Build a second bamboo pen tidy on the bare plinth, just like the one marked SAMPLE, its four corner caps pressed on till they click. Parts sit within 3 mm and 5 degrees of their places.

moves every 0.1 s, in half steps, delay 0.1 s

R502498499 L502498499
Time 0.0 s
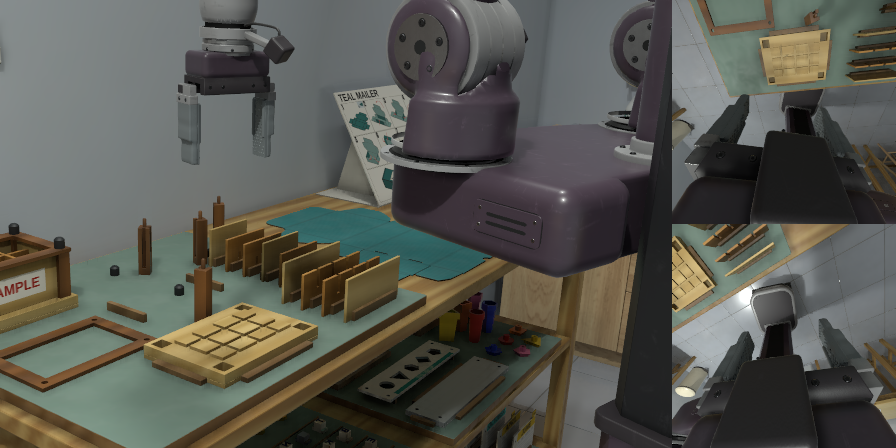C516 R552547552500600500578500563094e586437524 L468553506500600499578500563094e503443475

B500500503
B500499512
B499498523
B499497535
B499496546
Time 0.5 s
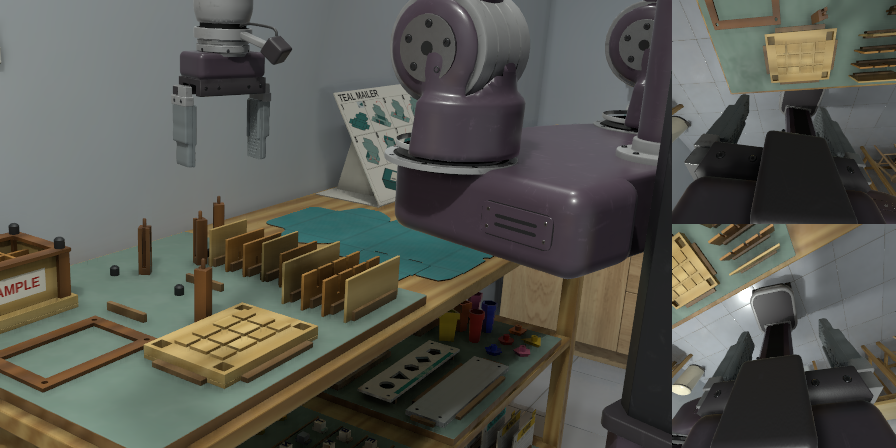C516 R548547551500600500574500567094e584437524 L467553501500600499574500567094e503443472

B499495555
B498494563
B498494568
B498494573
B498493576
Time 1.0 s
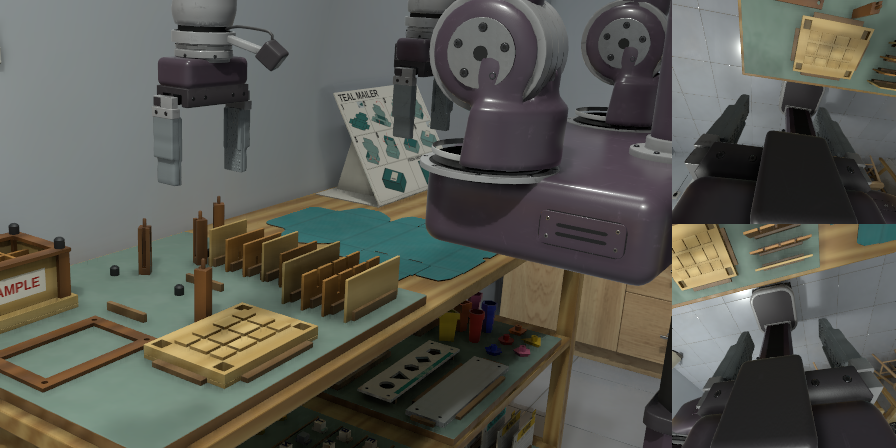C516 R533547544500600500557500582094e574437526 L465553476500600499557500582094e506443458

B498493577
B499493576
B499494574
B498494568
B498495562
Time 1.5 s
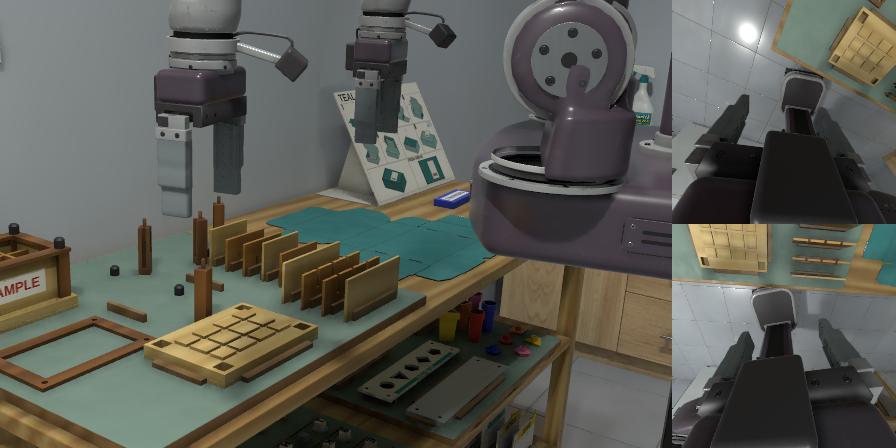C516 R516547530500600500531500595094e561437525 L471553446501600500531500595094e515443440

B499495554
B499496544
B499497534
B499498523
B500499511
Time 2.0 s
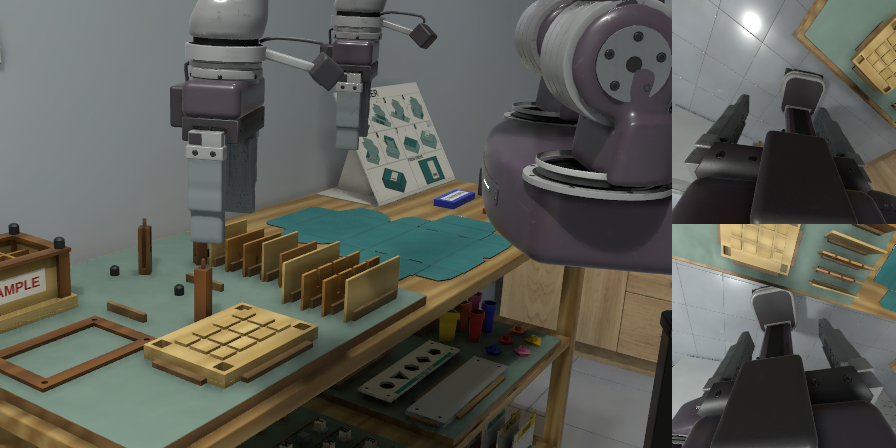C516 R508547519500600500515500599094e553437522 L478553429501600500514500599094e524443430

B500499506
B500498513
B501497524
B501495536
B501493546
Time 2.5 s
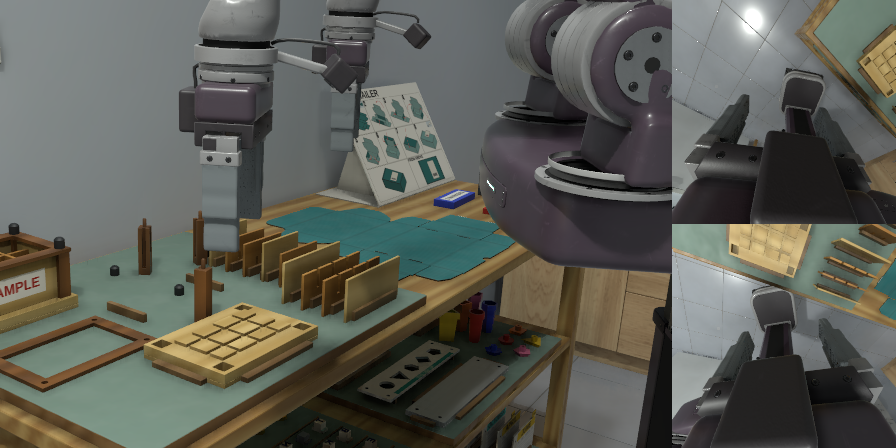C516 R505547516500600500508500600094e550437521 L481553423501600500508500600094e527443428

B501491555
B501490563
B501490570
B502489574
B502488577
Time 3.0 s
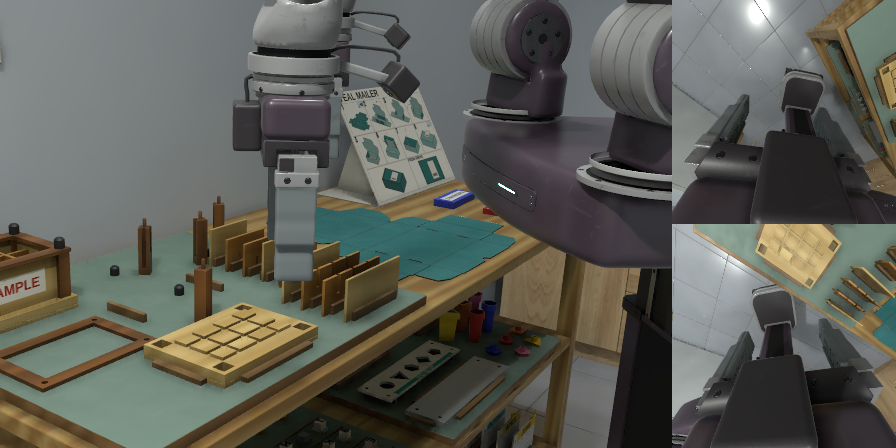C516 R498547502500600500485500599094e540437517 L496553406501600500484500599094e538443421

B502488577
B502489575
B502490572
B502490567
B501491560
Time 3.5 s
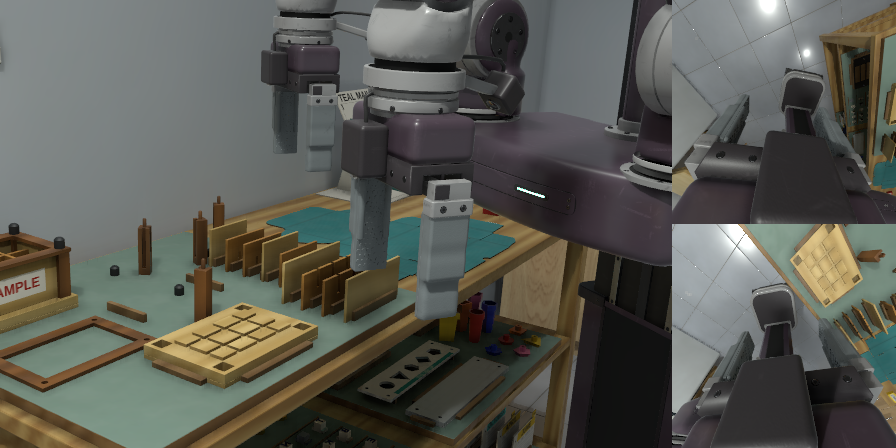C516 R493547483500600500458500591094e529437510 L518553391501600500457500590094e554443417

B501492551
B501494542
B501495531
B500497519
B500499508
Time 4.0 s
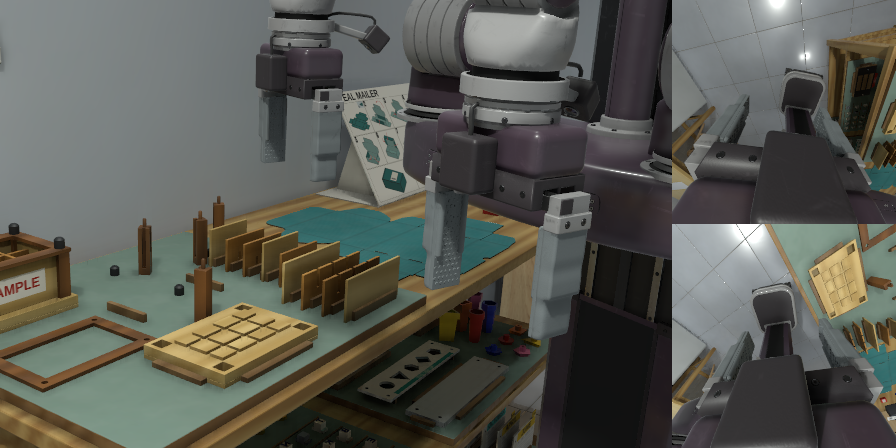C516 R492547471500600500443500582094e523437503 L532553385501600500443500582094e565443416

hold
hold
hold
hold
R494498517500496500500
R484500537500492500460
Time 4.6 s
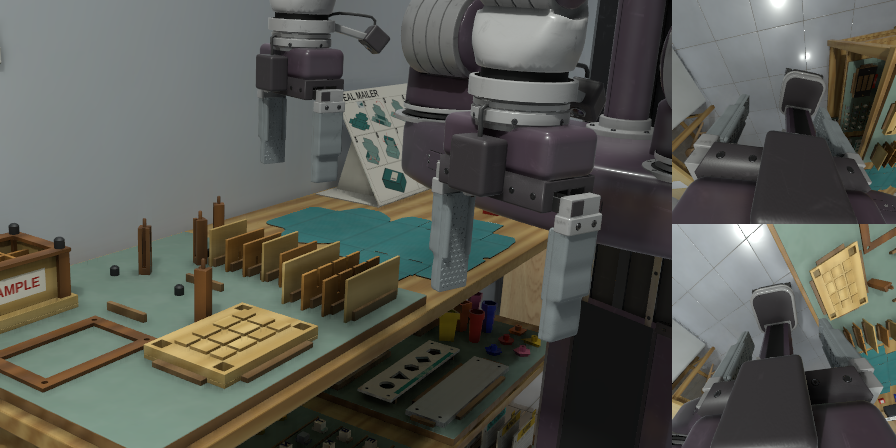C516 R492547471500600500443500582094e523437503 L532553384501600500443500582094e566443416

R470516561500486500460
R459536581500480500460
R451550595501474502486
R447560604501472502500
R446566607501472502500
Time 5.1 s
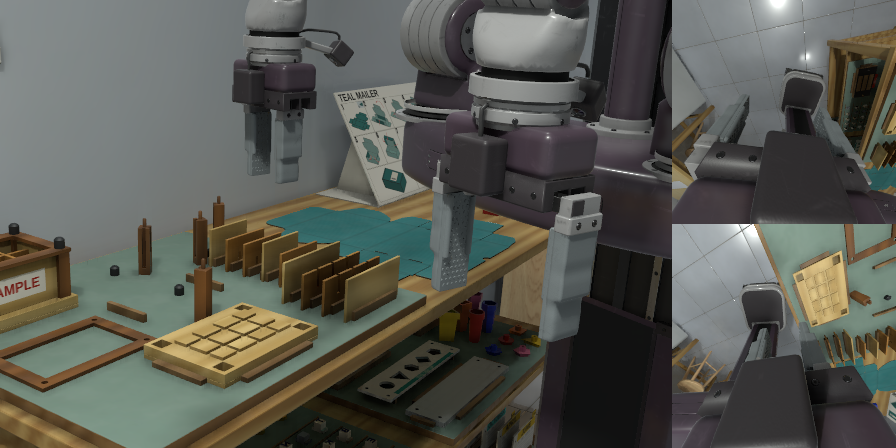C516 R483554488501600499431501572042e515439506 L533553384501600500443500582094e566443416

R446568607502474503500
R448568606503474505500
R448570606504474502500
R449574603504474502500
R451576600504474502500
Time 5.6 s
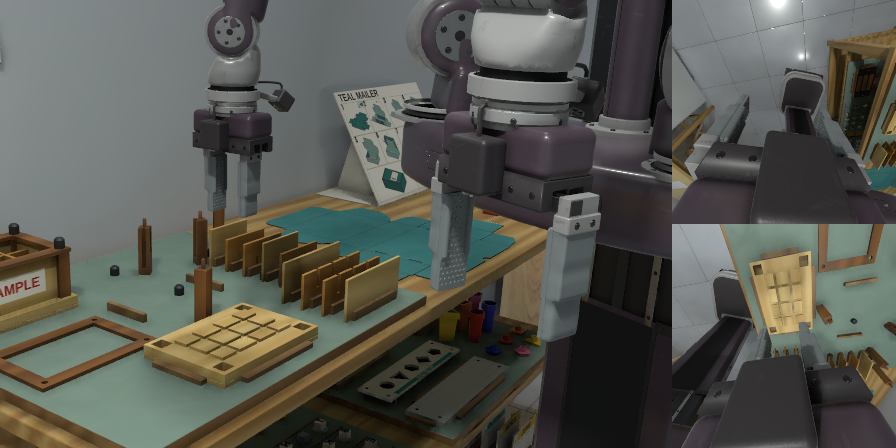C516 R468573516501600499415502552042e492451518 L532553384501600500443500582094e566443416

R458572587504478502500
R465562571502482503500
R477546548502488503500
R490530527504492502500
R497516511
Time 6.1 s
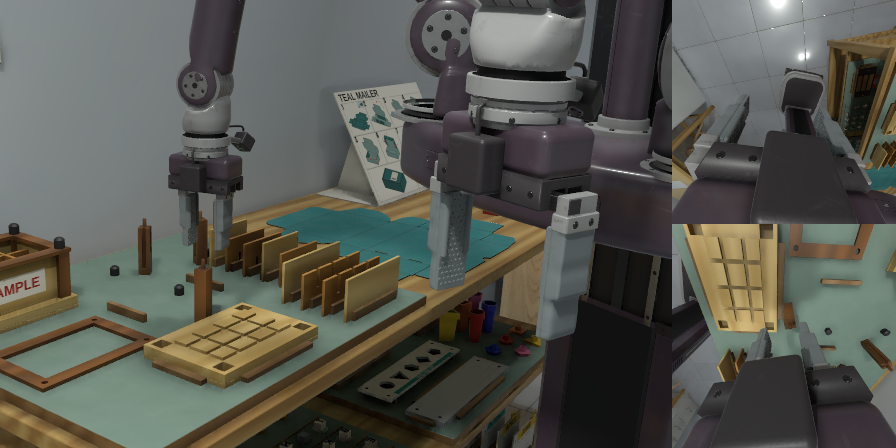C516 R457591537501600499407501536042e478468533 L532553385501600500443500582094e566443416

hold
hold
hold
hold
hold
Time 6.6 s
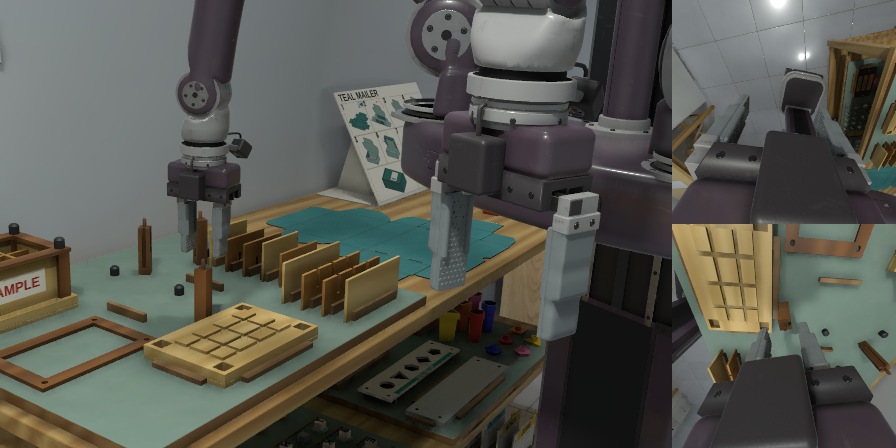C516 R456593539500600500406500534042e477470533 L532553384501600500443500582094e566443416

hold
hold
hold
R503496501
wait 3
R502512499498502501500
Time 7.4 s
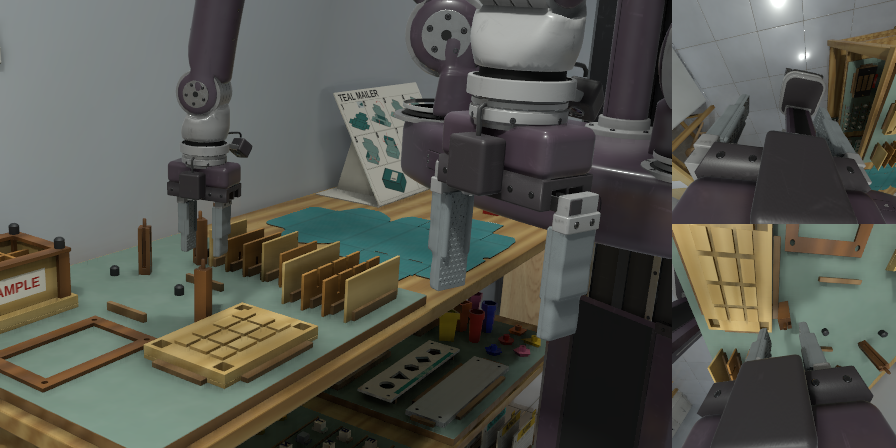C516 R456593539500600500406500534042e477470533 L532553385501600500443500582094e566443416

R500526500
R501538502500502500500
R503544501
R503540498
R502528499
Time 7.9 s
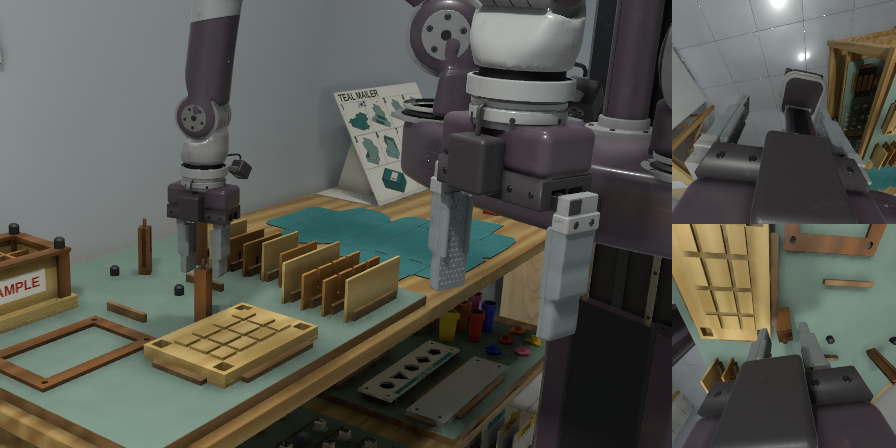C516 R456603539500600500406500535042e474477535 L532553385501600500443500582094e566443416

R503512501
hold
hold
R502498499500500500460
R502498499500500500460
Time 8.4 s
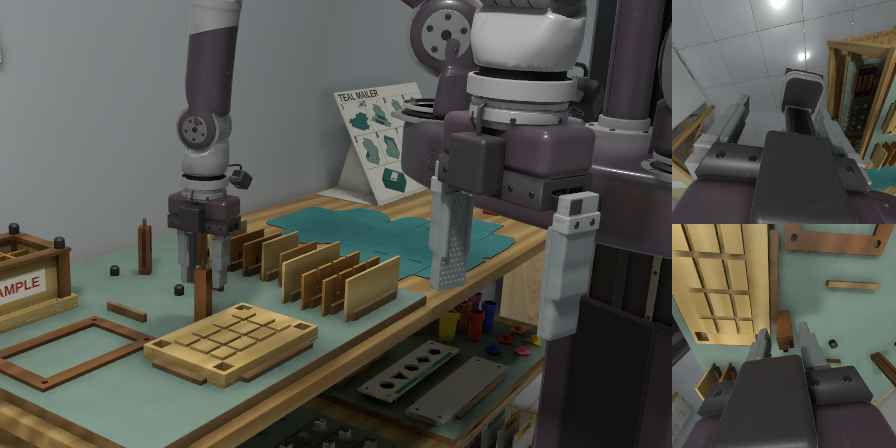C516 R456605539500600500406500535040e472481535 L532553385501600500443500582094e566443416

R502498499500500500475
hold
hold
R503498501
hold
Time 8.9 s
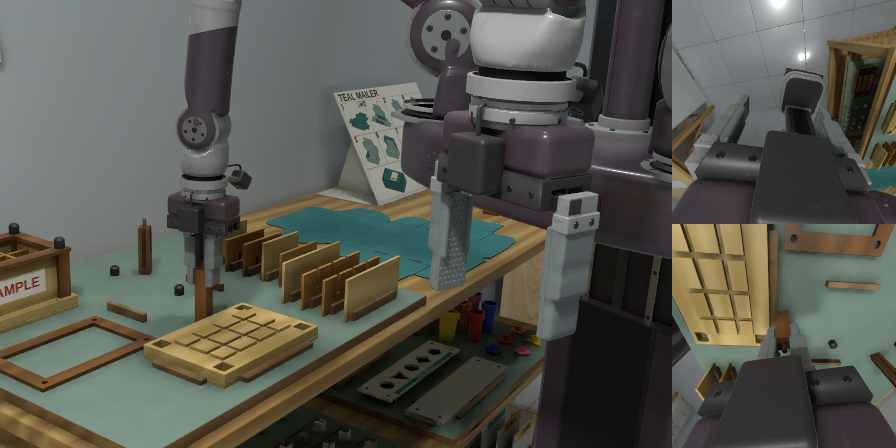C516 R456605539500600500406500535019e472481535 L532553385501600500443500582094e566443416

hold
R502478496
R505458488499502503500
R515444461499506503500
R525440430499510503500
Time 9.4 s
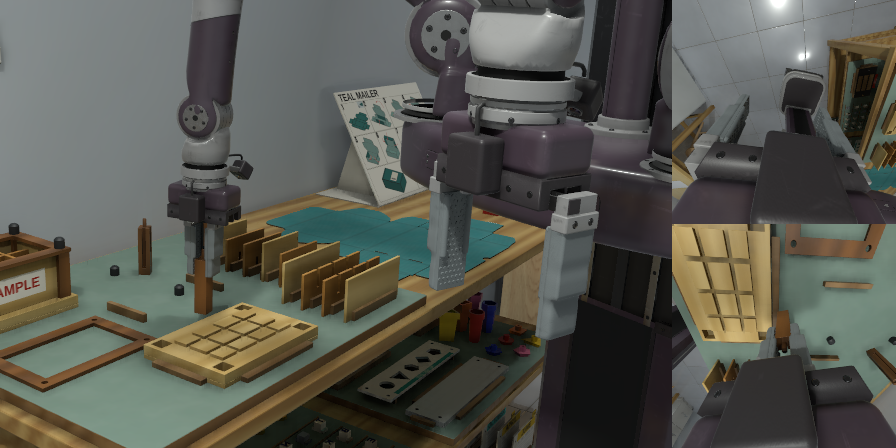C516 R456600537499600500407499537019e474477534 L532553385501600500443500582094e566443416

R531448401498514504500
R536462382498516504500
R540480373498518504500
R536494375499518505500
R529512391496516505500
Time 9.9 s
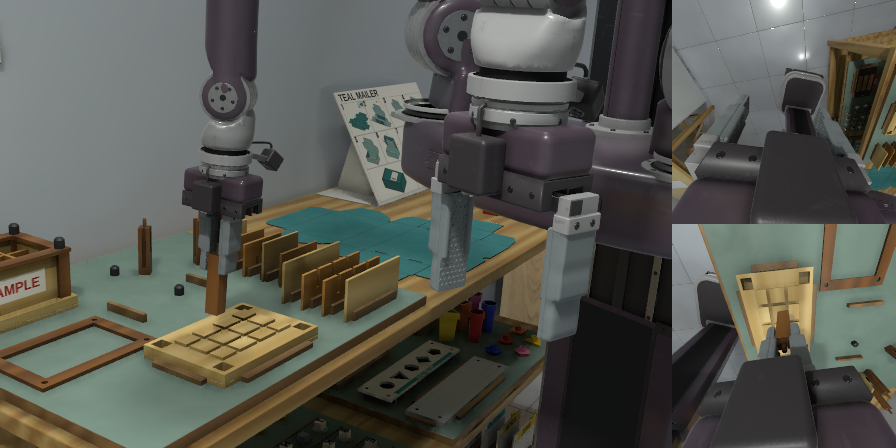C516 R466591507494600500414495550019e480465512 L532553384501600500443500582094e566443416

R522528414495512503500
R514532448497506502500
R505528476e518532487 Le499498498
R499514491498502501500e514518501
R502502499e505506501
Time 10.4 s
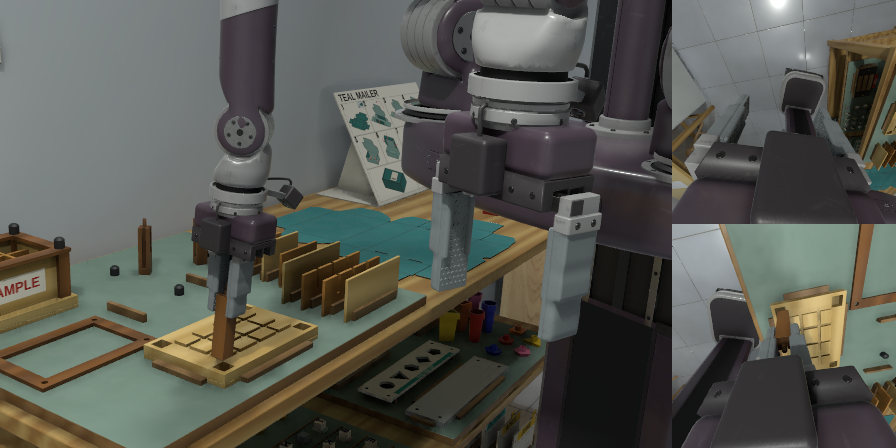C516 R470598491492600499418494557019e486472496 L532553384501600500443500582094e566443416

Re500500500
hold
hold
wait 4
R501500502
hold
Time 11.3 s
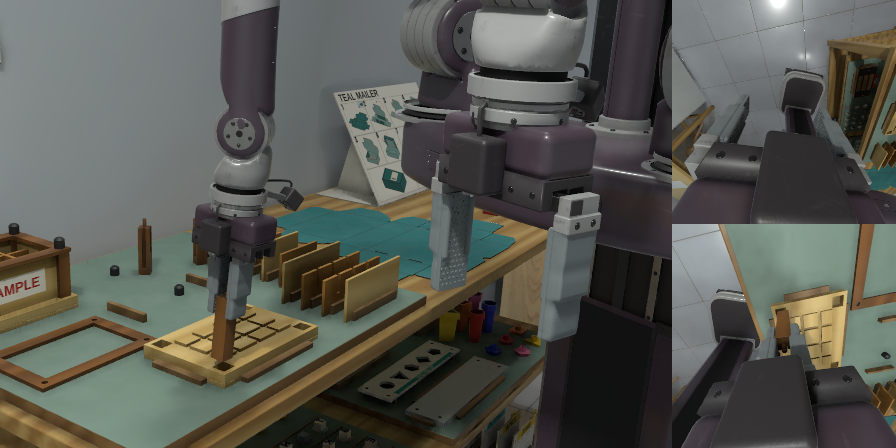C516 R470598491492600498418494557019e486473496 L532553384501600500443500582094e566443416

hold
hold
R503506498
R504514495
R502512496
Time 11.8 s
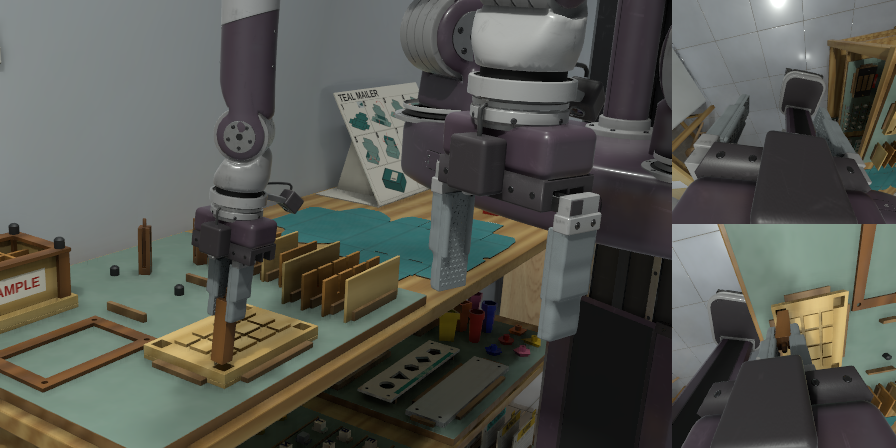C516 R470599490492600499418494557019e486474496 L532553384501600500443500582094e566443416

R502506499498500501500
R505502501
R508502502
R508502502
R508500502
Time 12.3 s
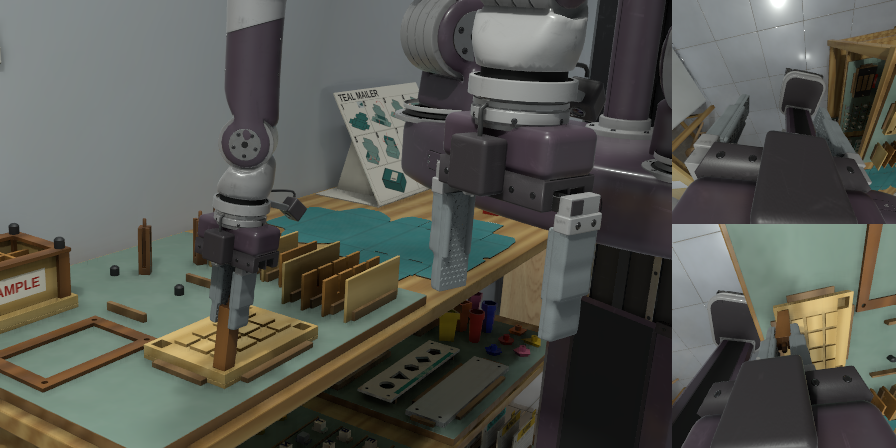C516 R471601490491600498418494557019e488476496 L532553384501600500443500582094e566443416

R508502502501500497500
R504504502501500495500
R501508502502500492500
R498512501503500489500
R496512500501500490500
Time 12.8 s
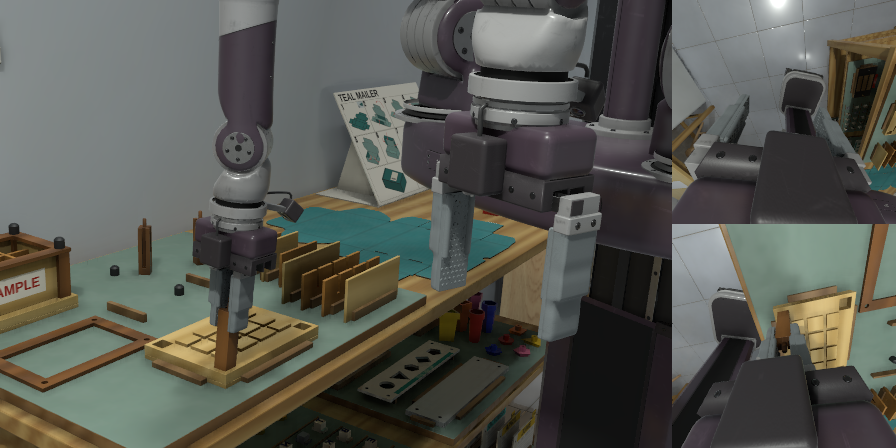C516 R471602490495600499418496557019e485477495 L532553384501600500443500582094e566443416

R497512502501500490500
R498506501
hold
hold
hold
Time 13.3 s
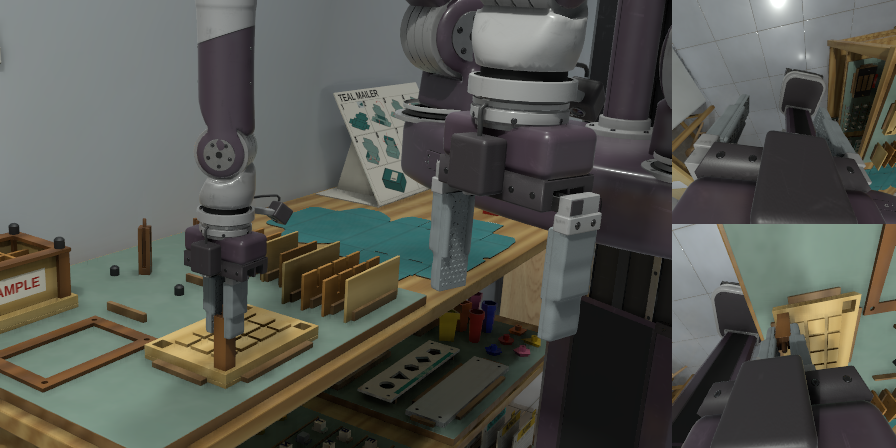C516 R470604490500600500418500557019e478478494 L533553384501600500443500582094e566443416

R501502502500500500517
hold
hold
hold
R503494501
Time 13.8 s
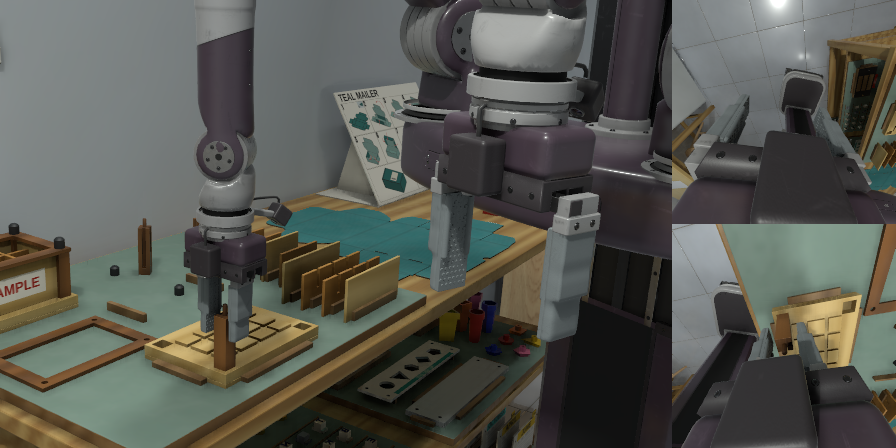C516 R470605490500600500418500557036e478479494 L532553384501600500443500582094e566443416

R503478501
R501460502
R500446504
R498442513500498500500
R498456533502494499500
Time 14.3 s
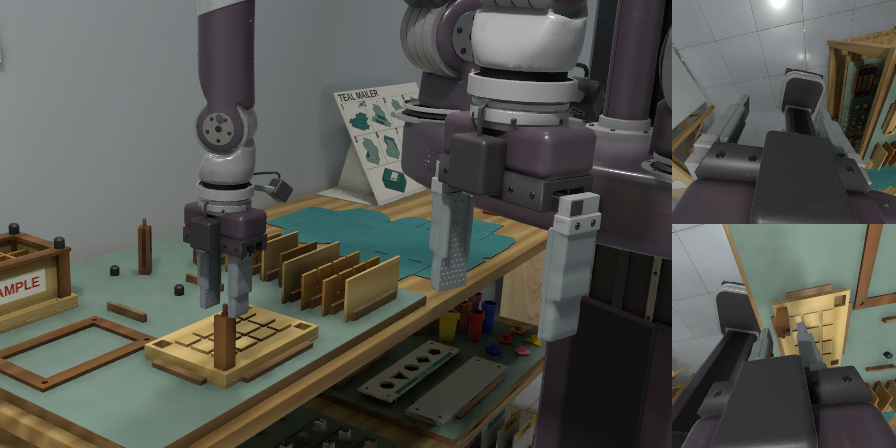C516 R469595491500600500418500557036e478471494 L532553384501600500443500582094e566443416

R497476555503492501500
R495486567504490500506
R495488579506488499500
R496488590508486498500e490490563 Le500502500
R495488595508484498500
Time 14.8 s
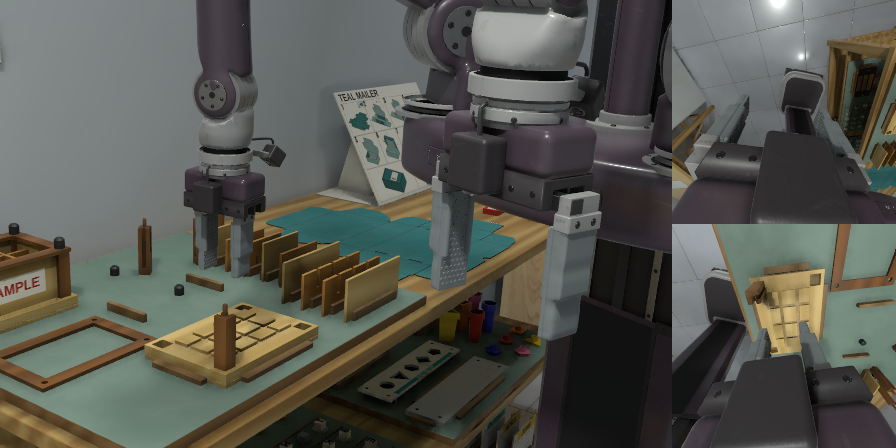C516 R467588507500600502413499549042e475463506 L532552384501600500443500582094e565442416

R496482620508480498500
R495484616508482498500e504490588 Le500500500
R497496571506490499500e510502550
hold
hold
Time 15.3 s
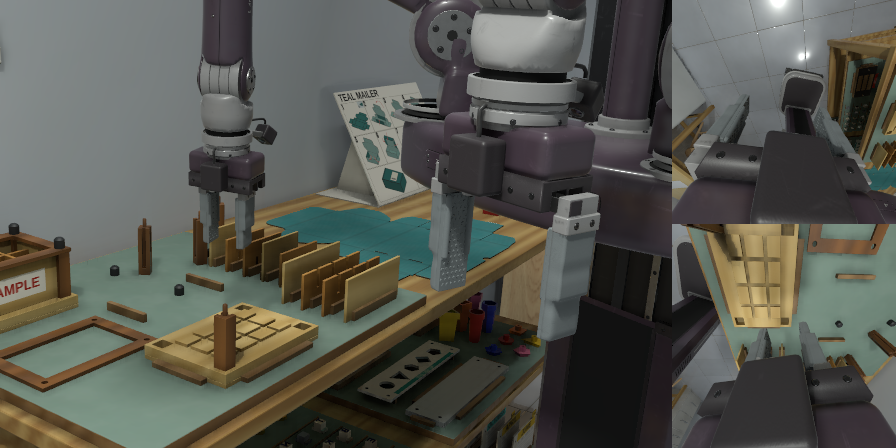C516 R464587530498600506407496537042e476461525 L532553385501600500443500582094e566443416

hold
hold
hold
R501498522500496500500
hold
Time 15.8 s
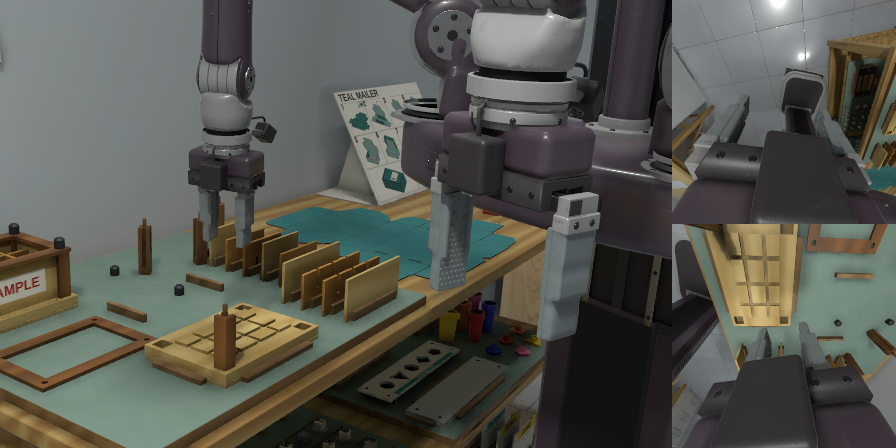C516 R464587530498600507407496537042e476461525 L532553384501600500443500582094e566443417

R502500508
hold
R502498499
hold
hold
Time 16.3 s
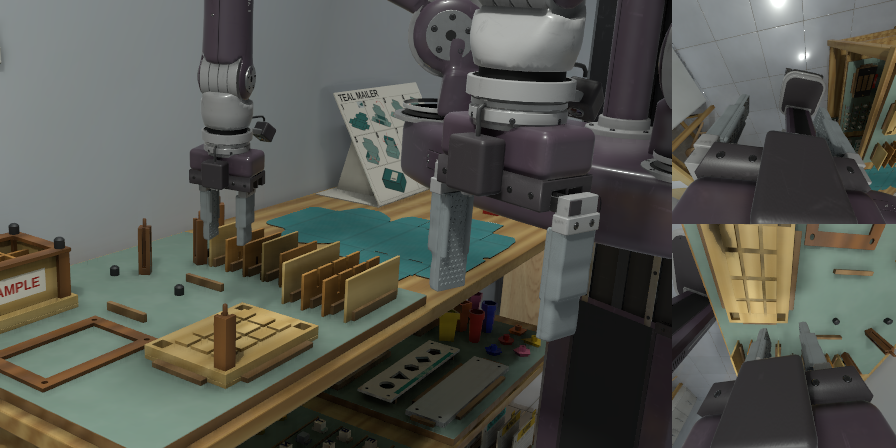C516 R464587532498600507407496536042e476461527 L532553384501600500443500582094e566443416

hold
hold
hold
hold
R502498520503496501500
R503498521
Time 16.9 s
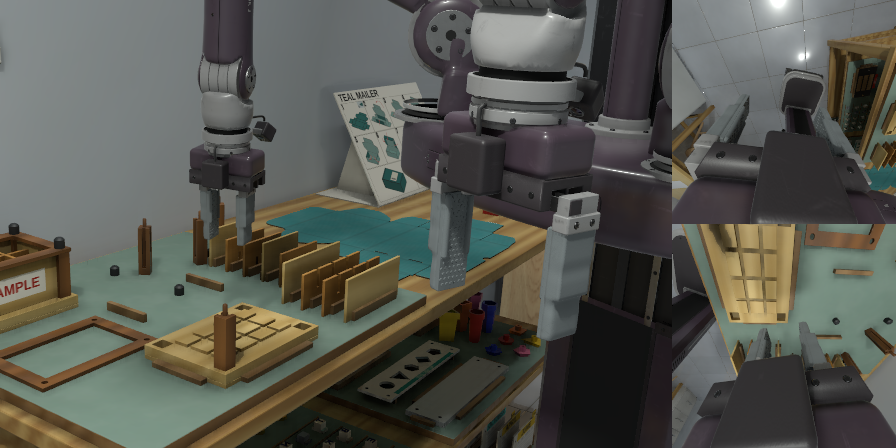C516 R464587533498600507406496535042e476461527 L532553384501600500443500582094e566443417

hold
hold
hold
hold
hold
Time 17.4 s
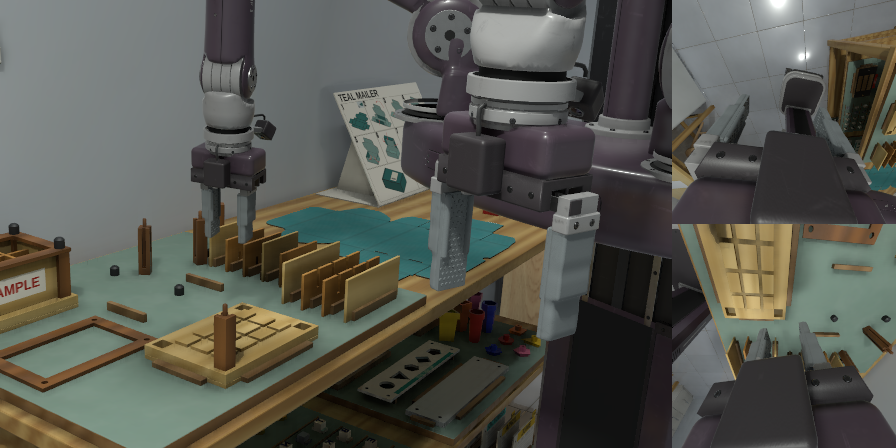C516 R464587535498600508406496534042e476461529 L532553384501600500443500582094e566443416

R501498513500498500500
hold
hold
hold
hold
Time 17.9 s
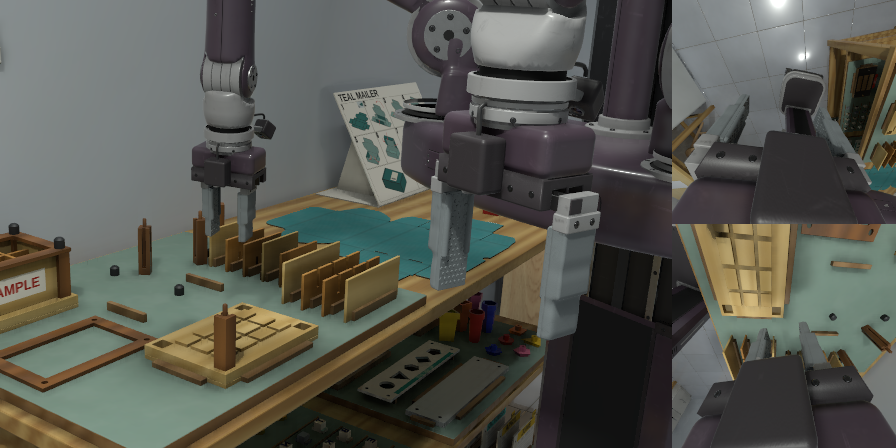C516 R464587537498600508406495533042e477461530 L532553385501600500443500582094e566443417

R503498501
hold
R495500503499498503500
R478502506497496506500
R458504511494494510500
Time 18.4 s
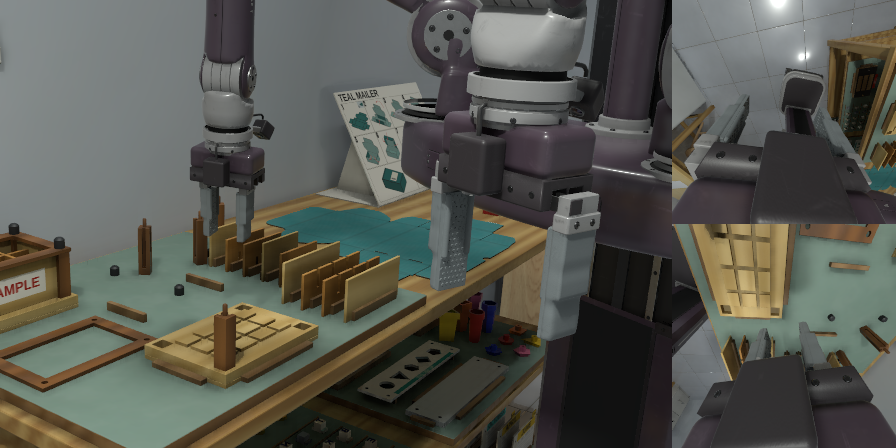C516 R463587537497600507405494532042e477461530 L532553385501600500443500582094e566443417

R437504518493490516500
R417504527490486519500
R405502539490484522500
R399496554491480524500
R401492569493476525500
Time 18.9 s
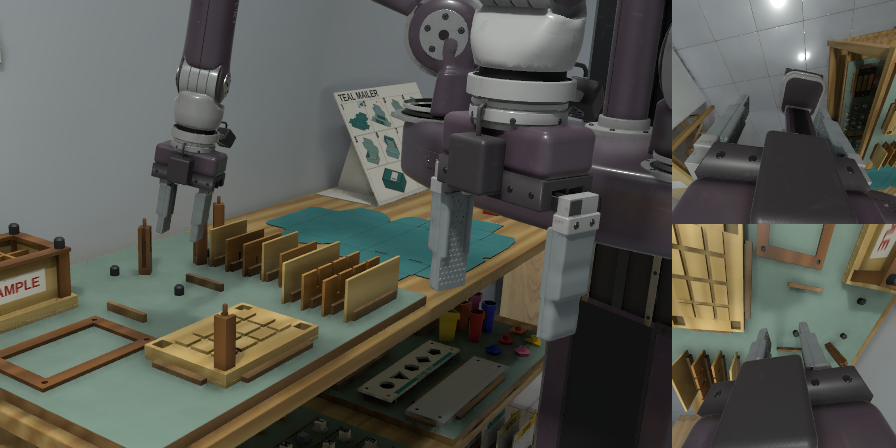C516 R442589545481598498404482521042e475466538 L532553384501600500443500582094e566443417

R411490586496474521500e506532559
R428488604500474516500 Le496498498
R452488620507474512500
R474488635513474506500e519536565
R501490645517478497500e524538562
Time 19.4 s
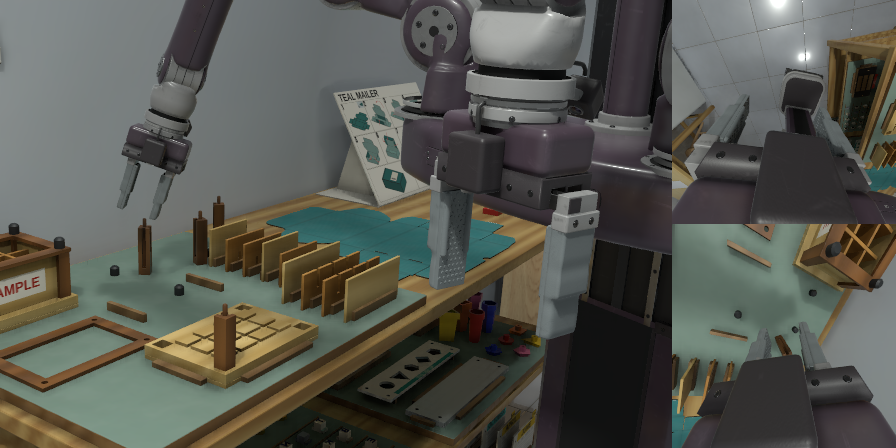C516 R424587572469595492405469497042e476475554 L532553385501600500443500582094e566443416

R525488652521482492500e528532560
R547488653524486489500e528528556
R560488648525490483500e531526549
R568484638526496481500e530520540
R573482622526500481500e526514533
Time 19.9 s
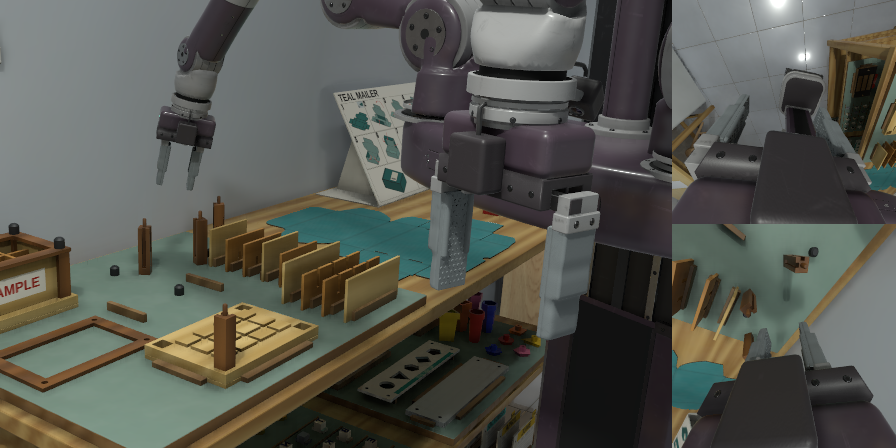C516 R434585613481598507404483478042e483484570 L532553385501600500443500582094e566443417

R568480602524500482500e522510526
R557480578519502485500e518508520
R541486555515504489500e514506513
R523490528e506502506
R509494508503500498500e522552478
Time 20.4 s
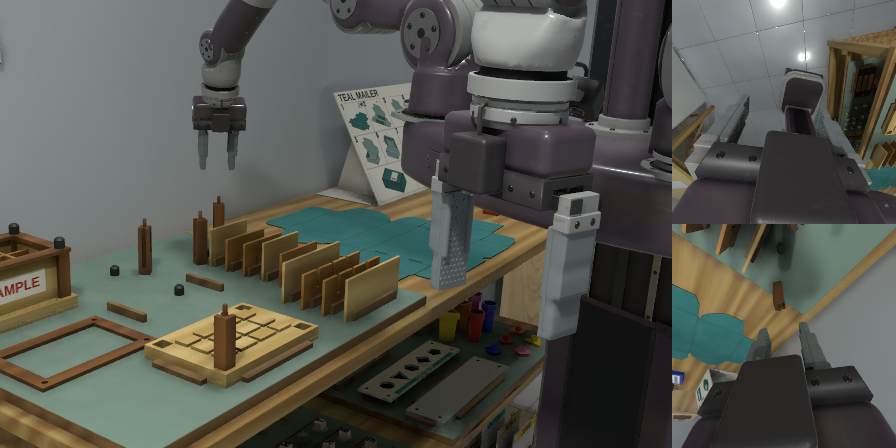C516 R449581635494597523402499478042e489487577 L532553385501600500443500582094e566443416

Re518554476
Re518554476
Re518554476
hold
hold
R502518499
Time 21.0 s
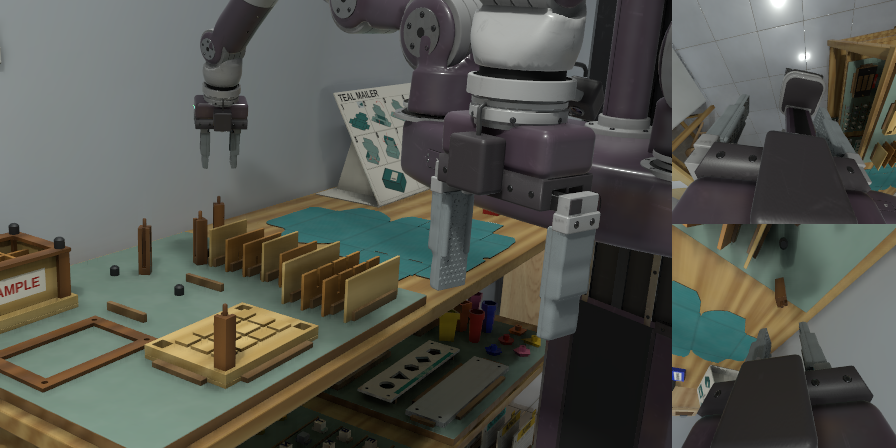C516 R449580635495597524402500478042e489486577 L532553385501600500443500582094e566443416

R502538499
R502548499
R502546496
R501528497
R502508499
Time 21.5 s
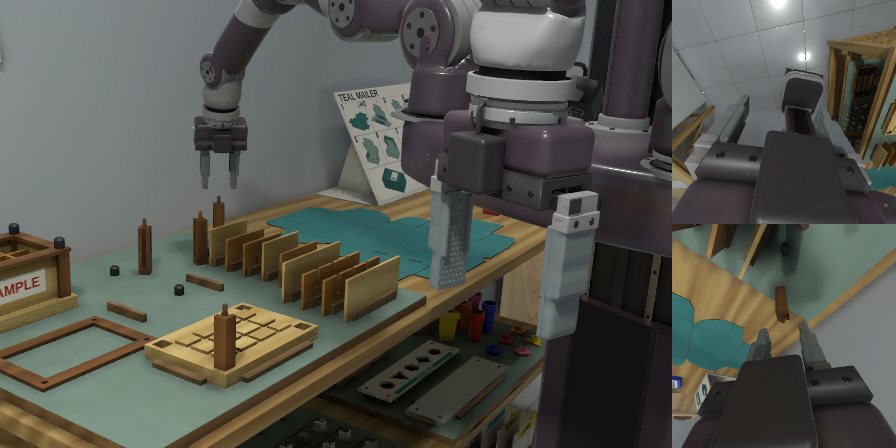C516 R449591635495597524402500478042e488494579 L532553385501600500443500582094e566443416

hold
R503498498
hold
hold
hold
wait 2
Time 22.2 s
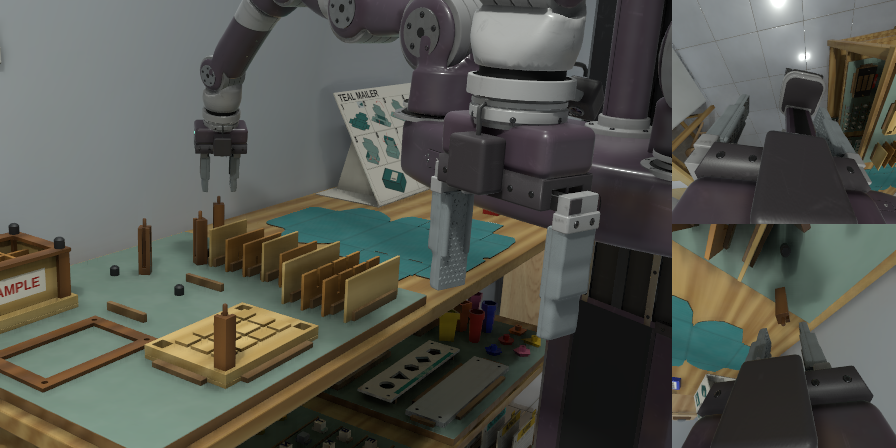C516 R449592635495597524402500478042e488494579 L532553385501600500443500582094e566443416

R501498497
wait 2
R502496499
hold
R502500499
R503514498500496500500
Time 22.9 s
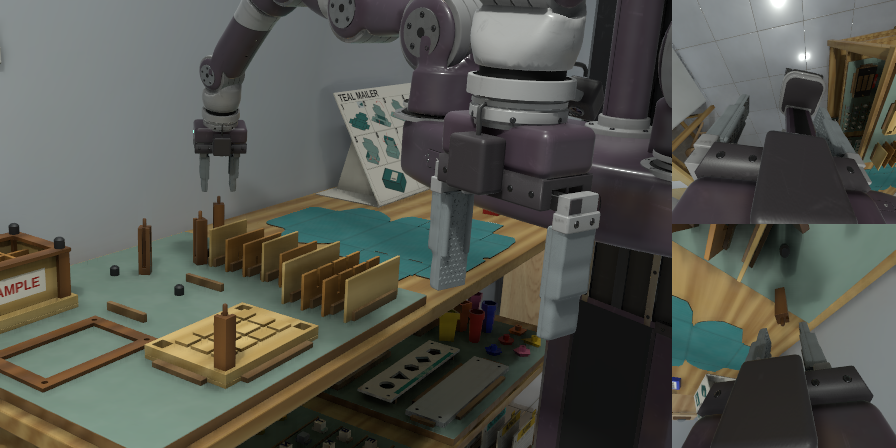C516 R449592635495597524402500478042e488494579 L532553385501600500443500582094e566443416

R503530498
R503542498
R502548499501498502500
R502542499
R503532498
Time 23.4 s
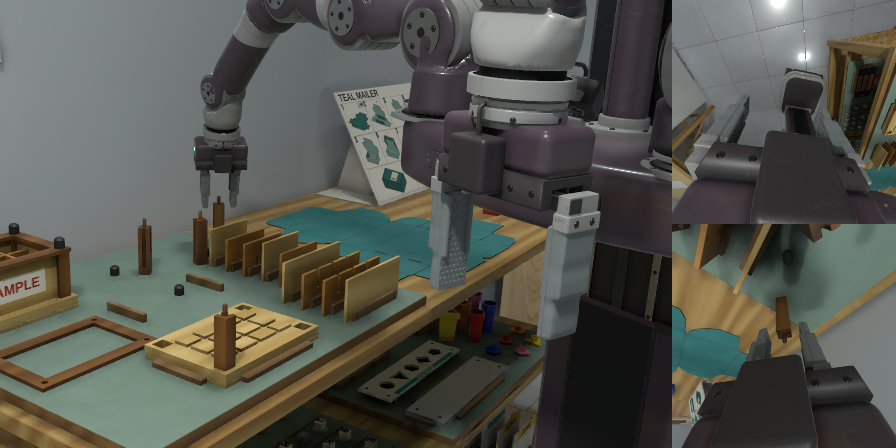C516 R449601635494597524403500476042e487502580 L532553385501600500443500582094e566443416

R502516499
hold
hold
R502496499500500500460
R502498499500500500460
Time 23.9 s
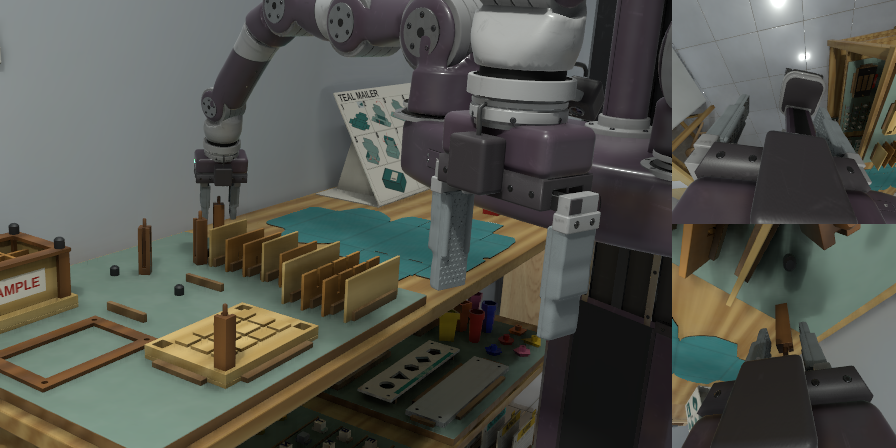C516 R449606635494597524403500476042e487506580 L532553385501600500443500582094e566443416

R502498499500500500460
hold
hold
hold
R502478496
R503456494500502500500
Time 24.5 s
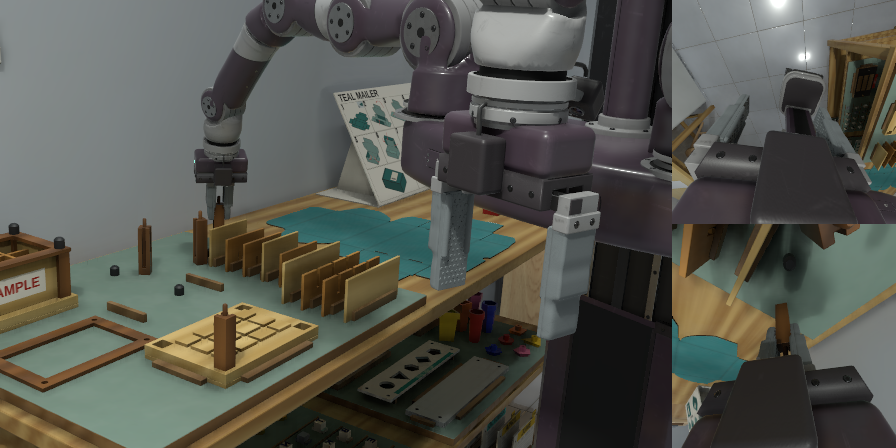C516 R449605635494597524403500476019e487506580 L532553385501600500443500582094e566443416

R501428481498510501500
R501410462495520503500
R501406435491534505500
R502416407490548506500
R502434383485560506500
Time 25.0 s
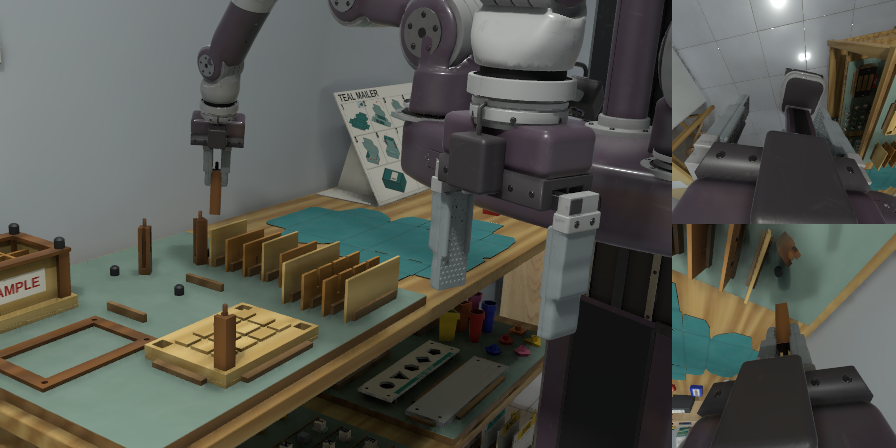C516 R449585624495597522400495495019e487485575 L532553385501600500443500582094e566443416

R503452369482568506500
R502470363484572505500
R502482363485572502500
R503494362485572502500
R503502362485574502500
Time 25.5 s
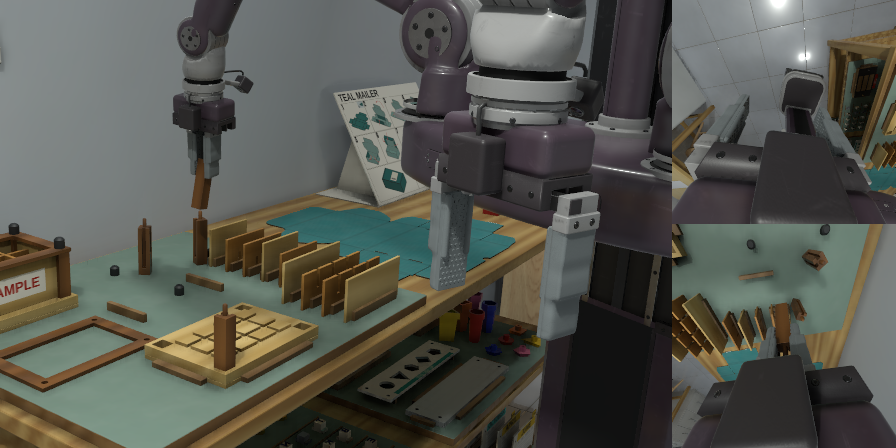C516 R449576589500599512418493557019e485466558 L532553385501600500443500582094e566443416

R503508362486574499500
R503512362487572498500
R503518365489572497500
R503524365490574494500
R504528364491574492500
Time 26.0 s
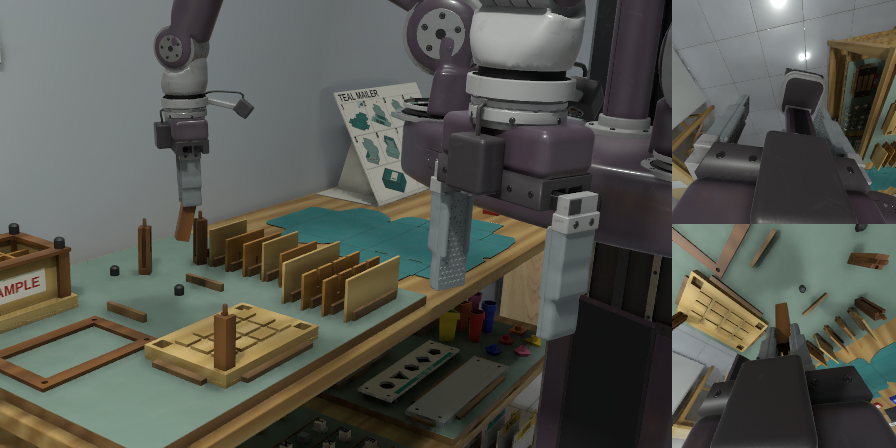C516 R449580551505600501473501596019e479462542 L532553385501600500443501582094e566443417

R504534364491572492500
R502540367491572492500
R503544373492568491500
R503548390495558491500
R502550411496548493500
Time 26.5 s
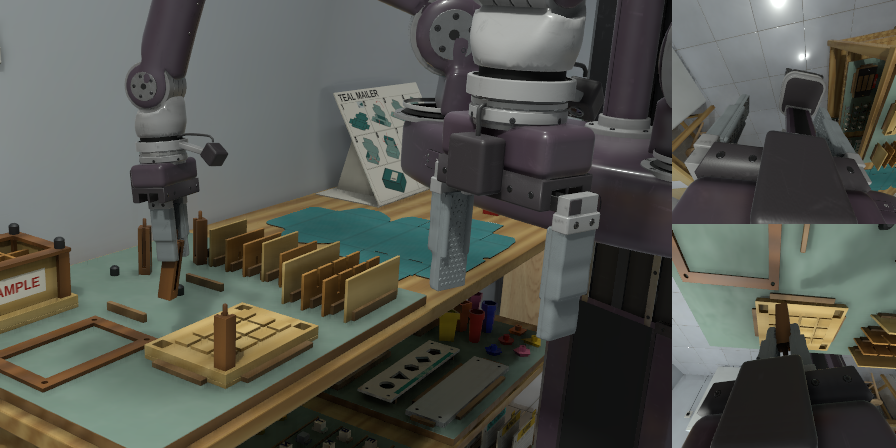C516 R449591516511599490538505592019e470469523 L532553384501600500443500582094e566443417

R502542443495532496500
R503530473496516498500
R501514490
R501504497
R502500499500502500500
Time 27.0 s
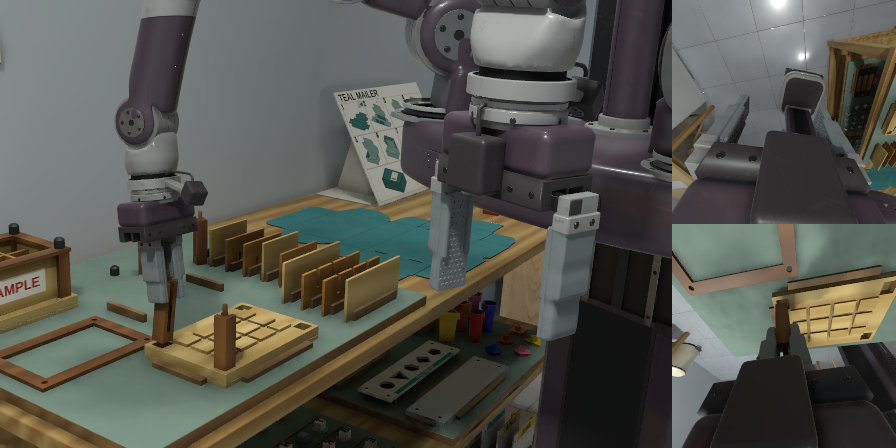C516 R449599505512598485556506583019e466478515 L532553385501600500443500582094e566443417

hold
hold
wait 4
R504498502
hold
hold
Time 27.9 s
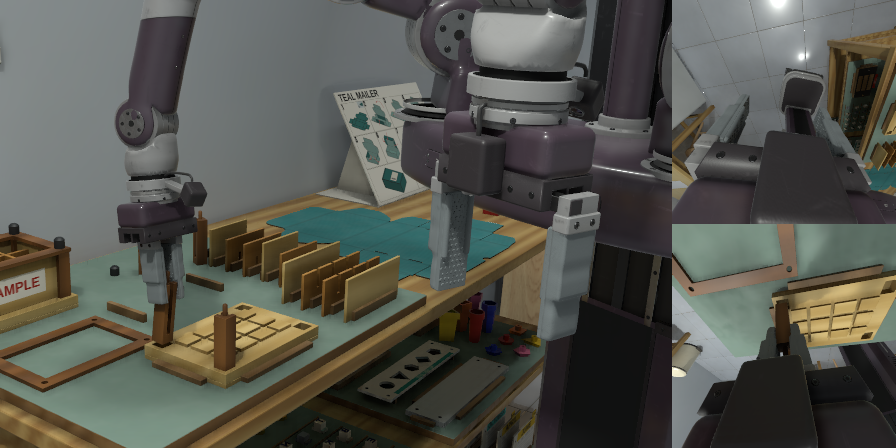C516 R449600505512598485556505582019e466478515 L532553384501600500443500582094e566443417

hold
R499500503
R498502504500498500500
R499504503
R504504502
R505502501
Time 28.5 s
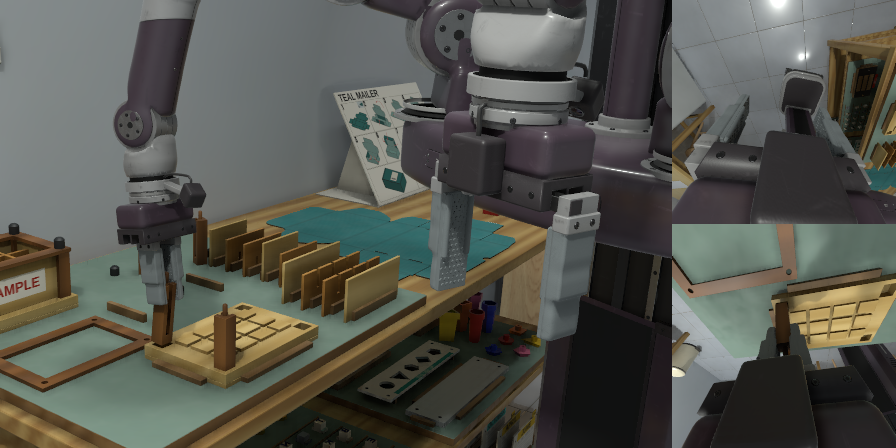C516 R448600505513598485556505583019e465479515 L532553384501600500443500582094e566443417

R508500502
R510500501
R510500501
R510502501
R507506500501500495500
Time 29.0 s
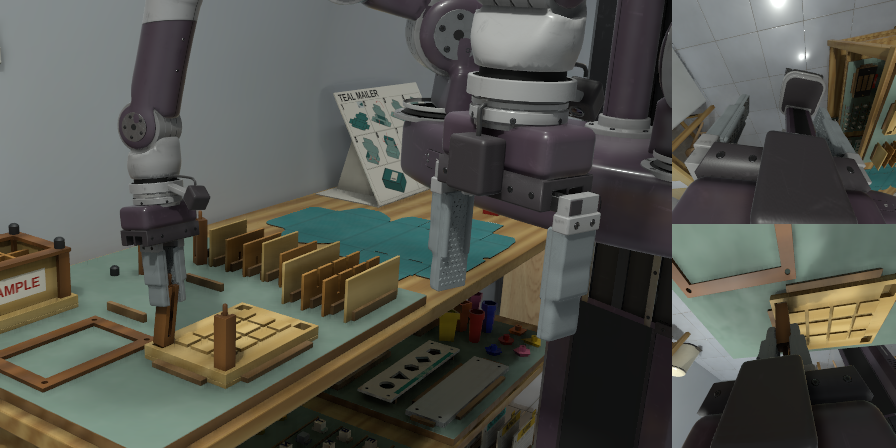C516 R449601506511598485556506583019e465479516 L532553384501600500443500582094e566443417

R503510501501500490500
R500516500501500490500
R500520500502500492500
R500524500502500492500
hold
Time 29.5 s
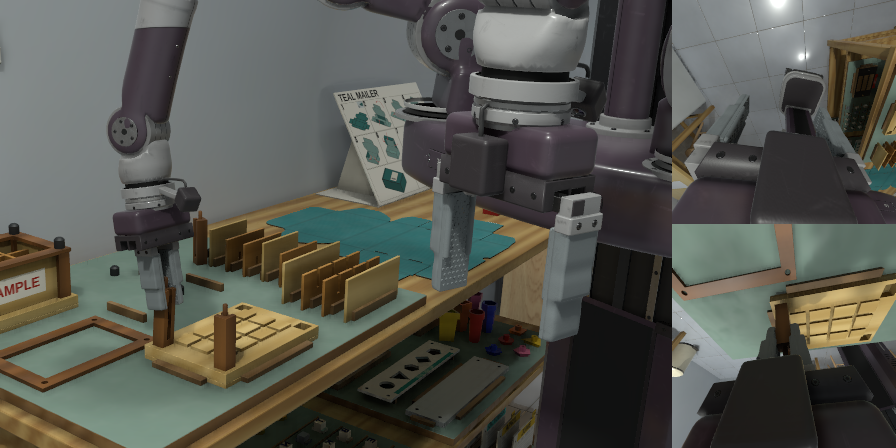C516 R448603505517597485556503583019e464483515 L533553384501600500443500582094e566443417

hold
R505498501502500499500
hold
hold
R505498501502500499517
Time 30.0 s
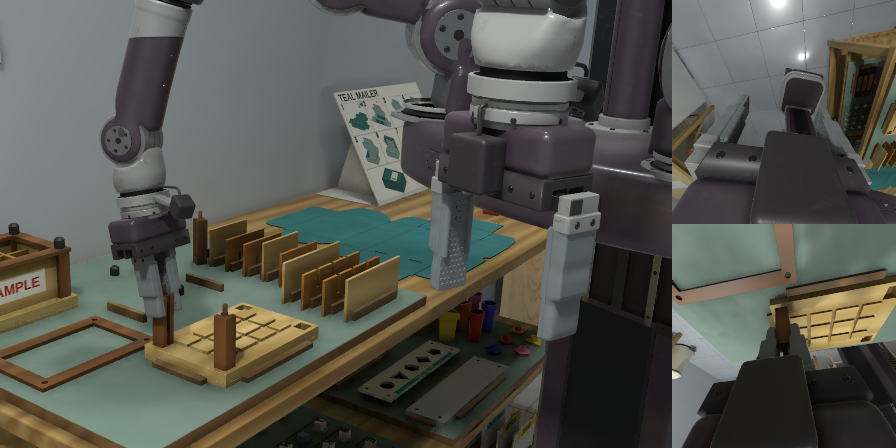C516 R448604505520597486556501583019e463485515 L532553384501600500443500582094e566443417

hold
hold
hold
R500496500
R500480500
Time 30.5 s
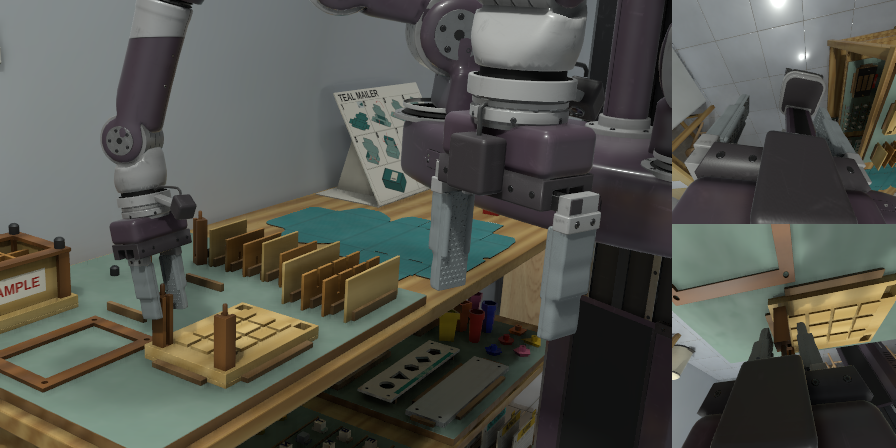C516 R448604506520597487556500583036e463485515 L532553385501600500443500582094e566443417

R502460499498500501500
R501442502498498501500
R498434513
R491448540501492502500
R480466574501484506505
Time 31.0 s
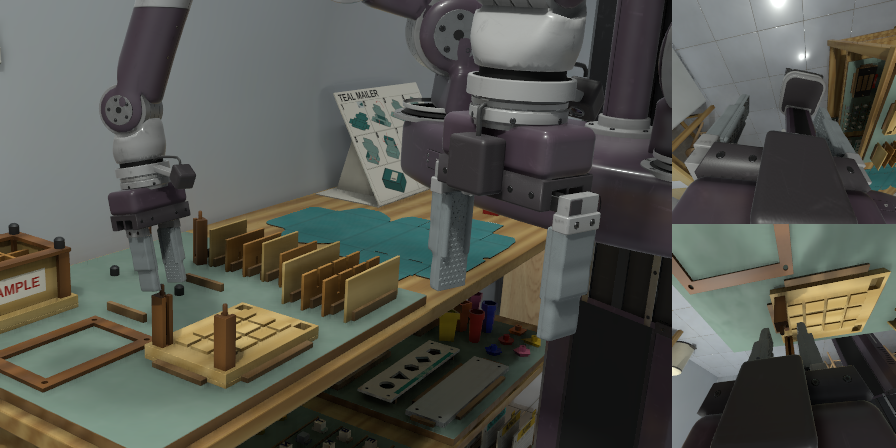C516 R448593507519597486555501583036e467475516 L532553384501600500443500582094e566443417

R470480605501476509500
R463486623502472511500
R462490630503472512500
R463492632504472511500
R464496634505472513500
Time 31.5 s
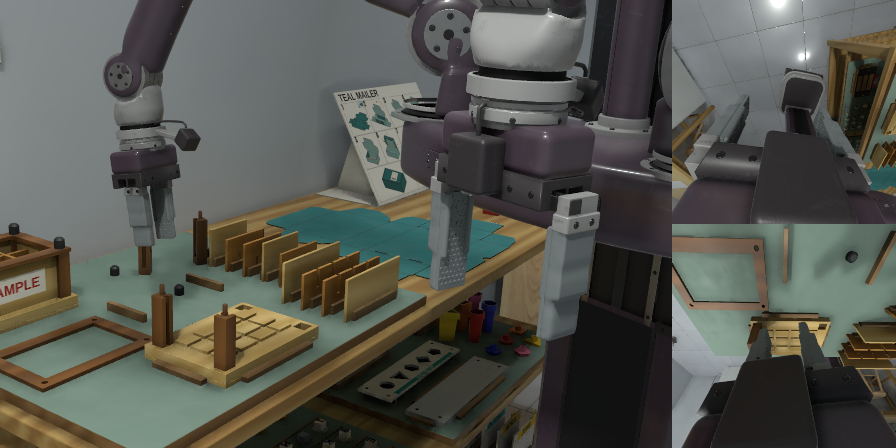C516 R439587535513599490536505593041e469473533 L532553385501600500443500582094e566443417

R462500635507472512500
R462504635507470512500
R461506633507470512500
R465510624508474509500
R470514608508478509500
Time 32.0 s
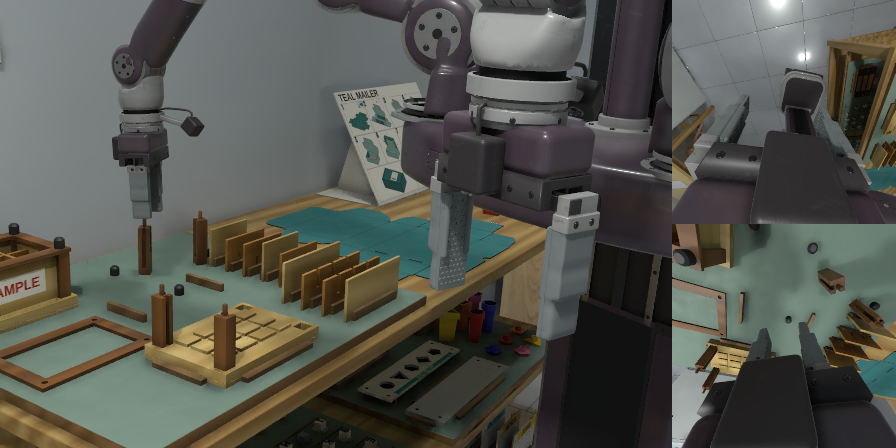C516 R429588571504600496510504599041e471483552 L532553385501600500443500582094e566443417

R479518579507482508500
R489518548505488504500
R495512524
hold
R503500501
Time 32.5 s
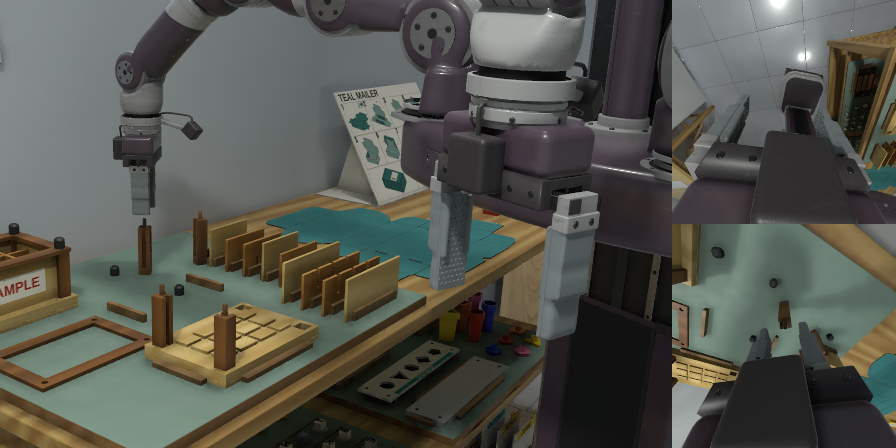C516 R423592590501600499496501600041e471495560 L532553385501600500443500582094e566443416

R502498499501500502500
hold
hold
hold
R504512500500504500500
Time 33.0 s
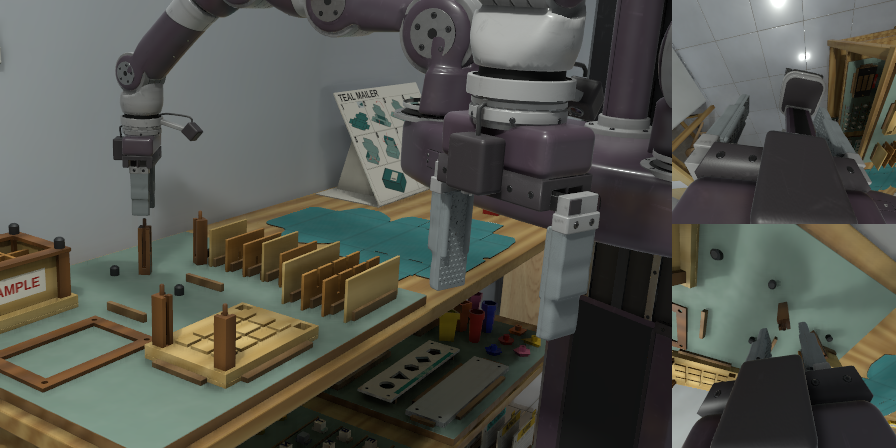C516 R423592590500600500496500600041e471495560 L532553385501600500443500582094e566443416

R504528500500510500500
R503540498
R503546498
R503540498
R504528500
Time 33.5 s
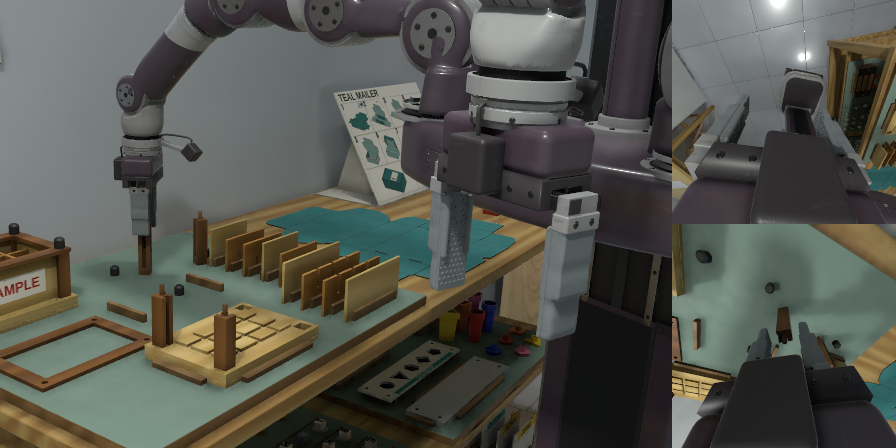C516 R423602590501600500500500600041e471502561 L532553385501600500443500582094e566443416

R503512501
hold
R502498499
R502498499501500502460
hold
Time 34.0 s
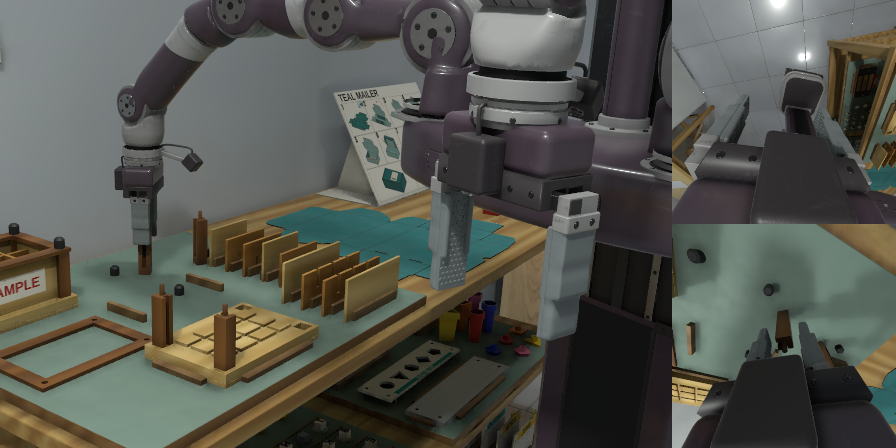C516 R423605590500600500500500600041e470506561 L532553385501600500443500582094e566443416

hold
hold
hold
hold
R509482492500502500500
R520466482498506501500
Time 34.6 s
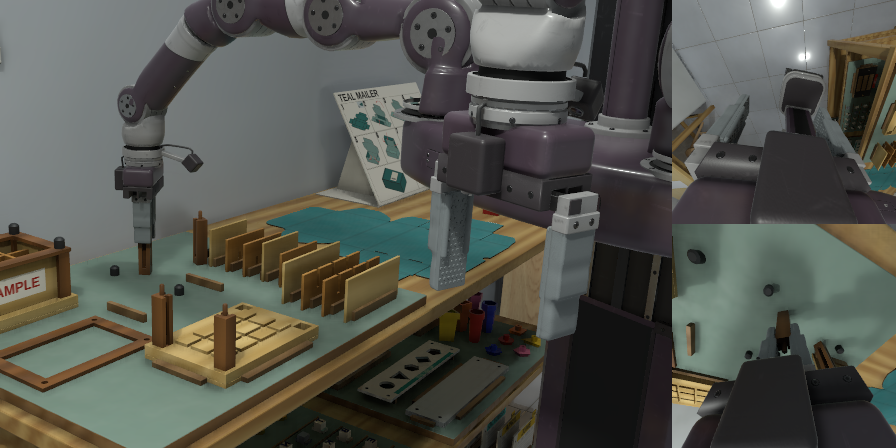C516 R424605590500600500500500600019e470506561 L532553385501600500443500582094e566443416

R542462460498514501500
R567466436499522503500
R585470416498528504500
R597476405497532502500
R601484403497534502500
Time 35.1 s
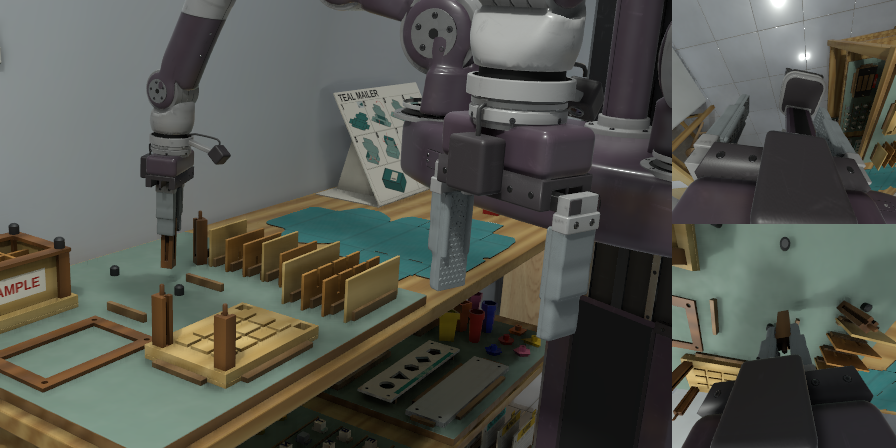C516 R439597574496600500519501598019e473484556 L532553385501600500443500582094e566443416

R597490405495532503500
R583494420496528500500
R571496438497522499500
R563498445498520501500
R565504444498520501500
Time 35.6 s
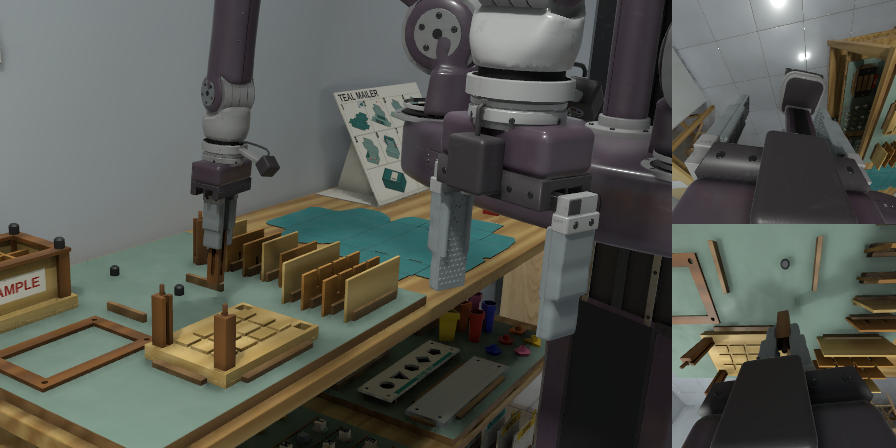C516 R460595552493600499544504590019e478471547 L532553385501600500443501582094e566443416

R565512441498520501500
R550516455497514499500
R530516476497508499500
R514510492
R506504499
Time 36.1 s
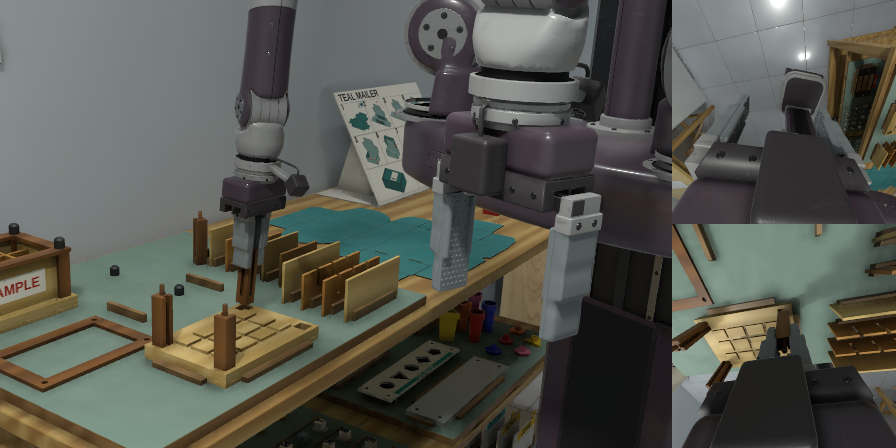C516 R472599541492600499556505583019e491474537 L533553384501600500443500582094e566443416

hold
hold
hold
R497502499
R494504501
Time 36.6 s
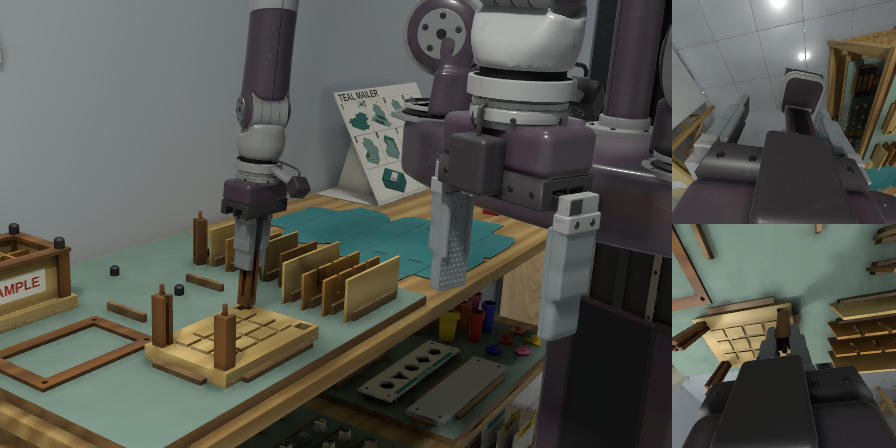C516 R472599541492600498556506583019e491475536 L532553384501600500443500582094e566443416

R496506500
R500504500
R505502501
R508500502
R510498501
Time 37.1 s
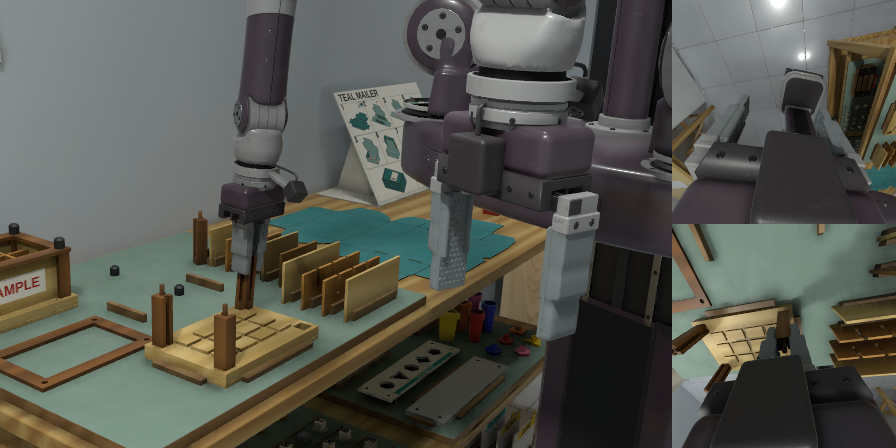C516 R471601541492600498556506583019e491476537 L532553384501600500443500582094e566443416

R510498501
R510502501501500497500
R507506500500500496500
R502510499499500491500
R499516498500500488500
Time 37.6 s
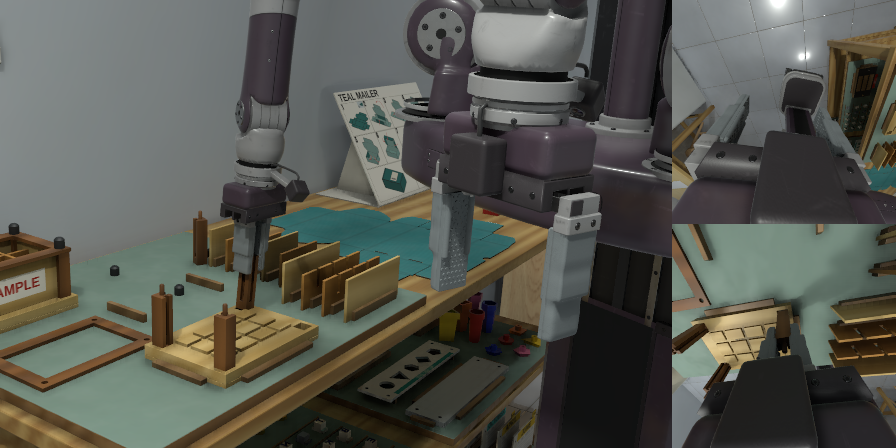C516 R471601542493600498556506583019e491476537 L532553384501600500443500582094e566443416

R497520499501500490500
R500522500502500492500
R502508499501500495500
hold
hold
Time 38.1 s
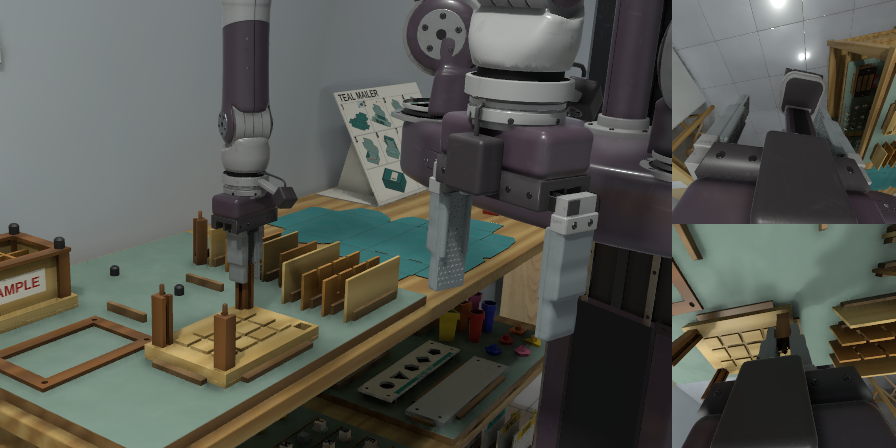C516 R470604541500600499556501583019e479478539 L532553385501600500443500582094e566443416

hold
R504498500500500500517
hold
hold
hold
R503496501
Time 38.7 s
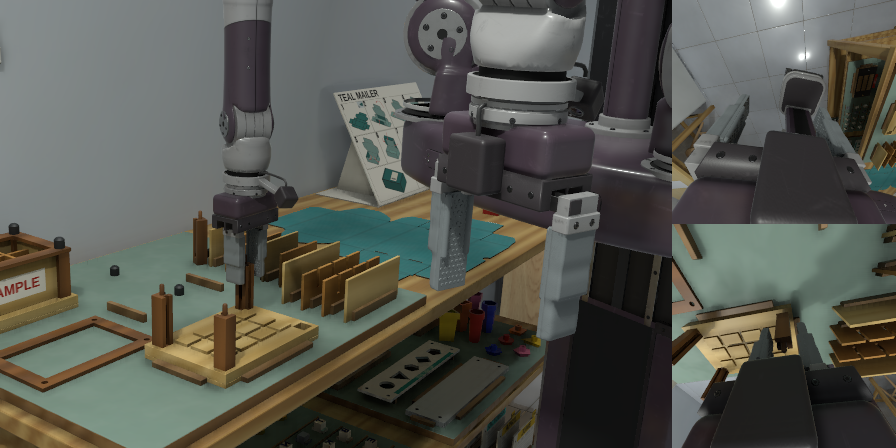C516 R471604541500600499556501583036e480478539 L532553384501600500443500582094e566443416

R503480501
R500460500
R499442503
R498436508500502500500
R492454518500504500500
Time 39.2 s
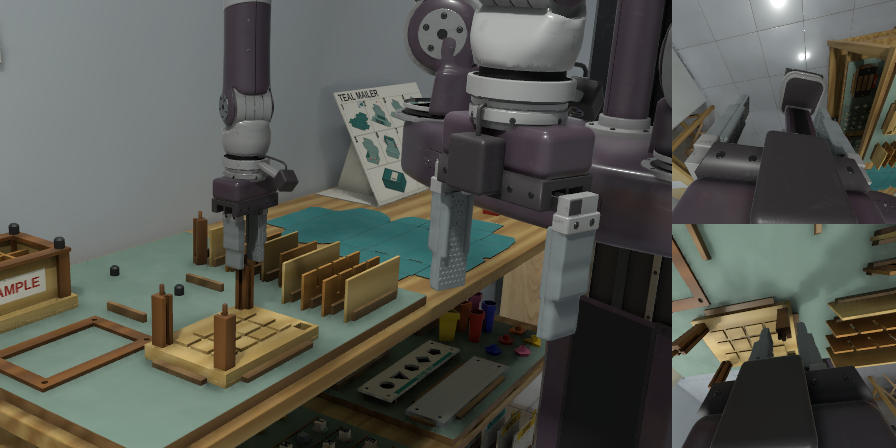C516 R470596542500600499556501583036e480470539 L532553384501600500443500582094e566443416

R489478525500504500500
R487490530498506501500
R487490533500506500500
R485488539502506499506e509496520 Le500500500
R469486571501512497500
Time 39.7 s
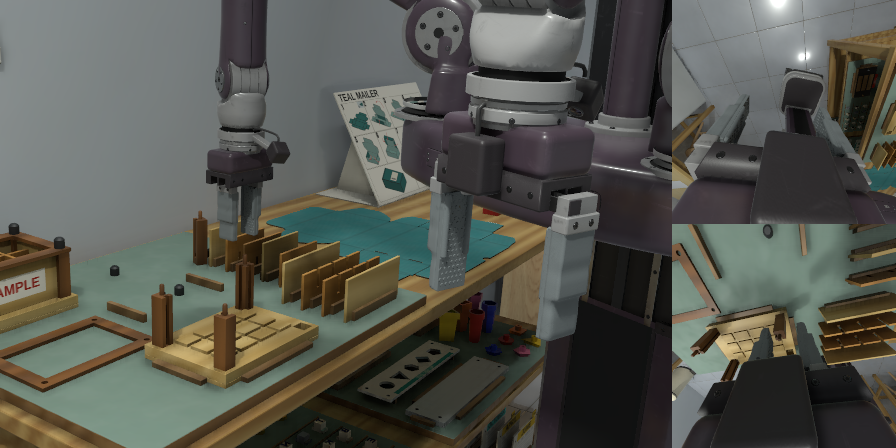C516 R467589548499600498560502580036e478463545 L532553385501600500443500582094e565442416

R460480615502520499500
R454482633503522501500
R450496630502522499500
R448500627502522499500
R449502624503520501500
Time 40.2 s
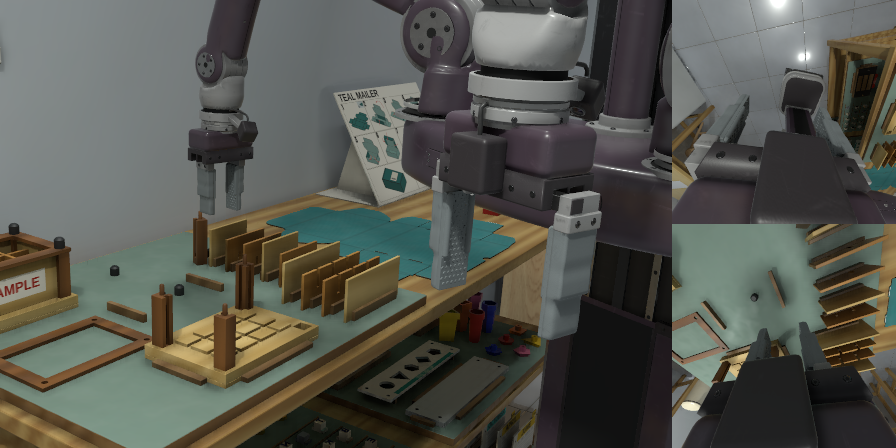C516 R457587577501600498572501569042e483468558 L532553385501600500443500582094e566443417

R455508614504518502500
R462512598504516502500
R474516571503512501500
R484518544501508502500
R490512519502504503500
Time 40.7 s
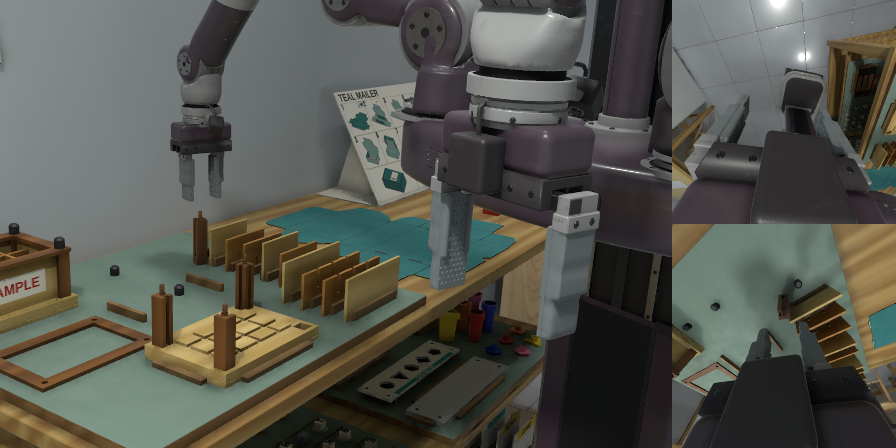C516 R445589605501600499582499557042e482486570 L532553385501600500443500582094e566443416

hold
hold
R502498499
hold
hold
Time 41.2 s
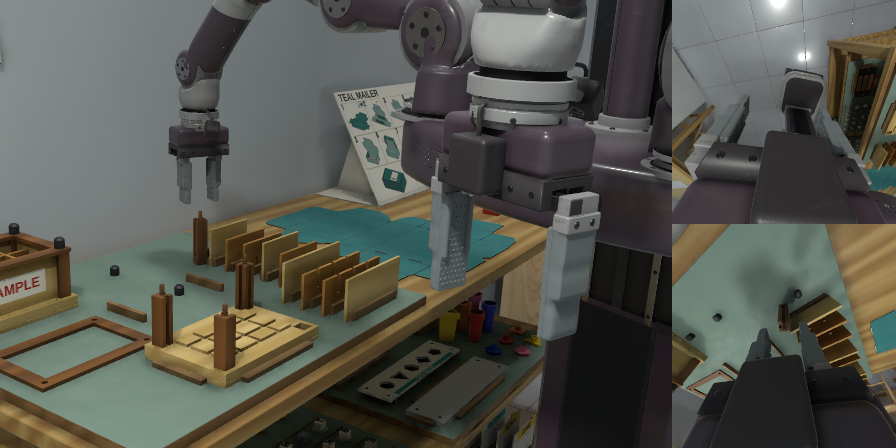C516 R444591607500600500583500555042e482489572 L532553384501600500443500582094e566443416

hold
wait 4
R501496497
hold
hold
hold
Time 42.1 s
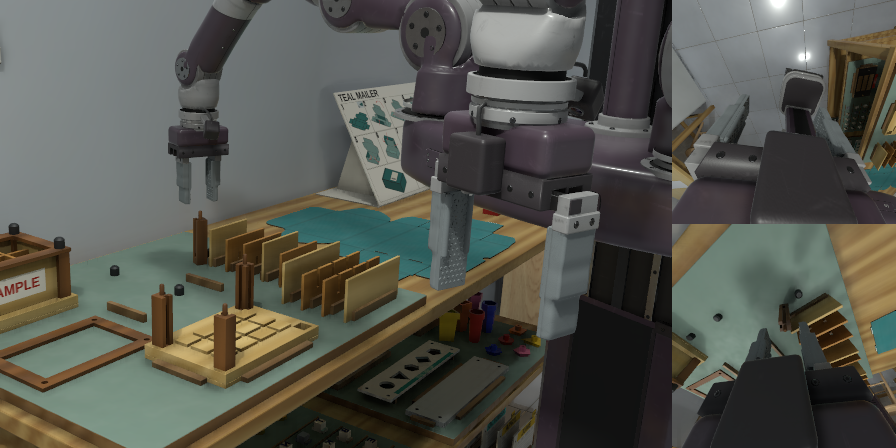C516 R444591607500600500583500555042e482488571 L532553385501600500443500582094e566443416

R503512498500506500488
R503526498500510500500
R501540497
R502550499
R502546499
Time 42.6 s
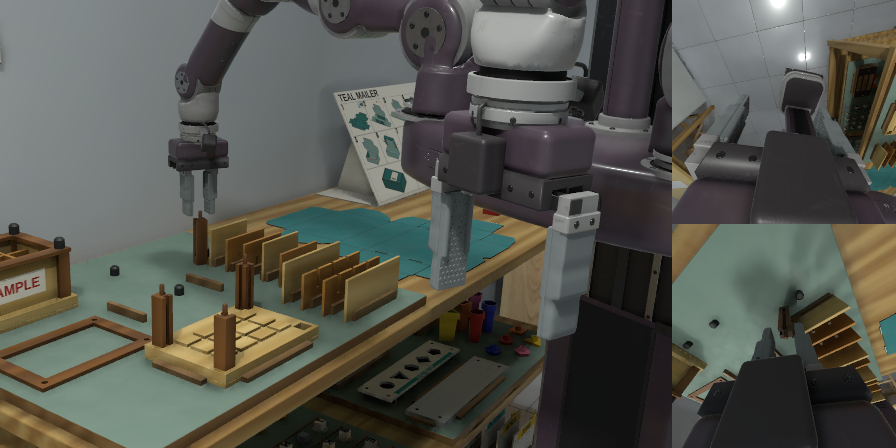C516 R444598607500600500586500552030e481493572 L532553385501600500443500582094e566443416

R503534498
R503518498
hold
hold
R502498499500500500470
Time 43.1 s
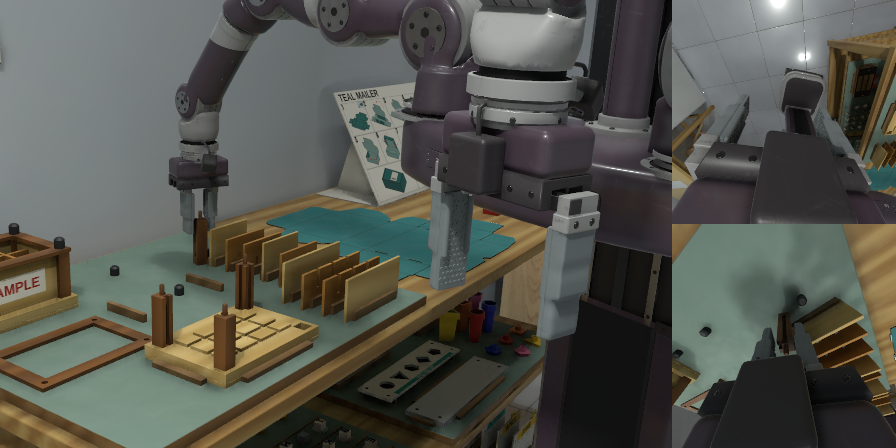C516 R444605607500600500586500552030e480499573 L532553385501600500443500582094e566443416

hold
hold
hold
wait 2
R502478499
R502454499
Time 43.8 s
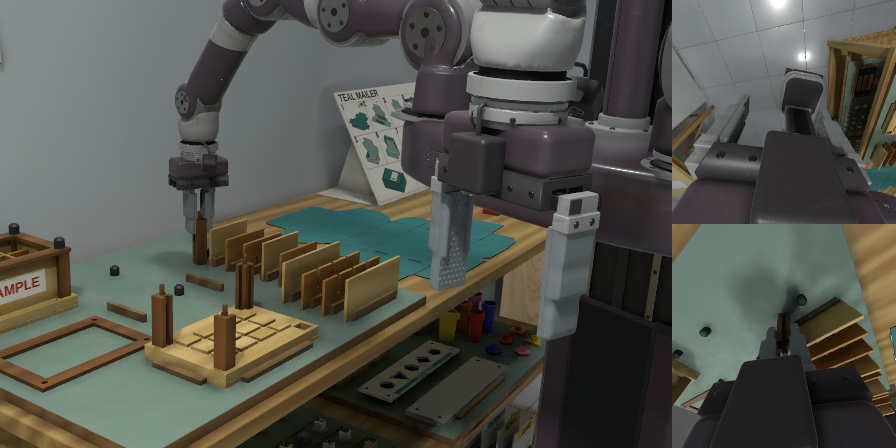C516 R444605607500600500586500552019e480500573 L532553385501600500443500582094e566443416

R506424494
R509400488
R515380478499496498500
R523372464499494498500
R531376450498492497500
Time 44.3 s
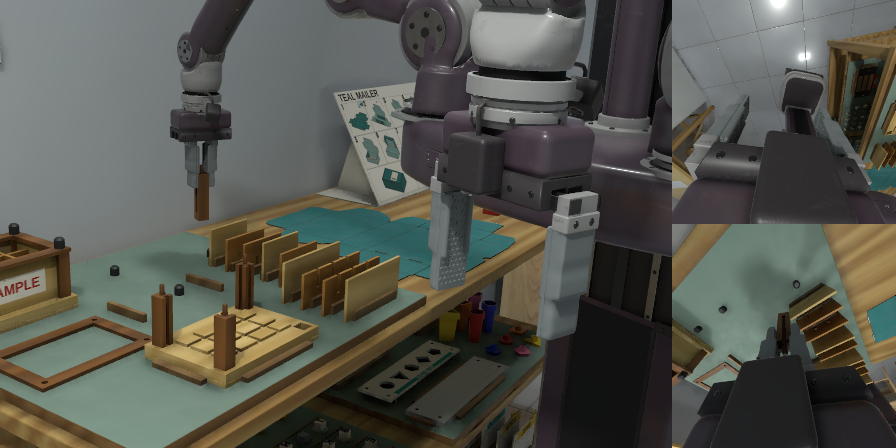C516 R446580603500600501585500553019e484480569 L532553385501600500443500582094e566443416

R539382436497490495500
R547396422499488494500
R555410411500486496500
R562428400497486495500
R568446389497484495500
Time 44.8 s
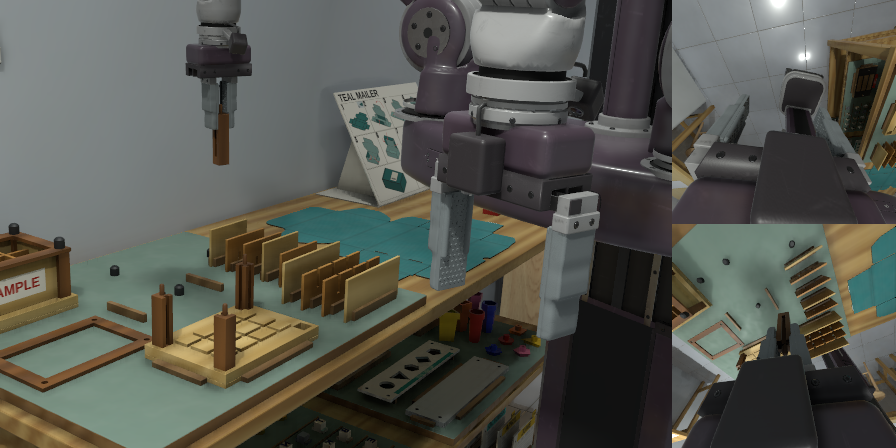C516 R458552583502600502578498562019e496451553 L532553385501600500443500582094e566443416

R570468386497482495500
R571488383496482493500
R571512383496482493500
R568534387497482495500
R566558395497484495500
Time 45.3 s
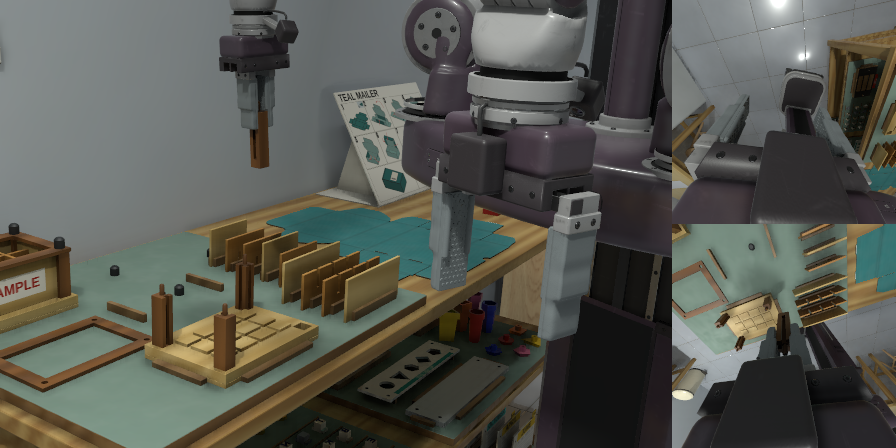C516 R476550552506600502567495574019e509437534 L532553384501600500443500582094e566443417

R561576405498486497500
R551594420496488498500
R541608435496490498500
R530616452497494499500
R525616463496496500500
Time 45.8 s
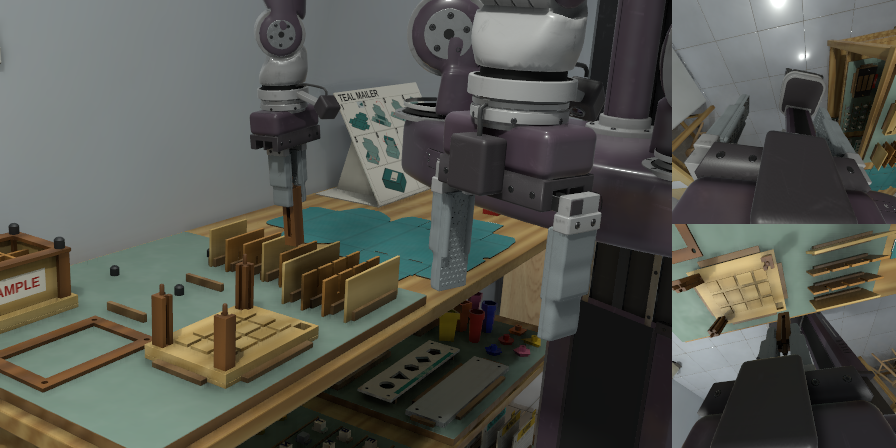C516 R488574530510599503558492581019e494446528 L532553384501600500443500582094e566443417

R526612473
R520590486498498501500
R509554495
R503526498
R502510499
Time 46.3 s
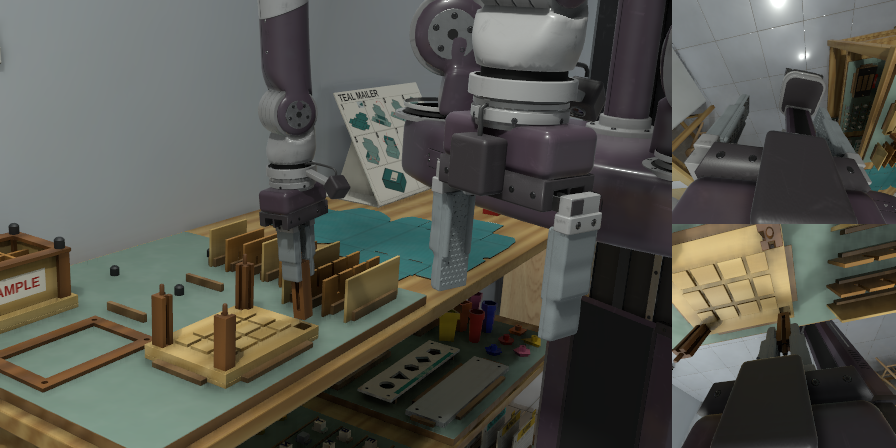C516 R491598526509600502556493582019e491471524 L532553384501600500443500582094e566443417

hold
hold
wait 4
R501500502
hold
hold
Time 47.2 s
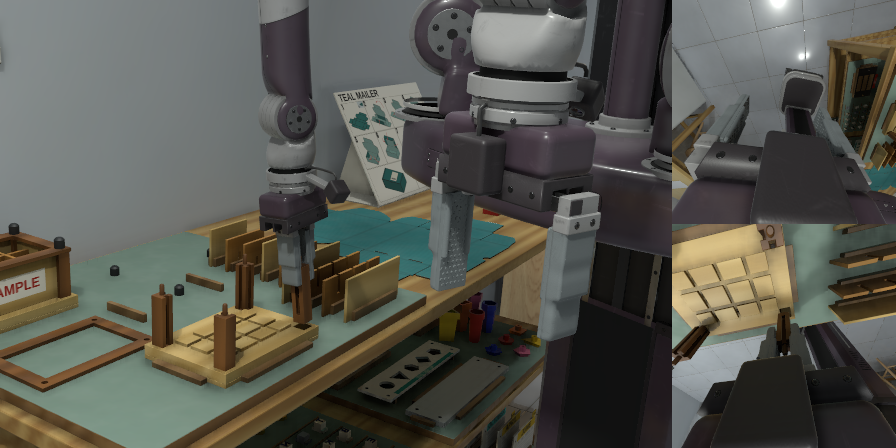C516 R491599526509600502556494582019e491472524 L532553384501600500443500582094e566443417

R503498501
hold
hold
R503506505
R506512510
R505512509
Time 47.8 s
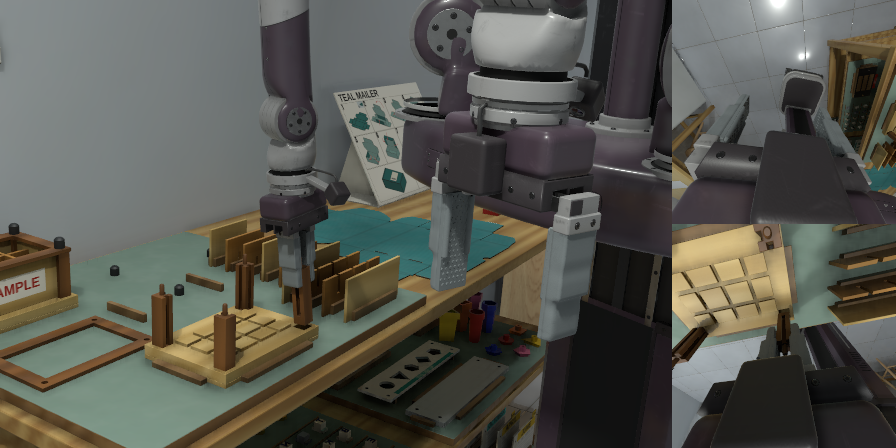C516 R492600527509600501556493582019e491473525 L532553384501600500443500582094e566443417

R502508503
R497502499
R496502498
R495502499
R493502500
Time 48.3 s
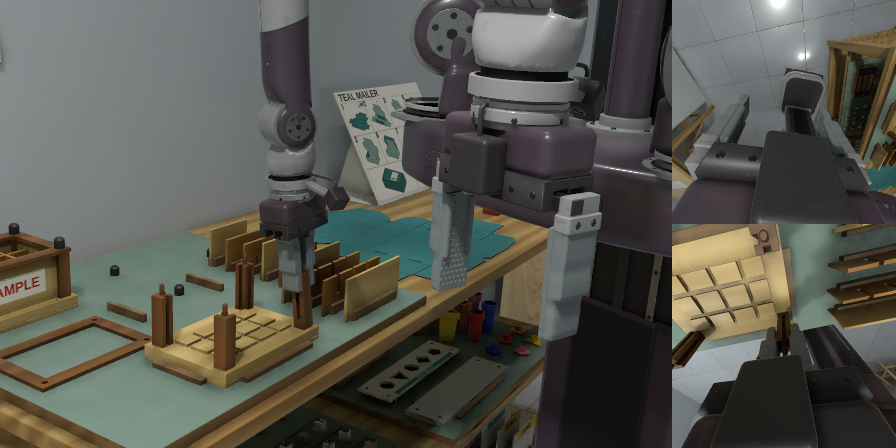C516 R491601527510599502556493582019e491475525 L533553384501600500443500582094e566443417

R496504500
R497504499499500505500
R500506500499500510500
R505508501498500513500
R508510502498500513500
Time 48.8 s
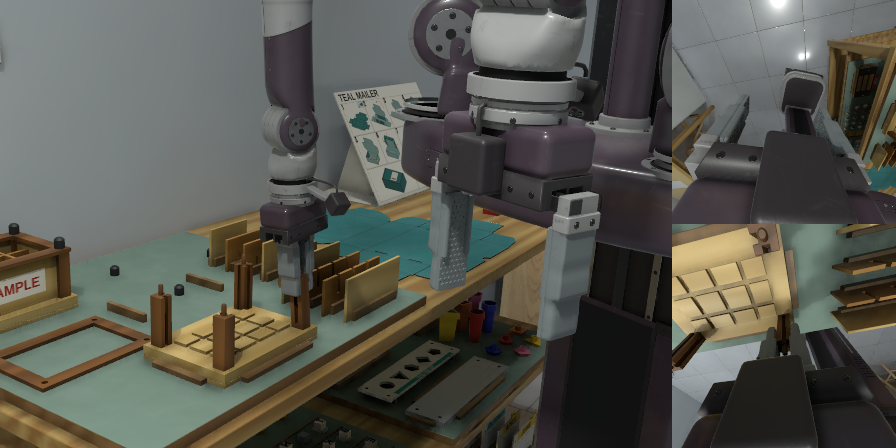C516 R491603527506600501556496582019e493477525 L532553384501600500443500582094e566443417

R507510500499500510500
R507506500
R504502500
hold
hold
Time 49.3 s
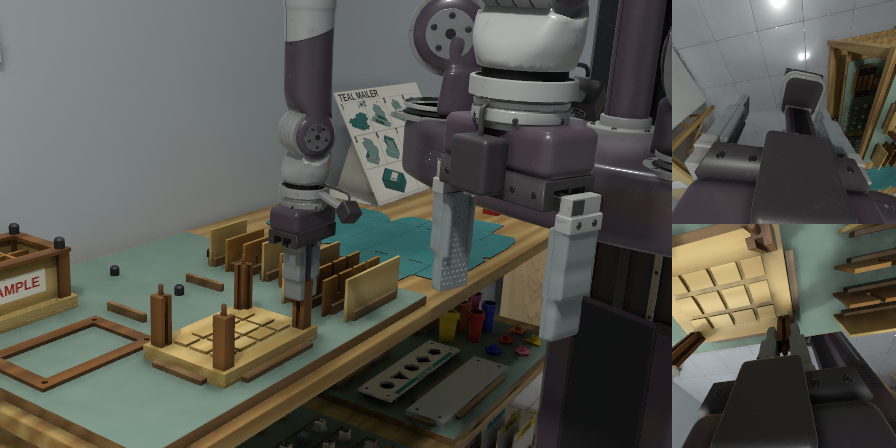C516 R492604527500600500557500582019e501479525 L533553384501600500443500582094e566443416

R503502501500500500517
hold
hold
hold
R502496499
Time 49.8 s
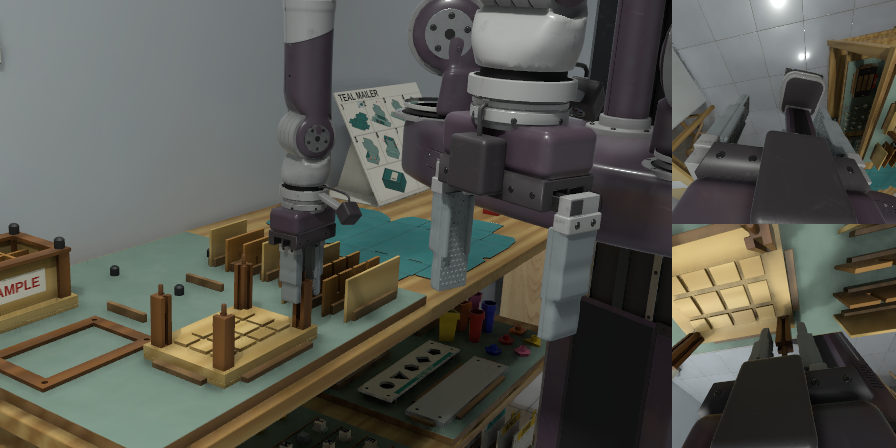C516 R492605527500600500557500582036e501479525 L532553384501600500443500582094e566443417

R502480499
R501462502
R500440504500496500500
R497426511499492498500
R493438536499472498500
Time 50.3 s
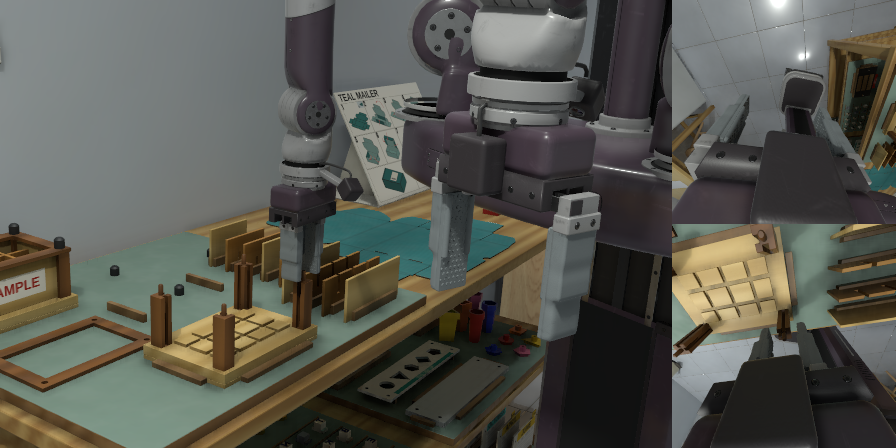C516 R492595528500600501555500584036e502471526 L532553384501600500443500582094e566443417

R488462567500450500486
R495482588498436501500
R509496599498428501500
R526506601501426502500
R541512599503426501500
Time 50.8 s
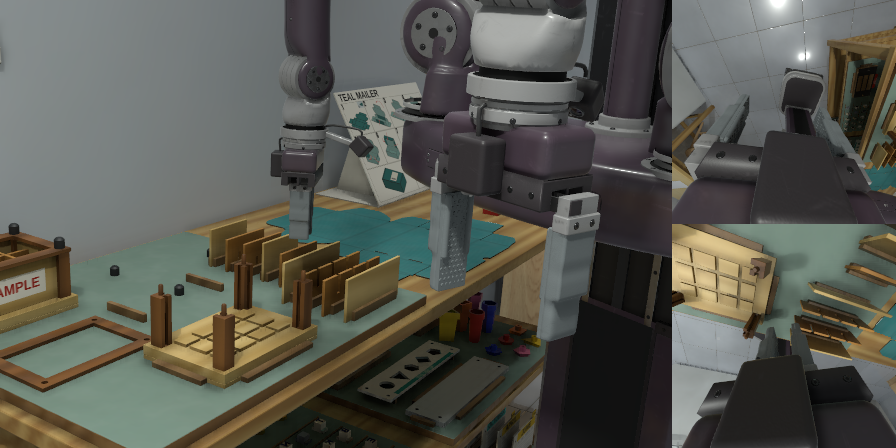C516 R492588549500600499505501600022e498462543 L532553385501600500443500582094e566443416

R555516588503426501500
R566520575501426502500
R571526558502426503500
R573532543504428502500
R566534527503438501500
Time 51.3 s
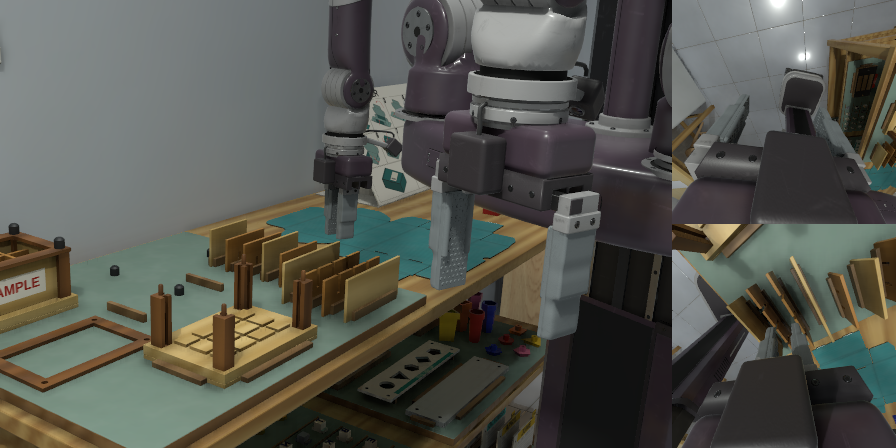C516 R509594570499600499439501579022e511467563 L532553385501600500443500582094e566443416

R553536511503450501500
R533526504503470501500
R514514501502488499500
hold
hold
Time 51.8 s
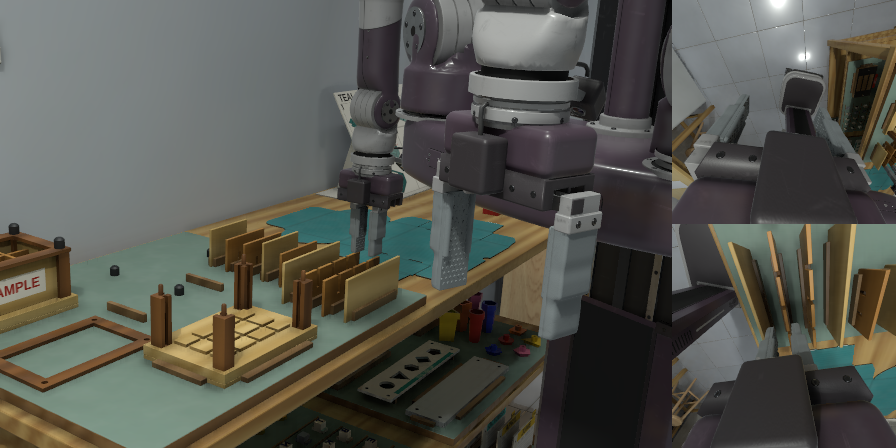C516 R518601573500600499418500557022e522475565 L533553385501600500443500582094e566443417

R500498500502500499500
hold
hold
R503510505
R503522512
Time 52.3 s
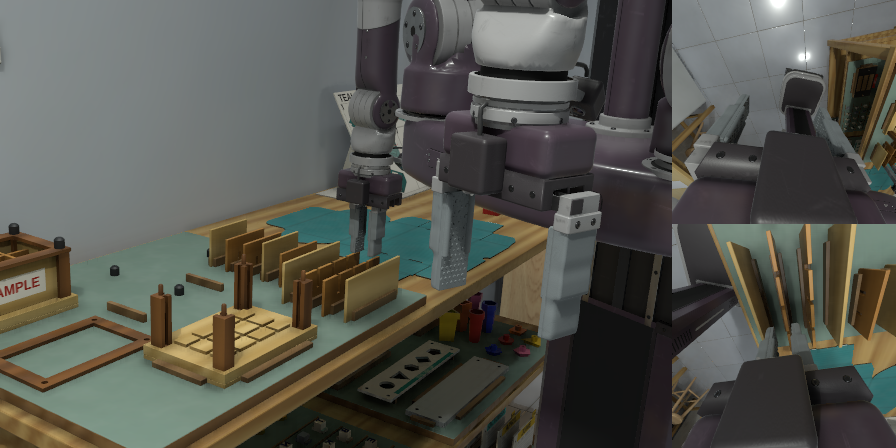C516 R518602573500600500418500557022e521475565 L533553385501600500443500582094e566443417

R502534511
R501540506
R501536502
R502526499
hold
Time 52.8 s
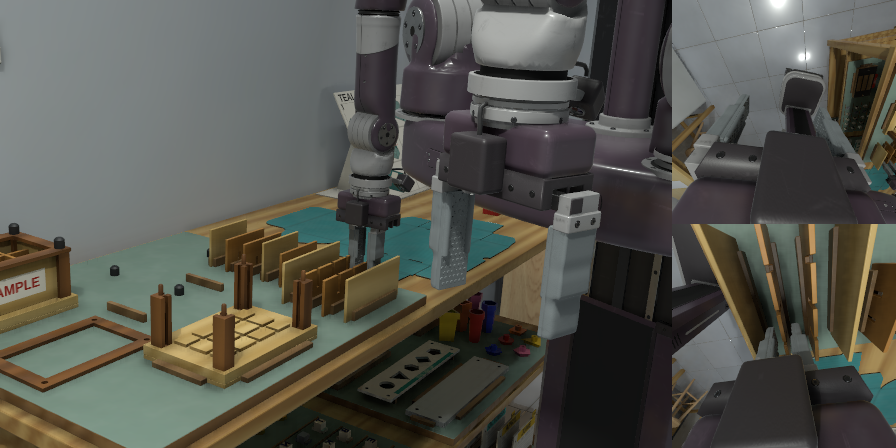C516 R518611575500600500418501557022e521485567 L532553385501600500443500582094e566443417

R501500497
hold
R500498500501500502478
hold
hold
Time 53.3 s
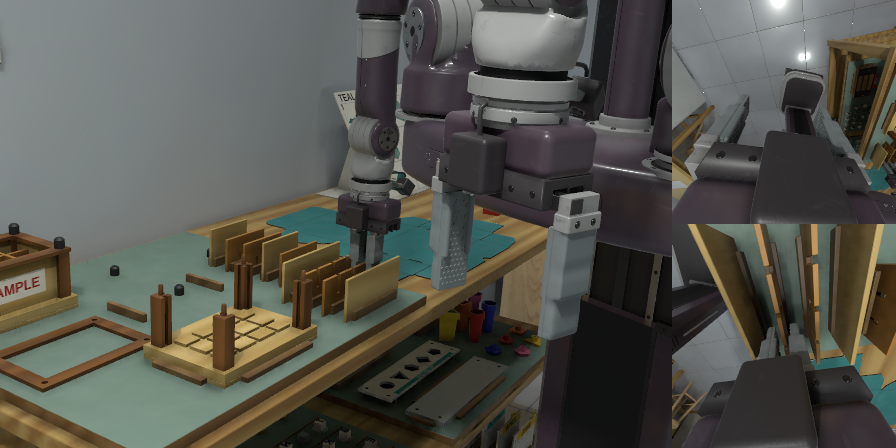C516 R518612575500600500418500557005e522486566 L532553385501600500443500582094e566443417

R502500499
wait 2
R502480499
R498460497
R482444480
R463438459497498499500
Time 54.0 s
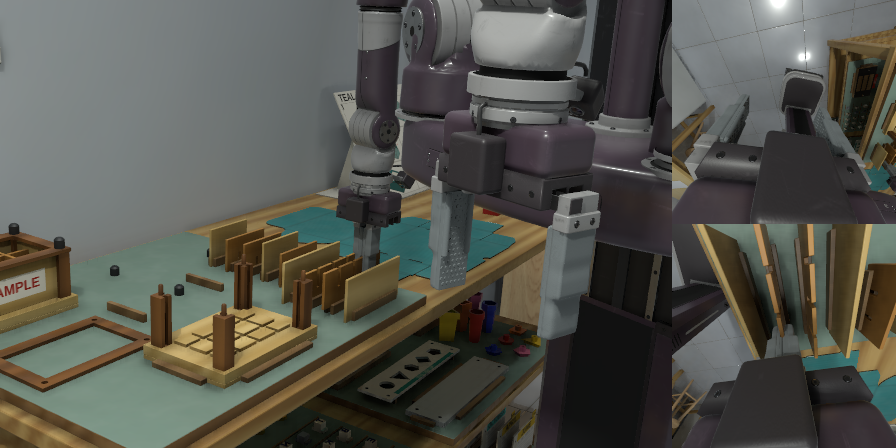C516 R518608575500600501418499557004e522482565 L532553385501600500443500582094e566443417

R440446436
R422460416
R411474406
R409484402
R409494402
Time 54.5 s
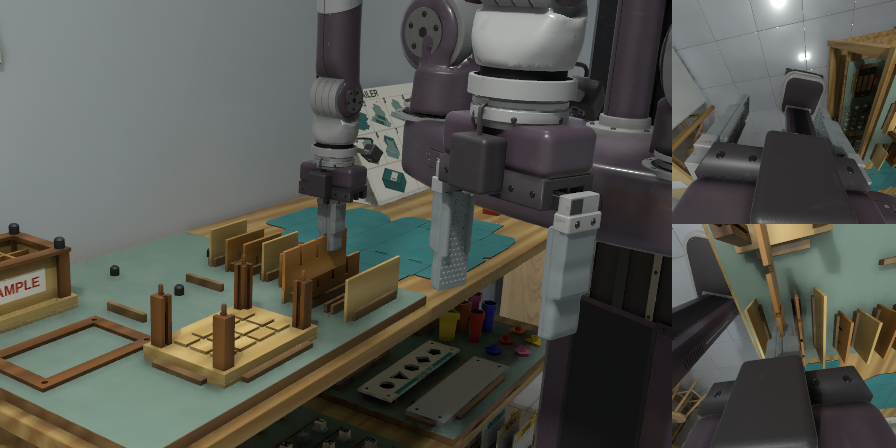C516 R500595556500600501417500556004e506470550 L532553385501600500443500582094e566443417

R408504405497500502500
R414518411
R425530421
R447536445497500502500
R470536469
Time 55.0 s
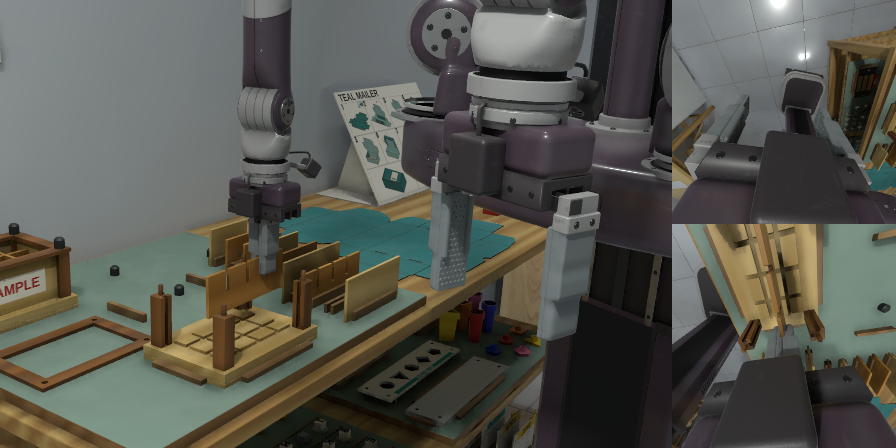C516 R476599532500600500417500556004e485473530 L532553384501600500443500582094e566443417

R488522486
R498508497
hold
hold
hold
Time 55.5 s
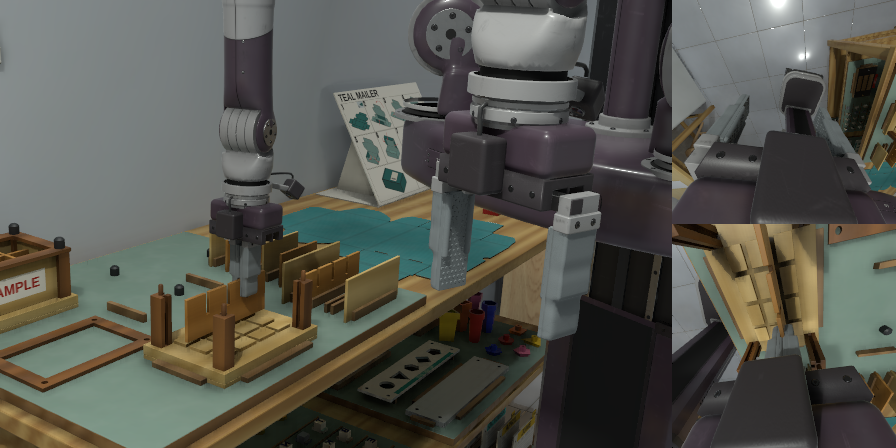C516 R472604527499600498417500556004e481478527 L532553385501600500443500582094e566443417

hold
hold
hold
R498504501
R495510503
R497514502
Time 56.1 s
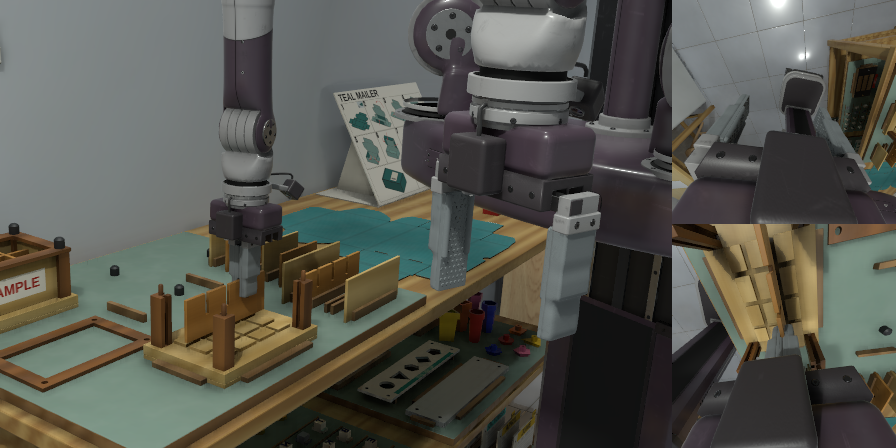C516 R471605527499600498417500556004e481479527 L532553384501600500443500582094e566443417

R498512501
R503508501
hold
hold
hold
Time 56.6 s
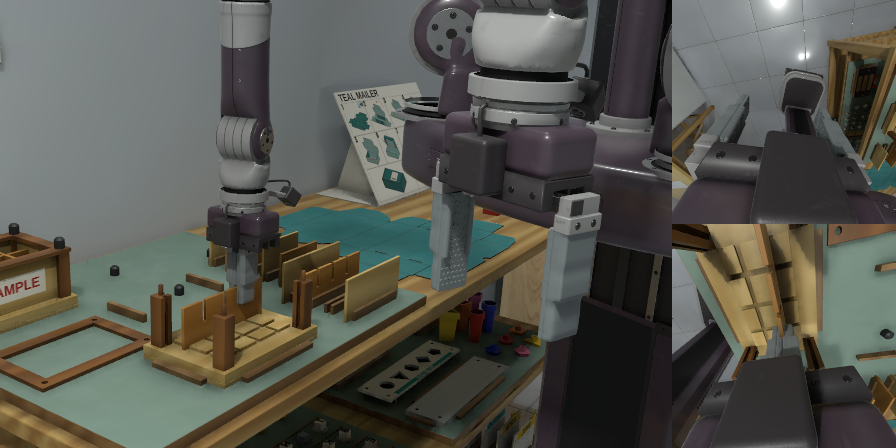C516 R470607527499600498417500556004e480481527 L533553384501600500443500582094e566443416

R503502501499500498514
hold
hold
hold
R503494501
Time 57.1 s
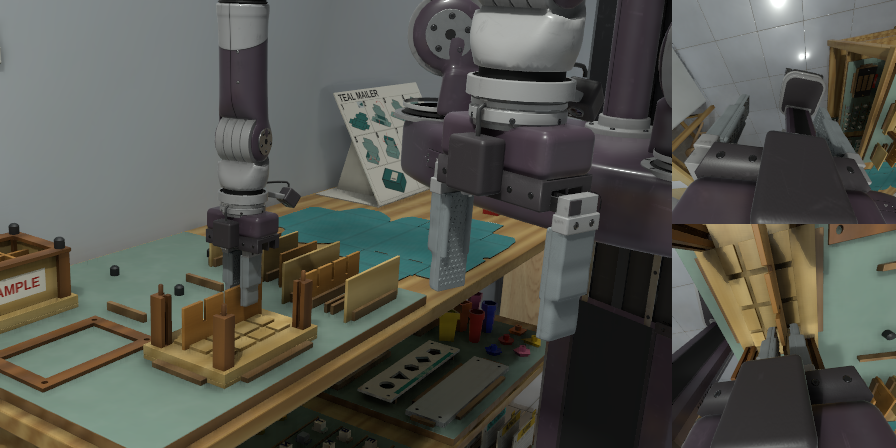C516 R470608528499600498417501556018e480482527 L532553385501600500443500582094e566443417

R503480501
R501460502
R505434509
R516420521500500500504
R540430549
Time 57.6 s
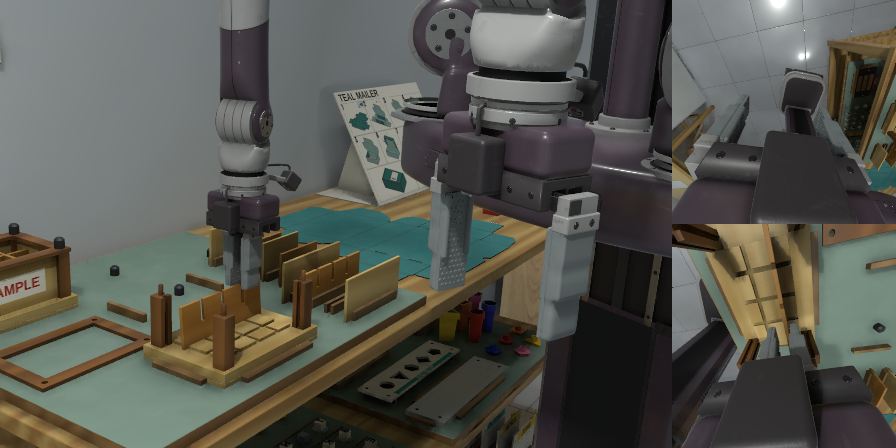C516 R471599528499600498417500556018e480473528 L532553384501600500443500582094e566443417

R561450578500500500500
R575476598
R580498606
R580514606502500499500
R579524605
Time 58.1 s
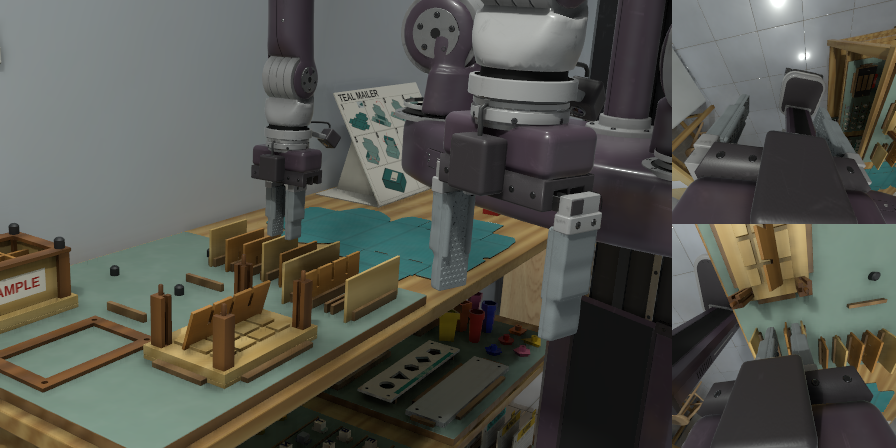C516 R487588550499600498417500556022e495462547 L533553385501600500443500582094e566443417

R578534603
R574540596
R560540581504500500500
R544538560
R526528533
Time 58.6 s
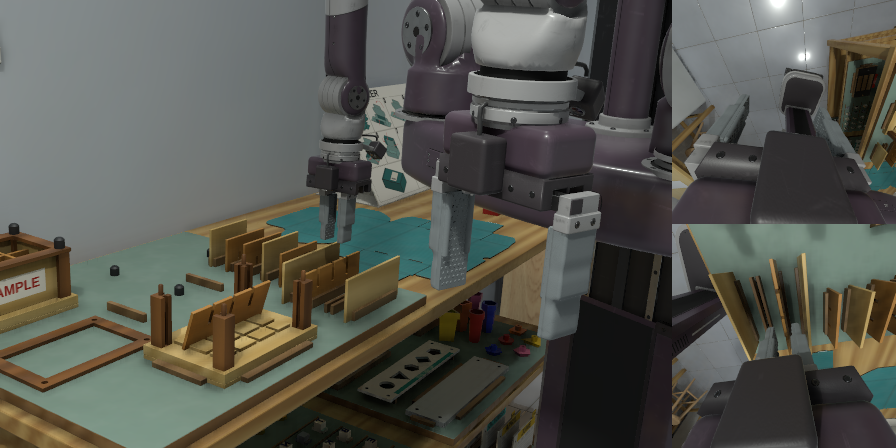C516 R507598576499600498417500556022e511472570 L532553385501600500443500582094e566443416

R512516516
hold
hold
hold
hold
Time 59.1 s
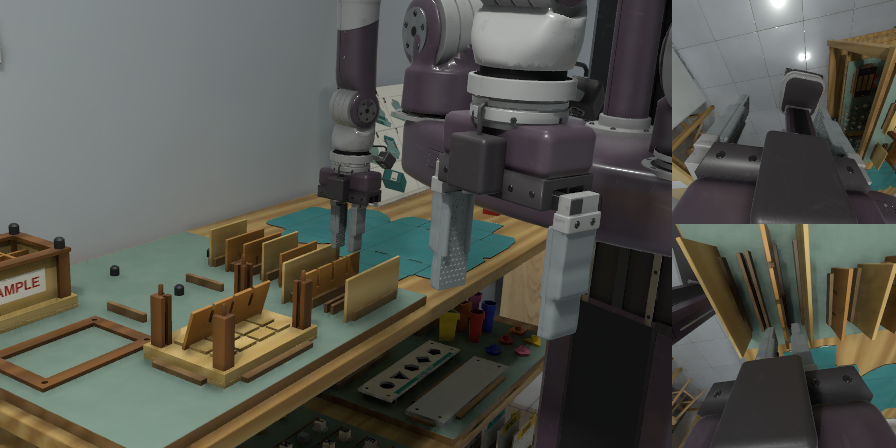C516 R510602581500600499417500556022e514477574 L532553385501600500443500582094e566443417

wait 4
R500498500
hold
hold
hold
R500510496
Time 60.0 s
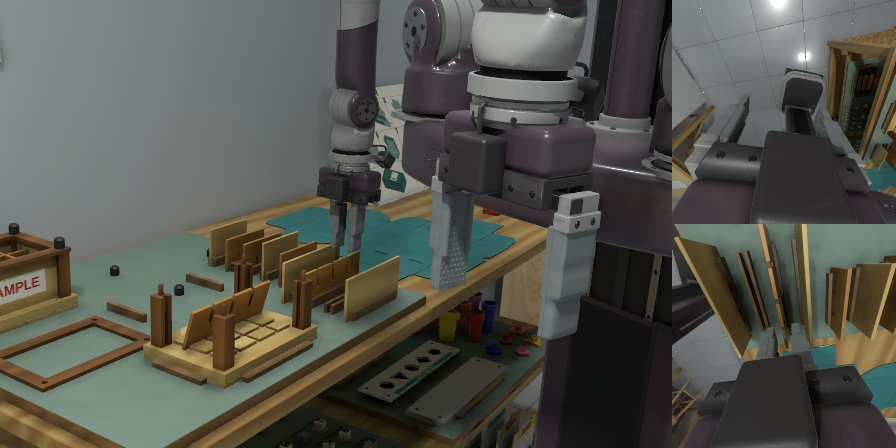C516 R510602581500600500417500556022e514476573 L532553385501600500443500582094e566443417

R498522492
R500532493500502500500
R501536497
R501530497
R501522497
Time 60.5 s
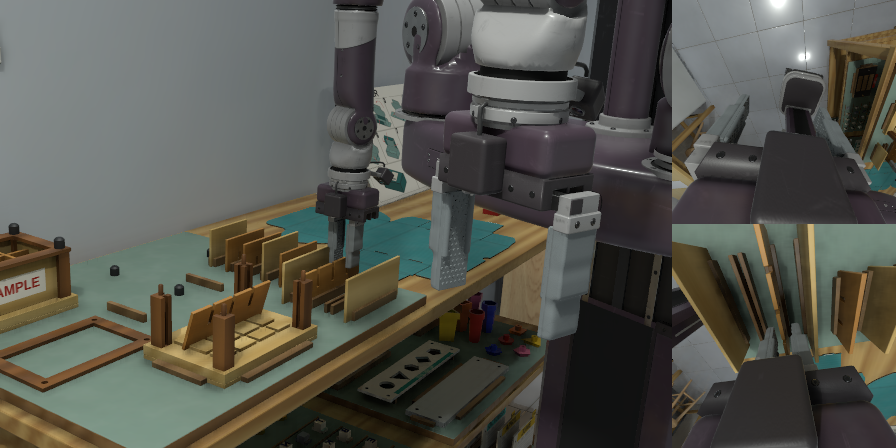C516 R510610580500600499418500557022e513483573 L532553385501600500443500582094e566443417

R502510499
hold
hold
R500498500500500500478
hold
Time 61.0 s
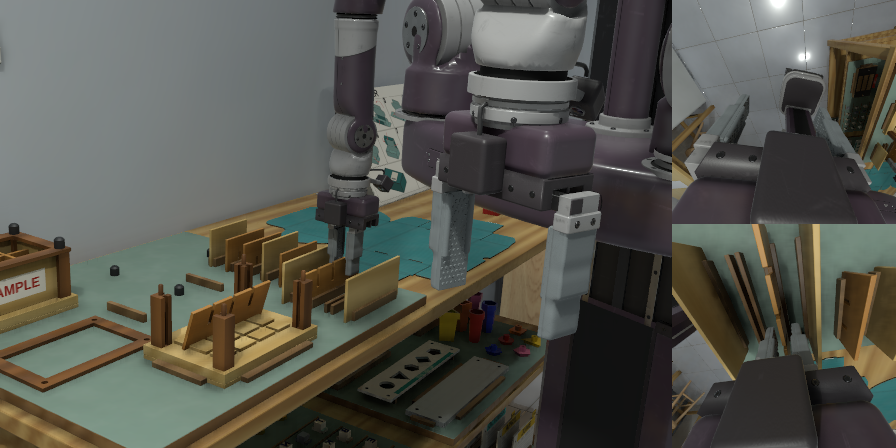C516 R510612580500600500418500557020e514486573 L532553385501600500443500582094e566443417

hold
hold
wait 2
R502480499
R500462496
R487458473
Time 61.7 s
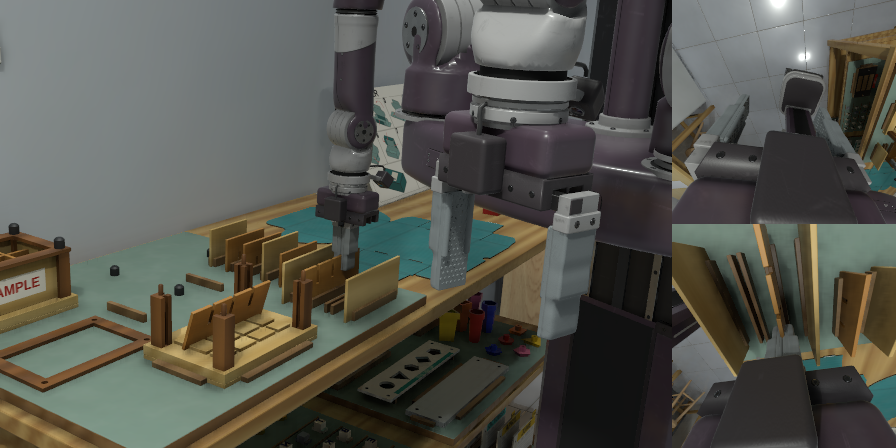C516 R510609580500600500418500557004e513485572 L532553385501600500443500582094e566443417

R473462446
R456468417
R446476395
R442484383497498499500
R440488380
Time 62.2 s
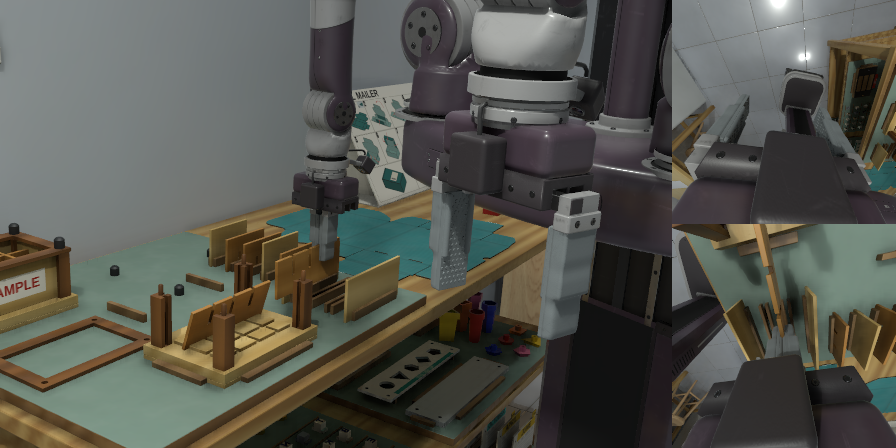C516 R498601560500600501418500557004e506476556 L532553385501600500443500582094e566443417

R439494383
R440500384
R446506395
R453512411
R468516440
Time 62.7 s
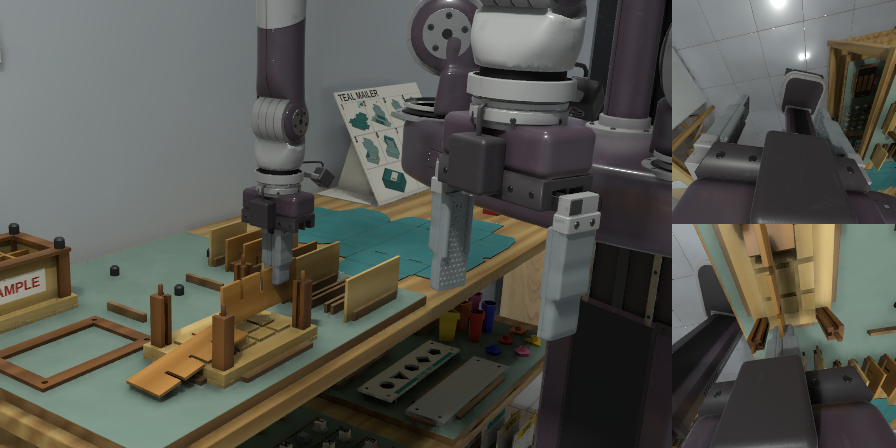C516 R482601529500600500417500556004e492475530 L532553384501600500443500582094e566443417

R482518464497500502500
R494512485
hold
hold
hold
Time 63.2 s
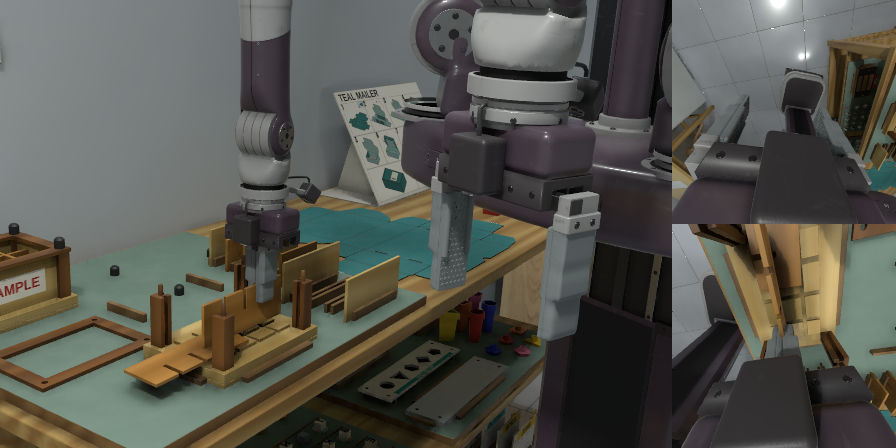C516 R478604522499600498417500556004e487478523 L532553385501600500443500582094e566443417

R500498500
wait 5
R503498501
hold
hold
R504504500
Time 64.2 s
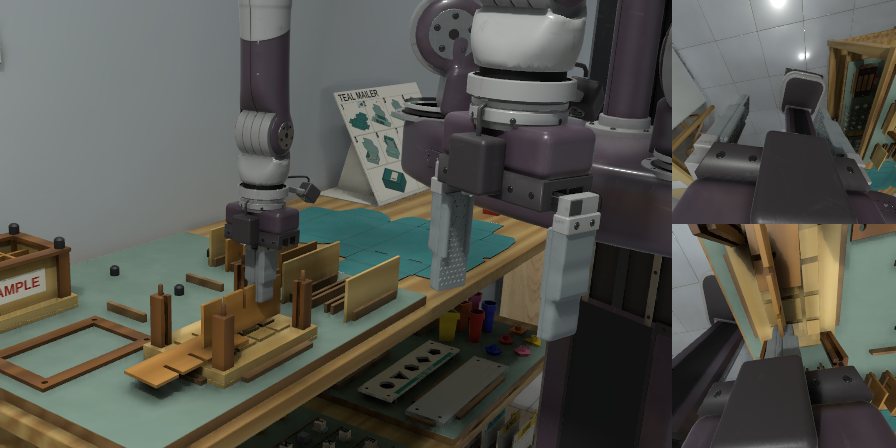C516 R478604522499600498417500556004e487478523 L532553384501600500443500582094e566443417

R506512499
R504514500
R503516501
R502514499501500497500
hold
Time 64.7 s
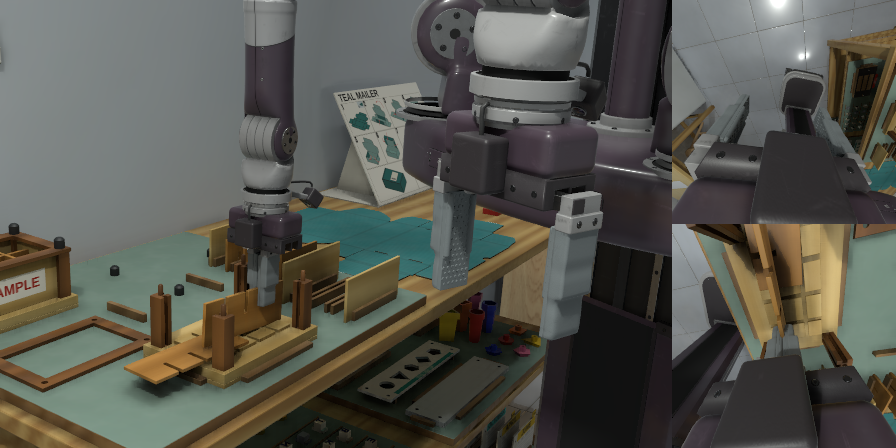C516 R478606523498600497418500557005e488481523 L533553385501600500443500582094e566443417

hold
hold
R499506498
R497502499
R501502497
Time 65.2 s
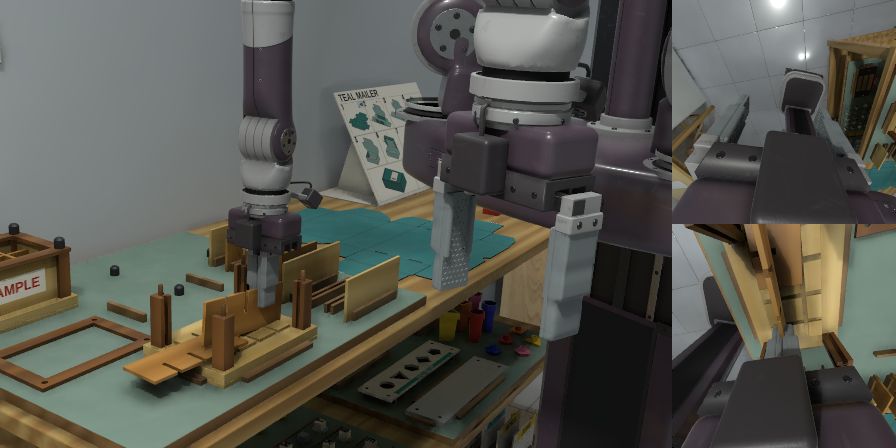C516 R478606523499600497418500557005e488480523 L533553385501600500443500582094e566443416

R504504495
R505506497
R502510499
hold
hold
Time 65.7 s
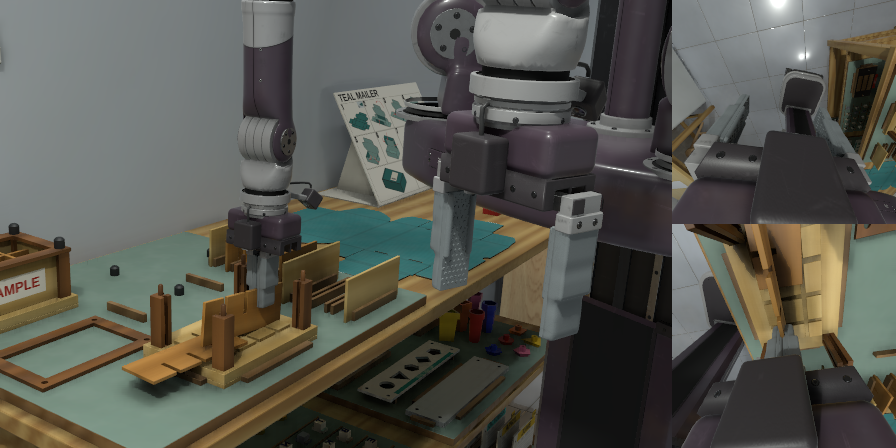C516 R478606522498600497418500557005e488481523 L533553384501600500443500582094e566443417

hold
R502498499
R502486499
R502484499
hold
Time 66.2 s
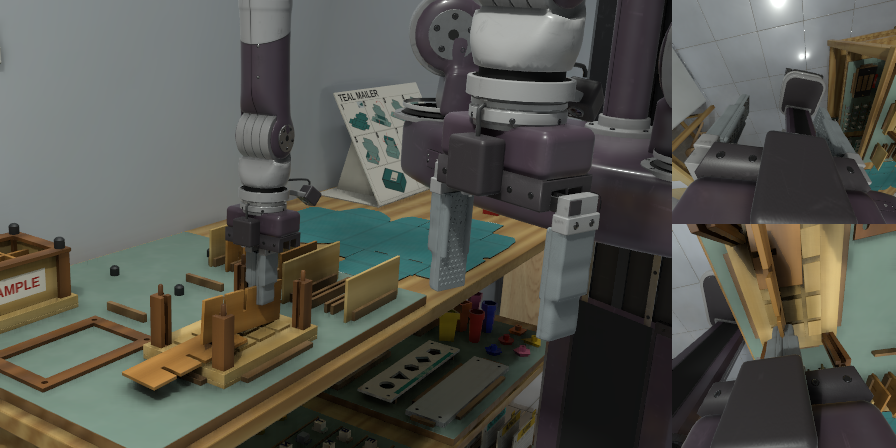C516 R478605522499600498417500556005e487479523 L532553384501600500443500582094e566443417

hold
hold
hold
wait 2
R504494502510500497500
R502492503517500493500
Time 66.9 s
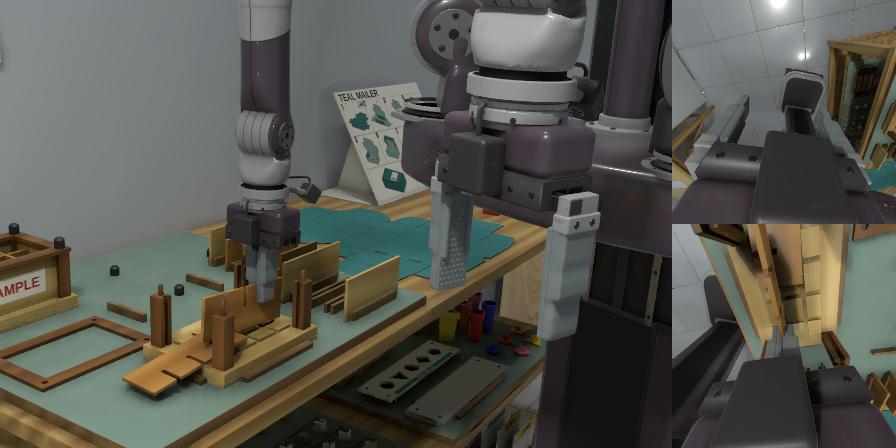C516 R478604522499600498417501556005e487478523 L532553384501600500443500582094e566443417

hold
R503498501503500498500
hold
hold
hold
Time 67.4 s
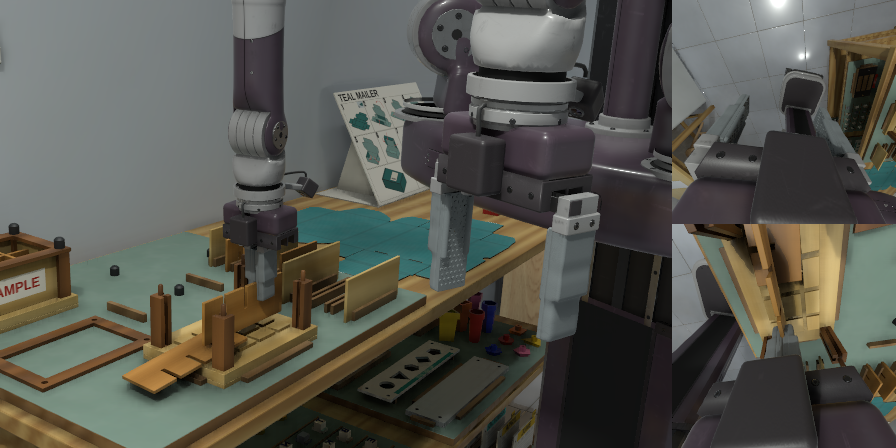C516 R478603522503600506418499557005e486477519 L532553384501600500443500582094e566443417

hold
hold
hold
R501480502
R505458504
R521440525
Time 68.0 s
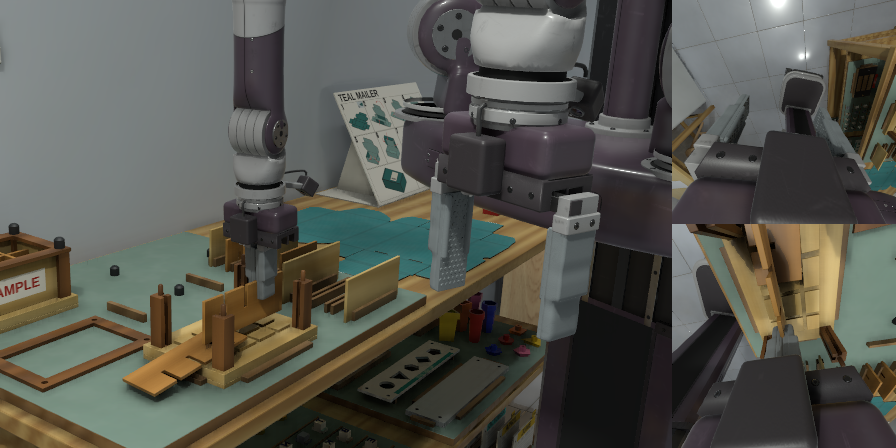C516 R478602522503600505418499557005e486476519 L532553384501600500443500582094e566443417

R538430550
R557434575
R572448592499500498500
R578464603
R580478606502500499500
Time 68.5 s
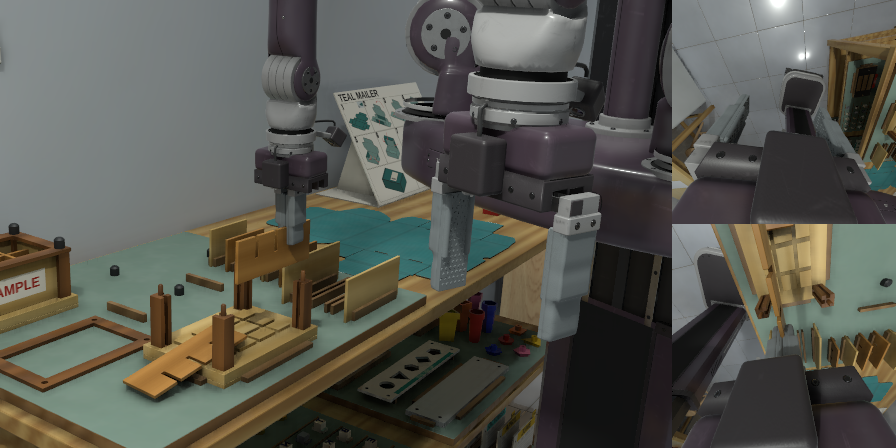C516 R490585538502600504417499556005e497460533 L532553384501600500443500582094e566443417

R580498606502500499500
R578520603502500499500
R570550593
R558572577
R540578549
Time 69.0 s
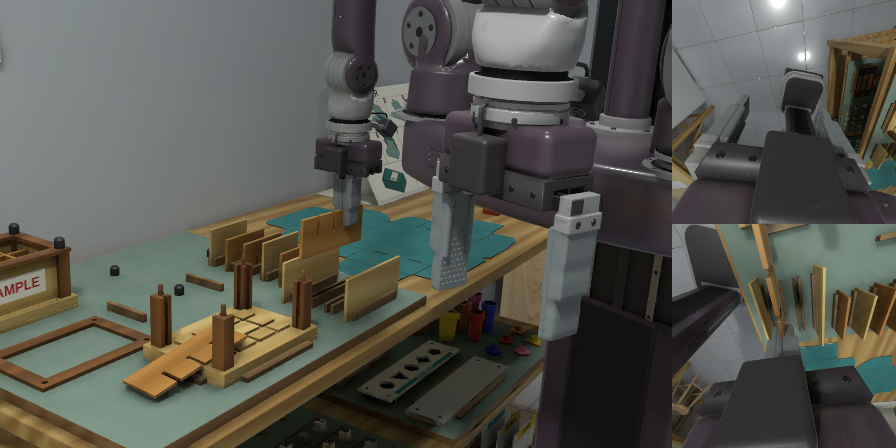C516 R511589566502600503417500556004e515463556 L533553385501600500443500582094e566443416

R521572525503500501500
R509548508
R503524501
hold
R502500499
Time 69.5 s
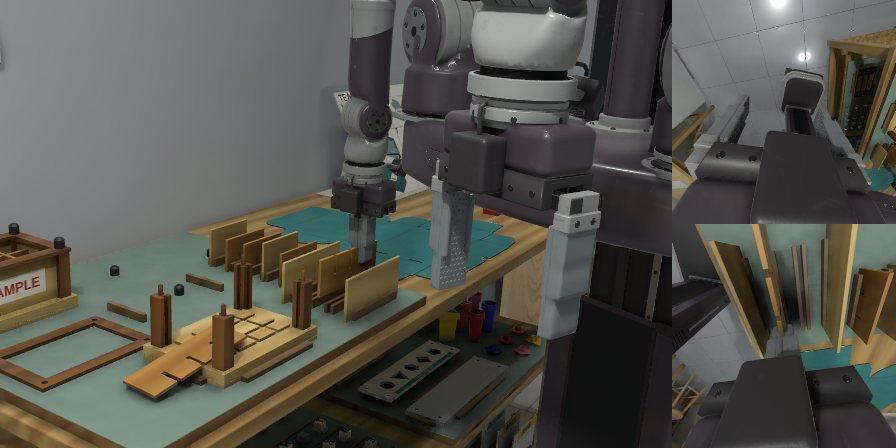C516 R516605574503600504418500557004e519479562 L532553385501600500443500582094e566443417

hold
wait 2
R502500499
R503500501
R507506505500498500500
R514512508
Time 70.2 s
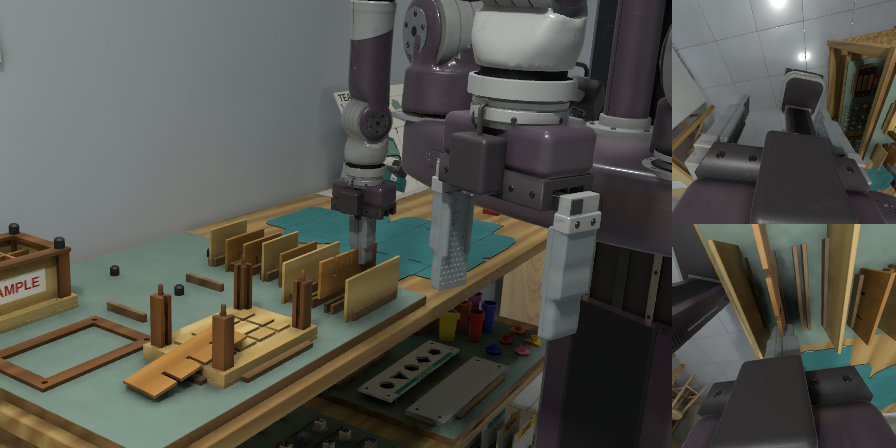C516 R517605574503600504418500557004e520480561 L532553385501600500443500582094e566443417

R511516507
R504516502
R500518500
R501516497
R502508499
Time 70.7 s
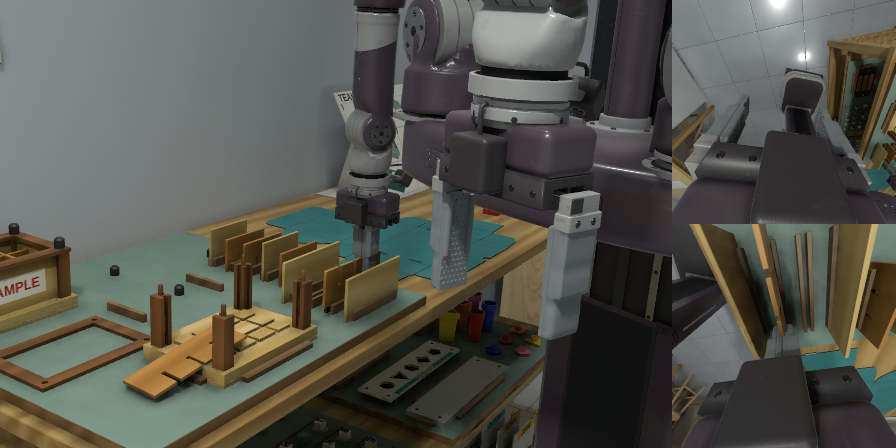C516 R519610575503600504417500556004e521484563 L533553385501600500443500582094e566443417

hold
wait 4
R501500497
hold
R499498498500498500500
hold
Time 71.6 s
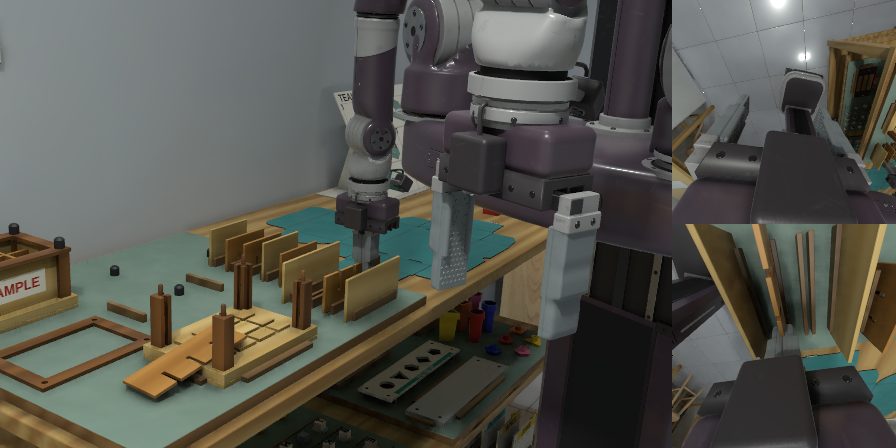C516 R519611575503600504417500556004e521486562 L532553385501600500443500582094e566443417

hold
R502502499
R502506499
hold
hold
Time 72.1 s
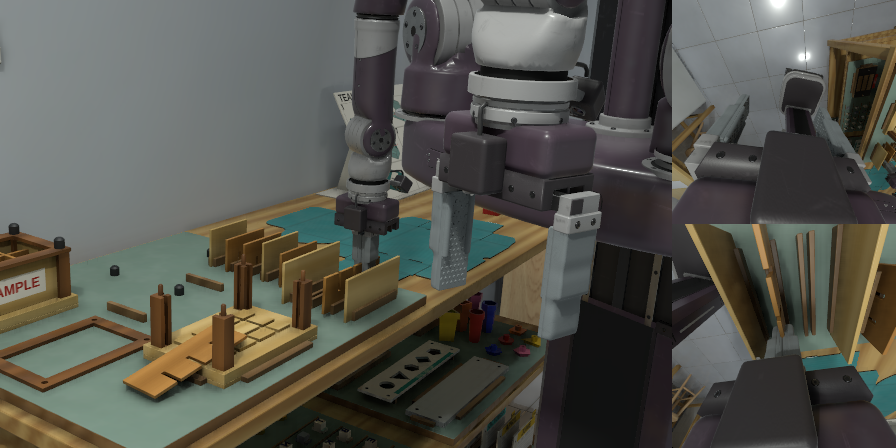C516 R518612575502600504417500556004e521486562 L532553385501600500443500582094e566443417

hold
R502502499500500500518
hold
hold
hold
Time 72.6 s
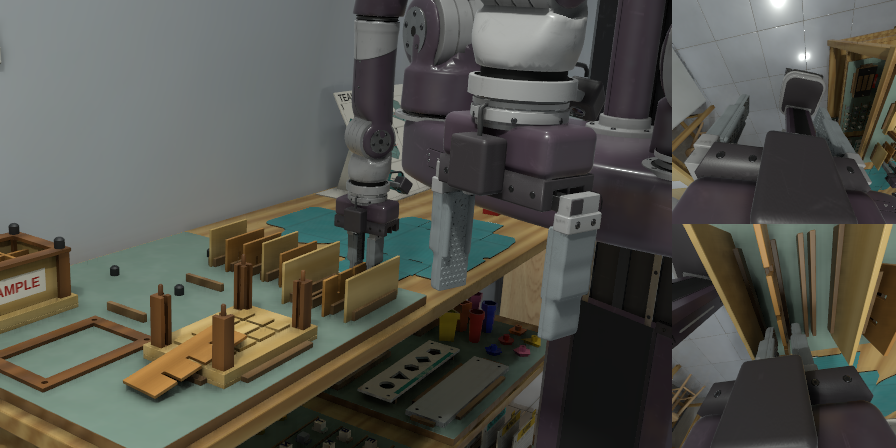C516 R518612575503600505417500556022e521487562 L533553385501600500443500582094e566443417

R500488500
R500470500
R497454495
R490444483
R474442462
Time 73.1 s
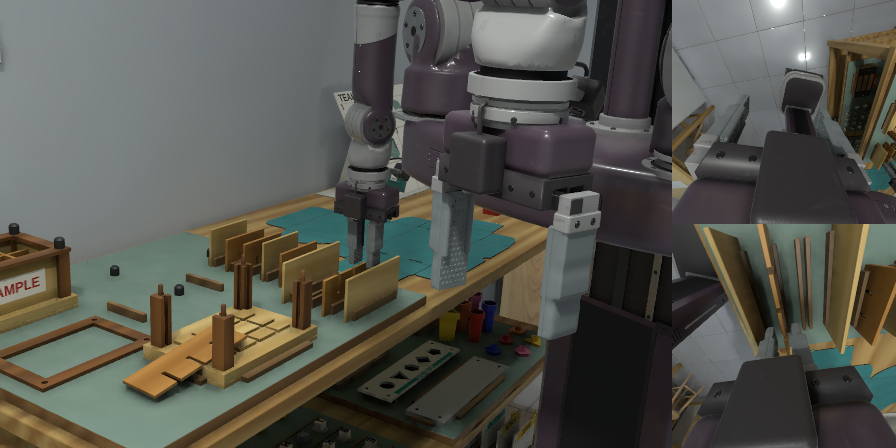C516 R518605574503600505417499556022e521481561 L533553385501600500443500582094e566443417

R452444437501502497500
R437448419502502496540
R429452405502502496540
R426458400501502497532
R425462398501502497500
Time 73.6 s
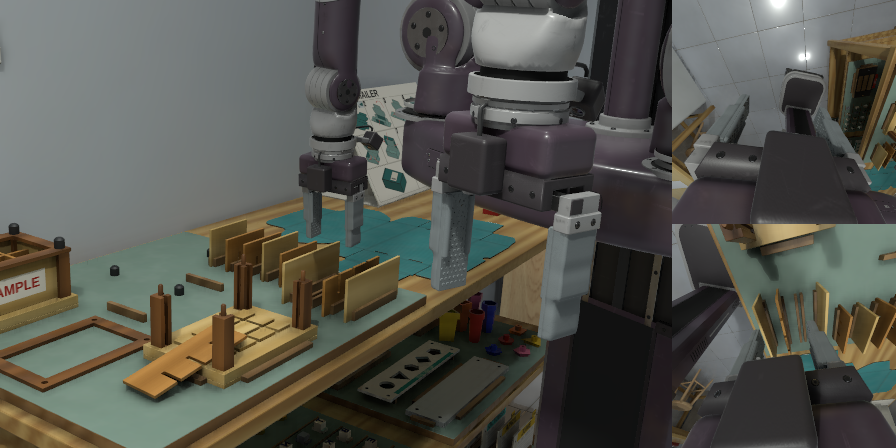C516 R502590554505600508418499557072e509466545 L532553384501600500443500582094e566443417

R423468399501502497500
R420472398502502499500
R418478397502502499500
R418486397502504499500
R417498396
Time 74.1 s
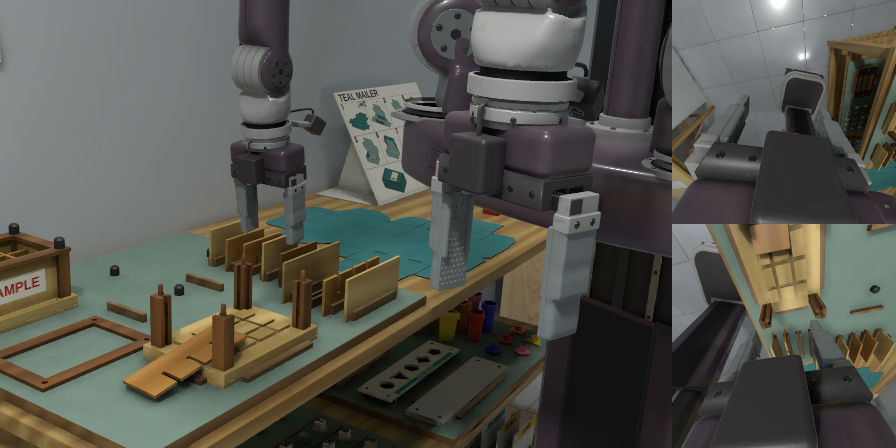C516 R479582525507599512419499559072e488457521 L532553385501600500443500582094e566443417

R417508396502502499500
R422522397502502499500
R425540398500502500500
R435562411500502500500
R448582431
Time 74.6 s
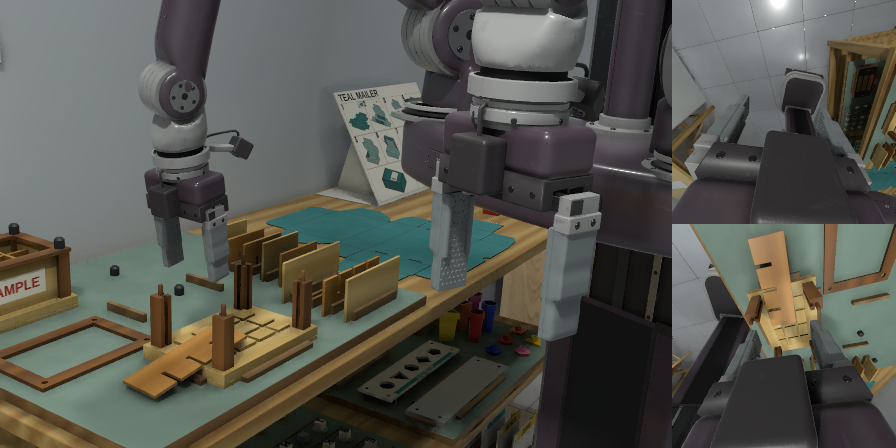C516 R458588497510599514421499561072e477465499 L532553384501600500443500582094e566443417

R465588455
R483578478499500503500
R494556490
R500528496
R502510499498500501500
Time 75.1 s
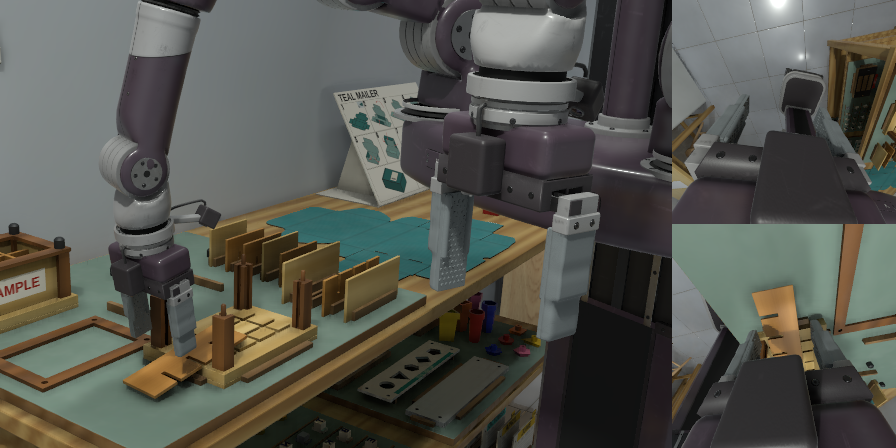C516 R451608488510598514421499561072e469486490 L532553384501600500443500582094e566443417

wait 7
R503498501
hold
hold
R507510500
R511522498497500499500
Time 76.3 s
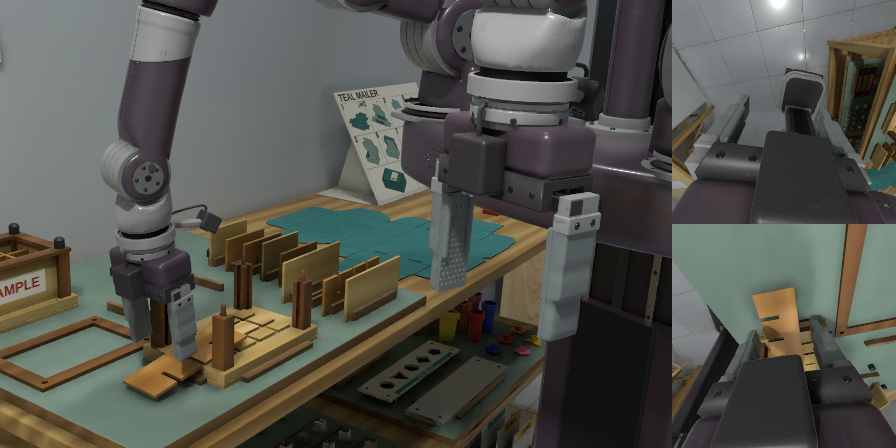C516 R451608488510599514421499561072e469487490 L532553384501600500443500582094e566443417

R512528500
R508530502
R506528503
R507524505
R504512502
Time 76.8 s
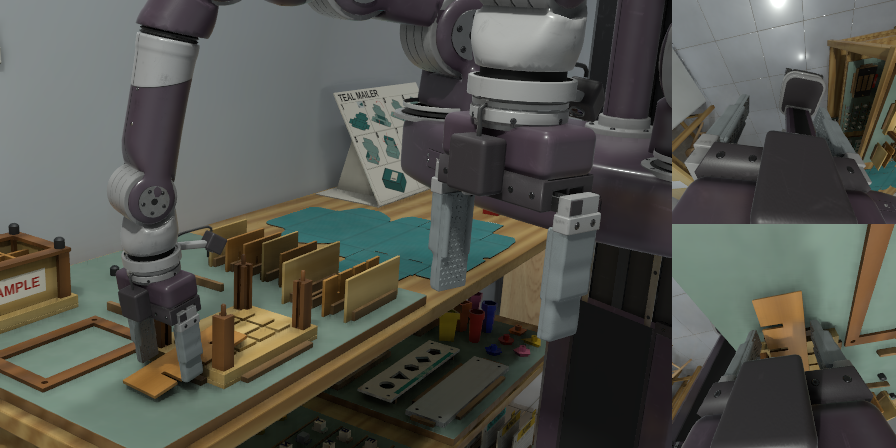C516 R453616488510599513421500561072e467494489 L532553384501600500443500582094e566443417

hold
R502498499500498500500
R503498501500498500460
R501498502500500500460
R501498502500500500460
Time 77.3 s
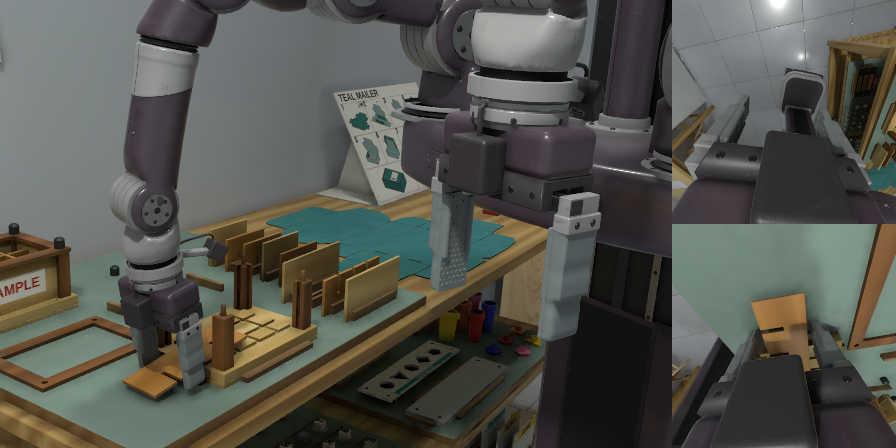C516 R453618488510599513420500560070e467495489 L532553384501600500443500582094e566443417

R501498502500500500490
R503498501500500500490
R502498499500500500490
hold
hold
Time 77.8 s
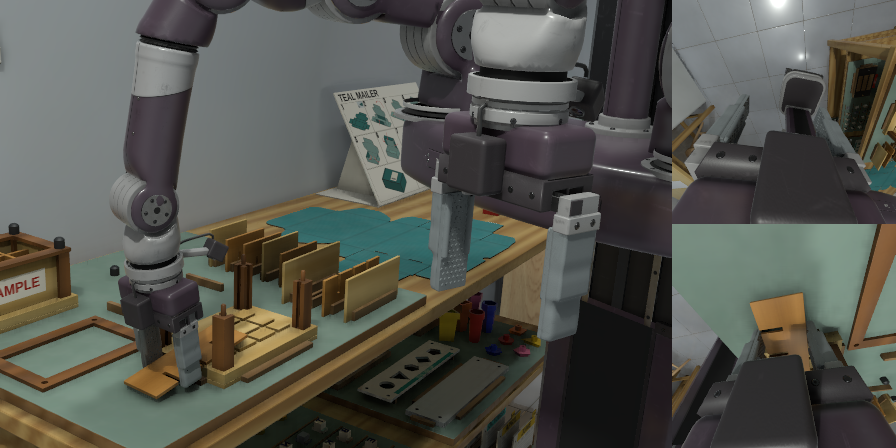C516 R453618488510599513420500560059e467496489 L532553384501600500443500582094e566443417

hold
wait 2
R501480502
R501458502
R501430502
R501406502500502500500
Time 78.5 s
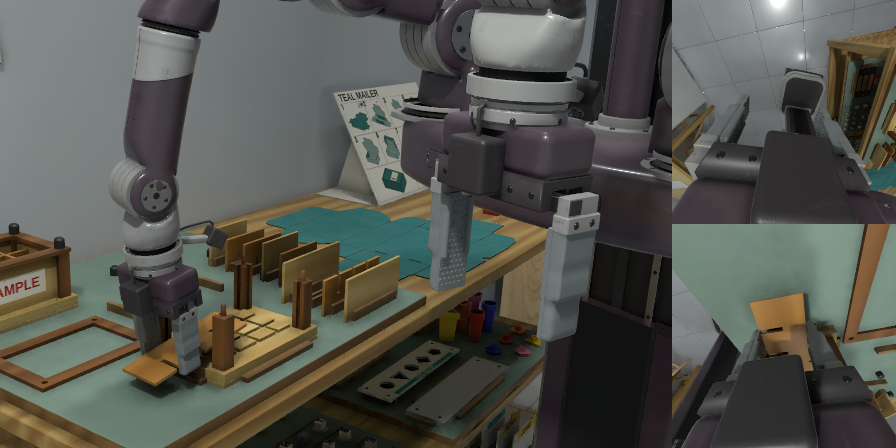C516 R453612488510599513420500560059e468491489 L532553384501600500443500582094e566443417

R496388509498508501500
R490386522498518504500
R480410546495536507500
R468440569493552511500
R460476583491562512500
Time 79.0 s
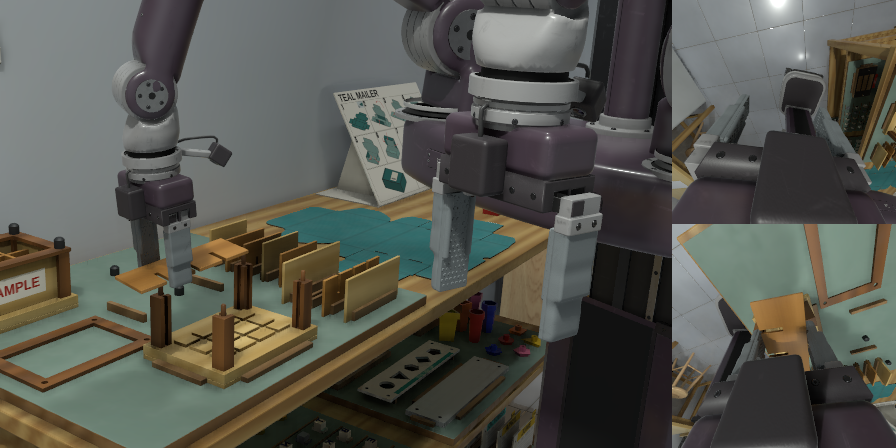C516 R450585495506600507434499575059e475468498 L533553384501600500443500582094e566443417

R458502587489568513500
R458520587486568512500
R459530588485568511500
R460542587484568509500
R460552587482568506500
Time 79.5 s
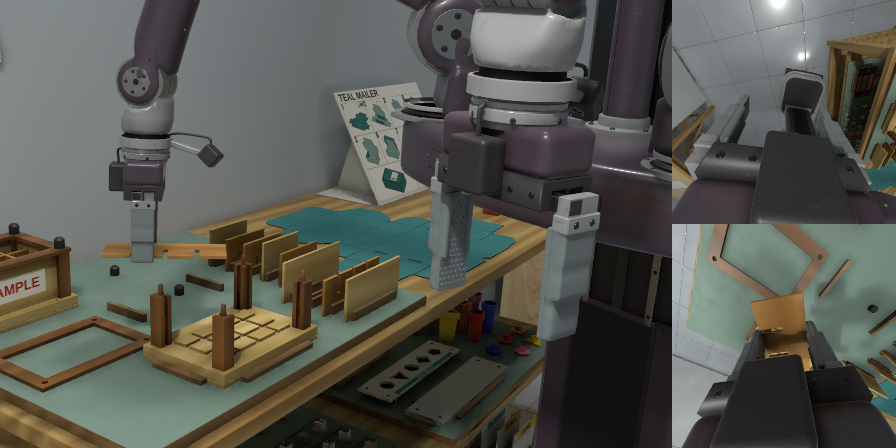C516 R438589519497600492492507599059e471469520 L532553384501600500443500582094e566443417

R460564587480568505500
R463572584480566505500
R469574574483556503500
R475570556487544501500
R485556534491528501500
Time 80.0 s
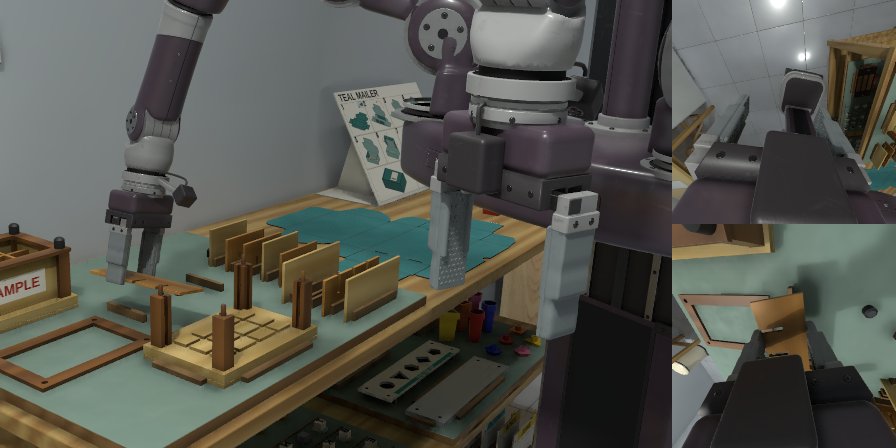C516 R427608540487597479546525585059e466489541 L532553385501600500443500582094e566443417

R495536515496512500500
R500518504498504501500
hold
hold
hold
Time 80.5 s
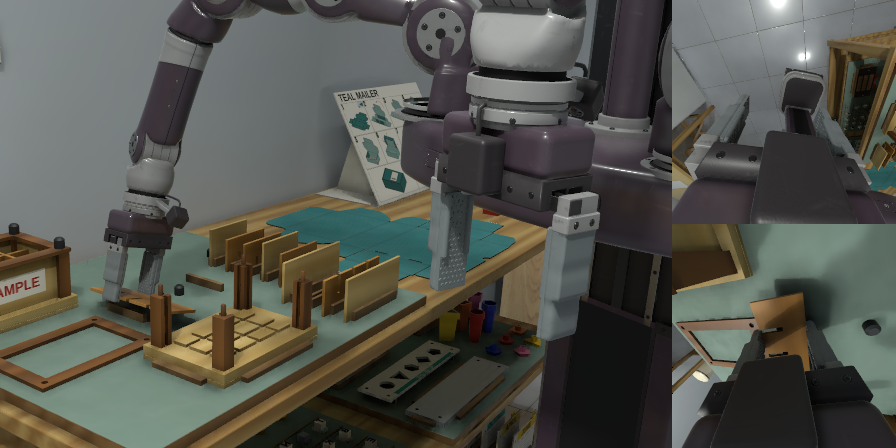C516 R426615544485596477554528579059e465499546 L532553384501600500443500582094e566443417

R502506499
R502512499
R502512499
R502508499
hold
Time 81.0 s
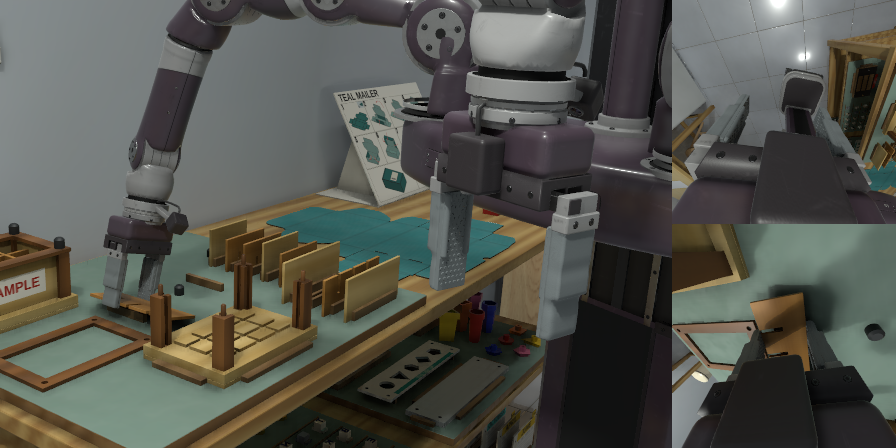C516 R426618544485596477554528579059e465501546 L532553385501600500443500582094e566443417

R503502501
hold
hold
R503502501500500500510
R503502501498500501509
R505504501
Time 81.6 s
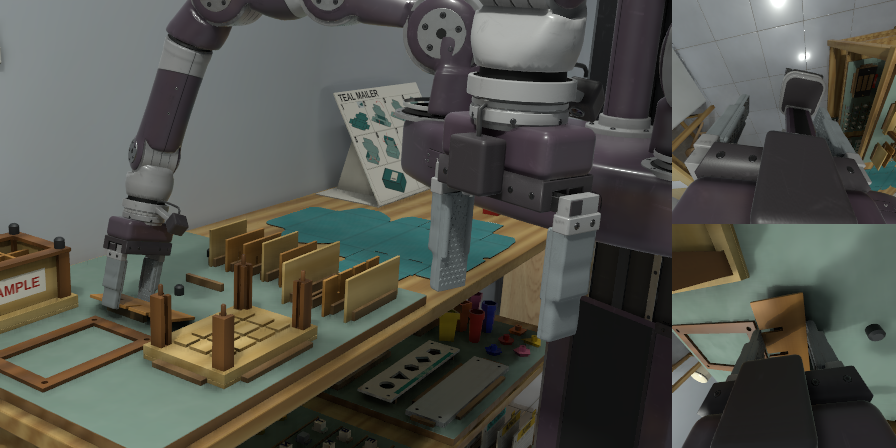C516 R425617543485596477554527580067e465501546 L532553384501600500443500582094e566443417

hold
R506496503
R508482507
R507468508
R508464507
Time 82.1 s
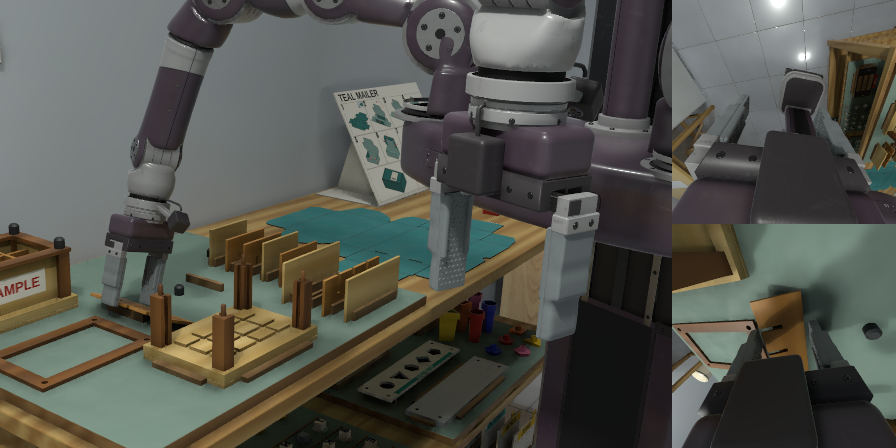C516 R426616544484596477554528579068e466500547 L532553385501600500443500582094e566443417

R506472503
hold
R503496501
hold
hold
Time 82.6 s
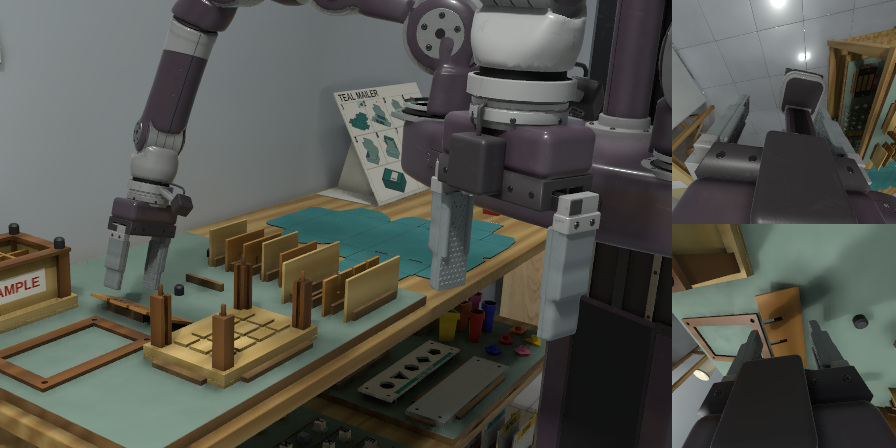C516 R427611546484596477554528579068e467495547 L532553385501600500443500582094e566443417

R503484498504494502500
R502470496509484504500
R501474495517462506500
R500484493523442508500
R498490492526434508500
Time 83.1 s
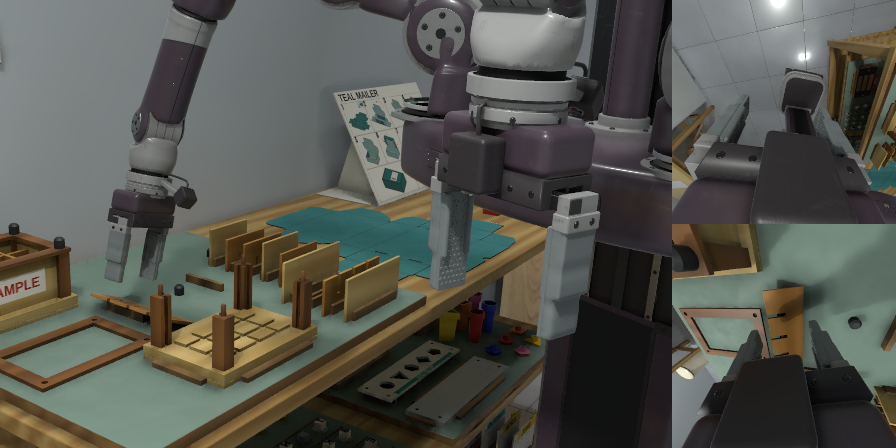C516 R427607545485597481541523588068e467490545 L532553385501600500443500582094e566443417

R498492492526432506460
R499494491527430503460
R499496491526430501474
R499496491525432499500
R501496490526432497500
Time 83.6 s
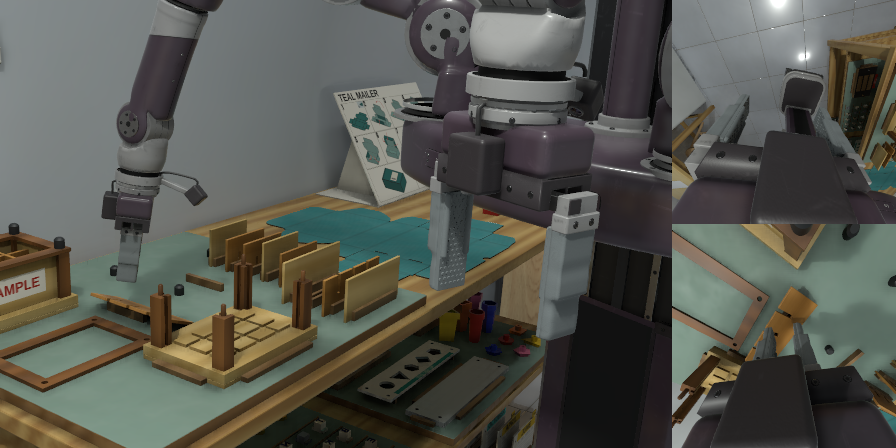C516 R426606543487599497477500597025e465488537 L532553385501600500443500582094e566443417

R501498490525432495500
R501498490526430492500
R501498490526432489500
R499498491525432488500
R500498493524432486500
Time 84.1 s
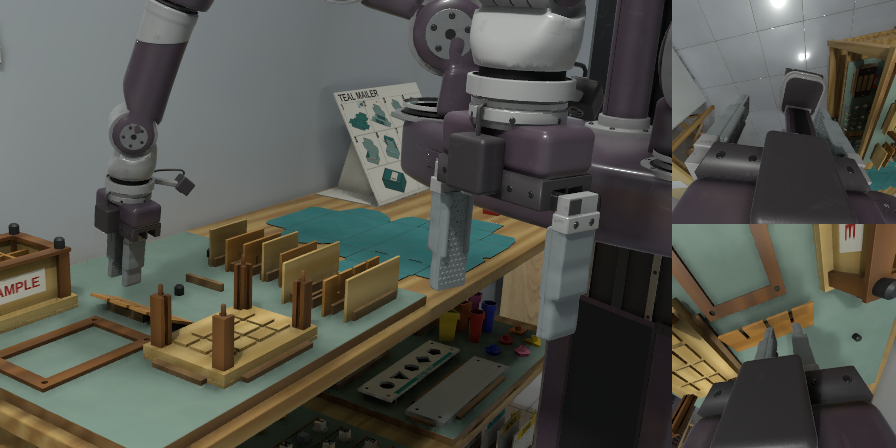C516 R426606541490598514422483560025e464488528 L532553385501600500443500582094e566443417

R500498493525432483500
R500498493524434482500
R500500493524434477500
R500500493523434475500
R500498493523434475500
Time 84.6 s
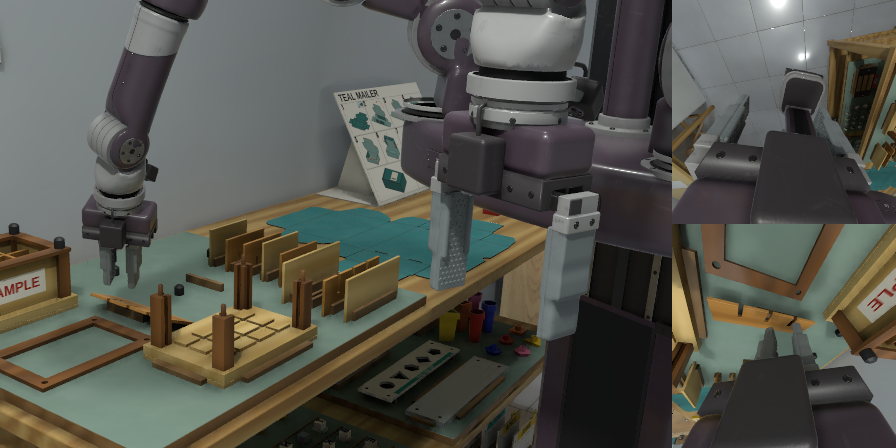C516 R425606539493595531400493497025e463491520 L532553385501600500443500582094e566443417

R502500492523436473500
R500500493522438471500
R500502493520438467500
R500502493521438465500
R500504493521440465500
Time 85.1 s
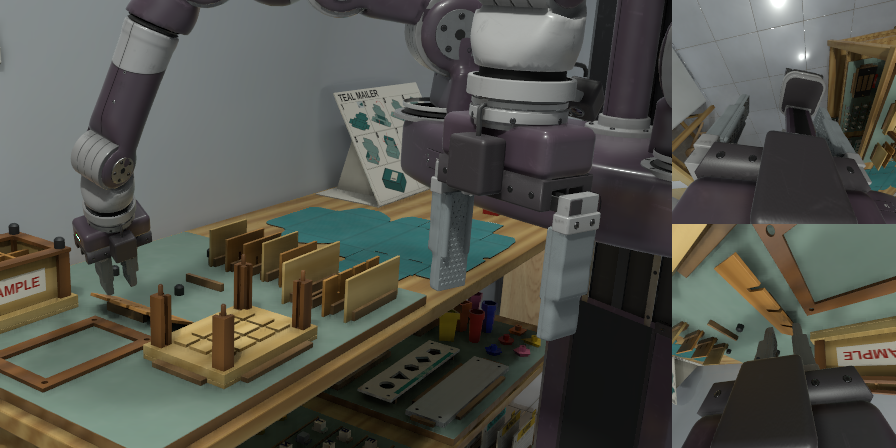C516 R425606537495588547423526442025e462495512 L532553384501600500443500582094e566443417

R500506493520442463500
R499506494518452467500
R500508496515462473500
R501506497507478484500
R502502499501492495500
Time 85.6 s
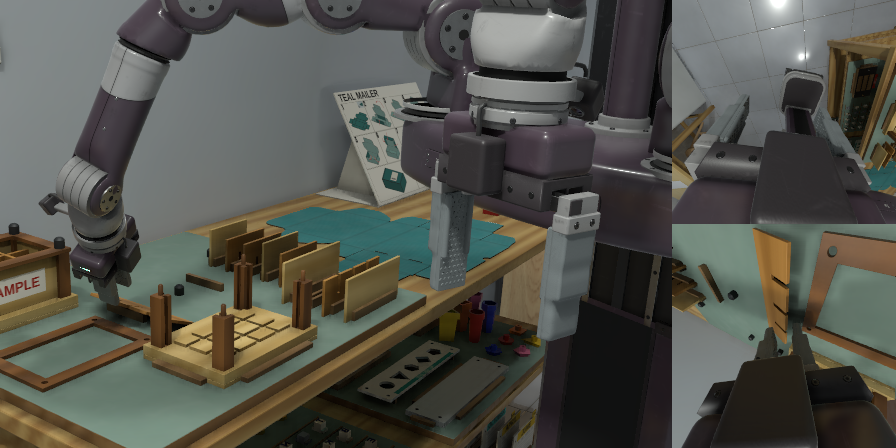C516 R424608535497580560471556423025e461503506 L532553384501600500443500582094e566443417

R503500501
hold
hold
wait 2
R504506507503500501500
R504514514
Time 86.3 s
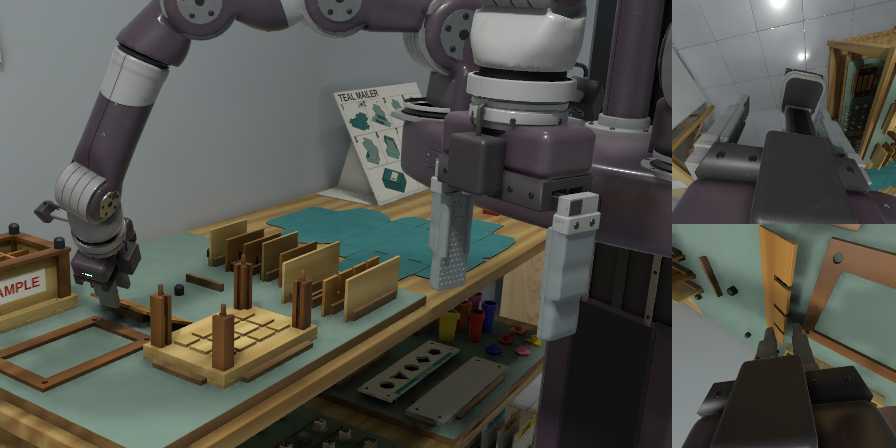C516 R424609535497580560475558422025e461504505 L532553384501600500443500582094e566443417

R502520520
R500522521
R501520518500498500500
R501514513
R502508508
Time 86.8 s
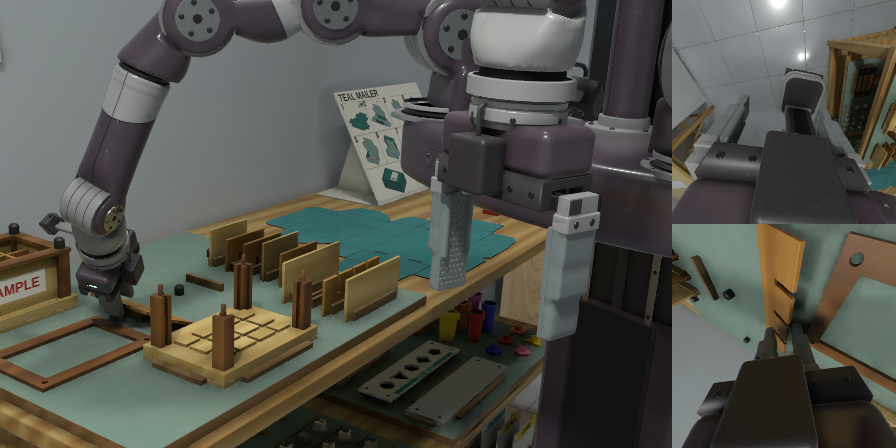C516 R424614540497579561475559423025e460509508 L532553385501600500443500582094e566443417

hold
hold
R502496499501500502475
hold
hold
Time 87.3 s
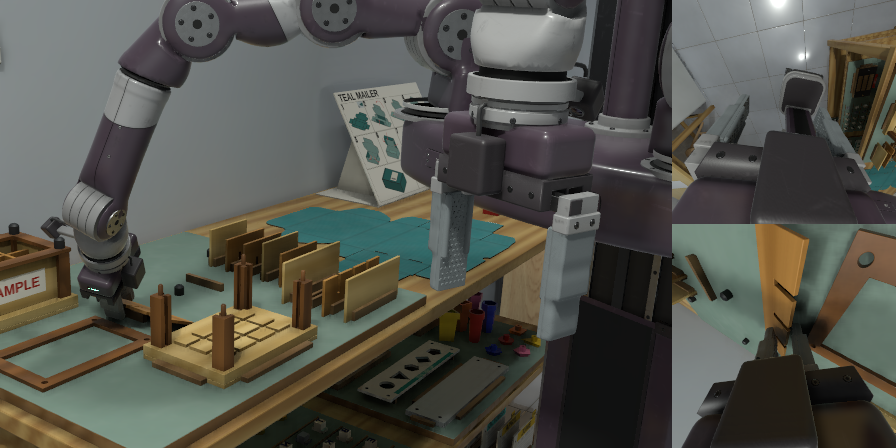C516 R424616541496579561475559423016e460510509 L532553384501600500443500582094e566443417

hold
hold
hold
R504496502496502505500
R506488506497506511500
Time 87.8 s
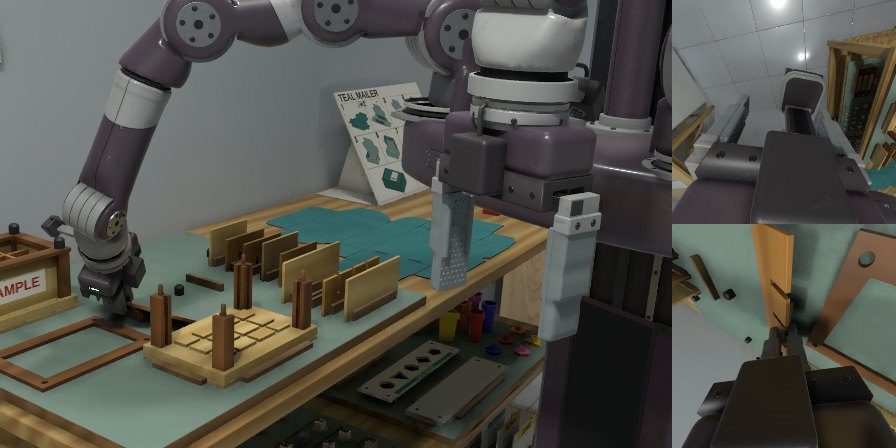C516 R424615541496578563475560424013e460511508 L532553384501600500443500582094e566443417

R507486508497508515500
R508486509497508515500
R510488513497510515500
R511490512497512515500
R511492512496512514500
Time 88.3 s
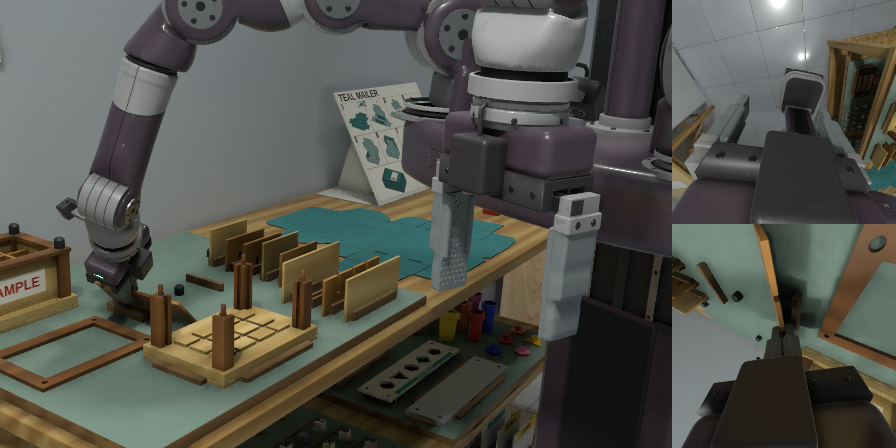C516 R426611543491576564461556427006e461505509 L532553384501600500443500582094e566443417

R511494512494512513500
R511494512483508514500e496468525 Le500502500
R511494512474504519500
R513494511468502521500
R513494511468502521500
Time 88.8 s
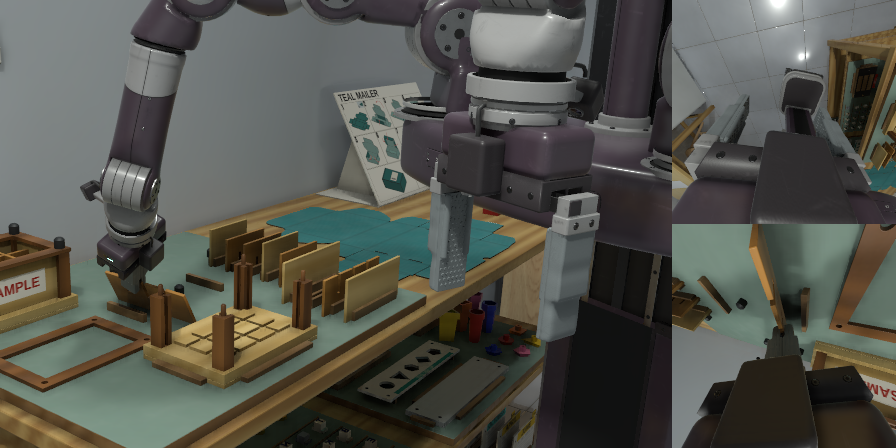C516 R428609547484581556448541425004e461497515 L532553384501600500443500582094e566443417

R514496513469502518500
R514498513469502518500
R515500510471502517500
R515500510476502514500
R511502507485500506500
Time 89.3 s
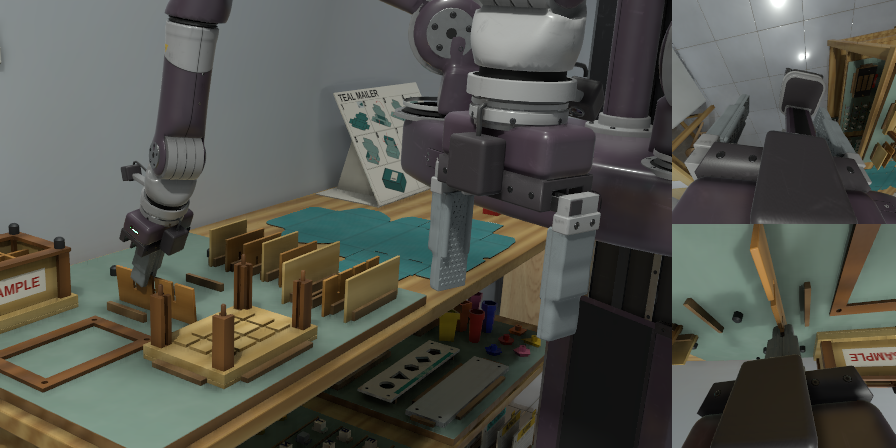C516 R430608550467589531443507418004e467490529 L532553384501600500443500582094e566443417

hold
hold
hold
hold
hold
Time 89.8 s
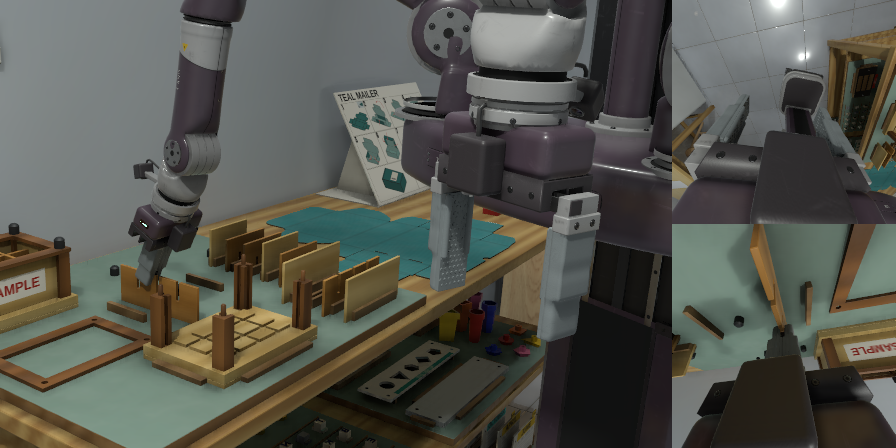C516 R430608551463590525443500418004e470490532 L532553384501600500443500582094e566443417

R503502501499500498518
hold
R501498502
hold
hold
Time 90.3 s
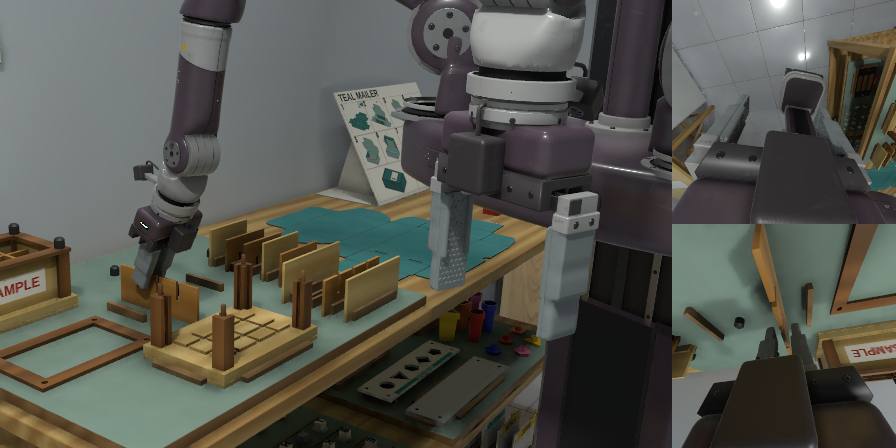C516 R431608551464590525443500418022e470490532 L532553385501600500443500582094e566443417

Re510504497 Le498500501
Re524508493 Le500498500
R502498499e530510492 Le499498498
Re531512494 Le499498498
R501498497499500503500e531512494 Le499498498
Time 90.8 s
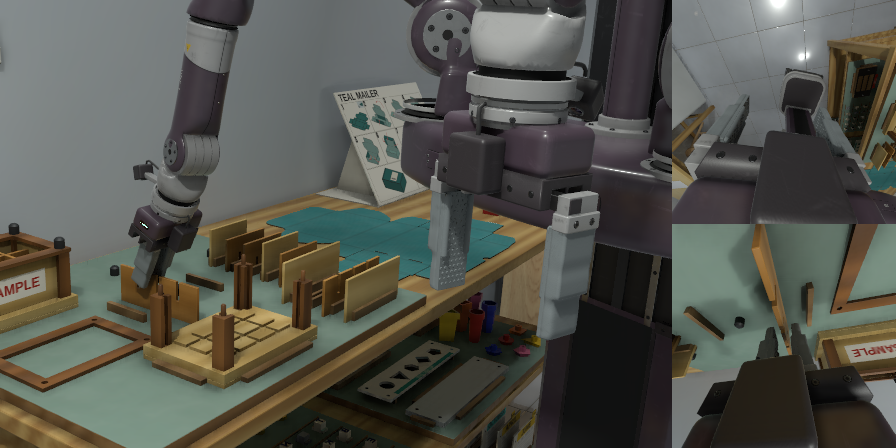C516 R431608551464590525443500418022e474491532 L532553385501600500443500582094e566443417

Re529512495 Le499498498
Re527512494 Le499498498
R500498500e525512495 Le499498498
Re523512496 Le499498498
R500496500e521510497 Le499498498
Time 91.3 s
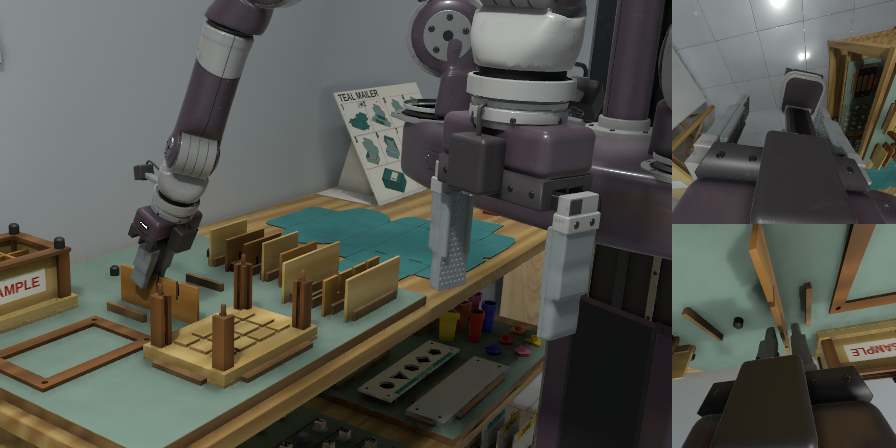C516 R431608551464590525443500418022e482495530 L532553385501600500443500582094e566443416

Re520510495 Le499498498
R500498500
R500498500501500502500
hold
hold
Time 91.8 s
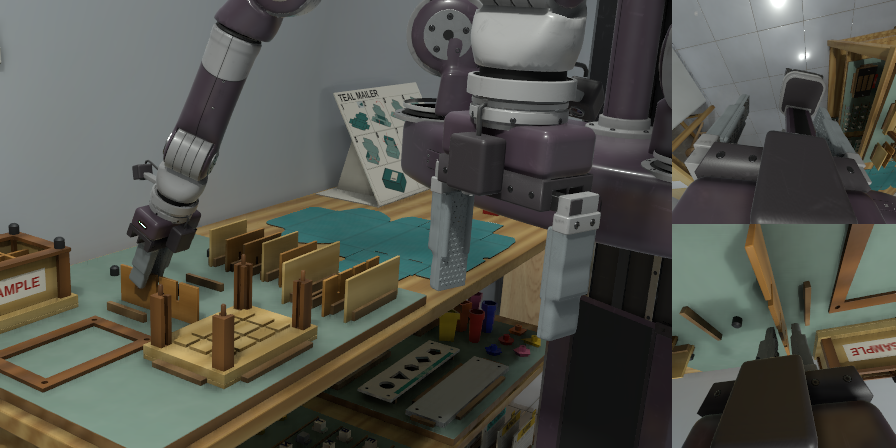C516 R431608551464590525443500418022e486497529 L532553384501600500443500582094e565442416

R501496502
R498498501496500498500
R498498501492500491500
R499498503488500484500e466488517
R498498504486500480500
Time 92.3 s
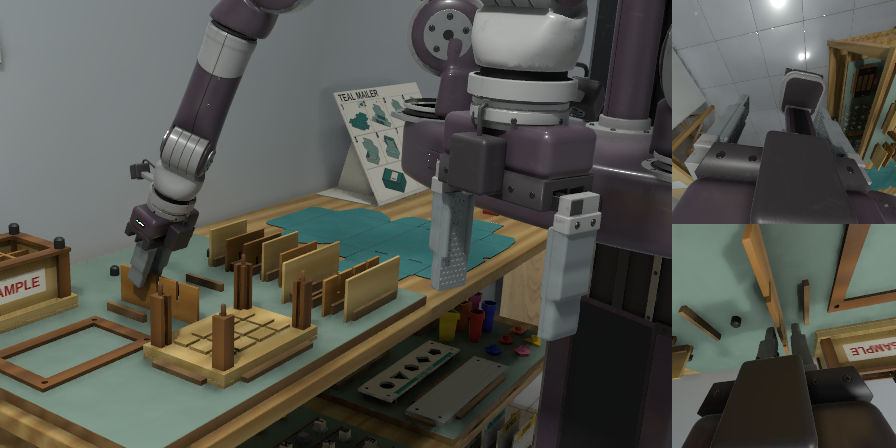C516 R430608551467591523443500418022e482495531 L532553384501600500443500582094e565442416

R497496502483498478500e426470531 Le501500502
R499496505485500478500
R501500506489500481500
R500500504490500483500
R497496502489500485500
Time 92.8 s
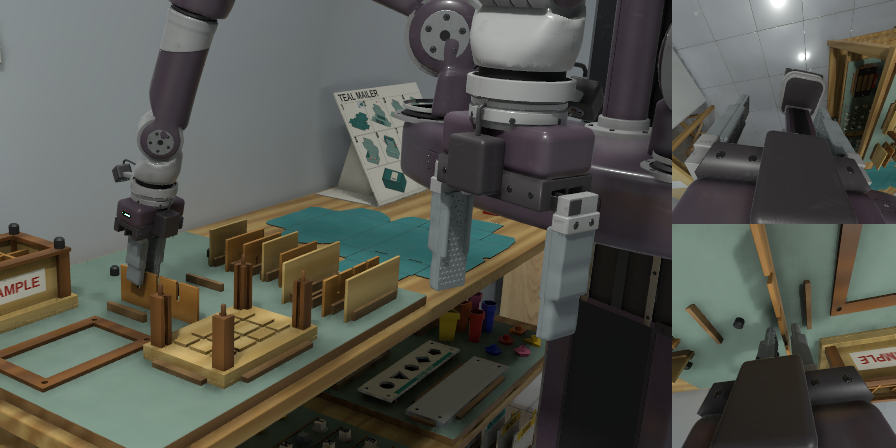C516 R430609551486599510443501418022e467490538 L532553385501600500443500582094e566443416

R498494501489500485500
R498496501490500487500
R500498500493500492500
R500498500497500495500
R500496500499500498500
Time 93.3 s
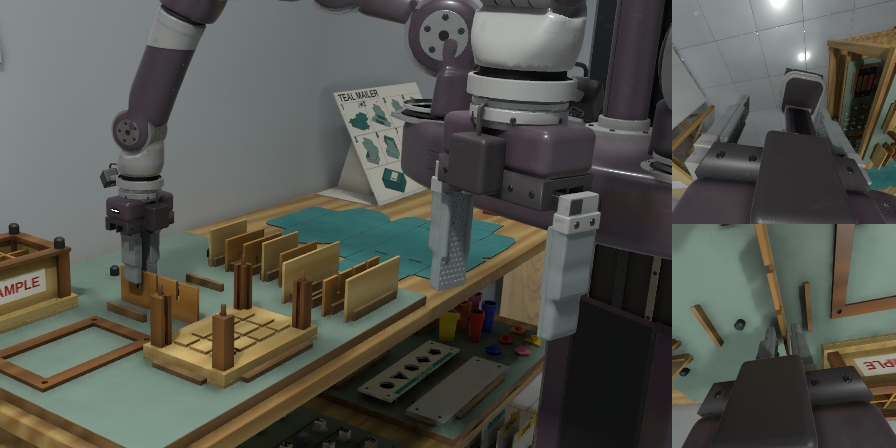C516 R430609551499600500443500418022e465493541 L532553385501600500443500582094e566443416

hold
hold
hold
R504508500
R506516499500500500478
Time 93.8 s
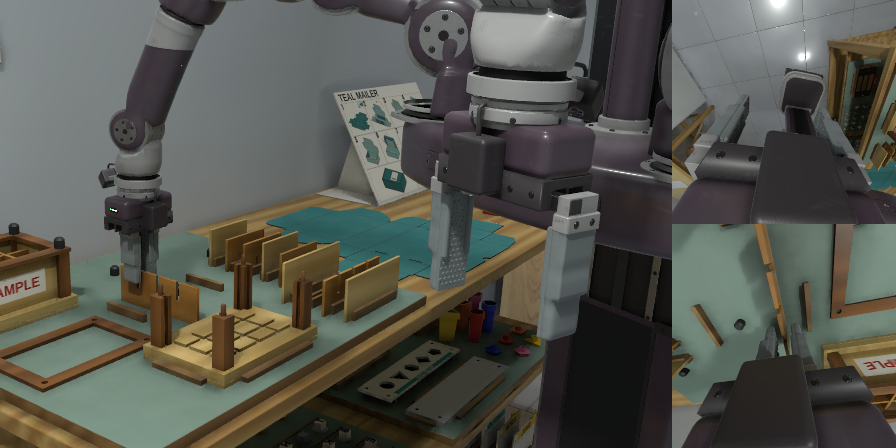C516 R430609551500600500443500418022e465493541 L532553385501600500443500582094e566443416

R503510498
hold
hold
hold
hold
R503480501
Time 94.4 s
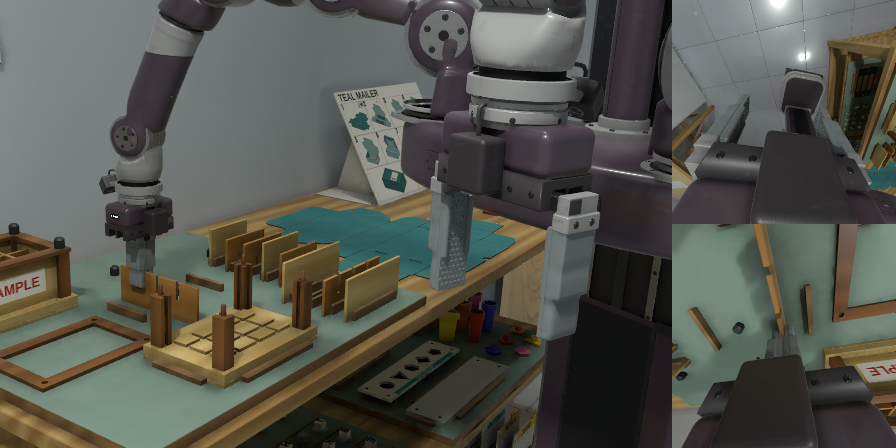C516 R430611551500600500443500418004e465495541 L532553385501600500443500582094e566443416

R504456500501502502500
R512426493500512500500
R526404485499524498500
R543396475499542498500
R559400466499560498500
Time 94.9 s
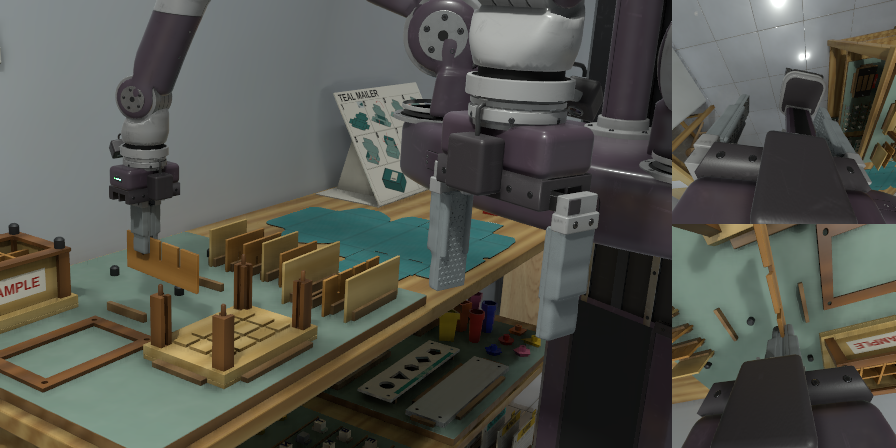C516 R433594549499600500433500426004e469481539 L532553385501600500443500582094e566443416

R568418461499570498500
R571436459499574498500
R571452459498574497500
R571466459498574497500
R571486459499574498500
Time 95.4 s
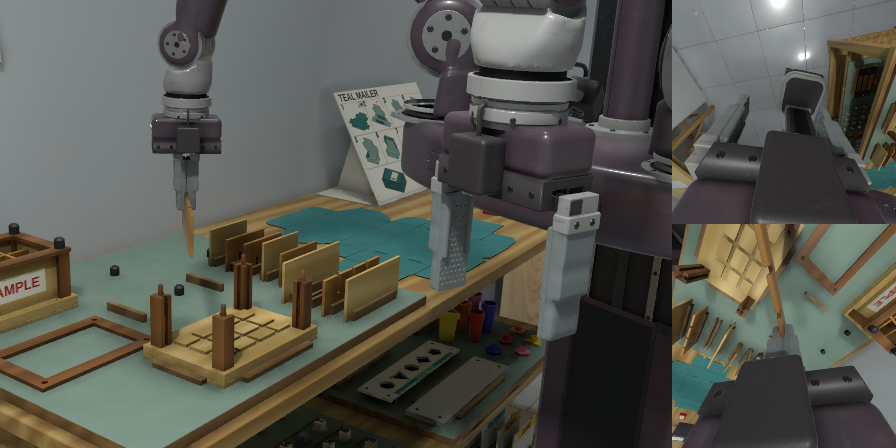C516 R451576539499600500401499484004e482459532 L532553384501600500443500582094e566443416

R571504459499572498500
R569534460499570498500
R564564463497566499500
R549588472498550501500
R532598484500532500500e437588495
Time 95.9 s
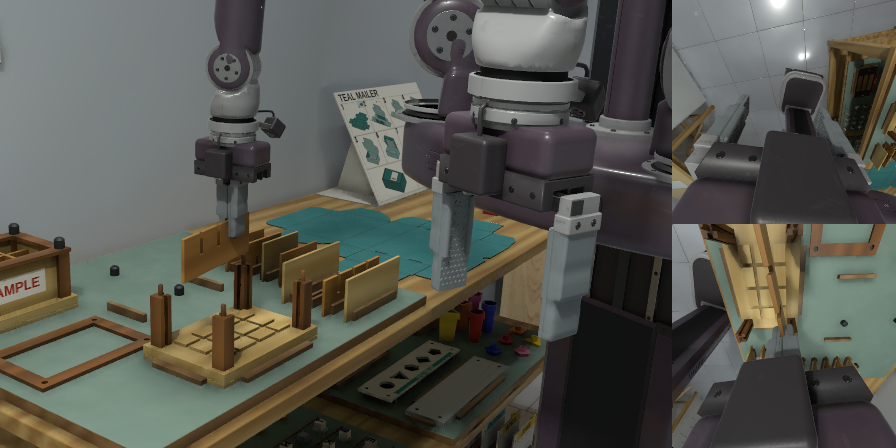C516 R469586528500600500412500547004e483459526 L532553384501600500443500582094e566443416

R518584492500516500500e446580499
R510562497
R504532500499502503500
R503510501
R503500501500500500500
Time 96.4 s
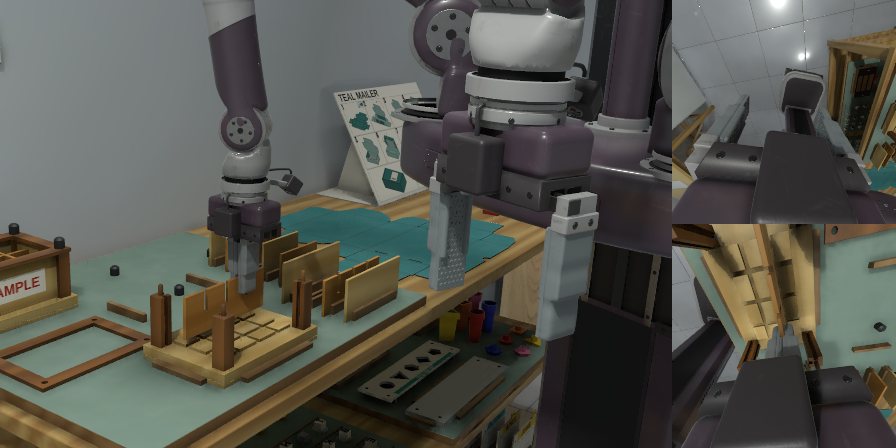C516 R472603526500600500418500557004e472477526 L532553385501600500443500582094e565442416

hold
hold
R500498500
hold
hold
R500508500
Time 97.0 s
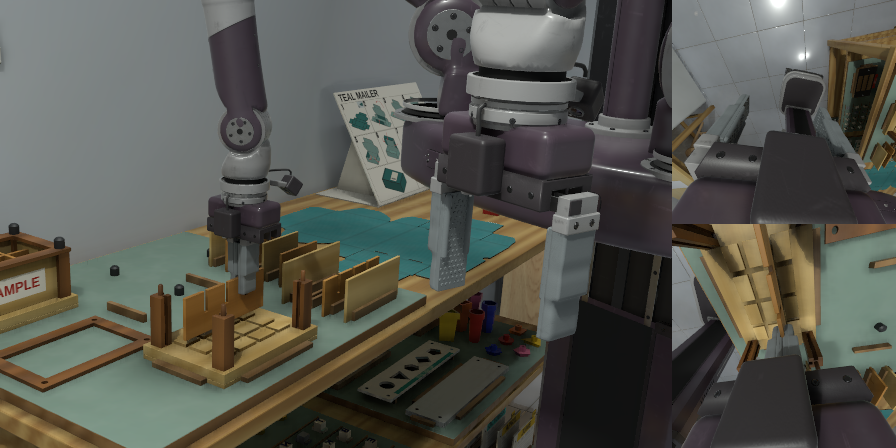C516 R472603526500600500417500556004e471477526 L532553384501600500443500582094e565442416

R497516499
R499518498
R502514499
R503508501
hold
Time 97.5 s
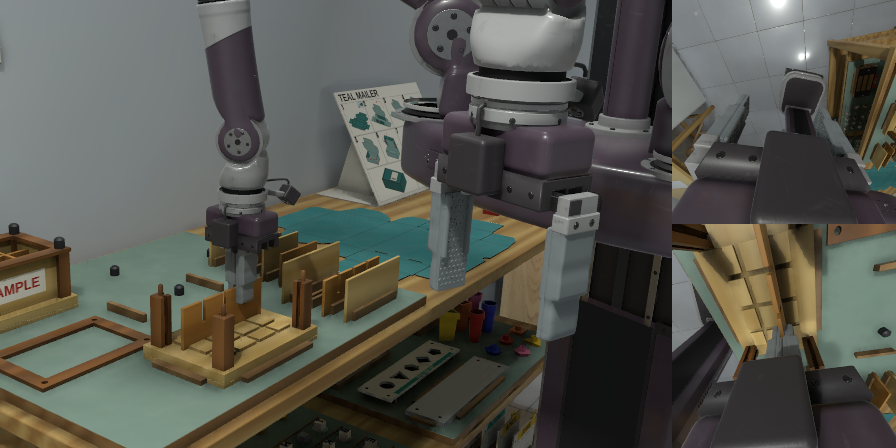C516 R471607526500600500417500556004e470480526 L532553384501600500443500582094e565442416

hold
hold
R503504501499500498514
hold
hold
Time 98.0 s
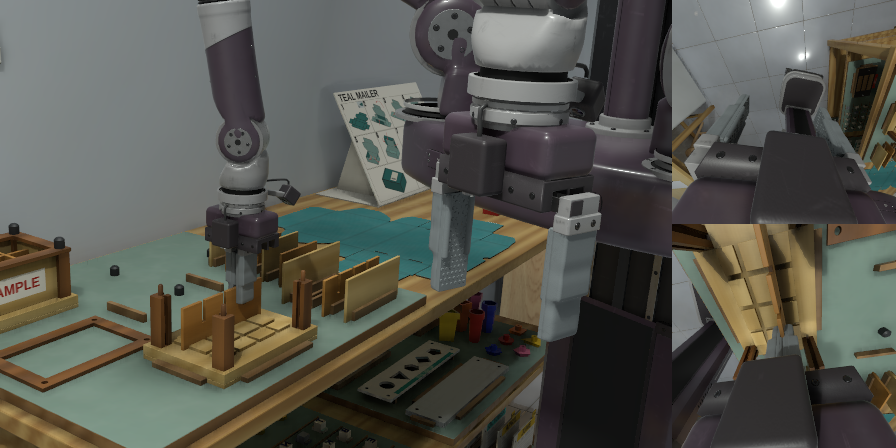C516 R471607526500600500417500556015e470481526 L532553384501600500443500582094e565443416

hold
R503494501
R503478501
R503458501
R506434503
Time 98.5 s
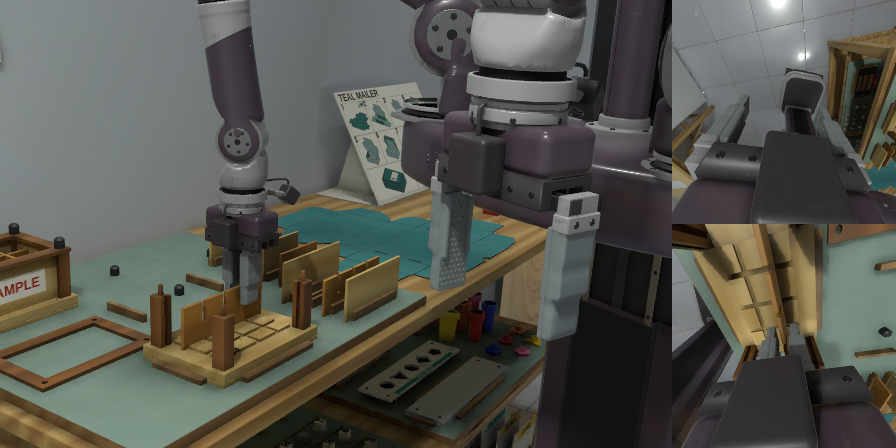C516 R471606526501600500417501556018e470479526 L532553385501600500443500582094e565442416

R515418514500500500504
R539424540
R565446564
R583472584
R591494593
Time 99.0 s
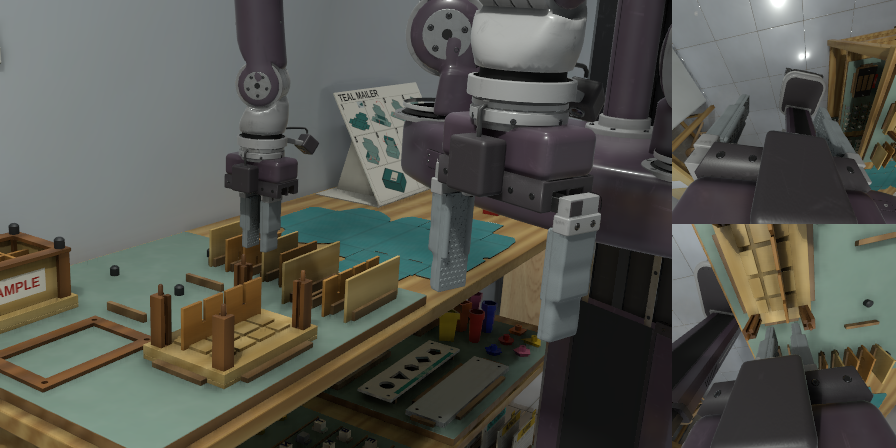C516 R479588535500600500417500556022e483462534 L532553384501600500443500582094e565442416

R594512596502500499500
R594522596
R593532594
R590540589
R579542577
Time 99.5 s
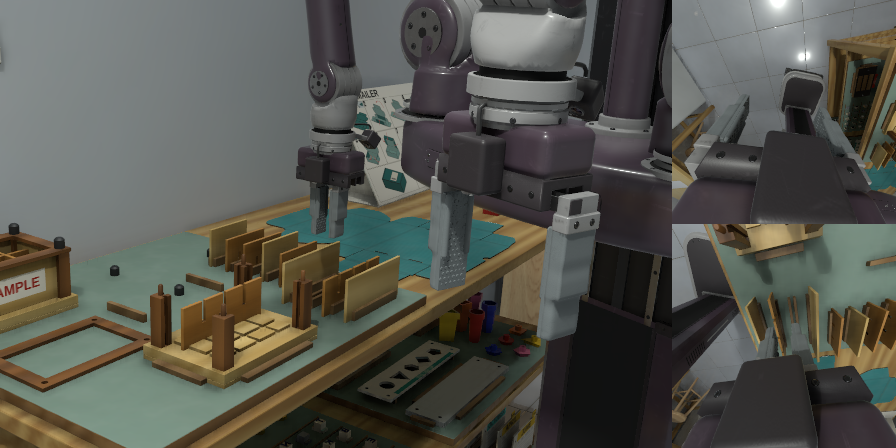C516 R504592561499600499417500556022e502465565 L532553385501600500443500582094e565443416

R561542562
R539536540
R521524520
R508512507
hold
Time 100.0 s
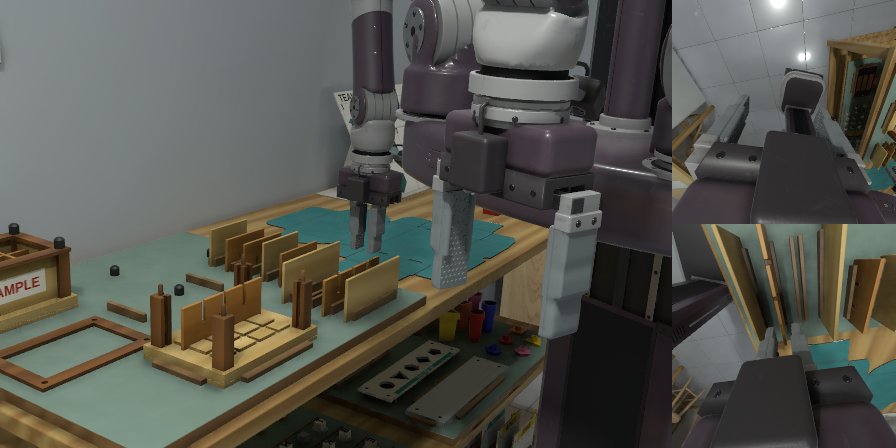C516 R518602576500600499417500556022e517475580 L533553385501600500443500582094e565443416

R502500499
hold
hold
hold
hold
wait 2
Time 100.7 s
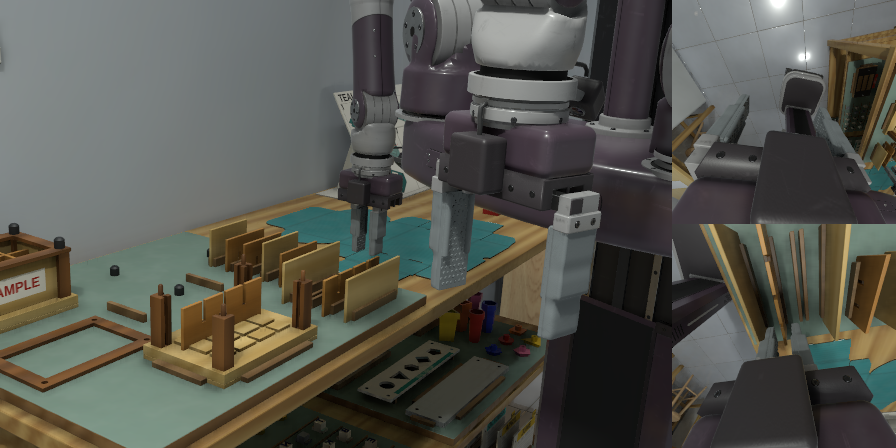C516 R519602576500600500417500556022e517476581 L532553385501600500443500582094e565443416

R499498498
hold
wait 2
R499508491
R497518483
R496530486501500502500
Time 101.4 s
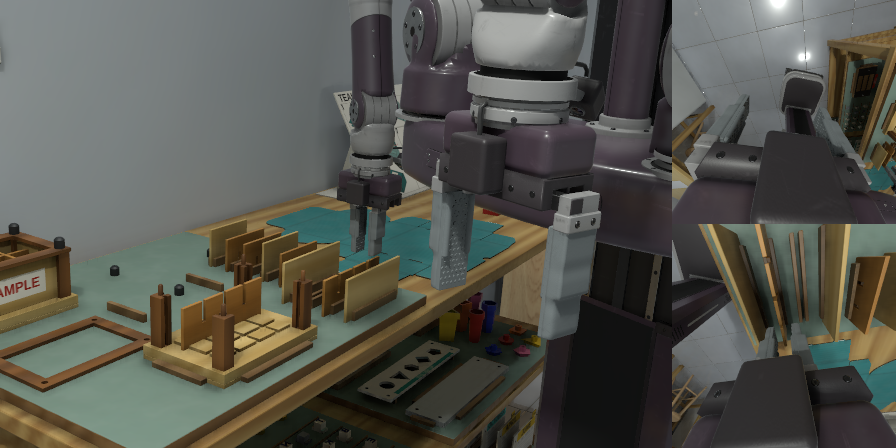C516 R518603575500600500417500556022e516477581 L533553385501600500443500582094e565443416

R499538491
R501534497
R502524499
R502512499
hold
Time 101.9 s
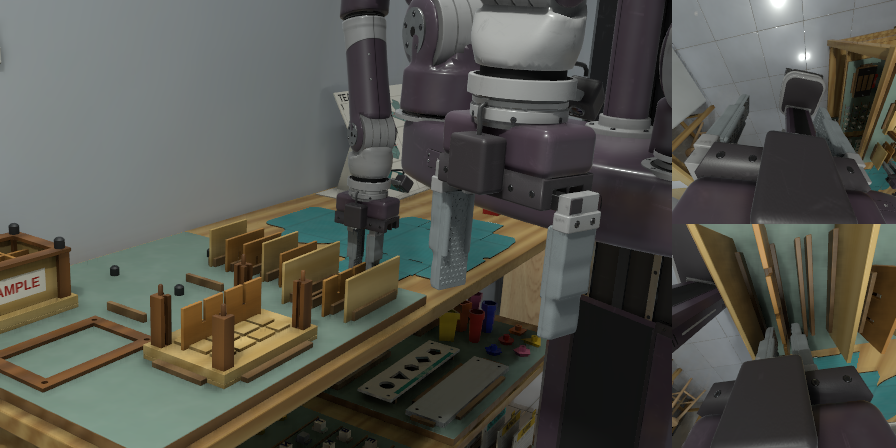C516 R518612573500600500417500556022e514487583 L532553385501600500443500582094e565443416

hold
R502498499500500500478
hold
hold
hold
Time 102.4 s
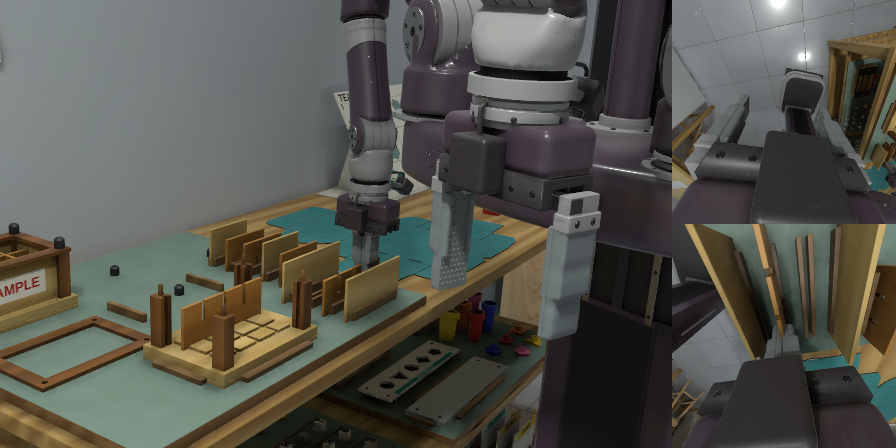C516 R518612573500600500417500556004e514487584 L532553385501600500443500582094e565443416

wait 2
R499480498
R499456498e499456491 Le501500502
R495426491
R486406480
R469402453
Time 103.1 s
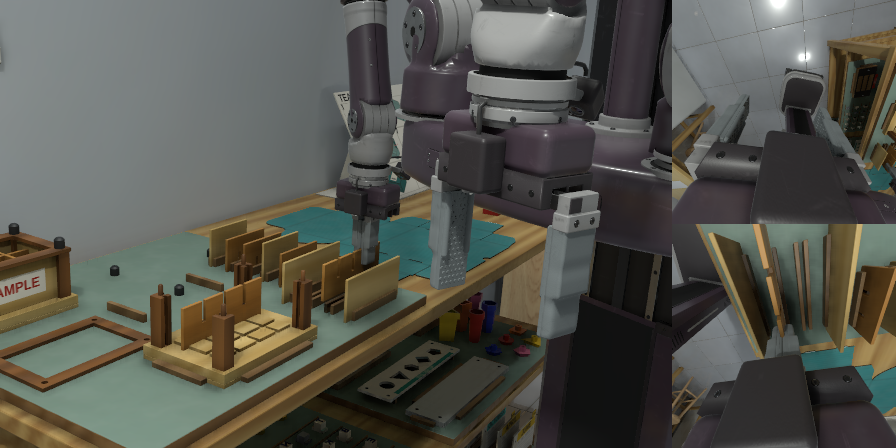C516 R517603572500600500417500556004e514477581 L532553385501600500443500582094e566443416

R450412430
R434436409
R425462398e430462386
R421488395e425488386
R422508393e425508391 Le501500502
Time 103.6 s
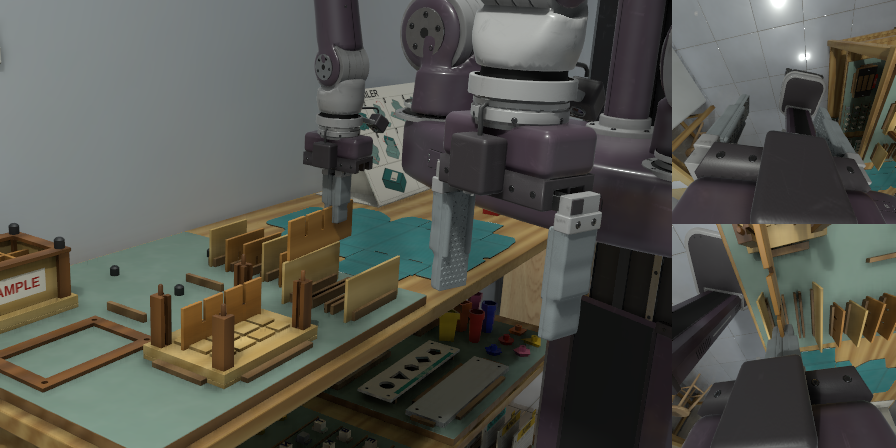C516 R502583552501600502418500557004e500457553 L532553384501600500443500582094e566443416

R425530398
R431548404
R442564420
R456574440
R475564464
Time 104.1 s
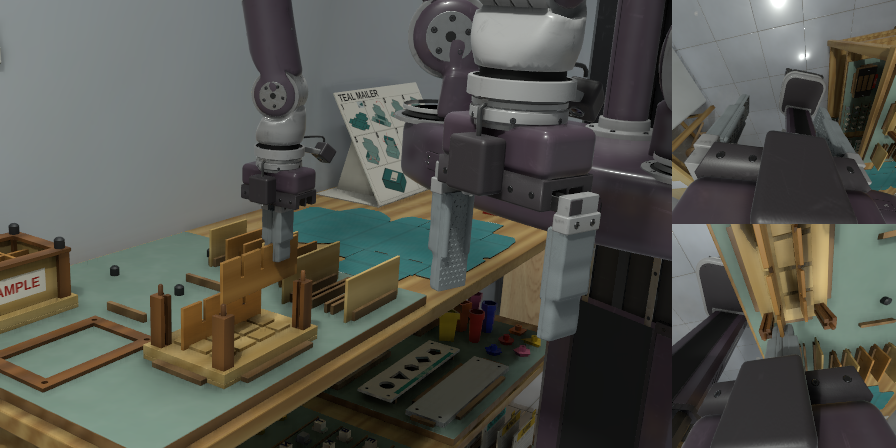C516 R482593526501600501417500557004e479467525 L532553384501600500443500582094e566443416

R489546485
R498526497
hold
hold
hold
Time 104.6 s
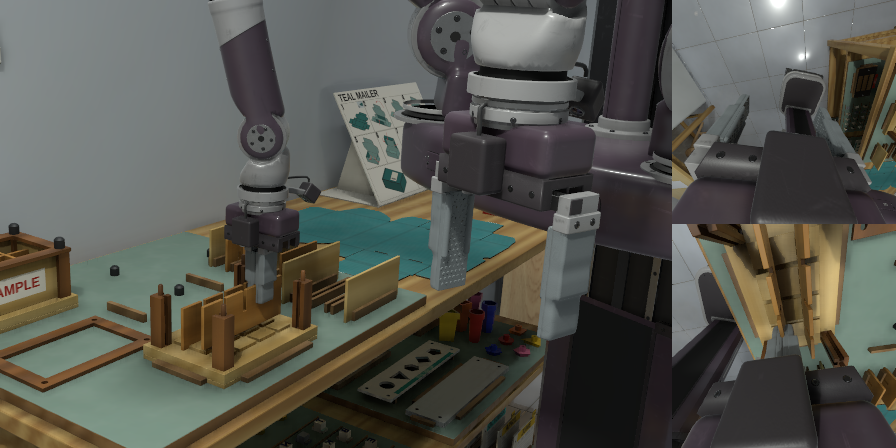C516 R478605521500600500417500556004e473478521 L532553385501600500443500582094e566443416

hold
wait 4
R503498501
hold
hold
R504506502
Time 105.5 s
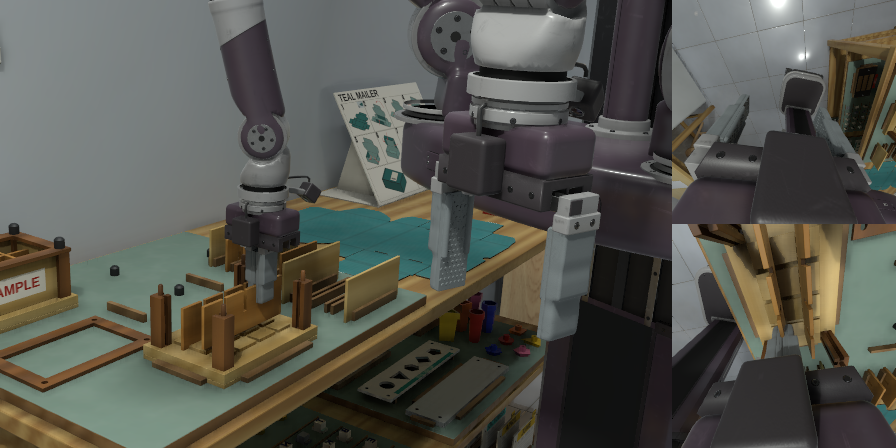C516 R478604521500600500417500556004e473478521 L532553384501600500443500582094e566443416

R504512502
R503514501
R502512499
R503506501
R503502501
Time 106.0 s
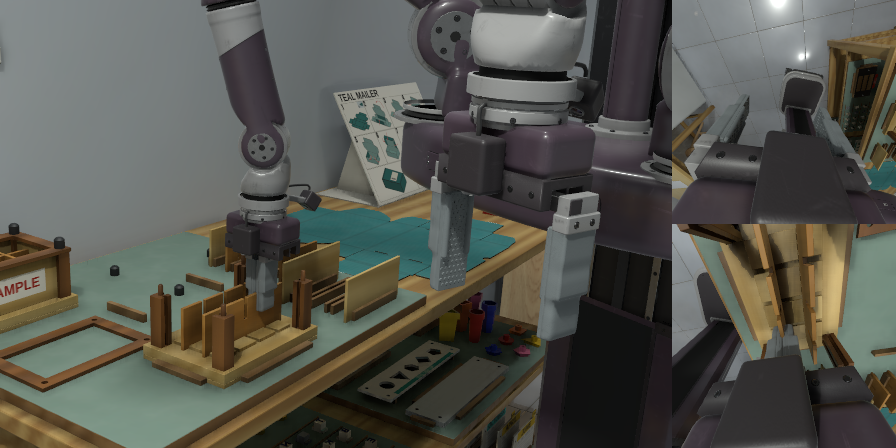C516 R479607521500600500417500556004e471481521 L532553384501600500443500582094e566443416

hold
hold
R503502501500500500514
hold
hold
hold
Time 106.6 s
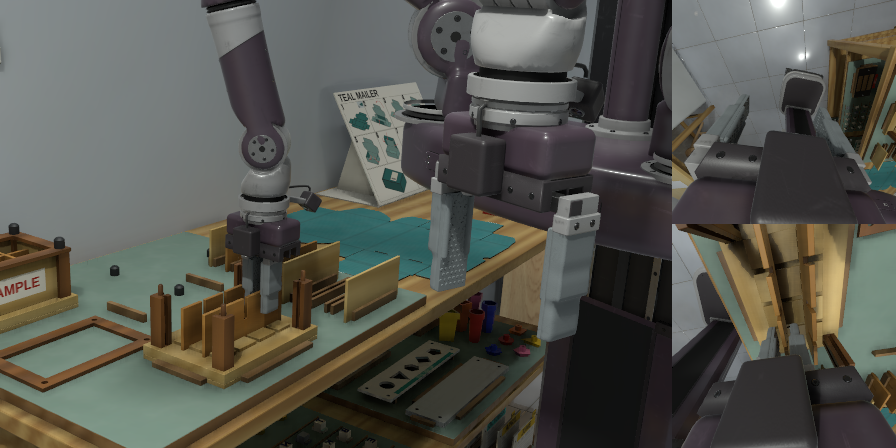C516 R479608521500600500417500556018e471482521 L532553384501600500443500582094e566443416

R503488501
R503470501
R501444502
R501414506
R505404529
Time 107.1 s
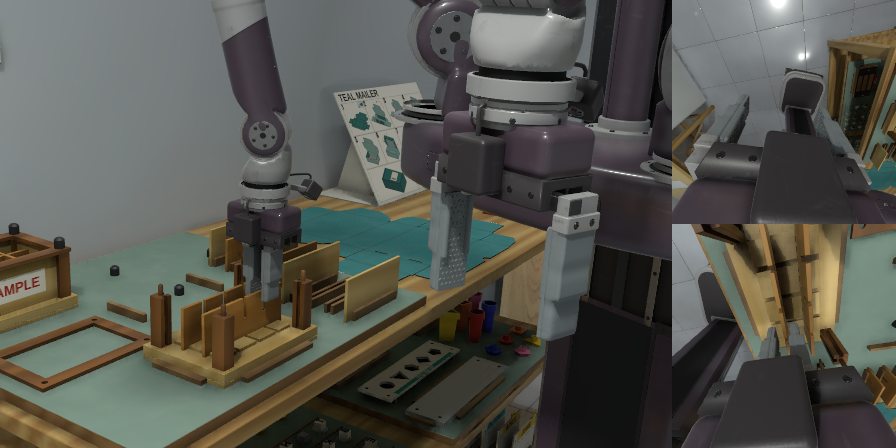C516 R479601521499600500417499556018e474475521 L532553384501600500443500582094e566443416

R512410560
R516434592499500498504
R519464616
R521494629
R521512633
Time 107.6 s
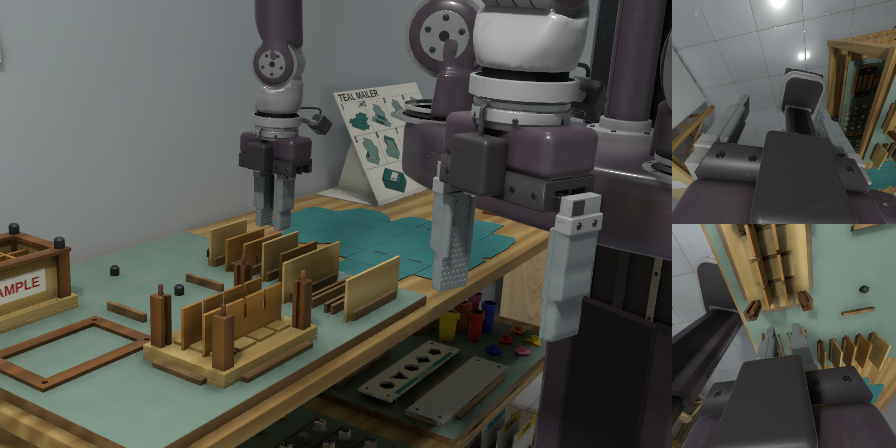C516 R482582540499600500417499556022e490456538 L533553384501600500443500582094e566443416

R517522633
R515532634
R515540630
R513544622
R512544604
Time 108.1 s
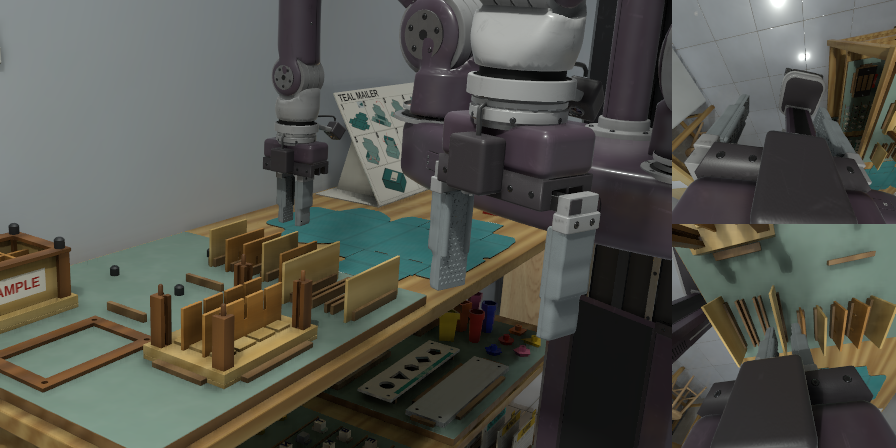C516 R489591574501600500417501556022e495465567 L532553385501600500443500582094e566443416

R511544575
R509534543
R506518518
R503506505
hold
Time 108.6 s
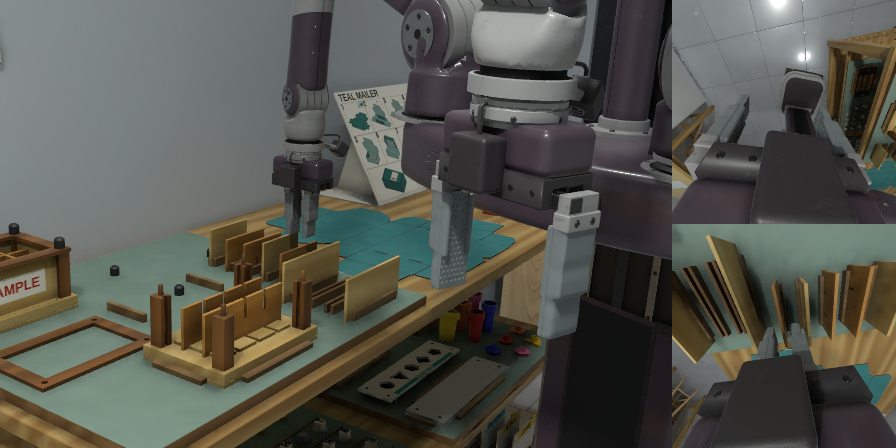C516 R490601592500600499417500556022e499476579 L532553385501600500443500582094e566443416

R502500499
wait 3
R502498499
hold
hold
R501496497
hold
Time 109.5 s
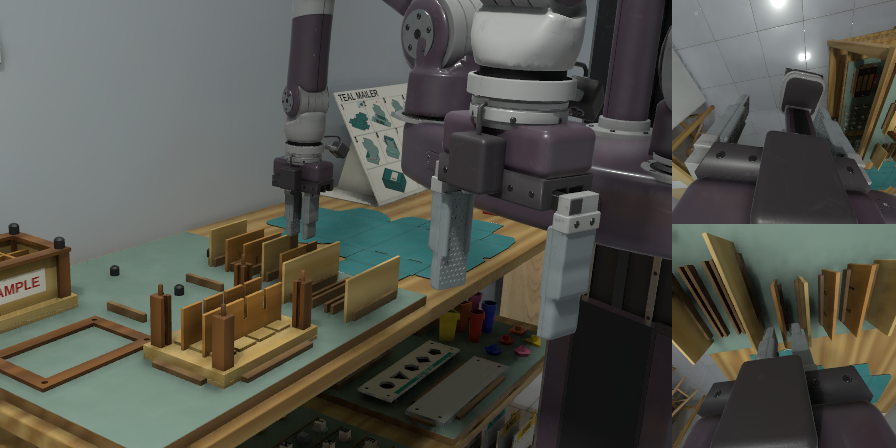C516 R490601592500600500417500556022e499477579 L532553385501600500443500582094e566443416

hold
hold
R500508493
R499518487
R499528487
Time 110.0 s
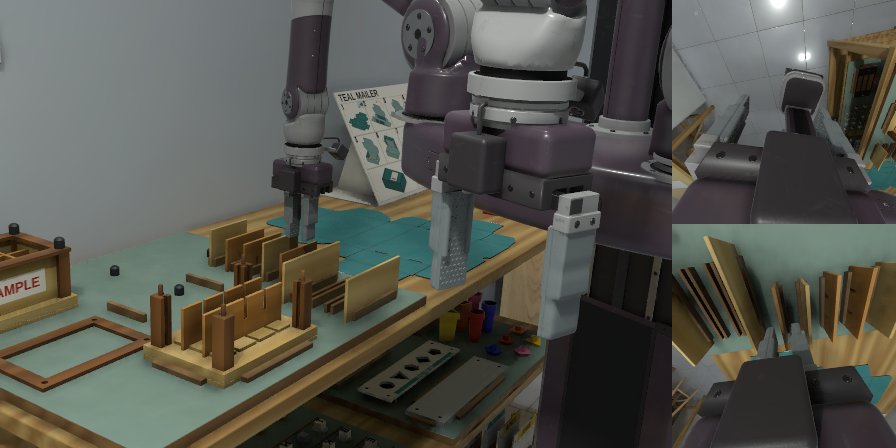C516 R490603591500600500417500556022e499477579 L532553385501600500443500582094e566443416

R500534488
R500530493
R501522497
R502510499
hold
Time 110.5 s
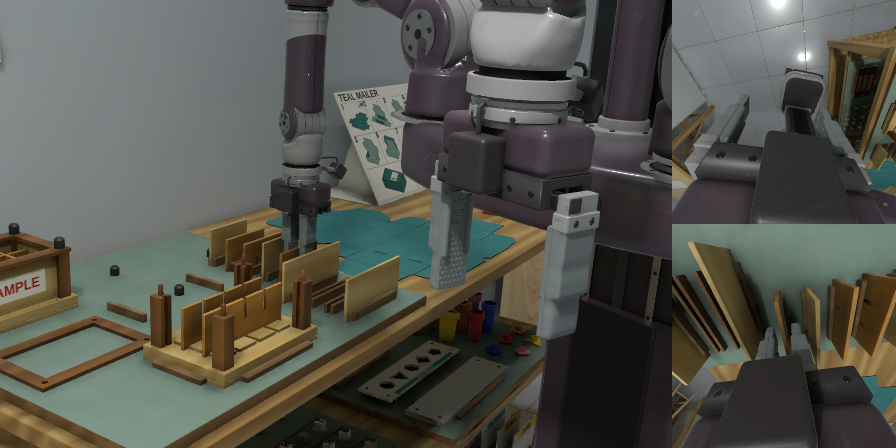C516 R490611589500600500417500556022e496485580 L532553385501600500443500582094e566443416

hold
R502498499500502500478
hold
hold
hold
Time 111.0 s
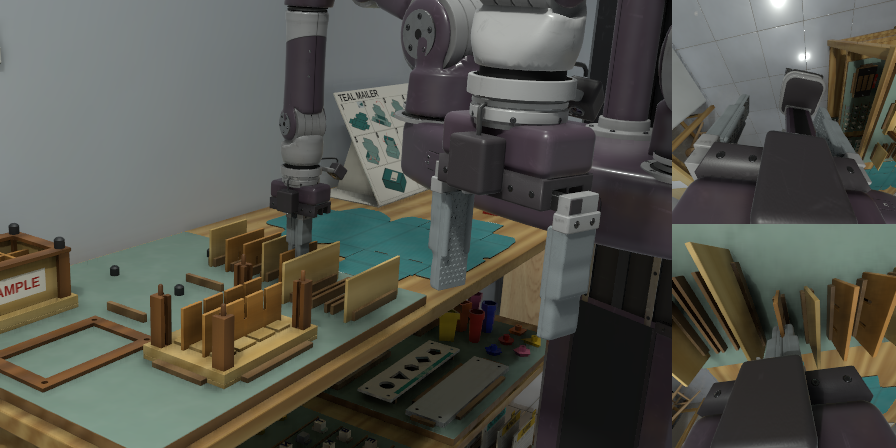C516 R490611589500600500418500557004e496485581 L532553385501600500443500582094e566443416

hold
hold
R502480499
R500456496
R498430480500510500500
R491412461500524500500
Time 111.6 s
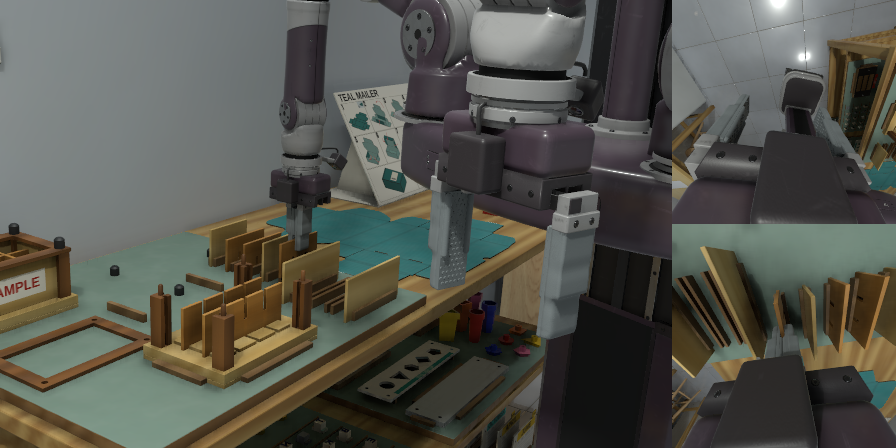C516 R489604589500600500418500558004e496481579 L532553385501600500443500582094e566443416

R482410429500544500500
R475418404500558500500
R471432390497566499500
R469444382497572499500
R468458380497574499500e481460395 Le500498500
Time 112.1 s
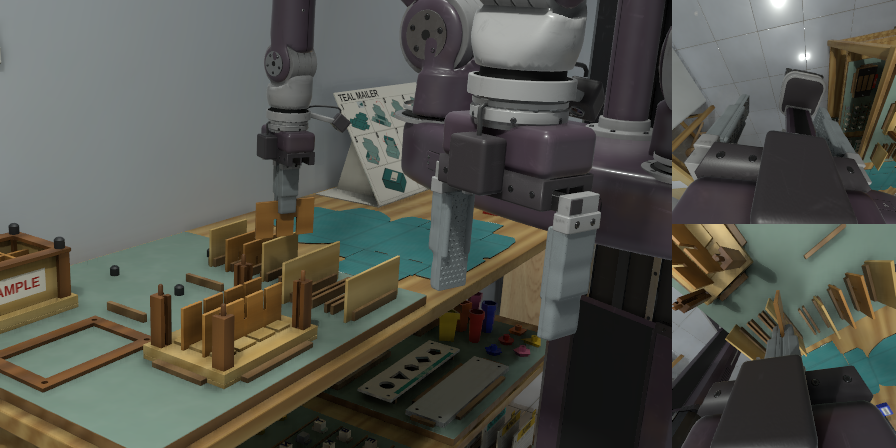C516 R483583565499600501456499590004e494459560 L532553385501600500443500582094e566443416

R466466381497574499500
R467474383499574498500
R467486383499574498500
R464502385499572498500
R465518391499568498500
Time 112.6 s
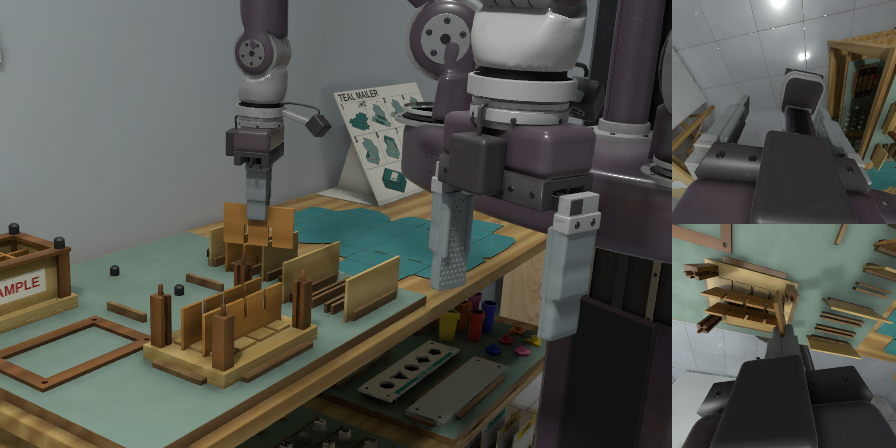C516 R475579532499600500524500597004e486453533 L532553384501600500443500582094e566443416

R468532417500554500500
R477542444498534501500
R487532473497518502500
R495518491e494522494
R500506500e489508502 Le499500498
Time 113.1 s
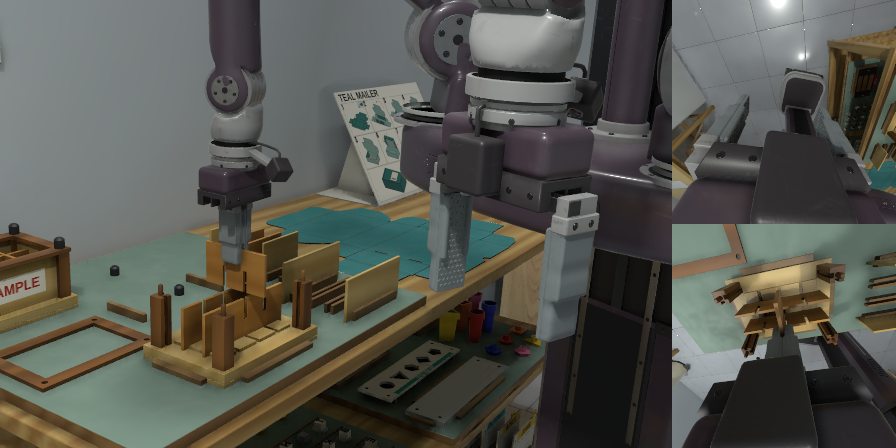C516 R470589516500600500556500583004e478462516 L532553384501600500443500582094e566443416

hold
R502500499500500500500
R500498500
hold
hold
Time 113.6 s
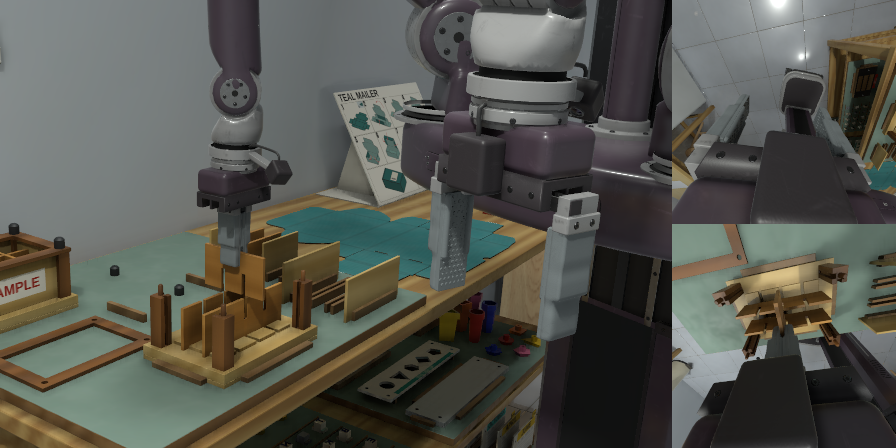C516 R470590516500600500556500583004e477463516 L532553384501600500443500582094e566443416

hold
hold
R503508501
R503516501
hold
R500502500
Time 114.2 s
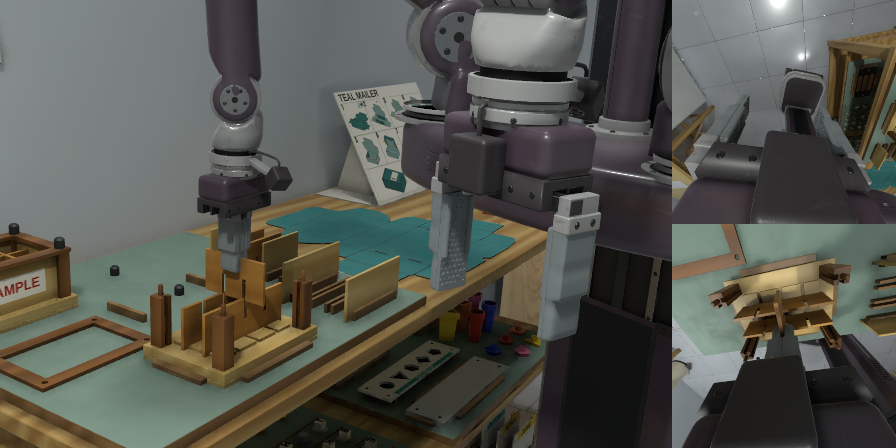C516 R470592516500600500556500583004e475465516 L532553384501600500443500582094e566443416

hold
R503498501
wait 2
R503498501
hold
R503500501
hold
R503498501
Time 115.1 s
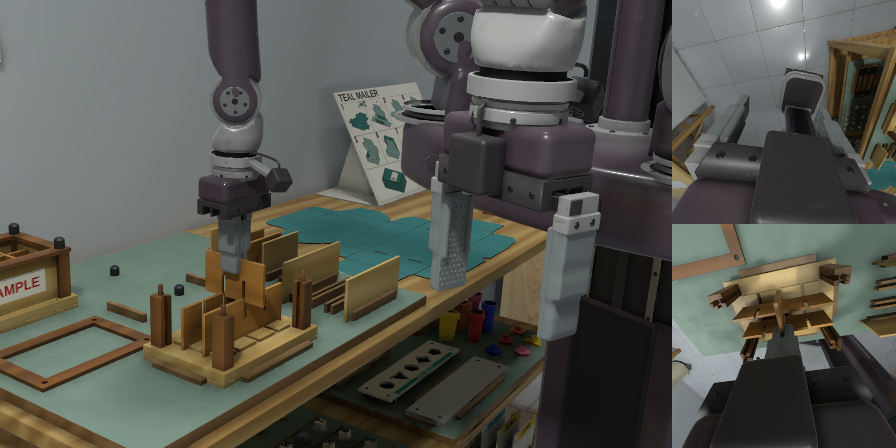C516 R470592516500600500556500583004e475466516 L532553384501600500443500582094e566443416

hold
R503510501
R503530501
R503536501
R503526501
R500514500
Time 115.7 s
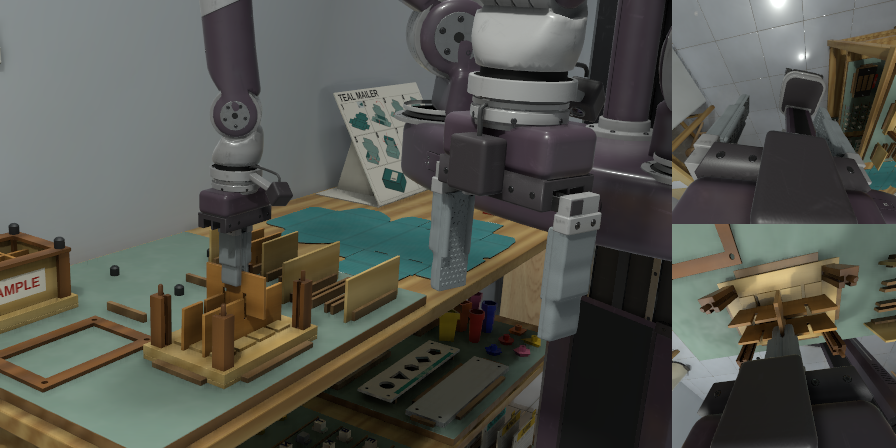C516 R470598516500600500556500583004e472471516 L532553384501600500443500582094e566443416

hold
hold
hold
hold
R503498501
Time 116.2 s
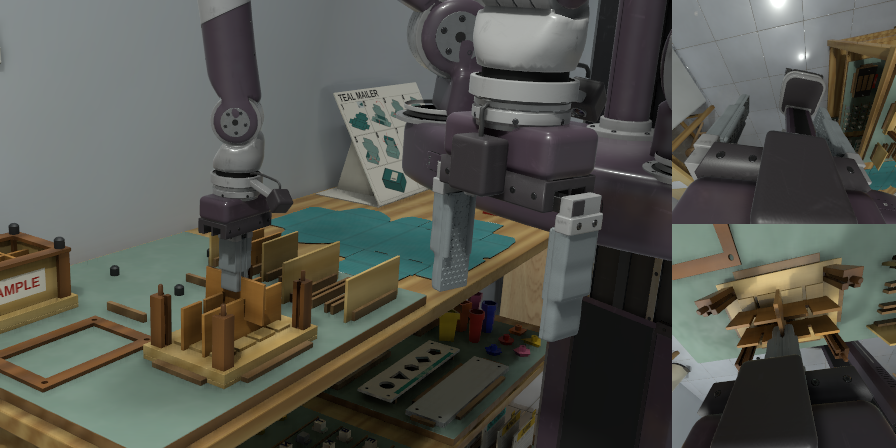C516 R470599516499600500556500583004e471472516 L533553384501600500443500582094e565443416

R503492501
hold
R503494501
hold
hold
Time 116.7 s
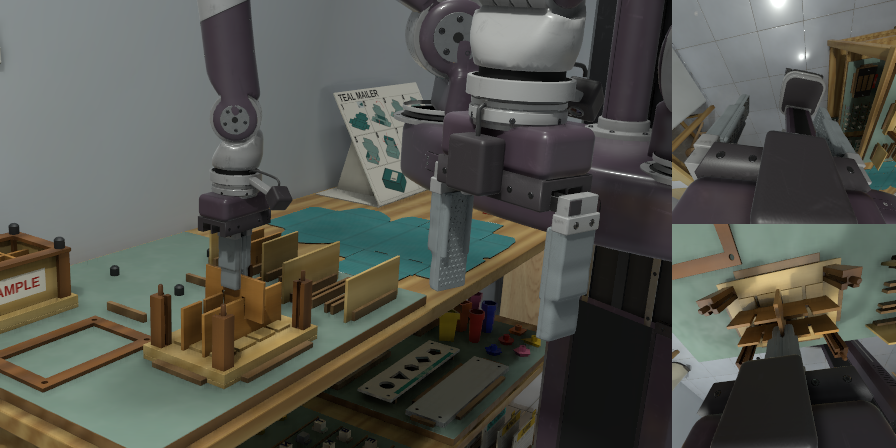C516 R470598516500600500556500583004e472471516 L532553384501600500443500582094e566443416

hold
hold
R501498497496500498500
R502498496495500496500
hold
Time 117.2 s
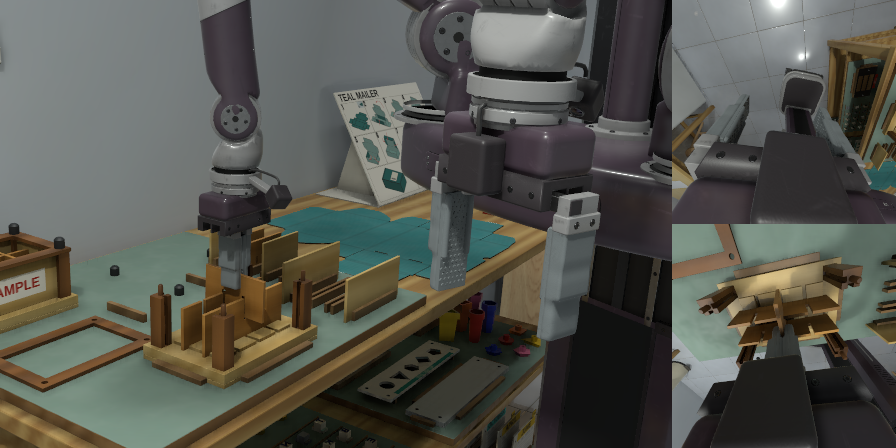C516 R470598516501600499556500583004e472471516 L532553384501600500443500582094e566443416

R503498501499500498500
hold
hold
hold
R499498503502500503500
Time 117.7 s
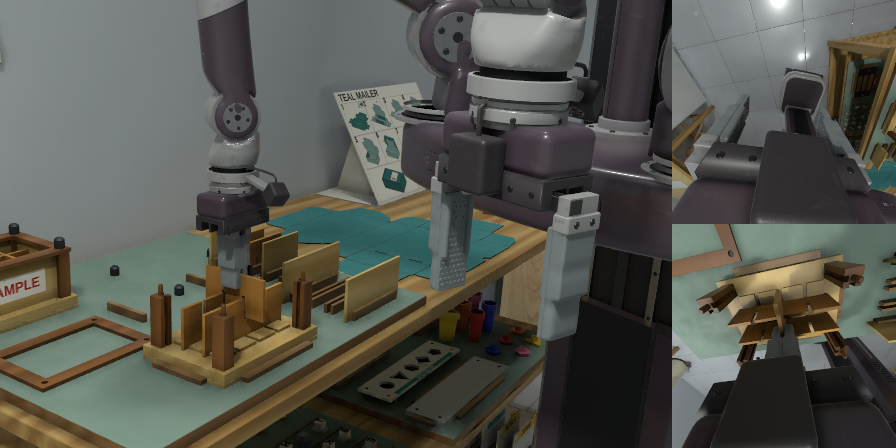C516 R470598516502600498556500583004e471471517 L532553384501600500443500582094e566443416

R500498504505500504500
R502498503
R501498502
R503498501501500502500
hold
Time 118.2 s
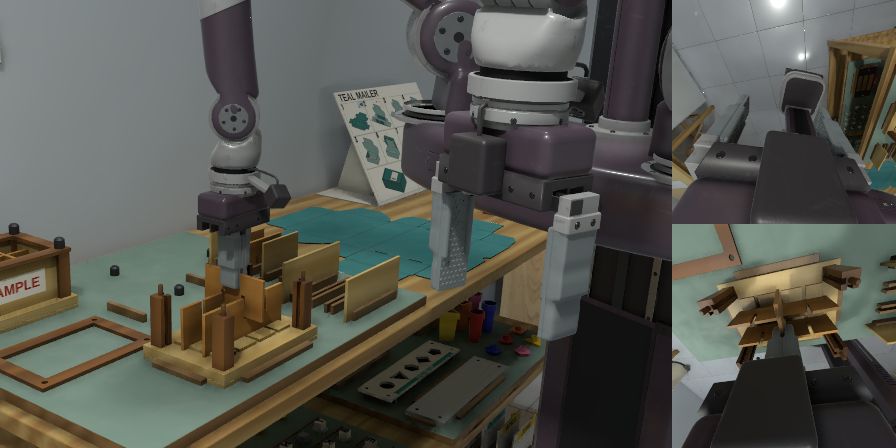C516 R470598516501600500556500583004e472471516 L532553384501600500443500582094e566443416

R503498501500500500500
hold
hold
hold
R502506499
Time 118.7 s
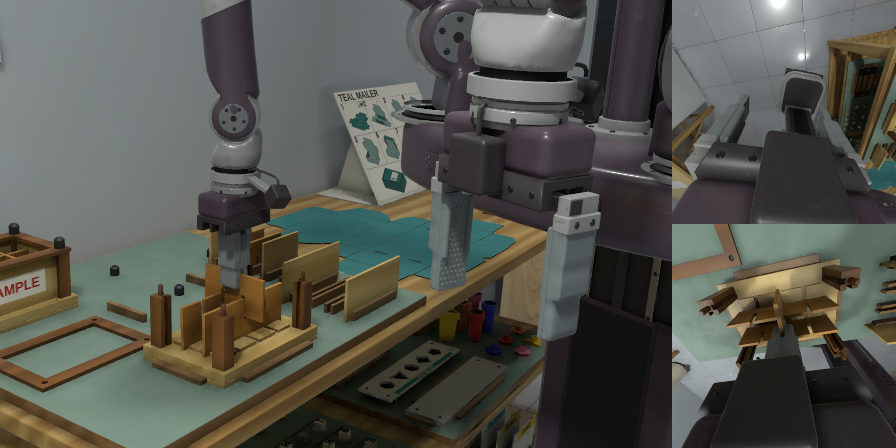C516 R470598516500600500556500583004e472471516 L532553384501600500443500582094e566443416

R502512499
R502508499
hold
R500506500
hold
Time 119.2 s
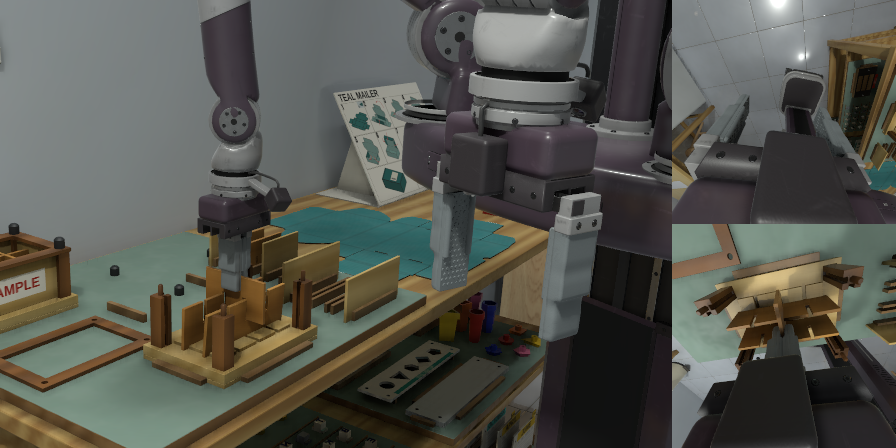C516 R470599516501600500556500583004e472472516 L533553384501600500443500582094e566443416

R500504500
R500498500
R498492501
hold
hold
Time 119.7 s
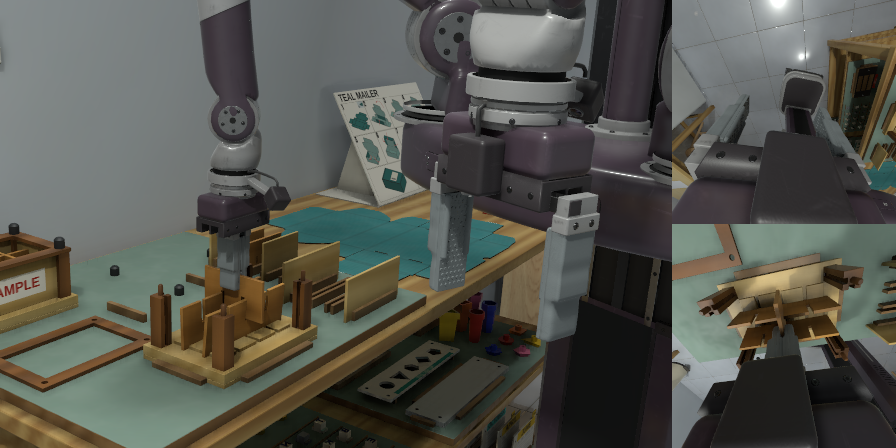C516 R469598516500600500556500583004e472472516 L532553384501600500443500582094e566443416

hold
hold
R503498501
hold
hold
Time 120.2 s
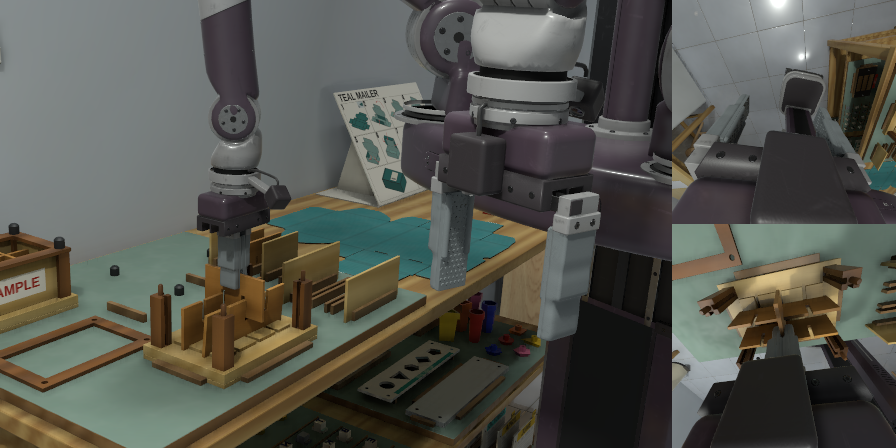C516 R470598516500600500556500583004e472471516 L532553384501600500443500582094e566443416

hold
hold
hold
hold
hold
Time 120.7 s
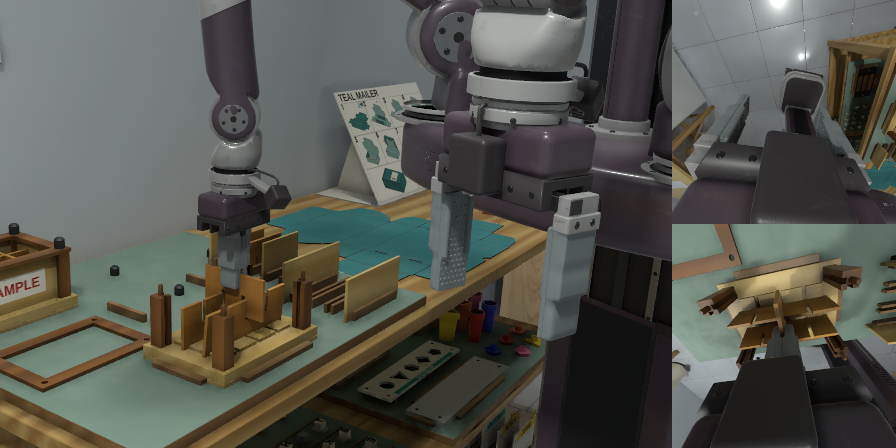C516 R470598516500600500556500583004e472471516 L532553384501600500443500582094e566443416

hold
R501496502
R498496501
hold
hold
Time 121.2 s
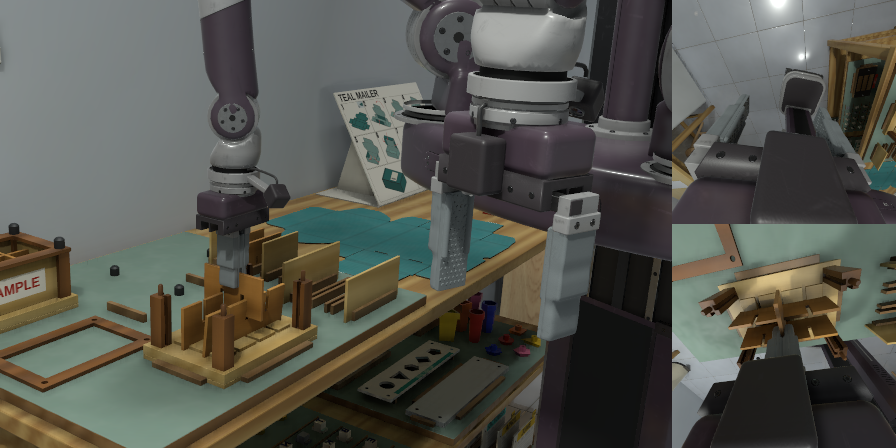C516 R469597516500600500556500583004e472471516 L532553384501600500443500582094e566443416

hold
hold
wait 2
R503482501
R502464499
R507454496
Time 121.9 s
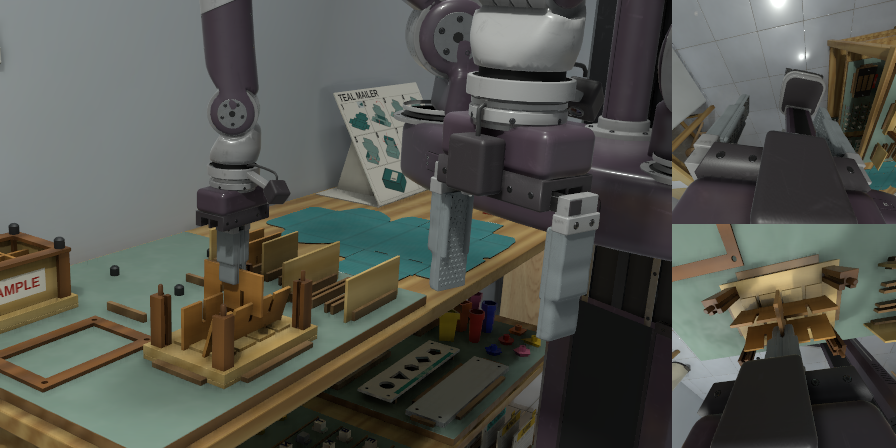C516 R469595516500600500556500583004e473470516 L532553384501600500443500582094e566443416

R516454488
R532470472
R551488457
R562496448
R564500447
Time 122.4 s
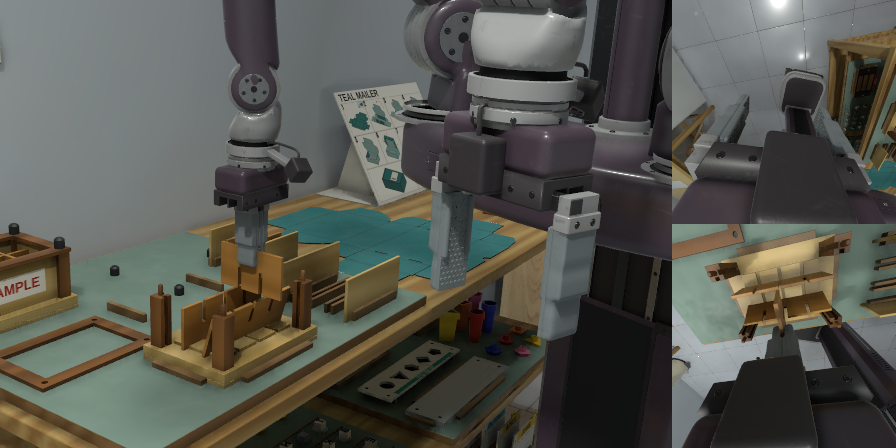C516 R478587509500600501556500583004e480461510 L532553384501600500443500582094e566443416

R556510456
R539518468
R521526484
R505530497
R496520505
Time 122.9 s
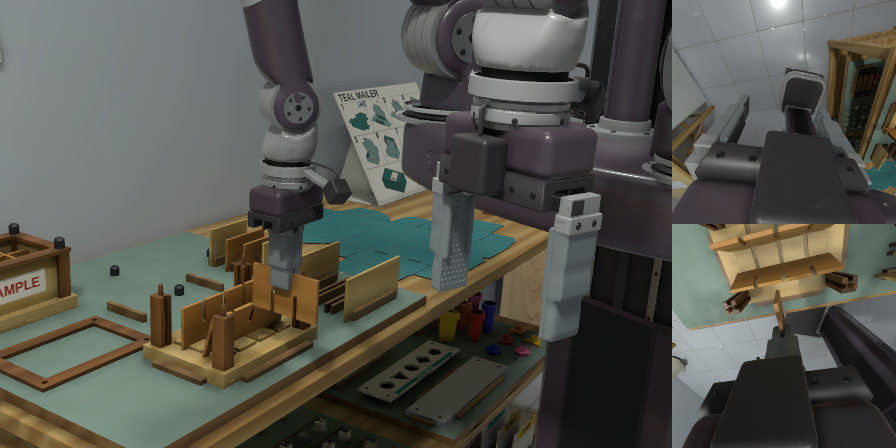C516 R488592500500600501556499583004e482465497 L532553384501600500443500582094e566443416

R492506509
R492498509
R491498508
R491498508
R492500507
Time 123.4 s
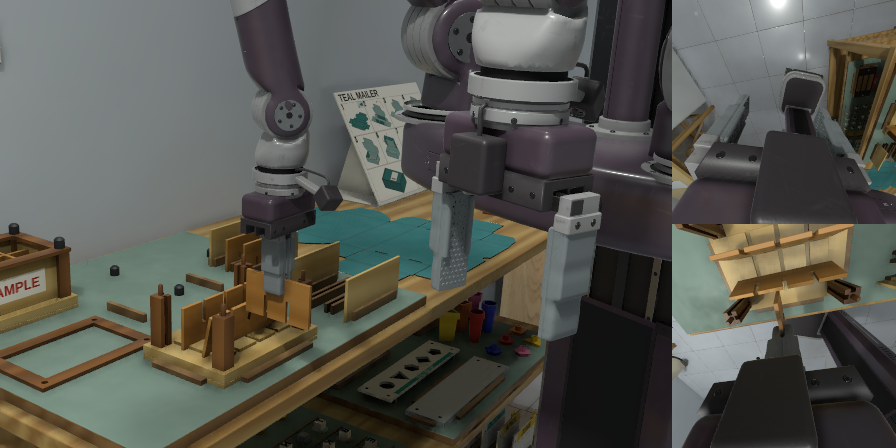C516 R485594502500600500556500583004e479468499 L532553384501600500443500582094e566443416

R492500507
R494498506
R496498505
R498498504
R499498503
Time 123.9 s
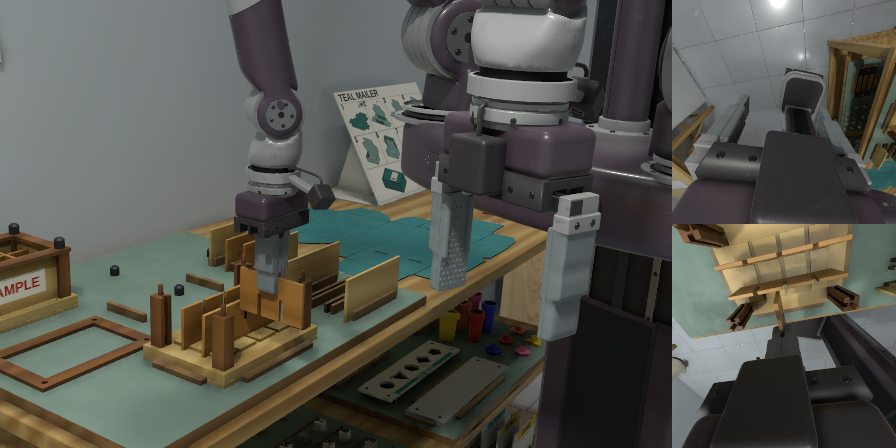C516 R483594503500600500556500583004e478468501 L532553384501600500443500582094e566443416

R498496501
R502480499
R503466501
R490468515
R471480533
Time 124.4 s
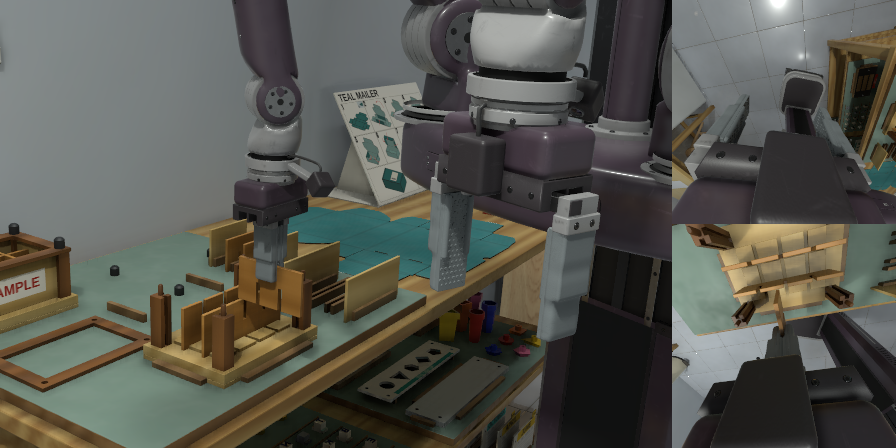C516 R483589503500600500556500583004e481464502 L532553384501600500443500582094e566443416

R451490547
R445498553500500500500
R455508542
R471512526
R488506511
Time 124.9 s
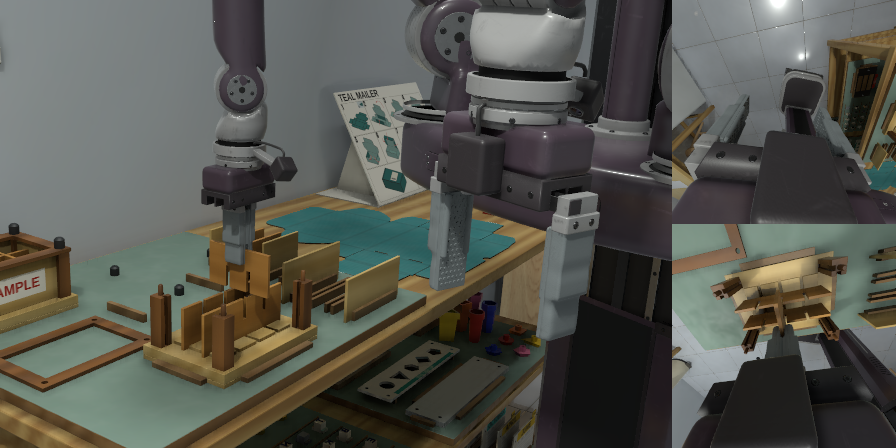C516 R471589515500600500556500583004e479462515 L532553385501600500443500582094e566443416

R499500503
hold
hold
hold
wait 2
R501510502
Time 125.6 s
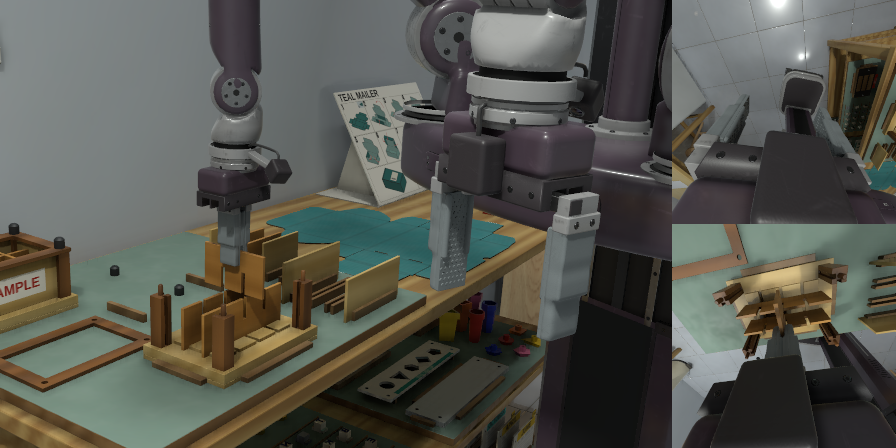C516 R470589516500600500556500583004e478463516 L532553384501600500443500582094e566443416

R503518501
R503512501
hold
hold
hold
R503520501e498522501 Le500498500
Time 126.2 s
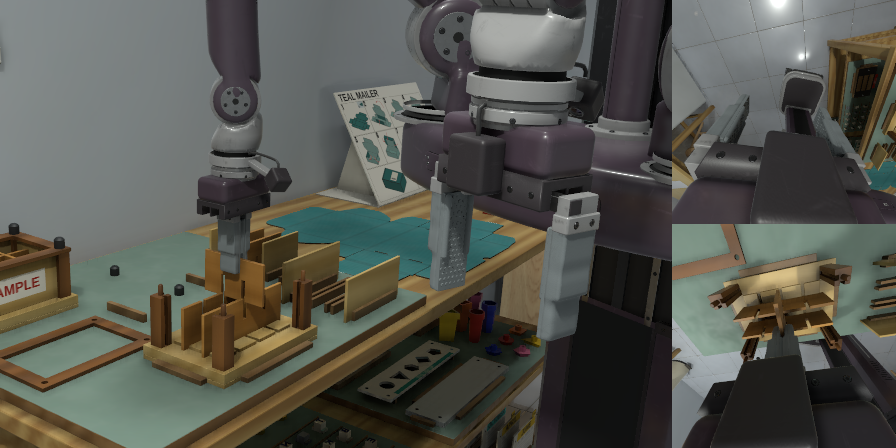C516 R470592516500600500556500583004e476466516 L532553384501600500443500582094e566443416

R503538501e488538500
R501534502e488534500 Le500500500
R501520502
R502508499
hold
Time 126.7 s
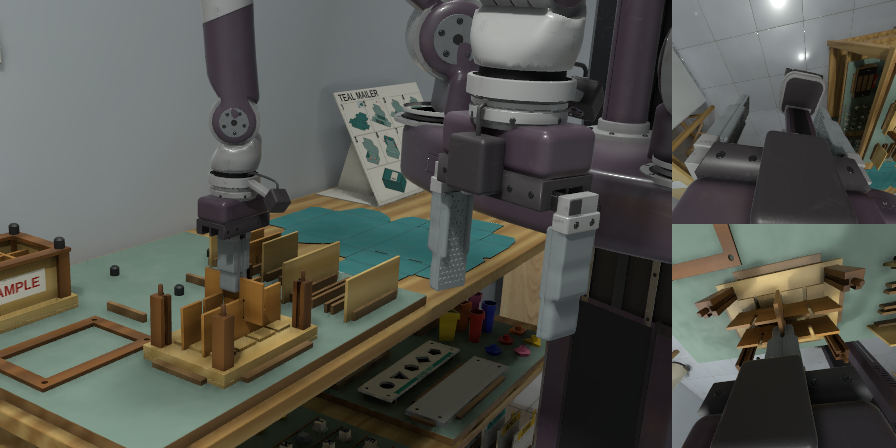C516 R469599516500600500556500583004e474473516 L532553384501600500443500582094e566443416

hold
hold
R501498502
R501500502
R503514501
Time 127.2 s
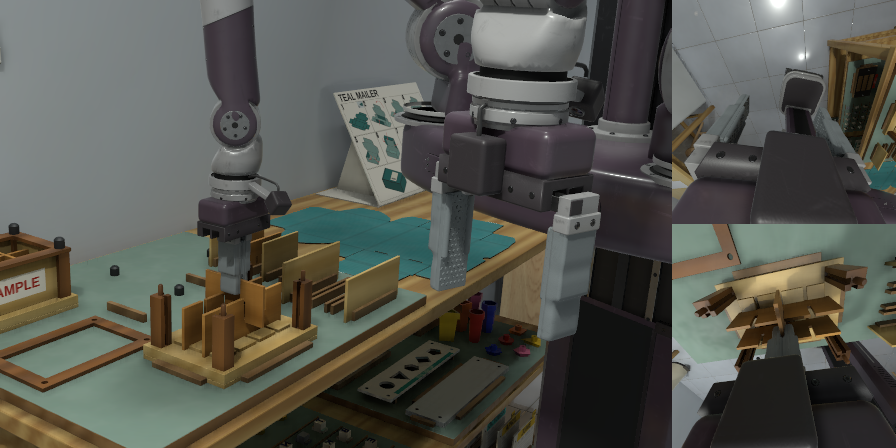C516 R470600516500600500556500583004e474473516 L532553384501600500443500582094e566443416

R503528501
R503530501
R503522501
R503512501
hold
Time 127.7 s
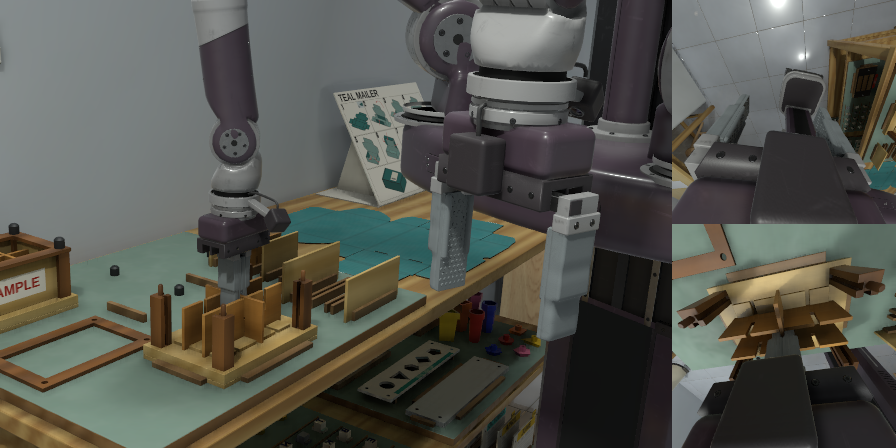C516 R469606516500600500556500583004e471479516 L532553384501600500443500582094e566443416

hold
hold
R503502501500500500514
hold
hold
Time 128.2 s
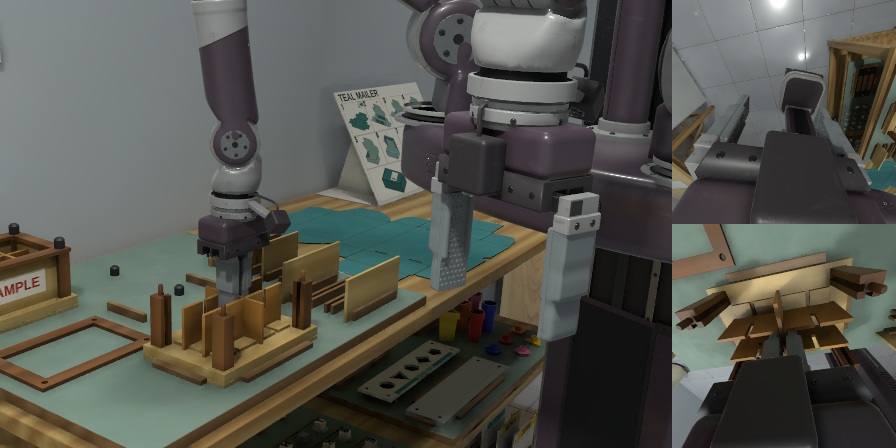C516 R470606516500600499556500583018e471480517 L532553384501600500443500582094e566443416

R503498501
R503494501
R502478499
R501458502
R502436511500494500500
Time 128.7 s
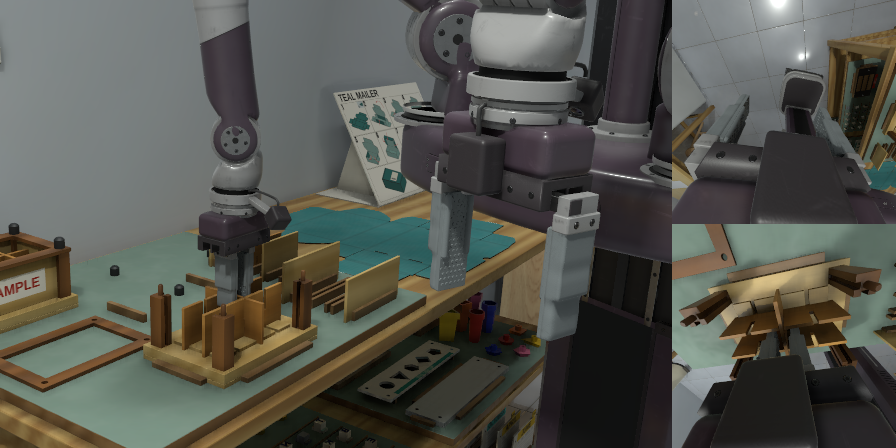C516 R470603516500600499556500583018e471478517 L532553384501600500443500582094e566443416

R503424526500486500504
R503434554500472500500
R503452581500456500500e510454570 Le500502500
R503470586499454498500e499472574 Le500504500
R501486573502462499500e503486561 Le500504500
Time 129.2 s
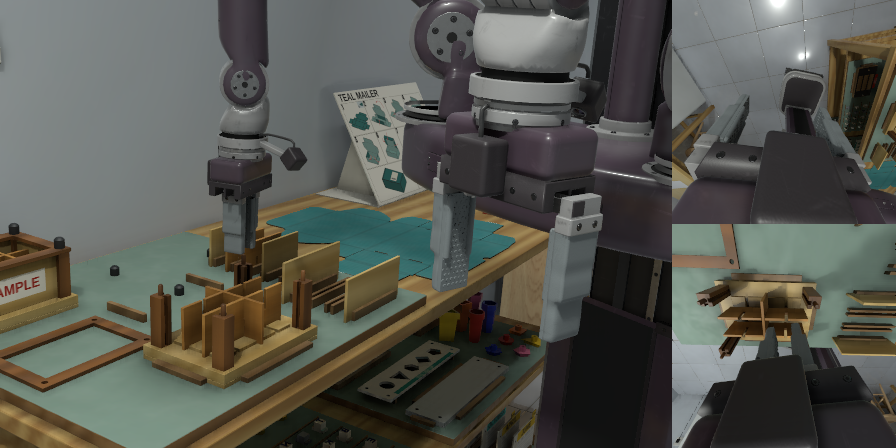C516 R471588530499600499534501594022e478462527 L533553384501600500443500582094e566443416

R500492564503466501500
R501492562503468501500
R501492566502466499500
R502500591502454499500
R501506622500438500500e533516585
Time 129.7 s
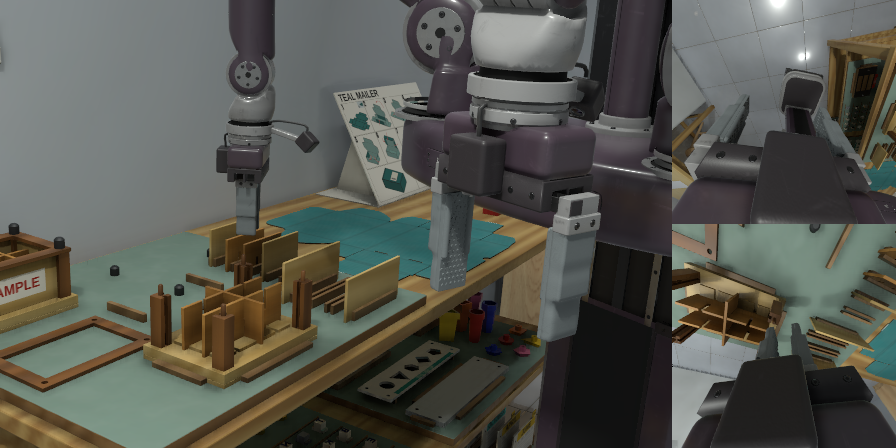C516 R472587548500600501500499600022e480461542 L532553384501600500443500582094e566443416

R501512638499428498500
R499516651498420501500
R508526641501426502500
R510534630503430501500
R507536612504440500500
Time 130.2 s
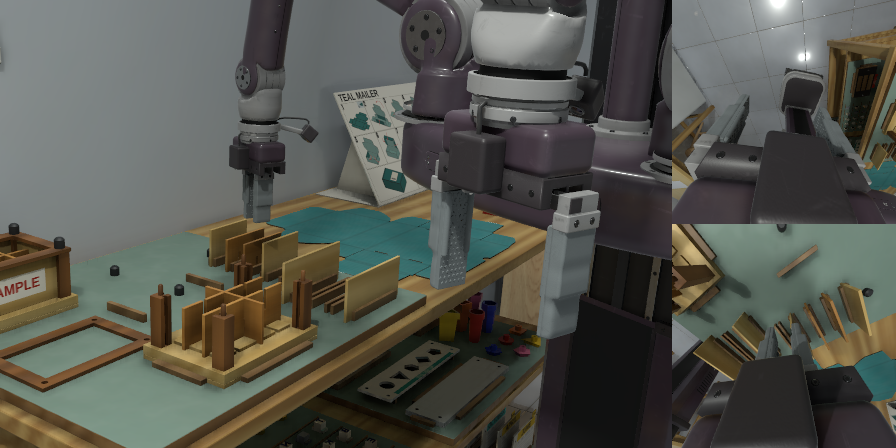C516 R472593584500600498439501579022e489469565 L532553385501600500443500582094e566444417

R507536588504454500500
R507528556503470501500
R504520528503486501500
R502510511503494501500
R501502502503498501500
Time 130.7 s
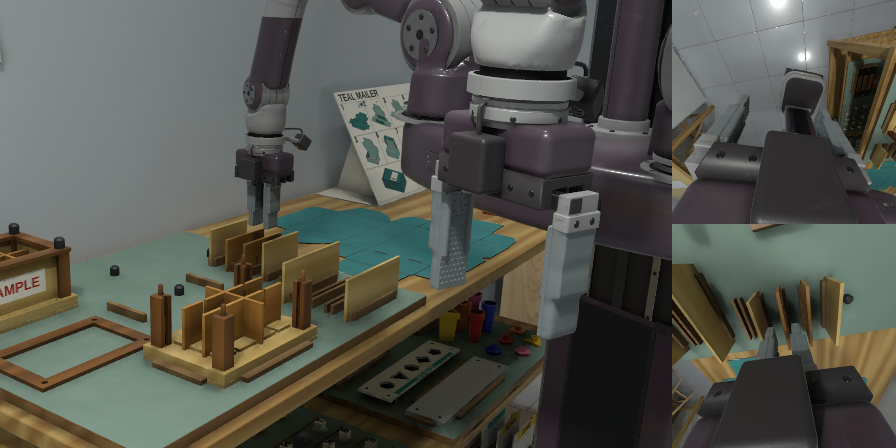C516 R473600601500600499418500557022e492480577 L532553385501600500443500582094e566444417

hold
hold
hold
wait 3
R501498497
hold
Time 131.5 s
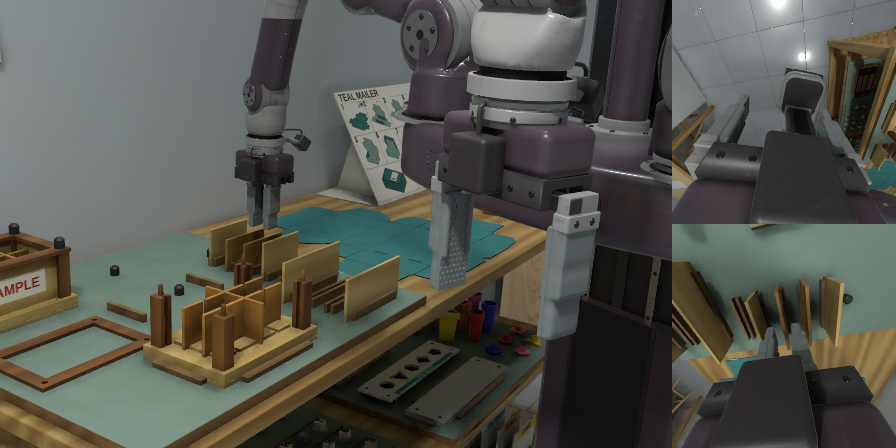C516 R473600601500600500418500557022e492481577 L532553385501600500443500582094e566444417

hold
hold
R502510499
R502522499
R501532497
R501538497
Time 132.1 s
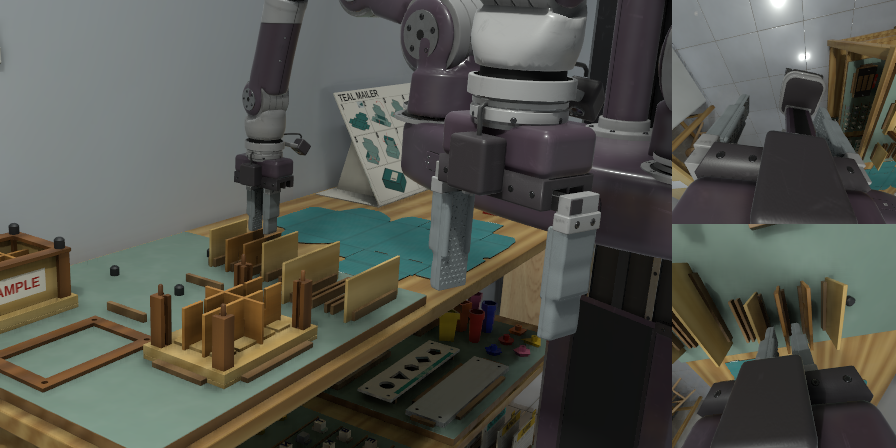C516 R473603601500600500418500557022e492483578 L532553385501600500443500582094e566444417

R502532499
R502522499
R503510498
hold
hold
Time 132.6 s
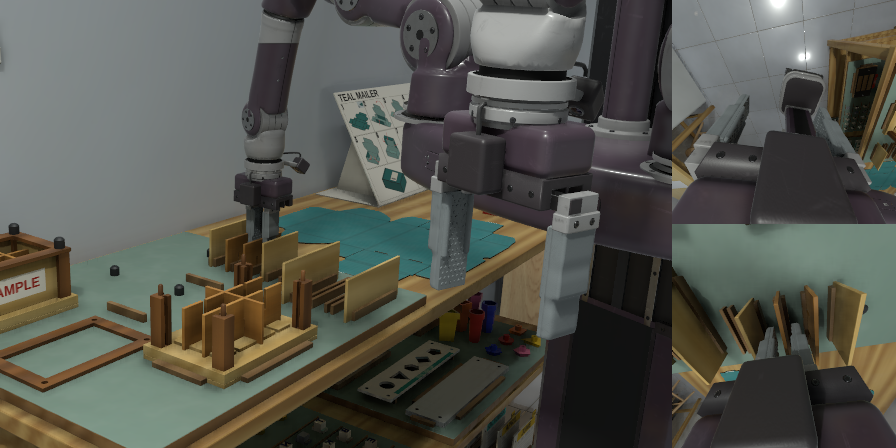C516 R473611600500600500418500557022e490490579 L532553385501600500443500582094e566444417

R502498499500502500478
hold
hold
hold
hold
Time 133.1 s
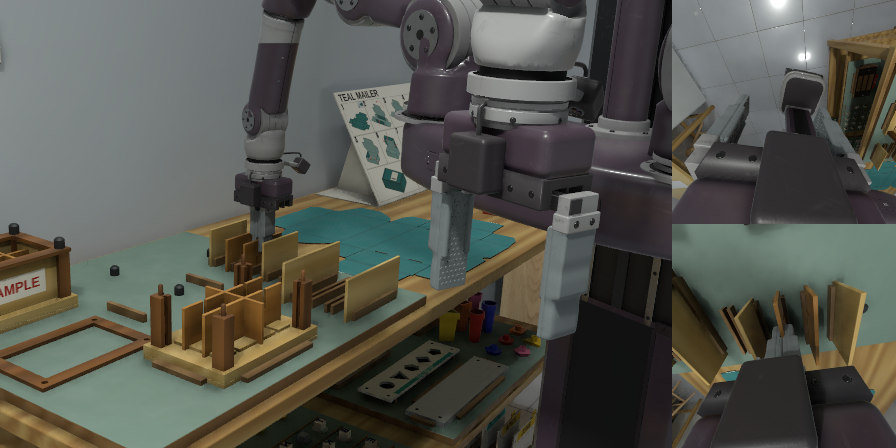C516 R473611600500600500418500557004e490490579 L532553385501600500443500582094e566444417

hold
R502478499
R501454497
R501428486500506500500
R498408469500514500500
R496406438499530498500
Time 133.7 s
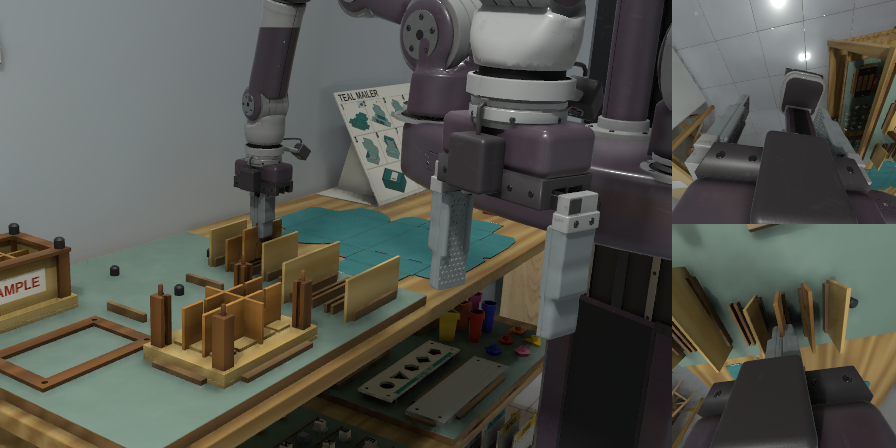C516 R473602599499600501419499559004e491481577 L532553385501600500443500582094e566444417

R493414407497544499500
R490430386497554499500
R489448373497560499500
R490464367497562499500
R491476364496564500500
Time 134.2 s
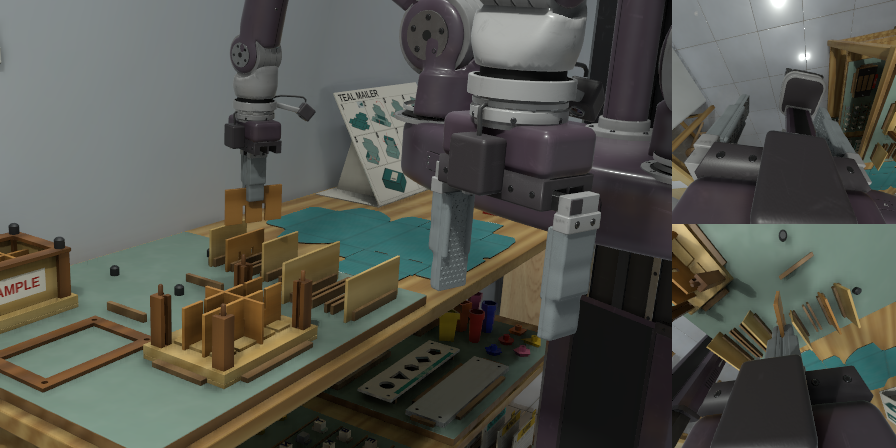C516 R470581574500600502451499587004e491460557 L532553385501600500443500582094e566444417

R490486363497566502500
R490494363497566499500
R490502363497566499500
R491512364497564502500
R491522369497562502500
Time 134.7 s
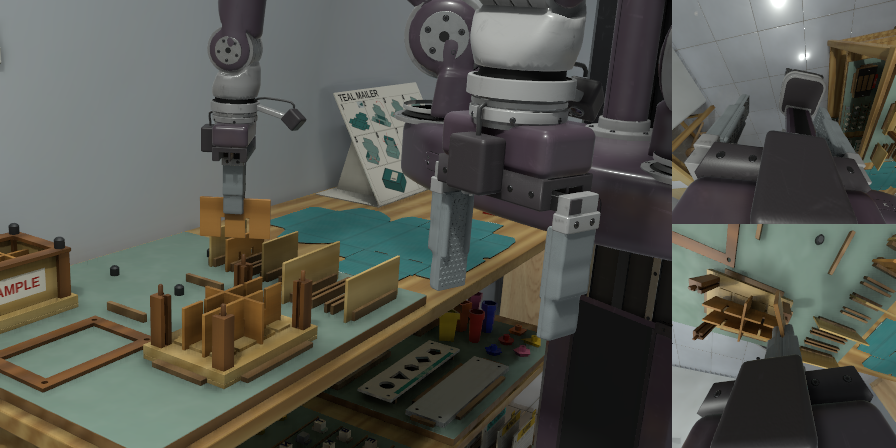C516 R467578537500600502511498599004e484454532 L532553385501600500443501582094e566444417

R492530378497558499500
R493538405497546499500
R497540435498532501500
R499530466498516501500
R502516487498506501500
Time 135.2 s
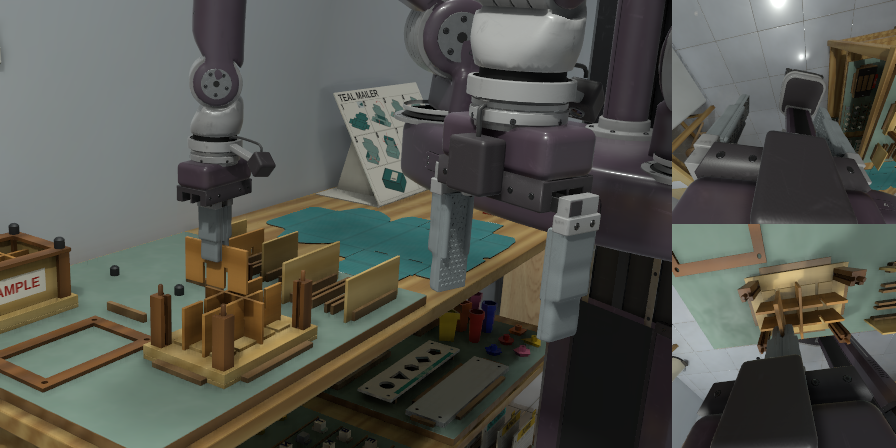C516 R464587509500600500554499584004e477462510 L532553384501600500443500582094e566444417

hold
hold
hold
hold
hold
hold
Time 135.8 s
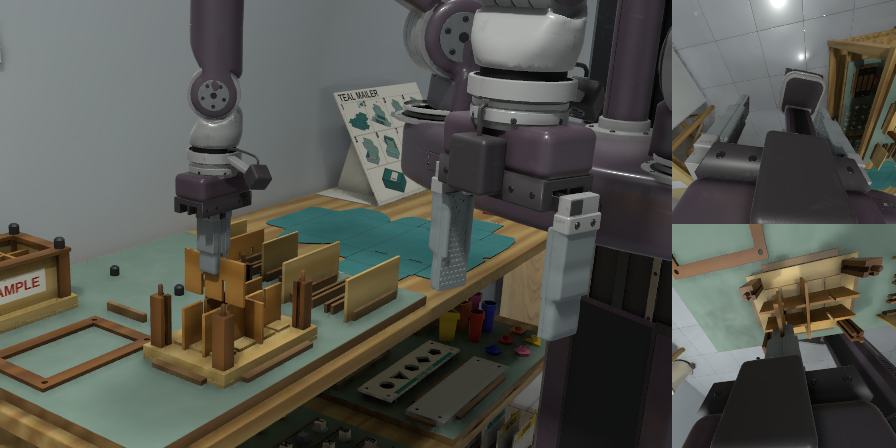C516 R464589507500600500556500583004e475464509 L532553384501600500443500582094e566444417

hold
R504500502
hold
R501498502
hold
hold
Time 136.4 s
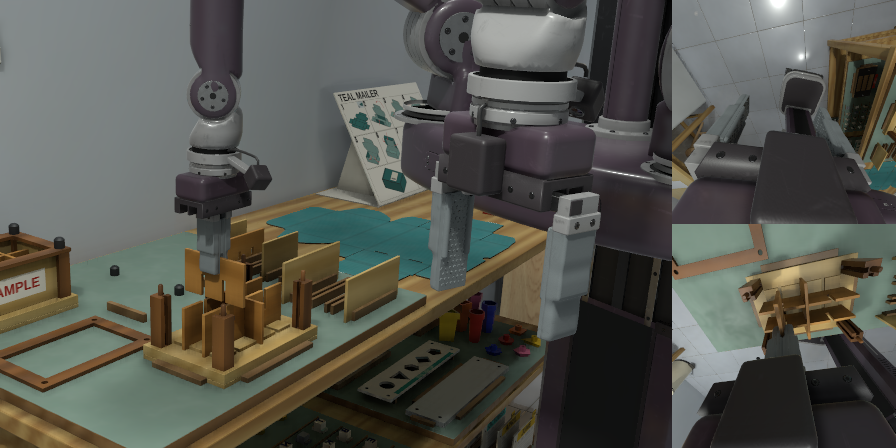C516 R464590507500600500556500583004e475464509 L532553384501600500443500582094e566444417

R501508502
R501516502
R501510502
hold
hold
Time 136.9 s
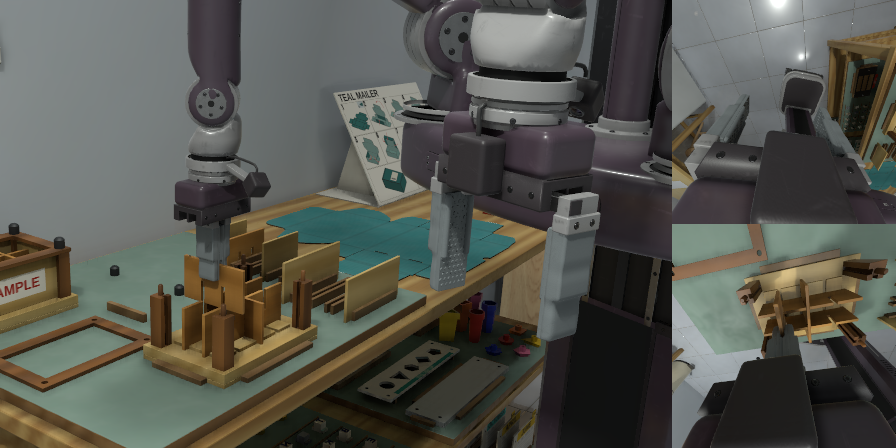C516 R464592508500600500556500583004e474466509 L532553384501600500443500582094e566444417

hold
hold
R501520502e495522499 Le499498498
R501540502
R503536501
R504520500
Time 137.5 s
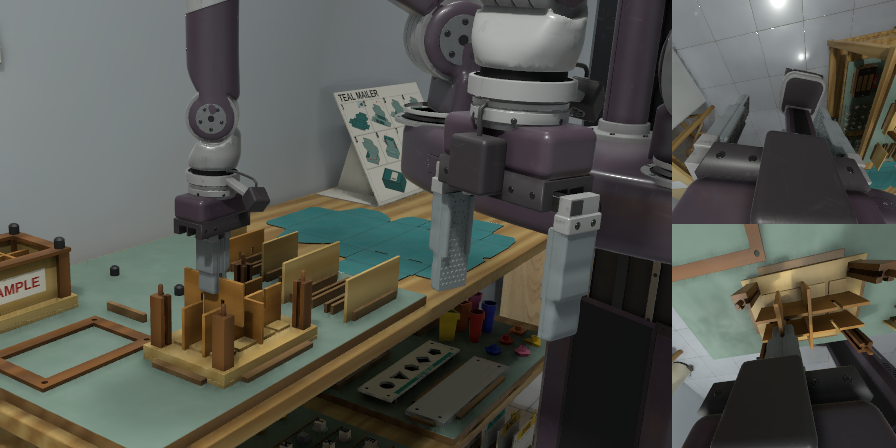C516 R464598508500600500556500583004e472471509 L532553384501600500443500582094e566443417

R503508501
R503504501500500500500
hold
hold
R501496502
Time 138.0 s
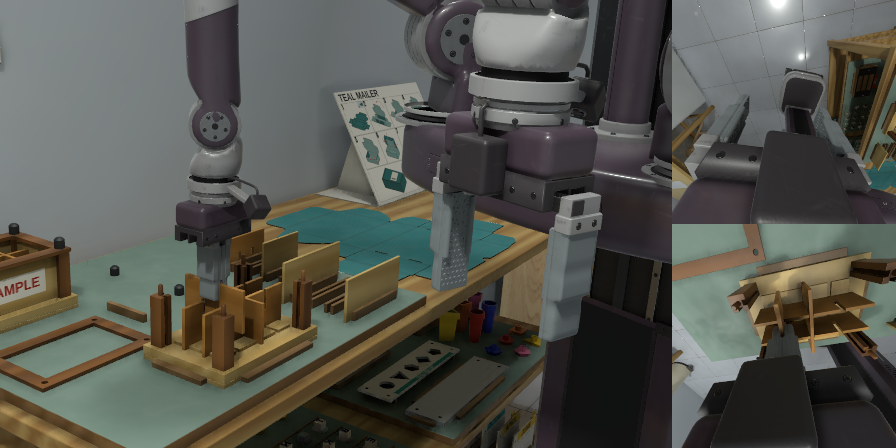C516 R464599508500600500557500582004e471473509 L532553384501600500443500582094e566443417

R501488502
hold
R503494501
hold
hold
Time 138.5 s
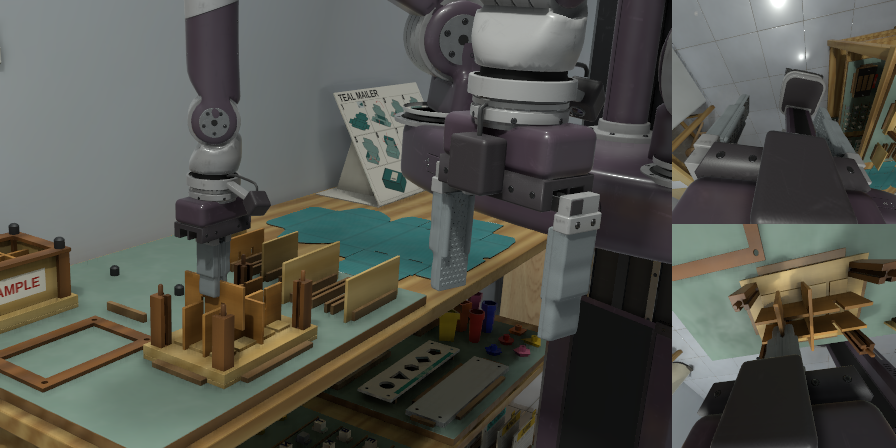C516 R464598508500600500556500583004e472472509 L532553384501600500443500582094e566443417

hold
hold
hold
R502498499
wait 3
R504500500
R504502500
hold
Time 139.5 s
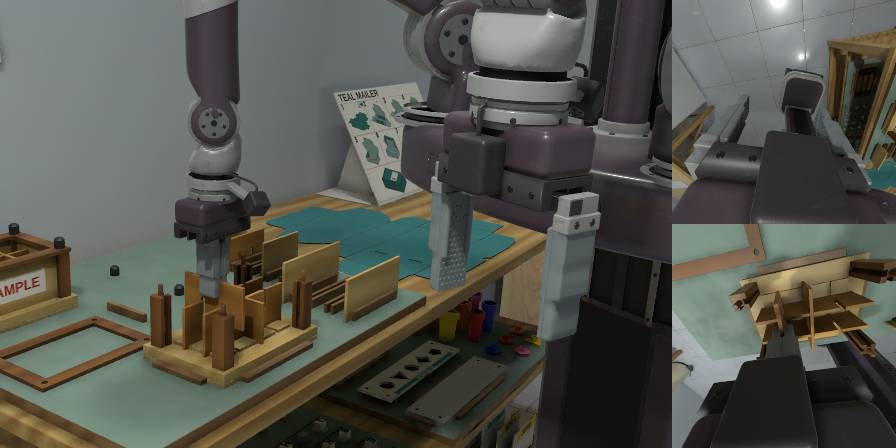C516 R464598508500600500556500583004e472472509 L532553384501600500443500582094e566443417

hold
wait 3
R501504502
R501508502500498500500
hold
hold
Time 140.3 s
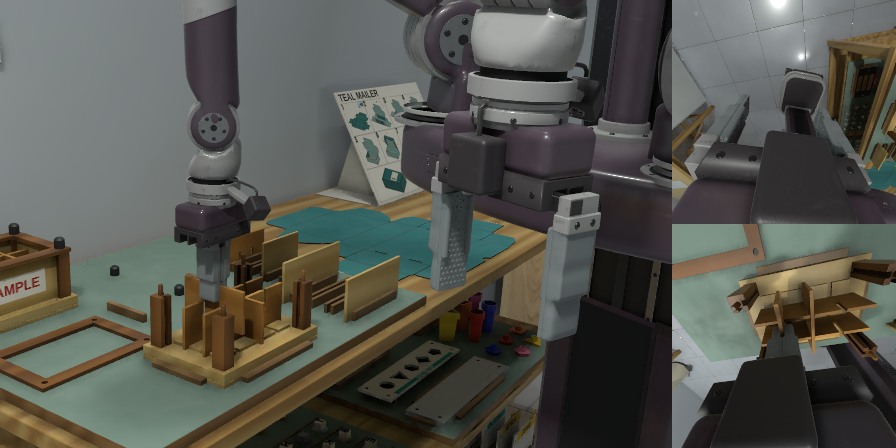C516 R464600508500600500556500583004e471473509 L532553384501600500443500582094e566443417

hold
R502516499
R502532499
R502530499
R502522499
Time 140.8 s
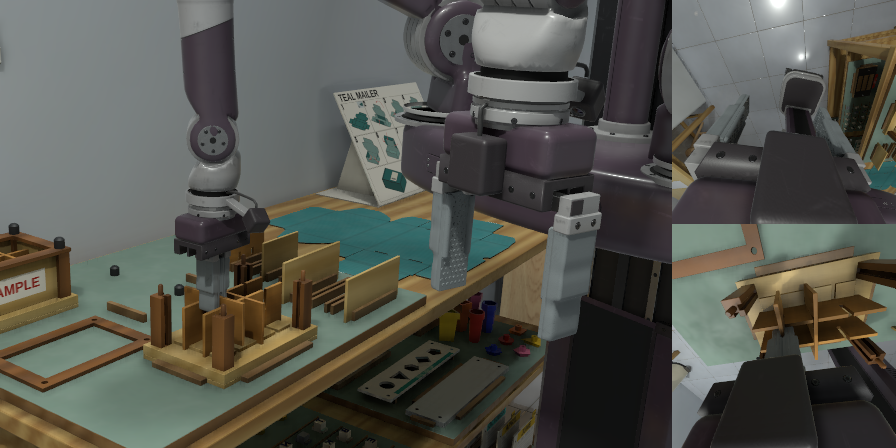C516 R464604507501600500556499583004e469477508 L532553384501600500443500582094e566443417

R502510499
R503502501
R503500501
hold
R503500501500500500514
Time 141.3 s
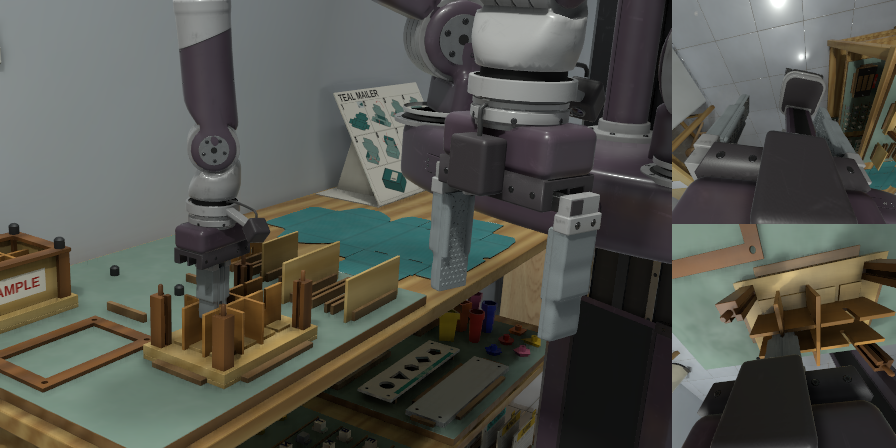C516 R464606507500600500556500583004e468480508 L532553384501600500443500582094e566443417

hold
hold
hold
R502494499
R500478500
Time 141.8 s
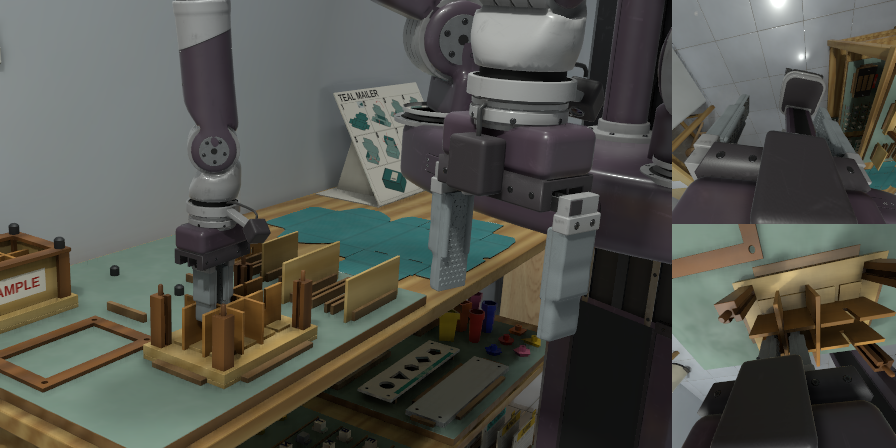C516 R464606507500600500556500583018e468480508 L532553384501600500443500582094e566443417

R501458502
R503438512500494500500e539444515 Le499498498
R503424529500486500500
R503432565500470500500
R502448603500454500504
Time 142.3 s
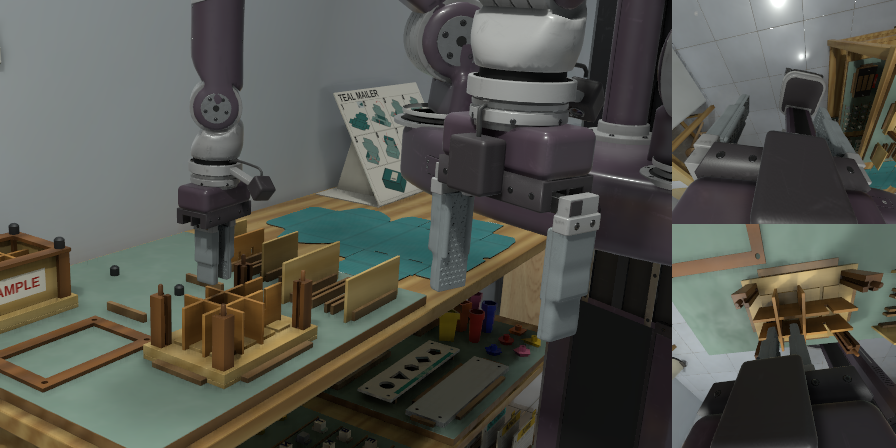C516 R464592512499600500549500587018e475468511 L532553384501600500443500582094e566443417

R501470626501444497500
R502486635501440497500
R503496637502438499500
R505504636503438501500
R504510639503438501500
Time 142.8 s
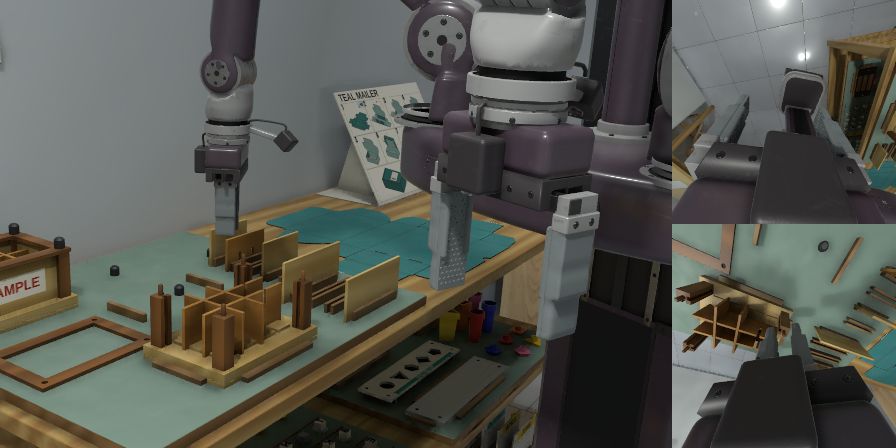C516 R464586547500600499497501600022e481462538 L532553385501600500443500582094e566443417

R504514639502438499500
R504520639503438501500
R506524638504438500500
R505528633504440500500
R506532626504444500500
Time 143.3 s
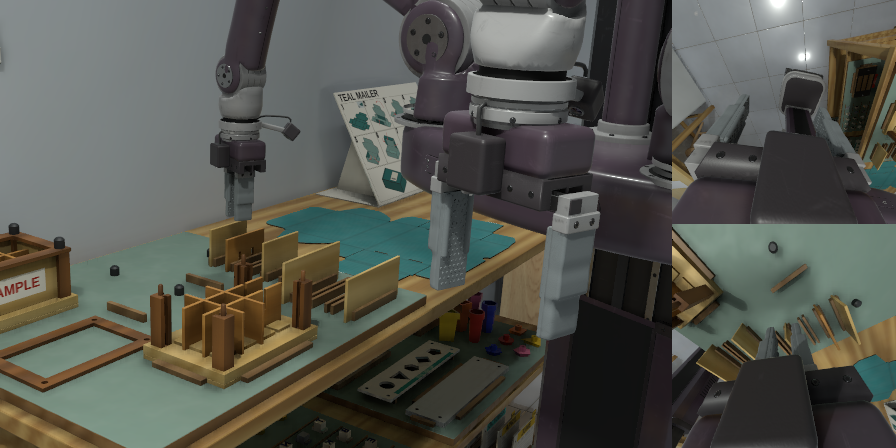C516 R465592584500600499442501581022e487471562 L532553385501600500443500582094e566443417

R505534605503452501500
R505532580503464501500
R503524549503478501500
R501514522503490501500
R501506506
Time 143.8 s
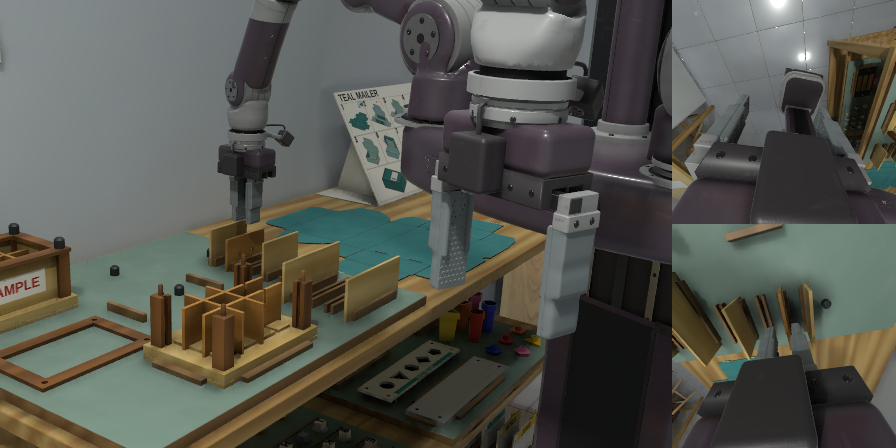C516 R465600606500600499418500557022e490484576 L532553385501600500443500582094e566443417

hold
hold
hold
hold
R502510499
R503522501
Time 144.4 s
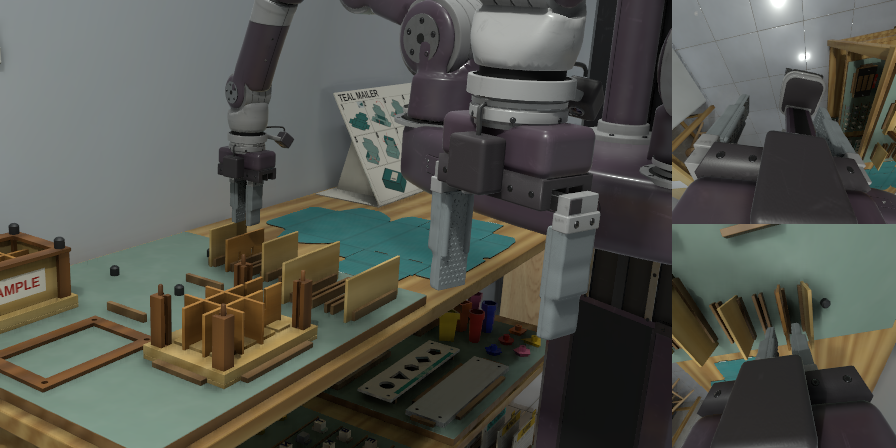C516 R465600606500600500418499557022e490486576 L532553385501600500443500582094e566443417

R501532502
R502538499
R502532499
R502522499
R502510499
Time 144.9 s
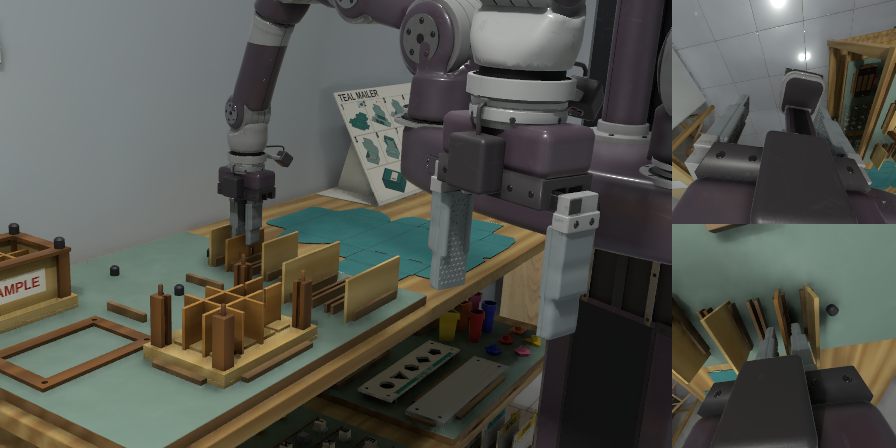C516 R465610607500600500418500557022e489493578 L532553385501600500443500582094e566443417

hold
hold
R502496499500500500478
hold
hold
hold
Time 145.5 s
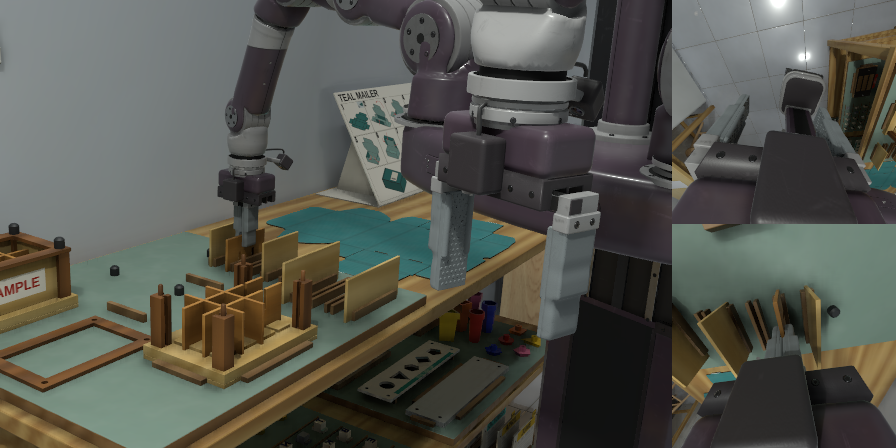C516 R465610606500600500418500557005e489494578 L532553385501600500443500582094e566443417

hold
R502498499
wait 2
R502478499
R502456496500502500500
R504430479500512500500
R507414457500524500500
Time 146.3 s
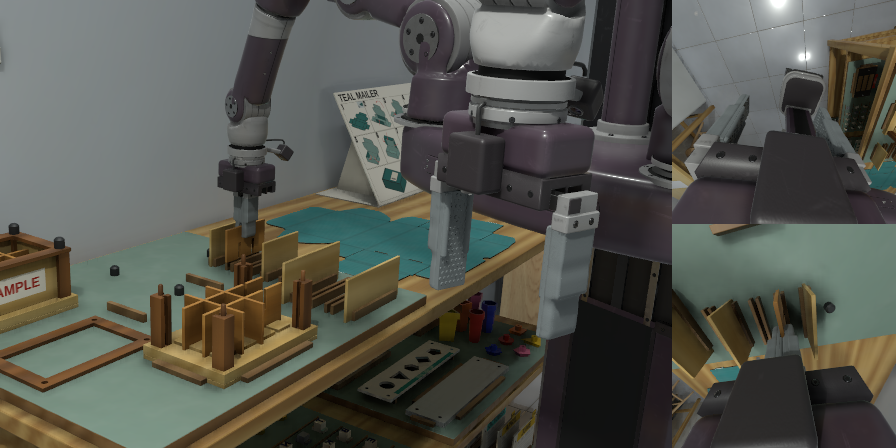C516 R465604606500600500419500559004e489490577 L532553385501600500443500582094e566443417

R513410426499540498500
R517420398497554499500
R517432382497562499500
R519446376497568499500
R520458371497570499500
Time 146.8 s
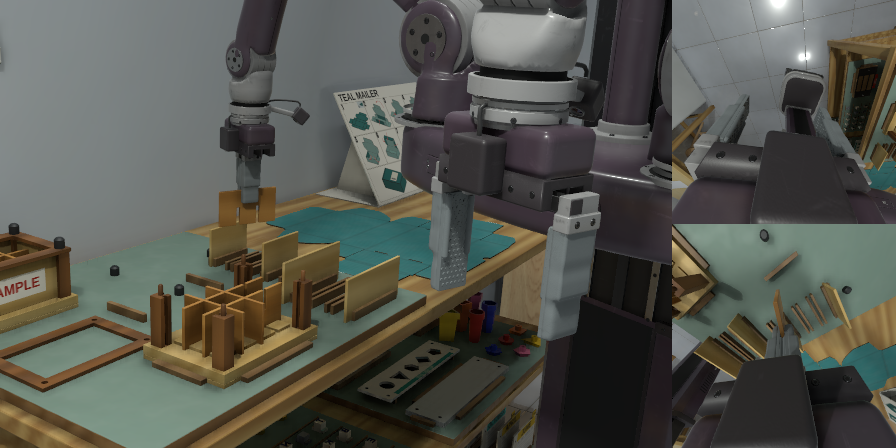C516 R468583581499600502454498589004e491466562 L532553385501600500443500582094e566443417

R521466368496572500500
R522476365496572500500
R522488365497572499500
R522504365497574499500
R521520372496570500500
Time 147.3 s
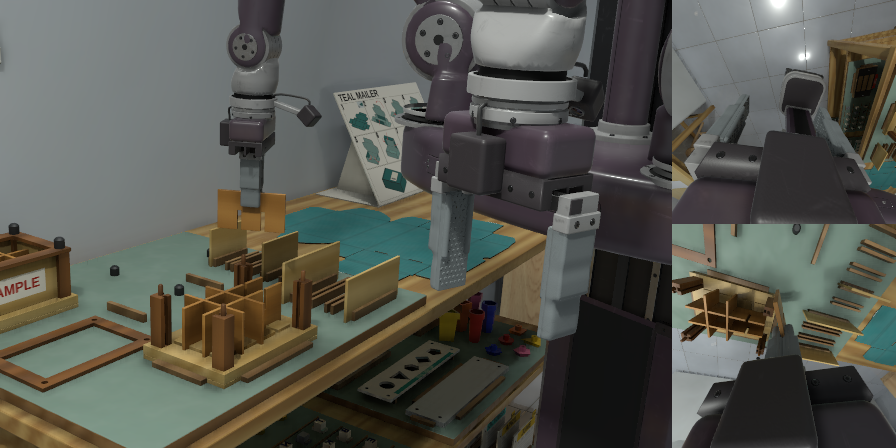C516 R473577545500600502520498598004e491454540 L532553385501600500443500582094e566443417

R517540398496556500500
R513552430498538501500
R505540465500522500500
R502524487
R501512497
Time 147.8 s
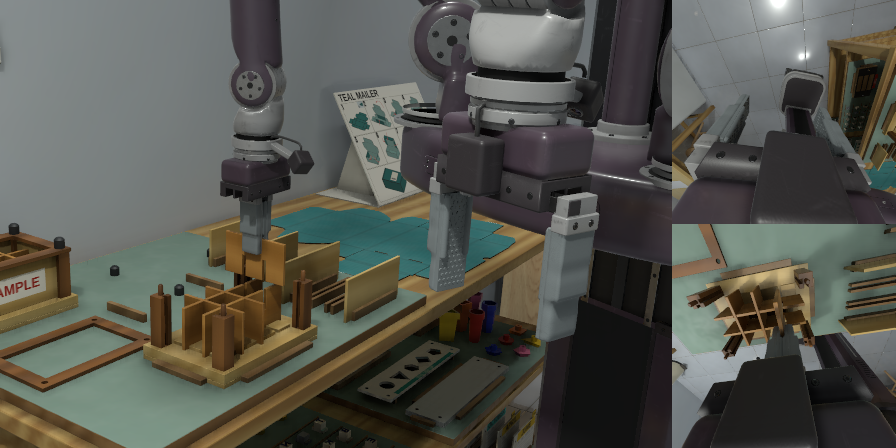C516 R476588524500600500556500583004e482462524 L532553384501600500443500582094e566443417

hold
hold
hold
R503498501
hold
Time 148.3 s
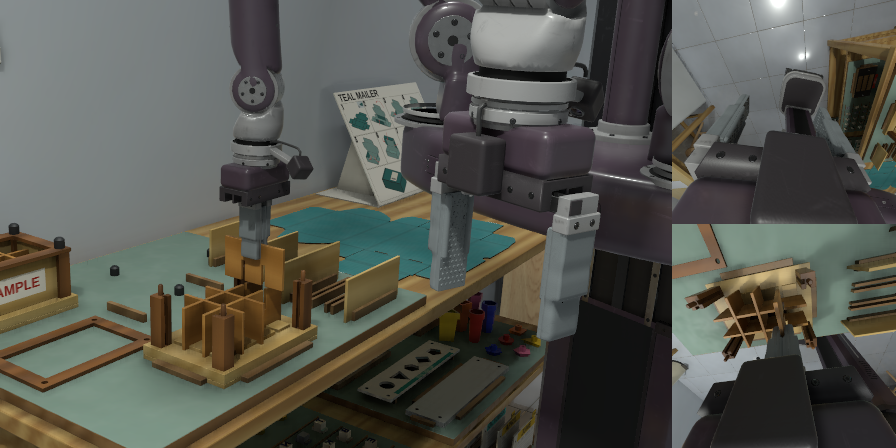C516 R476590524500600500556500583004e481463524 L532553384501600500443500582094e566443417

hold
hold
hold
R501508502500502500500
R503516501
R503512501
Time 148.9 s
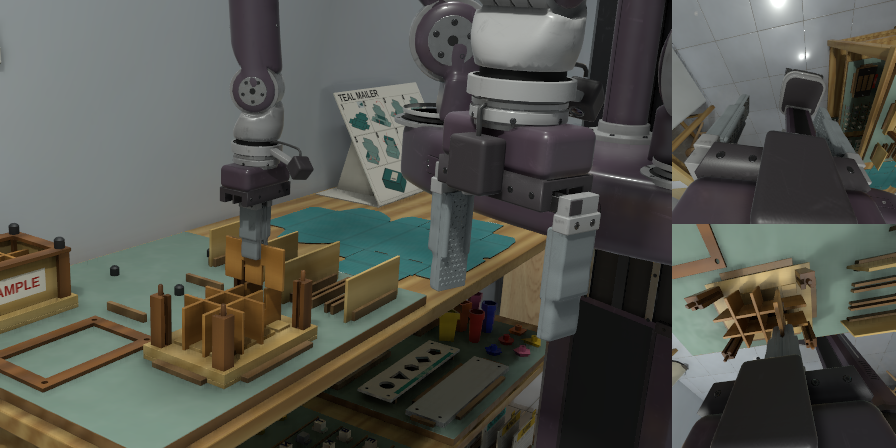C516 R476590525500600500556500583004e481464524 L532553384501600500443500582094e566443417

hold
hold
hold
hold
R503518501
R501538502
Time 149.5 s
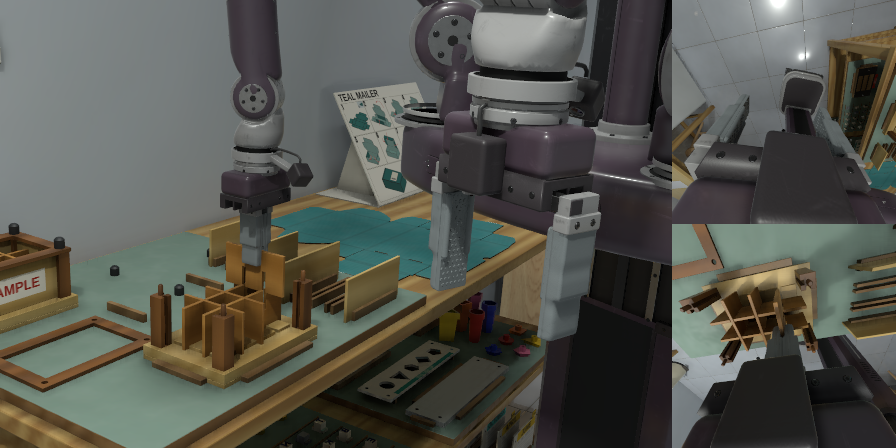C516 R476592525500600500557500582004e480466524 L532553384501600500443500582094e566443417

R501534502
R501520502
R503508501
hold
hold
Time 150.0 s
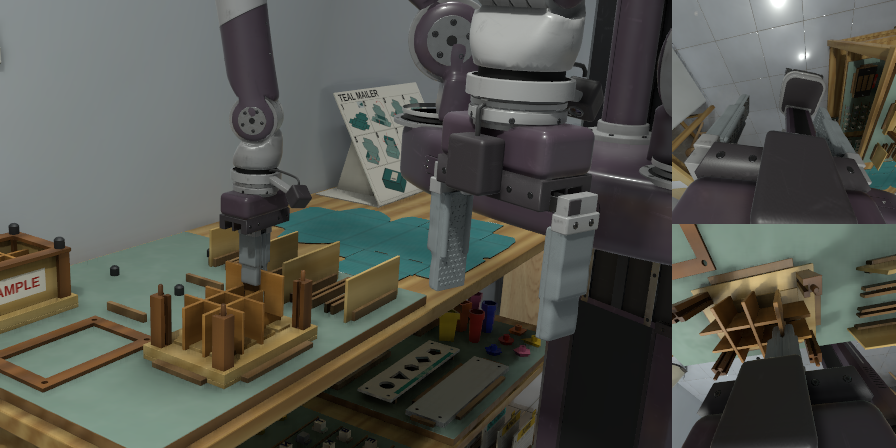C516 R476600525500600500557500582004e475473525 L532553384501600500443500582094e566443417

hold
hold
R502514499
R502530499
R502530499
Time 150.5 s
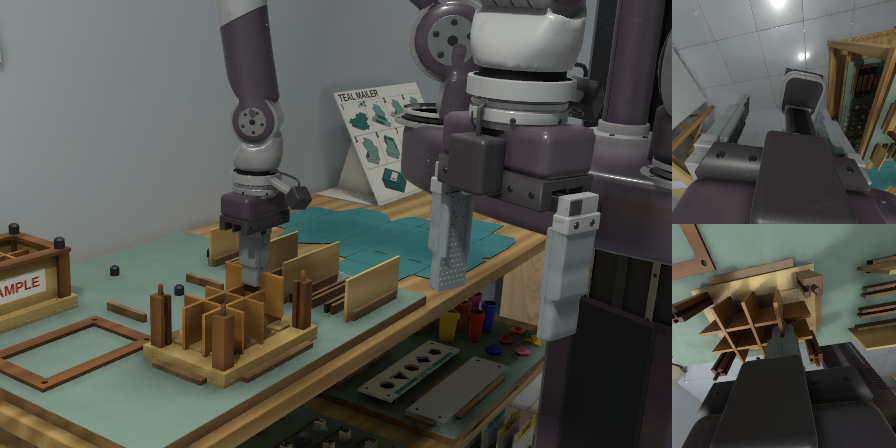C516 R476601525500600500557500582004e474474525 L532553384501600500443500582094e566443417

R503522501
R503512501
R503502501
hold
hold
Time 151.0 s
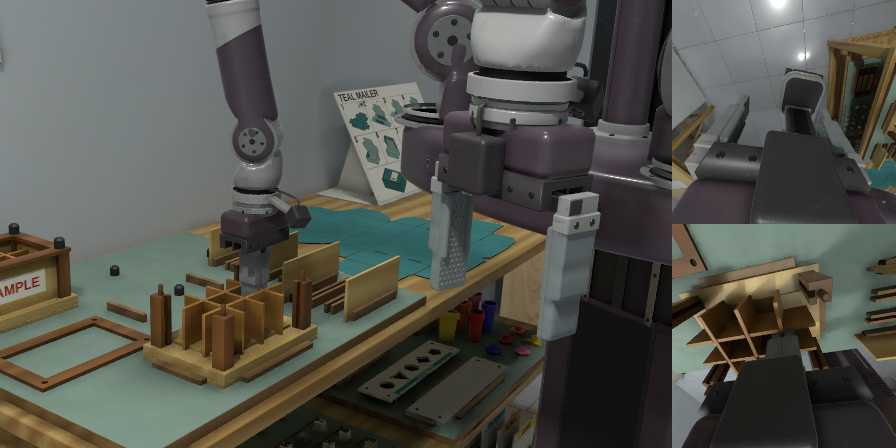C516 R476606525500600500557500583004e472480525 L532553384501600500443500582094e566443417

R503500501500500500514
hold
hold
hold
R502494499
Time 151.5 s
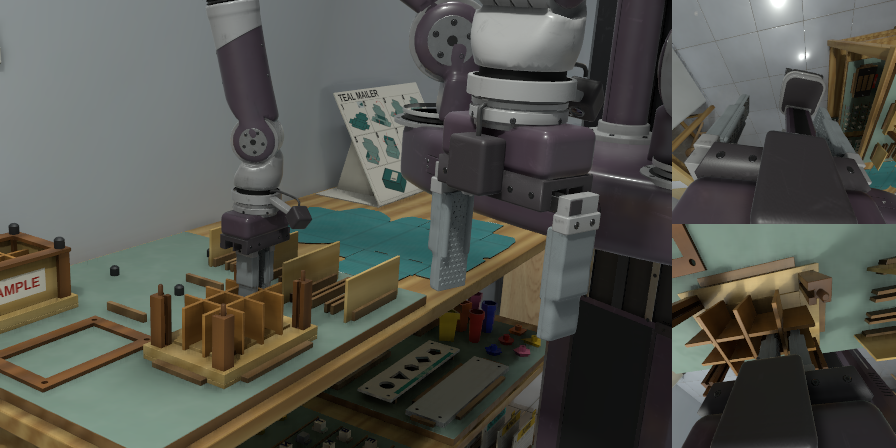C516 R476606525500600500557500583018e472480525 L532553384501600500443500582094e566443417

R502478499
R501458502500502500500
R505434509500508500500
R509418520500518500504
R517428546500540500500
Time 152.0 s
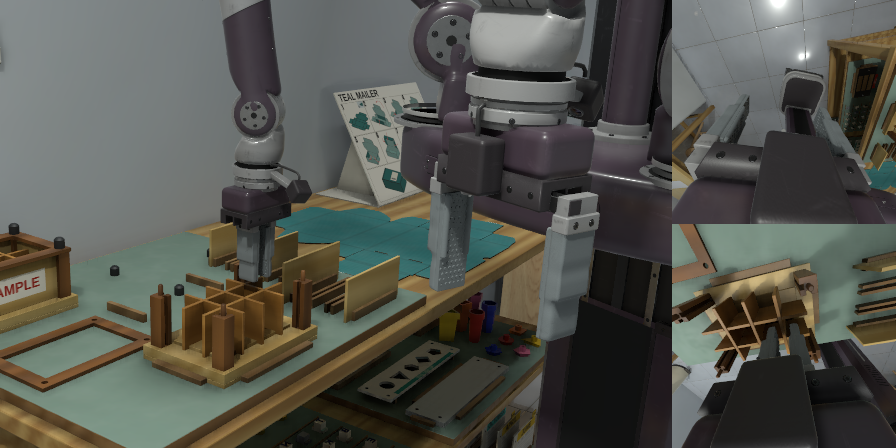C516 R476595526500600500560500580018e476471525 L532553384501600500443500582094e566443417

R525450567500560500500
R529474578500570500500e535476568
R530492580499574498500e520492574 Le496500498
R528504581499576498500e518506575
R530512580500574500500e523514572
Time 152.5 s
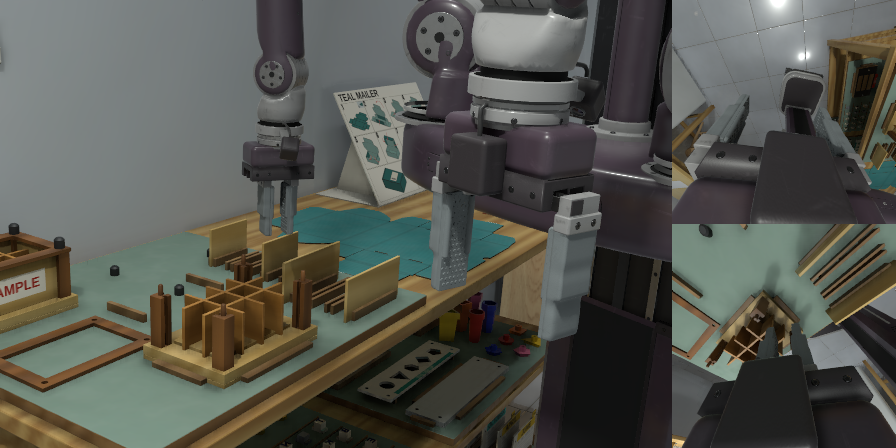C516 R483586545500600500594500533022e488460541 L532553385501600500443500582094e566443416

R530518580503574501500e526520573
R531524581502576499500e523526572
R530532580500574500500
R528540576501570502500
R522540559503556501500
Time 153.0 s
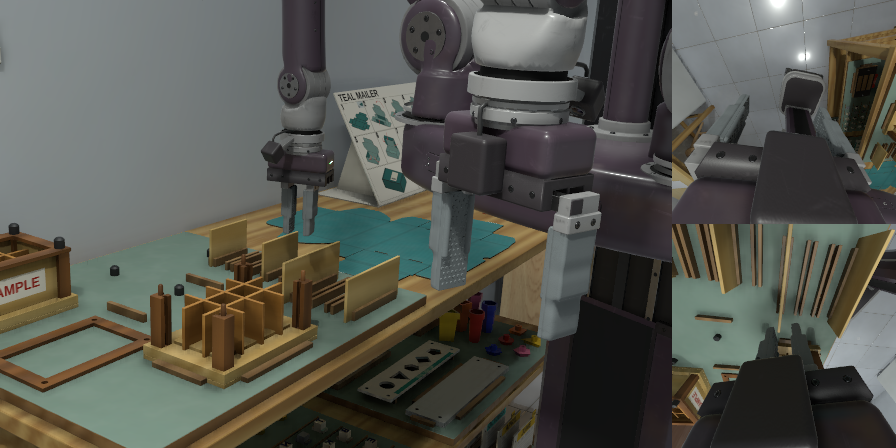C516 R491593567500600500594500465022e494466561 L532553385501600500443500582094e566443416

R516534539502538499500
R508520518500518500500
R503508505501506502500
hold
R502498499
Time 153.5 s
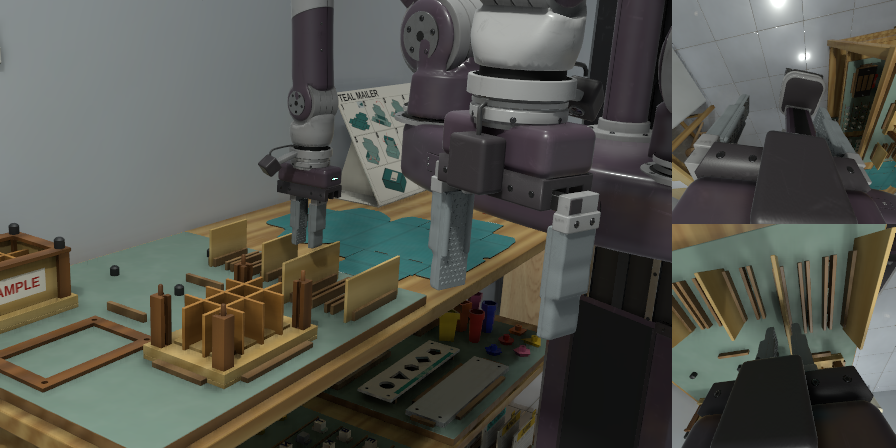C516 R493600575500600500583500444022e497474570 L532553385501600500443500582094e566443416

hold
hold
hold
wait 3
R499498498
hold
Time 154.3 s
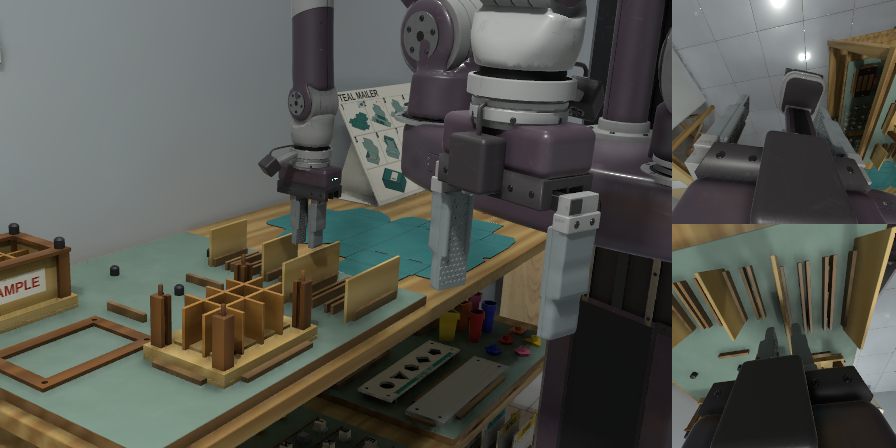C516 R493600575499600500583500444022e497474570 L532553385501600500443500582094e566443416

R502498499
hold
R503500498
R499506491
R497516483
R498530485
R499538491
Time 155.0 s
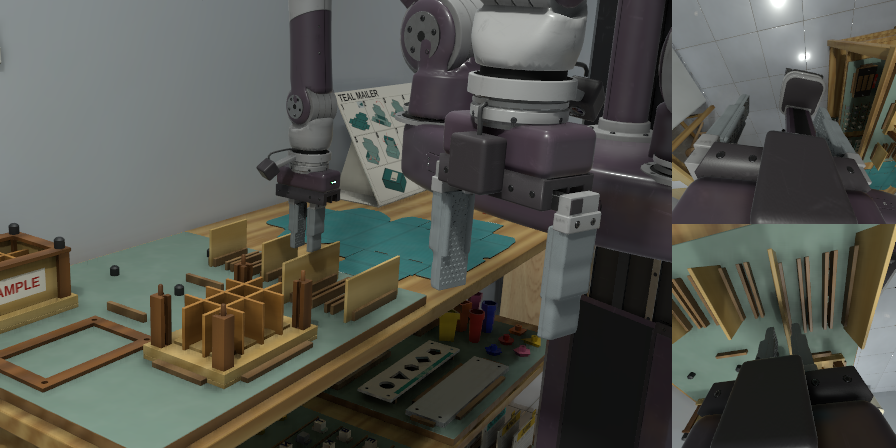C516 R493602573500600500583500444022e495475570 L532553385501600500443500582094e566443416

R500534496500502500500
R501524497
R502512499
hold
hold
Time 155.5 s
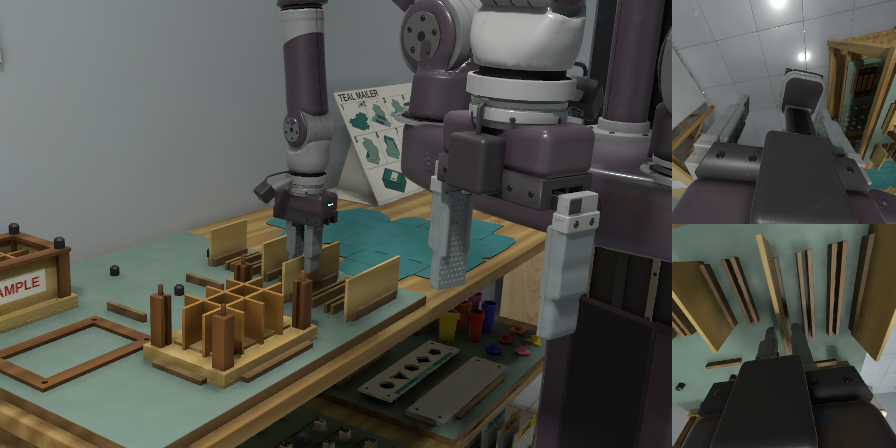C516 R492610572500600500582500443022e492484572 L532553385501600500443500582094e566443416

R502496499500500500478
hold
hold
hold
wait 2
R502480499
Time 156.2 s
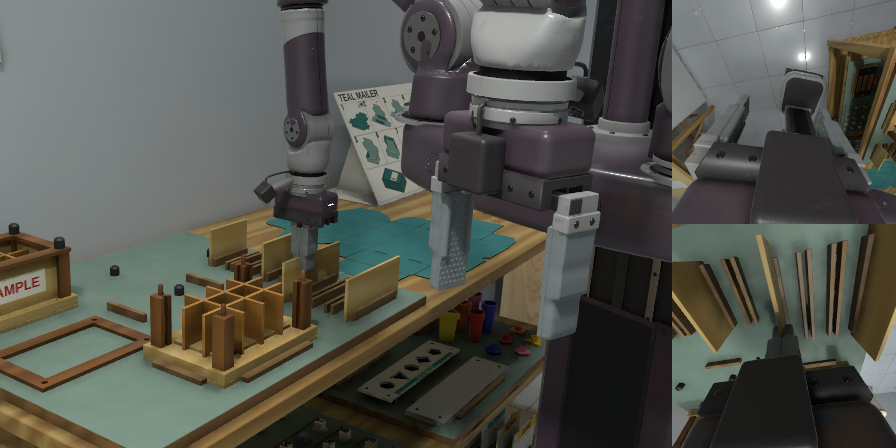C516 R492610572500600500582500443004e492483572 L532553385501600500443500582094e566443416

R501456497
R493428488
R483408475
R469398453
R456398435
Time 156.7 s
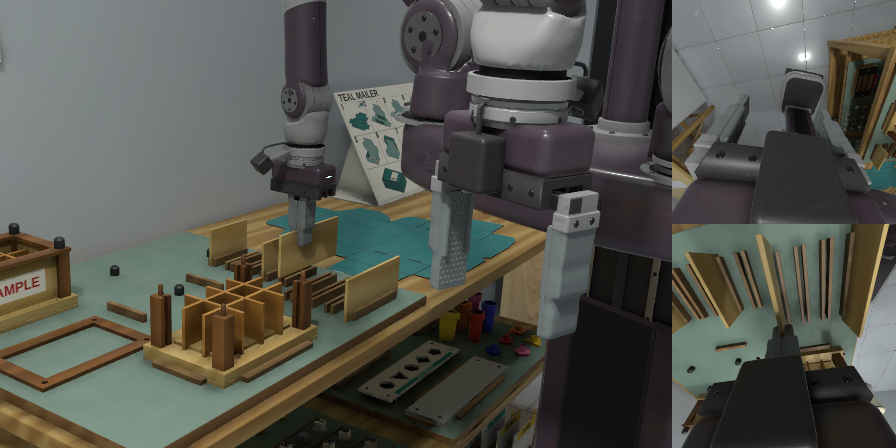C516 R490595569499600500582501443004e495469564 L532553385501600500443501582094e566443416

R447408420
R439418410499498498500
R433430405
R432444398
R426464392
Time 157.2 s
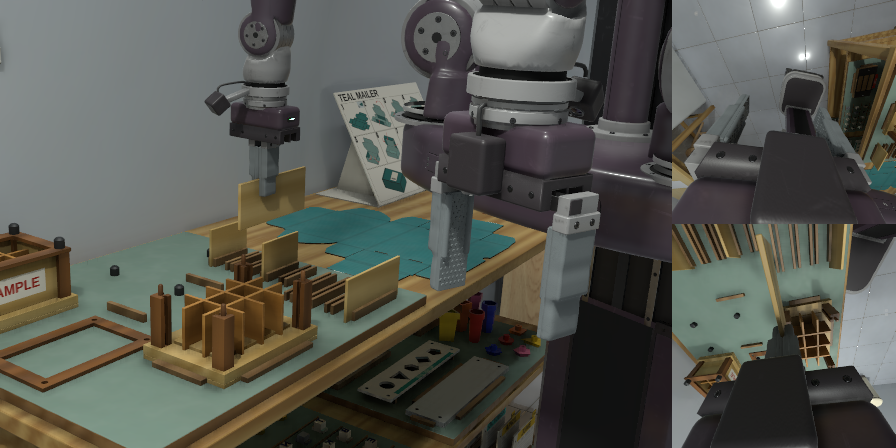C516 R475572547500600502582501443004e496449537 L532553384501600500443500582094e566443417

R426488392
R438526409
R452556429
R472566456
R489560481
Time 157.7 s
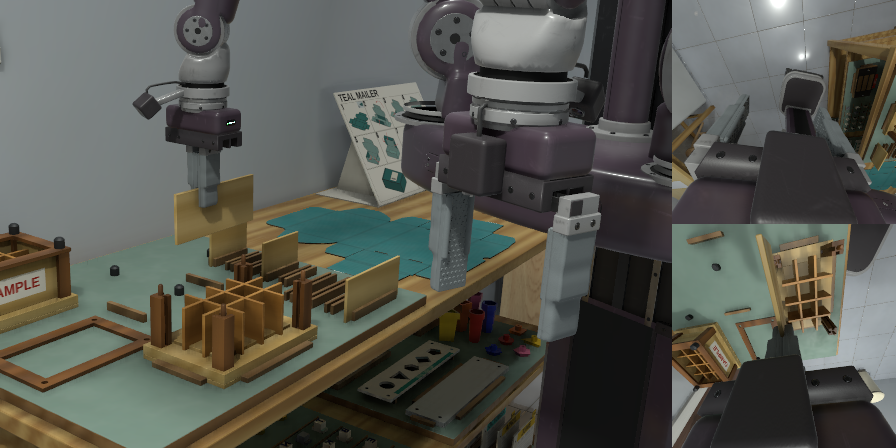C516 R458573522501600501583500443004e487453520 L532553384501600500443500582094e566443417

R499538494
R502516499
hold
hold
hold
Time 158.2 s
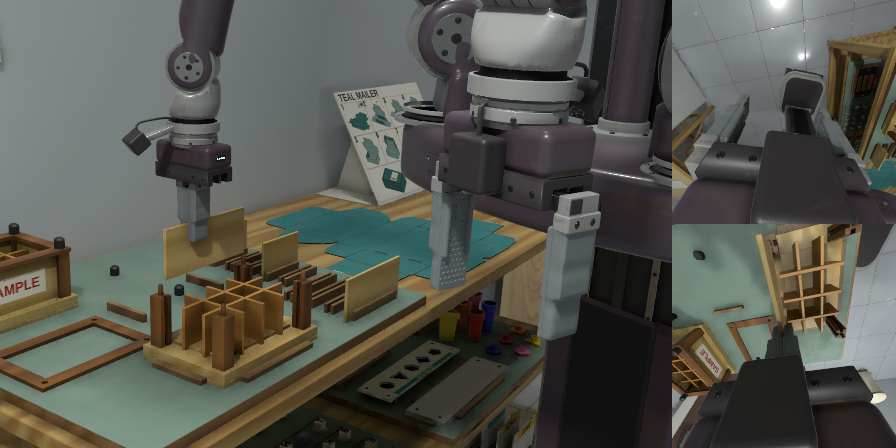C516 R456582519500600500582500443004e480460519 L532553385501600500443500582094e566443417

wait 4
R503498501
hold
hold
R503512498
R501524495
R502524496
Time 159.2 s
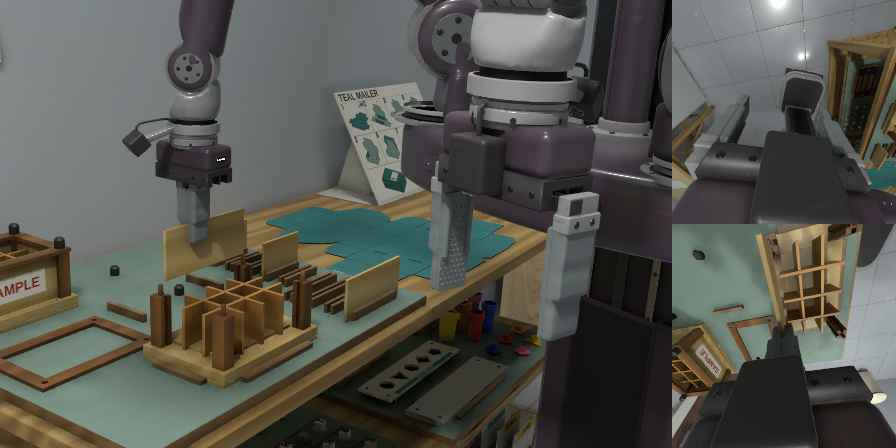C516 R456584519500600500582500443004e480461519 L532553384501600500443500582094e566443417

R502518499
R502510499
hold
hold
R503500501
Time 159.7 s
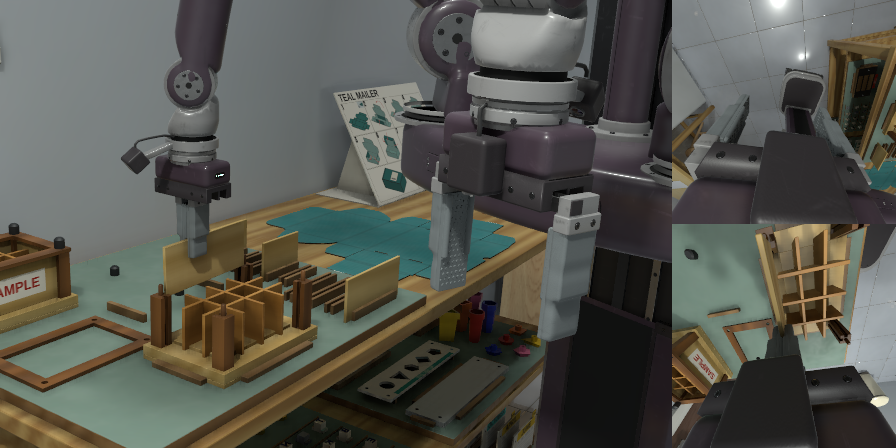C516 R456588519501600501582500443004e477465518 L532553384501600500443500582094e566443417

hold
R503490501
R503480501
R503482501
hold
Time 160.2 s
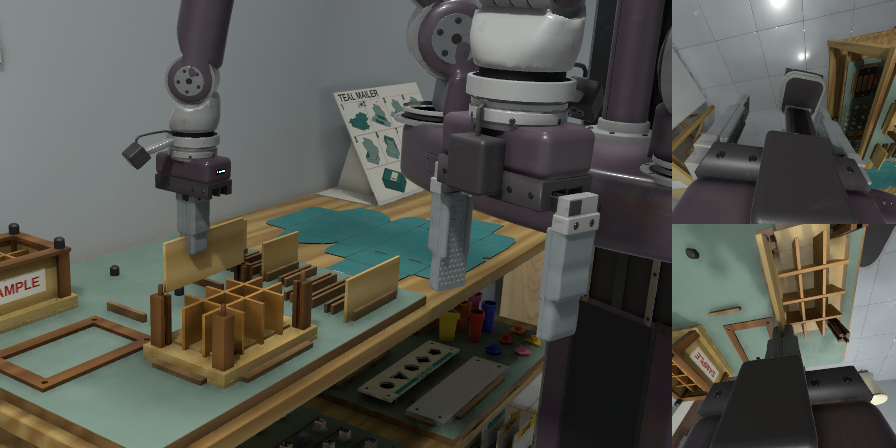C516 R456586519500600500583500444004e478463519 L532553384501600500443500582094e566443417

hold
hold
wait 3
R500500500
R500504500498500501500
hold
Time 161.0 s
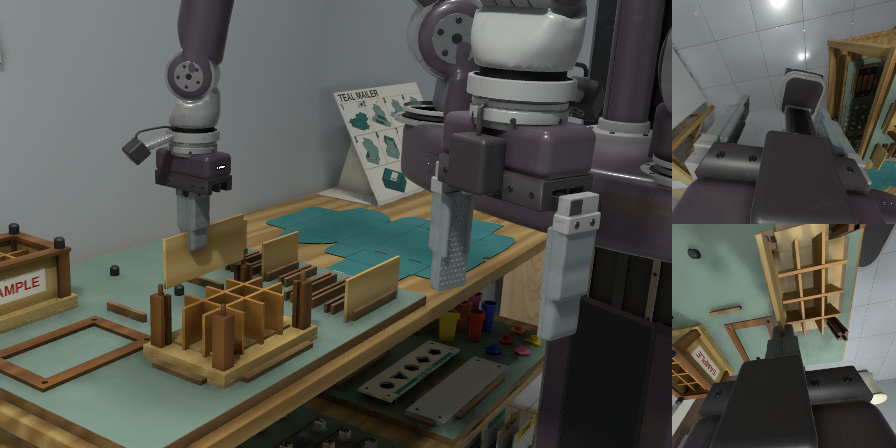C516 R455585519500600500582500443004e479463519 L532553384501600500443500582094e566443417

hold
hold
R503498501
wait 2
R503500501
R503502501
R503506501
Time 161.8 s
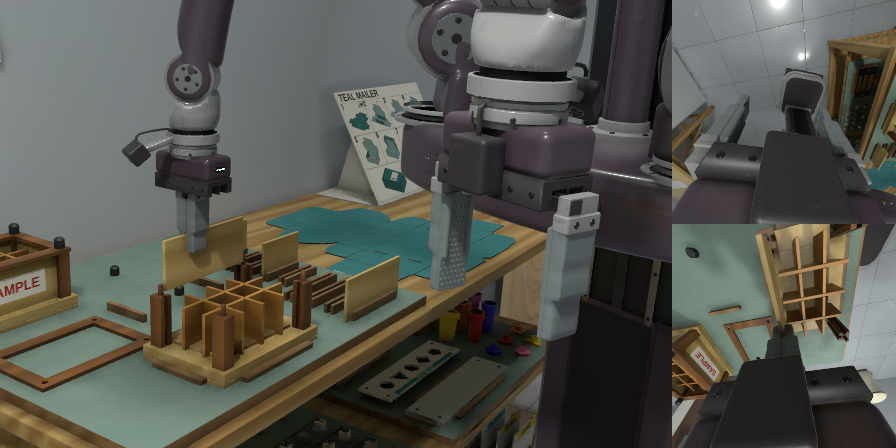C516 R455586519500600499583500444004e478463519 L532553384501600500443500582094e566443417

R503510501
hold
R502502499
hold
hold
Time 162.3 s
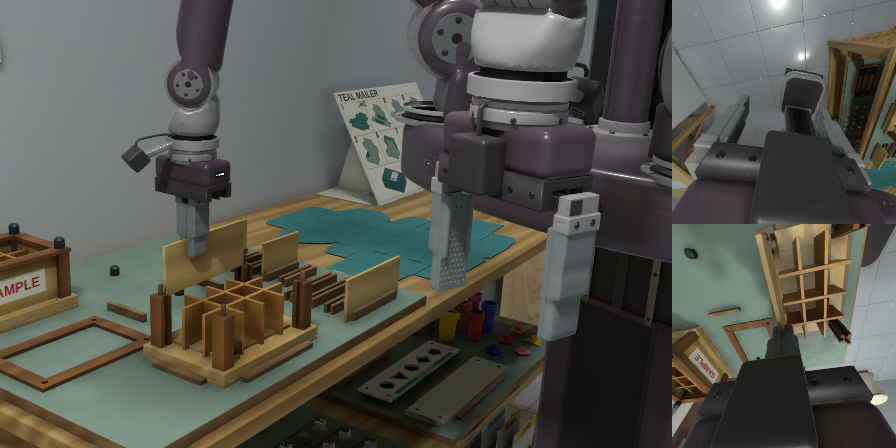C516 R455588519500600500582500443004e477465519 L532553384501600500443500582094e566443417

R503490501
R503480501
R503482501
hold
R502496499
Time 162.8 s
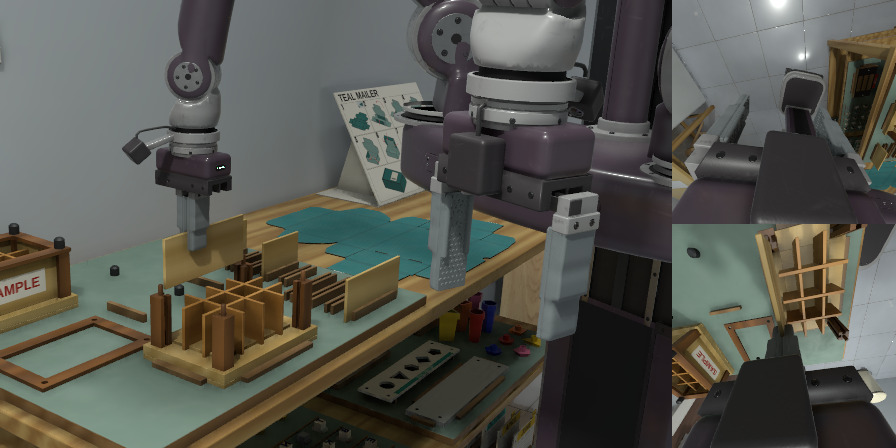C516 R455585519500600499583500444004e479463519 L532553385501600500443500582094e566443417

hold
hold
hold
hold
R503502501495500503500
R503506501492500507500
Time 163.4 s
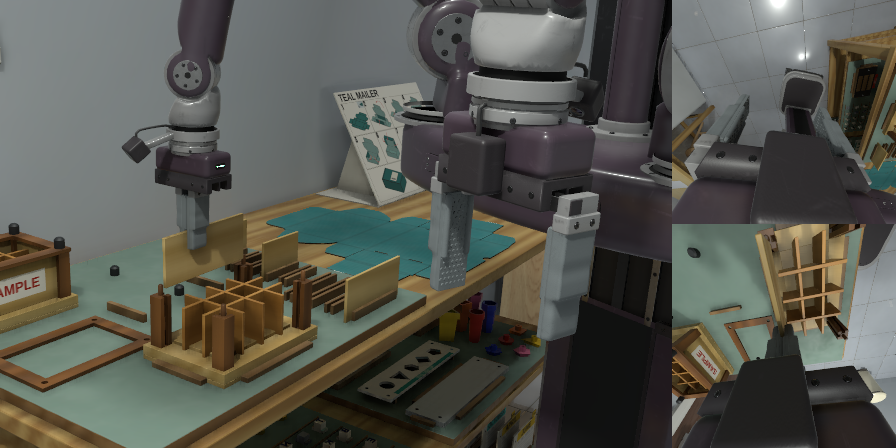C516 R455585519500600499583500443004e479462519 L532553384501600500443500582094e566443417

R502506503
R501506502
R503504501
R504502502
R503502501502500499500
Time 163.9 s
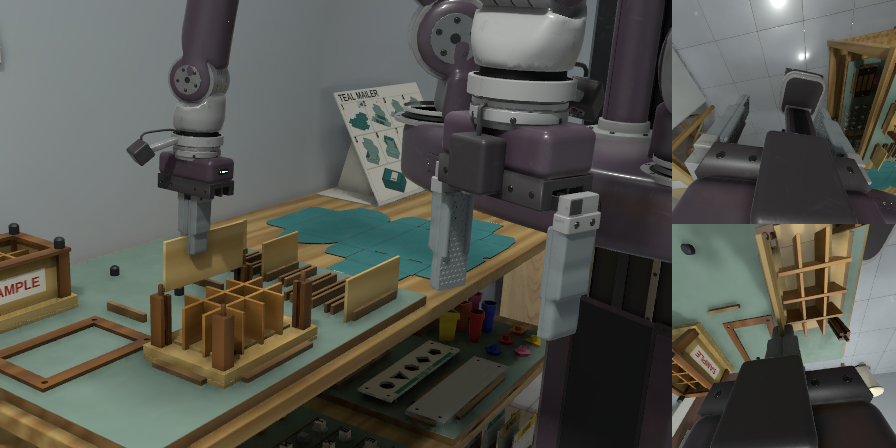C516 R455587519497600496583500444004e479464521 L532553384501600500443500582094e566443417

R501506497505500497500
hold
hold
hold
hold
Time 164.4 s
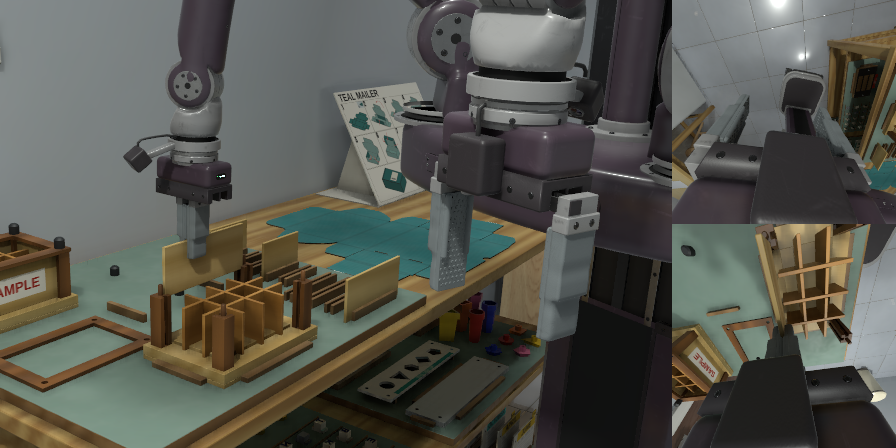C516 R455588519498600498583500444004e477465519 L532553384501600500443500582094e566443417

R501500502
R501504502
R501512502
R500520500
R503538501
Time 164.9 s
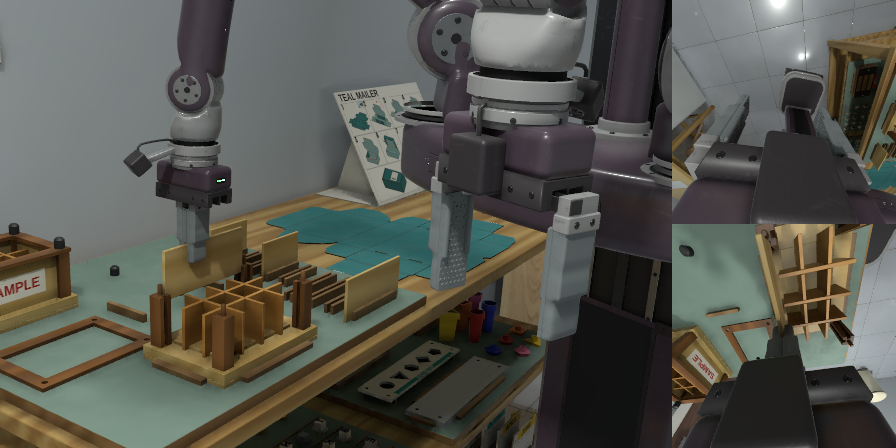C516 R455590519499600498583500444004e476466520 L532553384501600500443500582094e566443417

R504552500
R504552500
R504544500
R503528501
R503514501
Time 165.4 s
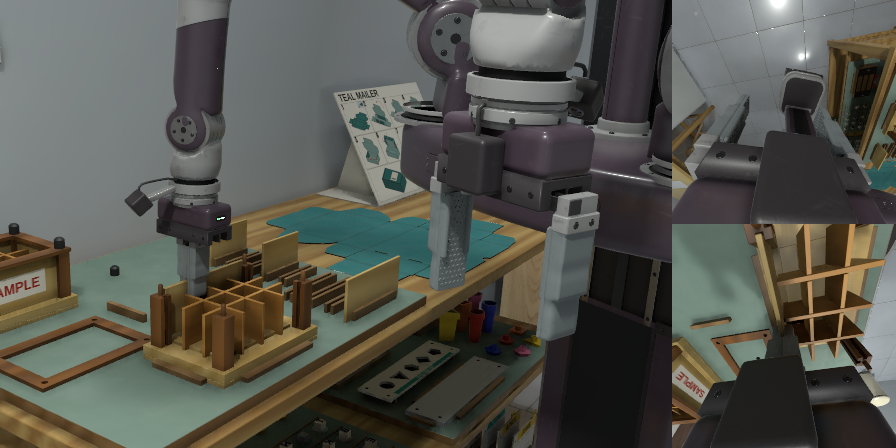C516 R455603519499600498583500444004e471478520 L532553384501600500443500582094e566443417

R504506502
hold
hold
hold
R504500500502500499514
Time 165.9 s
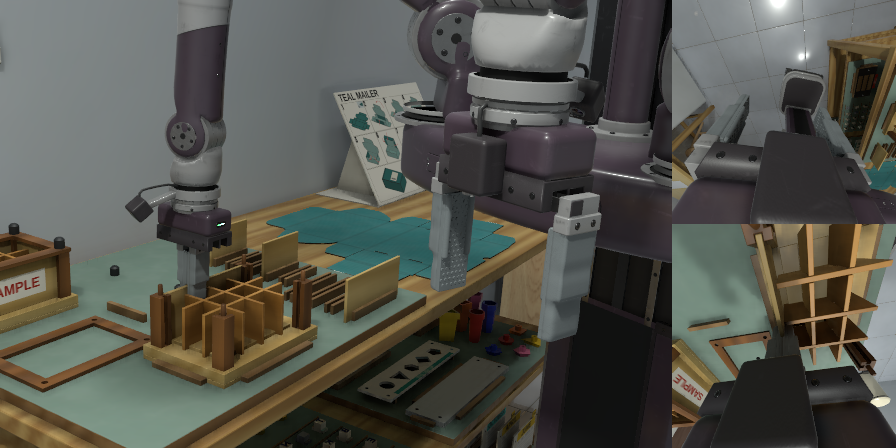C516 R455605519498600498583500444004e471480520 L532553384501600500443500582094e566443417

hold
R503500501500500500500
hold
R503488501
R504470500
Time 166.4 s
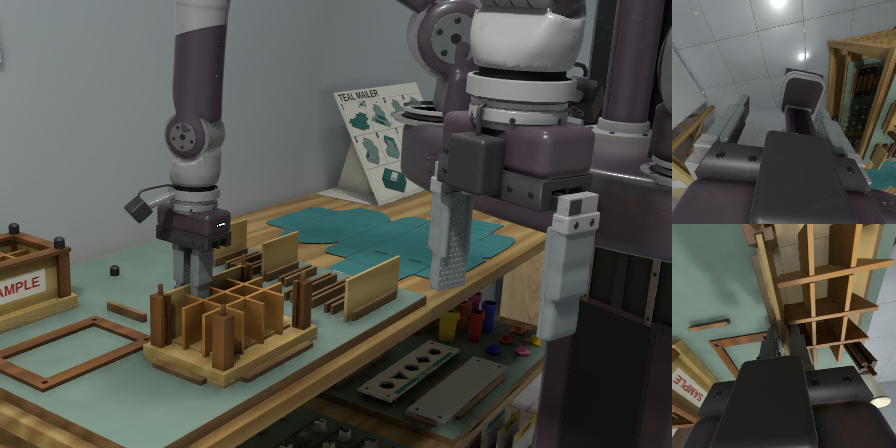C516 R455605519499600498583500444018e470480520 L532553384501600500443500582094e566443417

R504442500
R508414502
R527404515
R556410533
R584434549501500497504
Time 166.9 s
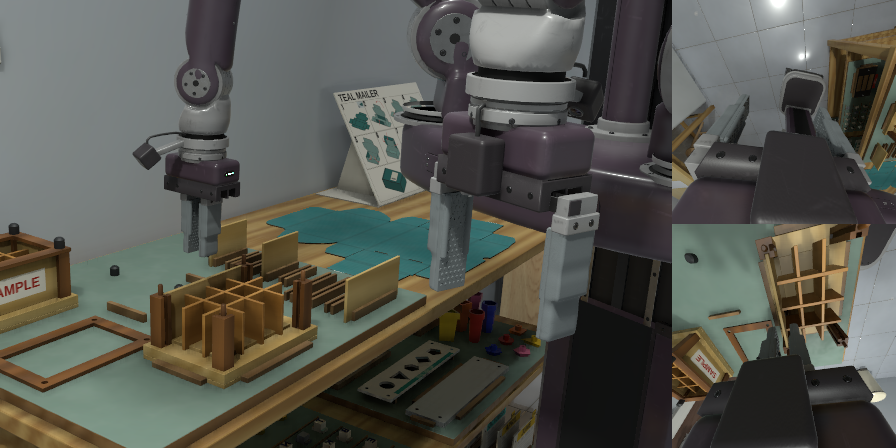C516 R459585521498600498583501444018e478464521 L532553384501600500443500582094e566443417

R607468561
R617496566
R618516568
R619532565502500499500
R621544562503500498500
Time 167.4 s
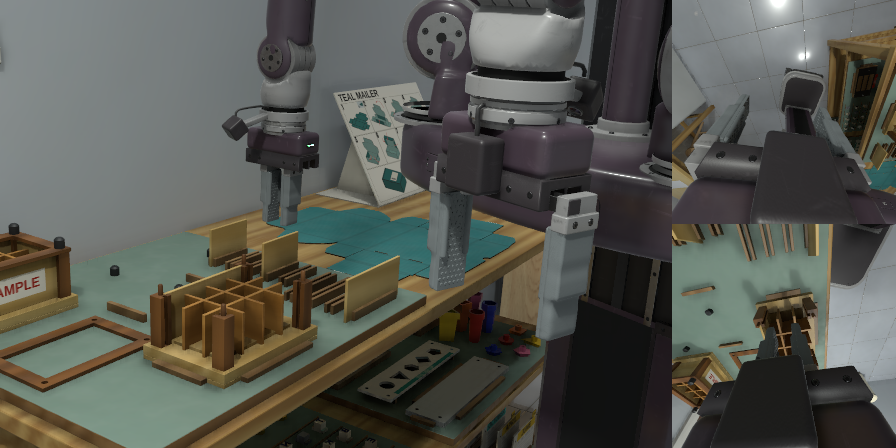C516 R487581538499600498583500443022e499455533 L532553385501600500443500582094e566443416

R616550558e557544555 Le499500498
R605558555e553552555 Le500496500
R589560543e539552556 Le500496500
R567554528
R542540517
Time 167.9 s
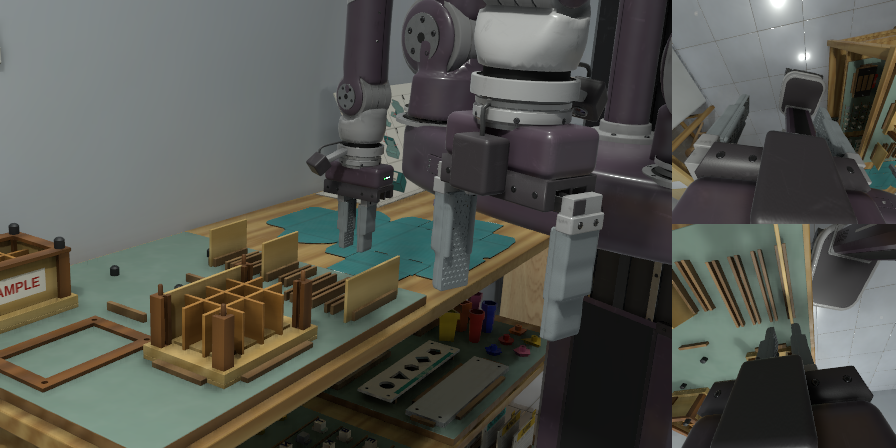C516 R514595553500600500583500443022e519468544 L533553384501600500443500582094e566443416

R519520512
R507506505
Re514502471 Le502504503
hold
hold
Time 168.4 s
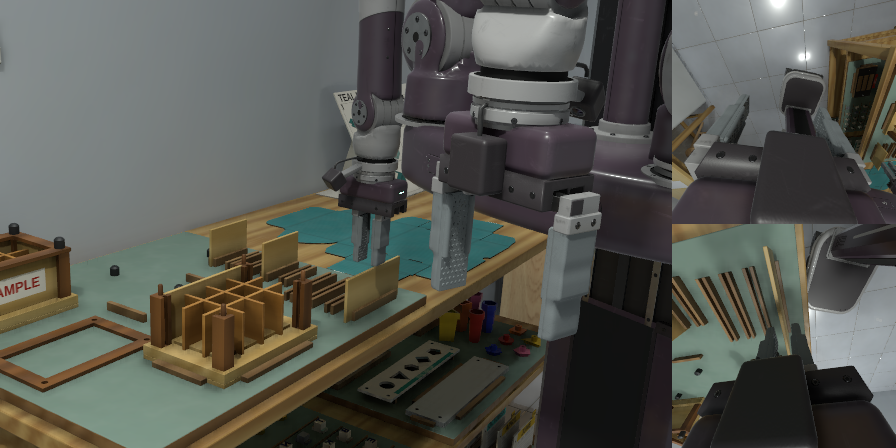C516 R518600555500600500583500444022e522474549 L533553384501600500443500582094e566443416

hold
hold
hold
hold
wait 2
R497500499
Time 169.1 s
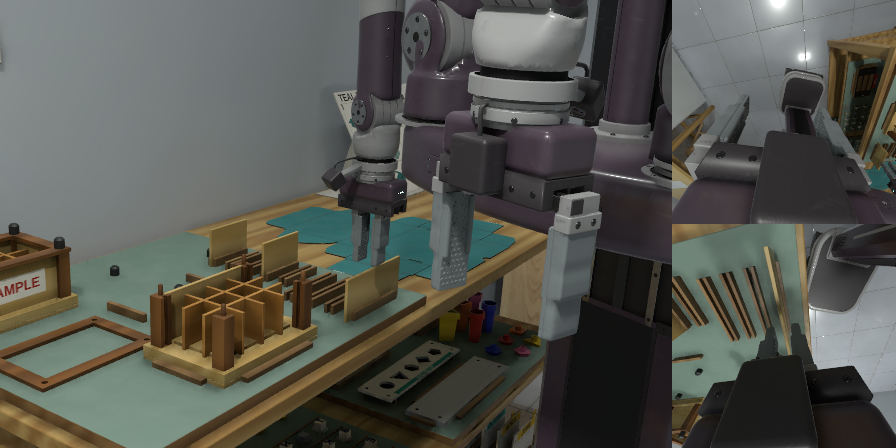C516 R518600555500600500582500443022e522474549 L533553384501600500443500582094e566443416

hold
hold
hold
R503510501
R503522501500498500500
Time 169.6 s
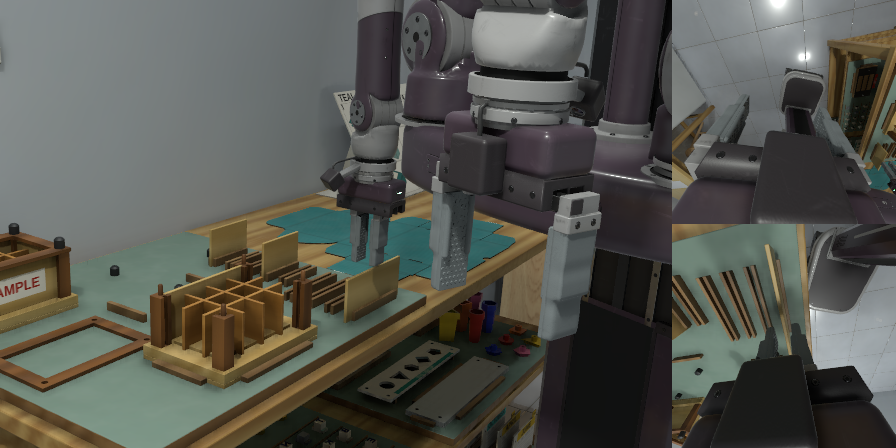C516 R518600555500600500583500444022e522474549 L532553384501600500443500582094e566443416

R503532501e486532524
R500536500e479536535
R500532500e483532531
R500522500e491524517 Le501500502
R502510499
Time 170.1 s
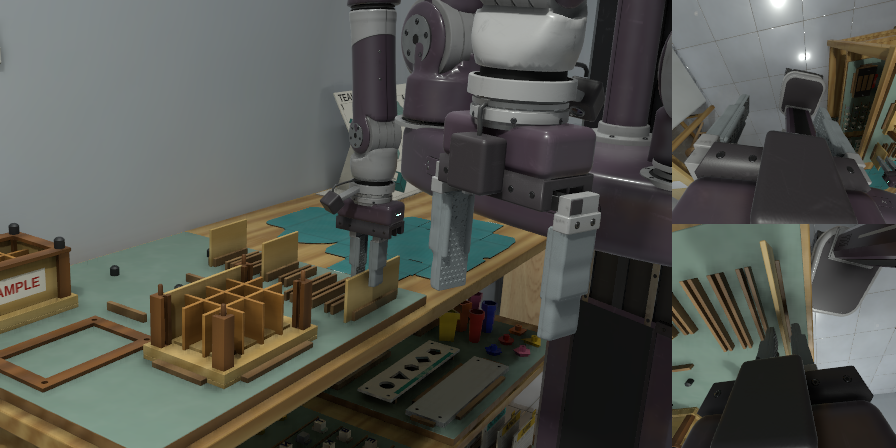C516 R518609556500600500583500444022e518482555 L532553385501600500443500582094e566444417

hold
hold
R500498500500500500478
hold
hold
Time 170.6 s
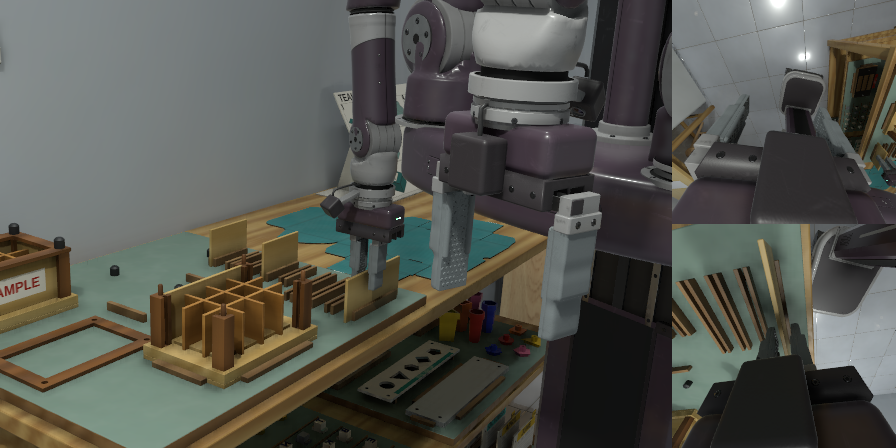C516 R518610556500600500583500444006e517484556 L532553385501600500443500582094e566443417

hold
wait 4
R503500501
hold
hold
hold
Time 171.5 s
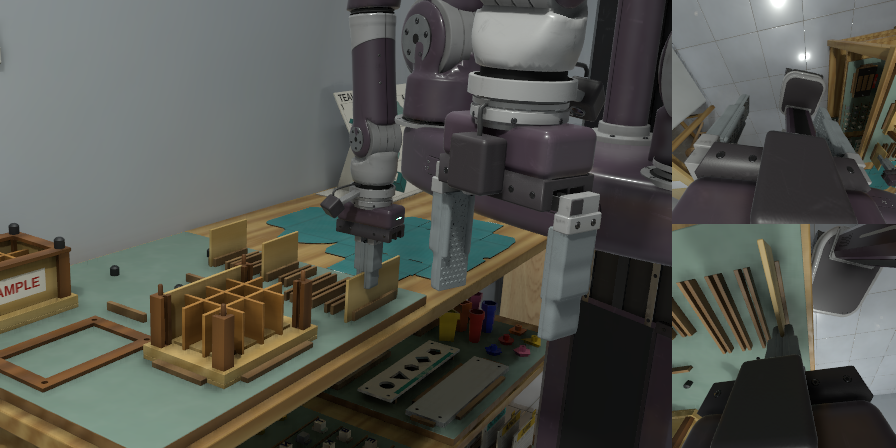C516 R518610556500600500583500444004e518484556 L532553384501600500443500582094e566443417

R501500502500500500518
hold
hold
R502498499
R502488499
R502470499e498472501 Le500498500
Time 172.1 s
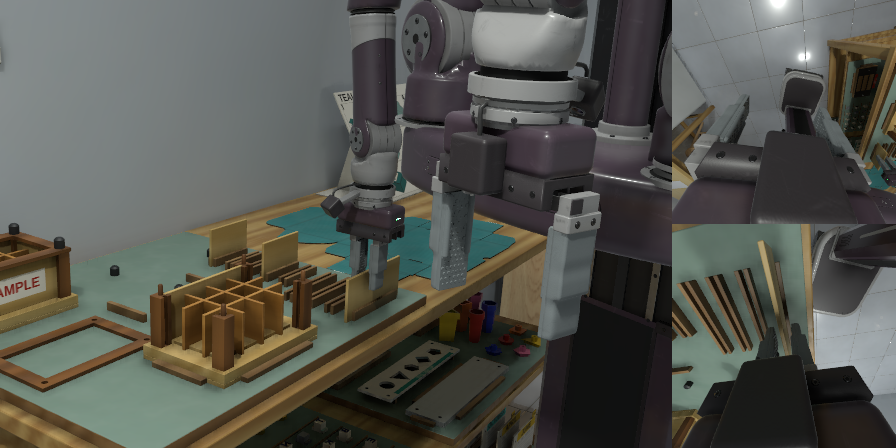C516 R518610556500600500583500444022e518484556 L532553385501600500443500582094e566443417

R503452501e502454499 Le502498499
R504440502e509440488 Le501500502
R504454502e509454492
R505490501e500492507
R504510502e494512517 Le499500498
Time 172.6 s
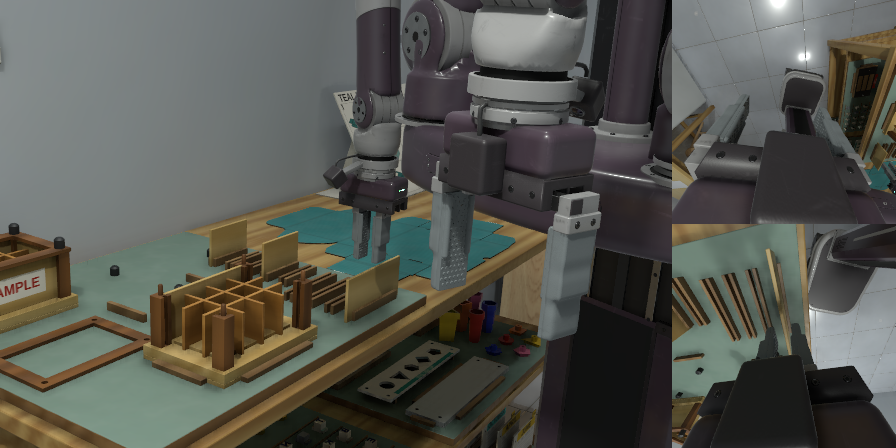C516 R519598556500600500583501444022e519472555 L533553385501600500443500582094e566443416

R501508502
hold
hold
hold
hold
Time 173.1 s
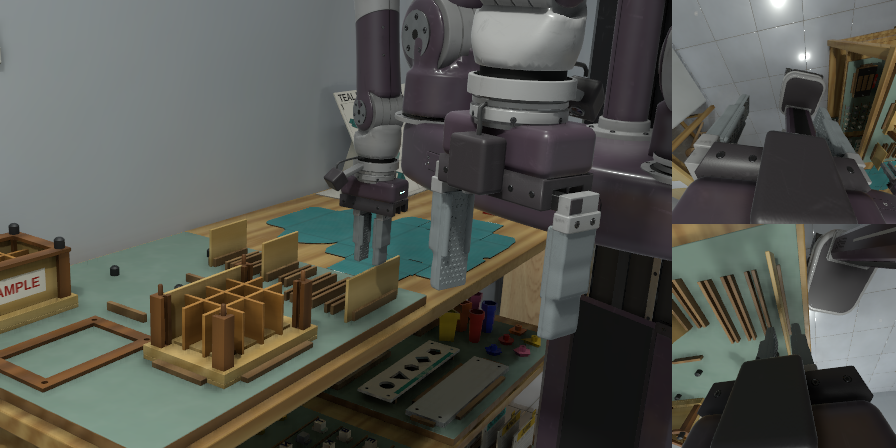C516 R519600557500600500583500444022e519474557 L532553385501600500443500582094e566443416

hold
hold
R500510500
R501522497
R501532497
R499538498
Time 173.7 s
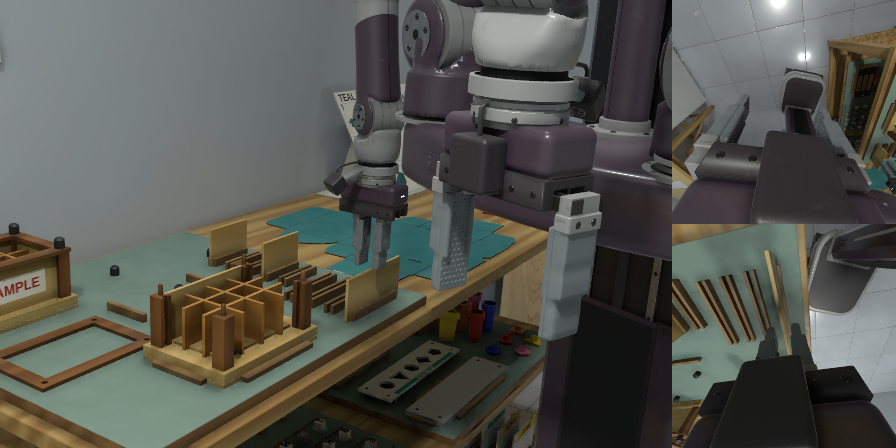C516 R519603556500600500583500444022e518476558 L533553385501600500443500582094e566443416

R500532500
R502522499
R502510499
hold
hold
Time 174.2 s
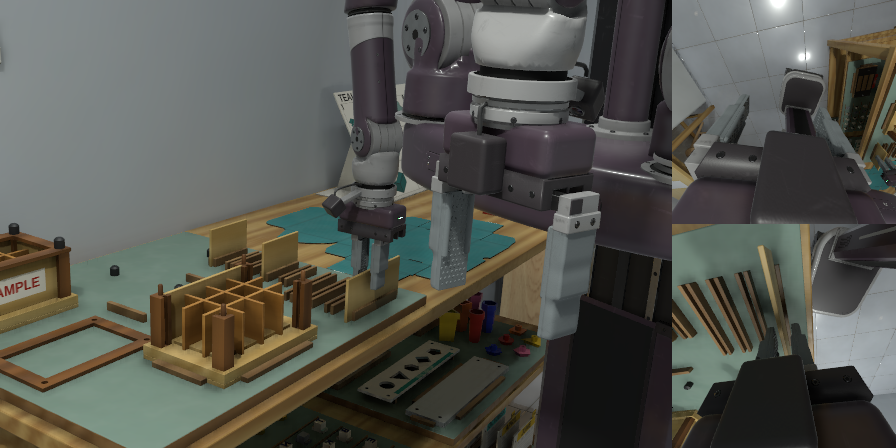C516 R519610556500600500583500444022e516484561 L532553385501600500443500582094e566443416

R500498500500500500478
hold
hold
hold
hold
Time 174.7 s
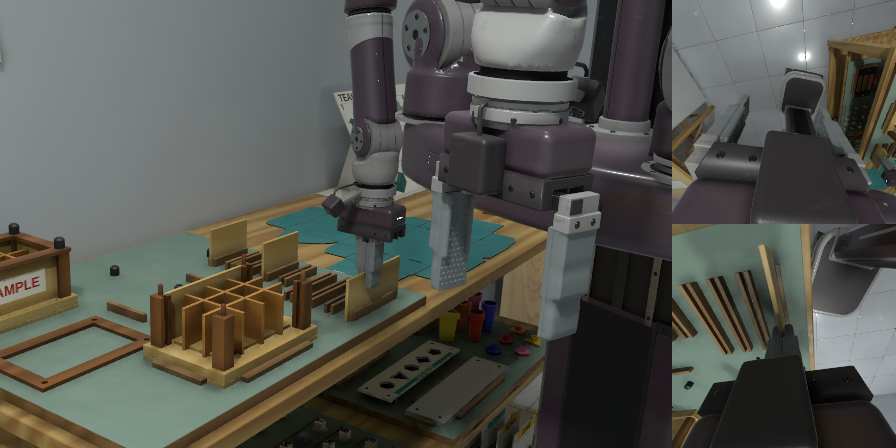C516 R518610556500600500583500444004e516484561 L532553385501600500443500582094e566443416

hold
R502480499
R501456497
R491430492
R475408484
R455400466
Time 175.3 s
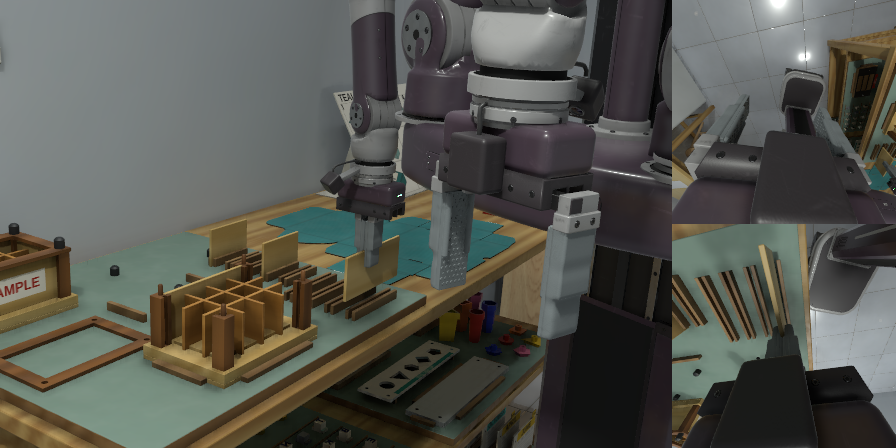C516 R517598555500600500583500444004e517475557 L532553385501600500443500582094e566443416

R439402447
R437410430500500500500
R445424421
R460448438
R476470458
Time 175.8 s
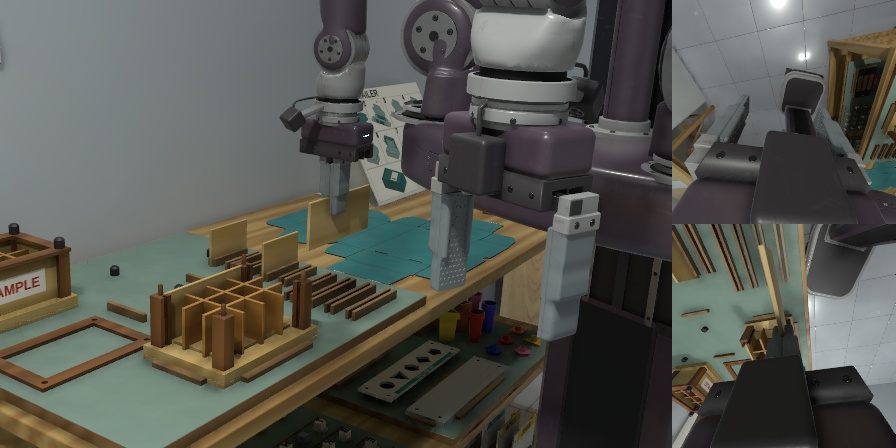C516 R502575538500600501583500444004e512451535 L532553385501600500443501582094e566443416

R485482467
R485484470
R483484466496500500500
R485484467
R476484458500500500500
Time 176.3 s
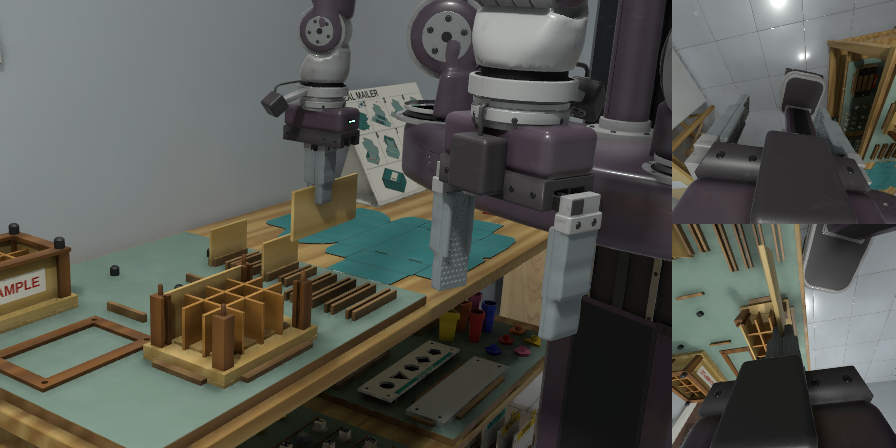C516 R497570529500600500583500444004e516446525 L532553384501600500443500582094e566443416

R450480430
R430490407
R431520404
R443550422
R466566453
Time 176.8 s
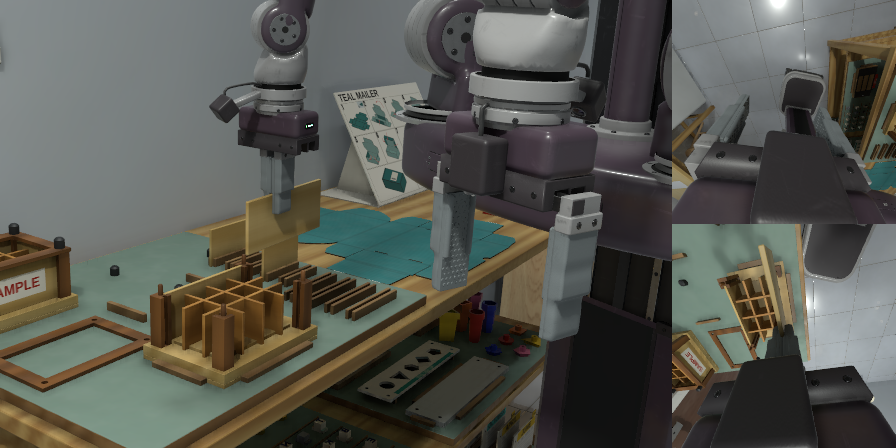C516 R483571509501600502583500444004e509447514 L533553384501600500443500582094e566443416

R485562478
R498540492
R501518497
R502506499
hold
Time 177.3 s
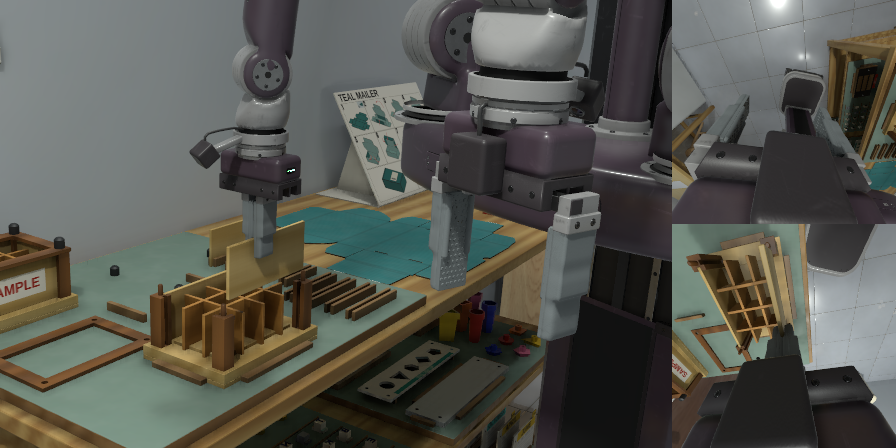C516 R479582504500600501583500444004e496458508 L532553384501600500443500582094e566443416

hold
hold
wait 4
R503498501
hold
hold
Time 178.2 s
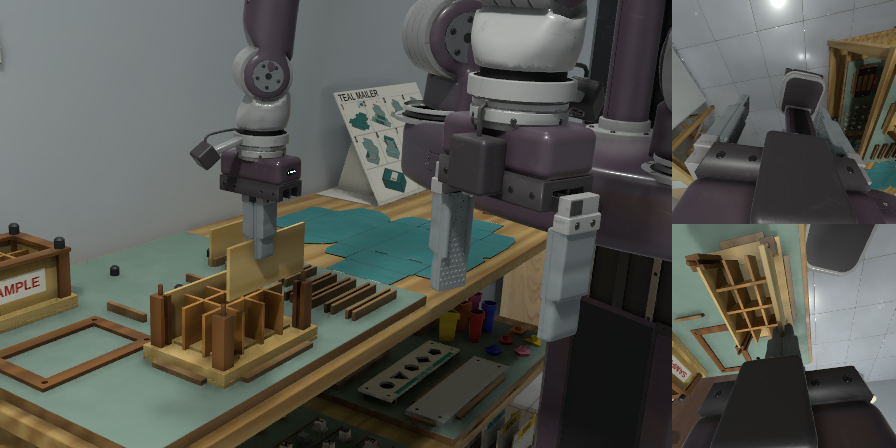C516 R479582504500600501583500444004e496458508 L532553384501600500443500582094e566443416

R503512505495500503500
R501524509494500506500
R498520508496500505500
R502512503
hold
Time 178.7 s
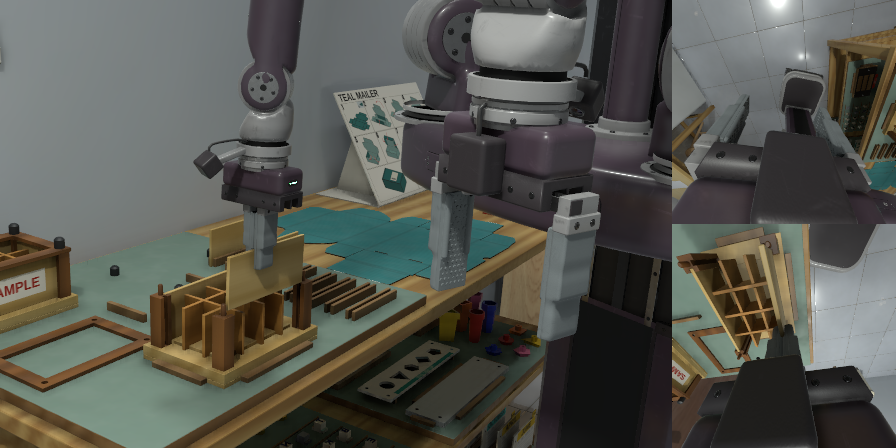C516 R479587504498600497583500444004e497462510 L532553384501600500443500582094e566443416

R504500502
R501502502503500498500
R500504500505500497500
R501506497
hold
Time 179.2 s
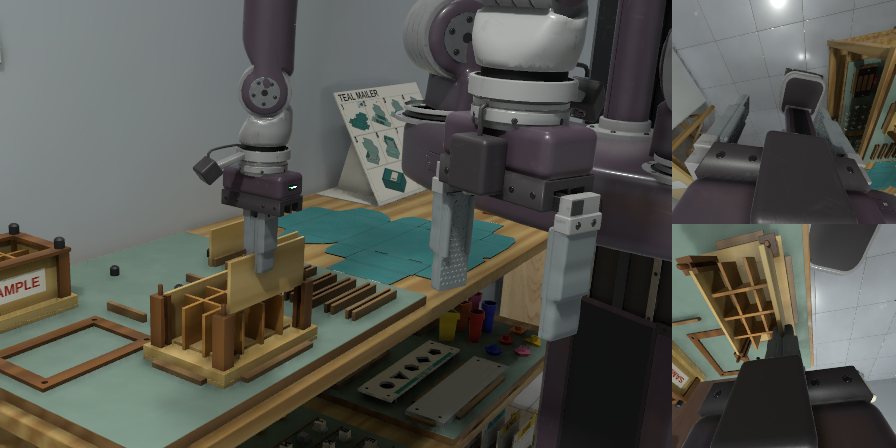C516 R479588505499600499583500444004e492463508 L532553384501600500443500582094e566443416

hold
hold
hold
hold
R502502499
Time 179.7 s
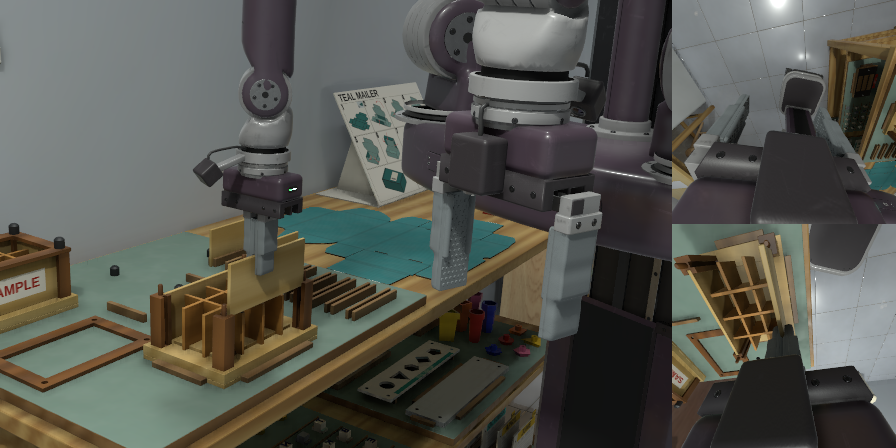C516 R479588504499600499583500444004e491463507 L533553384501600500443500582094e566443416

R502504499
R503512501
R504520502
R503536501
R501550502
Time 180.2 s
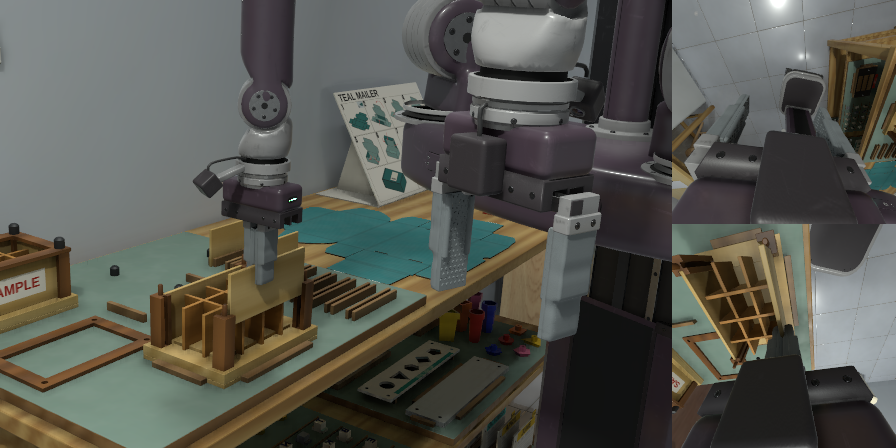C516 R479593504499600499583500444004e491466507 L532553384501600500443500582094e566443416

R501552502500500500500
R501544502
R503530501
R503514501
R503504501
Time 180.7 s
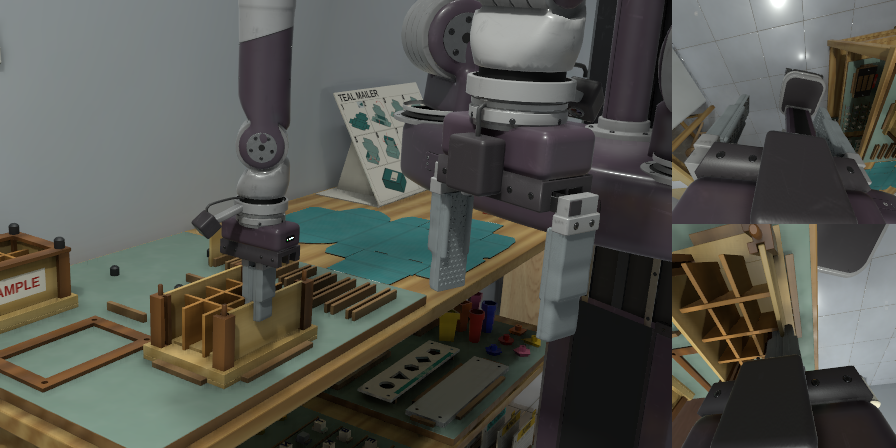C516 R479605504500600499583500444004e490479507 L532553384501600500443500582094e566443416

hold
hold
hold
R504500502500500500514
hold
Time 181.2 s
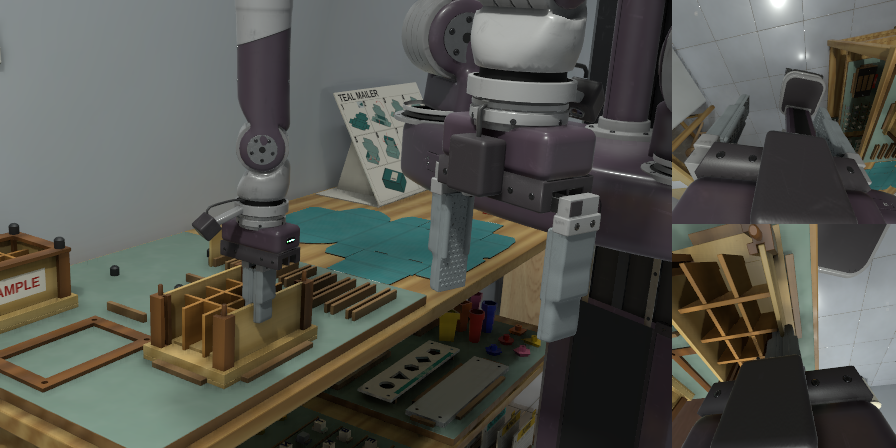C516 R479605504499600500583500444005e488479506 L532553384501600500443500582094e566443416

R500498500498500501500
R500498500
R500494500
R500478500
R501458502
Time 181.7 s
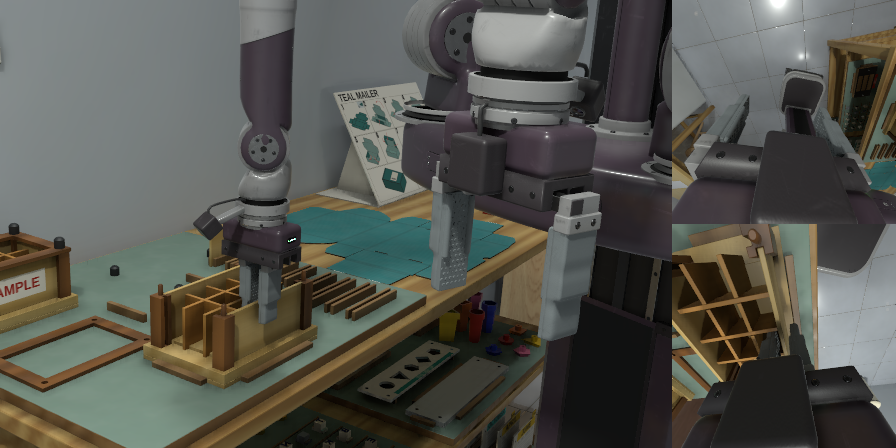C516 R479604504499600500583500444018e490479507 L532553384501600500443500582094e566443416

R501430506
R500410516e501412513 Le500502500
R504410546e506414538 Le500504500
R504424579499500498504e521430564 Le500504500
R505450608e526456584
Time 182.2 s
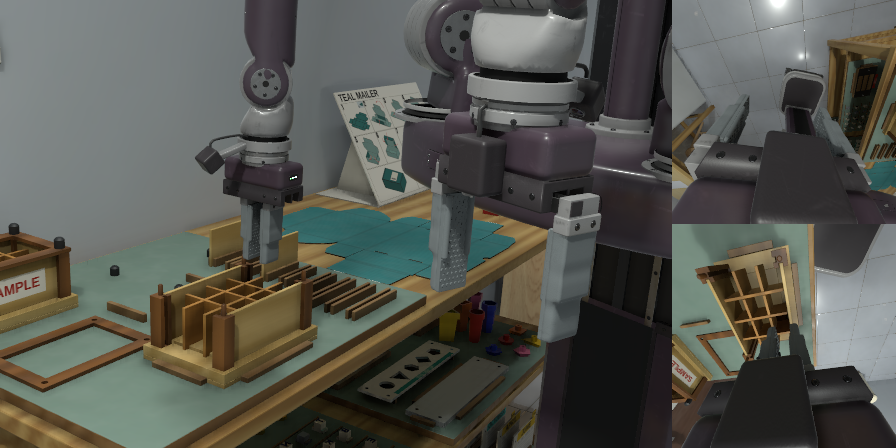C516 R479583511499600499583500444018e492460512 L532553384501600500443500582094e566443417

R508476629
R507498637
R506512638
R507522637
R509528636
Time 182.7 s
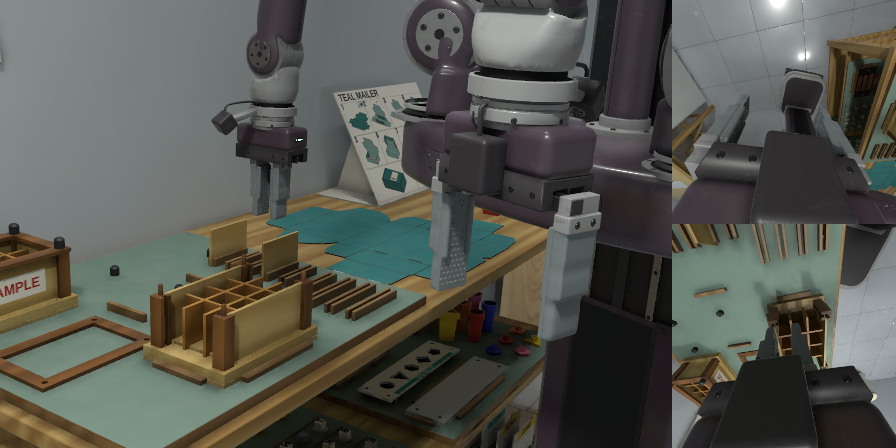C516 R480580546499600497583499444022e498456536 L532553384501600500443500582094e566443417

R508534634506502499500
R507540632
R507546628
R506548619
R507546595
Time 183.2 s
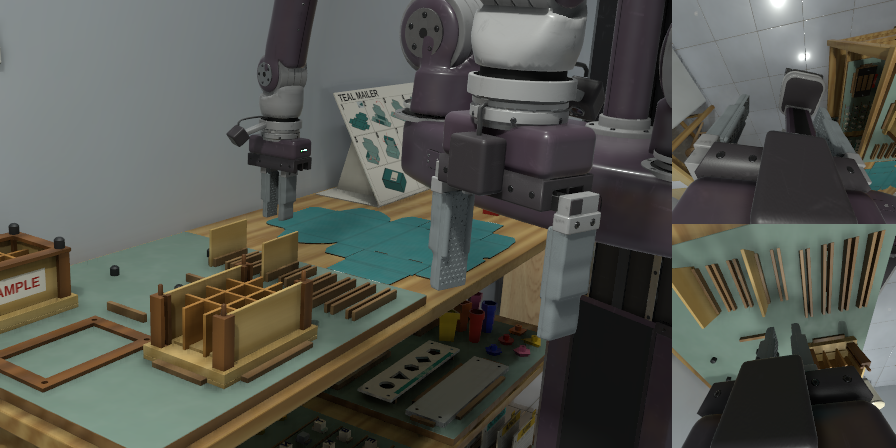C516 R481591582500600498582499443022e499468561 L532553385501600500443500582094e566443417

R506542570
R502528540
R502514515
R502504503
hold
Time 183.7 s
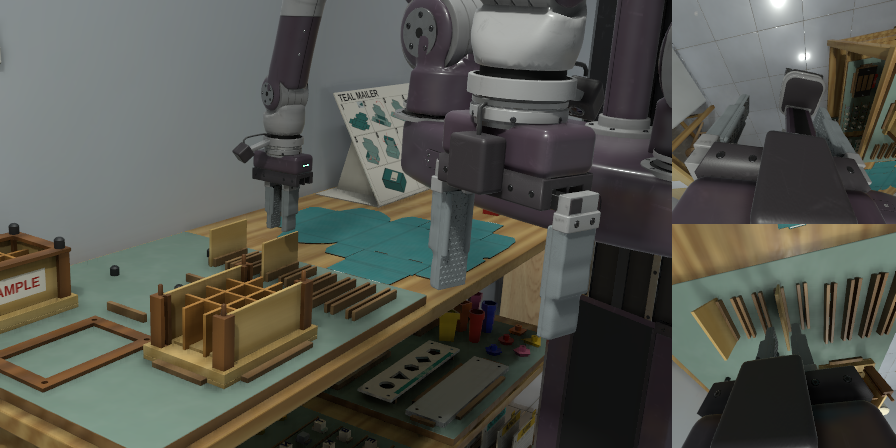C516 R481599595500600499582500443022e499479571 L532553385501600500443500582094e566443417

hold
hold
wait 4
R501498497
hold
hold
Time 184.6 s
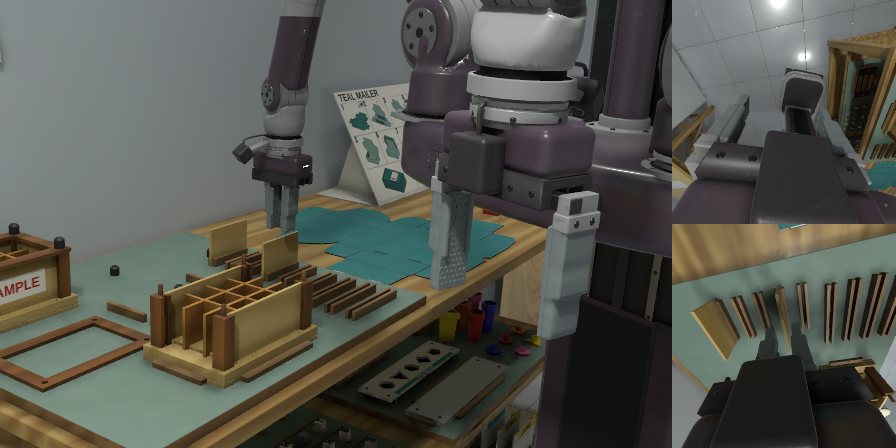C516 R481599595500600500582500443022e499479571 L532553385501600500443500582094e566443417

hold
R502508499
R502522499
R502532499
R503538498
R503532498
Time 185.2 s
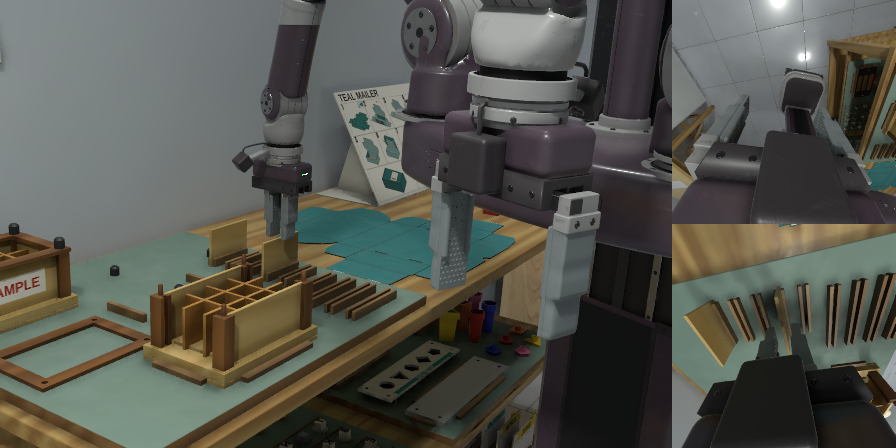C516 R481604595500600500582500443022e498483573 L532553385501600500443500582094e566443417

R502522499
R502510499
hold
hold
R502498499500500500478
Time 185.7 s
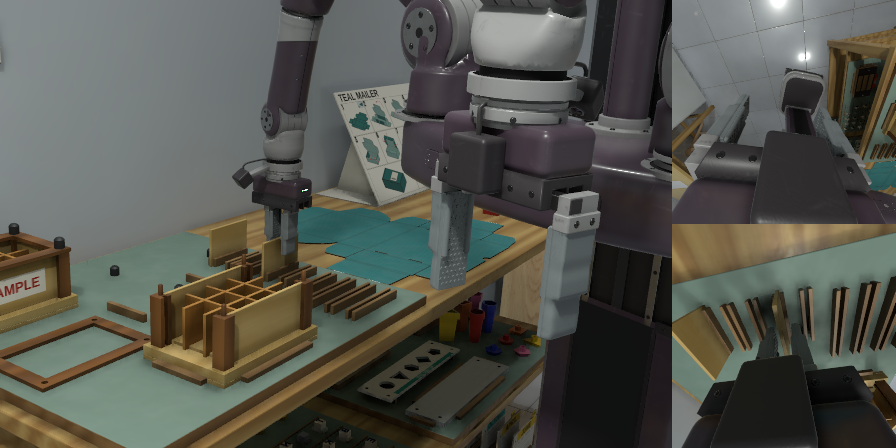C516 R481610595500600500582500443022e497488574 L532553385501600500443500582094e566443417

hold
hold
hold
hold
hold
hold
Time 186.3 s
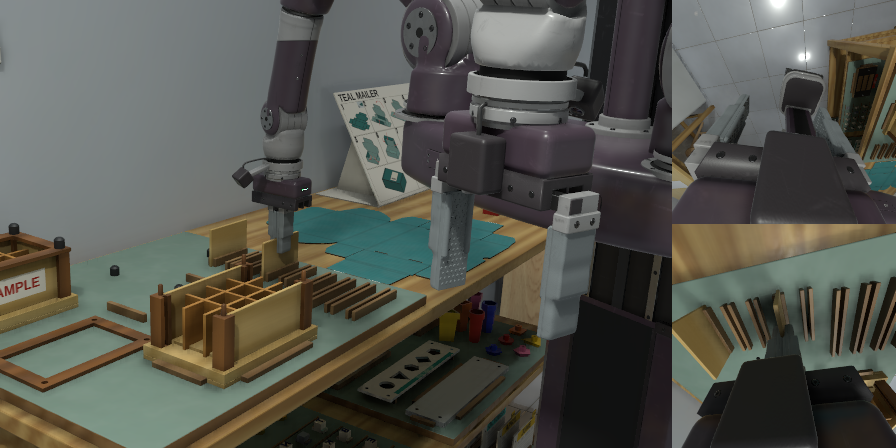C516 R481609595500600500582500443004e497488574 L532553385501600500443500582094e566443417

hold
R502480499
R501458495500498500500
R496436472500488500500
R490422446500476500500
R481420419499462498500
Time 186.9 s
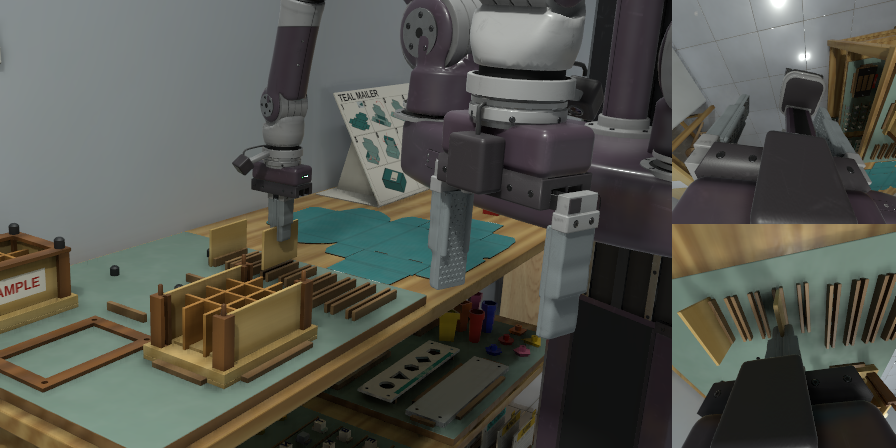C516 R481601593500600500584500446004e498480571 L532553385501600500443501582094e566443417

R476424398497452499500
R473430386497446499500
R473434382497444499500
R472440380497444499500
R471446378498442501500
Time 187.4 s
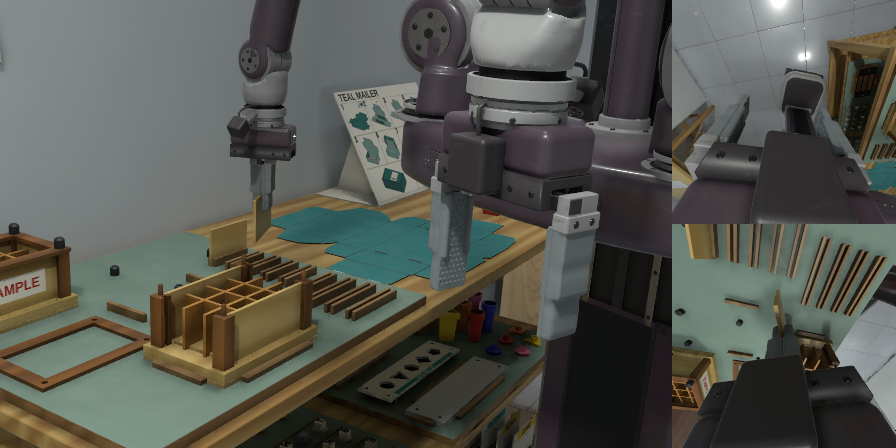C516 R474582565500600501599500488004e497461549 L532553385501600500443501582094e566443417

R472452375496440500500
R471458374496442500500
R470466372497440499500
R471474369497438499500
R470488367496438500500
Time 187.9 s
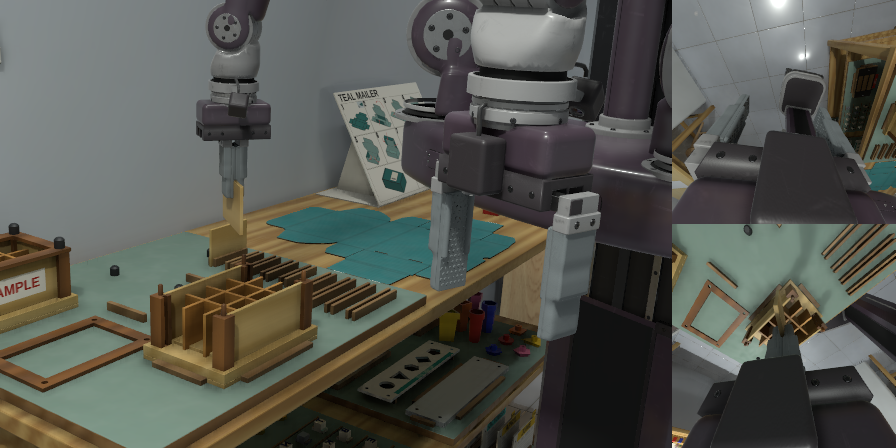C516 R466570531500600502591499541004e498451525 L532553384501600500443500582094e566443417

R470508372496440500500
R474534390496450500500
R483554418496462500500
R491558452497476502500
R497548479
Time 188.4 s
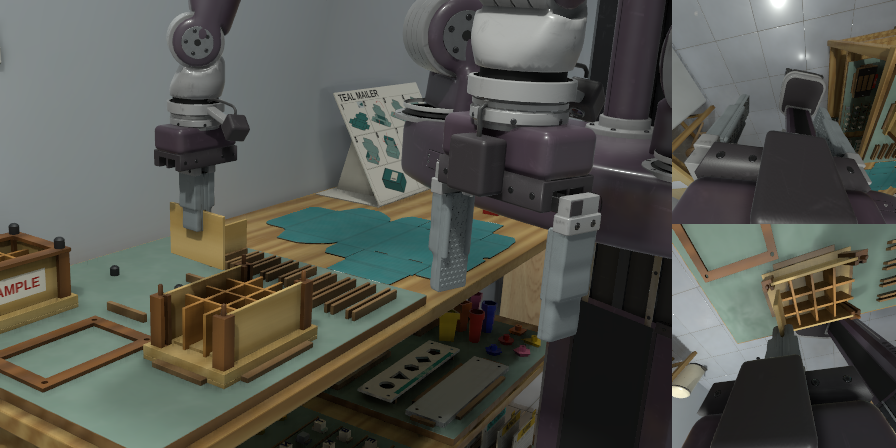C516 R459575500501600501560499580004e491457508 L532553384501600500443500582094e566443417

R501528495498496501500
R500508500
hold
hold
hold
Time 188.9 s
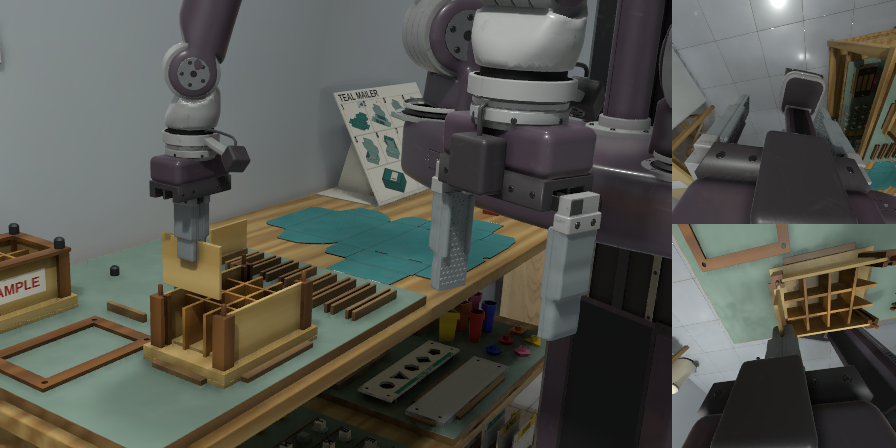C516 R458582498500600500556500583004e487462505 L532553384501600500443500582094e566443417

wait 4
R504500502
hold
hold
hold
R503510501
R504522502
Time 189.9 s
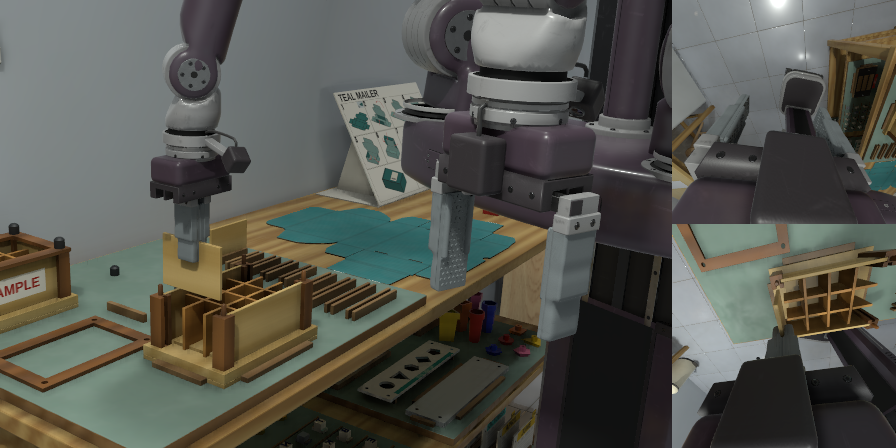C516 R459582498500600500556500583004e487462505 L532553384501600500443500582094e566443417

R504524502
R504518502
R503510501
hold
hold
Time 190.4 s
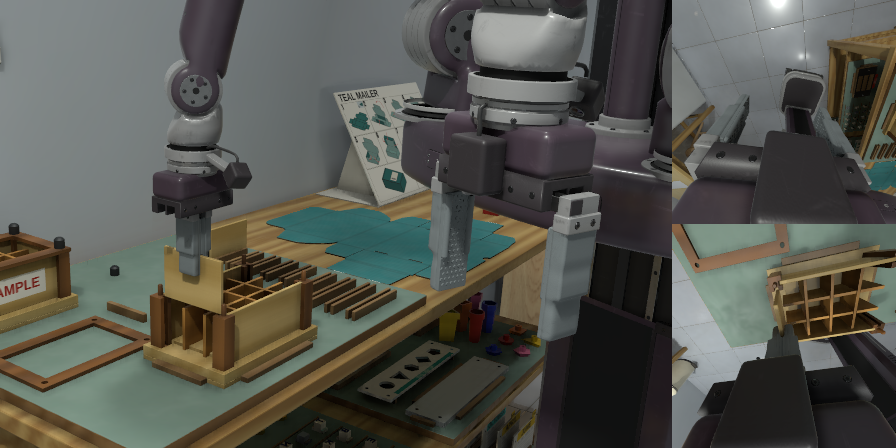C516 R459587498500600500556500583004e485466505 L532553384501600500443500582094e566443417

hold
R503492501
R503482501
R501484502
R503492501
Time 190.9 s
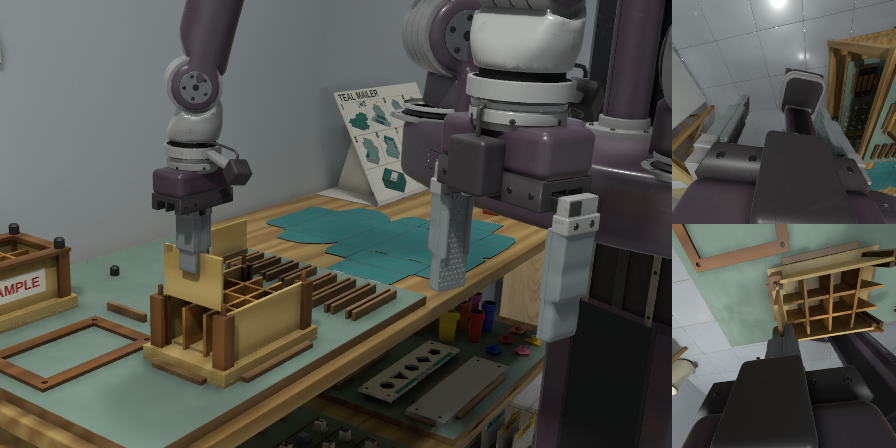C516 R459585498500600500556500583004e485465505 L532553384501600500443500582094e566443417

R503496501
hold
hold
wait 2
R502500499
R502502499
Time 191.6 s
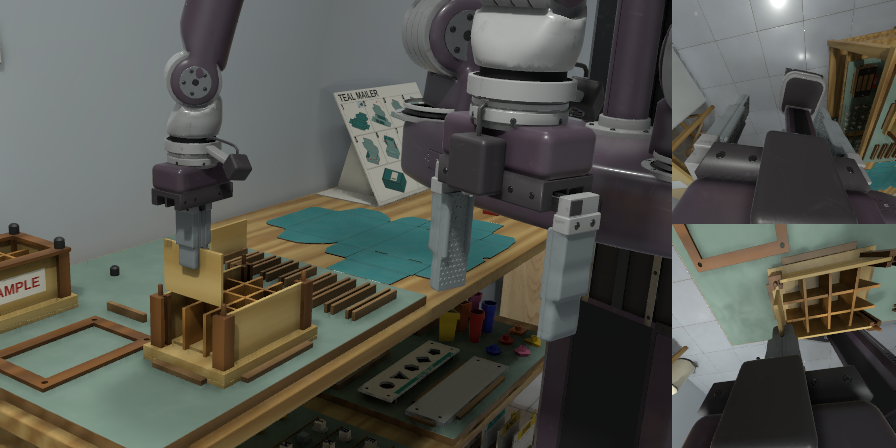C516 R459584498500600500556500583004e486464505 L532553384501600500443500582094e566443417

R502502499
hold
hold
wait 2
R499500503497500495500
R498500504495500491500
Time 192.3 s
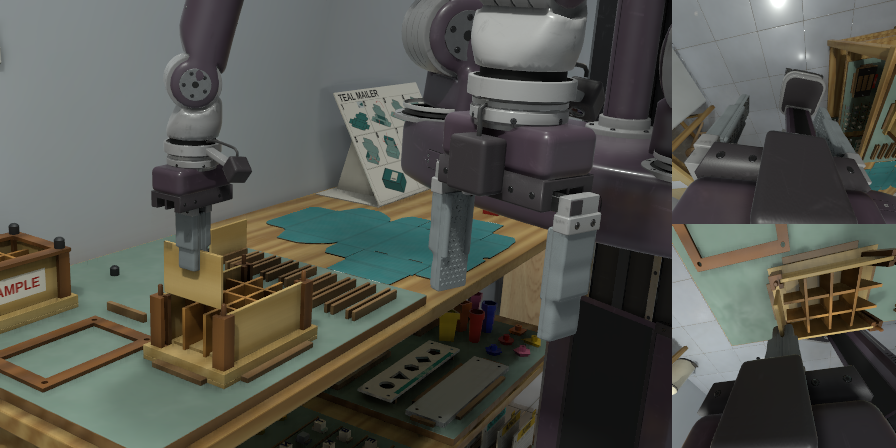C516 R459585498500600500556500583004e486464505 L532553384501600500443500582094e566443417

R499504503494500494500
R501508502
hold
R499500503501500502500
R501502502503500505500
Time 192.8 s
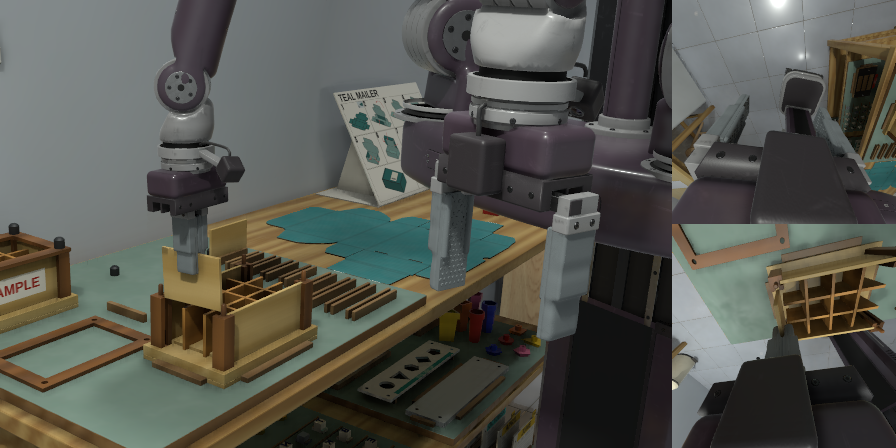C516 R458587498505600497556500583004e483466506 L532553384501600500443500582094e566443417

R503504498505500509500
R505502497504500507500
hold
hold
hold
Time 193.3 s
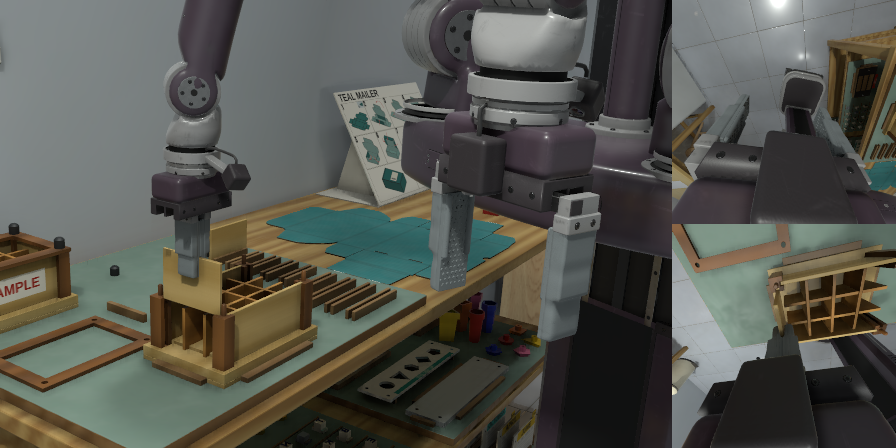C516 R459587498500600500556500583004e484466505 L532553384501600500443500582094e566443417

R502502499
R501506497
R502512499
R503520501
R503538501
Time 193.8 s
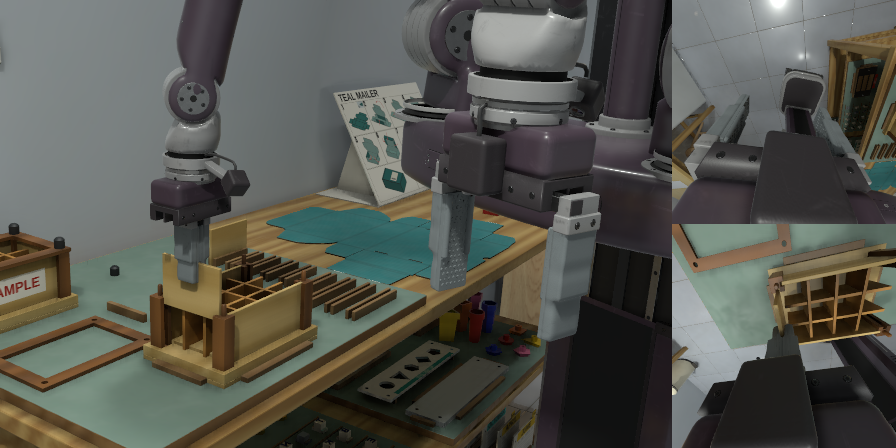C516 R458590498500600500556500583004e483468504 L532553384501600500443500582094e566443417

R501550502
R503552501
R503546501
R503530501
R503518501
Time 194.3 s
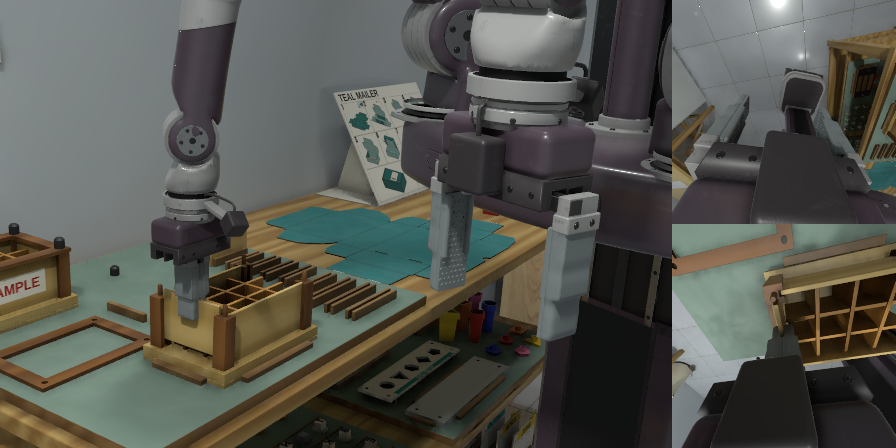C516 R458603498501600500556500583004e478478503 L532553384501600500443500582094e566443417

hold
R503500501
hold
hold
R503498501500500500514
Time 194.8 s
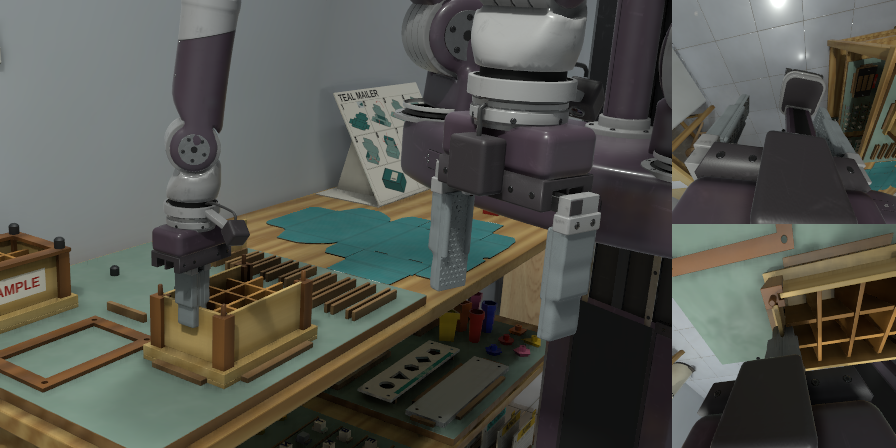C516 R458604498500600500556500583004e477480503 L532553384501600500443500582094e566443417

hold
hold
hold
R502494499
R502478499
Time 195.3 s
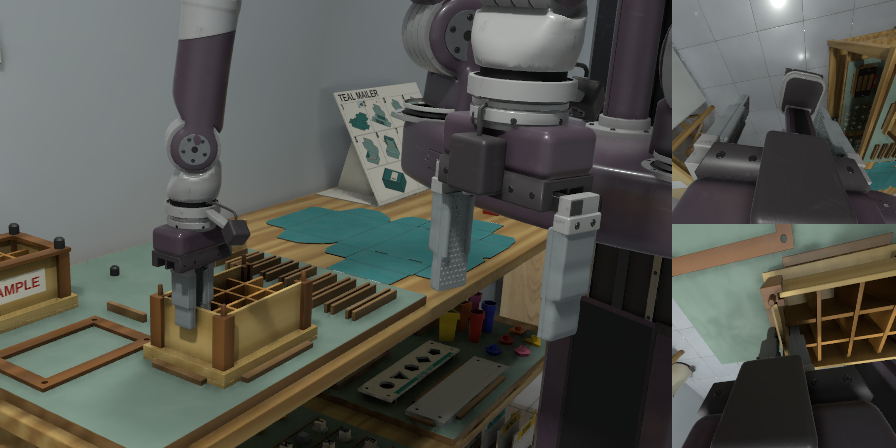C516 R458604498500600500556500583018e477480503 L532553384501600500443500582094e566443417

R501458502
R500432507500498500500
R501412518502492499500
R501414550502480499500
R501428585499468498504
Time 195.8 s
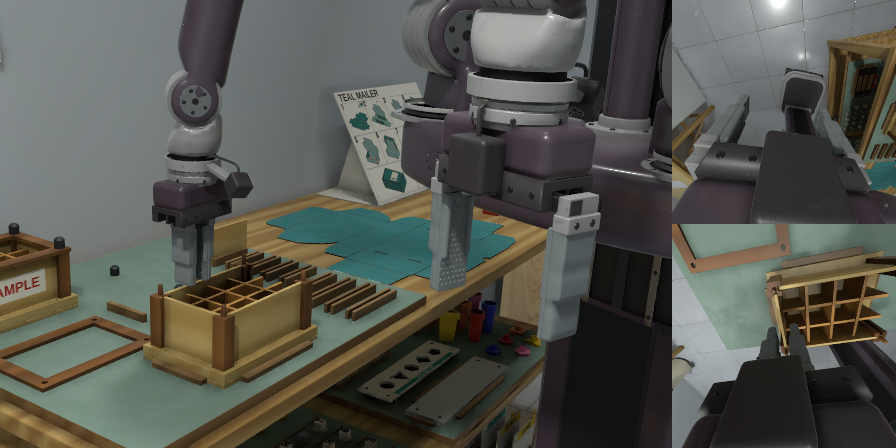C516 R458588501500600500552500585018e483468505 L532553384501600500443500582094e566443417

R499450614499458498500
R499470630502450499500
R497488635502446499500
R501500638502444499500
R501508638503446501500
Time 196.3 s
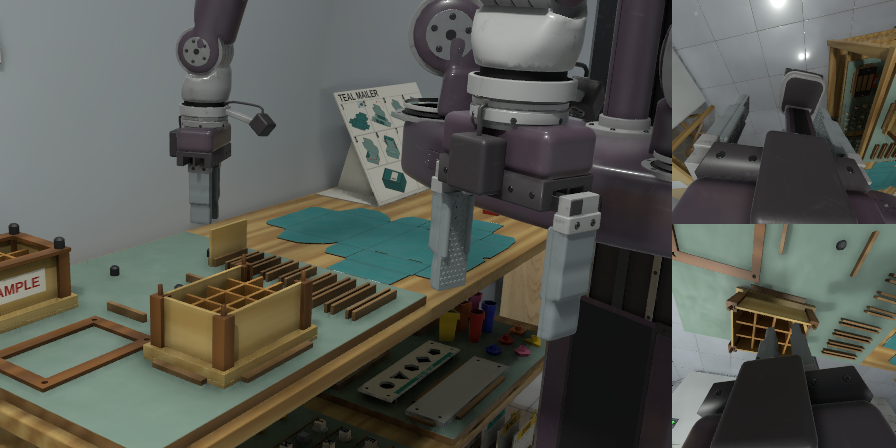C516 R458578533500600498511502599022e488459526 L532553384501600500443500582094e566443417

R501514638504446500500
R501520638504446500500
R503524637503448501500
R502530635503448501500
R501534633503448501500
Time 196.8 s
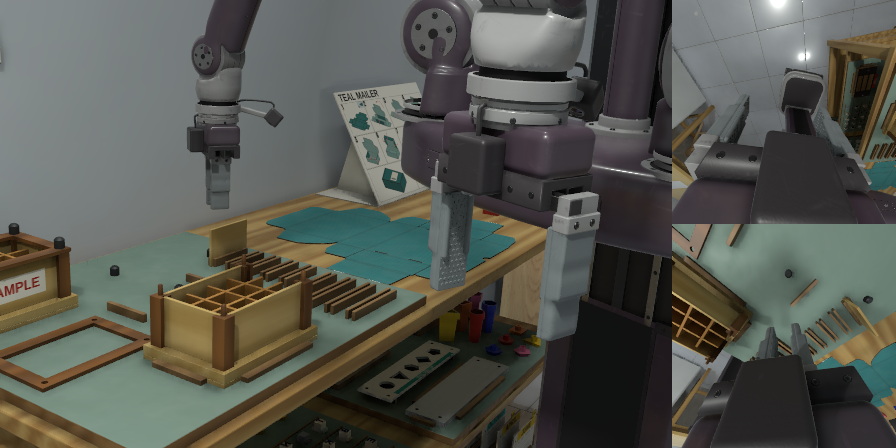C516 R457583570500600498462502592022e488466549 L532553385501600500443500582094e566443417

R501538633504448502500
R502540631505448501500
R502542619504454500500
R501540598503462501500
R502534568503472501500
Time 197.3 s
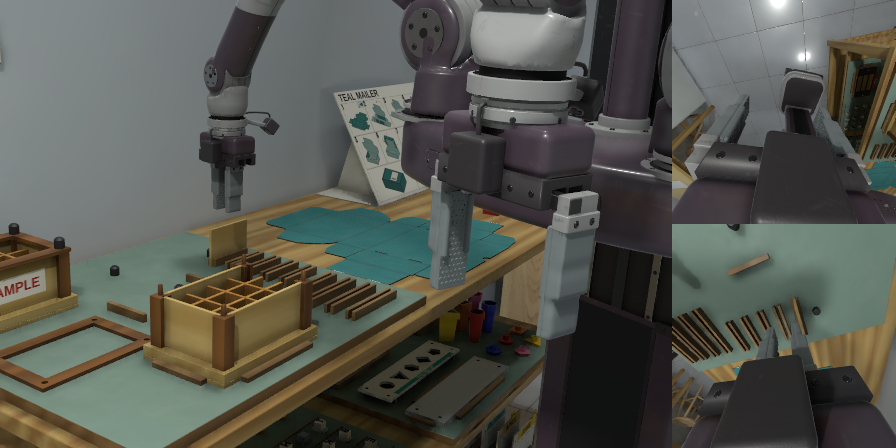C516 R457594604501600499424501566022e489484569 L532553385501600500443500582094e566443417

R502528540504484502500
R502516520504492502500
hold
hold
hold
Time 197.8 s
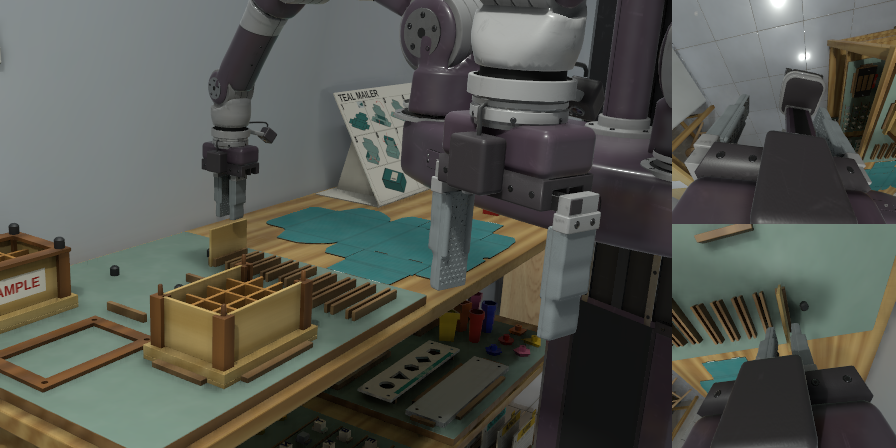C516 R457599612500600500418500557022e489493575 L532553385501600500443500582094e566443417

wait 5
R501496497
hold
hold
hold
R501510497
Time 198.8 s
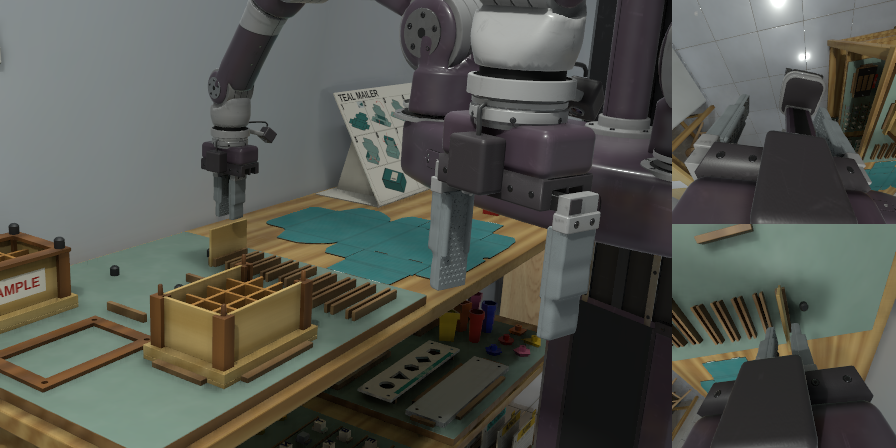C516 R457599612500600500418500557022e489493575 L532553385501600500443500582094e566443417

R499522498500498500500
R499530498
R501536497
R502532499500500500500
R502520499
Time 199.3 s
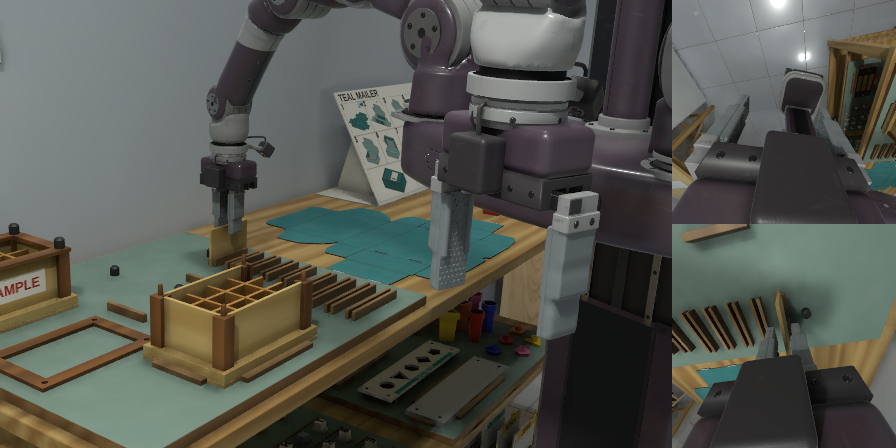C516 R456607612500600500417500556022e488499576 L532553385501600500443500582094e566443417

R503508498
R503502498
hold
R502498499500500500478
hold
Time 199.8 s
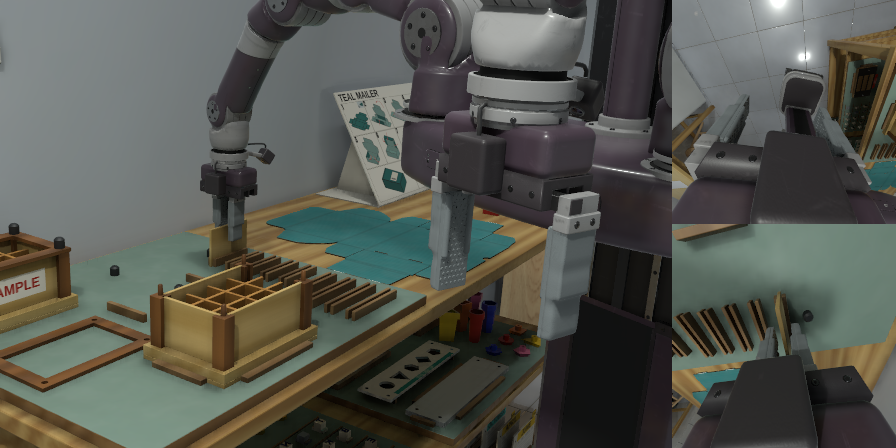C516 R457609612500600500417500556020e488502576 L532553385501600500443500582094e566443417

hold
hold
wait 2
R502478499
R503458494500502500500
R511446471500516500500
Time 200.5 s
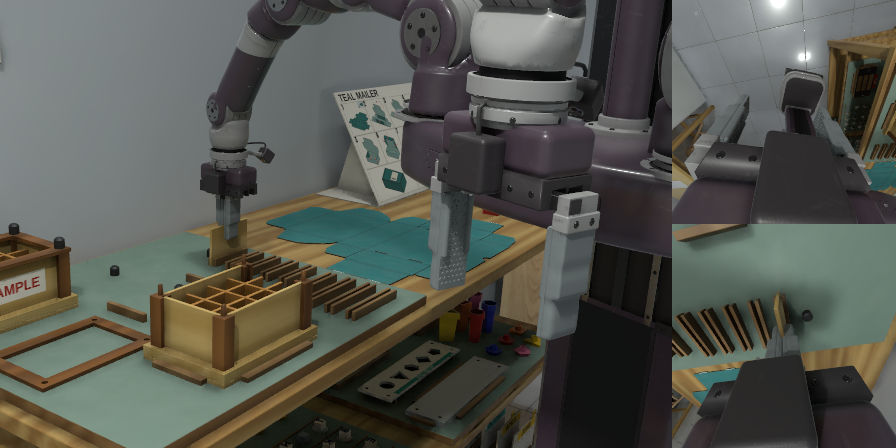C516 R456608612500600500417500556004e488500576 L532553385501600500443500582094e566443417

R522444441500534500500
R531442413500550500500
R537440391497562499500
R539444380497568499500
R542448377497570499500
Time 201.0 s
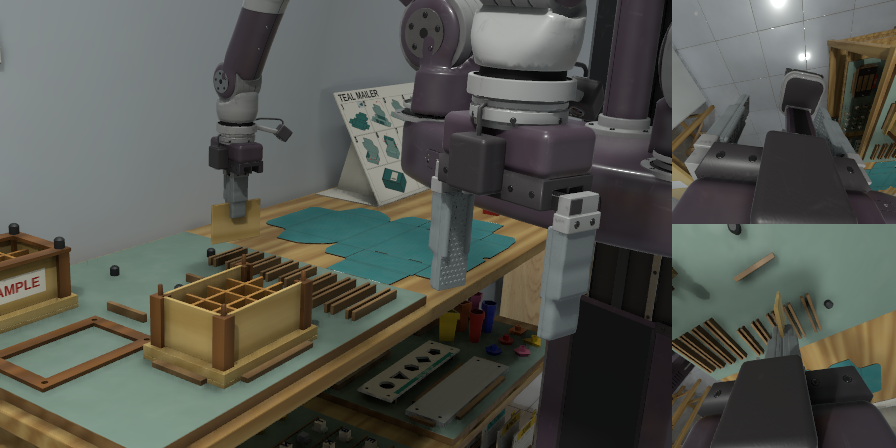C516 R462593594499600501442499582004e491479566 L532553385501600500443500582094e566443417

R542452377497570499500
R544456376497572499500
R544462373496574500500
R543468374496574500500
R543478378497570499500
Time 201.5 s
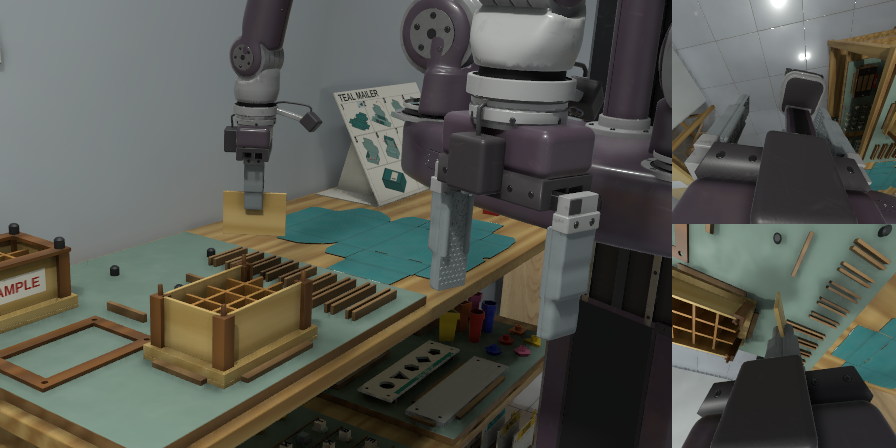C516 R473581560499600501506499600004e496460545 L532553385501600500443501582094e566443417

R539488387497564499500
R530506416496550500500
R520520447497532499500
R510518473497516499500
R502510492
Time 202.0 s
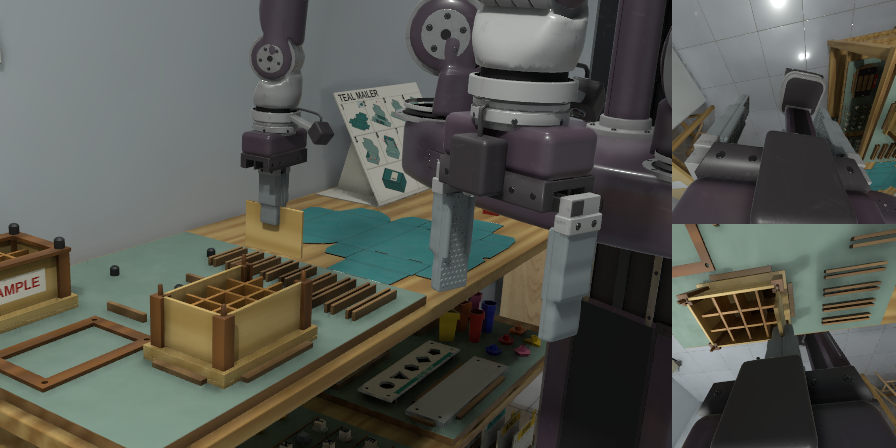C516 R482581534500600501554499584004e497456530 L532553384501600500443500582094e566443417

hold
hold
R502498499
hold
hold
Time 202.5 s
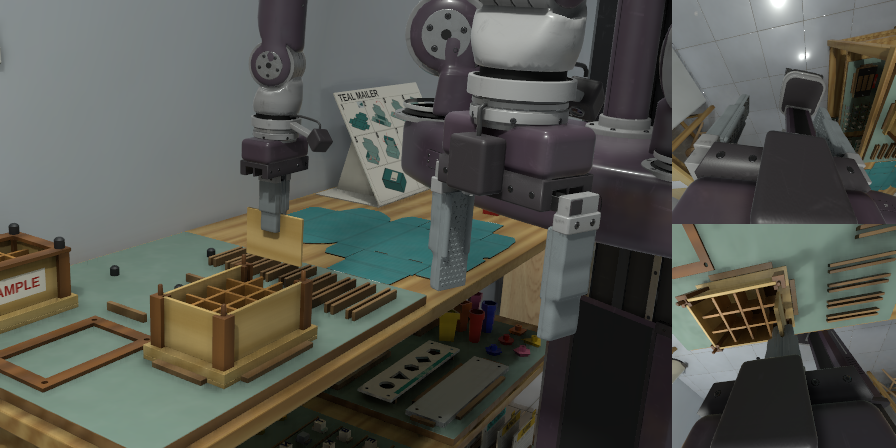C516 R482582533500600500556500583004e496457530 L532553384501600500443500582094e566443417

hold
hold
R503498501
hold
R503500501
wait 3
R501512506
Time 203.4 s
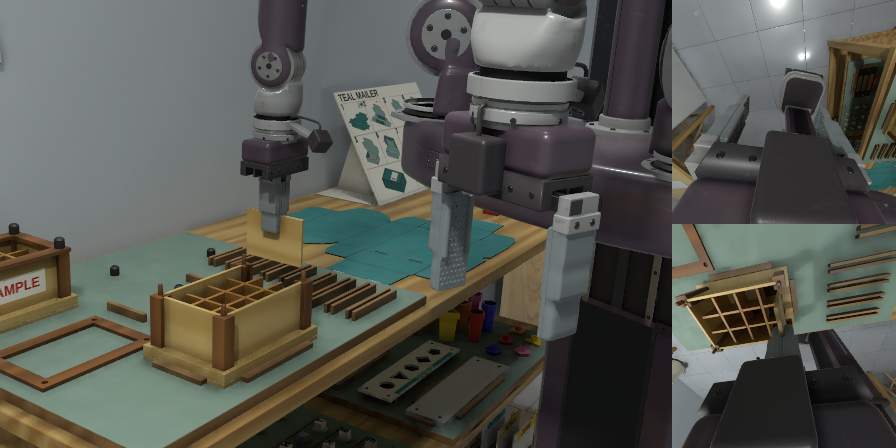C516 R482582533500600500556500583004e496457530 L532553384501600500443500582094e566443417

R501524509
R500520507
R502510503
hold
hold
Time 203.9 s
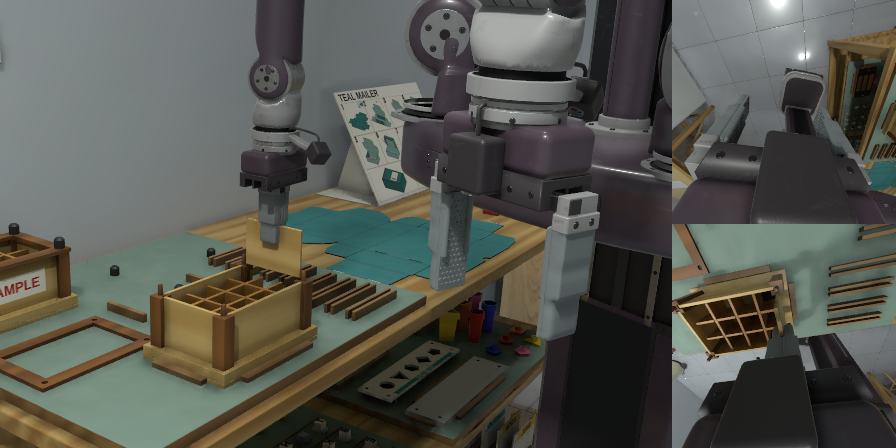C516 R482587534500600500556500583004e493461531 L532553385501600500443500582094e566443417

hold
hold
R500500500497500495500
R500502500495498491500
R500504500494498494500
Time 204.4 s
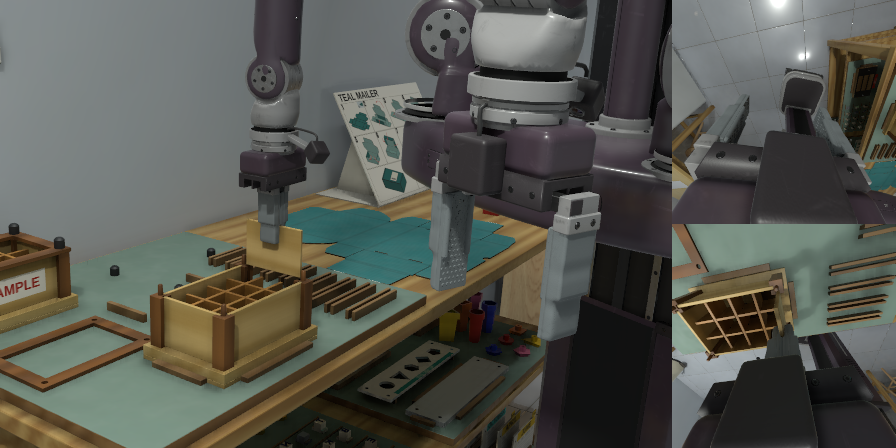C516 R482587534503600498556500583004e493461532 L532553384501600500443500582094e566443417

R500506500
R500504500
R501502502501500502500
R503502501503500505500
R503502498505500509500
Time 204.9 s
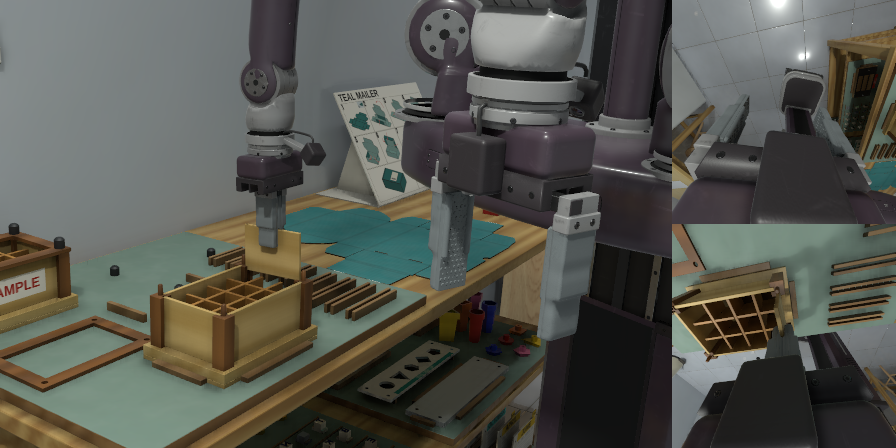C516 R481588534503600497555501583004e492463532 L532553384501600500443500582094e566443417

R503500498504500507500
R504500500
hold
hold
R503502501
R504506502
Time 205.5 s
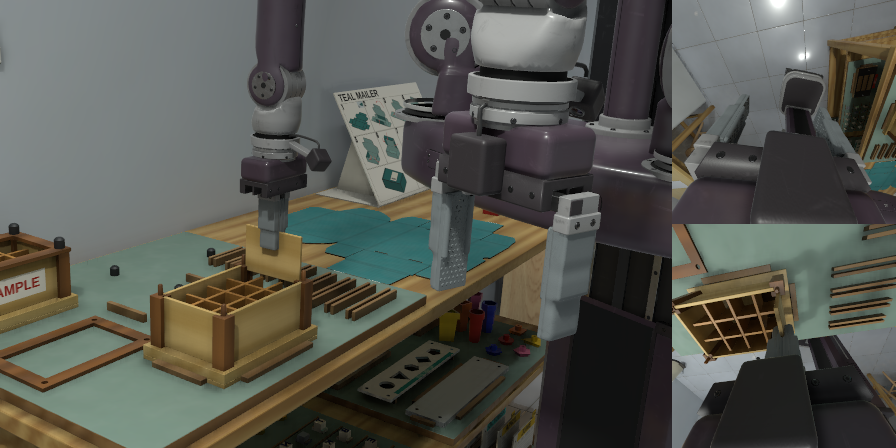C516 R481589534500600499555501583004e493464531 L532553384501600500443500582094e566443417

R504512502
R503520501
R502538499502500499500
R502550499
R502552499
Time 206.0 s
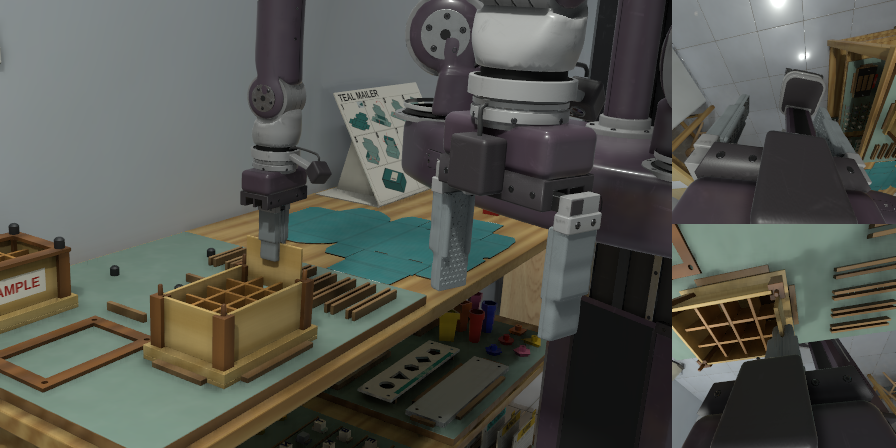C516 R482595534500600499555500583004e491469532 L533553384501600500443500582094e566443417

R504546500501500502500
R504530500
R501502502500500500500
hold
hold
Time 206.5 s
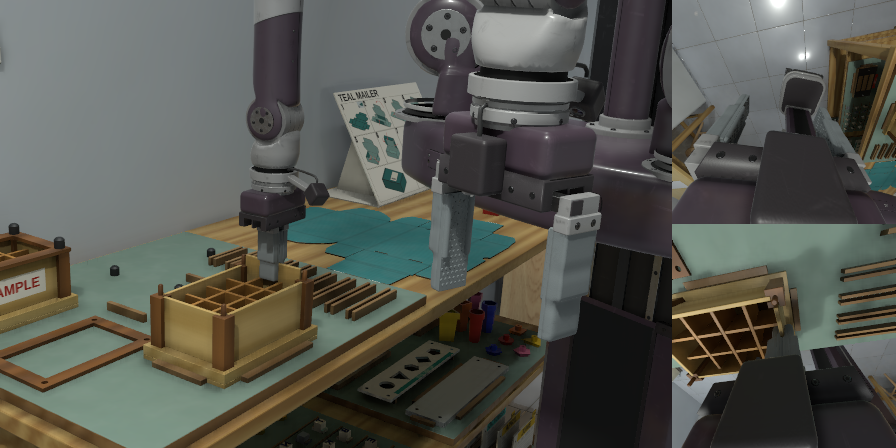C516 R481601534500600499555500583004e491475532 L532553384501600500443500582094e566443417

hold
hold
R503498498
R505498497
hold
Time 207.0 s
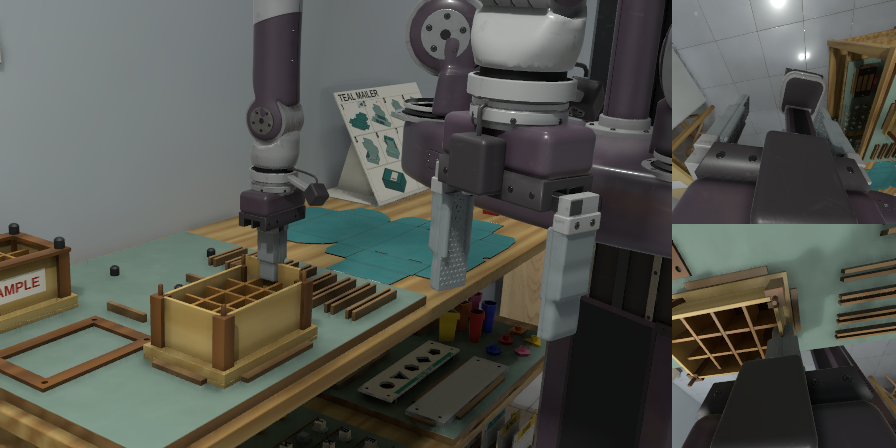C516 R481601534500600500555500583004e491475532 L532553384501600500443500582094e566443417

hold
hold
R503498501
hold
hold
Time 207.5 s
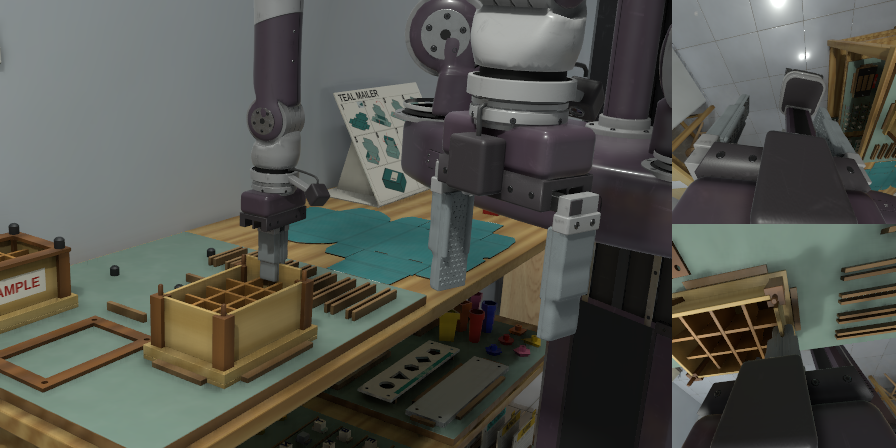C516 R481601534500600499555500583004e491475532 L532553384501600500443500582094e566443417

hold
R503504501
R502512499
R502514499
R503514501
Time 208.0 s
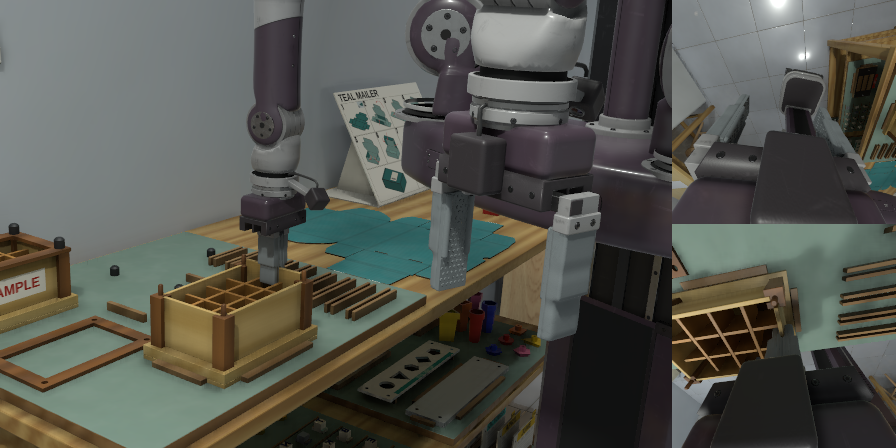C516 R481603534500600500555500583004e491477532 L532553384501600500443500582094e566443417

R503512501
R503508501
hold
hold
hold
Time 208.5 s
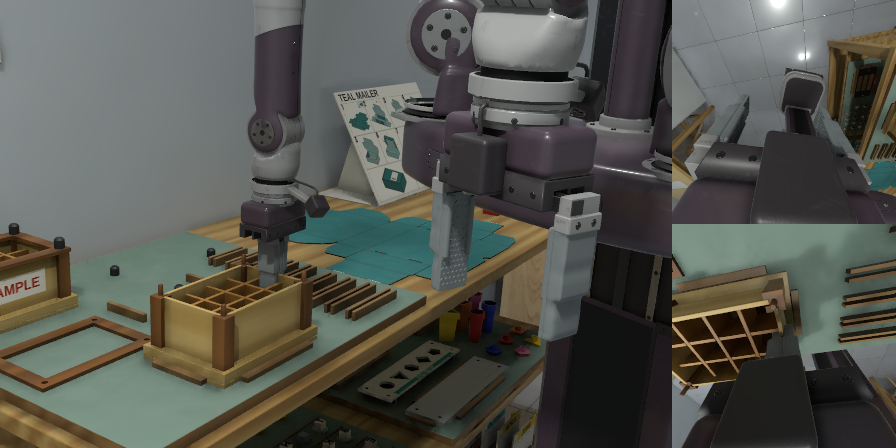C516 R481605534500600499555500583004e491479532 L532553384501600500443500582094e566443417

R503502501500500500514
hold
hold
hold
R502488499
R502470499
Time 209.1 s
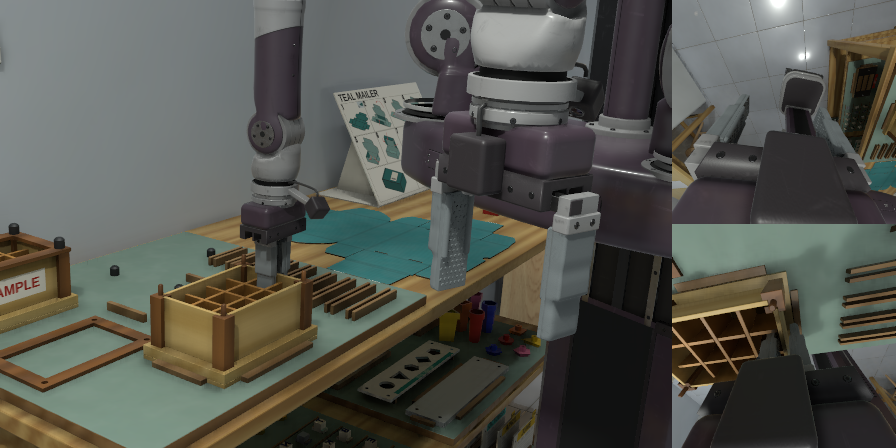C516 R481605534500600499555500583018e491480532 L532553384501600500443500582094e566443417

R499446498
R492422498
R469420495499500498524
R434438490
R403470484
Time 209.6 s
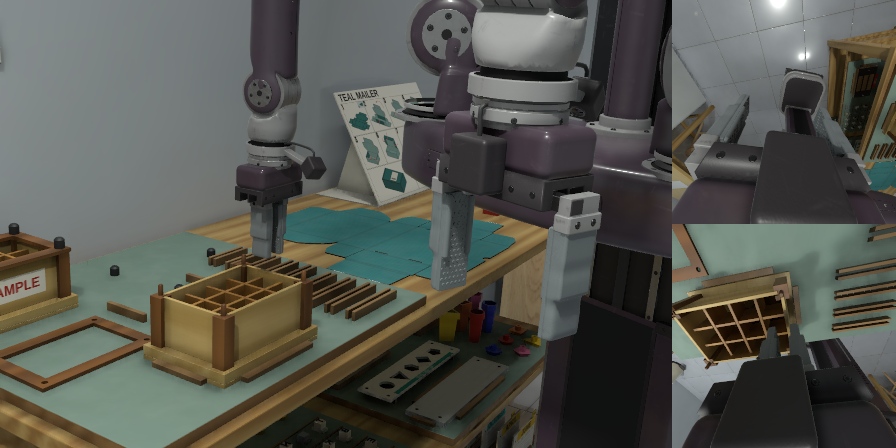C516 R478589533500600499555501583019e489464531 L533553384501600500443500582094e566443417

R382498483500502500500
R372522479
R372538479
R382548483501500502500
R399552485
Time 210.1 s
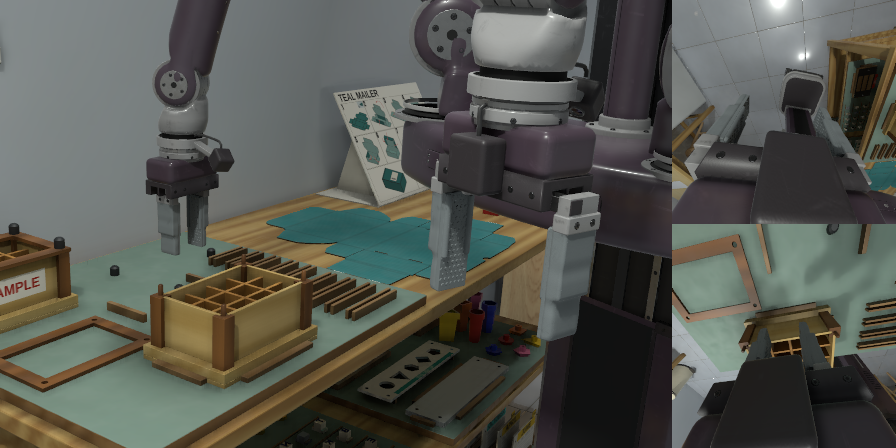C516 R447590528501600500556500583042e476471525 L532553384501600500443500582094e566443417

R423550487
R451540491
R476526495
R494512497
hold
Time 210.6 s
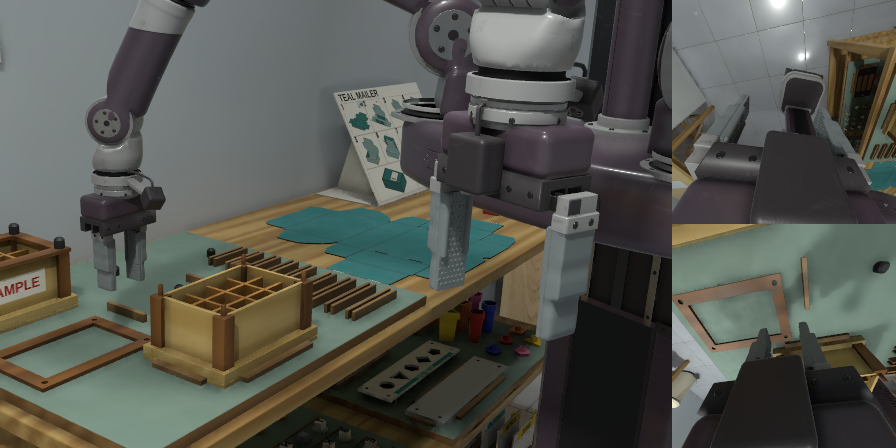C516 R428602526501600500556499583042e467487523 L532553385501600500443500582094e566443417

hold
hold
hold
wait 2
R503512501
R503528501500502500500
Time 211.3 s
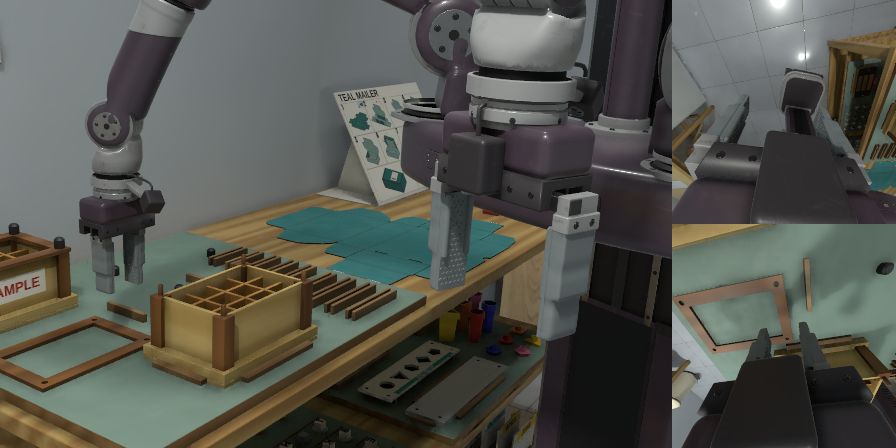C516 R428603525500600500556500583042e466488523 L532553385501600500443500582094e566443417

R500538500
R502542499
R503544501501500502500
R503544501
R502538499
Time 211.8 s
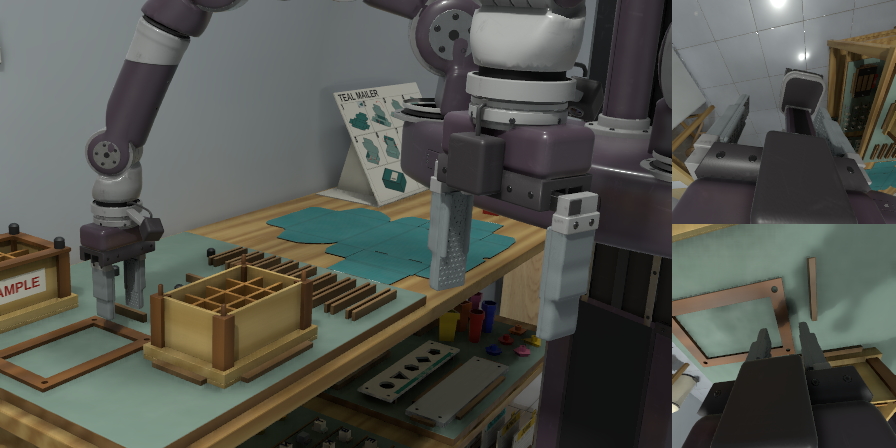C516 R428614525501600500557499582042e464497523 L532553385501600500443500582094e566443417

R502528499
R503514501
hold
hold
R502498499500500500460
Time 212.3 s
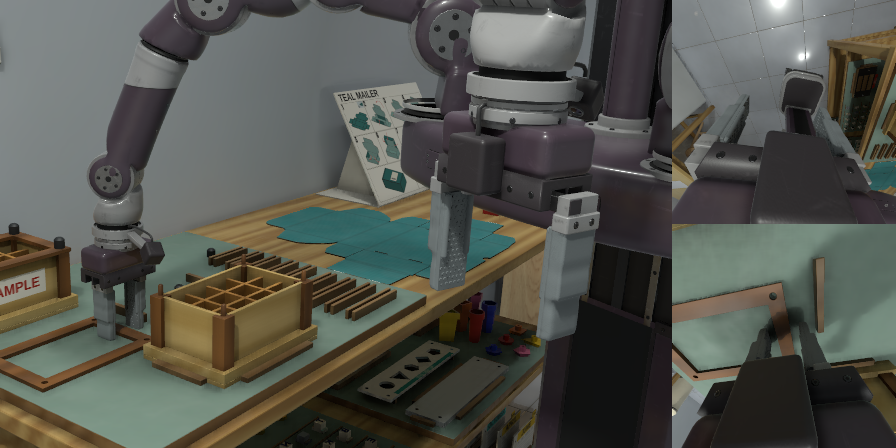C516 R428620526500600501557499582042e463503523 L532553385501600500443500582094e566443417

R502498499500500500460
R502498499500500500462
hold
R503498501
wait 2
R503478501
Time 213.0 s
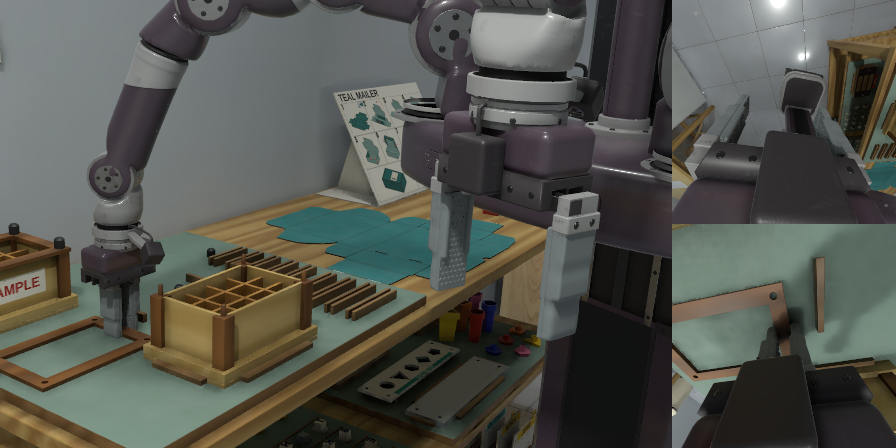C516 R428620525500600501557499582019e463503523 L532553384501600500443500582094e566443417

R504454500
R507424500
R517402502
R534386503
R555380507
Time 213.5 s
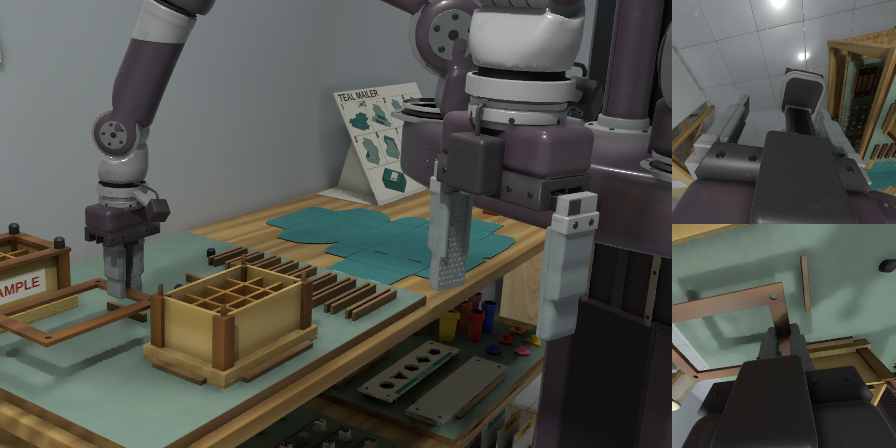C516 R431602526499600501557500582019e466489523 L532553385501600500443500582094e566443417

R581394513499500498500
R602414517
R619446519
R629474520
R632504521
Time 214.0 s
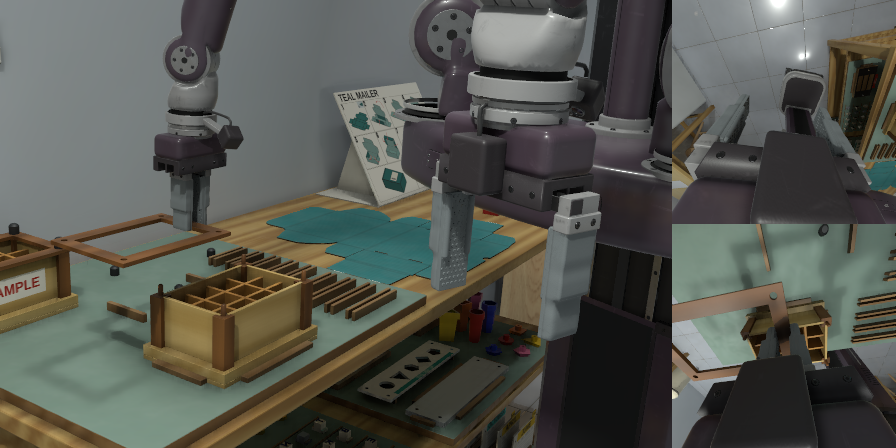C516 R456581530499600500557501582019e484462526 L532553385501600500443500582094e566443417

R624528519
R596546514
R563550510e507542517 Le500498500
R534538503500498500500e516536507 Le500496500
R513520502e513522499 Le499496498
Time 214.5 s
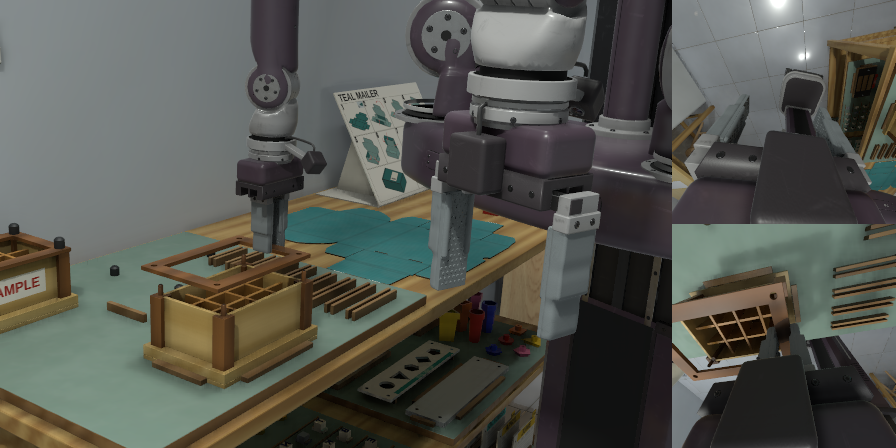C516 R481591534500600500557500582019e490464531 L532553385501600500443500582094e566443417

R504506500500500500500
hold
hold
hold
hold
R502504503
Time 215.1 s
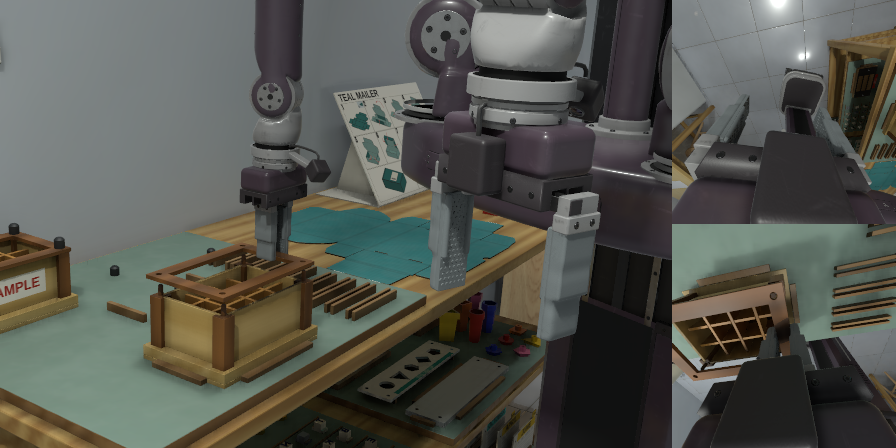C516 R482592534500600500556500583019e492467531 L532553384501600500443500582094e566443416

R502510503
R501508502
R501504502
hold
hold
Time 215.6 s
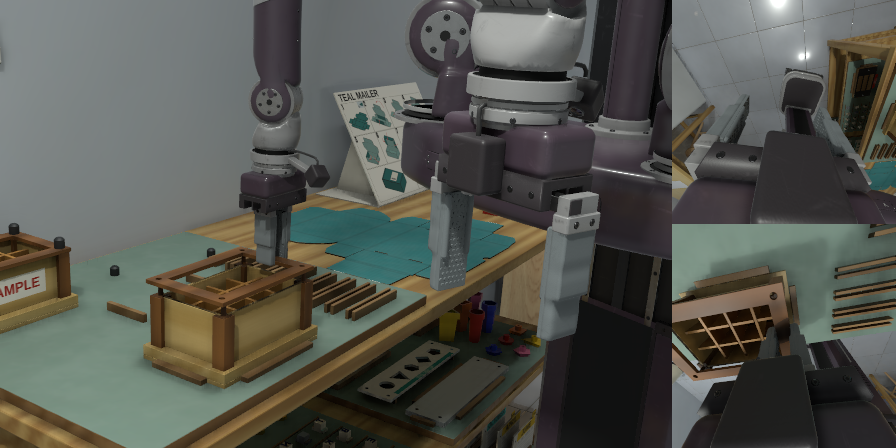C516 R481594534500600500556500583019e490468532 L532553384501600500443500582094e566443416

hold
R504500500
R505500501
hold
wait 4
R502502499
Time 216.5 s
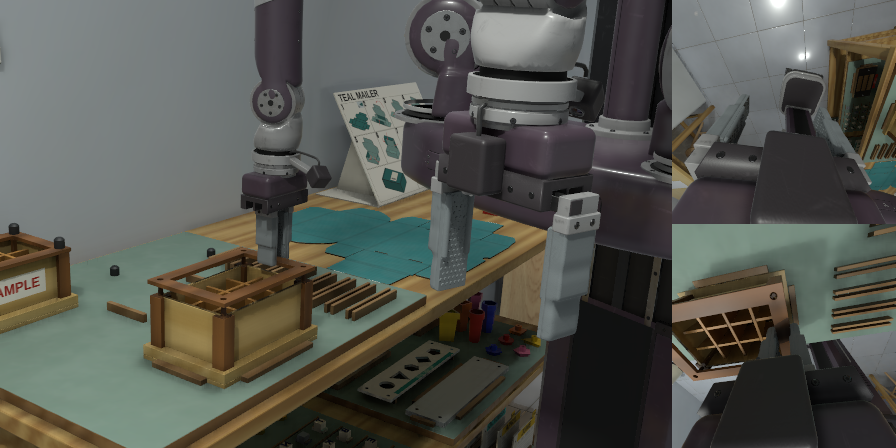C516 R482595535500600500556500583019e491469532 L532553384501600500443500582094e566443416

R502504499
R502506499
R503506501
hold
hold
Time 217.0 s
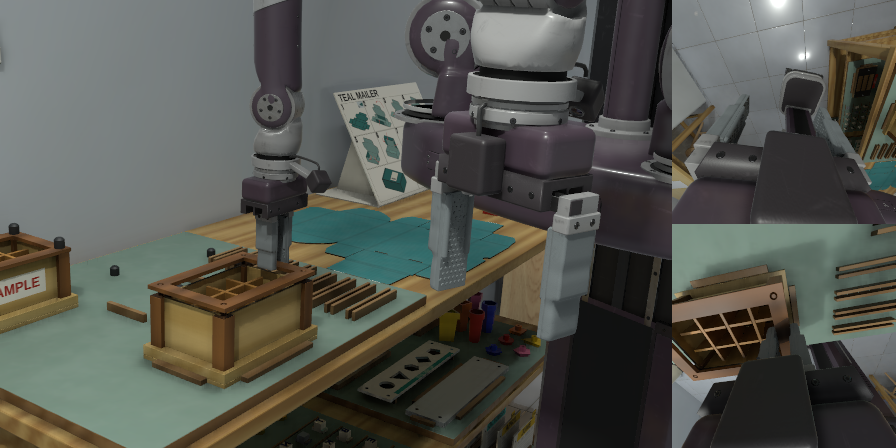C516 R482596534500600500556500583019e490470532 L532553384501600500443500582094e566443416

hold
R502506499
R502512499e500514500 Le499500498
R503512501498500501500e503514501
R503508501e503510501
R503506501e503508501 Le504502502
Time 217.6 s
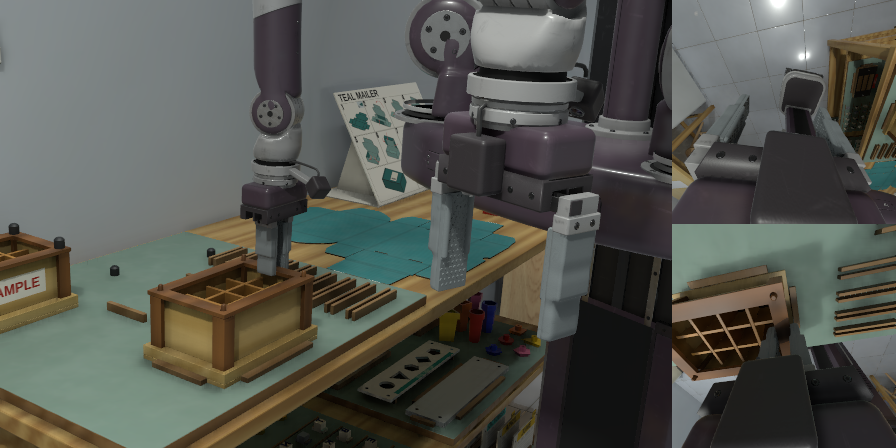C516 R482598534500600500556500583019e490472532 L532553384501600500443500582094e566443416

Re499506498
hold
hold
R502506499500500500515
hold
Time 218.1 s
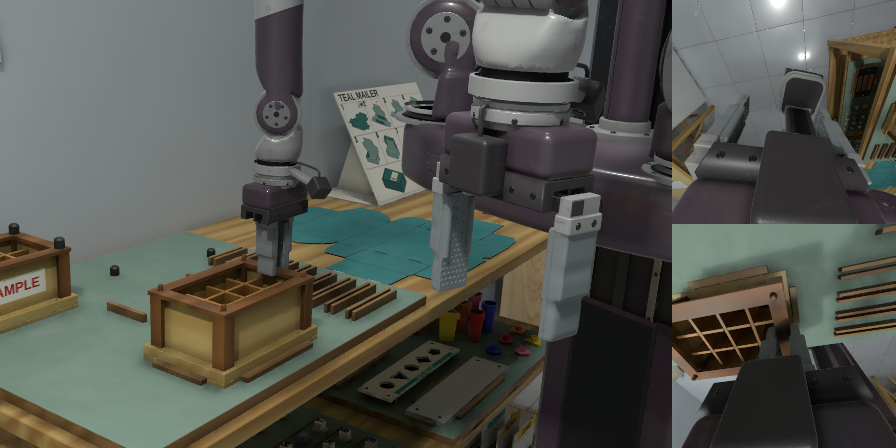C516 R482598535499600500556500583019e490472532 L533553384501600500443500582094e566443416

hold
hold
R503494501
R503478501
R498462504
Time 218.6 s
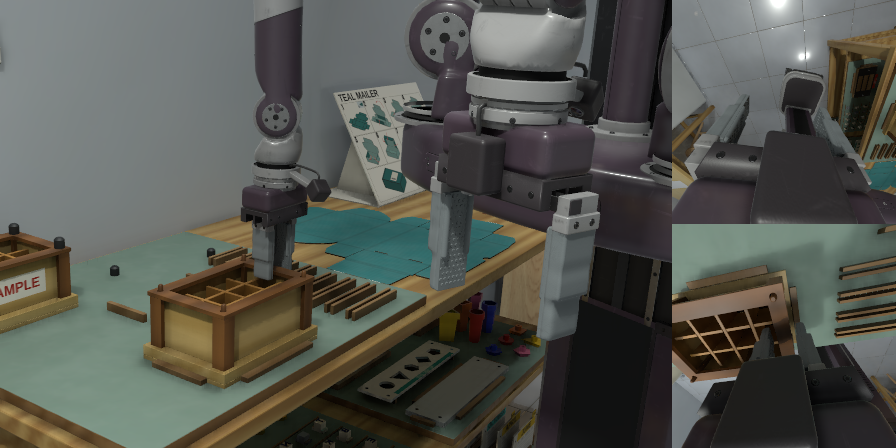C516 R482599534499600500556500583034e490473532 L532553384501600500443500582094e566443417

R478456517
R458460531500500500503
R451478535
R449494536500502500500
R450498538e459502528 Le500502500
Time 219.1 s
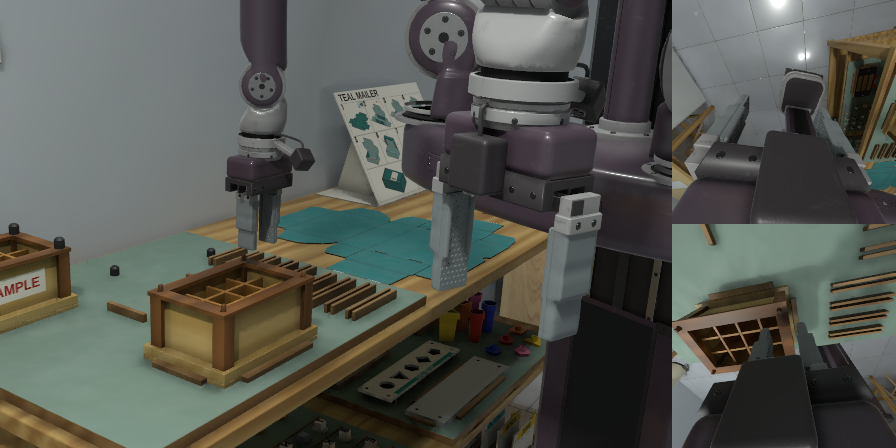C516 R475590540499600500556500583037e483464537 L532553384501600500443500582094e566443416

R455498538503502501500
R439502547
R411508565502504503500e489530525 Le499498498
R391514579502508503500e494548529
R383518581501510506500
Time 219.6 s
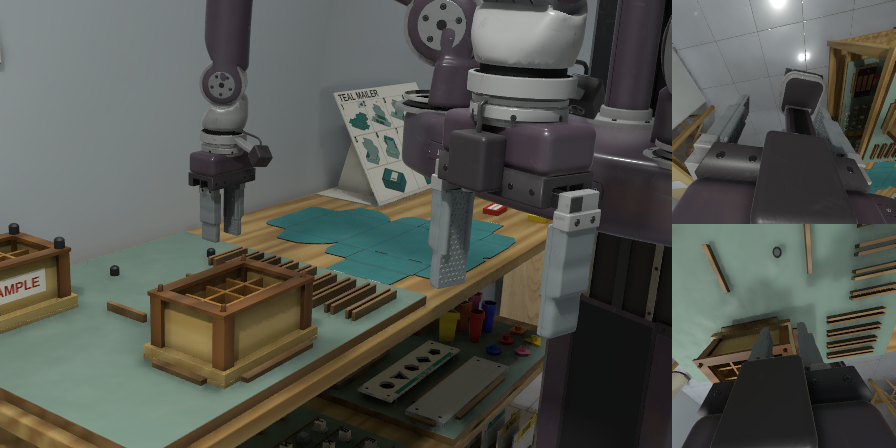C516 R458591552499600503558498581037e475467544 L532553384501600500443500582094e565442416

R388522583506512506500
R392532581507514508500
R394536580509516511500
R399538577511518512500
R412538567510518510500
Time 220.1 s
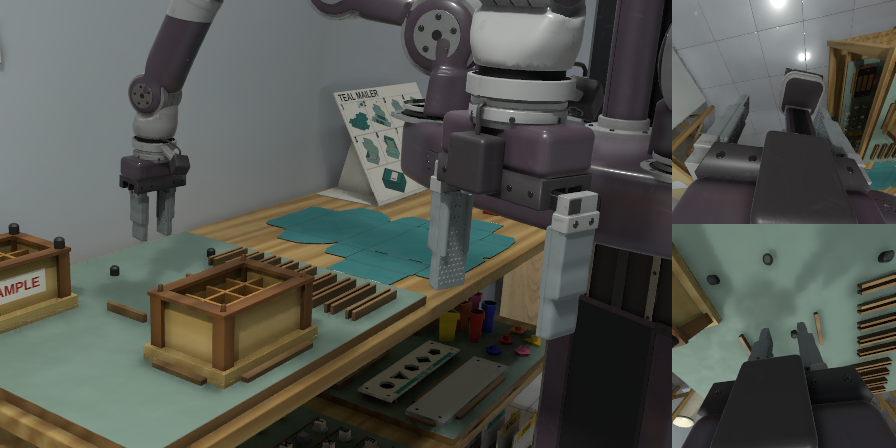C516 R427599574494600506568499574037e469488552 L532553385501600500443500582094e566443417

R432536553509514511500
R455528535506510510500
R479518516
R494508506504502502500
R501502502
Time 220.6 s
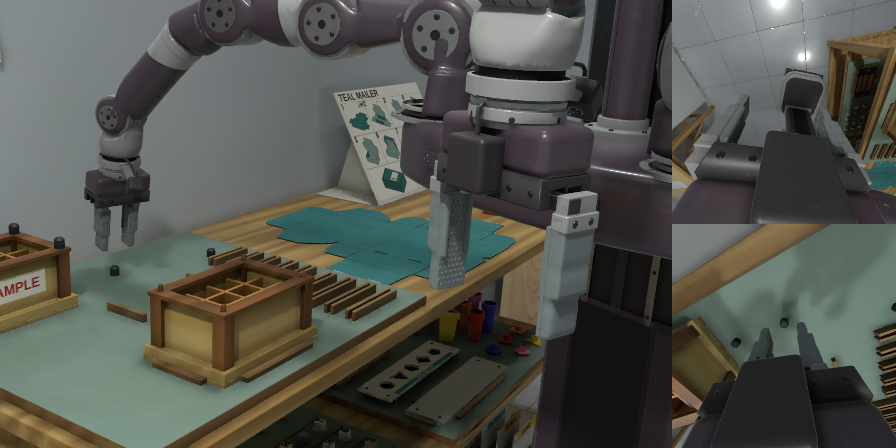C516 R411607586489599512575500566037e467509555 L532553385501600500443500582094e566443417

hold
hold
hold
hold
R502508499
R502522499
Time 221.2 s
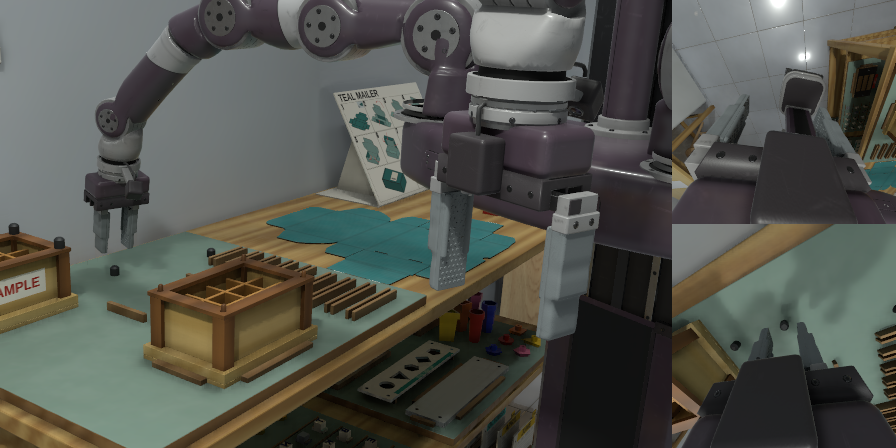C516 R411608587489599513576500565037e467510554 L532553385501600500443500582094e566443417

R503532498
R503536498
R502532499
R502522499
R502510499
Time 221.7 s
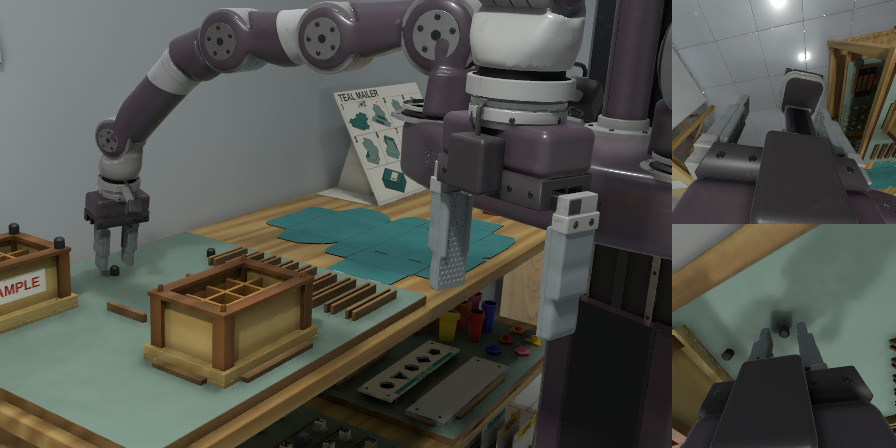C516 R411617587489599513576500565037e467519554 L532553385501600500443500582094e566443417

hold
hold
R504496500500500500463
hold
hold
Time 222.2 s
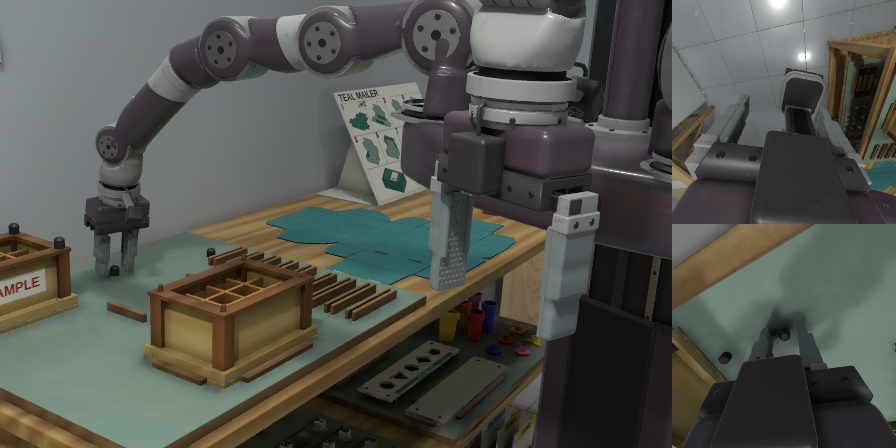C516 R411618586489599513576500565033e467521554 L532553385501600500443500582094e566443417

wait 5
R502496499
hold
hold
hold
R506480494498502501500
R510462485498504501500
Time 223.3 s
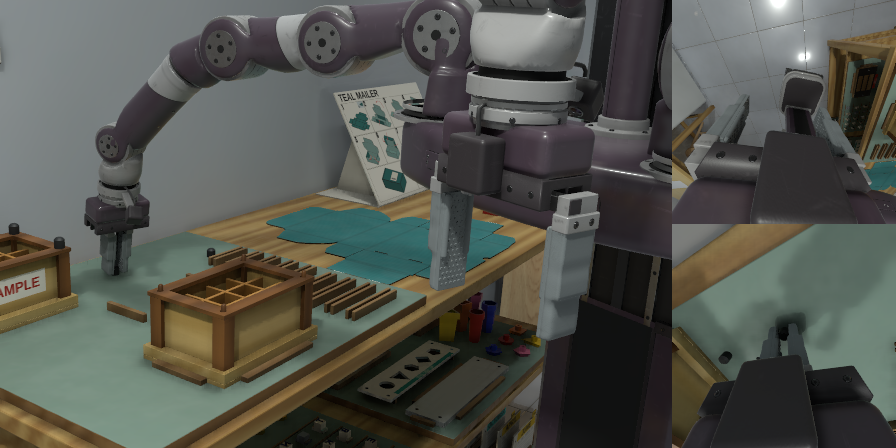C516 R411618586489599513576500565015e467521554 L532553385501600500443500582094e566443417

R522452455500512500500
R537448423499522498500
R548446399497528499500
R554448386496530498500
R557454382496532498500
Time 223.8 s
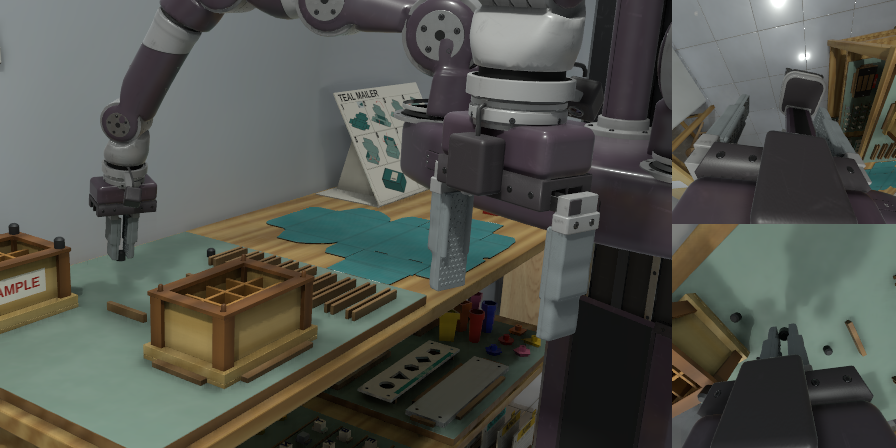C516 R419605568490598515586501551015e465497547 L532553384501600500443500582094e566443417

R557458379496534498500
R559460378498536497500
R559462378498536497500
R560464375499534498500
R559468378499534498500
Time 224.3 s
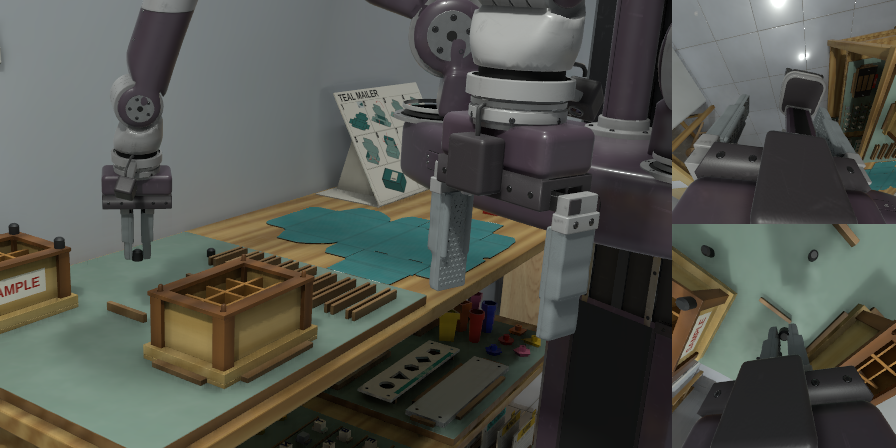C516 R433594536496599516598501521015e467478526 L532553385501600500443501582094e566443417

R557476386499534498500
R551484397499530498500
R538494422499522498500
R528504449499516498500
R515506473
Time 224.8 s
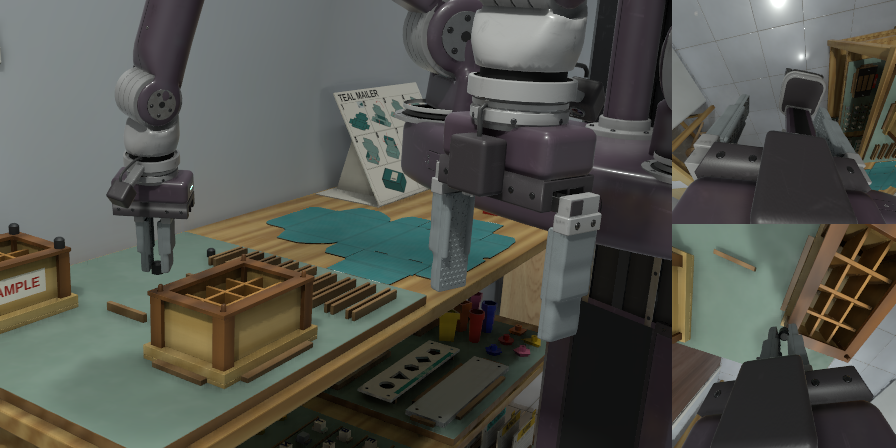C516 R446590509500598517600501495015e473470506 L532553384501600500443500582094e566443417

hold
R502500499
hold
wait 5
R501500502
hold
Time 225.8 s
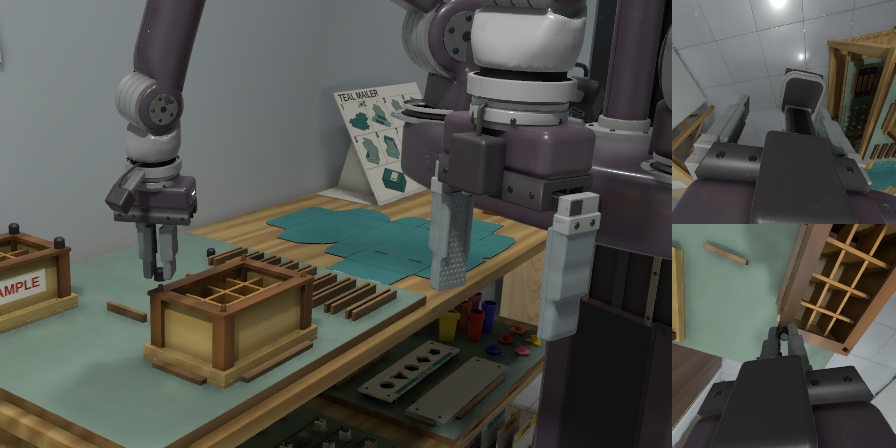C516 R446591507501599517600500493015e473471503 L532553384501600500443500582094e566443417

hold
hold
R503502498
R503508498
R504510500
R503510501
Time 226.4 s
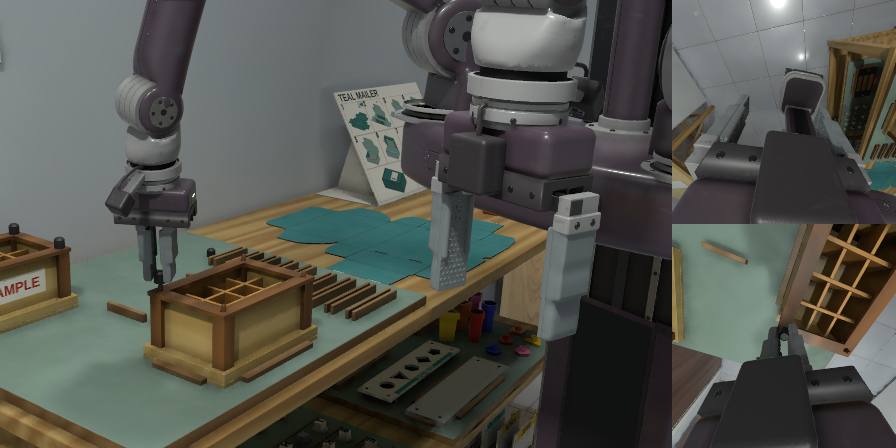C516 R446592506501599517600500493015e472472503 L532553384501600500443500582094e566443417

hold
hold
hold
R503504501
R503512501
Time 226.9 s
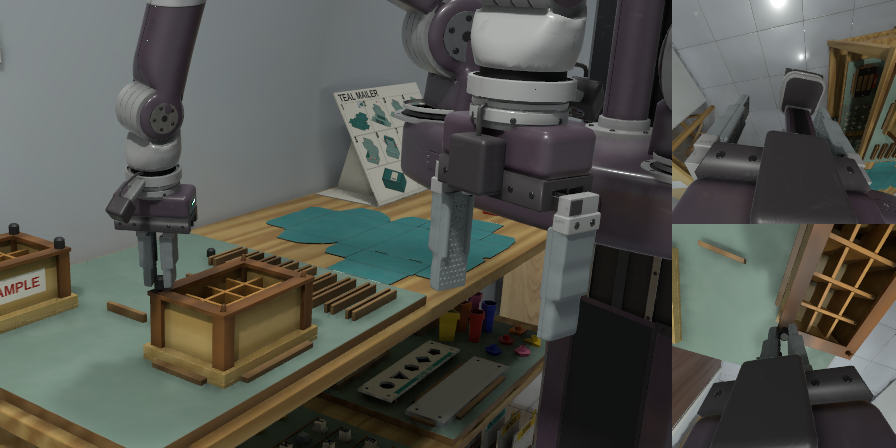C516 R446594506501599517600501493015e472473503 L532553384501600500443500582094e566443417

R502512499
R503514501
R501518502
R501518502
hold
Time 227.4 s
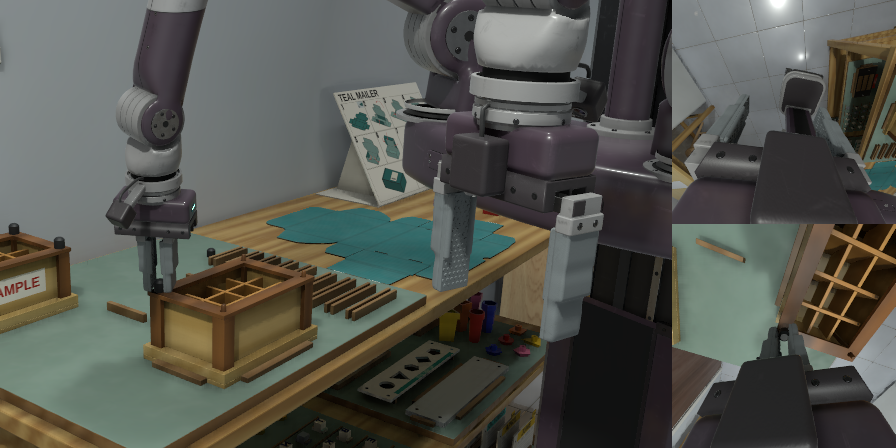C516 R446595506500599517600501493015e471475502 L533553384501600500443500582094e566443417

hold
R504512502
hold
R502510503
R502502503
R504494502
R503492501
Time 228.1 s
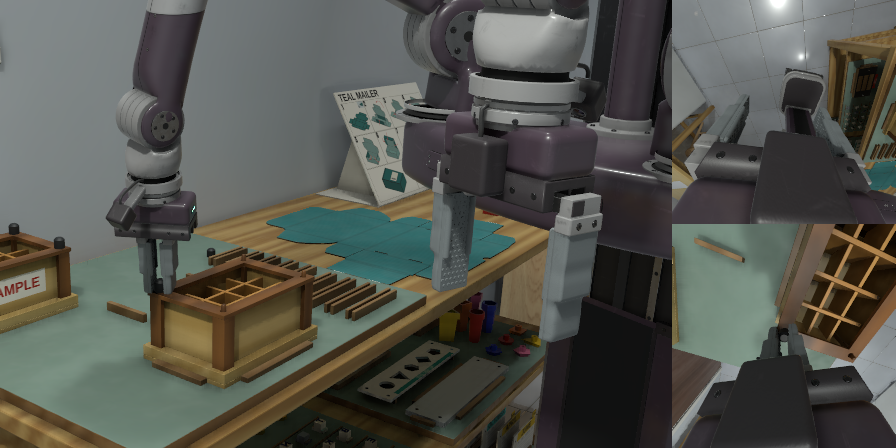C516 R446596506500599517600501493015e471475502 L533553384501600500443500582094e566443417

R503492501
hold
hold
hold
hold
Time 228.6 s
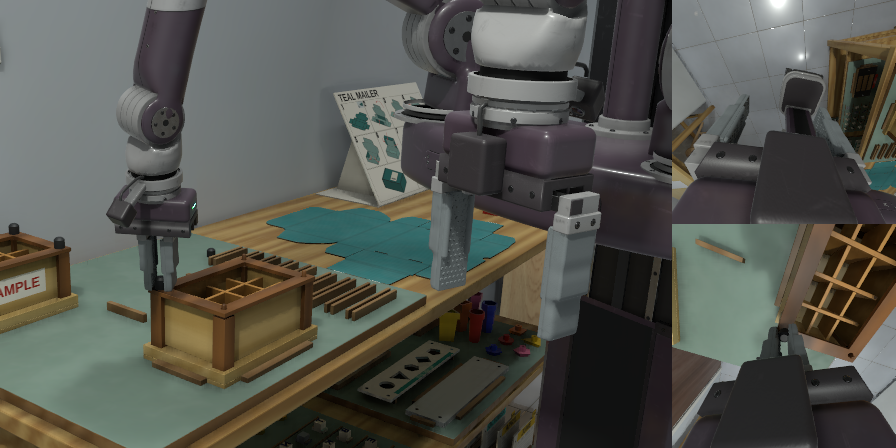C516 R447595506501599517600501493015e471474502 L532553384501600500443500582094e566443417

hold
R501500502
R501504502
R503504501
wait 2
R503498501500500500515
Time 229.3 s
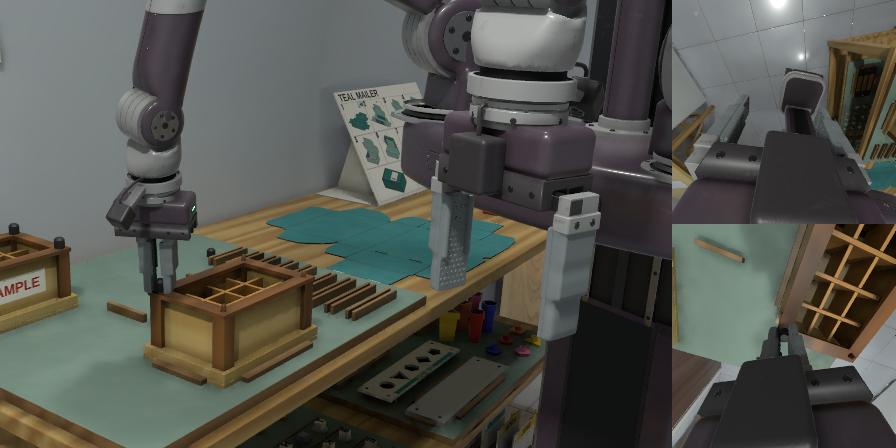C516 R446596506501599517600501493015e471475502 L532553384501600500443500582094e566443417

hold
hold
hold
R502496499
R502480499
R500462504
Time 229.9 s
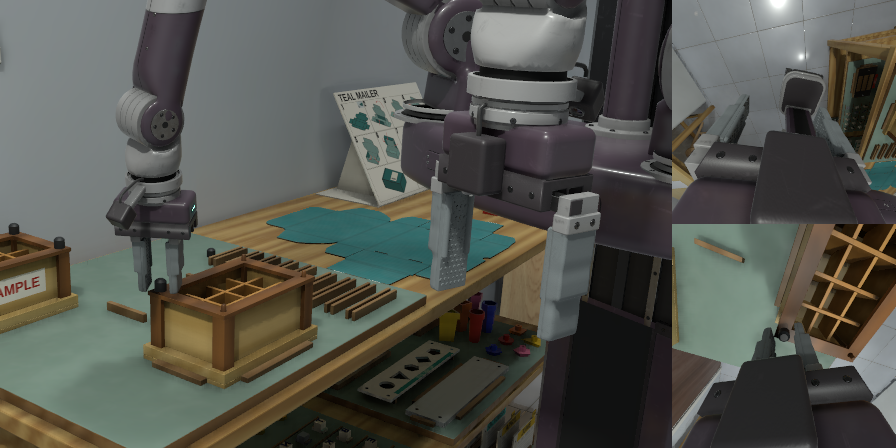C516 R447595506501599517600500493030e471475502 L532553384501600500443500582094e566443417

R499452522498500501500
R499454542496500500506
R496478576494500501500
R495504607493500500500
R491524621493500500500
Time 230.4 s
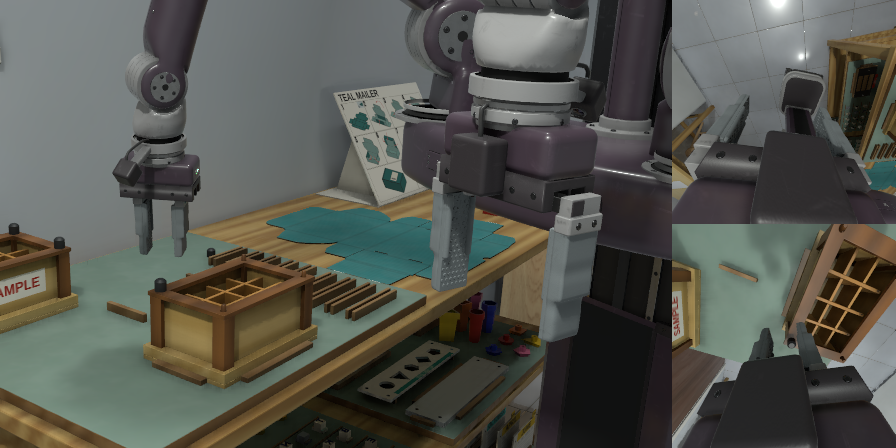C516 R446586519500599513600501493036e474466511 L533553384501600500443500582094e566443417

R490538626491500501500
R491548625491500501500
R495552623494500501500
R494554614494500501500
R495556600494502501500
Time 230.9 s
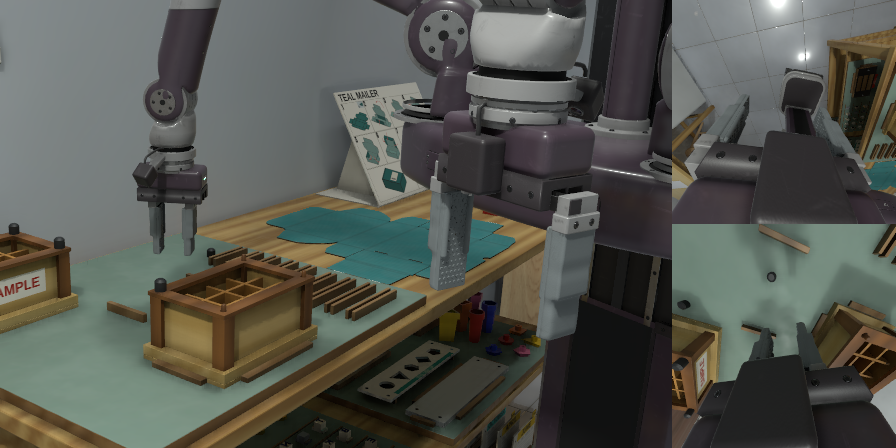C516 R443598552501600503600500493036e470476539 L532553385501600500443500582094e566443417

R497550571
R499538542499500503500
R499522519
R501508506
hold
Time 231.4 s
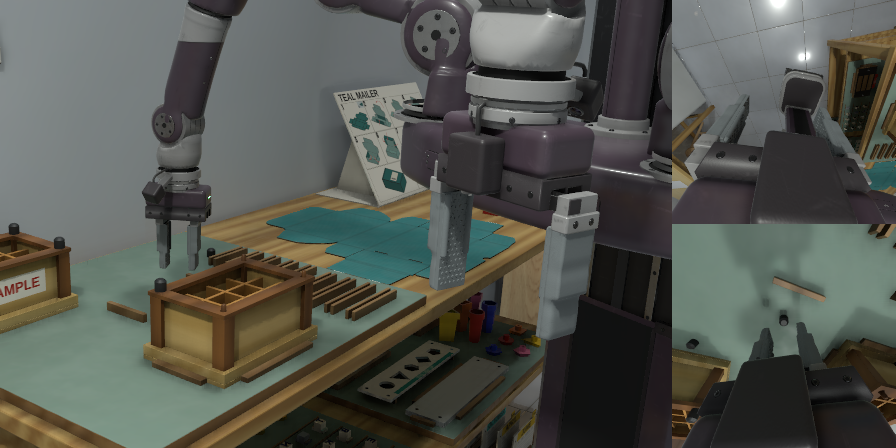C516 R442609566500600500600500493036e470489552 L532553385501600500443500582094e566443417

hold
hold
hold
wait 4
R503496498
hold
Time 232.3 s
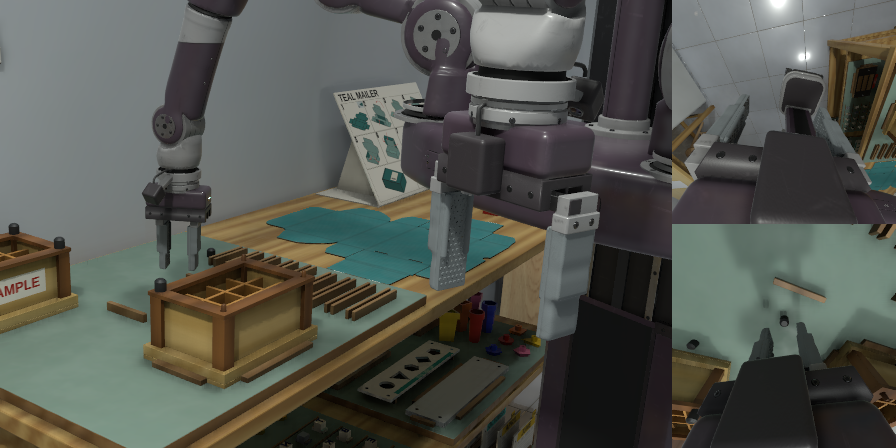C516 R442609566500600500600500493036e470490552 L532553385501600500443500582094e566443417

hold
hold
R503510498
R503522498
R504532500
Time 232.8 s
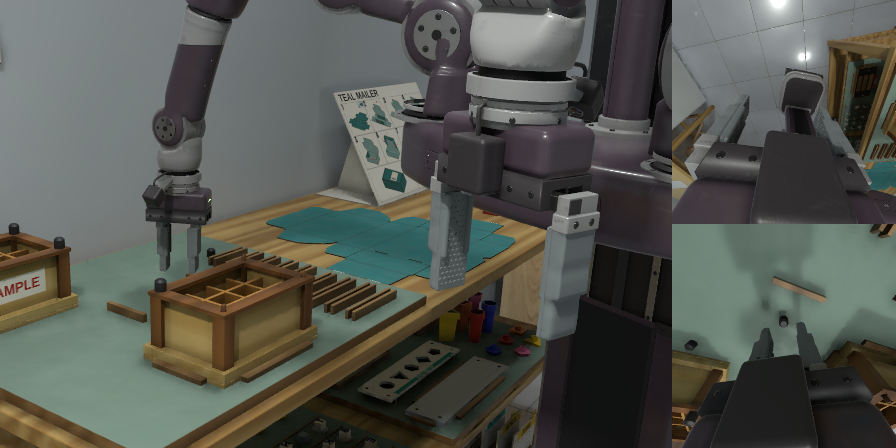C516 R442611566500600500600500493036e470490552 L532553385501600500443500582094e566443417

R503536501500500500500
R502530499
R503522498
R503510498
hold
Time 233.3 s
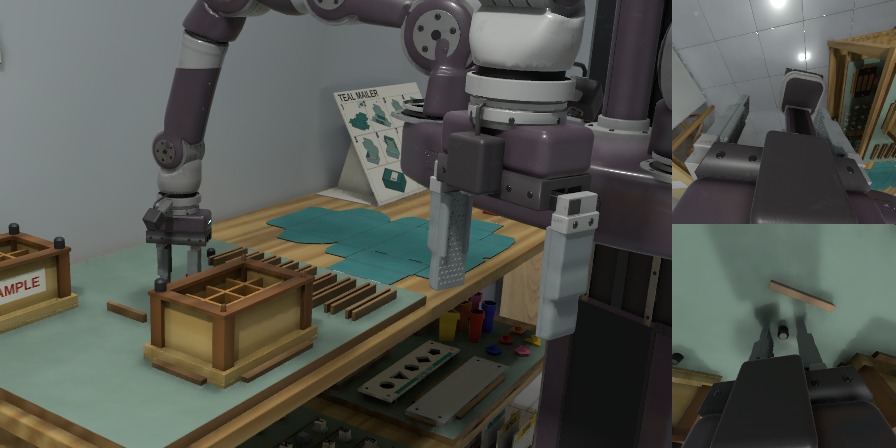C516 R442619566500600500600500493036e468498553 L532553385501600500443500582094e566443417

hold
R503498501500500500464
hold
hold
hold
hold
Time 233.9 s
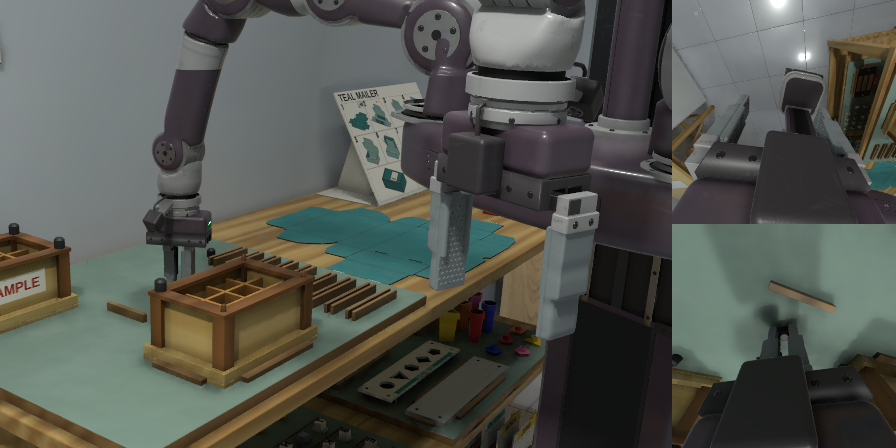C516 R442619566500600500600500493015e468499553 L532553385501600500443500582094e566443417

hold
R502478499
R503456494
R511432475
R520414454
R528408428499498498500
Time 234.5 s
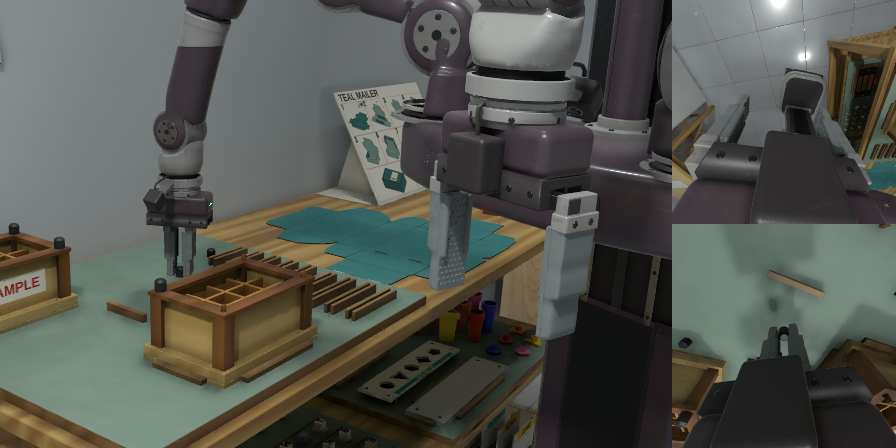C516 R443608562499600501600501493015e469490551 L532553385501600500443501582094e566443417

R536414406
R542426393499498498500
R543436387
R545446382
R547454378497498499500
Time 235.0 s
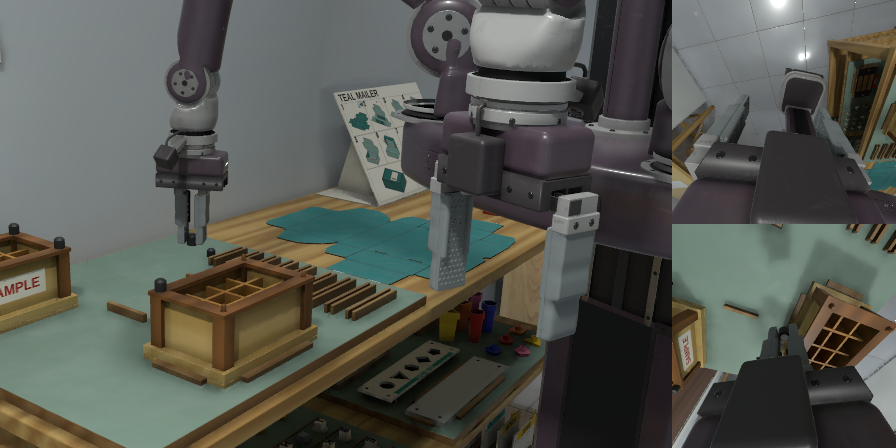C516 R453588535499600501600501494015e475467533 L532553384501600500443500582094e566443417

R550464374
R547474374497498499500
R548492375
R545512382496498498500
R536534410
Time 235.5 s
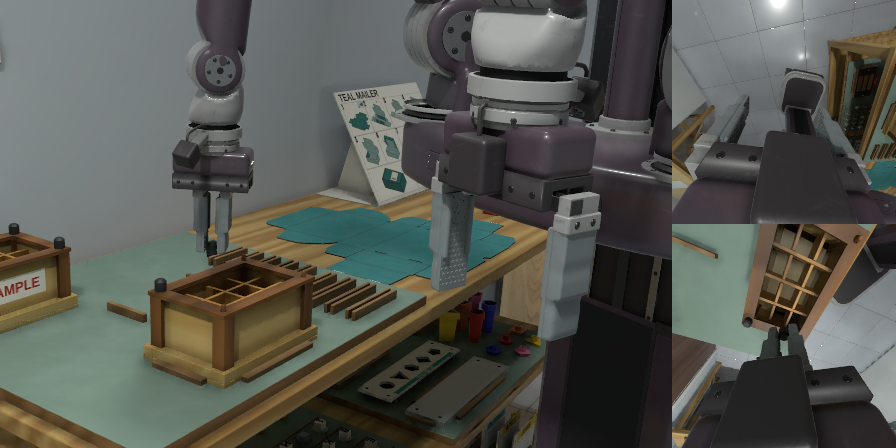C516 R465582502499600501600501496015e483458508 L532553384501600500443500582094e566443417

R524548442
R512540472
R504522491
hold
hold
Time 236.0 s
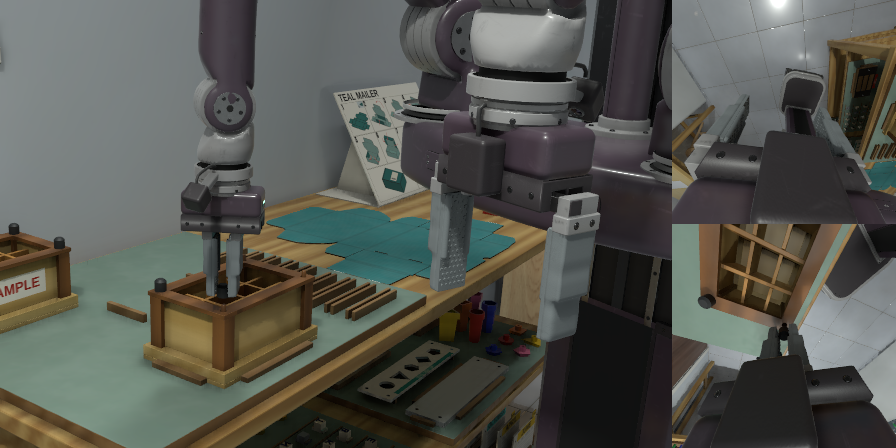C516 R469591490500600500600500496015e481465495 L532553384501600500443500582094e566443417

hold
R503500501
hold
hold
hold
hold
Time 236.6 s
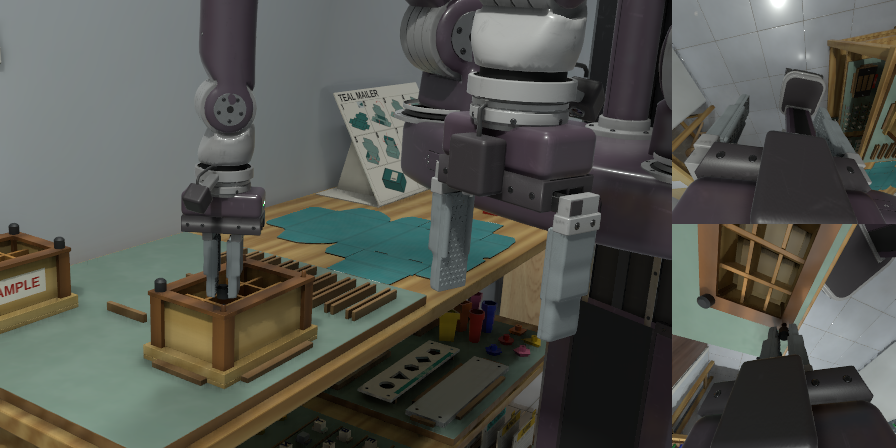C516 R469591490500600500600500496015e481466495 L532553384501600500443500582094e566443417

hold
R499500503
hold
hold
hold
R504506500500498500500
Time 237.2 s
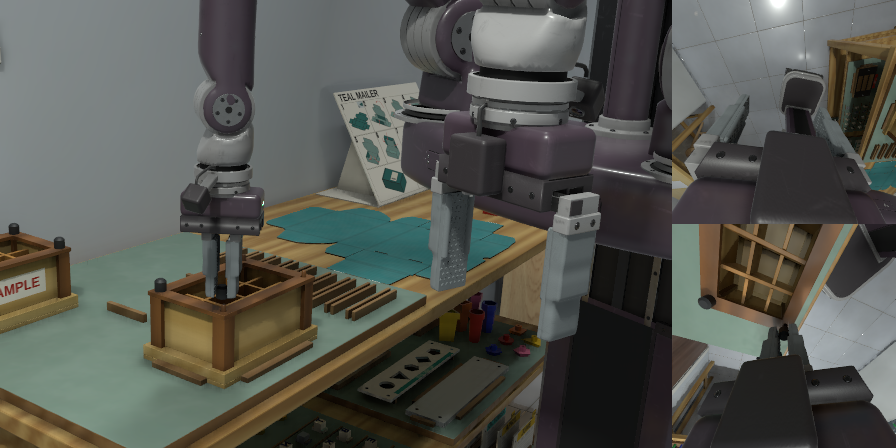C516 R469591490500600499600500496015e481466495 L532553384501600500443500582094e566443417

R504514500
R503514501
R501510502
R503508501
hold
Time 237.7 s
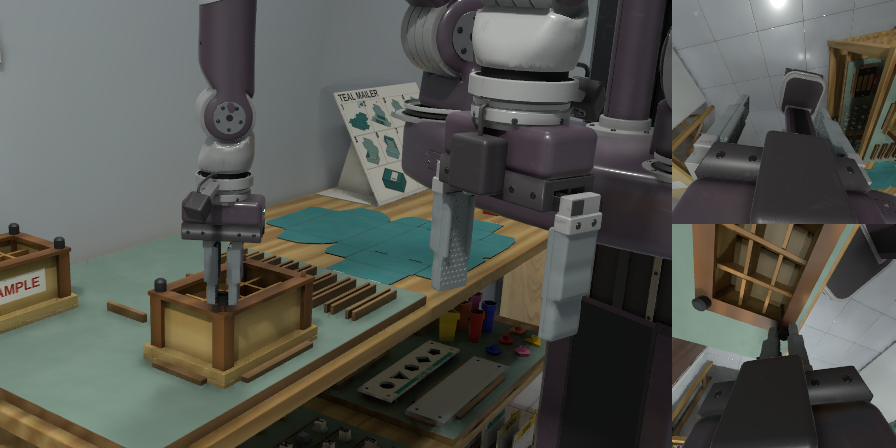C516 R469594490500600500600500497015e480468495 L533553384501600500443500582094e566443417

hold
hold
R500494500
R500484500
R501484502
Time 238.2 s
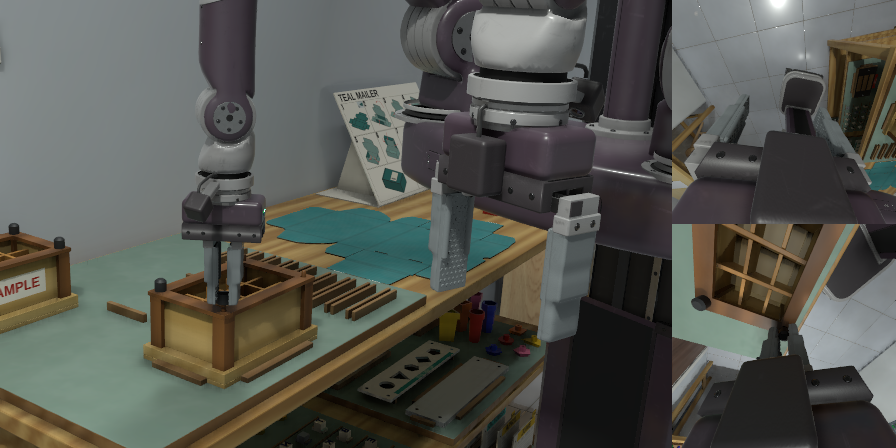C516 R469593490500600499600500497015e480468495 L532553384501600500443500582094e566443417

hold
R503496501
hold
hold
hold
hold
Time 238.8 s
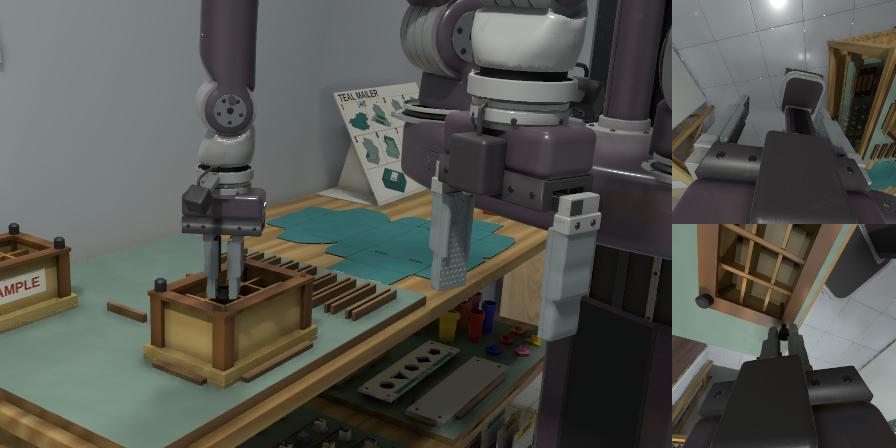C516 R469591490500600500600500497015e481466495 L532553384501600500443500582094e566443417

R503504501
R502508499
hold
hold
hold
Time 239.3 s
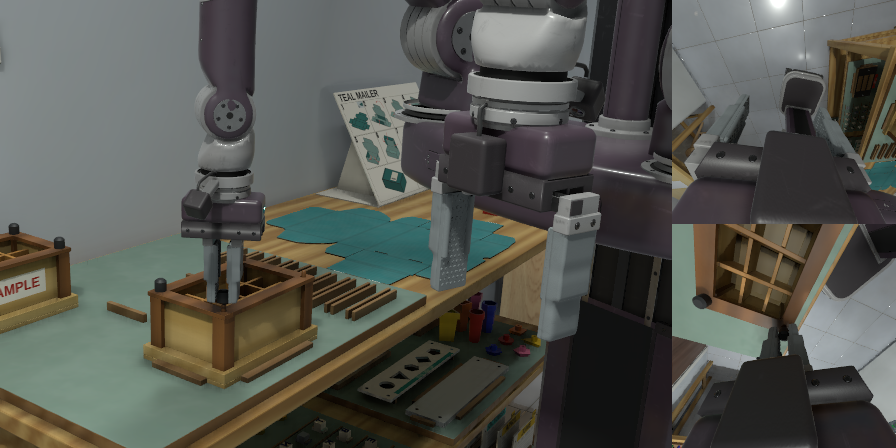C516 R469593490500600500600500497015e480467494 L532553384501600500443500582094e566443417

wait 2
R503500501
R503504501
R504508502
R502508503
R501508502
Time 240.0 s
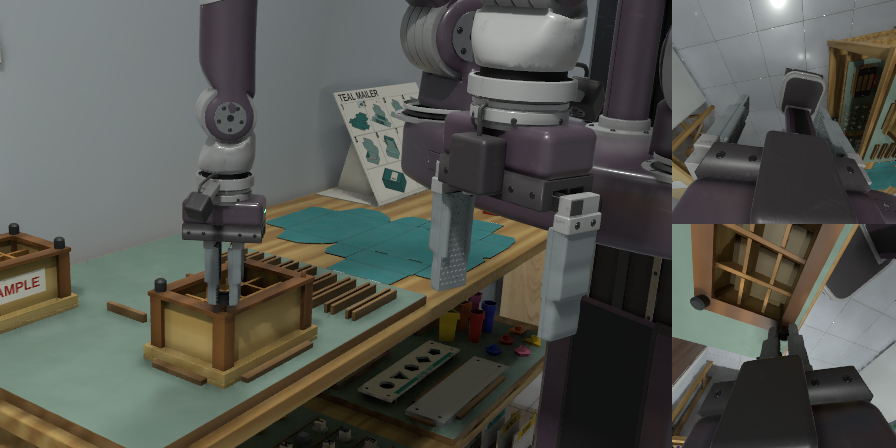C516 R470593490500600500600500497015e480468494 L532553384501600500443500582094e566443417

hold
hold
hold
R500494500
R501484502e500484500 Le500502500
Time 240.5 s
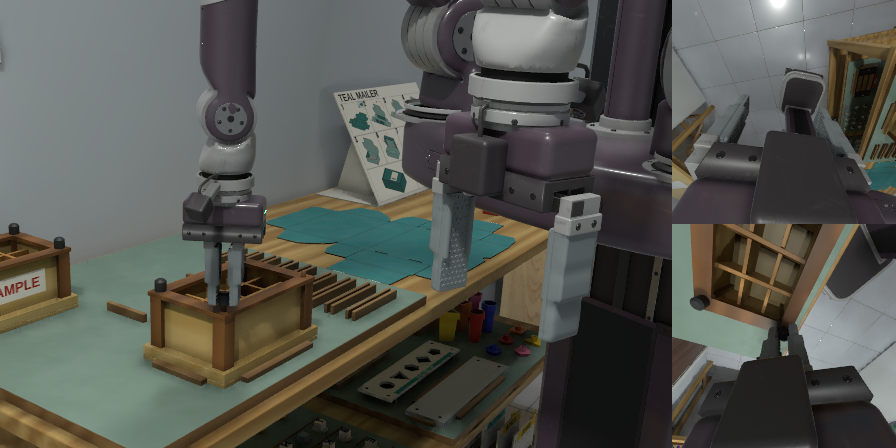C516 R470594490500600500600500497015e480468494 L532553384501600500443500582094e566443417

R501484502
hold
hold
hold
hold
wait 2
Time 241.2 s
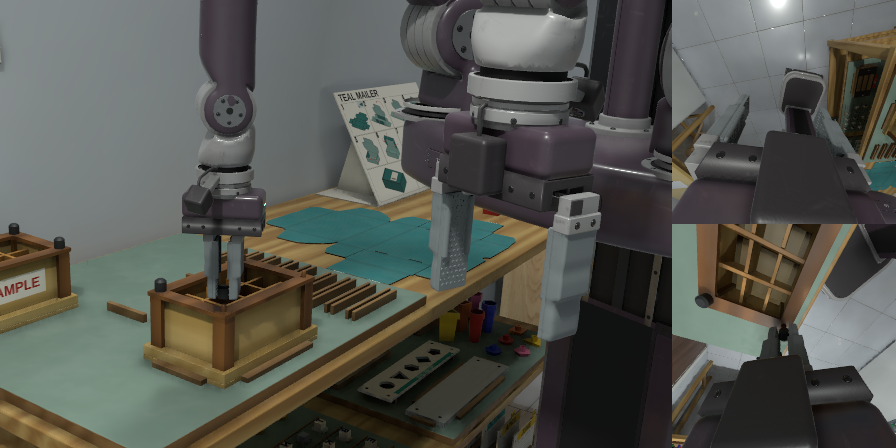C516 R470591490500600500600500497015e480466494 L532553384501600500443500582094e566443417

R502504499
R502508499
R503506501
R501502502
hold
hold
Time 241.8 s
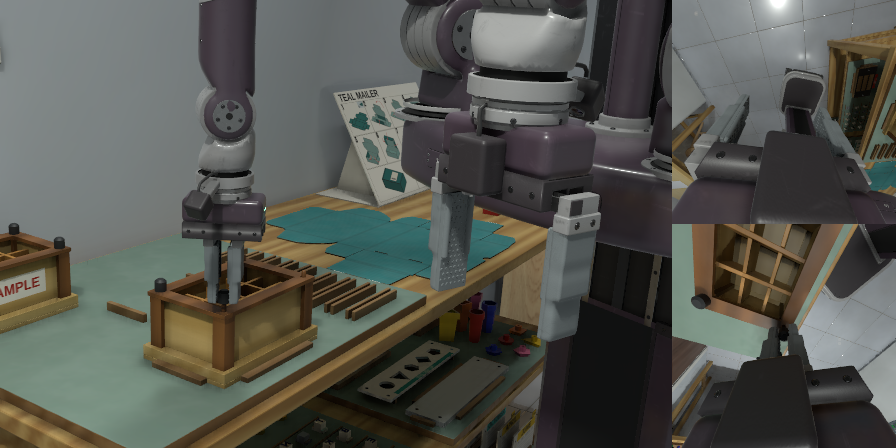C516 R470593490500600500600500497015e480467494 L532553384501600500443500582094e566443417

hold
R502502499
R502506499
R501506502
R502506503
hold
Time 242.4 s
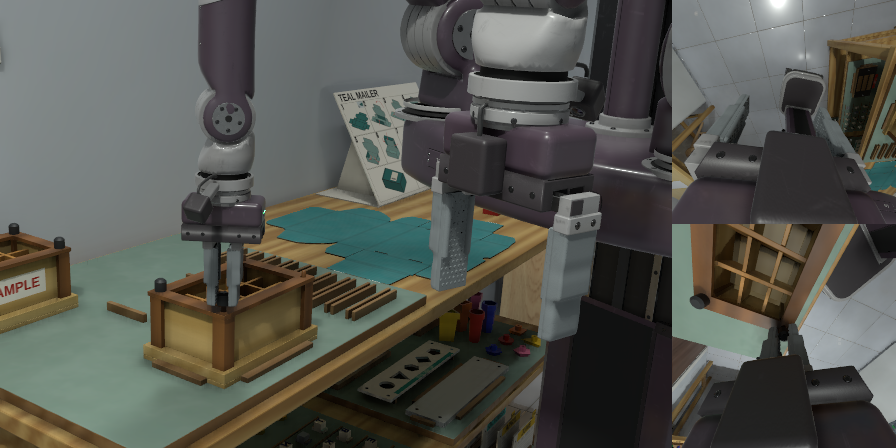C516 R469594490500600500600500497015e480468494 L532553384501600500443500582094e566443417

hold
hold
R501500502
R502494503
hold
hold
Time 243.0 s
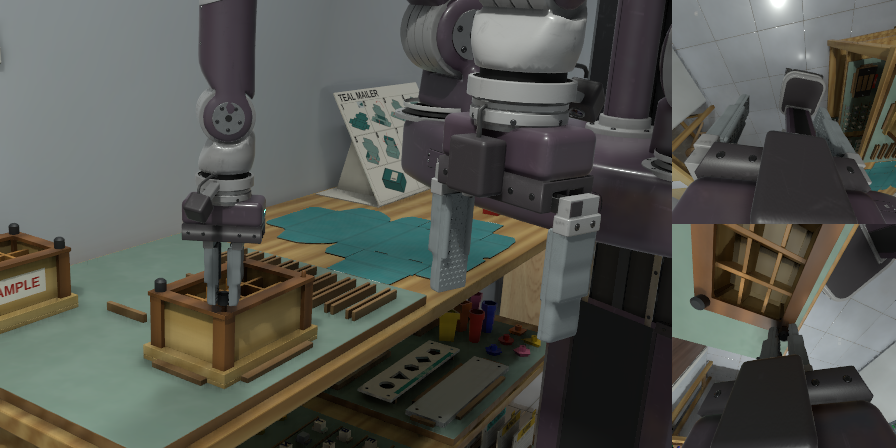C516 R469593490500600499600500497015e480468494 L532553384501600500443500582094e566444417

hold
hold
R501502502
R501504502
R501506502
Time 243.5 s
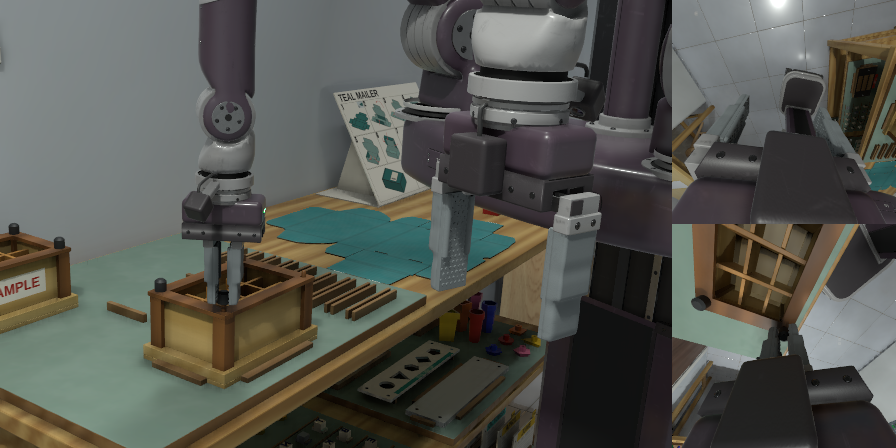C516 R469594490500600500600500497015e480468495 L532553384501600500443500582094e566443417

R503506501
R503504501
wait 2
R501498502500500500510
R501498502500500500507
hold
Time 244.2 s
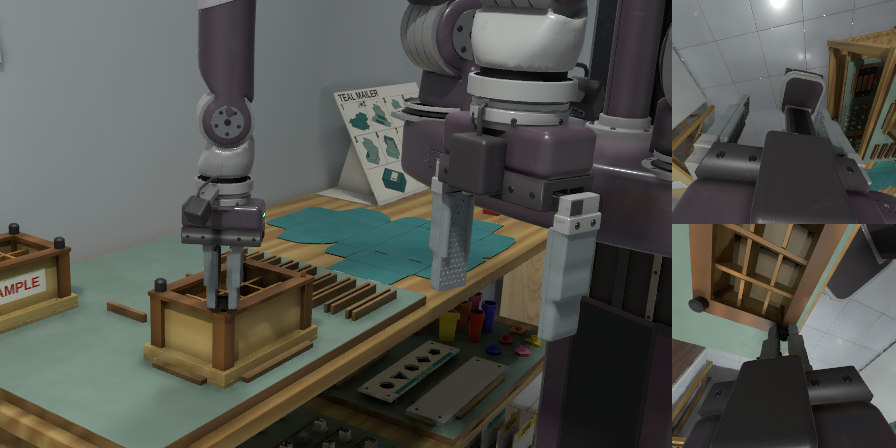C516 R469595490500600500600500497015e479469494 L532553384501600500443500582094e566443417

hold
hold
hold
hold
R502500499
R502502499500500500478
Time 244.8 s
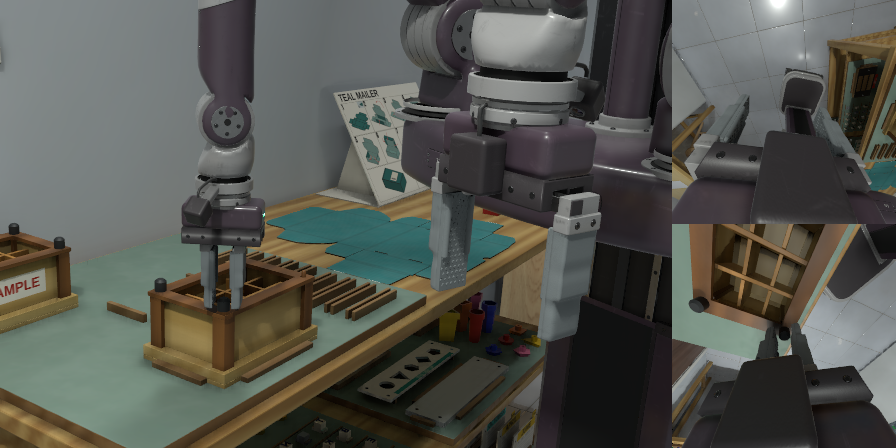C516 R469595490500600500600500497022e479469494 L532553384501600500443500582094e566443417

hold
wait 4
R501502502
R501506502
R504510502
R504514502
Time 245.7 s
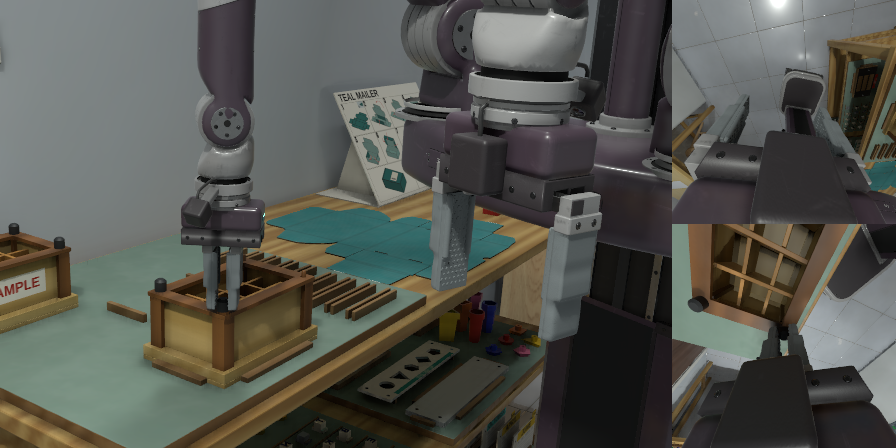C516 R469595490500600500600500497015e479469494 L533553384501600500443500582094e566443417

R501516502
R501516502500500500500
R501514502
hold
hold
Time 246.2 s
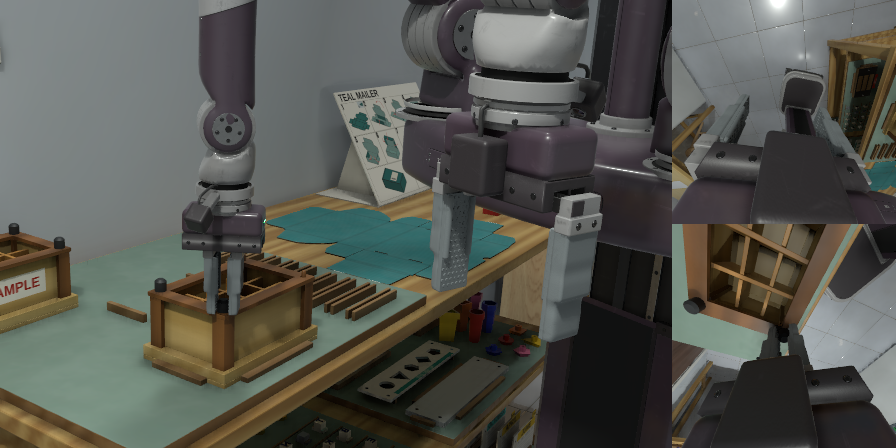C516 R469597490500600500600500497016e479471494 L533553384501600500443500582094e566443417

R502500503
R502492503
hold
R503494501
hold
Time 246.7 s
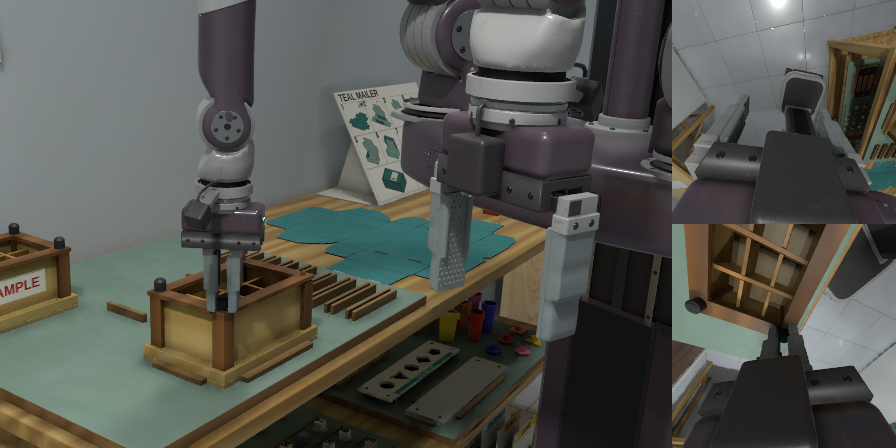C516 R469596490500600499600500497015e480470494 L532553384501600500443500582094e566443417

hold
hold
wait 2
R504504502
R504506502
R503504501
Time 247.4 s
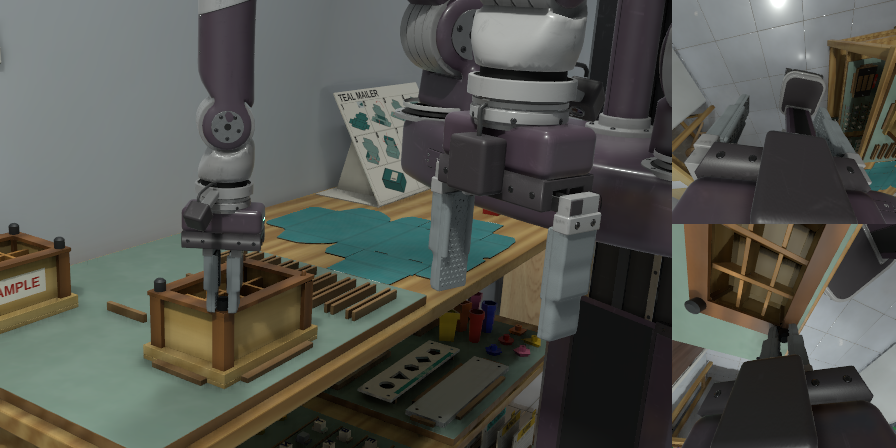C516 R469596490500600500600500497015e479470494 L532553384501600500443500582094e566443417

hold
hold
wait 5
R502500499500500500515
hold
hold
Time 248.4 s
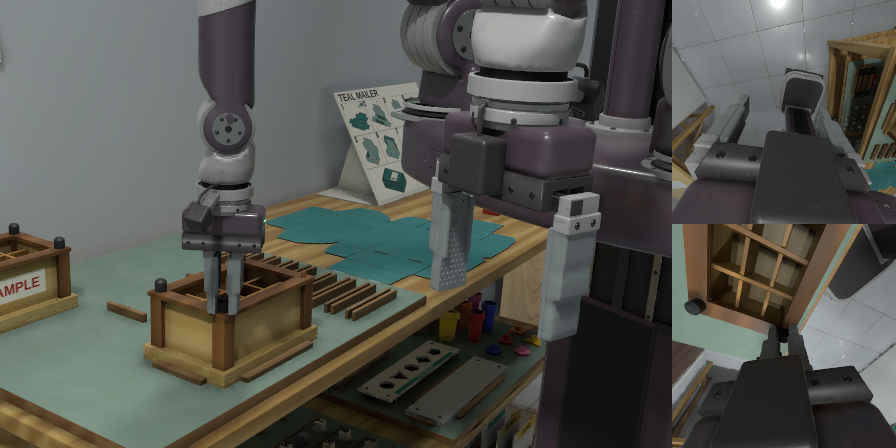C516 R469597490500600500600500497015e479471494 L532553384501600500443500582094e566443417

hold
R501488502
R500470500
R493450508
R482434522
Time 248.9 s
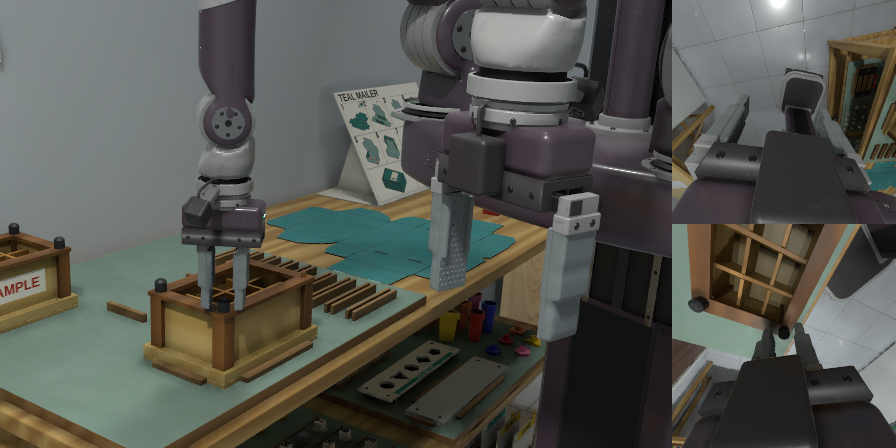C516 R469594490500600499600500497030e480468494 L532553384501600500443500582094e566443417

R463428544500498500500
R441430569498492501500
R424436585498486501506
R416446595500478504500
R414454598500466507500
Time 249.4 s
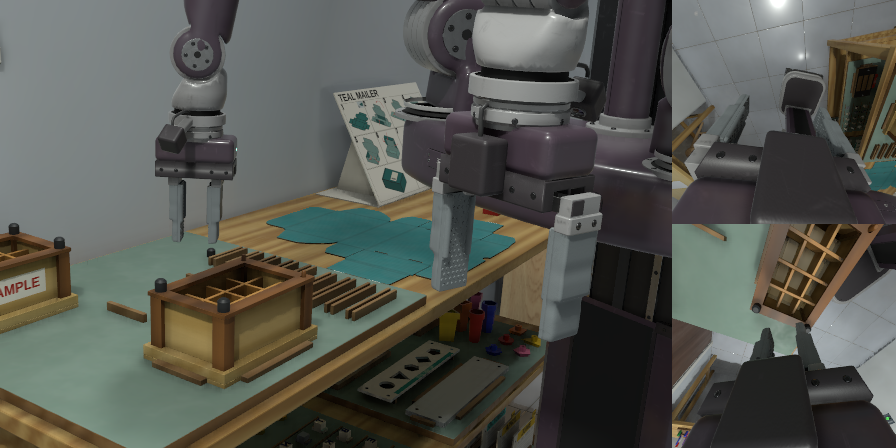C516 R457575504499600498600501503036e484455510 L533553384501600500443500582094e566443417

R412462599499456510500
R411472598499446514500
R414482596500436516500
R421490587502432520500
R428500579505432520500
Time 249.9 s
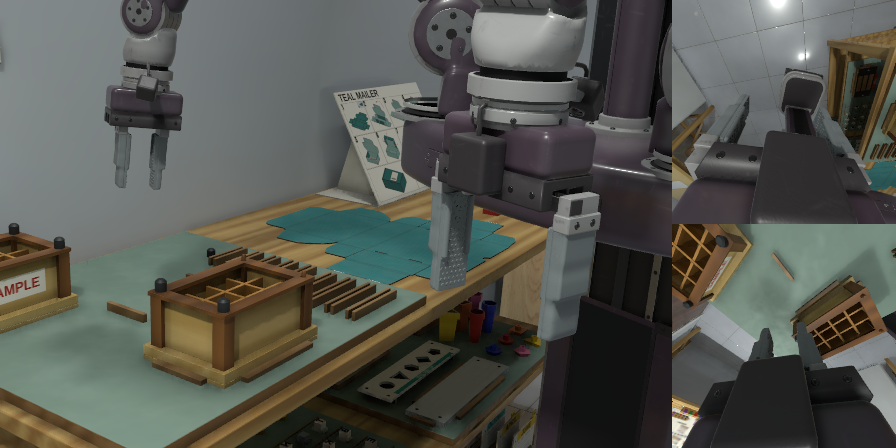C516 R433566530491599493588512546036e482456528 L532553384501600500443500582094e566443417

R435506572506430522500
R441512566506430522500
R444520560509430523500
R447526556511432526500
R450536554512432528500
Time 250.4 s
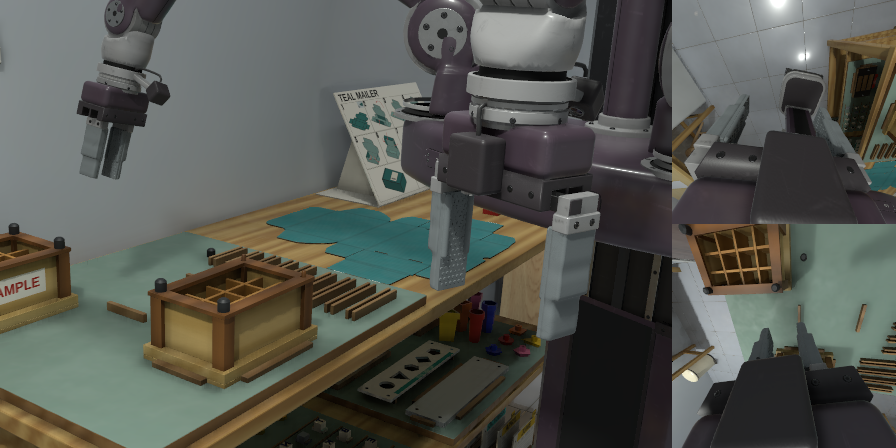C516 R415569549478597486538521590036e476467540 L532553385501600500443500582094e566443417

R454544552513432527500
R458558547516434528500
R459576542516436528500
R465592536515444526500
R475604528513458523500e480608530 Le500502500
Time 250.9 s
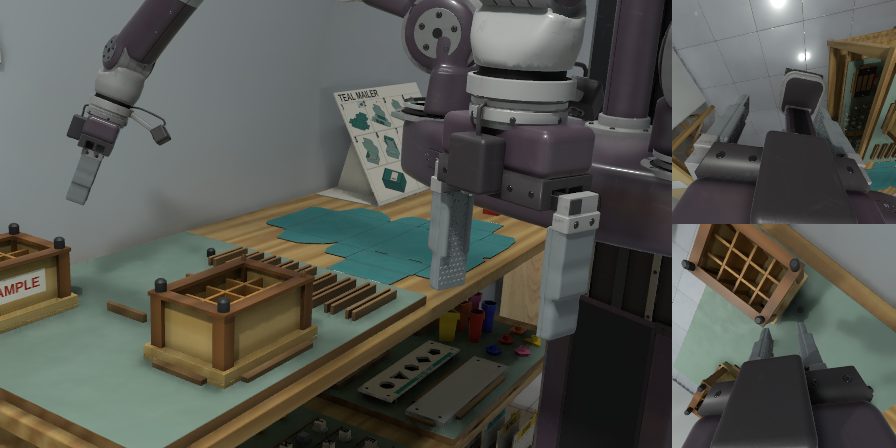C516 R402583562466592479472511595036e470487551 L532553385501600500443500582094e566443417

R486600520509472516500e489598520
R495582507506486510500
R499552503
R501522502502498503500
R503508501
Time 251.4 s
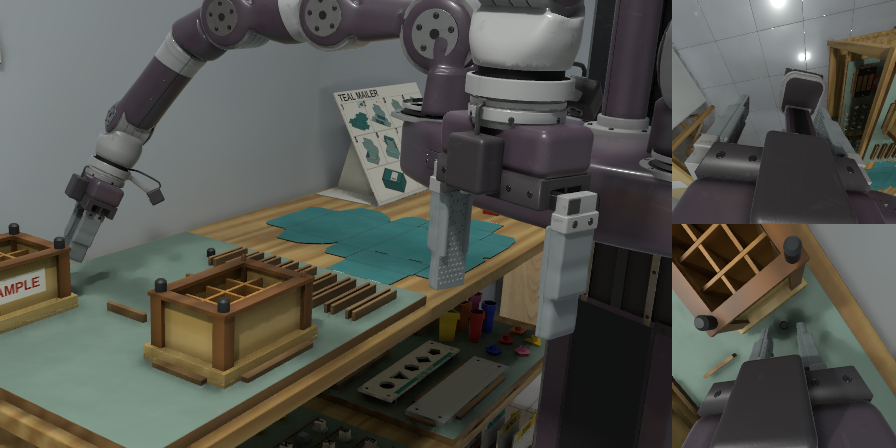C516 R397606567461589477450500587036e468511556 L532553385501600500443500582094e567444417

hold
hold
hold
hold
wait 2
R503496498
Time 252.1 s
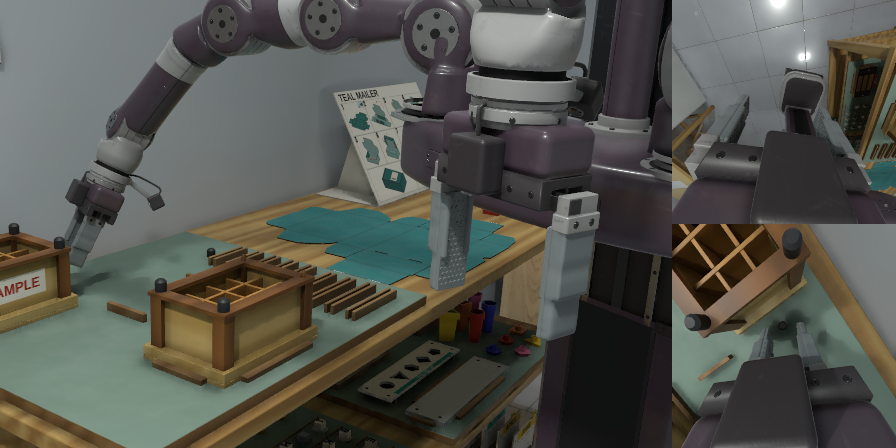C516 R397607567460589477450500586036e468512556 L532553385501600500443500582094e567444417

R503494498
hold
hold
hold
R500506496500500500489
R496514493
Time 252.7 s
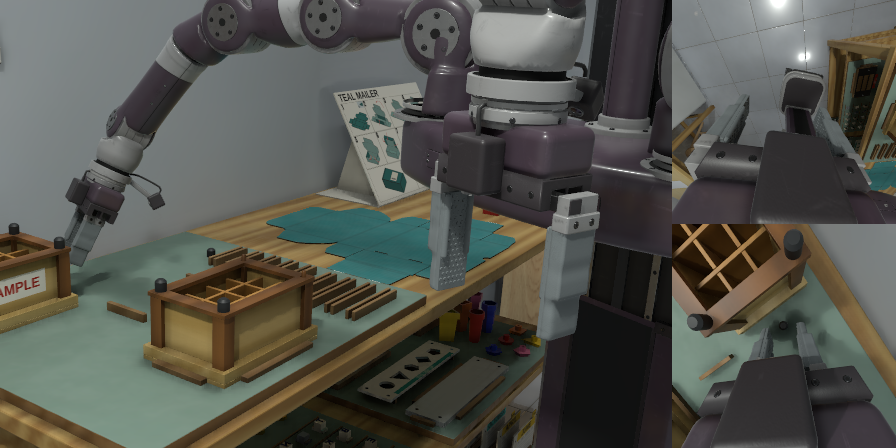C516 R397607567460589477450500586036e468512556 L532553385501600500443500582094e567444417

R492516491
R492516491
R492518491
R493522492
R497524495
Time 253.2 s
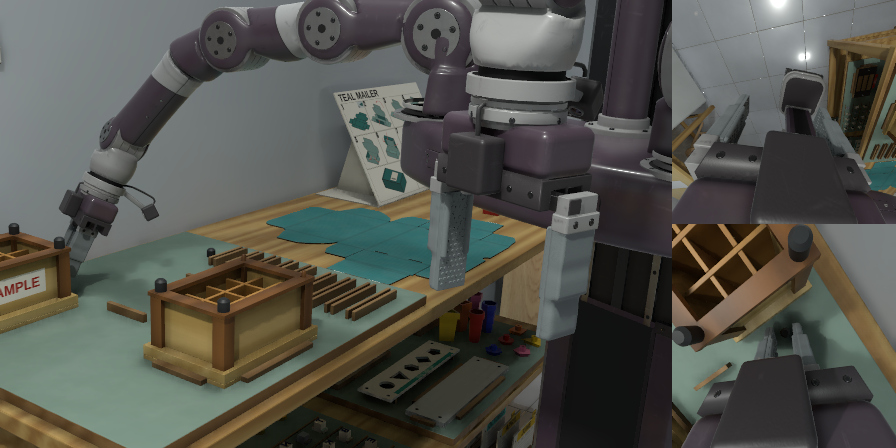C516 R395612564461589477450500586025e467519554 L532553385501600500443500582094e567444417

R501524497498500501500
R502514499
hold
hold
R503496498501500502475
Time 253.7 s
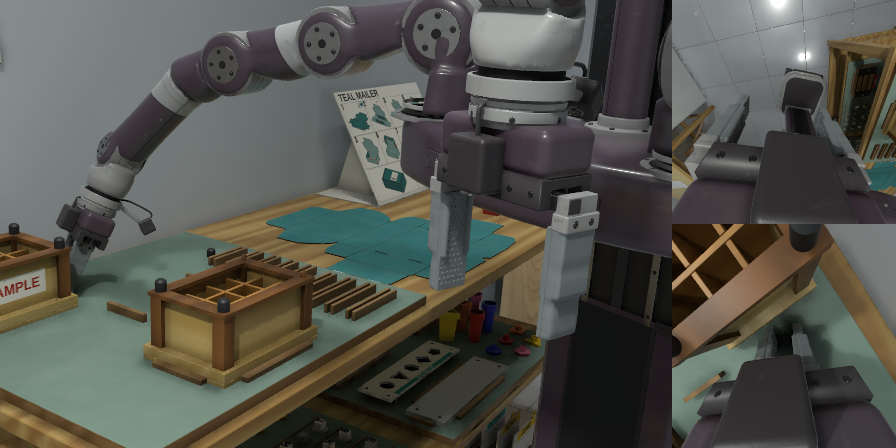C516 R394617564460589476449501586025e468526553 L532553385501600500443500582094e567444417

hold
hold
hold
hold
R503498501
hold
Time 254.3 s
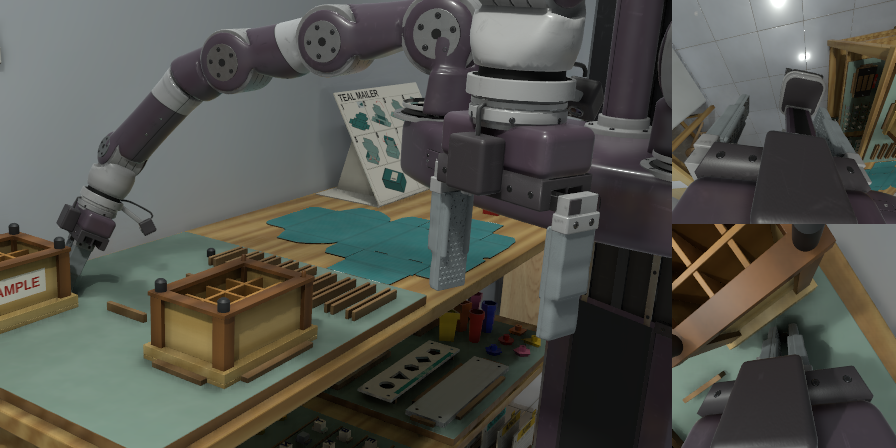C516 R394617564460589477449500586015e468525553 L532553385501600500443500582094e567444417

hold
R502496499500500500500
hold
hold
R508480498500494500500
R518462494502486499500
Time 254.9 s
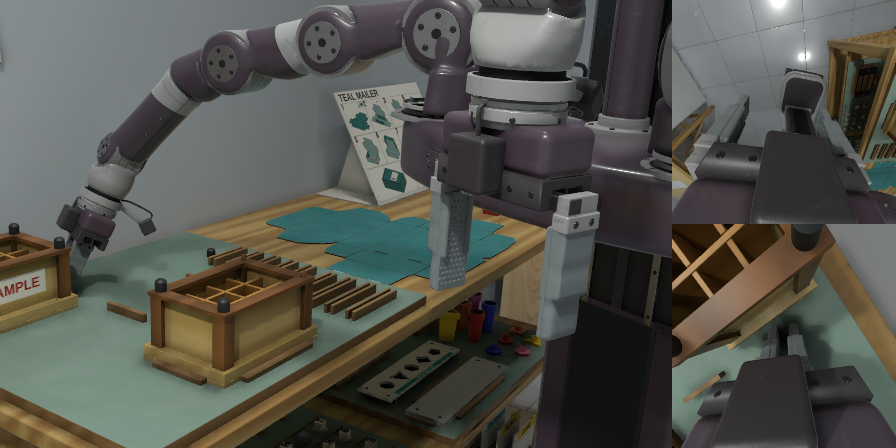C516 R394617564460589476449500586015e468526553 L532553385501600500443500582094e567444417

R547452485502466496500
R577450474501446495500
R602448464500438496500
R618448460498440497500
R627448459496452498500
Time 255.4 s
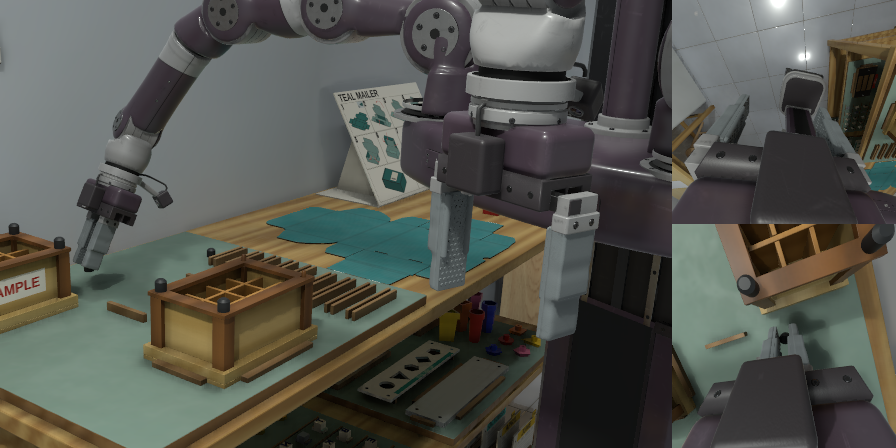C516 R408606559471590466422499563015e468505556 L532553385501600500443500582094e567444417

R632450456496462498500
R634454455496474498500
R633458458496484498500
R633462458496490498500e540430505 Le500502500
R630466457498494497500
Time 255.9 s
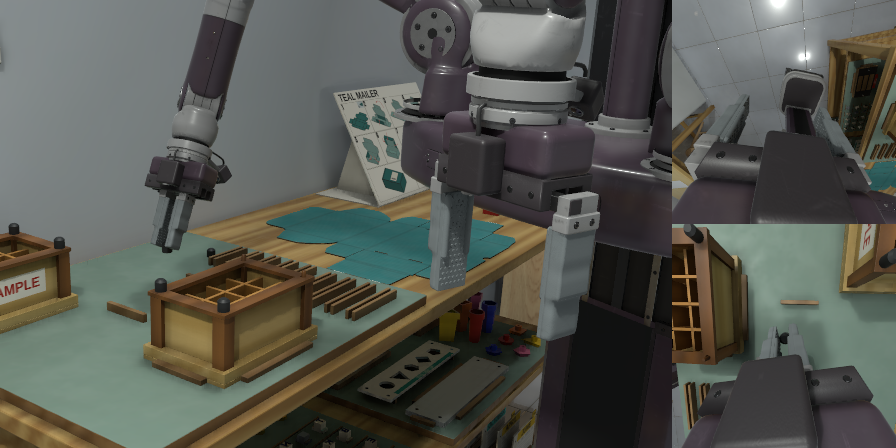C516 R442594548481589458407498538015e478480557 L532553385501600500443500582094e567444417

R613476465498496497500
R593488469
R561498478
R534506487
R515506494
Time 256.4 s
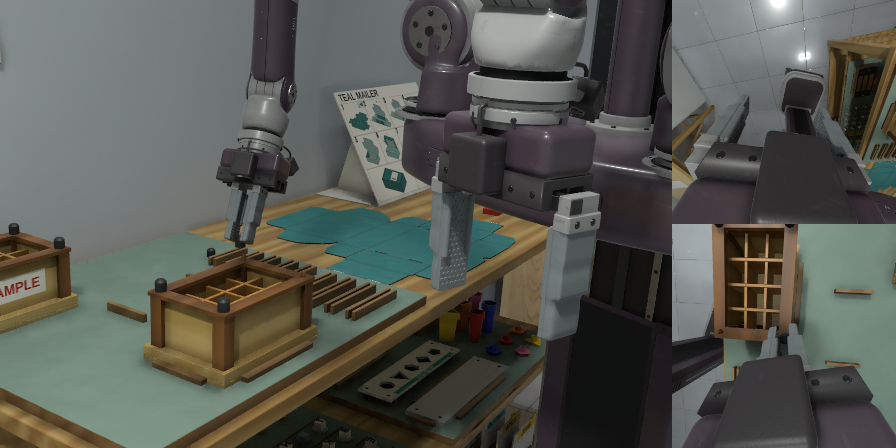C516 R468589540483589457407499535015e488470558 L532553385501600500443500582094e567444417

hold
hold
hold
hold
R499500503
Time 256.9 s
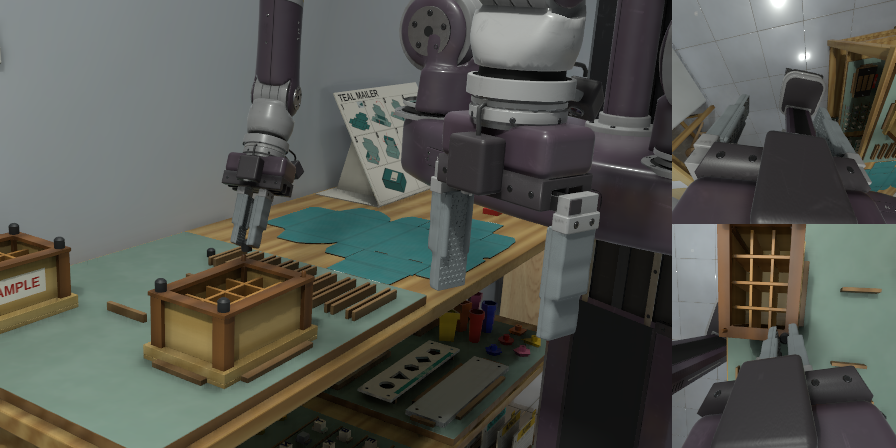C516 R470590539484589457406500535015e490471557 L532553385501600500443500582094e567444417

R493500504e502506496 Le500498500
R495502503e502504496
R500504500e503506498 Le500498500
Re502502499
hold
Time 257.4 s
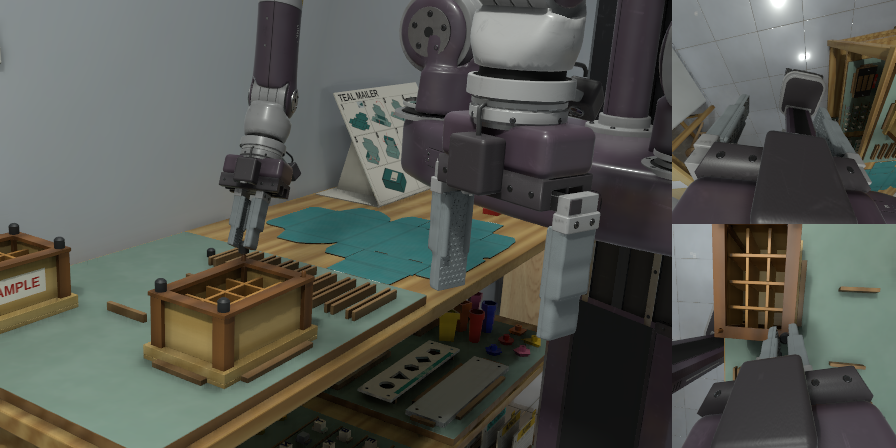C516 R469591540484589457406500535015e490473556 L532553385501600500443500582094e566444417

hold
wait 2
R502502499
R500504500
R500506500e505510497 Le500498500
R502508499e505510497
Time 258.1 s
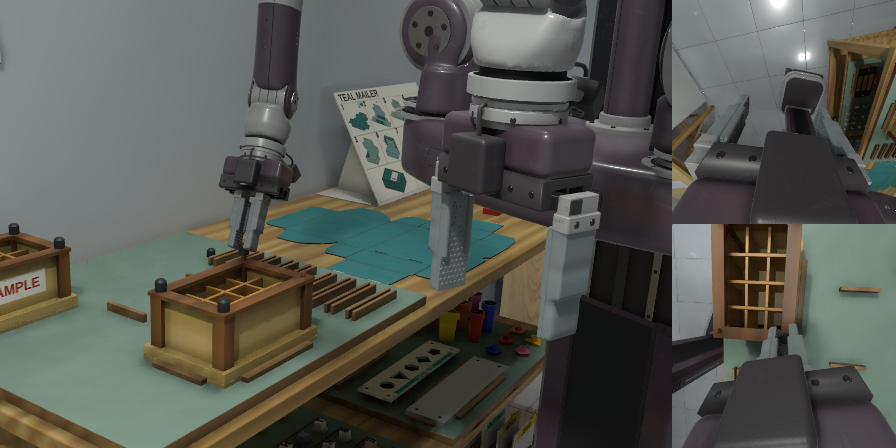C516 R469592540484589457406500535015e490474557 L532553385501600500443500582094e566444417

Re503508498
hold
R503498501
hold
hold
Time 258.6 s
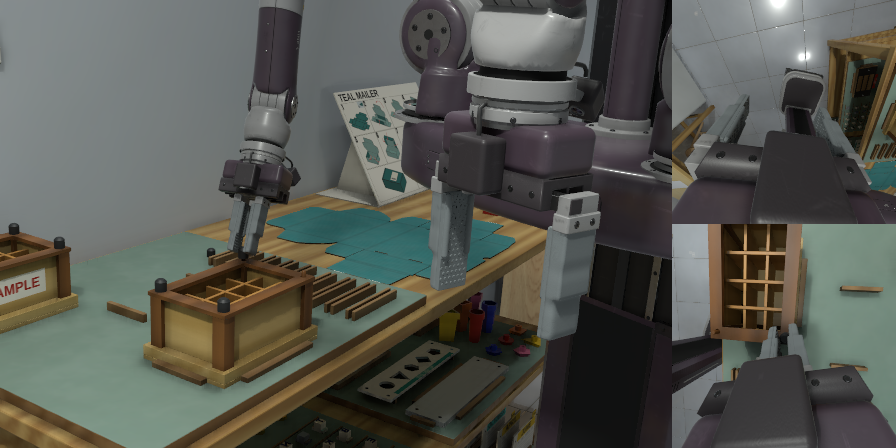C516 R469593540484589457406500535015e491475556 L532553385501600500443500582094e567444417

hold
hold
R500498500
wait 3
R502504499
R502510499
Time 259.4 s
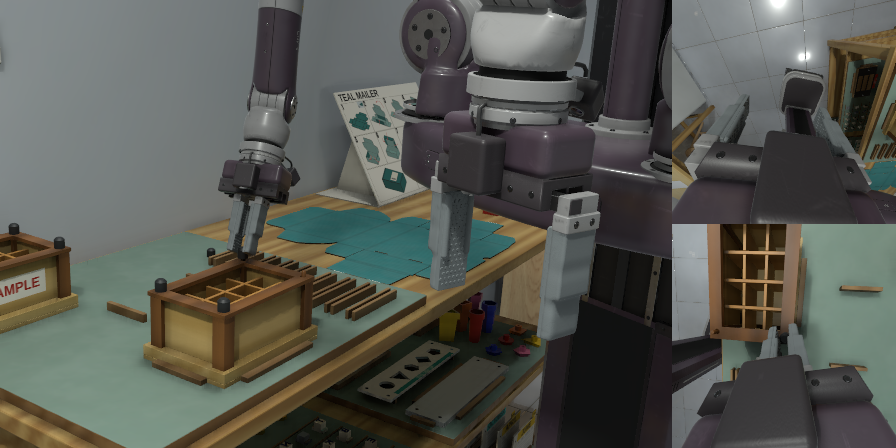C516 R469593540484589457406500535015e491475556 L532553385501600500443500582094e567444417

R502512499
R504514500
R502518499
R502518499
R502514499
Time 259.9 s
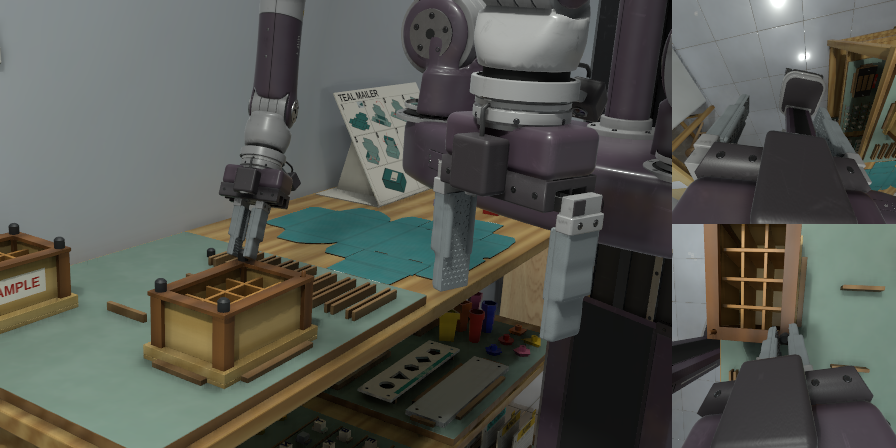C516 R469595540483588456406499535016e490477557 L533553384501600500443500582094e566444417

hold
hold
R502504499
R502496499
R500494500
R500494500
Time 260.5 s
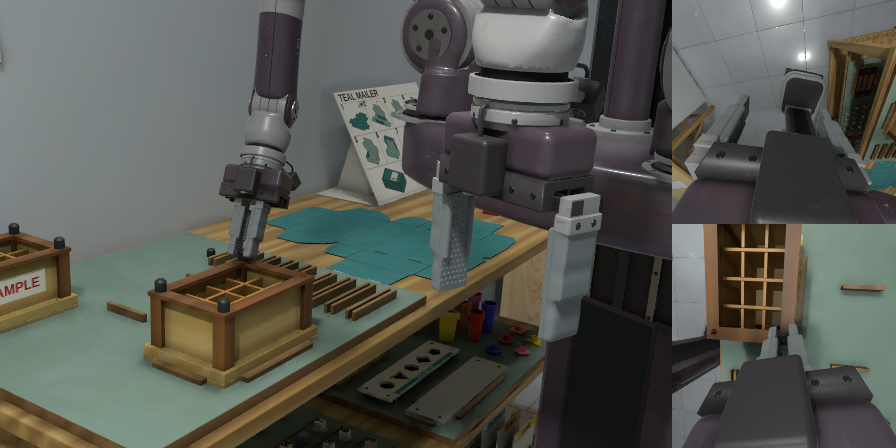C516 R469595540483589457406500535015e490477556 L532553385501600500443500582094e567444417

R502494499
hold
hold
hold
hold
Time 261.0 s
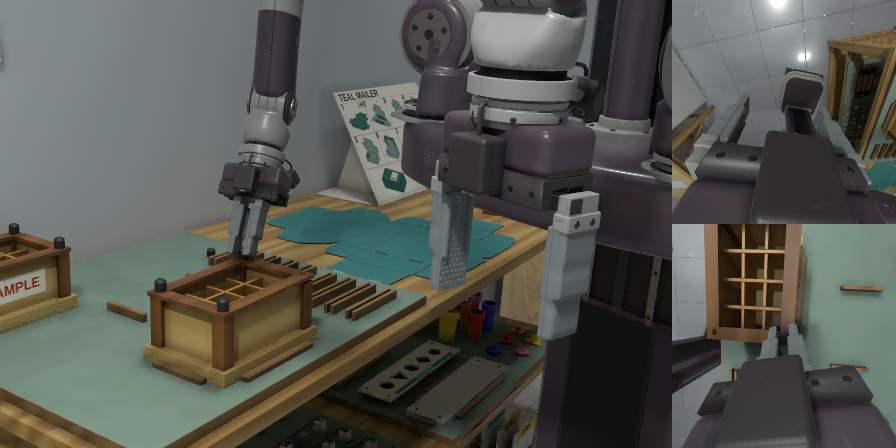C516 R469594540484589457406500535015e490476556 L532553385501600500443500582094e567444417

R503502501
R503504501
R502502499
R502500499
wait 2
R502500499500500500515
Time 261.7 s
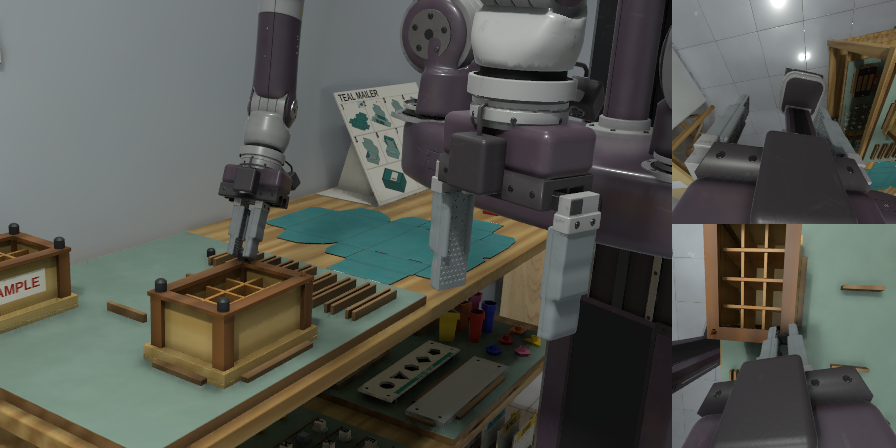C516 R469595540483589457406500535015e490477556 L532553385501600500443500582094e567444417

hold
hold
hold
R502490499
R500472500e518478487 Le500498500
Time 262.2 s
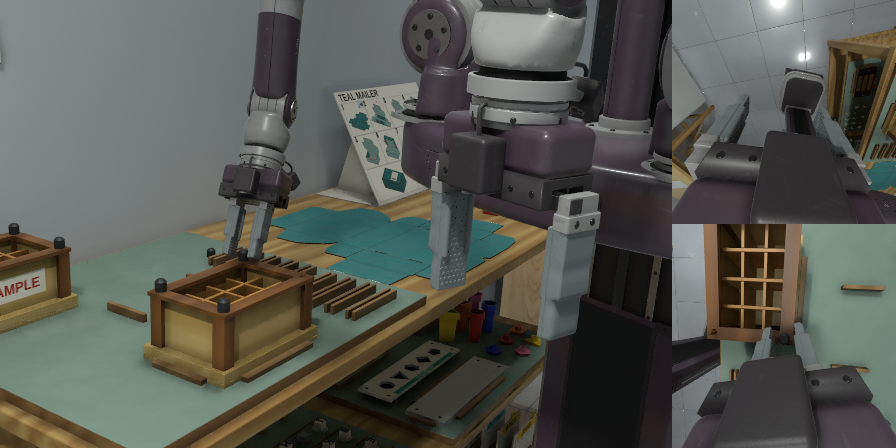C516 R469595540484589457406500535030e490477556 L532553385501600500443500582094e567444417

R498462513502502499500e524470486
R493466532505502497500e512474500 Le502500499
R484482560509504495506
R473502594514508492500
R467516618519510489500
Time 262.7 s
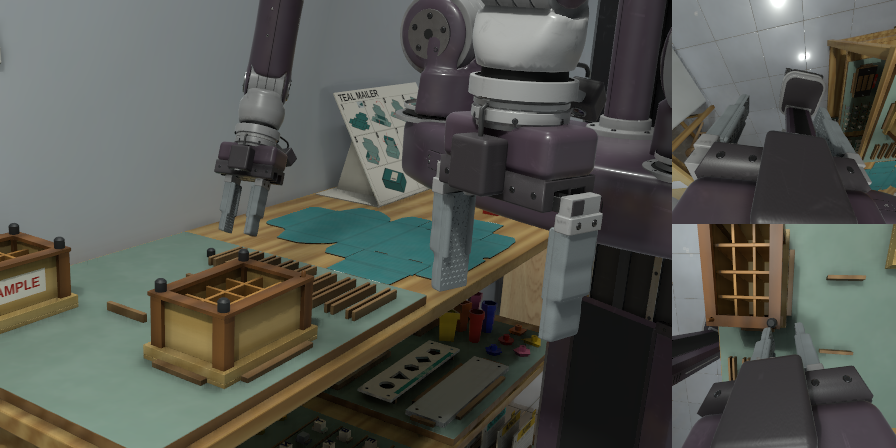C516 R466588550485591462407501538036e493471556 L533553384501600500443500582094e567444417

R462524630521512488500
R463530632522512490500
R463534632525512490500
R462536630525512490500
R464538629525512490500
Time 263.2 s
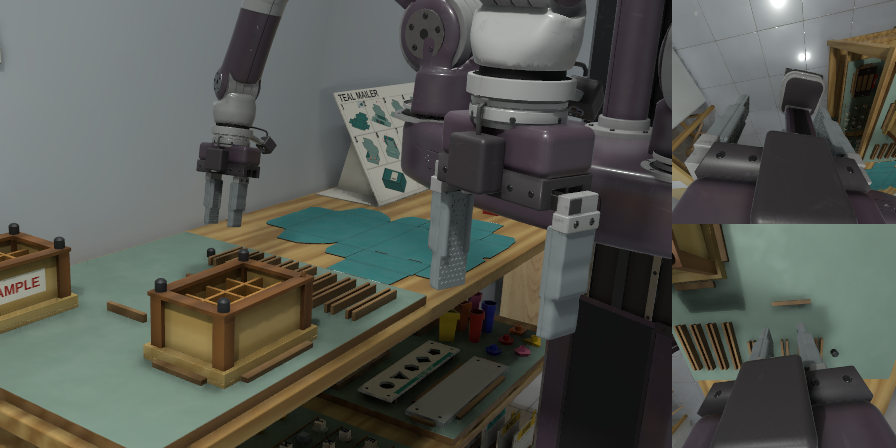C516 R456596585493598481412503548036e489481568 L532553385501600500443500582094e567444417

R467542623523512491500
R471542609522510494500
R477540585519508496500
R487534554512504497500
R494522526507502500500
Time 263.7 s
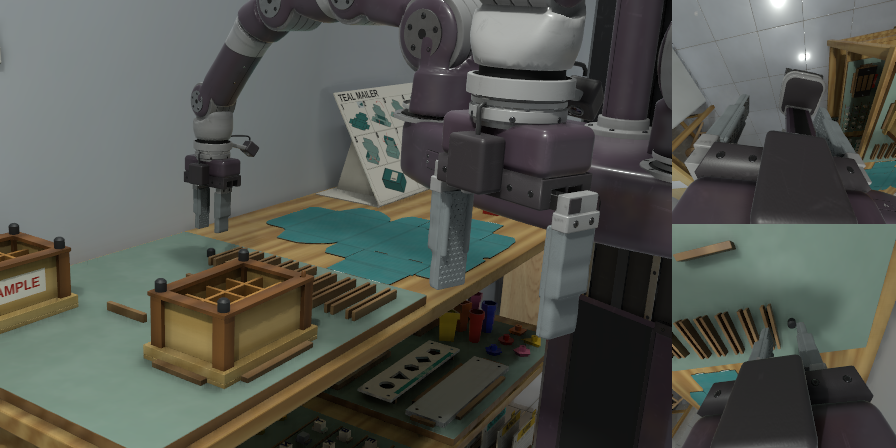C516 R448607614500600497417501556036e485504576 L532553385501600500443500582094e567444417

R499508510
R501502502
hold
hold
hold
hold
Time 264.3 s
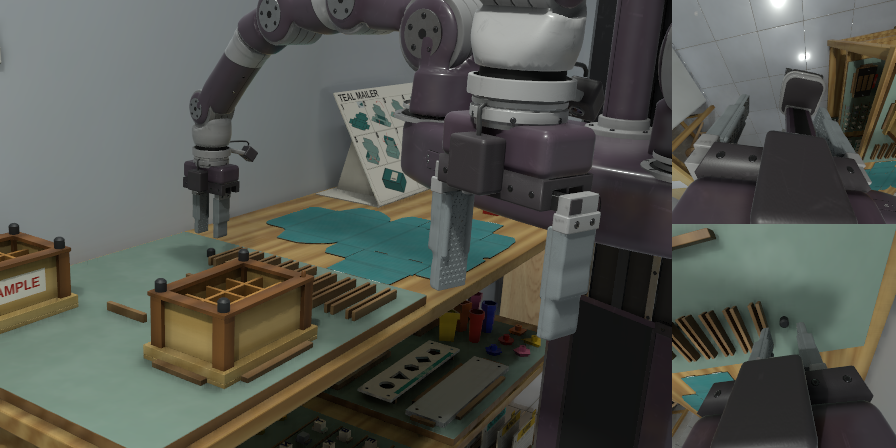C516 R448609616499600500417500556036e485509577 L532553385501600500443500582094e567444417

hold
R502508499500500500489
R503518501
R501524502
R503528501
R502530499
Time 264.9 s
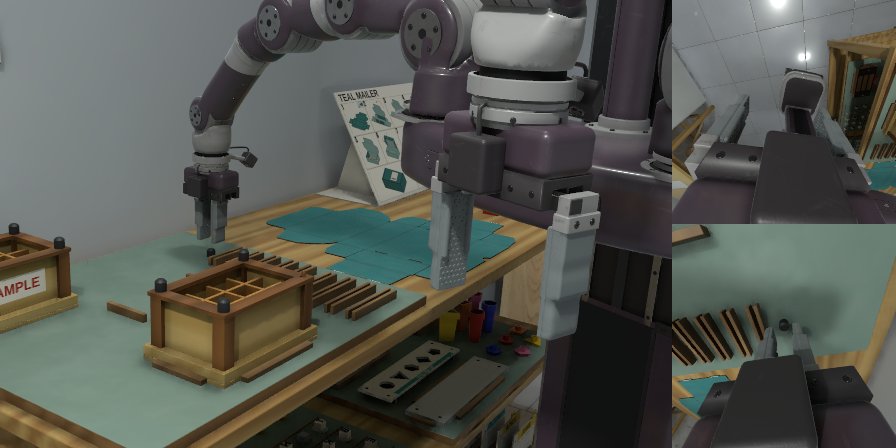C516 R448613617500600500417500556025e485513577 L532553385501600500443500582094e567444417

R502528499
R502516499
hold
hold
R503498498502502499475
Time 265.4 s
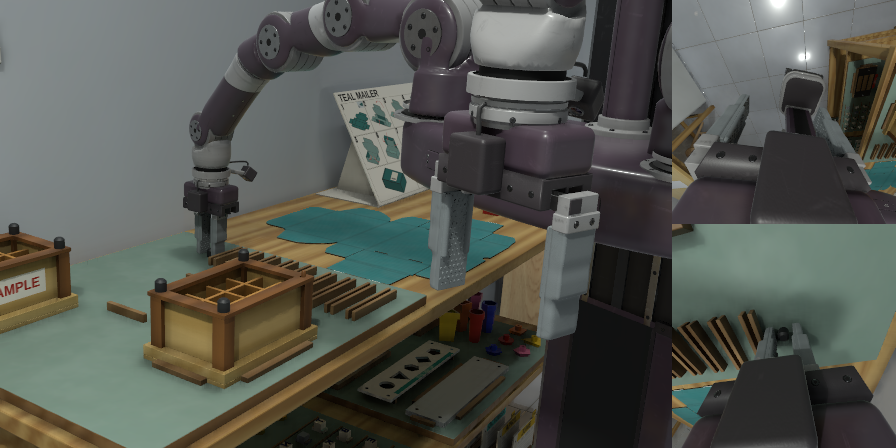C516 R448619617500600500417500556025e485519577 L532553385501600500443500582094e567444417

hold
hold
hold
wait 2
R502478499
R505456493
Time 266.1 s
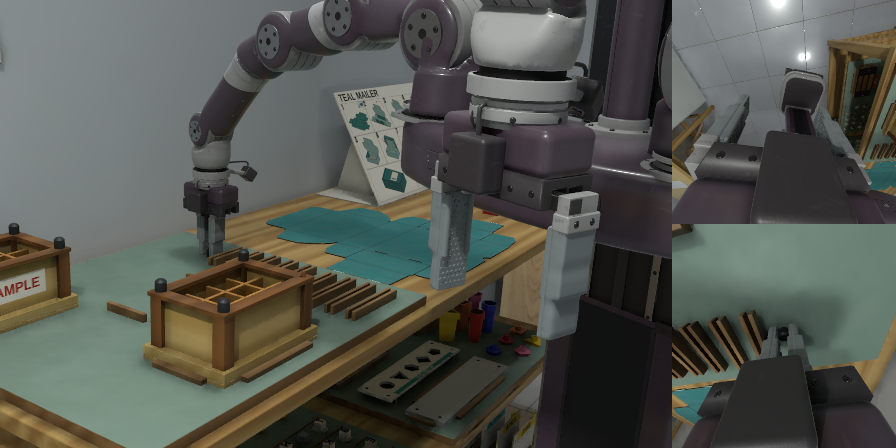C516 R448619617500600500418500557015e485519576 L532553385501600500443500582094e567444417

R515434470
R530424444
R542424416
R553434396497498499500
R559446385
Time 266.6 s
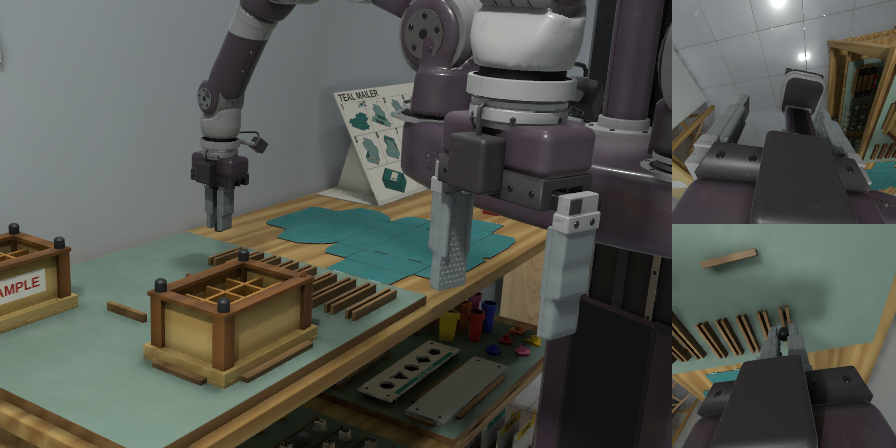C516 R455601603499600502418498557015e486493572 L532553385501600500443500582094e567444417

R560456380
R561464377
R562470376
R562474376
R562478376
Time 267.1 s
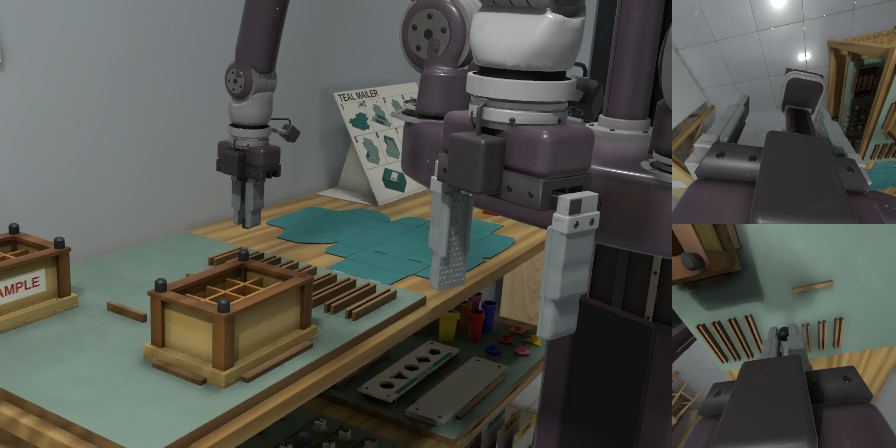C516 R470591570499600501418498557015e490471556 L532553385501600500443501582094e566444417

R564484375
R562488376
R560494380e483484431 Le500502500
R557498391e477494428
R546506411e484506436
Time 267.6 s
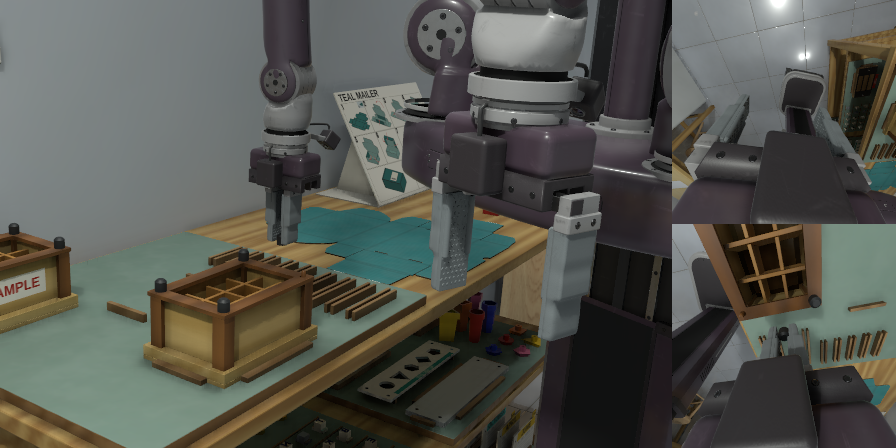C516 R486588537500600501418499557015e490462538 L532553384501600500443500582094e567444417

R533512437e488514451
R519510466e489512474
R509506488
hold
hold
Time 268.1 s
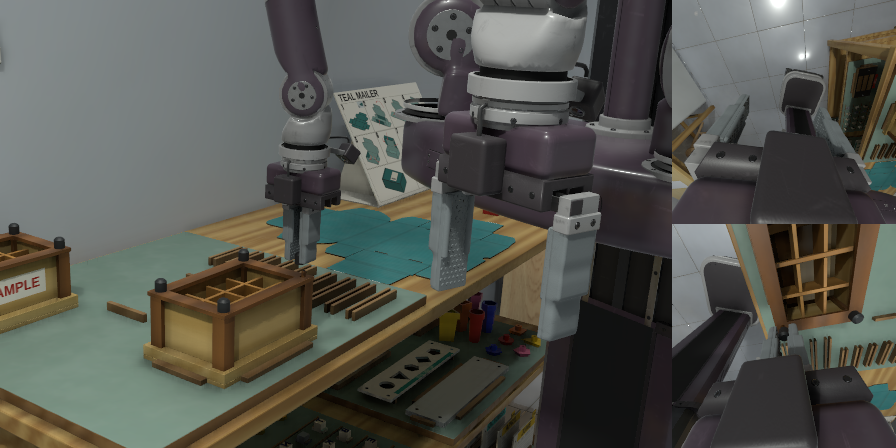C516 R492591525500600500418500557015e487464526 L532553384501600500443500582094e567444417

hold
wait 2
R508502502
R512506505
R509508504
R504508502
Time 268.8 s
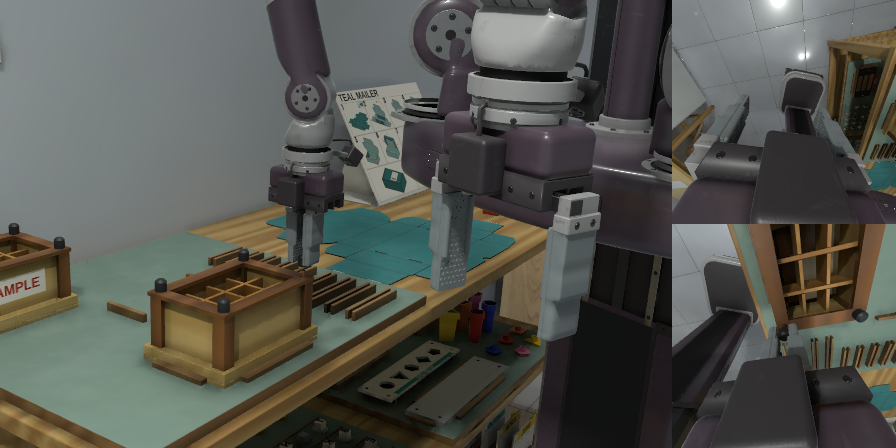C516 R493592526500600500418500557015e486466527 L532553384501600500443500582094e567444417

hold
hold
R502498499
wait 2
R503502501
R503504501
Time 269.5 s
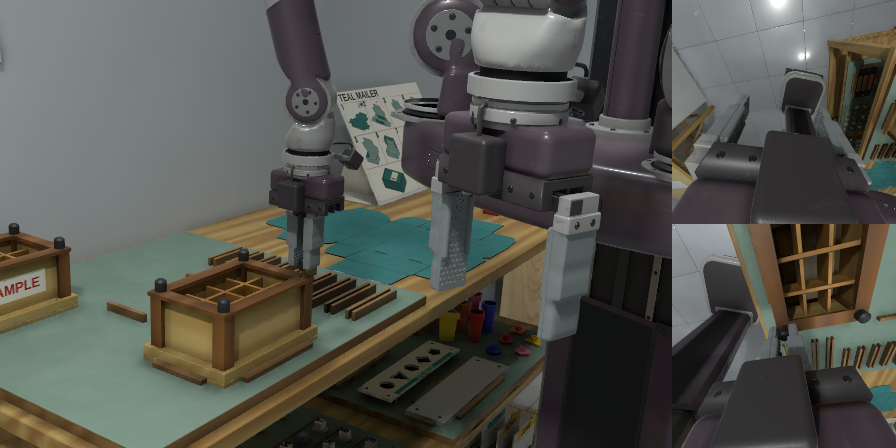C516 R493593526500600500418500557015e486467527 L532553384501600500443500582094e567444417

R502506499
R502508499
hold
hold
hold
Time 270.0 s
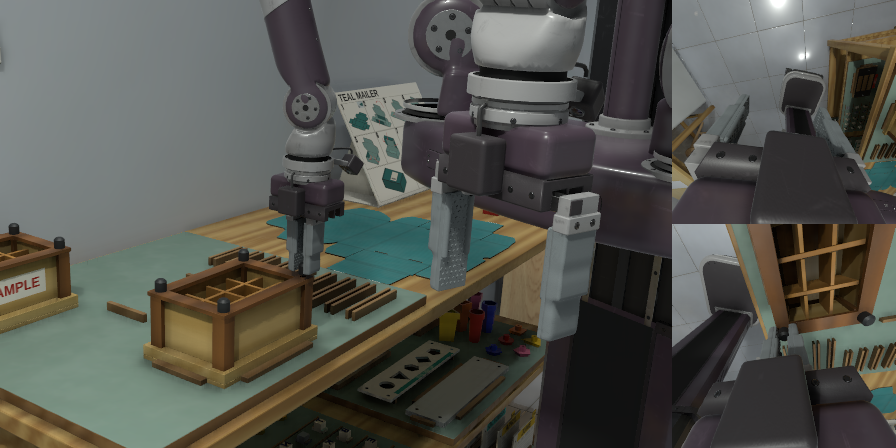C516 R493595526500600500418500557015e484469527 L532553384501600500443500582094e567444417

R503504501
R503510501
R503512501
R503514501
R503516501
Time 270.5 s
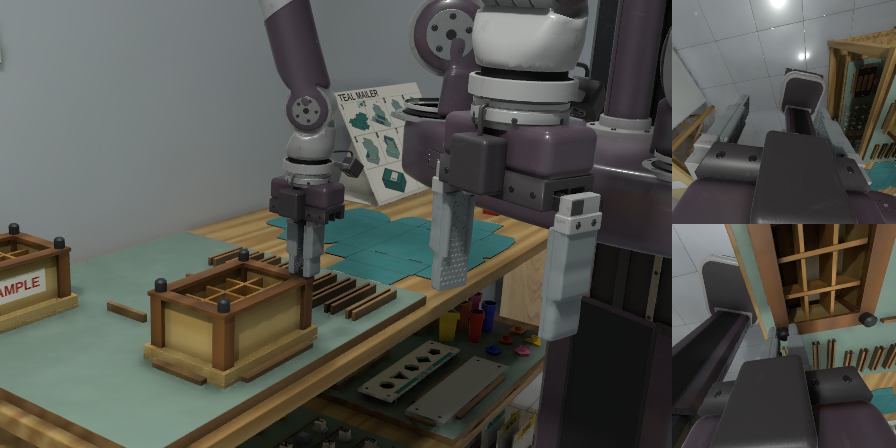C516 R493596526499600500418499557015e484470527 L533553384501600500443500582094e567444417

R500516500
hold
hold
hold
R501500502
R501494502
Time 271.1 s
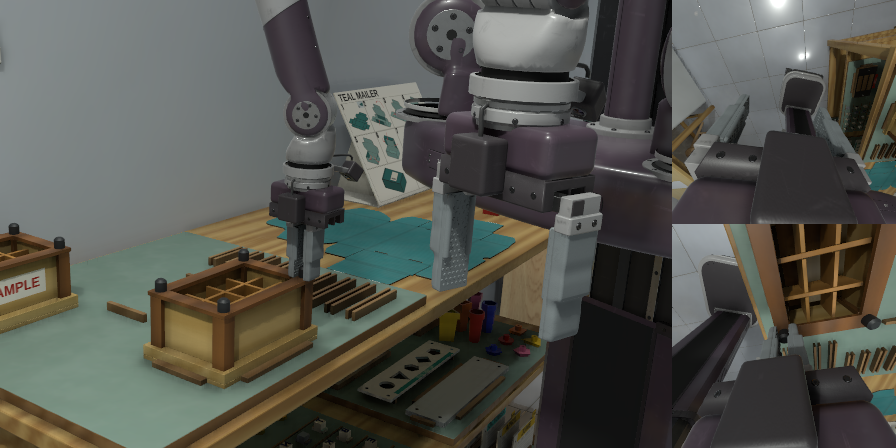C516 R493597526500600500418499557015e483472527 L533553384501600500443500582094e567444417

R503492501
hold
R503496501
hold
hold
hold
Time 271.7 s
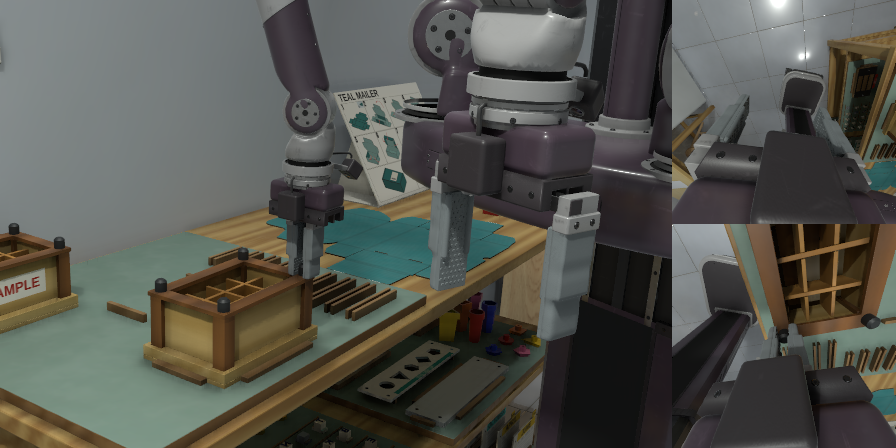C516 R493596526500600500418500557015e483471527 L532553384501600500443500582094e567444417

hold
hold
R503500501
R503504501
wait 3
R502500499500500500515
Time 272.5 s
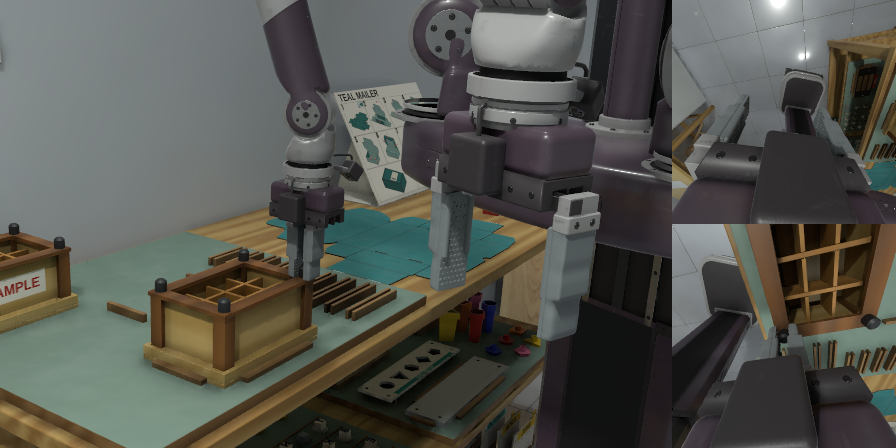C516 R493597526500600500418500557015e483471527 L532553384501600500443500582094e567444417

hold
hold
hold
R501496502
R501484502
R501470502500500500540
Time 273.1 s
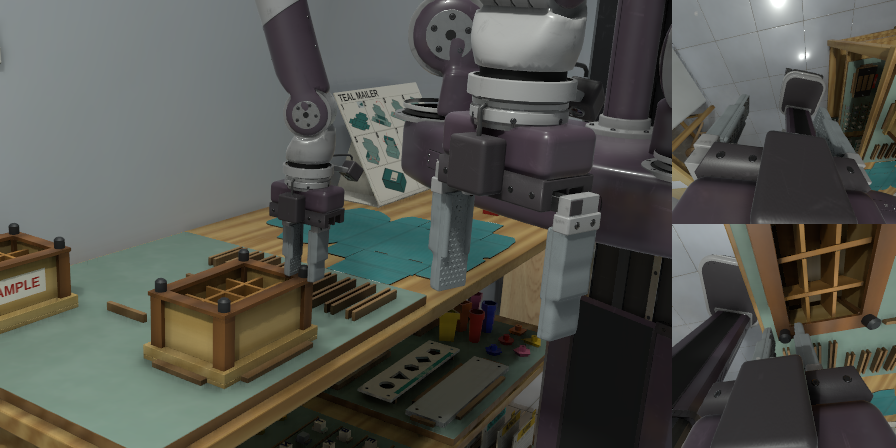C516 R493597526500600500418500557030e483471527 L532553384501600500443500582094e567444417

R503448501
R502430499
R502424499
R503430501
R503446501
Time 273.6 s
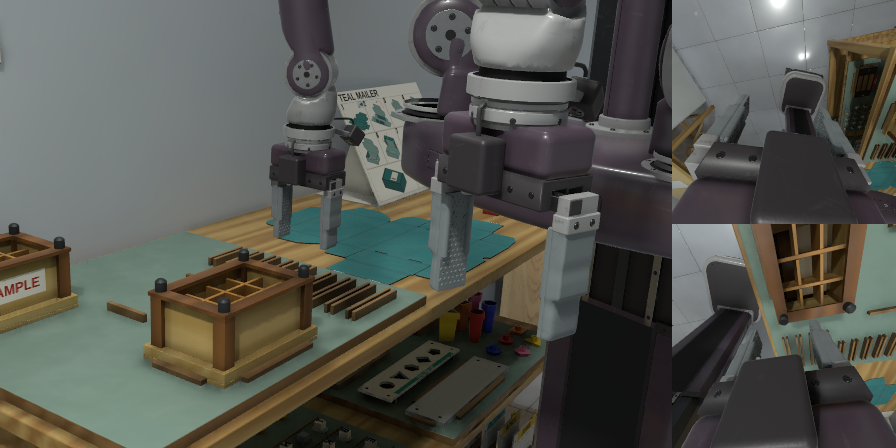C516 R493582526499600500418499557070e494455526 L532553384501600500443500582094e567444417

R501464502e521468497 Le500502500
R501484502e504484500
hold
hold
hold
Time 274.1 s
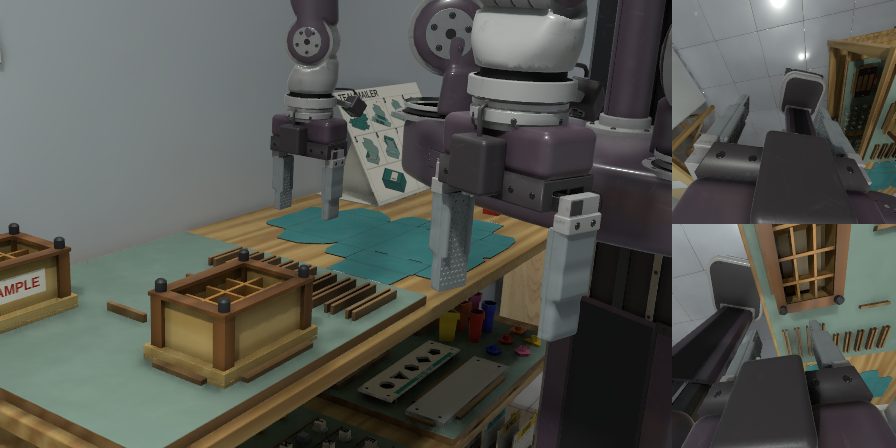C516 R493574526500600500418500557070e501448525 L532553384501600500443500582094e567444417

hold
hold
hold
hold
hold
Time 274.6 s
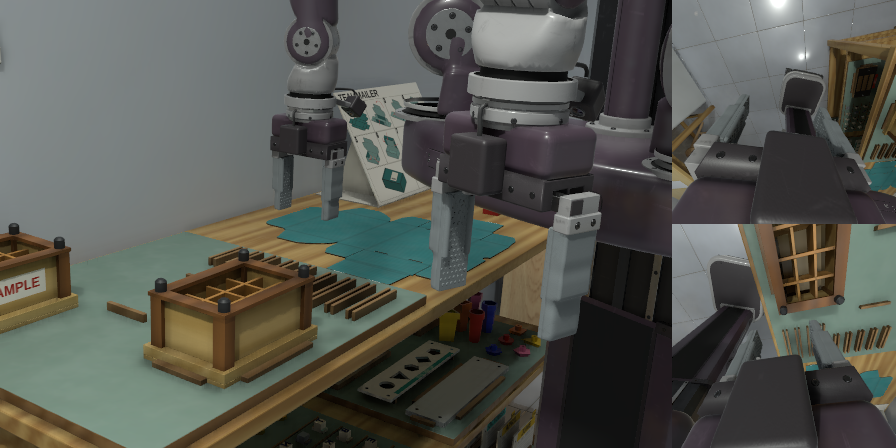C516 R493574526500600500418500557070e501448525 L532553384501600500443500582094e567444417

hold
hold
hold
hold
hold
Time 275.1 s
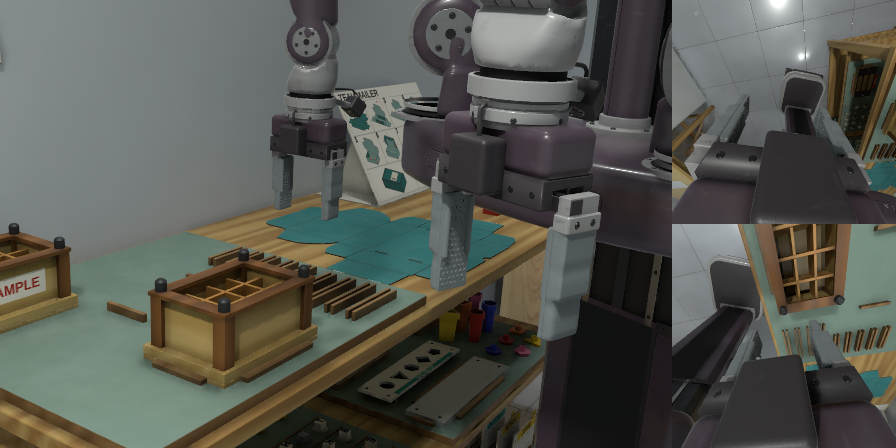C516 R493574526500600500418500557070e501448525 L532553384501600500443500582094e567444417

done
